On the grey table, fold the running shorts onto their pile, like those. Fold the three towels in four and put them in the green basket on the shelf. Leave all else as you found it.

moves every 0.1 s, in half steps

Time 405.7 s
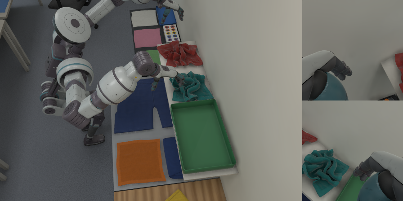C555 R509760457500600500596500529119t521486652i530630654m506630655e397770420 L526785625500600499404500471119t521514652i530370654m506370654e425779691

hold
B499499500
B497496499
B494492497
B490487496
B487483495
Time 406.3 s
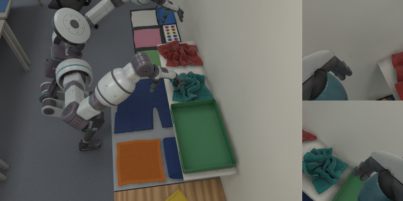C555 R508759453500600499596501528119t521486652i530630654m506630655e395769416 L525785620500600499404500471119t521514652i530370654m506370654e424779687

B484478494
B481475492
B479472491
B476470490
B474467490
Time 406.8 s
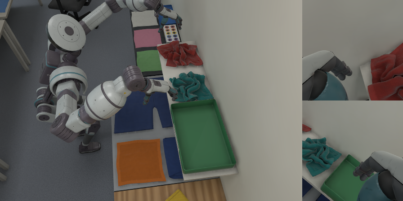C555 R499760435500600500597500526119t521486652i530630654m506630655e384769398 L521785601500600499403500474119t521514652i530370654m506370654e422779668

B473464489
B472462489
B471461488
B470461488
B469461488
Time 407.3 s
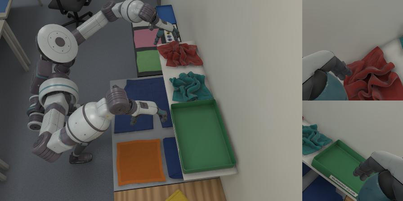C555 R484760402500600500598500522119t521486652i530630654m506630655e369770373 L513785567500600499402500478119t521514652i530370654m506370654e417779641

B469461488
B470461488
B471462488
B473464489
B474466489
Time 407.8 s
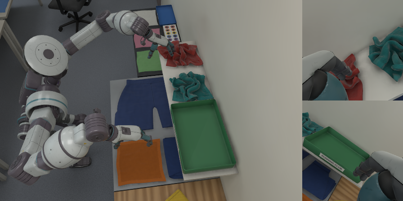C555 R468760375500600500598500518119t521486652i530630654m506630655e351770348 L504785539500600499402500482119t521514652i530370654m506370654e411779614

B476468490
B478471491
B481475493
B483478493
B486482494
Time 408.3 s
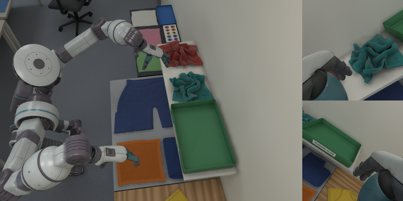C555 R454760351500600500599500514119t521486652i530630654m506630655e338770330 L495785513500600500401500485119t521514652i530370654m506370654e406779594

B489486496
B493490497
B496494498
hold
hold
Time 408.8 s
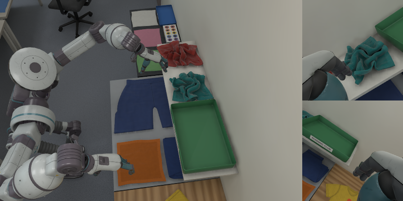C555 R450760344500600500599500513119t521486652i530630654m506630655e333770325 L493785506500600500401500487119t521514652i530370654m506370654e404779588

hold
hold
hold
hold
hold
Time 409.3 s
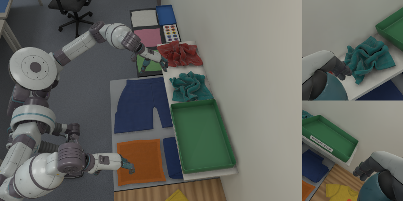C555 R450759344500600500599500513119t521486652i530630654m506630655e333769325 L493785507500600499401500486119t521514652i530370654m506370654e404779588

hold
hold
R502512513t500503501i500497501m500497500 L493500507t500497501i500503501m500503500
R505526526t500506501i500494501m500493500 L484500514t500494501i500506501m500507500
R508544545499500497500t500509501i500491501m500490500 L475502525501500498500t500491501i500509501m500510500
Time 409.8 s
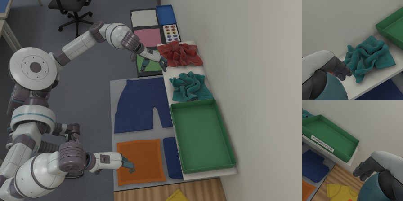C555 R451762347500600500599500513118t521489653i530627655m506627654e333771324 L491785508500600499401500487118t522511653i530373655m506373654e403780590

R510556560500500496500t500511501i500490500m500489500 L470504533499500497500t500489500i500510500m500511500
R513572574502500497500t500511500i500490500m500489500 L461508540500500496500t500489500i500510500m500511500
R515578582502500497500t500511500i500490500m500489500 L457510544t500489500i500510500m500511500
R514580584500500496500t500510500i500489500m500489500 L456514545501502498500t500489500i500511500m500511500e467512557
R514578584500502496500t500510500i500489500m500489500 L457516547499502497500t500489500i500511500m500511500e465512556
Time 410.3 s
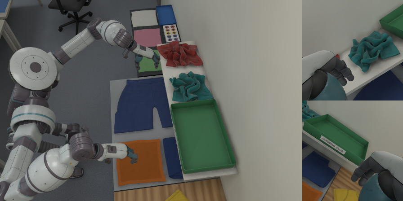C555 R454778363503600500599497513088t522504653i530612655m506612654e334780321 L483787517504600500401504487088t522496653i530388655m506388654e397783603

R515578582502502497500t500511500i500489500m500489500 L460518546t500489500i500511500m500511500
R516576580502500497500t500510500i500490500m500489500 L463520545501500498500t500489500i500510500m500511500
R516574578503500495500t500509500i500490500m500490500 L468524544502500497500t500490500i500510500m500510500
R515572575503500495500t500508500i500495500m500495500 L474524543t500498500i500502500m500501500
R516570573500500496500t500502500i500496500m500496500 L481524542501502498500t500490499i500507499m500503499
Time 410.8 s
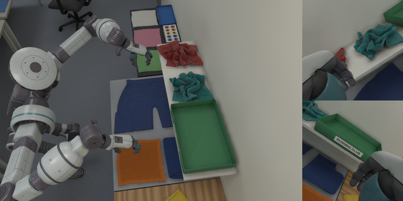C555 R458798384506600501599494512057t521519653i530596655m506596655e337782321 L473792528507600501401507487055t522480653i530404655m506404654e388789616

R517566572500500496500t500502500 L485524543501502498500t500501500i500502500m500502500
R517564572i500497500m500499500 L490528543499500497500t500498500e467518538
R517564572502500497500t500505499i500495499m500498499 L494532544499500497500t500496500i500504500m500502500
R515562570t500502500i500500499m500499500 L494538544t501486498i500509498m500504499
R515560570502500497500i500501500m499500500 L494546544501500498500t499500500i500501500m500501500
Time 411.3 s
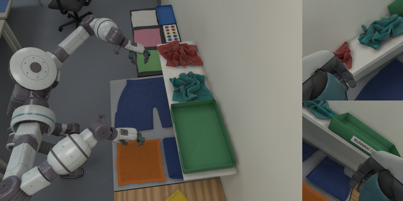C555 R462815403509600501599491512048t522523653i530591654m506593654e344773326 L471799540510600501401510488048t522476653i530409655m506407654e380795626

R515558570m500501500 L494552544i500496500
R515558570500500496500m500501500 L494556544499500497500t499508501i500494501m500498501
R515558568 L494560544
R514558569502498497500 L494564544e458532538
R515556568 L494568544501500498500
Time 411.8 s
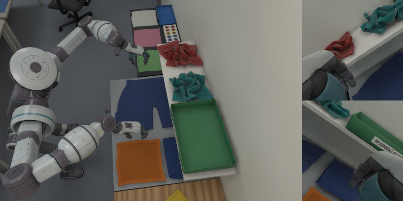C555 R466832423512599501599488512050t521523653i530593655m506593654e356762335 L469815552512599501401512488050t521477653i530407655m506407655e371804635

R516556566502500497500 L494568541
R517552564 L494570541499500497500
R515548559 L495568539499500497500
R509532539501500498500 L497544524
L499516506
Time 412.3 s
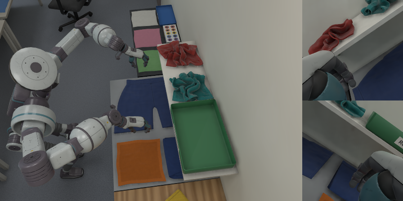C555 R470844438513599501598487512050t521523653i530593655m506593654e370757346 L468831561514599501402514488050t521477653i530407655m506407655e361813642

hold
hold
L500500500
hold
L502502504
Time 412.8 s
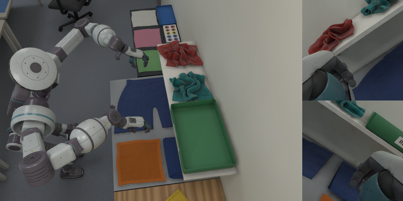C555 R470845438513599502598486512050t521523653i530593655m506593654e370757345 L468832561514599502402514488050t521477653i530407655m506407655e361813642

R502500501 L501502503
hold
hold
L502500501
hold
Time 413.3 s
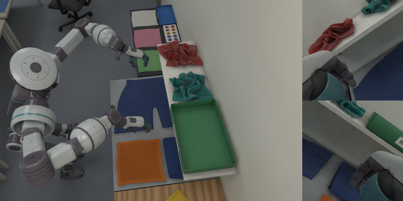C555 R470845438513599502598486512050t521523653i530593655m506593654e370757346 L468832562514599501402514488050t521477653i530407655m506407655e361813642

R502506508 L500510504e493498503
R509526531499500497500 L496538518e479510511
R516542550 L494562532499500497500e461524521
R520552559 L496576537499500497500e458532523
R522548556499500497500 L498570534e462528519
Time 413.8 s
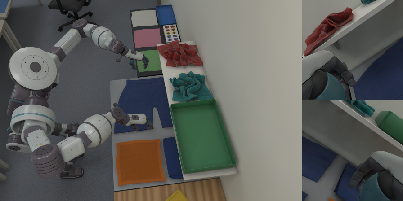C555 R473852447514599502598485512050t521523653i530593655m506593654e380756353 L467842567515599502402515488050t521477653i530407655m506407655e355817646

R521548550 L496568530501500498500e467526515
R521544546502500497500 L494560525e467522515
R523544542e555538525 L495558523499500497500e471522513
R527542540e554554515 L496556521499500497500e475520510
R529542537501500498500e551548520 L500552519e479516508
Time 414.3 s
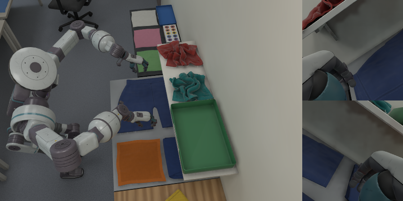C555 R480865460516599502598484511050t521523653i530593655m506593654e395763362 L466860575517599502402517488050t521477653i530407655m506407655e347823649

R530540535e548548520 L504546517500500500500
R533538534500500500500e547550519 L507546519
R534538533501500503500e545562514 L515546518501500503500
R537538532501500503500e542556516 L523544519500500504500
R540538530501500503500e541562518 L529542518
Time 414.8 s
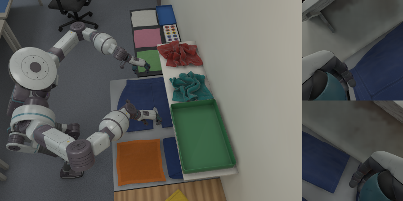C555 R488875469514599502598486511050t521523653i530593655m506593654e408776368 L470872579514599502402514488050t521477653i530407655m506407655e346826649

R542534531e539556524 L533542518499500502500
R542534531499500502500e537548528 L539540517499500502500
R545530530499500502500e534548525 L543538517501500503500
R547532527501500503500e531556522 L545538518501500503500
R548532525e530562521 L549538516499500502500
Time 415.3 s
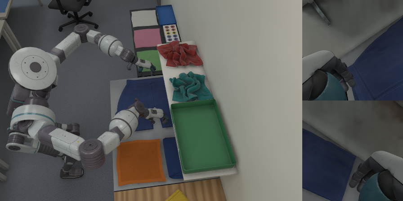C555 R500883476511599501599489512050t521523653i530593655m506593654e417789375 L481882584511599502401512488050t521477653i530407655m506407655e352830647

R549530523502500501500e526550523 L552536515499500502500
R550530521501500503500 L553536514501500503500
R548526520e523524535 L554532512501500503500
R546522517500500500500e520536524 L550528510
R538520511500500500500e516544517 L542522507
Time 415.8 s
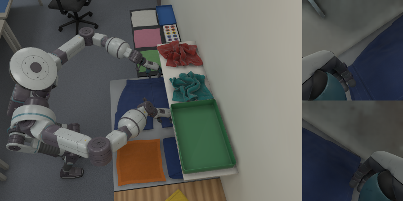C555 R511890481509600501599491512050t521523653i530593655m506593654e424800383 L493890587509600501401509488050t521477653i530407655m506407655e362834641

R529512506500500500500e510530511 L530514504500500500500
R517508503 L518510502
R508502502 L508504502
hold
L500498500
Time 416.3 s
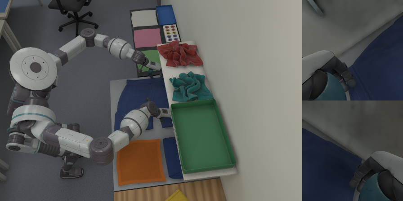C555 R515892482509600501599491512050t521523653i530593655m506593654e425804385 L498892588509600501401509488050t521477653i530407655m506407655e365835639

hold
hold
hold
L499498497
R498498499
L499498497
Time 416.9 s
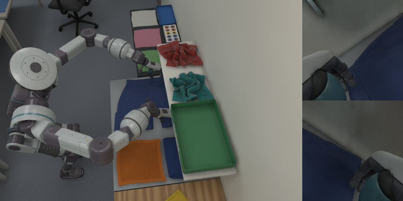C555 R515892482509600501599491512050t521523653i530593655m506593654e425803385 L498892587509600501401509488050t521477653i530407655m506407655e365835639

hold
hold
hold
R489498491
R477494481
R460488466501500503500
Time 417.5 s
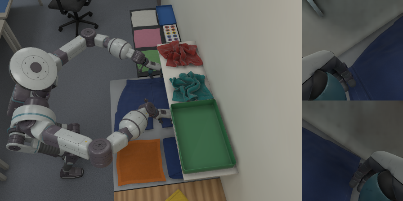C555 R513891480509600501599491512050t521523653i530593655m506593654e424803382 L498892587509600501401509488050t521477653i530407655m506407655e365835639

R448484454
R439478443
R433474438501500503500
R430474434500500504500e447488423
R433474430e442492422
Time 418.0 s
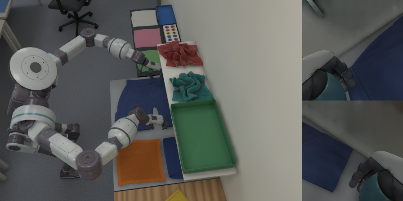C555 R496885464507600501599493512050t521523653i530593655m506593654e413799364 L498892587509600501401509488050t521477653i530407655m506407655e365834639

R435474430e438492425
R438472429500500504500e436496428
R439472427
R445468426500500504500
R446470424
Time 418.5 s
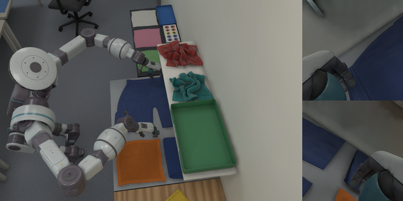C555 R480877446505600501599494512050t521523653i530593655m506593654e395798345 L498892587509600501401509488050t521477653i530407655m506407655e365834639

R448468424500500504500
R449468422499500506500
R452466421
R454466418498500503500e412528441
R455464416500500504500
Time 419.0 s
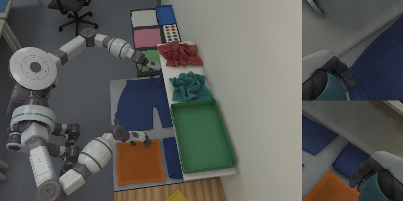C555 R467869425503600501599497512050t521523653i530593655m506593654e374802329 L498892587509600501401509488050t521477653i530407655m506407655e365834639

R458464415500500504500
R461462418500500504500
R466466422
R472470431498500503500
R480478448498500503500
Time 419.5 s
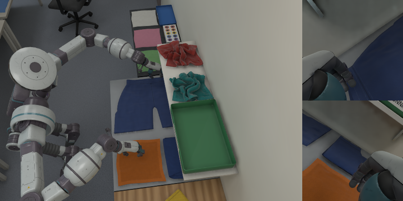C555 R458860405501600501599499512050t521523653i530593655m506593654e352810319 L498892587509600501401509488050t521477653i530407655m506407655e365834639

R487484464
R494492482
R499498494
hold
hold
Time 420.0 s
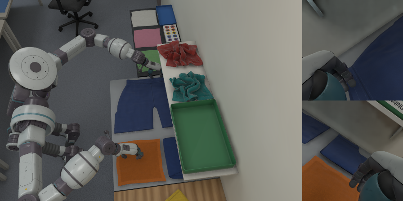C555 R457859402500600500599500512050t521523653i530593655m506593654e348813317 L498892587509600501401509488050t521477653i530407655m506407655e365834639

hold
R501500498
R499498497
R499500494500502500500
R499500494
R500500493500502500500
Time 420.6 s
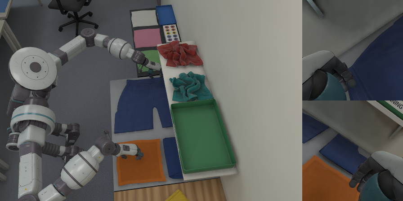C555 R457859401500600500599500511050t521523653i530593655m506593654e348813317 L498892587509600501401509488050t521477653i530407655m506407655e365834639

R499500490500502500500
R498500487500504500500
R497500486500504500500
R497500486500504500500
R498500485500504500500
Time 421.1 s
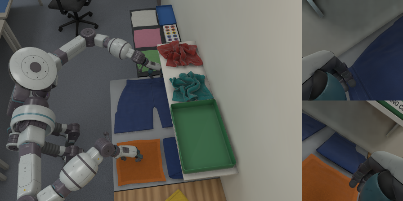C555 R456858398500600500600500508050t521523653i530593655m506593654e345814316 L498892587509600501401509488050t521477653i530407655m506407655e365834639

R496502483500504500500
R497502482500506500500
R495502481500506500500
R495502481500506500500
R495504481500506500500
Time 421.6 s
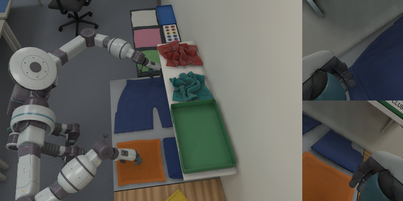C555 R455859393500600500600500503050t521523653i530593655m506593654e342817316 L498892587509600501401509488050t521477653i530407655m506407655e365834639

R497504482500506500500
R495504481502506501500
R494506482502506501500
R494508482502506501500e488516497
R495508485502506501500e491524499 Le498504499
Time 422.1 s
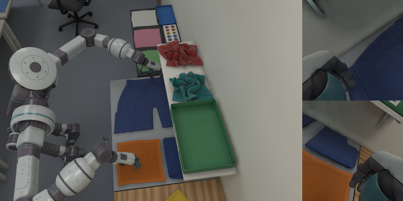C555 R454860389500600502600500498050t521523653i530593655m506593654e339820315 L498892587509600501401509488050t521477653i530407655m506407655e365834639

R495508485502506501500e492526502
R497508486502506501500e492532502
R495516485503508502500e493538500
R496518488503508502500e494540501
R498518492504506500500e494542501
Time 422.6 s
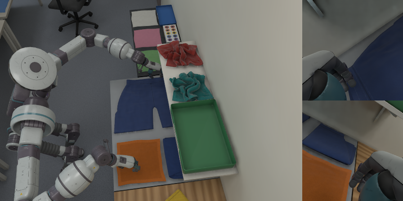C555 R453862385499600504600502493050t521523653i530593655m506593654e337827315 L498892587509600501401509488050t521477653i530407655m506407655e365835639

R499512497504504500500e494534501
R498514499503504502500e501530503
R501508503504504500500e504528505
R500516504503504502500e505530503
R502512508504502500500e507532507
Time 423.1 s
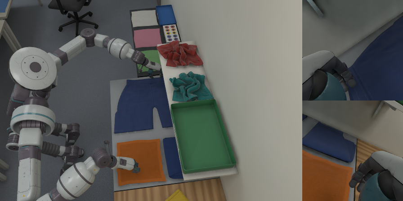C555 R453866385498600508599503489050t521523653i530593655m506593654e337835316 L498892587509600501401509488050t521477653i530407655m506407655e365835639

R504512512504502500500e512532507
R507510516504502500500e514532508
R506514518503500502500e518532509
R508510521503500502500e520532510
R508512526503500502500e523528509
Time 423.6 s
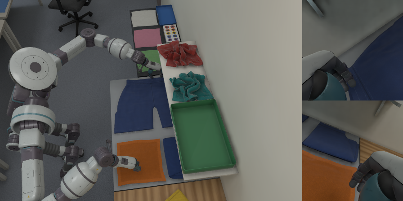C555 R454869390497599511599504488050t521523653i530593655m506593654e341843318 L498892587509600501401509488050t521477653i530407655m506407655e365835639

R508508529504498500500e523528512
R509510531504498500500e525530513
R511506532504498500500e528528515
R511504535
R513504536502496501500
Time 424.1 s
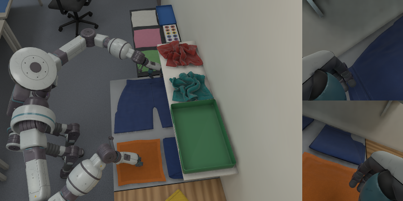C555 R456871398496599514599505489050t521523653i530593655m506593654e348850321 L498892587509600501401509488050t521477653i530407655m506407655e365835639

R514502539502494501500e536516515
R513500541e537512516
R512496542500496500500e537512516
R510496544500494500500e540514520
R512496542500494500500e540510520
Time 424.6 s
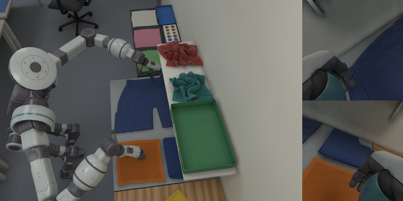C555 R459870408495599514600506494050t521523653i530593655m506593654e358854326 L498892587509600501401509488050t521477653i530407655m506407655e365834639

R513494543501494498500e538508519
R512492542499494497500e538504519
R510490544498494499500e539498517
R509488543498494499500e539494517
R510488541498494499500e537492516
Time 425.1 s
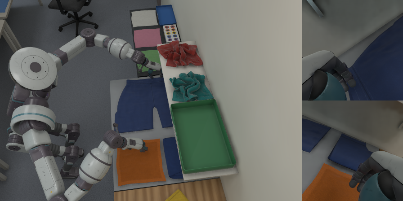C555 R462869418495599513600505499050t521523653i530593655m506593654e369855331 L498892587509600501401509488050t521477653i530407655m506407655e365834639

R508490540497494498500e538496519
R509488539497494498500e536492518
R507488537497494498500e533492515
R507486535497496498500e533486515
R505486534497496498500e532488517
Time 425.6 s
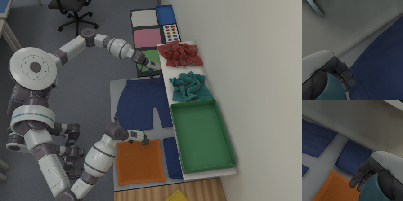C555 R464866429496599509600504504050t521523653i530593655m506593654e378853335 L498892587509600501401509488050t521477653i530407655m506407655e365835639

R506486532497494498500e530488516
R506486529497494498500e528488515
R505488526495496497500e527486514
R503488525495496497500e525486513
R501488524497496498500e521484511
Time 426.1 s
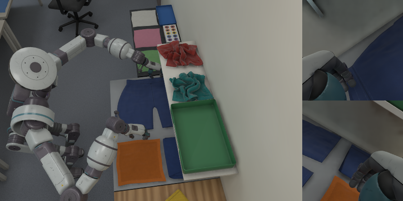C555 R466862436498600505600502508050t521523653i530593655m506593654e385849339 L498892587509600501401509488050t521477653i530407655m506407655e365835639

R502488523497496498500e522488514
R505488519e519488512
R503492518497498498500e517488510
R501492514497498498500e514488508
R502492513e514490508
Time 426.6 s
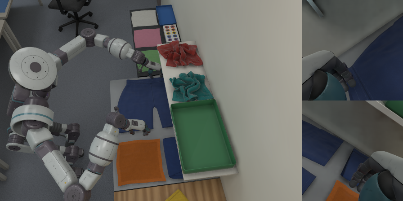C555 R467860441499600502599500510050t521523653i530593655m506593654e390846342 L498892587509600501401509488050t521477653i530407655m506407655e365834639

R501494510498498499500e510494506
R502494508498498499500e510492506
R500496507498498499500e507492504
R501496506
hold
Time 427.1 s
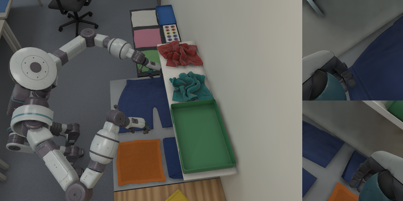C555 R467858443500600500599500512050t521523653i530593655m506593654e392844343 L498892587509600501401509488050t521477653i530407655m506407655e365835639

hold
R502502501
R506510509 L503500499
R513522520498500499500 L504500500
R527538533499500497500 L507502500
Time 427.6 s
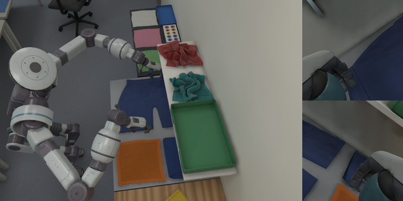C555 R468860445500600500599500512050t521523653i530593655m506593654e394846345 L498892587509600501401509488050t521477653i530407655m506407655e365835639

R537550544500500496500 L511502502
R546560552500500496500 L513502501
R553566559500500496500e533536549 L515502502501500503500
R558564559501500494500e534534551 L515502502
R559558557500500493500e532532550 L515500502
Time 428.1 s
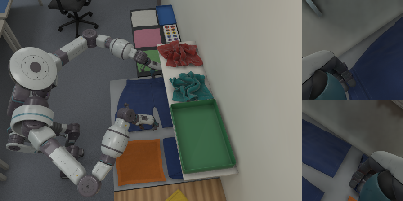C555 R481875458503600500599497512050t521523653i530593655m506593654e402854356 L501892587507600501401507488050t521477653i530407655m506407655e368835637

R560552551500500493500 L515502502
R564544549501500494500 L516500501
R566538541501500494500 L516502501
R569530537 L518502502499500502500
R572524535e529506548 L518502502
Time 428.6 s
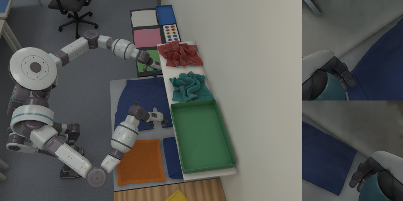C555 R499887471507600500599493512050t521523653i530593655m506593654e410861370 L506893588506600501401506488050t521477653i530407655m506407655e371835635

R575522534 L518502502
R576518533 L518502502
R577518531 L517504503502500501500e512494491
R580516530500500500500 L517504503
R581516529 L518502502499500502500
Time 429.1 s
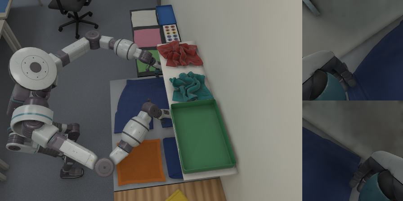C555 R519892479506600500599494512050t521523653i530593655m506593654e418861385 L510894588506600501401506488050t521477653i530407655m506407655e375835632

R584512528e531488564 L520504503
R585512526e533482565 L520504503
R589508524500502500500 L520504503502498501500
R588506521 L518504502
R583502518501500498500 L518504502501500503500
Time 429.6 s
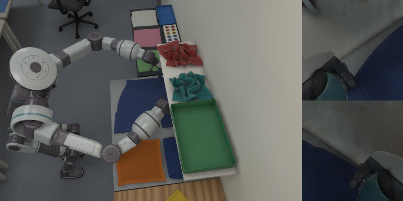C555 R541895486505600500599495512050t521523653i530593655m506593654e427857404 L515895589504600501401504488050t521477653i530407655m506407655e379835629

R572502513 L515504502
R556500509501500498500 L512500503
R539498505 L507500500
R521498501
hold
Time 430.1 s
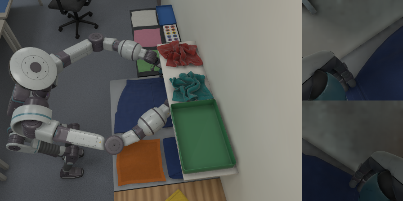C555 R552895488505600500599495512050t521523653i530593655m506593654e431853417 L518895589503600501401503488050t521477653i530407655m506407655e382836627

L500500500
R501500498
R503500499
R506500501 L503502499
R511500502 L506502501
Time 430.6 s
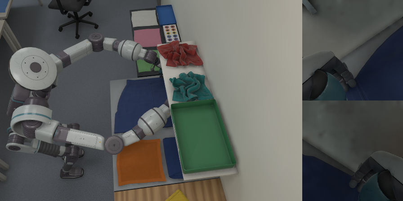C555 R553895487505600501599495512050t521523653i530593655m506593654e431853417 L518895589503600501401503488050t521477653i530407655m506407655e382836627

R511500502499500502500 L508502502
R511502502 L508502502499500502500
R512502503 L506502501
R513502501 L506502501
R512502500499500502500 L507502500
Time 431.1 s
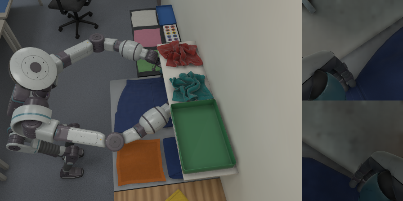C555 R556896488504600500599496512050t521523653i530593655m506593654e432851422 L520896590502600500401502488050t521477653i530407655m506407655e383836625

R511502502 L507502500
R512500503 L507502500
R513500501500500500500 L508502502499500502500
R512500500 L508500502
R511502502501500503500 L507500500
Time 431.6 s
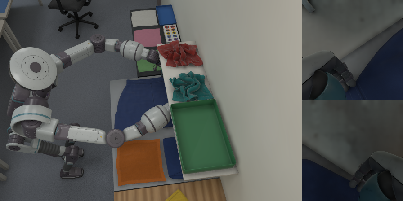C555 R559896488503600500599497512050t521523653i530593655m506593654e433849426 L522896590502600500401502488050t521477653i530407655m506407655e385836623

R511502502 L506502501
R512502503 L508502502
R513502501 L508502502
R512500503500500500500 L507502500
R512500500 L507502500501500503500
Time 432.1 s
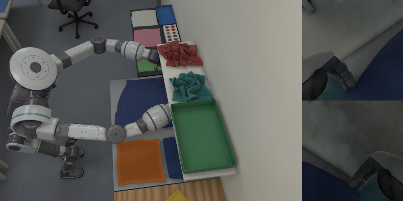C555 R562896489501600500599499512050t521523653i530593655m506593654e433846432 L523897590501600500401501488050t521477653i530407655m506407655e386837622

R512502500499500502500 L507502500
R513504501 L507500500
R512502503 L506502501e505494496
R511500502 L505502503
R506498501500500500500 L504500500
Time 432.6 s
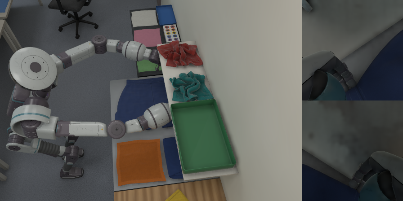C555 R565897489501600500599499512049t521523653i530593655m506591654e434843438 L525897590500600500401500488050t521477653i530407655m506407655e388836620

R498500499 L498500499
L498500499
Rm500503501
hold
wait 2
L500502500
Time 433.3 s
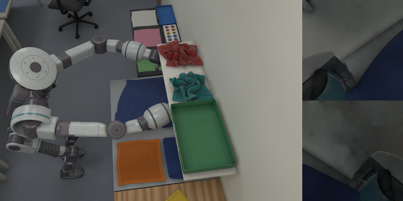C555 R564897489501600500599499512050t521523653i530593655m506594655e434843438 L525897590500600500401500488050t521477653i530407655m506407655e388836620

R497506501 L500506500
R496510500 L497510501
R496512500 L497510501
R498508499m500499500 L500508500
R500506500 L500508500
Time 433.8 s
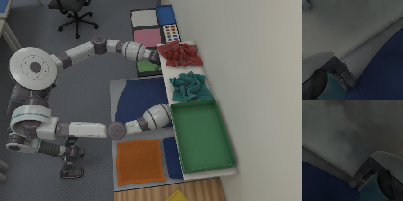C555 R564899489501600500599499512050t521523653i530593655m506594655e434845437 L525899590500600500401500488050t521477653i530407655m506407655e388837620

R500508500 L500508500
R499508502 L500508500
R500506500 L500506500
R500504500 L500504500
R500502500
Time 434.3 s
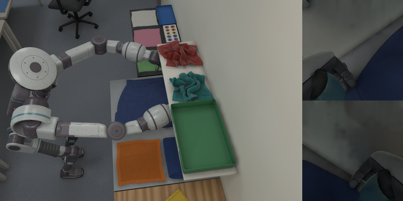C555 R564900489501600500599499512050t521523653i530593655m506593655e434845437 L525900590500600500401500488050t521477653i530407655m506407655e388837620

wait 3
R500504500 L500504500
R500506500 L500506500t501500500
R500508500
R502508501 L500508500
R502508501
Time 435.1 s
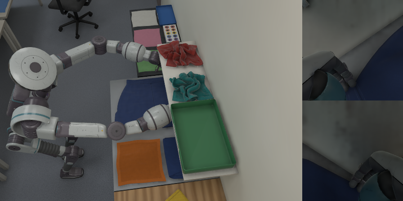C555 R564901489501600500599499512050t521523653i530593655m506593655e433846438 L525900590501600500401501488050t521477653i530407655m506407655e388838620

R502508501 Lm499500499
R500508500 Lm499500500
R500510500 Lt501500501
Li501500500
Rm500500499
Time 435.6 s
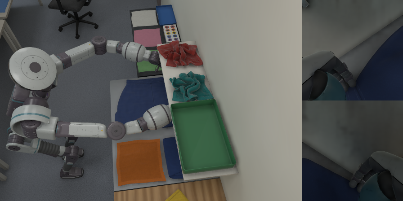C555 R564902489501600500599499512050t521523653i530593655m506593655e433846438 L524900590500600500401500488050t521477653i530407655m505407654e388838620

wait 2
L502510501t501501500m501501500
Rt500503500i500497500m500498500 Lt501497500i499502500m501503500
R503510499t500505500i500495500m500496501 Lt500494500i499505500m500505500
Ri500495500 Lm500505500
Rt500505500i500495500m500496500 Li500505500m500505500
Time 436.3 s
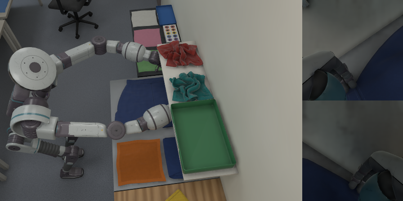C555 R563902489500600500599500512044t521525653i530589655m506590655e433846438 L524900590500600500401500488044t521475654i530411655m506411654e388838620

Rt500505500i500494500m500495500 Lt500493499i500505500m500505500
Rt500505500i500494500m500495500 Li500505500m500505500
Rt500506500i500494500m500495500 Lt500493499i500505500m500505500
Rt500506500i500494500m500495500 Li500505500m500505500
Rt500507500i500494500m500495500 Lt500495500i500506500m500505500
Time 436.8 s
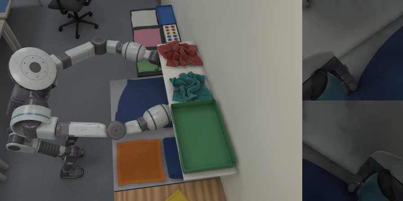C555 R564902489500600500599500512033t521529654i530581655m506583655e433846438 L524900590500600500401500488032t521470653i530417655m506418655e388838620

Rt500507499i500494500m500495500 Lt500495500i500506500m500505500
Rt500508499i500493500m500495500 Lt500495500i500506500m500505500
Rt500508499i500493500m500495500 L502510501t500494500i500506500m500505500
Ri500493500m500495500 Lt500494500i500507500m500505500
Rt499506500i500493499m500495500 Lt500493500i500507500m500505500
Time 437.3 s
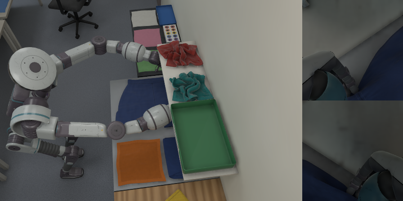C555 R564902489501600500599499512018t522536654i530572655m506575655e433846438 L524900590500600500401500488021t522466654i530425655m506425655e388838620

Rt499506500i500492499m500495500 Lt500492499i500507499m500505500
Rt499506500i500493500m500495500 Lt500492499i500508499m500505500
Rt499502499i500494500m500495500 Lt500492499i500507499m500506500
Ri500494499m500495500 Li500506500m500506500
Rm500495500 Lt499499500i500506500m500506500
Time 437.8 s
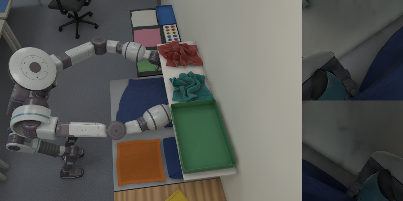C555 R564902489501600500599499512007t522538654i530563655m506567655e433846438 L524900590500600500401500488006t522460654i530434655m506433655e388838620

Rm500494500 Li500507499m500506500
Rm500495500 Lt500495499i500504499m500502499
R501512498t499505499i500497499m500499499 Lt501484496i499510496m500504497
Rt500515497i500491497m500497498 Lt502474492i498515494m501507496
Rt501524493i499485494m501494496 Lt503469489i498518492m501510495
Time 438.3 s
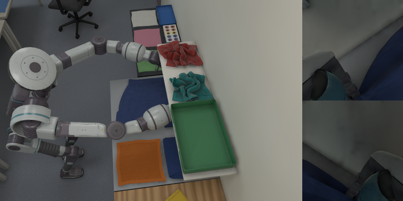C555 R564902489501600500599499512004t522538653i530561654m506564654e433846438 L525900590501600500401500488003t522460654i530438654m506436654e388838620

R502510497t502529490i499482492m501492496 Lt503469489
hold
Rm500495498 Li494514494
R502512497 Lt501468489
Rt503528490
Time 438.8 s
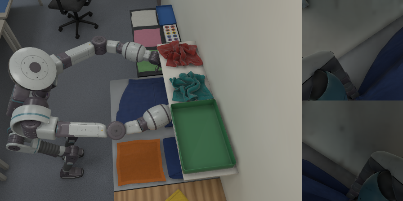C555 R563902489501600500599499512000t521540653i527560654m506559652e433846438 L524900590500600500401500488001t519460654i526438654m506439653e388838620

R502510497 Li501518493
hold
Rm500495498
R502512497 Lt504469489
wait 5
R502510497
hold
hold
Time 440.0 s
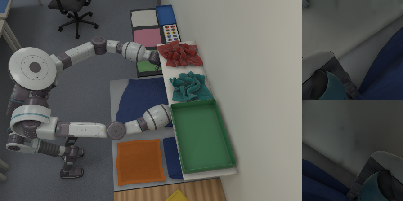C555 R563902489501600500599499512000t521540653i527560654m506558652e433846438 L524900590500600500401500488001t521459654i529438655m506438654e388838620

R502512497
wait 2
R502508497499500497500 L502506501499500497500
R500502496500500496500 L499502502500500496500
R496494495501500491500 L496496502502500492500
R491486495501500487500 L494488501502500489500
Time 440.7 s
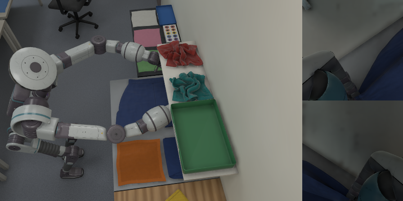C555 R563901489504600500599496512000t521541653i527560654m506558652e433849433 L524900590503600500401503488001t521459654i529438655m506438654e387838622

R484480495501500484500 L493480500501500487500
R480472495503500483500 L491474499502500485500
R477468495504500482500 L488476500502500485500
R474470496503500483500 L488480500501502484500
R472470497502500485500 L488482500499502486500
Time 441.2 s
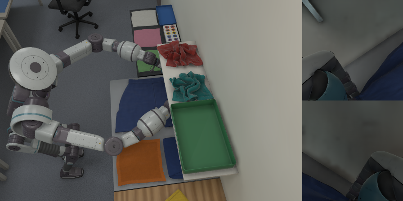C555 R559894488520598502597480512000t521541653i527560654m506558652e430856417 L522894590516599502402516488000t521459654i529437655m506438654e380838628

R467470496502500485500 L487484499501500487500
R464468494502500485500e483514443 L484484499502500485500
R460470492502500485500 L483486497502500485500
R459470494502500485500 L484486499501500487500
R456472494502500485500 L483486497501500487500e474498519
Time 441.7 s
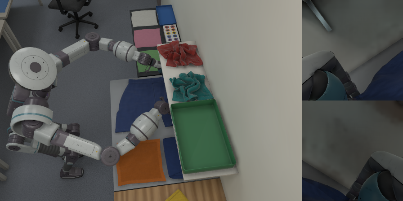C555 R550886487534594504594466511000t521541653i527560654m506558652e425861403 L519890590529596504405529489000t521458654i529437655m506438654e373840633

R456474494501500487500 L482486498501500487500e471500520
R456472494501500487500 L482486498501500487500
R456474494502500489500 L482488498500500488500
R458476493502500492500 L482486498502500489500
R458476493501500494500e488500467 L480486497501500491500
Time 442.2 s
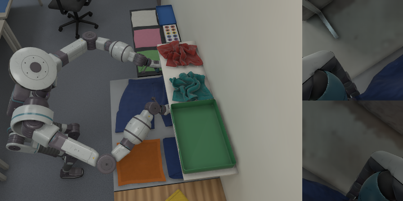C555 R538878485544589505589455510000t521541653i527561654m506558652e420865392 L514885589540591505409540489000t521458654i529437655m506438654e366841637

R456478494500500496500 L479486496501500494500
R455476493499500494500 L479486499501500494500
R453476492500500493500 L479484496500502493500
R453478492501500494500 L478488498500500493500
R453480492500500496500 L476488497500500493500
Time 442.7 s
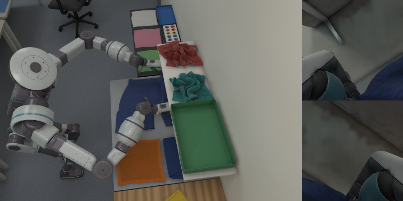C555 R526872483550587506586450510000t521541653i527561654m506558652e416867384 L509882588546589505412546489000t521458654i529437655m506438654e361842640

R455482493500500496500e486498473 L478490498501500494500
R461484495500500496500 L481490500501500494500
R470488496 L485492498500500496500
R478494498501500498500 L489498498
R489496498 L496498500501500498500
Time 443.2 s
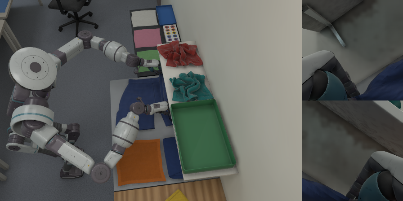C555 R517869482552585506584447509000t521541653i527561654m506558652e413867379 L505880588549587506414550490000t521458654i529437655m506438654e356842643

hold
L500500500
hold
hold
hold
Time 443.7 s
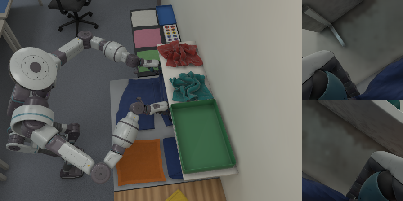C555 R517869482552585506584447509000t521541653i527561654m506558652e412867379 L505880588550587506414550490000t521458654i529437655m506438654e356843643

hold
hold
hold
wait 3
B494500500
B481500500
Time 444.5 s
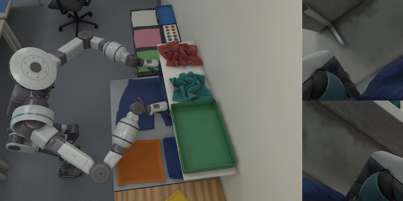C555 R517869482552585506585447509000t521541653i527561654m506558652e412867379 L505880588549587506414550490000t521458654i529437655m506438654e356843643

B465500500
B451500500
B444500500
B445500500
B454500500
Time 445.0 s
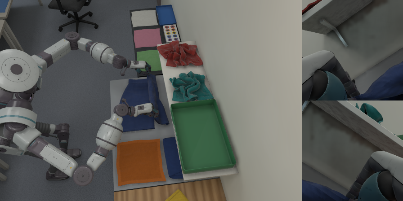C555 R493868479553585506584447509000t521541653i527561654m506558652e388867376 L480879585550586506414550490000t521458654i529437655m506438654e332843639

B468500500
B486500500
hold
hold
hold
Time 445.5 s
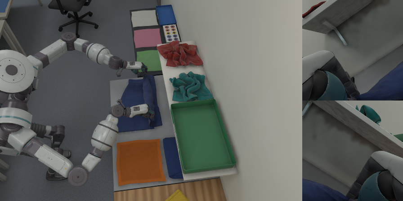C555 R486869478552585506585447509000t521541653i527561654m506558652e380867374 L474880584549587506414550490000t521458654i529437655m506438654e324843638

hold
hold
R498498499
hold
hold
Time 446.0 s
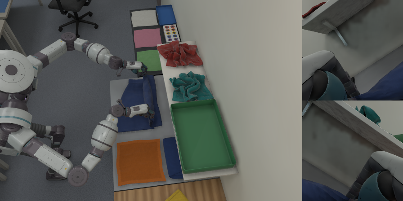C555 R486869478552585506584447509000t521541653i527561654m506558652e380867374 L473880584550587506414550490000t521458654i529437655m506438654e324843638

hold
hold
hold
hold
hold
R487502499501500498500 L496500500501500498500
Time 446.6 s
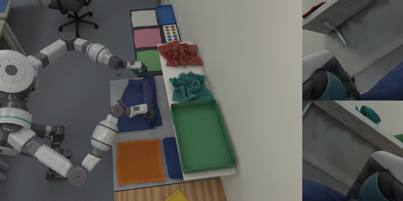C555 R485869478552585506584447509000t521541653i527561654m506558652e380867374 L473880584550587506414550490000t521458654i529437655m506438654e324843638

R473504498500500496500 L491502499500500496500
R456508494500500493500 L487504499500500493500
R447512495500500493500 L485506498501500491500
R442518495501500491500e471518471 L485508498501500491500
R445518494501500491500 L485510498502500489500
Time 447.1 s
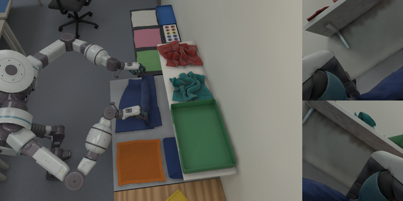C555 R475871477557582507581442509000t521541653i527561654m506558652e375872369 L470881583555583507417555490000t521458654i529437655m506438654e320845640

R446520493501500491500 L482512498502500489500
R448522494500500493500 L482512498501500491500
R449524495500500493500 L484510499501500491500
R451526496500500493500e471518478 L484512499501500491500
R452528494501500494500e471518478 L483516497501500491500
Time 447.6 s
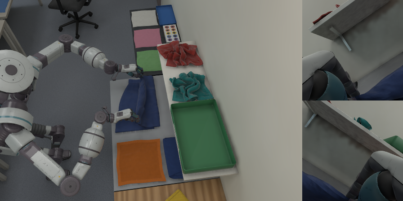C555 R460877475564577507576436509000t521541653i527561654m506558652e367877363 L466884583562578507422562491000t521458654i529437655m506438654e315850641

R454528495501500494500e470520479 L483516497501500491500
R455534496500500493500e468524483 L485516498501500491500
R458536495501500491500e467522485 L484516499501500491500
R458540495500500493500 L484522499501500491500
R460540496501500494500 L484520499501500491500
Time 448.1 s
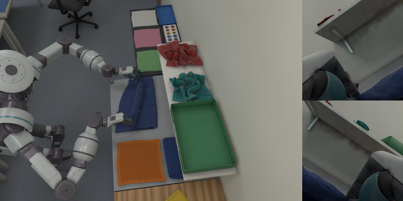C555 R450885474568573508572431508000t521541653i527561654m506558652e358883359 L462888582567573508427568491000t520458654i529437655m506438654e311854641

R469534497500500496500 L487516499501500494500
R479524496500500496500 L491512499501500494500
R489512498 L496506500
hold
hold
hold
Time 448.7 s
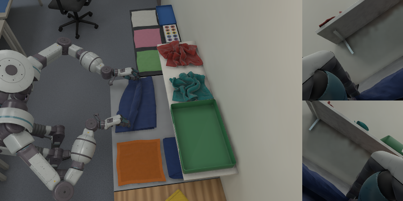C555 R445890474570571508570429508000t521542653i527561654m506558652e354887357 L460890582570570508430571492000t521458654i529437655m506438654e308857641

hold
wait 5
R492506498501500503500 L496504500501498503500
R487512494499500506500 L491510499500498507500
R484514495498500508500 L489512498499500509500
R486512496499500506500 L489510498500500507500e500486504
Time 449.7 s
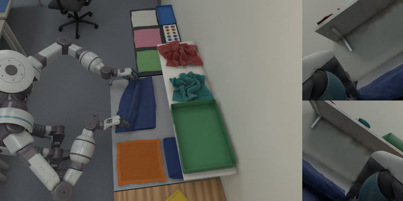C555 R443893473567573508573432509000t521542653i527561654m506558652e353887357 L458892582567574508427568492000t520458654i529437655m506438654e308856641

R490508496500500504500 L493508500500500504500
hold
hold
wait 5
Ri502483492
Rt502518494i502492496m500504500 Lt503480493i500510496m500501498
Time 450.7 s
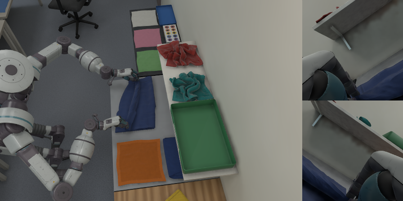C555 R442894473566574508574433509000t522542653i528561654m506558652e352887356 L458893582566575508426567491000t520458654i529437655m506438654e308855642

Rt501501499i502513502m500512501 Lt501498498i501491500m500488500
Rt499488500i501523500m500527503 Lt501512499i501478499m500483500
Rt499484501i501522500m501523502 Lt501515500i501479500m500478500
R500500500i501517499m500518501 Lt501516500i500482499
Rt500494501i501507500m500507500 Lt500506500i500492500m500491500
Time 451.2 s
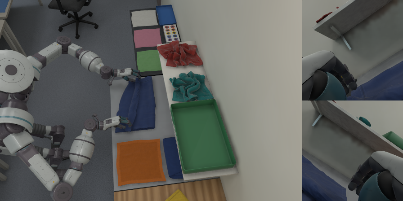C555 R442893473566574508574433509034t521530653i530585655m506584654e352886356 L458893582566575508426567491035t521470653i530415655m506415654e308855642

Ri500502500 Lt500501500i500498500m500498500
hold
hold
Lt500499500
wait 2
R500494500499500502500 L499496497499500502500
R499488502500500504500 L498490496500500504500
R501480506499500509500e520484505 L499482494499500509500
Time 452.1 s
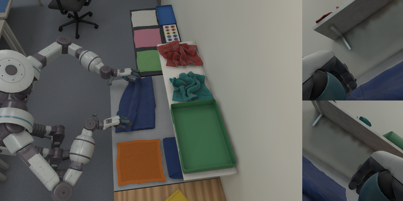C555 R442892473565575508575434509038t521529654i530587655m506587655e353886356 L457892581565575508425566491038t522471653i530413655m506413654e309854642

R500476507500500512500e525482509 L500476493498500511500
R501472510499500513500e529482513 L502474489499500513500
R501474510499500513500e528486515 L501476487499500513500
R500482507498500511500 L500482488499500509500
R500494504 L498494496500500504500
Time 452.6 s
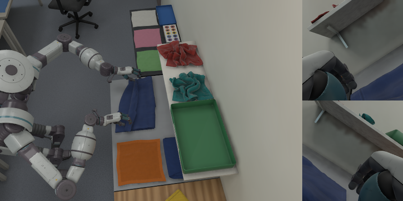C555 R441887475557582507581442509038t521529654i530587655m506587655e360882359 L457887579558581507419558491038t522471653i530413655m506413654e312849642

hold
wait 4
R501500498
hold
hold
hold
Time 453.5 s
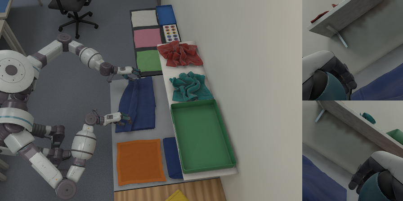C555 R442887475557582507582443510038t521529654i530587655m506587655e360882359 L457887579557582507419558491038t522471653i530413655m506413654e312849642

R502494508500500504500t500506500i500496500m500496500 L504492493499500506500t500497500i500504500m500503500
R501486514498500511500t500507500i500495500m500495500 L505486484499500513500t500496500i500506500m500504500
R503486518497500517500t500507500i500495500m500495500 L507486481498500515500t500496500m500504500
R506494520497500520500t500506500i500495500m500495500 L508494479498500518500t500496500i500506499m500504500
R513496529497500520500t500505500i500495500m500495500 L513498475497500520500t500497500i500506500m500504500
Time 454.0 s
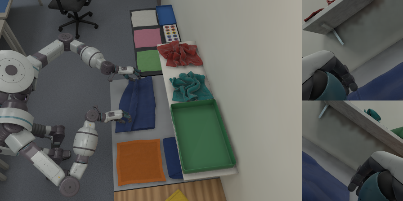C555 R442885479548587505587452510025t522536654i530581655m506582655e365881364 L458885575549587506413549490028t522467653i530419655m506417654e317846641

R523500535497500520500t500505500i500495500m500495500e540490546 L521500470496500521500t500497500m500504500
R536502541499500521500t500505500i500495500m500495500e545488553 L527504467498500522500t500497500i500504500m500504500
R543504545499500521500t500506500i500495500m500495500e544488558 L534504464499500521500t500496500i500505500m500504500
R547506545496500521500i500495500m500495500 L536506464497500520500t499496500i500505500m500504500
R552504546497500520500t500501500i500497500m500498500 L535504465497500520500t499496500i500505500m500504500e561486465
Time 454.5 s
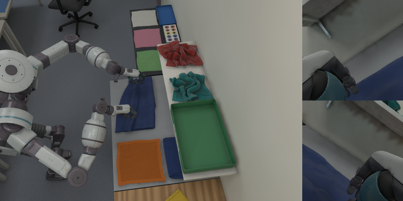C555 R449886488533594504594467511011t522543654i530574655m506575655e376878379 L463886567533594504406533489018t522462653i530426655m506423654e331844634

R551506543499500521500t500505498i500497499m500498499 L534506467496500521500t500496500m500504500
R547508538497500520500t499501500i500498500m500498500 L531508472499500521500t500496500m500504500
R540508530498500518500t500503499m500499499 L527510479497500520500t500496500m500504500
R533510523499500516500t500504499i500497499m500498500 L521508485498500518500t500496500
R527514517499500513500t500499500i500499500 L516514489498500515500t500497499i500502499m500501500
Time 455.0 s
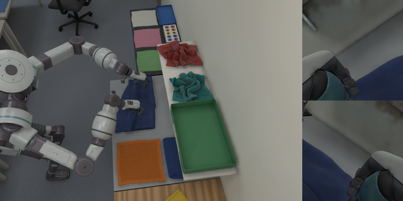C555 R461888498514599501598486511003t522548653i530570655m506571654e384875393 L471889560514599501402514489006t521456653i530430655m506429654e344841625

R525518513498500511500 L513518490500500512500t500499500i500499500
R523524512498500511500e511494521 L511524493498500511500t500499500i500501500
R523526509498500511500e510494518 L510526495499500509500t500496499i500503499m500501499
R516528508499500509500 L508526495499500509500t501492498i500506498m500503499
R513524506500500507500 L505524496499500509500t500501500i500499500m500499500
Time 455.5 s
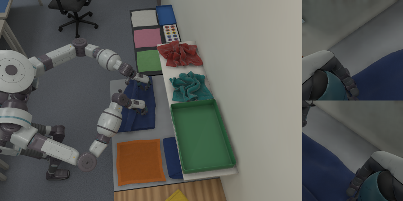C555 R466895501504600500599496511004t521546653i530570655m506570654e387874399 L474895558504600500401504489000t522451652i530434653m506430653e350843621

R508518502500500507500 L504518498t500499500i500499500m500500501e511498490
R506512501 L503514499500500504500t499504501i500496501
R502508501 L502506501i500498501
R500504500500500500500
hold
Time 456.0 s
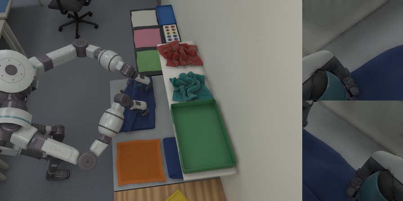C555 R467898501500600500599500512004t521546653i530570655m506570654e387874401 L474898557500600500401500489004t521454653i530430655m506430654e351843619

hold
hold
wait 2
R500502500
L500502500
R500502500
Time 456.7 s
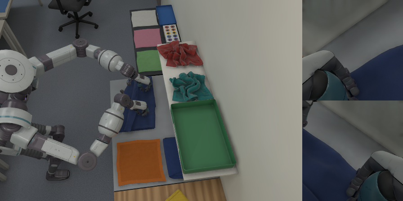C555 R467898501500600500599500512004t521546653i530570655m506570654e387874401 L474898557500600500401500489004t521454653i530430655m506430654e351843619

L500502500
R500502500
L500502500
hold
L500502500
R500502500
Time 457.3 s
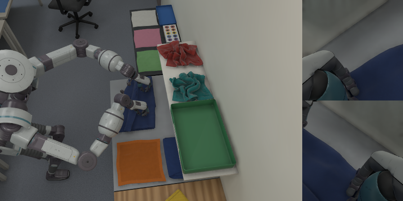C555 R467898501500600500599500512004t521546653i530570655m506570654e387875401 L474898557500600500401500489004t521454653i530430655m506430654e351843619

hold
L500502500
hold
hold
hold
R488500500 L489500498
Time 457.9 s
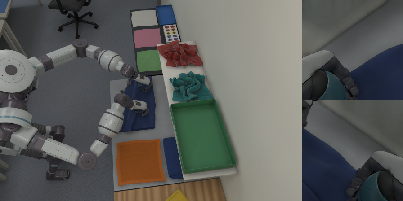C555 R467898501500600500599500512004t521546653i530570655m506570654e387875401 L474899557500600500401500489004t521454653i530430655m506430654e351843619

R478502498 L479500496
R472502499 L473500495
R472500499 L475500494
R473502498 L475502494
R473502498 L474502496
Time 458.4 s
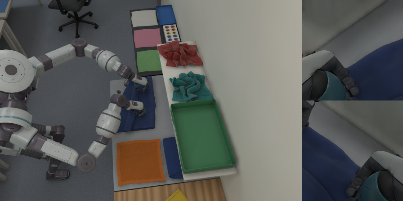C555 R461899501501600500599499512004t521546653i530570655m506570654e385877399 L468899556500600500401500489004t521454653i530430655m506430654e348844622

R473502498 L474500496
R472500499 L475500494
R472500499 L475500494
R472500499 L474502496
R472502499e497502489 L476500497e488494512
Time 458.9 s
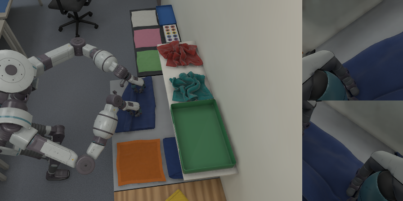C555 R455899500500600500599500512004t521546653i530570655m506570654e383879396 L462899555500600500401500489004t521454653i530430655m506430654e344844625

R472502499 L474502496e489494510
R473500498 L475500494e489496510
R474500496 L477500495
R482502498 L485500498
hold
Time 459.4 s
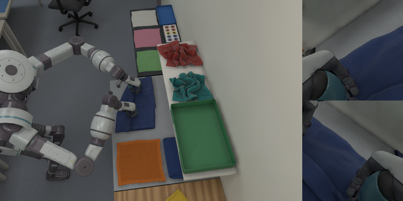C555 R447899500500600500599500512004t521546653i530570655m506570654e382880394 L456899554500600500401500489004t521454653i530430655m506430654e341844627

hold
hold
hold
hold
R489500498 L489500498
R478500498 L477500495
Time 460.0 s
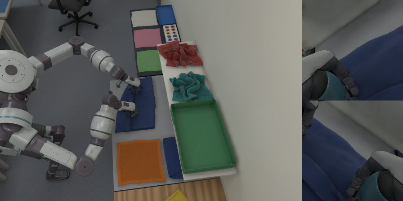C555 R447899500500600500599500512004t521546653i530570655m506570654e382880394 L456899554500600500401500489004t521454653i530430655m506430654e341844628

R471500498 L470500496
R468500499 L470500496
R469502497 L470500496
R471502498 L471502494
R471500498 L471502494
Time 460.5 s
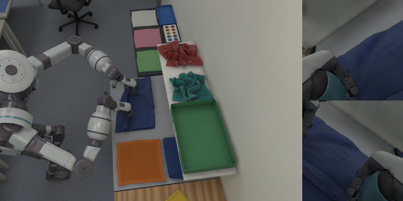C555 R440899499501600500599499512004t521546653i530570655m506570654e380882392 L448899553500600500401501489004t521454653i530429655m506430654e337844630

R471500498 L470502496e487494510
R471500498 L470500496t500500501
R471500498e495500492 L472498497
R471502498e495500492 L471500494i500502499
R471502498e496502495 L473502495
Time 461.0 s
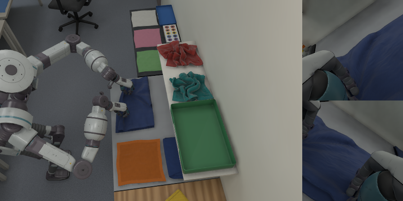C555 R432899499501600500599499512004t521546653i530570655m506570654e378883390 L441899551501600500401501489004t521454654i530429655m506430654e333843633

R471504498 L471504494
R472500499 L473502495
R482498498 L482500496
R493498500
Lt500500499
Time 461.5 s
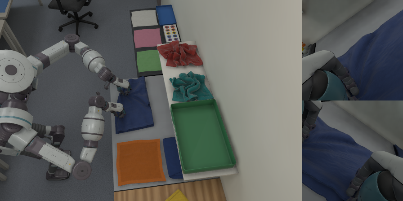C555 R425899499500600500599500512004t521546653i530570655m506570654e377884390 L435899550501600500401501489004t521454654i530429655m506430654e331843634

L500502500i499502499
Li499503499
hold
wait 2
R500496500 L500498500i501502500
R500492500 L500492500
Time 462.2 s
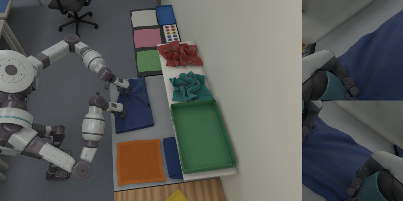C555 R426899499500600500599500512004t521546653i530570655m506570654e377884390 L435899550500600500401500489004t521454653i529430654m506430654e331843634

R500486500 L499486502
R500482500 L499482502
R497476501 L501476503i500499500
R497474501502498501500 L500474504i500499500
R497472501502492501500 L500472507499508502500
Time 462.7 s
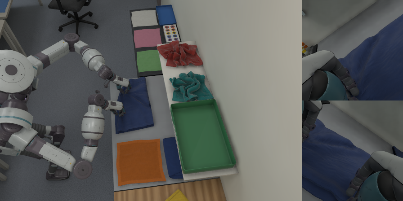C555 R425894499500600500599500512004t521546653i530570655m506570654e379883391 L435894551500600500401500489003t521454653i530431654m506430654e331842635

R494472501500486500500 L498474511499518502500
R491472504500478500500 L498470522500526500500
R490472505500474500500e507476481 L497470531500530500500e466472524
R488470504500472500500 L495468542500532500500
R487470506499472502500 L494468548500532500500
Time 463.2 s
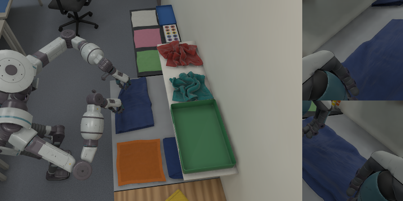C555 R423887500500600500596500528004t521546653i530570655m506570654e381878387 L434887556500600500400500508003t521454653i530430654m506430654e324836640

R486472508499472502500 L494470555497532501500
R485472509500472500500 L495472558497532501500
R487476510502472501500 L494478560499534502500
R488480512502472501500 L493480557500534500500
R490482513502472501500 L495484553500534500500
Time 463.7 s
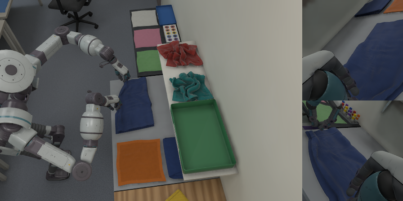C555 R420880502500600500584500554004t521546653i530570655m506570654e382874385 L432879571500600500408500540003t521454653i530430654m506430654e313832645

R492484514500470500500 L496490549499534502500e480488509
R495484516500470500500 L498492548499534502500
R496486518500470500500 L501492548500536500500
R494488522502470501500 L504494547500536500500
R494490525501468503500 L506496548500536500500
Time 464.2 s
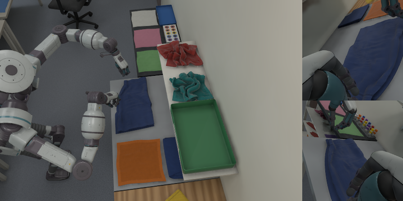C555 R418876507500600500567500574004t521546653i530570655m506570654e384872386 L432877584500600500425500567003t521454653i530430654m506430654e310831646

R495490527499468502500 L508494547500536500500
R497490528500470500500 L507496546500536500500
R495494527500472500500 L509498543499534502500
R495496523502476501500e509490512 L507498537502528501500
R497496520502482501500 L507498528502522501500
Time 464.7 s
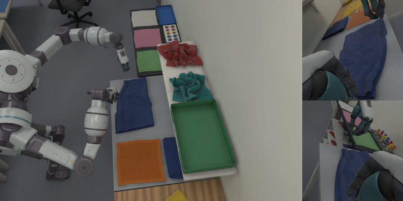C555 R416874514500600499545501589004t521546653i530570655m506570654e387870391 L433876595500600500449500586003t521454653i530430654m506430654e315833644

R500496512500488500500 L504498521502514501500
R499498506500494500500 L503500511502508501500
hold
L500500500500500500500
hold
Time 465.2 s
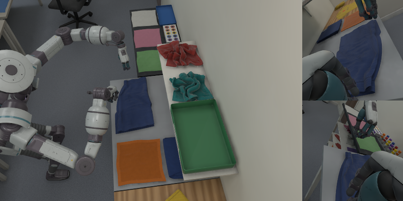C555 R416873515500600500540501592004t521546653i530570655m506570654e387869392 L434876598500600500455500589003t521454653i530430654m506430654e317833643

hold
R504500512500496500500t500498500i500502500m500502500 L505500496t500502500i500497500m500497500
R508502526500494500500t500494500i500506500m500506500 L511502493500502500500t500506500i500494500m500494500
R514502542500492500500t500491500i500509500m500509500 L519502488500506500500t500509500i500490500m500491500e525496490
R519502554500488500500t500489500i500511500m500511500 L525504487502506501500t500511500i500489500m500489500
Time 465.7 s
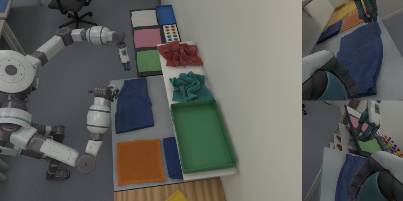C555 R418873520500600500537500593014t521541653i530575655m506575654e389868396 L436876597500600500457500590013t521459653i530425654m506425654e319833642

R523504566500486500500t500489500i500511500m500511500 L530502481500508500500t500512500i500488500m500489500
R523506573500484500500t500489500i500510500m500510500 L531506479500508500500t500511500i500490500m500490500
R525506574501482498500t500493500i500507500 L533508480500510500500
R524506571501482498500 L533508480500510500500
R523510566501484498500 L533508480500508500500
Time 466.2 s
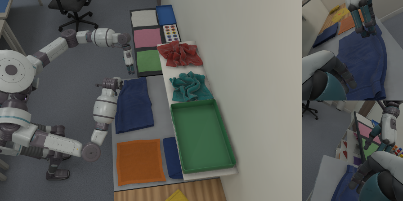C555 R423875536500600499524501597039t521528653i530588655m506588654e394866414 L443877592499600500463500593040t521472653i530412654m506412654e330834637

R522510563501484498500 L532510482500508500500
R522512560501484498500 L531512484501510498500
R521512558503482499500 L530512486501510498500
R519514554502482501500 L531512488500508500500
R518512551501484498500 L531512488500508500500e537500474
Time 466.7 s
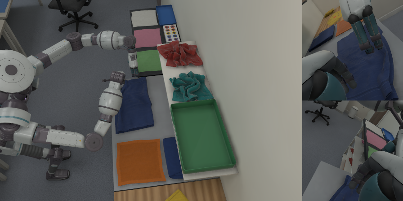C555 R429878552500600500508500600041t521528653i530589655m506588654e396864430 L451880588500600500471500596041t521473653i530412654m506412654e340836630

R517514548501484498500 L529514487500508500500e535498474
R518516544501484498500 L527514491501508498500
R515518540500486500500 L527516491501508498500
R516518538500488500500 L528518493
R515522537501490498500 L526520492500504500500
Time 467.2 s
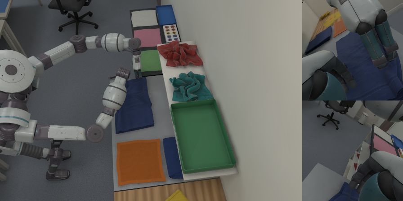C555 R434882565499600500493500600041t521528653i530589655m506588654e396862443 L460884585500600500478500598041t521473653i530412654m506412654e348837623

R514524534501492498500 L525522494
R513528532501494498500 L526524492
R513532529500494500500 L525528494502502501500
R511536528500492500500e496496530 L524530496
R510538525501492498500e502486523 L524532496
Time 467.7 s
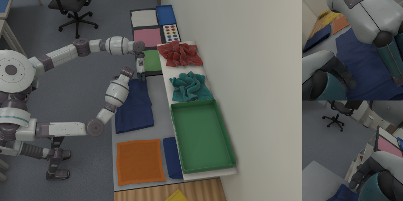C555 R437889572499600500487500599041t521528653i530589655m506588654e394861452 L465890584499600500480500598041t521473653i530412654m506412654e355839616

R511534521501492498500e506478513 L520530498501502498500
R508532514500494500500e506478509 L518526497
R505524510500496500500e504482505 L512518500
R505516508e502488504 L508514498
R502508504e502494501
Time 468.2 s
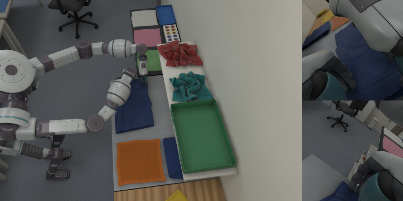C555 R440897577500600500482500598041t521528653i530589655m506588654e395856455 L470897583500600500481500598041t521473653i530412654m506412654e359841611

hold
hold
L502500501
hold
L500500500
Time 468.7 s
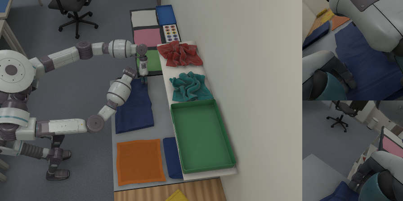C555 R440898577500600500482500598041t521528653i530589655m506588654e395856455 L470898583500600500481499598041t521473653i530412654m506412654e359841611

hold
R500502500 L500502500
R500506500 L500506500
R500508500 L500508500
R500508500500498500500 L500508500
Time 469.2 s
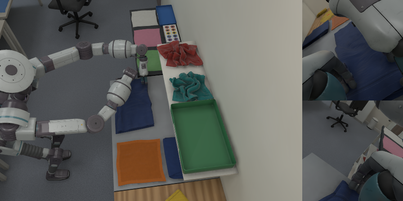C555 R440899577500600500482500598041t521528653i530589655m506588654e395857455 L470899583500600501481499598041t521473653i530412654m506412654e359842611

R500508500 L500508500
R500508500 L500508500
R500508500 L500508500m500499500
R500506500
R500508500 L500506500
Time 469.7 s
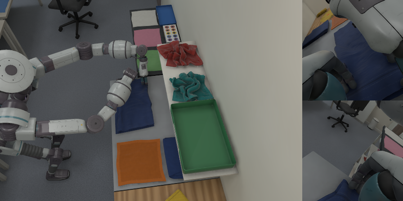C555 R440900577500600500481500598041t521528653i530589655m506588654e395858455 L470900583500600500481500598041t521473653i530412654m506412654e359842611

R500508500 Lm500499501
R500508500 L500506500
R500508500 L500508500t500498500
Rm500501501 Lt501495500i500502500m500501500
hold
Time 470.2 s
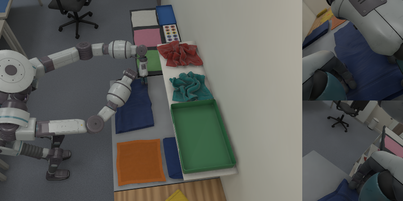C555 R439901577500600500481500598041t521528653i530588654m506588654e395858455 L470900583500600500481500598037t521470653i530413654m506413654e359843611

R502508501
L501508503t500499500i500501500
hold
Rt501500500m500502501 Lt500501500
hold
Lt500502500m500500501
Rt501501500i500499500m500499500 Lt500499500i500501500
Rt500505500i500495500m500496500 Lt500491499i500506499m500503500
Rm500495500 Lt501482496i500512498m500506499
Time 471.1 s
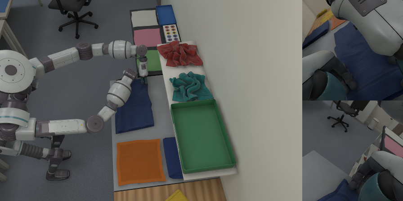C555 R439901577500600500481500598037t521529653i530586655m506586654e395858455 L470900583500600500481500598030t522465652i530416654m506415654e359843611

Ri500495500 Lt502477493i499516496m500508498
Rt500504500i500495500m500496500 L501508503t502481494i499514496m500508498
Rt500504500i500495500m500496500 L501508503t501488496i500510497m500506499
Rt500505500i500495500m500496500 Lt500493499i500506499m500505500
Rt500505500i500494500m500496501 L502508501i500507499m500504500
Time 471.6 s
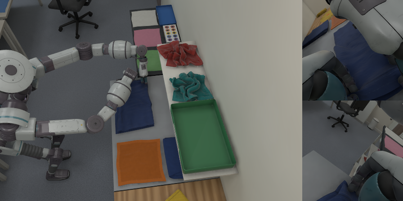C555 R439901577500600500481500598028t521532654i530580655m506581654e395858455 L470900583500600500481500598002t524448648i530428652m506424652e359843611

Rt501506500i500494500m500496501 Lt500492498m500505500
R501510498t501506500i500494500m500495500 Lt500490497i500509497m500506499
R501510498t501506500i500493500m500494500 Li500510497
Rt501507499i500493499m500494499 Lt500489496i500511497m500505499
Rt501508499i500492499m500500499 Lm500504499
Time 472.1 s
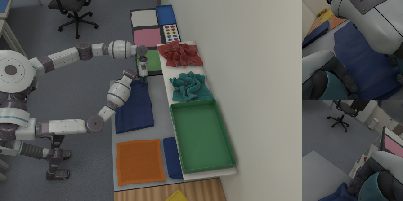C555 R439901577500600501481500598017t521537654i530573655m506575655e395858455 L470900583500600500481500598000t524448649i530428653m506428652e359843611

Rt501503499i500492499 Lt500488496i500512496m500504499
R503508499m500502500 Lt500487495m500504499
Rt501506498i500495498m500498500 Li500512496m500504499
Rt502517496i500490496m500495499 Lt500486495i500513496m500505499
Rt503526492i499485493m501492497
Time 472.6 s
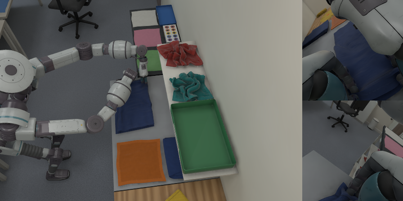C555 R439901577500600500481500598008t521543653i530568654m506574654e395858455 L470900583500600500481500598000t524448650i530429653m506430652e359843611

R501508498t503526491i499485493m501492497
Lt500484494i499513495m500505498
R502508501 L501510503i499514495
hold
R502508501i500483494m500496499
L502508501
hold
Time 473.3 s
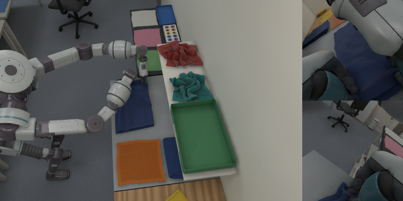C555 R439902577500600500481500598002t521547651i529568654m506571652e395859455 L470900583500600500481500598000t523449650i530429654m506431652e359843611

R502510501t503521493m500495499 L502510501
Ri499483493 Lt501483494
R500508500m500495498
Rt504522492i499482493m500495498 Lm501505498
Li500515494
R502510501i500481492
Rm500495498
Li499516494
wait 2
Lm500505498
R503504499m501495498 L501506503t501483493
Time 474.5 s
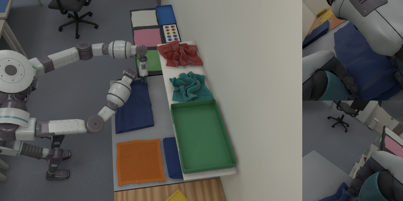C555 R439901577500600500481500598001t520547652i529568655m505570653e395859455 L470900583500600500481500598000t524448651i530429654m507431653e359843611

R503496499 L502498501
R503486499 L502488501m500505498
R501472498 L503474499
R502462497 L502464497
R501458494504500500500 L501462494504500498500t501482493
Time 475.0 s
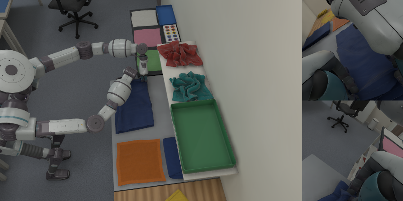C555 R440897577500600500481500598001t520548652i529568655m506569653e395856455 L471895583500600500481500598000t524448651i530429654m506433652e360841611

R504460490506500501500 L502462489507500497500
R505462484508500502500 L504462486509500496500m500504499
R506462478508500502500 L505464480509500496500i499517494
R507464474508500502500 L506464475509500496500e501476503
R506468475508498502500 L504466474509500496500m500505498e503474502
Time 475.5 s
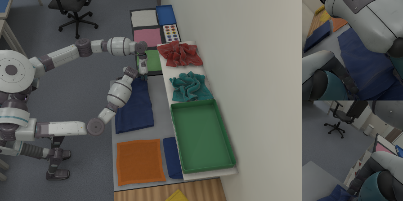C555 R441886572498600507481492598000t520548652i529568655m506569653e397856449 L472885578503600509481492598000t524448651i530429655m506434653e359836612

R505476480506498501500 L504472479507500497500t501481492i499517493
R503484488504500500500 L503486488504500498500
R500494496
L501500498
hold
hold
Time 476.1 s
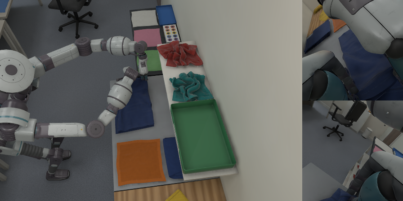C555 R442883570498599510480490598000t520548652i529568655m506569653e397856446 L472882576505599511481490598000t523448651i529429655m506434653e360833613

hold
hold
R499508506497500501500 L500508507
R497516512496500500500 L499516513496500502500
R494526522494500499500e498496518 L496526521493500503500
R491532525492500498500e496496521 L495532523491500504500
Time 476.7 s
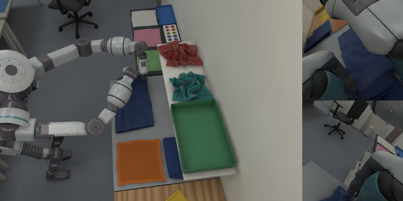C555 R441887573498600507480493598000t520548652i529568655m506569653e397855448 L472886579503600508481492598000t523448651i529429655m506434653e360835612

R493534524492502498500e497496524 L495534523491500504500
R495532520492502498500 L496532518491500504500
R495532516492502498500 L498532515493500503500
R494530513494500499500 L497532512493500503500
R496528510 L496532510i500518493
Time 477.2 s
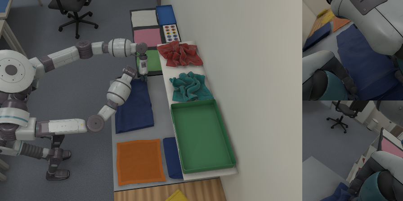C555 R440894577500600501481499598000t520548652i529568655m506569653e396855454 L471893582500600501481499598000t523448651i529429655m506434653e360840611

R498526508e500498504 L498528508
R497522505e504490498 L500522504
R499514502e507488497 L499516502
R500508500500500500500
hold
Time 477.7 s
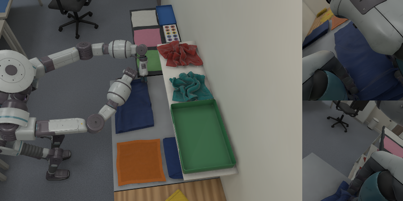C555 R439899578500600500481500598000t520548652i529568655m506569653e396854455 L470898584500600501481499598000t523448651i529429655m506434653e359843611

hold
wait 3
R498500503t504518494i500485494m500498499
R497498505t502502498i501500498m500508501
R498496508t502483501i501512499m500515501
R499494506t501476502i500519500m500520502e505482503
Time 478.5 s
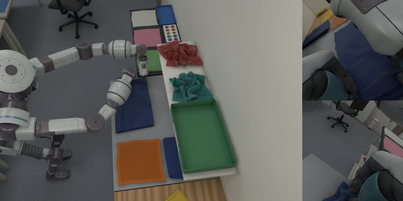C555 R439899578500600500481500598008t521545651i530572654m506576653e396854455 L470898584500600501481499598000t523448651i529429655m506434653e359842611

R499494506t501475502i500521500m500517501e507476500
R500494504t500486501m500510501e507478500
R499496506t500496500i500506500e503488502 L500502500
R499494506t500501500
hold
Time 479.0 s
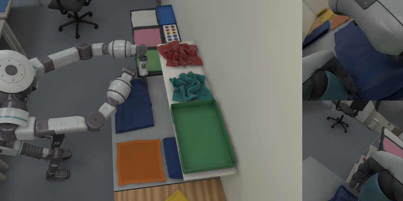C555 R439897580500600500481500598049t521523653i530592655m506592655e397850456 L470899584500600501481499598000t523448651i529429655m506434653e359843611

hold
hold
hold
R501506498
R501514498
R501518498
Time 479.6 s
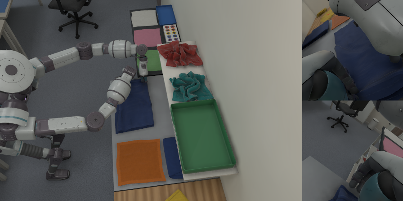C555 R438898580500600500481500598048t522524654i530592655m506592655e397850456 L470898584500600501481499598000t523448651i529429655m506434653e359843611

R501516498
hold
hold
R498500499
hold
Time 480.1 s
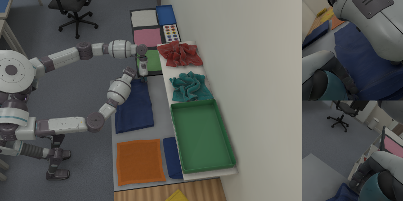C555 R439900580500600500481500598048t522524654i530592655m506592655e397851455 L470898584500600501481499598000t523448651i529429655m506434653e359843611

R500502500
R502504501
R500508500
R500510500
R500510500
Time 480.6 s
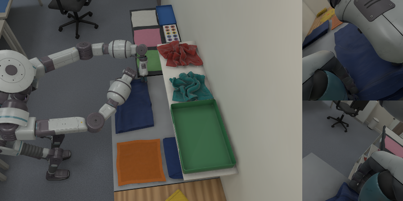C555 R438901580500600500481500598048t522524653i530592655m506592655e397852455 L470898584500600501481499598000t523448651i529429655m506434653e359843611

R500510500
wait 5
R503510499
hold
hold
R500510500
Rt500502500i500498500m500498500
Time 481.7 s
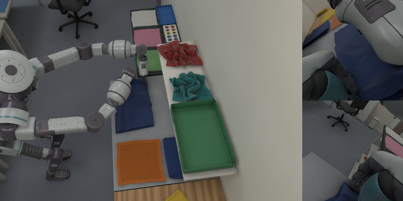C555 R438902580500600499481501598048t522524653i530592655m506592655e397852456 L470898584500600501481499598000t523448651i529429655m506434653e359843611

Rt500505500i500495500m500495500
Ri500495500
Rt500505500i500494500m500495500
Rt500501500i500494500m500495500
Ri500494500m500495500
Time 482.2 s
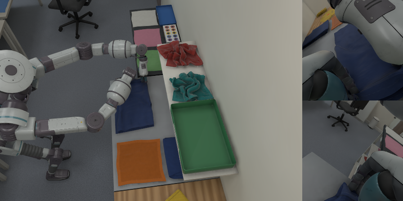C555 R439902579500600499481501598040t522526654i530585655m506586655e397852456 L470898583500600501481499598000t523448651i529429655m506434653e359843611

Ri500494500m500494500
Ri500494500m500494500
Ri500494500m500494500
Ri500494500m500494500
Ri500494500m500494500
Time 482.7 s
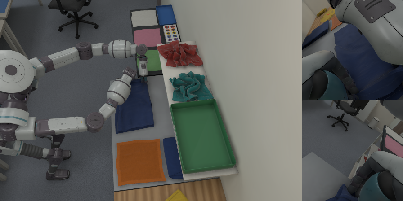C555 R438902579500600499481501598031t521525654i530576655m506577655e397852456 L470898584500600501481499598000t523448651i529429655m506434653e359843611

Ri500493500m500494500
Ri500493500m500494500
Ri500493499m500494499
Ri500492499m500493499
Ri500493499m500494499
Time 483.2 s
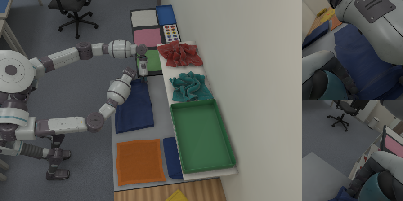C555 R438902580500600499481501598022t521525654i530566655m506568655e397852456 L470898584500600501481499598000t523448651i529429655m506434653e359843611

Ri500494500m500494500
Ri500495500m500495500
Rm500495500
Rt501515498i500493498m500497498
Rt501526495i499488495m500494496
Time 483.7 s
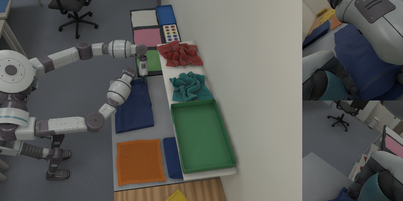C555 R439902579500600499481501598012t522528653i530559654m506562654e397852456 L470898584500600501481499598000t523448651i529429655m506434653e359843611

Rt502534492i499484493m500492495
hold
Rt503527492m501493497
Rt503527492m501493498
Rt503528492
Rm500493497
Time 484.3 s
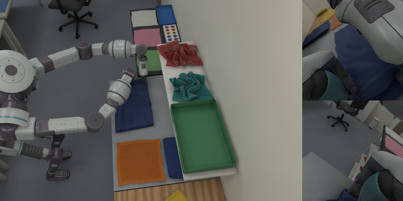C555 R439902579500600499481501598003t522535653i529558653m506558654e397852456 L470898584500600501481499598000t523448651i529429655m506434653e359843611

Rt503529491
hold
hold
R499508502
hold
R499510502
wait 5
R499500502 L502496501
R501488503 L502488501
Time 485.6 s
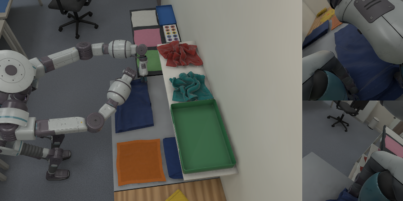C555 R439901579500600499481500598002t521535653i529558653m505558653e397852455 L470898584500600501481499598000t523448651i529429655m506434653e359842611

R501474503 L502478501
R499460502 L502472501e501482503
R498454499503500499500 L501468498503500499500e500478504
R500456496506500501500 L501468494504500498500e499480506
R504462490508498502500 L503470488507500497500
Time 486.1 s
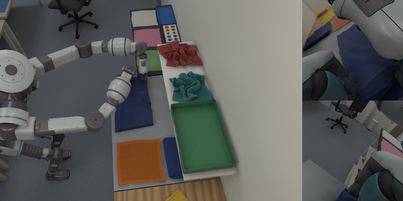C555 R439892579500600502481498598002t522536653i529558653m505558653e398848454 L471891583501600502481498598000t523448651i529429655m506434653e359838612

R505464484508498502500 L505470484509500496500
R506466478508500502500 L506468478509500496500t501480492
R506468475511500502500 L506466475509500496500
R505476477 L505474477507500497500
R504484482506498501500 L504482482504500498500
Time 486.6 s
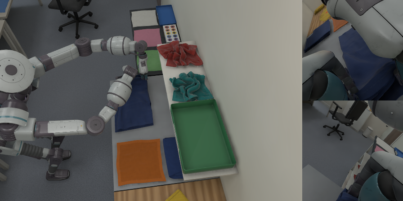C555 R440884574498600509480491598002t522536653i529558653m505558653e399849447 L472883578504599510481491598000t523448651i529429655m506434653e360834613

R502492492 L502492492
R502498497 L501496498501500498500m500505498
hold
hold
hold
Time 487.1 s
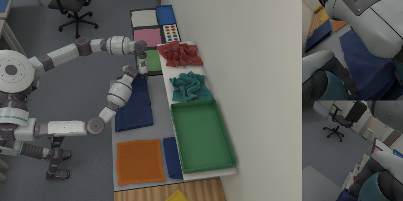C555 R440883573498599511480489597002t522536653i529558653m505558653e399849446 L472882577505599511480490598000t523448651i529429655m506435653e359834613

hold
R501496494 L502496492503500499500
R504488486502500501500e503494480 L503490483
R507478474506500501500e506496468 L505480473507500497500
R508470465509500501500 L506474464509500496500
R509468454511500502500 L508470453512502496500e515474488
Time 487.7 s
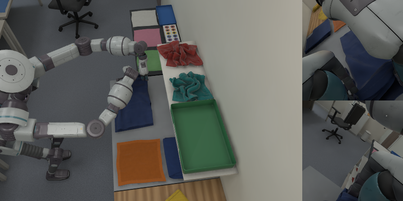C555 R441880570497599513480487597002t522536653i529558653m505558653e400849440 L473879574506599515480487597000t523448651i529429655m506435653e361832612

R510466450510500504500 L510468450512502496500
R513470445510500504500 L511472448513502494500
R512474446511500502500 L510478445513500494500
R513482445511500502500 L511480444512500496500
R511484444510500504500 L511484444511502497500
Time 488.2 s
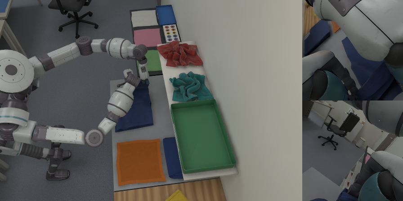C555 R445872556496597523480476595002t522536653i529558653m505558653e400852426 L476872559510596527480476595000t523449652i529429655m506435653e365826607

R512486442510500504500i500485493e495510447 L512486442509502496500e523480470
R513488440508500502500 L512488442509502496500
R514488438508500502500 L512488442509502496500
R512488439508500502500 L512490439508502498500
R513492437508500502500 L512490439508500498500
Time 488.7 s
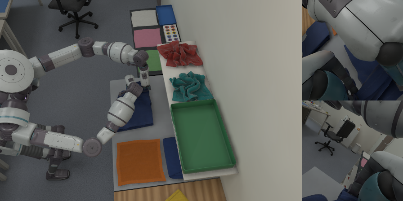C555 R448868540494595531481468593001t522537653i529559654m505558654e398855413 L479868544513593534481468593000t523449652i529429655m506435653e372822598

R513494437508500502500 L512494439508502498500e524482461
R513498437508500502500e487512452 L512498439511502497500
R512498439508500502500e487510452 L512498442511502497500
R512502439508500502500 L512502442508500498500
R513506440508500502500 L513508440507500500500
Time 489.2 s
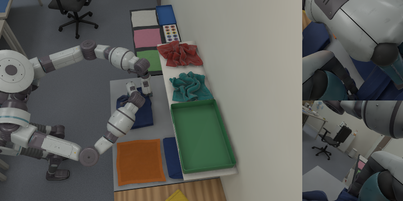C555 R451867526493592537482462591001t522537653i529560654m505558654e394859401 L482867530515590541481461590000t523449652i529429655m506435653e378819587

R513510440508500502500 L513512440510502499500
R513516437508500502500 L512514439510502499500
R513518437508500502500e479518461 L512518439510502499500
R512520439508500502500e480518464 L512520442509502501500
R512522442508500502500e480518467 L511522444508502498500
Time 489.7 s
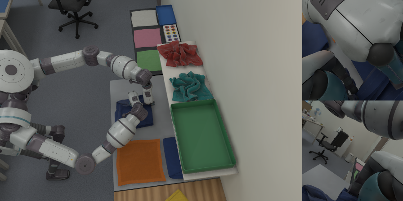C555 R454870510491589544482455588001t522537653i529560654m505558654e389865391 L485871515515586548482454587000t523449652i529429655m506435653e384819571

R511526444508500502500e478522470 L511524444508500498500
R512524446509500501500e479522473 L512526446508500498500
R512528446508500502500e481518474 L513526449509502501500
R511530448506500501500 L510530452507502500500
R509532451506500501500 L510532452507500500500
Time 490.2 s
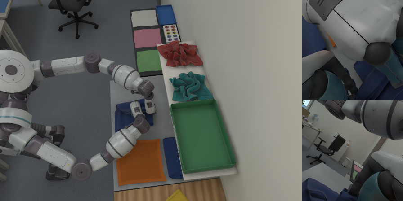C555 R457878495490585551483448584001t522538653i529560654m505559654e383870384 L488878500515582555483447583000t523449652i529430655m506435653e388820556

R509538454506500501500 L511538455
R511542455 L511540455504500500500
R508542460503498502500 L510540461504502500500e506510445
R507536466503500502500 L508536468504502500500
R504528474 L506528478
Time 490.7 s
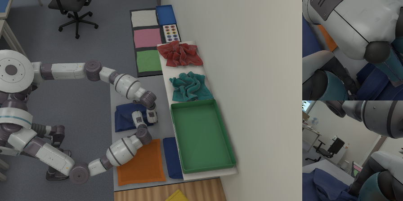C555 R459887485488583555484444581001t522538653i529560654m505559654e379875381 L491887490514580558483444581000t523449652i529430655m506435653e390824541

R503520483503500499500m502493496 L502522485503500499500
R500512493 L501510494
R499504497500500500500
hold
R500498500
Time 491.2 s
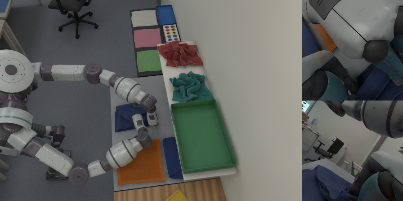C555 R460890482489582556484443580002t522538653i529560654m506559654e378876381 L491891488514579559483443580000t523449652i529430655m506435653e390825538

hold
hold
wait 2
R500506496 L501506494
R502512489 L504512490
R501516487 L503516488
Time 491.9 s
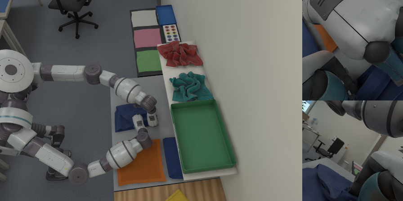C555 R460892481489582556484443580002t522538653i529560654m506559654e378877381 L491892487514579559483443580000t523449652i529430655m506435653e390826536

R503512488 L504514490
R501508494 L501510494
R499502497 L501504498
R498500499
hold
L500500500
Rt502525493i499484493
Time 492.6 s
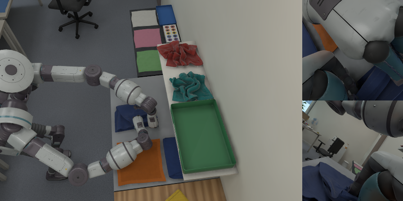C555 R460894480489582556484443580002t522538653i529560654m506559654e377877380 L492894485514579559483443580000t523449652i529430655m506435653e390827534

Rt501518495i500493497m500501498 Lt500489495i501510496m500498499
Rt500503499i499511502m500511499 Lt499507500i501496499m500488501
Rt499493500i497523501m500523500 Lt498519502i501486500m500487501
Rt500490501i499523501m500522501 Lt498522502i500484500m500485501
Rt500489501i499519500m500517501 Lt499518502m500488501
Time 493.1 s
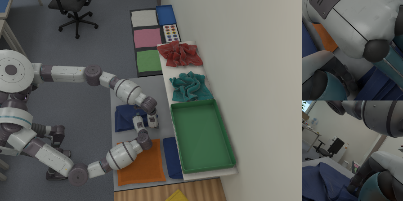C555 R460894480489582556484443580029t521532653i531581655m506582654e377877380 L492894485514579559483443580028t521466653i530416654m506420654e390827534

Rt500495500i499509499 Lt500507500i500495500
Rt500499500i499502499m500502500 Li500499500
Rt500501500 Lm500499500
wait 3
R501494498498500499500t500496500i500504500m500503500 L500494496t500504500i500496500m500496500
R500488496496500500500t500494500i500506500m500506500e506486490 L501488491497500501500t500506500i500494500m500494500
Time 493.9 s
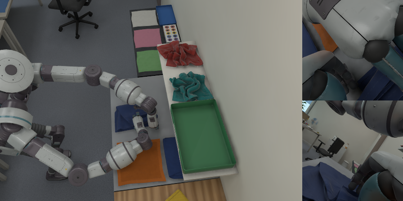C555 R460893480489582556484443581036t521530653i529586654m506586654e377877380 L492893485514579559483443580037t522470653i530413654m506413654e390827534

R500480493494500499500e508478486 L500480488493500500500
R500474493492500498500 L499476490491500499500
R500470493489500498500 L500470493489500498500
R499468490488500497500 L496470495488500497500
R498470487488500497500 L496470500487500499500
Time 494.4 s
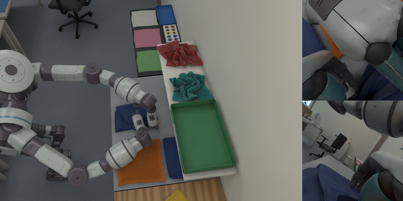C555 R461887477490587549483450585047t521524653i529591655m506592654e379871377 L492887482515583553483450585047t521475653i530408654m506408654e390825538

R498474487487502499500 L494470506487498499500
R497474486487504499500 L491468525486498501500e495492558
R494476487484504499500 L489466545485498502500e493490573
R490476487484504499500 L485468566482498503500e486498592
R490480487484506499500 L482472578482498503500e482504597
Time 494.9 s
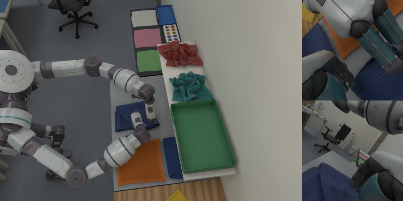C555 R459881473492592537485462591047t521524653i529591655m506592654e380864372 L489879490515590542482461590047t521476653i530408654m506408654e389824555

R490480487485506498500 L482476590483496504500e476506600
R490482487485506498500 L480480589483498504500e472508595
R490488487486506501500 L480486586483498504500e473512586
R490488489486504501500 L482492583483498504500e471516578
R490492489487504499500 L482500578483498504500e470520571
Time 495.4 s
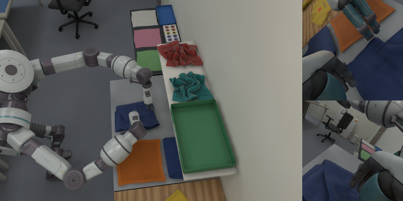C555 R457877469495597525489475596047t521524653i529591655m506592654e380858368 L484874511512595528481475595047t521476653i530408654m506408654e381826579

R491492492487504499500 L483502577486498503500
R492494490487504499500 L483500577487498502500
R491492492488504497500 L483500577487500502500
R491494492488504497500 L483502581486500503500
R493494493487504499500 L482500578486500503500e465512553
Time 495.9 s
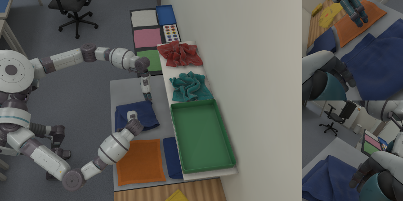C555 R455875467498599515492485599047t521524653i529591655m506592654e380854365 L480874529511598517480485597047t521476653i530408654m506408654e373832595

R493494493487504499500 L483504581486500503500e463510552
R494496494488504497500 L483502581487500502500
R493498496488504497500 L484504575487498502500
R493498496489504498500 L486504564489498503500
R495498497493502500500 L490506550492500502500
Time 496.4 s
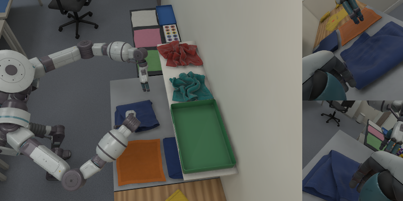C555 R453874465500600502496498600047t521524653i529591655m506592654e380850364 L475875550509600504480498598047t521476653i530408654m506408654e364835607

R497500498496502500500e502488497 L493502534494500501500
L497502517
hold
hold
hold
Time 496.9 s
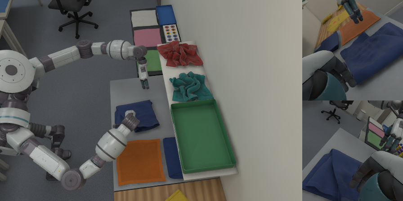C555 R452874464500600500497500600047t521524653i529591655m506592654e381849363 L474876555508600502480500598047t521476653i530408654m506408654e362837609

R499500502500506500500t500497500i500503500m500502500 L501502498t500504500i500497500m500496500
R499500506500512500500t500496500i500505500m500504500 L500502496t500505500i500496500
R494500510500520500500t500496500 L500502493499500502500
R491500515500526500500 L501500491
R490500520501534498500 L502502489499500502500
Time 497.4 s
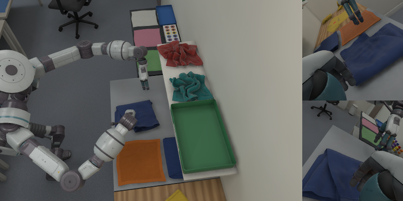C555 R451874466500600500508500600055t521521653i529596655m506596655e379849361 L474876554508600501480500598055t521480653i530404654m506404654e363837608

R489500521503538499500 L501502487498500503500
R486500522503538499500 L502504485
R488502523501538498500 L502504485499500502500e507496493
R488502523501540498500 L502504485499500502500e507494493
R488500523503540499500 L501502487498500503500
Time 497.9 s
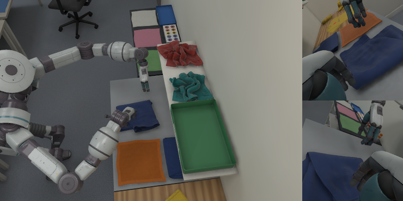C555 R448875472501600500544499590056t521520653i529596655m506596655e377849358 L475877550505600500480501598056t521480653i530404654m506404654e365836606

R488500523503540499500 L501504487
R489502526501540498500 L503506488499500502500
R488502528501540498500e508498510 L503506488499500502500
R487502525501538498500 L501506487498500503500
R488500523501538498500 L502504485
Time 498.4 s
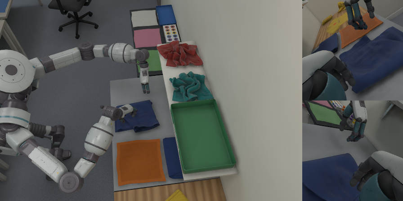C555 R446875478501600501571498571056t521520653i529596655m506596655e378850360 L475878547503600499480502598056t521480653i530404654m506404654e366837604

R489502526501540498500 L502504485499500502500
R488502528501540498500 L502504485499500502500
R488504528500540500500 L501506487496500502500
R488502528500538500500 L501506487
R489502529501538498500e525506543 L501506487
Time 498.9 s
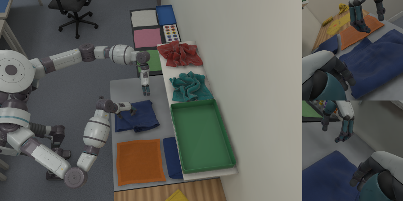C555 R442876485503600502592497539056t521520653i529596655m506596655e382853368 L475879543501600497480504598056t521480653i530404654m506404654e368838601

R487502529499538497500e527504547 L501506487
R487504529498536499500e528506555 L501506487
R486506534498536499500e528508562 L502506485497500501500
R486508534498536499500 L502506485
R486510534498536499500 L502508485
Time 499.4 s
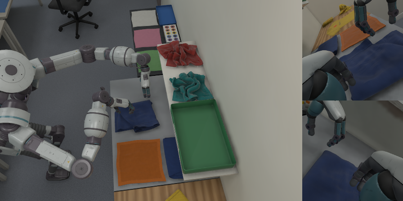C555 R439877493504600501600495506056t521520653i529596655m506596655e389855382 L476881539501600495480505598056t521480653i530404654m506404654e369840600

R486508534498536499500 L501506487
R486508534498538499500e524508571 L499506486
R486510534498536499500e525492567 L499508486498500499500
R488512535498536499500e527474563 L501510484
R488512535500536500500e530452558 L502508485
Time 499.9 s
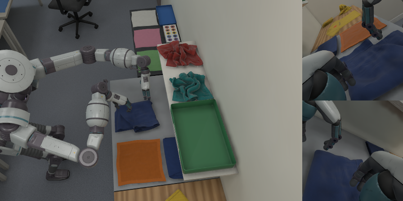C555 R436879501506600499596494473056t521520653i529596655m506596655e395854399 L476883535501600495480505598056t521480653i530404654m506404654e369841598

R488514535499536502500e535416554 L502508485
R490512531498536499500e535390550 L501510487498500499500
R489510529498536499500e529386556 L501510487
R489514526500536500500e522404560 L500512488
R490514527500536500500e515420563 L500510488
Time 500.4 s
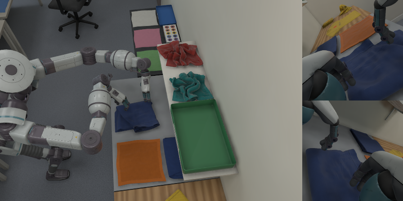C555 R433882509506600497584493446056t521520653i529596655m506596655e403830413 L477885532501600494480506598056t521480653i530404654m506404654e370842597

R493516524500534500500e510438560 L500516488
R493520524500528500500e506462555 L502518489498500499500
R492528521500522500500e503486549 L501524491
R495536520500518500500e501500540 L502526492
R495540520500516500500e500498538 L501530491
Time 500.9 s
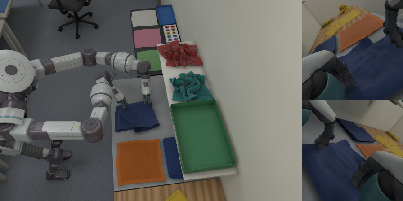C555 R431889515505600495566493425056t521520653i529596655m506596655e404822426 L477890529502600493480507598056t521480653i530404654m506404654e370845595

R494542517501516503500e500492538 L501532491
R494536513500514500500e500484535 L501528494
R496528510500510500500e499484528 L502520497
R499518506500506500500e499486521 L499516497
R498510503e500492512 L499510497
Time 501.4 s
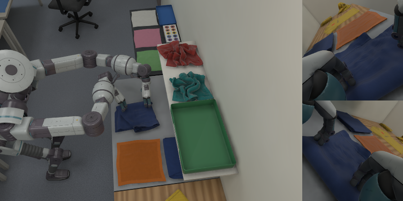C555 R430897518504600495558493419056t521520653i529596655m506596655e404819434 L477897527502600493480507598056t521480653i530404654m506404654e370848594

hold
Lm500499500
hold
hold
hold
R500502500 L500502500
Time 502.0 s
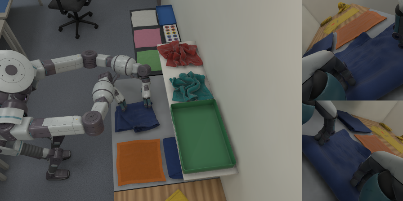C555 R430898518504600495557493418056t521520653i529596655m506596655e404819435 L477897527502600493480507598056t521481653i530404654m506404654e370848594

R500504500 L500504500
R500506500 L500508500m501500500
R501508498 L501508498
R503508499 L501508498
R503508499 L500508500
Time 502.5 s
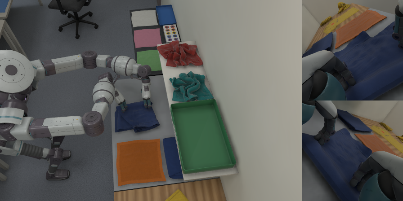C555 R430900518504600495557493418056t521520653i529596655m506596654e404820435 L477899527502600493480507598056t521481653i530404654m506404654e370849594

R500508500 Lm500499501
R500508500 L500504500i500500501
R500508500 L501506498m499500501
R500508500
Ri501500500m500501500 L500506500
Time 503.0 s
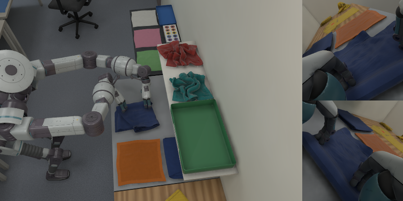C555 R430901518504600494557493418056t521520653i530596654m506596654e404821435 L477899527502600493480507598056t521481653i530405655m506404655e370850594

L500506500
R503506499 L500508500m500499500
Li500499500
hold
Rm499501501
Li500498499
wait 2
R501506498 Lm500499500
Ri500500501
Li500499501
hold
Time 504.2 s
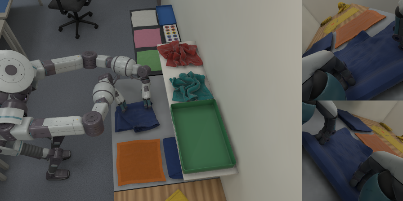C555 R430901518505600494557493418056t521520653i530596655m506596654e404821435 L477900527502600493480507598057t521481653i530404654m506404654e370850594

Rm500502501
hold
hold
Ri500500499
hold
hold
hold
Lm500500501
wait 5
Ri500500501
hold
hold
Lm500499500
Rt500503500i500496500m500498501 L501508498t500497500i500502500m500503500
R504508498t500505500i500494499m500495500 L502508497t500495500i500505500m500505500
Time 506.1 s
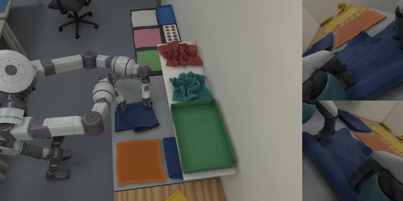C555 R430901518505600494557492418054t521521653i530595655m506595655e404821435 L477900527502600493480508598054t521480653i530405655m506405655e370850594

R506506494i500493499m500495500 L503508495i500505500m500505500
R504506493t500505500i500494500m500495500 L503508495t500496500i500505500m500505500
R503506495t500504500i500495500m500495500 L503508495t500496500i500505500m500505500
R505508496t500504500i500495500m500495500 L503508495i500505500m500505500
R505508496t500504500i500494500m500495500 L503508495t500497500i500505500m500505500
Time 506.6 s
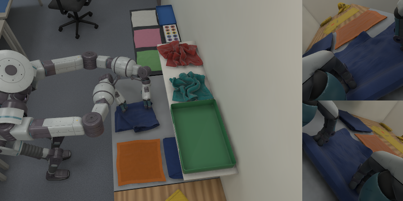C555 R431901517505600494557492418040t521527653i530588655m506588654e404821434 L477900525502600493480508598041t522474653i530413655m506412654e370850592

R503506495t500504500i500494500m500495500 L502508497t500497500i500505500m500505500
R503506495t500505500i500495500m500496500 L502508497t500496500i500505500m500505500
R505508496t500505500i500494500m500496501 L502508497i500505500m500504500
R505508496t500505500i500494500m500496501 L503510495t500496500i500505500m500505500
R506508494t500505500i500493500m500495501 L503510495t500495500i500505500m500505500
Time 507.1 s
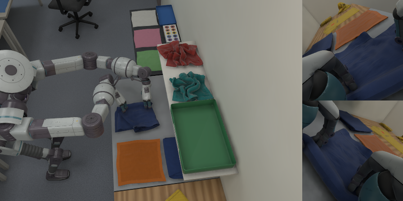C555 R432901515505600494557492418028t521533654i530581655m506582655e404820433 L478899523502600493480508598032t522471653i530419655m506419654e371850592

R506508494t500505500i500493500m500495500 L503508495i500505500
R506508494t500505500i500492500m500494500 L503508495t500495500i500505500m500505500
R503508495t500506500i500492499m500494500 L503510495t499494500i500506500m500505500
R503508495t500506500i500491499m500495500 L503510495i500506500m500505500
R505508496t500507500i500491499m500494500 L502510497t500498500i500506500m500505500
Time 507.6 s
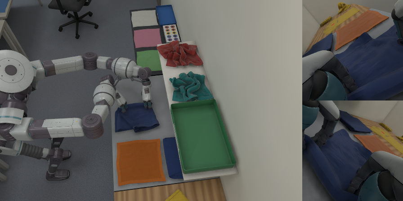C555 R433901514505600494557493418016t521537654i530573656m506574655e404820431 L478899522502600493480507598024t521469654i530425655m506424655e372850591

Rt500508499i500496499m500494500 Lt500498499i500507499m500505500
Rt500503499i500499499m500494500 Li500508499m500505500
Ri500500499m500497500 Li500502499m500506500
Rt501513497i500491498m500497498 Lm500506499
Rt502523493i499485495m500494496 L502512501t500495499i500503499m500501499
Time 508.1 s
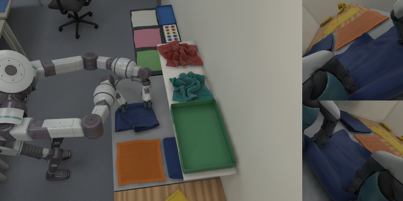C555 R433901514505600494557493418010t522541654i530570655m506571655e404820431 L478899521502600493480507598022t521471654i530428655m506429655e372850590

Rt503531489i499480492m501491495 Lt501486498i500509498m500503498
Lt502477494i500515495m500506496
Ri500482493 Lt503469491i499519492m501509496
Li499517493m501509497
Lt503478493
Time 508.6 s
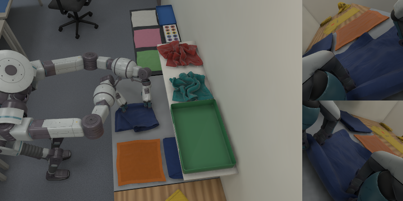C555 R433901514505600495557493418006t523544653i530568655m506570654e404820431 L478899521502600493480507598007t521460652i529434654m506432653e372850590

hold
Lt503478493i500516494m500507497
Lt503477493i499517494m500508497
hold
Lt503476493i499517493m500509497
Lt503475492i500518493
hold
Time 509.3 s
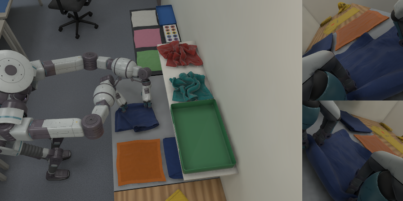C555 R433901514505600495557493418006t523543653i531568655m507570654e404820431 L478899521502600493480507598006t521461653i530435655m505433654e372850590

Lt503474491m501509496
Li499519492
Lm501510496
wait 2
R499502502e500492500 L501506503t503472491
R500492500e501476503 L501498503e502486504
R500478500e500456504 L502484501e504478505
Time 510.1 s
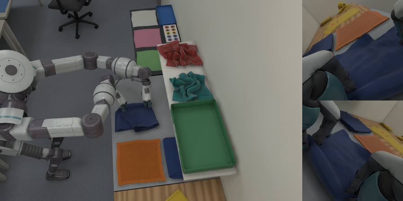C555 R433899514504600495557493418005t523544653i531568655m507570654e404818431 L478898521502600493480507598006t521461653i529436655m506434654e372849591

R501464498e497438505 L503468499i499520492m501510496e505476503
R499454497e495428504 L500460496e503480502
R500450496e494438499 L501452494e504476500
R501452491e495458492 L500454493t503471490m501511495
R503454488e496466488 L501458491i493516493
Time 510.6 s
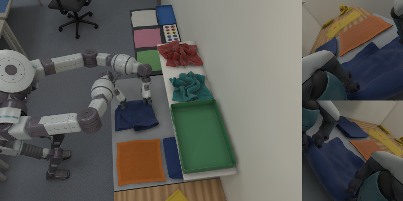C555 R433888512504600495557493418005t523544653i531568655m507570654e403803431 L478887520502600493480507598004t521462653i536440654m506435655e373843591

R501456487m500492497e494458487 L503458488
R501454487e489442491 L502456485t503470490e507486493
R499460486e491448492 L501462487e510484492
R500470488e494468491 L500474488e509484494
R502482492 L502482492t503469490
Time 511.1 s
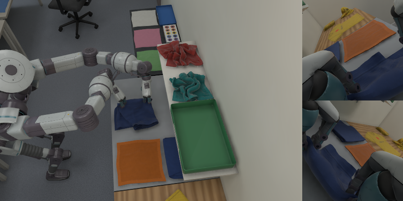C555 R433878509504600495557493418005t523544653i531568655m506569654e401792428 L479878517502600493480507598004t521462654i537441654m507435655e375839590

hold
hold
Lm500511495
L499500502
hold
Lm500511494
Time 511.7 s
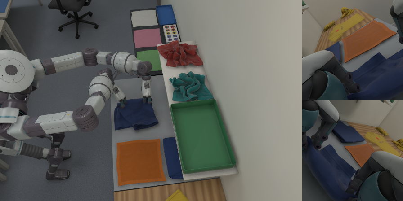C555 R434878509504600495557493418005t523544653i531568655m506569654e401792427 L479878517502600493480507598004t521462654i537441654m506435656e375838590

R497500501 Lt503468489
L499500502
L499500502
hold
Lm502511495
R501498498 L501498498
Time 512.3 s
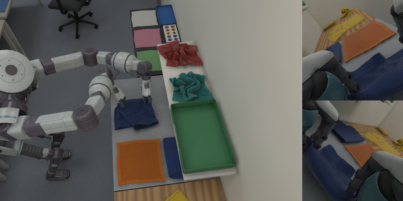C555 R433878509504600495557493418005t523544653i531568655m506569654e401792427 L479878517502600493480507598004t521462654i537440654m505436655e375838590

R500490496 L501492494
R500482488e495480490 L501482487
R499472483e488458488 L501470479500498500500
R498466477500498500500e484446483 L501462475
R498456473500496500500e485452472 L502454471500496500500
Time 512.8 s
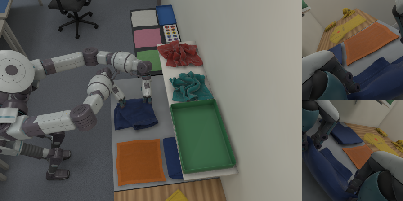C555 R434874506504600495557493418005t523544653i531568655m506569654e399785425 L479874514501600493479507598004t521462654i537440654m506435656e376836588

R500454469e486462466 L504452467
R501458468499496502500 L503456469500498500500
R503458469 L504456474500496500500
R500462469500498500500 L502458482
R501462472500496500500 L500462488500496500500
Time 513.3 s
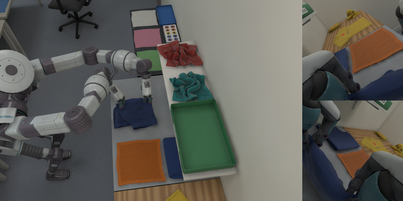C555 R434862498504600495560493420005t523544653i531568655m506569654e396777415 L480861506501600493476507597004t521462654i537440654m506435656e378830585

R502464471497492501500 L499464494498492499500
R503466472496488500500 L498464499497488498500
R502466473495486497500e482472468 L497466501495484497500e485486528
R502468473495484497500e482472468 L494468501493484496500
R501466472494484499500i498482492e482474465 L493468500493484496500
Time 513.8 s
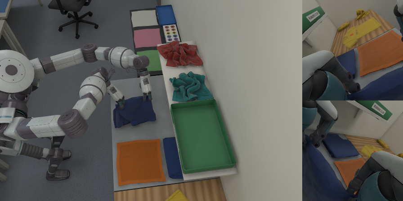C555 R435854491506600493567490426005t523544653i531568655m506569654e392771407 L479853505504600491466510594004t521462654i537440654m506435656e376826590

R502472473494486499500 L494472501495486497500
R502484485 L497484501
R500494496500496500500 L500494500497496501500
hold
L501500503500500500500
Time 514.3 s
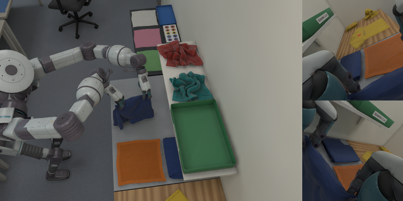C555 R435849487508599491573488433004t523544653i528568655m506569654e390769402 L478849505506599488459513590004t521462654i537440654m506435656e375826593

R500500500
L500498500
hold
hold
hold
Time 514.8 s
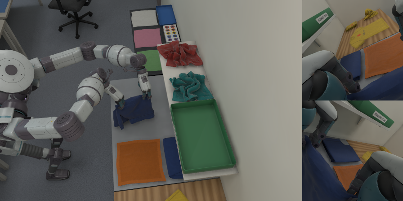C555 R435849487508599491573488433004t523544653i528568655m506569654e390769402 L478849505506599488459513590004t521462654i537440654m506435656e375826593

hold
hold
hold
hold
hold
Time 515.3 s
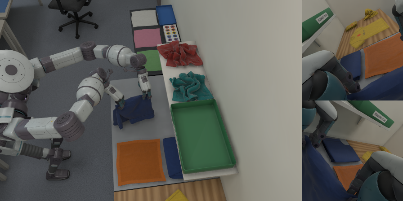C555 R435849487508599491573488433004t523544653i528568655m506569654e390769402 L478849505506599488459513590004t521462654i537440654m506435656e375826593

hold
hold
hold
hold
hold
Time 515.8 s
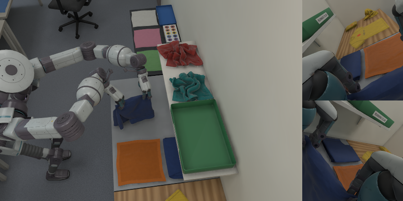C555 R435849487508599491573488433004t523544653i528568655m506569654e390769402 L478849505506599488459513590004t521462654i537440654m506435656e375826593

hold
hold
hold
hold
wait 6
R500488488497494498500 L497488501498494499500
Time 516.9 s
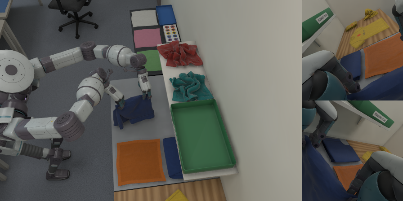C555 R435849487508599491573488433004t523544653i528568655m506569654e390769402 L478849505506599488459513590004t521462654i537440654m506435656e375826593

R502476478495486497500 L494478501497486498500
R502470473495484497500 L492472502495484497500
R502474473495484497500 L489476498495484497500
R504480474494484499500 L491482499495484497500
R506484475494482499500e480486467 L493486500493484496500
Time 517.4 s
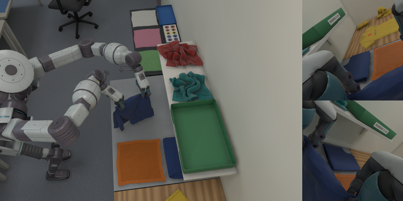C555 R436844481512598487581483444004t523544653i528568655m506569654e386766394 L477843505510598486447518583004t521462654i537440654m506435656e371824598

R504488479495482497500 L493490500493484496500e484492526
R501490479496484495500 L492492502496484495500
R501492479496484495500t501526490 L491492499497484493500
R504494479497484493500 L491496499497484493500
R506496478497484493500 L493498500495484492500
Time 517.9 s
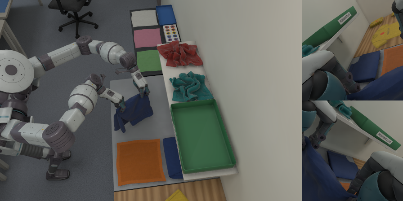C555 R438842476518597486588478457004t523544653i528568655m506569654e382764386 L475841505517597483437523574004t520462654i537440654m506435656e367823605

R505496480495484492500e492518460 L493496500495484492500
R507494481495484492500e495528455 L493496500497484493500
R507496481497484493500e494530456 L491496499497484493500
R507496481498484492500e491526454 L491496499498484492500
R507496481498482492500e490530456 L491498499498484492500
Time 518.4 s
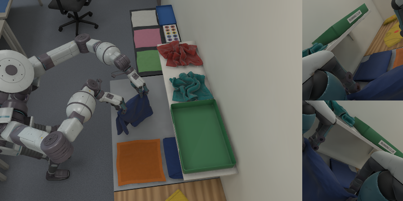C555 R440841471526596486591471471004t524544653i528568655m506569654e380770376 L473841504525595484428530563004t520462654i537440654m506435656e363823610

R509496482498482492500e488530458 L489494498498484492500
R509498482497484493500e490532456 L489498498497484493500
R509498482497484493500e488532458 L491498499497484493500
R510496483497484493500e488536455 L491498499498486492500
R512496481498484492500e486534458 L489498498498486492500
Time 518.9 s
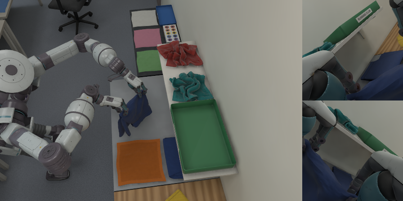C555 R443840466534593488592464487004t524544653i528569655m506568654e378778365 L471840504534593485422537550004t519462654i537440654m506435656e361823612

R513498482496484491500e484530457 L490498496498484492500
R513496482496484491500e482524461 L490498496497484493500e498504503
R512498484497482493500 L490498496497484493500e499504502
R514496485498482492500 L491496499498484492500e500506500
R514498485498484492500 L488498497498484492500e497512501
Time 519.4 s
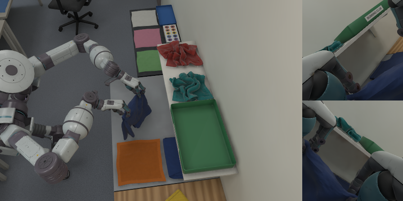C555 R447839463542590491591458500004t524544653i528569655m506568654e373784356 L469839503541590488418543539004t519462654i537441654m506435656e360825613

R514498485498484492500 L489500498498484492500e498512499
R516498486497484493500 L490498496498484492500
R517500484497484493500 L490502496497484493500
R518498485498482492500 L490498496497484493500
R517498487498482492500 L490498496498484492500
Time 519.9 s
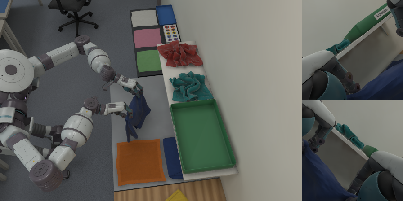C555 R451839459549587495586452516004t524544653i528569655m506568654e368788348 L467839503549587492416550524004t519462654i537441654m506435656e360829612

R517498487498484492500 L489498498498484492500
R519498488498484492500 L488500497498484492500
R519498488497484493500 L489498498497484493500
R521498489497482493500 L490498496499484494500e511502490
R520500491498482492500 L490500496500482493500
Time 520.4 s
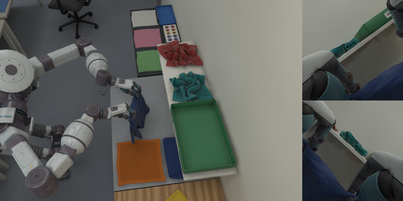C555 R457839457554584501580448530004t525545653i528569655m506568654e363792342 L464839503555583498417555510003t519461654i537441654m506435656e362832610

R521500489498484492500e482514480 L489500495498482492500
R521498489498484492500e481504481 L489498495498484492500
R520498491498484492500e483508482 L489498498498484492500
R519500493497484493500 L489502498497484493500
R521500492497484493500 L490500496497486493500
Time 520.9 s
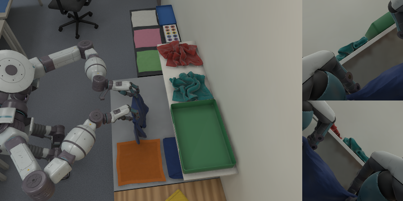C555 R462838455559580507571444542004t525545653i528569655m506568654e359795338 L462838502561579504421561497003t518461654i537441654m506435656e365835606

R519502493497486493500 L490500496499488494500
R513502494499490494500 L492500498500490496500
R509498496499494497500 L496500500499492497500
R506498499 L497500501
hold
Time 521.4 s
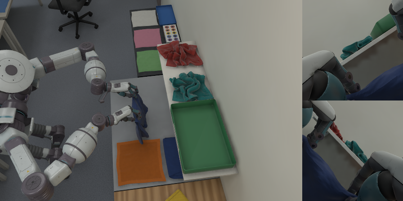C555 R464839454561579510567442547004t525545653i528569655m506568654e358797336 L461839501562578507423563491003t518461653i537441654m506435656e367836602

hold
R501498498
hold
hold
hold
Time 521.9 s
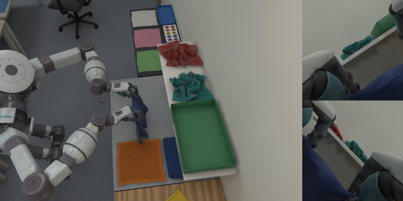C555 R464839454561579510567442547004t525545653i528569655m506568654e358797336 L460839501562578507423563491003t518461653i537441654m506435656e367836602

hold
hold
hold
hold
hold
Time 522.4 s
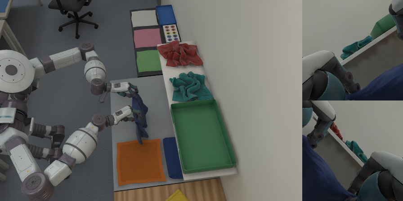C555 R464839454561579510567442547004t525545653i528569655m506568654e358797336 L460839501562578507423563491003t518461653i537441654m506435656e367836602

hold
hold
hold
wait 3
B501498500
B503493500
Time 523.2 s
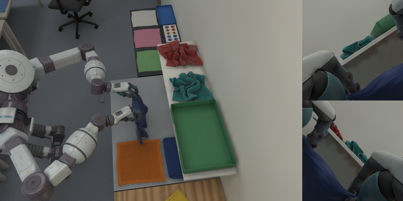C555 R464839454561579510567442547004t525545653i528569655m506568654e358797336 L460839501562578507423563491003t518461653i537441654m506435656e367836602

B506488500
B508483500
B510479500
B512475500
B514471500
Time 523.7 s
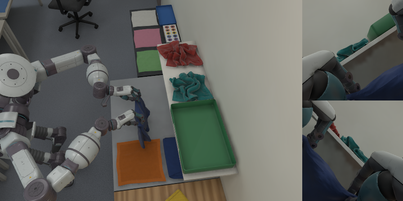C555 R470839446561579510567442547004t525545653i528569655m506568654e363797328 L466839493563578507423563491003t518461653i537441654m506435656e373836594

B516468500
B517465501
B518463500
B518462500
B518461500
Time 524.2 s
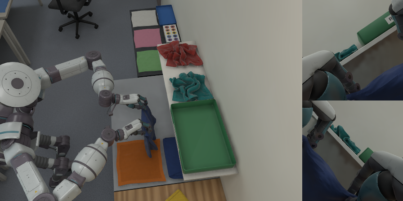C555 R481839429561579510567442547004t525545653i528569655m506568654e375797311 L477839476562578507423563491003t518461653i537441654m506435656e384836577

B519461501
B519461500
B518463500
B517464500
B516466500
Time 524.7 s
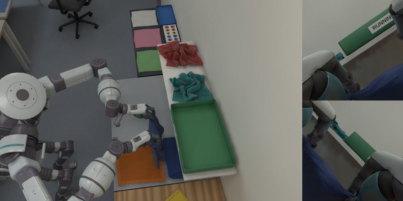C555 R493839411561579510567442547004t525545653i528569655m506568654e387797293 L489839457562578507423563491003t518461653i537441654m506435656e396836559

B515469500
B513473500
B511476501
B509480500
B508485500
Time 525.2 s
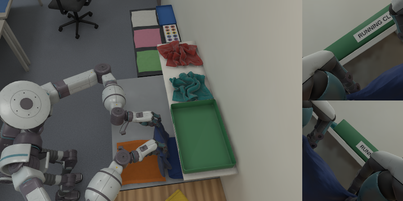C555 R502839398561579510567442547004t525545653i528569655m506568654e395797280 L498839445562578507423563491003t518461653i537441654m506435656e404836546

B505490500
B503495500
hold
hold
hold
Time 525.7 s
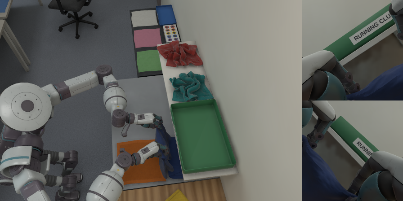C555 R503839396561579510567442547004t525545653i528569655m506568654e397797277 L499839442562578507423563491003t518461653i537441654m506435656e406836543

hold
hold
R500500500 L500500500
hold
hold
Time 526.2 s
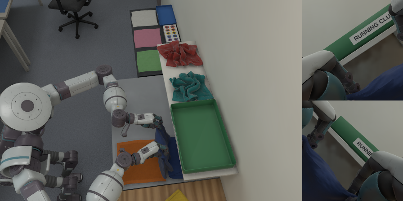C555 R503839396561579510567442547004t525545653i528569655m506568654e397797277 L499839442562578507423563491003t518461653i537441654m506435656e406836543

hold
hold
hold
hold
hold
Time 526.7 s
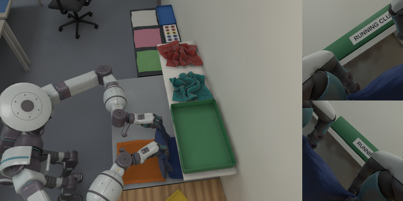C555 R503839396561579510567442547004t525545653i528569655m506568654e397797278 L499839442562578507423563491003t518461653i537441654m506435656e406836543

hold
R498500499499500497500 L498500499502500497500
R498500499501500494500 L498500499501500494500
R499502497502500489500 L498502499502500489500
R499504497502500485500 L500502500502500485500
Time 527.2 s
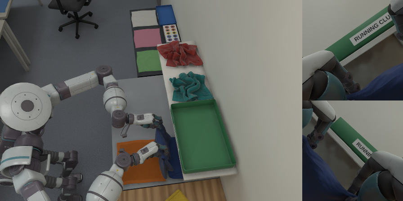C555 R503839396563577510565440547004t525545653i528569655m506568654e397799277 L499839442565576508425565491003t518461653i537441654m506435656e406837543

R499506497502500482500 L499506497502500482500
R502506497501500479500 L500506496503500480500
R504506498502500478500 L502508497504502479500e492518505
R503508499502500478500 L504508498502502478500e492516505
R503508499502500478500 L504508500502500478500e492518505
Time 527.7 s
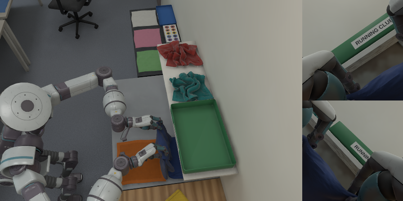C555 R504840395576564511553428546004t525545653i528569655m506568654e397808275 L500840441578562509438578493003t518461653i537441654m506434656e404842544

R504508500502500478500 L506510499504500479500
R507508500504498479500 L507508500504500479500
R510510499504500479500 L508510498504502479500
R510510499502500478500e507528504 L509510501502502478500
R511510502502500478500 L512510503502500478500
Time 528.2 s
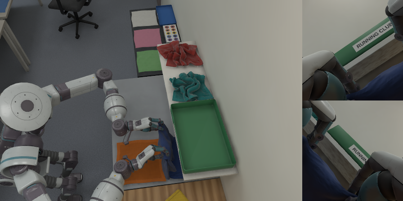C555 R506841395586550512540420544004t525545653i528569655m506568654e398816275 L503841441587548510452588495003t518461653i537441654m506434657e403848544

R517510503502500478500 L517512503502500478500e498516496
R525512501502500478500 L525512501504500479500
R533514504502500478500 L533512504504500479500
R538514502504500479500 L537512504503502480500
R539512505503500480500e528526524 L539512505503502480500e505512489
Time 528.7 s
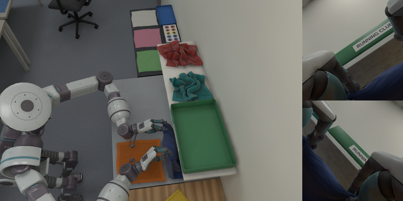C555 R514844396594531513523412542003t525545653i528569655m506569654e402824279 L510844442595529511471596497003t518461653i537441654m506434657e403853541

R535510505502500482500e525520525 L536510506502500482500e507510485
R528508503502500485500e521516520 L528508503501500487500e506508487
R520504503502500489500 L518504502501500491500e504506490
R509504501 L508502502
hold
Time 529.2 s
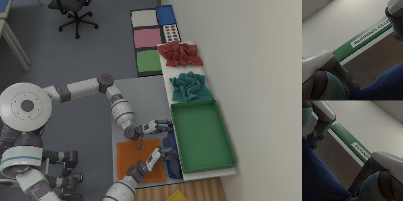C555 R521845397597520514513410541003t525545653i528569655m506569654e407828284 L517845443597520512480598498003t518461653i537441654m506434657e404855539

Ri501480492
hold
hold
hold
hold
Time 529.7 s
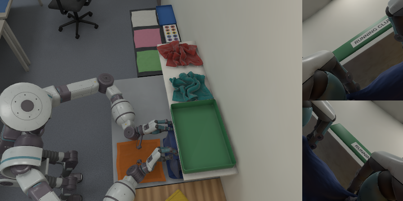C555 R521846397597520514513410541004t525545653i530569655m506569654e407828284 L517845443597520512480598498003t518461653i537441654m506434657e404855539

hold
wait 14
R503496499501500491500 L503496499502500489500
R506494501502500482500 L507494500503502480500
R511494502502500478500 L509496501502502478500
R512494500503500476500 L509496501502500478500e506508487
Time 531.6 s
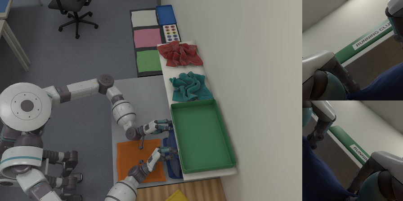C555 R522844397598511514504409540004t525545653i530569655m506569654e408830285 L518844443599509511491600500003t518461653i537441654m506434657e404856537

R509492501503500476500 L507494500502500478500e509506485
R506494501502500478500 L509492501503500476500
R509492501502500478500e516512519 L510492504502500478500
R509492501502500478500e516506519 L508494502501502479500
R506496501502500485500e512506515 L504496500499502486500
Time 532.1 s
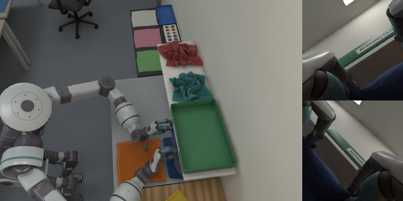C555 R524841397599491514486409538003t525545653i530570655m506569654e412834290 L520841443599490511510600501003t518460653i537441654m506434657e406858534

hold
hold
hold
hold
hold
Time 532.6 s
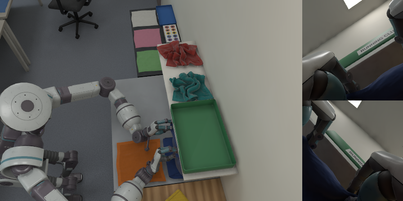C555 R524841397598488514484409538003t525546653i530570655m506569654e413835291 L520841443599487511513599501003t518460653i537441654m506434657e407858533

L499500502
hold
L499498502
hold
hold
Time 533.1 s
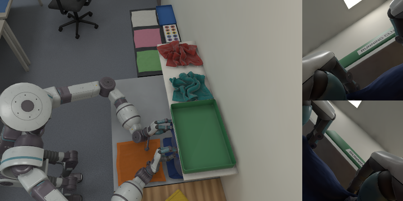C555 R524841397598488514484409538003t525546653i530570655m506569654e413835291 L520841444599488511512599501003t518460653i537441654m506434657e407858533

hold
L500500500
hold
hold
hold
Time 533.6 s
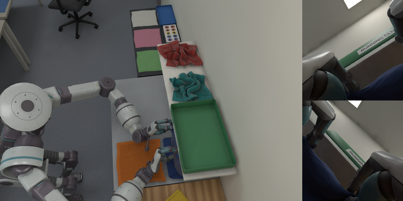C555 R524841397598488514484409538003t525546653i530570655m506569654e413835291 L521841444599488511512599501003t518460653i537441654m506434657e407858533

hold
R503498499 L502500501
R507498500 L506498501
R511498502 L511498502
R511500502 L512498503
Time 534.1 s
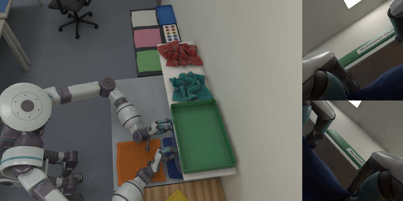C555 R526841398598488514484409538003t526546653i530570655m506569654e413835291 L522841444599488511512599501003t518460653i537441654m506434657e407858532

R512500500 L512500503
R512498500 L511500502
R511498502 L511500502e506492494
R511498502 L511498502
R512498500 L512498500
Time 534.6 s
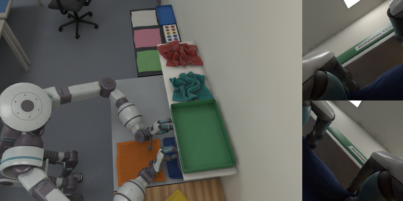C555 R529841398598488514484409538003t526546653i530570655m506569654e414835293 L525841444599487511513599501003t518460653i537441654m506434657e408857531

R512498500 L512500500
R512498500 L511498502
R511500502 L511498502
R511500502 L511498502
R511498502 L511500502
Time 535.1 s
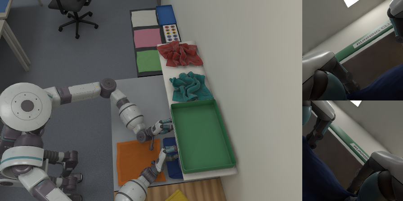C555 R532841398598488514484409538003t526546653i530570655m506569654e416835295 L528841444599487511513599501003t518460653i537441654m506434657e409857530

R512498500 L511498502
R512498500 L511498502
R512500500 L512498503
R511498502 L512500503503498499500
R511500502 L512500500
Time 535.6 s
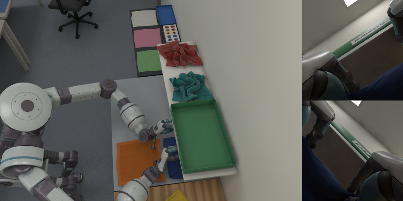C555 R535841399598488514484409538003t526546653i530570655m506569654e417836296 L531841445599487511513599501003t518460653i537441654m506434657e410857528

R512498500e506490506 L510500499500500500500
R512500500e506490506 L511498502
R512498503e506496509 L511498502
R512498503 L511498502
R512496500 L512500500
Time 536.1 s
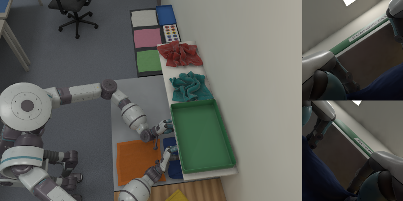C555 R538841399598488514484409538003t526546653i530570655m506569654e419835299 L534841445599488511512599501003t518460653i537441654m506434657e411857527

R512498500 L511500502
R512500500 L511498502
R511500502 L511498502e506492494
R511498502 L512498503e506492494
R511498502 L512498503e506494494
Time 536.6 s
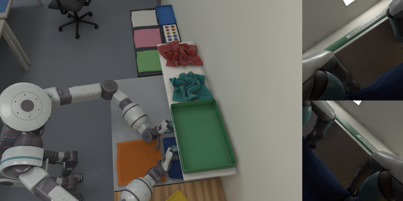C555 R541841399598488514484409538003t526546653i530570655m506569654e420835300 L537841446599487511512599501003t518460653i537441654m506434657e412856525

R512498500 L511500502
R511500502 L510500499
R512498500 L512500500
R512498500 L511500502
R512498500 L511500502
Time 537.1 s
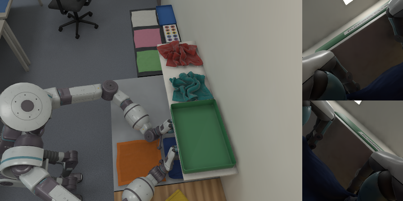C555 R544841400598488514484409538003t526546653i530570655m506569654e421835302 L540841446599488511512599501003t518460653i537441654m506434657e413855523

R511498502 L511498502
R511500502 L512498503
R512500500 L512498503
R512500500 L511500502
R509498501 L507500500
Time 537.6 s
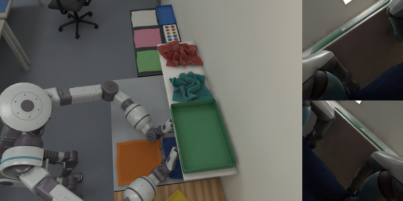C555 R547841400598488514484409538003t526546653i530570655m506569654e423836304 L544841446599488511512599501003t518460653i537441654m506434657e414855521

hold
L500498500
hold
hold
hold
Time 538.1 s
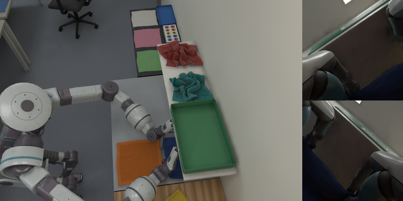C555 R548841400598488514484409538003t526546653i530570655m506569654e423836304 L544841446599488511512599501003t518460653i537441654m506434657e414855521

hold
hold
hold
hold
hold
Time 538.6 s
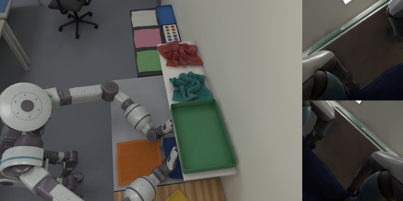C555 R548841400598488514484409538003t526546653i530570655m506569654e423836304 L544841446599488511512599501003t518460653i537441654m506434657e414855521

hold
hold
hold
hold
hold
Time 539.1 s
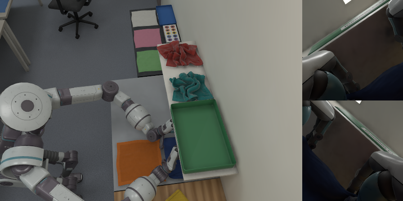C555 R548841400598488514484409538003t526546653i530570655m506569654e423836304 L544841446599488511512599501003t518460653i537441654m506434657e414855521

hold
hold
hold
hold
hold
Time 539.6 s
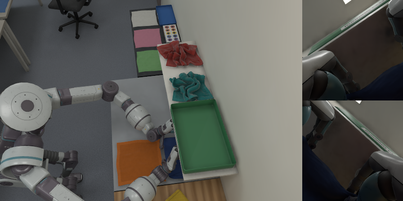C555 R548841400598488514484409538003t526546653i530570655m506569654e423836304 L544841446599488511512599501003t518460653i537441654m506434657e414855521

hold
hold
hold
hold
hold
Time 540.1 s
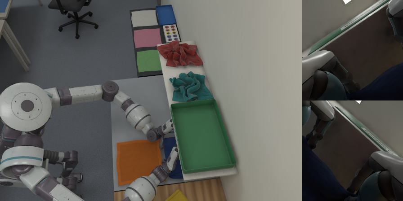C555 R548841400598488514484409538003t526546653i530570655m506569654e423836304 L544841446599488511512599501003t518460653i537441654m506434657e414855521

hold
hold
hold
hold
hold
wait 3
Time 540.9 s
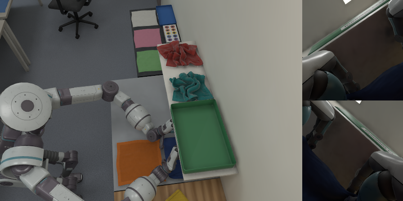C555 R548841400598488514484409538003t526546653i530570655m506569654e423836304 L544841446599488511512599501003t518460653i537441654m506434657e414855521

R509500501 L508500502
R518500502 L518500502
R530500504e516494524 L530500504
R539500505 L539500505
R542498507 L542498507502498501500e514488473
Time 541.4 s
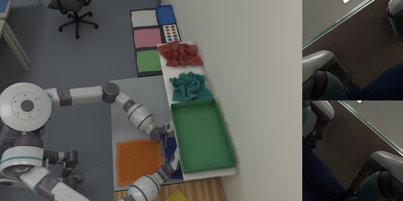C555 R555841401598488514483409538003t526546653i530570655m506569654e426835309 L551841447599488511512599501003t518460653i537441654m506434657e416855517

R542498505499502502500 L542498505e516486470
R542498505 L542496505
R540496504 L540500504
R542500505 L542500505
R542500505 L541500506
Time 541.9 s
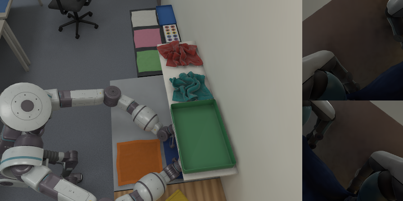C555 R565841402598489514484409538003t526546653i530570655m506569654e430836317 L561841448599488512512599502003t518460653i537441654m506434657e419853508

R535500505 L533498504
R522498502 L522500502
R511498502 L511498502
hold
hold
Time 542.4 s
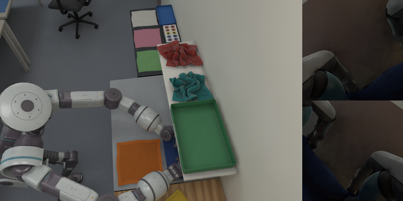C555 R570841403598489514485409538003t526546653i530570655m506569654e432837323 L566841449599488512512599502003t518460653i537441654m506434657e421852503

R498498499
hold
hold
hold
L498498499
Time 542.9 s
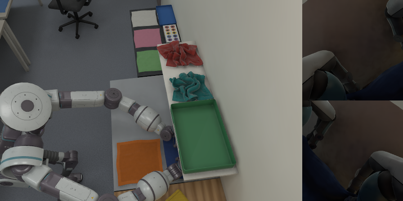C555 R570841403598489514485409538003t526546653i530570655m506569654e432837322 L566841449599488512512599502003t518460653i537441654m506434657e421852503

hold
hold
hold
hold
hold
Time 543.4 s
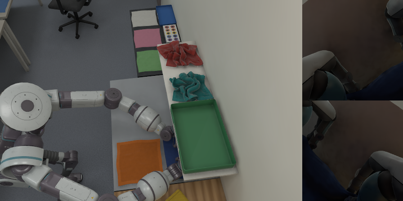C555 R570841403598489514485409538003t526546653i530570655m506569654e432837322 L566841449599488512512599502003t518460653i537441654m506434657e421852503

hold
hold
hold
hold
hold
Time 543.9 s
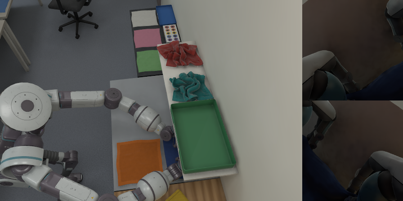C555 R570841403598489514485409538003t526546653i530570655m506569654e432837322 L566841449599488512512599502003t518460653i537441654m506434657e421852503

hold
hold
hold
hold
hold
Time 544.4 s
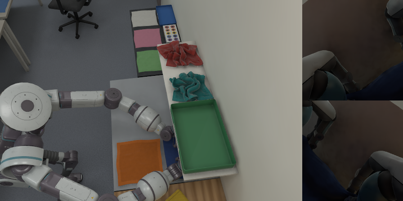C555 R570841403598489514485409538003t526546653i530570655m506569654e432837322 L566841449599488512512599502003t518460653i537441654m506434657e421852503

hold
hold
hold
hold
hold
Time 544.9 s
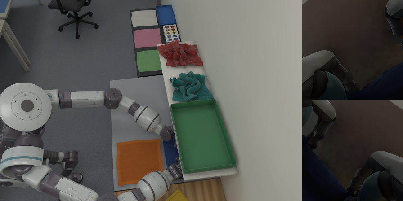C555 R570841403598489514485409538003t526546653i530570655m506569654e432837322 L566841449599488512512599502003t518460653i537441654m506434657e421852503

hold
hold
hold
hold
hold
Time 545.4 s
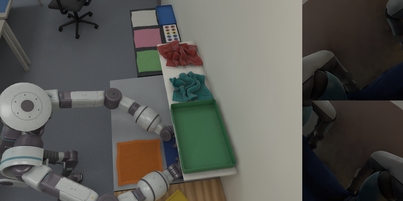C555 R570841403598489514485409538003t526546653i530570655m506569654e432837322 L566841449599488512512599502003t518460653i537441654m506434657e421852503

hold
hold
R498500499499500502500 L498500499
R494502499 L494502499501500503500
R489504498500500504500e493488484 L489504498499500506500
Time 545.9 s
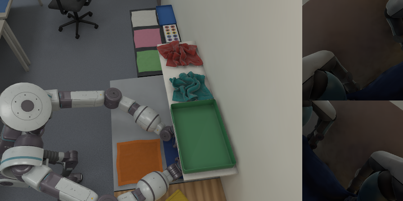C555 R570841403599490514486409539003t526546653i530570655m506569654e432837321 L566841448599490512510599502003t518460653i537441654m506434657e421852504

R487506499499500509500 L486506501499500509500
R483506497498500511500 L483510501499502509500e492496532
R480510497498500511500 L481510500498502511500
R479512496498500511500 L480510497500500512500
R478512498499498513500 L478512498499500513500
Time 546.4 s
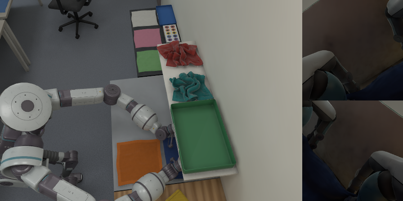C555 R565845402599501514495408540003t526546653i530570655m506569654e429835315 L561845448599500512500600501003t518461653i537441654m506434657e419852511

R479512496499498513500 L478514498497500512500
R479512496497500512500 L478514498498500511500
R478514498497500512500 L476514497500502512500
R477516495500500512500 L477516500500502512500
R476518497500500512500 L477516500499500513500
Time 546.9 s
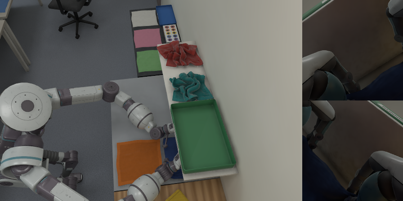C555 R559849401598512514505409540003t526545653i530570655m506569654e425833308 L555849448599511511489599499003t518461653i537441654m506434657e415854519

R476518497499500513500e488490478 L476518497499500513500
R476518497497500512500e488488478 L476518497500500512500
R476518497497500512500e486490477 L474520496500500512500
R476522497497500512500e488496481 L476522497499500513500
R476520497499500513500e487494480 L475520499497500512500
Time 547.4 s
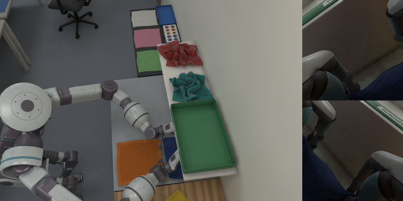C555 R553855401596523514516411542003t526545653i530569655m506568654e422832302 L549855447597522511478597498003t518461653i537441654m506434657e412856524

R474522496499500513500e487494480 L473522498497500512500
R474524496500500512500e487492480 L474524496500500512500
R476522497498500511500e489494484 L476522497500500512500
R480520497498500511500 L479520499500500512500
R485514498 L484514499
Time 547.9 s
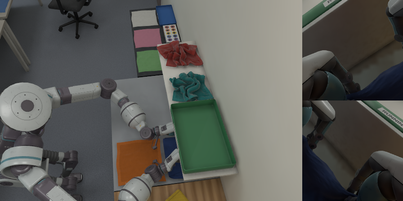C555 R547860400594532513524413543003t526545653i530569655m506568654e419830298 L543860446594531511469595497003t518461653i537441654m506434656e410857528

R488512500500500504500 L489510498500500504500
R494506499 L494508499
hold
R500500500499500502500
hold
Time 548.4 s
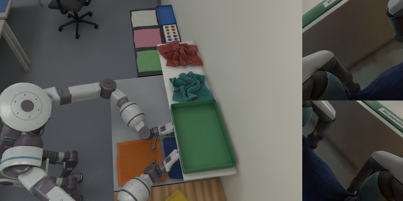C555 R545862400593535513526414543003t526545653i530569655m506568654e418831297 L542862446594533511467594497003t518461653i537441654m506434656e409858529

R500498500
hold
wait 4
R497504498501500503500 L497504501500500504500
R494508499500500504500 L493508500499500506500e499494506
R487514499500500507500 L487512499499500509500e498494508
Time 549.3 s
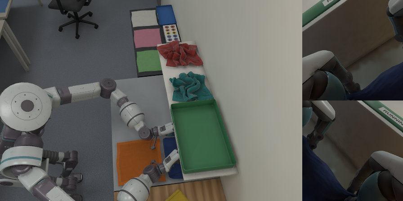C555 R545863400592537513528414543003t526545653i530569655m506568654e418830297 L541863446593536510464593496003t518461653i537441654m506434656e409857529

R482518498498500511500 L482518498498500511500e495498511
R480524497498500515500 L479522499499500513500
R480526497498500515500 L479524496499500516500
R479524496499500516500e491482488 L480524497498500518500
R479524496498500518500 L480526497498500518500
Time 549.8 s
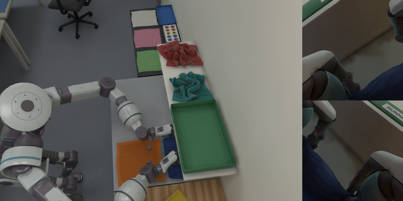C555 R539870399587548513539419544003t526545653i530569655m506568654e416828294 L535870445587548510452588495003t518461653i537441654m506434656e407857532

R480522497497500517500 L479524499498500518500
R482528498497500517500 L479524499498500518500
R483524497499500516500 L482524498497500517500
R485522498498500518500 L485522498497500517500e499492506
R485522498498500518500 L485520498498500518500e501490506
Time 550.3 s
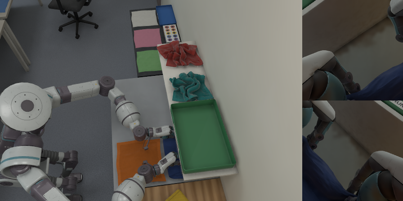C555 R534877399578561512550426545003t526545653i530569655m506568654e415825292 L530876445579561509440580493003t518461653i537441654m506434656e406857534

R487520499497500517500 L487518499499500516500e501490506
R488520497497500517500 L487524499498500518500
R487518499498500518500e502470501 L487518499498500518500
R488518497498500518500 L487518499498500518500
R488518497497500517500 L488518500498500518500
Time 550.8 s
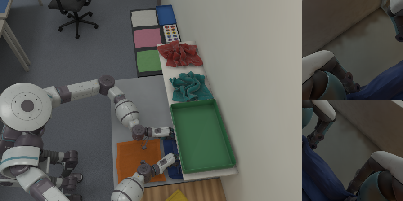C555 R530882398568572511561435546003t526545653i530569655m506568654e415819292 L526882444569572508429569492003t518461653i537441654m506434656e406855535

R489518498497500517500 L490518501498500518500
R491518499498500518500 L490518501499500516500
R491518499498500518500 L491518499499500516500e503490499
R492516498498500515500 L491518499497500517500e503488499
R492514498498500515500 L491514499498500515500e503490499
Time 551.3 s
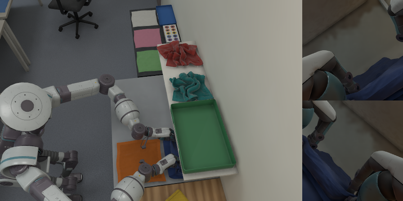C555 R527887398558581510569445547003t526545653i530569655m506568653e416813293 L523887444558581506419558491003t518461653i537441654m506435656e407854536

R494514499499500513500 L493514500499500513500e503494499
R497510501498500511500 L496510500500500512500e503494499
R498508499498500508500 L498506499499500509500e503494499
Rt499526490 L500504500
hold
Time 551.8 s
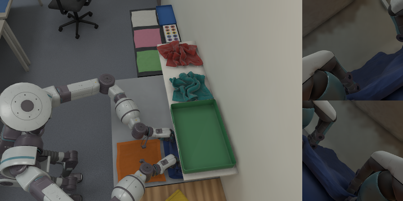C555 R526889398552585509572450548003t526545653i530568655m506568653e417809295 L522889444552585506416553490003t518461654i537441654m506435656e407852535

Rm500494497
hold
L499500502
R496496500499500502500 L494498501
R490494496 L490494501501500503500
R488492497500500504500 L487492502
R488496497 L487494499501500503500
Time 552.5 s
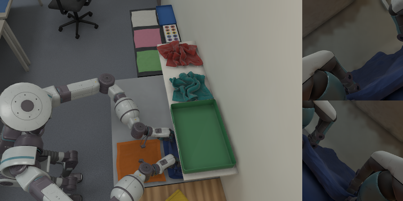C555 R524888397551586509573452548003t526545653i530568655m506567653e416807294 L521888444552585506415552490003t518461654i537441654m506435656e407852536

R488496497500500504500 L487500499500500504500
R488502497500500504500 L487502499
R489502498499500506500 L486504501500500504500
R489506498 L487506502500500507500
R493504500e500484507 L493504500
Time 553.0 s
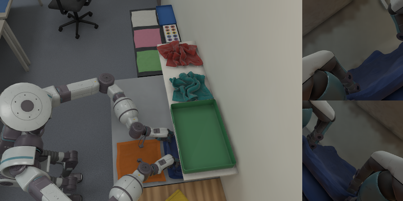C555 R521888397547588509575455548003t526545653i530568655m506567653e415805294 L517889444549587506413549490003t518461654i537441654m506435656e406852537

Re502490504 Le501492503
R500500500499500502500
hold
hold
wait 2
R501498498 L499498502t506470490i492513494
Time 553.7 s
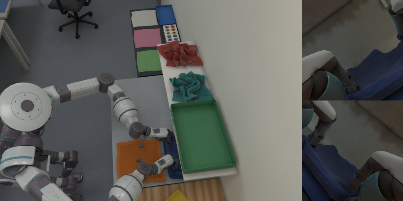C555 R520889397547588508575456548003t526544653i530568655m506567653e416803295 L517889443548588506413548490003t518461654i537441654m506435656e406851537

R501496498t498516494i499490496m500500499 L499496502t505479493i493506497m500504496
R500496500t496499499i500506499m500511501 L499494502501502498500t504496499i494489501m500488500
R498496499t495486500i500519501m500513501 L500494500t503509500i497475502m500481499
R498496499t496483500i500519500m500515501 L500494500t503512500i498482499m500483499
R500496500t497483500i500515499m500512500 L500494500t502514500i497479498m500486498
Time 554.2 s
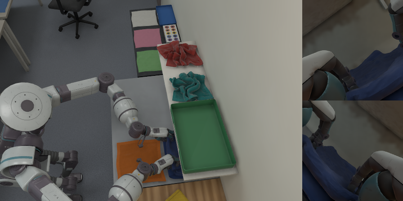C555 R520888397547588508575456548020t522539653i530579655m506578654e415802294 L516888444548587506413549491020t521463653i531424656m506421655e406851538

R500496500t499493500i500504499m500507500 L500494500t501506500i498491498m500494499
R500496500t500499500 L500496500t500501500i499496500m500498500
R500496500 L500496500
R500496500i500499500 L500496500
R500494500t500501500 L500494500t500499500
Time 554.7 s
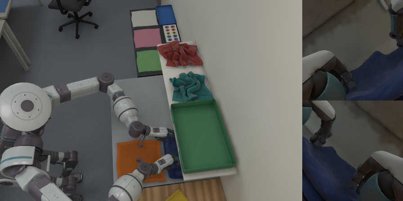C555 R520887397547588508575456548039t521528653i530588654m506587654e415802294 L516887444548587506413549491039t521472653i529413655m506413654e406851538

hold
R500496500 L500496500
R500496500 L500496500
R500496500
hold
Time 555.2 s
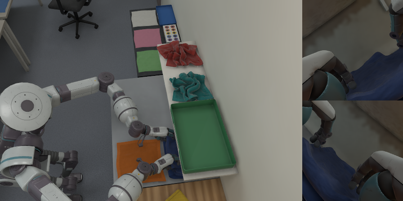C555 R520886397547588508575456548038t521529653i530587654m506587654e415801294 L516886444548587506413549491038t521471653i529413655m506413654e406850538

hold
R497490501 L497492501
R494480499e492502490 L494480499
R488468500e487504483 L488468497e500482507
R483466497e484496483 L483464497e499480509
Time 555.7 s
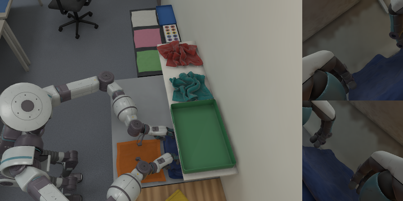C555 R519882397546588508575456548038t521529653i530587654m506587654e413801292 L515882443548587506413549491038t521471653i529413655m506413654e406849539

R480466497e485484486 L480466497e498480511
R474478496499502502500 L477476500499500502500
R473484495501506506500e485490486 L476482501499500506500
R471486494504512512500e486502484 L475488503497500512500
R468492487505514515500 L469492504498500515500
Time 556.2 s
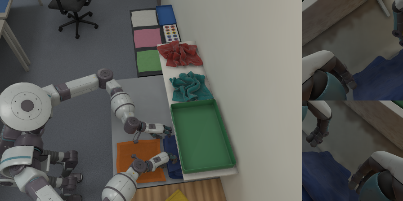C555 R513876395543590508579458544038t521529653i530587654m506587654e409799288 L509876443545589505411545490038t521471653i529413655m506413654e406845541

R463494484504514517500e480500479 L465492507498500515500
R459494479504512517500e477504476 L459494513499500516500
R454494476504512517500e474502474 L459494517499500516500
R450494471505514515500e468494471 L453494518498498515500
R448496470503514514500e468498471 L452496520498498515500
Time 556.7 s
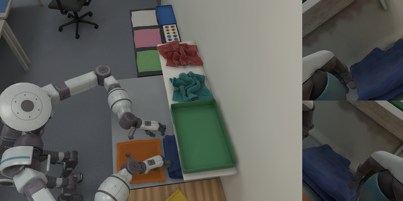C555 R501875390532595507589468533038t521529653i530587654m506587654e403799282 L498875447533594503406533490038t521471653i529413655m506413654e403842546

R455498474502510513500e472510473 L458498519499500513500
R467500482501508510500e479518477 L469498512498500511500
R483502490e488514488 L484502507
R495500497501502503500e496506495 L496500502501500503500
hold
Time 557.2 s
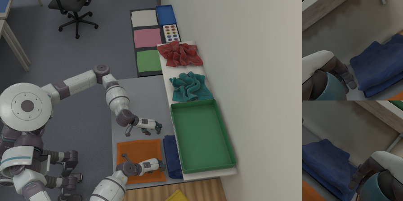C555 R493874386525597507593474527038t521529653i530587654m506587654e398802277 L491875449526597502404526489038t521471653i529413655m506413654e400841550

hold
hold
hold
R483502497499500502500 L483500497499500502500t500499500i501501500
R465504492500502504500t500504500i500498500m500499500 L463502491500500504500t500495499i500503499m500501499
R442508488499506509500t500501500i500499500 L438506486499500509500t500499500i500501500m500501500e496500507
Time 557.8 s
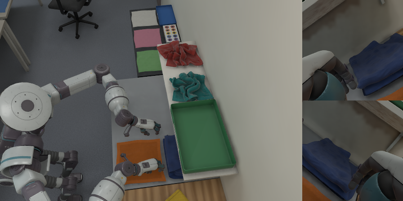C555 R490875385524597506593475526037t521529653i530587654m506587654e397803276 L487875449525597502404525489036t522470653i530414654m506413654e400841550

R427512485498508511500t500501500e473500479 L422510482498500511500t500496500i500502500m500501500e495498509
R420518486497508512500t501505499i500496499m500498499e474498482 L414516483500500512500t500494499i500504500m500502500
R422520485497506512500t500499500i500499500m500499500 L414518483500500512500t500501500i501500500m500501500
R422524485497506512500t500499500 L416522484499500513500i500499500
R424528486497508512500i500502501m500501501 L417524482499500513500
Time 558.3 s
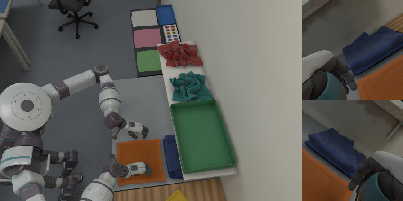C555 R470879381515599504597485520033t521532653i530584654m506585654e389804270 L466879444516599501402516489032t522468653i530416654m506415654e398843552

R423528488496508514500e482506487 L419524483500500512500e499512497
R425528489496508514500e481504488 L418526485500500512500e499508497
R424530491497506512500e481508486 L417528486501498514500
R424536491498506511500e483514490 L415534485501500514500
R429544489498506511500e486516489 L422542485499500513500
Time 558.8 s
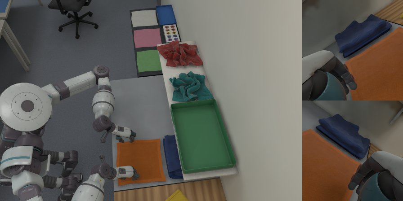C555 R449888378505600501599495514035t521530653i530586655m506586655e384807266 L444886440505600500401505489034t521469653i530415654m506415654e398847551

R441546492498506511500 L432544489500500512500
R458548495 L450544493499500509500
R476542497 L470542496
R489524498 L488526497
R496508500 L496510500
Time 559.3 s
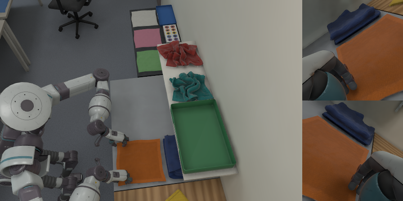C555 R439897377500600500599500511035t521530653i530586655m506586655e383812266 L432896438500600500401500489034t521469653i530415654m506415654e395854550

hold
hold
R500506500 L502504501
R500510500 L504510500
R499514502 L503514502
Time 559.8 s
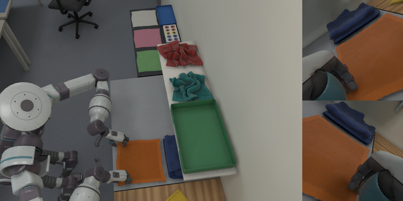C555 R439899377500600500599500512035t521530653i530586655m506586655e383812266 L432897438500600500401500489034t521469653i530415654m506415654e395854550

R499512502 L503512502
R499508502 L502508501
hold
hold
hold
R500502500
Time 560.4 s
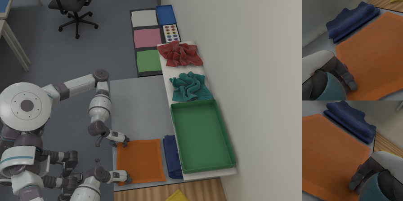C555 R439900377500600500599500511035t521530653i530586655m506586655e384813266 L433899438500600500401500489034t521469653i530415654m506415654e394855551

R500504500 L500504500
R500506500 L500506500
R500506500 L500506500
R500506500 L500506500
R500506500 L500506500
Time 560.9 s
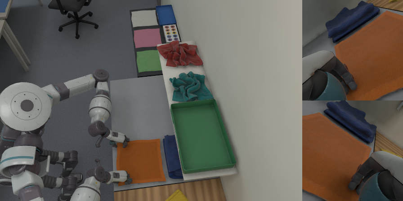C555 R439902377500600500599500512035t521530653i530586655m506586654e384813266 L433900438500600500401500489034t521469653i530415654m506415654e394856551

L500506500
R500506500 L500508500
Li500499500
Lm500499501
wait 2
R502506501t500503500i500496500m500497500 L502506501t500497501i500502501m500502501
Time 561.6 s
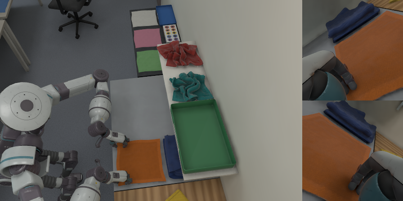C555 R439902377501600500599499511035t521530653i530586655m506586654e384814266 L433901438500600500401500489034t521470653i530415654m506415654e394857551

R504506500t500504500i500494500m500495500 L504506500t500496500i500503500m500504500
R504506500 L504506500t500495500i500504500m500504500
R504506500t500504500i500494499m500495500 L504506500t500494500i500505500m500505500
R504506500i500494499m500495500 L504506500
R504506500t500503500i500494500m500495500 L504506500t500496500i500504500m500504500
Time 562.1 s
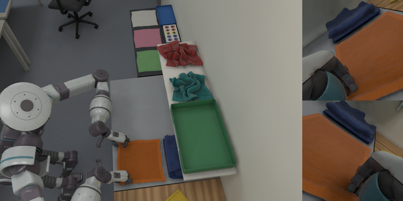C555 R440902377501600500599499511023t521535653i530579654m506579654e385813267 L434901439500600500401500489022t522463653i530421655m506421654e394856551

R504506500t500503500m500495500 L504506500t500495500i500505500m500504501
R504506500t500503500i500496500m500495500 L504506500t500495500i500505500m500504501
R504508500t500504500i500494500m500495500 L504506500t500495500i500505500m500504501
R504508500t500504500m500495500 L504508500t500495500i500505500m500505500
R504506500t500504500i500495500m500495500 L506508501t499495500i500506500m500505500
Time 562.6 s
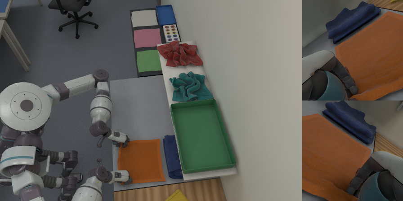C555 R442902377501600500599499511011t522540653i530571655m506571654e385813267 L436901439500600500401500489008t522456654i529427655m506428654e394856551

R504508500t500504500i500494499m500495500 L506506501t499495500i500506500m500505500
R504508500t499504500i500494500m500495500 Lt499495500i500506500m500505500
Rt499504500i500495500m500495500 Lt500493499i500507499m500505500
Rt500505500i500495500m500495500 Lt500497499i500507499m500505500
Rt500506500i500494499m500495500 Li500503499m500506500
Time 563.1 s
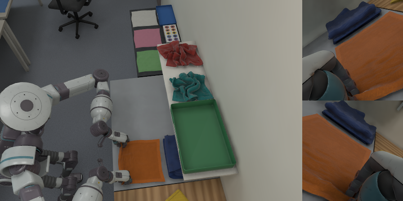C555 R443902377501600500599499511003t522543654i530566655m506565655e386813267 L436900439500600500401500489003t522456655i530432656m506433655e394856551

R498506499t500503499i500497499m500497499 Lt500490497i500507498m500503499
Rt501513496i500491497m500495498 Lt501479493i500512495m500505496
Rt502523492i499484494m501492496 Lt502470489i499518492m501507495
Rt503530489i499480492m501490495 L500506500t503469488i499520491m501508495
hold
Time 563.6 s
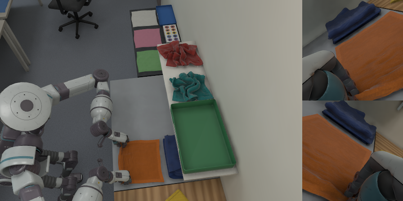C555 R442902377501600500599499511000t523545654i535562655m506560653e386813267 L436900439500600500401500489000t522454654i529432655m506435654e394856551

Li500520492
R500506500i491485493
hold
R503496499i492484493 L502496501
R503480499i497481492 L503480502
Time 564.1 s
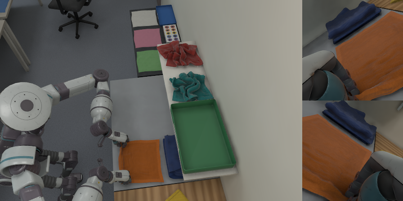C555 R442901377500600500599500512000t520546653i530564655m506560653e386813267 L436900439500600500401500489000t522453654i530432655m506435654e394856551

R506468499499500502500 L506466501
R507460500500500504500t504527489 L509460501501500503500
R513462501499500506500t503528489 L513462501501500506500
R520464503499500509500 L522464502499500509500
R528466503499500509500 L527468502499500509500e513474498
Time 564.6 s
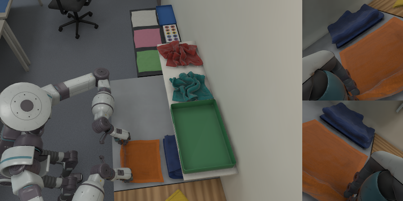C555 R446891378495600500599505512000t522546654i533563655m506560653e385810267 L440890439495600499401495489000t522453654i530432656m506435654e396852550

R533468504498500511500e518472513 L533468504499500509500e514474497
R528476503499500509500 L527476502500500507500e511480497
R515486502 L515488502
hold
hold
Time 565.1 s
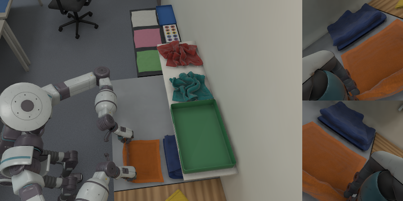C555 R450887378490600499599510512000t522546654i533563655m506560653e388805269 L444886440491600499401491489000t522453654i530432655m506435654e399847549

hold
L500500500
R500502500
R500504500 L500502500
hold
hold
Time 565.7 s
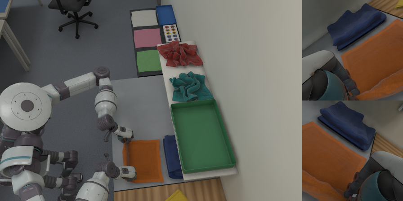C555 R450888378491600499599509512000t522546654i533563655m506560653e388806269 L444886440491600499401491489000t522453654i530432655m506435654e399848549

L502500501
hold
R502498501
R506496501 L507496500499500502500
R513490501499500502500 L513490501498500503500
R524484503500500504500 L524484503499500506500
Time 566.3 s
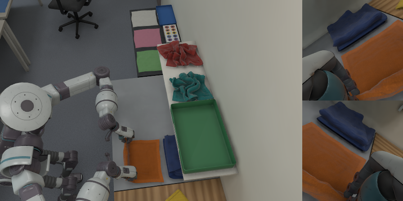C555 R451887378490600499599510511000t522546654i533563655m506560653e389805270 L445885440490600499401490489000t522453654i530432655m506435654e399847549

R533480504499500506500 L531482503499500506500
R540480504498500508500 L540480504499500509500
R546480502499500509500 L545480504499500509500
R547482503499500509500e528478524 L548482506499500509500e513482490
R546484505499500509500 L546484505499500509500e513482490
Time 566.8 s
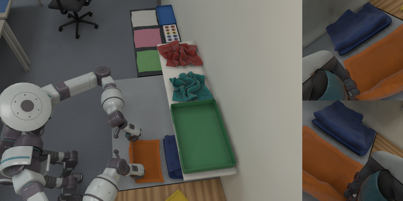C555 R462881379482598498598518511000t522546654i533562655m506560653e394801275 L456880441482598498402482489000t522453654i530433655m506435654e402844547

R546488505499502509500 L546488505499500509500e513490487
R549492504499502509500 L546494505498500508500e511496486
R549498504498500508500 L546500505498500508500e511496486
R548502506498500508500 L548502506499500509500e514494485
R548506506498500508500 L549506504499500509500e514498481
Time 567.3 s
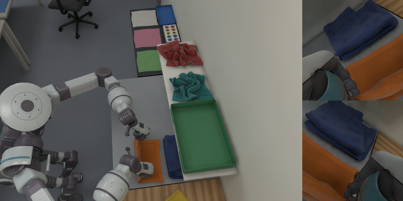C555 R474880381474596497596526510000t522546654i533562655m506560653e402798282 L468879442473596497404473489000t522454654i530433655m506435654e405842543

R549510504499500509500 L549510504499500509500e514498481
R549514504499500509500 L549516504498500508500
R547518503499500509500 L548518506499500506500m500507497
R546520505500500507500 L546520505500500507500
R545522507500500507500e531506533 L545522504499500509500
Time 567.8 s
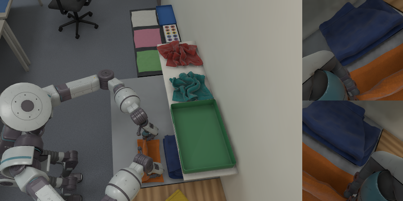C555 R486885382466594496593534510000t522546654i533562655m506560653e411799290 L480883443465594496407465490000t522454654i530433655m506435654e409842538

R545524504499500506500e532504536 L543524503498500508500
R540524504499500506500e530506535 L541524506499498506500
R536530503499500506500 L537528504500500504500
R534530502500500504500 L534532502500500504500
R531532503500500504500 L529532502
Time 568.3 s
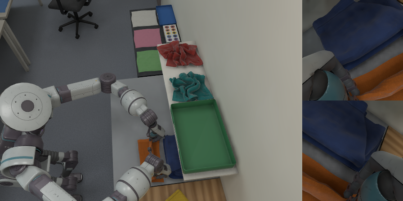C555 R496892383460592495591540510000t522546654i533562655m506560653e418801299 L490890444459591495409459490000t522454654i530433655m506435654e412845531

R525530501500500504500 L525530501501500503500
R518524502 L520524503501500503500e505500489
R513516501 L512516503
R507508500500500500500 L504506500
L500502500
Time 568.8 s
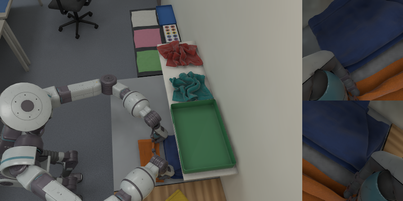C555 R500896383458591495590542510000t522546654i533562655m506560653e422804302 L493895445458591495410458490000t522454654i530433655m506435654e413846529

hold
hold
hold
hold
R500498500
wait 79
Rt502524491i496485493m500497498 Lt502475490i499515493m500504497
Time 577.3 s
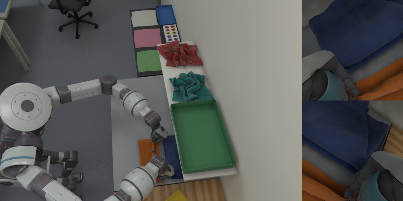C555 R500896383458591495590542510000t522546654i533562655m506560653e422804302 L494895445458591495410458490000t522454654i530433655m506435654e413846529

Rt501509496i497499498m500508500 Lt501491496i499502498m500495500
Rt500493499i497514500m500519502 Lt500507499i500489500m500487501
Rt500487500i498517500m500516501 Lt499513499i500485500m500487500
Rt501484501i498518500m500517501 Lt500515500i500485499m500486500
Rt500490501i499510500m500508501 Lt500509500i500492499m500490500
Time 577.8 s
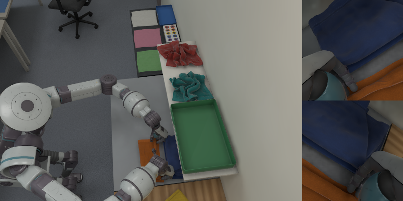C555 R500896383458591495590542510022t521536653i530579655m506578654e422804302 L494895445458591495410458490023t521463653i530419655m505421654e413846529

Rt500497500i499503499 Li500499500m501492501
Rt500501500
Ri500499500m500499500 L503500499
R500498500 Lt500499501m500501500
hold
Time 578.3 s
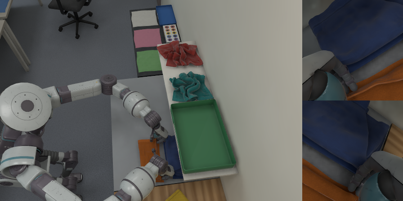C555 R500896383458591495590542510028t521534653i529582655m506582655e422804302 L494895445458591495410458490030t522466653i530418655m506414655e413846528

R502498501 L500498500m500502500
Lm500502500
R503500499 L503498499m500502500
R501500498 Lm499502500
Lm499502500
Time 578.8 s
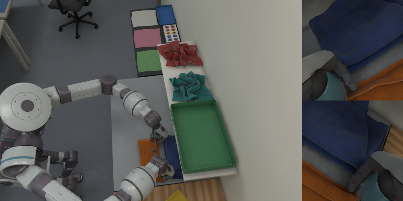C555 R500896383458591495590542510028t521534653i529582655m506582655e422804303 L494895444458591495410458490028t522466654i530418655m506417655e413845528

hold
hold
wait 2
R500496500499500497500 L500494500
R500490500500498496500 L500490500499502497500
R499484502501496494500 L499484497500504493500
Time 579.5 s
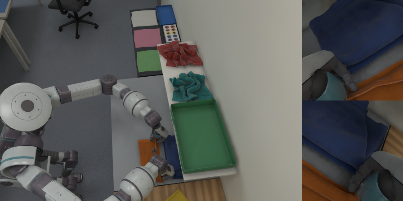C555 R500895383460591495591541510028t521534653i529582655m506582655e421804302 L494894444459591495410459490027t522466654i530418655m505419654e413845528

R496480502501496491500 L498482496502504489500
R495480504501496487500 L497480493501506487500
R495482504501494487500e486486484 L497482493501506487500
L499488494
R499496502501498498500
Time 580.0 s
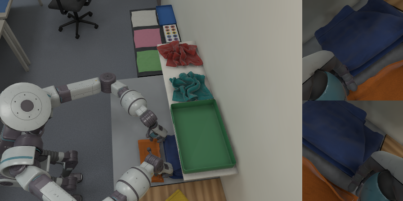C555 R500890384468595494594532515028t521534653i529582655m506582655e418801299 L494889443468595498406468494027t522466654i530418655m505419654e412843531

hold
hold
R500500500
hold
R500500500501500498500t500501500i500498500m500497500 L498500499499502497500t500497500i500502500m501502500
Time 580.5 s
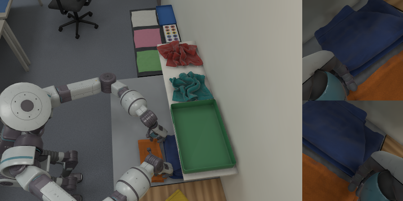C555 R500891384468595495593532515028t521534653i529582655m506582655e418801299 L494889443468595498406467494027t522466654i530418655m505419654e412843531

R495500504502494492500t500504500i500495500m500494500 L496500495500506493500t500494500i500506500m501505500
R487500506504488486500i500495500 L490500489499512486500t500494500
R478500510504484482500t500504500i500494500m500494500 L482500480500516481500t499494500i500506500m500505500
R470500510505484480500t500504500i500494500m500494500 L474500474498516480500t499494500i500506500m500505500
R465502511507484481500t500504500i500494500m500494500 L468502471498516480500t500494500i500506500m500505500
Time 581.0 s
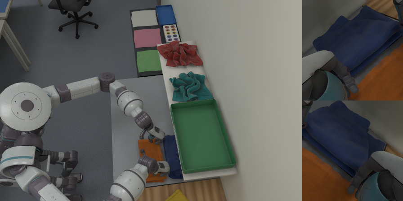C555 R496891386481598495595520525015t522539653i529575655m506574655e414803293 L491889440480598500402480504012t521458654i530426655m506425655e410845535

R462504512507484481500t500504500e470508465 L465506469498516480500t500498500i500502500m500502500
R462506512507484481500t500504500 L465506469498516480500t500495498i500504498m500502499e485512521
R464506509506484483500t500504500 L467506473497516482500t500499500i500501500m500502500e485508521
R471506506506486487500t500501499i500498499m500499499 L474506477498514485500i500501500
R476512504504488490500t500504499i500496499m500498499 L478512482497512489500
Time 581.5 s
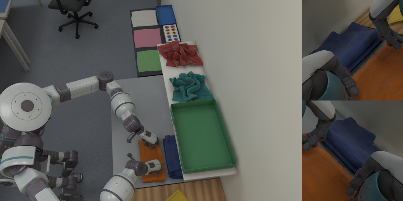C555 R488892388496600498592504538006t522544653i529571655m506570655e407805284 L484890433496600500401496517003t521453653i530430654m506429654e406848539

R483518504503492495500t499501500i500499500m500500499 L485518486499508494500
R486522503501494498500t500502500i500499500m500500499 L488524488498506499500
R491524504t500504499i500498499m500499499 L492526490500504500500
R492524502500498500500t500500501i500501501m500501501 L494524494
R494520501500498500500t500499501i500502501 L496520495500502500500
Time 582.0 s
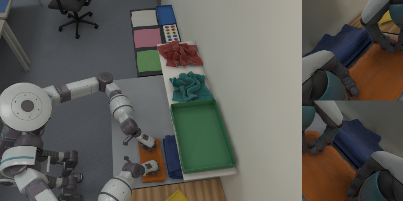C555 R484897389500600500590500543000t522548652i529568654m506569653e405809282 L481896429500600500403500523004t521454654i530430655m506429655e405852540

R498514499 L497516498
R500508500 L498508499
hold
hold
hold
R512500500 L512500500
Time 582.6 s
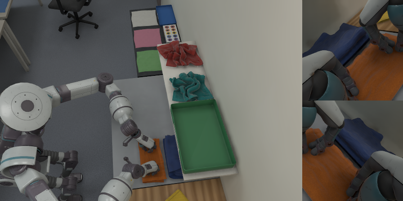C555 R484899389500600500590500544004t522546653i529570655m506570655e405810282 L480898429500600500403500523004t521454654i530430655m506429655e404854540

R522500502 L524500503
R528500503e513494513 L530500504
R528500503e514492516 L528500503e507490493
R528498503e512492512 L527500502
R527498502 L529496502
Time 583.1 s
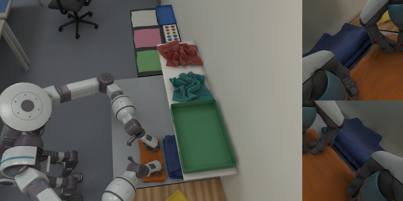C555 R491899390500600500590500544004t522546653i529570655m506570655e409809286 L487898430500600500403500523004t521454654i530430655m506430655e406852538

R527502502 L527504502
R528500503 L528500503
R528498503 L527500505
R527496502 L527496502
R527494502 L527494502
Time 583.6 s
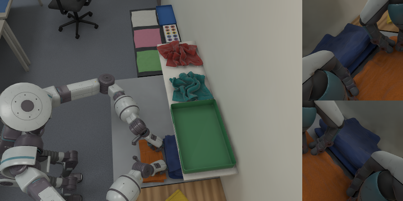C555 R497899390500600500590500544004t522546653i529570655m506570655e412809289 L494898431499600500403499523004t521454654i530430655m506430655e408852535

R524494503 L525494501
R518496502e508494510 L517496503
Re502492504 Le503492499
hold
hold
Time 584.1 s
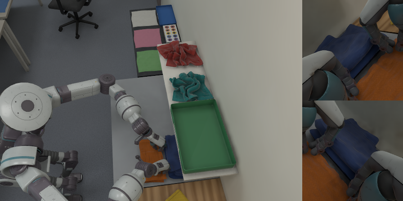C555 R501898391500600500590500544004t522546653i529570655m506570655e413808291 L498897431499600500403499523004t521454654i530430655m506430655e409850534

hold
hold
hold
R498494499501496498500t500499500i500501500m500501500 L498494499500504500500t500501499i500499500m500499500
R495490497501494498500t500495500i500505500m500505500 L497488498501506498500t500505499i500495500m500496500
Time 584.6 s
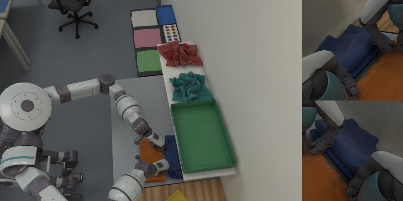C555 R501898391500600500589500545004t521546653i529570655m506570655e413808291 L498897431500600500403500524004t521454654i530430655m506430655e409850534

R491484495499490497500t500492500i500508500m500508500 L495482497500508496500t500508500i500492500m500492500
R490480494500488496500t500490500i500510500m500511500 L493478493500512496500t500511500i500489500m500490500
R486476492501486494500t500490500i500510500m500510500 L492476490501514494500t500510500i500490500m500490500
R483478490501482494500 L491478488501518494500
R481482486499476494500 L493484484500524496500
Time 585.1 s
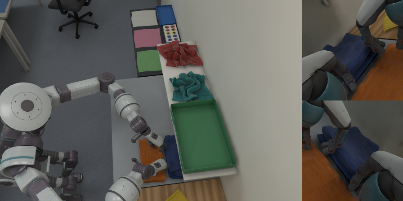C555 R498893389505600501583496555029t521534653i529583655m506583655e409807286 L496891429505600501406504535029t521466653i530417654m506417654e408848536

R475488483499472494500 L495488481501528498500
R471490482499468494500e472492473 L498490473502532501500e503494499
R467492477498466496500 L499490464502534501500e513484487
R465492474496466495500 L500490458500534500500e517484480
R460494473496466495500 L501492453500534500500
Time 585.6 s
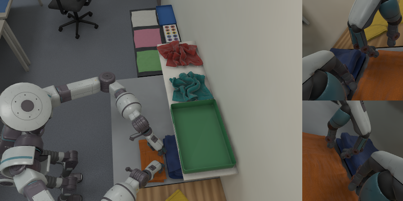C555 R491890384510599500564493576031t521532653i529584655m506584655e401806279 L496888421506600501420504560031t521467653i530416654m506416654e410845534

R460496473498466496500 L501494449502534501500
R464494475498466496500 L503492445502534501500
R465496476498466496500 L503494445502532501500
R466498479496466495500 L504496448500532500500
R473498486496466495500e484508488 L504498451500534500500e520496456
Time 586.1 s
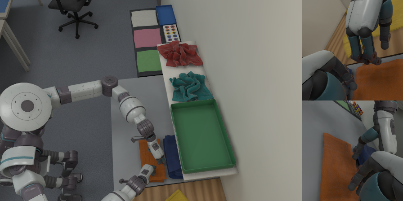C555 R482888378516599501538493592031t521532653i529584655m506584655e392810271 L496887408505600501442502581031t521467653i530416654m506416654e416845523

R480500490497468498500 L503500453500534500500e521494454
R489500495497472498500 L505500454502528501500
R490506496497476498500 L505506458501522503500
R494506499497480498500 L506506459501520503500
R494508501496482500500 L505510461501520503500
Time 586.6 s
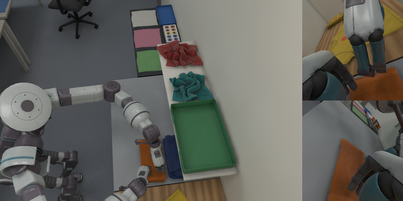C555 R478889376518598503514495599031t521532653i529584655m506584655e391812271 L497888396504600501463501593031t521467653i530416654m506416654e421844511

R496512502496482500500 L505512461501518503500
R495514504497480498500 L507516462498518503500
R495518504497480498500 L508518460498518503500
R497520505497482498500e516500512 L507518462501520503500
R499518506497484498500e516498512 L507518466502518501500
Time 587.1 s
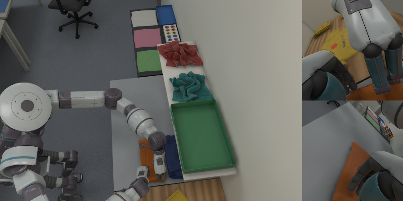C555 R477893377520598503497498600031t521532653i529584655m506584655e394813273 L499892386501600500480500598031t521467653i530416654m506416654e424847498

R498516508497486498500 L506516471500514500500
R496516507498490499500 L504518479499510502500
R500508504498492499500 L504510486499508502500
R499504502
L499500497
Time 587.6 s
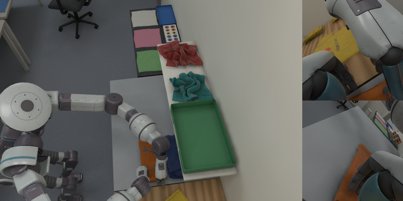C555 R477896379521598503488500599031t521532653i529584655m506584655e397814275 L500895381500600500489500599031t521467653i530416654m506416654e425849490

R500500500
hold
R500502500
R500508504 L501508503
R499514509 L501516506
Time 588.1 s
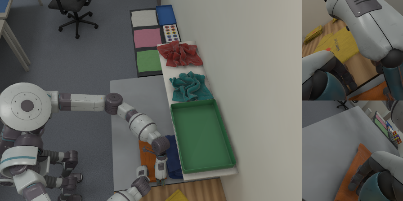C555 R477896379521598502488500599031t521532653i529584655m506584655e397814275 L500895381500600499489501599031t521467653i530416654m506416654e425849490

R500520512 L501520506
R502518513 L501518506
R500512507 Le502496504
L500504500
hold
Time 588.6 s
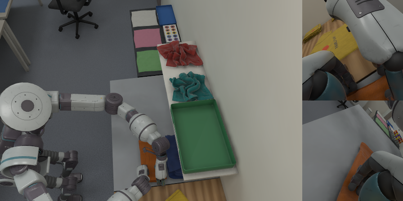C555 R477900381521598502488500599031t521532653i529584655m506584655e399816276 L500899382500600499489501599031t521467653i530416654m506416654e424849491

hold
hold
R502504501 L499504502
R502506501 L499506502
R502506501 L500508500
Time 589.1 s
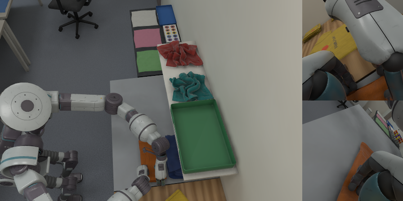C555 R477900381521598502488500599031t521532653i529584655m506584655e399816276 L500899382500600499489501599031t521467653i530416654m506416654e424850491

R500506500 L501508498
L500508500
R501504498i501500500
R503506499 Lt500500501
hold
L500508500500500500500
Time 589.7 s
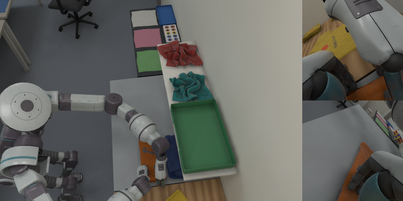C555 R477901381521598503488500599031t521532653i530583655m506584655e399816276 L500900382500600500489500599031t521467653i530416654m506416654e424850490

R501506498i500501500 Lt501501500
hold
hold
L503508499t501502500
hold
hold
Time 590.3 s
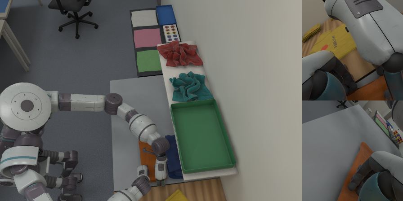C555 R477901381521598503488500599031t521532653i530584654m506584655e399816276 L500900382500600500489500599031t521468653i530416654m506416654e424850490

Rt500502500i500499500m500498500 Lt500499500i500501500m500502500
R501506503t500505500i500496500m500495500 L501508503t500496500i500505500m500505500
Rt500505500 L500508504
R500508504t500505500i500496500m500495500 L501508506i500505500m500505500
R501508503t500505500i500496500m500495500 L501508506t500497500i500505500m500505500
R501506503i500496500m500495500 L500508504t500497500i500505500m500505500
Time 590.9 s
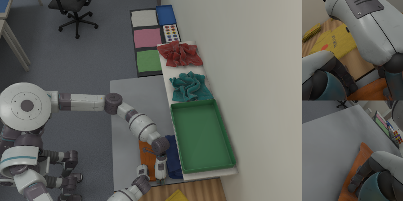C555 R477901382521598503488499599020t521538653i530579654m506578655e399816277 L500900383500600500489500599021t522464653i530422655m506422655e424850491

R501508503t500505500i500496500m500495500 L500508504t500497500i500505500m500505500
R502508504t500505500i500496500m500494500 L501508506t500497501i500505500m500505500
R501508503t500505500i500496500m500495500 L500508507t500497501i500506500m500506500
R501508503t500505500i500496501m500494500 Lt500496501i500506500m500506500
R501508503t500505500i500496500m500494500 L501510506t500495500i500506500m500506500
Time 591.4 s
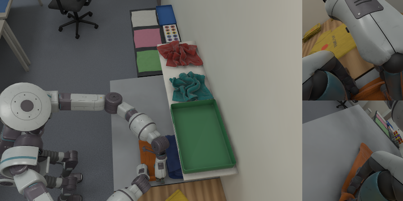C555 R476901384521598503488499599007t521545654i529574655m506570655e400816277 L499900384501600500489500599010t521459654i530429655m506429655e424850492

R502508504t500505500i500495500m500494500 L501510506t500494500i500507500m500507499
R502508504t500506499i500494499m500494499 L500510507t500493499i500507499m500507498
Rt500507499m500493499 Lt500498499i500508498m500508498
Rt500505499i500499500m500498499 Lm500507499
Rt502515495i500493497m500495497 Lt501488497i499509497m500504498
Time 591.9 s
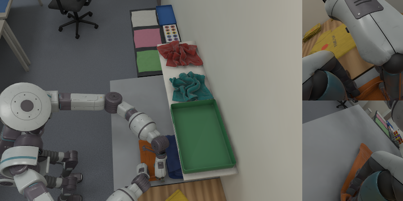C555 R476901385521598503488500599002t521545655i529570655m506565656e401816278 L499900385501600500489500599003t521458654i530435655m506435656e424851493

Rt503525491i500486495m501491495 Lt502477493i499514494m500506496
Rt504531488i500481493m501488495 Lt503470489i499519492m501508494
Rm501489495 Lt503471489
L501508498
R499508497m501489494
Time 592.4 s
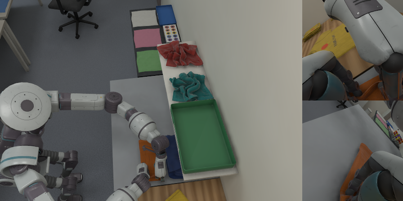C555 R477901385521598503488500599000t520547654i531567655m506564656e401816278 L499900385500600500489500599000t521454653i535439654m506436654e424851493

Li494515493
hold
R501506498 L500504500
R500490500 L502490501
R499474502 L502474504
R499464506498500499500 L500464507498500499500
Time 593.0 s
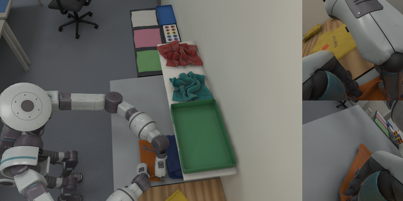C555 R477899385521598503488500599000t520548654i531567654m506564655e400816277 L499898385500600500489500599000t520453653i534438655m507436654e424850494

R498460511496500495500 L498460511496500495500
R496462518494500491500e502470504 L497462517494500491500
R495464523492500490500 L495466523492500490500
R494468529492500490500 L494470529492500490500
R494474532491500492500 L494474532493500493500
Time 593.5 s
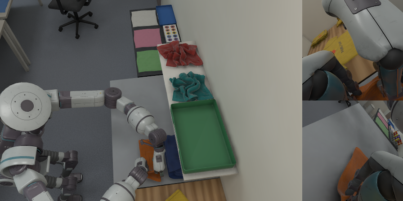C555 R476890388526596498489505599000t520548654i531566654m506564655e401809279 L499889389506600495489505599000t520453653i534438655m507436654e422848503

R496482521494500494500 L498482522496500495500
hold
L501500498500500500500
R501500498
hold
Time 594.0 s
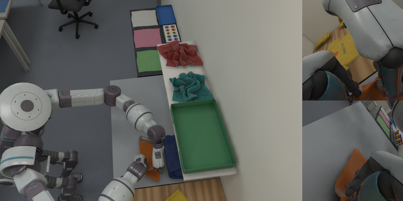C555 R476887392530595495489509599000t520548654i531566654m506564655e403807280 L498886392509599493489508599000t520453653i534438655m507436654e421849506

hold
R499500502
R499500502 L501502503
hold
hold
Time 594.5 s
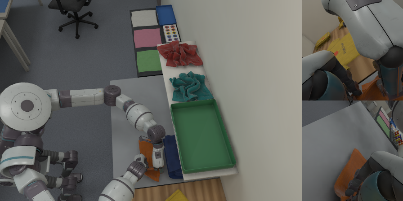C555 R476887392530595495489509599000t520548654i531566654m506564655e403807280 L499886393509599493489508599000t520453653i534438655m507436654e421849507

hold
R502510489502500504500 L501510487502500504500e507492485
R502520478506500509500 L503520476505500508500
R504528470508500510500 L504526470508500510500
R506530471510500511500 L503528472508500510500
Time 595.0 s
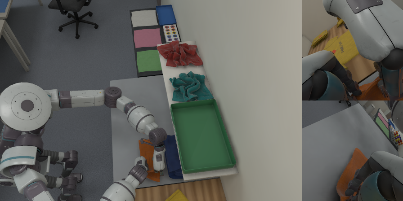C555 R476890389525597498488505599000t520548654i531566654m506564655e401811279 L499889389505600496489505599000t520453653i534438655m507436654e423848501

R505530477509502508500 L503526476509500508500
R503528480510502506500e487520487 L504528479510500506500
R503530480511500505500e485520486 L504528479512500503500
R503530480512500503500e487522490 L503528480513500501500
R500520488e489516491 L503516488
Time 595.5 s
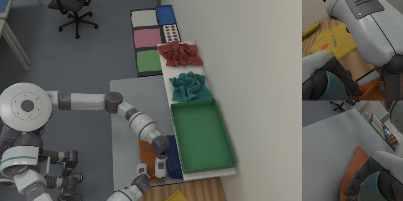C555 R477898384520598508489495599000t520548654i531566654m506564655e398817276 L499897384499600506489494599000t520453653i534438655m507436654e425846490

hold
hold
hold
L500500500
hold
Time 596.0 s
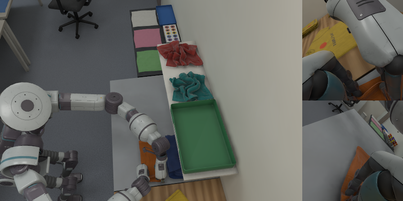C555 R476898383520598509489493599000t520548654i531566654m506564655e398818275 L499897384500600507489493599000t520453653i534438655m507436654e425846489

R499500497 L499502497
R499502497 L499502497
hold
R501500498 L499500497
hold
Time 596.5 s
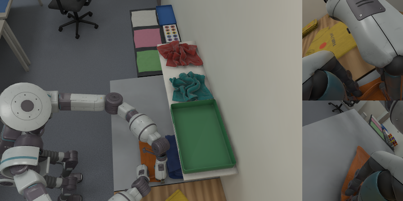C555 R476899383520598509489494599000t520548654i531566654m506564655e397818275 L499898383500600507489493599000t520453653i534438655m507436654e425847489

hold
hold
L501498498502500501500t504477491i495514494m500505497
L502496497503500502500t502492496i497501498m499494499
L502496497504500500500t502511500i497482501m500488500
L502498497504500500500t502519501i499476500m500483500
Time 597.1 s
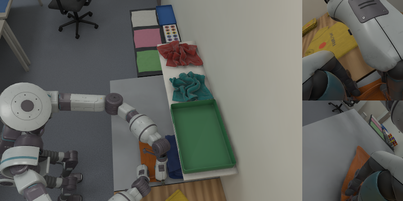C555 R477899383520598509489494599000t520548654i531566654m506564655e397818275 L499897382499600508489492599001t520454652i531434655m506431653e426845487

L499496497506500501500t502521502i498477500m500484501
L500496496506500501500t500513500m500486501
L500496496504500500500t500504500i499495500
L500498496504500500500i500499500
L502496497504500500500i500501500
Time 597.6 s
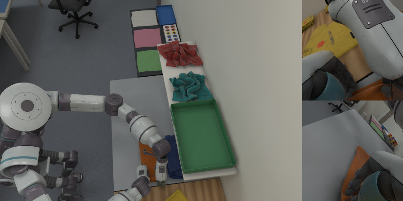C555 R477899383520598509489494599000t520548654i531566654m506564655e397818275 L500896382498599513489487599041t521473653i529411655m506412654e427843484

L502496497504500500500
hold
hold
L500500500
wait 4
L500498500
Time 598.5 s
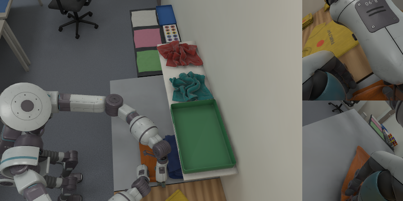C555 R477899383520598509489494599000t520548654i531566654m506564655e397818275 L500896381498599515489485598041t521473653i529412655m506412654e427842482

hold
hold
hold
L496506502
L492512502
L492516502
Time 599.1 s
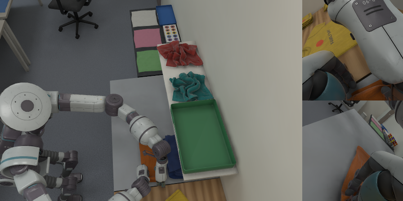C555 R477899383520598509489493599000t520548654i531566654m506564655e397818275 L499896381498599515489485598041t521473653i529412655m506412654e427843483

L492514502
L494510501
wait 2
L500500500
hold
L500504500
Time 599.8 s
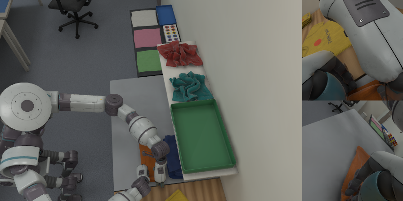C555 R477899383520598509489494599000t520548654i531566654m506564655e397818275 L498899382498599515489485598041t521473653i529412655m506412654e426844484

L499506502
L499508502
L501508503
L500510500
L499510502
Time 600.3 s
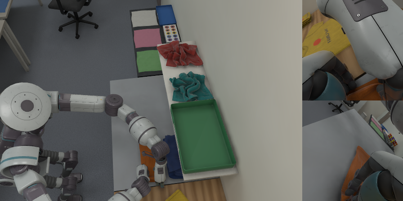C555 R476898383520598509489494599000t520548654i531566654m506564655e397818275 L498900382498599514489485598040t521473653i529413654m506412654e426845484

L501510503
Li501499500
hold
hold
L499508502
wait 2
L501508503504500500500t500496500i500502501m500503500
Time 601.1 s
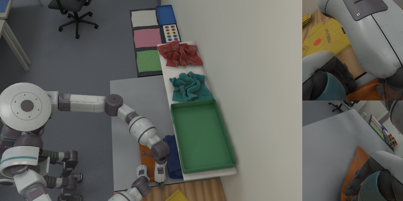C555 R476899383520598509489494599000t520548654i531566654m506564655e397818275 L498900382498599514489486598040t521473653i530412654m506412654e426845485

L500508504506500501500t500494500i500503501m500504501
L499508506507500500500i500504500m500505500
L499510509507500500500t500495500i500506500m500505500
L501510510507500500500t500495500i500506500m500506500
L502508508508500502500m500505500
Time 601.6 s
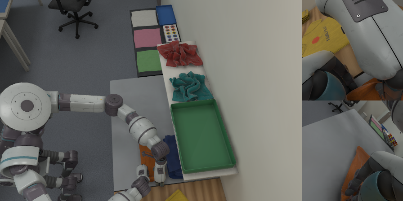C555 R476898383520598509489494599000t520548654i531566654m506564655e397818275 L498900383498598518488482598025t522465653i530418655m506419655e426844484

L500508507508500502500t500495500i500505500m500505500
L500508507507502500500t500495500i500505500m500506500
L499506509507502500500t500495500i500505500
L499506509507500500500t500495500i500505500m500505500
L502506508t500494500i500505500m500506500
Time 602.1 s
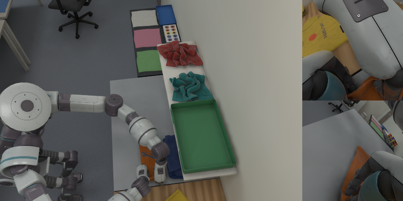C555 R476898383520598509489494599000t520548654i531566654m506564655e397818275 L497900384497597523489477597013t522459654i530426655m506427655e427843482

L500506507506500501500t500494500i500505500m500506500
L500506507506500501500t500493499i500505500m500506499
L500506507507500500500t500493499i500506500m500506499
Lt500492499i500506500m500506499
Lt500497499i500507499
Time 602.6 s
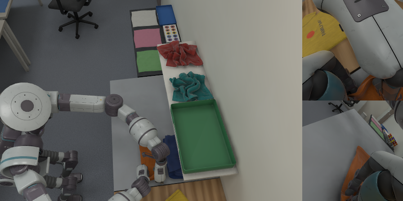C555 R476898383520598509489494599000t520548654i531566654m506564655e397818275 L497900386497596527489473596004t521456655i530431656m506433655e427841482

L501508503i500501499m500506499
Lt500490497i500506498m500503498
Lt501480494i499511496m500505497
Lt503471490i499518494m501507496
Lt503468488i499519492m501509495
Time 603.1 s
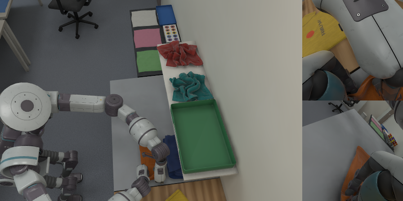C555 R476898383520598509489493599000t520548654i531566654m506564655e397818275 L497900386497596527489473596002t521456654i530433655m506434655e427841482

Li499519492
L501506503
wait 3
R500494500 L502494504497500501500
R500486500 L501482506493500500500
R500478504 L502468508488500497500
R499472506 L501460510483500497500
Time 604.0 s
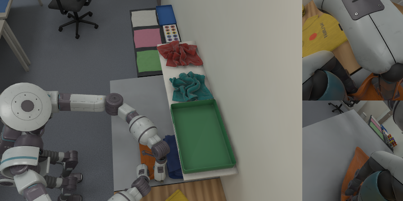C555 R477896383520598509489493599000t520548654i531566654m506564655e397817275 L497897386497597523489477597001t521455654i529433655m506434655e427842485

R498472511497500498500 L500460512482500496500
R497476512494500494500 L499466513481500493500
R495478516491500492500e506476506 L499472516482502491500
R496480518491500492500e507476507 L497476520482502491500
R496480521491498492500e512476512 L496480521482500491500e487510555
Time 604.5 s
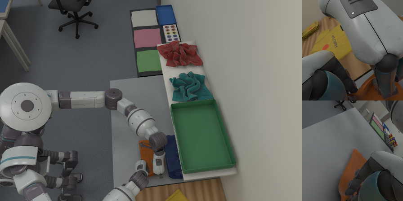C555 R476889386525597503489499599000t520548654i531566654m506564655e398812276 L497889389504600507489493599001t521454654i529432655m506434655e424845497

R495486523493498493500e512480512 L497486524484500492500e484514553
R497486520494500494500 L499488521485500493500
R495494516495500497500 L497496517489500495500
hold
R501500503
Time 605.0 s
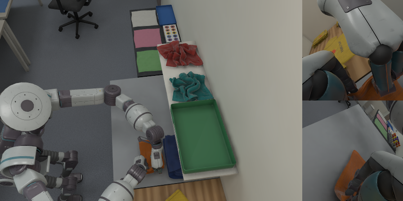C555 R476887391529596499488505599000t520548654i531566654m506564655e401809278 L497887394509600496489505599001t521454654i529432655m506434655e421848507

hold
hold
R499496506498500499500 L500494507498500499500
R497490512495500497500 L499488513495500497500
R495484523491500495500 L498482522491500495500
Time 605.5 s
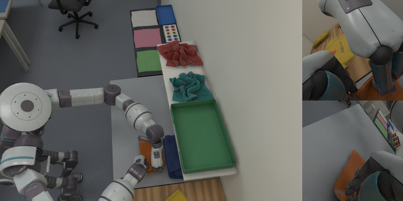C555 R476886391530595498488506599000t520548654i531566654m506564655e402808279 L497886394509599496489505599001t521454654i529432655m506434655e420848509

R494480529490500494500 L497480528490500494500
R494476536488500493500 L494476536488498493500
R494476541486500492500e528464534 L494476541486498492500
R493480545486500492500e533462542 L494478544486500492500
R493482545485500491500e531462540 L494482544485500491500
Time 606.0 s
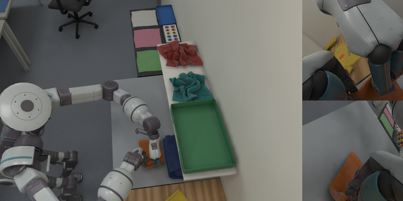C555 R474881401536592487489518598000t520548654i531566654m506564655e408800287 L496879403517597485489517598001t521454654i529432655m506433655e415852521

R493486545485498491500e534466547 L494486544484498492500
R492490544486498492500e533468549 L494492544485498493500
R492496547486500492500e533470549 L494494544485500493500
R493500545485500493500e535470554 L493500545485500493500
R494502548484500495500 L496504549484500495500
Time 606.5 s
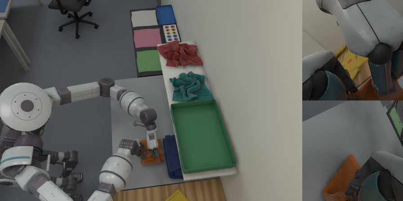C555 R473878412543587476490531594000t520548654i531566654m506564655e417792300 L494877414524593472489531594001t521453654i529432655m506433655e406859533

R495504551485500498500 L496508552485500498500
R494510552485500498500 L496510552485500498500e461528537
R494512552487500499500 L496512552485500498500e461526537
R491514553487500499500 L495516551484500499500
R492518551485500498500 L495518551484500499500
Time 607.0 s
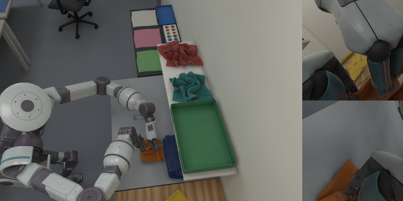C555 R472881425545582465491543590000t520548654i531566654m506564655e427788318 L493879427526588460490544589001t521453654i529431656m506433655e396867543

R494520548485500498500e531486580 L496520549487500499500
R495520546485500498500e527486578 L497522547487500499500
R494520544487500499500e524490576 L496522545486500501500
R494524541486500501500 L496526540486502501500
R496530537486502501500 L497532536486502501500
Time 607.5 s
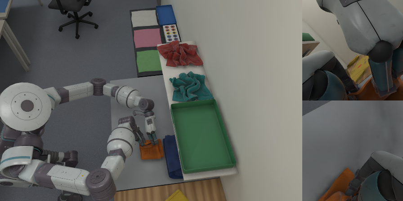C555 R470886436546576454491555583000t520548654i531566654m506564655e434785338 L492885438526582449491555583000t521453654i529431656m506433655e386876547

R497536536487502502500 L498536534486502501500
R497538531487502502500 L500538531487502502500
R496534526490502501500 L500536523490502501500
R497524517493500500500 L499526516493500500500
R498518511496500500500 L500518512494500501500t504472489
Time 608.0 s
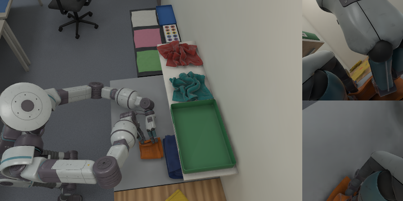C555 R470894443544572446492563577000t520548654i531566654m506564655e438789353 L491893445525576440491563577000t521453654i529431656m506433655e380885546

R499510506 L500508504
hold
R498500499500500500500
hold
hold
R497500498 L497502498
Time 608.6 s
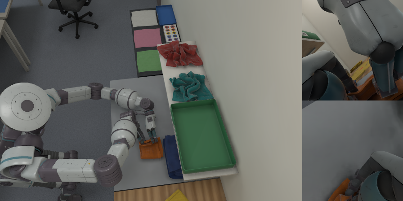C555 R470896443544571445492564576000t520548654i531566654m506564655e439790354 L491894446524576439491564576000t521453654i529431656m506433655e379886546

R491500495e498492499 L493504496e497498505
R491500492 L491504495
R490500494 L491502495
hold
L499502497
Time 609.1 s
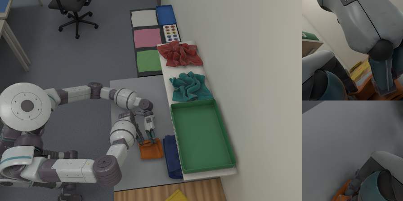C555 R468896442544571445492564576000t520548654i531566654m506564655e438789353 L489895445524576439491564576000t521453654i529431656m506433655e378886547

hold
L500500500
Ri498486494
Rt503519493i498493496m500496497 L500498500t503482493i500512495m500504497
R500498500t502501497i499506499m500509499 Lt501499498i501498498m500494499
Rt501487499i499515500m500516500 L502498501t501512499i501488499m500488499
Rt502485500i500515501m500517500 L500498500t501514500i500486500m500486500
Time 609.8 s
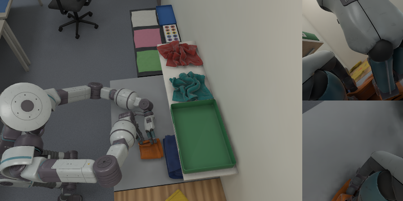C555 R468896442544571445492564576001t520548653i530570654m506569654e438789353 L489895445524576439491564576004t521453653i530429655m506429654e378886547

R500498500t501484501i500513501m500512500 L500496500t500515501i500488500m500489500
R500496500t500494501i500504501m500505500 Lt500506501i500496500m500495500
Rt500499500m500501500 L500496500m500499500
R500498500i500498500m500499500 Lt500499500m500501500
R500498500 L500496500i500501500
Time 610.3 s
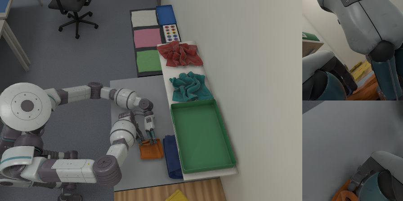C555 R468895442544571445492564576029t521533653i530583655m506583655e438788353 L489894445524576439491564576029t521467653i530417655m506417654e378885547

hold
R500498500
hold
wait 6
R500498500504500500500 L500500500503500499500
R500498500508500502500 L500500500509500501500
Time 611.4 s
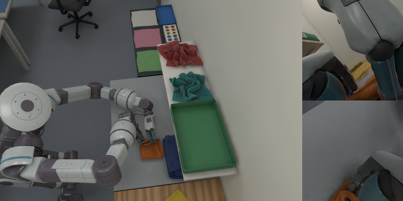C555 R468894442544571446492564577028t522534653i530582655m506582654e438788352 L489894445524576440491564577028t521466653i530418655m506418654e379885547

R502498501514500504500 L499498502515500502500
R501500503521500504500 L501496503521502504500
R500500504526502504500 L500498504525502506500
R500500504527502505500e491520445 L500498504527502505500e528446515
R502498508529500506500 L499500509529502506500
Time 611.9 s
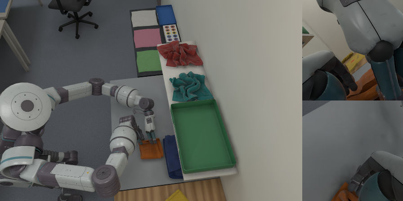C555 R468895444541582459491548587028t522534653i530582655m506582654e437793341 L489894446521587455490548587028t521466653i530418655m506418654e384875550

R501500510529500506500 L500498512529502506500
R498500511529500506500 L500498512529500506500
R500500512530500504500 L500498512528500503500
R499500516526500504500 L499498516526502504500
R497500520521500504500e495518478 L497498520521502504500
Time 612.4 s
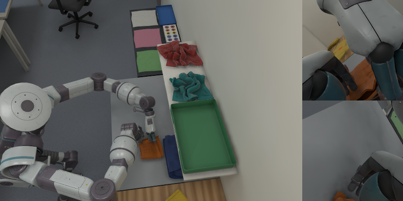C555 R467895447537591479489526596028t522534653i530582655m506582654e435801329 L489894449517595476489526596028t521466653i530418655m506418654e390864551

R496500526520500503500e498516487 L497498524518500502500
R498500527518500502500 L498498527518500502500
R494506525517500503500 L494506525518500504500e509478508
R501494524518500502500 L501490524518500502500
R496494518515500502500 L494494525513498501500
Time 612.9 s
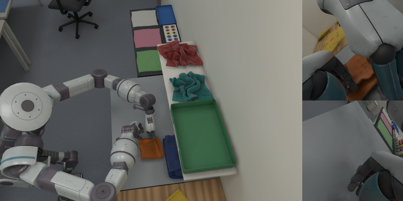C555 R467895455534594496489508599028t521534653i530582655m506582654e434806326 L488894457515599493489508599028t521466653i530418655m506418654e392856553

R495488516511500502500 L494490525509498501500
R493474515507500504500 L493478526506496501500
R493466512506500506500 L492470528506496501500
R494464506506500506500 L490466527504492500500
R497470501504500505500 L488468528503490499500
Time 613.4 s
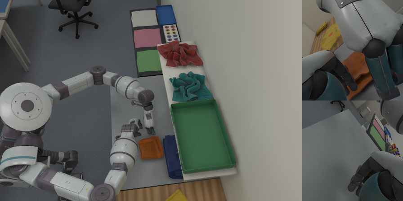C555 R465889459531595502489502599028t521534653i530582655m506582654e434806325 L486889464515599500486502599028t521466653i530418655m506418654e390852557

R501474494503498507500 L486472531500484500500
R505478489502498508500e494494487 L483474534497480501500
R506480478502500508500e489494479 L482476536496476500500e461482540
R509480470500500507500e488496474 L481476535497476498500
R512480458500500507500e484504464 L477474537497476498500
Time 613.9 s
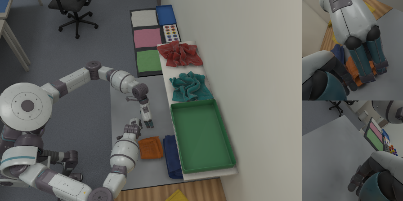C555 R466882455525597504489498599028t521534653i530582655m506582654e432805320 L482881473515599501467504594028t521466653i530418655m506418654e381848566

R513484452502500508500e482510461 L474476538497476498500
R517484445502500508500e477508453 L474476543497476498500
R518486441500500507500 L474476543497476498500
R519488432500500507500 L470478545496476500500
R520492425501500510500 L469480547496476500500
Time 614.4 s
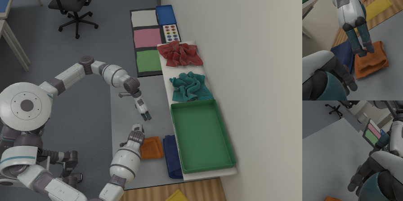C555 R469878440519598506488496599028t521534653i530582655m506582654e426808308 L475875484517599501448508585028t521466653i530418655m506418654e368844576

R523492425e469514448 L471480543497478498500
R520494433500500507500e472506457 L472482537497482498500
R515496446 L479486530498486499500
R511496462500500504500 L486490522500490500500
R507502481 L494498510
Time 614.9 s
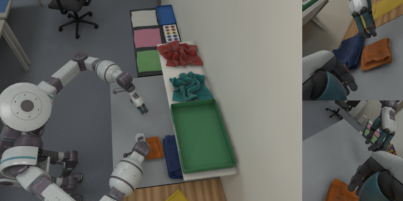C555 R473877425514599507489495599028t521534653i530582655m506582654e419811298 L469871492518598502436510576028t521466653i530418655m506418654e357841582

R504502493
L500500500
hold
R500500500t500498500i500502500m500502500
R508504498502500501500t500495500i500505500m500505500 L500500500
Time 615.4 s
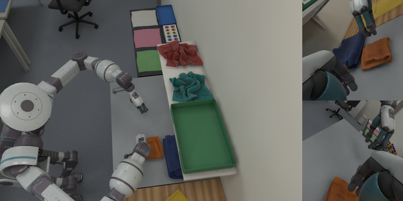C555 R474877424513599507489495599029t521533653i530583655m506583654e419811297 L468870493518598502435510576028t521466653i530418655m506418654e357841582

R518510494502500504500t500491500i500509500m500509500
R526520492506500506500t500491500i500509500m500509500
R531524491507500507500
R531530488506500509500i500503500m500503500
R530530490506500509500e506526509
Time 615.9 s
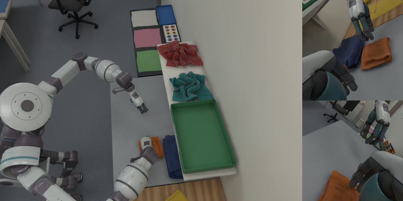C555 R481883421507599512489489599049t521524653i530592655m506593655e420818298 L469871493518598502435510576028t521466653i530418655m506418654e357841582

R525534494506500509500t500499500e506524509
R520534494505500508500
R517538496503498507500
R514536497503498507500
R510534499504500505500
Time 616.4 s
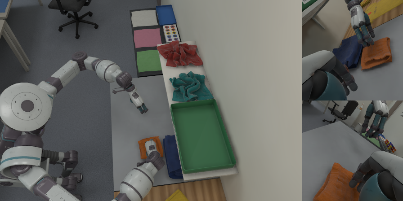C555 R485891421500599516489484598049t521523653i530593655m506593655e422825301 L469871493518598502435510576028t521466653i530418655m506418654e357841582

R506526499502500504500
R503512499
hold
hold
R500500500
R500502500
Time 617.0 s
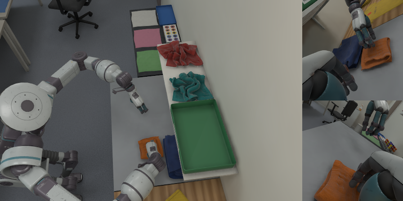C555 R486894420499599517489483598049t521523653i530593655m506593655e422828302 L468871493518598502435510576028t521466653i530418655m506418654e357841582

R501510498
R500516496
R501520494e498504499
R503520495e498504499
R502514497e500504500
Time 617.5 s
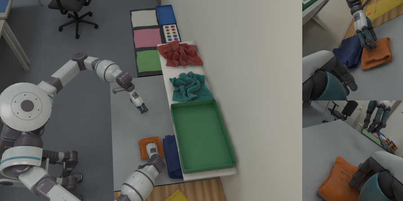C555 R486897419499599517489483598049t521523653i530593655m506593655e422829302 L469871493518598502435510576028t521466653i530418655m506418654e357841582

hold
hold
hold
hold
R499504502
R499508502
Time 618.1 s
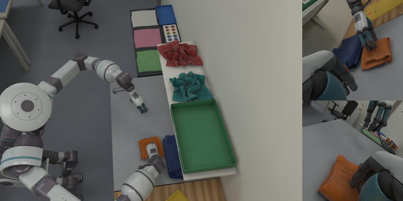C555 R486899419499599517489483598049t521523653i530593655m506593654e422829302 L468871493518598502435510576028t521466653i530418655m506418654e357841582

R499508502
R502506501
R502506501
R499508502
Ri500501500m500501500
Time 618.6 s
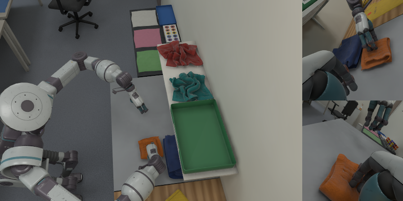C555 R486900420499599517489483598049t521523653i530592655m506592654e422831302 L468871493518598502435510576028t521466653i530418655m506418654e357841582

R500506500
hold
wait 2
R501506503502500501500t500503500i500496500m500497500
R500506504t500505500i500495500m500496500
R499506506504500500500i500495500m500496500
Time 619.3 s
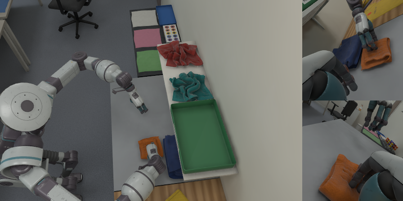C555 R486900420498598518489482598046t521525653i530591655m506591654e422831302 L468870493518598502435510576028t521466653i530418655m506418654e357841582

R499506506504500500500t500504500i500494500m500496500
R500504504506500501500t500504500i500495500m500496500
R500506504506500501500i500494500m500496501
R500506504504500500500t500504500i500494500m500496501
R499506506504500500500t500504500i500494500m500496500
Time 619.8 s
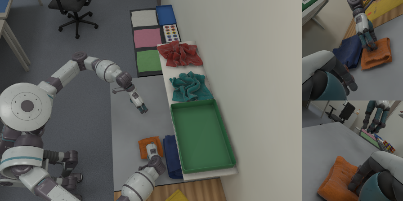C555 R486900422498597522489478597034t521530653i530583655m506584655e422833302 L468870493518598502435510576028t521466653i530418655m506418654e357841582

R500506507506500501500t500504500i500493500m500495500
R499506506506500501500t500505500i500493500m500495500
R499506506504500500500t500505500i500493499m500495500
R500506504504500500500t500505500i500492499m500495500
R500506504504500500500t500505500i500493499m500495500
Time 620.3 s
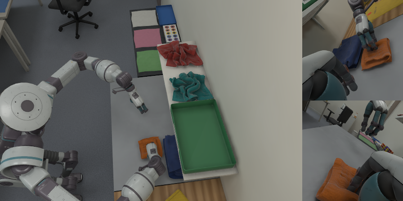C555 R486900423497596527490473596021t521535653i530574655m506577654e421836302 L468871493518598502435510576028t521466653i530418655m506418654e357841582

R500506504506500501500t500505500i500494500m500495500
R499508506t500506500i500493500m500495500
R499506506504500500500t500507500i500493500m500495500
R499506506504500500500t500502499i500491499m500494500
R501508503i500495499m500494500
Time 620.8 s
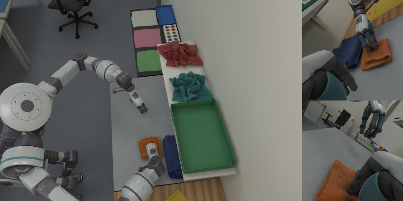C555 R485900425497595530490470595014t521535654i530569656m505571655e421838302 L468870493518598502435510576028t521466653i530418655m506418654e357841582

Rm500493499
R500508500m500493499
Rt500505499i500495498m500497498
Rt501514497i499489496m501495497
Rt502524494i499483494m501492496
Rt503530490i499479491m501490495
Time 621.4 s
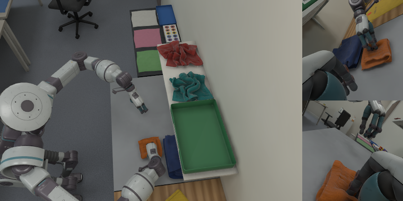C555 R485900425497595531490469595010t522537654i530566655m506568655e421838302 L468871493518598502435510576028t521466653i530418655m506418654e357841582

Ri499480492
Rt502529491i497481492m501490496
Ri494483493m501491496
R500496500i495482492
R502486501t502529490i497480491m501490495
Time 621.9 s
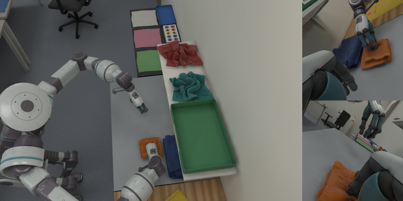C555 R485899425497595531490469595008t521538654i529565655m506567655e421838302 L468871493518598502435510576028t521466653i530418655m506418654e357841582

R501474503
R500458504
R498446508498500499500m500490496e506468501
R496444514496500495500e508460502
R495444520494500494500e509460505
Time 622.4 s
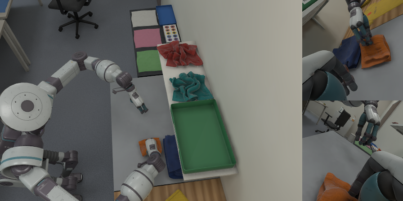C555 R485888427499596529489471595007t519538654i526565655m505566655e421832301 L468871493518598502435510576028t521466653i530418655m506418654e357841582

R494448525494502494500t505530490i503479492m501490495e507462504
R493446524496504495500e505460503
R493446519496506495500m501490495e505458503
R492442516496510495500t505532490m501489496e501454498
R492444514494514494500e498450496
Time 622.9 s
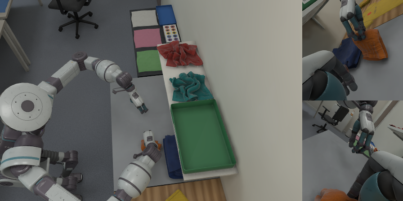C555 R483874432505597524494476597007t519536654i525562654m505565655e423821302 L469871493517598502435510576028t521466653i530418655m506418654e357841582

R492444514494516494500t505533489e494442494
R492442514494516494500t505534489i503481492m501490495
R491452511495516497500
R493460507498512496500
R496474502498508496500t504534489
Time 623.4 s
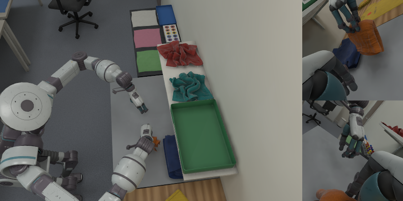C555 R482862435511597519505480598007t521536654i531562655m505564655e422809301 L468871494518598502435510576028t521466653i530418655m506418654e357841582

hold
hold
hold
Rm501489495
hold
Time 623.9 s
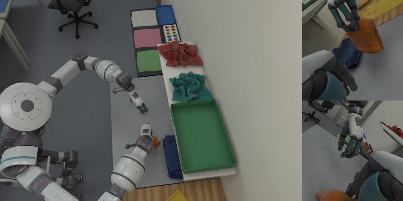C555 R482861434512598519506481598007t521536654i532562655m505564655e421807301 L469871493518598502435510576028t521466653i530418655m506418654e357841582

hold
hold
hold
hold
hold
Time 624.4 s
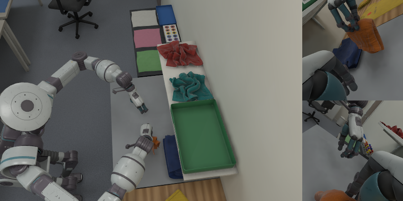C555 R482861434512598519506481598007t521536655i532562655m505563655e421807301 L469871493518598502435510576028t521466653i530418655m506418654e357841582

hold
hold
hold
hold
hold
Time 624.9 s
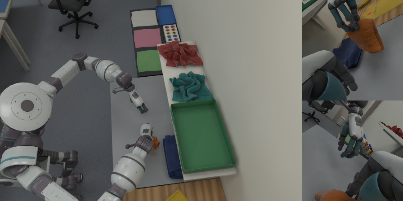C555 R482861434512598519506481598007t521536655i532562655m505563655e421807301 L469871493518598502435510576028t521466653i530418655m506418654e357841582

hold
hold
hold
hold
hold
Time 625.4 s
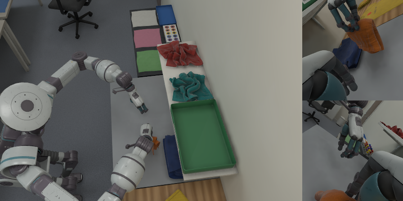C555 R482861434512598519506481598007t521536655i532562655m505563655e421807301 L469871493518598502435510576028t521466653i530418655m506418654e357841582

hold
hold
hold
hold
hold
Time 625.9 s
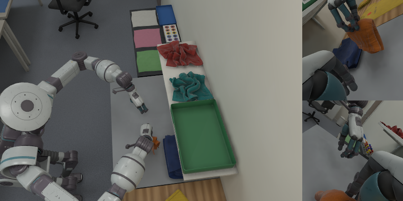C555 R482861434512598519506481598007t521536655i532562655m505563655e421807301 L469871493518598502435510576028t521466653i530418655m506418654e357841582

hold
hold
hold
hold
hold
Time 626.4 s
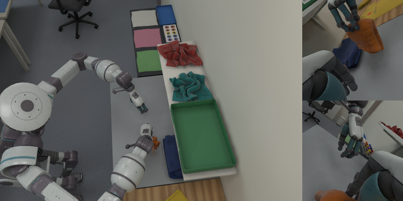C555 R482861434512598519506481598007t521536655i532562655m505563655e421807301 L469871493518598502435510576028t521466653i530418655m506418654e357841582

hold
hold
hold
hold
hold
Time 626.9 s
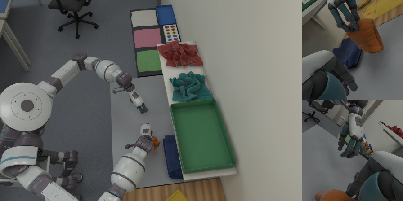C555 R482861434512598519506481598007t521536655i532562655m505563655e421807301 L469871493518598502435510576028t521466653i530418655m506418654e357841582

hold
hold
hold
hold
hold
hold
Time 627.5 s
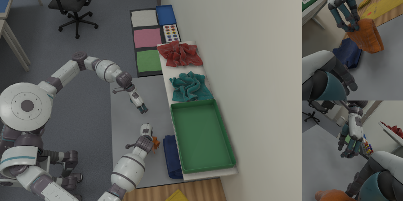C555 R482861434512598519506481598007t521536655i532562655m505563655e421807301 L469871493518598502435510576028t521466653i530418655m506418654e357841582

hold
hold
R498488496501504503500
R495476490501508503500
R490460482502514501500e480470479 Le499500502
R489448477503518502500e471458471
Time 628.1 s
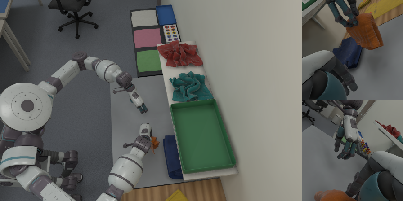C555 R481857433512598519512480597007t520536654i532562655m505563655e419804299 L469871493518598502435510576028t521466653i530418655m506418654e357841582

R490434470505524503500
R489428468505526503500
R490428466505528503500
R495426466504528505500e462460470
R498424466504528505500e462454474
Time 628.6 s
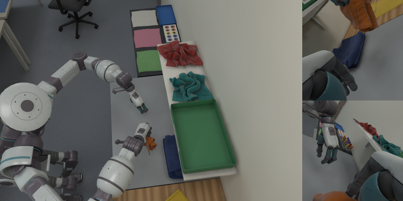C555 R478839424513597520534476591007t519536654i532562655m505564656e410794290 L469871493518598502435510576028t521466653i530418655m506418654e357840582

R498426466505526503500
R499424467505528503500
R502428466504528505500t506534489e477490481
R502426466503528502500e481502481
R504428467504528500500e484506483
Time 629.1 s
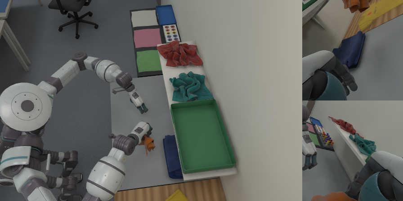C555 R479817415516597521558474577006t518536654i532561655m505564656e402788284 L469871493518598502435510576028t521466653i530418655m506418654e357841583

R506424468505526496500e483502482
R508422465506526494500e487504487
R510418464505526491500t507534489e487498490
R515416464505526491500e494502494
R520414468506526490500e497496498
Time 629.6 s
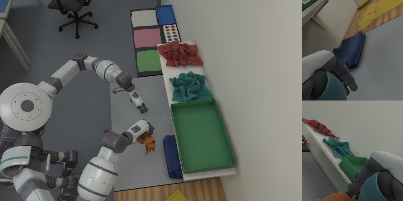C555 R481798407525594521571467562006t517536654i532561655m504565656e399789281 L468871493518598502435510576028t521466653i530418655m506418654e357841582

R523420467505526491500e497490501
R525422466505526491500e503490507
R527426467505526491500e506492509
R531434469506528490500
R531440472506528490500
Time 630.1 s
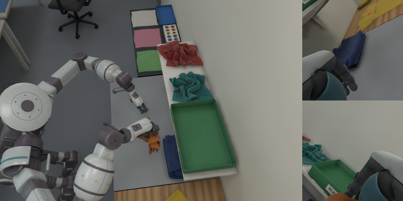C555 R490777397538591519582458539006t515537654i532561654m504565656e399787283 L469871493518598502435510576028t521466653i530418655m506418654e357841582

R533450473504526490500e510490513
R536460475504524490500e518502516
R545470476502520492500e520504517
R555474475501516494500
R566474477500512496500
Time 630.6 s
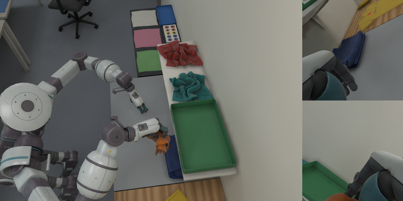C555 R500768391546588514584452524006t515537654i532561654m504566657e403786287 L469871493518598502435510576028t521466653i530418655m506418654e357841582

R575476478500512496500
R581480482500512496500e523490528
R587484485501514494500e527486536
R589486489501514494500e530488539
R590490492500512493500e533494542
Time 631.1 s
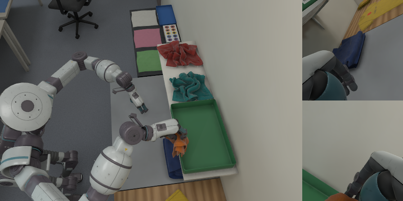C555 R524763386550586509585449514006t514537654i532561654m504566657e410783295 L468871493518598502435510576028t521466653i530418655m506418654e357841582

R586496497499510494500e534494544
R583500502500508496500e533494546
R584504505e533496549
R587506507e536498553
R589510508499502497500e536502555
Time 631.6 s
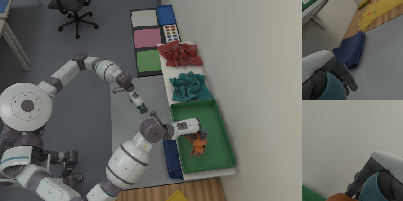C555 R546763386552585507585448510006t514537654i532561654m504566657e419781308 L469870493518598502435510576028t521466653i530418655m506418654e357841582

R587514507e535504557
R585518507e534504559
R579520509e531506557
R572524509e529508553
R563530508500500500500e525508551
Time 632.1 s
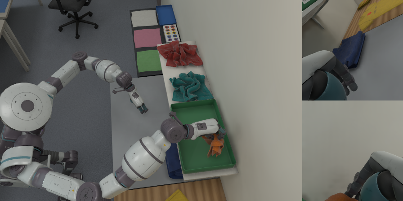C555 R566768388552585506585448510006t514537654i532561654m504566657e427782323 L469871493518598502435510576028t521466653i530418655m506418654e357841582

R551540505
R537548504499500502500
R527544502501500503500
R517532503
R506516501500502500500
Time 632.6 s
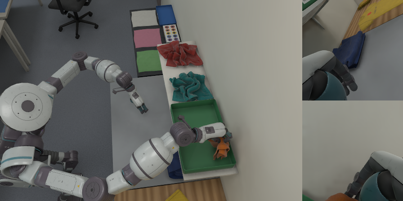C555 R574778388550587507586450510006t514537654i532561654m504566657e432786330 L469871493518598502435510576028t521466653i530418655m506418654e357841583

R501506503
hold
hold
hold
hold
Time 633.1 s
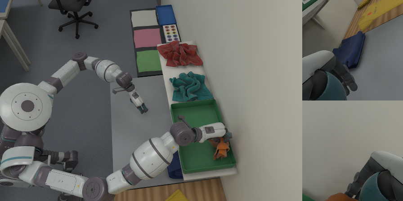C555 R574778389550586506586450510006t514537654i532561654m504566657e432787330 L469871493518598502435510576028t521466653i530418655m506418654e357841582

hold
hold
hold
hold
hold
R498504499
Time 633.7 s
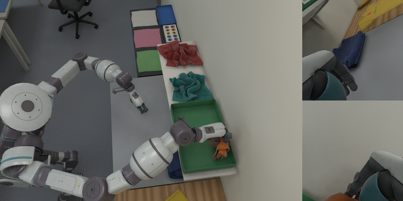C555 R574778389550586506586450510006t514537654i532561654m504566657e432787330 L469871493518598502435510576028t521466653i530418655m506418654e357841582

R497510498
R495518497
R494524499
R492528498
R488530497
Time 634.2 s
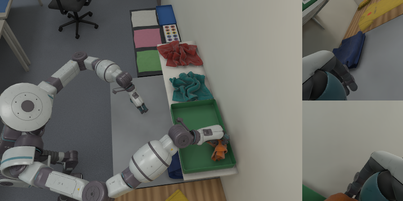C555 R573784388550586506586450510006t514537654i532561654m504566657e431790326 L469871493518598502435510576028t521466653i530418655m506418654e357841582

R485530498499500502500
R483530497e495504478
R482528498501500503500
R479526499501500503500
R479530496500500504500
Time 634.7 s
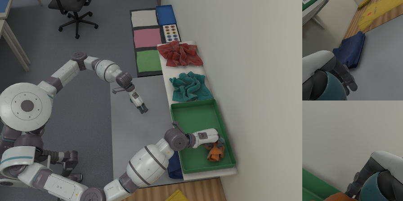C555 R568791388549587506587451510006t514537654i532561654m504566657e429792320 L468871493518598502435510576028t521466653i530418655m506418654e357841582

R478526498
R476524497501500503500
R476524497501500503500
R476526497500500504500
R479528496499502509500
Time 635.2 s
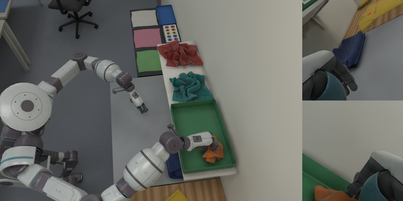C555 R561798387546588505588453510006t514537654i532560654m504566657e427796313 L468871493518598502435510576028t521466653i530418655m506418654e357841582

R478526498499502509500
R477524500499500509500m502487493
R476522497499500509500e493494489
R477522495498500511500
R477520495498500511500
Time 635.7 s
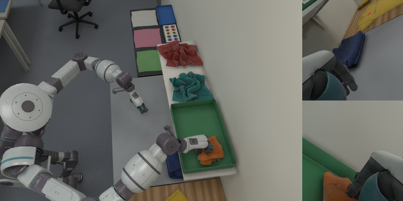C555 R555805386539592504591461510006t514537654i532560654m505565656e425796310 L468871493518598502435510576028t521466653i530418655m506418654e357841583

R479518499500500512500
R481516500500500512500
R485514498498500511500
R489510498499500509500
R494508499
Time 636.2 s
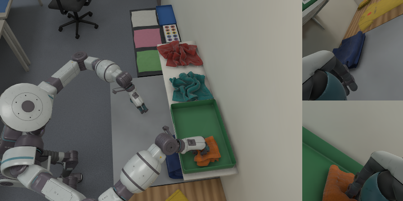C555 R551808386531595504594468511006t514536654i532560654m505565656e424796309 L468871493518598502435510576028t521466653i530418655m506418654e357841583

hold
R498502499499500502500
R500502500
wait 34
R500500500t509530491i497488495m502492495
Rt508514496i499505500m501505498
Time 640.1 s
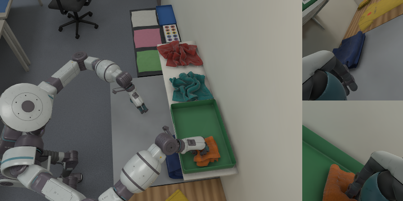C555 R550809386531595503594469511006t514536654i531560654m505565656e424796309 L468871493518598502435510576028t521466653i530418655m506418654e357841583

Rt507498499i499522501m501513499
R500500500t507493499i500526500m500517499
Rt506490500i500524498m500518499
Rt503491500i500515498
Rt500497500i500504500m500505500
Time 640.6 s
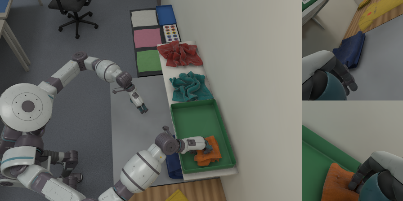C555 R550809386531595504594469511039t522529653i530588654m506587654e424796309 L469871493518598502435510576028t521466653i530418655m506418654e357841583

Rt499500500
Ri500497500m500498500
R500498500i500498500m500499500
hold
R498498499
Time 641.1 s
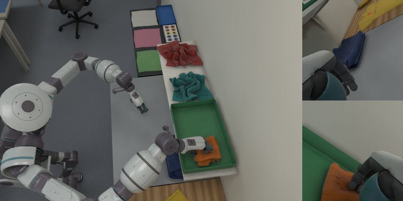C555 R550808386531595504594469511038t521529653i530587654m506587654e424796309 L469871493518598502435510576028t521466653i530418655m506418654e357841583

R497498501
hold
R500498500
R500498500
hold
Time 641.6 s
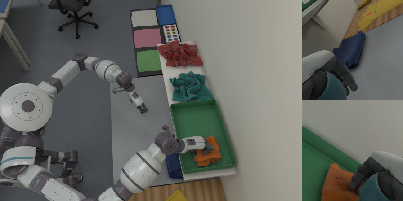C555 R550808386531595504594469511038t521529653i530587654m506587654e424796309 L469871493518598502435510576028t521466653i530418655m506418654e357841583

R500498500
R500498500
hold
hold
R500486500501500503500
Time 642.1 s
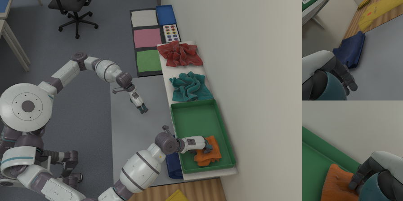C555 R550807386530595504595469511038t521529653i530587654m506587654e424796309 L469871493518598502435510576028t521466653i530418655m506418654e357841583

R498470499500500504500
R496452500499500506500
R494444501498502508500e502466523
R489438503499502509500e503458525
R482438506499500509500e503456525
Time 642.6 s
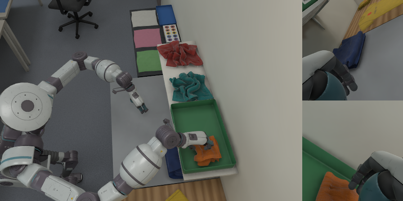C555 R548794386524597503596476510038t521529653i530587654m506587654e425789314 L469871493518598502435510576028t521466653i530418655m506418654e357840582

R473446509498500511500
R468446513498500511500
R462450519498500511500
R459454521498500511500
R458460526500500512500
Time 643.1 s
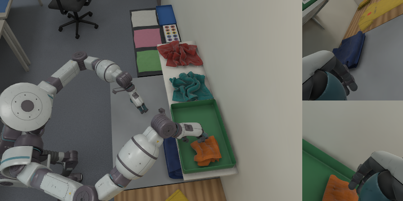C555 R538782390515599502598485511038t521529653i530587654m506587654e425781319 L469871493518598502435510576028t521466653i530418655m506418654e357841582

R460464527500500512500
R458470533498500511500
R457476535498500511500e497472520
R464482532498500511500e497474520
R473486525
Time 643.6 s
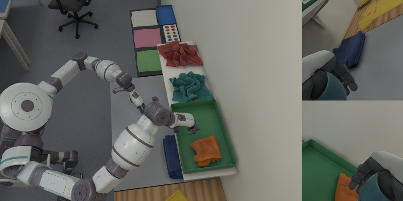C555 R529775398507600501599493511038t521529653i530587654m506587654e424774324 L469871493518598502435510576028t521466653i530418655m506418654e357841582

R486494515
R495498504499500502500
hold
hold
R500500500
B500502500
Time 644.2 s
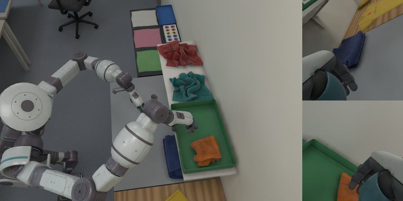C555 R527774399505600500599495511038t521529653i530587654m506587654e425773325 L469871493518598502435510576028t521466653i530418655m506418654e357841582

B499507500
B499512500
B499517500
B499521500
R501500503 B498525500
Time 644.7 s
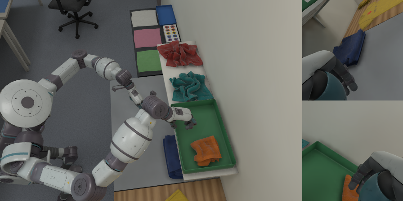C555 R526774404505600501599495511038t521529653i530587654m506587654e423773331 L467871499518598502435510576028t521466653i530418655m506418654e356840589

B497528500
B497532500
B497535500
B497537500
B497538500
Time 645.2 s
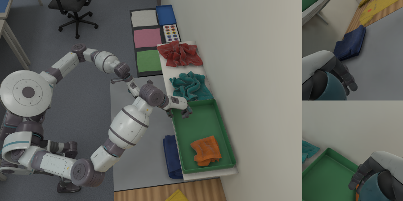C555 R522774420505600501599495511038t521529653i530587654m506587654e420773348 L464870514518598502435510576028t521466653i530418655m506418654e352840605

B497538500
B497539500
B497539500
B497538500
B497536500
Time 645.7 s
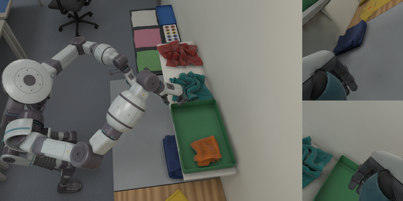C555 R518774440505600500599495511038t521529653i530587654m506587654e415773367 L460871534518598502435510576028t521466653i530418655m506418654e348841625

B498534500
B498531500
B498527500
B498524501
B498520500
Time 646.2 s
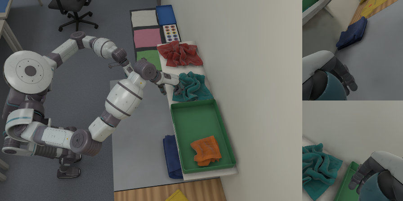C555 R515774458505600500599495511038t521529653i530587654m506587654e412773383 L456871552518598502435510576028t521466653i530418655m506418654e344841640

B499516500
B499511500
hold
hold
hold
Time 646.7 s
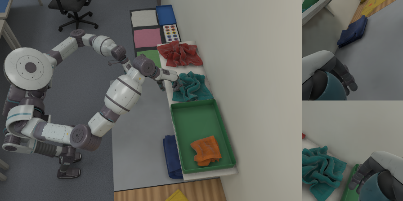C555 R513774463505600500599495511038t521529653i530587654m506587654e411773388 L455871557518598502435510575028t521466653i530418655m506418654e343841645

hold
hold
hold
hold
hold
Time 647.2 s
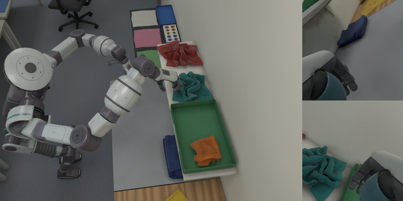C555 R513774462505600500599495511038t521529653i530587654m506587654e411773388 L455871556518598502435510575028t521466653i530418655m506418654e343841645

hold
R500500500500498500500t500503500i500497500m500497500 L500488496500498500500
R500502500t500502500i500499500m500499500 L502474492497496501500
R500504500500496500500t501510498i500494499m500497499 L504456486494494501500
R500506500500492500500t500501500i500499500m500498500 L506444483494494501500
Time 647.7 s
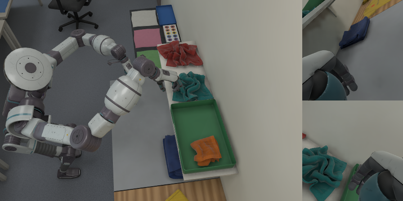C555 R513775462505600500599495512034t522531653i530585654m506586654e411774387 L455867555517598501434511574028t521466653i530418655m506418654e345840645

R502506501501490498500t500503500i500498500m500499500 L508430479494492501500
R503508499501490498500t500507499i500495499m500497500 L510422476493490503500
R502510501501490498500t500498500i500501500m500501500 L512420472492488502500e533472488
R502512501500490500500t500503500i500498500m500498500 L515420472492488502500
R502512504500490500500t499495501i500503501m500500501 L517422473492490502500
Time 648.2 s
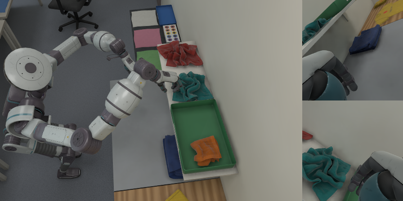C555 R514777463506600501597494522027t522536652i530582654m506584654e412776385 L458846548515599496427514566028t521466653i530418655m506418654e353834641

R502512504500490500500 L520424472492490502500
R502514504501490498500 L521426473492490502500
R503516502501490498500 L521428473493488503500
R503516502501488498500 L522428471494488501500e541464476
R505516503500488500500 L523428470497490501500
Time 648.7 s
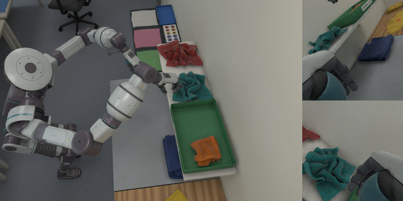C555 R515781464507600502595493531029t521533653i530583654m506583655e412780384 L463827541514599491420517558028t521466653i530418655m506418654e364827635

R504516505500488500500 L528424470499490502500
R505520508500486500500 L535422470502490501500
R509522508501486498500 L541420471502490501500
R509524508503486499500 L545424469502490501500e553448453
R508524510503486499500 L548434468502490501500e548448452
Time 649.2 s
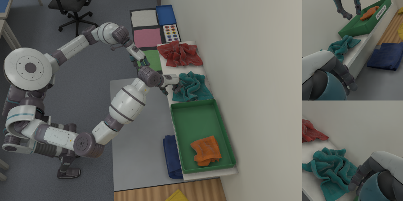C555 R516785465507600503591492541029t521533653i530583654m506583655e414784383 L471809534513599492416515552028t521466653i530418655m506418654e378815624

R508526510501486498500e504514498 L549444469502490501500
R510526511501488498500 L553462471502490501500
R509528512500488500500 L556480471503490499500
R510532513500490500500 L561498469503492499500
R513536513501492498500 L566502470500494500500
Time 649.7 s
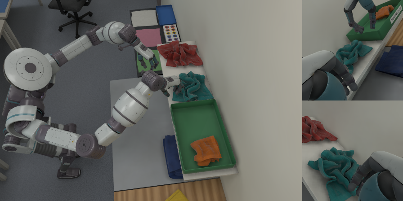C555 R518793469508600504585491552029t521533653i530583654m506583655e415788384 L486798525511599494411513544028t521466653i530418655m506418654e389806611

R515538514501492498500 L572508471502496501500
R515538514501492498500 L573510472502496501500
R513536513501492498500 L571514473e531490449
R512532512501492498500 L563518478500496500500
R508526510 L550516484
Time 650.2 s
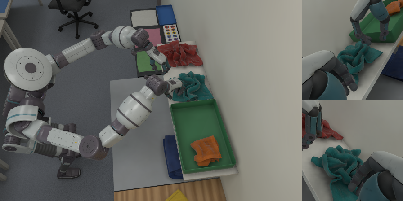C555 R522802472509599506581490558029t521533653i530583654m506583655e417794385 L504801518509599495409510541028t521466653i530418655m506418654e399804597

R505518508 L535514489501498498500
R502508504500498500500 L518508494
hold
hold
hold
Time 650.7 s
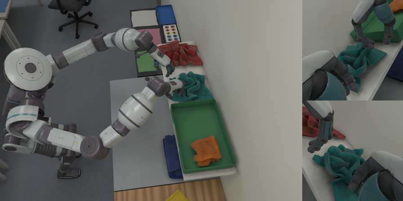C555 R523804473509599506580490559029t521533653i530583654m506583655e418796386 L509803517510599496409510540028t521466653i530418655m506418654e401804593

R502504501 L506502499
R503506502 L511506497
R502508504 L516512493
R502506504 L518514490
R502508504 L520512491
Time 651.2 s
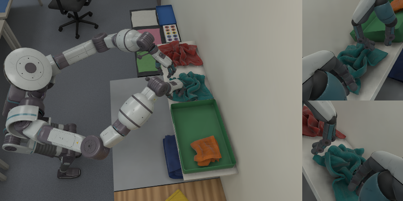C555 R523806473509599506580490559029t521533653i530583654m506583655e418796386 L512805515510599496409511540028t521466653i530418655m506418654e402805591

R502508504e498500499 L521510492
R504510505e501498503 L522508490
R504508505 L523508489e512494477
R503508502 L526504488
R503504502 L525500490
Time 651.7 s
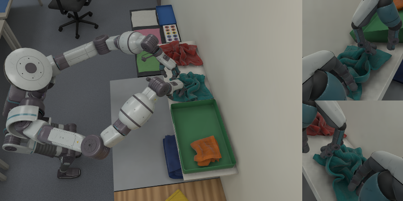C555 R524807475509599506580490559029t521533653i530583654m506583655e418795387 L518806513509599495409510540028t521466653i530418655m506418654e405804585

R502514501 L517508492
R502512501 L510508495
R502512501 L507512500
R499512502 L503518499
R499512502 L500518500
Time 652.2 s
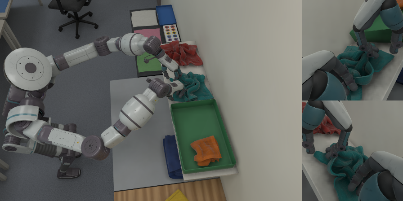C555 R525811475509599506580490559029t521533653i530583654m506583655e419797386 L520809511510599496409511540028t521466653i530418655m506418654e406805583

R500510500 L500514500
L500508500
hold
hold
hold
R499502502 L500502500
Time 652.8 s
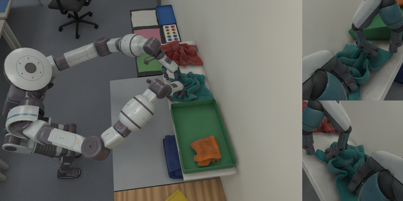C555 R524812475509599506580490559029t521533653i530583654m506583655e419798386 L520811511510599496409511540028t521466653i530418655m506418654e406807583

R499506502 L500504500
R500508500 L500506500
R500506500 L500506500
hold
hold
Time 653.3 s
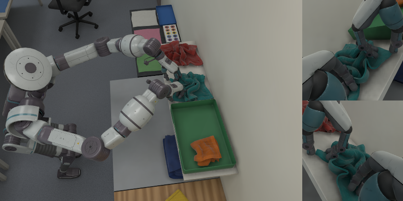C555 R524813475509599506580490559029t521533653i530583654m506583655e419799386 L520812511510599496409511540028t521466653i530418655m506418654e406807584

hold
R501502498 L500502500
R501506498 L500504500
R500508500 L500506500
R500508500
R502508501 L501506498
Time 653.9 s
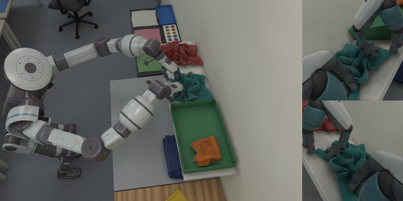C555 R524814475509599506580490559029t521534653i530583654m506583655e419799385 L520812511510599496409511540028t521466653i530418655m506418654e406808584

L503508499m499500500
hold
Rt501499501
R503510499
hold
Rt501498500 L503510499
R503510502
Rt501497500 Lm501500500
Lm501500501
Rt502497501
R504510500503500499500t501502501i500497500m500496500 Lt500497500i500504500m500503500
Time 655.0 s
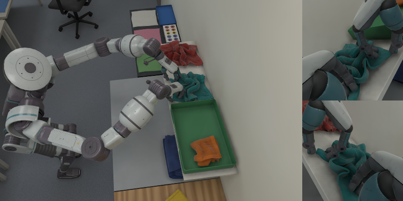C555 R524814475508599506580490559029t521534653i530583654m506583655e419799386 L520812511510599496409511540027t521466653i530418655m506418655e406808584

R506510501504500498500t501503501i500495500m500494500 L506508499499500497500t500496500i500505500m500506500
R506510501502500497500t501504500 L507510497498500496500i500505500
R507512504503500495500t501506500i500495500m500494500 L506510499498500496500t500496500i500506500m500506500
R507510504503500495500t500507499i500495500m500494499 L507510500498500496500t500496500i500505500m500506500
R508510502503500495500i500495500m500494500 L508510498498500496500i500506500m500506500
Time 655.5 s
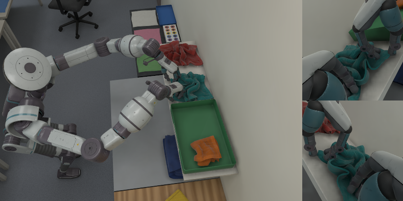C555 R524814475511599508580487559020t521536654i530577655m506576655e418801384 L520812511512599494409514540017t521462653i530424655m506424655e405809585

R508510502503500495500t500506500i500495500m500494500 L508512498498500496500t500496500i500506500m500506500
R508508502505500496500i500495500m500495500 L508512498498500496500t500495500i500506500m500506499
R508508502505500496500t500504500i500495500m500494500 L508512498499500494500i500507499m500507499
R508510502503500495500t500505500i500495500m500494500 Lt500495500i500507499m500506499
R507510504503500495500t500506500i500495500m500495500 L508510498498500496500t500494500i500507500m500506500
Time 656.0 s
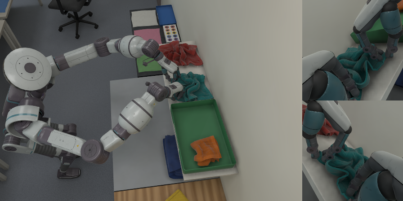C555 R525814476515598511579482558004t521544653i530569655m506566655e418802383 L522812511517598493410518540004t521458654i530433655m506433655e405810586

R507510504i500494500m500494500 L508512498498500496500t500493500m500506500
R508510502504500498500t500506500i500494500 L507512500t501496499m500502499
Rt500506500i500494499 L507512500499500497500t502485496i500509497m500506497
Rt500506500 Lt503475491i499515494m501510495
Rm500499499 L507510500t504468488i499519492m501512495
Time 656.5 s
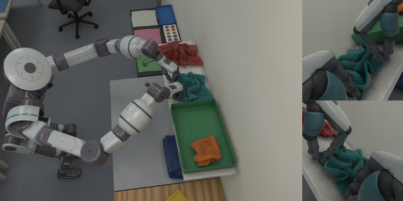C555 R526814477517598513579479558000t521549654i530563655m506561655e418803382 L522812510519598492411521539000t521456654i530437655m505436655e405811587

R506512501t501512496i499491497m501496498 Lm501511495
Rt503522491i499485494m501493496
Rt504529487i498480491m501492495 Li494509496
hold
Rt504526489 Li494511495
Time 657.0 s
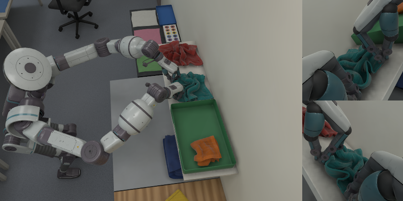C555 R526814477517598513579479558000t521553653i533561655m506559654e418803382 L523813510519598492411521539000t521451653i532441654m505436655e405812587

Ri495483492 Li497514494
Li498515493
Lt504474490
Ri493487494
R502506501 L502506501i495512494
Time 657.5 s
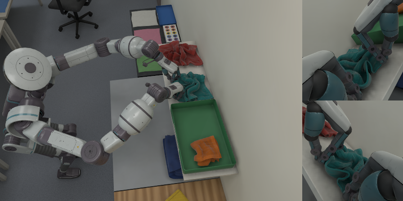C555 R526815477517598513579479558000t521554653i536557653m506559654e418803382 L523813510520598492411521539000t521450653i534443653m505436655e405812587

Rt504523490i494486494
Ri498482492 Lm502512494
R503506499 Li501517493
hold
hold
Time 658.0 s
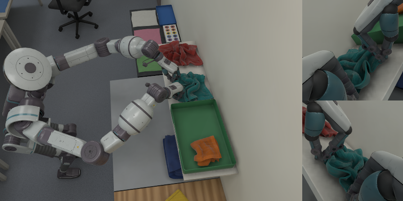C555 R526815477517598513579479558000t518554652i528561654m506560654e418803382 L523812510520598491411521539000t519451653i526440654m504436656e405812587

R503500499 L503500502
R503492499 L503492502
R502478501 L502480501
R500466500 L500468500t506473489
R498462499498502499500 L497462501500498500500
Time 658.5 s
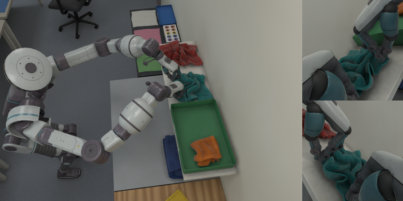C555 R527811477517598513579479558000t517554652i528561654m506560654e418802383 L523809510519598491410521539000t518451653i526441654m504436656e405810586

R498462496499504497500 L496464502500496500500
R497464493501506498500 L497468505500496500500
R498466487501506498500t504497501i502503500m500504500 L498468508499496497500
R497468482501506498500e492480490 L495468511499494497500
R496468479501506498500e488480485 L492470516499494497500
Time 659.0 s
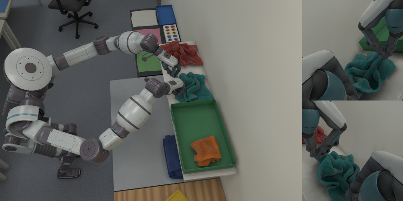C555 R526802474519597512581478554000t519555652i530564655m506563654e417797383 L522800512521598492409522536000t518451653i526441654m504436656e405805586

R494466475501506498500t503505499i500495498m500499500 L488468519498494499500
R492470474501506498500t503506498 L488470523498496499500
R494476475t502500499i500498499m500501500 L491474523500496500500
R498482480501502498500t502496500i500501500m500502500 L494482517500496500500e489486514
R500490488500502500500t501496500m499502501 L496490507
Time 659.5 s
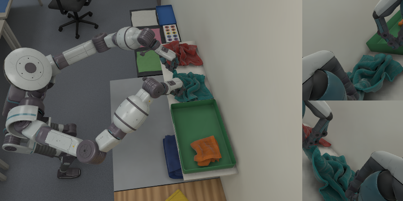C555 R525795468521597512583476551000t519555651i531564654m505563654e415794379 L520793517522597492408523531000t518451653i527441654m504436656e403802589

Rt501498500i500499500
Ri500499500 L500502500
hold
hold
Rm501499499
R499500502t501500500i501500500m501500499
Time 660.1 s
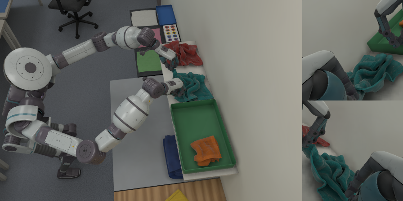C555 R525794467520597512583476550000t519552651i531565655m504565655e414794379 L519793518522597492408523531000t518451653i527441654m504436656e402801589

R501500503500502500500t501492501i500507501m501506500
R501502506499504502500t501483501i500511500m499517502
R502502508498506503500t501479501i499518500m500512499
R503504511497506505500t501485501i499516501m500513500
R504506512496508507500i499510500
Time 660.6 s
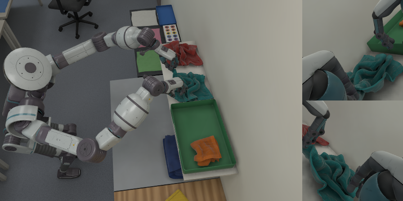C555 R525794469519598510585479548026t520533653i531581655m505579654e415793381 L519793518522597492408523531000t518451653i527441654m504436656e402801589

R507510511496510507500
R509512512496510507500i500500499
R509514512497508505500t500501500
R507514511497508505500t501501500i499499500m501500500
R506518513498510508500
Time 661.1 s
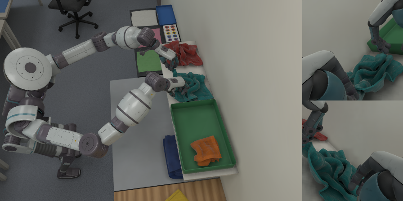C555 R527798472514599506590485541032t521532653i530584655m505584655e417791387 L519793518522597492408523531000t518451653i527441654m504436656e402801589

R506518513498510508500
R507518511496510507500
R508520510497508505500
R508522510497508505500
R509528508498508508500
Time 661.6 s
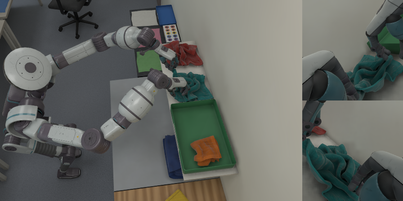C555 R528802474508600503593491534032t521532653i529584655m506584655e420791393 L519793518522597492408523531000t518451653i527441654m504436656e402801589

R510530511498508508500
R509530508497506505500e507500519
R509526505498506503500e504502512
R504518505498504503500e503498511
R502514504
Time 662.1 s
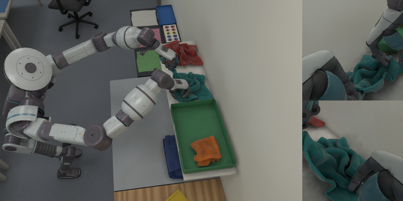C555 R530810476502600500596498528032t521532653i529584655m506584655e421791398 L519793518522597492408523531000t518451653i527441654m504436656e402801589

hold
hold
hold
R503504499
R503510499
R503514499
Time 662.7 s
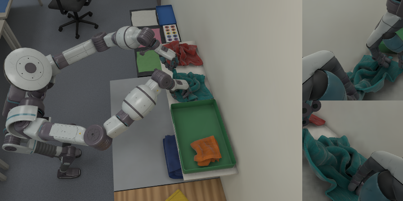C555 R531811476502600500596498528032t521532653i529584655m506584655e422792398 L519793518522597492408523531000t518451653i527441654m504436656e402801589

R503512499
R502508501
hold
Ri501500499m500500499
hold
hold
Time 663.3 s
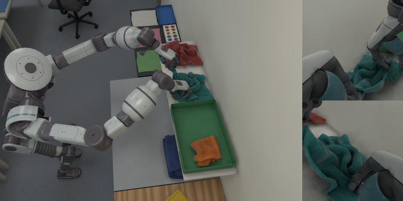C555 R531813477502600500596498528031t521532653i530583654m506583654e422792398 L519793518522597492408523531000t518451653i527441654m504436656e402801589

R500504500m499501500
R500506500
R500508500
R500508500t500503499
Rt500506499i499498500m500499500
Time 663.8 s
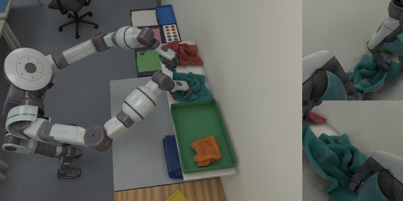C555 R531814477503600500596497528031t522533653i530584654m505584654e422793397 L519793518522597492408523531000t518451653i527441654m504436656e402801589

hold
R500508500t500505499
Ri500498500m501499500
R501508498t500501500i500499500
Rt500498501
Ri501500500
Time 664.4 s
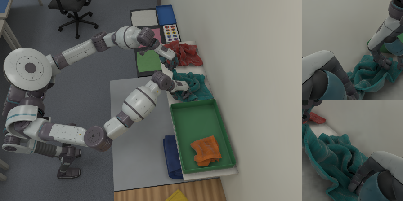C555 R531814477503600500596497528025t522537652i530582654m506583654e422793397 L519793518522597492408523531000t518451653i527441654m504436656e402801589

Rt500498501
Rt500498500i500501500
hold
Rt500501499i500499500
R502510501t501509498i500494499m500497500
Rt502518496i500489498m500494499
Rt502522493i499485496m500492498
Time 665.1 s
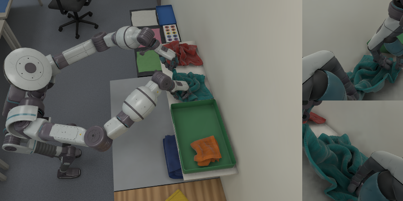C555 R531814477503600500596497528011t523547650i530577653m506578653e422793397 L519793518522597492408523531000t518451653i527441654m504436656e402801589

Rt502517494m500493498
Rt501511496i500490497m500495499
R501506498
R503508499t501511496m500495499
Rt501512496i500490497m500494499
Ri499489497
R503508499t501513496
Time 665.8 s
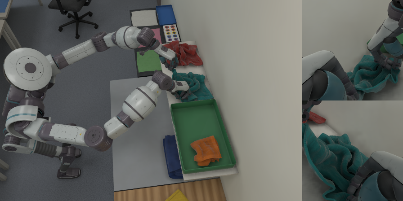C555 R532814477503600500596497528002t523551650i530573653m506574653e422793398 L519793518522597492408523531000t518451653i527441654m504436656e402801589

R504510500t501514495i500488496m500494498
Ri500488496m500493498
Rt501515494
R503508499
Rt501516494i500488496
R503510499
Rm500495498
Rt501517494i499488496
hold
Ri499487496
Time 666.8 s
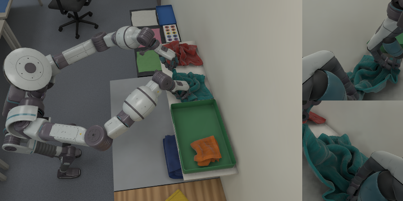C555 R532814477503600500596497529000t523551651i530572653m505571652e422793398 L519792518522597492408523531000t518451653i527441654m504436656e402801589

Rt501517493m501495498
Ri500486495
Rt502518493m501494499
hold
R503502499500500500500
R503498499t501519493i500486495
R503494499499502502500
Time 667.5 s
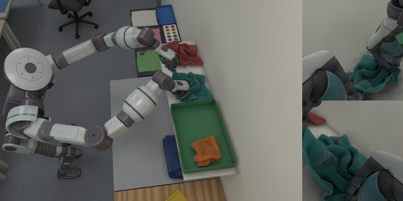C555 R532814477503600500596497529000t523551651i530572654m506569653e422793398 L519793518522597492408523531000t518451653i527441654m504436656e402801589

R500480500m500494497
R497468498500500500500t501519492i499484494
R493462496502498497500
R491464495502496492500
R490466489504494490500
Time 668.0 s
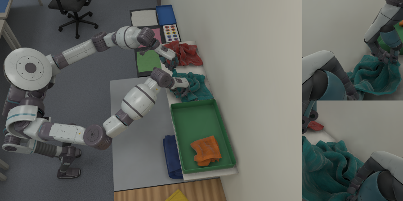C555 R531806476506600501595494530000t523551651i529572654m506569653e421791398 L519793518522597492408523531000t518451653i527441654m504436656e402801589

R489466484505494489500t502520492
R487466480505494489500e486494461
R486468477504496490500e484492462
R482470475505496491500e483494459
R482474472505494491500
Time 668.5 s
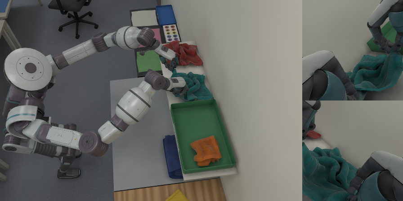C555 R527797471515599506593484533000t523551651i529572654m506569653e417790388 L519793518522597492408523531000t518451653i527441654m504436656e402801589

R485478474505494491500
R489488479
R495494490501500498500
hold
hold
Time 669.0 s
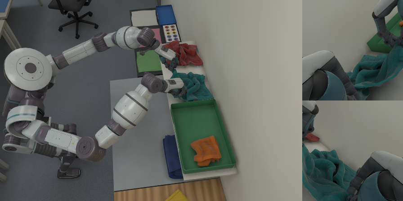C555 R526794467518598508592480535000t522552651i529572654m506566652e415790382 L519793518522597492408523531000t518451653i527441654m504436656e402801589

hold
hold
Ri500483494m500498500
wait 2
Ri500482493m500498499
Rt502518492
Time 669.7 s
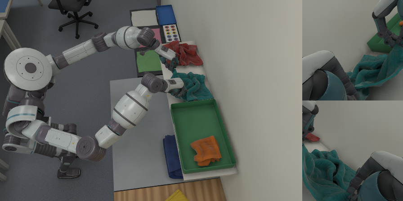C555 R526794468518598508592480535000t522554651i530572655m506563651e415790382 L519793518522597492408523531000t518451653i527441654m504436656e402801589

R498496499 L497496501
R494482499 L494482501
R489466498t503517493 L489466503
R480450497 L481448505
R473442498 L474440508
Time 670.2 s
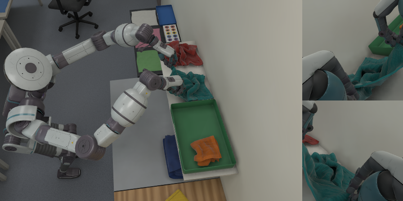C555 R523787467518598508592480535000t520556650i530572655m506564651e414788382 L517785518522597492408523531000t518451653i527441654m504436656e402798589

R468442499 L469442509
R466448498e487468494 L467450508
R464454497 L467456508
R461458495499500497500 L461462509501500498500
R458464495501498494500 L457466509499500494500e480492532
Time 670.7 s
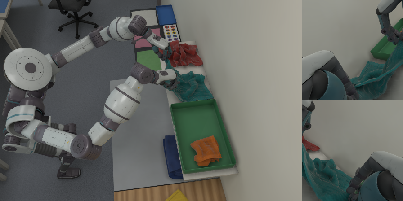C555 R514774466520598507591479535000t520556650i530572655m506564651e411781380 L508773521523597492408525531000t518451653i527441654m504436656e399793592

R454466495505498489500 L452470510496500491500e477496542
R448470496506500487500 L447474510496500491500e470504549
R442474495506500487500 L443478509496500491500
R438476497506498487500 L440480510497500489500
R441480497505498489500e470502453 L442486511496500491500
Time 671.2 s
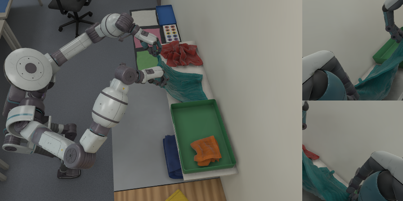C555 R500767466532594512588466534000t520556650i531572655m506564651e405782369 L493767523533594490411535530000t518451653i527441654m504436656e392794604

R450488497504500490500 L450492509497502493500
R466494498501500494500 L465494507498502496500
R484500499 L485500502
hold
hold
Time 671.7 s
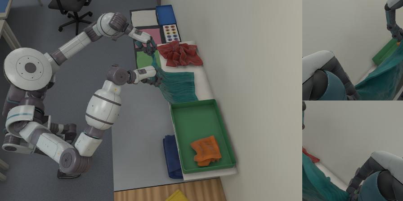C555 R494766465535593513586462534000t520556650i531572655m506564651e401782363 L487766524536593488412537530000t518451653i527441654m504436656e388795610

L502500501500500500500
hold
hold
R500500500
hold
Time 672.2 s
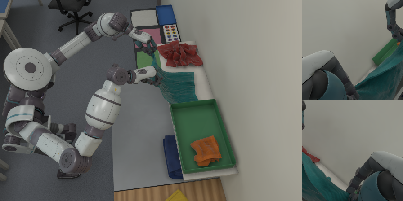C555 R494766465535593513586463534000t520556650i531572655m506564651e401782364 L487766524536593488412538530000t518451653i527441654m504436656e388795610

hold
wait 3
R499498502501500498500 L498498499
R492490502 L492490502499500497500
R481478505502500497500 L481476505
R465462507503500495500 L465460511498500496500
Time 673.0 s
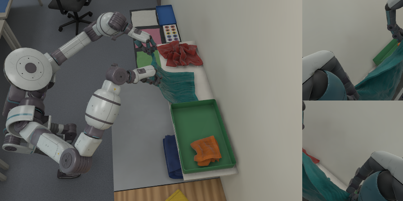C555 R493764466536592514586461534000t520556650i531572655m506564651e401782363 L486764524537592488413538530000t518451653i527441654m504436656e387795610

R454452509503500495500 L455450512497500493500
R447446510501500494500 L449448513497500493500
R446450511501500494500e484474495 L448452512497500493500
R450456509503500495500e484476495 L447454514497500493500
R448456508504500493500 L448456512497500493500e471480524
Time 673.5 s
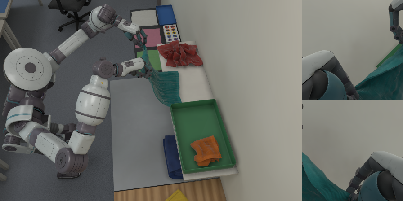C555 R481752468541590516584456533000t520557650i531572655m506564651e397777362 L475752527542590486415544528000t518451653i527441654m504436656e382792615

R446458507504500493500e498500499 L445456513497500493500e472482523
R442458507502500492500e503504502 L443458512498500492500e475488522
R442466507501500494500 L442464511498500492500e475492522
R442466507502500492500 L442466511497500493500
R449472504503500495500 L450474509499502494500
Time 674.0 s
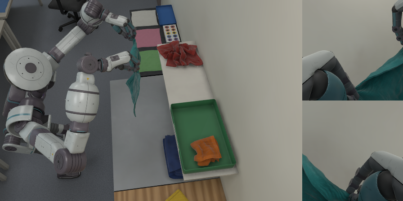C555 R467742470547587518581450531000t520557650i531572655m506564651e396775361 L461742530548586484418551527000t518451653i527441654m504436656e375788621

R462480500503500495500e499502497 L463480507498502496500
R481492500e503506499 L482492503
Re503504502 L497500501500500500500
hold
hold
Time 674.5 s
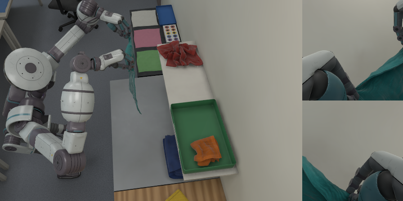C555 R461739470549585520579447530000t520557650i531572655m506564651e396776361 L454739532550585483420553527000t518451653i527441654m504436656e373788623

hold
hold
hold
hold
hold
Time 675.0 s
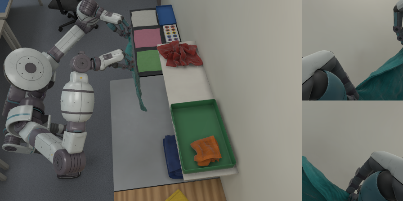C555 R461739470549585520579447530000t520557650i531572655m506564651e396775361 L454738532550585483420553527000t518451653i527441654m504436656e373788623

hold
hold
hold
hold
hold
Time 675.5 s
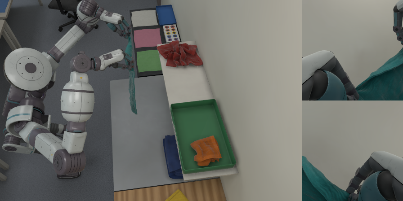C555 R461739470549585520579447530000t520557650i531572655m506564651e396775361 L454738532550585483420553527000t518451653i527441654m504436656e373788623

hold
hold
hold
hold
hold
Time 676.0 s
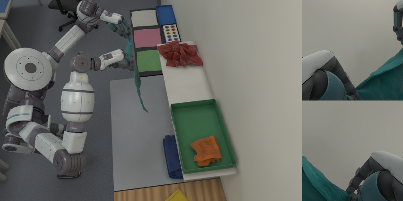C555 R461739470549585520579447530000t520557650i531572655m506564651e396775361 L454738532550585483420553527000t518451653i527441654m504436656e373788623

hold
hold
hold
hold
hold
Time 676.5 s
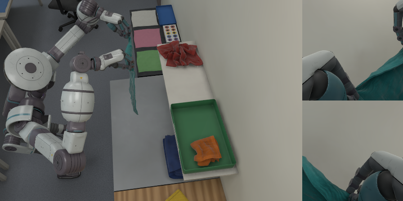C555 R461739470549585520579447530000t520557650i531572655m506564651e396775361 L454738532550585483420553527000t518451653i527441654m504436656e373788623

hold
hold
hold
hold
hold
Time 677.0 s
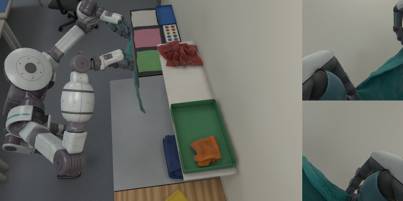C555 R461739470549585520579447530000t520557650i531572655m506564651e396775361 L454738532550585483420553527000t518451653i527441654m504436656e373788623

hold
hold
hold
hold
hold
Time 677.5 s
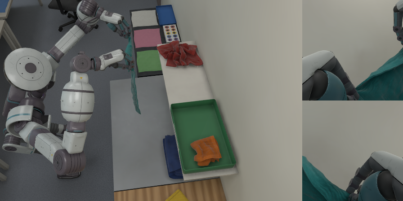C555 R461739470549585520579447530000t520557650i531572655m506564651e396775361 L454738532550585483420553527000t518451653i527441654m504436656e373788623

hold
hold
hold
hold
hold
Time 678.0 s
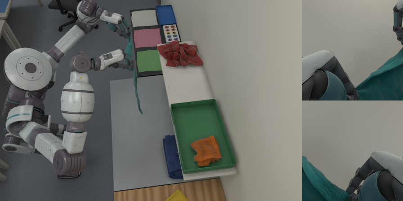C555 R461739470549585520579447530000t520557650i531572655m506564651e396775361 L454738532550585483420553527000t518451653i527441654m504436656e373788623

hold
hold
hold
hold
hold
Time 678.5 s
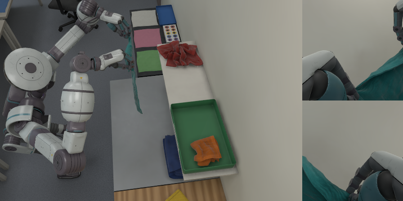C555 R461739470549585520579447530000t520557650i531572655m506564651e396775361 L454738532550585483420553527000t518451653i527441654m504436656e373788623

hold
hold
hold
hold
hold
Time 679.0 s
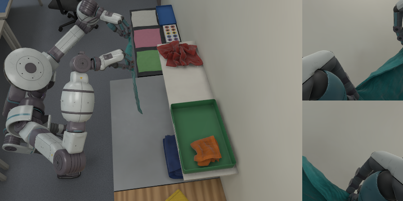C555 R461739470549585520579447530000t520557650i531572655m506564651e396775361 L454738532550585483420553527000t518451653i527441654m504436656e373788623

hold
hold
hold
hold
hold
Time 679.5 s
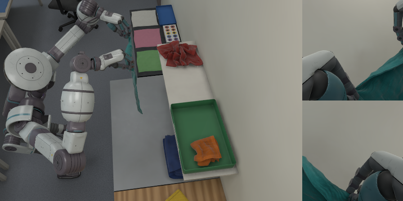C555 R461739470549585520579447530000t520557650i531572655m506564651e396775361 L454738532550585483420553527000t518451653i527441654m504436656e373788623

hold
hold
hold
hold
hold
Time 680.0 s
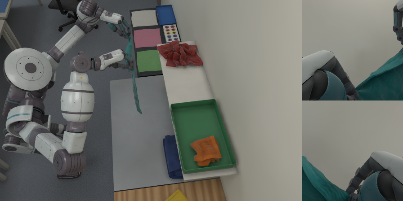C555 R461739470549585520579447530000t520557650i531572655m506564651e396775361 L454738532550585483420553527000t518451653i527441654m504436656e373788623

hold
hold
hold
hold
hold
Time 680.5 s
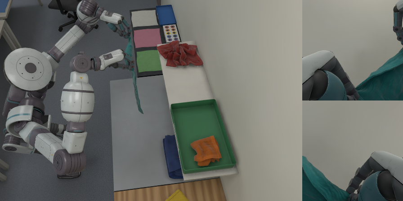C555 R461739470549585520579447530000t520557650i531572655m506564651e396775361 L454738532550585483420553527000t518451653i527441654m504436656e373788623

hold
hold
hold
hold
hold
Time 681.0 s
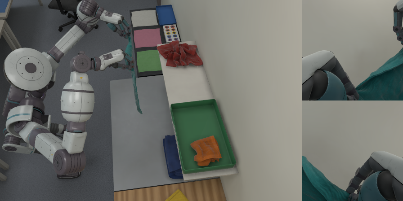C555 R461739470549585520579447530000t520557650i531572655m506564651e396775361 L454738532550585483420553527000t518451653i527441654m504436656e373788623

hold
hold
hold
hold
hold
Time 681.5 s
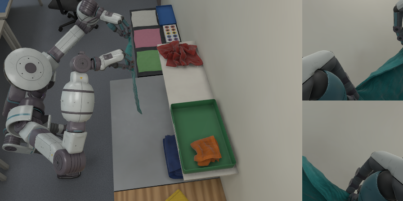C555 R461739470549585520579447530000t520557650i531572655m506564651e396775361 L454738532550585483420553527000t518451653i527441654m504436656e373788623

hold
hold
hold
hold
hold
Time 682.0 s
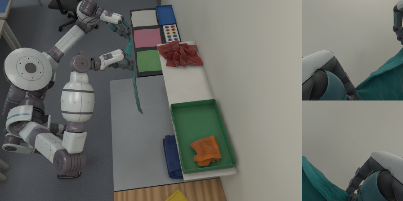C555 R461739470549585520579447530000t520557650i531572655m506564651e396775361 L454738532550585483420553527000t518451653i527441654m504436656e373788623

hold
hold
R493510500500498500500 L491508499
R483520497499498502500 L482518498
R473536495 L473530498501500503500
R464546494499498502500 L464540497
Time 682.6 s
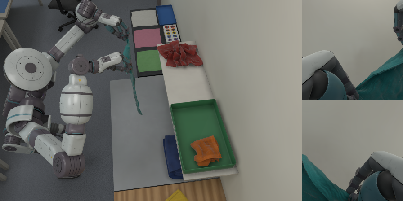C555 R457744470549585520579448531000t520557650i531572655m506564651e395778359 L450743531550585483419552527000t518451653i527441654m504436656e372790625

R458558495498496503500 L456550494501500503500
R455564496497496505500e482524468 L454556495502500504500
R454566495e480522467 L454558495501500506500e471520524
R455566493497498505500e479524469 L455558496501500506500e473518528
R458566495499496506500e483528471 L456556494501500506500
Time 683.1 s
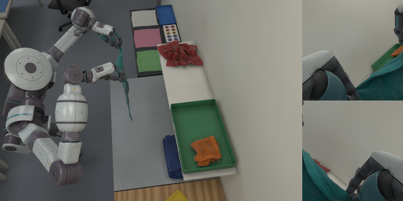C555 R446759469546587519580450534000t520557650i531572655m506564651e391784350 L439756530548586484418551528000t518451653i527441654m504436656e365796632

R463566496499496506500e482524475 L461558495501500506500
R465564495499496506500 L465556495501500506500
R467562496 L466556498501500506500
R469562497497498505500 L467556496501500506500
R469562497 L467556496501500506500
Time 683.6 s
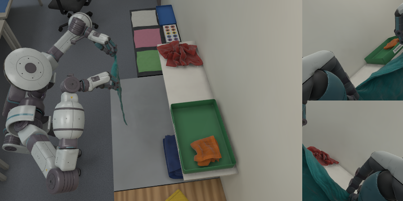C555 R436778468542589519581454537000t520557650i531572655m506564651e386791344 L429772529544588485416547528000t518451653i527441654m504436656e360802637

R469562497497500505500 L469554497501502506500
R470560496499500506500e482516480 L470554496501502506500
R473560498499500506500 L472554497501500506500
R476558497497500505500 L476554497503500507500e480512513
R480558497 L482552498
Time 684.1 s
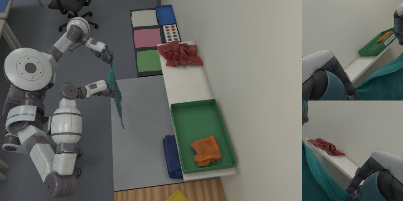C555 R428793467539591517582458538000t520557650i531572655m506564651e383796340 L422787528541590487414543529000t518451653i527441654m504436656e355807641

R487554499498500503500 L488550500501500506500
R500552500500500504500 L497548501
R511550502 L509546501
R522550502e498520496 L521546501
R531544503e499518497 L531542503
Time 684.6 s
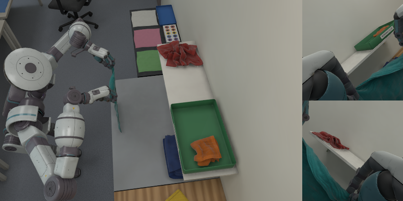C555 R430807467537591517583459538000t520557650i531572655m506564651e382802338 L423799528539591487413541529000t518451653i527441654m504436656e352813643

R542536505e506520501 L542536505
R551532505e510520504 L551530505
R560532506 L559532508
R564530507 L561530507
R561534507 L561536507500500500500
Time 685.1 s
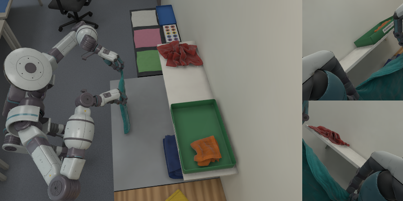C555 R444815469536592517583460538000t520557650i531572655m506564651e385807339 L438807530538591487413541529000t518451653i527441654m504436656e354819642

R557538507 L559536508e508520495
R555542506 L555544506
R553546505 L552546506
R552550506e510522506 L551552505
R552554506 L552552506
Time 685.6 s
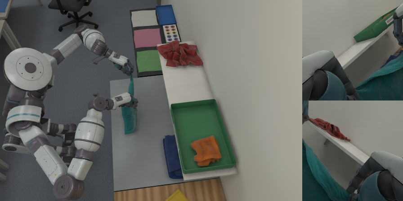C555 R459827470537592517583460538000t520557650i531572655m506564651e388813341 L452820531538592487413540529000t518451653i527441654m504436656e357826640

R552554506 L552554506
R553556505 L552556506
R553556505 L553556505e506524494
R553556505 L553556505
R555556506 L554554507
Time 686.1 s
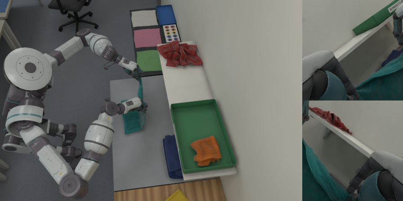C555 R473842472536592517583460538000t520557650i531572655m506564651e392820344 L466834533538592487413540529000t518451653i527441654m504436656e359833638

R555558506e515522514 L554558507
R554556507 L555558506
R554556507 L555560506
R555558506 L555558506e514522485
R556560504 L554560507
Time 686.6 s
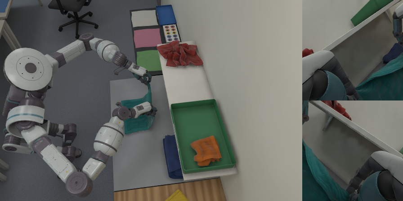C555 R487857473536592517583460538000t520557650i531572655m506564651e396827349 L480849535538592487413540529000t518451653i527441654m504436656e363840634

R551556505 L551554505
R545548504 L545548504
R536534503 L533536504
R522524502 L522524502
R511512502 L511512502
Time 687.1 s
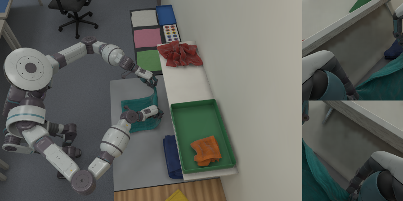C555 R497867474537592517583460538000t520557650i531572655m506564651e400833353 L490859535538591487413541529000t518451653i527441654m504436656e366846630

hold
hold
hold
hold
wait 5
R494502499498500503500e501486498 L494502499501500503500
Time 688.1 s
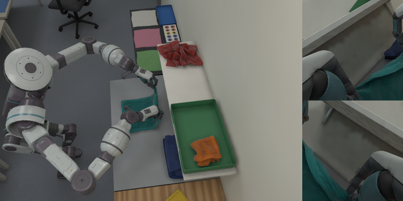C555 R497867474537591517583459538000t520557650i531572655m506564651e400833354 L490859536539591487413541529000t518451653i527441654m504436656e366846630

R489504498497500505500e501486498 L487504499501500506500
R482504498496500507500 L476508497502500508500
R475508499495500511500 L467512496505500510500
R469510497494500513500 L461516495506502513500e496484507
R464512497493500515500 L456518494505502515500
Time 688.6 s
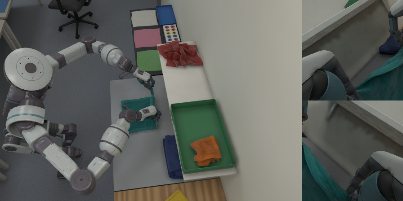C555 R491869474530594514586467539000t520557650i531572655m506564651e400830353 L483862535532594490411533530000t518451653i527441654m504436656e365844631

R463514496492500516500 L454518495506500518500
R464514497492500516500 L454522495506500518500
R464516497492500516500 L454524495506500518500
R463518499492500516500 L452526494506500518500
R462518498491500518500e503486502 L452526494506500518500
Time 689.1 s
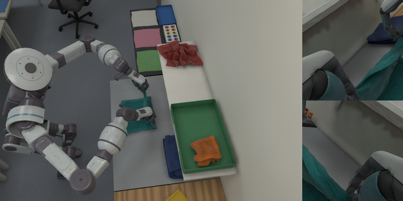C555 R481873473517598507590482541000t520557650i531571655m506564651e400829353 L470868534518598494407519532000t518451653i527441653m504436656e364843633

R463520496491500518500e503486502 L452526494507500519500
R463520496492500516500e504490505 L452528494507500519500
R462524498492500516500 L453530492505500519500
R462524498492500516500 L454532495505500519500
R463524499492500516500 L454532495506500518500e499498502
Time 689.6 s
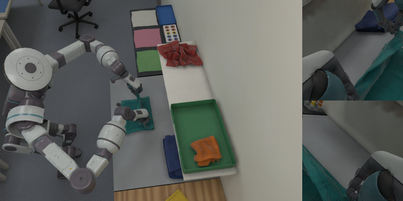C555 R470879472502600501591498541000t521558649i530568654m506565652e401827354 L457876532502600499405502532000t518451653i527441653m504436656e364843633

R464526497492500516500 L455532493507500516500e502494501
R464526497492500516500 L456530494506500518500
R472522497494500513500t501492504i499500501m500502503 L465526495503500514500
R487510499t501493504i499498501m500500503 L483512497
L496504500501500503500
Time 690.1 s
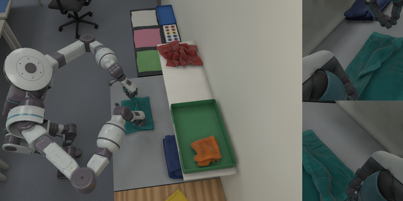C555 R462884471491599495591510541000t521554652i530569655m506566654e401828355 L447883531491600503406490532000t518451653i527441653m504436656e364843633

Rt501497501m500501500
Rt502510497i500492497m500496498
R500500500t503520492i500486494m501493496 L500500500
R497500501t503520492i500486494 L498500499t506474490i502514494m502511494
R491502499501500498500t502506497i499497498m500503500 L491502499499500497500t505488495i503503498m501501497
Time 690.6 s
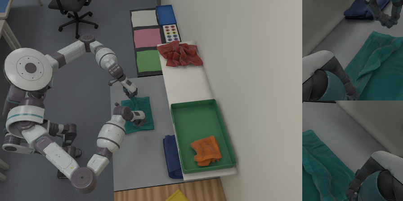C555 R462884471491599495591510541000t521554652i531566654m506563653e401827355 L447883531490599503406489532000t518451653i527441653m504436656e364843633

R483504497502498497500t500485501i500513500m499515502 L485504498498498496500t503509500i503485502m501484501
R473508495503498495500t500477501i501519501m499521503 L477508495499496494500t503515500i501474501m501481499
R466510493504498493500t500478502i500515501m500515501 L473510495498496492500t503520501i501476501m501483499
R465512492504498493500t500484501i500512501m500512500 L473514495498496492500t501516501m501488499
R465514495504498493500 L474516496497496493500t500508500i501494499m500495499
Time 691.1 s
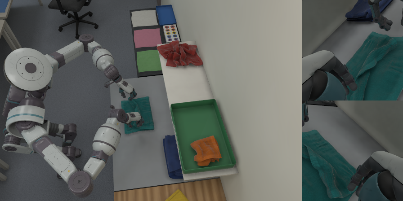C555 R456886470496600498590505543031t521532653i530584655m506583655e397830350 L442885530496600502404496529033t522468653i530415655m506415655e359845636

R468518494501498494500t500497500i499503500 L477518495497496493500i500498500
R472520497503498495500 L480518497497496493500
R474520496502498497500e485504486 L482520498
R474522496 L485522498500496500500
R476522497 L486524496
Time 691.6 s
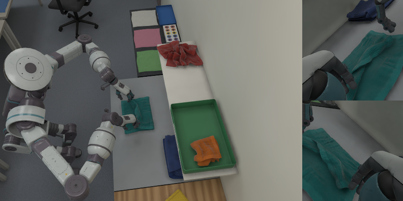C555 R448891469500600500590500544037t521529653i529587655m506587655e392832346 L437890529500600500403500526037t522471653i530413655m506413654e355848637

R479526496 L488526497500496500500
R483522497 L491522499
R489516498 L496516500
R494508499 L498508499e500498500
Le503494499
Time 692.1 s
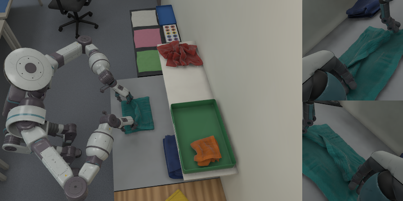C555 R444896468500600500590500544037t521529653i529587655m506587655e391834345 L435895529500600500403500524037t522471653i530413655m506413654e354850637

hold
hold
R502508501 L500510500
R502518501 L500518500
R502526501 L500524500
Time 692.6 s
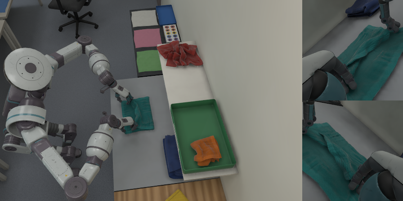C555 R444897468500600500590500544037t521529653i529587655m506587655e391835345 L435897529500600500403500524037t522471653i530413655m506413654e354851637

R502524501 L500522500
R500516500 L500514500
hold
L500500500
hold
Lm500500501
hold
R500502500 L500504500
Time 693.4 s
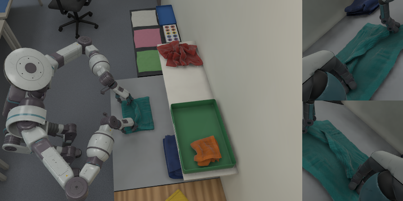C555 R445901468500600500590500544037t521529653i529587655m506587655e391837345 L435900529500600500403500524037t522471653i530413655m506413655e353852637

R500504500 L500506500
R500506500 L500506500
R500508500 L500506500m501499500
R500508500
R500508500 L500506500
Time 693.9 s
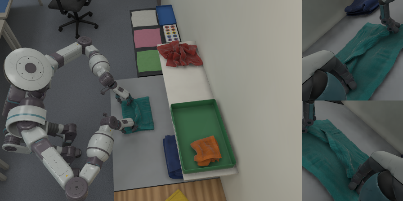C555 R445902468500600500590500544037t521529653i529586655m506587655e391837345 L435900529500600500403500524037t522471653i530413655m506414655e353853637

R500508500500500500500
Rt501500500i501501500 L500506500m500499500
L500508500
Rm501500500 Li500500499
Ri500501500 Lm499499500
hold
Rm500501500 Lm499498501
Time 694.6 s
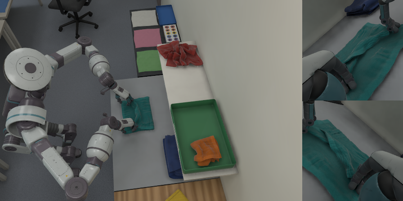C555 R445902468501600500590499544037t521529653i530586655m506587654e391838345 L435901529501600500403501524037t522471653i530413654m506413654e353853637

Lt500497500m500499501
Rt500502500i500499500m500499500 Lt500493499i500503500m500501500
Rt500505500i500495500m500496500 Lt501485497i500508499m500504499
R502508501 L502506501t502478494i500514497m500508498
Rt500505500i500495500m500496500 L503508499t502479494i500514497m500508498
R502506501t500504500i500495500m500496500 L503506499t501485495i500511497m500507498
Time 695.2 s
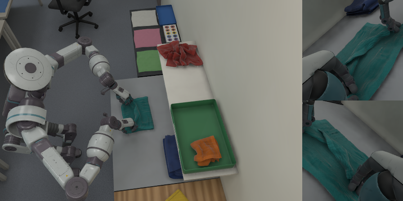C555 R445902468501600500590499544029t521534653i530582655m506583654e391838345 L435901529500600500403500524005t523448648i530426652m506421652e353853637

R502508501t500504500i500495500m500496500 L503506499i500508498m500505499
R502508501t500504500i500494500m500496500 Lt500494499i500507498m500505500
R502506501t500504500i500494500m499496500 L503506499
R502508501t500504500i500494500m499496500 Lt501494499i500507499m500504500
R502508501t500504500i500494500m500496500 L503508499t501492498i500507499m501505500
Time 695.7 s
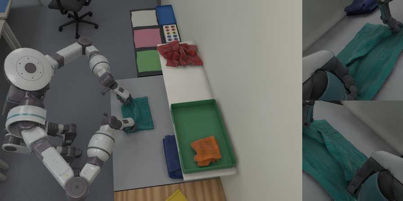C555 R446902469501600500590499544017t521539653i530575655m505577654e391838345 L436901529500600500403500524000t523445648i530431651m506426652e354853637

R502508501t500505500i500493499m500496500 L503508499i499507498m501505499
Rt500505500i500493499m500496500 L503508499t501490497i499507498m500506499
R502508501t500505500i500493500m500496501 L504508500t501489496i499508497m500506498
R502506501t500505500i500495500m500496500 Lm500506499
R502508501t500505500i500494500m500495500 L503508502t501488495i500509497
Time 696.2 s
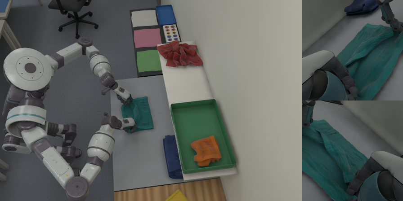C555 R446902469501600500590499544005t521544654i530568655m506571655e391838346 L437901528500600500403500524000t523445649i529432652m506429653e354853636

Rt500506500i500493499m500494500
Rt500507499i500493499 L502508501m500505498
R500508500t500502499i500497499m500494500 Lt501487495i500509497m500506498
Rm500493499 L502506501
Rt500505498i500498499m500496499 Li500509497
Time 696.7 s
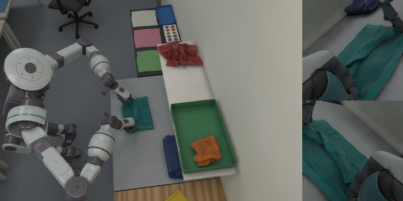C555 R447901469500600500590500544001t521543655i530563655m505565655e392838346 L437901528500600500403500524000t523446649i529432652m505430653e354853636

Rt501516496i499491497m501497498 L502508501t501486495i500510497m501506498
Rt502526492i499486494m501495496
Rt503533488i498481492m501493495 Li500510496
Lt501485494i499511495m500507497
Lt501484494
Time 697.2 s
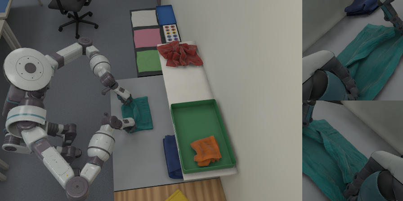C555 R446902469500600500590500544000t522547654i535562655m506563653e392838346 L437901528500600500403500524000t523446650i530433653m506430653e354853636

Ri494482492 Li499511496
hold
Lm501507497
Ri497482492 Li500512495
R502504501 L501508503t502484493
R502498501 L502502501
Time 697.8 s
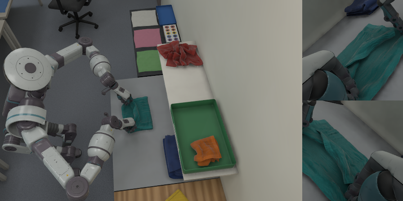C555 R446902469500600500590500544000t520547654i531561654m506562653e392838346 L437901528500600500403500524000t522445650i530433653m506431654e354853636

R501488503 L500492500
R501472503501500498500 L501476498501498498500
R498460503503500495500 L499464497500498496500
R499454502504500493500 L501456498498500492500
R499454502504498490500 L503456499497500489500
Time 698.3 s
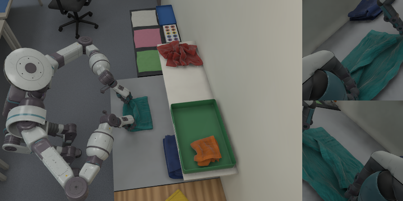C555 R447893470504600502590496544000t520547654i531561654m506562653e391836345 L437893528504600499403504524000t522445650i530433653m506432653e355852636

R502456501505498489500e492482490 L504458500498500487500
R502460501507500488500 L507462500497500489500
R503466499506500490500 L509468501497500489500e497486505
R503474499504500493500 L507476500498500492500
R502486501 L503488499
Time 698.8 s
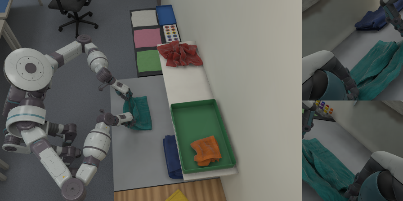C555 R447884470512599506589486544000t520547654i531561654m506562653e389833342 L439884528513599497404513523000t522445650i530433653m506432653e354849638

hold
R500500500
hold
hold
hold
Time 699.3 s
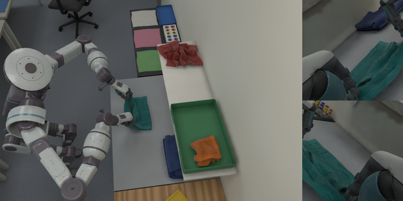C555 R447884470512599506589486544000t520547654i531561654m506562653e389833342 L439884528513599497404513523000t522445650i530433653m506432653e354849638

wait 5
R500490500 L500488500
R500476500501500498500 L500476500499500497500
R498460499502500497500 L500460500
R497448501502500497500 L499448502499500497500
R497436501502500497500e499470494 L501434503499500494500
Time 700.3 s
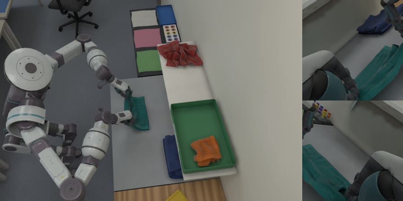C555 R447877470514599507588484544000t520547654i531561654m506562653e388831342 L439877528515599497404515523000t522445650i530433653m506432653e354846638

R497426501501500494500e499466494 L501426503499500494500
R496424500501500494500e499468497 L499424502499500494500
R494424499503500495500e498472499 L498422499499500494500
R496424500503500495500e498470496 L500426500499500494500
R496424500503500495500 L502422501497500493500
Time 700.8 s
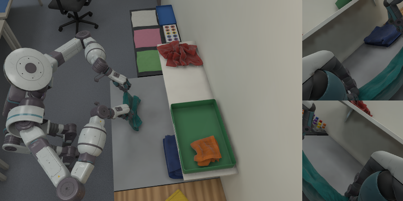C555 R447857470519598510588479543000t520547654i531561654m506562653e388822341 L439857528520598495405521523000t522445650i530433653m506432653e356838639

R493424500501500494500 L499424502497500493500
R491424499501500494500 L497426501499500494500e509464501
R489426498503500495500 L496426500500500493500e507460500
R488426497503500495500 L491424499500500493500
R485424498504500493500 L485424498499500494500
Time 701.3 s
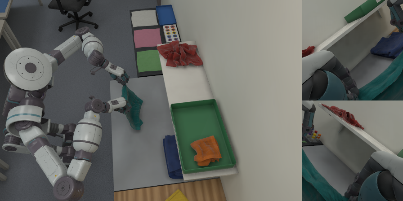C555 R445837470524596512586473543000t520547654i531561654m506562653e387815340 L439837528526596494406527523000t522445650i530433653m506432653e357829639

R479426499503500495500 L479428499499500494500
R478426498503500495500e493466496 L478426498497500493500
R476428497501500494500 L475426499497500493500
R474428496502500492500 L472426497499500494500
R472430497503500495500 L472428497500500493500e503462499
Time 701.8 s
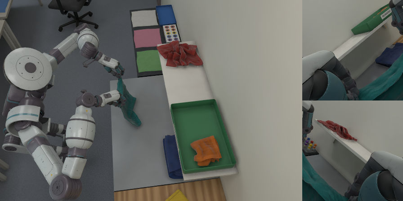C555 R440820469529595514585468542000t520547654i531561654m506562653e386808340 L433820528531595492408532522000t522445650i530433653m506432653e358822639

R470430496503500495500 L470432496499500494500e501458498
R467434496502500497500e493466500 L467434496499500494500
R465440495502500497500 L466440498
R467448496 L469448497499500497500
R474462496501500498500 L476462497
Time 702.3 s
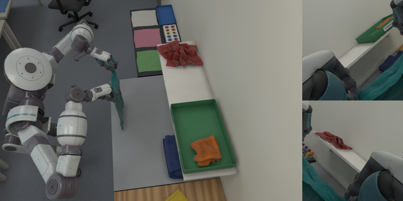C555 R430802468533593516583463541000t520547654i531561654m506562653e384801340 L424802527536593491410537522000t522445650i530433653m506433653e358812639

R484474499 L483474497
R493488500 L491488499500500500500
hold
R500500500 L500500500
hold
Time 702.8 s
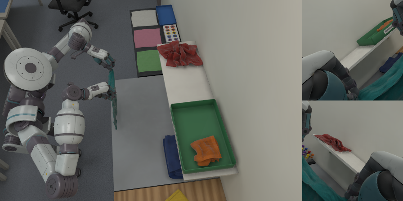C555 R428798468533593517583463541000t520547654i531561654m506562653e384799340 L422798526536593491410537522000t522445650i530433653m506433653e359810639

hold
hold
hold
hold
hold
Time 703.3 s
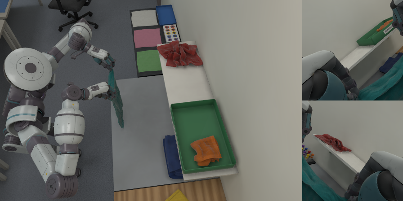C555 R428798468533593517583463541000t520547654i531561654m506562653e384799340 L422798526536593491410537522000t522445650i530433653m506433653e359810639

hold
hold
hold
hold
hold
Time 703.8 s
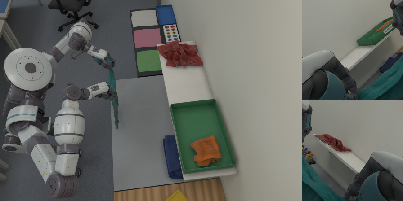C555 R428798468533593517583463541000t520547654i531561654m506562653e384799340 L422798526536593491410537522000t522445650i530433653m506433653e359810639

hold
hold
hold
hold
hold
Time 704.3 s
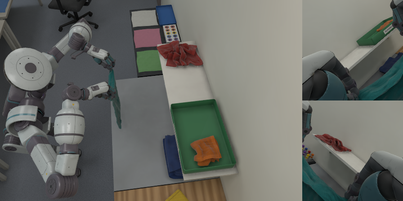C555 R428798468533593517583463541000t520547654i531561654m506562653e384799340 L422798526536593491410537522000t522445650i530433653m506433653e359810639

hold
hold
hold
hold
hold
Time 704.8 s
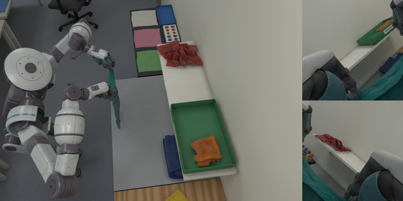C555 R428798468533593517583463541000t520547654i531561654m506562653e384799340 L422798526536593491410537522000t522445650i530433653m506433653e359810639

hold
hold
hold
hold
hold
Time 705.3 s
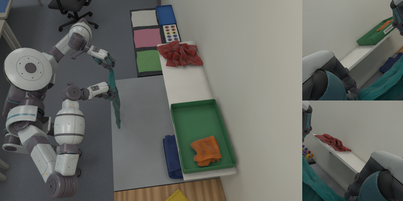C555 R428798468533593517583463541000t520547654i531561654m506562653e384799340 L422798526536593491410537522000t522445650i530433653m506433653e359810639

hold
hold
hold
hold
hold
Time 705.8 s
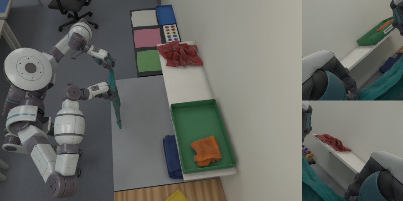C555 R428798468533593517583463541000t520547654i531561654m506562653e384799340 L422798526536593491410537522000t522445650i530433653m506433653e359810639

hold
hold
hold
hold
hold
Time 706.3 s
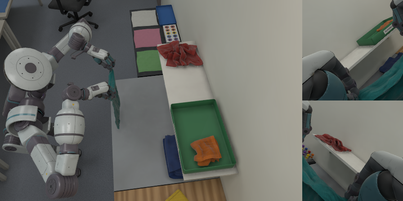C555 R428798468533593517583463541000t520547654i531561654m506562653e384799340 L422798526536593491410537522000t522445650i530433653m506433653e359810639

hold
hold
hold
hold
hold
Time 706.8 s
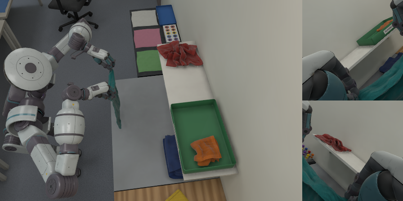C555 R428798468533593517583463541000t520547654i531561654m506562653e384799340 L422798526536593491410537522000t522445650i530433653m506433653e359810639

hold
hold
hold
hold
hold
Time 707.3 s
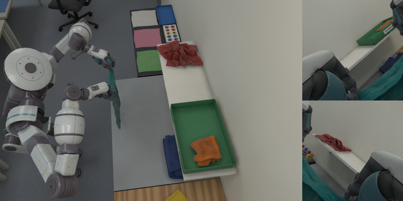C555 R428798468533593517583463541000t520547654i531561654m506562653e384799340 L422798526536593491410537522000t522445650i530433653m506433653e359810639

hold
hold
hold
hold
hold
hold
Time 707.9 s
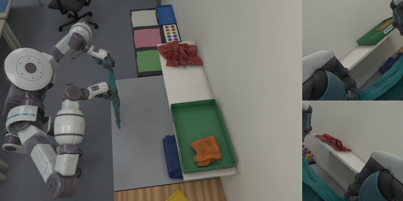C555 R428798468533593517583463541000t520547654i531561654m506562653e384799340 L422798526536593491410537522000t522445650i530433653m506433653e359810639

hold
hold
R500506500 L502506501
R503512499 L502512501
R507520500 L506520501
R511524502501500498500 L511526502
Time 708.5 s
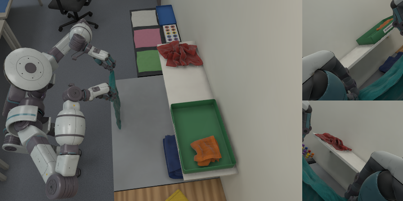C555 R429801468533593517583463541000t520547654i531561654m506562653e384800340 L422801526536593491410537522000t522445650i530433653m506433653e358812639

R515532502 L518532502501500498500
R522534502 L522534502
R531534503e499512497 L530532504
R538530502 L537532504
R546526505 L546528505
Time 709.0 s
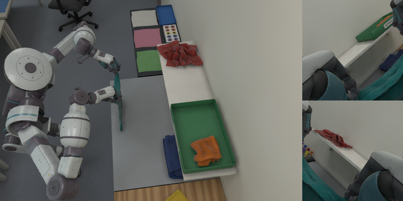C555 R437809469534593517583462541000t520547654i531561654m506562653e384804339 L430810527536593491410537522000t522445650i530433653m506433653e358817639

R555528506 L555528506
R560530506 L560528506e507518497
R557532507 L557532507
R552536506 L552534506
R550538507499500497500 L550540507
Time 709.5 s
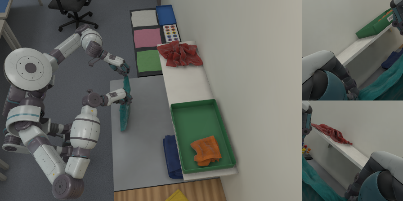C555 R450817470533593517583463541000t520547654i531561654m506562653e388810341 L444817529536593492410537522000t522445650i530433653m506433653e360823638

R551542505e509516505 L548544506
R551546505 L549546504
R549548504 L549550504
R548552506 L549550504e502524497
R549552504 L548552506e502524497
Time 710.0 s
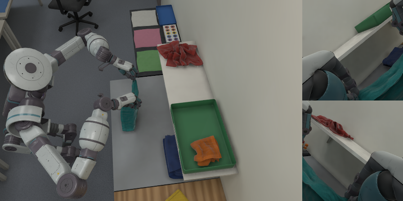C555 R464830472534593516583462541000t520547654i531561654m506562653e391815344 L458830530536593492410537522000t522445650i530433653m506433653e362830636

R548552506 L548550506e503526495
R551552505 L551552505e507528493
R551550505 L551550505
R551554505 L550554507
R551552505 L551552505
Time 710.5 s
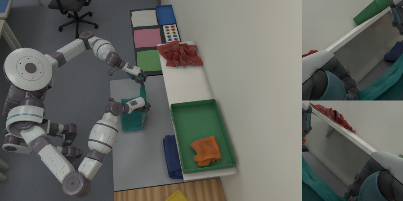C555 R477844474534593516583462541000t520547654i531561654m506562653e395822347 L471844532536593492410537522000t522445650i530433653m506433653e364837634

R551552505 L551554505
R551554505e514520516 L551554505
R552554506 L551554505e510522487
R551554505 L551554505e510522487
R546550505 L547550508e511520486
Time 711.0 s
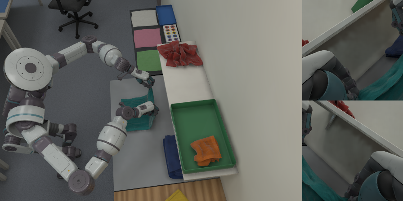C555 R491858475534593516583462541000t520547654i531561654m506562653e399828351 L484858533536593492410537522000t522445650i530433653m506433653e368843630

R540544504 L539546505
R531534503 L531532503
R521524501 L521522501
R511510502 L511512502
hold
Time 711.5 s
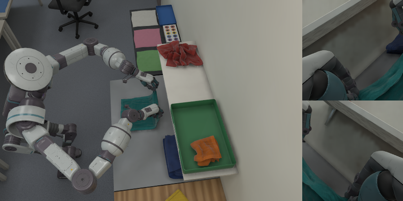C555 R497865476534593517583462541000t520547654i531561654m506562653e401832354 L490865534536593492410537522000t522445650i530433653m506433653e369847628

hold
R498500499
hold
hold
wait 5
R494502501499500502500 L494502499499500502500
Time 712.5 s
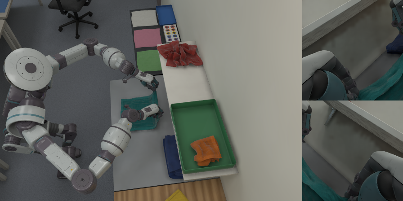C555 R497865475534592517583462541000t520547654i531561654m506562653e401832354 L490865534537593492410538522000t522445650i530433653m506433653e369847628

R486506501497500505500 L485504498500500504500
R477510500498500508500 L475506499502500508500
R469512500496500510500 L468508499504500509500
R462516500494500513500 L462512498503500511500
R458518500492500514500 L457516497503500514500e492488509
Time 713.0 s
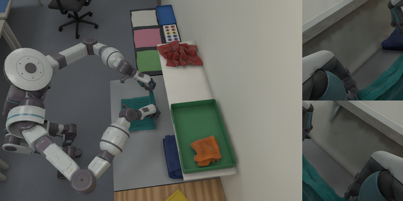C555 R490867475528595514585469542000t520547654i531561654m506562653e400831354 L483867533530595493408531522000t522445650i530433653m506433653e368847629

R455520501492500514500 L455518496502500515500
R454520498494500513500e498488496 L455518496502500515500
R453522499494500513500 L453520497503500514500
R454522498494500513500 L454520498503500514500
R453524499494500513500 L453522497503500514500
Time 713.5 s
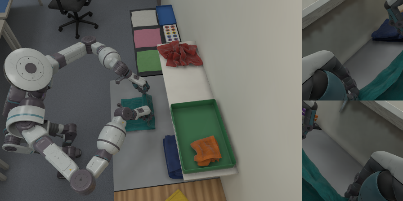C555 R479873475518598509588480543000t520547654i531561654m506562653e400830353 L472871533520598495405521523000t522445650i530433653m506433653e365846631

R453524499493500512500 L452526498503500514500
R451526500494500510500 L452526498504500512500e487496510
R453526499495500511500 L453526499504500512500e489492510
R453526499495500511500 L454526498503500514500
R456528499493500512500 L455528496502500513500
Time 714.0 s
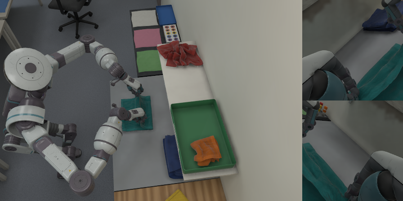C555 R466879475508600504589491544000t520547654i531561654m506562653e399831352 L459878533509600498403509523000t522445650i530433653m506433653e362845633

R457530502493500512500 L457528497503500511500
R458530500494500513500e500502500 L456530499504500512500
R458530500495500511500 L457530497503500514500
R461528499495500511500 L462530498502500513500
R463530499494500510500 L466528498503500511500
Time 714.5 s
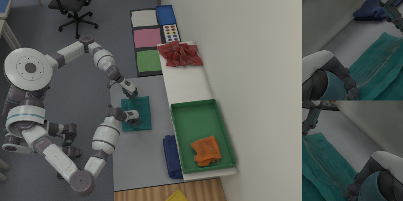C555 R453888474497600499590503544000t520547654i531561654m506562653e399832352 L447887532498600500403498523000t522445650i530433653m506433653e360847635

R471526498495500509500 L469524500504500509500
R477520500496500507500e501498498 L477518500502500508500
R484512499 L484514499
R493504500498500503500 L491506499501500503500
R497502501
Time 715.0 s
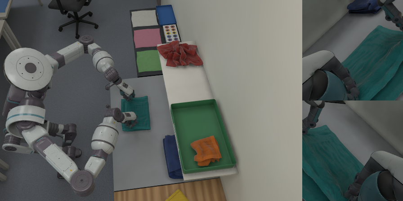C555 R447892474492600496589509544000t520547654i531561654m506562653e399833353 L441891532492600502403492523000t522445650i530433653m506433653e359848635

hold
hold
hold
R496500500 L496500500
R489502498 L491502499499502502500
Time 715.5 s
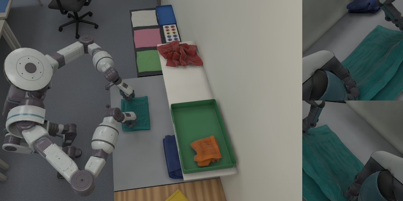C555 R447892474492600495589509544000t520547654i531561654m506562653e399833353 L441891532492600502403492523000t522445650i530433653m506433653e359848635

R483504497501500503500 L484504499500502504500
R482504496 L481504500
R482506496500500504500 L482506498501500506500
R483510497498500503500 L487510499
R489514498498500503500 L489514498
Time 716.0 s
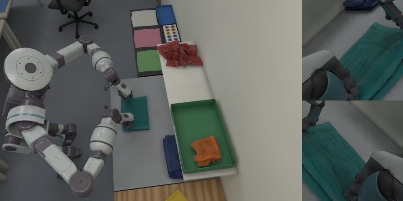C555 R442894473489599495589512544000t520547654i531561654m506562653e398834351 L436893531488599503404488524000t522445650i530433653m506433653e358848635

R491518499 L490518501501500503500e496502502
R494516499499500502500 L493516500e499498502
R497514498499500502500 L497514501501500503500
R498508499
hold
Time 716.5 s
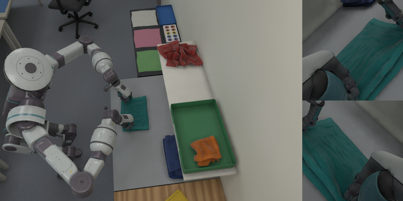C555 R441897473488599494589513544000t520547654i531561654m506562653e397835351 L435896532486599503404486524000t522445650i530433653m506433653e358849636

L500500500
R500500500
Rm500495498 Lt502485494
Rt504518493i498496498m500501499 L500498500t501494497i499505497m500499499
R500498500t502500498i499509501m500513502 Lt500511501i499493500m500490501
R500496500t502486500i499521500m500520502 L500496500t500521503i500488501m500485501
R500494500t502482500i500521499m500519501 L500496500t500523504i500486502m500484503
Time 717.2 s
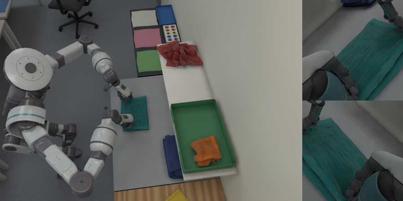C555 R441897473488599494589513544005t520546652i530569655m506573654e398835351 L435896532486599503404486524006t522453651i530427653m506425653e358849636

Rt502482501i500518499 L500496500i500488501m500490501
R502496501t500493500i500507500m500505500 L500496500i500494501
R502496501t500499500i500501500 L500496500t500502500m500499500
R500496500 L500496500
R500496500 L500496500
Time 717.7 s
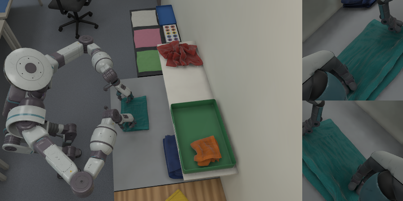C555 R441896473488599494589514544034t521531653i530585654m506585654e398835352 L435895532486599503404486524032t522468653i530416655m506415654e358848636

R500496500i500499500 L500496500
hold
hold
hold
R501486498501498498500 L500486500499502497500
R501474498502496497500e495484492 L500474500499504497500
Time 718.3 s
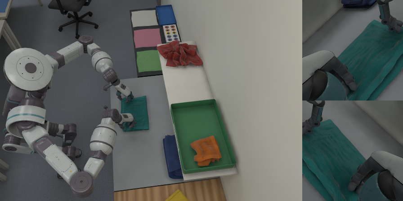C555 R441895473488599494589513544033t521531653i530584654m506585654e398834351 L435894532487599503404487524032t522468653i530416655m506415655e358848636

R501466498502494497500e495480492 L500466500500504496500
R500466500502494497500e495484492 L500468500499504494500
R502468501502496497500e498486496 L502468501499504494500
R503468499502496497500 L502468501498504496500
R503468499502494497500 L502466501499506497500
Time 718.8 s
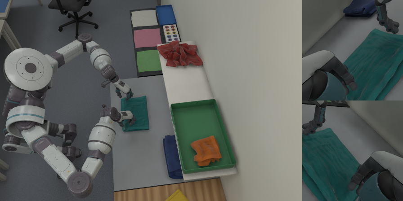C555 R442887473491600496587510548033t521531653i530584654m506585654e396830349 L435886532491600503404491528032t522468653i530416655m506415655e357845637

R501468498502494497500 L502468501499506497500
R500480500 L500480500499502497500
L500494500
hold
hold
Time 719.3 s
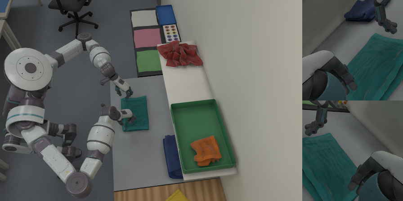C555 R442882473493600497586507551033t521531653i530584654m506585654e396828349 L436881532493600502405493530032t522468653i530416655m506415655e357843638

hold
hold
R500498500501498498500t500496500i500504500m500504500 L507498497500504500500t500503500i500497500m500498500
R500498500502494497500t500495500i500505500 L515496495500510500500t500505500i500495500m500495500
R501496498502488497500m500504500 L524492491501514498500
R499494497502482497500 L530490486501518498500
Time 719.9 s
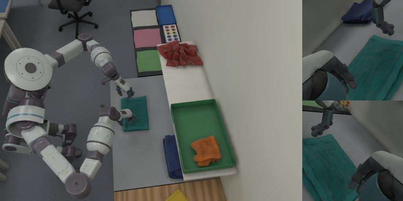C555 R442881473495600497584506553040t521528653i530588654m506588654e395829348 L438880531493600503406493534038t522471653i530413655m506412655e358843637

R499494497503480495500 L536490480501522498500
R499496497506478494500 L541490476501526498500t500501500e530494481
R501496498506476494500 L542492474501526498500e535492477
R501496498506476494500 L542494470501528498500
R501498498505476496500 L539496468501528498500
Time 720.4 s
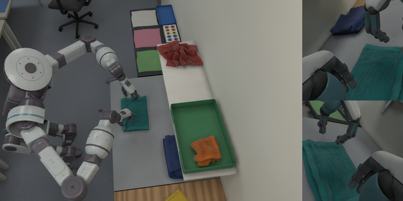C555 R442880472501600500571499570043t521526653i530589654m506589654e390829343 L448878524496600505417493556042t521473653i530411655m506411655e367842631

R501498498505476496500 L538496465499526497500
R501498498506476494500e483494485 L536498464499526497500
R499500497506476494500 L535500463501526498500
R501500498506474494500 L535500458503528499500
R501502498505472496500 L534502455503528499500
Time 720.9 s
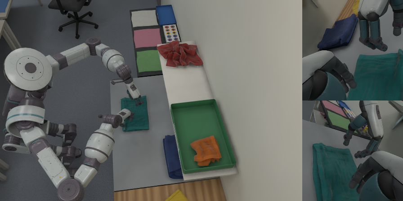C555 R443880472505600505553493584043t521526653i530589654m506589654e387828340 L458877515498600507433494574042t521473653i530411655m506411655e377843622

R503502499505470496500 L536502449502528501500
R501504498505470496500 L537504443503528502500e556494440
R501508498504468498500 L537508436505530503500e558494432
R501510498504468498500 L537510431505530503500e557498427
R503512499504468498500 L536514430504530505500e553502425
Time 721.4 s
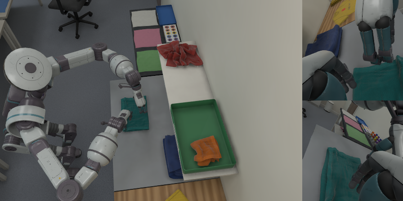C555 R443880472506599510530488595043t521526653i530589654m506589654e386830339 L466878501498599511453490588042t521473653i530411655m506411655e391842606

R503512499505468496500 L532516433502528504500e548502426
R503512499505468496500 L527516437503528502500
R503514499505468496500 L524516442503528502500
R500518500504472498500 L519520450503526502500
R503520499503478499500 L515522457503520502500
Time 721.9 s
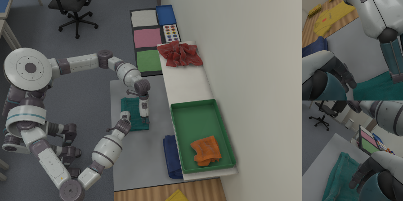C555 R444884472506598516502484599043t521526653i530589654m506589654e387834341 L474882485498599514477486596042t521473653i530411655m506410655e402843587

R503526502501486498500 L511528467502512501500
R502532501501492498500e504508505 L509532470500508500500
R502534501500494500500 L507536476500506500500
R504530500500494500500 L504532479500506500500
R502526501 L503528488500504500500
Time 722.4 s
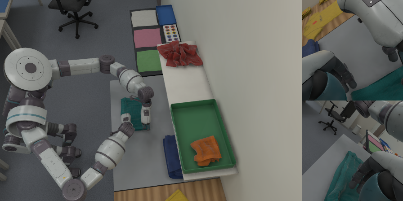C555 R444892473505598518491482598043t521526653i530589654m506589654e388838343 L477891477498599516488484598042t521473653i530411655m506410655e405847578

R501520503501498498500 L502520492e501504494
R499510502 L500510496500502500500
hold
hold
hold
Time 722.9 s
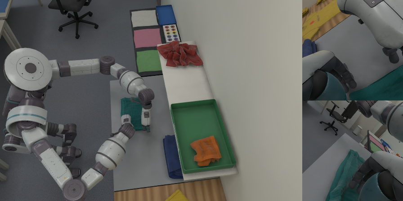C555 R444895473505598519490482598043t521526653i530589654m506589654e388839343 L477894475499599516490484598042t521473653i530411655m506410655e406847577

R503510502 L498510499
R508520502 L497518498
R508526502 L498526496
R508522502 L498522496
R503514502 L498514496
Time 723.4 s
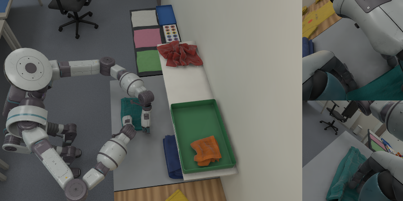C555 R446899473505598519490482598043t521526653i530589654m506589654e389841344 L476899475498599516490484598042t521473653i530411655m506410655e405850576

hold
L500500500
hold
hold
R500502500 L500504500
R500504500 L499506502
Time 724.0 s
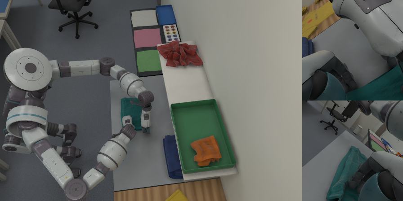C555 R446900473505598519490482598043t521526653i530589654m506589654e389841345 L476899475499599516490484598042t521473653i530411655m506410655e405850576

R500506500 L499508502
R502508501 L501506503
R501508503 L502508501
hold
R502508501 Li500499500
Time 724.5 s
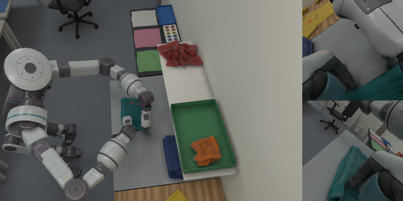C555 R446900474506598518490483598043t521526653i530589654m506589654e389842345 L476900475499599515490485598042t521473653i530412655m506410655e405851576

L501508503500500500500
hold
R500506500
Li500499500
Rt500500501
hold
R501506503
Rt500502500i500499500m500499500 Lt500498500i500500501m500502500
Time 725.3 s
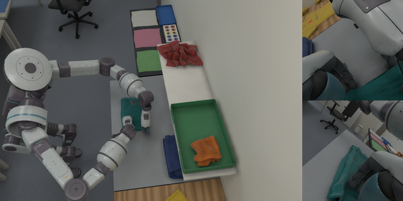C555 R446900474506598518490483598042t521527654i530589654m506589654e389842345 L476900475499599515490485598042t521473653i530411654m506410655e405851577

Rt500506500i500496500m500495500 L501508503504500500500t500495500i500504500m500505500
R500506504504500500500 L500508504m500505500
R500506507506500501500i500496500m500495500 L500510507506500501500t500495500i500506500m500505500
R500506507506500501500t500506500i500496500m500495500 L500508507506500501500t500496500m500505500
R500506507506500501500i500496500m500495500 L500508507506500501500t500496500i500504500m500505500
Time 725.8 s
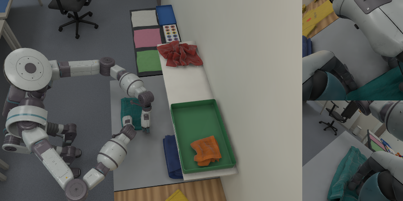C555 R446900474505598520490481598032t521532654i530584654m506583654e389843345 L476900475498598517490483598031t522467653i530416655m506417655e405851576

R501506506506500501500t501505499i500496500m500495500 L500508507506500501500t500496500i500505500m500505500
R501506506506500501500t501506500i500495500m500495500 L502508508507500500500t500496500i500505500m500505500
R500506507506500501500m500495500 L500506507t500496500i500504500m500505500
R500504507506500501500i500495500m500495500 L500506507504500500500t499496500i500504500m500506500
R500506507t500505500i500495500m500495500 L500506507506500501500t499495500i500504500m500506500
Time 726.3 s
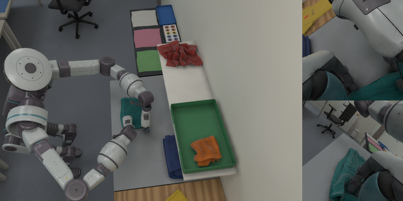C555 R446901476505597524490477597018t521539654i530578655m506576654e389844345 L476900477498598521490479597019t522462653i530422654m506424655e405850576

R499506506504500500500t500505500i500495500m500495500 L500506507506500501500t500495500m500506500
R499506506506500501500t500505500i500495500m500495500 L500506507506500501500t500495500i500504501m500506500
R500504504506500501500t500505500i500495500m500495500 L500506507504500500500t500495500i500504501m500506500
R500506507504500500500t501506500i500495500m500495500 L500506507506500499500t500494499i500505500m500506499
R500506507504500500500t501507500i500494500m500495500 L501508510506500499500t500493499i500508499m500507499
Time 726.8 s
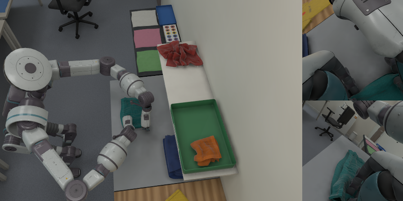C555 R446901477504596528490473596005t521545654i530571655m506569655e388846345 L476900478498597525490475596007t521457654i530428655m506432656e406848575

R500506507504500500500t501507500i500494500m500494500 L502506508506500501500t500498499i500508499m500507499
R500506504504500500500t501503499i500494500m500494500 L501506506m500507499
Ri500492499m500493499 Li500508499m500502498
R499506502t501512497i500494498m500496498 L501506503i500507499
Rt502523493i499489495m501494496 Lt501491498i500505498m501505498
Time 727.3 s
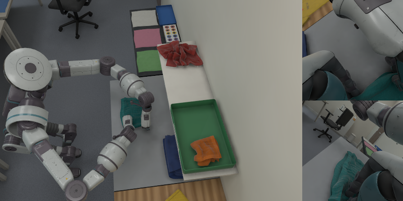C555 R446900478504595530490470595000t521544655i530565656m505564656e388847345 L476900479497596527490473596005t521460654i530434656m505434655e406847575

R500508500t503533489i499484493m501492495 L501506503t502482495i499510496m501509497
Rt503533487i499481491m501490494 Lt503472490i499515492m501512495
L501506503t503470489i499517492m501512494
Rm501490495 Li499517492
Ri496481492 L502506501
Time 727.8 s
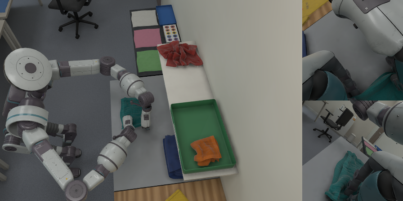C555 R446901478505595530490470595000t522548654i534566655m505564655e388847345 L476900479497596527490472596001t521457653i530435654m506437655e406848575

hold
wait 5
R499494502 L501496503
R500484504 L501484503
R500472507497500501500 L501472506497500498500
R500464507493498500500 L500464507492500498500
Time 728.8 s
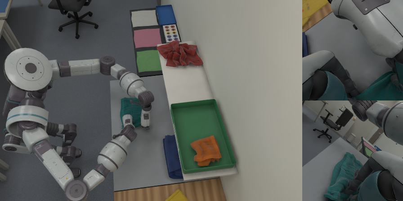C555 R446898478504595530490471595000t521548654i533566655m505564655e388846345 L476898479497596527490473596000t521457653i529435654m506438655e406847576

R499462509488500497500 L498464511488500497500
R497468512485500498500 L496466510485500498500
R499474513485500498500e528464520 L497474512485500498500
R499478513485500498500e526468518 L499478513485500498500
R500484512487500499500 L498486511488500497500
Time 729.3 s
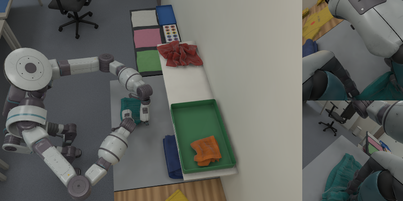C555 R446890481506598518489483598000t521548654i533566655m505563654e394838348 L475890482500599515490485598000t521457653i529435654m506437655e403848583

R499490509489500498500 L499492509489498498500
L500496504
hold
hold
hold
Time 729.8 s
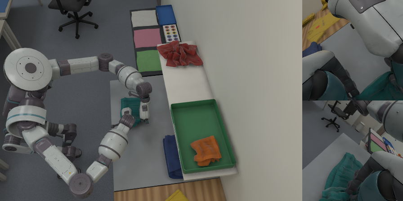C555 R446889482507599513489488599000t521548654i533566655m505563654e396837350 L475888483501599510489490599000t521457653i529435654m506437655e401849586

hold
R503504502
R509508505498500499500
R512514507497500498500
R515518509495500497500
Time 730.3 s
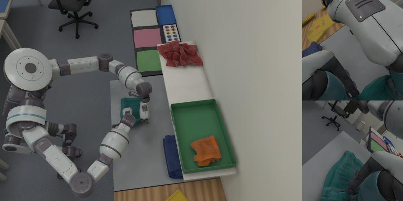C555 R448891483508599512489489599000t521548654i533566655m505563654e397837352 L475888483501599511489490599000t521457653i529435654m506437655e401849586

R515522509
R512522507498500496500
R510524506
R507524507498500499500
R504522505
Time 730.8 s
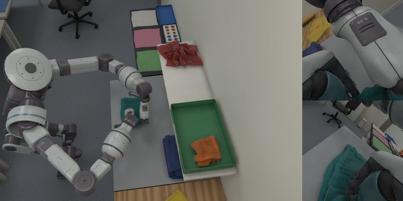C555 R451897484509599510489491599000t521548654i533566655m505563654e400840355 L475888483501599511489490599000t521457653i529435654m506437655e401849586

R503516502
R503510499
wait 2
R500500500
Rt503530488i496482492m501492496
Rt502519493i497491496m501500498
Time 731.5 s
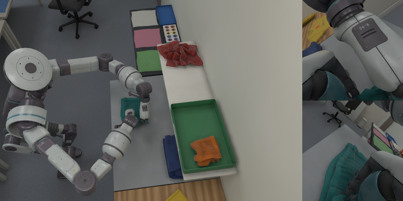C555 R451898485509599510489491599000t521548654i532566655m505563654e400841355 L475889483501599511489490599000t521457653i529435654m506437655e401849586

R500500500t501496498i498509499m500515500
R501498498t501483499i499520499m500521500
Rt502479500i498519500m500518500
R501498498t500479500i499517500m500517500
R500498500t500490500i499507500m500508500
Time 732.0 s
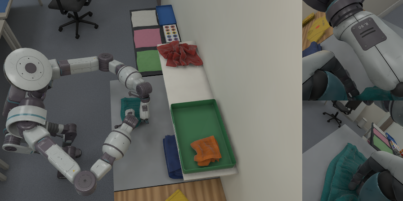C555 R451898484509599510489491599039t522528653i530588655m506587654e400841355 L475889483501599511489490599000t521457653i529435654m506437655e401849586

R500496500
Rm500500501
R500498500t500501500
R501498498
R501496498
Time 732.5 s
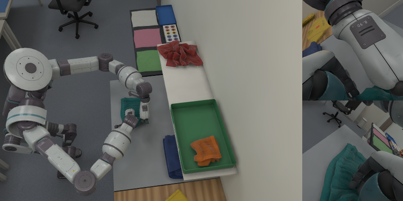C555 R451897484509599510489491599041t522527653i530589655m505588655e400840355 L475889483501599511489490599000t521457653i529435654m506437655e401849586

hold
hold
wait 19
R496502500499500502500t500498500i500501500m500502500e502492501
R491504499497500505500t500497500i500503500m500503500
R488504500497500505500
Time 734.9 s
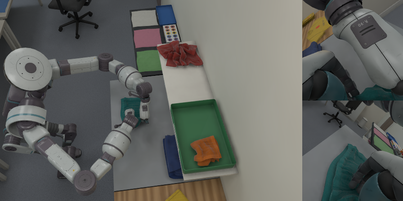C555 R450897484508599509489492599044t522526653i530590655m505590655e400839355 L475888483501599511489490599000t521457653i529435654m506437655e401849586

R488506500499498506500
Rt500499500
R500500500499500502500
R500500500
hold
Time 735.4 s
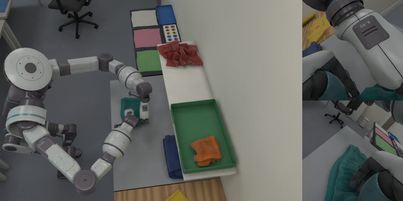C555 R449898484505600508489493599047t522524653i530592655m505591655e400839356 L475889483501599511489490599000t521457653i529435654m506437655e401849586

hold
hold
R502504501
R502508501
R500512500
R500510500
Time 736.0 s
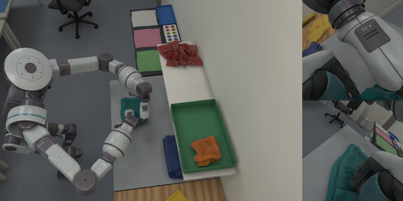C555 R449899484505600508489493599047t522524653i530592655m505591655e400840356 L475889483501599511489490599000t521457653i529435654m506437655e401849586

R500506500
Rm501501500
R500502500
hold
Rm500501500
R500504500
R500506500
hold
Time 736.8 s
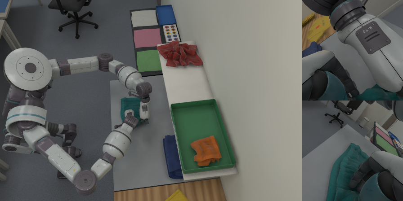C555 R449900484505600508489493599047t522524653i530592655m506592654e400841356 L475888483501599511489490599000t521457653i529435654m506437655e401849586

R500504500
R500504500
R500506500m500501501
hold
R500506500
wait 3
R500506500499500502500t500503500i500497500m500498501
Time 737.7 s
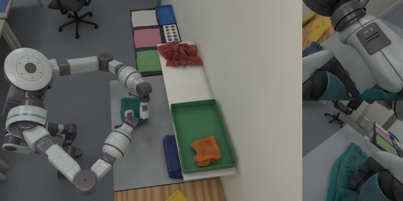C555 R449901484505600508489493599047t521524653i530592655m506591654e400841356 L475888483501599511489490599000t521457653i529435654m506437655e401849586

Rt500505500i500495500m500496500
R501508503502500501500
Rt500504500i500495500m500495500
R500506500t500504500i500495500
R500506500i500495500m500496501
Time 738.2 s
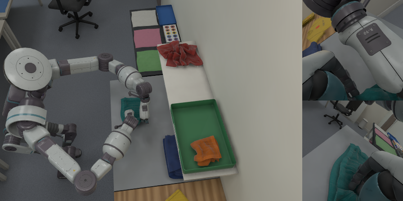C555 R449901485505599509489491599036t521530653i530585655m506587654e400842356 L475888483501599511489490599000t521457653i529435654m506437655e401849586

R501508503502500501500t500504500i500494500m500496501
Rt500504500i500494500m500496500
R500508500502500501500t500504500i500494500m500495500
R500508500t500504500i500494500m500495500
R501506503501500503500t500504500i500494500
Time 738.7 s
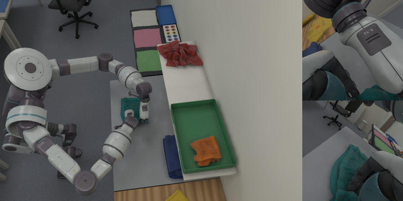C555 R449901485505599511489489599025t521534653i530578655m506581654e400842356 L475888483501599511489490599000t521457653i529435654m506437655e401849586

R501508503501500503500t500505500i500493500m500496501
R501508503502500501500t500505500i500493499m500496500
R500508500502500501500t500505500i500492499m500496500
R500508500502500501500t500506500i500492499m500495500
R500506500502500501500t500506499
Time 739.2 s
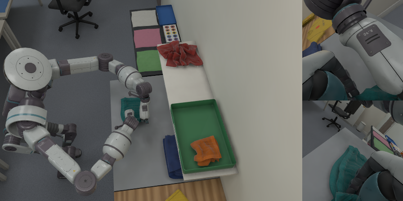C555 R449901486504599513489487599015t521538654i530571655m506577654e399843356 L475888483501599511489490599000t521457653i529435654m506437655e401849586

R499508502t500507499i500493499m500496500
R502508501502500501500t501507499i500493499m500498500
Rt501504500i500493499m500501500
R500508500t501502499m500501500
Rt501512497i499491497m500496499
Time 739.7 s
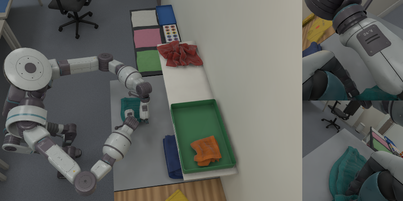C555 R449901487504599515489486598009t521541654i530566656m506575654e399844355 L475888483501599511489490599000t521457653i529435654m506437655e401849586

R500506500t503521493i499485494m500493498
Rt504529490i499481491m501491497
R501508498
Ri498482492
hold
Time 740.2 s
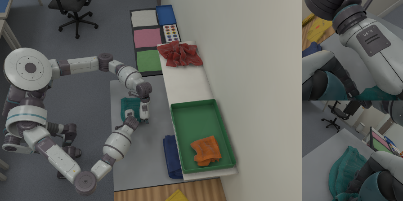C555 R449901487504599515489486598001t521546653i530566655m506570652e399844356 L475888483501599511489490599000t521457653i529435654m506437655e401849586

hold
Ri500480492m500495499
Rt505524491
R500500500
R500496500
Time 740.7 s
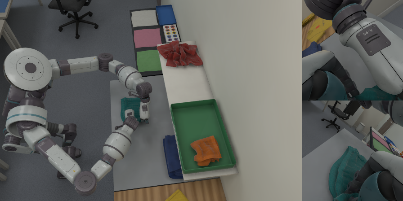C555 R449901487504599515489486598000t521546653i533565655m506568653e399844356 L475888483501599511489490599000t521457653i529435654m506437655e401849586

R500490500i496481492m500495498
R500482500t504524491
R500474500498500499500t504524491i497480492
R497472501497502498500
R497470501493502496500
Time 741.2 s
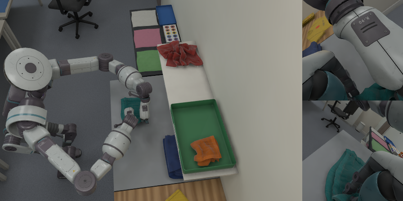C555 R448895486505599513489488599000t520548652i538560654m506568653e400841355 L475888483501599511489490599000t521457653i529435654m506437655e401849586

R497472498493500493500t505524491m500495498
R496474500494500494500i491486494
R494482499495500497500
R497488498497500498500t505524491i492485493
Ri496482492m501494498e501488498
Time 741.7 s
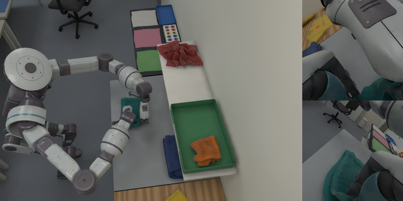C555 R448890486509599508489493599000t516549652i530563655m506569653e400838355 L475888483501599511489490599000t521457653i529435654m506437655e401849586

hold
Ri499480491
Ri493485493
Ri493485493
Ri496482492m500491496
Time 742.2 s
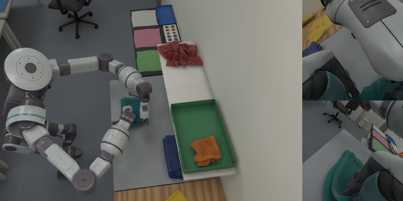C555 R448890486509599508489493599000t516550652i536559654m506570654e400836355 L475888483501599511489490599000t521457653i529435654m506437655e401849586

Ri493484493
Ri493485493
Ri495483492
Rt509523491
hold
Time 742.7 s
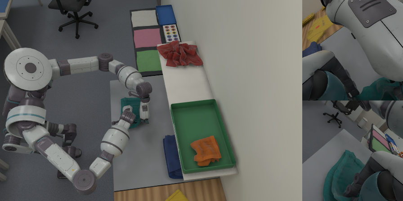C555 R448890486509599508489493599000t515549652i535558653m506570654e400836355 L475888483501599511489490599000t521457653i529435654m506437655e401849586

hold
Ri494487494
hold
R498500499496500500500 L500500500497500501500
R495500497491500499500 L499502497494500499500
R490502496486500501500 L500506496488500497500
R489506495482500503500 L501510494482502498500
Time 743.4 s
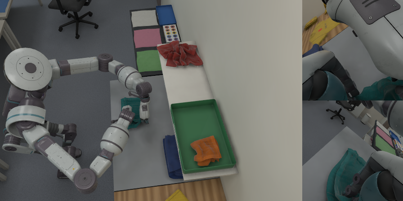C555 R446890485509600501489500599000t515549652i536557653m506570654e402835356 L475889482502600505489496599000t521457653i529435654m506437655e400851587

R489510495477500502500 L501514494481502500500
R490512496478502501500 L501518494480500497500
R489514498477502500500 L500522493480500497500
R490518496477500500500 L500524493480500497500
R493516500481500500500 L500522496482500498500
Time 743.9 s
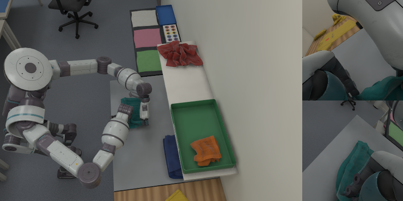C555 R444894483508598481490519598000t515549652i536556653m506569654e407832362 L475894479503599488490513599000t521456653i529435654m506437655e396861589

R497516498486500501500i493489495 L501522498487498499500
R498512499490500501500 L501514498
Ri494488494
Ri497485493
hold
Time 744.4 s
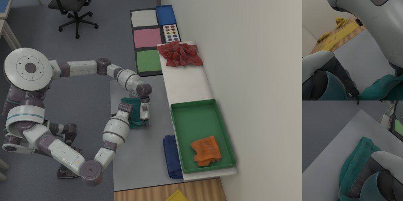C555 R443896483508597476490525596000t510549651i526560654m505570654e409831365 L476896479504599483489517598000t521456653i529435654m506437655e394865590

Rt513524492i502483493
hold
hold
hold
R500498500
R499498497t511518494i498492496m500496497 L499498497t503478492i500512495m501506496
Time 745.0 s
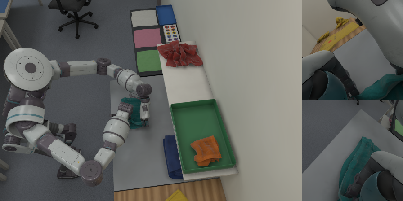C555 R443896483508597476490525596000t512549652i532558653m506570654e409831365 L476896479504599483489517598000t521456653i529435654m506437655e394865590

R499498497t510499499i499509501m500507499 L499496497t501495497i501496499m500491499
R500498496t509482502i499527502m500513500 L499496497t501511500i501487500m500476502
R500496496t509477502i500530501m500514500e499488497 Lt500516500i500481500m500482499
Rt507475502i498527499m500515501e499490497 L500496500t500518501i500480500m500485499
R501496498t502489500i499512499m500509501 L500496500t500509500i500488500m500494498
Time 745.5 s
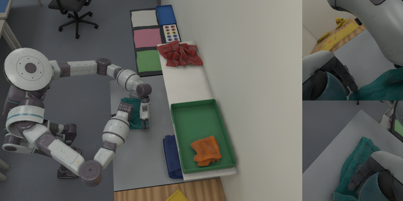C555 R443895482508597476490525596036t521529653i531586655m506584654e409829364 L475896479504599483489517598032t521469653i530417654m506417655e394865590

R499498497t500497500i499503500 L499496497t500502500i500496500m500496500
R500496496t499502500 L499498497
R500498496 L499496497
R502496497 L500496500
R499498497 L501496498
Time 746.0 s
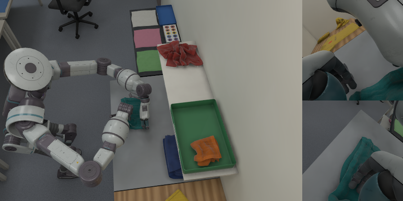C555 R443894481508597476490525596043t522526653i530590655m506589655e408829364 L475895478504599483489517598038t521471653i530413654m506413655e394864589

hold
R500500500
hold
hold
hold
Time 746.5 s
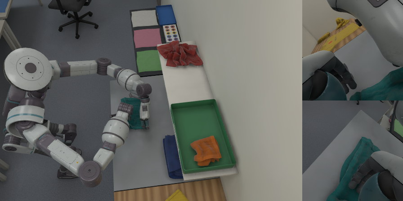C555 R443894481508597476490525596043t522527653i530590655m506589655e408829364 L475894478504599483489517598038t521471653i530413654m506413655e394864589

R499488497506500501500 L499488502502502501500
R500476496512500500500 L500474504504502500500e510474504
R500470496513500501500 L500466504507500500500
R500470496513500501500 L500466504509500501500
R499470497513500501500 L500468504508500502500
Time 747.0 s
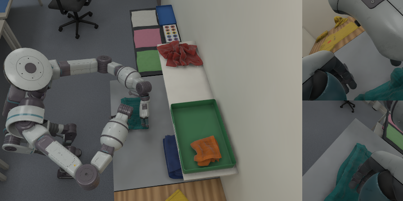C555 R443888480507599486490515598043t522527653i530590655m506589655e405829360 L475888479503599488490512599038t521471653i530413654m506413655e396859590

R500472496513500501500 L501470506506500501500
R500482496 L501482503504500500500
hold
L500500500
hold
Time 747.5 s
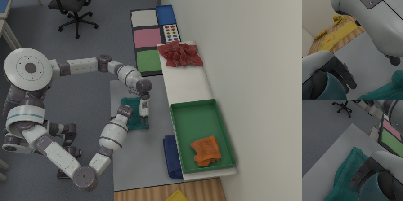C555 R443885480507599490489510599043t522527653i530590655m506589655e403830357 L475884480503600491489509599038t521471653i530413654m506413655e398855589

R500500504 L501500503t500501500i500499500m500499500
R498500515 L498500515
R497500531e519494523 L496500533
R495500551497500501500 L497500555
R494500567 L495500570502500501500
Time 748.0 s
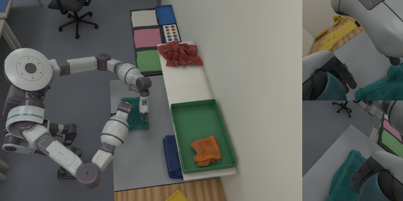C555 R443885488506599489489511599043t522527653i530590655m506589655e406829361 L475884488503600491489509599040t521472653i530412654m506412655e395856593

R493502573 L495502577e473494547
R492502570498500499500 L494500574e472492546
R492500566497500498500 L494498571e473492544
R492498566 L494500571502500501500
R493500569497500501500 L494502571
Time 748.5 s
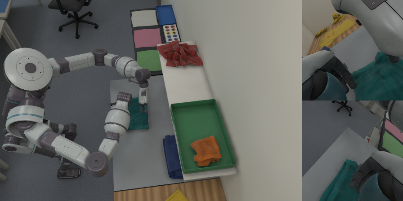C555 R441885505507599487489514598043t522527653i530590655m506589655e416829377 L473884507503600492489508599040t521472653i530412654m506412655e388855605

R494500567e529494563 L496500568502500501500
R492500566498500499500e528488562 L496500568
R492502563498498499500 L494502567
R493510561 L492510566502500501500
R494518560500500500500 L495516565
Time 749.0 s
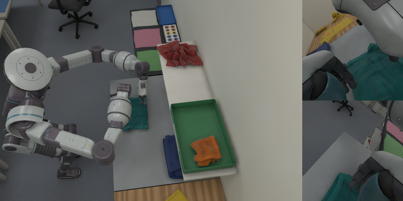C555 R439886520506599485489516598043t522527653i530590655m506589655e423828393 L472885523502600493489507599040t521472653i530412654m506412655e381855614

R494530560 L496530563e471504529
R493536557501500503500 L496538561e470506526
R495534546 L496536549e476508520
R496526533 L497528536
R498514515 L498516518
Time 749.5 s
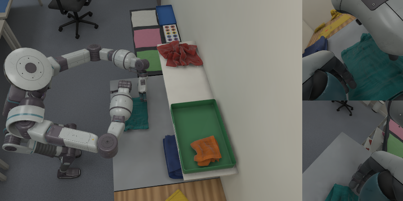C555 R438894534505599485489516598043t522527653i530590655m506589655e426833405 L471894537502600493489507599040t521472653i530412654m506412655e374857620

R500502504
hold
hold
R501512503 L500510500
R500522507501502503500 L501520503
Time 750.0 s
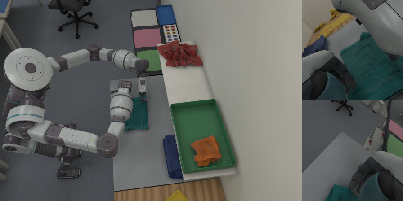C555 R438895534505599485489516598043t522527653i530590655m506589655e426833406 L470895538502600493489507599040t521472653i530412654m506412655e374857620

R501528510500502504500e501510510 L500526504501500503500
R502524508500502504500 L500524504
R500514504 L501514503
hold
R500500500
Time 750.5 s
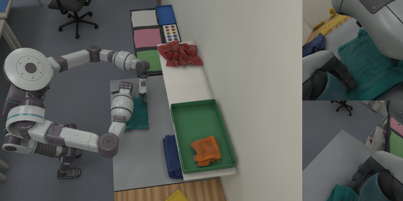C555 R438899536502599485490515598043t522527653i530590655m506589655e426835408 L471899538501600493489507599040t521472653i530412654m506412655e373859620

hold
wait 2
L500502500
R498504499 L500504500
R498506499 L500506500
R501508498 L500508500
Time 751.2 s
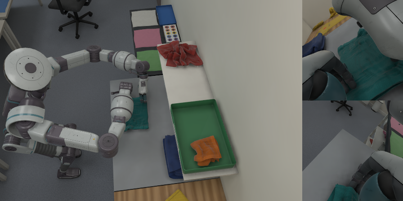C555 R438900536502599485490515598043t521527653i530590655m506589655e426836408 L471900538501600494489507599040t521472653i530412654m506412654e373859620

R501506498 L500508500
R501508498 L500508500
R501508498
hold
L500508500
hold
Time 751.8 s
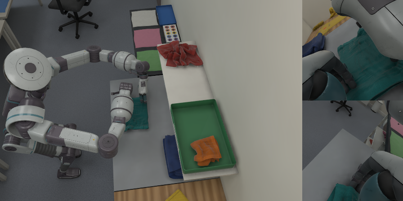C555 R438901536502599485490515598042t521527653i530589655m506589655e426837407 L471900538501600493489507599039t521472653i530412654m506412654e373860620

Lt500501501
Ri501500500 Lm500499501
hold
Li501499501
hold
Rt500503500i500497500m500496500 Lt500496500i500503500m500503500
R500506496496500500500t500505500i500496500m500495500 L499508497499500502500t500494500i500506500m500505500
R501506494493500500500m500495500 L500508496i500507500m500505500
R501506494t500504500i500496500m500495500 L500508496497500501500t500494500i500506500m500505500
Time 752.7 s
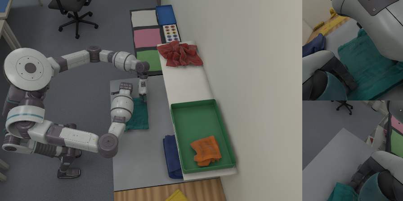C555 R438901535502599484490516598035t522530653i530586654m506585655e426836408 L471900538501600493489507599031t521467654i530416655m506416655e373860619

R501506494494498499500t500504500i500496500m500495500 Lt500495500i500507500m500505500
R501506494494500499500t500504500i500496500m500495500 L499508497t500495500i500507500m500505500
R501508494494500499500t500504500i500496500m500494500 L500508496t500495500i500507500m500505500
R501506494494500499500t500504500i500496500m500494500 L500510496499500502500t500495500i500508499m500505500
R501506494494500499500t500504500m500494500 L501508498497500501500t500494500i500508499m500505500
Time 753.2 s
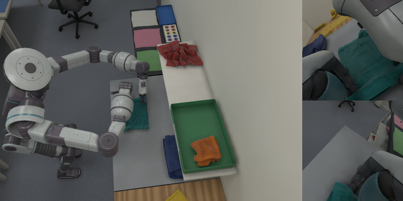C555 R438901533503598480490521597022t522536653i530580654m506576655e427835408 L471900536501600491489509599017t521461654i530425655m506423655e373861619

R503506495493500500500t500504500i500497501m500494500 L501508498t500494499i500508499m500505500
R503506495t500504500i500497501m500494500 L499510497t500493499i500502499m500505500
R501508494496500500500t500505500i500496500m500494499 L500510496500500500500t500497499m500505500
R502508492494500499500t500505500i500494500m500494500 L500508496m500505500
R502506492t500505500i500494500m500494500 L500508496497500501500t501493498i500504499m500501499
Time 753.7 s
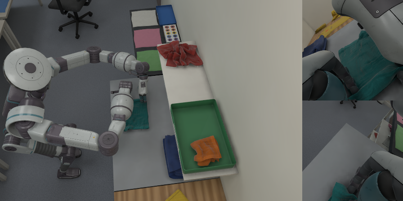C555 R438901532503597476490524597011t522541654i530575654m505569655e427834410 L471900536502599490489510599012t521460654i530427654m506428655e373861619

R504506493494500499500t500506500m500494500 Lt502483495i499510497m500504498
R504504493t500506500i500494500m500493499 L502508497t503474492i499515495m500506497
R503504495496500500500t500507499i500494500m500494499 Lt503472490i499517494m500507497
Rt500508499i500494500
R501506498t500504499i500493499m501497499 L501506498t502474490m501507497
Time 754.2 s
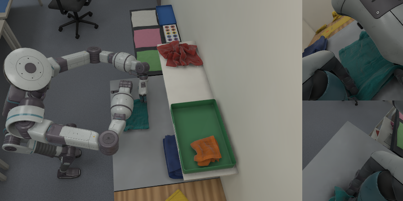C555 R438901531504596473490527596002t521544654i530568656m505564656e427833410 L471900535502599489489511599005t522456653i530430654m506430653e373862619

Rt501505499i500493499m501496499
Rt502515496i499491497m501493497 Li500516494
R500508496t503525492i499486494m501490495
Rt504533487i499481491m501488493
hold
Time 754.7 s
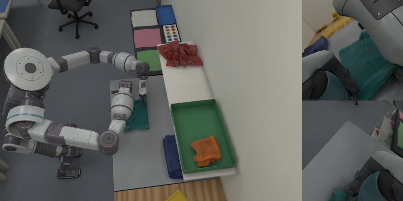C555 R438902531504596473490527596000t521545654i532564655m506563656e427833410 L471900535502599489489511599004t523456653i531431654m506431653e373862619

R501506498 Lt501473490
Rt504531488i496484493m501489494
hold
R501500498 L500504500
R502490497 L499498497
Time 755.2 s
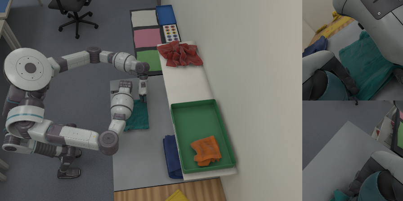C555 R438901531504596473490527596000t519545654i529564655m505563655e427833410 L471900535502599489489511599004t523455653i531431654m506431653e373862619

R503478495502500501500 L499488497
R503466495504500500500 L499478497m500507498
R502462492508500498500 L499472494
R501464491513500498500 L498470492504500500500
R500470488515498498500 L500470488508500502500i498517493
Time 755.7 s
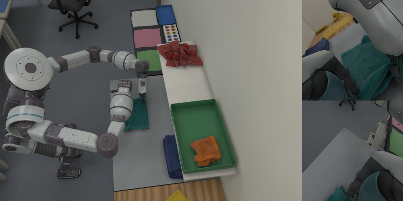C555 R439893530505598480490521597000t519546654i529564655m505563655e426831405 L470894534501600491489510599003t523455653i531431654m506432653e374859619

R502474485517498499500e488500458 L501470487508502502500t501473489
R501482487514498499500 L502474485509502501500
R502488489512500500500 L502480489
R499494494507500500500 L501486494504500500500
hold
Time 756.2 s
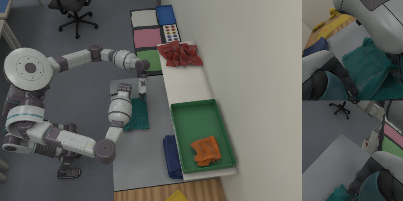C555 R439889527506599490489511599000t519546654i529564655m505563655e424832397 L471888531500600496489504599003t522455653i529431654m506432653e378855617

hold
hold
hold
R502494492504500500500 L500494493502500501500
R502486485510500499500 L501486484506500501500
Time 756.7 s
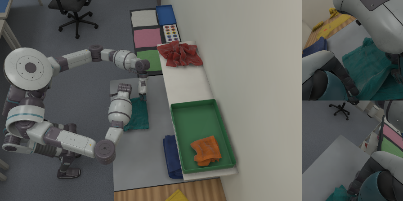C555 R439889527506599491489510599000t519546654i529564655m505563655e424832396 L471888531500600496489503599003t522455653i529431654m506432653e378855616

R503476472514500499500 L502474471513500501500
R501470463519500500500 L502468459518500502500
R503470453523500500500 L503468450521498501500e543458468
R503474445528500501500 L503472445522498502500
R504480439528500501500e449528407 L505476442524500503500
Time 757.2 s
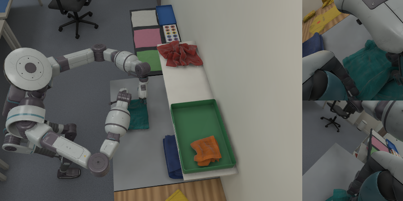C555 R440881517506599511489489599000t519546654i529564655m505563656e416836379 L471880520498599514489486598003t522455653i529431654m506432653e388846609

R504486437525500501500e447522414 L505482438522500502500
R505490435525500501500 L505488435522500502500
R505494435525500501500 L504492437522500502500
R502502436523500500500 L502498436522500502500
R504508437522500502500 L504508437522500502500
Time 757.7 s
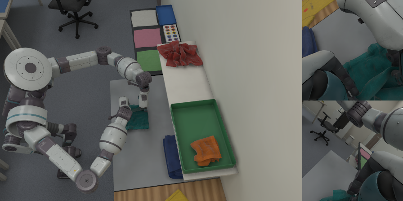C555 R441879502506595530489470595000t519546654i529564655m504563656e401844358 L472878506496595532489468594003t522455653i529431654m506433653e400839593

R505516438522500502500e438530441 L504514437521500501500e537478431
R504522439522502502500 L504522439520500503500e534482429
R503526441521502501500 L503524441520500503500e532484428
R504530444520500503500 L504528444521502501500
R505532447518500502500 L506530445518502502500
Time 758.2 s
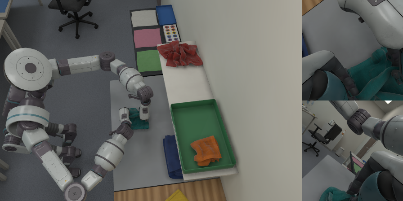C555 R442884487505588548490453588000t519546654i529564655m504563656e385852344 L473883491494587548490451587002t522455653i529432654m506433653e409835575

R504532451515500502500 L505532449513500501500
R502534459511500502500 L503534457512500500500
R503532469509500501500 L503532464510500499500
R503526476507500500500e479512492 L502524473507500500500
R502518482506500501500 L502520482504500500500
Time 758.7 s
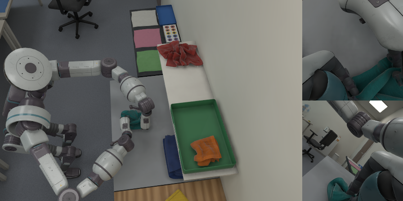C555 R443892477505582557491443582000t519546654i529564655m504563656e375859339 L474891480493581558491442581002t522455653i529432654m506433653e412836560

R501510491 L501508491
L499504497
hold
hold
R501504498 L500506496
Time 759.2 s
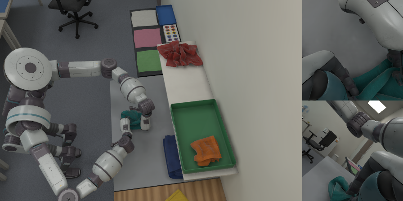C555 R443893477504581558491443581000t519546654i529564655m504563656e374859339 L474892480493581558491442581002t522455653i529432654m506433653e413836559

R501508494 L502512492502502501500
R502512492 L505516489
R502510492 L505514489
R500506496500498500500 L503508495501500498500
hold
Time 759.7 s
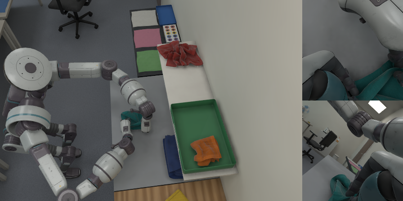C555 R443895475504581558491443581000t519546654i529564655m504563656e374860339 L475895477494581559491441580002t522455653i529432654m506433653e413838556

hold
hold
Lt502474490
Rt505520492i500491495m502496496 L499500497t501482493i501509496m500501499
R500498500t503502497i501510501m501509498 Lt500499498i501496499m500492500
R499496497t503489500i501515501m501514500 L499498497t499510500i501488501m500486502
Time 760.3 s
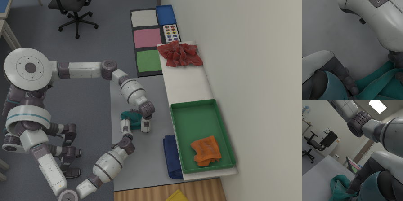C555 R443895475504581558491443581000t519547653i530567655m505566655e374860339 L475895477494581559491441580004t522455653i530430654m506430653e413838556

Rt502486500i500514499m501513499 Lt499512500i500487500m500487501
Rt501485501i500513499m500514500 L501496498t499513501i500488501m500490501
R500498500t500494500i500506499m500507499 Lt500506500i500495500m500497500
Ri500502500m500503500 L498498499t500501500i500499500
R501498498t500501500 L498498499i500502500
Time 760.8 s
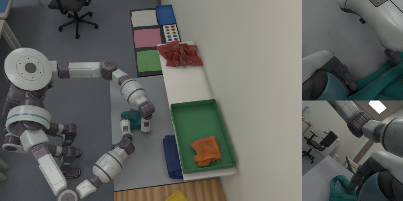C555 R443894475504581558491443581029t522533653i530583654m506582654e374860339 L475894477494581559491441580029t521467653i530417654m506417654e413837556

R501498498
L501498498
hold
hold
hold
R499500497496500500500 L499500497496500500500
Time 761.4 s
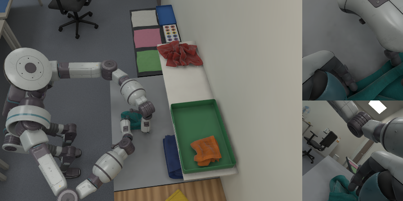C555 R443894474504582558491443581028t522534653i530582654m506582654e374860339 L475894477494581559491441580028t521466653i530418654m506418654e413837555

R500500493491500499500 L501500494491500499500
R500500488487500499500 L502500489487500499500
R502500485484500499500 L501500487482500498500e496510518
R504500479479500499500 L502500485478500498500e493514526
R503500476475500499500 L503498483473500498500
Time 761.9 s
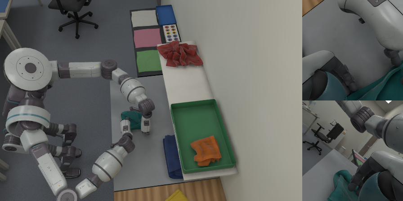C555 R443895470505589545490455589028t522534653i530582654m506582654e375854338 L475894473495589546491454588028t521466653i530418654m506418654e412840559

R505498477475500499500e514462497 L502498478473500498500
R504496479475500499500e516464501 L504498479473500498500
R502498478475500499500e513468498 L503498476475500499500
R501496475477500500500 L501498475476500497500
R503494476478500501500 L501498475479500496500
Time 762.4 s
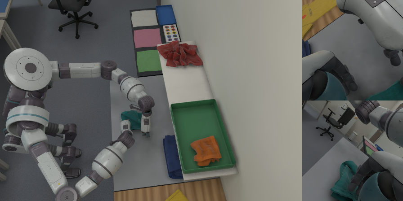C555 R444894463505597525490475596028t522534653i530582654m506582654e378846337 L476894465497597525490475596028t521466653i530418654m506418654e410847564

R503492476478500501500 L503496480480498497500
R503490480481502500500 L503492488482498498500
R503482483484504499500 L501486494483496497500
R498468487488506500500 L499468497488494497500
R497452489491508499500 L498454499491492499500
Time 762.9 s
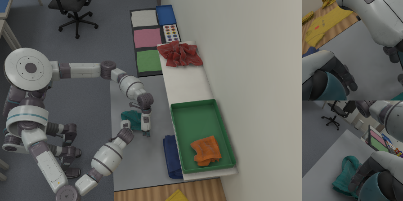C555 R444889458506599512493489599028t522534653i530582654m506582654e380841337 L477889462499599511486489598028t521466653i530418654m506418654e407851568

R495444490493508500500 L498442499493492500500e501478514
R496442491494506501500 L500444500494492499500e502476513
R496452495497504501500 L502452501e501480510
R498466499497504501500 L500466500497496501500e501486506
R500484500 L501484498497498501500
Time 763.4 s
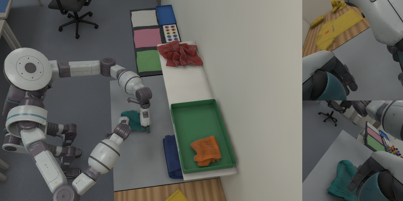C555 R444877456506600507498493600028t522534653i530582654m506582654e380836336 L476877462499600507481493598028t521466653i530418654m506418654e408846571

L501494498
hold
R500500500
L500500504t500501500i500499500m500499500
L497498517
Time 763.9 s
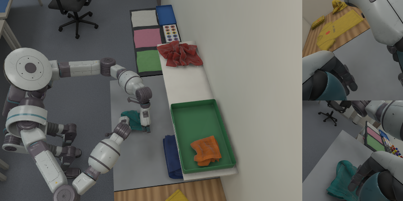C555 R444877456506600507498493600028t522534653i530582654m506582654e380835336 L476877462499600507481493598028t521466653i530418654m506418654e408846571

L492494535500502500500
L488492558498502499500i500499500
L483492574497504501500
L480492582497504501500
R500500500 L480492582497504501500e470502568
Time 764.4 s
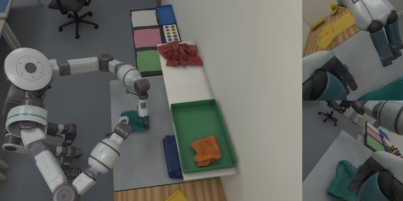C555 R444877456506600507498493600028t522534653i530582654m506582654e380835336 L473875479500600505483495598030t521467653i530417654m506417654e403848584

L479496581e467500569
L477498580499504502500e465504565
L475500579497504501500e462508561
L475502579497504501500e460508562
L473506578
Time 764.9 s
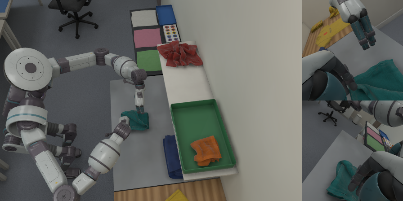C555 R444877456506600507498493600028t522534653i530582654m506582654e380836336 L466875500501600503486497599030t521467653i530417654m506417654e393849601

L472508577499502502500
L471512578497502501500
L468514574497504501500
L474512561
L481510542499502502500e469502531
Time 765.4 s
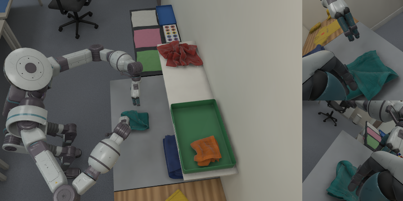C555 R444877456506600507498493600028t522534653i530582654m506582654e380836336 L459878518501600501488499599030t521467653i530417654m506417654e380853615

L491506523e485496517
hold
hold
hold
R501498494 L497504501494500501500t500499500i500501500m500501500
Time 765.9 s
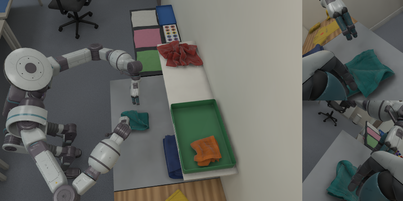C555 R444877456506600507498493600028t522534653i530582654m506582654e380836336 L458878519500600500489500599030t521467653i530417654m506417654e378852618

R501498487 L494508501488500500500t500497500
R503496476 L492516502482500498500t500499500
R504496470e484488488 L492520502476500497500t500498500i500501500m500501500
R508494465 L489528503471500498500t500501500
R507494462 L488528504467500496500
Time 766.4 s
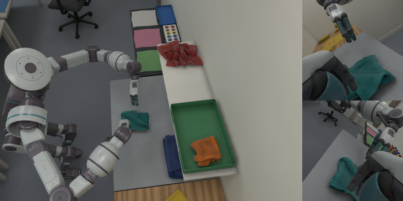C555 R445876450506600507498493600028t522534653i530582654m506582654e376834333 L456882519502599483489517598027t521465653i530418654m506418654e371860621

R508494460 L488532504464500497500
R508494460 L489532503464500497500
R509494463 L492532502466500498500
R509494466 L493532500467500496500
R509494466 L493534496470500496500e464550494
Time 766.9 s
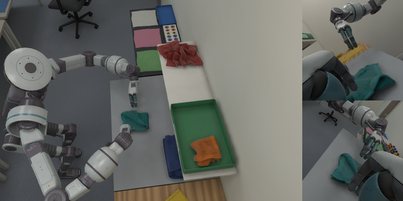C555 R447874439506600507498493600028t522534653i530582654m506582654e371833330 L454890519505587452490548587027t521466653i530418654m506418654e359875623

R509494466 L494534491473500498500
R510496469 L497530486475500499500
R508496472 L499528483478500498500
R505498480 L500520481485500498500
R502498485 L501510479491500499500
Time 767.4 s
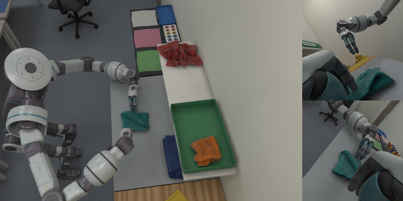C555 R449873432506600507498493600028t522534653i530582654m506582654e368832328 L453896514507577437492564577027t521466653i530418654m506418654e353887618

R502500489 L501502479
R501500491 L502502478500500500500
R501502494 L502500478
R500502496 L503500480
L502500485
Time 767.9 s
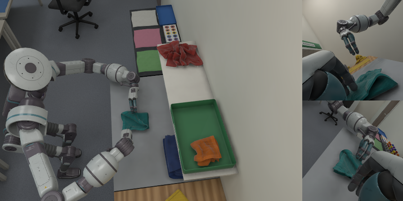C555 R449873430506600507498493600028t522534653i530582654m506582654e367832327 L454897509507577436491564576027t521466653i530418654m506418654e354889615

L500502488
R500498500
hold
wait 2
Lt500497500i500503500m500503500
L501500498t500496500i500504500m500505500
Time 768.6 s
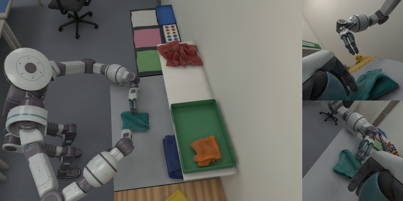C555 R449873430506600507498493600028t522534653i530582654m506582654e367831327 L454897508507577436491564576025t521465653i530420654m506420654e355889615

Lt500496500i500504500m500505500
Lt500496500i500504500m500505500
Lt500496500i500504500m500505500
Li500505500m500505500
Lt500496500i500505500m500505500
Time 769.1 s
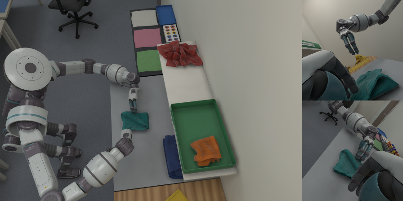C555 R449873430506600507498493600028t522534653i530582654m506582654e367831327 L454897507507577436491564576013t521460653i530425655m506427655e355889615

Lt500496500i500505500m500505500
Lt500496500i500505500m500505500
Lt500496500i500505500m500505500
Lt500496500i500505500m500506500
Lt500495500i500506500m500506500
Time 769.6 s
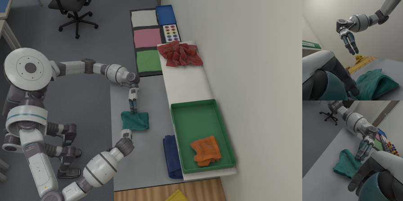C555 R449873430506600507498493600028t522534653i530582654m506582654e367831327 L454897507507577436491564576003t522456653i530432655m506434655e355889615

Lt500495500i500507500m500506500
Lt500493499i500508498
Lt500491497i499508497m500504498
Lt502479493i499514495m501508496
Lt503469489i499517493m501510494
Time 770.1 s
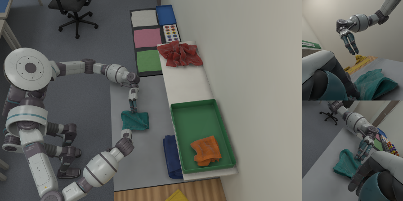C555 R449873430506600507498493600028t522534653i530582654m506582654e367831327 L454897507507577436491564576000t521457654i530438655m506438655e355889615

Lt504467488i499518492m501510494
hold
Lm501512494
L500502500
L501502498
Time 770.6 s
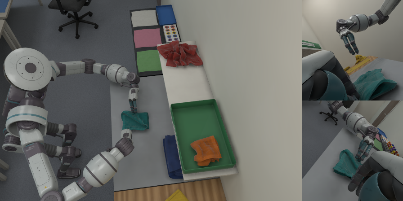C555 R449873430506600507498493600028t522534653i530582654m506582654e367831327 L454897507507577436491564576000t520453654i528441653m506437655e355889615

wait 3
L501502498
hold
L499502497
hold
hold
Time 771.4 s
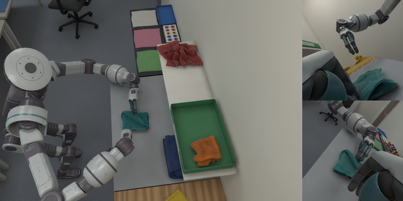C555 R449873430506600507498493600028t522534653i530582654m506582654e367831327 L454897507507577436491564576000t520453654i528441653m506437655e355890614

hold
L501502498
hold
hold
L500500500
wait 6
L497482498508500495500e508478514
L496464495516500489500e513460525
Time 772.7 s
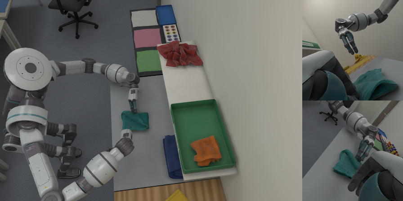C555 R449873430506600507498493600028t522534653i530582654m506582654e367832327 L454895507508579439493562578000t520453654i528441653m506437655e356888615

L494456494522500488500
L491464492522500488500
L490468489522500488500
L491470488521500489500
L492472483521500489500
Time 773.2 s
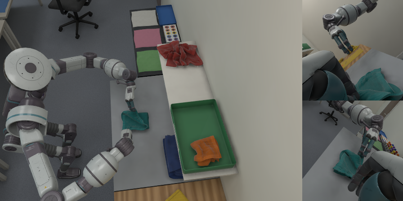C555 R449873430506600507498493600028t522534653i530582654m506582654e367831327 L452887505517588455498546589000t520453654i528441653m506437655e360877620

L490478482519500488500
L494486487511500493500
hold
L500500500
L502500501500502500500
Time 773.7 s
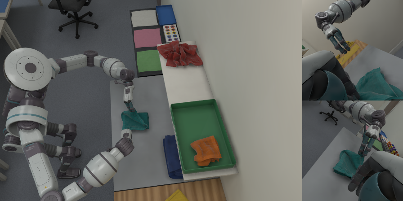C555 R449873430506600507498493600028t522534653i530582654m506582654e367831327 L451885503521590461500539592000t520453654i528441653m506437655e363873621

L500500500
hold
hold
hold
L499498494504500498500
L496494488510500495500
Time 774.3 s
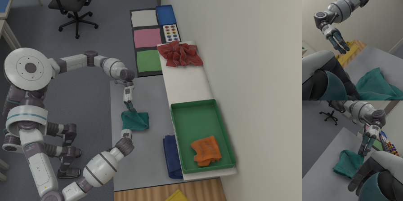C555 R449873430506600507498493600028t522534653i530582654m506582654e367831327 L451885502522590463501538593000t520453654i528441653m506437655e363873620

L494492480517500492500
L491492473522500488500e527466498
L488494467526500485500
L486494466529500483500
L484496462531500484500
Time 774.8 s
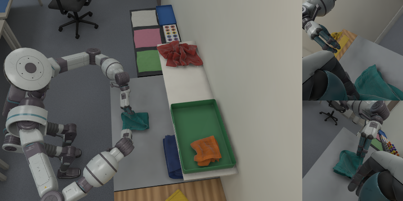C555 R449873430506600507498493600028t522534653i530582654m506582654e367831327 L449883496532593481504519598000t520453654i528441653m506437655e371865619

L484498462531500484500
L484500462531500484500
L484502462532500482500
L484508462532500482500
L482512461531500484500
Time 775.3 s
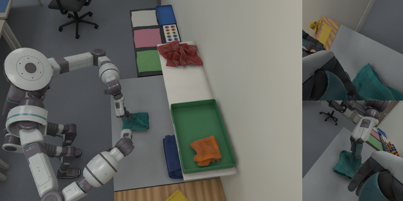C555 R449873430506600507498493600028t522534653i530582654m506582654e367831327 L445884486547588510504487599000t521453654i528441653m506437655e383859609

L481518462531500484500
L481522462531500484500
L483524463529500483500
L483526463529500483500e545484438
Re500494500 L483528466528500485500
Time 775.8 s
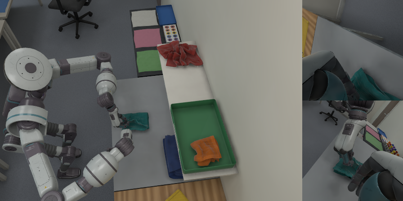C555 R449873430506600507498493600028t522534653i530582654m506582654e367832327 L441890478560574532500461592000t521453654i528441653m506437655e395856595

L486528470525500487500
L490524478518500490500
R500502500 L492520486513500494500
L497510493507500497500
hold
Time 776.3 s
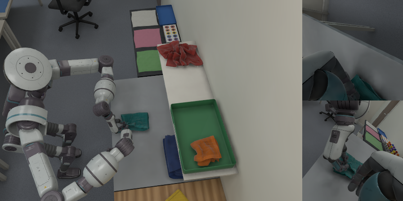C555 R449873430506600507498493600028t522534653i530582654m506582654e367831327 L440894474564565541497449586000t521453654i528441653m506437655e400855585

hold
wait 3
L498500499t503475490i501512494m501508495
L498500499497502501500t502489496i501500499m500498498
L499500497496502502500t501505499i501487502m500490499
L498498499495500504500t500511500i501481502m500489499
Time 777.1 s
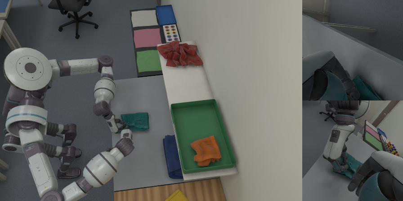C555 R449873430506600507498493600028t522534653i530582654m506582654e367831327 L439894474564566539498451587000t520452653i529438654m506433654e400855585

L498498499495500504500t501514500i501484501m500485500
L498500499496500502500t500509500i501490500m500490500
L499500497496500502500t500503500m500495500
L499500497496500502500
hold
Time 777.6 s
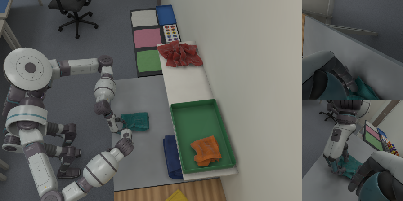C555 R449873430506600507498493600028t522534653i530582654m506582654e367831327 L439894473562569537499454589023t521464653i530421655m506420654e399856586

hold
hold
L498500496497500501500
L497500493493500503500
L495502490490500505500
L492504486487500506500
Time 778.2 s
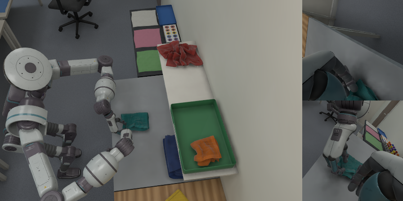C555 R449873430506600507498493600028t522534653i530582654m506582654e367831327 L438894472560572534500458591023t521464653i530421655m506420654e398857587

L490504482486500508500
L489502479483500508500
L487500475483500508500
L483500473486500508500
L485496472489500507500
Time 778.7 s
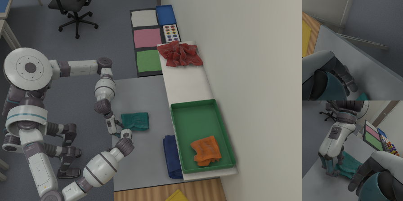C555 R449873430506600507498493600028t522534653i530582654m506582654e367831327 L435895466555580523502471596023t521464653i530421655m506420654e396863587

L485496472490500505500
L488494478490500505500
L490490487490500505500
L492472498487500506500
L495454504487500506500
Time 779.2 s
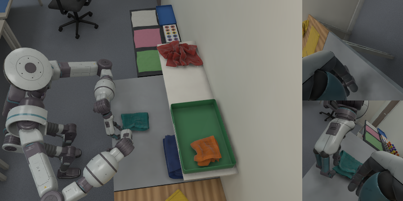C555 R449873430506600507498493600028t522534653i530582654m506582654e367831327 L431892460551585515503480598023t521464653i530421655m506420654e395865586

L498444508487498506500
L498446511486494508500
L502452520486484508500
L505460534485476509500
L506464548483470508500e477498545
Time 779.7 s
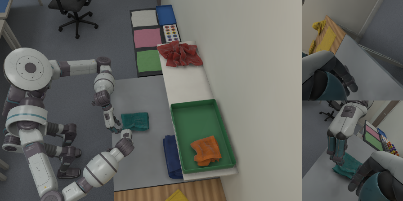C555 R449873430506600507498493600028t522534653i530582654m506582654e367831327 L431879465544590509494493600023t521464653i530421655m506420654e393863592

L506466562483470508500
L507466572483470508500
L508468578485470509500
L508472582485470509500
L510472583483470508500
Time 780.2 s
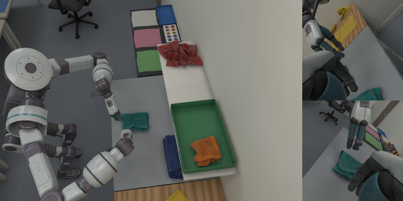C555 R449873430506600507498493600028t522534653i530582654m506582654e367831327 L432871481535593506470505595023t521464653i530421655m506420654e382863608

L509474581484470507500
L508476578487472506500
L509476576487474506500
L510478579485474505500
L512478583485472505500e438486558
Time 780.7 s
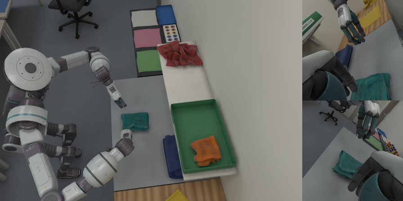C555 R449873430506600507498493600028t522534653i530582654m506582654e367831327 L435864504528596499445517582023t521464653i530421655m506420654e368863623

L510478586485472505500
L511478589487472506500
L513480590487474506500
L514482591485474505500
L513482593486474503500
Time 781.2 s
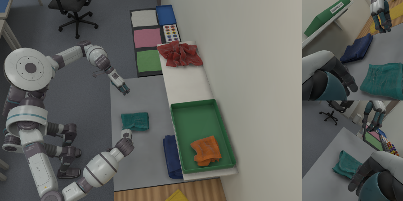C555 R449873430506600507498493600028t522534653i530582654m506582654e367831327 L438859527524597492426524563023t521464653i530421655m506420654e350859637

L512486587488476504500
L511488577490478505500
L508492559491484504500
L505494541494488501500e468480518
L504498521
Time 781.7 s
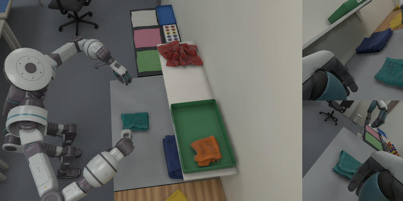C555 R449873430506600507498493600028t522534653i530582654m506582654e367831327 L440856544523597487416526547023t521464653i530421655m506420654e337854644

hold
hold
hold
R500500512t500497500i500502500m500503500
R500500526498500499500t500494500i500506500m500506500
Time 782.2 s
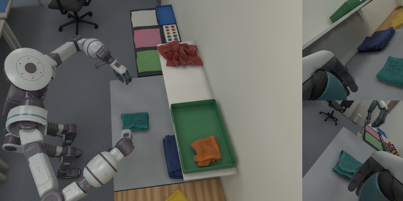C555 R449873431506600507498493600028t522534653i530582654m506582654e368831327 L440855545523597488415526546023t521464653i530421655m506420654e336853645

R503500544496500500500t500491500i500509500m500509500
R507502558494500501500t500491500i500509500m500509500
R506504570494500501500e553504535
R507504577494500501500e559502541
R506504581494500501500e560506544
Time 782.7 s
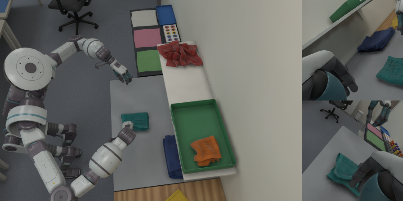C555 R451874446505600503498497600049t521523653i530593654m506593654e379833335 L440856545523597488415526546023t521464653i530421655m506420654e336853645

R506508581494500501500e561510549
R509508581493500500500e560508551
R507508580493500500500e560506556
R506510581494500501500e557506556
R507508580496500500500e555504560
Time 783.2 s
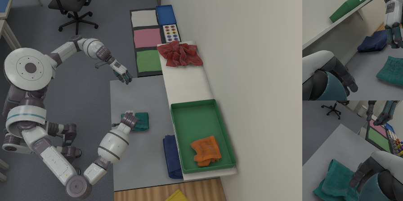C555 R452876465504600497498503600050t521523653i530593654m506593654e395835349 L440855545523597488415526546023t521464653i530421655m506420654e336853645

R509512581493500500500e556504565
R510514583490500501500e560502574
R510520586489500503500e559500579
R510524586490500501500
R508528578490500501500
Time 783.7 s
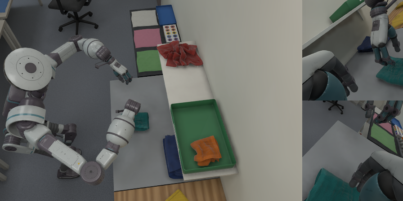C555 R455880488502599488498512599050t521523653i530593654m506593654e411835369 L440856545523597488415526546023t521464653i530421655m506420654e336853645

R505536569492500502500
R504538551494500501500
R501542533
R500540519498500499500e505514515
R498532511e502508508
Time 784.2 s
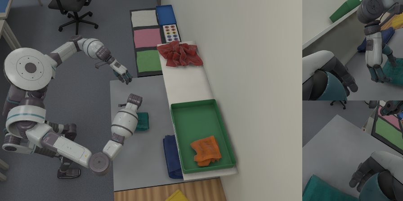C555 R456891500500598482498518598050t521523653i530593654m506593654e417839381 L440856545523597488415526546023t521464653i530421655m506420654e336853645

R500516504
hold
R500500500
hold
R500502500
R500512500
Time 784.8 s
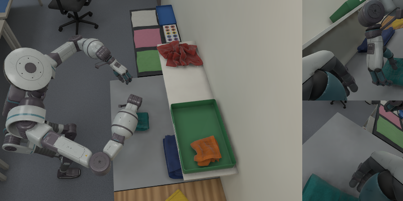C555 R456893501501598482498518598050t521523653i530593654m506593654e417840381 L440856545523597488415526546023t521464653i530421655m506420654e336853645

R500524500
R499532497
R499530497502500501500
R501520498
hold
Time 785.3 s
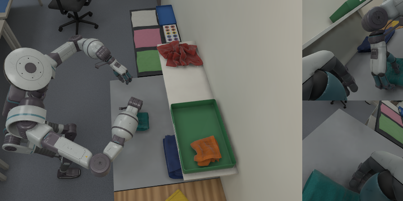C555 R456899500500599483498517599050t521523653i530593654m506593654e416843381 L440856545523597488415526546023t521464653i530421655m506420654e336853645

hold
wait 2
R500504500
R500506500
R499508497
R499506497
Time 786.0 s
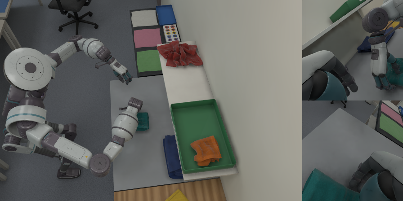C555 R456900500500599483498517599050t521523653i530593654m506593654e416844381 L440856545523597488415526546023t521464653i530421655m506420654e336853645

R501508498
R500508500
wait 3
Ri500501501
R501506498
Rt500500501
hold
hold
R499508497498500499500t500503500i500496500m500497500
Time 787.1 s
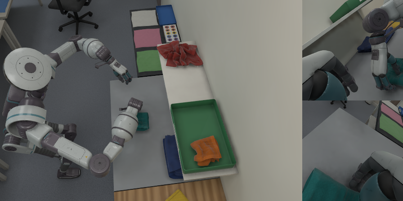C555 R456901500500599484497516599049t521523654i530592655m506593654e415844381 L440855545523597488415526546023t521464653i530421655m506420654e336853645

R500508496496500500500t500506499i500495500m500495500
R501506494i500494500
R500506493493500500500t500506500i500494500m500495500
R500506493i500495500m500495500
R500506493494500499500t500504500i500495500
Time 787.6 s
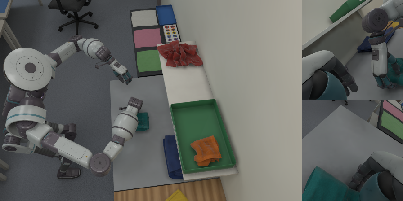C555 R456901499500598480498520598037t521529654i530585655m506587654e416843381 L440855545523597488415526546023t521464653i530421655m506420654e336853645

R501506494494500499500t500505500i500494500m500495500
R501506494493500500500t500505500i500495500m500495500
R501506494t500505500i500494500
R500504493496500500500t500505500i500494500m500495500
R501504491496500500500t500505500i500494500m500495500
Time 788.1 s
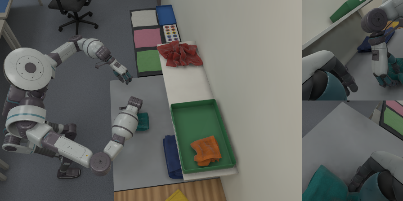C555 R456901497501597476498524597024t521535654i530578655m506580654e417842382 L440855545523597488415526546023t521464653i530421655m506420654e336853645

R502504492493500500500t500505500i500494500
R501506494t500505500i500493500m500495500
R500506496496500500500t500506499i500493499m500495500
R500506493496500500500t500507499i500492499m500495500
R500504493494500501500t500502499i500497499m500495500
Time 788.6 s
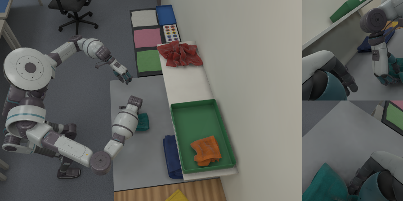C555 R456901496501596472498528596015t521538654i530572656m506574655e417841383 L440855545523597488415526546023t521464653i530421655m506420654e336853645

R501504494496500500500m500494500
Rm500494500
R499504497m500494499
R499506497m500493499
Rm500493499
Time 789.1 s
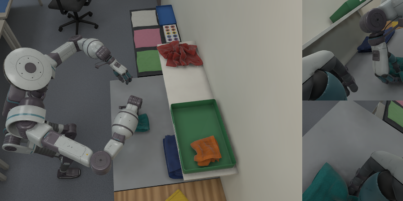C555 R456901495501595470498530595013t521536654i530571655m506568655e417841383 L440855545523597488415526546023t521464653i530421655m506420654e336853645

Rm500493499
Rt501509498i500495498m500497498
Rt502519495i500488496m500494496
Rt503529491i499483493m501491494
Rt503530491i499483494
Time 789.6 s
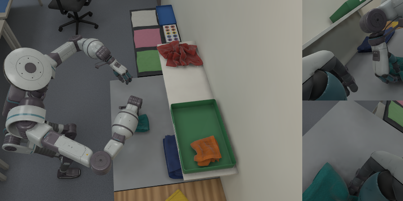C555 R456901495501595470498530595007t521539653i529567654m506566655e417841383 L440855545523597488415526546023t521464653i530421655m506420654e336853645

Rt503528491
Ri500485494
Rt503528490i499484493m501489495
R500494500
R501484498
R500468496502500501500
R499450490507500500500
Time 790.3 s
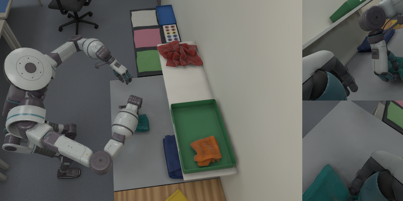C555 R456898494501595470498530595007t520540653i528567654m507566655e417840383 L440856545523597488415526546023t521464653i530421655m506420654e336853645

R501438484513500498500
R500436477515500498500
R501438472518500497500e477482450
R500438469520500498500
R500440469518502497500
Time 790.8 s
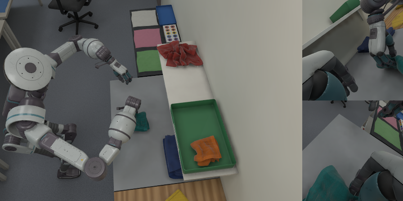C555 R456882489503599484498516599006t521540653i528567654m507566656e412836371 L440856545523597488415526546023t521464653i530421655m506420654e336853645

R500442469515506498500
R501444468515508498500
R502442466515510498500
R501450468514508497500m500488494e471488459
R500460474511506497500e476486466
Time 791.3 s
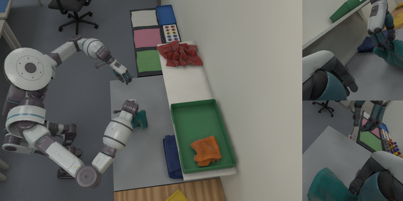C555 R456868482505600496504504600006t520541653i528567654m507567656e405833360 L440856545523597488415526546023t521464653i530421655m506420654e336853645

R501476484
R501490494503502499500t504527491
hold
Ri501484493
hold
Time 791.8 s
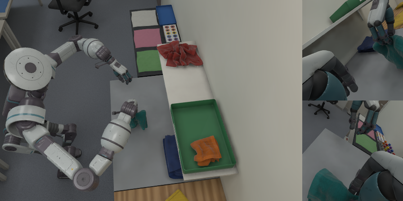C555 R457864480507600500506499600006t520541653i529567654m506567656e403832357 L440856545523597488415526546023t521464653i530421655m506420654e336853645

Ri500483493
hold
hold
hold
hold
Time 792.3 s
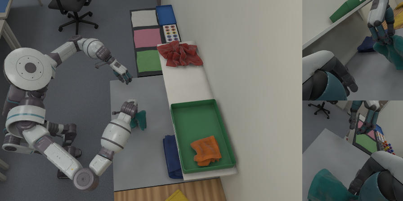C555 R457864480507600500506499600005t520541653i528567654m506567656e403832357 L440856545523597488415526546023t521464653i530421655m506420654e336853645

hold
hold
hold
hold
hold
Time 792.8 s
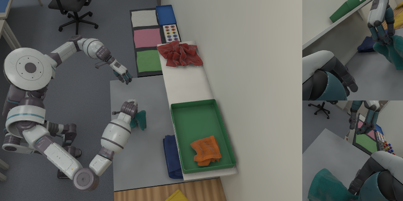C555 R457864480507600500506499600005t520541653i528567654m506567656e403832357 L440856545523597488415526546023t521464653i530421655m506420654e336853645

hold
hold
hold
hold
hold
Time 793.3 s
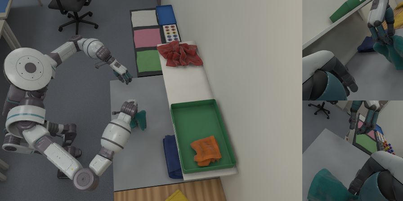C555 R457864480507600500506499600005t520541653i528567654m506567656e403832357 L440856545523597488415526546023t521464653i530421655m506420654e336853645

hold
hold
hold
R501490494502504501500
R504478486503508499500
R507462476506514499500
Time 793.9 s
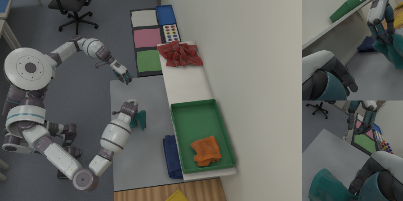C555 R457863479506600501508499600005t520541653i528567654m506567656e402832356 L440856545523597488415526546023t521464653i530421655m506420654e336853645

R511450471507518500500
R515438464510520499500
R515432460510522499500e472474466
R517428457510526499500e470470465
R518428459510526499500m501487494e472474469
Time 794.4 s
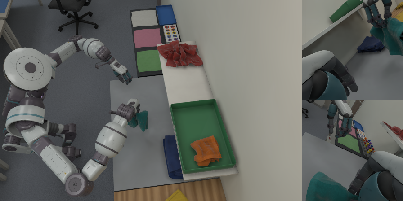C555 R461847469508599507528491596005t519541653i528567654m506567656e395826348 L440856545523597488415526546023t521464653i530421655m506420654e336853645

R520430460511526497500e473478472
R521430459510524499500t505527491e475476475
R521430459510524499500
R522430460510526499500
R521430461511526497500i501483493
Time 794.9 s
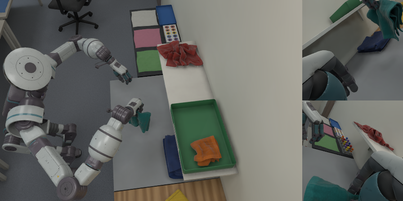C555 R466828459511598515548482586005t518542653i528567654m506567657e389821342 L440856545523597488415526546023t521464653i530421655m506420654e336853645

R521430461511526497500
R521432461511526497500
R523430463509526496500i499483493e486474489
R522428460506526494500e486472489
R522426460505526491500m501486493e486474489
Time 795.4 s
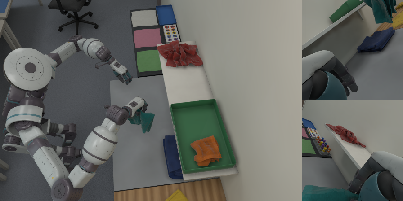C555 R472810449518596519566473571005t518542653i530566654m506568657e385815339 L440856545523597488415526546023t521464653i530421655m506420654e336853645

R522424460505528491500t506527491e491476495
R524424461505528491500e491474495
R524424461506526490500
R526428462505526491500
R528428466505528491500
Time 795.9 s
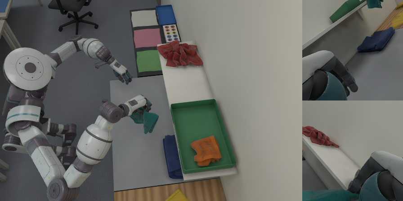C555 R479790439529594519578465552005t517542653i530566654m507568657e384809338 L440856545523597488415526546023t521464653i530421655m506420654e336853645

R529430468504528490500
R532436471504528490500
R534440472505528491500t507527491
R540446477505526491500m500485492e512474515
R548450480502524492500
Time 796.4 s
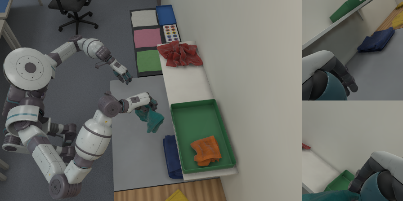C555 R488774431540590515585457530005t516542653i530565654m506568657e387803342 L440855545523597488415526546023t521464653i530421655m506420654e336853645

R557452483500520493500
R567456487500520496500
R576462491499520497500
R583466495500518496500
R582478501498516496500i499484493e538476549
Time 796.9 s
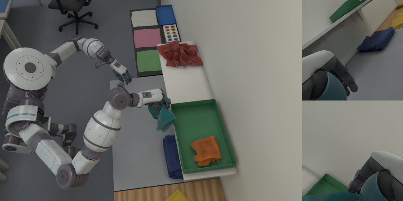C555 R506763427545589509588455515004t515542653i530565654m505568657e396796352 L440856545523597488415526546023t521464653i530421655m506420654e336853645

R580492504499512497500e536478548
R579504509498508499500e534486547
R581512510i499484493e534494547
R575520511499500502500e533498546
R565524509499500502500e526504537
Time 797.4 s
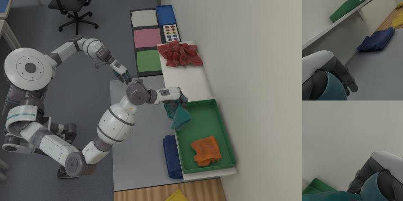C555 R525763428545589505589455509004t515542653i529565654m505568657e405792365 L440856545523597488415526546023t521464653i530421655m506420654e336853645

R550522507e522500530
R535518505
R518510502500500500500
hold
hold
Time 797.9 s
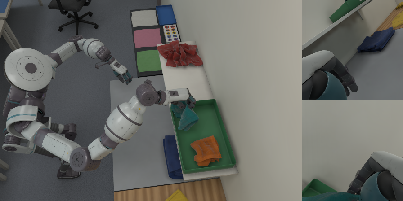C555 R534767430543590505590457510004t515542653i529565654m505568657e409792370 L440855545523597488415526546023t521464653i530421655m506420654e336853645

hold
hold
hold
hold
hold
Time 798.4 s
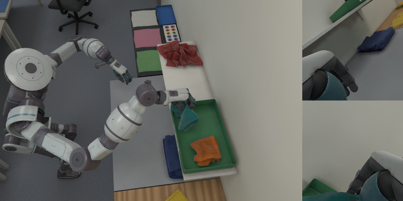C555 R534767430543590505589456510004t515542653i529565654m505568657e409793369 L440856545523597488415526546023t521464653i530421655m506420654e336854645

hold
hold
hold
hold
hold
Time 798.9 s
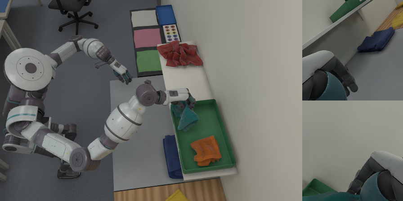C555 R534767430543590505589456510004t515542653i529565654m505568657e409793369 L440856545523597488415526546023t521464653i530421655m506420654e336854645

hold
hold
hold
hold
hold
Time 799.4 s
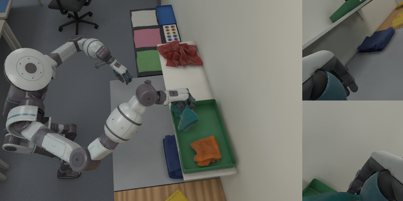C555 R534767430543590505589456510004t515542653i529565654m505568657e409793369 L440856545523597488415526546023t521464653i530421655m506420654e336854645

hold
hold
hold
hold
hold
hold
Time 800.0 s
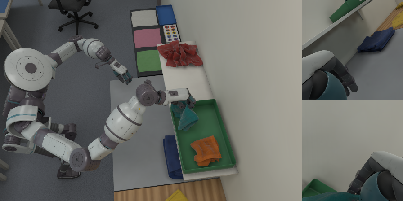C555 R534767430543590505589456510004t515542653i529565654m505568657e409793369 L440856545523597488415526546023t521464653i530421655m506420654e336854645

R502506501
R504514500499502502500
R509526501
R515532502500500504500
R520540503500500504500
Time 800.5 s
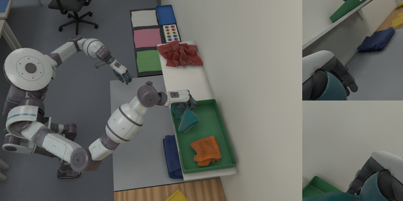C555 R536772430542591505590458510004t515542653i529565654m505568657e409794370 L440856545523597488415526546023t521464653i530421655m506420654e336854645

R522542502499500506500
R524542503499500506500
R527540502500500507500
R528540503499502509500
R530540504499502509500e515500526
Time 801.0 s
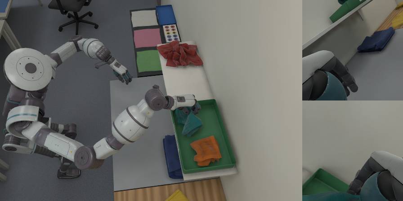C555 R542783430536593504593464510004t515542653i529565654m505568657e413798374 L440855545523597488415526546023t521464653i530421655m506420654e336854645

R533538504498500508500e517496529
R533536504498500508500t509528491e514498530
R533538504499500509500
R533536504499500509500
R533538504498502508500i500484493m501485493
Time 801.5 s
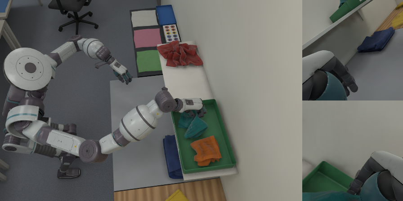C555 R550791431529596503595471511004t515542653i529564654m505568657e417797383 L440855545523597488415526546023t521464653i530421655m506420654e336853645

R535538505498502508500
R535538505499500509500
R535536505499500509500t509529490
R536534503499500509500m503485493
R537532504498500511500
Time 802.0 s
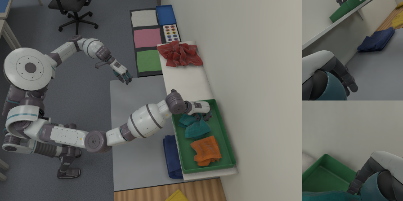C555 R559802432520598502597480511004t515541653i529564654m504567657e422797396 L440856545523597488415526546023t521464653i530421655m506420654e336853645

R535530505498502511500
R531526507498502508500
R524518503497500505500
R518510502498500503500
R509506501
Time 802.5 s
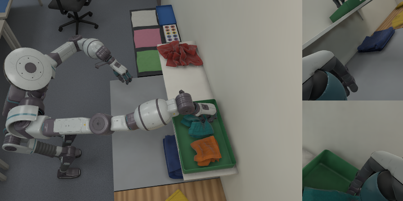C555 R566808433513599502599487511004t516541653i529564654m506567657e426790419 L440856545523597488415526546023t521464653i530421655m506420654e336853645

hold
hold
hold
hold
hold
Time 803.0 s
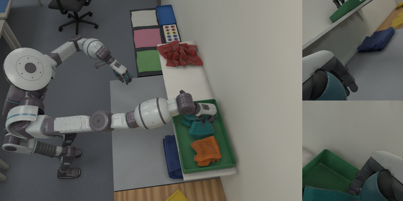C555 R566808433513599501599487511004t516541653i529564654m506567657e426790421 L440855545523597488415526546023t521464653i530421655m506420654e336853645

hold
R501500498t508529490m501486493
R501498498501500498500t507520494i500493497m500494495
R500496500t506502498i500511500m500511499
R499496497501500498500t506490500i500517501m500517498
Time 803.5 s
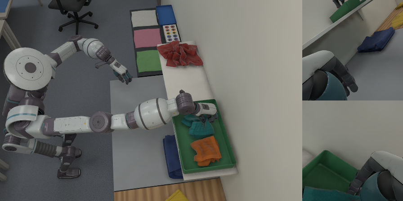C555 R566808433513599501598487511007t516541653i530566654m505570656e426791419 L440856545523597488415526546023t521464653i530421655m506420654e336853645

R500496500501500498500t506487500i500521500
R500496500499500497500t504485501i500518500m500514498
R501496503499500497500t502489500i500509500m500507499
Rt501493500i500502500m500503500
R501498498501500498500
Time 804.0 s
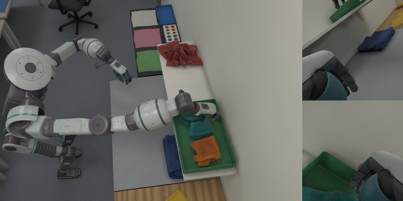C555 R566807433515599501598485511042t523526653i530589654m506588654e426792416 L440856545523597488415526546023t521464653i530421655m506420654e336853645

R499496497502500497500i500498500
R499496497t500500501
R498498499499500497500t500501500
Rt499502500
R500498500t499503500
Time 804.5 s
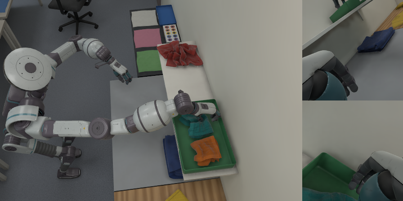C555 R566806433517598501598482511041t523526653i530587654m506587655e425793412 L440856545523597488415526546023t521464653i530421655m506420654e336853645

Rt499503500
Rt499503500
hold
R500498500
R498486499501500498500
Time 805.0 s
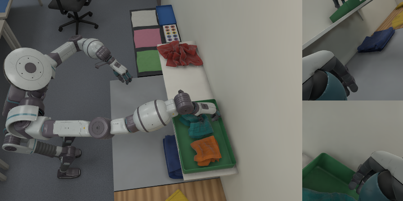C555 R566806433517598501598483511038t521529653i530587654m506587655e425793412 L440856545523597488415526546023t521464653i530421655m506420654e336853645

R497468498
R490450494502500497500
R484440492501498498500
R482446487499496502500
R481456488498492508500
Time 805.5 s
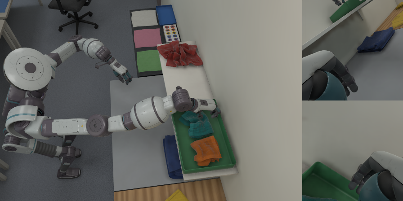C555 R563793430518598502598482513038t521529653i530587654m506587655e424787413 L440855545523597488415526546023t521464653i530421655m506420654e336853645

R475464487498490511500
R475470491498492511500e485444566
R484486492e490464543
Re496486521
hold
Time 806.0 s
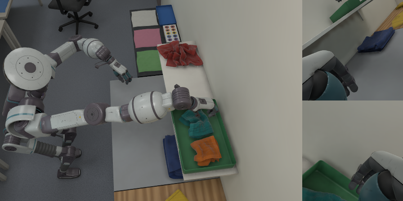C555 R559788429512599502598488517038t521529653i530587654m506587655e422776424 L440855545523597488415526546023t521464653i530421655m506420654e336853645

hold
R500500500
R497496501e502508482
R490492496500498500500e501532430
R480494490e499544398
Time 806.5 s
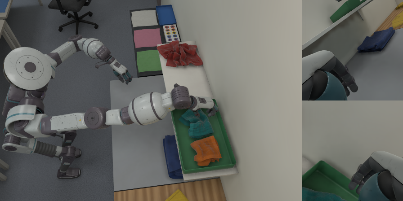C555 R558787429512599501598488518038t521529653i530587654m506587655e422779419 L440855546523597488415526546023t521464653i530421655m506420654e336853645

R473494483501498498500e499540403
R458490481503496499500e487538398
R438478478503494499500
R421468472501492498500
R413476465503492499500
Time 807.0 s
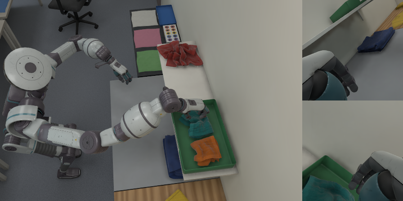C555 R546784424514599502597486521038t521529653i530587654m506587655e418789390 L440856545523597488415526546023t521464653i530421655m506420654e336853645

R416474465502492501500
R418480466502494504500
R416480469501494506500e462508428
R414480468501494506500e460504431
R423482469500496504500
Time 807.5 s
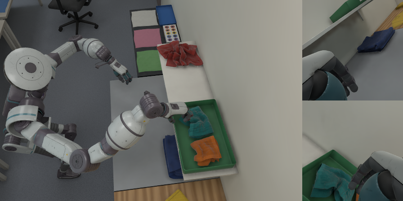C555 R524778416513599503596487527038t521529653i530587654m506587655e408794369 L440856545523597488415526546023t521464653i530421655m506420654e336853645

R440488475500496504500
R466494486
R487498494
R498500499501500503500
R500498500
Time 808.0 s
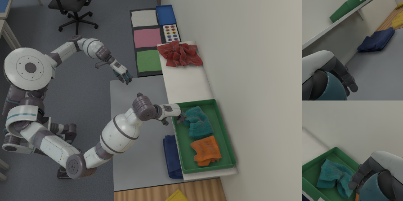C555 R515777412511599503595489528038t521529653i530587654m506587655e405795363 L440856545523597488415526546023t521464653i530421655m506420654e336853645

Rm500499500
R505500508t500503500i500497500m500496500
R517502518t500507500i500493500m500492500
R529508532499498502500t500510500i500490500m500490500
R540512546t500511500i500489500m500489500
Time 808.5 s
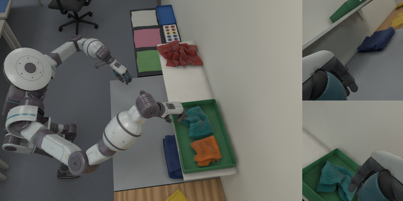C555 R518777416510599503595490529025t521535653i530581655m506580655e407794367 L440855545523597488415526546023t521464653i530421655m506420654e336853645

R543518552499498502500t500510500i500490500m500494500
R542522550499498502500t500503500i500495500m500494500
R539526543499498502500t500503500i500497500
R537528539499498502500m500498499e519496538
R536532536t501506498i500495498m500498498
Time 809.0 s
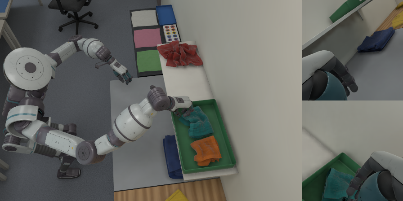C555 R530784429507600502595493531008t521543653i530571655m506571654e414793379 L440855545523597488415526546023t521464653i530421655m506420654e336853645

R535532535499500502500t500502500i500499500m500499500
R532538532499498502500t500502499i500498499m500499500
R531540531499496502500t500505499i500497499m500498500
R529548525500494504500t500499500i500501500m500501500
R528554524500494504500t500500501i500501500m500499500
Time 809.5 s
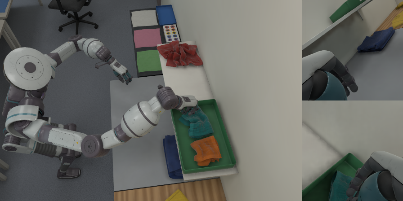C555 R538795436504600502594496534001t522548652i530568653m506570654e419795388 L440856545523597488415526546023t521464653i530421655m506420654e336853645

R522558518499496502500t500502500i500499500m500499500
R513560513499496502500t500505498i500497499m500498499
R505552503t500498500i500502501m500501500
R502542501500498500500
R500526500m500502501e497512486
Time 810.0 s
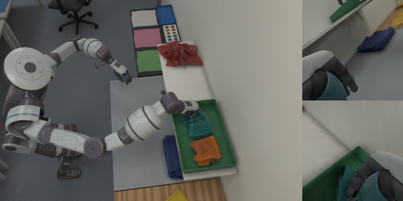C555 R540808439503600501593497536003t522546652i530570654m506570654e421802389 L440856545523597488415526546023t521464653i530421655m506420654e336853645

Rt500498501
hold
Rt500503499i500498499m500499500
Rt500504499i500497499
R501502498t500503499
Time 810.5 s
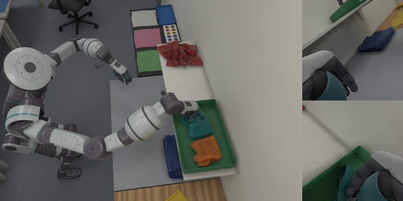C555 R540808439503600501593497536002t522547652i530569654m506569654e420802388 L440856545523597488415526546023t521464653i530421655m506420654e336853645

Ri500499500
R500502496
hold
R501502498t500499500
hold
Ri500501500
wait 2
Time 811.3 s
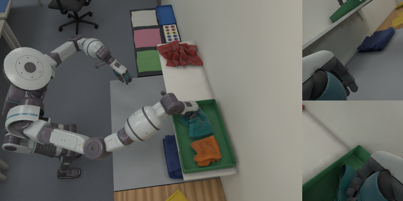C555 R540809438503600501593497536001t521548652i530568654m506569654e420802388 L440855545523597488415526546023t521464653i530421655m506420654e336853645

R500502500i500499500
Rt500501500
R501504498
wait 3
Rt500499500i500501500
R500502500
Rm500501500
hold
hold
Rt500501500i500499500m500499500
Rt500502500
hold
hold
R502502501t500499500
R502504504m500501500
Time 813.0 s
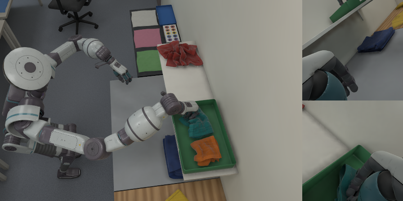C555 R540809438503600501593497536000t522549652i530568654m506568654e420803388 L440855545523597488415526546023t521464653i530421655m506420654e336853645

R502502508t500498501i500501501
R503502511t500498501m500501501
R504502512
R504502512
R504502512
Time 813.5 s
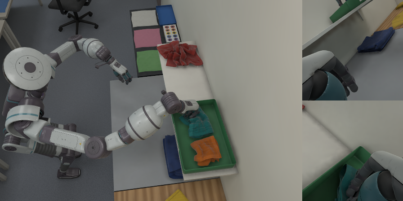C555 R541809441503600501593497536001t521547653i530568654m506569654e421802390 L440855545523597488415526546023t521464653i530421655m506420654e336853645

R505502510
R505502510
R504502509
R504504509
hold
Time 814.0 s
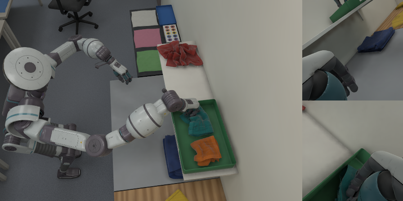C555 R542809443503600501593497536001t521547653i530568654m506568654e422802392 L440855545523597488415526546023t521464653i530421655m506420654e336853645

R502502504
hold
hold
R500498500501498498500
R498492499501496498500
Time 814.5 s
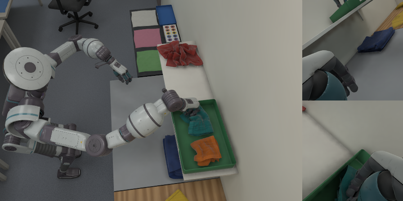C555 R542809444503600501593497537001t521547653i530568654m506568654e422802392 L440855545523597488415526546023t521464653i530421655m506420654e336853645

R499486497502494497500
R499478497503492495500
R498474496504492493500
R496472495502490492500t500498500i500502500m500502500
R498482496501494494500
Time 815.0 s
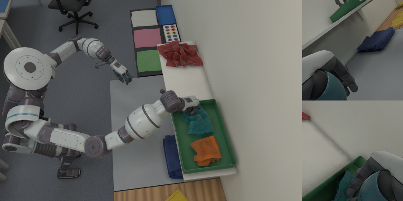C555 R542803443509600504589490544003t521546653i530569654m506570654e421802391 L440855545523597488415526546023t521464653i530421655m506420654e336853645

Ri500502500
hold
hold
R499490497502496497500t500497500i500503500m500503500
R499480494502490492500t500494500i500506500m500506500
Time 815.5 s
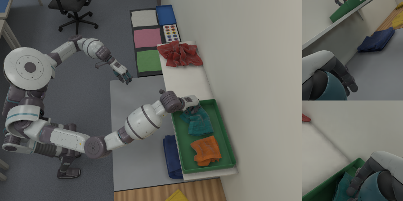C555 R542802443510599505589489544006t521545653i530571655m506571654e421802390 L440856545523597488415526546023t521464653i530421655m506420654e336853645

R497478493504488490500t500491500i500510500m500509500
R499484494504488490500t500489500i500511500m500511500
R499488494501482491500t500488500i500512500m500512500
R499490494496476488500t500488500i500511500m500512500
R500492493492472486500t500488500i500511500m500511500
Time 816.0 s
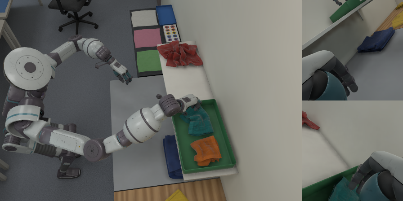C555 R542798441519598507578480559041t521528653i530588654m506589654e420803387 L440856545523597488415526546023t521464653i530421655m506420654e336853645

R498492492492470483500t500488500i500511500m500511500
R499492490492470483500t500488500i500512500m500511500
R499494490491470485500m500509500
R499494490492470486500m500505500
R499496490492470486500
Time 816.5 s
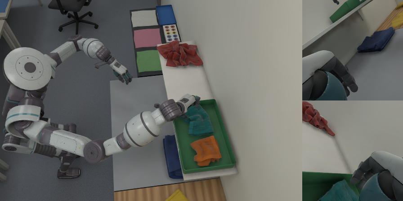C555 R542796439531595506558476578067t521515653i530601654m506602654e420805386 L440856545523597488415526546023t521464653i530421655m506420654e336853645

R500496488491472485500
R500496488491472485500
R500496488491470485500
R500498488492470486500e498494503
R499500490492470486500
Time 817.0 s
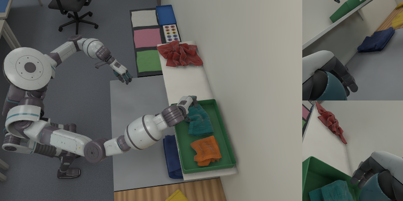C555 R542795436543590509529476593067t521514653i530602654m506602654e420805387 L440856545523597488415526546023t521464653i530421655m506420654e336853645

R500498488491470485500
R501500491492472486500
R501502491491476488500
R502504492491480492500
R505504491491484495500
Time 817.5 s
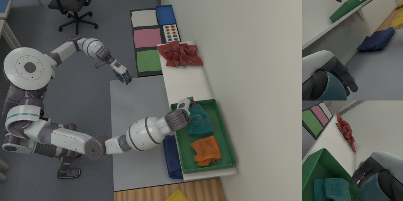C555 R543795434550586513507481598067t521514653i530602654m506602654e421803390 L440856545523597488415526546023t521464653i530421655m506420654e336853645

R507506493493486496500
R507508493493486496500
R507512493492486498500
R510512492490486496500
R508512495491484495500
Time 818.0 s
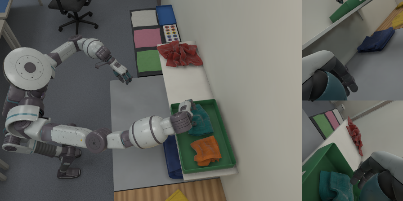C555 R545797431552584515491488599067t521514653i530602654m506602654e423797397 L440856545523597488415526546023t521464653i530421655m506420654e336853645

R505512496491484495500
R505516496493486496500
R502514497493488496500
R500514500
R500514500
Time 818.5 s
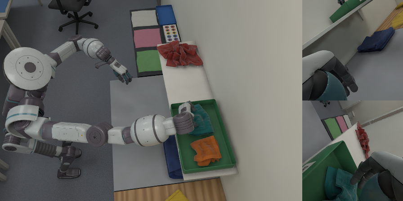C555 R546800431553583516481493598067t521514653i530602654m506602654e423793404 L440856545523597488415526546023t521464653i530421655m506420654e336853645

R501516498
R501518498
R500518500
R500518500
R500518500
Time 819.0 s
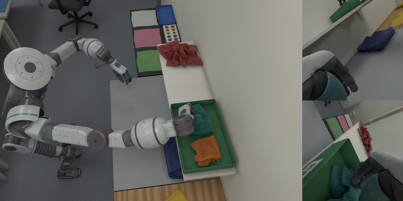C555 R546805431553583516481494598067t521514653i530602654m506602654e424798400 L440856545523597488415526546023t521464653i530421655m506420654e336853645

R500516500
R500514500
R500510500
hold
hold
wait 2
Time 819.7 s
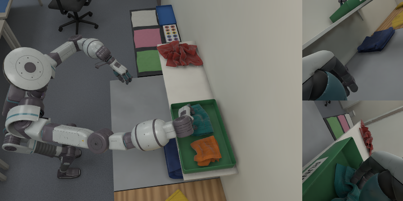C555 R546808431553583516481494598067t521514653i530602654m506602654e424801398 L440856545523597488415526546023t521464653i530421655m506420654e336853645

hold
R499500502
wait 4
R500502500
R500504500
R500504500
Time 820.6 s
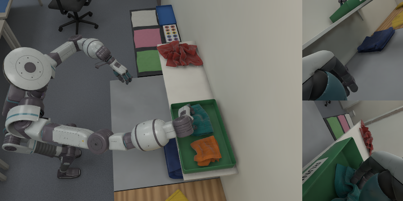C555 R546808431553583516481494598068t521514653i530602654m506602654e424802398 L440856545523597488415526546023t521464653i530421655m506420654e336853645

R500504500
R500504500
R500504500t501499500
R500504500
R500504500i500501500
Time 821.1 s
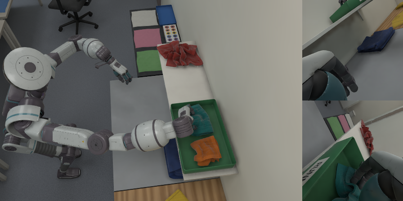C555 R546809431553583516481494598068t521514653i530602654m506602654e424803398 L440856545523597488415526546023t521464653i530421655m506420654e336853645

R500504500
Rt501499501
hold
hold
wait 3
R502504501
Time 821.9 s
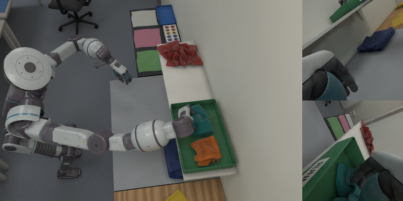C555 R546809431553583516481494598069t521513654i530602654m506602654e424803397 L440856545523597488415526546023t521464653i530421655m506420654e336853645

hold
Rt500500499
R501502498
hold
Ri501501501
Rt501500500
hold
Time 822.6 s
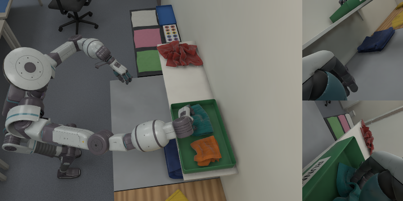C555 R546809431553583516481493598069t521514653i530603655m506602654e424803397 L440855545523597488415526546023t521464653i530421655m506420654e336853645

hold
Rt501496500i500504499m500504500
R500504500t501491500i500508499m500507500
R501504498t501486500i500513499m500510500
Rt501483500i500517499m500511500
Rt501481499i500519499m500512500
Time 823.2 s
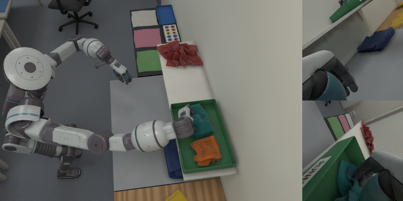C555 R546810431553583516481493598091t521502653i530614654m506612654e424803397 L440855545523597488415526546023t521464653i530421655m506420654e336853645

R501504498497500501500t501480498i500518498m500512500
Rt502482495i500513498m500511500
R501502498t502486495i501513495m500511500
R502502497i501508496
Rt501498499i501504498m500505500
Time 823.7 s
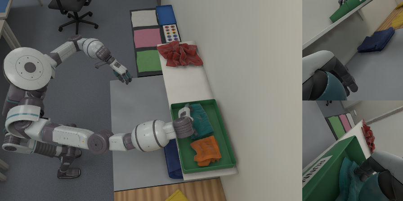C555 R546810430553584515481495598119t523478648i530635651m506629655e424802398 L440855545523597488415526546023t521464653i530421655m506420654e336853645

R501502498t501501501i500502499m500503500
Rt500503502i500501499
R501504498498500499500t500504502i500501499
Rt500505502i500501499
R501504498t500505502i500501499
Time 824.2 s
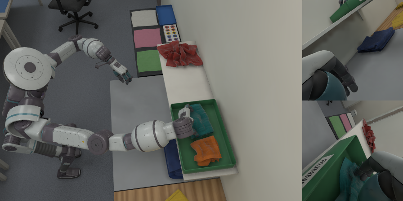C555 R546810430553583514481495598119t522481650i530632653m506631655e424803397 L440855545523597488415526546023t521464653i530421655m506420654e336853645

R502504497t500505501m501501499
Rt500505501
Rt500504501i501503499
R503504499t500503501i501503499
R502504497m500499501
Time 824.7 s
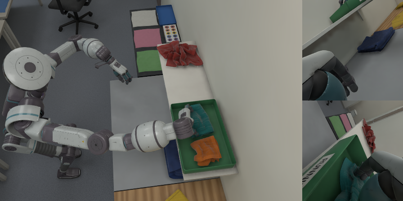C555 R546811429553583514481495598119t521487652i530631653m506631654e424803398 L440855545523597488415526546023t521464653i530421655m506420654e336853645

R502504497497500501500t500503501
Ri501501500
Ri501500500
Ri501499500m499499500
Rt501502500i501498501
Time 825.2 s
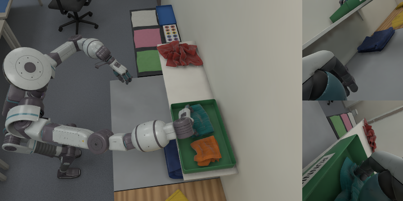C555 R546811429553584514481496598119t521489652i530633652m506631655e424802398 L440855545523597488415526546023t521464653i530421655m506420654e336853645

Ri501497501
hold
Ri501496501
Rt502501500
Rt502502500i501496501
hold
Ri501496501
Ri501495502m501501500
Ri501493502
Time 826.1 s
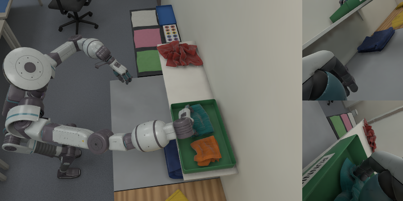C555 R546811429553584514481496598119t522491652i530629653m506630655e424802398 L440855545523597488415526546023t521464653i530421655m506420654e336853645

Ri500491502m501501499
Ri500491502
Ri500492502
Ri501493502m500501500
Ri501492502
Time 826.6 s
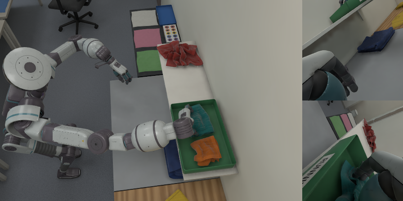C555 R546811429553584514481496598115t522491652i529622655m506630654e424802398 L440855545523597488415526546023t521464653i530421655m506420654e336853645

Ri501491502
Rm499500500
hold
Rt500501500
Rm500500501
hold
Ri501496501
hold
Ri501497501
Ri501498500
Ri501499500
Ri501500500m500500499
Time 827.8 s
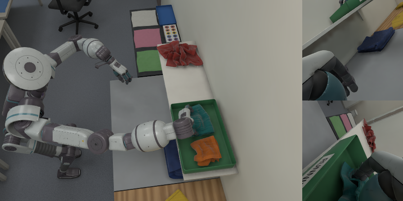C555 R546811429553584514481496598112t522492652i529618656m506630654e424802398 L440855545523597488415526546023t521464653i530421655m506420654e336853645

Ri501499500
hold
Rt501500500i501499500
Ri501498501
Ri501497501
Ri501498501
Ri502500500
Ri502501500
hold
Ri501502499
hold
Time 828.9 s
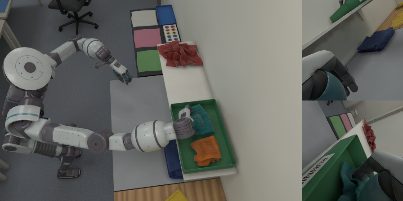C555 R546810429553584514481496598113t522492652i530619656m506630654e424802398 L440855545523597488415526546023t521464653i530421655m506420654e336853645

Ri501502499
Ri501500501
Ri501498501
Ri501499501
Ri501500500
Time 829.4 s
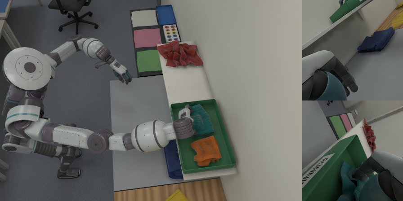C555 R546810429553584514481496598113t522492652i530620656m506630654e424802398 L440855545523597488415526546023t521464653i530421655m506420654e336853645

Ri501501499
Ri502503499
Rt501500500
Rt502500500
hold
hold
Ri501500500
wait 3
Ri501499500
Rt502500500
hold
Ri500498501
Ri500497501
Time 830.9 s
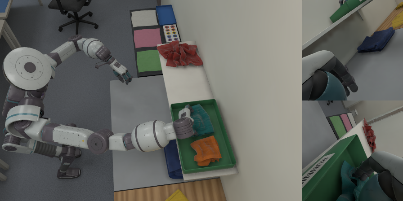C555 R546811429553584514481496598115t523491651i530622655m506630654e424802398 L440855545523597488415526546023t521464653i530421655m506420654e336853645

hold
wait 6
Ri501497500
hold
hold
Ri501495502
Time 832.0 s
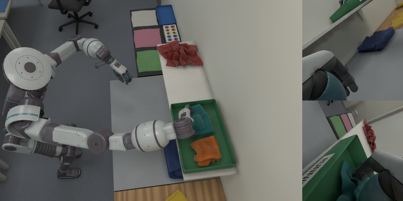C555 R546811429553584514481496598114t524491651i529621655m506630654e424802398 L440855545523597488415526546023t521464653i530421655m506420654e336853645

Ri501493502
hold
Ri501496500
Ri501498500
Rt501500500
hold
Rt501500500
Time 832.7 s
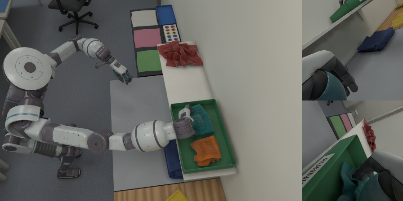C555 R546811429553584514481496598113t524491651i530619656m506630654e424802398 L440855545523597488415526546023t521464653i530421655m506420654e336853645

hold
hold
Ri502497501
hold
Ri502496501
Ri501495501
Ri501496501
hold
Rm500500501
Ri501498500
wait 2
Ri501497501m500501500
Ri501496501
hold
Ri501498500m500501499
hold
Ri501497501
Ri500496501
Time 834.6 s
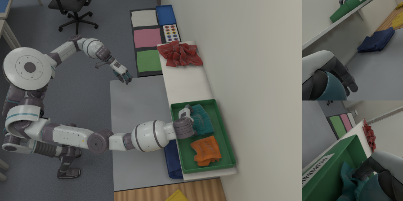C555 R546810429553584514481496598113t524491651i530619656m506631654e424802398 L440855545523597488415526546023t521464653i530421655m506420654e336853645

hold
Rt502500500i501498500
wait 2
Ri501497501
Ri501496501m500499500
hold
Ri501498500
Ri501498500
Ri501499500
Rt501500500
Ri501498501
Ri501497501
hold
Ri501496501
Ri501497501
hold
Ri501498500
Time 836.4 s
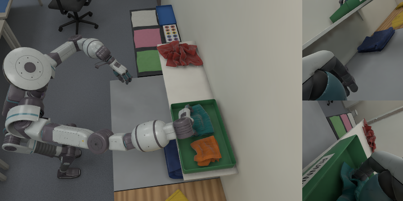C555 R546810429553584514481496598113t524491651i529618656m506630654e424802398 L440855545523597488415526546023t521464653i530421655m506420654e336853645

Ri501499500
Ri501500500
Ri501499500
Rt500501500i501499500
Ri502500500
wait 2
Ri501498501
hold
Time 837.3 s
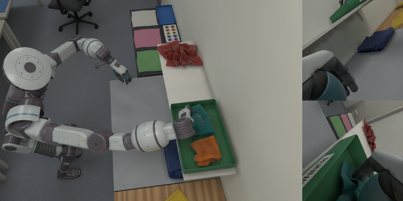C555 R546811429553584514481496598113t524491651i530619656m506630654e424802398 L440855545523597488415526546023t521464653i530421655m506420654e336853645

Ri501499500
hold
Ri501501499
Ri501500500
Ri501498501
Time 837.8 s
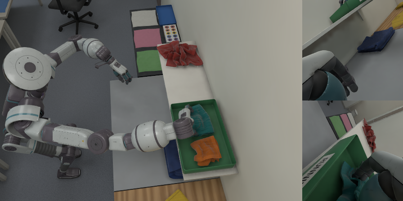C555 R546811429553584514481496598113t524491651i530620656m506630654e424802398 L440855545523597488415526546023t521464653i530421655m506420654e336853645

Ri501497501
Ri501498501
Ri501500500
hold
hold
Ri501501500
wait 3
R502488501i501501499
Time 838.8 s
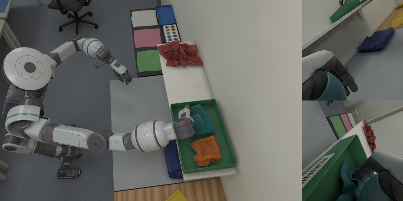C555 R546810429553584514481496598113t524491651i529620656m506630654e424802398 L440855545523597488415526546023t521464653i530421655m506420654e336853645

R502476501
R501466503i501501499
R499468502t498496501i500501500
R498476499t497495501i500505500
Ri499505499
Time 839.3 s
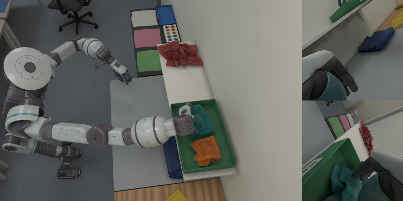C555 R546804429553584514481496598119t522487652i530625655m506630654e424794403 L440855545523597488415526546023t521464653i530421655m506420654e336853645

R501500498i500507498
hold
Ri500506498
hold
R499498502
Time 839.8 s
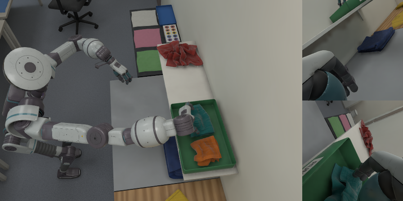C555 R546804429553584513481496598119t521486652i530626655m506630654e424794403 L440855545523597488415526546023t521464653i530421655m506420654e336853645

hold
hold
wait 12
R500496500t500504501i500502499m500499500
R495484497503504502500t500508501i500498500m500495500
R485468493506510506500t500511501i500495500m500492500
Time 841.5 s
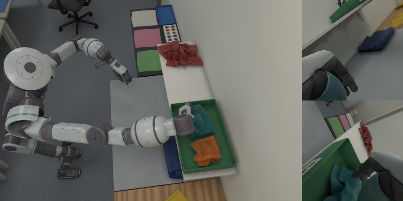C555 R546802429553584514482495598116t522490653i530623656m506629654e423794403 L440856545523597488415526546023t521464653i530421655m506420654e336853645

R477454488509518508500t500511500i500494499m500490500
R472446485512522512500t500511500i500497498m500489500
R470454484512526512500t500511500m500489500
R472464488512528512500t500511500i500497498m500489500
R474474489509528512500t500511500i500493500m500489500
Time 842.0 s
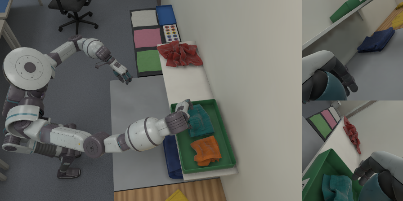C555 R539791425547588510504486599086t522507653i530616654m506612654e420798390 L440855545523597488415526546023t521464653i530421655m506420654e336853645

R475474487509526512500t500511500i500490500m500489500e484512453
R475476487509528512500t500511500i500489500m500488500e482508453
R474478484509528512500t500509500i500489500m500488500
R476482485507528511500t500502500i500489500m500495500
R478484486507528511500t500501500i500495500m500496500
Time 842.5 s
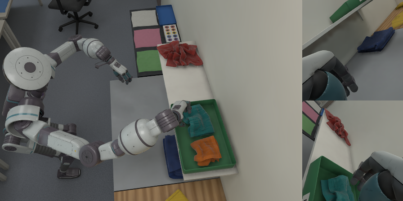C555 R532785422539592505530482594056t522521653i529600655m506595654e416800379 L440855545523597488415526546023t521464653i530421655m506420654e336853645

R479488489509528512500t500501500i500495500m500498500
R481492488510526511500t500502500i500496500
R486496489506522509500t500504500
R491498492503516507500t499500500i500499500
R495498497502508504500t500501500i500499500
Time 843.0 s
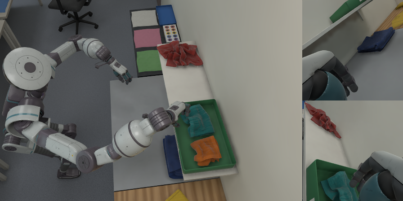C555 R527783419532595503551480584050t522523653i529594655m506593654e413802373 L440855545523597488415526546023t521464653i530421655m506420654e336853645

Rt500506499i500495499m500497500
Rt500501500i500499500m500500501
hold
R500500500m500501500
Rt500498500
R500500500t500503500i501497500m500495499 L501496498t500495500i500504500m500503500
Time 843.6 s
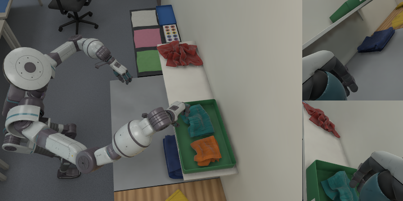C555 R527783419531595504552480583049t521524653i529592654m506593654e413802373 L440856545523597488415526546023t521464653i530421655m506420654e336853645

R501500498502502501500t500507500i501493500m500492500 L506488494t500494500i500506500m500504500
R501500494t500510500i500490500m500489500 L512476488t500494500
R502500489502502504500t500511500i500489500m500489500 L516464482498500499500t500495500i500506500m500504501
R504500486504504505500t500510500i500489500m500489500 L523454474499500497500t500496500m500504501
R506500487506504506500t500510500i500489500m500489500 L526446469499500497500m500505500
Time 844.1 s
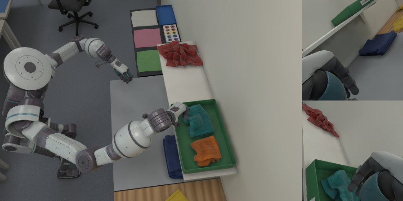C555 R527783417529596505554479581023t522536653i530580655m506579654e413802373 L443848542524596487416527546009t521456653i530429655m506426655e343852642

R506502487507504504500t500509500i500495500m500495500 L531442465499500497500t500497499i500503499m500501499
R506502487505504503500t500503500i500495500m500495500 L532444463t500499500i500500499m500502500
R506502487504504505500t500503500i500497500 L534446460499500497500i500499500m500501500
R506500487506504506500t500501499i500497499 L536446461498500496500
R506500490506506506500t500507498i500495498m500497499 L537446459
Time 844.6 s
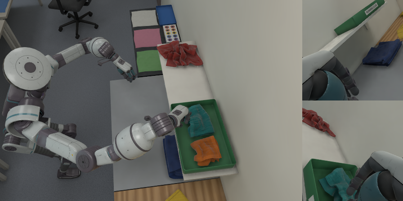C555 R528783414525596508558478579008t522543653i530572655m506571655e413801374 L451835533525596486416529546005t521454653i530430654m506429655e361850633

R509502489506506506500t500502500i500499500m499500500 L537448459499500497500
R508502491504504505500t500502500i500499500m500499500 L539450456499500497500e562474461
R509502489505504503500t500504499i500498499m500499499 L539452456498500496500e558470458
R508500491505504503500t500499500i500501500m500501500 L540452454
R508500491506504506500t500498501i500502501 L541452452498500496500
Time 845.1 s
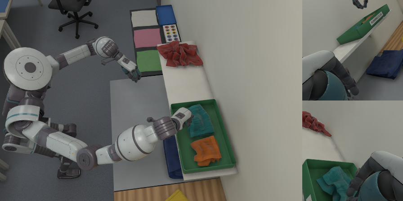C555 R530784412522597512562477575000t522548652i530568653m506569654e414799376 L461822522527595485417531546005t521454653i530429655m506429655e377843622

R508502491506504506500 L543454453
R510502492506506506500 L543456453498500496500
R510502495504506505500 L545458450
R510502495505506503500 L543460449498498496500
R510502495505506503500 L546460448498498496500
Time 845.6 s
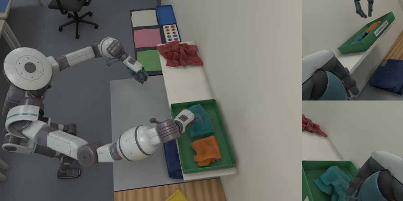C555 R533784410517597517567476570006t521545653i530571655m506571654e415797379 L473809508529594483417533545005t521454653i530429655m506429655e391836608

R511504493506506501500 L548458445495498497500
R512504496506506501500 L551456440495498497500
R513506494506506501500 L553456436494498499500e542468436
R515504495506506501500 L555458433494498499500e540464435
R515504495504506500500 L557458434492496498500e537466431
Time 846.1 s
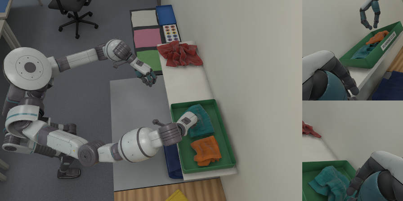C555 R536785408516596521571473565006t521545653i530571655m506571654e416797380 L487798492529593479417536542005t521454653i530429655m506429655e402828592

R517506496504506500500 L560460433493496496500e535466432
R517506499507506500500 L561462432493496496500
R518508497507506500500 L560468433494498499500
R518506497506506501500 L561472434494498499500
R517506499504506500500 L562480437493496496500
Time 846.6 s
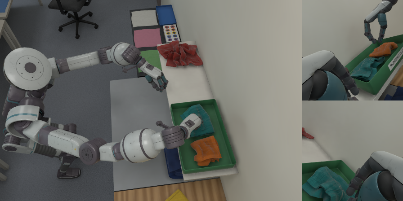C555 R540787408517595526574471561006t521545653i530571655m506571654e417796383 L501790476530592476416538539005t521454653i530429655m506429655e410819572

R516508501504506500500 L561486443493496496500
R518510502504506500500 L561494446494498499500
R518510504506506501500 L563500447494498501500
R517510506504504500500 L567506448496498502500
R517512506504504500500 L572508448498498503500
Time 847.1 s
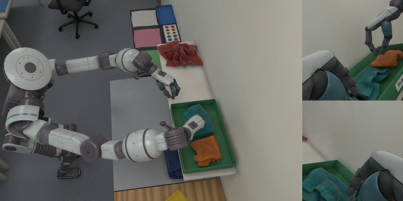C555 R545789409517594530577469555006t521545653i530571655m506571654e418796386 L519787460529591472415538535005t521454653i530429655m506429655e414813553

R518512509504504500500 L572514448498498503500e505452423
R519516512503504502500 L571516450498498503500e498440426
R517516515502504501500 L567518459499498502500e495434431
R514516516503506499500 L560520464498498503500e490440428
R512524512504506500500e498518492 L551524475498496503500e490456433
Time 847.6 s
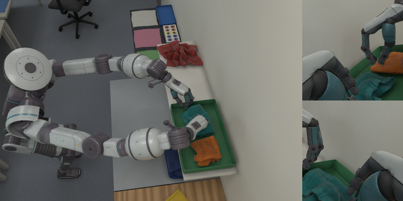C555 R549794412517593532580468551006t521545653i530571655m506571654e420797389 L536793447525593471413534534005t521454653i530429655m506429655e414798532

R510518511e499514490 L537518478e491468445
R505534508502502501500 L526534488e496492465
R505534510 L523536493498498499500e500496481
R505540510 L518546497e501508498
R505540508 L509548496e504512509
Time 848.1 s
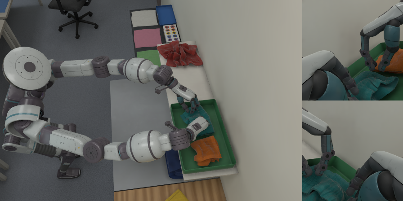C555 R551800414518593533581467549006t521545653i530571655m506571654e420803386 L543800443524592471412534533005t521454653i530429655m506429655e412794523

R502542504 L506546499e507516516
R501528503 L504530500e505508515
R498508503 L500510500e502498513
L496514500
L500502500
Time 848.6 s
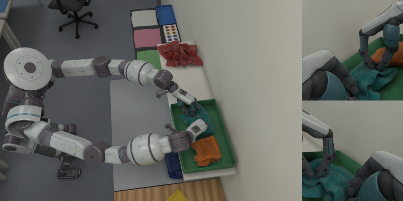C555 R551808415518593533581467549006t521545653i530571655m506571654e419809384 L543807443525592471412534532005t521454653i530429655m506429654e413796526

Lt500501500
hold
hold
hold
R502502501
L500504500
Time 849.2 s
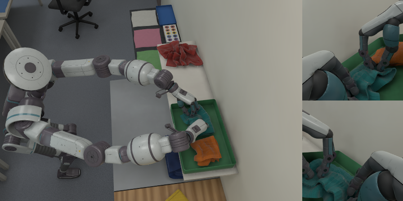C555 R551807415518593533581467549006t521545653i530571655m506571654e419809384 L543807443525592471412534533005t521454653i530429655m506429654e413796526

R500504500
R500504500 Lm499500500
R500504500
R500504500
Lt500502501
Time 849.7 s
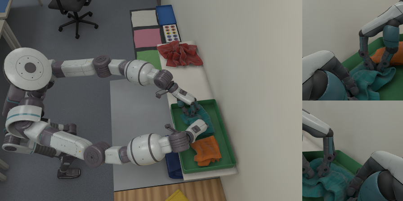C555 R551808415518593533581467549006t521545653i530571655m506571654e419810384 L543808443525592471412534533005t521454653i530429655m505429654e413796526

R501504498 L501504498
R501504498 Lm501501500
R500506500
L502502501
hold
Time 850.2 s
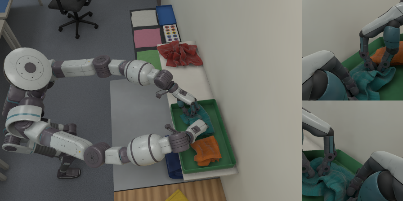C555 R551809415518593533581467549005t522545653i530571655m506571654e419811383 L543808443525592471412534533005t521455654i530429655m506430654e413796526

R503504499 Lt500501500
hold
hold
R500502500t499500500
hold
Lm500499500
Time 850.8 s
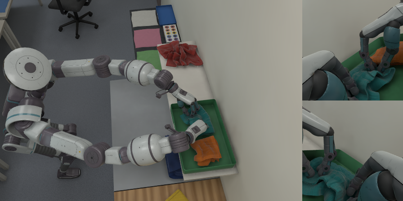C555 R551809415518593533581467549005t521546653i530571655m506571654e419811383 L543808443525592471412534533005t521455653i530429655m506430654e413796526

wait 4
R502504501 Lm499500500
Rt500499500 L500504500t500502500
R501504498
R502502497 L502504501
R502504492 L503502502
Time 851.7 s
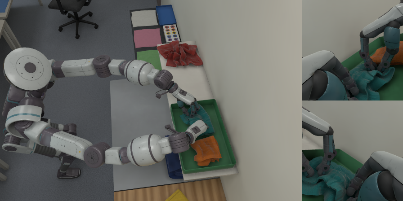C555 R551809415518593533581467549005t522546653i530571655m506571654e419811383 L543808443525592471412534533006t522455653i530429655m505429654e413797527

R504504490 L505502503m501501500
R504504490
R502502492 L502504504
R502502492t499498500 L504504505t499501500
R504502490t499498501
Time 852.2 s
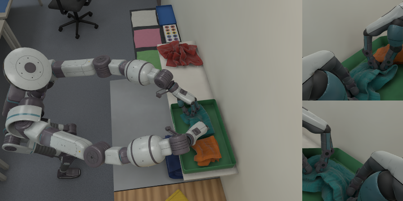C555 R552810413518593533581467549004t522546653i530571655m506571654e419810384 L544808444525592471412534533006t522455653i530429655m506430654e413797526

R504504490t499497501 L505502503
R504504490t498497501 Lm500500501
R504502490 L504504505
R504502490 L504504505t499500501
R504504490 L506504506
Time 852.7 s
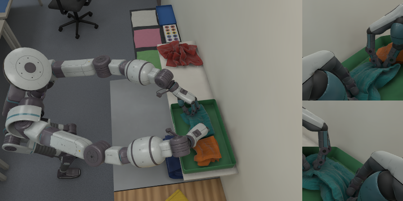C555 R552810410518593533581467549004t522546653i530571655m506571654e419809384 L544808445525592470412534533006t521455653i530429655m506429655e413797526

R504504490t498496501 Lm499500500
R504502490 L505502503
R504502490 L504504505m499500499
R504504490 L504504505
Lt500501500m500500499
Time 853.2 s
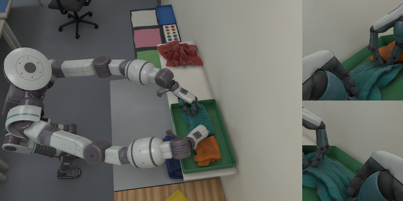C555 R552810408518593533581467549005t522545653i530571655m506571654e420808385 L545808445525592470412534533005t521454654i530429655m505429655e413797526

Rt498497500
Rt498497500
hold
Lt499501500
Lm501500500
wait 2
Lm500501500
R501502498t499496501i500502500m500502500 L503502502t500503500i500499500m500499501
R501496498t499491501i500506500m500506500 L503496502t500508499i500495500m500495500
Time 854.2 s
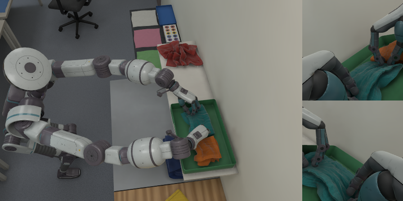C555 R552810408518593533581467549007t521544653i530572655m506572654e420808385 L545808446525592471412534533006t521455653i530429655m506428655e413797526

R500486500t499486501i500509500m500509500 L502488501t500513499i500492500m500490500e497484493
R501474503t499482500i500511500m500511500 L500476500t499517499i500489500m499485499e496470488
R497466501t500484499i500509500m500509500 L497466501t499517500i500490500m499484500
R494454501t501492499 L494456499t500511500m500493500
R491458499t501502500 L490462501500502500500t501500501m500500501
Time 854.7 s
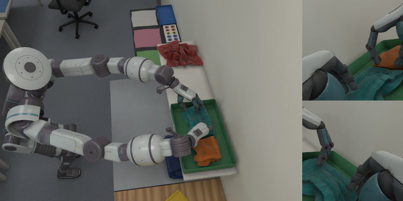C555 R552802408518593533581467549040t520525653i530584655m505585654e420802387 L544800446525592470412534533041t521475652i530416655m506412654e412791523

R482454498497504498500t501506500 L482460506502504497500t501495501
R465456495496506495500 L469462512504504493500
R445460490494508494500 L451462522505504491500m500501500
R431460490494508494500 L438466525507506493500
R424470491494508494500e451534409 L429476531507506493500
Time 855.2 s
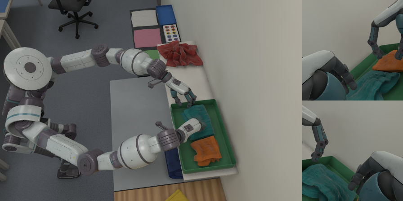C555 R540791406524593527582466545034t521530653i530585655m505585654e413807372 L533791450530592474416538538034t522469653i530415655m506414655e411787541

R424482493496510495500e449530415 L430486534506506494500
R428494498495514497500e447528423 L432496538506504499500
R430500506494518499500e449524434 L435498540508504502500
R430500515494522499500e451512439 L434502542510502504500
R428500521494522499500e454508448 L434500546508502502500
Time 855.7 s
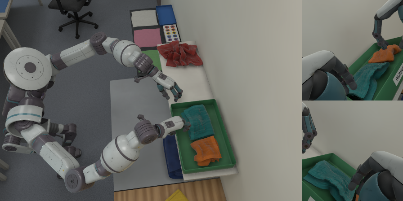C555 R523790407530594518587465535034t521531653i530585655m505585654e400814353 L518790459531593479417538542034t522469653i530415655m506415655e407784565

R431500524494520499500 L437500546508502502500
R441498523494518499500 L445496544508502502500
R455502519496514500500 L457502532
R470502514497508501500 L472502523503502502500
R485500505499504502500 L487500510
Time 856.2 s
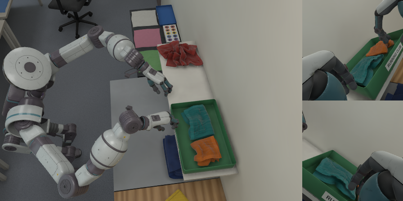C555 R509790412534594509591465524034t521531653i530585655m506585654e393815345 L505790469531594483418535545034t522469653i530415655m506415655e402782579

R496500500
L501500498501500503500
hold
L500500500
R501500503t500501500m500499500 L500500504i500499500
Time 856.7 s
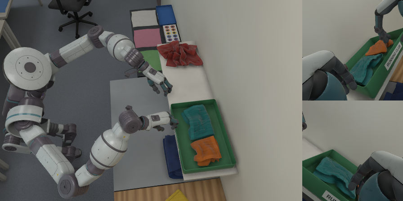C555 R509790411533594509591466523034t521531653i530585655m506585654e393814345 L504790469530594484418534545034t522469653i530415655m506415655e402782579

R498500515500498500500t500502500i500498500 L498500515
R497500528499496502500t500501500i500499500 L498500529502498501500
R496500549499494502500 L496502549501494503500
R495498565498492503500i500501500e521488523 L494500567501492503500
R495500581498490503500e531490533 L493500585501492503500
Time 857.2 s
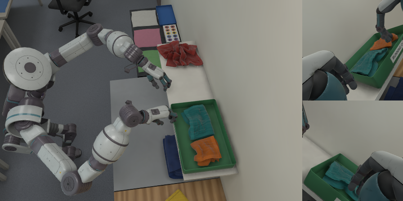C555 R508790423531595509590468528032t522532653i530584655m506584654e396814349 L503790481529595485415533542035t522469653i530414655m506415655e399783586

R494498590498490503500e534490537 L493498592502492504500
R493500595498488503500 L492500594501492506500e470504557
R495500593498488503500 L494502590501490506500e470502552
R496500591500488504500 L493498587501490506500e471500548
R496504591499488506500 L493504587501490506500e469502547
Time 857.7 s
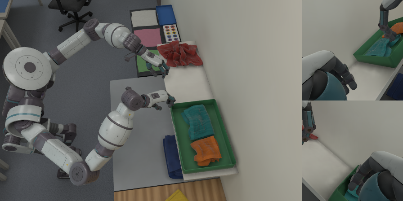C555 R506790447527596511588471538032t522532653i530584655m506584654e405811360 L501790505526596489411529535035t522469653i530414655m506415655e392784600

R497500592500488504500 L498502588502492504500e471504543
R498500595498488503500 L498500588502492504500e470500540
R499500593498488503500 L496500582502490504500
R498500591498488503500 L497500581502490504500
R499502589498488503500 L498502579502490504500
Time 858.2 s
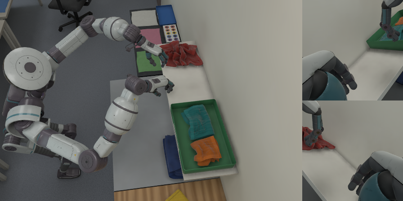C555 R506790469522597512585475547032t522532653i530584655m506584654e415808375 L500790525525597492408526529035t522469653i530414655m506415655e384785611

R501502590498488503500 L498502579501492506500
R501502590498488503500 L499502577501492506500e476502528
R501500590498488503500 L501502578502490504500e475494525
R501500590500488504500 L501500575502490504500
R501502590498486503500 L499500574501490506500
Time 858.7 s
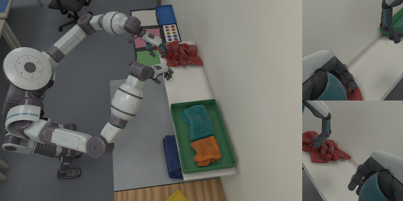C555 R506790494517598512579480557032t522532653i530585655m506584654e422805392 L500791547521598495405521521035t522469653i530414655m506415655e378786618

R506504593497484505500 L503502575502490508500
R512506599495482504500e520476585 L508506578502490508500
R516508604494482506500 L515508579502488508500
R518510605494480506500 L515510582502488508500e491496506
R520512604494480506500 L517510576502490508500e497492501
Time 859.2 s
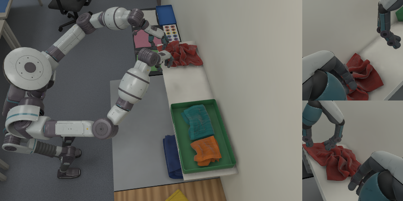C555 R508792518510599510571486569032t522532653i530585655m506584654e427800416 L502793565514599498402514512035t522469653i530414655m506415655e375787621

R522514598493480503500 L517512572502490508500
R523514589493480503500 L519516561502488508500
R523516580494482506500 L520518555502488508500
R522518567494484506500 L519518542502490508500
R518520555495486504500 L515518533503492507500
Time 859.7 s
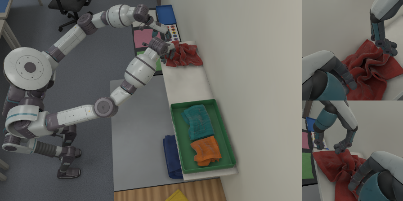C555 R514796540503600505558494581032t522532653i530585655m506584654e426794446 L506797581506600499400506503035t522469653i530414655m506415655e377787619

R514520542497490501500 L512522522501494506500
R512524533497494501500 L511526516
R512526526496496500500e487486544 L510528511501498503500
R510526522e491484530 L509526508501498503500
R506518513498498499500e492488516 L507520504501498503500e503502499
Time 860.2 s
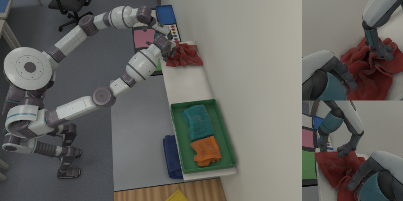C555 R517803549501600502553498585032t522532653i530585655m506584654e423790461 L509804586502600500400502500035t522469653i530414655m506415655e379789618

R505514503e499496509 L503516502
R504504500500500500500e498494503 L501502498
R501504498e501502503 L498506499
Re499498497
hold
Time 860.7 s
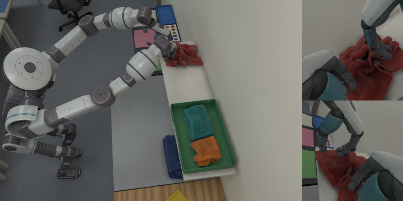C555 R518804549501600501553498585032t522532653i530585655m506584654e422789462 L509805586502600500400502499035t522469653i530414655m506415655e379789618

hold
hold
hold
L501498498
R501500498
L501500498
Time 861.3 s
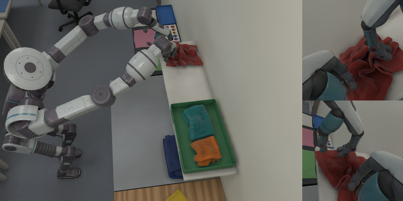C555 R518804549501600501553498585032t522532653i530585655m506584654e422789462 L510805586502600500400502499035t522469653i530414655m506415655e379789618

hold
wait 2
R499510502500496500500 L500508500
R498522503499494502500 L500516500
R498528503499492502500e503506499 L502522501501500503500
R500526504497494501500 L502520504
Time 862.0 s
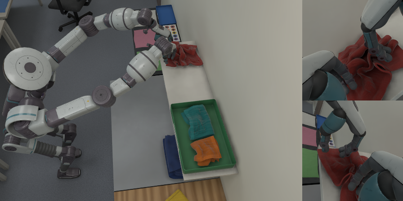C555 R518808550500600501549499587032t522532653i530585655m506584654e422790462 L510808586501600500400501499035t522469653i530414655m506415655e379790618

R499514502 L502512501
R499506502500498500500
R498500499
hold
hold
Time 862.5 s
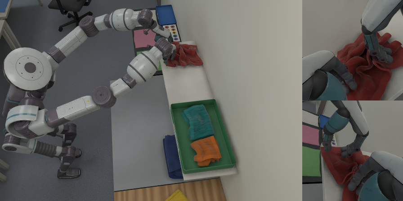C555 R517810550500600500548499588032t522532653i530585655m506584654e423791462 L510809586501600500400501499035t522469653i530414655m506415655e380791618

hold
hold
hold
R500500500 L499500502
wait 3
R502506501 L501506498
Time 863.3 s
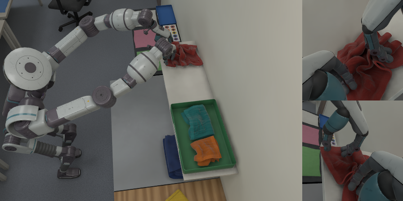C555 R517810550500600500548500588032t522532653i530585655m506584654e423791462 L510809586501600500400501499035t522469653i530414655m506415655e379791618

R502512501e501500494 L501512498
R502516501e504500493 L501514498
R500514500e505500491 L501514498
Re503500495
R500504500 Le500496500
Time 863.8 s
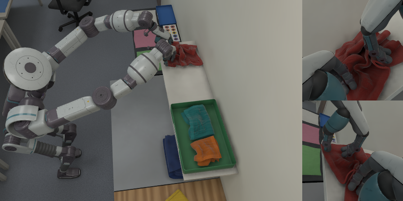C555 R518813550500600500548500588032t522532653i530585655m506584654e423791460 L510812586501600500400501499035t522469653i530414655m506415655e380793619

hold
Rm500501500
hold
hold
L502500501
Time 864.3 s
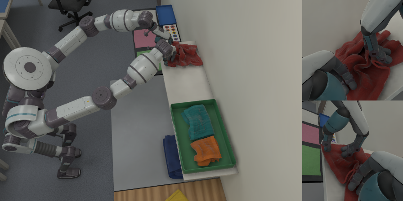C555 R518813550500600500548499588032t522532653i530585655m506584654e423791459 L510812586501600500400501499034t522469653i530414655m506415655e379792619

R500502500m500501501 L500502500
R500504500 L500504500
R500506500 L500506500
R500508500 L502508501
Rm501501501 L502508501t500501500
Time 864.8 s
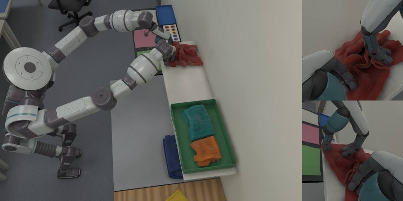C555 R518813550501600500548499588032t522532653i530585655m506584654e423791459 L510812586501600500400501499034t522469653i530414655m506415655e379792619

R502506501499500502500 L502508501
R502508501 Lt499501500m500499500
Li500501500
L502510501
hold
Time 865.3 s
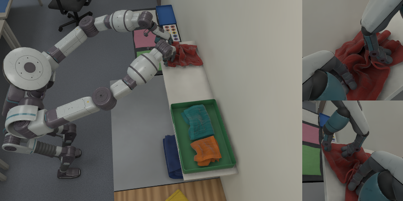C555 R518814550501600500548499588032t522532653i530584655m506584654e423791459 L510813586501600500400501499034t521469653i530415655m506414654e379792619

hold
L502508501
Rm500501500
hold
Lt500502501
Rt500503500i500497500m500497501 Lt500498500i500504500m500503500
Rt500504500i500495500m500496501 Lt500496500i500505500m500505500
R502508504t500504500i500495500 Lt500495500i500505500
R503508502t500504500i500495500m500495500 L503510502i500506500m500505500
R502508501t500503500i500495500m500495500 Lt500496500i500506500m500505500
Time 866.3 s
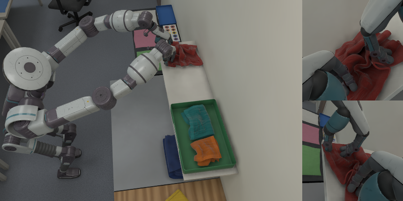C555 R518814550501600500548499588025t522535653i530580655m506581654e423791460 L510812586501600500400501499027t521466653i530419655m506419654e379792619

Rt500503500i500495500m500495500 Lt500495500i500506500m500505500
Rt500504500i500495500m500496500 Lt500495500i500506500m500505500
R503510499i500495500m500496500 Lt500494500i500506500m500505500
Rt499504500i500494500m500496501 L502508501t500494500i500506500m500505500
Rt499504500i500494500 Lt500494499i500507499m500505500
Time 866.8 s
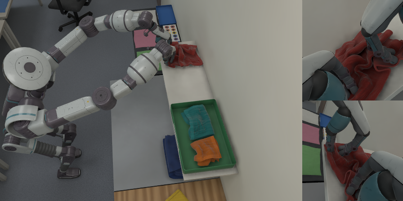C555 R517814550501600500548499588012t522541653i530572655m506574654e423792459 L510812586501600500400501499013t521461654i530428655m506427654e379792619

Rt500504500i500494500m500497501 Lt500494499i500507499m500505500
Rt500504500i500494499m500496500 L503510502t500494500i500506500m500505500
Rt500504500i500493499m500496500 Li500505500m500505500
Rt500505500i500494499m500496500 Lt500495500i500506499m500505500
Rt500506500m500496501 Lt500499499i500506499m500505500
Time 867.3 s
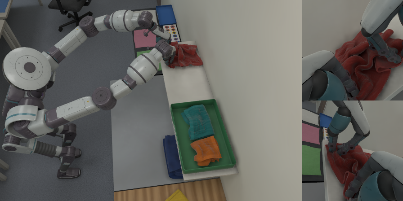C555 R517814550501600500548500588002t521544654i530565655m506568654e423791459 L510812586501600500400501499002t521456654i530434655m506433655e379792619

Rt500507499i500495499 Li500503499m500506499
Rt500502499i500498499m500496500 Lt500491498i499506498m500502499
Rt500505499i499497499m500501500 Lt502481494i499511495m501504497
Rt502515496i499491497m500498499 L502508501t503471491i499517493m501506496
Rt503524492i499485494m500495498 Lt503470489i499519492m501508496
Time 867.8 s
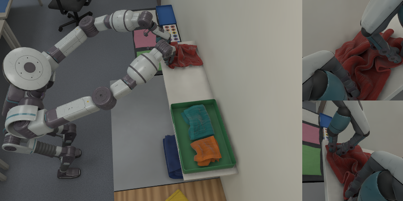C555 R517814550500600500548500588000t520546654i530565656m506565654e423791460 L510812586501600500400501499000t522455654i530435655m506436654e379792619

Rt504530488i499480491m500493497
Rt504529488i498480491m500493497 L504510500i498520491
Rt504527489
R503508502i494488494
Ri493491496 L504510500i494517493
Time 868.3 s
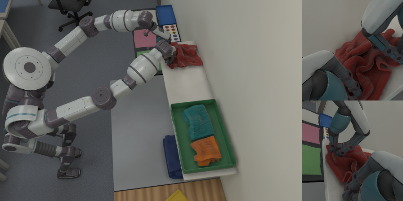C555 R517814550500600500548500588000t520556651i535556652m505562652e423792460 L510812586501600500400501499000t522454654i535438654m506437654e379792619

R505510503i495489495
Rt507519492i500485493 L506510501
Lt504471489i496517492m500508496
R504510505 L506510501i497518492
Ri494492496m501495498 L506510501
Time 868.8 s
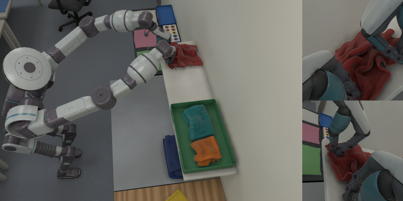C555 R518814550500600500548500588000t520558651i535555652m505562652e423791460 L510812585501600500400501499000t520453654i531437655m506437654e380792618

hold
R505508503i494491496 L506510501
R505510503i497488495
R504510505i498487494 L508510502
Ri499486493
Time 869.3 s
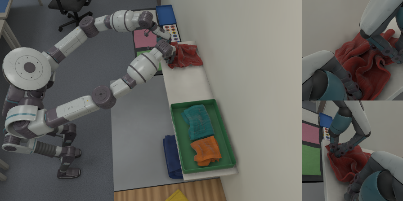C555 R518814551501600500548500588000t518558650i532557653m505563653e423791461 L511812586501600500400501499000t520453654i533440654m505437654e380792618

Ri497488494
hold
Ri499487494
Ri495491495
Ri494492496m501493497
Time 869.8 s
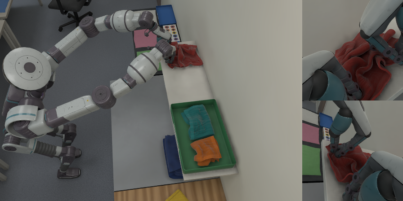C555 R518814551501600500548500588000t520559650i535555652m505564653e423791462 L511812586501600500400501499000t520453654i533440654m505437654e380792618

hold
Ri497489495
Ri498487494
Ri498488494
Ri495490495
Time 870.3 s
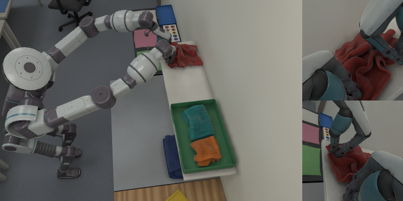C555 R518814551501600500548500588000t519560650i534555652m505564653e423791462 L511812586501600500400501499000t520453654i533440654m505437654e380792618

Ri495492496
R503506502i495491495 L503506502
R504498500i499488494 L503498502
R504486500502500501500e494482506 L503486502
R502472501503500499500e491476499 L502472501499500497500
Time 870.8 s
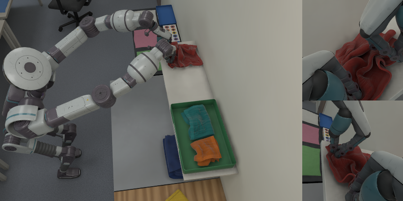C555 R518813551500600500548500588000t517561649i529557653m505565654e422790462 L511812586500600500400500499000t520453654i533440654m505437654e380792617

R498460496507502497500 L498460499500500493500
R493456493510504495500 L491460499500500488500
R490460487513504494500 L488462500499500486500
R488464485514504492500 L489466498499500486500
R484466483514504492500 L487470499499500486500
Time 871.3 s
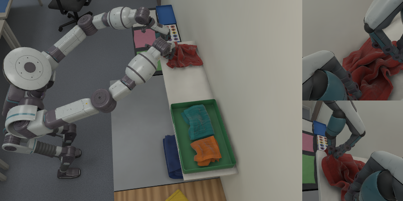C555 R517803550504600507550491586000t517561649i530557652m505565654e424787450 L510803586509600500400509499000t520453654i533440654m505437654e376790621

R481466481513504494500t507512496i499493496m502492497 L484470499499500486500
R479470480512502496500e504500429 L481474500498500487500
R483478482510502495500t506511495i500493496m501493496e503498441 L483480501499500490500
R488488488507500497500t504501499i501499499m500496498 L490490501500502493500
Rt503496500i501502501m500498499
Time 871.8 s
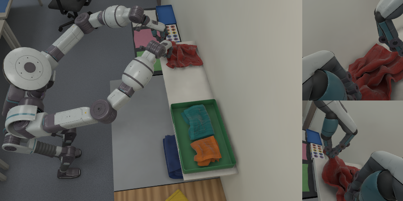C555 R513796546511598517552480583000t518562649i531557652m505566655e425787434 L506796586520598500402520499000t520451653i532443653m505436654e371790626

Rt502493501i500505502m500499500
Rt501491502i501506503m500500501
Rm500501501
Rt501492502i502507503
Rt500492502i503507503m499501501
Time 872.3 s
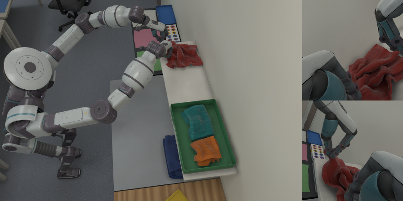C555 R512796545510598518551479583000t517559648i531557653m504567655e426787434 L506796586521598500402521500000t520451653i532443653m505436654e371791626

Rm499501501
Rt500492502i503508503
R497500501501502498500t500493501i501506501m500503500
R491500499504506498500t500481503i501517503m500515501
R483500497506510494500t502466502i501533502m500528500
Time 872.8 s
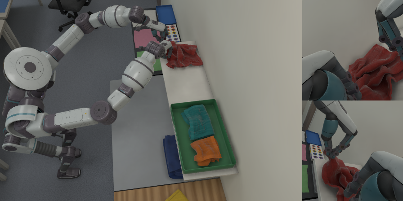C555 R512796546511598518552479583000t517550650i534565656m503569656e426787432 L507796586521598500402521500000t520451653i532443653m505436654e371791626

R477502495508514491500t502465501i500537500m500531499
R470504496509520489500t502476500i498527498m502521499
R467506496513522487500t502489500i497513497m502512499
R466508498514524485500i497504498e489486437
R466512498513524487500m501502499e487484445
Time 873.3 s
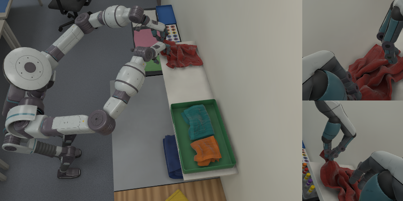C555 R505797545526594524563465569071t520512652i532603656m505603655e424786416 L507796586521598500402521500000t520451653i532443653m505436654e371791626

R468514499513524487500 Le498490499
R474516500513524487500i499500500
R477516500513524487500
R480520502511524486500t501501501i499500500
R485522502512524484500
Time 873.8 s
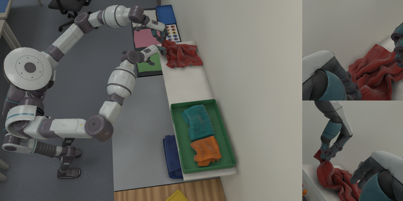C555 R499801545543587527571450550071t520512653i530603655m506604655e423786408 L506796586521598500402521500000t520451653i532443653m505436654e370790626

R486520503514524485500
R489522503511524486500e507518511
R492526505509526485500e509520520
R495532509509528482500e512524531
R496544510507530481500e513526543
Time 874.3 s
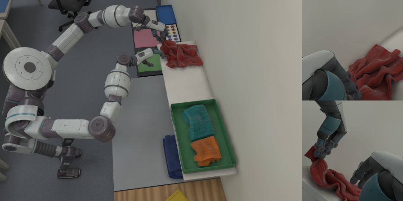C555 R497805545558578524572437530070t521513654i530603655m506604655e425792411 L506796586521598500402521500000t520451653i532443653m505436654e370789626

R498550511504530482500
R501550510503530480500
R506540509503528483500
R510528506501522487500
R523516505500512493500
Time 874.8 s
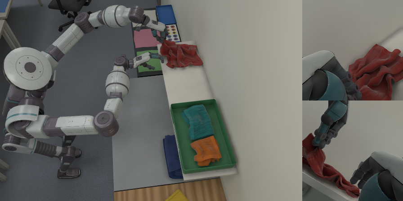C555 R498816547575565510565424508070t521513654i530603655m506604655e428800424 L507796586521598500402521500000t520451653i532443653m505436654e370789626

R537508504e502502520
R546506502500502500500e501498514
R540506504 L501500498
R530506504
R520512503
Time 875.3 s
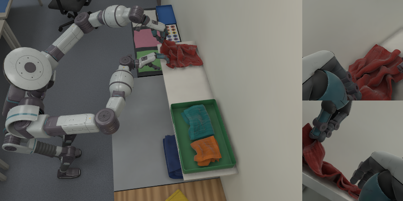C555 R508818548576565509564424507070t521513654i530603655m506604655e428801427 L507796586521598500402521500000t520451653i532443653m505436654e370789626

R513514501
R507514500
R503508499
R500502500
hold
R500500500
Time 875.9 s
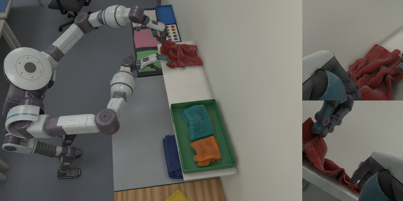C555 R510821548576565509564424507070t521513654i530603655m506604655e429803428 L507796586521598500402521500000t520451653i532443653m505436654e370789626

hold
hold
R500502500
hold
R500504500
hold
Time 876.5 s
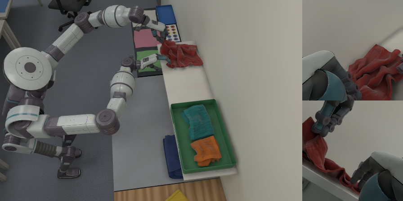C555 R510821548576564509564424507070t521513654i530603655m506604655e429803428 L507796586521598500402521500000t520451653i532443653m505436654e370789626

R500504500
hold
R500504500
hold
R500504500
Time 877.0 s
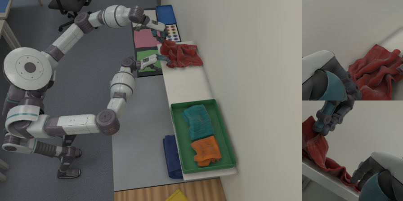C555 R510822548576564509564424507070t521513654i530603655m506604655e429804428 L507796586521598500402521500000t520451653i532443653m505436654e370789626

hold
R500502500
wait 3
R500502500
R500504500
R500504500
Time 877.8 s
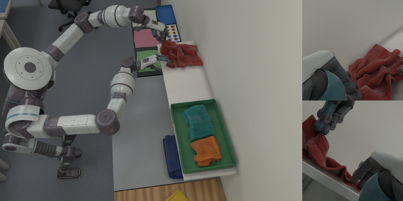C555 R510823548576564509564424507070t521513654i530603655m506604655e429804428 L507796586521598500402521500000t520451653i532443653m505436654e370789626

R500504500
hold
R500504500
hold
R500504500
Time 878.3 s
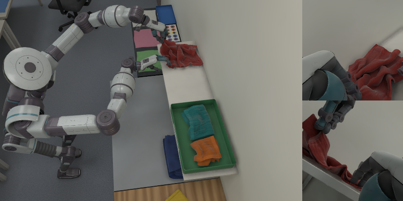C555 R510823548576564509564424507070t521513654i530603655m506604655e429805428 L507796586521598500402521500000t520451653i532443653m505436654e370789626

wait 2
Rm500499500
hold
R497500501
R491502499
R487502499
R485504498
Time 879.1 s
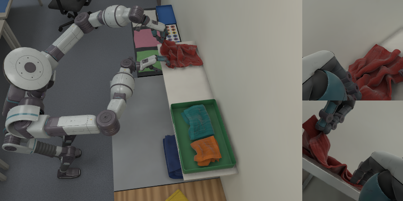C555 R508824548576564509564424507070t521513654i530603655m506603655e429805427 L507796586521598500402521500000t520451653i532443653m505436654e370789626

R485504498
R485504498
R487502499
R487502499i500498499
R484502499500500500500m500498499
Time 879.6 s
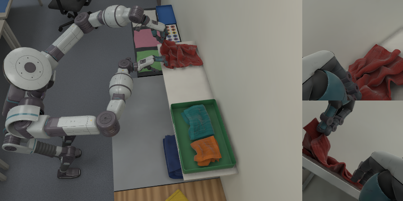C555 R504824547576564509564423507071t521513654i530604655m506604655e429806426 L507796586521598500402521500000t520451653i532443653m505436654e370789626

R484502499
R485502498
R487502499i499498500
R487502499m501498500
R485502498
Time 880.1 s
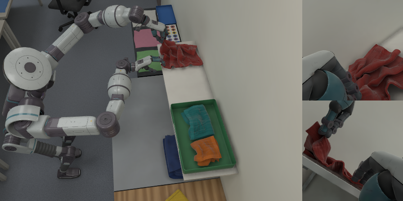C555 R500824547576564509564423507070t521513654i529603654m506604654e429806425 L507796586521598500402521500000t520451653i532443653m505436654e370789626

R489502498
Ri500498501m500497500
R500502500i500497501
hold
Ri501497500
Rm499497500
R502498501
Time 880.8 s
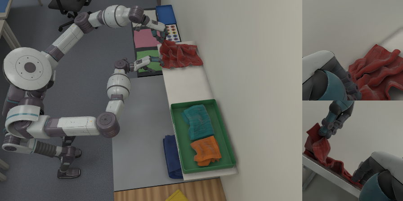C555 R499824547576564509564423507070t521513654i530603655m506603654e429806425 L506796586521598500402521500000t520451653i532443653m505436654e370789626

R503494499
R508490498
R513488498
R517490499i500501500m501500500
R521494496i500502500m500502500
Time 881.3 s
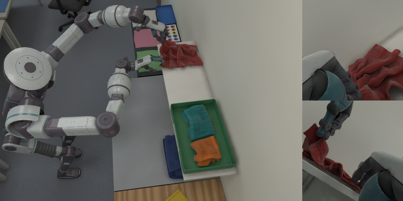C555 R501822547576564509564423507068t521513654i530601655m506601654e429806425 L507796586521598500402521500000t520451653i532443653m505436654e370789626

R523500498
R519506500m500502500
R512510500e500500500
R507512500
R503508499
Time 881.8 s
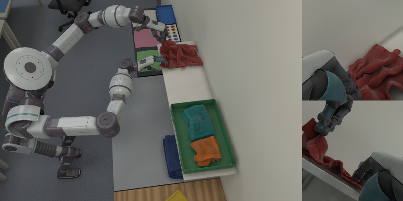C555 R505823546576564509564423507069t521513654i530602655m506603654e429806425 L507796586521598500402521500000t520451653i532443653m505436654e370790626

R500506500
hold
hold
hold
Rm500499500
Ri499499500
R500502500
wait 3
R498504499
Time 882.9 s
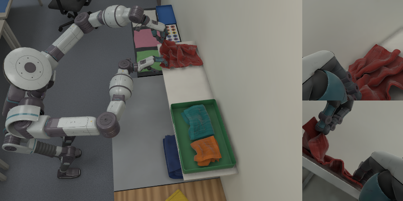C555 R505824546576564509564423507070t521513654i529604655m506604654e429807425 L506796586521598500402521500000t520451653i532443653m505436654e370790626

R493502500
R488502500i500498500m500498501
R487502499
R488502497i501497500m500497500
R489502498
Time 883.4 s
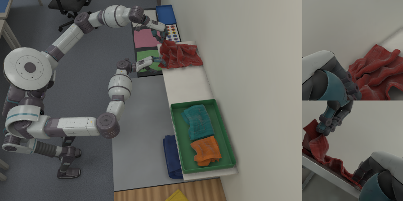C555 R502824546576564509564423507071t521513654i529604655m506604655e429807425 L506796586521598500402521500000t520451653i532443653m505436654e370790626

R488502500m500496499
R487502499
R487504499
R487502499i500497499m500497499
R490502501
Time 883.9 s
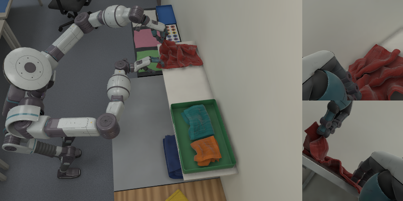C555 R499824546576564509564423507069t521513654i530603654m506603654e429808424 L506796586521598500402521500000t520451653i532443653m505436654e370790626

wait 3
Ri499499501
hold
R500500500500500500500t500503500i500495501m500496501
R500498500t500504500i500495500m500495500
Rm500495500
R500498500t500504500i500495500m500495500
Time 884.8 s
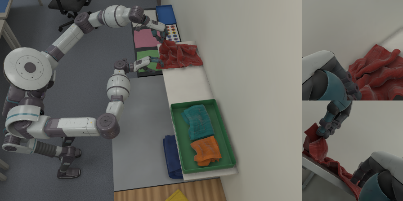C555 R498824546577564509563423507064t521516654i530600655m506600655e429808424 L507796586521598500402521500000t520451653i532443653m505436654e370790626

R500496500t500504500i500495500m500495500
R499496502i500495500m500495500
R501496503t500504500i500495500m500494500
R502494501t500504500i500495500m500494500
R502494501t500504500i500494500m500494500
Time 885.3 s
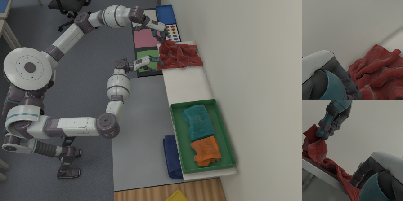C555 R498822546576564509563423507054t521520654i530595655m506595655e429807424 L507796586521598500402521500000t520451653i532443653m505436654e370790626

R500494500t500504500i500494500m500494500
R500494500t500505500i500494500m500494500
R503494499t500505500i500494500m500494500
R503496499t500505500i500493500m500494500
R503496499t500505499i500493499m500493499
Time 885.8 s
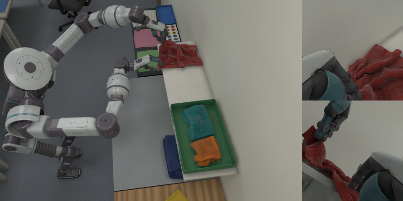C555 R499821546576564509564423507038t522528654i530586655m506586655e429807424 L506796586521598500402521500000t520451653i532443653m505436654e370790626

R503494499t500505499i500493499m500493499
R503494499t500505500i500494500m500493499
R502494501m500494499
R502496501t500503500i500496500m500495500
R503496502t500504500i500494500m500495500
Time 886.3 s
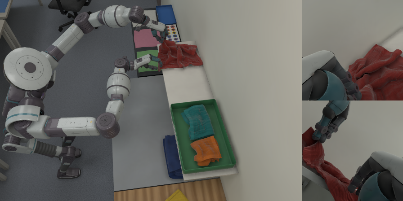C555 R499819546576564509564423507025t522533653i530578655m506578654e429806424 L507796586521598500402521500000t520451653i532443653m505436654e370790626

R504494500t500505500i500494500m500495500
R504494500i500495500m500495500
R503496499t500505500i500494500m500495500e499490502
R503496499t499505500i500494500m500495500
R504494500t499505500i500494500m500494500
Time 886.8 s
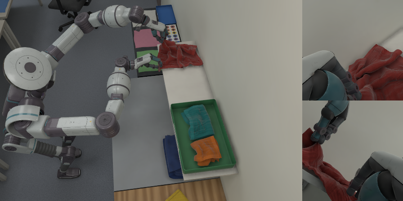C555 R500818546576564509563423507009t522540653i530569655m506571655e429804424 L507796586521598500402521500000t520451653i532443653m505436654e370789626

R506496499t500505500i500493500m500494500
R506496499t500505500i500493499m500494500
R506496499t500505500m500494500
Rt500505500m500494499
R500500500t500506500
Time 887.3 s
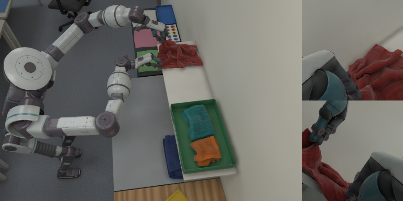C555 R501817546576564509564423507000t522546654i530562655m506563656e429804424 L506796586521598500402521500000t520451653i532443653m505436654e370789626

Rt500507500
Rt500508499
Rt500509497i500495498m500498499
Rt501518493i499487495m501495497
Rt503526489i499481492m501492496
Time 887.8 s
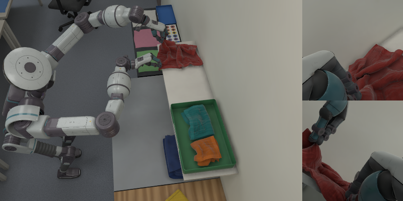C555 R501817546576564509564423507000t521551653i530563655m506560654e429804424 L507796586521598500402521500000t520451653i532443653m505436654e370789626

Rt503527489i498480492m501492496
hold
Ri493485493
hold
hold
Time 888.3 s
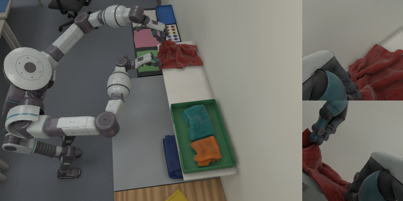C555 R501817546576564509564423507000t520555652i532562655m506558654e429804424 L506796586521598500402521500000t520451653i532443653m505436654e370789626

Ri496482492
hold
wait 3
R503496499499500502500
R501490498500500504500
R502482497499500506500
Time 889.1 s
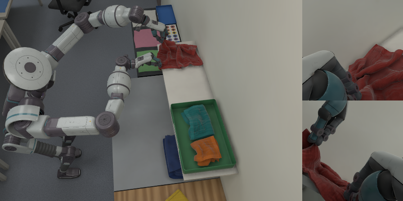C555 R501816546575565509565424507000t520556652i534560654m506558654e429804424 L507796586521598500402521500000t520451653i532443653m505436654e370789626

R500478496499500506500
R501476494500500507500
R500476496499500509500e496478495 Le500502500
R501474494499500509500
R500476496498500508500
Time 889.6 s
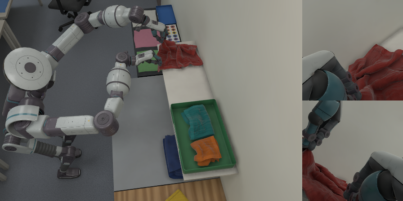C555 R501809544570571508570429507000t520556652i534560654m506558654e428799423 L507796586521598500402521500000t520451653i532443653m505436654e370790626

R501476494498500508500t501496501i496504500m500506501
R502476497500500507500
R502480497500500507500
R501488498t502503499i498495498m500501500
R501494498t502503499i500494498m499501500
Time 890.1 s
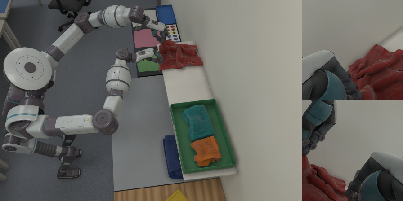C555 R502805543566574507574433508000t520556652i530566655m506562653e427796423 L507796586521598500402521500000t520451653i532443653m505436654e370790626

Rt501498500i500497499m499503501
Rt501496501i500499500
Rt501496500
Rt501497500i500499500m499503502
hold
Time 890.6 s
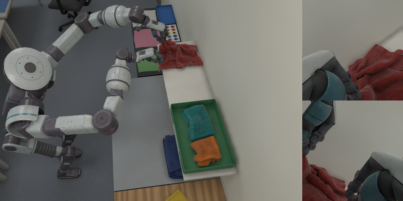C555 R502805543567574507574433508000t519553651i531565655m505564654e427796423 L507796586521598500402521500000t520451653i532443653m505436654e370790626

Rt501499500m499502501
R498500499t501499500i501500500
R496500500t500489502i501511502m500511502
R492502498500498496500t501471503i501533504m500529502e499494494
R488504497501498491500t501458501i501545501m500543501
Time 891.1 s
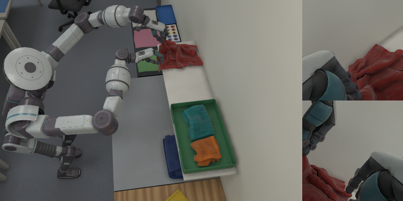C555 R501805543567574508573432508013t520542653i532576658m504576657e427796423 L507796586521598500402521500000t520451653i532443653m505436654e370790626

R484506495502498489500t501465500i499529499m501533499
R482510496502498489500t500477498i498516497m501517497
R482510496501498487500t500491499i498505497m501505498
R482512496501498487500
R482512496502498485500
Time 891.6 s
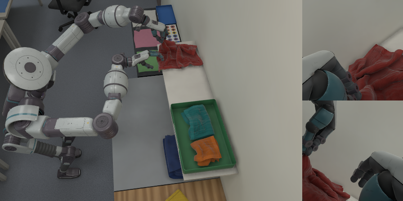C555 R496807542576565510564424509082t520506653i531609655m505609655e427799419 L507796586521598500402521500000t520451653i532443653m505436654e370790626

R483512497502498485500
R486512496502498485500t501501501i499499500m501500500e500510488
R488512497501498487500e500504493
R488514497501498487500
R488516500502498485500
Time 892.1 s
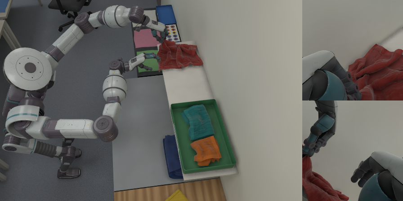C555 R493810541583554513553416508081t521507654i530609655m506609655e427802416 L506796586521598500402521500000t520451653i532443653m505436654e370790626

R489514498502498485500
R489518498502498485500
R489516498504498486500
R489518498504498486500
R491518499502498485500
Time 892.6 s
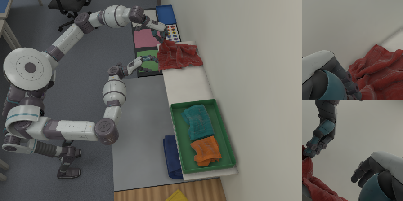C555 R490813541589542516541409507081t521507654i530609655m506609655e428807415 L507796586521598500402521500000t520451653i532443653m505436654e370790626

R492520498501498487500e500512496
R494520499502498485500e500510496
R494516499502498485500
R496520500502498485500
R498516499502498485500
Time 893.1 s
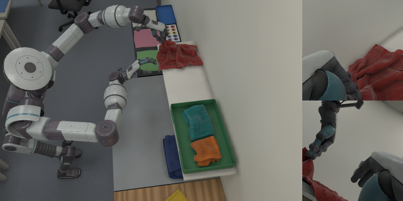C555 R489817540594530518530405506081t521507654i530609655m506609655e428811414 L506796586521598500402521500000t520451653i532443653m505436654e370790626

R500518500504498486500
R504516500504498486500
R508516502502500485500
R512518503502500485500e502512508
R517516503502500485500
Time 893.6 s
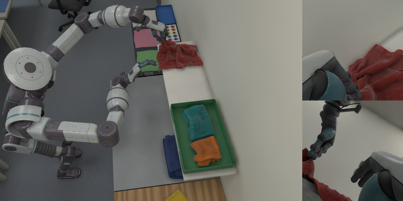C555 R491821541597516520516401503081t521507654i530609655m506609655e429816416 L507796586521598500402521500000t520451653i532443653m505436654e370790626

R520512503504500486500
R522508502503500488500
R527504502
R532502506e501500510
R536500506e501496510
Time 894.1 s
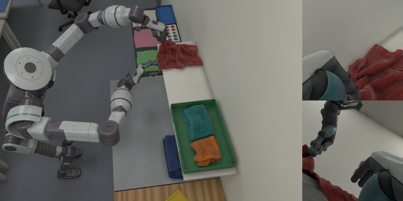C555 R498822542598509520509400502081t521507654i530609655m506609655e429819419 L507796586521598500402521500000t520451653i532443653m505436654e370790626

R535496508e501496510
R530498504e501500510
R521498504e501498510
hold
R503500499
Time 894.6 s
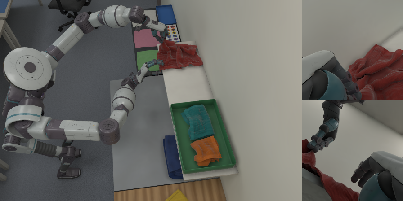C555 R503822543598509520509400502081t521507654i530609655m506609655e429818421 L507796586521598500402521500000t520451653i532443653m505436654e370790626

hold
hold
R500504500
R502510501
R504510500
R504508500
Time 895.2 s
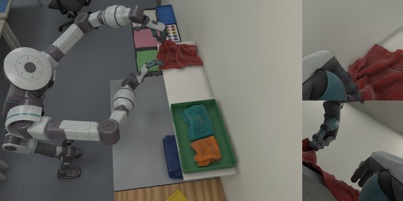C555 R504823543598509520509400502081t521507654i530609655m506609655e429819421 L507796586521598500402521500000t520451653i532443653m505436654e370790626

R504504500
R506504501
R511502502
R513502501
hold
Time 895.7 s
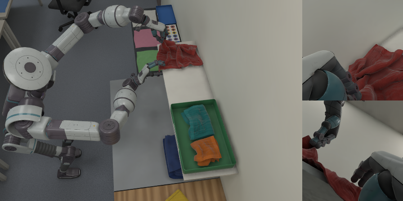C555 R506824543598509520509400502081t521507654i530609655m506609655e429820422 L507796586521598500402521500000t520451653i532443653m505436654e370790626

hold
hold
hold
hold
hold
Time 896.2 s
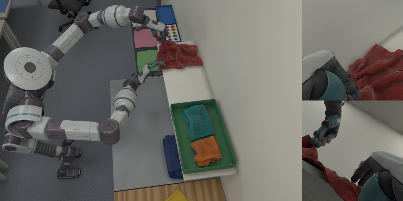C555 R506824543598509520509400502081t521507654i530609655m506609655e429820422 L507796586521598500402521500000t520451653i532443653m505436654e370790626

hold
hold
hold
hold
R500496500t500499500m500499500
R497494501t500503500i500496500m500495500
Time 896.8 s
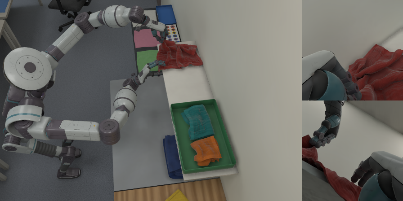C555 R506824543598509520509400502081t521507654i530609655m506609655e429820422 L507796586521598500402521500000t520451653i532443653m505436654e370790626

R497494501
R496494500i500496500m500495500
R497494498t500503500i500496500m500495500
R496494500i500496500m500495500e500490500
R496494500t500503500i500496500m500495500
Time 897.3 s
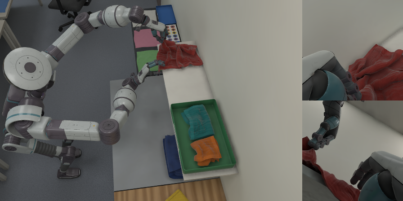C555 R505822543598509520509400502069t521511654i529602655m506600655e429819421 L507796586521598500402521500000t520451653i532443653m505436654e370790626

R496492500t500503500i500495500m500495500
R496496500t500503500i500495500m500495500
R494496499t500503500i500495500m500494500
R493496500t500504500i500495500m500494500
R494494499t500504500i500495500m500494500
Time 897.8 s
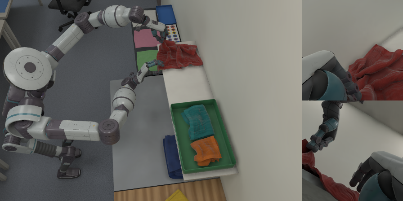C555 R504821543598509520509400502057t522516654i529595655m506592655e429818421 L507796586521598500402521500000t520451653i532443653m505436654e370790626

R494494499t500504500i500494500m500494500
R492494498t500505500i500494500m500494500
R491496499t500505500i500494500m500494500
R493496500t500505500i500494500m500494500
R493496500t500506500i500494500m500494500
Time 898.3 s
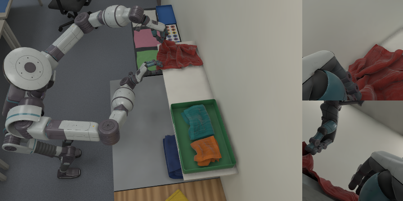C555 R502820543598509520509400502043t522522654i529587655m506584655e429818420 L507796586521598500402521500000t520451653i532443653m505436654e370790626

R492496498t500506500i500494500m500494500
R492496498t500506500i500494500m500494500
R494496499t500506500i500494500m500494500e500492500
R493496500t500507500i500494500m500494500e500492500
R493498500t500507500i500494500m500494500e500494500
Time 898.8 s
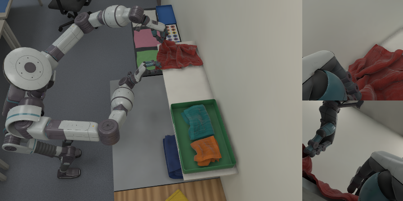C555 R500819542598509520509400502023t522532654i529577655m506574655e429817419 L507796586521598500402521500000t520451653i532443653m505436654e370790626

R494498499t500507500i500494500m500494500
R496496500t500507499i500493499m500494499
R496496500t500507499i500493499m500494499
R496496500t500506500i501494500m500494500
R496498500t499505500i501496500
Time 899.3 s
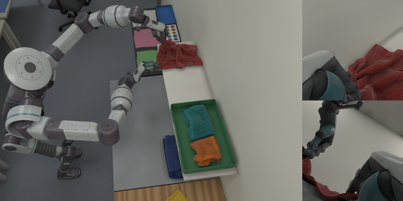C555 R499818542598509520509400502006t522541653i530568654m506565654e429816419 L507796586521598500402521500000t520451653i532443653m505436654e370790626

R496498500t499504500i500495500m500495500
R496498500t500506500i500494500
Rt500506500
Rt500507499
Rt501512496i499492497m500495497
Rt502522492i499485494m500492496
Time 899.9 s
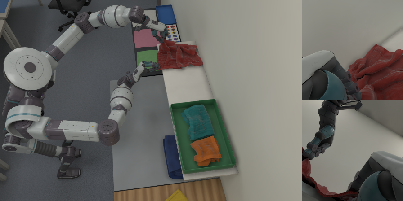C555 R498818542598509520509400502000t522544654i530564655m506562655e429816419 L507796586521598500402521500000t520451653i532443653m505436654e370790626

Rt503530488i498480491m501489494
Rm501490495
Ri496482492
Rt500528489i493484493
Ri491486494
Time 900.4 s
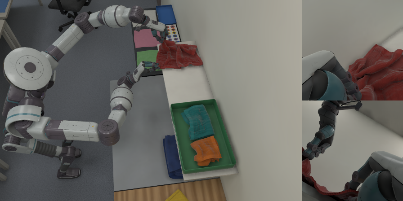C555 R498818542598509520509400502000t524545654i538560654m506559653e429816419 L507796586521598500402521500000t520451653i532443653m505436654e370790626

hold
hold
Ri498482492
hold
R500498500
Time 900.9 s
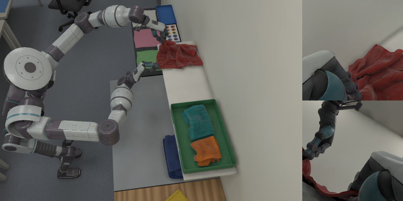C555 R498818542598509520509400502000t521546653i530563655m506559653e429816419 L507796586521598500402521500000t520451653i532443653m505436654e370790626

R498494499501500503500 L498496499
R499488497499500506500 L495494497
R500480496498500511500 L493488493
R499474494498500515500e497472489 L491486492
R498470492496500518500 L492482490499502497500
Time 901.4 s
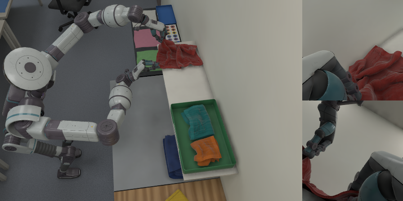C555 R498814541597516520516401503000t521546653i530563655m506559653e429813417 L505794585521598500402521500000t520451653i532443653m505436654e370789626

R499466490495500520500 L489482491
R499464490495500523500 L489480491501502498500
R499462490495500523500e493460484 L487480490501502498500
R498462487496500521500e493460481 L488482488
R498464487496500521500e492462486 L487482490498502499500
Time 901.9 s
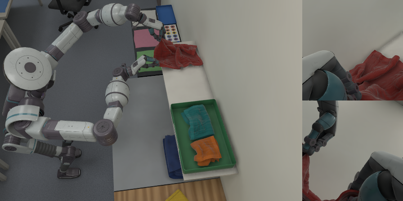C555 R497805538591537518536407507000t521546653i531563655m506559654e427803412 L502788581523597500403523502000t520451653i532443653m505436654e369787627

R499464486495500523500e492462483 L490482489499502497500
R499462486495500523500e491460485 L490480489e496500502
R499464486495500523500e491464485 L488486488e496492500
R499462486496500521500e490462487 L488480488499502497500
R499462483496500521500 L488482488
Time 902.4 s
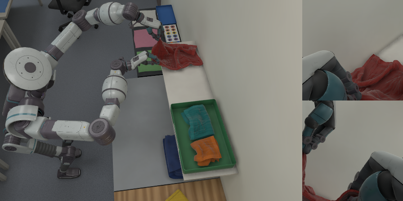C555 R497797534582554517553416511000t521546653i531563655m506559654e425794408 L499784579526597499403526503000t520451653i532443653m505436654e367785627

R499462483495500520500 L487480490
R502462482494500522500 L488484488
R503464480495500523500e487462487 L490482489499502497500
R501462479496500521500e486460492 L491482488
R499462478496502521500 L488482488499502497500
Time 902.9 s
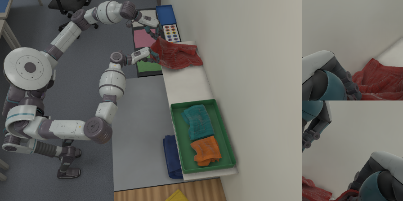C555 R497788529570570514568428514000t521546653i531563655m506559654e422785405 L497779576527596498404527504000t520451653i532443653m505436654e366784628

R499460478496500521500 L488480485
R500462477495500523500 L488482488499500497500
R501462475495500523500 L488482488
R501462475496500521500e488468497 L488484488501502498500
R500462474496500521500e486466496 L487482487501502498500
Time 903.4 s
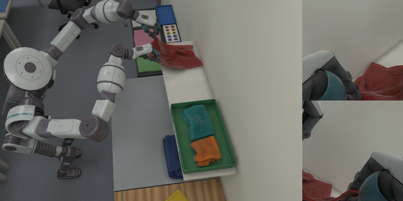C555 R496779523555582511581443516000t521546653i531563655m506559654e419777403 L494774572529596498404529505000t520451653i532443653m505436654e365783628

R500460474495500520500 L490484487
R499464476496500518500 L490484489499500497500
R501472479497500517500 L492486490
R501480484497500512500 L493490493
R502484489499500509500 L497494493500502500500
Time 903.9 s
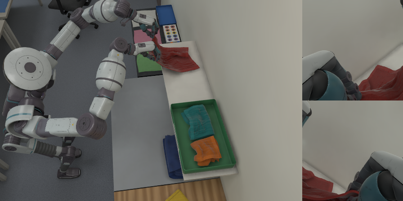C555 R496772518543590509588456518000t521546653i531563655m506559654e417772404 L491771570530595498405531505000t520451653i532443653m505436654e364781628

hold
hold
L500500500
hold
R498500499
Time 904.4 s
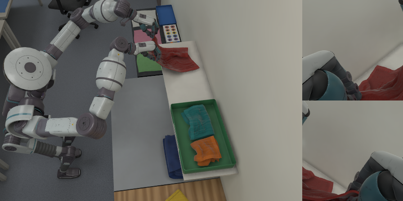C555 R496771517542590509589457518000t521546653i531563655m506559654e416771404 L491771570530595498405530506000t520451653i532443653m505436654e365781628

hold
hold
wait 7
R495492497499502502500 L497492498
R490482494498504503500 L494482494
R483468490500504504500 L489468491500502500500
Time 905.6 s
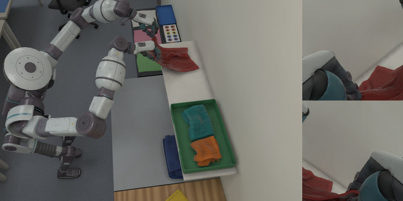C555 R495770517541591508589458517000t521546653i531563655m506559654e416770404 L491770569530595498405530506000t520451653i532443653m505436654e365780627

R479462485499506506500e487472502 L487462490e499476490
R477458481499508506500e483466501 L487458490501504503500
R475456483499508506500 L487458487
R477458484499506506500 L487458487
R477458484499506506500 L488460488500502500500
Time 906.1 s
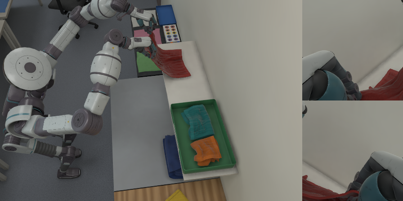C555 R489760513537593505592463512000t521546653i531563655m506559654e413763405 L488760566529596497405529508000t520451653i532443653m505436654e365775624

R478460482499508506500 L490458489500504500500
R477458484500508507500 L488458488
R477458484500508507500 L487458487501502503500
R475458483499506506500e481468507 L487458487501502503500e516492482
R475458483499506506500 L488458488501504503500
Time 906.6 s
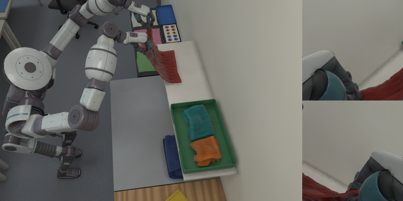C555 R483748508531595502595468506000t521546653i531563655m506559654e409757406 L484748563528596497405528511000t520451653i532443653m505436654e367771620

R477460484499506506500 L490462489
R482466487499506506500 L489466491500502500500
R487476490 L491476495
R493486496499504502500 L497486498
L501496498
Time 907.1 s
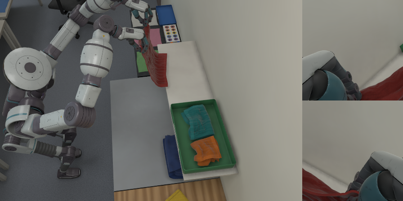C555 R478741504528596500596472502000t521546653i531563655m506559654e406752408 L482740561528596496405528512000t520451653i532443653m505436654e369768617

hold
hold
hold
hold
hold
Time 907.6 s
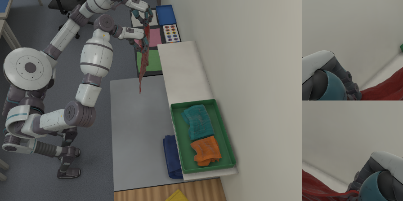C555 R478741504528596500596472502000t521546653i531563655m506559654e406752408 L482741561528596496405528512000t520451653i532443653m505436654e369768617

hold
hold
hold
B497498500
B490491500
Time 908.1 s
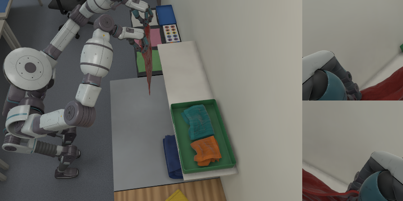C555 R478741505528596500596472502000t521546653i531563655m506559654e406752408 L482741561527596496405528512000t520451653i532443653m505436654e369768617

B480482500
B471475500
B466471500
B464469500
B467471500
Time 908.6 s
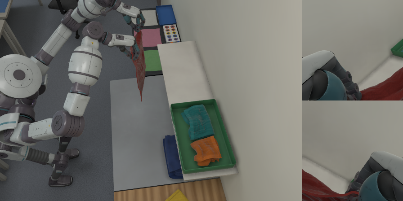C555 R465740489528596500596472502000t521546653i531563655m506559654e393752394 L469740546528596496405528513000t520451653i532443653m505436654e356768602

B473476500
B482484500
B491493500
hold
hold
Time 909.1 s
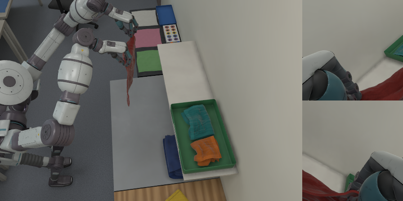C555 R457740481528596500596472502000t521546653i531563655m506559654e386752385 L461740537528596497405528512000t520451653i532443653m505436654e349768594

hold
hold
hold
hold
hold
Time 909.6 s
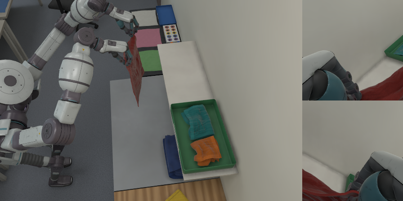C555 R458741482528596500596472502000t521546653i531563655m506559654e386752386 L462740538528596496405528512000t520451653i532443653m505436654e349768594

hold
hold
hold
hold
hold
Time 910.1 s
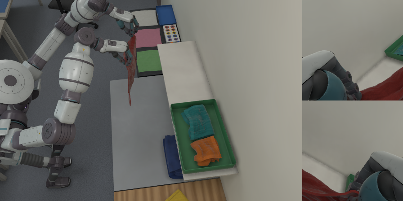C555 R458741482528596500596472502000t521546653i531563655m506559654e386752386 L462741538527596496405528512000t520451653i532443653m505436654e349768594

hold
hold
hold
hold
hold
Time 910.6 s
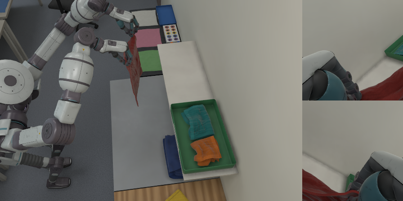C555 R458741482528596500596472502000t521546653i531563655m506559654e386752386 L462741538528596496405528512000t520451653i532443653m505436654e349768594

hold
hold
hold
hold
hold
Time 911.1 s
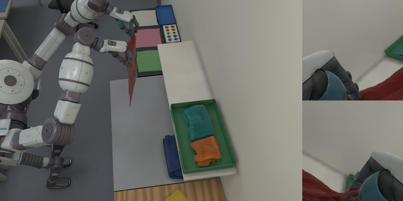C555 R458741482528596500596472502000t521546653i531563655m506559654e386752386 L462741538528596496405528512000t520451653i532443653m505436654e349768594

hold
hold
hold
hold
hold
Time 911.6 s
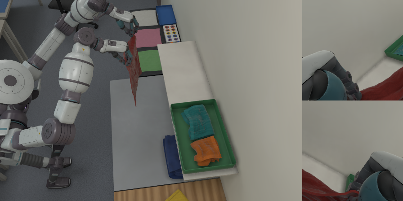C555 R458741482528596500596472502000t521546653i531563655m506559654e386752386 L462741538528596496405528512000t520451653i532443653m505436654e349768594

hold
hold
hold
hold
hold
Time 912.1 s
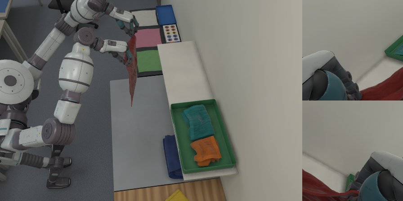C555 R458741482528596500596472502000t521546653i531563655m506559654e386752386 L462741538528596496405528512000t520451653i532443653m505436654e349768594

hold
hold
hold
hold
hold
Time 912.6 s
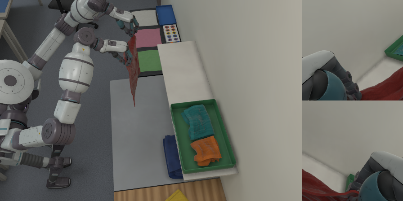C555 R458741482528596500596472502000t521546653i531563655m506559654e386752386 L462741538528596496405528512000t520451653i532443653m505436654e349768594

hold
hold
hold
hold
hold
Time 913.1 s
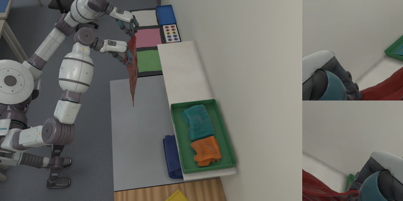C555 R458741482528596500596472502000t521546653i531563655m506559654e386752386 L462741538528596496405528512000t520451653i532443653m505436654e349768594

hold
hold
hold
hold
hold
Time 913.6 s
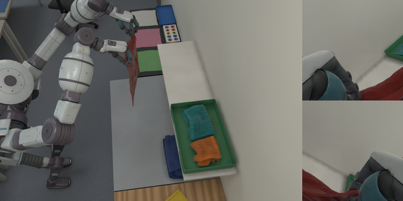C555 R458741482528596500596472502000t521546653i531563655m506559654e386752386 L462741538528596496405528512000t520451653i532443653m505436654e349768594

hold
hold
hold
hold
hold
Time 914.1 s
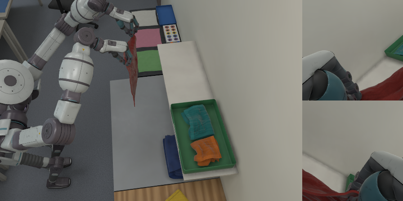C555 R458741482528596500596472502000t521546653i531563655m506559654e386752386 L462741538528596496405528512000t520451653i532443653m505436654e349768594

hold
hold
hold
hold
hold
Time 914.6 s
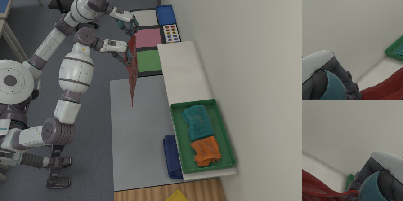C555 R458741482528596500596472502000t521546653i531563655m506559654e386752386 L462741538528596496405528512000t520451653i532443653m505436654e349768594

hold
hold
hold
hold
hold
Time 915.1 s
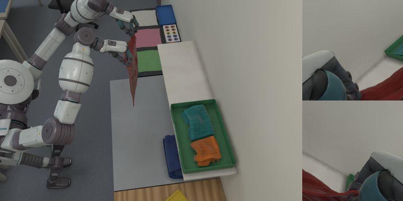C555 R458741482528596500596472502000t521546653i531563655m506559654e386752386 L462741538528596496405528512000t520451653i532443653m505436654e349768594

hold
hold
hold
hold
hold
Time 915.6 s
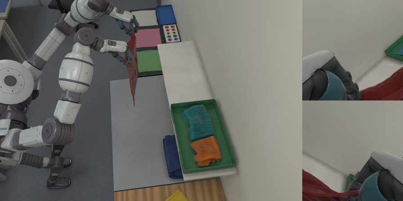C555 R458741482528596500596472502000t521546653i531563655m506559654e386752386 L462741538528596496405528512000t520451653i532443653m505436654e349768594

hold
hold
hold
hold
hold
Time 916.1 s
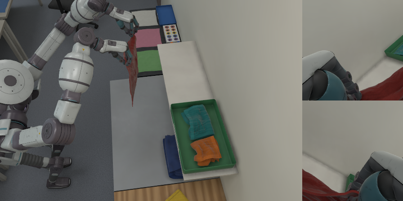C555 R458741482528596500596472502000t521546653i531563655m506559654e386752386 L462741538528596496405528512000t520451653i532443653m505436654e349768594

hold
hold
hold
hold
hold
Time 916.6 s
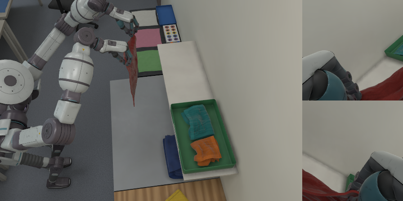C555 R458741482528596500596472502000t521546653i531563655m506559654e386752386 L462741538528596496405528512000t520451653i532443653m505436654e349768594

hold
hold
hold
hold
hold
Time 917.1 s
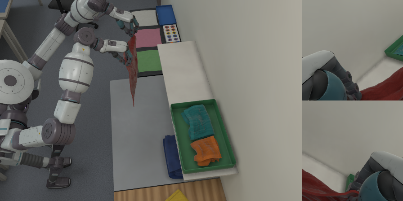C555 R458741482528596500596472502000t521546653i531563655m506559654e386752386 L462741538528596496405528512000t520451653i532443653m505436654e349768594

hold
hold
hold
hold
hold
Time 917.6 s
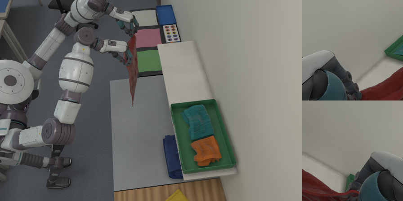C555 R458741482528596500596472502000t521546653i531563655m506559654e386752386 L462741538528596496405528512000t520451653i532443653m505436654e349768594

R494506501500502500500 L498506499500502500500
R487512502 L496512500500504500500
R480520502500504500500 L492520498502506501500
R476526501501508503500 L488526497501508503500
R468532502501510503500 L486532496501510503500
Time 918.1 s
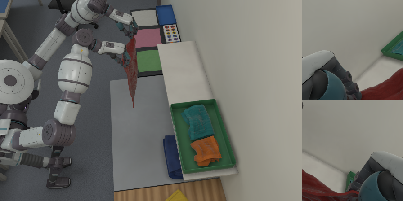C555 R455744482528596500596472500000t521546653i531563655m506559654e386753384 L461744538527596496405527516000t520451653i532443653m505436654e348770596

R465536504501510503500 L486538496499510502500
R462540505501510503500 L486540496499512502500
R462540505501510503500e499500494 L486540496501512503500
R462540505501510503500 L486540496501512503500
R462538505501510503500 L485538493501512503500e488520519
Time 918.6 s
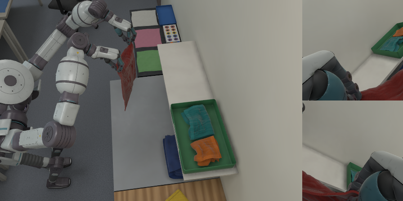C555 R445755483526597498596474490000t521546653i531563655m506559654e387754382 L457755536525597494407526526000t520451653i532443653m505436654e346778602

R460538504500510504500 L484538495501512503500e488522519
R462538505500510504500 L484540495501512503500e490520517
R462540505500510504500 L486542496501512503500
R462540505501510503500 L486538496501512503500
R462540505501510503500 L485540493501512503500
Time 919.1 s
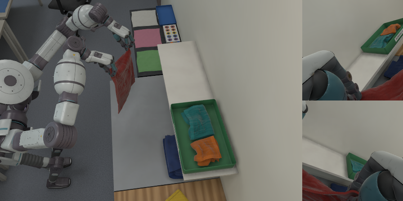C555 R436764484524597497595476482000t521546653i531563655m506559654e388755382 L453764535523597493409524535000t520451653i532443653m505436654e343784607

R463540503500510504500 L485538493499512502500
R462538505498510503500e503500511 L486540496499512502500
R461538506499510502500e501498510 L486540496500512504500
R462538505501512503500e498492508 L486540496501512503500
R463540503501512503500e493486507 L484538495501512503500
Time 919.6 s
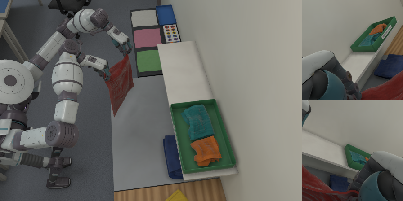C555 R425775485522597495593478472000t521546653i531563655m506559654e389756384 L449775534520598491414522545000t520450653i532443653m505436654e341790610

R463540503500510504500e489480507 L484538495501512503500
R460540504500510504500e487478506 L485540493501512503500
R462538505501510503500e487478506 L487540494501512503500
R462538505501510503500e488480512 L486540496501512503500
R463538503501510503500e490482513 L486540496501512503500
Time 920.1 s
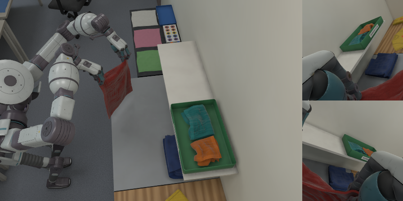C555 R414786486519598493591480463000t521546653i531563655m506559654e385751386 L445786532517598490419520555000t520450653i533442653m505436654e339796613

R463538503501510503500e491482515 L484538495501512503500
R462538505501510503500e491482515 L484538495501512503500
R462540505500510504500e493486519 L484538495501512503500
R465536504500510504500e494488517 L487536494501510503500
R470530503501508503500e495490516 L490532496499508502500
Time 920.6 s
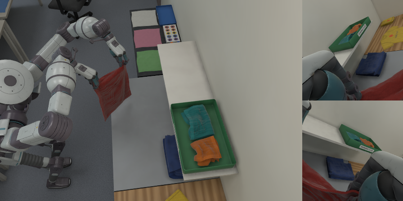C555 R405795487517598492588481456000t521546653i531563655m506559654e383747390 L442795531515598489424518562000t521450653i533442653m505436654e337801616

R478522501501506503500e497494512 L492522498499508502500
R486516501499504502500e499496509 L494516499
R493508500 L497508498
hold
hold
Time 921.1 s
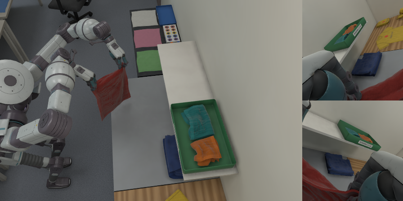C555 R401800487516598491586482453000t521546653i531563655m506559654e383745392 L440800530513598488427518565000t521450653i533442653m505436654e336803617

R500500500
hold
hold
hold
hold
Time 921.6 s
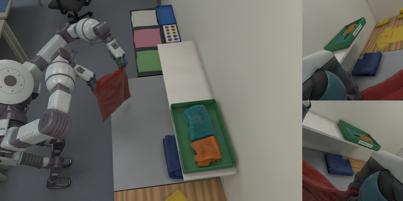C555 R401800487515598491586482453000t521546653i531563655m506559654e383745392 L440799530513598488426518565000t521450653i533442653m505436654e336803617

hold
hold
hold
hold
hold
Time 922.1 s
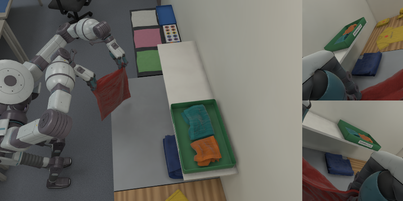C555 R401800487515598491586482453000t521546653i531563655m506559654e383745392 L440799530513598488426518565000t521450653i533442653m505436654e336803617

hold
hold
hold
hold
hold
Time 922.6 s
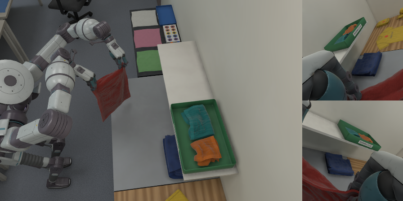C555 R401800487515598491586482453000t521546653i531563655m506559654e383745392 L440799530513598488426518565000t521450653i533442653m505436654e336803617

hold
hold
hold
hold
hold
hold
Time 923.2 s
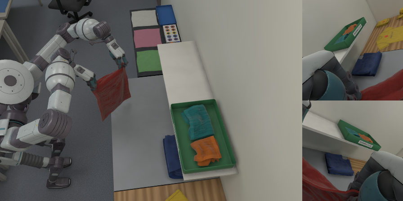C555 R401800487515598491586482453000t521546653i531563655m506559654e383745392 L440799530513598488426518565000t521450653i533442653m505436654e336803617

hold
hold
hold
R501506498 L503506499
R504514498 L504514498500502500500
R508524495501502498500 L509524494
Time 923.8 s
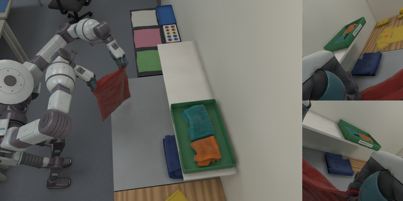C555 R401801487515598491586482453000t521546653i531563655m506559654e383746392 L440801530513598488427518566000t521450653i533442653m505436654e336804617

R512528491 L511530490
R515532488499500497500 L515534488499500497500
R518530483 L517532484
R521528480498502496500 L521526480498500496500e507506497
R526524476 L525524478497500498500
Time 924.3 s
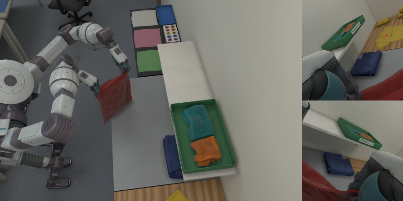C555 R406808483517598491586480452000t521546653i531563655m506559654e386750389 L444808527515598487427519566000t521450653i533442653m505436654e338807616

R530522474498502496500 L529520476498500496500
R531520472498502496500 L531522472498500496500
R531520472498502496500e500508477 L531520469496500495500
R528520473498500496500 L529520471
R527522475498500496500 L527522475497500498500
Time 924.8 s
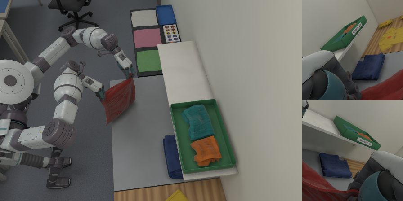C555 R413814477520597489584477451000t521546653i531563655m506559654e387753383 L452813520517597485428523565000t521450653i533442653m505436654e344809613

R526524476499502497500 L526526476497500498500
R526528476499502497500 L525528478498500496500
R525528478499502497500 L525530478
R524530477498502496500 L524530480499500497500
R523530479 L523530479498500496500
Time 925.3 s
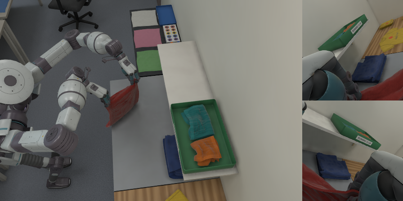C555 R420821470523597487583474451000t521546653i531563655m506559654e389758378 L459821514519597483428526565000t521450653i533442653m505436654e349813609

R524532480499500497500e502514485 L523532479e513510490
R524532480499502497500 L523534479
R523532479498502496500 L523532479498500496500
R523532479 L523532479
R524532480499502497500 L524532480
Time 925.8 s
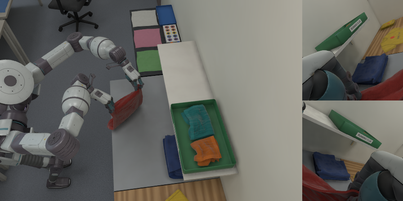C555 R426829465525596485582471450000t521546653i531563655m506559654e390763375 L465829508521596481429529564000t521450653i533442653m505436654e353817606

R523532479499502497500 L524532480498500499500
R523534479e503514488 L523534479498500496500
R523532479499500497500 L523534479498500496500
R523530479498502496500 L521532480
R523532479 L523532481498500499500e517512484
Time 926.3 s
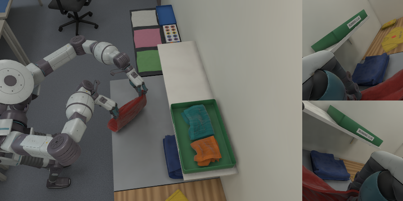C555 R433838459526595484581469449000t521546653i531563655m506559654e391767371 L471838502523595480430531564000t521450653i533442653m505436654e357821602

R524534480 L524532480e517506484
R524532480 L523530479499500497500e518512483
R523530479499502497500 L523530479499498497500e514516485
R523532479 L523532479e515516483
R523534481 L523534479498500499500e515514483
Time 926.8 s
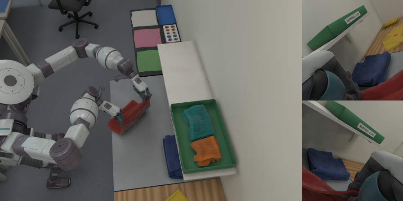C555 R439846454527595483580468449000t521546653i531563655m506559654e392772368 L478846497524595479430532563000t521450653i533442653m505436654e362824598

R524532480498502499500 L523534481
R523532479 L525532482498500496500
R523532479499500497500 L523532479
R523532479499500497500e502516489 L523532481
R521532480499502497500e502512492 L523532479
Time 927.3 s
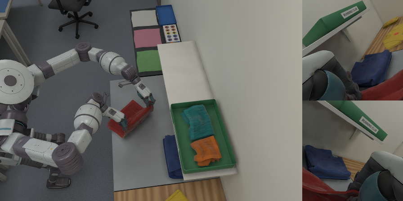C555 R445855448528594482579466448000t521546653i531563655m506559654e393778365 L484855492525594478430534563000t521450653i533442653m505436654e366829593

R523532481e502514492 L521532480498500499500
R521534480 L522534483
R520530482499500497500 L520530482499500497500
R518524483 L519526484499500497500
R513518487 L512518488
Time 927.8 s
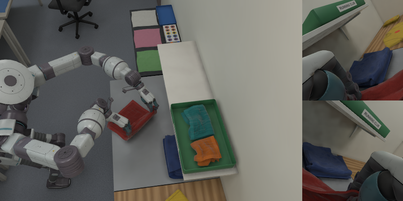C555 R450862444530594481578465448000t521546653i531563655m506559654e394782363 L489862487526594477431535563000t521450653i533442653m505436654e370833587

R509512494500502500500 L507514493
R504506498 L504506498
hold
L500500500
hold
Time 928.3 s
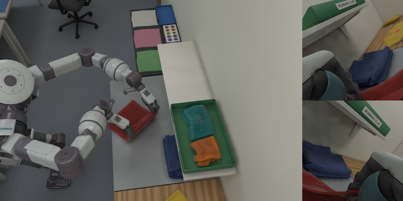C555 R451864442529594480577465447000t521546653i531563655m506559654e394783362 L491864486526594476431535563000t521450653i533442653m505436654e370834586

R500500500
hold
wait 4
R495502504 L497502505
R491504511501500503500 L492504509501500503500
R485508517502500504500 L485506517504500505500
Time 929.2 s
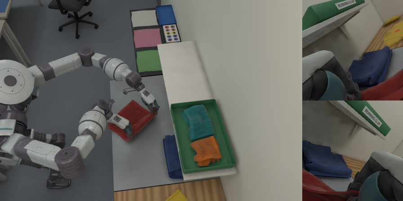C555 R451865443529594481578465447000t521546653i531563655m506559654e394783363 L490865487526594477430535563000t521450653i533442653m505436654e370835587

R480508521504500505500e505502510 L483506520506500506500
R475512525505500508500e506500513 L478510524507500507500
R473514528505502510500e508502517 L474512526506500509500e486486519
R472516527505502510500 L472514530506500509500
R472514530506502509500 L475512529506500509500
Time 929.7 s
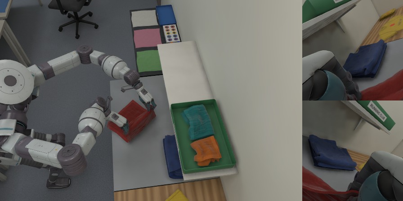C555 R445868449523596484579472446000t521546653i531563655m506559654e396784367 L484867493521596481429528564000t521450653i533442653m505436654e366832592

R471518529505500510500 L473516528508500510500
R473518528505500510500 L476516528508500510500
R473518528506502509500e509508520 L474516526506500509500
R472520527506502509500 L474518526506500509500
R472520527506500509500 L473518528507500507500
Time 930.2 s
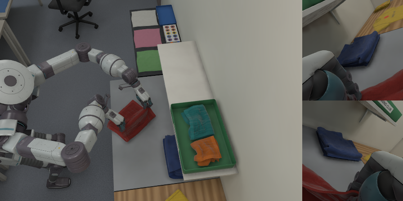C555 R437872457515598489580481444000t521546653i531563655m506559654e399788371 L477872500513598488427518565000t521450653i533442653m505436654e363831596

R472520527506500509500 L474518526507500507500
R472520527506502509500 L474520526506500509500
R472522527506502509500 L474522526506500509500e486492515
R474524526505502508500 L474522526506500509500
R474522526505500508500 L475520525507500507500
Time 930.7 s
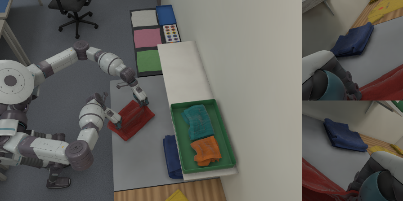C555 R429879465508600495581491442000t521547653i531563655m506559654e402792375 L470878508506600494426509566000t521450653i533442653m505436654e359830600

R473522525506500509500e507512519 L477522526507500507500
R473524525506500509500 L477524526506500509500
R474524526506502509500 L476524523506500509500
R474526526506502509500 L475526525506500509500
R475526525506502509500 L477524526507500507500
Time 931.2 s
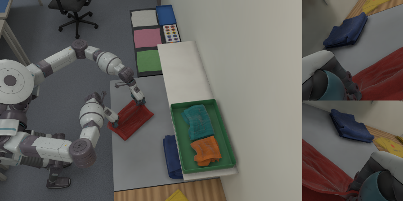C555 R422885472500600500581500441000t521547653i531563655m506559654e404797380 L463884515500600500425500566000t521450653i533442653m505436654e355831603

R474526524506500509500 L477524526506500509500
R474526524506500509500 L476526523506500509500
R474528524506502509500e507518516 L477526521506500509500
R475528525505502508500 L477528521506500506500
R476528523505502508500 L479526522506500506500
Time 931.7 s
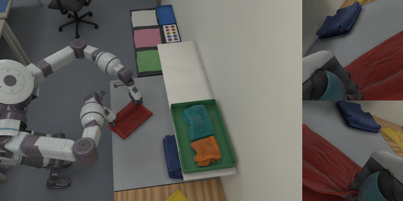C555 R415892479493600505580508440000t521547653i531563655m506559654e406802384 L457891521493600506426491566000t521450653i533442653m505436654e352831605

R479526520503502507500 L479526522506500506500
R481524516504502505500 L482522517504500505500
R485518512 L485518512502500504500
R490512508503500502500 L490512508
R495506504 L495506504502500501500
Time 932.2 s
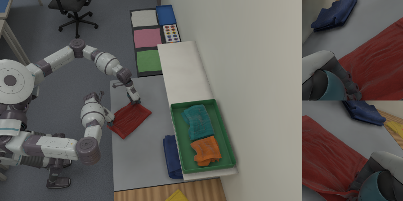C555 R410897483490599508579513440000t521547653i531563655m506559654e407807387 L453896525490599509426487566000t521450653i533442653m505436654e350833607

hold
hold
hold
hold
hold
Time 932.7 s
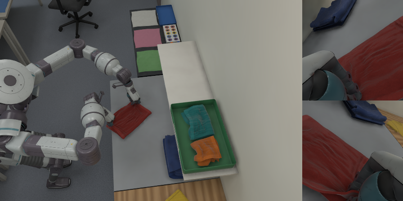C555 R410897483490599509579513440000t521547653i531563655m506559654e407808387 L452896525490599509426486566000t521450653i533442653m505436654e350833607

R500498500t503526490m501493496 L502498501i496512494
Rt502517494i499491496m500501498 L503498499t503485494i497505497m501502498
R500496500t500499498i499509500m500516501 L503496499t501504498i498488501m501489500e502490501
Rt500486500i499519500m500521501 Lt502515500i501476501m501484500
R501496498t500482501i499518500m500518501 L501496498t502519501i501476501m501486500
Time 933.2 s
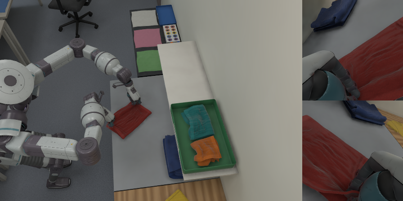C555 R410897483490599509579513440006t521545652i530571655m506572654e407808387 L453896525490599509426486566003t521453652i530432654m506427654e350832607

Ri500517499m500514500e499490502 Lt501518501i499480500m500486500
R501496498t500493500i500507499 L501496498t500508501i499488500m500493501
Ri500502499m500504500 Li499494500
R503496499i500499500 L503496499i500501500
hold
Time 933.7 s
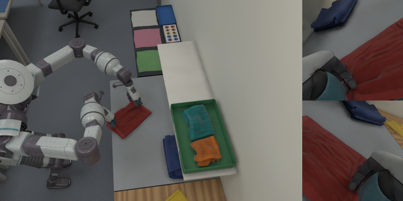C555 R410896483489599509579514440035t521531653i530586654m506585654e407806386 L453895525490599509426486566036t522470654i530411654m506415655e351831607

R503496499 L501496498
L501498498
Li500501501
hold
R500500500 L500500500i500501500
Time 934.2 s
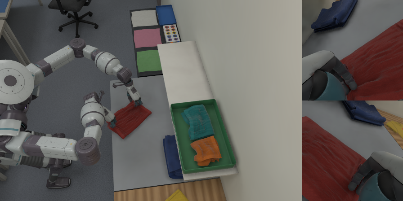C555 R410896482489599509579514440034t521531653i530585654m506585654e407806386 L453894525490599509426486566034t522469654i530415655m506415655e351831607

hold
hold
hold
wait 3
R497486501497498498500 L496486502498498496500
R496474502494494494500 L495474504493496493500
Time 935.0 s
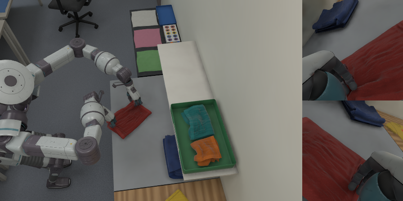C555 R410894482490599507579512440034t521531653i530585654m506585654e407805386 L453893525491599508425488565034t522469654i530415654m506415655e350831607

R494466506495490492500 L494466506492494490500
R492468505495490492500 L492468505492494490500
R495468504494492491500 L493468503492494490500
R496470502494492491500e499470513 L494470506492496490500
R495470504494490494500e496468510 L495470504492496490500
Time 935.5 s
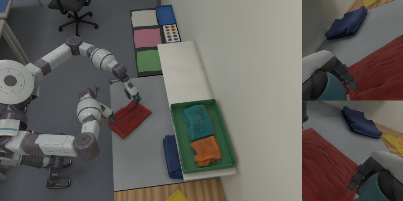C555 R409886483497600502585503447034t521531653i530585654m506585654e406799389 L452884526500600501422499562034t522469654i530415654m506415655e344830612

R495470504494490494500e496470510 L494472506494494491500e484492511
R496482502 L494482501496496495500e487496510
L497496501
hold
R502500501500500500500
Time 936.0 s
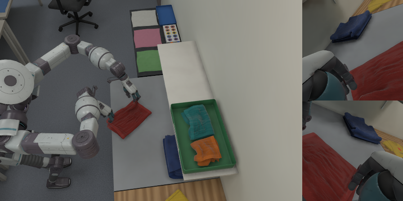C555 R409882484499600500587500450034t521531653i530585654m506585654e406795391 L451881526503600498420503560034t522469654i530415654m506415655e341829615

R500500500
L502500501
L506500499501500503500
L508502498502502504500
L509502496502502504500
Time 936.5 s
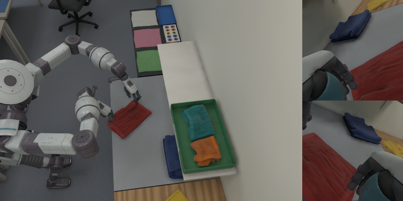C555 R409882484500600500587500450034t521531653i530585654m506585654e406795391 L452881526501600499421502561034t522469654i530415654m506415655e342829614

L509502496504502505500
L512502496504502505500
L512504496506502506500
L509506496506502506500
L508506495504502505500
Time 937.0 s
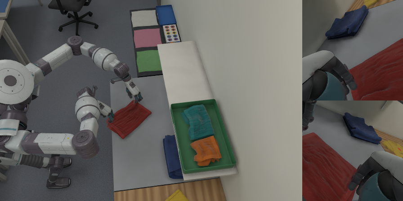C555 R409882484500600500587500450034t521531653i530585654m506585654e406795391 L455882525496600503422495562034t522469654i530415654m506415655e347828610

L508508498504502505500
L506508499504504505500
L506508499506504506500
L504510498506502506500
L504510498504502505500
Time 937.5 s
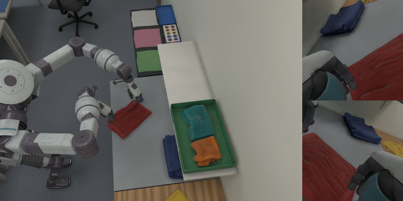C555 R409882484500600500587500450034t521531653i530585654m506585654e406795391 L456885525491599507424489564034t522469654i530415654m506415655e351828607

L503510499504502505500
L503510499506502506500
L501512498506502506500
L501512498506502506500
L503512499504502505500
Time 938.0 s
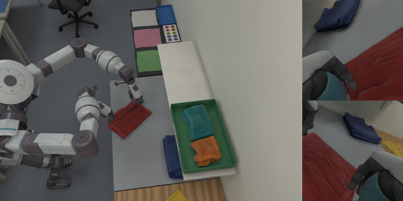C555 R409882483500600500587500450034t521531653i530585654m506585654e406795391 L456887525487598511426483565034t522469654i530415654m506415655e354828604

L503510499504502505500
L499512502502502504500
L496514502
L494518506e495500504
L490518508
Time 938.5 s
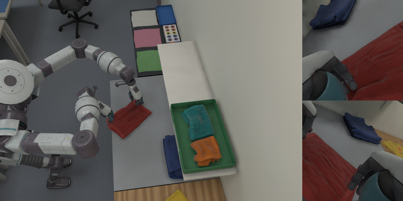C555 R409882484500600500587500450034t521531653i530585654m506585654e406795391 L456891525485598513427480565034t522469654i530415654m506415655e355829603

L488518512
L487520510
L488520509
L489518510
L488518512502500501500
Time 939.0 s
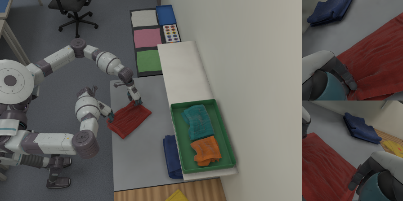C555 R409882484500600500587500450034t521531653i530585654m506585654e406795391 L453896528485598513427480565034t522469654i530415654m506415655e352831606

L488514512
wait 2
L500502500
hold
L499502502i500499501
L494504506
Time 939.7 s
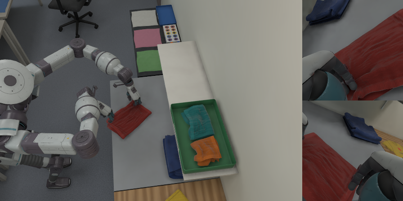C555 R409882483500600500587500450034t521531653i530585654m506585654e406795391 L451897529485598514427479565034t522469654i530415655m506415655e351831607

L487506510
L483506516
L481506519
L482504517
L482500517m500500499
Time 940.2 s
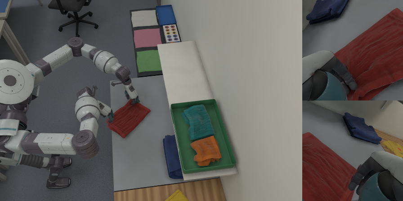C555 R409882484500600500587500450034t521531653i530585654m506585654e406795391 L447897533485598514427480565034t522469654i530414655m506415655e347831610

L483494516i500501499
L485490512
L490488505498498499500
L492488502497498498500m500500501
L492488502496496495500
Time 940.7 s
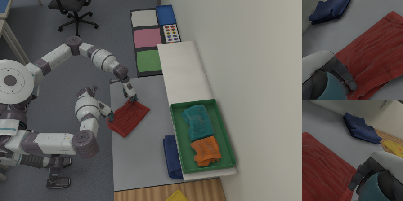C555 R409882484500600500587500450034t521531653i530585654m506585654e406795391 L444895535486598512426481565034t522469654i530416654m506415654e343831613

L493486500496496495500e483492513
L493486500496496495500e483490513
L493486500496496495500
L493488500496496495500
L494488499496496495500
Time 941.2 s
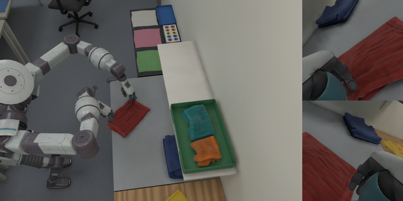C555 R409882484500600500587500450034t521531653i530585654m506585654e406795391 L442892535490599509423487562034t522469654i530416654m506415655e338829616

L496486500496496495500
L494486501496496495500
L494486501496496495500
L496486500496496495500
L496486500496494495500
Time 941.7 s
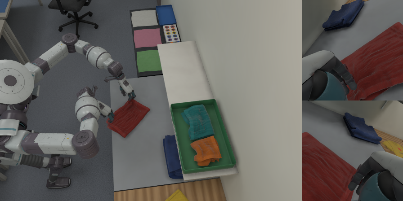C555 R409882484500600500587500450034t521531653i530585654m506585654e406795391 L441888535494600504420493560034t522469654i530416654m506415655e335829618

L496488500496494495500
L497488501496496495500
L498486499496496495500
L498488499496496495500
L497490501
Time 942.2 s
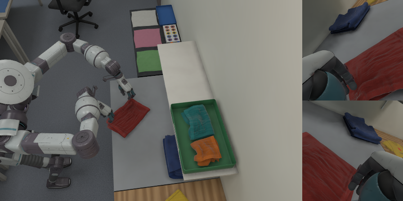C555 R409882484500600500587500450034t521531653i530585654m506585654e406795391 L441885534499600501417498556034t522469654i530416654m506415655e331829620

L499492502498498496500
L500492500
hold
hold
hold
R502498497500496500500t500497500i500503500m500503500 L499500494498496496500t500503500i500497501m500497500
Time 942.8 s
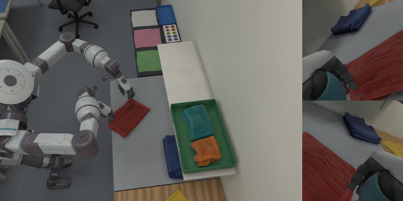C555 R409882484500600500587500450034t521531653i530585654m506585654e406795391 L441883534500600500417500556034t522469654i530416654m506415655e330828621

R505494491499490497500 L495498490495494492500t500506500i500493501m500494500
R509490485499484497500 L490494482494490487500t500509499i500490500m500490499
R513488480499478497500 L489492477494486482500t500511500i500489500m500489500
R517488475499472497500 L484492469492484479500t500512500i500489500m500489500
R520486472500470496500e481482439 L483492466489482477500t500512500i500489500m500489500e471512513
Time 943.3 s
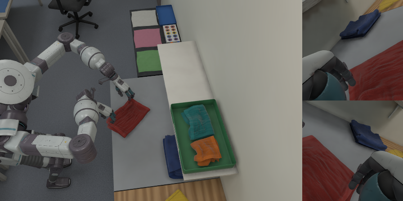C555 R411880480501600499592498462040t521528653i530588654m506588655e404793382 L439882530511599496413511548055t522479653i530404655m506404654e325830623

R520486472500468496500e478482437 L480494464488482474500t500512500i500489500m500489500e473518509
R520488475500468496500e477490434 L480494464488482474500t500510500i500491500m500490500
R520490475499468497500e476496436 L480496464488480474500t500506500i500494500m500494500
R522492476500468496500e474496432 L482498465488480474500
R521496478500468496500e473498437 L480502464491482473500
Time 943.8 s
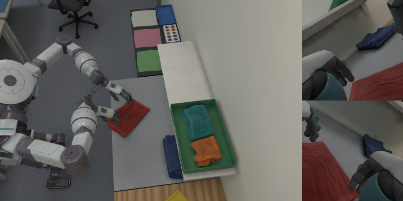C555 R417877473506600500600494493040t521528653i530588654m506588655e397790366 L435880520536593489412538528084t521494654i530390655m506390655e320838624

R521498478500468496500 L480502464492482474500
R524498477500468496500 L480502464493482472500
R524500477502468497500 L478506463496484472500
R524500477502468497500 L478508463497484470500
R524502477502468497500e465510439 L478508463497484470500e511564474
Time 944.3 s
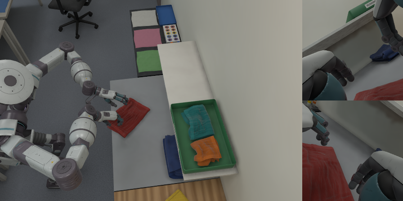C555 R423877467509600502597491522040t521528653i530588654m506588655e390792349 L430880511559580491421560513084t521494654i530390655m506390655e320853620

R523502479502468497500e465508443 L477508465498484473500e514566469
R523502481503466495500e467510447 L477508465498484473500e515570464
R524502484503466495500 L476512466499484471500e512576461
R523504486502468497500 L476512466499484471500
R521504489501470498500 L475512468500484474500
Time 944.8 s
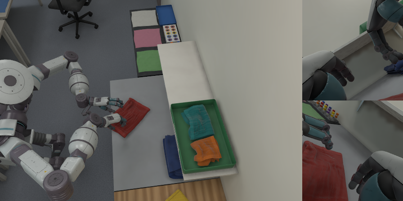C555 R429878463512599506586487550040t521528653i530588654m506588655e382794337 L425881502578562498438578502084t521494654i530390655m506390655e323871612

R519504493503470499500 L475510468501484475500
R519506495504472498500 L472512469502484473500
R520508494503472499500e488496488 L469514467504486474500e510564450
R519510495503472499500e493488496 L468516468505486477500e510558450
R520510498503474499500e494488499 L469516469505484477500e508556449
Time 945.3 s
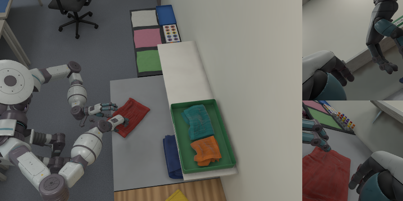C555 R434879462511599511570485570040t521528653i530588654m506588655e378793333 L417882494590543510457590496084t521494654i530390655m506390655e325887600

R515512498503474499500e498502496 L468518471503484476500e504556448
R514512497501474498500e499510494 L467518473505486477500e502552452
R509512496501476498500e499510497 L466518475504488479500e497546458
R506510499501480498500e501510498 L464518478503488483500e495540462
R502510501503486499500e500516496 L463518480503492488500e492534467
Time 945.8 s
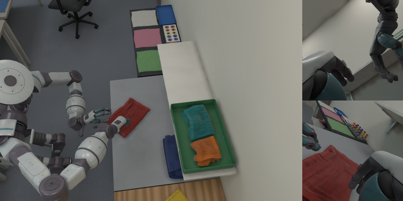C555 R437882462510599514553483583040t521528653i530588654m506588655e378795332 L409886488594525522476597494084t521494654i530390655m506390655e324900588

R500512500502490501500e500520496 L460522480502494492500e488530474
R501510498500494500500 L460526480501494494500e486528477
R500508500500494500500 L461530483501496494500e486524477
R500510500500494500500 L468532487501496494500
R500508500 L475534491500496496500
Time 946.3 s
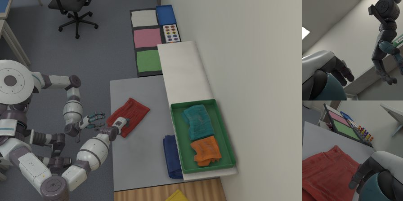C555 R437885462508598516547482587040t521528653i530588654m506588655e379797332 L399892484595518526482598495084t521494654i530390655m506390655e321907582

R500508500500498500500 L483534494
R500508500 L485534493
R500506500 L487538494e493508493
R500504500 L490540496
R500504500 L494538499
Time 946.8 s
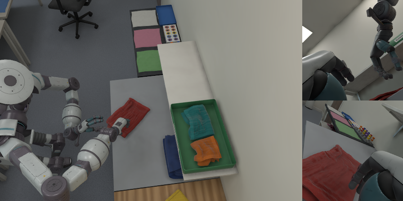C555 R437886462508598516546482587040t521528653i530588654m506588655e379798332 L395902482595517527484599495084t521494654i530390655m506390655e318910580

L495534497
R500502500 L497526498
L498520499e482510496
Le483508497
L500504500
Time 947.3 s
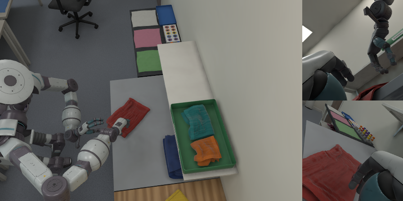C555 R437887462508598516546482587040t521528653i530588654m506588655e379798332 L394908482595517527483598495084t521494654i530390655m506390655e314913578

hold
hold
R502506501 L505502503
R502510501499500502500 L511502505
R502518501 L520502505
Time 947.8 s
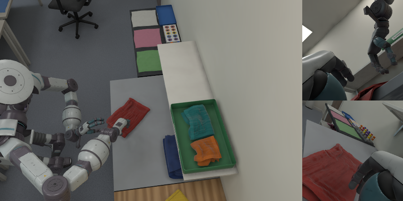C555 R437888462508598515546483587040t521528653i530588654m506588655e380799333 L395908482595517527483598495084t521494654i530390655m506390655e314913579

R501522503497502501500 L527502505
R501524503497502501500 L529502506
R501522503497502501500 L528502508
R501522503 L528502508e515492502
R501522503499502502500 L527500505e518492502
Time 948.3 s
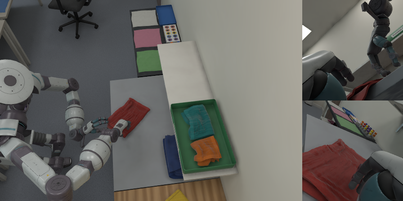C555 R438894462507599513548485587040t521528653i530588654m506588655e382802334 L403909484595517527484598495084t521494654i530390655m506390655e317911579

R503522502499502502500 L527500505
R502522501 L527500505
R502518501498502499500 L523500505
R502514501 L517500503
hold
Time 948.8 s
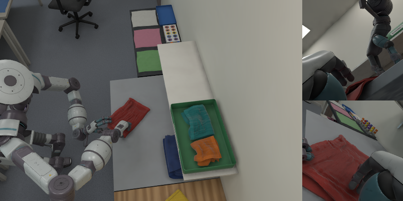C555 R438899463507599512549486586040t521528653i530588654m506588655e383805335 L409909485595517527483598495084t521494654i530390655m506390655e319910579

R500502500
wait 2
R500502500
R500504500e502494504
R498504499e503494507
R498502499e501496503
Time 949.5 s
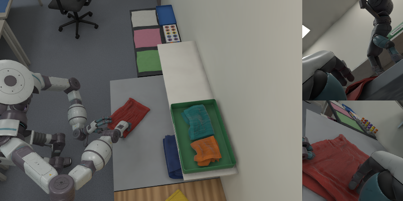C555 R438900462507599512549486586040t521528653i530588654m506588655e383804336 L409909485595518527483598495084t521494654i530390655m506390655e319910579

Re500502500
hold
hold
L502498501
R500500500
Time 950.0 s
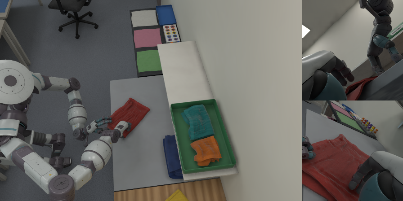C555 R438900462507599512549486586040t521528653i530588654m506588655e383805336 L409909485595517527483598495084t521494654i530390655m506390655e319910579

R502504501
R502506501
R502508501
R500506500
R500506500t500500501
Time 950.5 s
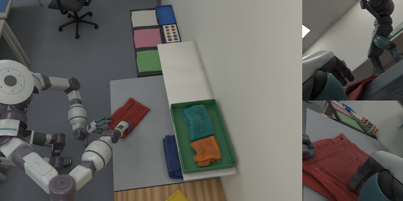C555 R438901463507599512549486586040t521528653i530588654m506588655e384805336 L409909485595517527483598495084t521494654i530390655m506390655e319910579

R500506500
hold
R500508500
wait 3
R502506501t500504500i500497500m500496500
R502506504503500499500t500505500i500496500m500495500
Rt500506500i500496500m500495500
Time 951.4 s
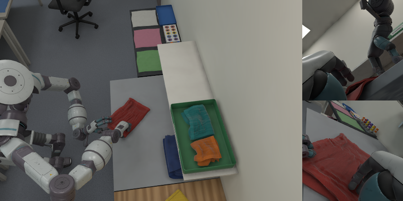C555 R438901463507599512549486586035t521530653i530586654m506586655e384805336 L409909485595517527483598495084t521494654i530390655m506390655e319910579

R502506504504500498500t500505500i500496500m500495500
R502506504504500498500t500505500i500496500m500495500
R502506504504500498500t500505500i500496500m500495500
R502508504504500498500t500505500i500496500m500495500
Rt500505500i500496500m500494500
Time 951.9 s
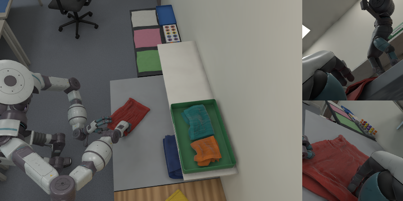C555 R439901464509599514549483586022t521537653i530580654m506579655e384807336 L409908485595517527483598495084t521494654i530390655m506390655e319910579

R502506501504500498500t501505500i500495500m500494500
R502506504t501506500i500495500m500494500
R502506504506500499500t500506500i500495500m500494500
R502506504t500506500i500495500m500494500
R503508502503500499500t500507499i500494500m500493499
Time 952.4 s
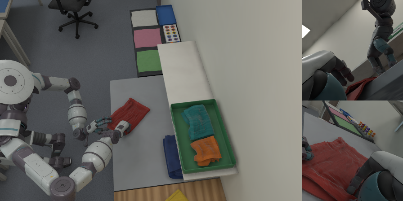C555 R439901465510598517549480585011t521542654i530574655m505572656e383809335 L409908485595517527483598495084t521494654i530390655m506390655e319910579

R502508504503500499500t500506499i500494500m500493499
R502508504504500498500t500503499i500493500m500492499
Ri500493499m500498499
R503508502503500499500i500492499
R502508504503500499500t500505499m501497499
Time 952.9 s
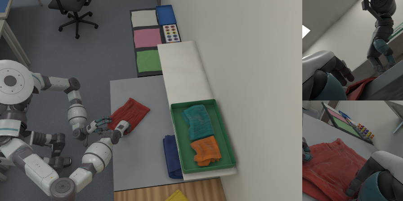C555 R440901466511597520548478585007t522540655i530568656m505568655e383811334 L409908485595517527483598495084t521494654i530390655m506390655e319910579

R501508503503500499500t501515496i500491497m501493498
Rt502525492i499487494m501490496
R500508500t503533488i499482491m501488494
Ri499482492
hold
hold
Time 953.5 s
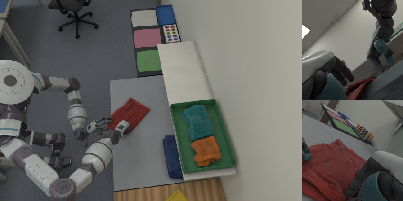C555 R440901466511597521548476584002t522543654i531565655m506566655e383812334 L409908485595517527483598495084t521494654i530390655m506390655e319910579

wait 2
L500500500t500497500i500502500m500503500
L500498500t500496500i500504500m500505500
L501496498m500505500
Lt500496500i500504500m500505500
L500496500t500497500i500504500m500505500
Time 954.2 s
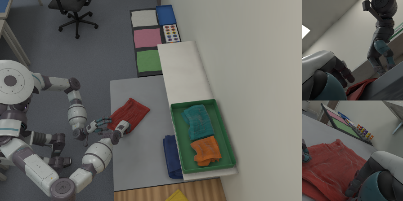C555 R440901466512597521548476584002t522543654i531565655m506566655e383812334 L409908485595517527483598495075t522490654i530394655m506396655e319910579

L500496500t500497500i500504500m500505500
L500496500t500497500i500504500m500505500
L500498500t500496500i500504500m500505500
L498496499i500505500m500505500
L498496499t500496500i500505500m500505500
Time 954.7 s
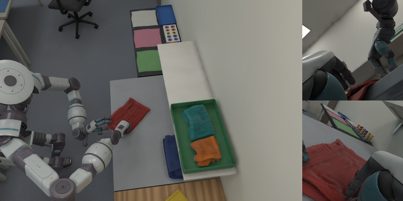C555 R440901466512597521548476584002t522543654i531565655m506566655e383812334 L409907485595517527483598495064t522486653i530400655m506402655e319910579

L498496499t500496500i500505500m500505500
L498496499t500496500i500505500m500505500
L498496499t500496500i500505500m500505500
L497496498t500496500i500506500m500505500
L496496500t500495500i500506500m500505500
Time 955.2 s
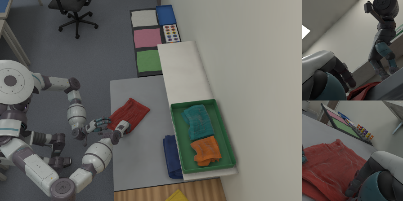C555 R440901466512597521548476584002t522543654i531565655m506566655e383812334 L408906485595517527483598495051t522480653i530408655m506410655e319910579

L497494501t500495500i500506500m500505500e505494503
L498496499t500495500i500506500m500505500
L498496499t500495500i500506500m500505500
L498496499t500495500i500506500m500505500
L499494502t500495500i500506500m500505500
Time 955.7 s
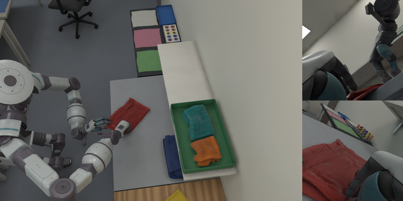C555 R440901466512597521548476584002t522543654i531565655m506566655e383812334 L407904484595517527483598495034t522472654i530418655m506418655e320910579

L500496500t500495500i500506500m500505500
L500496500t499494500i500506500m500505500
L498496499t499494500i500506500m500505500
L500496500t500494500i500507500m500505500
L500496500t500494500i500507500m500505500
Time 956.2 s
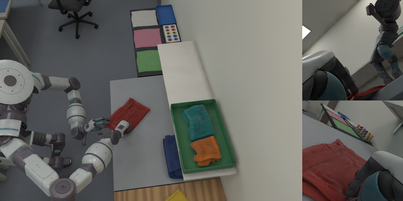C555 R440901466512597521548476584002t522543654i531565655m506566655e383812334 L407903484595517527483598495017t521464654i530427655m506426655e320910579

L500494500t500494500i500507500m500505500
L500494500t500494500i500507500m500505500
Lt500494500i500507500m500506500
L502496501t500494500i500507499m500506500
L502496501t500493499m500506499
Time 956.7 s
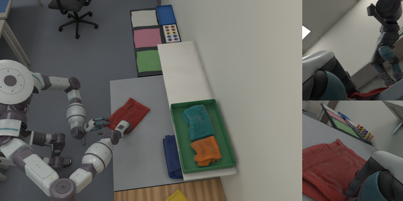C555 R440901466512597521548476584002t522543654i531565655m506566655e383812334 L407901485595517527483598495003t521458654i530435656m506434655e320909580

L502494501t500494499m500506499
L503496499t500491498i500508498m500502499
Lt501481494i499514495m500504498
L500500500t503472490i499520492m501507496
Lt503470488i498521491m501509495
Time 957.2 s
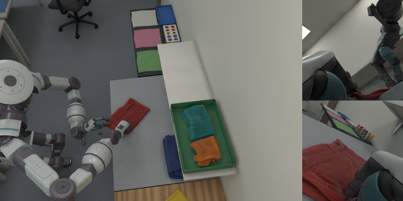C555 R440901466512597521548476584002t522543654i531565655m506566655e383812334 L407901485595517527483598495000t522457654i532437655m506436654e320909580

L500500500
Li493516493
Li493517492
hold
Lt502471489i491516493
hold
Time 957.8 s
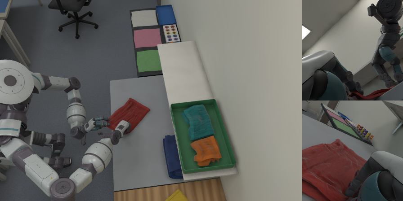C555 R440901466512597521548476584002t522543654i531565655m506566655e383812334 L407901485595517527483598495000t523455654i538439654m506437654e320909580

Li491516493
hold
hold
hold
R501500503 L502494501501500503500
R501494503500498500500 L505486503499498509500
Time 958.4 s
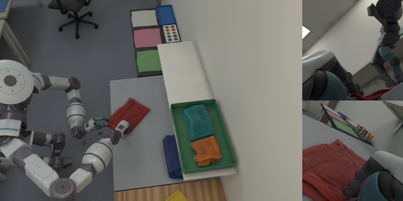C555 R440901466511597521548476584002t522543654i531565655m506566655e383812334 L407900485595518527483598495000t523456654i537441654m506437654e320909580

R501484503502498501500 L507476507496498514500e509492505
R502476504502498501500 L509466508494498517500e510490506
R504468505502496501500t502529489 L513460513495496520500e511488505
R506466509503494502500 L517458515494496525500e512490503
R508466510502494504500e504468512 L517460518491496525500e517490503
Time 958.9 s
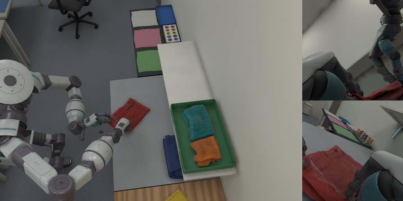C555 R441893468509597523545475586001t522544654i531565655m506565655e383804336 L410892488588537529465593489000t522456654i537441654m506437654e322907581

R509470512e505488508 L519462519491496525500e511496502
R512470515498496503500e507490511 L521464523490496524500e518488502
R513470517497494505500e512484519 L523466524489496526500e523484505
R517470522497494505500 L524468526488498523500e523482505
R519472526495494504500 L524470529488498523500e521484504
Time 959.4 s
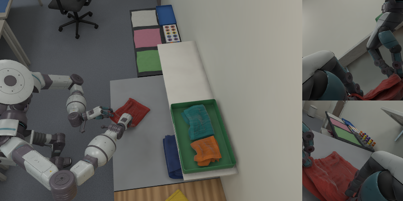C555 R444886472505598522542478588001t523544654i531565655m506565655e386801340 L416884494577558526446581479000t522457654i537441654m506437654e327904582

R518478528495494504500 L526474530488496523500e521484504
R521478527497494505500 L526476530487496525500e522484502
R521484527497496505500 L525480527487496525500e520486503
R521486527495496504500 L524484526488498523500e517486503
R521488527493496503500 L524486529486498522500e514486504
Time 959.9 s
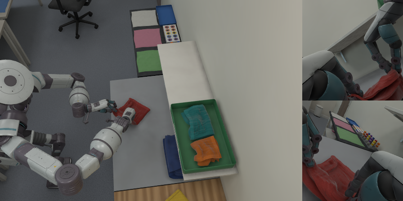C555 R449881479500598517539484591001t523544654i531565655m506565655e391801348 L422879501562576520431565469000t522457654i537441654m506438653e332900583

R523490528492496505500 L523488531486498522500e514486504
R523492531492496505500 L524488529486496522500e515486502
R523492531495494504500 L524490529486496522500
R523494528495496504500 L524492526487498520500
R519498523495496504500 L519496523488498519500
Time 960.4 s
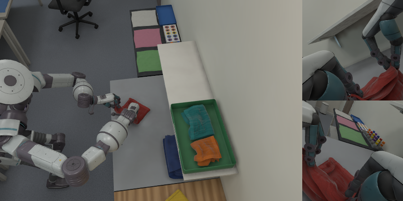C555 R455879486495599512536491593001t523543654i531565655m506565655e397802358 L427878508545588511421546460000t522457654i537442654m506438653e336896583

R515496518496498502500 L515496518492498514500
R510498513497498501500 L510498513494500510500
L506498506497500505500
hold
hold
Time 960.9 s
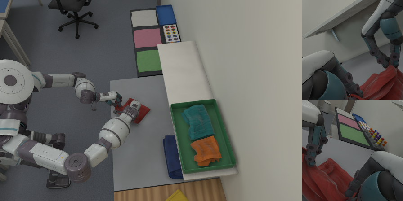C555 R457879488494599510534493594001t523543654i531565655m506565655e399802362 L429877510540592508418539458000t522457654i537442654m506438653e337896583

R500500500
hold
R504500505497500501500 L502500504499500502500
R507500507494500501500 L505500508496500507500
R510502513492498505500 L510500511494500510500
R512504519490498505500 L512502515492500514500
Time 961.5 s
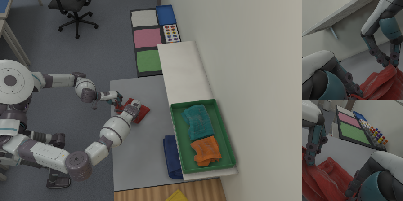C555 R458879490492599507534496594001t523543654i531565655m506565655e400802366 L429877511536593506417535457000t522457654i537442654m506438653e338895583

R517506522488498504500 L516504519488500516500e508492502
R519506523486498503500e518484558 L518506520486500519500
R519508526483498504500 L519508523487500520500
R519508526483498504500 L519508523487500520500
R519514526485498505500 L520510524486500519500
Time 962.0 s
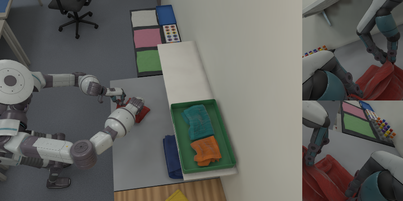C555 R462881495488599494532509594001t523543654i531565655m506564655e404800380 L433879516520598495413515454000t521457654i537442653m506438653e339894583

R520514524485498505500 L522512525486498519500
R519514526485496505500 L522514525487498520500
R519514526485496505500 L521514527487500520500
R519516526483498504500 L521514527488500519500
R519518526483498504500 L521516527487500518500
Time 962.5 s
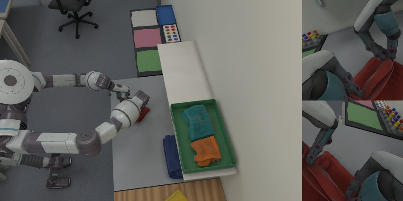C555 R467884501483597483529522593000t523543654i531564655m506564654e408802397 L437883521504599484412496453000t521457654i536442653m506438653e342893581

R518522528483498504500 L520520529486500519500e503494502
R521526527483500504500 L522526530486502519500e502484515
R521526527485500502500 L523530531486500519500e502474527
R519528526486498503500m500491496 L522534532487500518500e502480520
R519528523486498503500 L521530531488500516500e501488510
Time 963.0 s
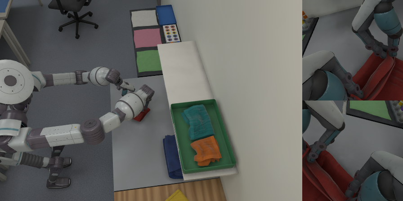C555 R472891508479592468527537589000t523543654i531564655m506563654e409807417 L443890529485595471415473455000t521457654i536442653m506438653e343889584

R516526519487498502500 L518528525489500514500e500486512
R512520515490498501500t502530489 L512522519491500511500e500480519
R508512510493498500500 L508518514495500509500e500482519
R504506505 L504508509e500490512
Rm501492496 Le499496506
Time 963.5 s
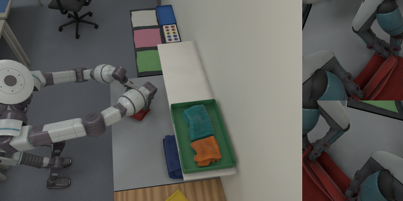C555 R475895511478589461525544586000t523543654i531564655m505562654e408812430 L446894533477590464418462457000t521458654i536442653m506438653e343886587

R501500498500500500500
hold
hold
R500500500503502499500 L497504501502500497500i492512494m500506497
R501500498508502498500t500519493i498492496m500500498 L498502499505498496500t502480493i493504498m500498500
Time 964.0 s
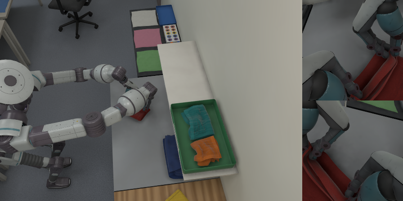C555 R475895511477590462525543586000t523543654i531564655m506562654e408812430 L446894534478591464418463457000t520457654i535441654m506438653e343886588

R501498498509502496500t499499498i499511500m500516501 L498502499506496494500t502501498i496488501m500483501
R502498497509504496500t498484499i499520500m500522500 L498500499506496494500t503516500i501474501m500477502
R501500498509504496500t498480500i499519500m501519500 L497502501506496494500t504519500i500473500m500481500
R498500499509502496500t499481500i500519500m501515500 L500500500506498494500t502518500i499478499m500485500
R498500499509502496500t500493500i500509500m500508500e502490473 L500500500506498494500t500507500i500491499m500493500
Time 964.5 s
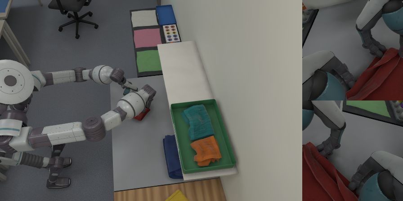C555 R475895511480593470529535589042t521526653i530588655m506587654e409811422 L446895534484594469417470453042t522474653i530411654m506413654e342886588

R498498499509504496500i500504500 L499500497506496494500t500501500i500498500
R500498500509504496500t500502500 L498500499507496493500
R500500500509504496500i500499500 L498502499506496494500
R500500500509504496500t500501500 L500502500506496494500i500501500
R498500499509502496500 L501502498506496494500
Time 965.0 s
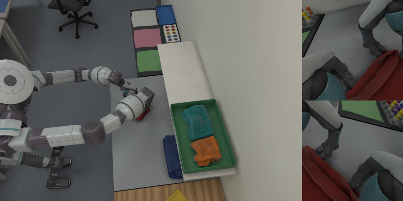C555 R475895511482596478533527590042t521527653i530589655m506589654e409810415 L446895534490596473418477448043t522474653i530410655m506411654e340887589

R499500497509502496500 L500500500506496494500
R500500500509504496500 L498500499504496493500
R501500498509504496500 L500500500504496493500
R500500500508502498500 L501502498506498494500
R500500500506502499500 L501500498
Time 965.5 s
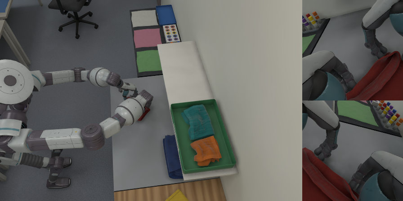C555 R475895512484598486536519591042t521527653i530589655m506589654e409810409 L446895534496597478418484445043t522474653i530411655m506411654e339887589

R500500500
hold
hold
hold
hold
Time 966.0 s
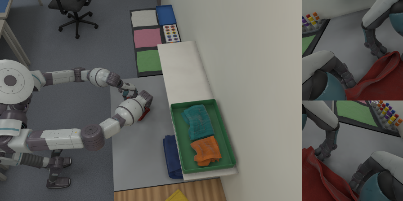C555 R475895512485598486537518591042t521527653i530589655m506589654e409810408 L446895534496597478418484445043t522474653i530411655m506411654e339887589

hold
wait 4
R502500501t500499500i500501500m500501500 L501500503500498500500t500501500i500499500m500499500
R505502503501500498500t500496500i500504500m500504500 L503500507501498498500t500503500i500496500m500496500
R507502507502500497500 L508500510504498498500
R511502509505502496500 L512500512505498496500
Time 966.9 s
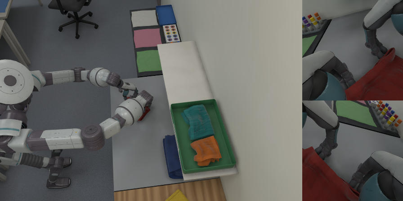C555 R476896512485598487537518591046t521525653i530592655m506592654e409811409 L447895534497598478418485444046t522475653i530409655m506409654e339887590

R514500511507502497500 L512498515505498496500
R514502511508502495500 L511500516505496496500t500501500
R514502516506502494500 L513498517505496496500
R516502517506502494500 L514498516508496495500
R517500518506502494500e499504509 L513498517508498495500
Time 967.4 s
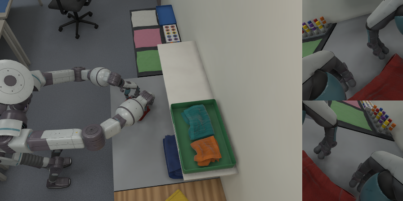C555 R479896516489599492539511591050t521523653i530593655m506593654e409813410 L450895539501598483420491441050t521477653i530407655m506407654e340886590

R519500519508502495500e500504512 L511498516508498495500
R519500523509502494500 L513496517508498495500
R518500525509504494500 L514494516509498494500
R517500522508504495500 L512494515509500494500
R515498521508504495500 L510492513507500493500
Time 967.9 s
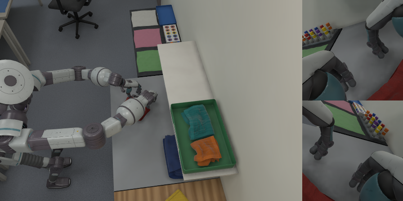C555 R485896522494600500542503591050t521523653i530593655m506593654e410815413 L454894543506599491420499440050t521477653i530407655m506407654e340885591

R509498515508502495500 L507488511506500494500
R506490509508500495500 L506484509508500495500
R505480503508496495500 L504478505508502495500
R503468502508494495500 L503474502505504496500
R502464501508494495500 L502472504505504496500e504484509
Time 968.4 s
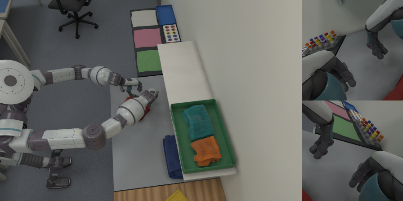C555 R487892525498600506541495591050t521523653i530593655m506593654e410816412 L456889546511599496420506441050t521477653i530407655m506407654e341883592

R500462500508494498500 L500470500506504494500e504482509
R494464491508494498500 L494470491506504494500
R485464479507494500500 L487470480503506495500
R475464468507492500500e494478440 L478472470503508495500
R469466460507492500500e494480433 L472472462503508495500
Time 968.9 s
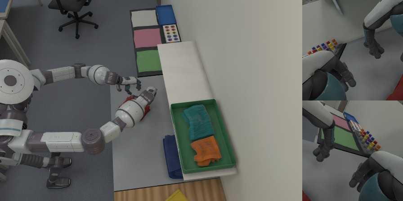C555 R485883523499599512536489593050t521523653i530593655m506593654e409813402 L455882544515599500418512444050t521477653i530407655m506407654e341880594

R465474457507492500500 L469478460503506495500
R465482457507492500500 L471484459503506495500
R469494460504494500500 L473494460502506497500
R469498462503496502500 L474500463501504498500
R469500462503496502500 L473502464501504498500
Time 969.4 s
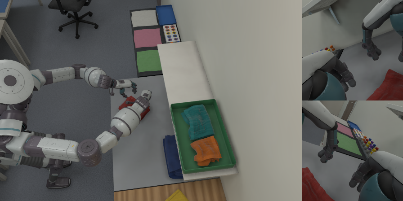C555 R476878512500598518530483594050t521523653i530593655m506593654e407812385 L447878533520598501415518450050t521477653i530407655m506407654e341882593

R470502461e488500448 L474502463501504498500
R470504461502496501500e488498450 L473502460503504499500e506506494
R468506461502496501500e485500451 L471506459e507506493
R466510460503496502500e485504451 L470508461500504500500
R469512460503496502500e484510450 L470510461500504500500
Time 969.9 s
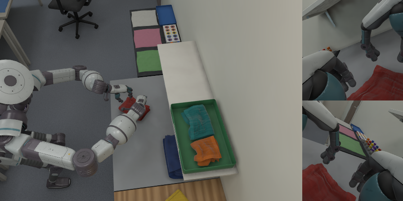C555 R467879501499598520527481594050t521523653i530593655m506593654e403812372 L439879522521598502414520453050t521477653i530407655m506407654e342884591

R470514461502496501500 L474512463501504498500
R473514467502496501500 L476514466
R481510474 L482512475
R487508483 L487508483500502500500
R493504493 L494504491
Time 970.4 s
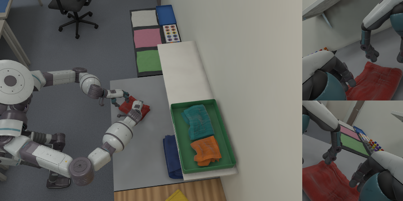C555 R461882494498598522525479595050t521523653i530593655m506593654e400815362 L434881515523597502413521455050t521477653i530407655m506407654e342887588

L497502498
hold
hold
R502506501 L503502499500498500500
R502510504 L503504499500494500500
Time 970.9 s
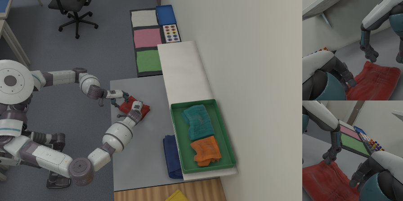C555 R461883493498598522525480595050t521523653i530593655m506593654e400815362 L434882514523597502413521454050t521477653i530407655m506407654e342887588

R503516507 L503508499500492500500
R505518508500502500500 L502510501500490500500
R505522508 L500514500499488502500
R505520508e504506509 L501516498499488502500
R505522508502502501500e504504509 L501518498500488500500
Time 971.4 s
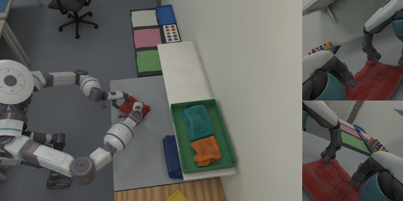C555 R462888495498598522526480594050t521523653i530593655m506593654e401818364 L434885514522598503418520446050t521477653i530407655m506407654e343890584

R503522507e504504509 L502520501502488501500
R502524504500502500500e503512507 L501522498502488501500
R502522504e501512503 L501522498499488502500
R502522501500502500500 L501524498499488502500
R500520500 L502524501500490500500
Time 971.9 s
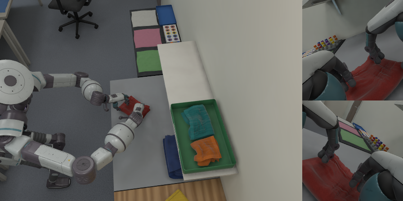C555 R463894496498597522528479594050t521523653i530593655m506593654e402820366 L434891514520598505424519437050t521477653i530407655m506407654e343893581

R500522500 L500528500500492500500
R499522502 L500528500e493506500
R499518502 L500526500
R500514500 L500520500
hold
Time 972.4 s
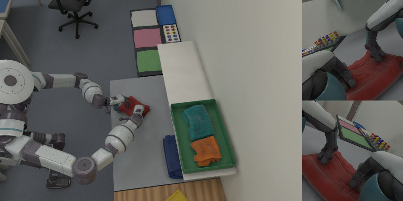C555 R463898496498597522528479594050t521523653i530593655m506593654e402823366 L434897514520598506426519436050t521477653i530407655m506407654e342895580

hold
R500500500 L500500500
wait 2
R500502500 L499504502
R500506500 L499506502
R499508502 L499506502
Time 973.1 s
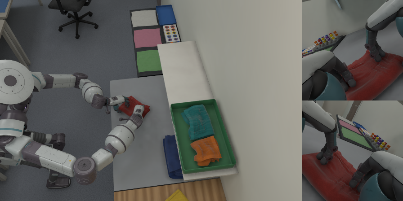C555 R462899496498597522528479594050t521523653i530593655m506593654e402824366 L434898514520598506426519436050t521477653i530407655m506407654e341895580

R499506502 L499506502
hold
R500502500 L500502500
hold
hold
R502504501 L500502500
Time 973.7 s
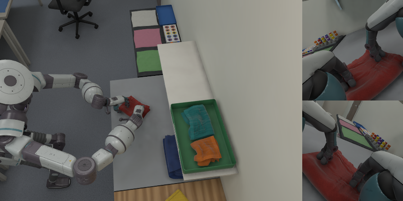C555 R462900496498597522528479594050t521523653i530593655m506593654e402824367 L434899514520598506426519436050t521477653i530407655m506407654e340895580

L500504500m500500501
R499504502 L502506501
R499506502m500500501 L502506501
L502506501i500501500
Rm501500501
hold
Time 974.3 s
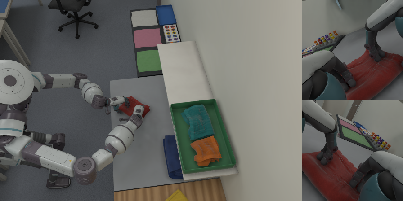C555 R462900496498598522528479594050t521523653i530593655m506593655e402824367 L434899514520598506426519436050t521477653i530407655m506407655e340896580

R502506501 L502506501
R502508501 Lm499500500
hold
L502508501
Rt500499501m499500500
hold
Rm499500499
Lm500499500
R501508503t500504500i500496500m500496500 Lt500497500i500504500m500504500
R502508504503500499500t500506499i500495500 L503508502503500499500t500495500i500505500m500505500
R501508506i500495500m500495500 L505506503504500498500i500505500
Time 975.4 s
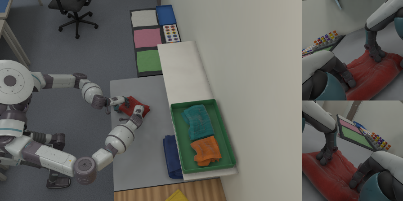C555 R462900497498597523528479594045t522526654i530591655m506591655e402825367 L434899515521598506426520436046t522476653i530409655m505409655e340896580

R502508504504500500500t500505500i500495500m500495500 L505506503t500495500i500506500m500505500
R501506506506500499500i500495500m500494500 L504508505502498497500t500496500i500506500m500505500
Rt500503500i500495500 Lt500496500i500506500m500505500
R501508506503500499500t500504500i500494500m500494500 L503506502504500498500t500496500i500506500m500505500
R503508507504500500500t500504500i500494500m500494500 L505506503504500498500t499496500i500507500m500506500
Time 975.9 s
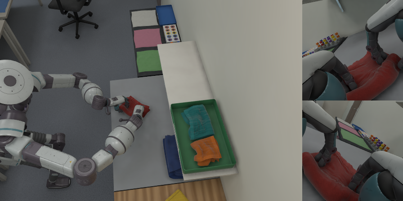C555 R463900498499597526527476593033t522531653i530584655m506585655e401827367 L435899515523597509427523436034t522470653i530416655m506415655e340895581

Ri500494500m500494500 L505508503502500497500t499496500i500507500m500506500
R502508504503500499500t500504500i500494500m500494500 L505508503502500497500t499496500i500507500m500506500
R501508506504500498500t499505500i500493500m500493500 L503506502t500495500i500508499m500506500
R501508506506500499500i500493499m500493499 L505506503503500499500t500495500i500509499m500506500
R502508504t499501500i500492499m500493499 L505508503503500499500t500494500i500509499m500506500
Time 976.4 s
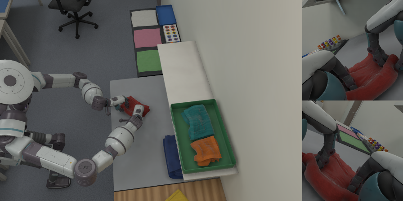C555 R463900499500596529527472592024t522534654i530578656m505578656e401830366 L436899516525596511428526436023t522466654i530423655m506421655e340895581

R502508504504500500500i500492499m500498499 L503508502502500497500t500494499i500508499m500506499
R502510504 L503508502t500493499i500502499m500506499
R502510504503500499500i500492499 L503508502501502498500t500496499i500504499m500502499
R504510505504500500500t500504499i500497499m500498499 L503508502503502499500t500488497i500510497m500504498
R504510505506500499500t501514497i500491497m501495498 L505508503504500498500t501478494i499516495m501507497
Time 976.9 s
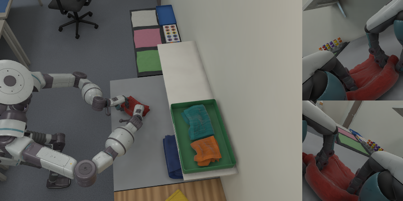C555 R463900500501595532527469591022t522532654i530572656m505577655e401832366 L437899517528595513428530437017t522464654i530427655m506426655e339895582

R502510504t502524494i499486494m501492497 Lt502472490i499520492m501509496
R501508506504500498500t502530491i499481492m501490496 L505506503501500498500
L503508502501500498500t502475491
Rm500492497 L502508501
R502506501502500501500
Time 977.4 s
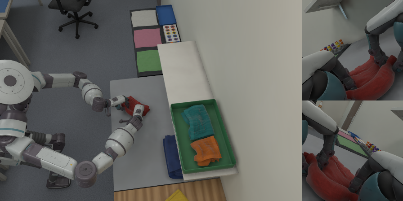C555 R464900501502594534526466590012t523539653i530570654m506573653e400835365 L438899518530594515429533438009t523458653i530430655m506429653e339895582

R502508501 Lm500507498
R502508501i499482493m501492497
hold
R502508501t501525491 Li500519492
Ri500481493 L502508501t501475491
hold
Li498519493
Rt501526491m500492497
hold
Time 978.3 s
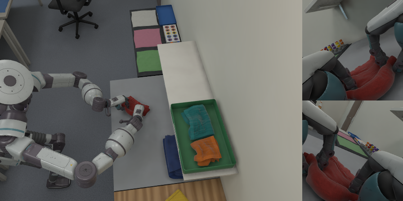C555 R464900502502594535526466590011t523539653i529569655m506571654e400836365 L438899518530594515429533437008t523459653i531431655m506429654e339895582

R502504501 L502504501m500507497
R503500502i500481492 L502500501500500500500t501474491
R503496502499502502500t501527491 L502496501
R505488503501502503500 L502488504i499519492m501507497
R504478505 L501480506499500497500
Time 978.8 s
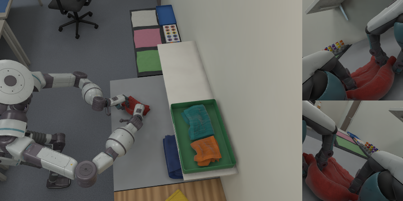C555 R464899502501594535527466590011t523539653i528569655m506571654e400834366 L438898518531594515429533437008t523458653i531430655m506429653e340894582

R506472506 L503474507
R506468506502502501500 L503470507499498497500m500508497
R506466506e504478505 L504466509i497519492e513482506
R506464509502502501500e504472505 L505464510501500498500
R509458512500504500500 L507458516501504498500
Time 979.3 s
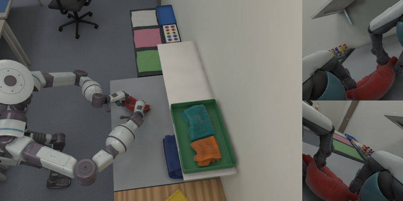C555 R466890504500593536529465589011t522539653i528569655m506571654e401830367 L439889521533593515430535437007t523458653i530430655m506430654e342891584

R509454515500506500500 L508454521500506500500i499520492
R510446518 L510448525500506500500
R513446517500504500500 L512444526500504500500
R512442515500506500500e506454513 L512442522500504500500e513470517
R510440511500506500500e504448509 L513442517500506500500t501474491e517468515
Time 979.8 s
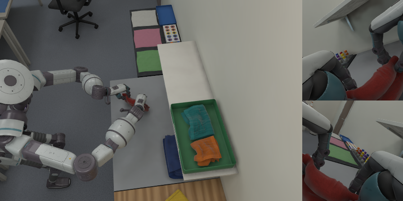C555 R469876508502593536533465588011t522539653i528569655m506571654e403820370 L442875527533593514428535440007t523458653i530431655m506430654e344885588

R504438500500508500500e498442496 L514438508500508500500e520468510
R502438485500514500500e490434482 L516438493500514500500
R503434464501518498500e482424468 L517434475500518500500
R503432445500518500500e473420455 L519434462500518500500
R503432434500518500500e468424452 L519432453500518500500
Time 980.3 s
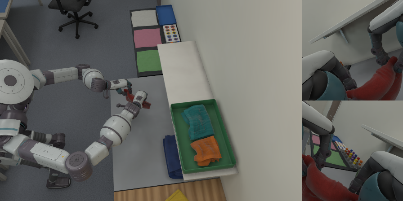C555 R470859500507593536545465582011t521539653i528569655m506571654e400803364 L447858522535593509420535450007t524458653i530430655m506431654e351877587

R506428429500518500500m501492497e463428449 L520428449501518498500m501507497
R503430434500518500500i501480492e462428455 L516428451501518498500
R502422443500520500500e459420463 L515424457498520499500
R494420449500520500500e454414467 L512420465498522499500
R487418452500522500500m500491496e456440461 L509418470499524497500
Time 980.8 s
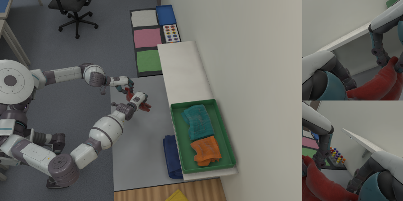C555 R470839485513593535558464573010t521539653i533567655m507571654e389783353 L451838510536593503413535465007t525458653i530430656m506431653e363867581

R483416455500522500500e463478454 L509416470501524498500
R481414455500524500500t503527491e469504451 L509414470500522500500
R482414456500524500500e472506454 L509412470500522500500
R484412457501524498500e475506461 L508412472499524497500t499474490
R486412461501522498500e481510470 L509412475499522497500
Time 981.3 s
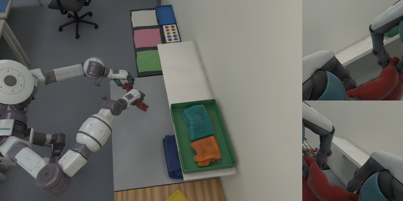C555 R466817473521592532572463559010t520539653i533567655m506571655e381781341 L453816502537593496408536484006t526458653i530430656m506432653e371855577

R491412464501520498500e485504479 L511414474499520497500
R500412465501518498500e491506485 L515412472499520497500
R506410464502516497500i496482493 L521412470500518496500
R508410465502516497500e493496493 L522408471499516494500
R508408468502516497500t505527491e496490500 L527408472499514494500i499521492
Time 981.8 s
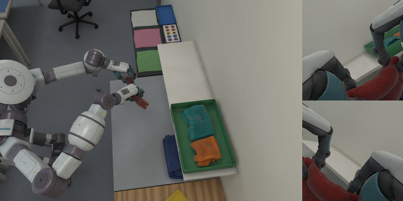C555 R467793464528591529579461546010t518539653i530567655m506571655e377781337 L458792494539592490408539498006t527458653i530430656m506432653e379840570

R510412469502516497500t506528491i499481492m500490496e496486502 L528410473499514494500
R513416471501516494500e501492506 L532416475499514494500
R514426473501516494500e503496507 L532426478500514493500
R516438477502514497500 L534436479500514493500t497473490m500506497
R521446478502510497500 L538446481499510494500
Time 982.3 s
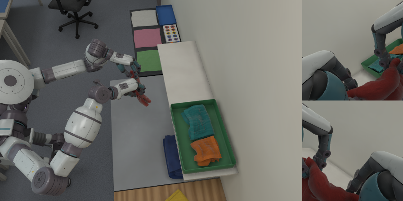C555 R471774456534590527584458535010t518539653i532566655m506571655e378779338 L466773488541590485410542509006t527458653i532431656m506432653e385826562

R526452481502506497500 L538454484499506494500
R532458482500506496500 L541460483500504496500
R540464485t506528491 L546464486500504496500i496521491
R544470490502504497500 L545470488
R545478492e508490517 L542478493498502496500
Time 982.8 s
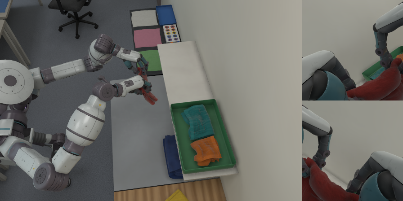C555 R480764452537589527584455531010t517539653i532567655m506571655e379776342 L477763484542589483411544512006t525457653i528430656m506433653e389817555

R538486495i497481492 L535486493
R526490495499502497500 L527490498500502496500
R515496498m501489495 L517496499
L507498500499500497500
hold
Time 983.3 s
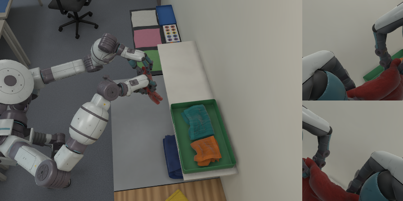C555 R486762452538589526584455531010t517539653i531567655m506571655e381775345 L482761483543588483412546513005t525457653i527430656m506433653e389815552

R500500500501502498500m500489495
hold
hold
hold
Rt507529491
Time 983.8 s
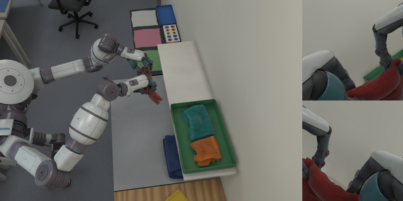C555 R486763452539588526584454530010t517539653i531567655m506571655e381775345 L482761484544588483412546513005t525457653i527430656m506433653e389815552

hold
hold
Ri498480492m501488495
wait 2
Ri499479491
Rt508530490
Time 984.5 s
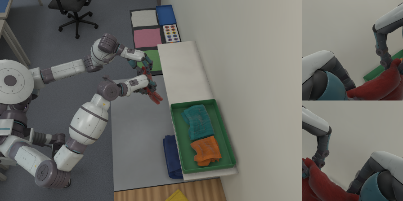C555 R486762452539588526584454530010t516539653i528566655m506571656e381775345 L482761484544588483412546513005t525457653i527430656m506433653e389815552

B502498500
B505493500
L501500498 B509487500
B514482500
B518477500
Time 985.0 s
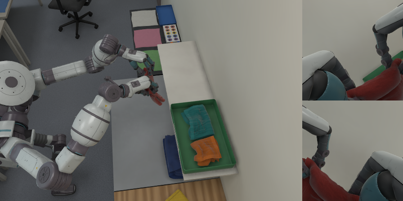C555 R489762448539588526583454530009t514539653i525566655m506571656e385775341 L486761480544588482412546512005t525457653i527430656m506433653e393815548

R505502496 B521472501
B524468501
B526465501
B527463500
B528462501
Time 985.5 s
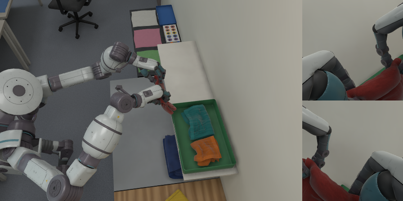C555 R504762434539588526583454530009t514539653i525566655m506571656e400775326 L501761465544588483412546512005t525457653i527430656m506433653e408815533

B529462501
Rm501488495 B528463501
B526465500
B524468500
B522471500
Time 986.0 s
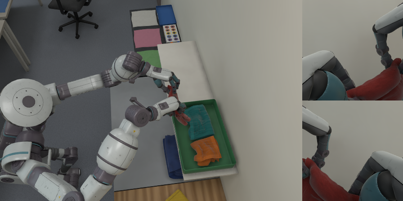C555 R521763417539588527583454530009t515539653i525566655m506571656e416775310 L517762449544588483412546512005t525457653i527430656m506433653e424815517

B519475501
B515480501
B511486500
B506492500
hold
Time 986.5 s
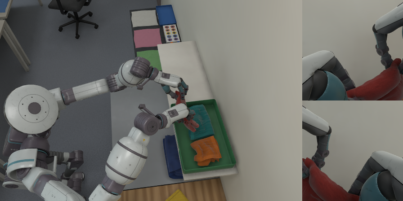C555 R530763409539588527583454530009t515539653i525566655m506570656e425775302 L526762440544588483412546512005t525457653i527430656m506433653e432815509

hold
hold
hold
hold
hold
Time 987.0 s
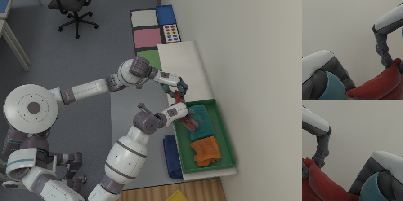C555 R529762409539588526583454531009t515539653i525566655m506570656e425775302 L525761441544588483412546512005t525457653i527430656m506433653e432815509

hold
hold
hold
L500500500
hold
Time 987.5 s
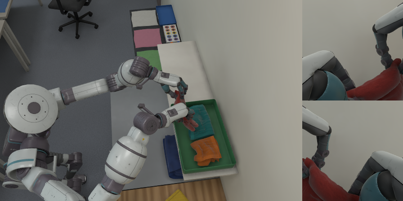C555 R529762409539588527583454531009t515539653i525566655m506570656e425775302 L525761441544588483412546512005t525457653i527430656m506433653e432815509

hold
hold
hold
hold
R507500500 L507500500
R518500502 L518500502
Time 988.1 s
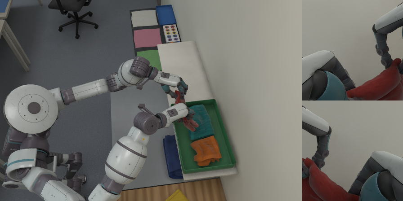C555 R529762409539588526583454531009t515539653i525566655m506570656e425775302 L525761441544588483412546512005t525457653i527430656m506433653e432815509

R529502502 L529500502
R537502501 L538500502
R544502501501500498500 L545500504499500497500
R547500503 L547500503
R547502503e517496529 L549502504
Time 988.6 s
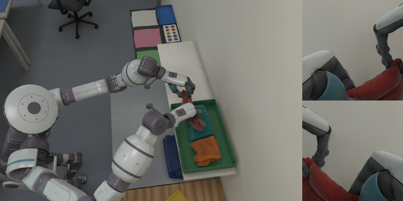C555 R539763410539588527583454531009t515539653i525566655m506570656e429776307 L536761442544588483412546512005t525457653i527430656m506433653e433813505

R547500503499502497500 L547502503
R543500503 L545502504499500497500
R543502503 L543500503
R541502502502500497500 L542502505499500497500
R540504504 L538502502
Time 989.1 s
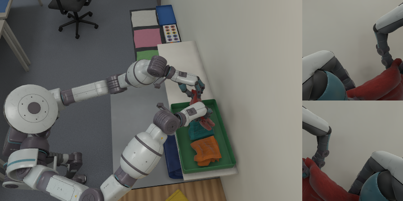C555 R550763410540588526583453530009t515539653i525566655m506570656e433776315 L547762442545588482413547512005t525457653i527430656m506433653e434809500

R538506502m500488494 L537506504499500497500
R537506504502502497500e513498525 L537508504
R537512504 L538514507500500496500
R536516503 L537516504
R535522505502500497500 L536522503499500497500
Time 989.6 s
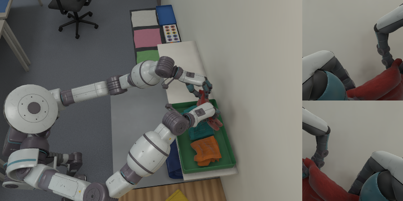C555 R561766412542587527582451530009t515539653i525566655m506570656e437778321 L557765444546587482413549512005t525457653i527430656m506433653e435808496

R534524502 L533522504498500496500
R528526501 L526526504
R520522503500502496500 L520526503500498496500
R508524502 L511524502
R502524501502500497500 L502522501500500496500
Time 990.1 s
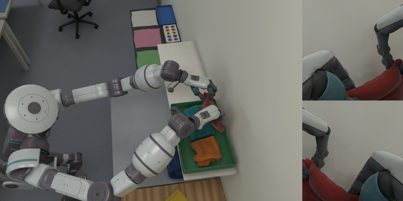C555 R567772412544586527581449529009t515539653i525566655m506570656e439782323 L564771444548586482414551511005t525457653i527430656m506433653e436811495

R498526499502500497500 L496524500e496530518
R497528498502500497500e495510481 L496530500498500496500e497532520
R494530499502500497500 L496530500498500496500
R494528499502502497500 L494530499
R491530499 L491530499499500497500
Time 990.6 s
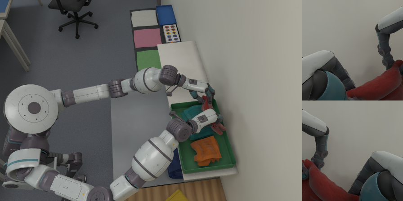C555 R566779412546584529580447528009t515539653i525567655m506570656e438785318 L563778444551584481416553511005t525457653i527429656m506433653e435820499

R489530498501500498500 L489530498
R485530498 L485532498
R479530499501500498500 L479528496501500498500
R474528496 L473530498
R470528496501500498500e487510468 L469528497499500497500
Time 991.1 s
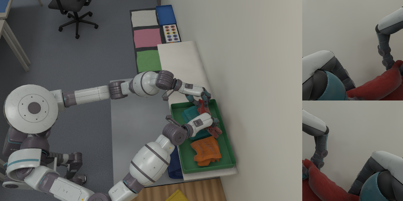C555 R562787412547583529579445528009t515539653i525567655m506570656e437789312 L558786444552583482417555511005t525457653i527429656m506433653e434829503

R470526496e483510466 L469528497
R472526497e486512470 L472526497
R473526498e488514474 L473524498
R473524498e489510477 L473526498
R473522498e487510475 L473522498
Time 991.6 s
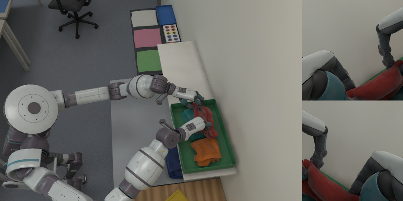C555 R554794411548583529579445528009t515539653i525567655m506570656e433792305 L551793443553583481417556510005t525457653i527429656m506433653e431838508

R473520498e487512475 L473520495
R473522498e489510479 L473520495
R473520498 L473520498
R476518497 L477518500
R478514498 L478514498
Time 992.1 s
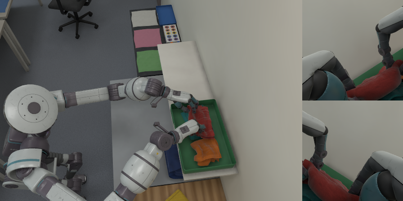C555 R547799410548583529579445527009t515539653i525567655m506570656e430795300 L544798442553583481417555510005t525457653i527429656m506433653e428845511

R483510497 L483510497
R488506497 L489508498
L496502500
hold
hold
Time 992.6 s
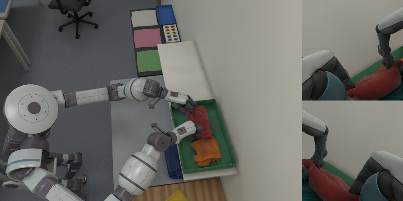C555 R545800410547583529579445528009t515539653i525567655m506570656e429796298 L542799442553583481417555510005t525457653i527429656m506433653e428846512

R500500500501500498500
hold
R500500500500500500500t509527492i503482493m501491495 Lt499478492i502519492m501503498
R500498500499500502500t508511497i504498498m500503498 L499500502501500503500t498494497i503503497m500493500
R500498500500500504500t507493500i504518501m500512499 L499500502501500506500t497511500i502484500m500486501
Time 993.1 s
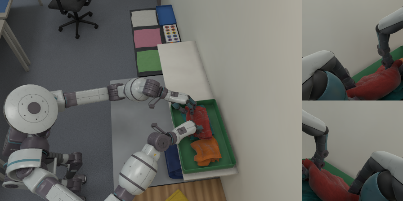C555 R545800410547583529579446528012t516539653i528569656m506574655e430796298 L541799442552584481417554511009t525457653i530427656m506428653e428846512

R498500499500500504500t506486500i503522500m500518499 L497500501501502506500t496518500i501484499m500481501
R498500499498500503500t504484500i502519499m500516499 L498500499500502504500t496519501i500482499m500482501
R498500499498500503500i501513498m500512499 L500500500500500504500i500490499
R500500500500500504500t500497500i500505499m500504500 L500500500501500506500t499504500i500496499m500496500
R500500500499500506500i500501500 Lt500499500
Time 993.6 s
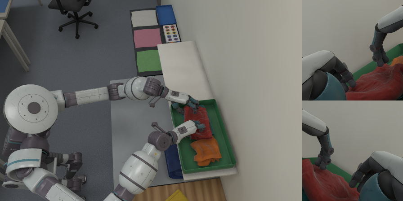C555 R544800410544585528581449528048t522523653i530592654m506592654e430794298 L541800442548586482414551511048t521476653i530408654m506408654e428844512

Rt500502500m500498500 L498498499502502504500i500501500m500501500
R498500499498498503500m500499500 L498498499501500506500
R499502497498498503500 L497498501501500506500
R499500497497500505500 L500500500500500504500
L500500500500500504500
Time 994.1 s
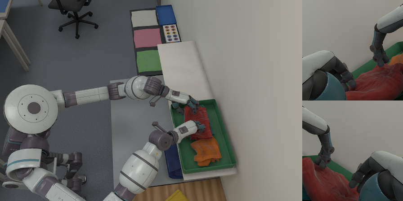C555 R544801409541587527583452530046t522525653i530591655m506591654e430793299 L540799442545588482413547512045t521475653i530409654m506409654e429842511

R499498502500500504500 L500500500501502506500
R500500500500500504500 L497500501501502506500
R498498499497500505500 L498500499501500506500
L500500500
hold
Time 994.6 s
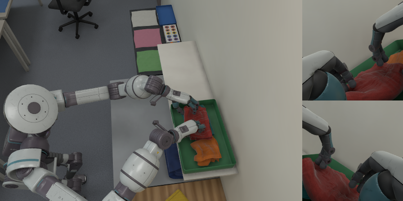C555 R544800409537589525584456531046t522525653i530591655m506591654e431792301 L540800442541590483411543513045t521475653i530409654m506409654e430840510

hold
hold
R498500499499498502500 L497500501
R494498499 L493498500501500503500
R489496498500500504500e493488496 L488496500
R485494498499500506500 L486492501501502506500
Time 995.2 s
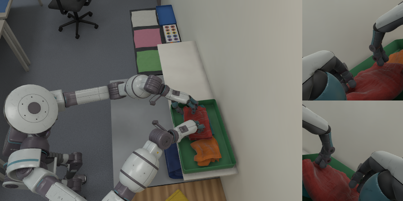C555 R542800409535590525585458531045t522525653i530591655m506591654e430791300 L539799442539590483410542513045t521475653i530409654m506409654e430839510

R485492498497500505500 L486492501501502506500e500484507
R485490498497498505500 L486488501501500506500
R486486496 L485488502
R484482495500500504500 L483482501501500503500
R483478494 L483476501
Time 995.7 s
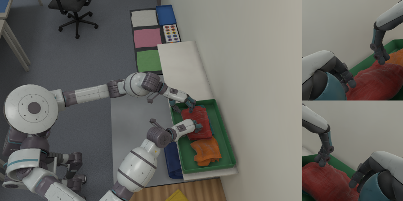C555 R538797408531592524587462533045t522525653i530591655m506591654e429788300 L534796442536592484409538514045t521475653i530409654m506409654e430836512

R483472494499500502500 L483470501501500503500
R485466493499500502500 L483466504
R486464492498500503500 L485464505501500503500
R488462493 L487462506501502503500
R489462491498498503500e493476503 L487462506500502504500
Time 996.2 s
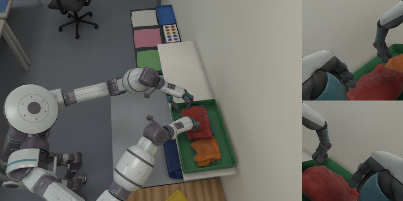C555 R534788406530593523587464533045t522525653i530591655m506591654e427785299 L530787444534593484408536515045t521475653i530409654m506409654e431830512

R490458489 L488460509500500504500
R490458487500500504500 L489458510502500504500
R493464489 L491462511
R496472491499500502500 L493472507501500503500
hold
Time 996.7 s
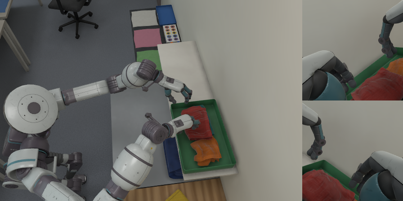C555 R532779403527593522588466534045t522525653i530591655m506591654e426781300 L527778446531594484407533515045t521475653i530409654m506409654e431822511

R500496500
hold
hold
R496496491499502502500t500498500i500502500m500502500 L496496500t500502500i500498500m500498500
R492492479t500494500i500505500m500505500 L490492501502500501500t500506500i500495500m500495500
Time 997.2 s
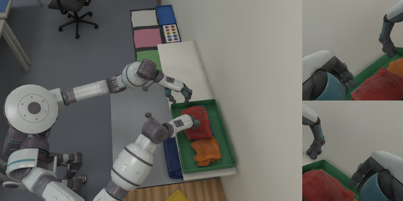C555 R532778402527594522588467533047t522525653i530592655m506592654e426780300 L527778446531594484407533515047t521475653i530408654m506408654e432822511

R487488464496506502500t500491500i500509500m500509500 L483488501503500502500t500509500i500491500m500491500
R486486454496506502500t500489500i500510500m500511500e479490477 L478486498503500502500t500511500i500489500m500489500
R484482450496508502500t500489500i500511500m500511500 L475484499503500502500t500512500i500489500m500489500
R484482450494508501500t500488500i500511500m500511500 L475484499505500503500t500512500i500489500m500489500
R484486453493508503500t500490500i500509500m500509500 L475484499505500503500t500510500i500491500m500491500
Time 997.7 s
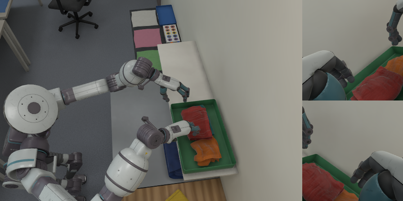C555 R528775390527595517591469529079t521509653i530607655m506608654e421778295 L521774446529595488406531516079t521491653i530392655m506392654e431819511

R485484451495508504500e487504483 L477486500505500503500
R485484451495506504500e492514483 L478486501
R485484451496506502500 L478484498503500502500
R485484451494508501500 L477484500505500503500
R484484450493508503500 L475484499505500503500
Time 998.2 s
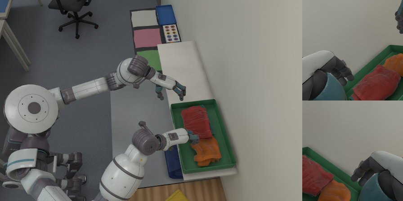C555 R525771378526596512593472525087t521504653i530611655m506611654e418780290 L516770446528596491406529517087t521496653i530389654m506389654e431815512

R483484452493508503500e488504485 L475486499504500505500
R484484453496508502500e494512487 L477486500
R487484452496506502500e493508489 L478486501503500502500
R486484454495506504500 L478486501505500503500
R486488461495506504500 L481488500
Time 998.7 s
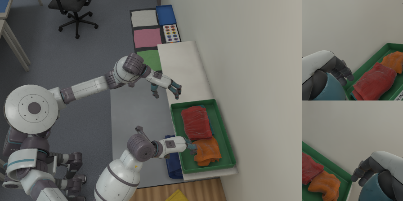C555 R520767364524597506595476520087t521504653i530611655m506612654e415781286 L509767446525597495405525518087t521496653i530389654m506389654e431811512

R489490472 L485488498
R495496485497502501500 L493494500502500501500
R500498496
L502502501
hold
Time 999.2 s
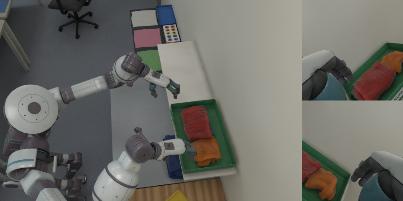C555 R519765362523597504595476519087t521504653i530611655m506612654e414781285 L508765446524597495405525518087t521496653i530389654m506389654e431809512

Rt500502500i500499500m500498500 L501500498t500498500i500502500m500502500
R503502499t500506500i500495500m500495500 L504500493500502500500t500495500i500506500m500505500
R509504501503500499500t500509500i500492500m500491500 L512502488498504499500
R515506502t500511500i500490500m500489500 L520504482t500496500i500506500m500505500
R521508504502500501500t500511500i500489500m500489500 L528506477497504501500t500496500i500505500m500505500e505498484
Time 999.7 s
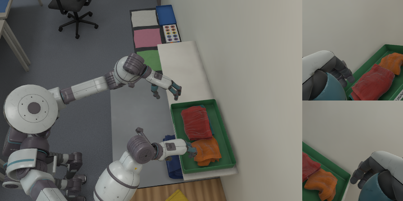C555 R521766362523597505595476518068t522514653i530602655m506602654e414781286 L511766443524597494405525520076t521491653i530395654m506394654e432810510

R525510506502500501500t500499500i499500500m501500500 L532506471496506500500t500496500i500505500m500505500e505496484
R526512507504498500500t500506500i499496500m500498500 L535508470497506498500t500496500i500505500m500505500e501488494
R526512507t500499500i500498500m500498500 L537510466497506498500t500496500i500505500m500505500e499484497
R526514504504498500500t500504500i500495500m500495500 L537510466495508497500t500496500i500505500m500505500e501490494
R525514506t500504500i500496500m500496500 L534510467495508497500t500496500i500505500m500505500e506500483
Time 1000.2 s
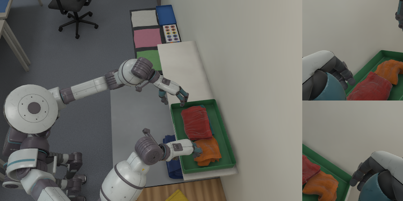C555 R527769363522597508595476519059t522518653i530597655m506597654e417782288 L519768435524596490407526524064t521486653i530402654m506401654e432807507

R525516506504500500500t500509499i500494499 L533514466495506497500t500496500i500505500m500505500
R524514507t499500500i500498500 L533512466495506497500t500496500i500505500m500505500
R525516506504498500500t500499500 L532512468496506500500t500496500i500505500m500505500
R524514507t500498500i500502500 L531512469496508500500t500496500i500505500m500505500
R522514506504498500500 L531514469497508498500t500495500i500505500m500505500
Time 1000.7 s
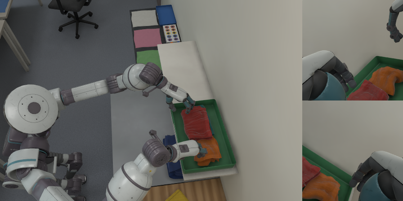C555 R534773365521597512595477519053t521521653i530594655m506595654e420784291 L528771426524596484409528530050t521480653i530410654m506409654e434808500

R521516508 L529516468495506497500t500495500i500505500m500505500
R522518506504500500500 L529516468495506497500t500495500i500505500m500505500
R521518508 L528516470497506498500t500495500i500505500m500505500
R519516507504500500500e506502506 L525516471497506498500t500495500i500505500m500505500
R519518507504498500500 L523516470497506498500t500495500i500505500m500505500
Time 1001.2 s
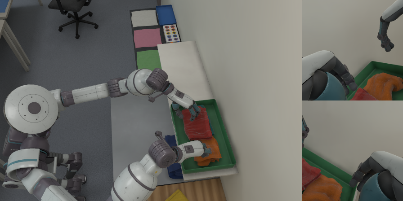C555 R539777367521597515595477519053t521522653i530594654m506595654e423786293 L535775418525595480411530534036t521473653i530417655m506416654e436810494

R517518506504498500500 L522516471496506500500t500495500i500505500m500505500
R518520509504498500500 L523516470497506498500t500495500i500505500m500505500
R518522509504500500500 L522520471497506498500t500495500i500505500m500505500
R518522509504500500500 L522522471497506498500t500495500i500505500m500505500
R518522509504500500500 L521522470496506500500t500495500i500505500m500505500
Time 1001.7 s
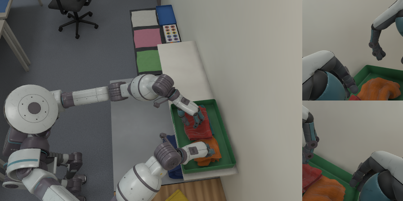C555 R544783370520596519595477519053t521522653i530594654m506595654e425789294 L541780410524594476413532538020t522466653i530425655m506425654e437812487

R516522508504498500500 L520522472496506500500t500494500i500505500m500505500
R515524509504498500500 L520524472496506500500t500494500i500505500m500505500
R515524509504500500500 L520526472497506498500t500494500i500505500m500505500
R515524509503500502500 L518526474497506498500t500494500i500505500m500505500
R512522507503500502500 L515524479497506498500t500494500i500505500m500505500
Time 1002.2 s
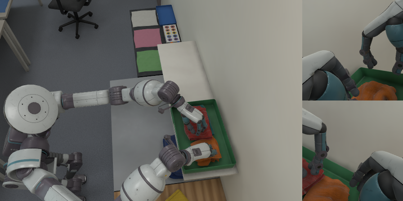C555 R548789372518596523596477519053t521522653i530594654m506595654e427792296 L546787403523593471416534542004t522457654i530433655m506432655e438815482

R509520508504500500500 L512520481t500494500m500504500
R507516507e499506497 L509516485498504499500t500494500
R505512503 L506510487t499494500
Lt500496499i500503499m500502500
L500504500t501490496i500507497m500504498
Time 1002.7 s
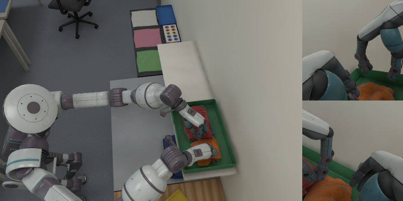C555 R549792373518595525596477518053t521522653i530594654m506595654e428794296 L548790399523593470417534543000t521451654i530435655m506436655e438816479

Lt501493497i500506498m500503499
L500500500t500494498i500504498m500501499
Lt500497499i500503499m500499500
hold
Lt500498499i500502499
L498498499
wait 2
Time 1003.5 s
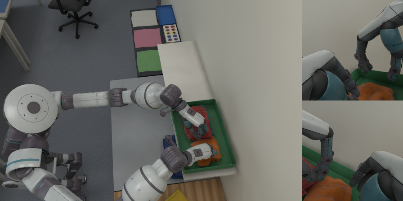C555 R549792373518595525596477518053t521522653i530594654m506595654e428794296 L547789399523593470417535543000t521450653i530435654m506437654e438816479

hold
R500504500 L501506498
R501510503 L502512497
R501518503501502498500 L506520494
R502522504 L507522493
R501524503501504498500 L507526493
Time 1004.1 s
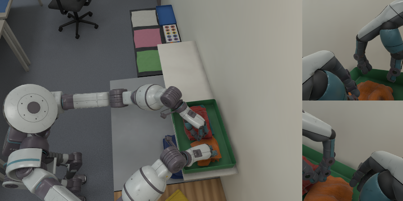C555 R549795374519595525596476517053t521522653i530594654m506595654e428795295 L548793398523593470417535543000t521450653i530435654m506437654e438818479

R501524506501504498500 L504526493
R501526506502504497500 L505528496i499503499
R501524506 L505526496
R503524502501502498500e494508491 L505526496
R502524504501502498500e495504492 L503526495e500514507
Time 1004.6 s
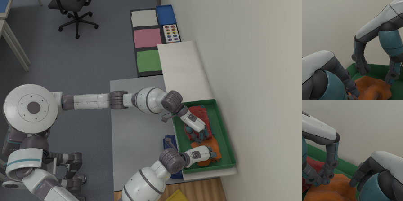C555 R550801375522594525595474514053t521522653i530594654m506595654e427798293 L550800397523593470417535543000t521450653i529435654m506437654e438823479

R501526503 L502528497
R501522503 L503524499
R503524499 L503526499
R504524500 L504526498i500505499m500502500
R503520502 L503522499t502488497i500511497m500504499
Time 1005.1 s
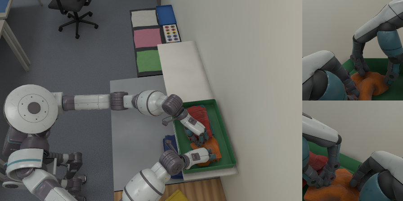C555 R551808375523594525595473514053t521522653i530594654m506595654e426801292 L550806396523593470417535543000t521450653i529435654m506437654e438827480

R501514503 L501516498t503479492i499517494m501507497
Lt503475490i499519492m501508496
R500502500 L500504500
hold
hold
hold
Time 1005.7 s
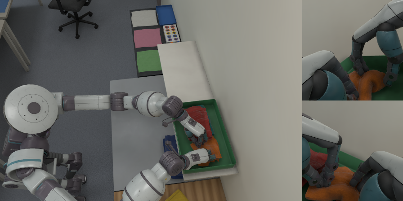C555 R551810376523594525595473514053t521522653i530594654m506595654e426802292 L551808396523593470417535543000t520448652i527437655m506441653e438828480

hold
hold
R502502501
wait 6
L501504498
hold
L500502500
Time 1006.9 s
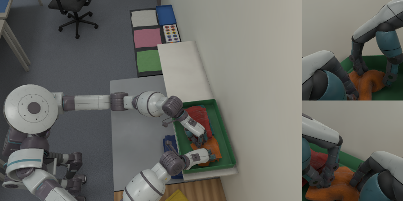C555 R551810376523594525595473514053t521522653i530594654m506595654e427802292 L550809396523593470417535543000t520448652i527437655m506441653e438829480

hold
L502502501
L503504499
hold
hold
L500502500
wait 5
Rt500502500i500499500m500498500
R502500501500502500500t500505500i500496500m500495500
R503500499498502499500
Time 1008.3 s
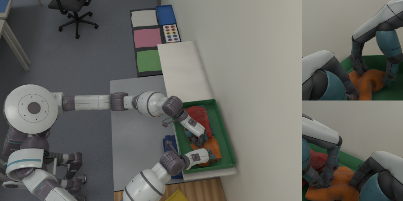C555 R551810376523594525595473514052t522522653i530594654m506594654e427802292 L551809396523593470417535543000t520449652i527437655m506441653e438829480

Rt500504500i500496500m500495500
R503502499499500497500t500504500i500496500m500495500
Ri500496500m500495500
R503502499t500503500i500496500m500495500
Rt500503500i500496500m500495500
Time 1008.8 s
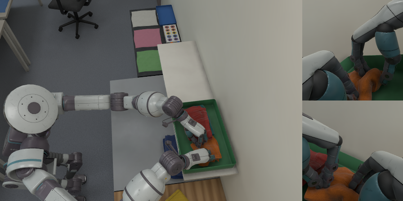C555 R551810376524594525595472513038t522528653i530587654m506586655e427802292 L551809396523593470417535543000t520449652i527437655m506441653e438829480

R503502499498500499500t500504500i500496500m500495500
R503502499i500496500m500495500
Rt500504500i500496500m500495500
R503500499498502499500t500504500i500496500m500495500
Rt500504500i500495500m500494500
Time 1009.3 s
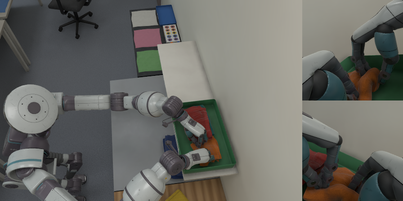C555 R552810376525594523595471513027t522533653i530582655m506579655e427802292 L551809396523593470417535543000t520449652i527437655m506441653e438829480

R502500501t500504500i500495500m500494500
R503502499t500505500i500495500m500494499
R503502499499500497500t500505500i500494500m500494499
R503502499t500506500i500494500m500494500
R503502499t500507500i500493500m500494500
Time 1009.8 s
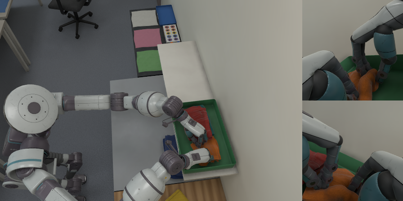C555 R552810376527594523594470513019t521535654i530577655m506573655e427802292 L551809396523593470417535543000t520448652i527437655m506441653e438829480

Rt500502499i500492499m500494499
R503502499i500491499m500492499
R503502499498502499500i500496499m500492499
Rm500493499
R500500500500500500500t501508499i500494498m500497498
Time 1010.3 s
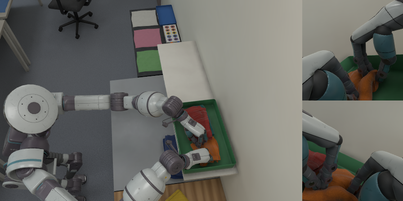C555 R553810375528594522594469512013t520535653i530571655m506565656e427802292 L551809396523593470417535543000t520449652i527437655m506441653e438829480

R500500500t502517496i499488496m501495497
Rt503526492i499482493m501493495
Rt503528491i499482493m501490495
hold
hold
R501502498497500501500i500482493m501489495
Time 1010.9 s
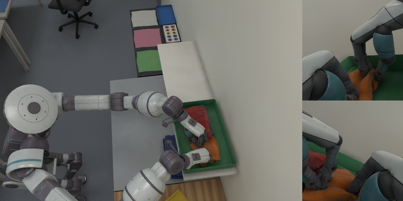C555 R553810376527594522594470512005t521540653i529567654m506565655e427802292 L550809396523593470417535543000t520448652i527437655m506441653e438829480

R502502497496500500500t504526491
R500500496494502499500t503527491
R500500493492502498500
R500500493489502498500m500489494
R502500492489502498500i497482492m500488494
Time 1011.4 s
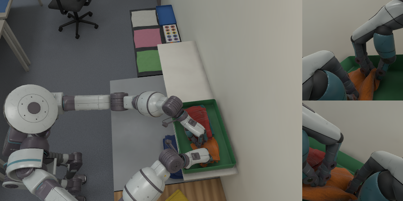C555 R553810374529595515594469514005t522540653i532566655m507565655e427801293 L550809396523593470417535543000t520448652i527437655m506441653e438829480

R501500494490502496500e501486503
R501500491490502496500
R501500491489502498500t502528490
R501500491489502498500
R502500492489500498500
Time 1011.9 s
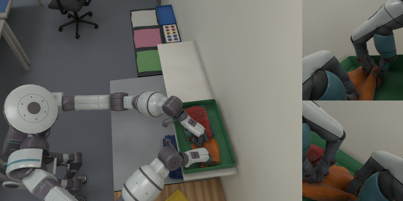C555 R553810372531595507594468515005t522540653i532566655m506564655e427798293 L550809396523593470417535543000t520448652i527437655m506441653e438829480

R502500492489500498500
R501500494492502498500
R500502496
R500502496497500501500
hold
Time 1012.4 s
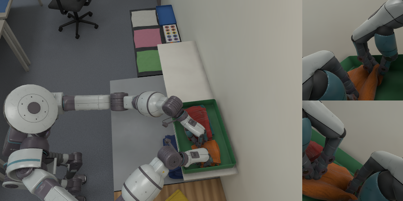C555 R553809370532595502593468516004t522540653i532566655m506564655e427798293 L551809396523593470417535543000t520448652i527437655m506441653e438829480

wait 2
Rt502524492i497486494m500492496
Rt500507497i498503499m499507499
Rt500488500i499520500m500522500
Rt500481500i499525500m500527499
R500502500501500503500t500478501i499524500m501523499
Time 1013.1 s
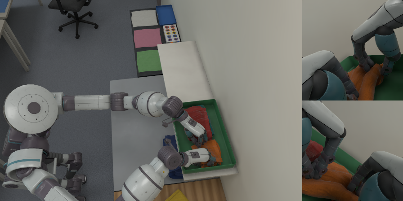C555 R553809370532595502593468516037t522528653i530586655m506587655e427798293 L551809396523593470417535543000t520449652i527437655m506441653e438829480

R500500500t500487500i498520499m500513499
R499498502501500503500t500496500i499514498m500505500
R499498502502500504500t500501500i500505499
Ri501496500
R500498500501500503500i501493501
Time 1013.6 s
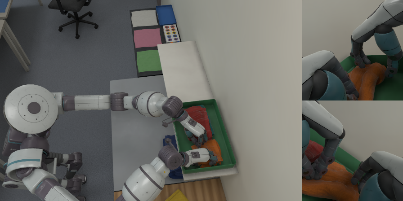C555 R553809370529596503594471516055t521521653i530598654m506595655e427797294 L551809396523593470417535543000t520449652i527437655m506441653e438829480

R500498500501500503500
R500498500501502503500
R500498500501502503500
R497498501501500503500
R497496501502498504500
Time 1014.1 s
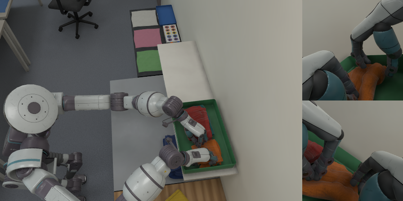C555 R552809370527596504595473515053t521521653i530595654m506595655e428797295 L551809396523593470417535543000t520449652i527437655m506441653e438829480

R498496499
R500492500502500504500
R498488499505500503500
R497484501505498503500
R498482499505498503500
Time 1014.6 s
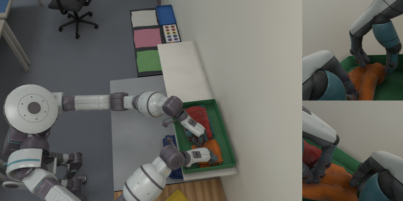C555 R552806370524597507596475515053t521521653i530594654m506595655e428796295 L551809396523593470417535543000t520449652i527437655m506441653e438829480

R497482501505498503500
R498484499
R498486499503500502500
R500490500
hold
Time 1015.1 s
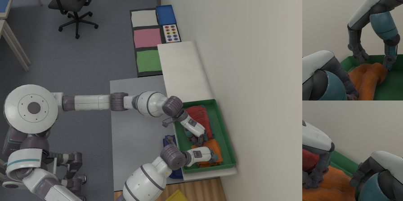C555 R551802371522597510596477515053t521521653i530594654m506595655e428795296 L551809396523593470417535543000t520449652i527437655m506441653e438829480

hold
R500500500
hold
Rt500498500i500502500m500502500
R501500503503500499500t500494500i500506500m500505500e495494497 L501498498
R501500503505502496500t500491500i500509500m500509500e492500490 L501494498
R500502504508504491500t500489500i500511500m500511500 L499490497
R500502507512504488500t500491500i500509500m500509500 L500486496
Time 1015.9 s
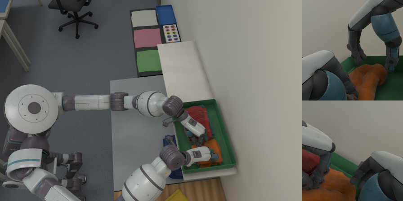C555 R552802371525596513595473513069t521514653i530603654m506603655e427795294 L551807396523593470417535543000t520449652i527437655m506441653e438827479

R500506507512504488500t500494500 L499494494
R502502508512504488500 L500492496
R502506508512504488500 L502494497
R499504509512504488500 L502496497
R499506509511504490500 L500500496
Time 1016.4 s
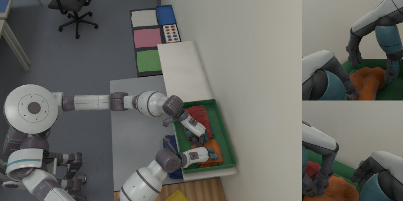C555 R552803374536591522592462506080t521508653i530608654m506608655e425800290 L551806395523593470417534543000t520449652i527437655m506441653e438826478

R499506509510504492500 L499502494
R502508508511504493500 L501504494t503485494i502512495m500500499
R501510510511504493500 L501506494t502490496i502507497m499498500
R502514508509504494500 L501510494t503484494i501514495m500502499e500500504
R502512508509504494500e497508493 L500512496t504477490i499518492m500506497e499500509
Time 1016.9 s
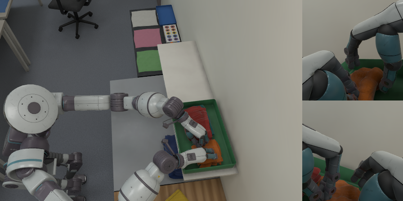C555 R553805376542586528590457499080t521508653i530608654m506608655e424804288 L551807393523593470417535543000t520448652i530436655m506439653e438826478

R500508507508504495500 L501512498i499519492e499498513
R500506504505502496500 L501508498e498494515
R501506503 Lt505477491i500519492m501505498
hold
R500502500 Li496517492
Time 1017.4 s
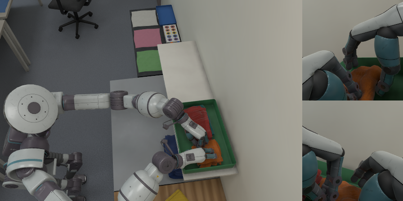C555 R553806378546584530588453496080t521508653i530608654m506608655e423805287 L551809393523593470417535543000t521446652i534439654m506441652e438825480

Li493513493
Li493512494
L500502500i494514494
L502504501i498518493
L502504501
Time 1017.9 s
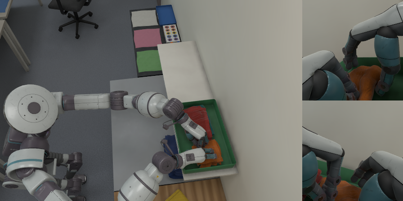C555 R553806378545584530588454496080t521508653i530608654m506608655e423805287 L551809393523593470417535543000t518444651i529437655m506439654e438825480

Li500519492
hold
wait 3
L501504498
hold
hold
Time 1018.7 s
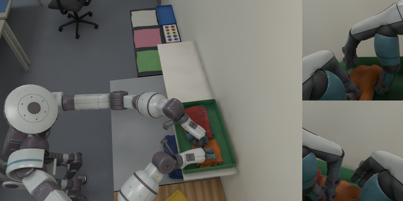C555 R553806378545584530588454496080t521508653i530608654m506608655e423805287 L551809393523593470417535543000t519444651i531439655m506439654e438826480

L502504501
hold
L503504499
L503504499
hold
hold
L501506498
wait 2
L503504499
hold
R503502499
R507502500
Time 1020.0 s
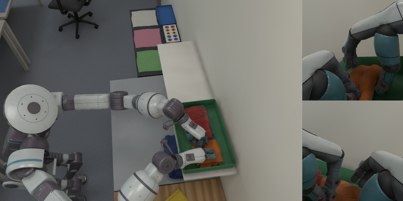C555 R553806378545584530588454496080t521508653i530608654m506608655e423805287 L551810393523593470417535543000t519444651i531439654m506439654e438826480

R512502500
R515502502
R518502502502502501500
R518504502
R518504502
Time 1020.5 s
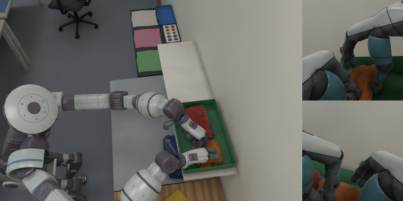C555 R556807378545584531589454495080t521508653i530608654m506608655e425806289 L551810393523593470417535543000t519444651i531439655m506439654e438826480

R518502502
R518502502
R518502502
R517502503
R512502503
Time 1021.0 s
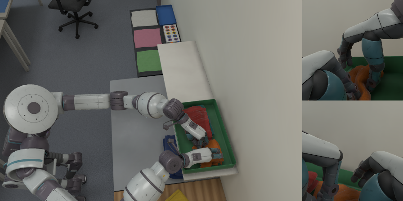C555 R561807379545584531589454495082t521506653i530608654m506608655e427806292 L551810393523593470417535543000t519444651i531439655m506439654e438826480

R509502501
L500504500499500502500
hold
Rt501502500
hold
Rt501503500 L501504498500500500500
R503500499498500499500 L502504501
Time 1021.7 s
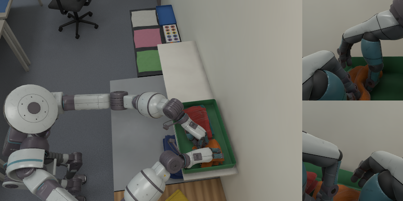C555 R561807379545584531589454495081t522507653i530608654m506608655e428806293 L551810393523593470417535543000t519444651i531439655m506439654e438826480

R504500498497498498500
R503500495497498498500 L501504503
R505500491494498499500t500502500 L500506504
R505498491494496499500 L500506507
R504498493492496498500 L500504507
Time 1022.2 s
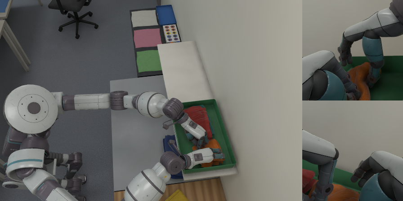C555 R562807377546584528588453499080t522508653i530608654m506608655e428805293 L551810394523592470417535543000t519444651i531439655m506439654e438826481

R504500490492496498500t499502500e496488495 L500504507
R504500490492496498500e497490498 L500504507
R502498489492496498500t499501500 L502504508
R501498491493496500500 L502504508
R502498489493496500500t499500500 L499506509
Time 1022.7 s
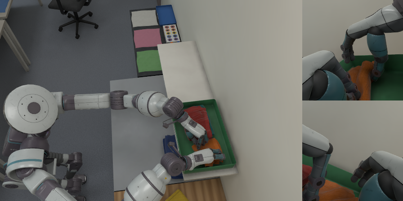C555 R562806374546585524587451505079t522509653i530608654m506608655e427804292 L551810395523592470417535543000t519444651i531439655m506439654e438826482

R503496488493496500500 L499504509
R501498487491496499500t499499500 L501504510
R498498487491496499500 L501504510
R499500490493496500500t500499500 L501504510
R498500492493496500500
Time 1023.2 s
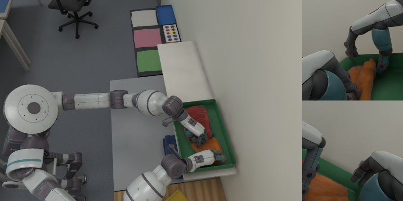C555 R562805371546587520587452512080t521508653i530608654m506608655e426803291 L551810397523592470417535543000t519444651i531439655m506439654e438827483

R498500496494498501500
R495500497496498502500 L501506503
R489500498
R483502497499500502500
R478502498499500502500
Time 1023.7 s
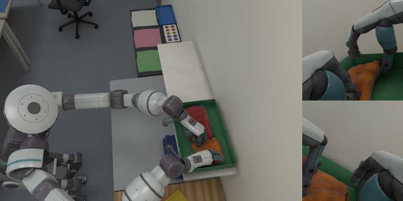C555 R560805370544588517587453514080t521508653i530608654m506608655e425802290 L551810397523592469417535543000t519444651i531439655m506439654e438827484

R477502495498500503500
R478502498
R480502497501500503500e490494489
R484502499e488496488
R492500498e494496494
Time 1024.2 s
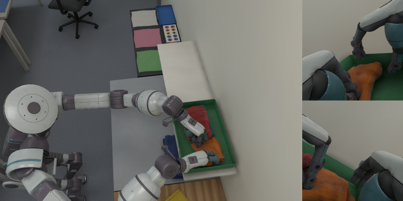C555 R554806369543589517588455515080t521508653i530608654m506608655e422802286 L551810397523592469417535543000t519444651i531439655m506439654e438827484

hold
R502504501
hold
hold
R500496500 L502500501
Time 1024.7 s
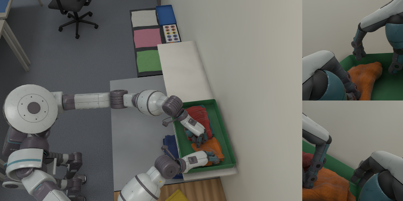C555 R554806369543589517588455515080t521508653i530608654m506608655e422802286 L551810397523592470417535543000t519444651i531439655m506439654e438827484

R499492502 L503496499
R499484502 L501488498
R501478503 L499480497
R499472502 L498472499
R497470501 L497468498
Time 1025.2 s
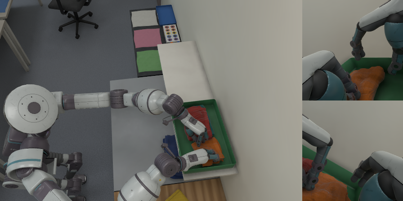C555 R554801370543589517588455515080t521508653i530608654m506608655e422800287 L551805397523593470417534543000t519444651i531439655m506439654e438824482

R497468498 L496466500
R494466499 L496464500
R490460496 L496462502
R489458495e496476502 L493460503t503500500i499501499m500499500
R490464494 L492464505
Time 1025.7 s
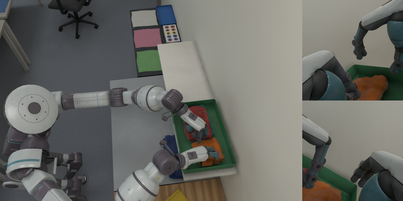C555 R552792369543589517588455515080t521508653i530608654m506608655e422797288 L550797397522593470417534543000t519444651i531438655m506439654e438818481

R493474496 L495472504t503498500i499502498
R498484496 L498482503t504490497i499509496m501503498e497484505
L500496500t503495498i499506497m500501499
Lt502503500i500501499m500499500
R500502500 Lt501505501i500501500m499498501
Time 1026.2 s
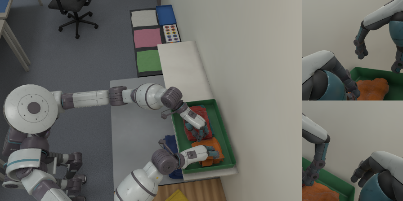C555 R551789368543589517588455515080t521508653i530608654m506608655e421794288 L549793398523593470417534543000t519444651i531435654m505437654e438815481

Rt500498500i500501500m500501500 L500500500t501505501i500499500m499497501
R498494499499500502500t500495500i500505500m500505500 L498494503500498500500t500520504i502484504m498483505
R494490499t500492500i500508500m500508500 L493488507t499541505i501456504m498455506
R489482498498500503500t500490500i500510500m500511500 L488480512503496499500t501560501i501446500m500438500
R488478497t500489500i499508501m500511500 L483474516503496499500t502549498i499450495m502451497
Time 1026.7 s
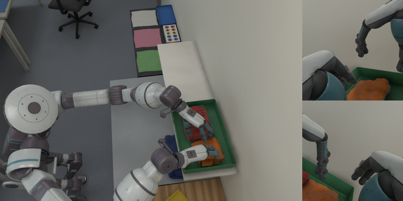C555 R549786368541590516589457515099t521499653i530618654m506618655e421793288 L547790400523593471416534542084t519492656i533390659m503386659e438814482

R486472496498500503500t501490500i500511500m500511500 L480466518504494500500t502531496i498474494m502474495
R483470494497502505500t500489499m500511500 L478466524503492502500t501514496i498484495m501491497
R480470495496502507500 L475466525503492502500i499494498
R477472495496500507500t500496499i500504499 L474468526504494500500m501498499
R480474495497500505500 L473468528504494500500t501501500
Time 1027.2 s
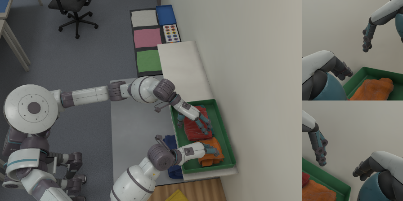C555 R545780366537592514591461516119t521486652i530628654m506630655e421789289 L542782405525594475413533538119t521514651i530373654m505369655e437810487

R478474494497500505500 L473470528504492500500i499497499m501500500
R477476495497500505500 L471472529503494502500m500501500
R477478495497500505500 L469474528503494502500
R477480495497502505500 L470478533505492503500
R475480494497502505500 L468480532506492501500
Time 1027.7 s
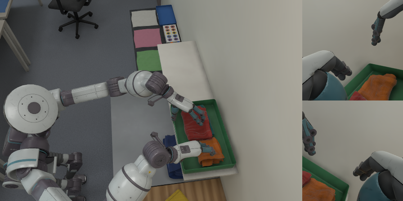C555 R539774365534593511592465516119t521486652i530630653m506630655e419786289 L534775413525595480411531533119t521514652i530370653m506370655e436807494

R473482495497500505500 L467480534504492500500e493486531
R473484495497500505500 L465480535503492502500e492484532
R473484495497500505500 L464480536505494503500e491486530
R473484495497500505500 L464482539505494503500e491488530
R472484497497500505500 L464482539505492503500
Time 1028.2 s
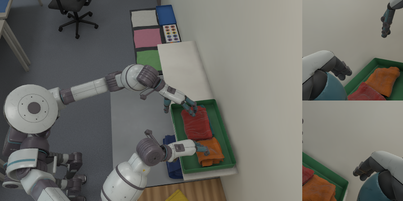C555 R532769363530595509594469517119t521486652i530630653m506630655e417783288 L525770423525596485408529528119t522514652i530370653m506370655e434805502

R469486497497500505500e489484495 L461484540505492503500
R467486496497500505500 L459484540506492501500
R468486494 L457486544503492502500
R468490494498500503500 L457486544503492502500
R468490494497500505500 L458490545505492503500
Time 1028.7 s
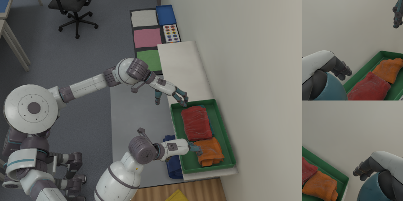C555 R522766362526596506595473517119t521486652i530630653m506630655e414781286 L513766435525596491406527522119t522514652i530370653m506370655e430803511

R469492497497500505500 L460492541505494503500
R472494497498500503500 L465494537505494503500
R479496496498500503500e503506499 L473496528
R487498499e508512502 L481496519
R496502500e508510502 L492500509502498501500
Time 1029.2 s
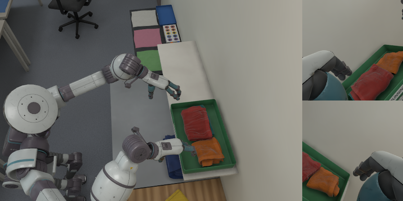C555 R517764361524597505595476518119t521486652i530630653m506630655e414782285 L506765443524597495405525519119t522514652i530370653m506370655e428803518

L498502503
hold
hold
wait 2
R500500500 L500498500
hold
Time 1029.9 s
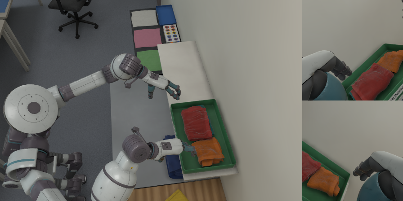C555 R517765361524597505595476518119t521486652i530630653m506630655e414782285 L506765443524597496405525518119t522514652i530370653m506370655e428802518

L500498500
hold
hold
hold
hold
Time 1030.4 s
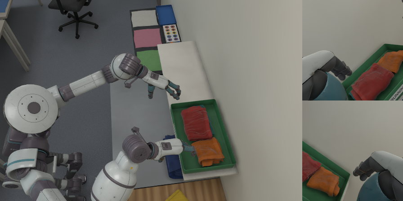C555 R517765361524597505595476518119t521486652i530630653m506630655e414782285 L506765443524597496405525518119t522514652i530370653m506370655e428802518

hold
hold
hold
hold
hold
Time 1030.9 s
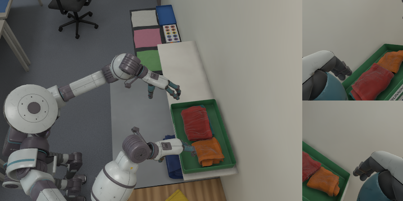C555 R517765361524597505595476518119t521486652i530630653m506630655e414782285 L506764443524597496405525518119t522514652i530370653m506370655e428802518

done
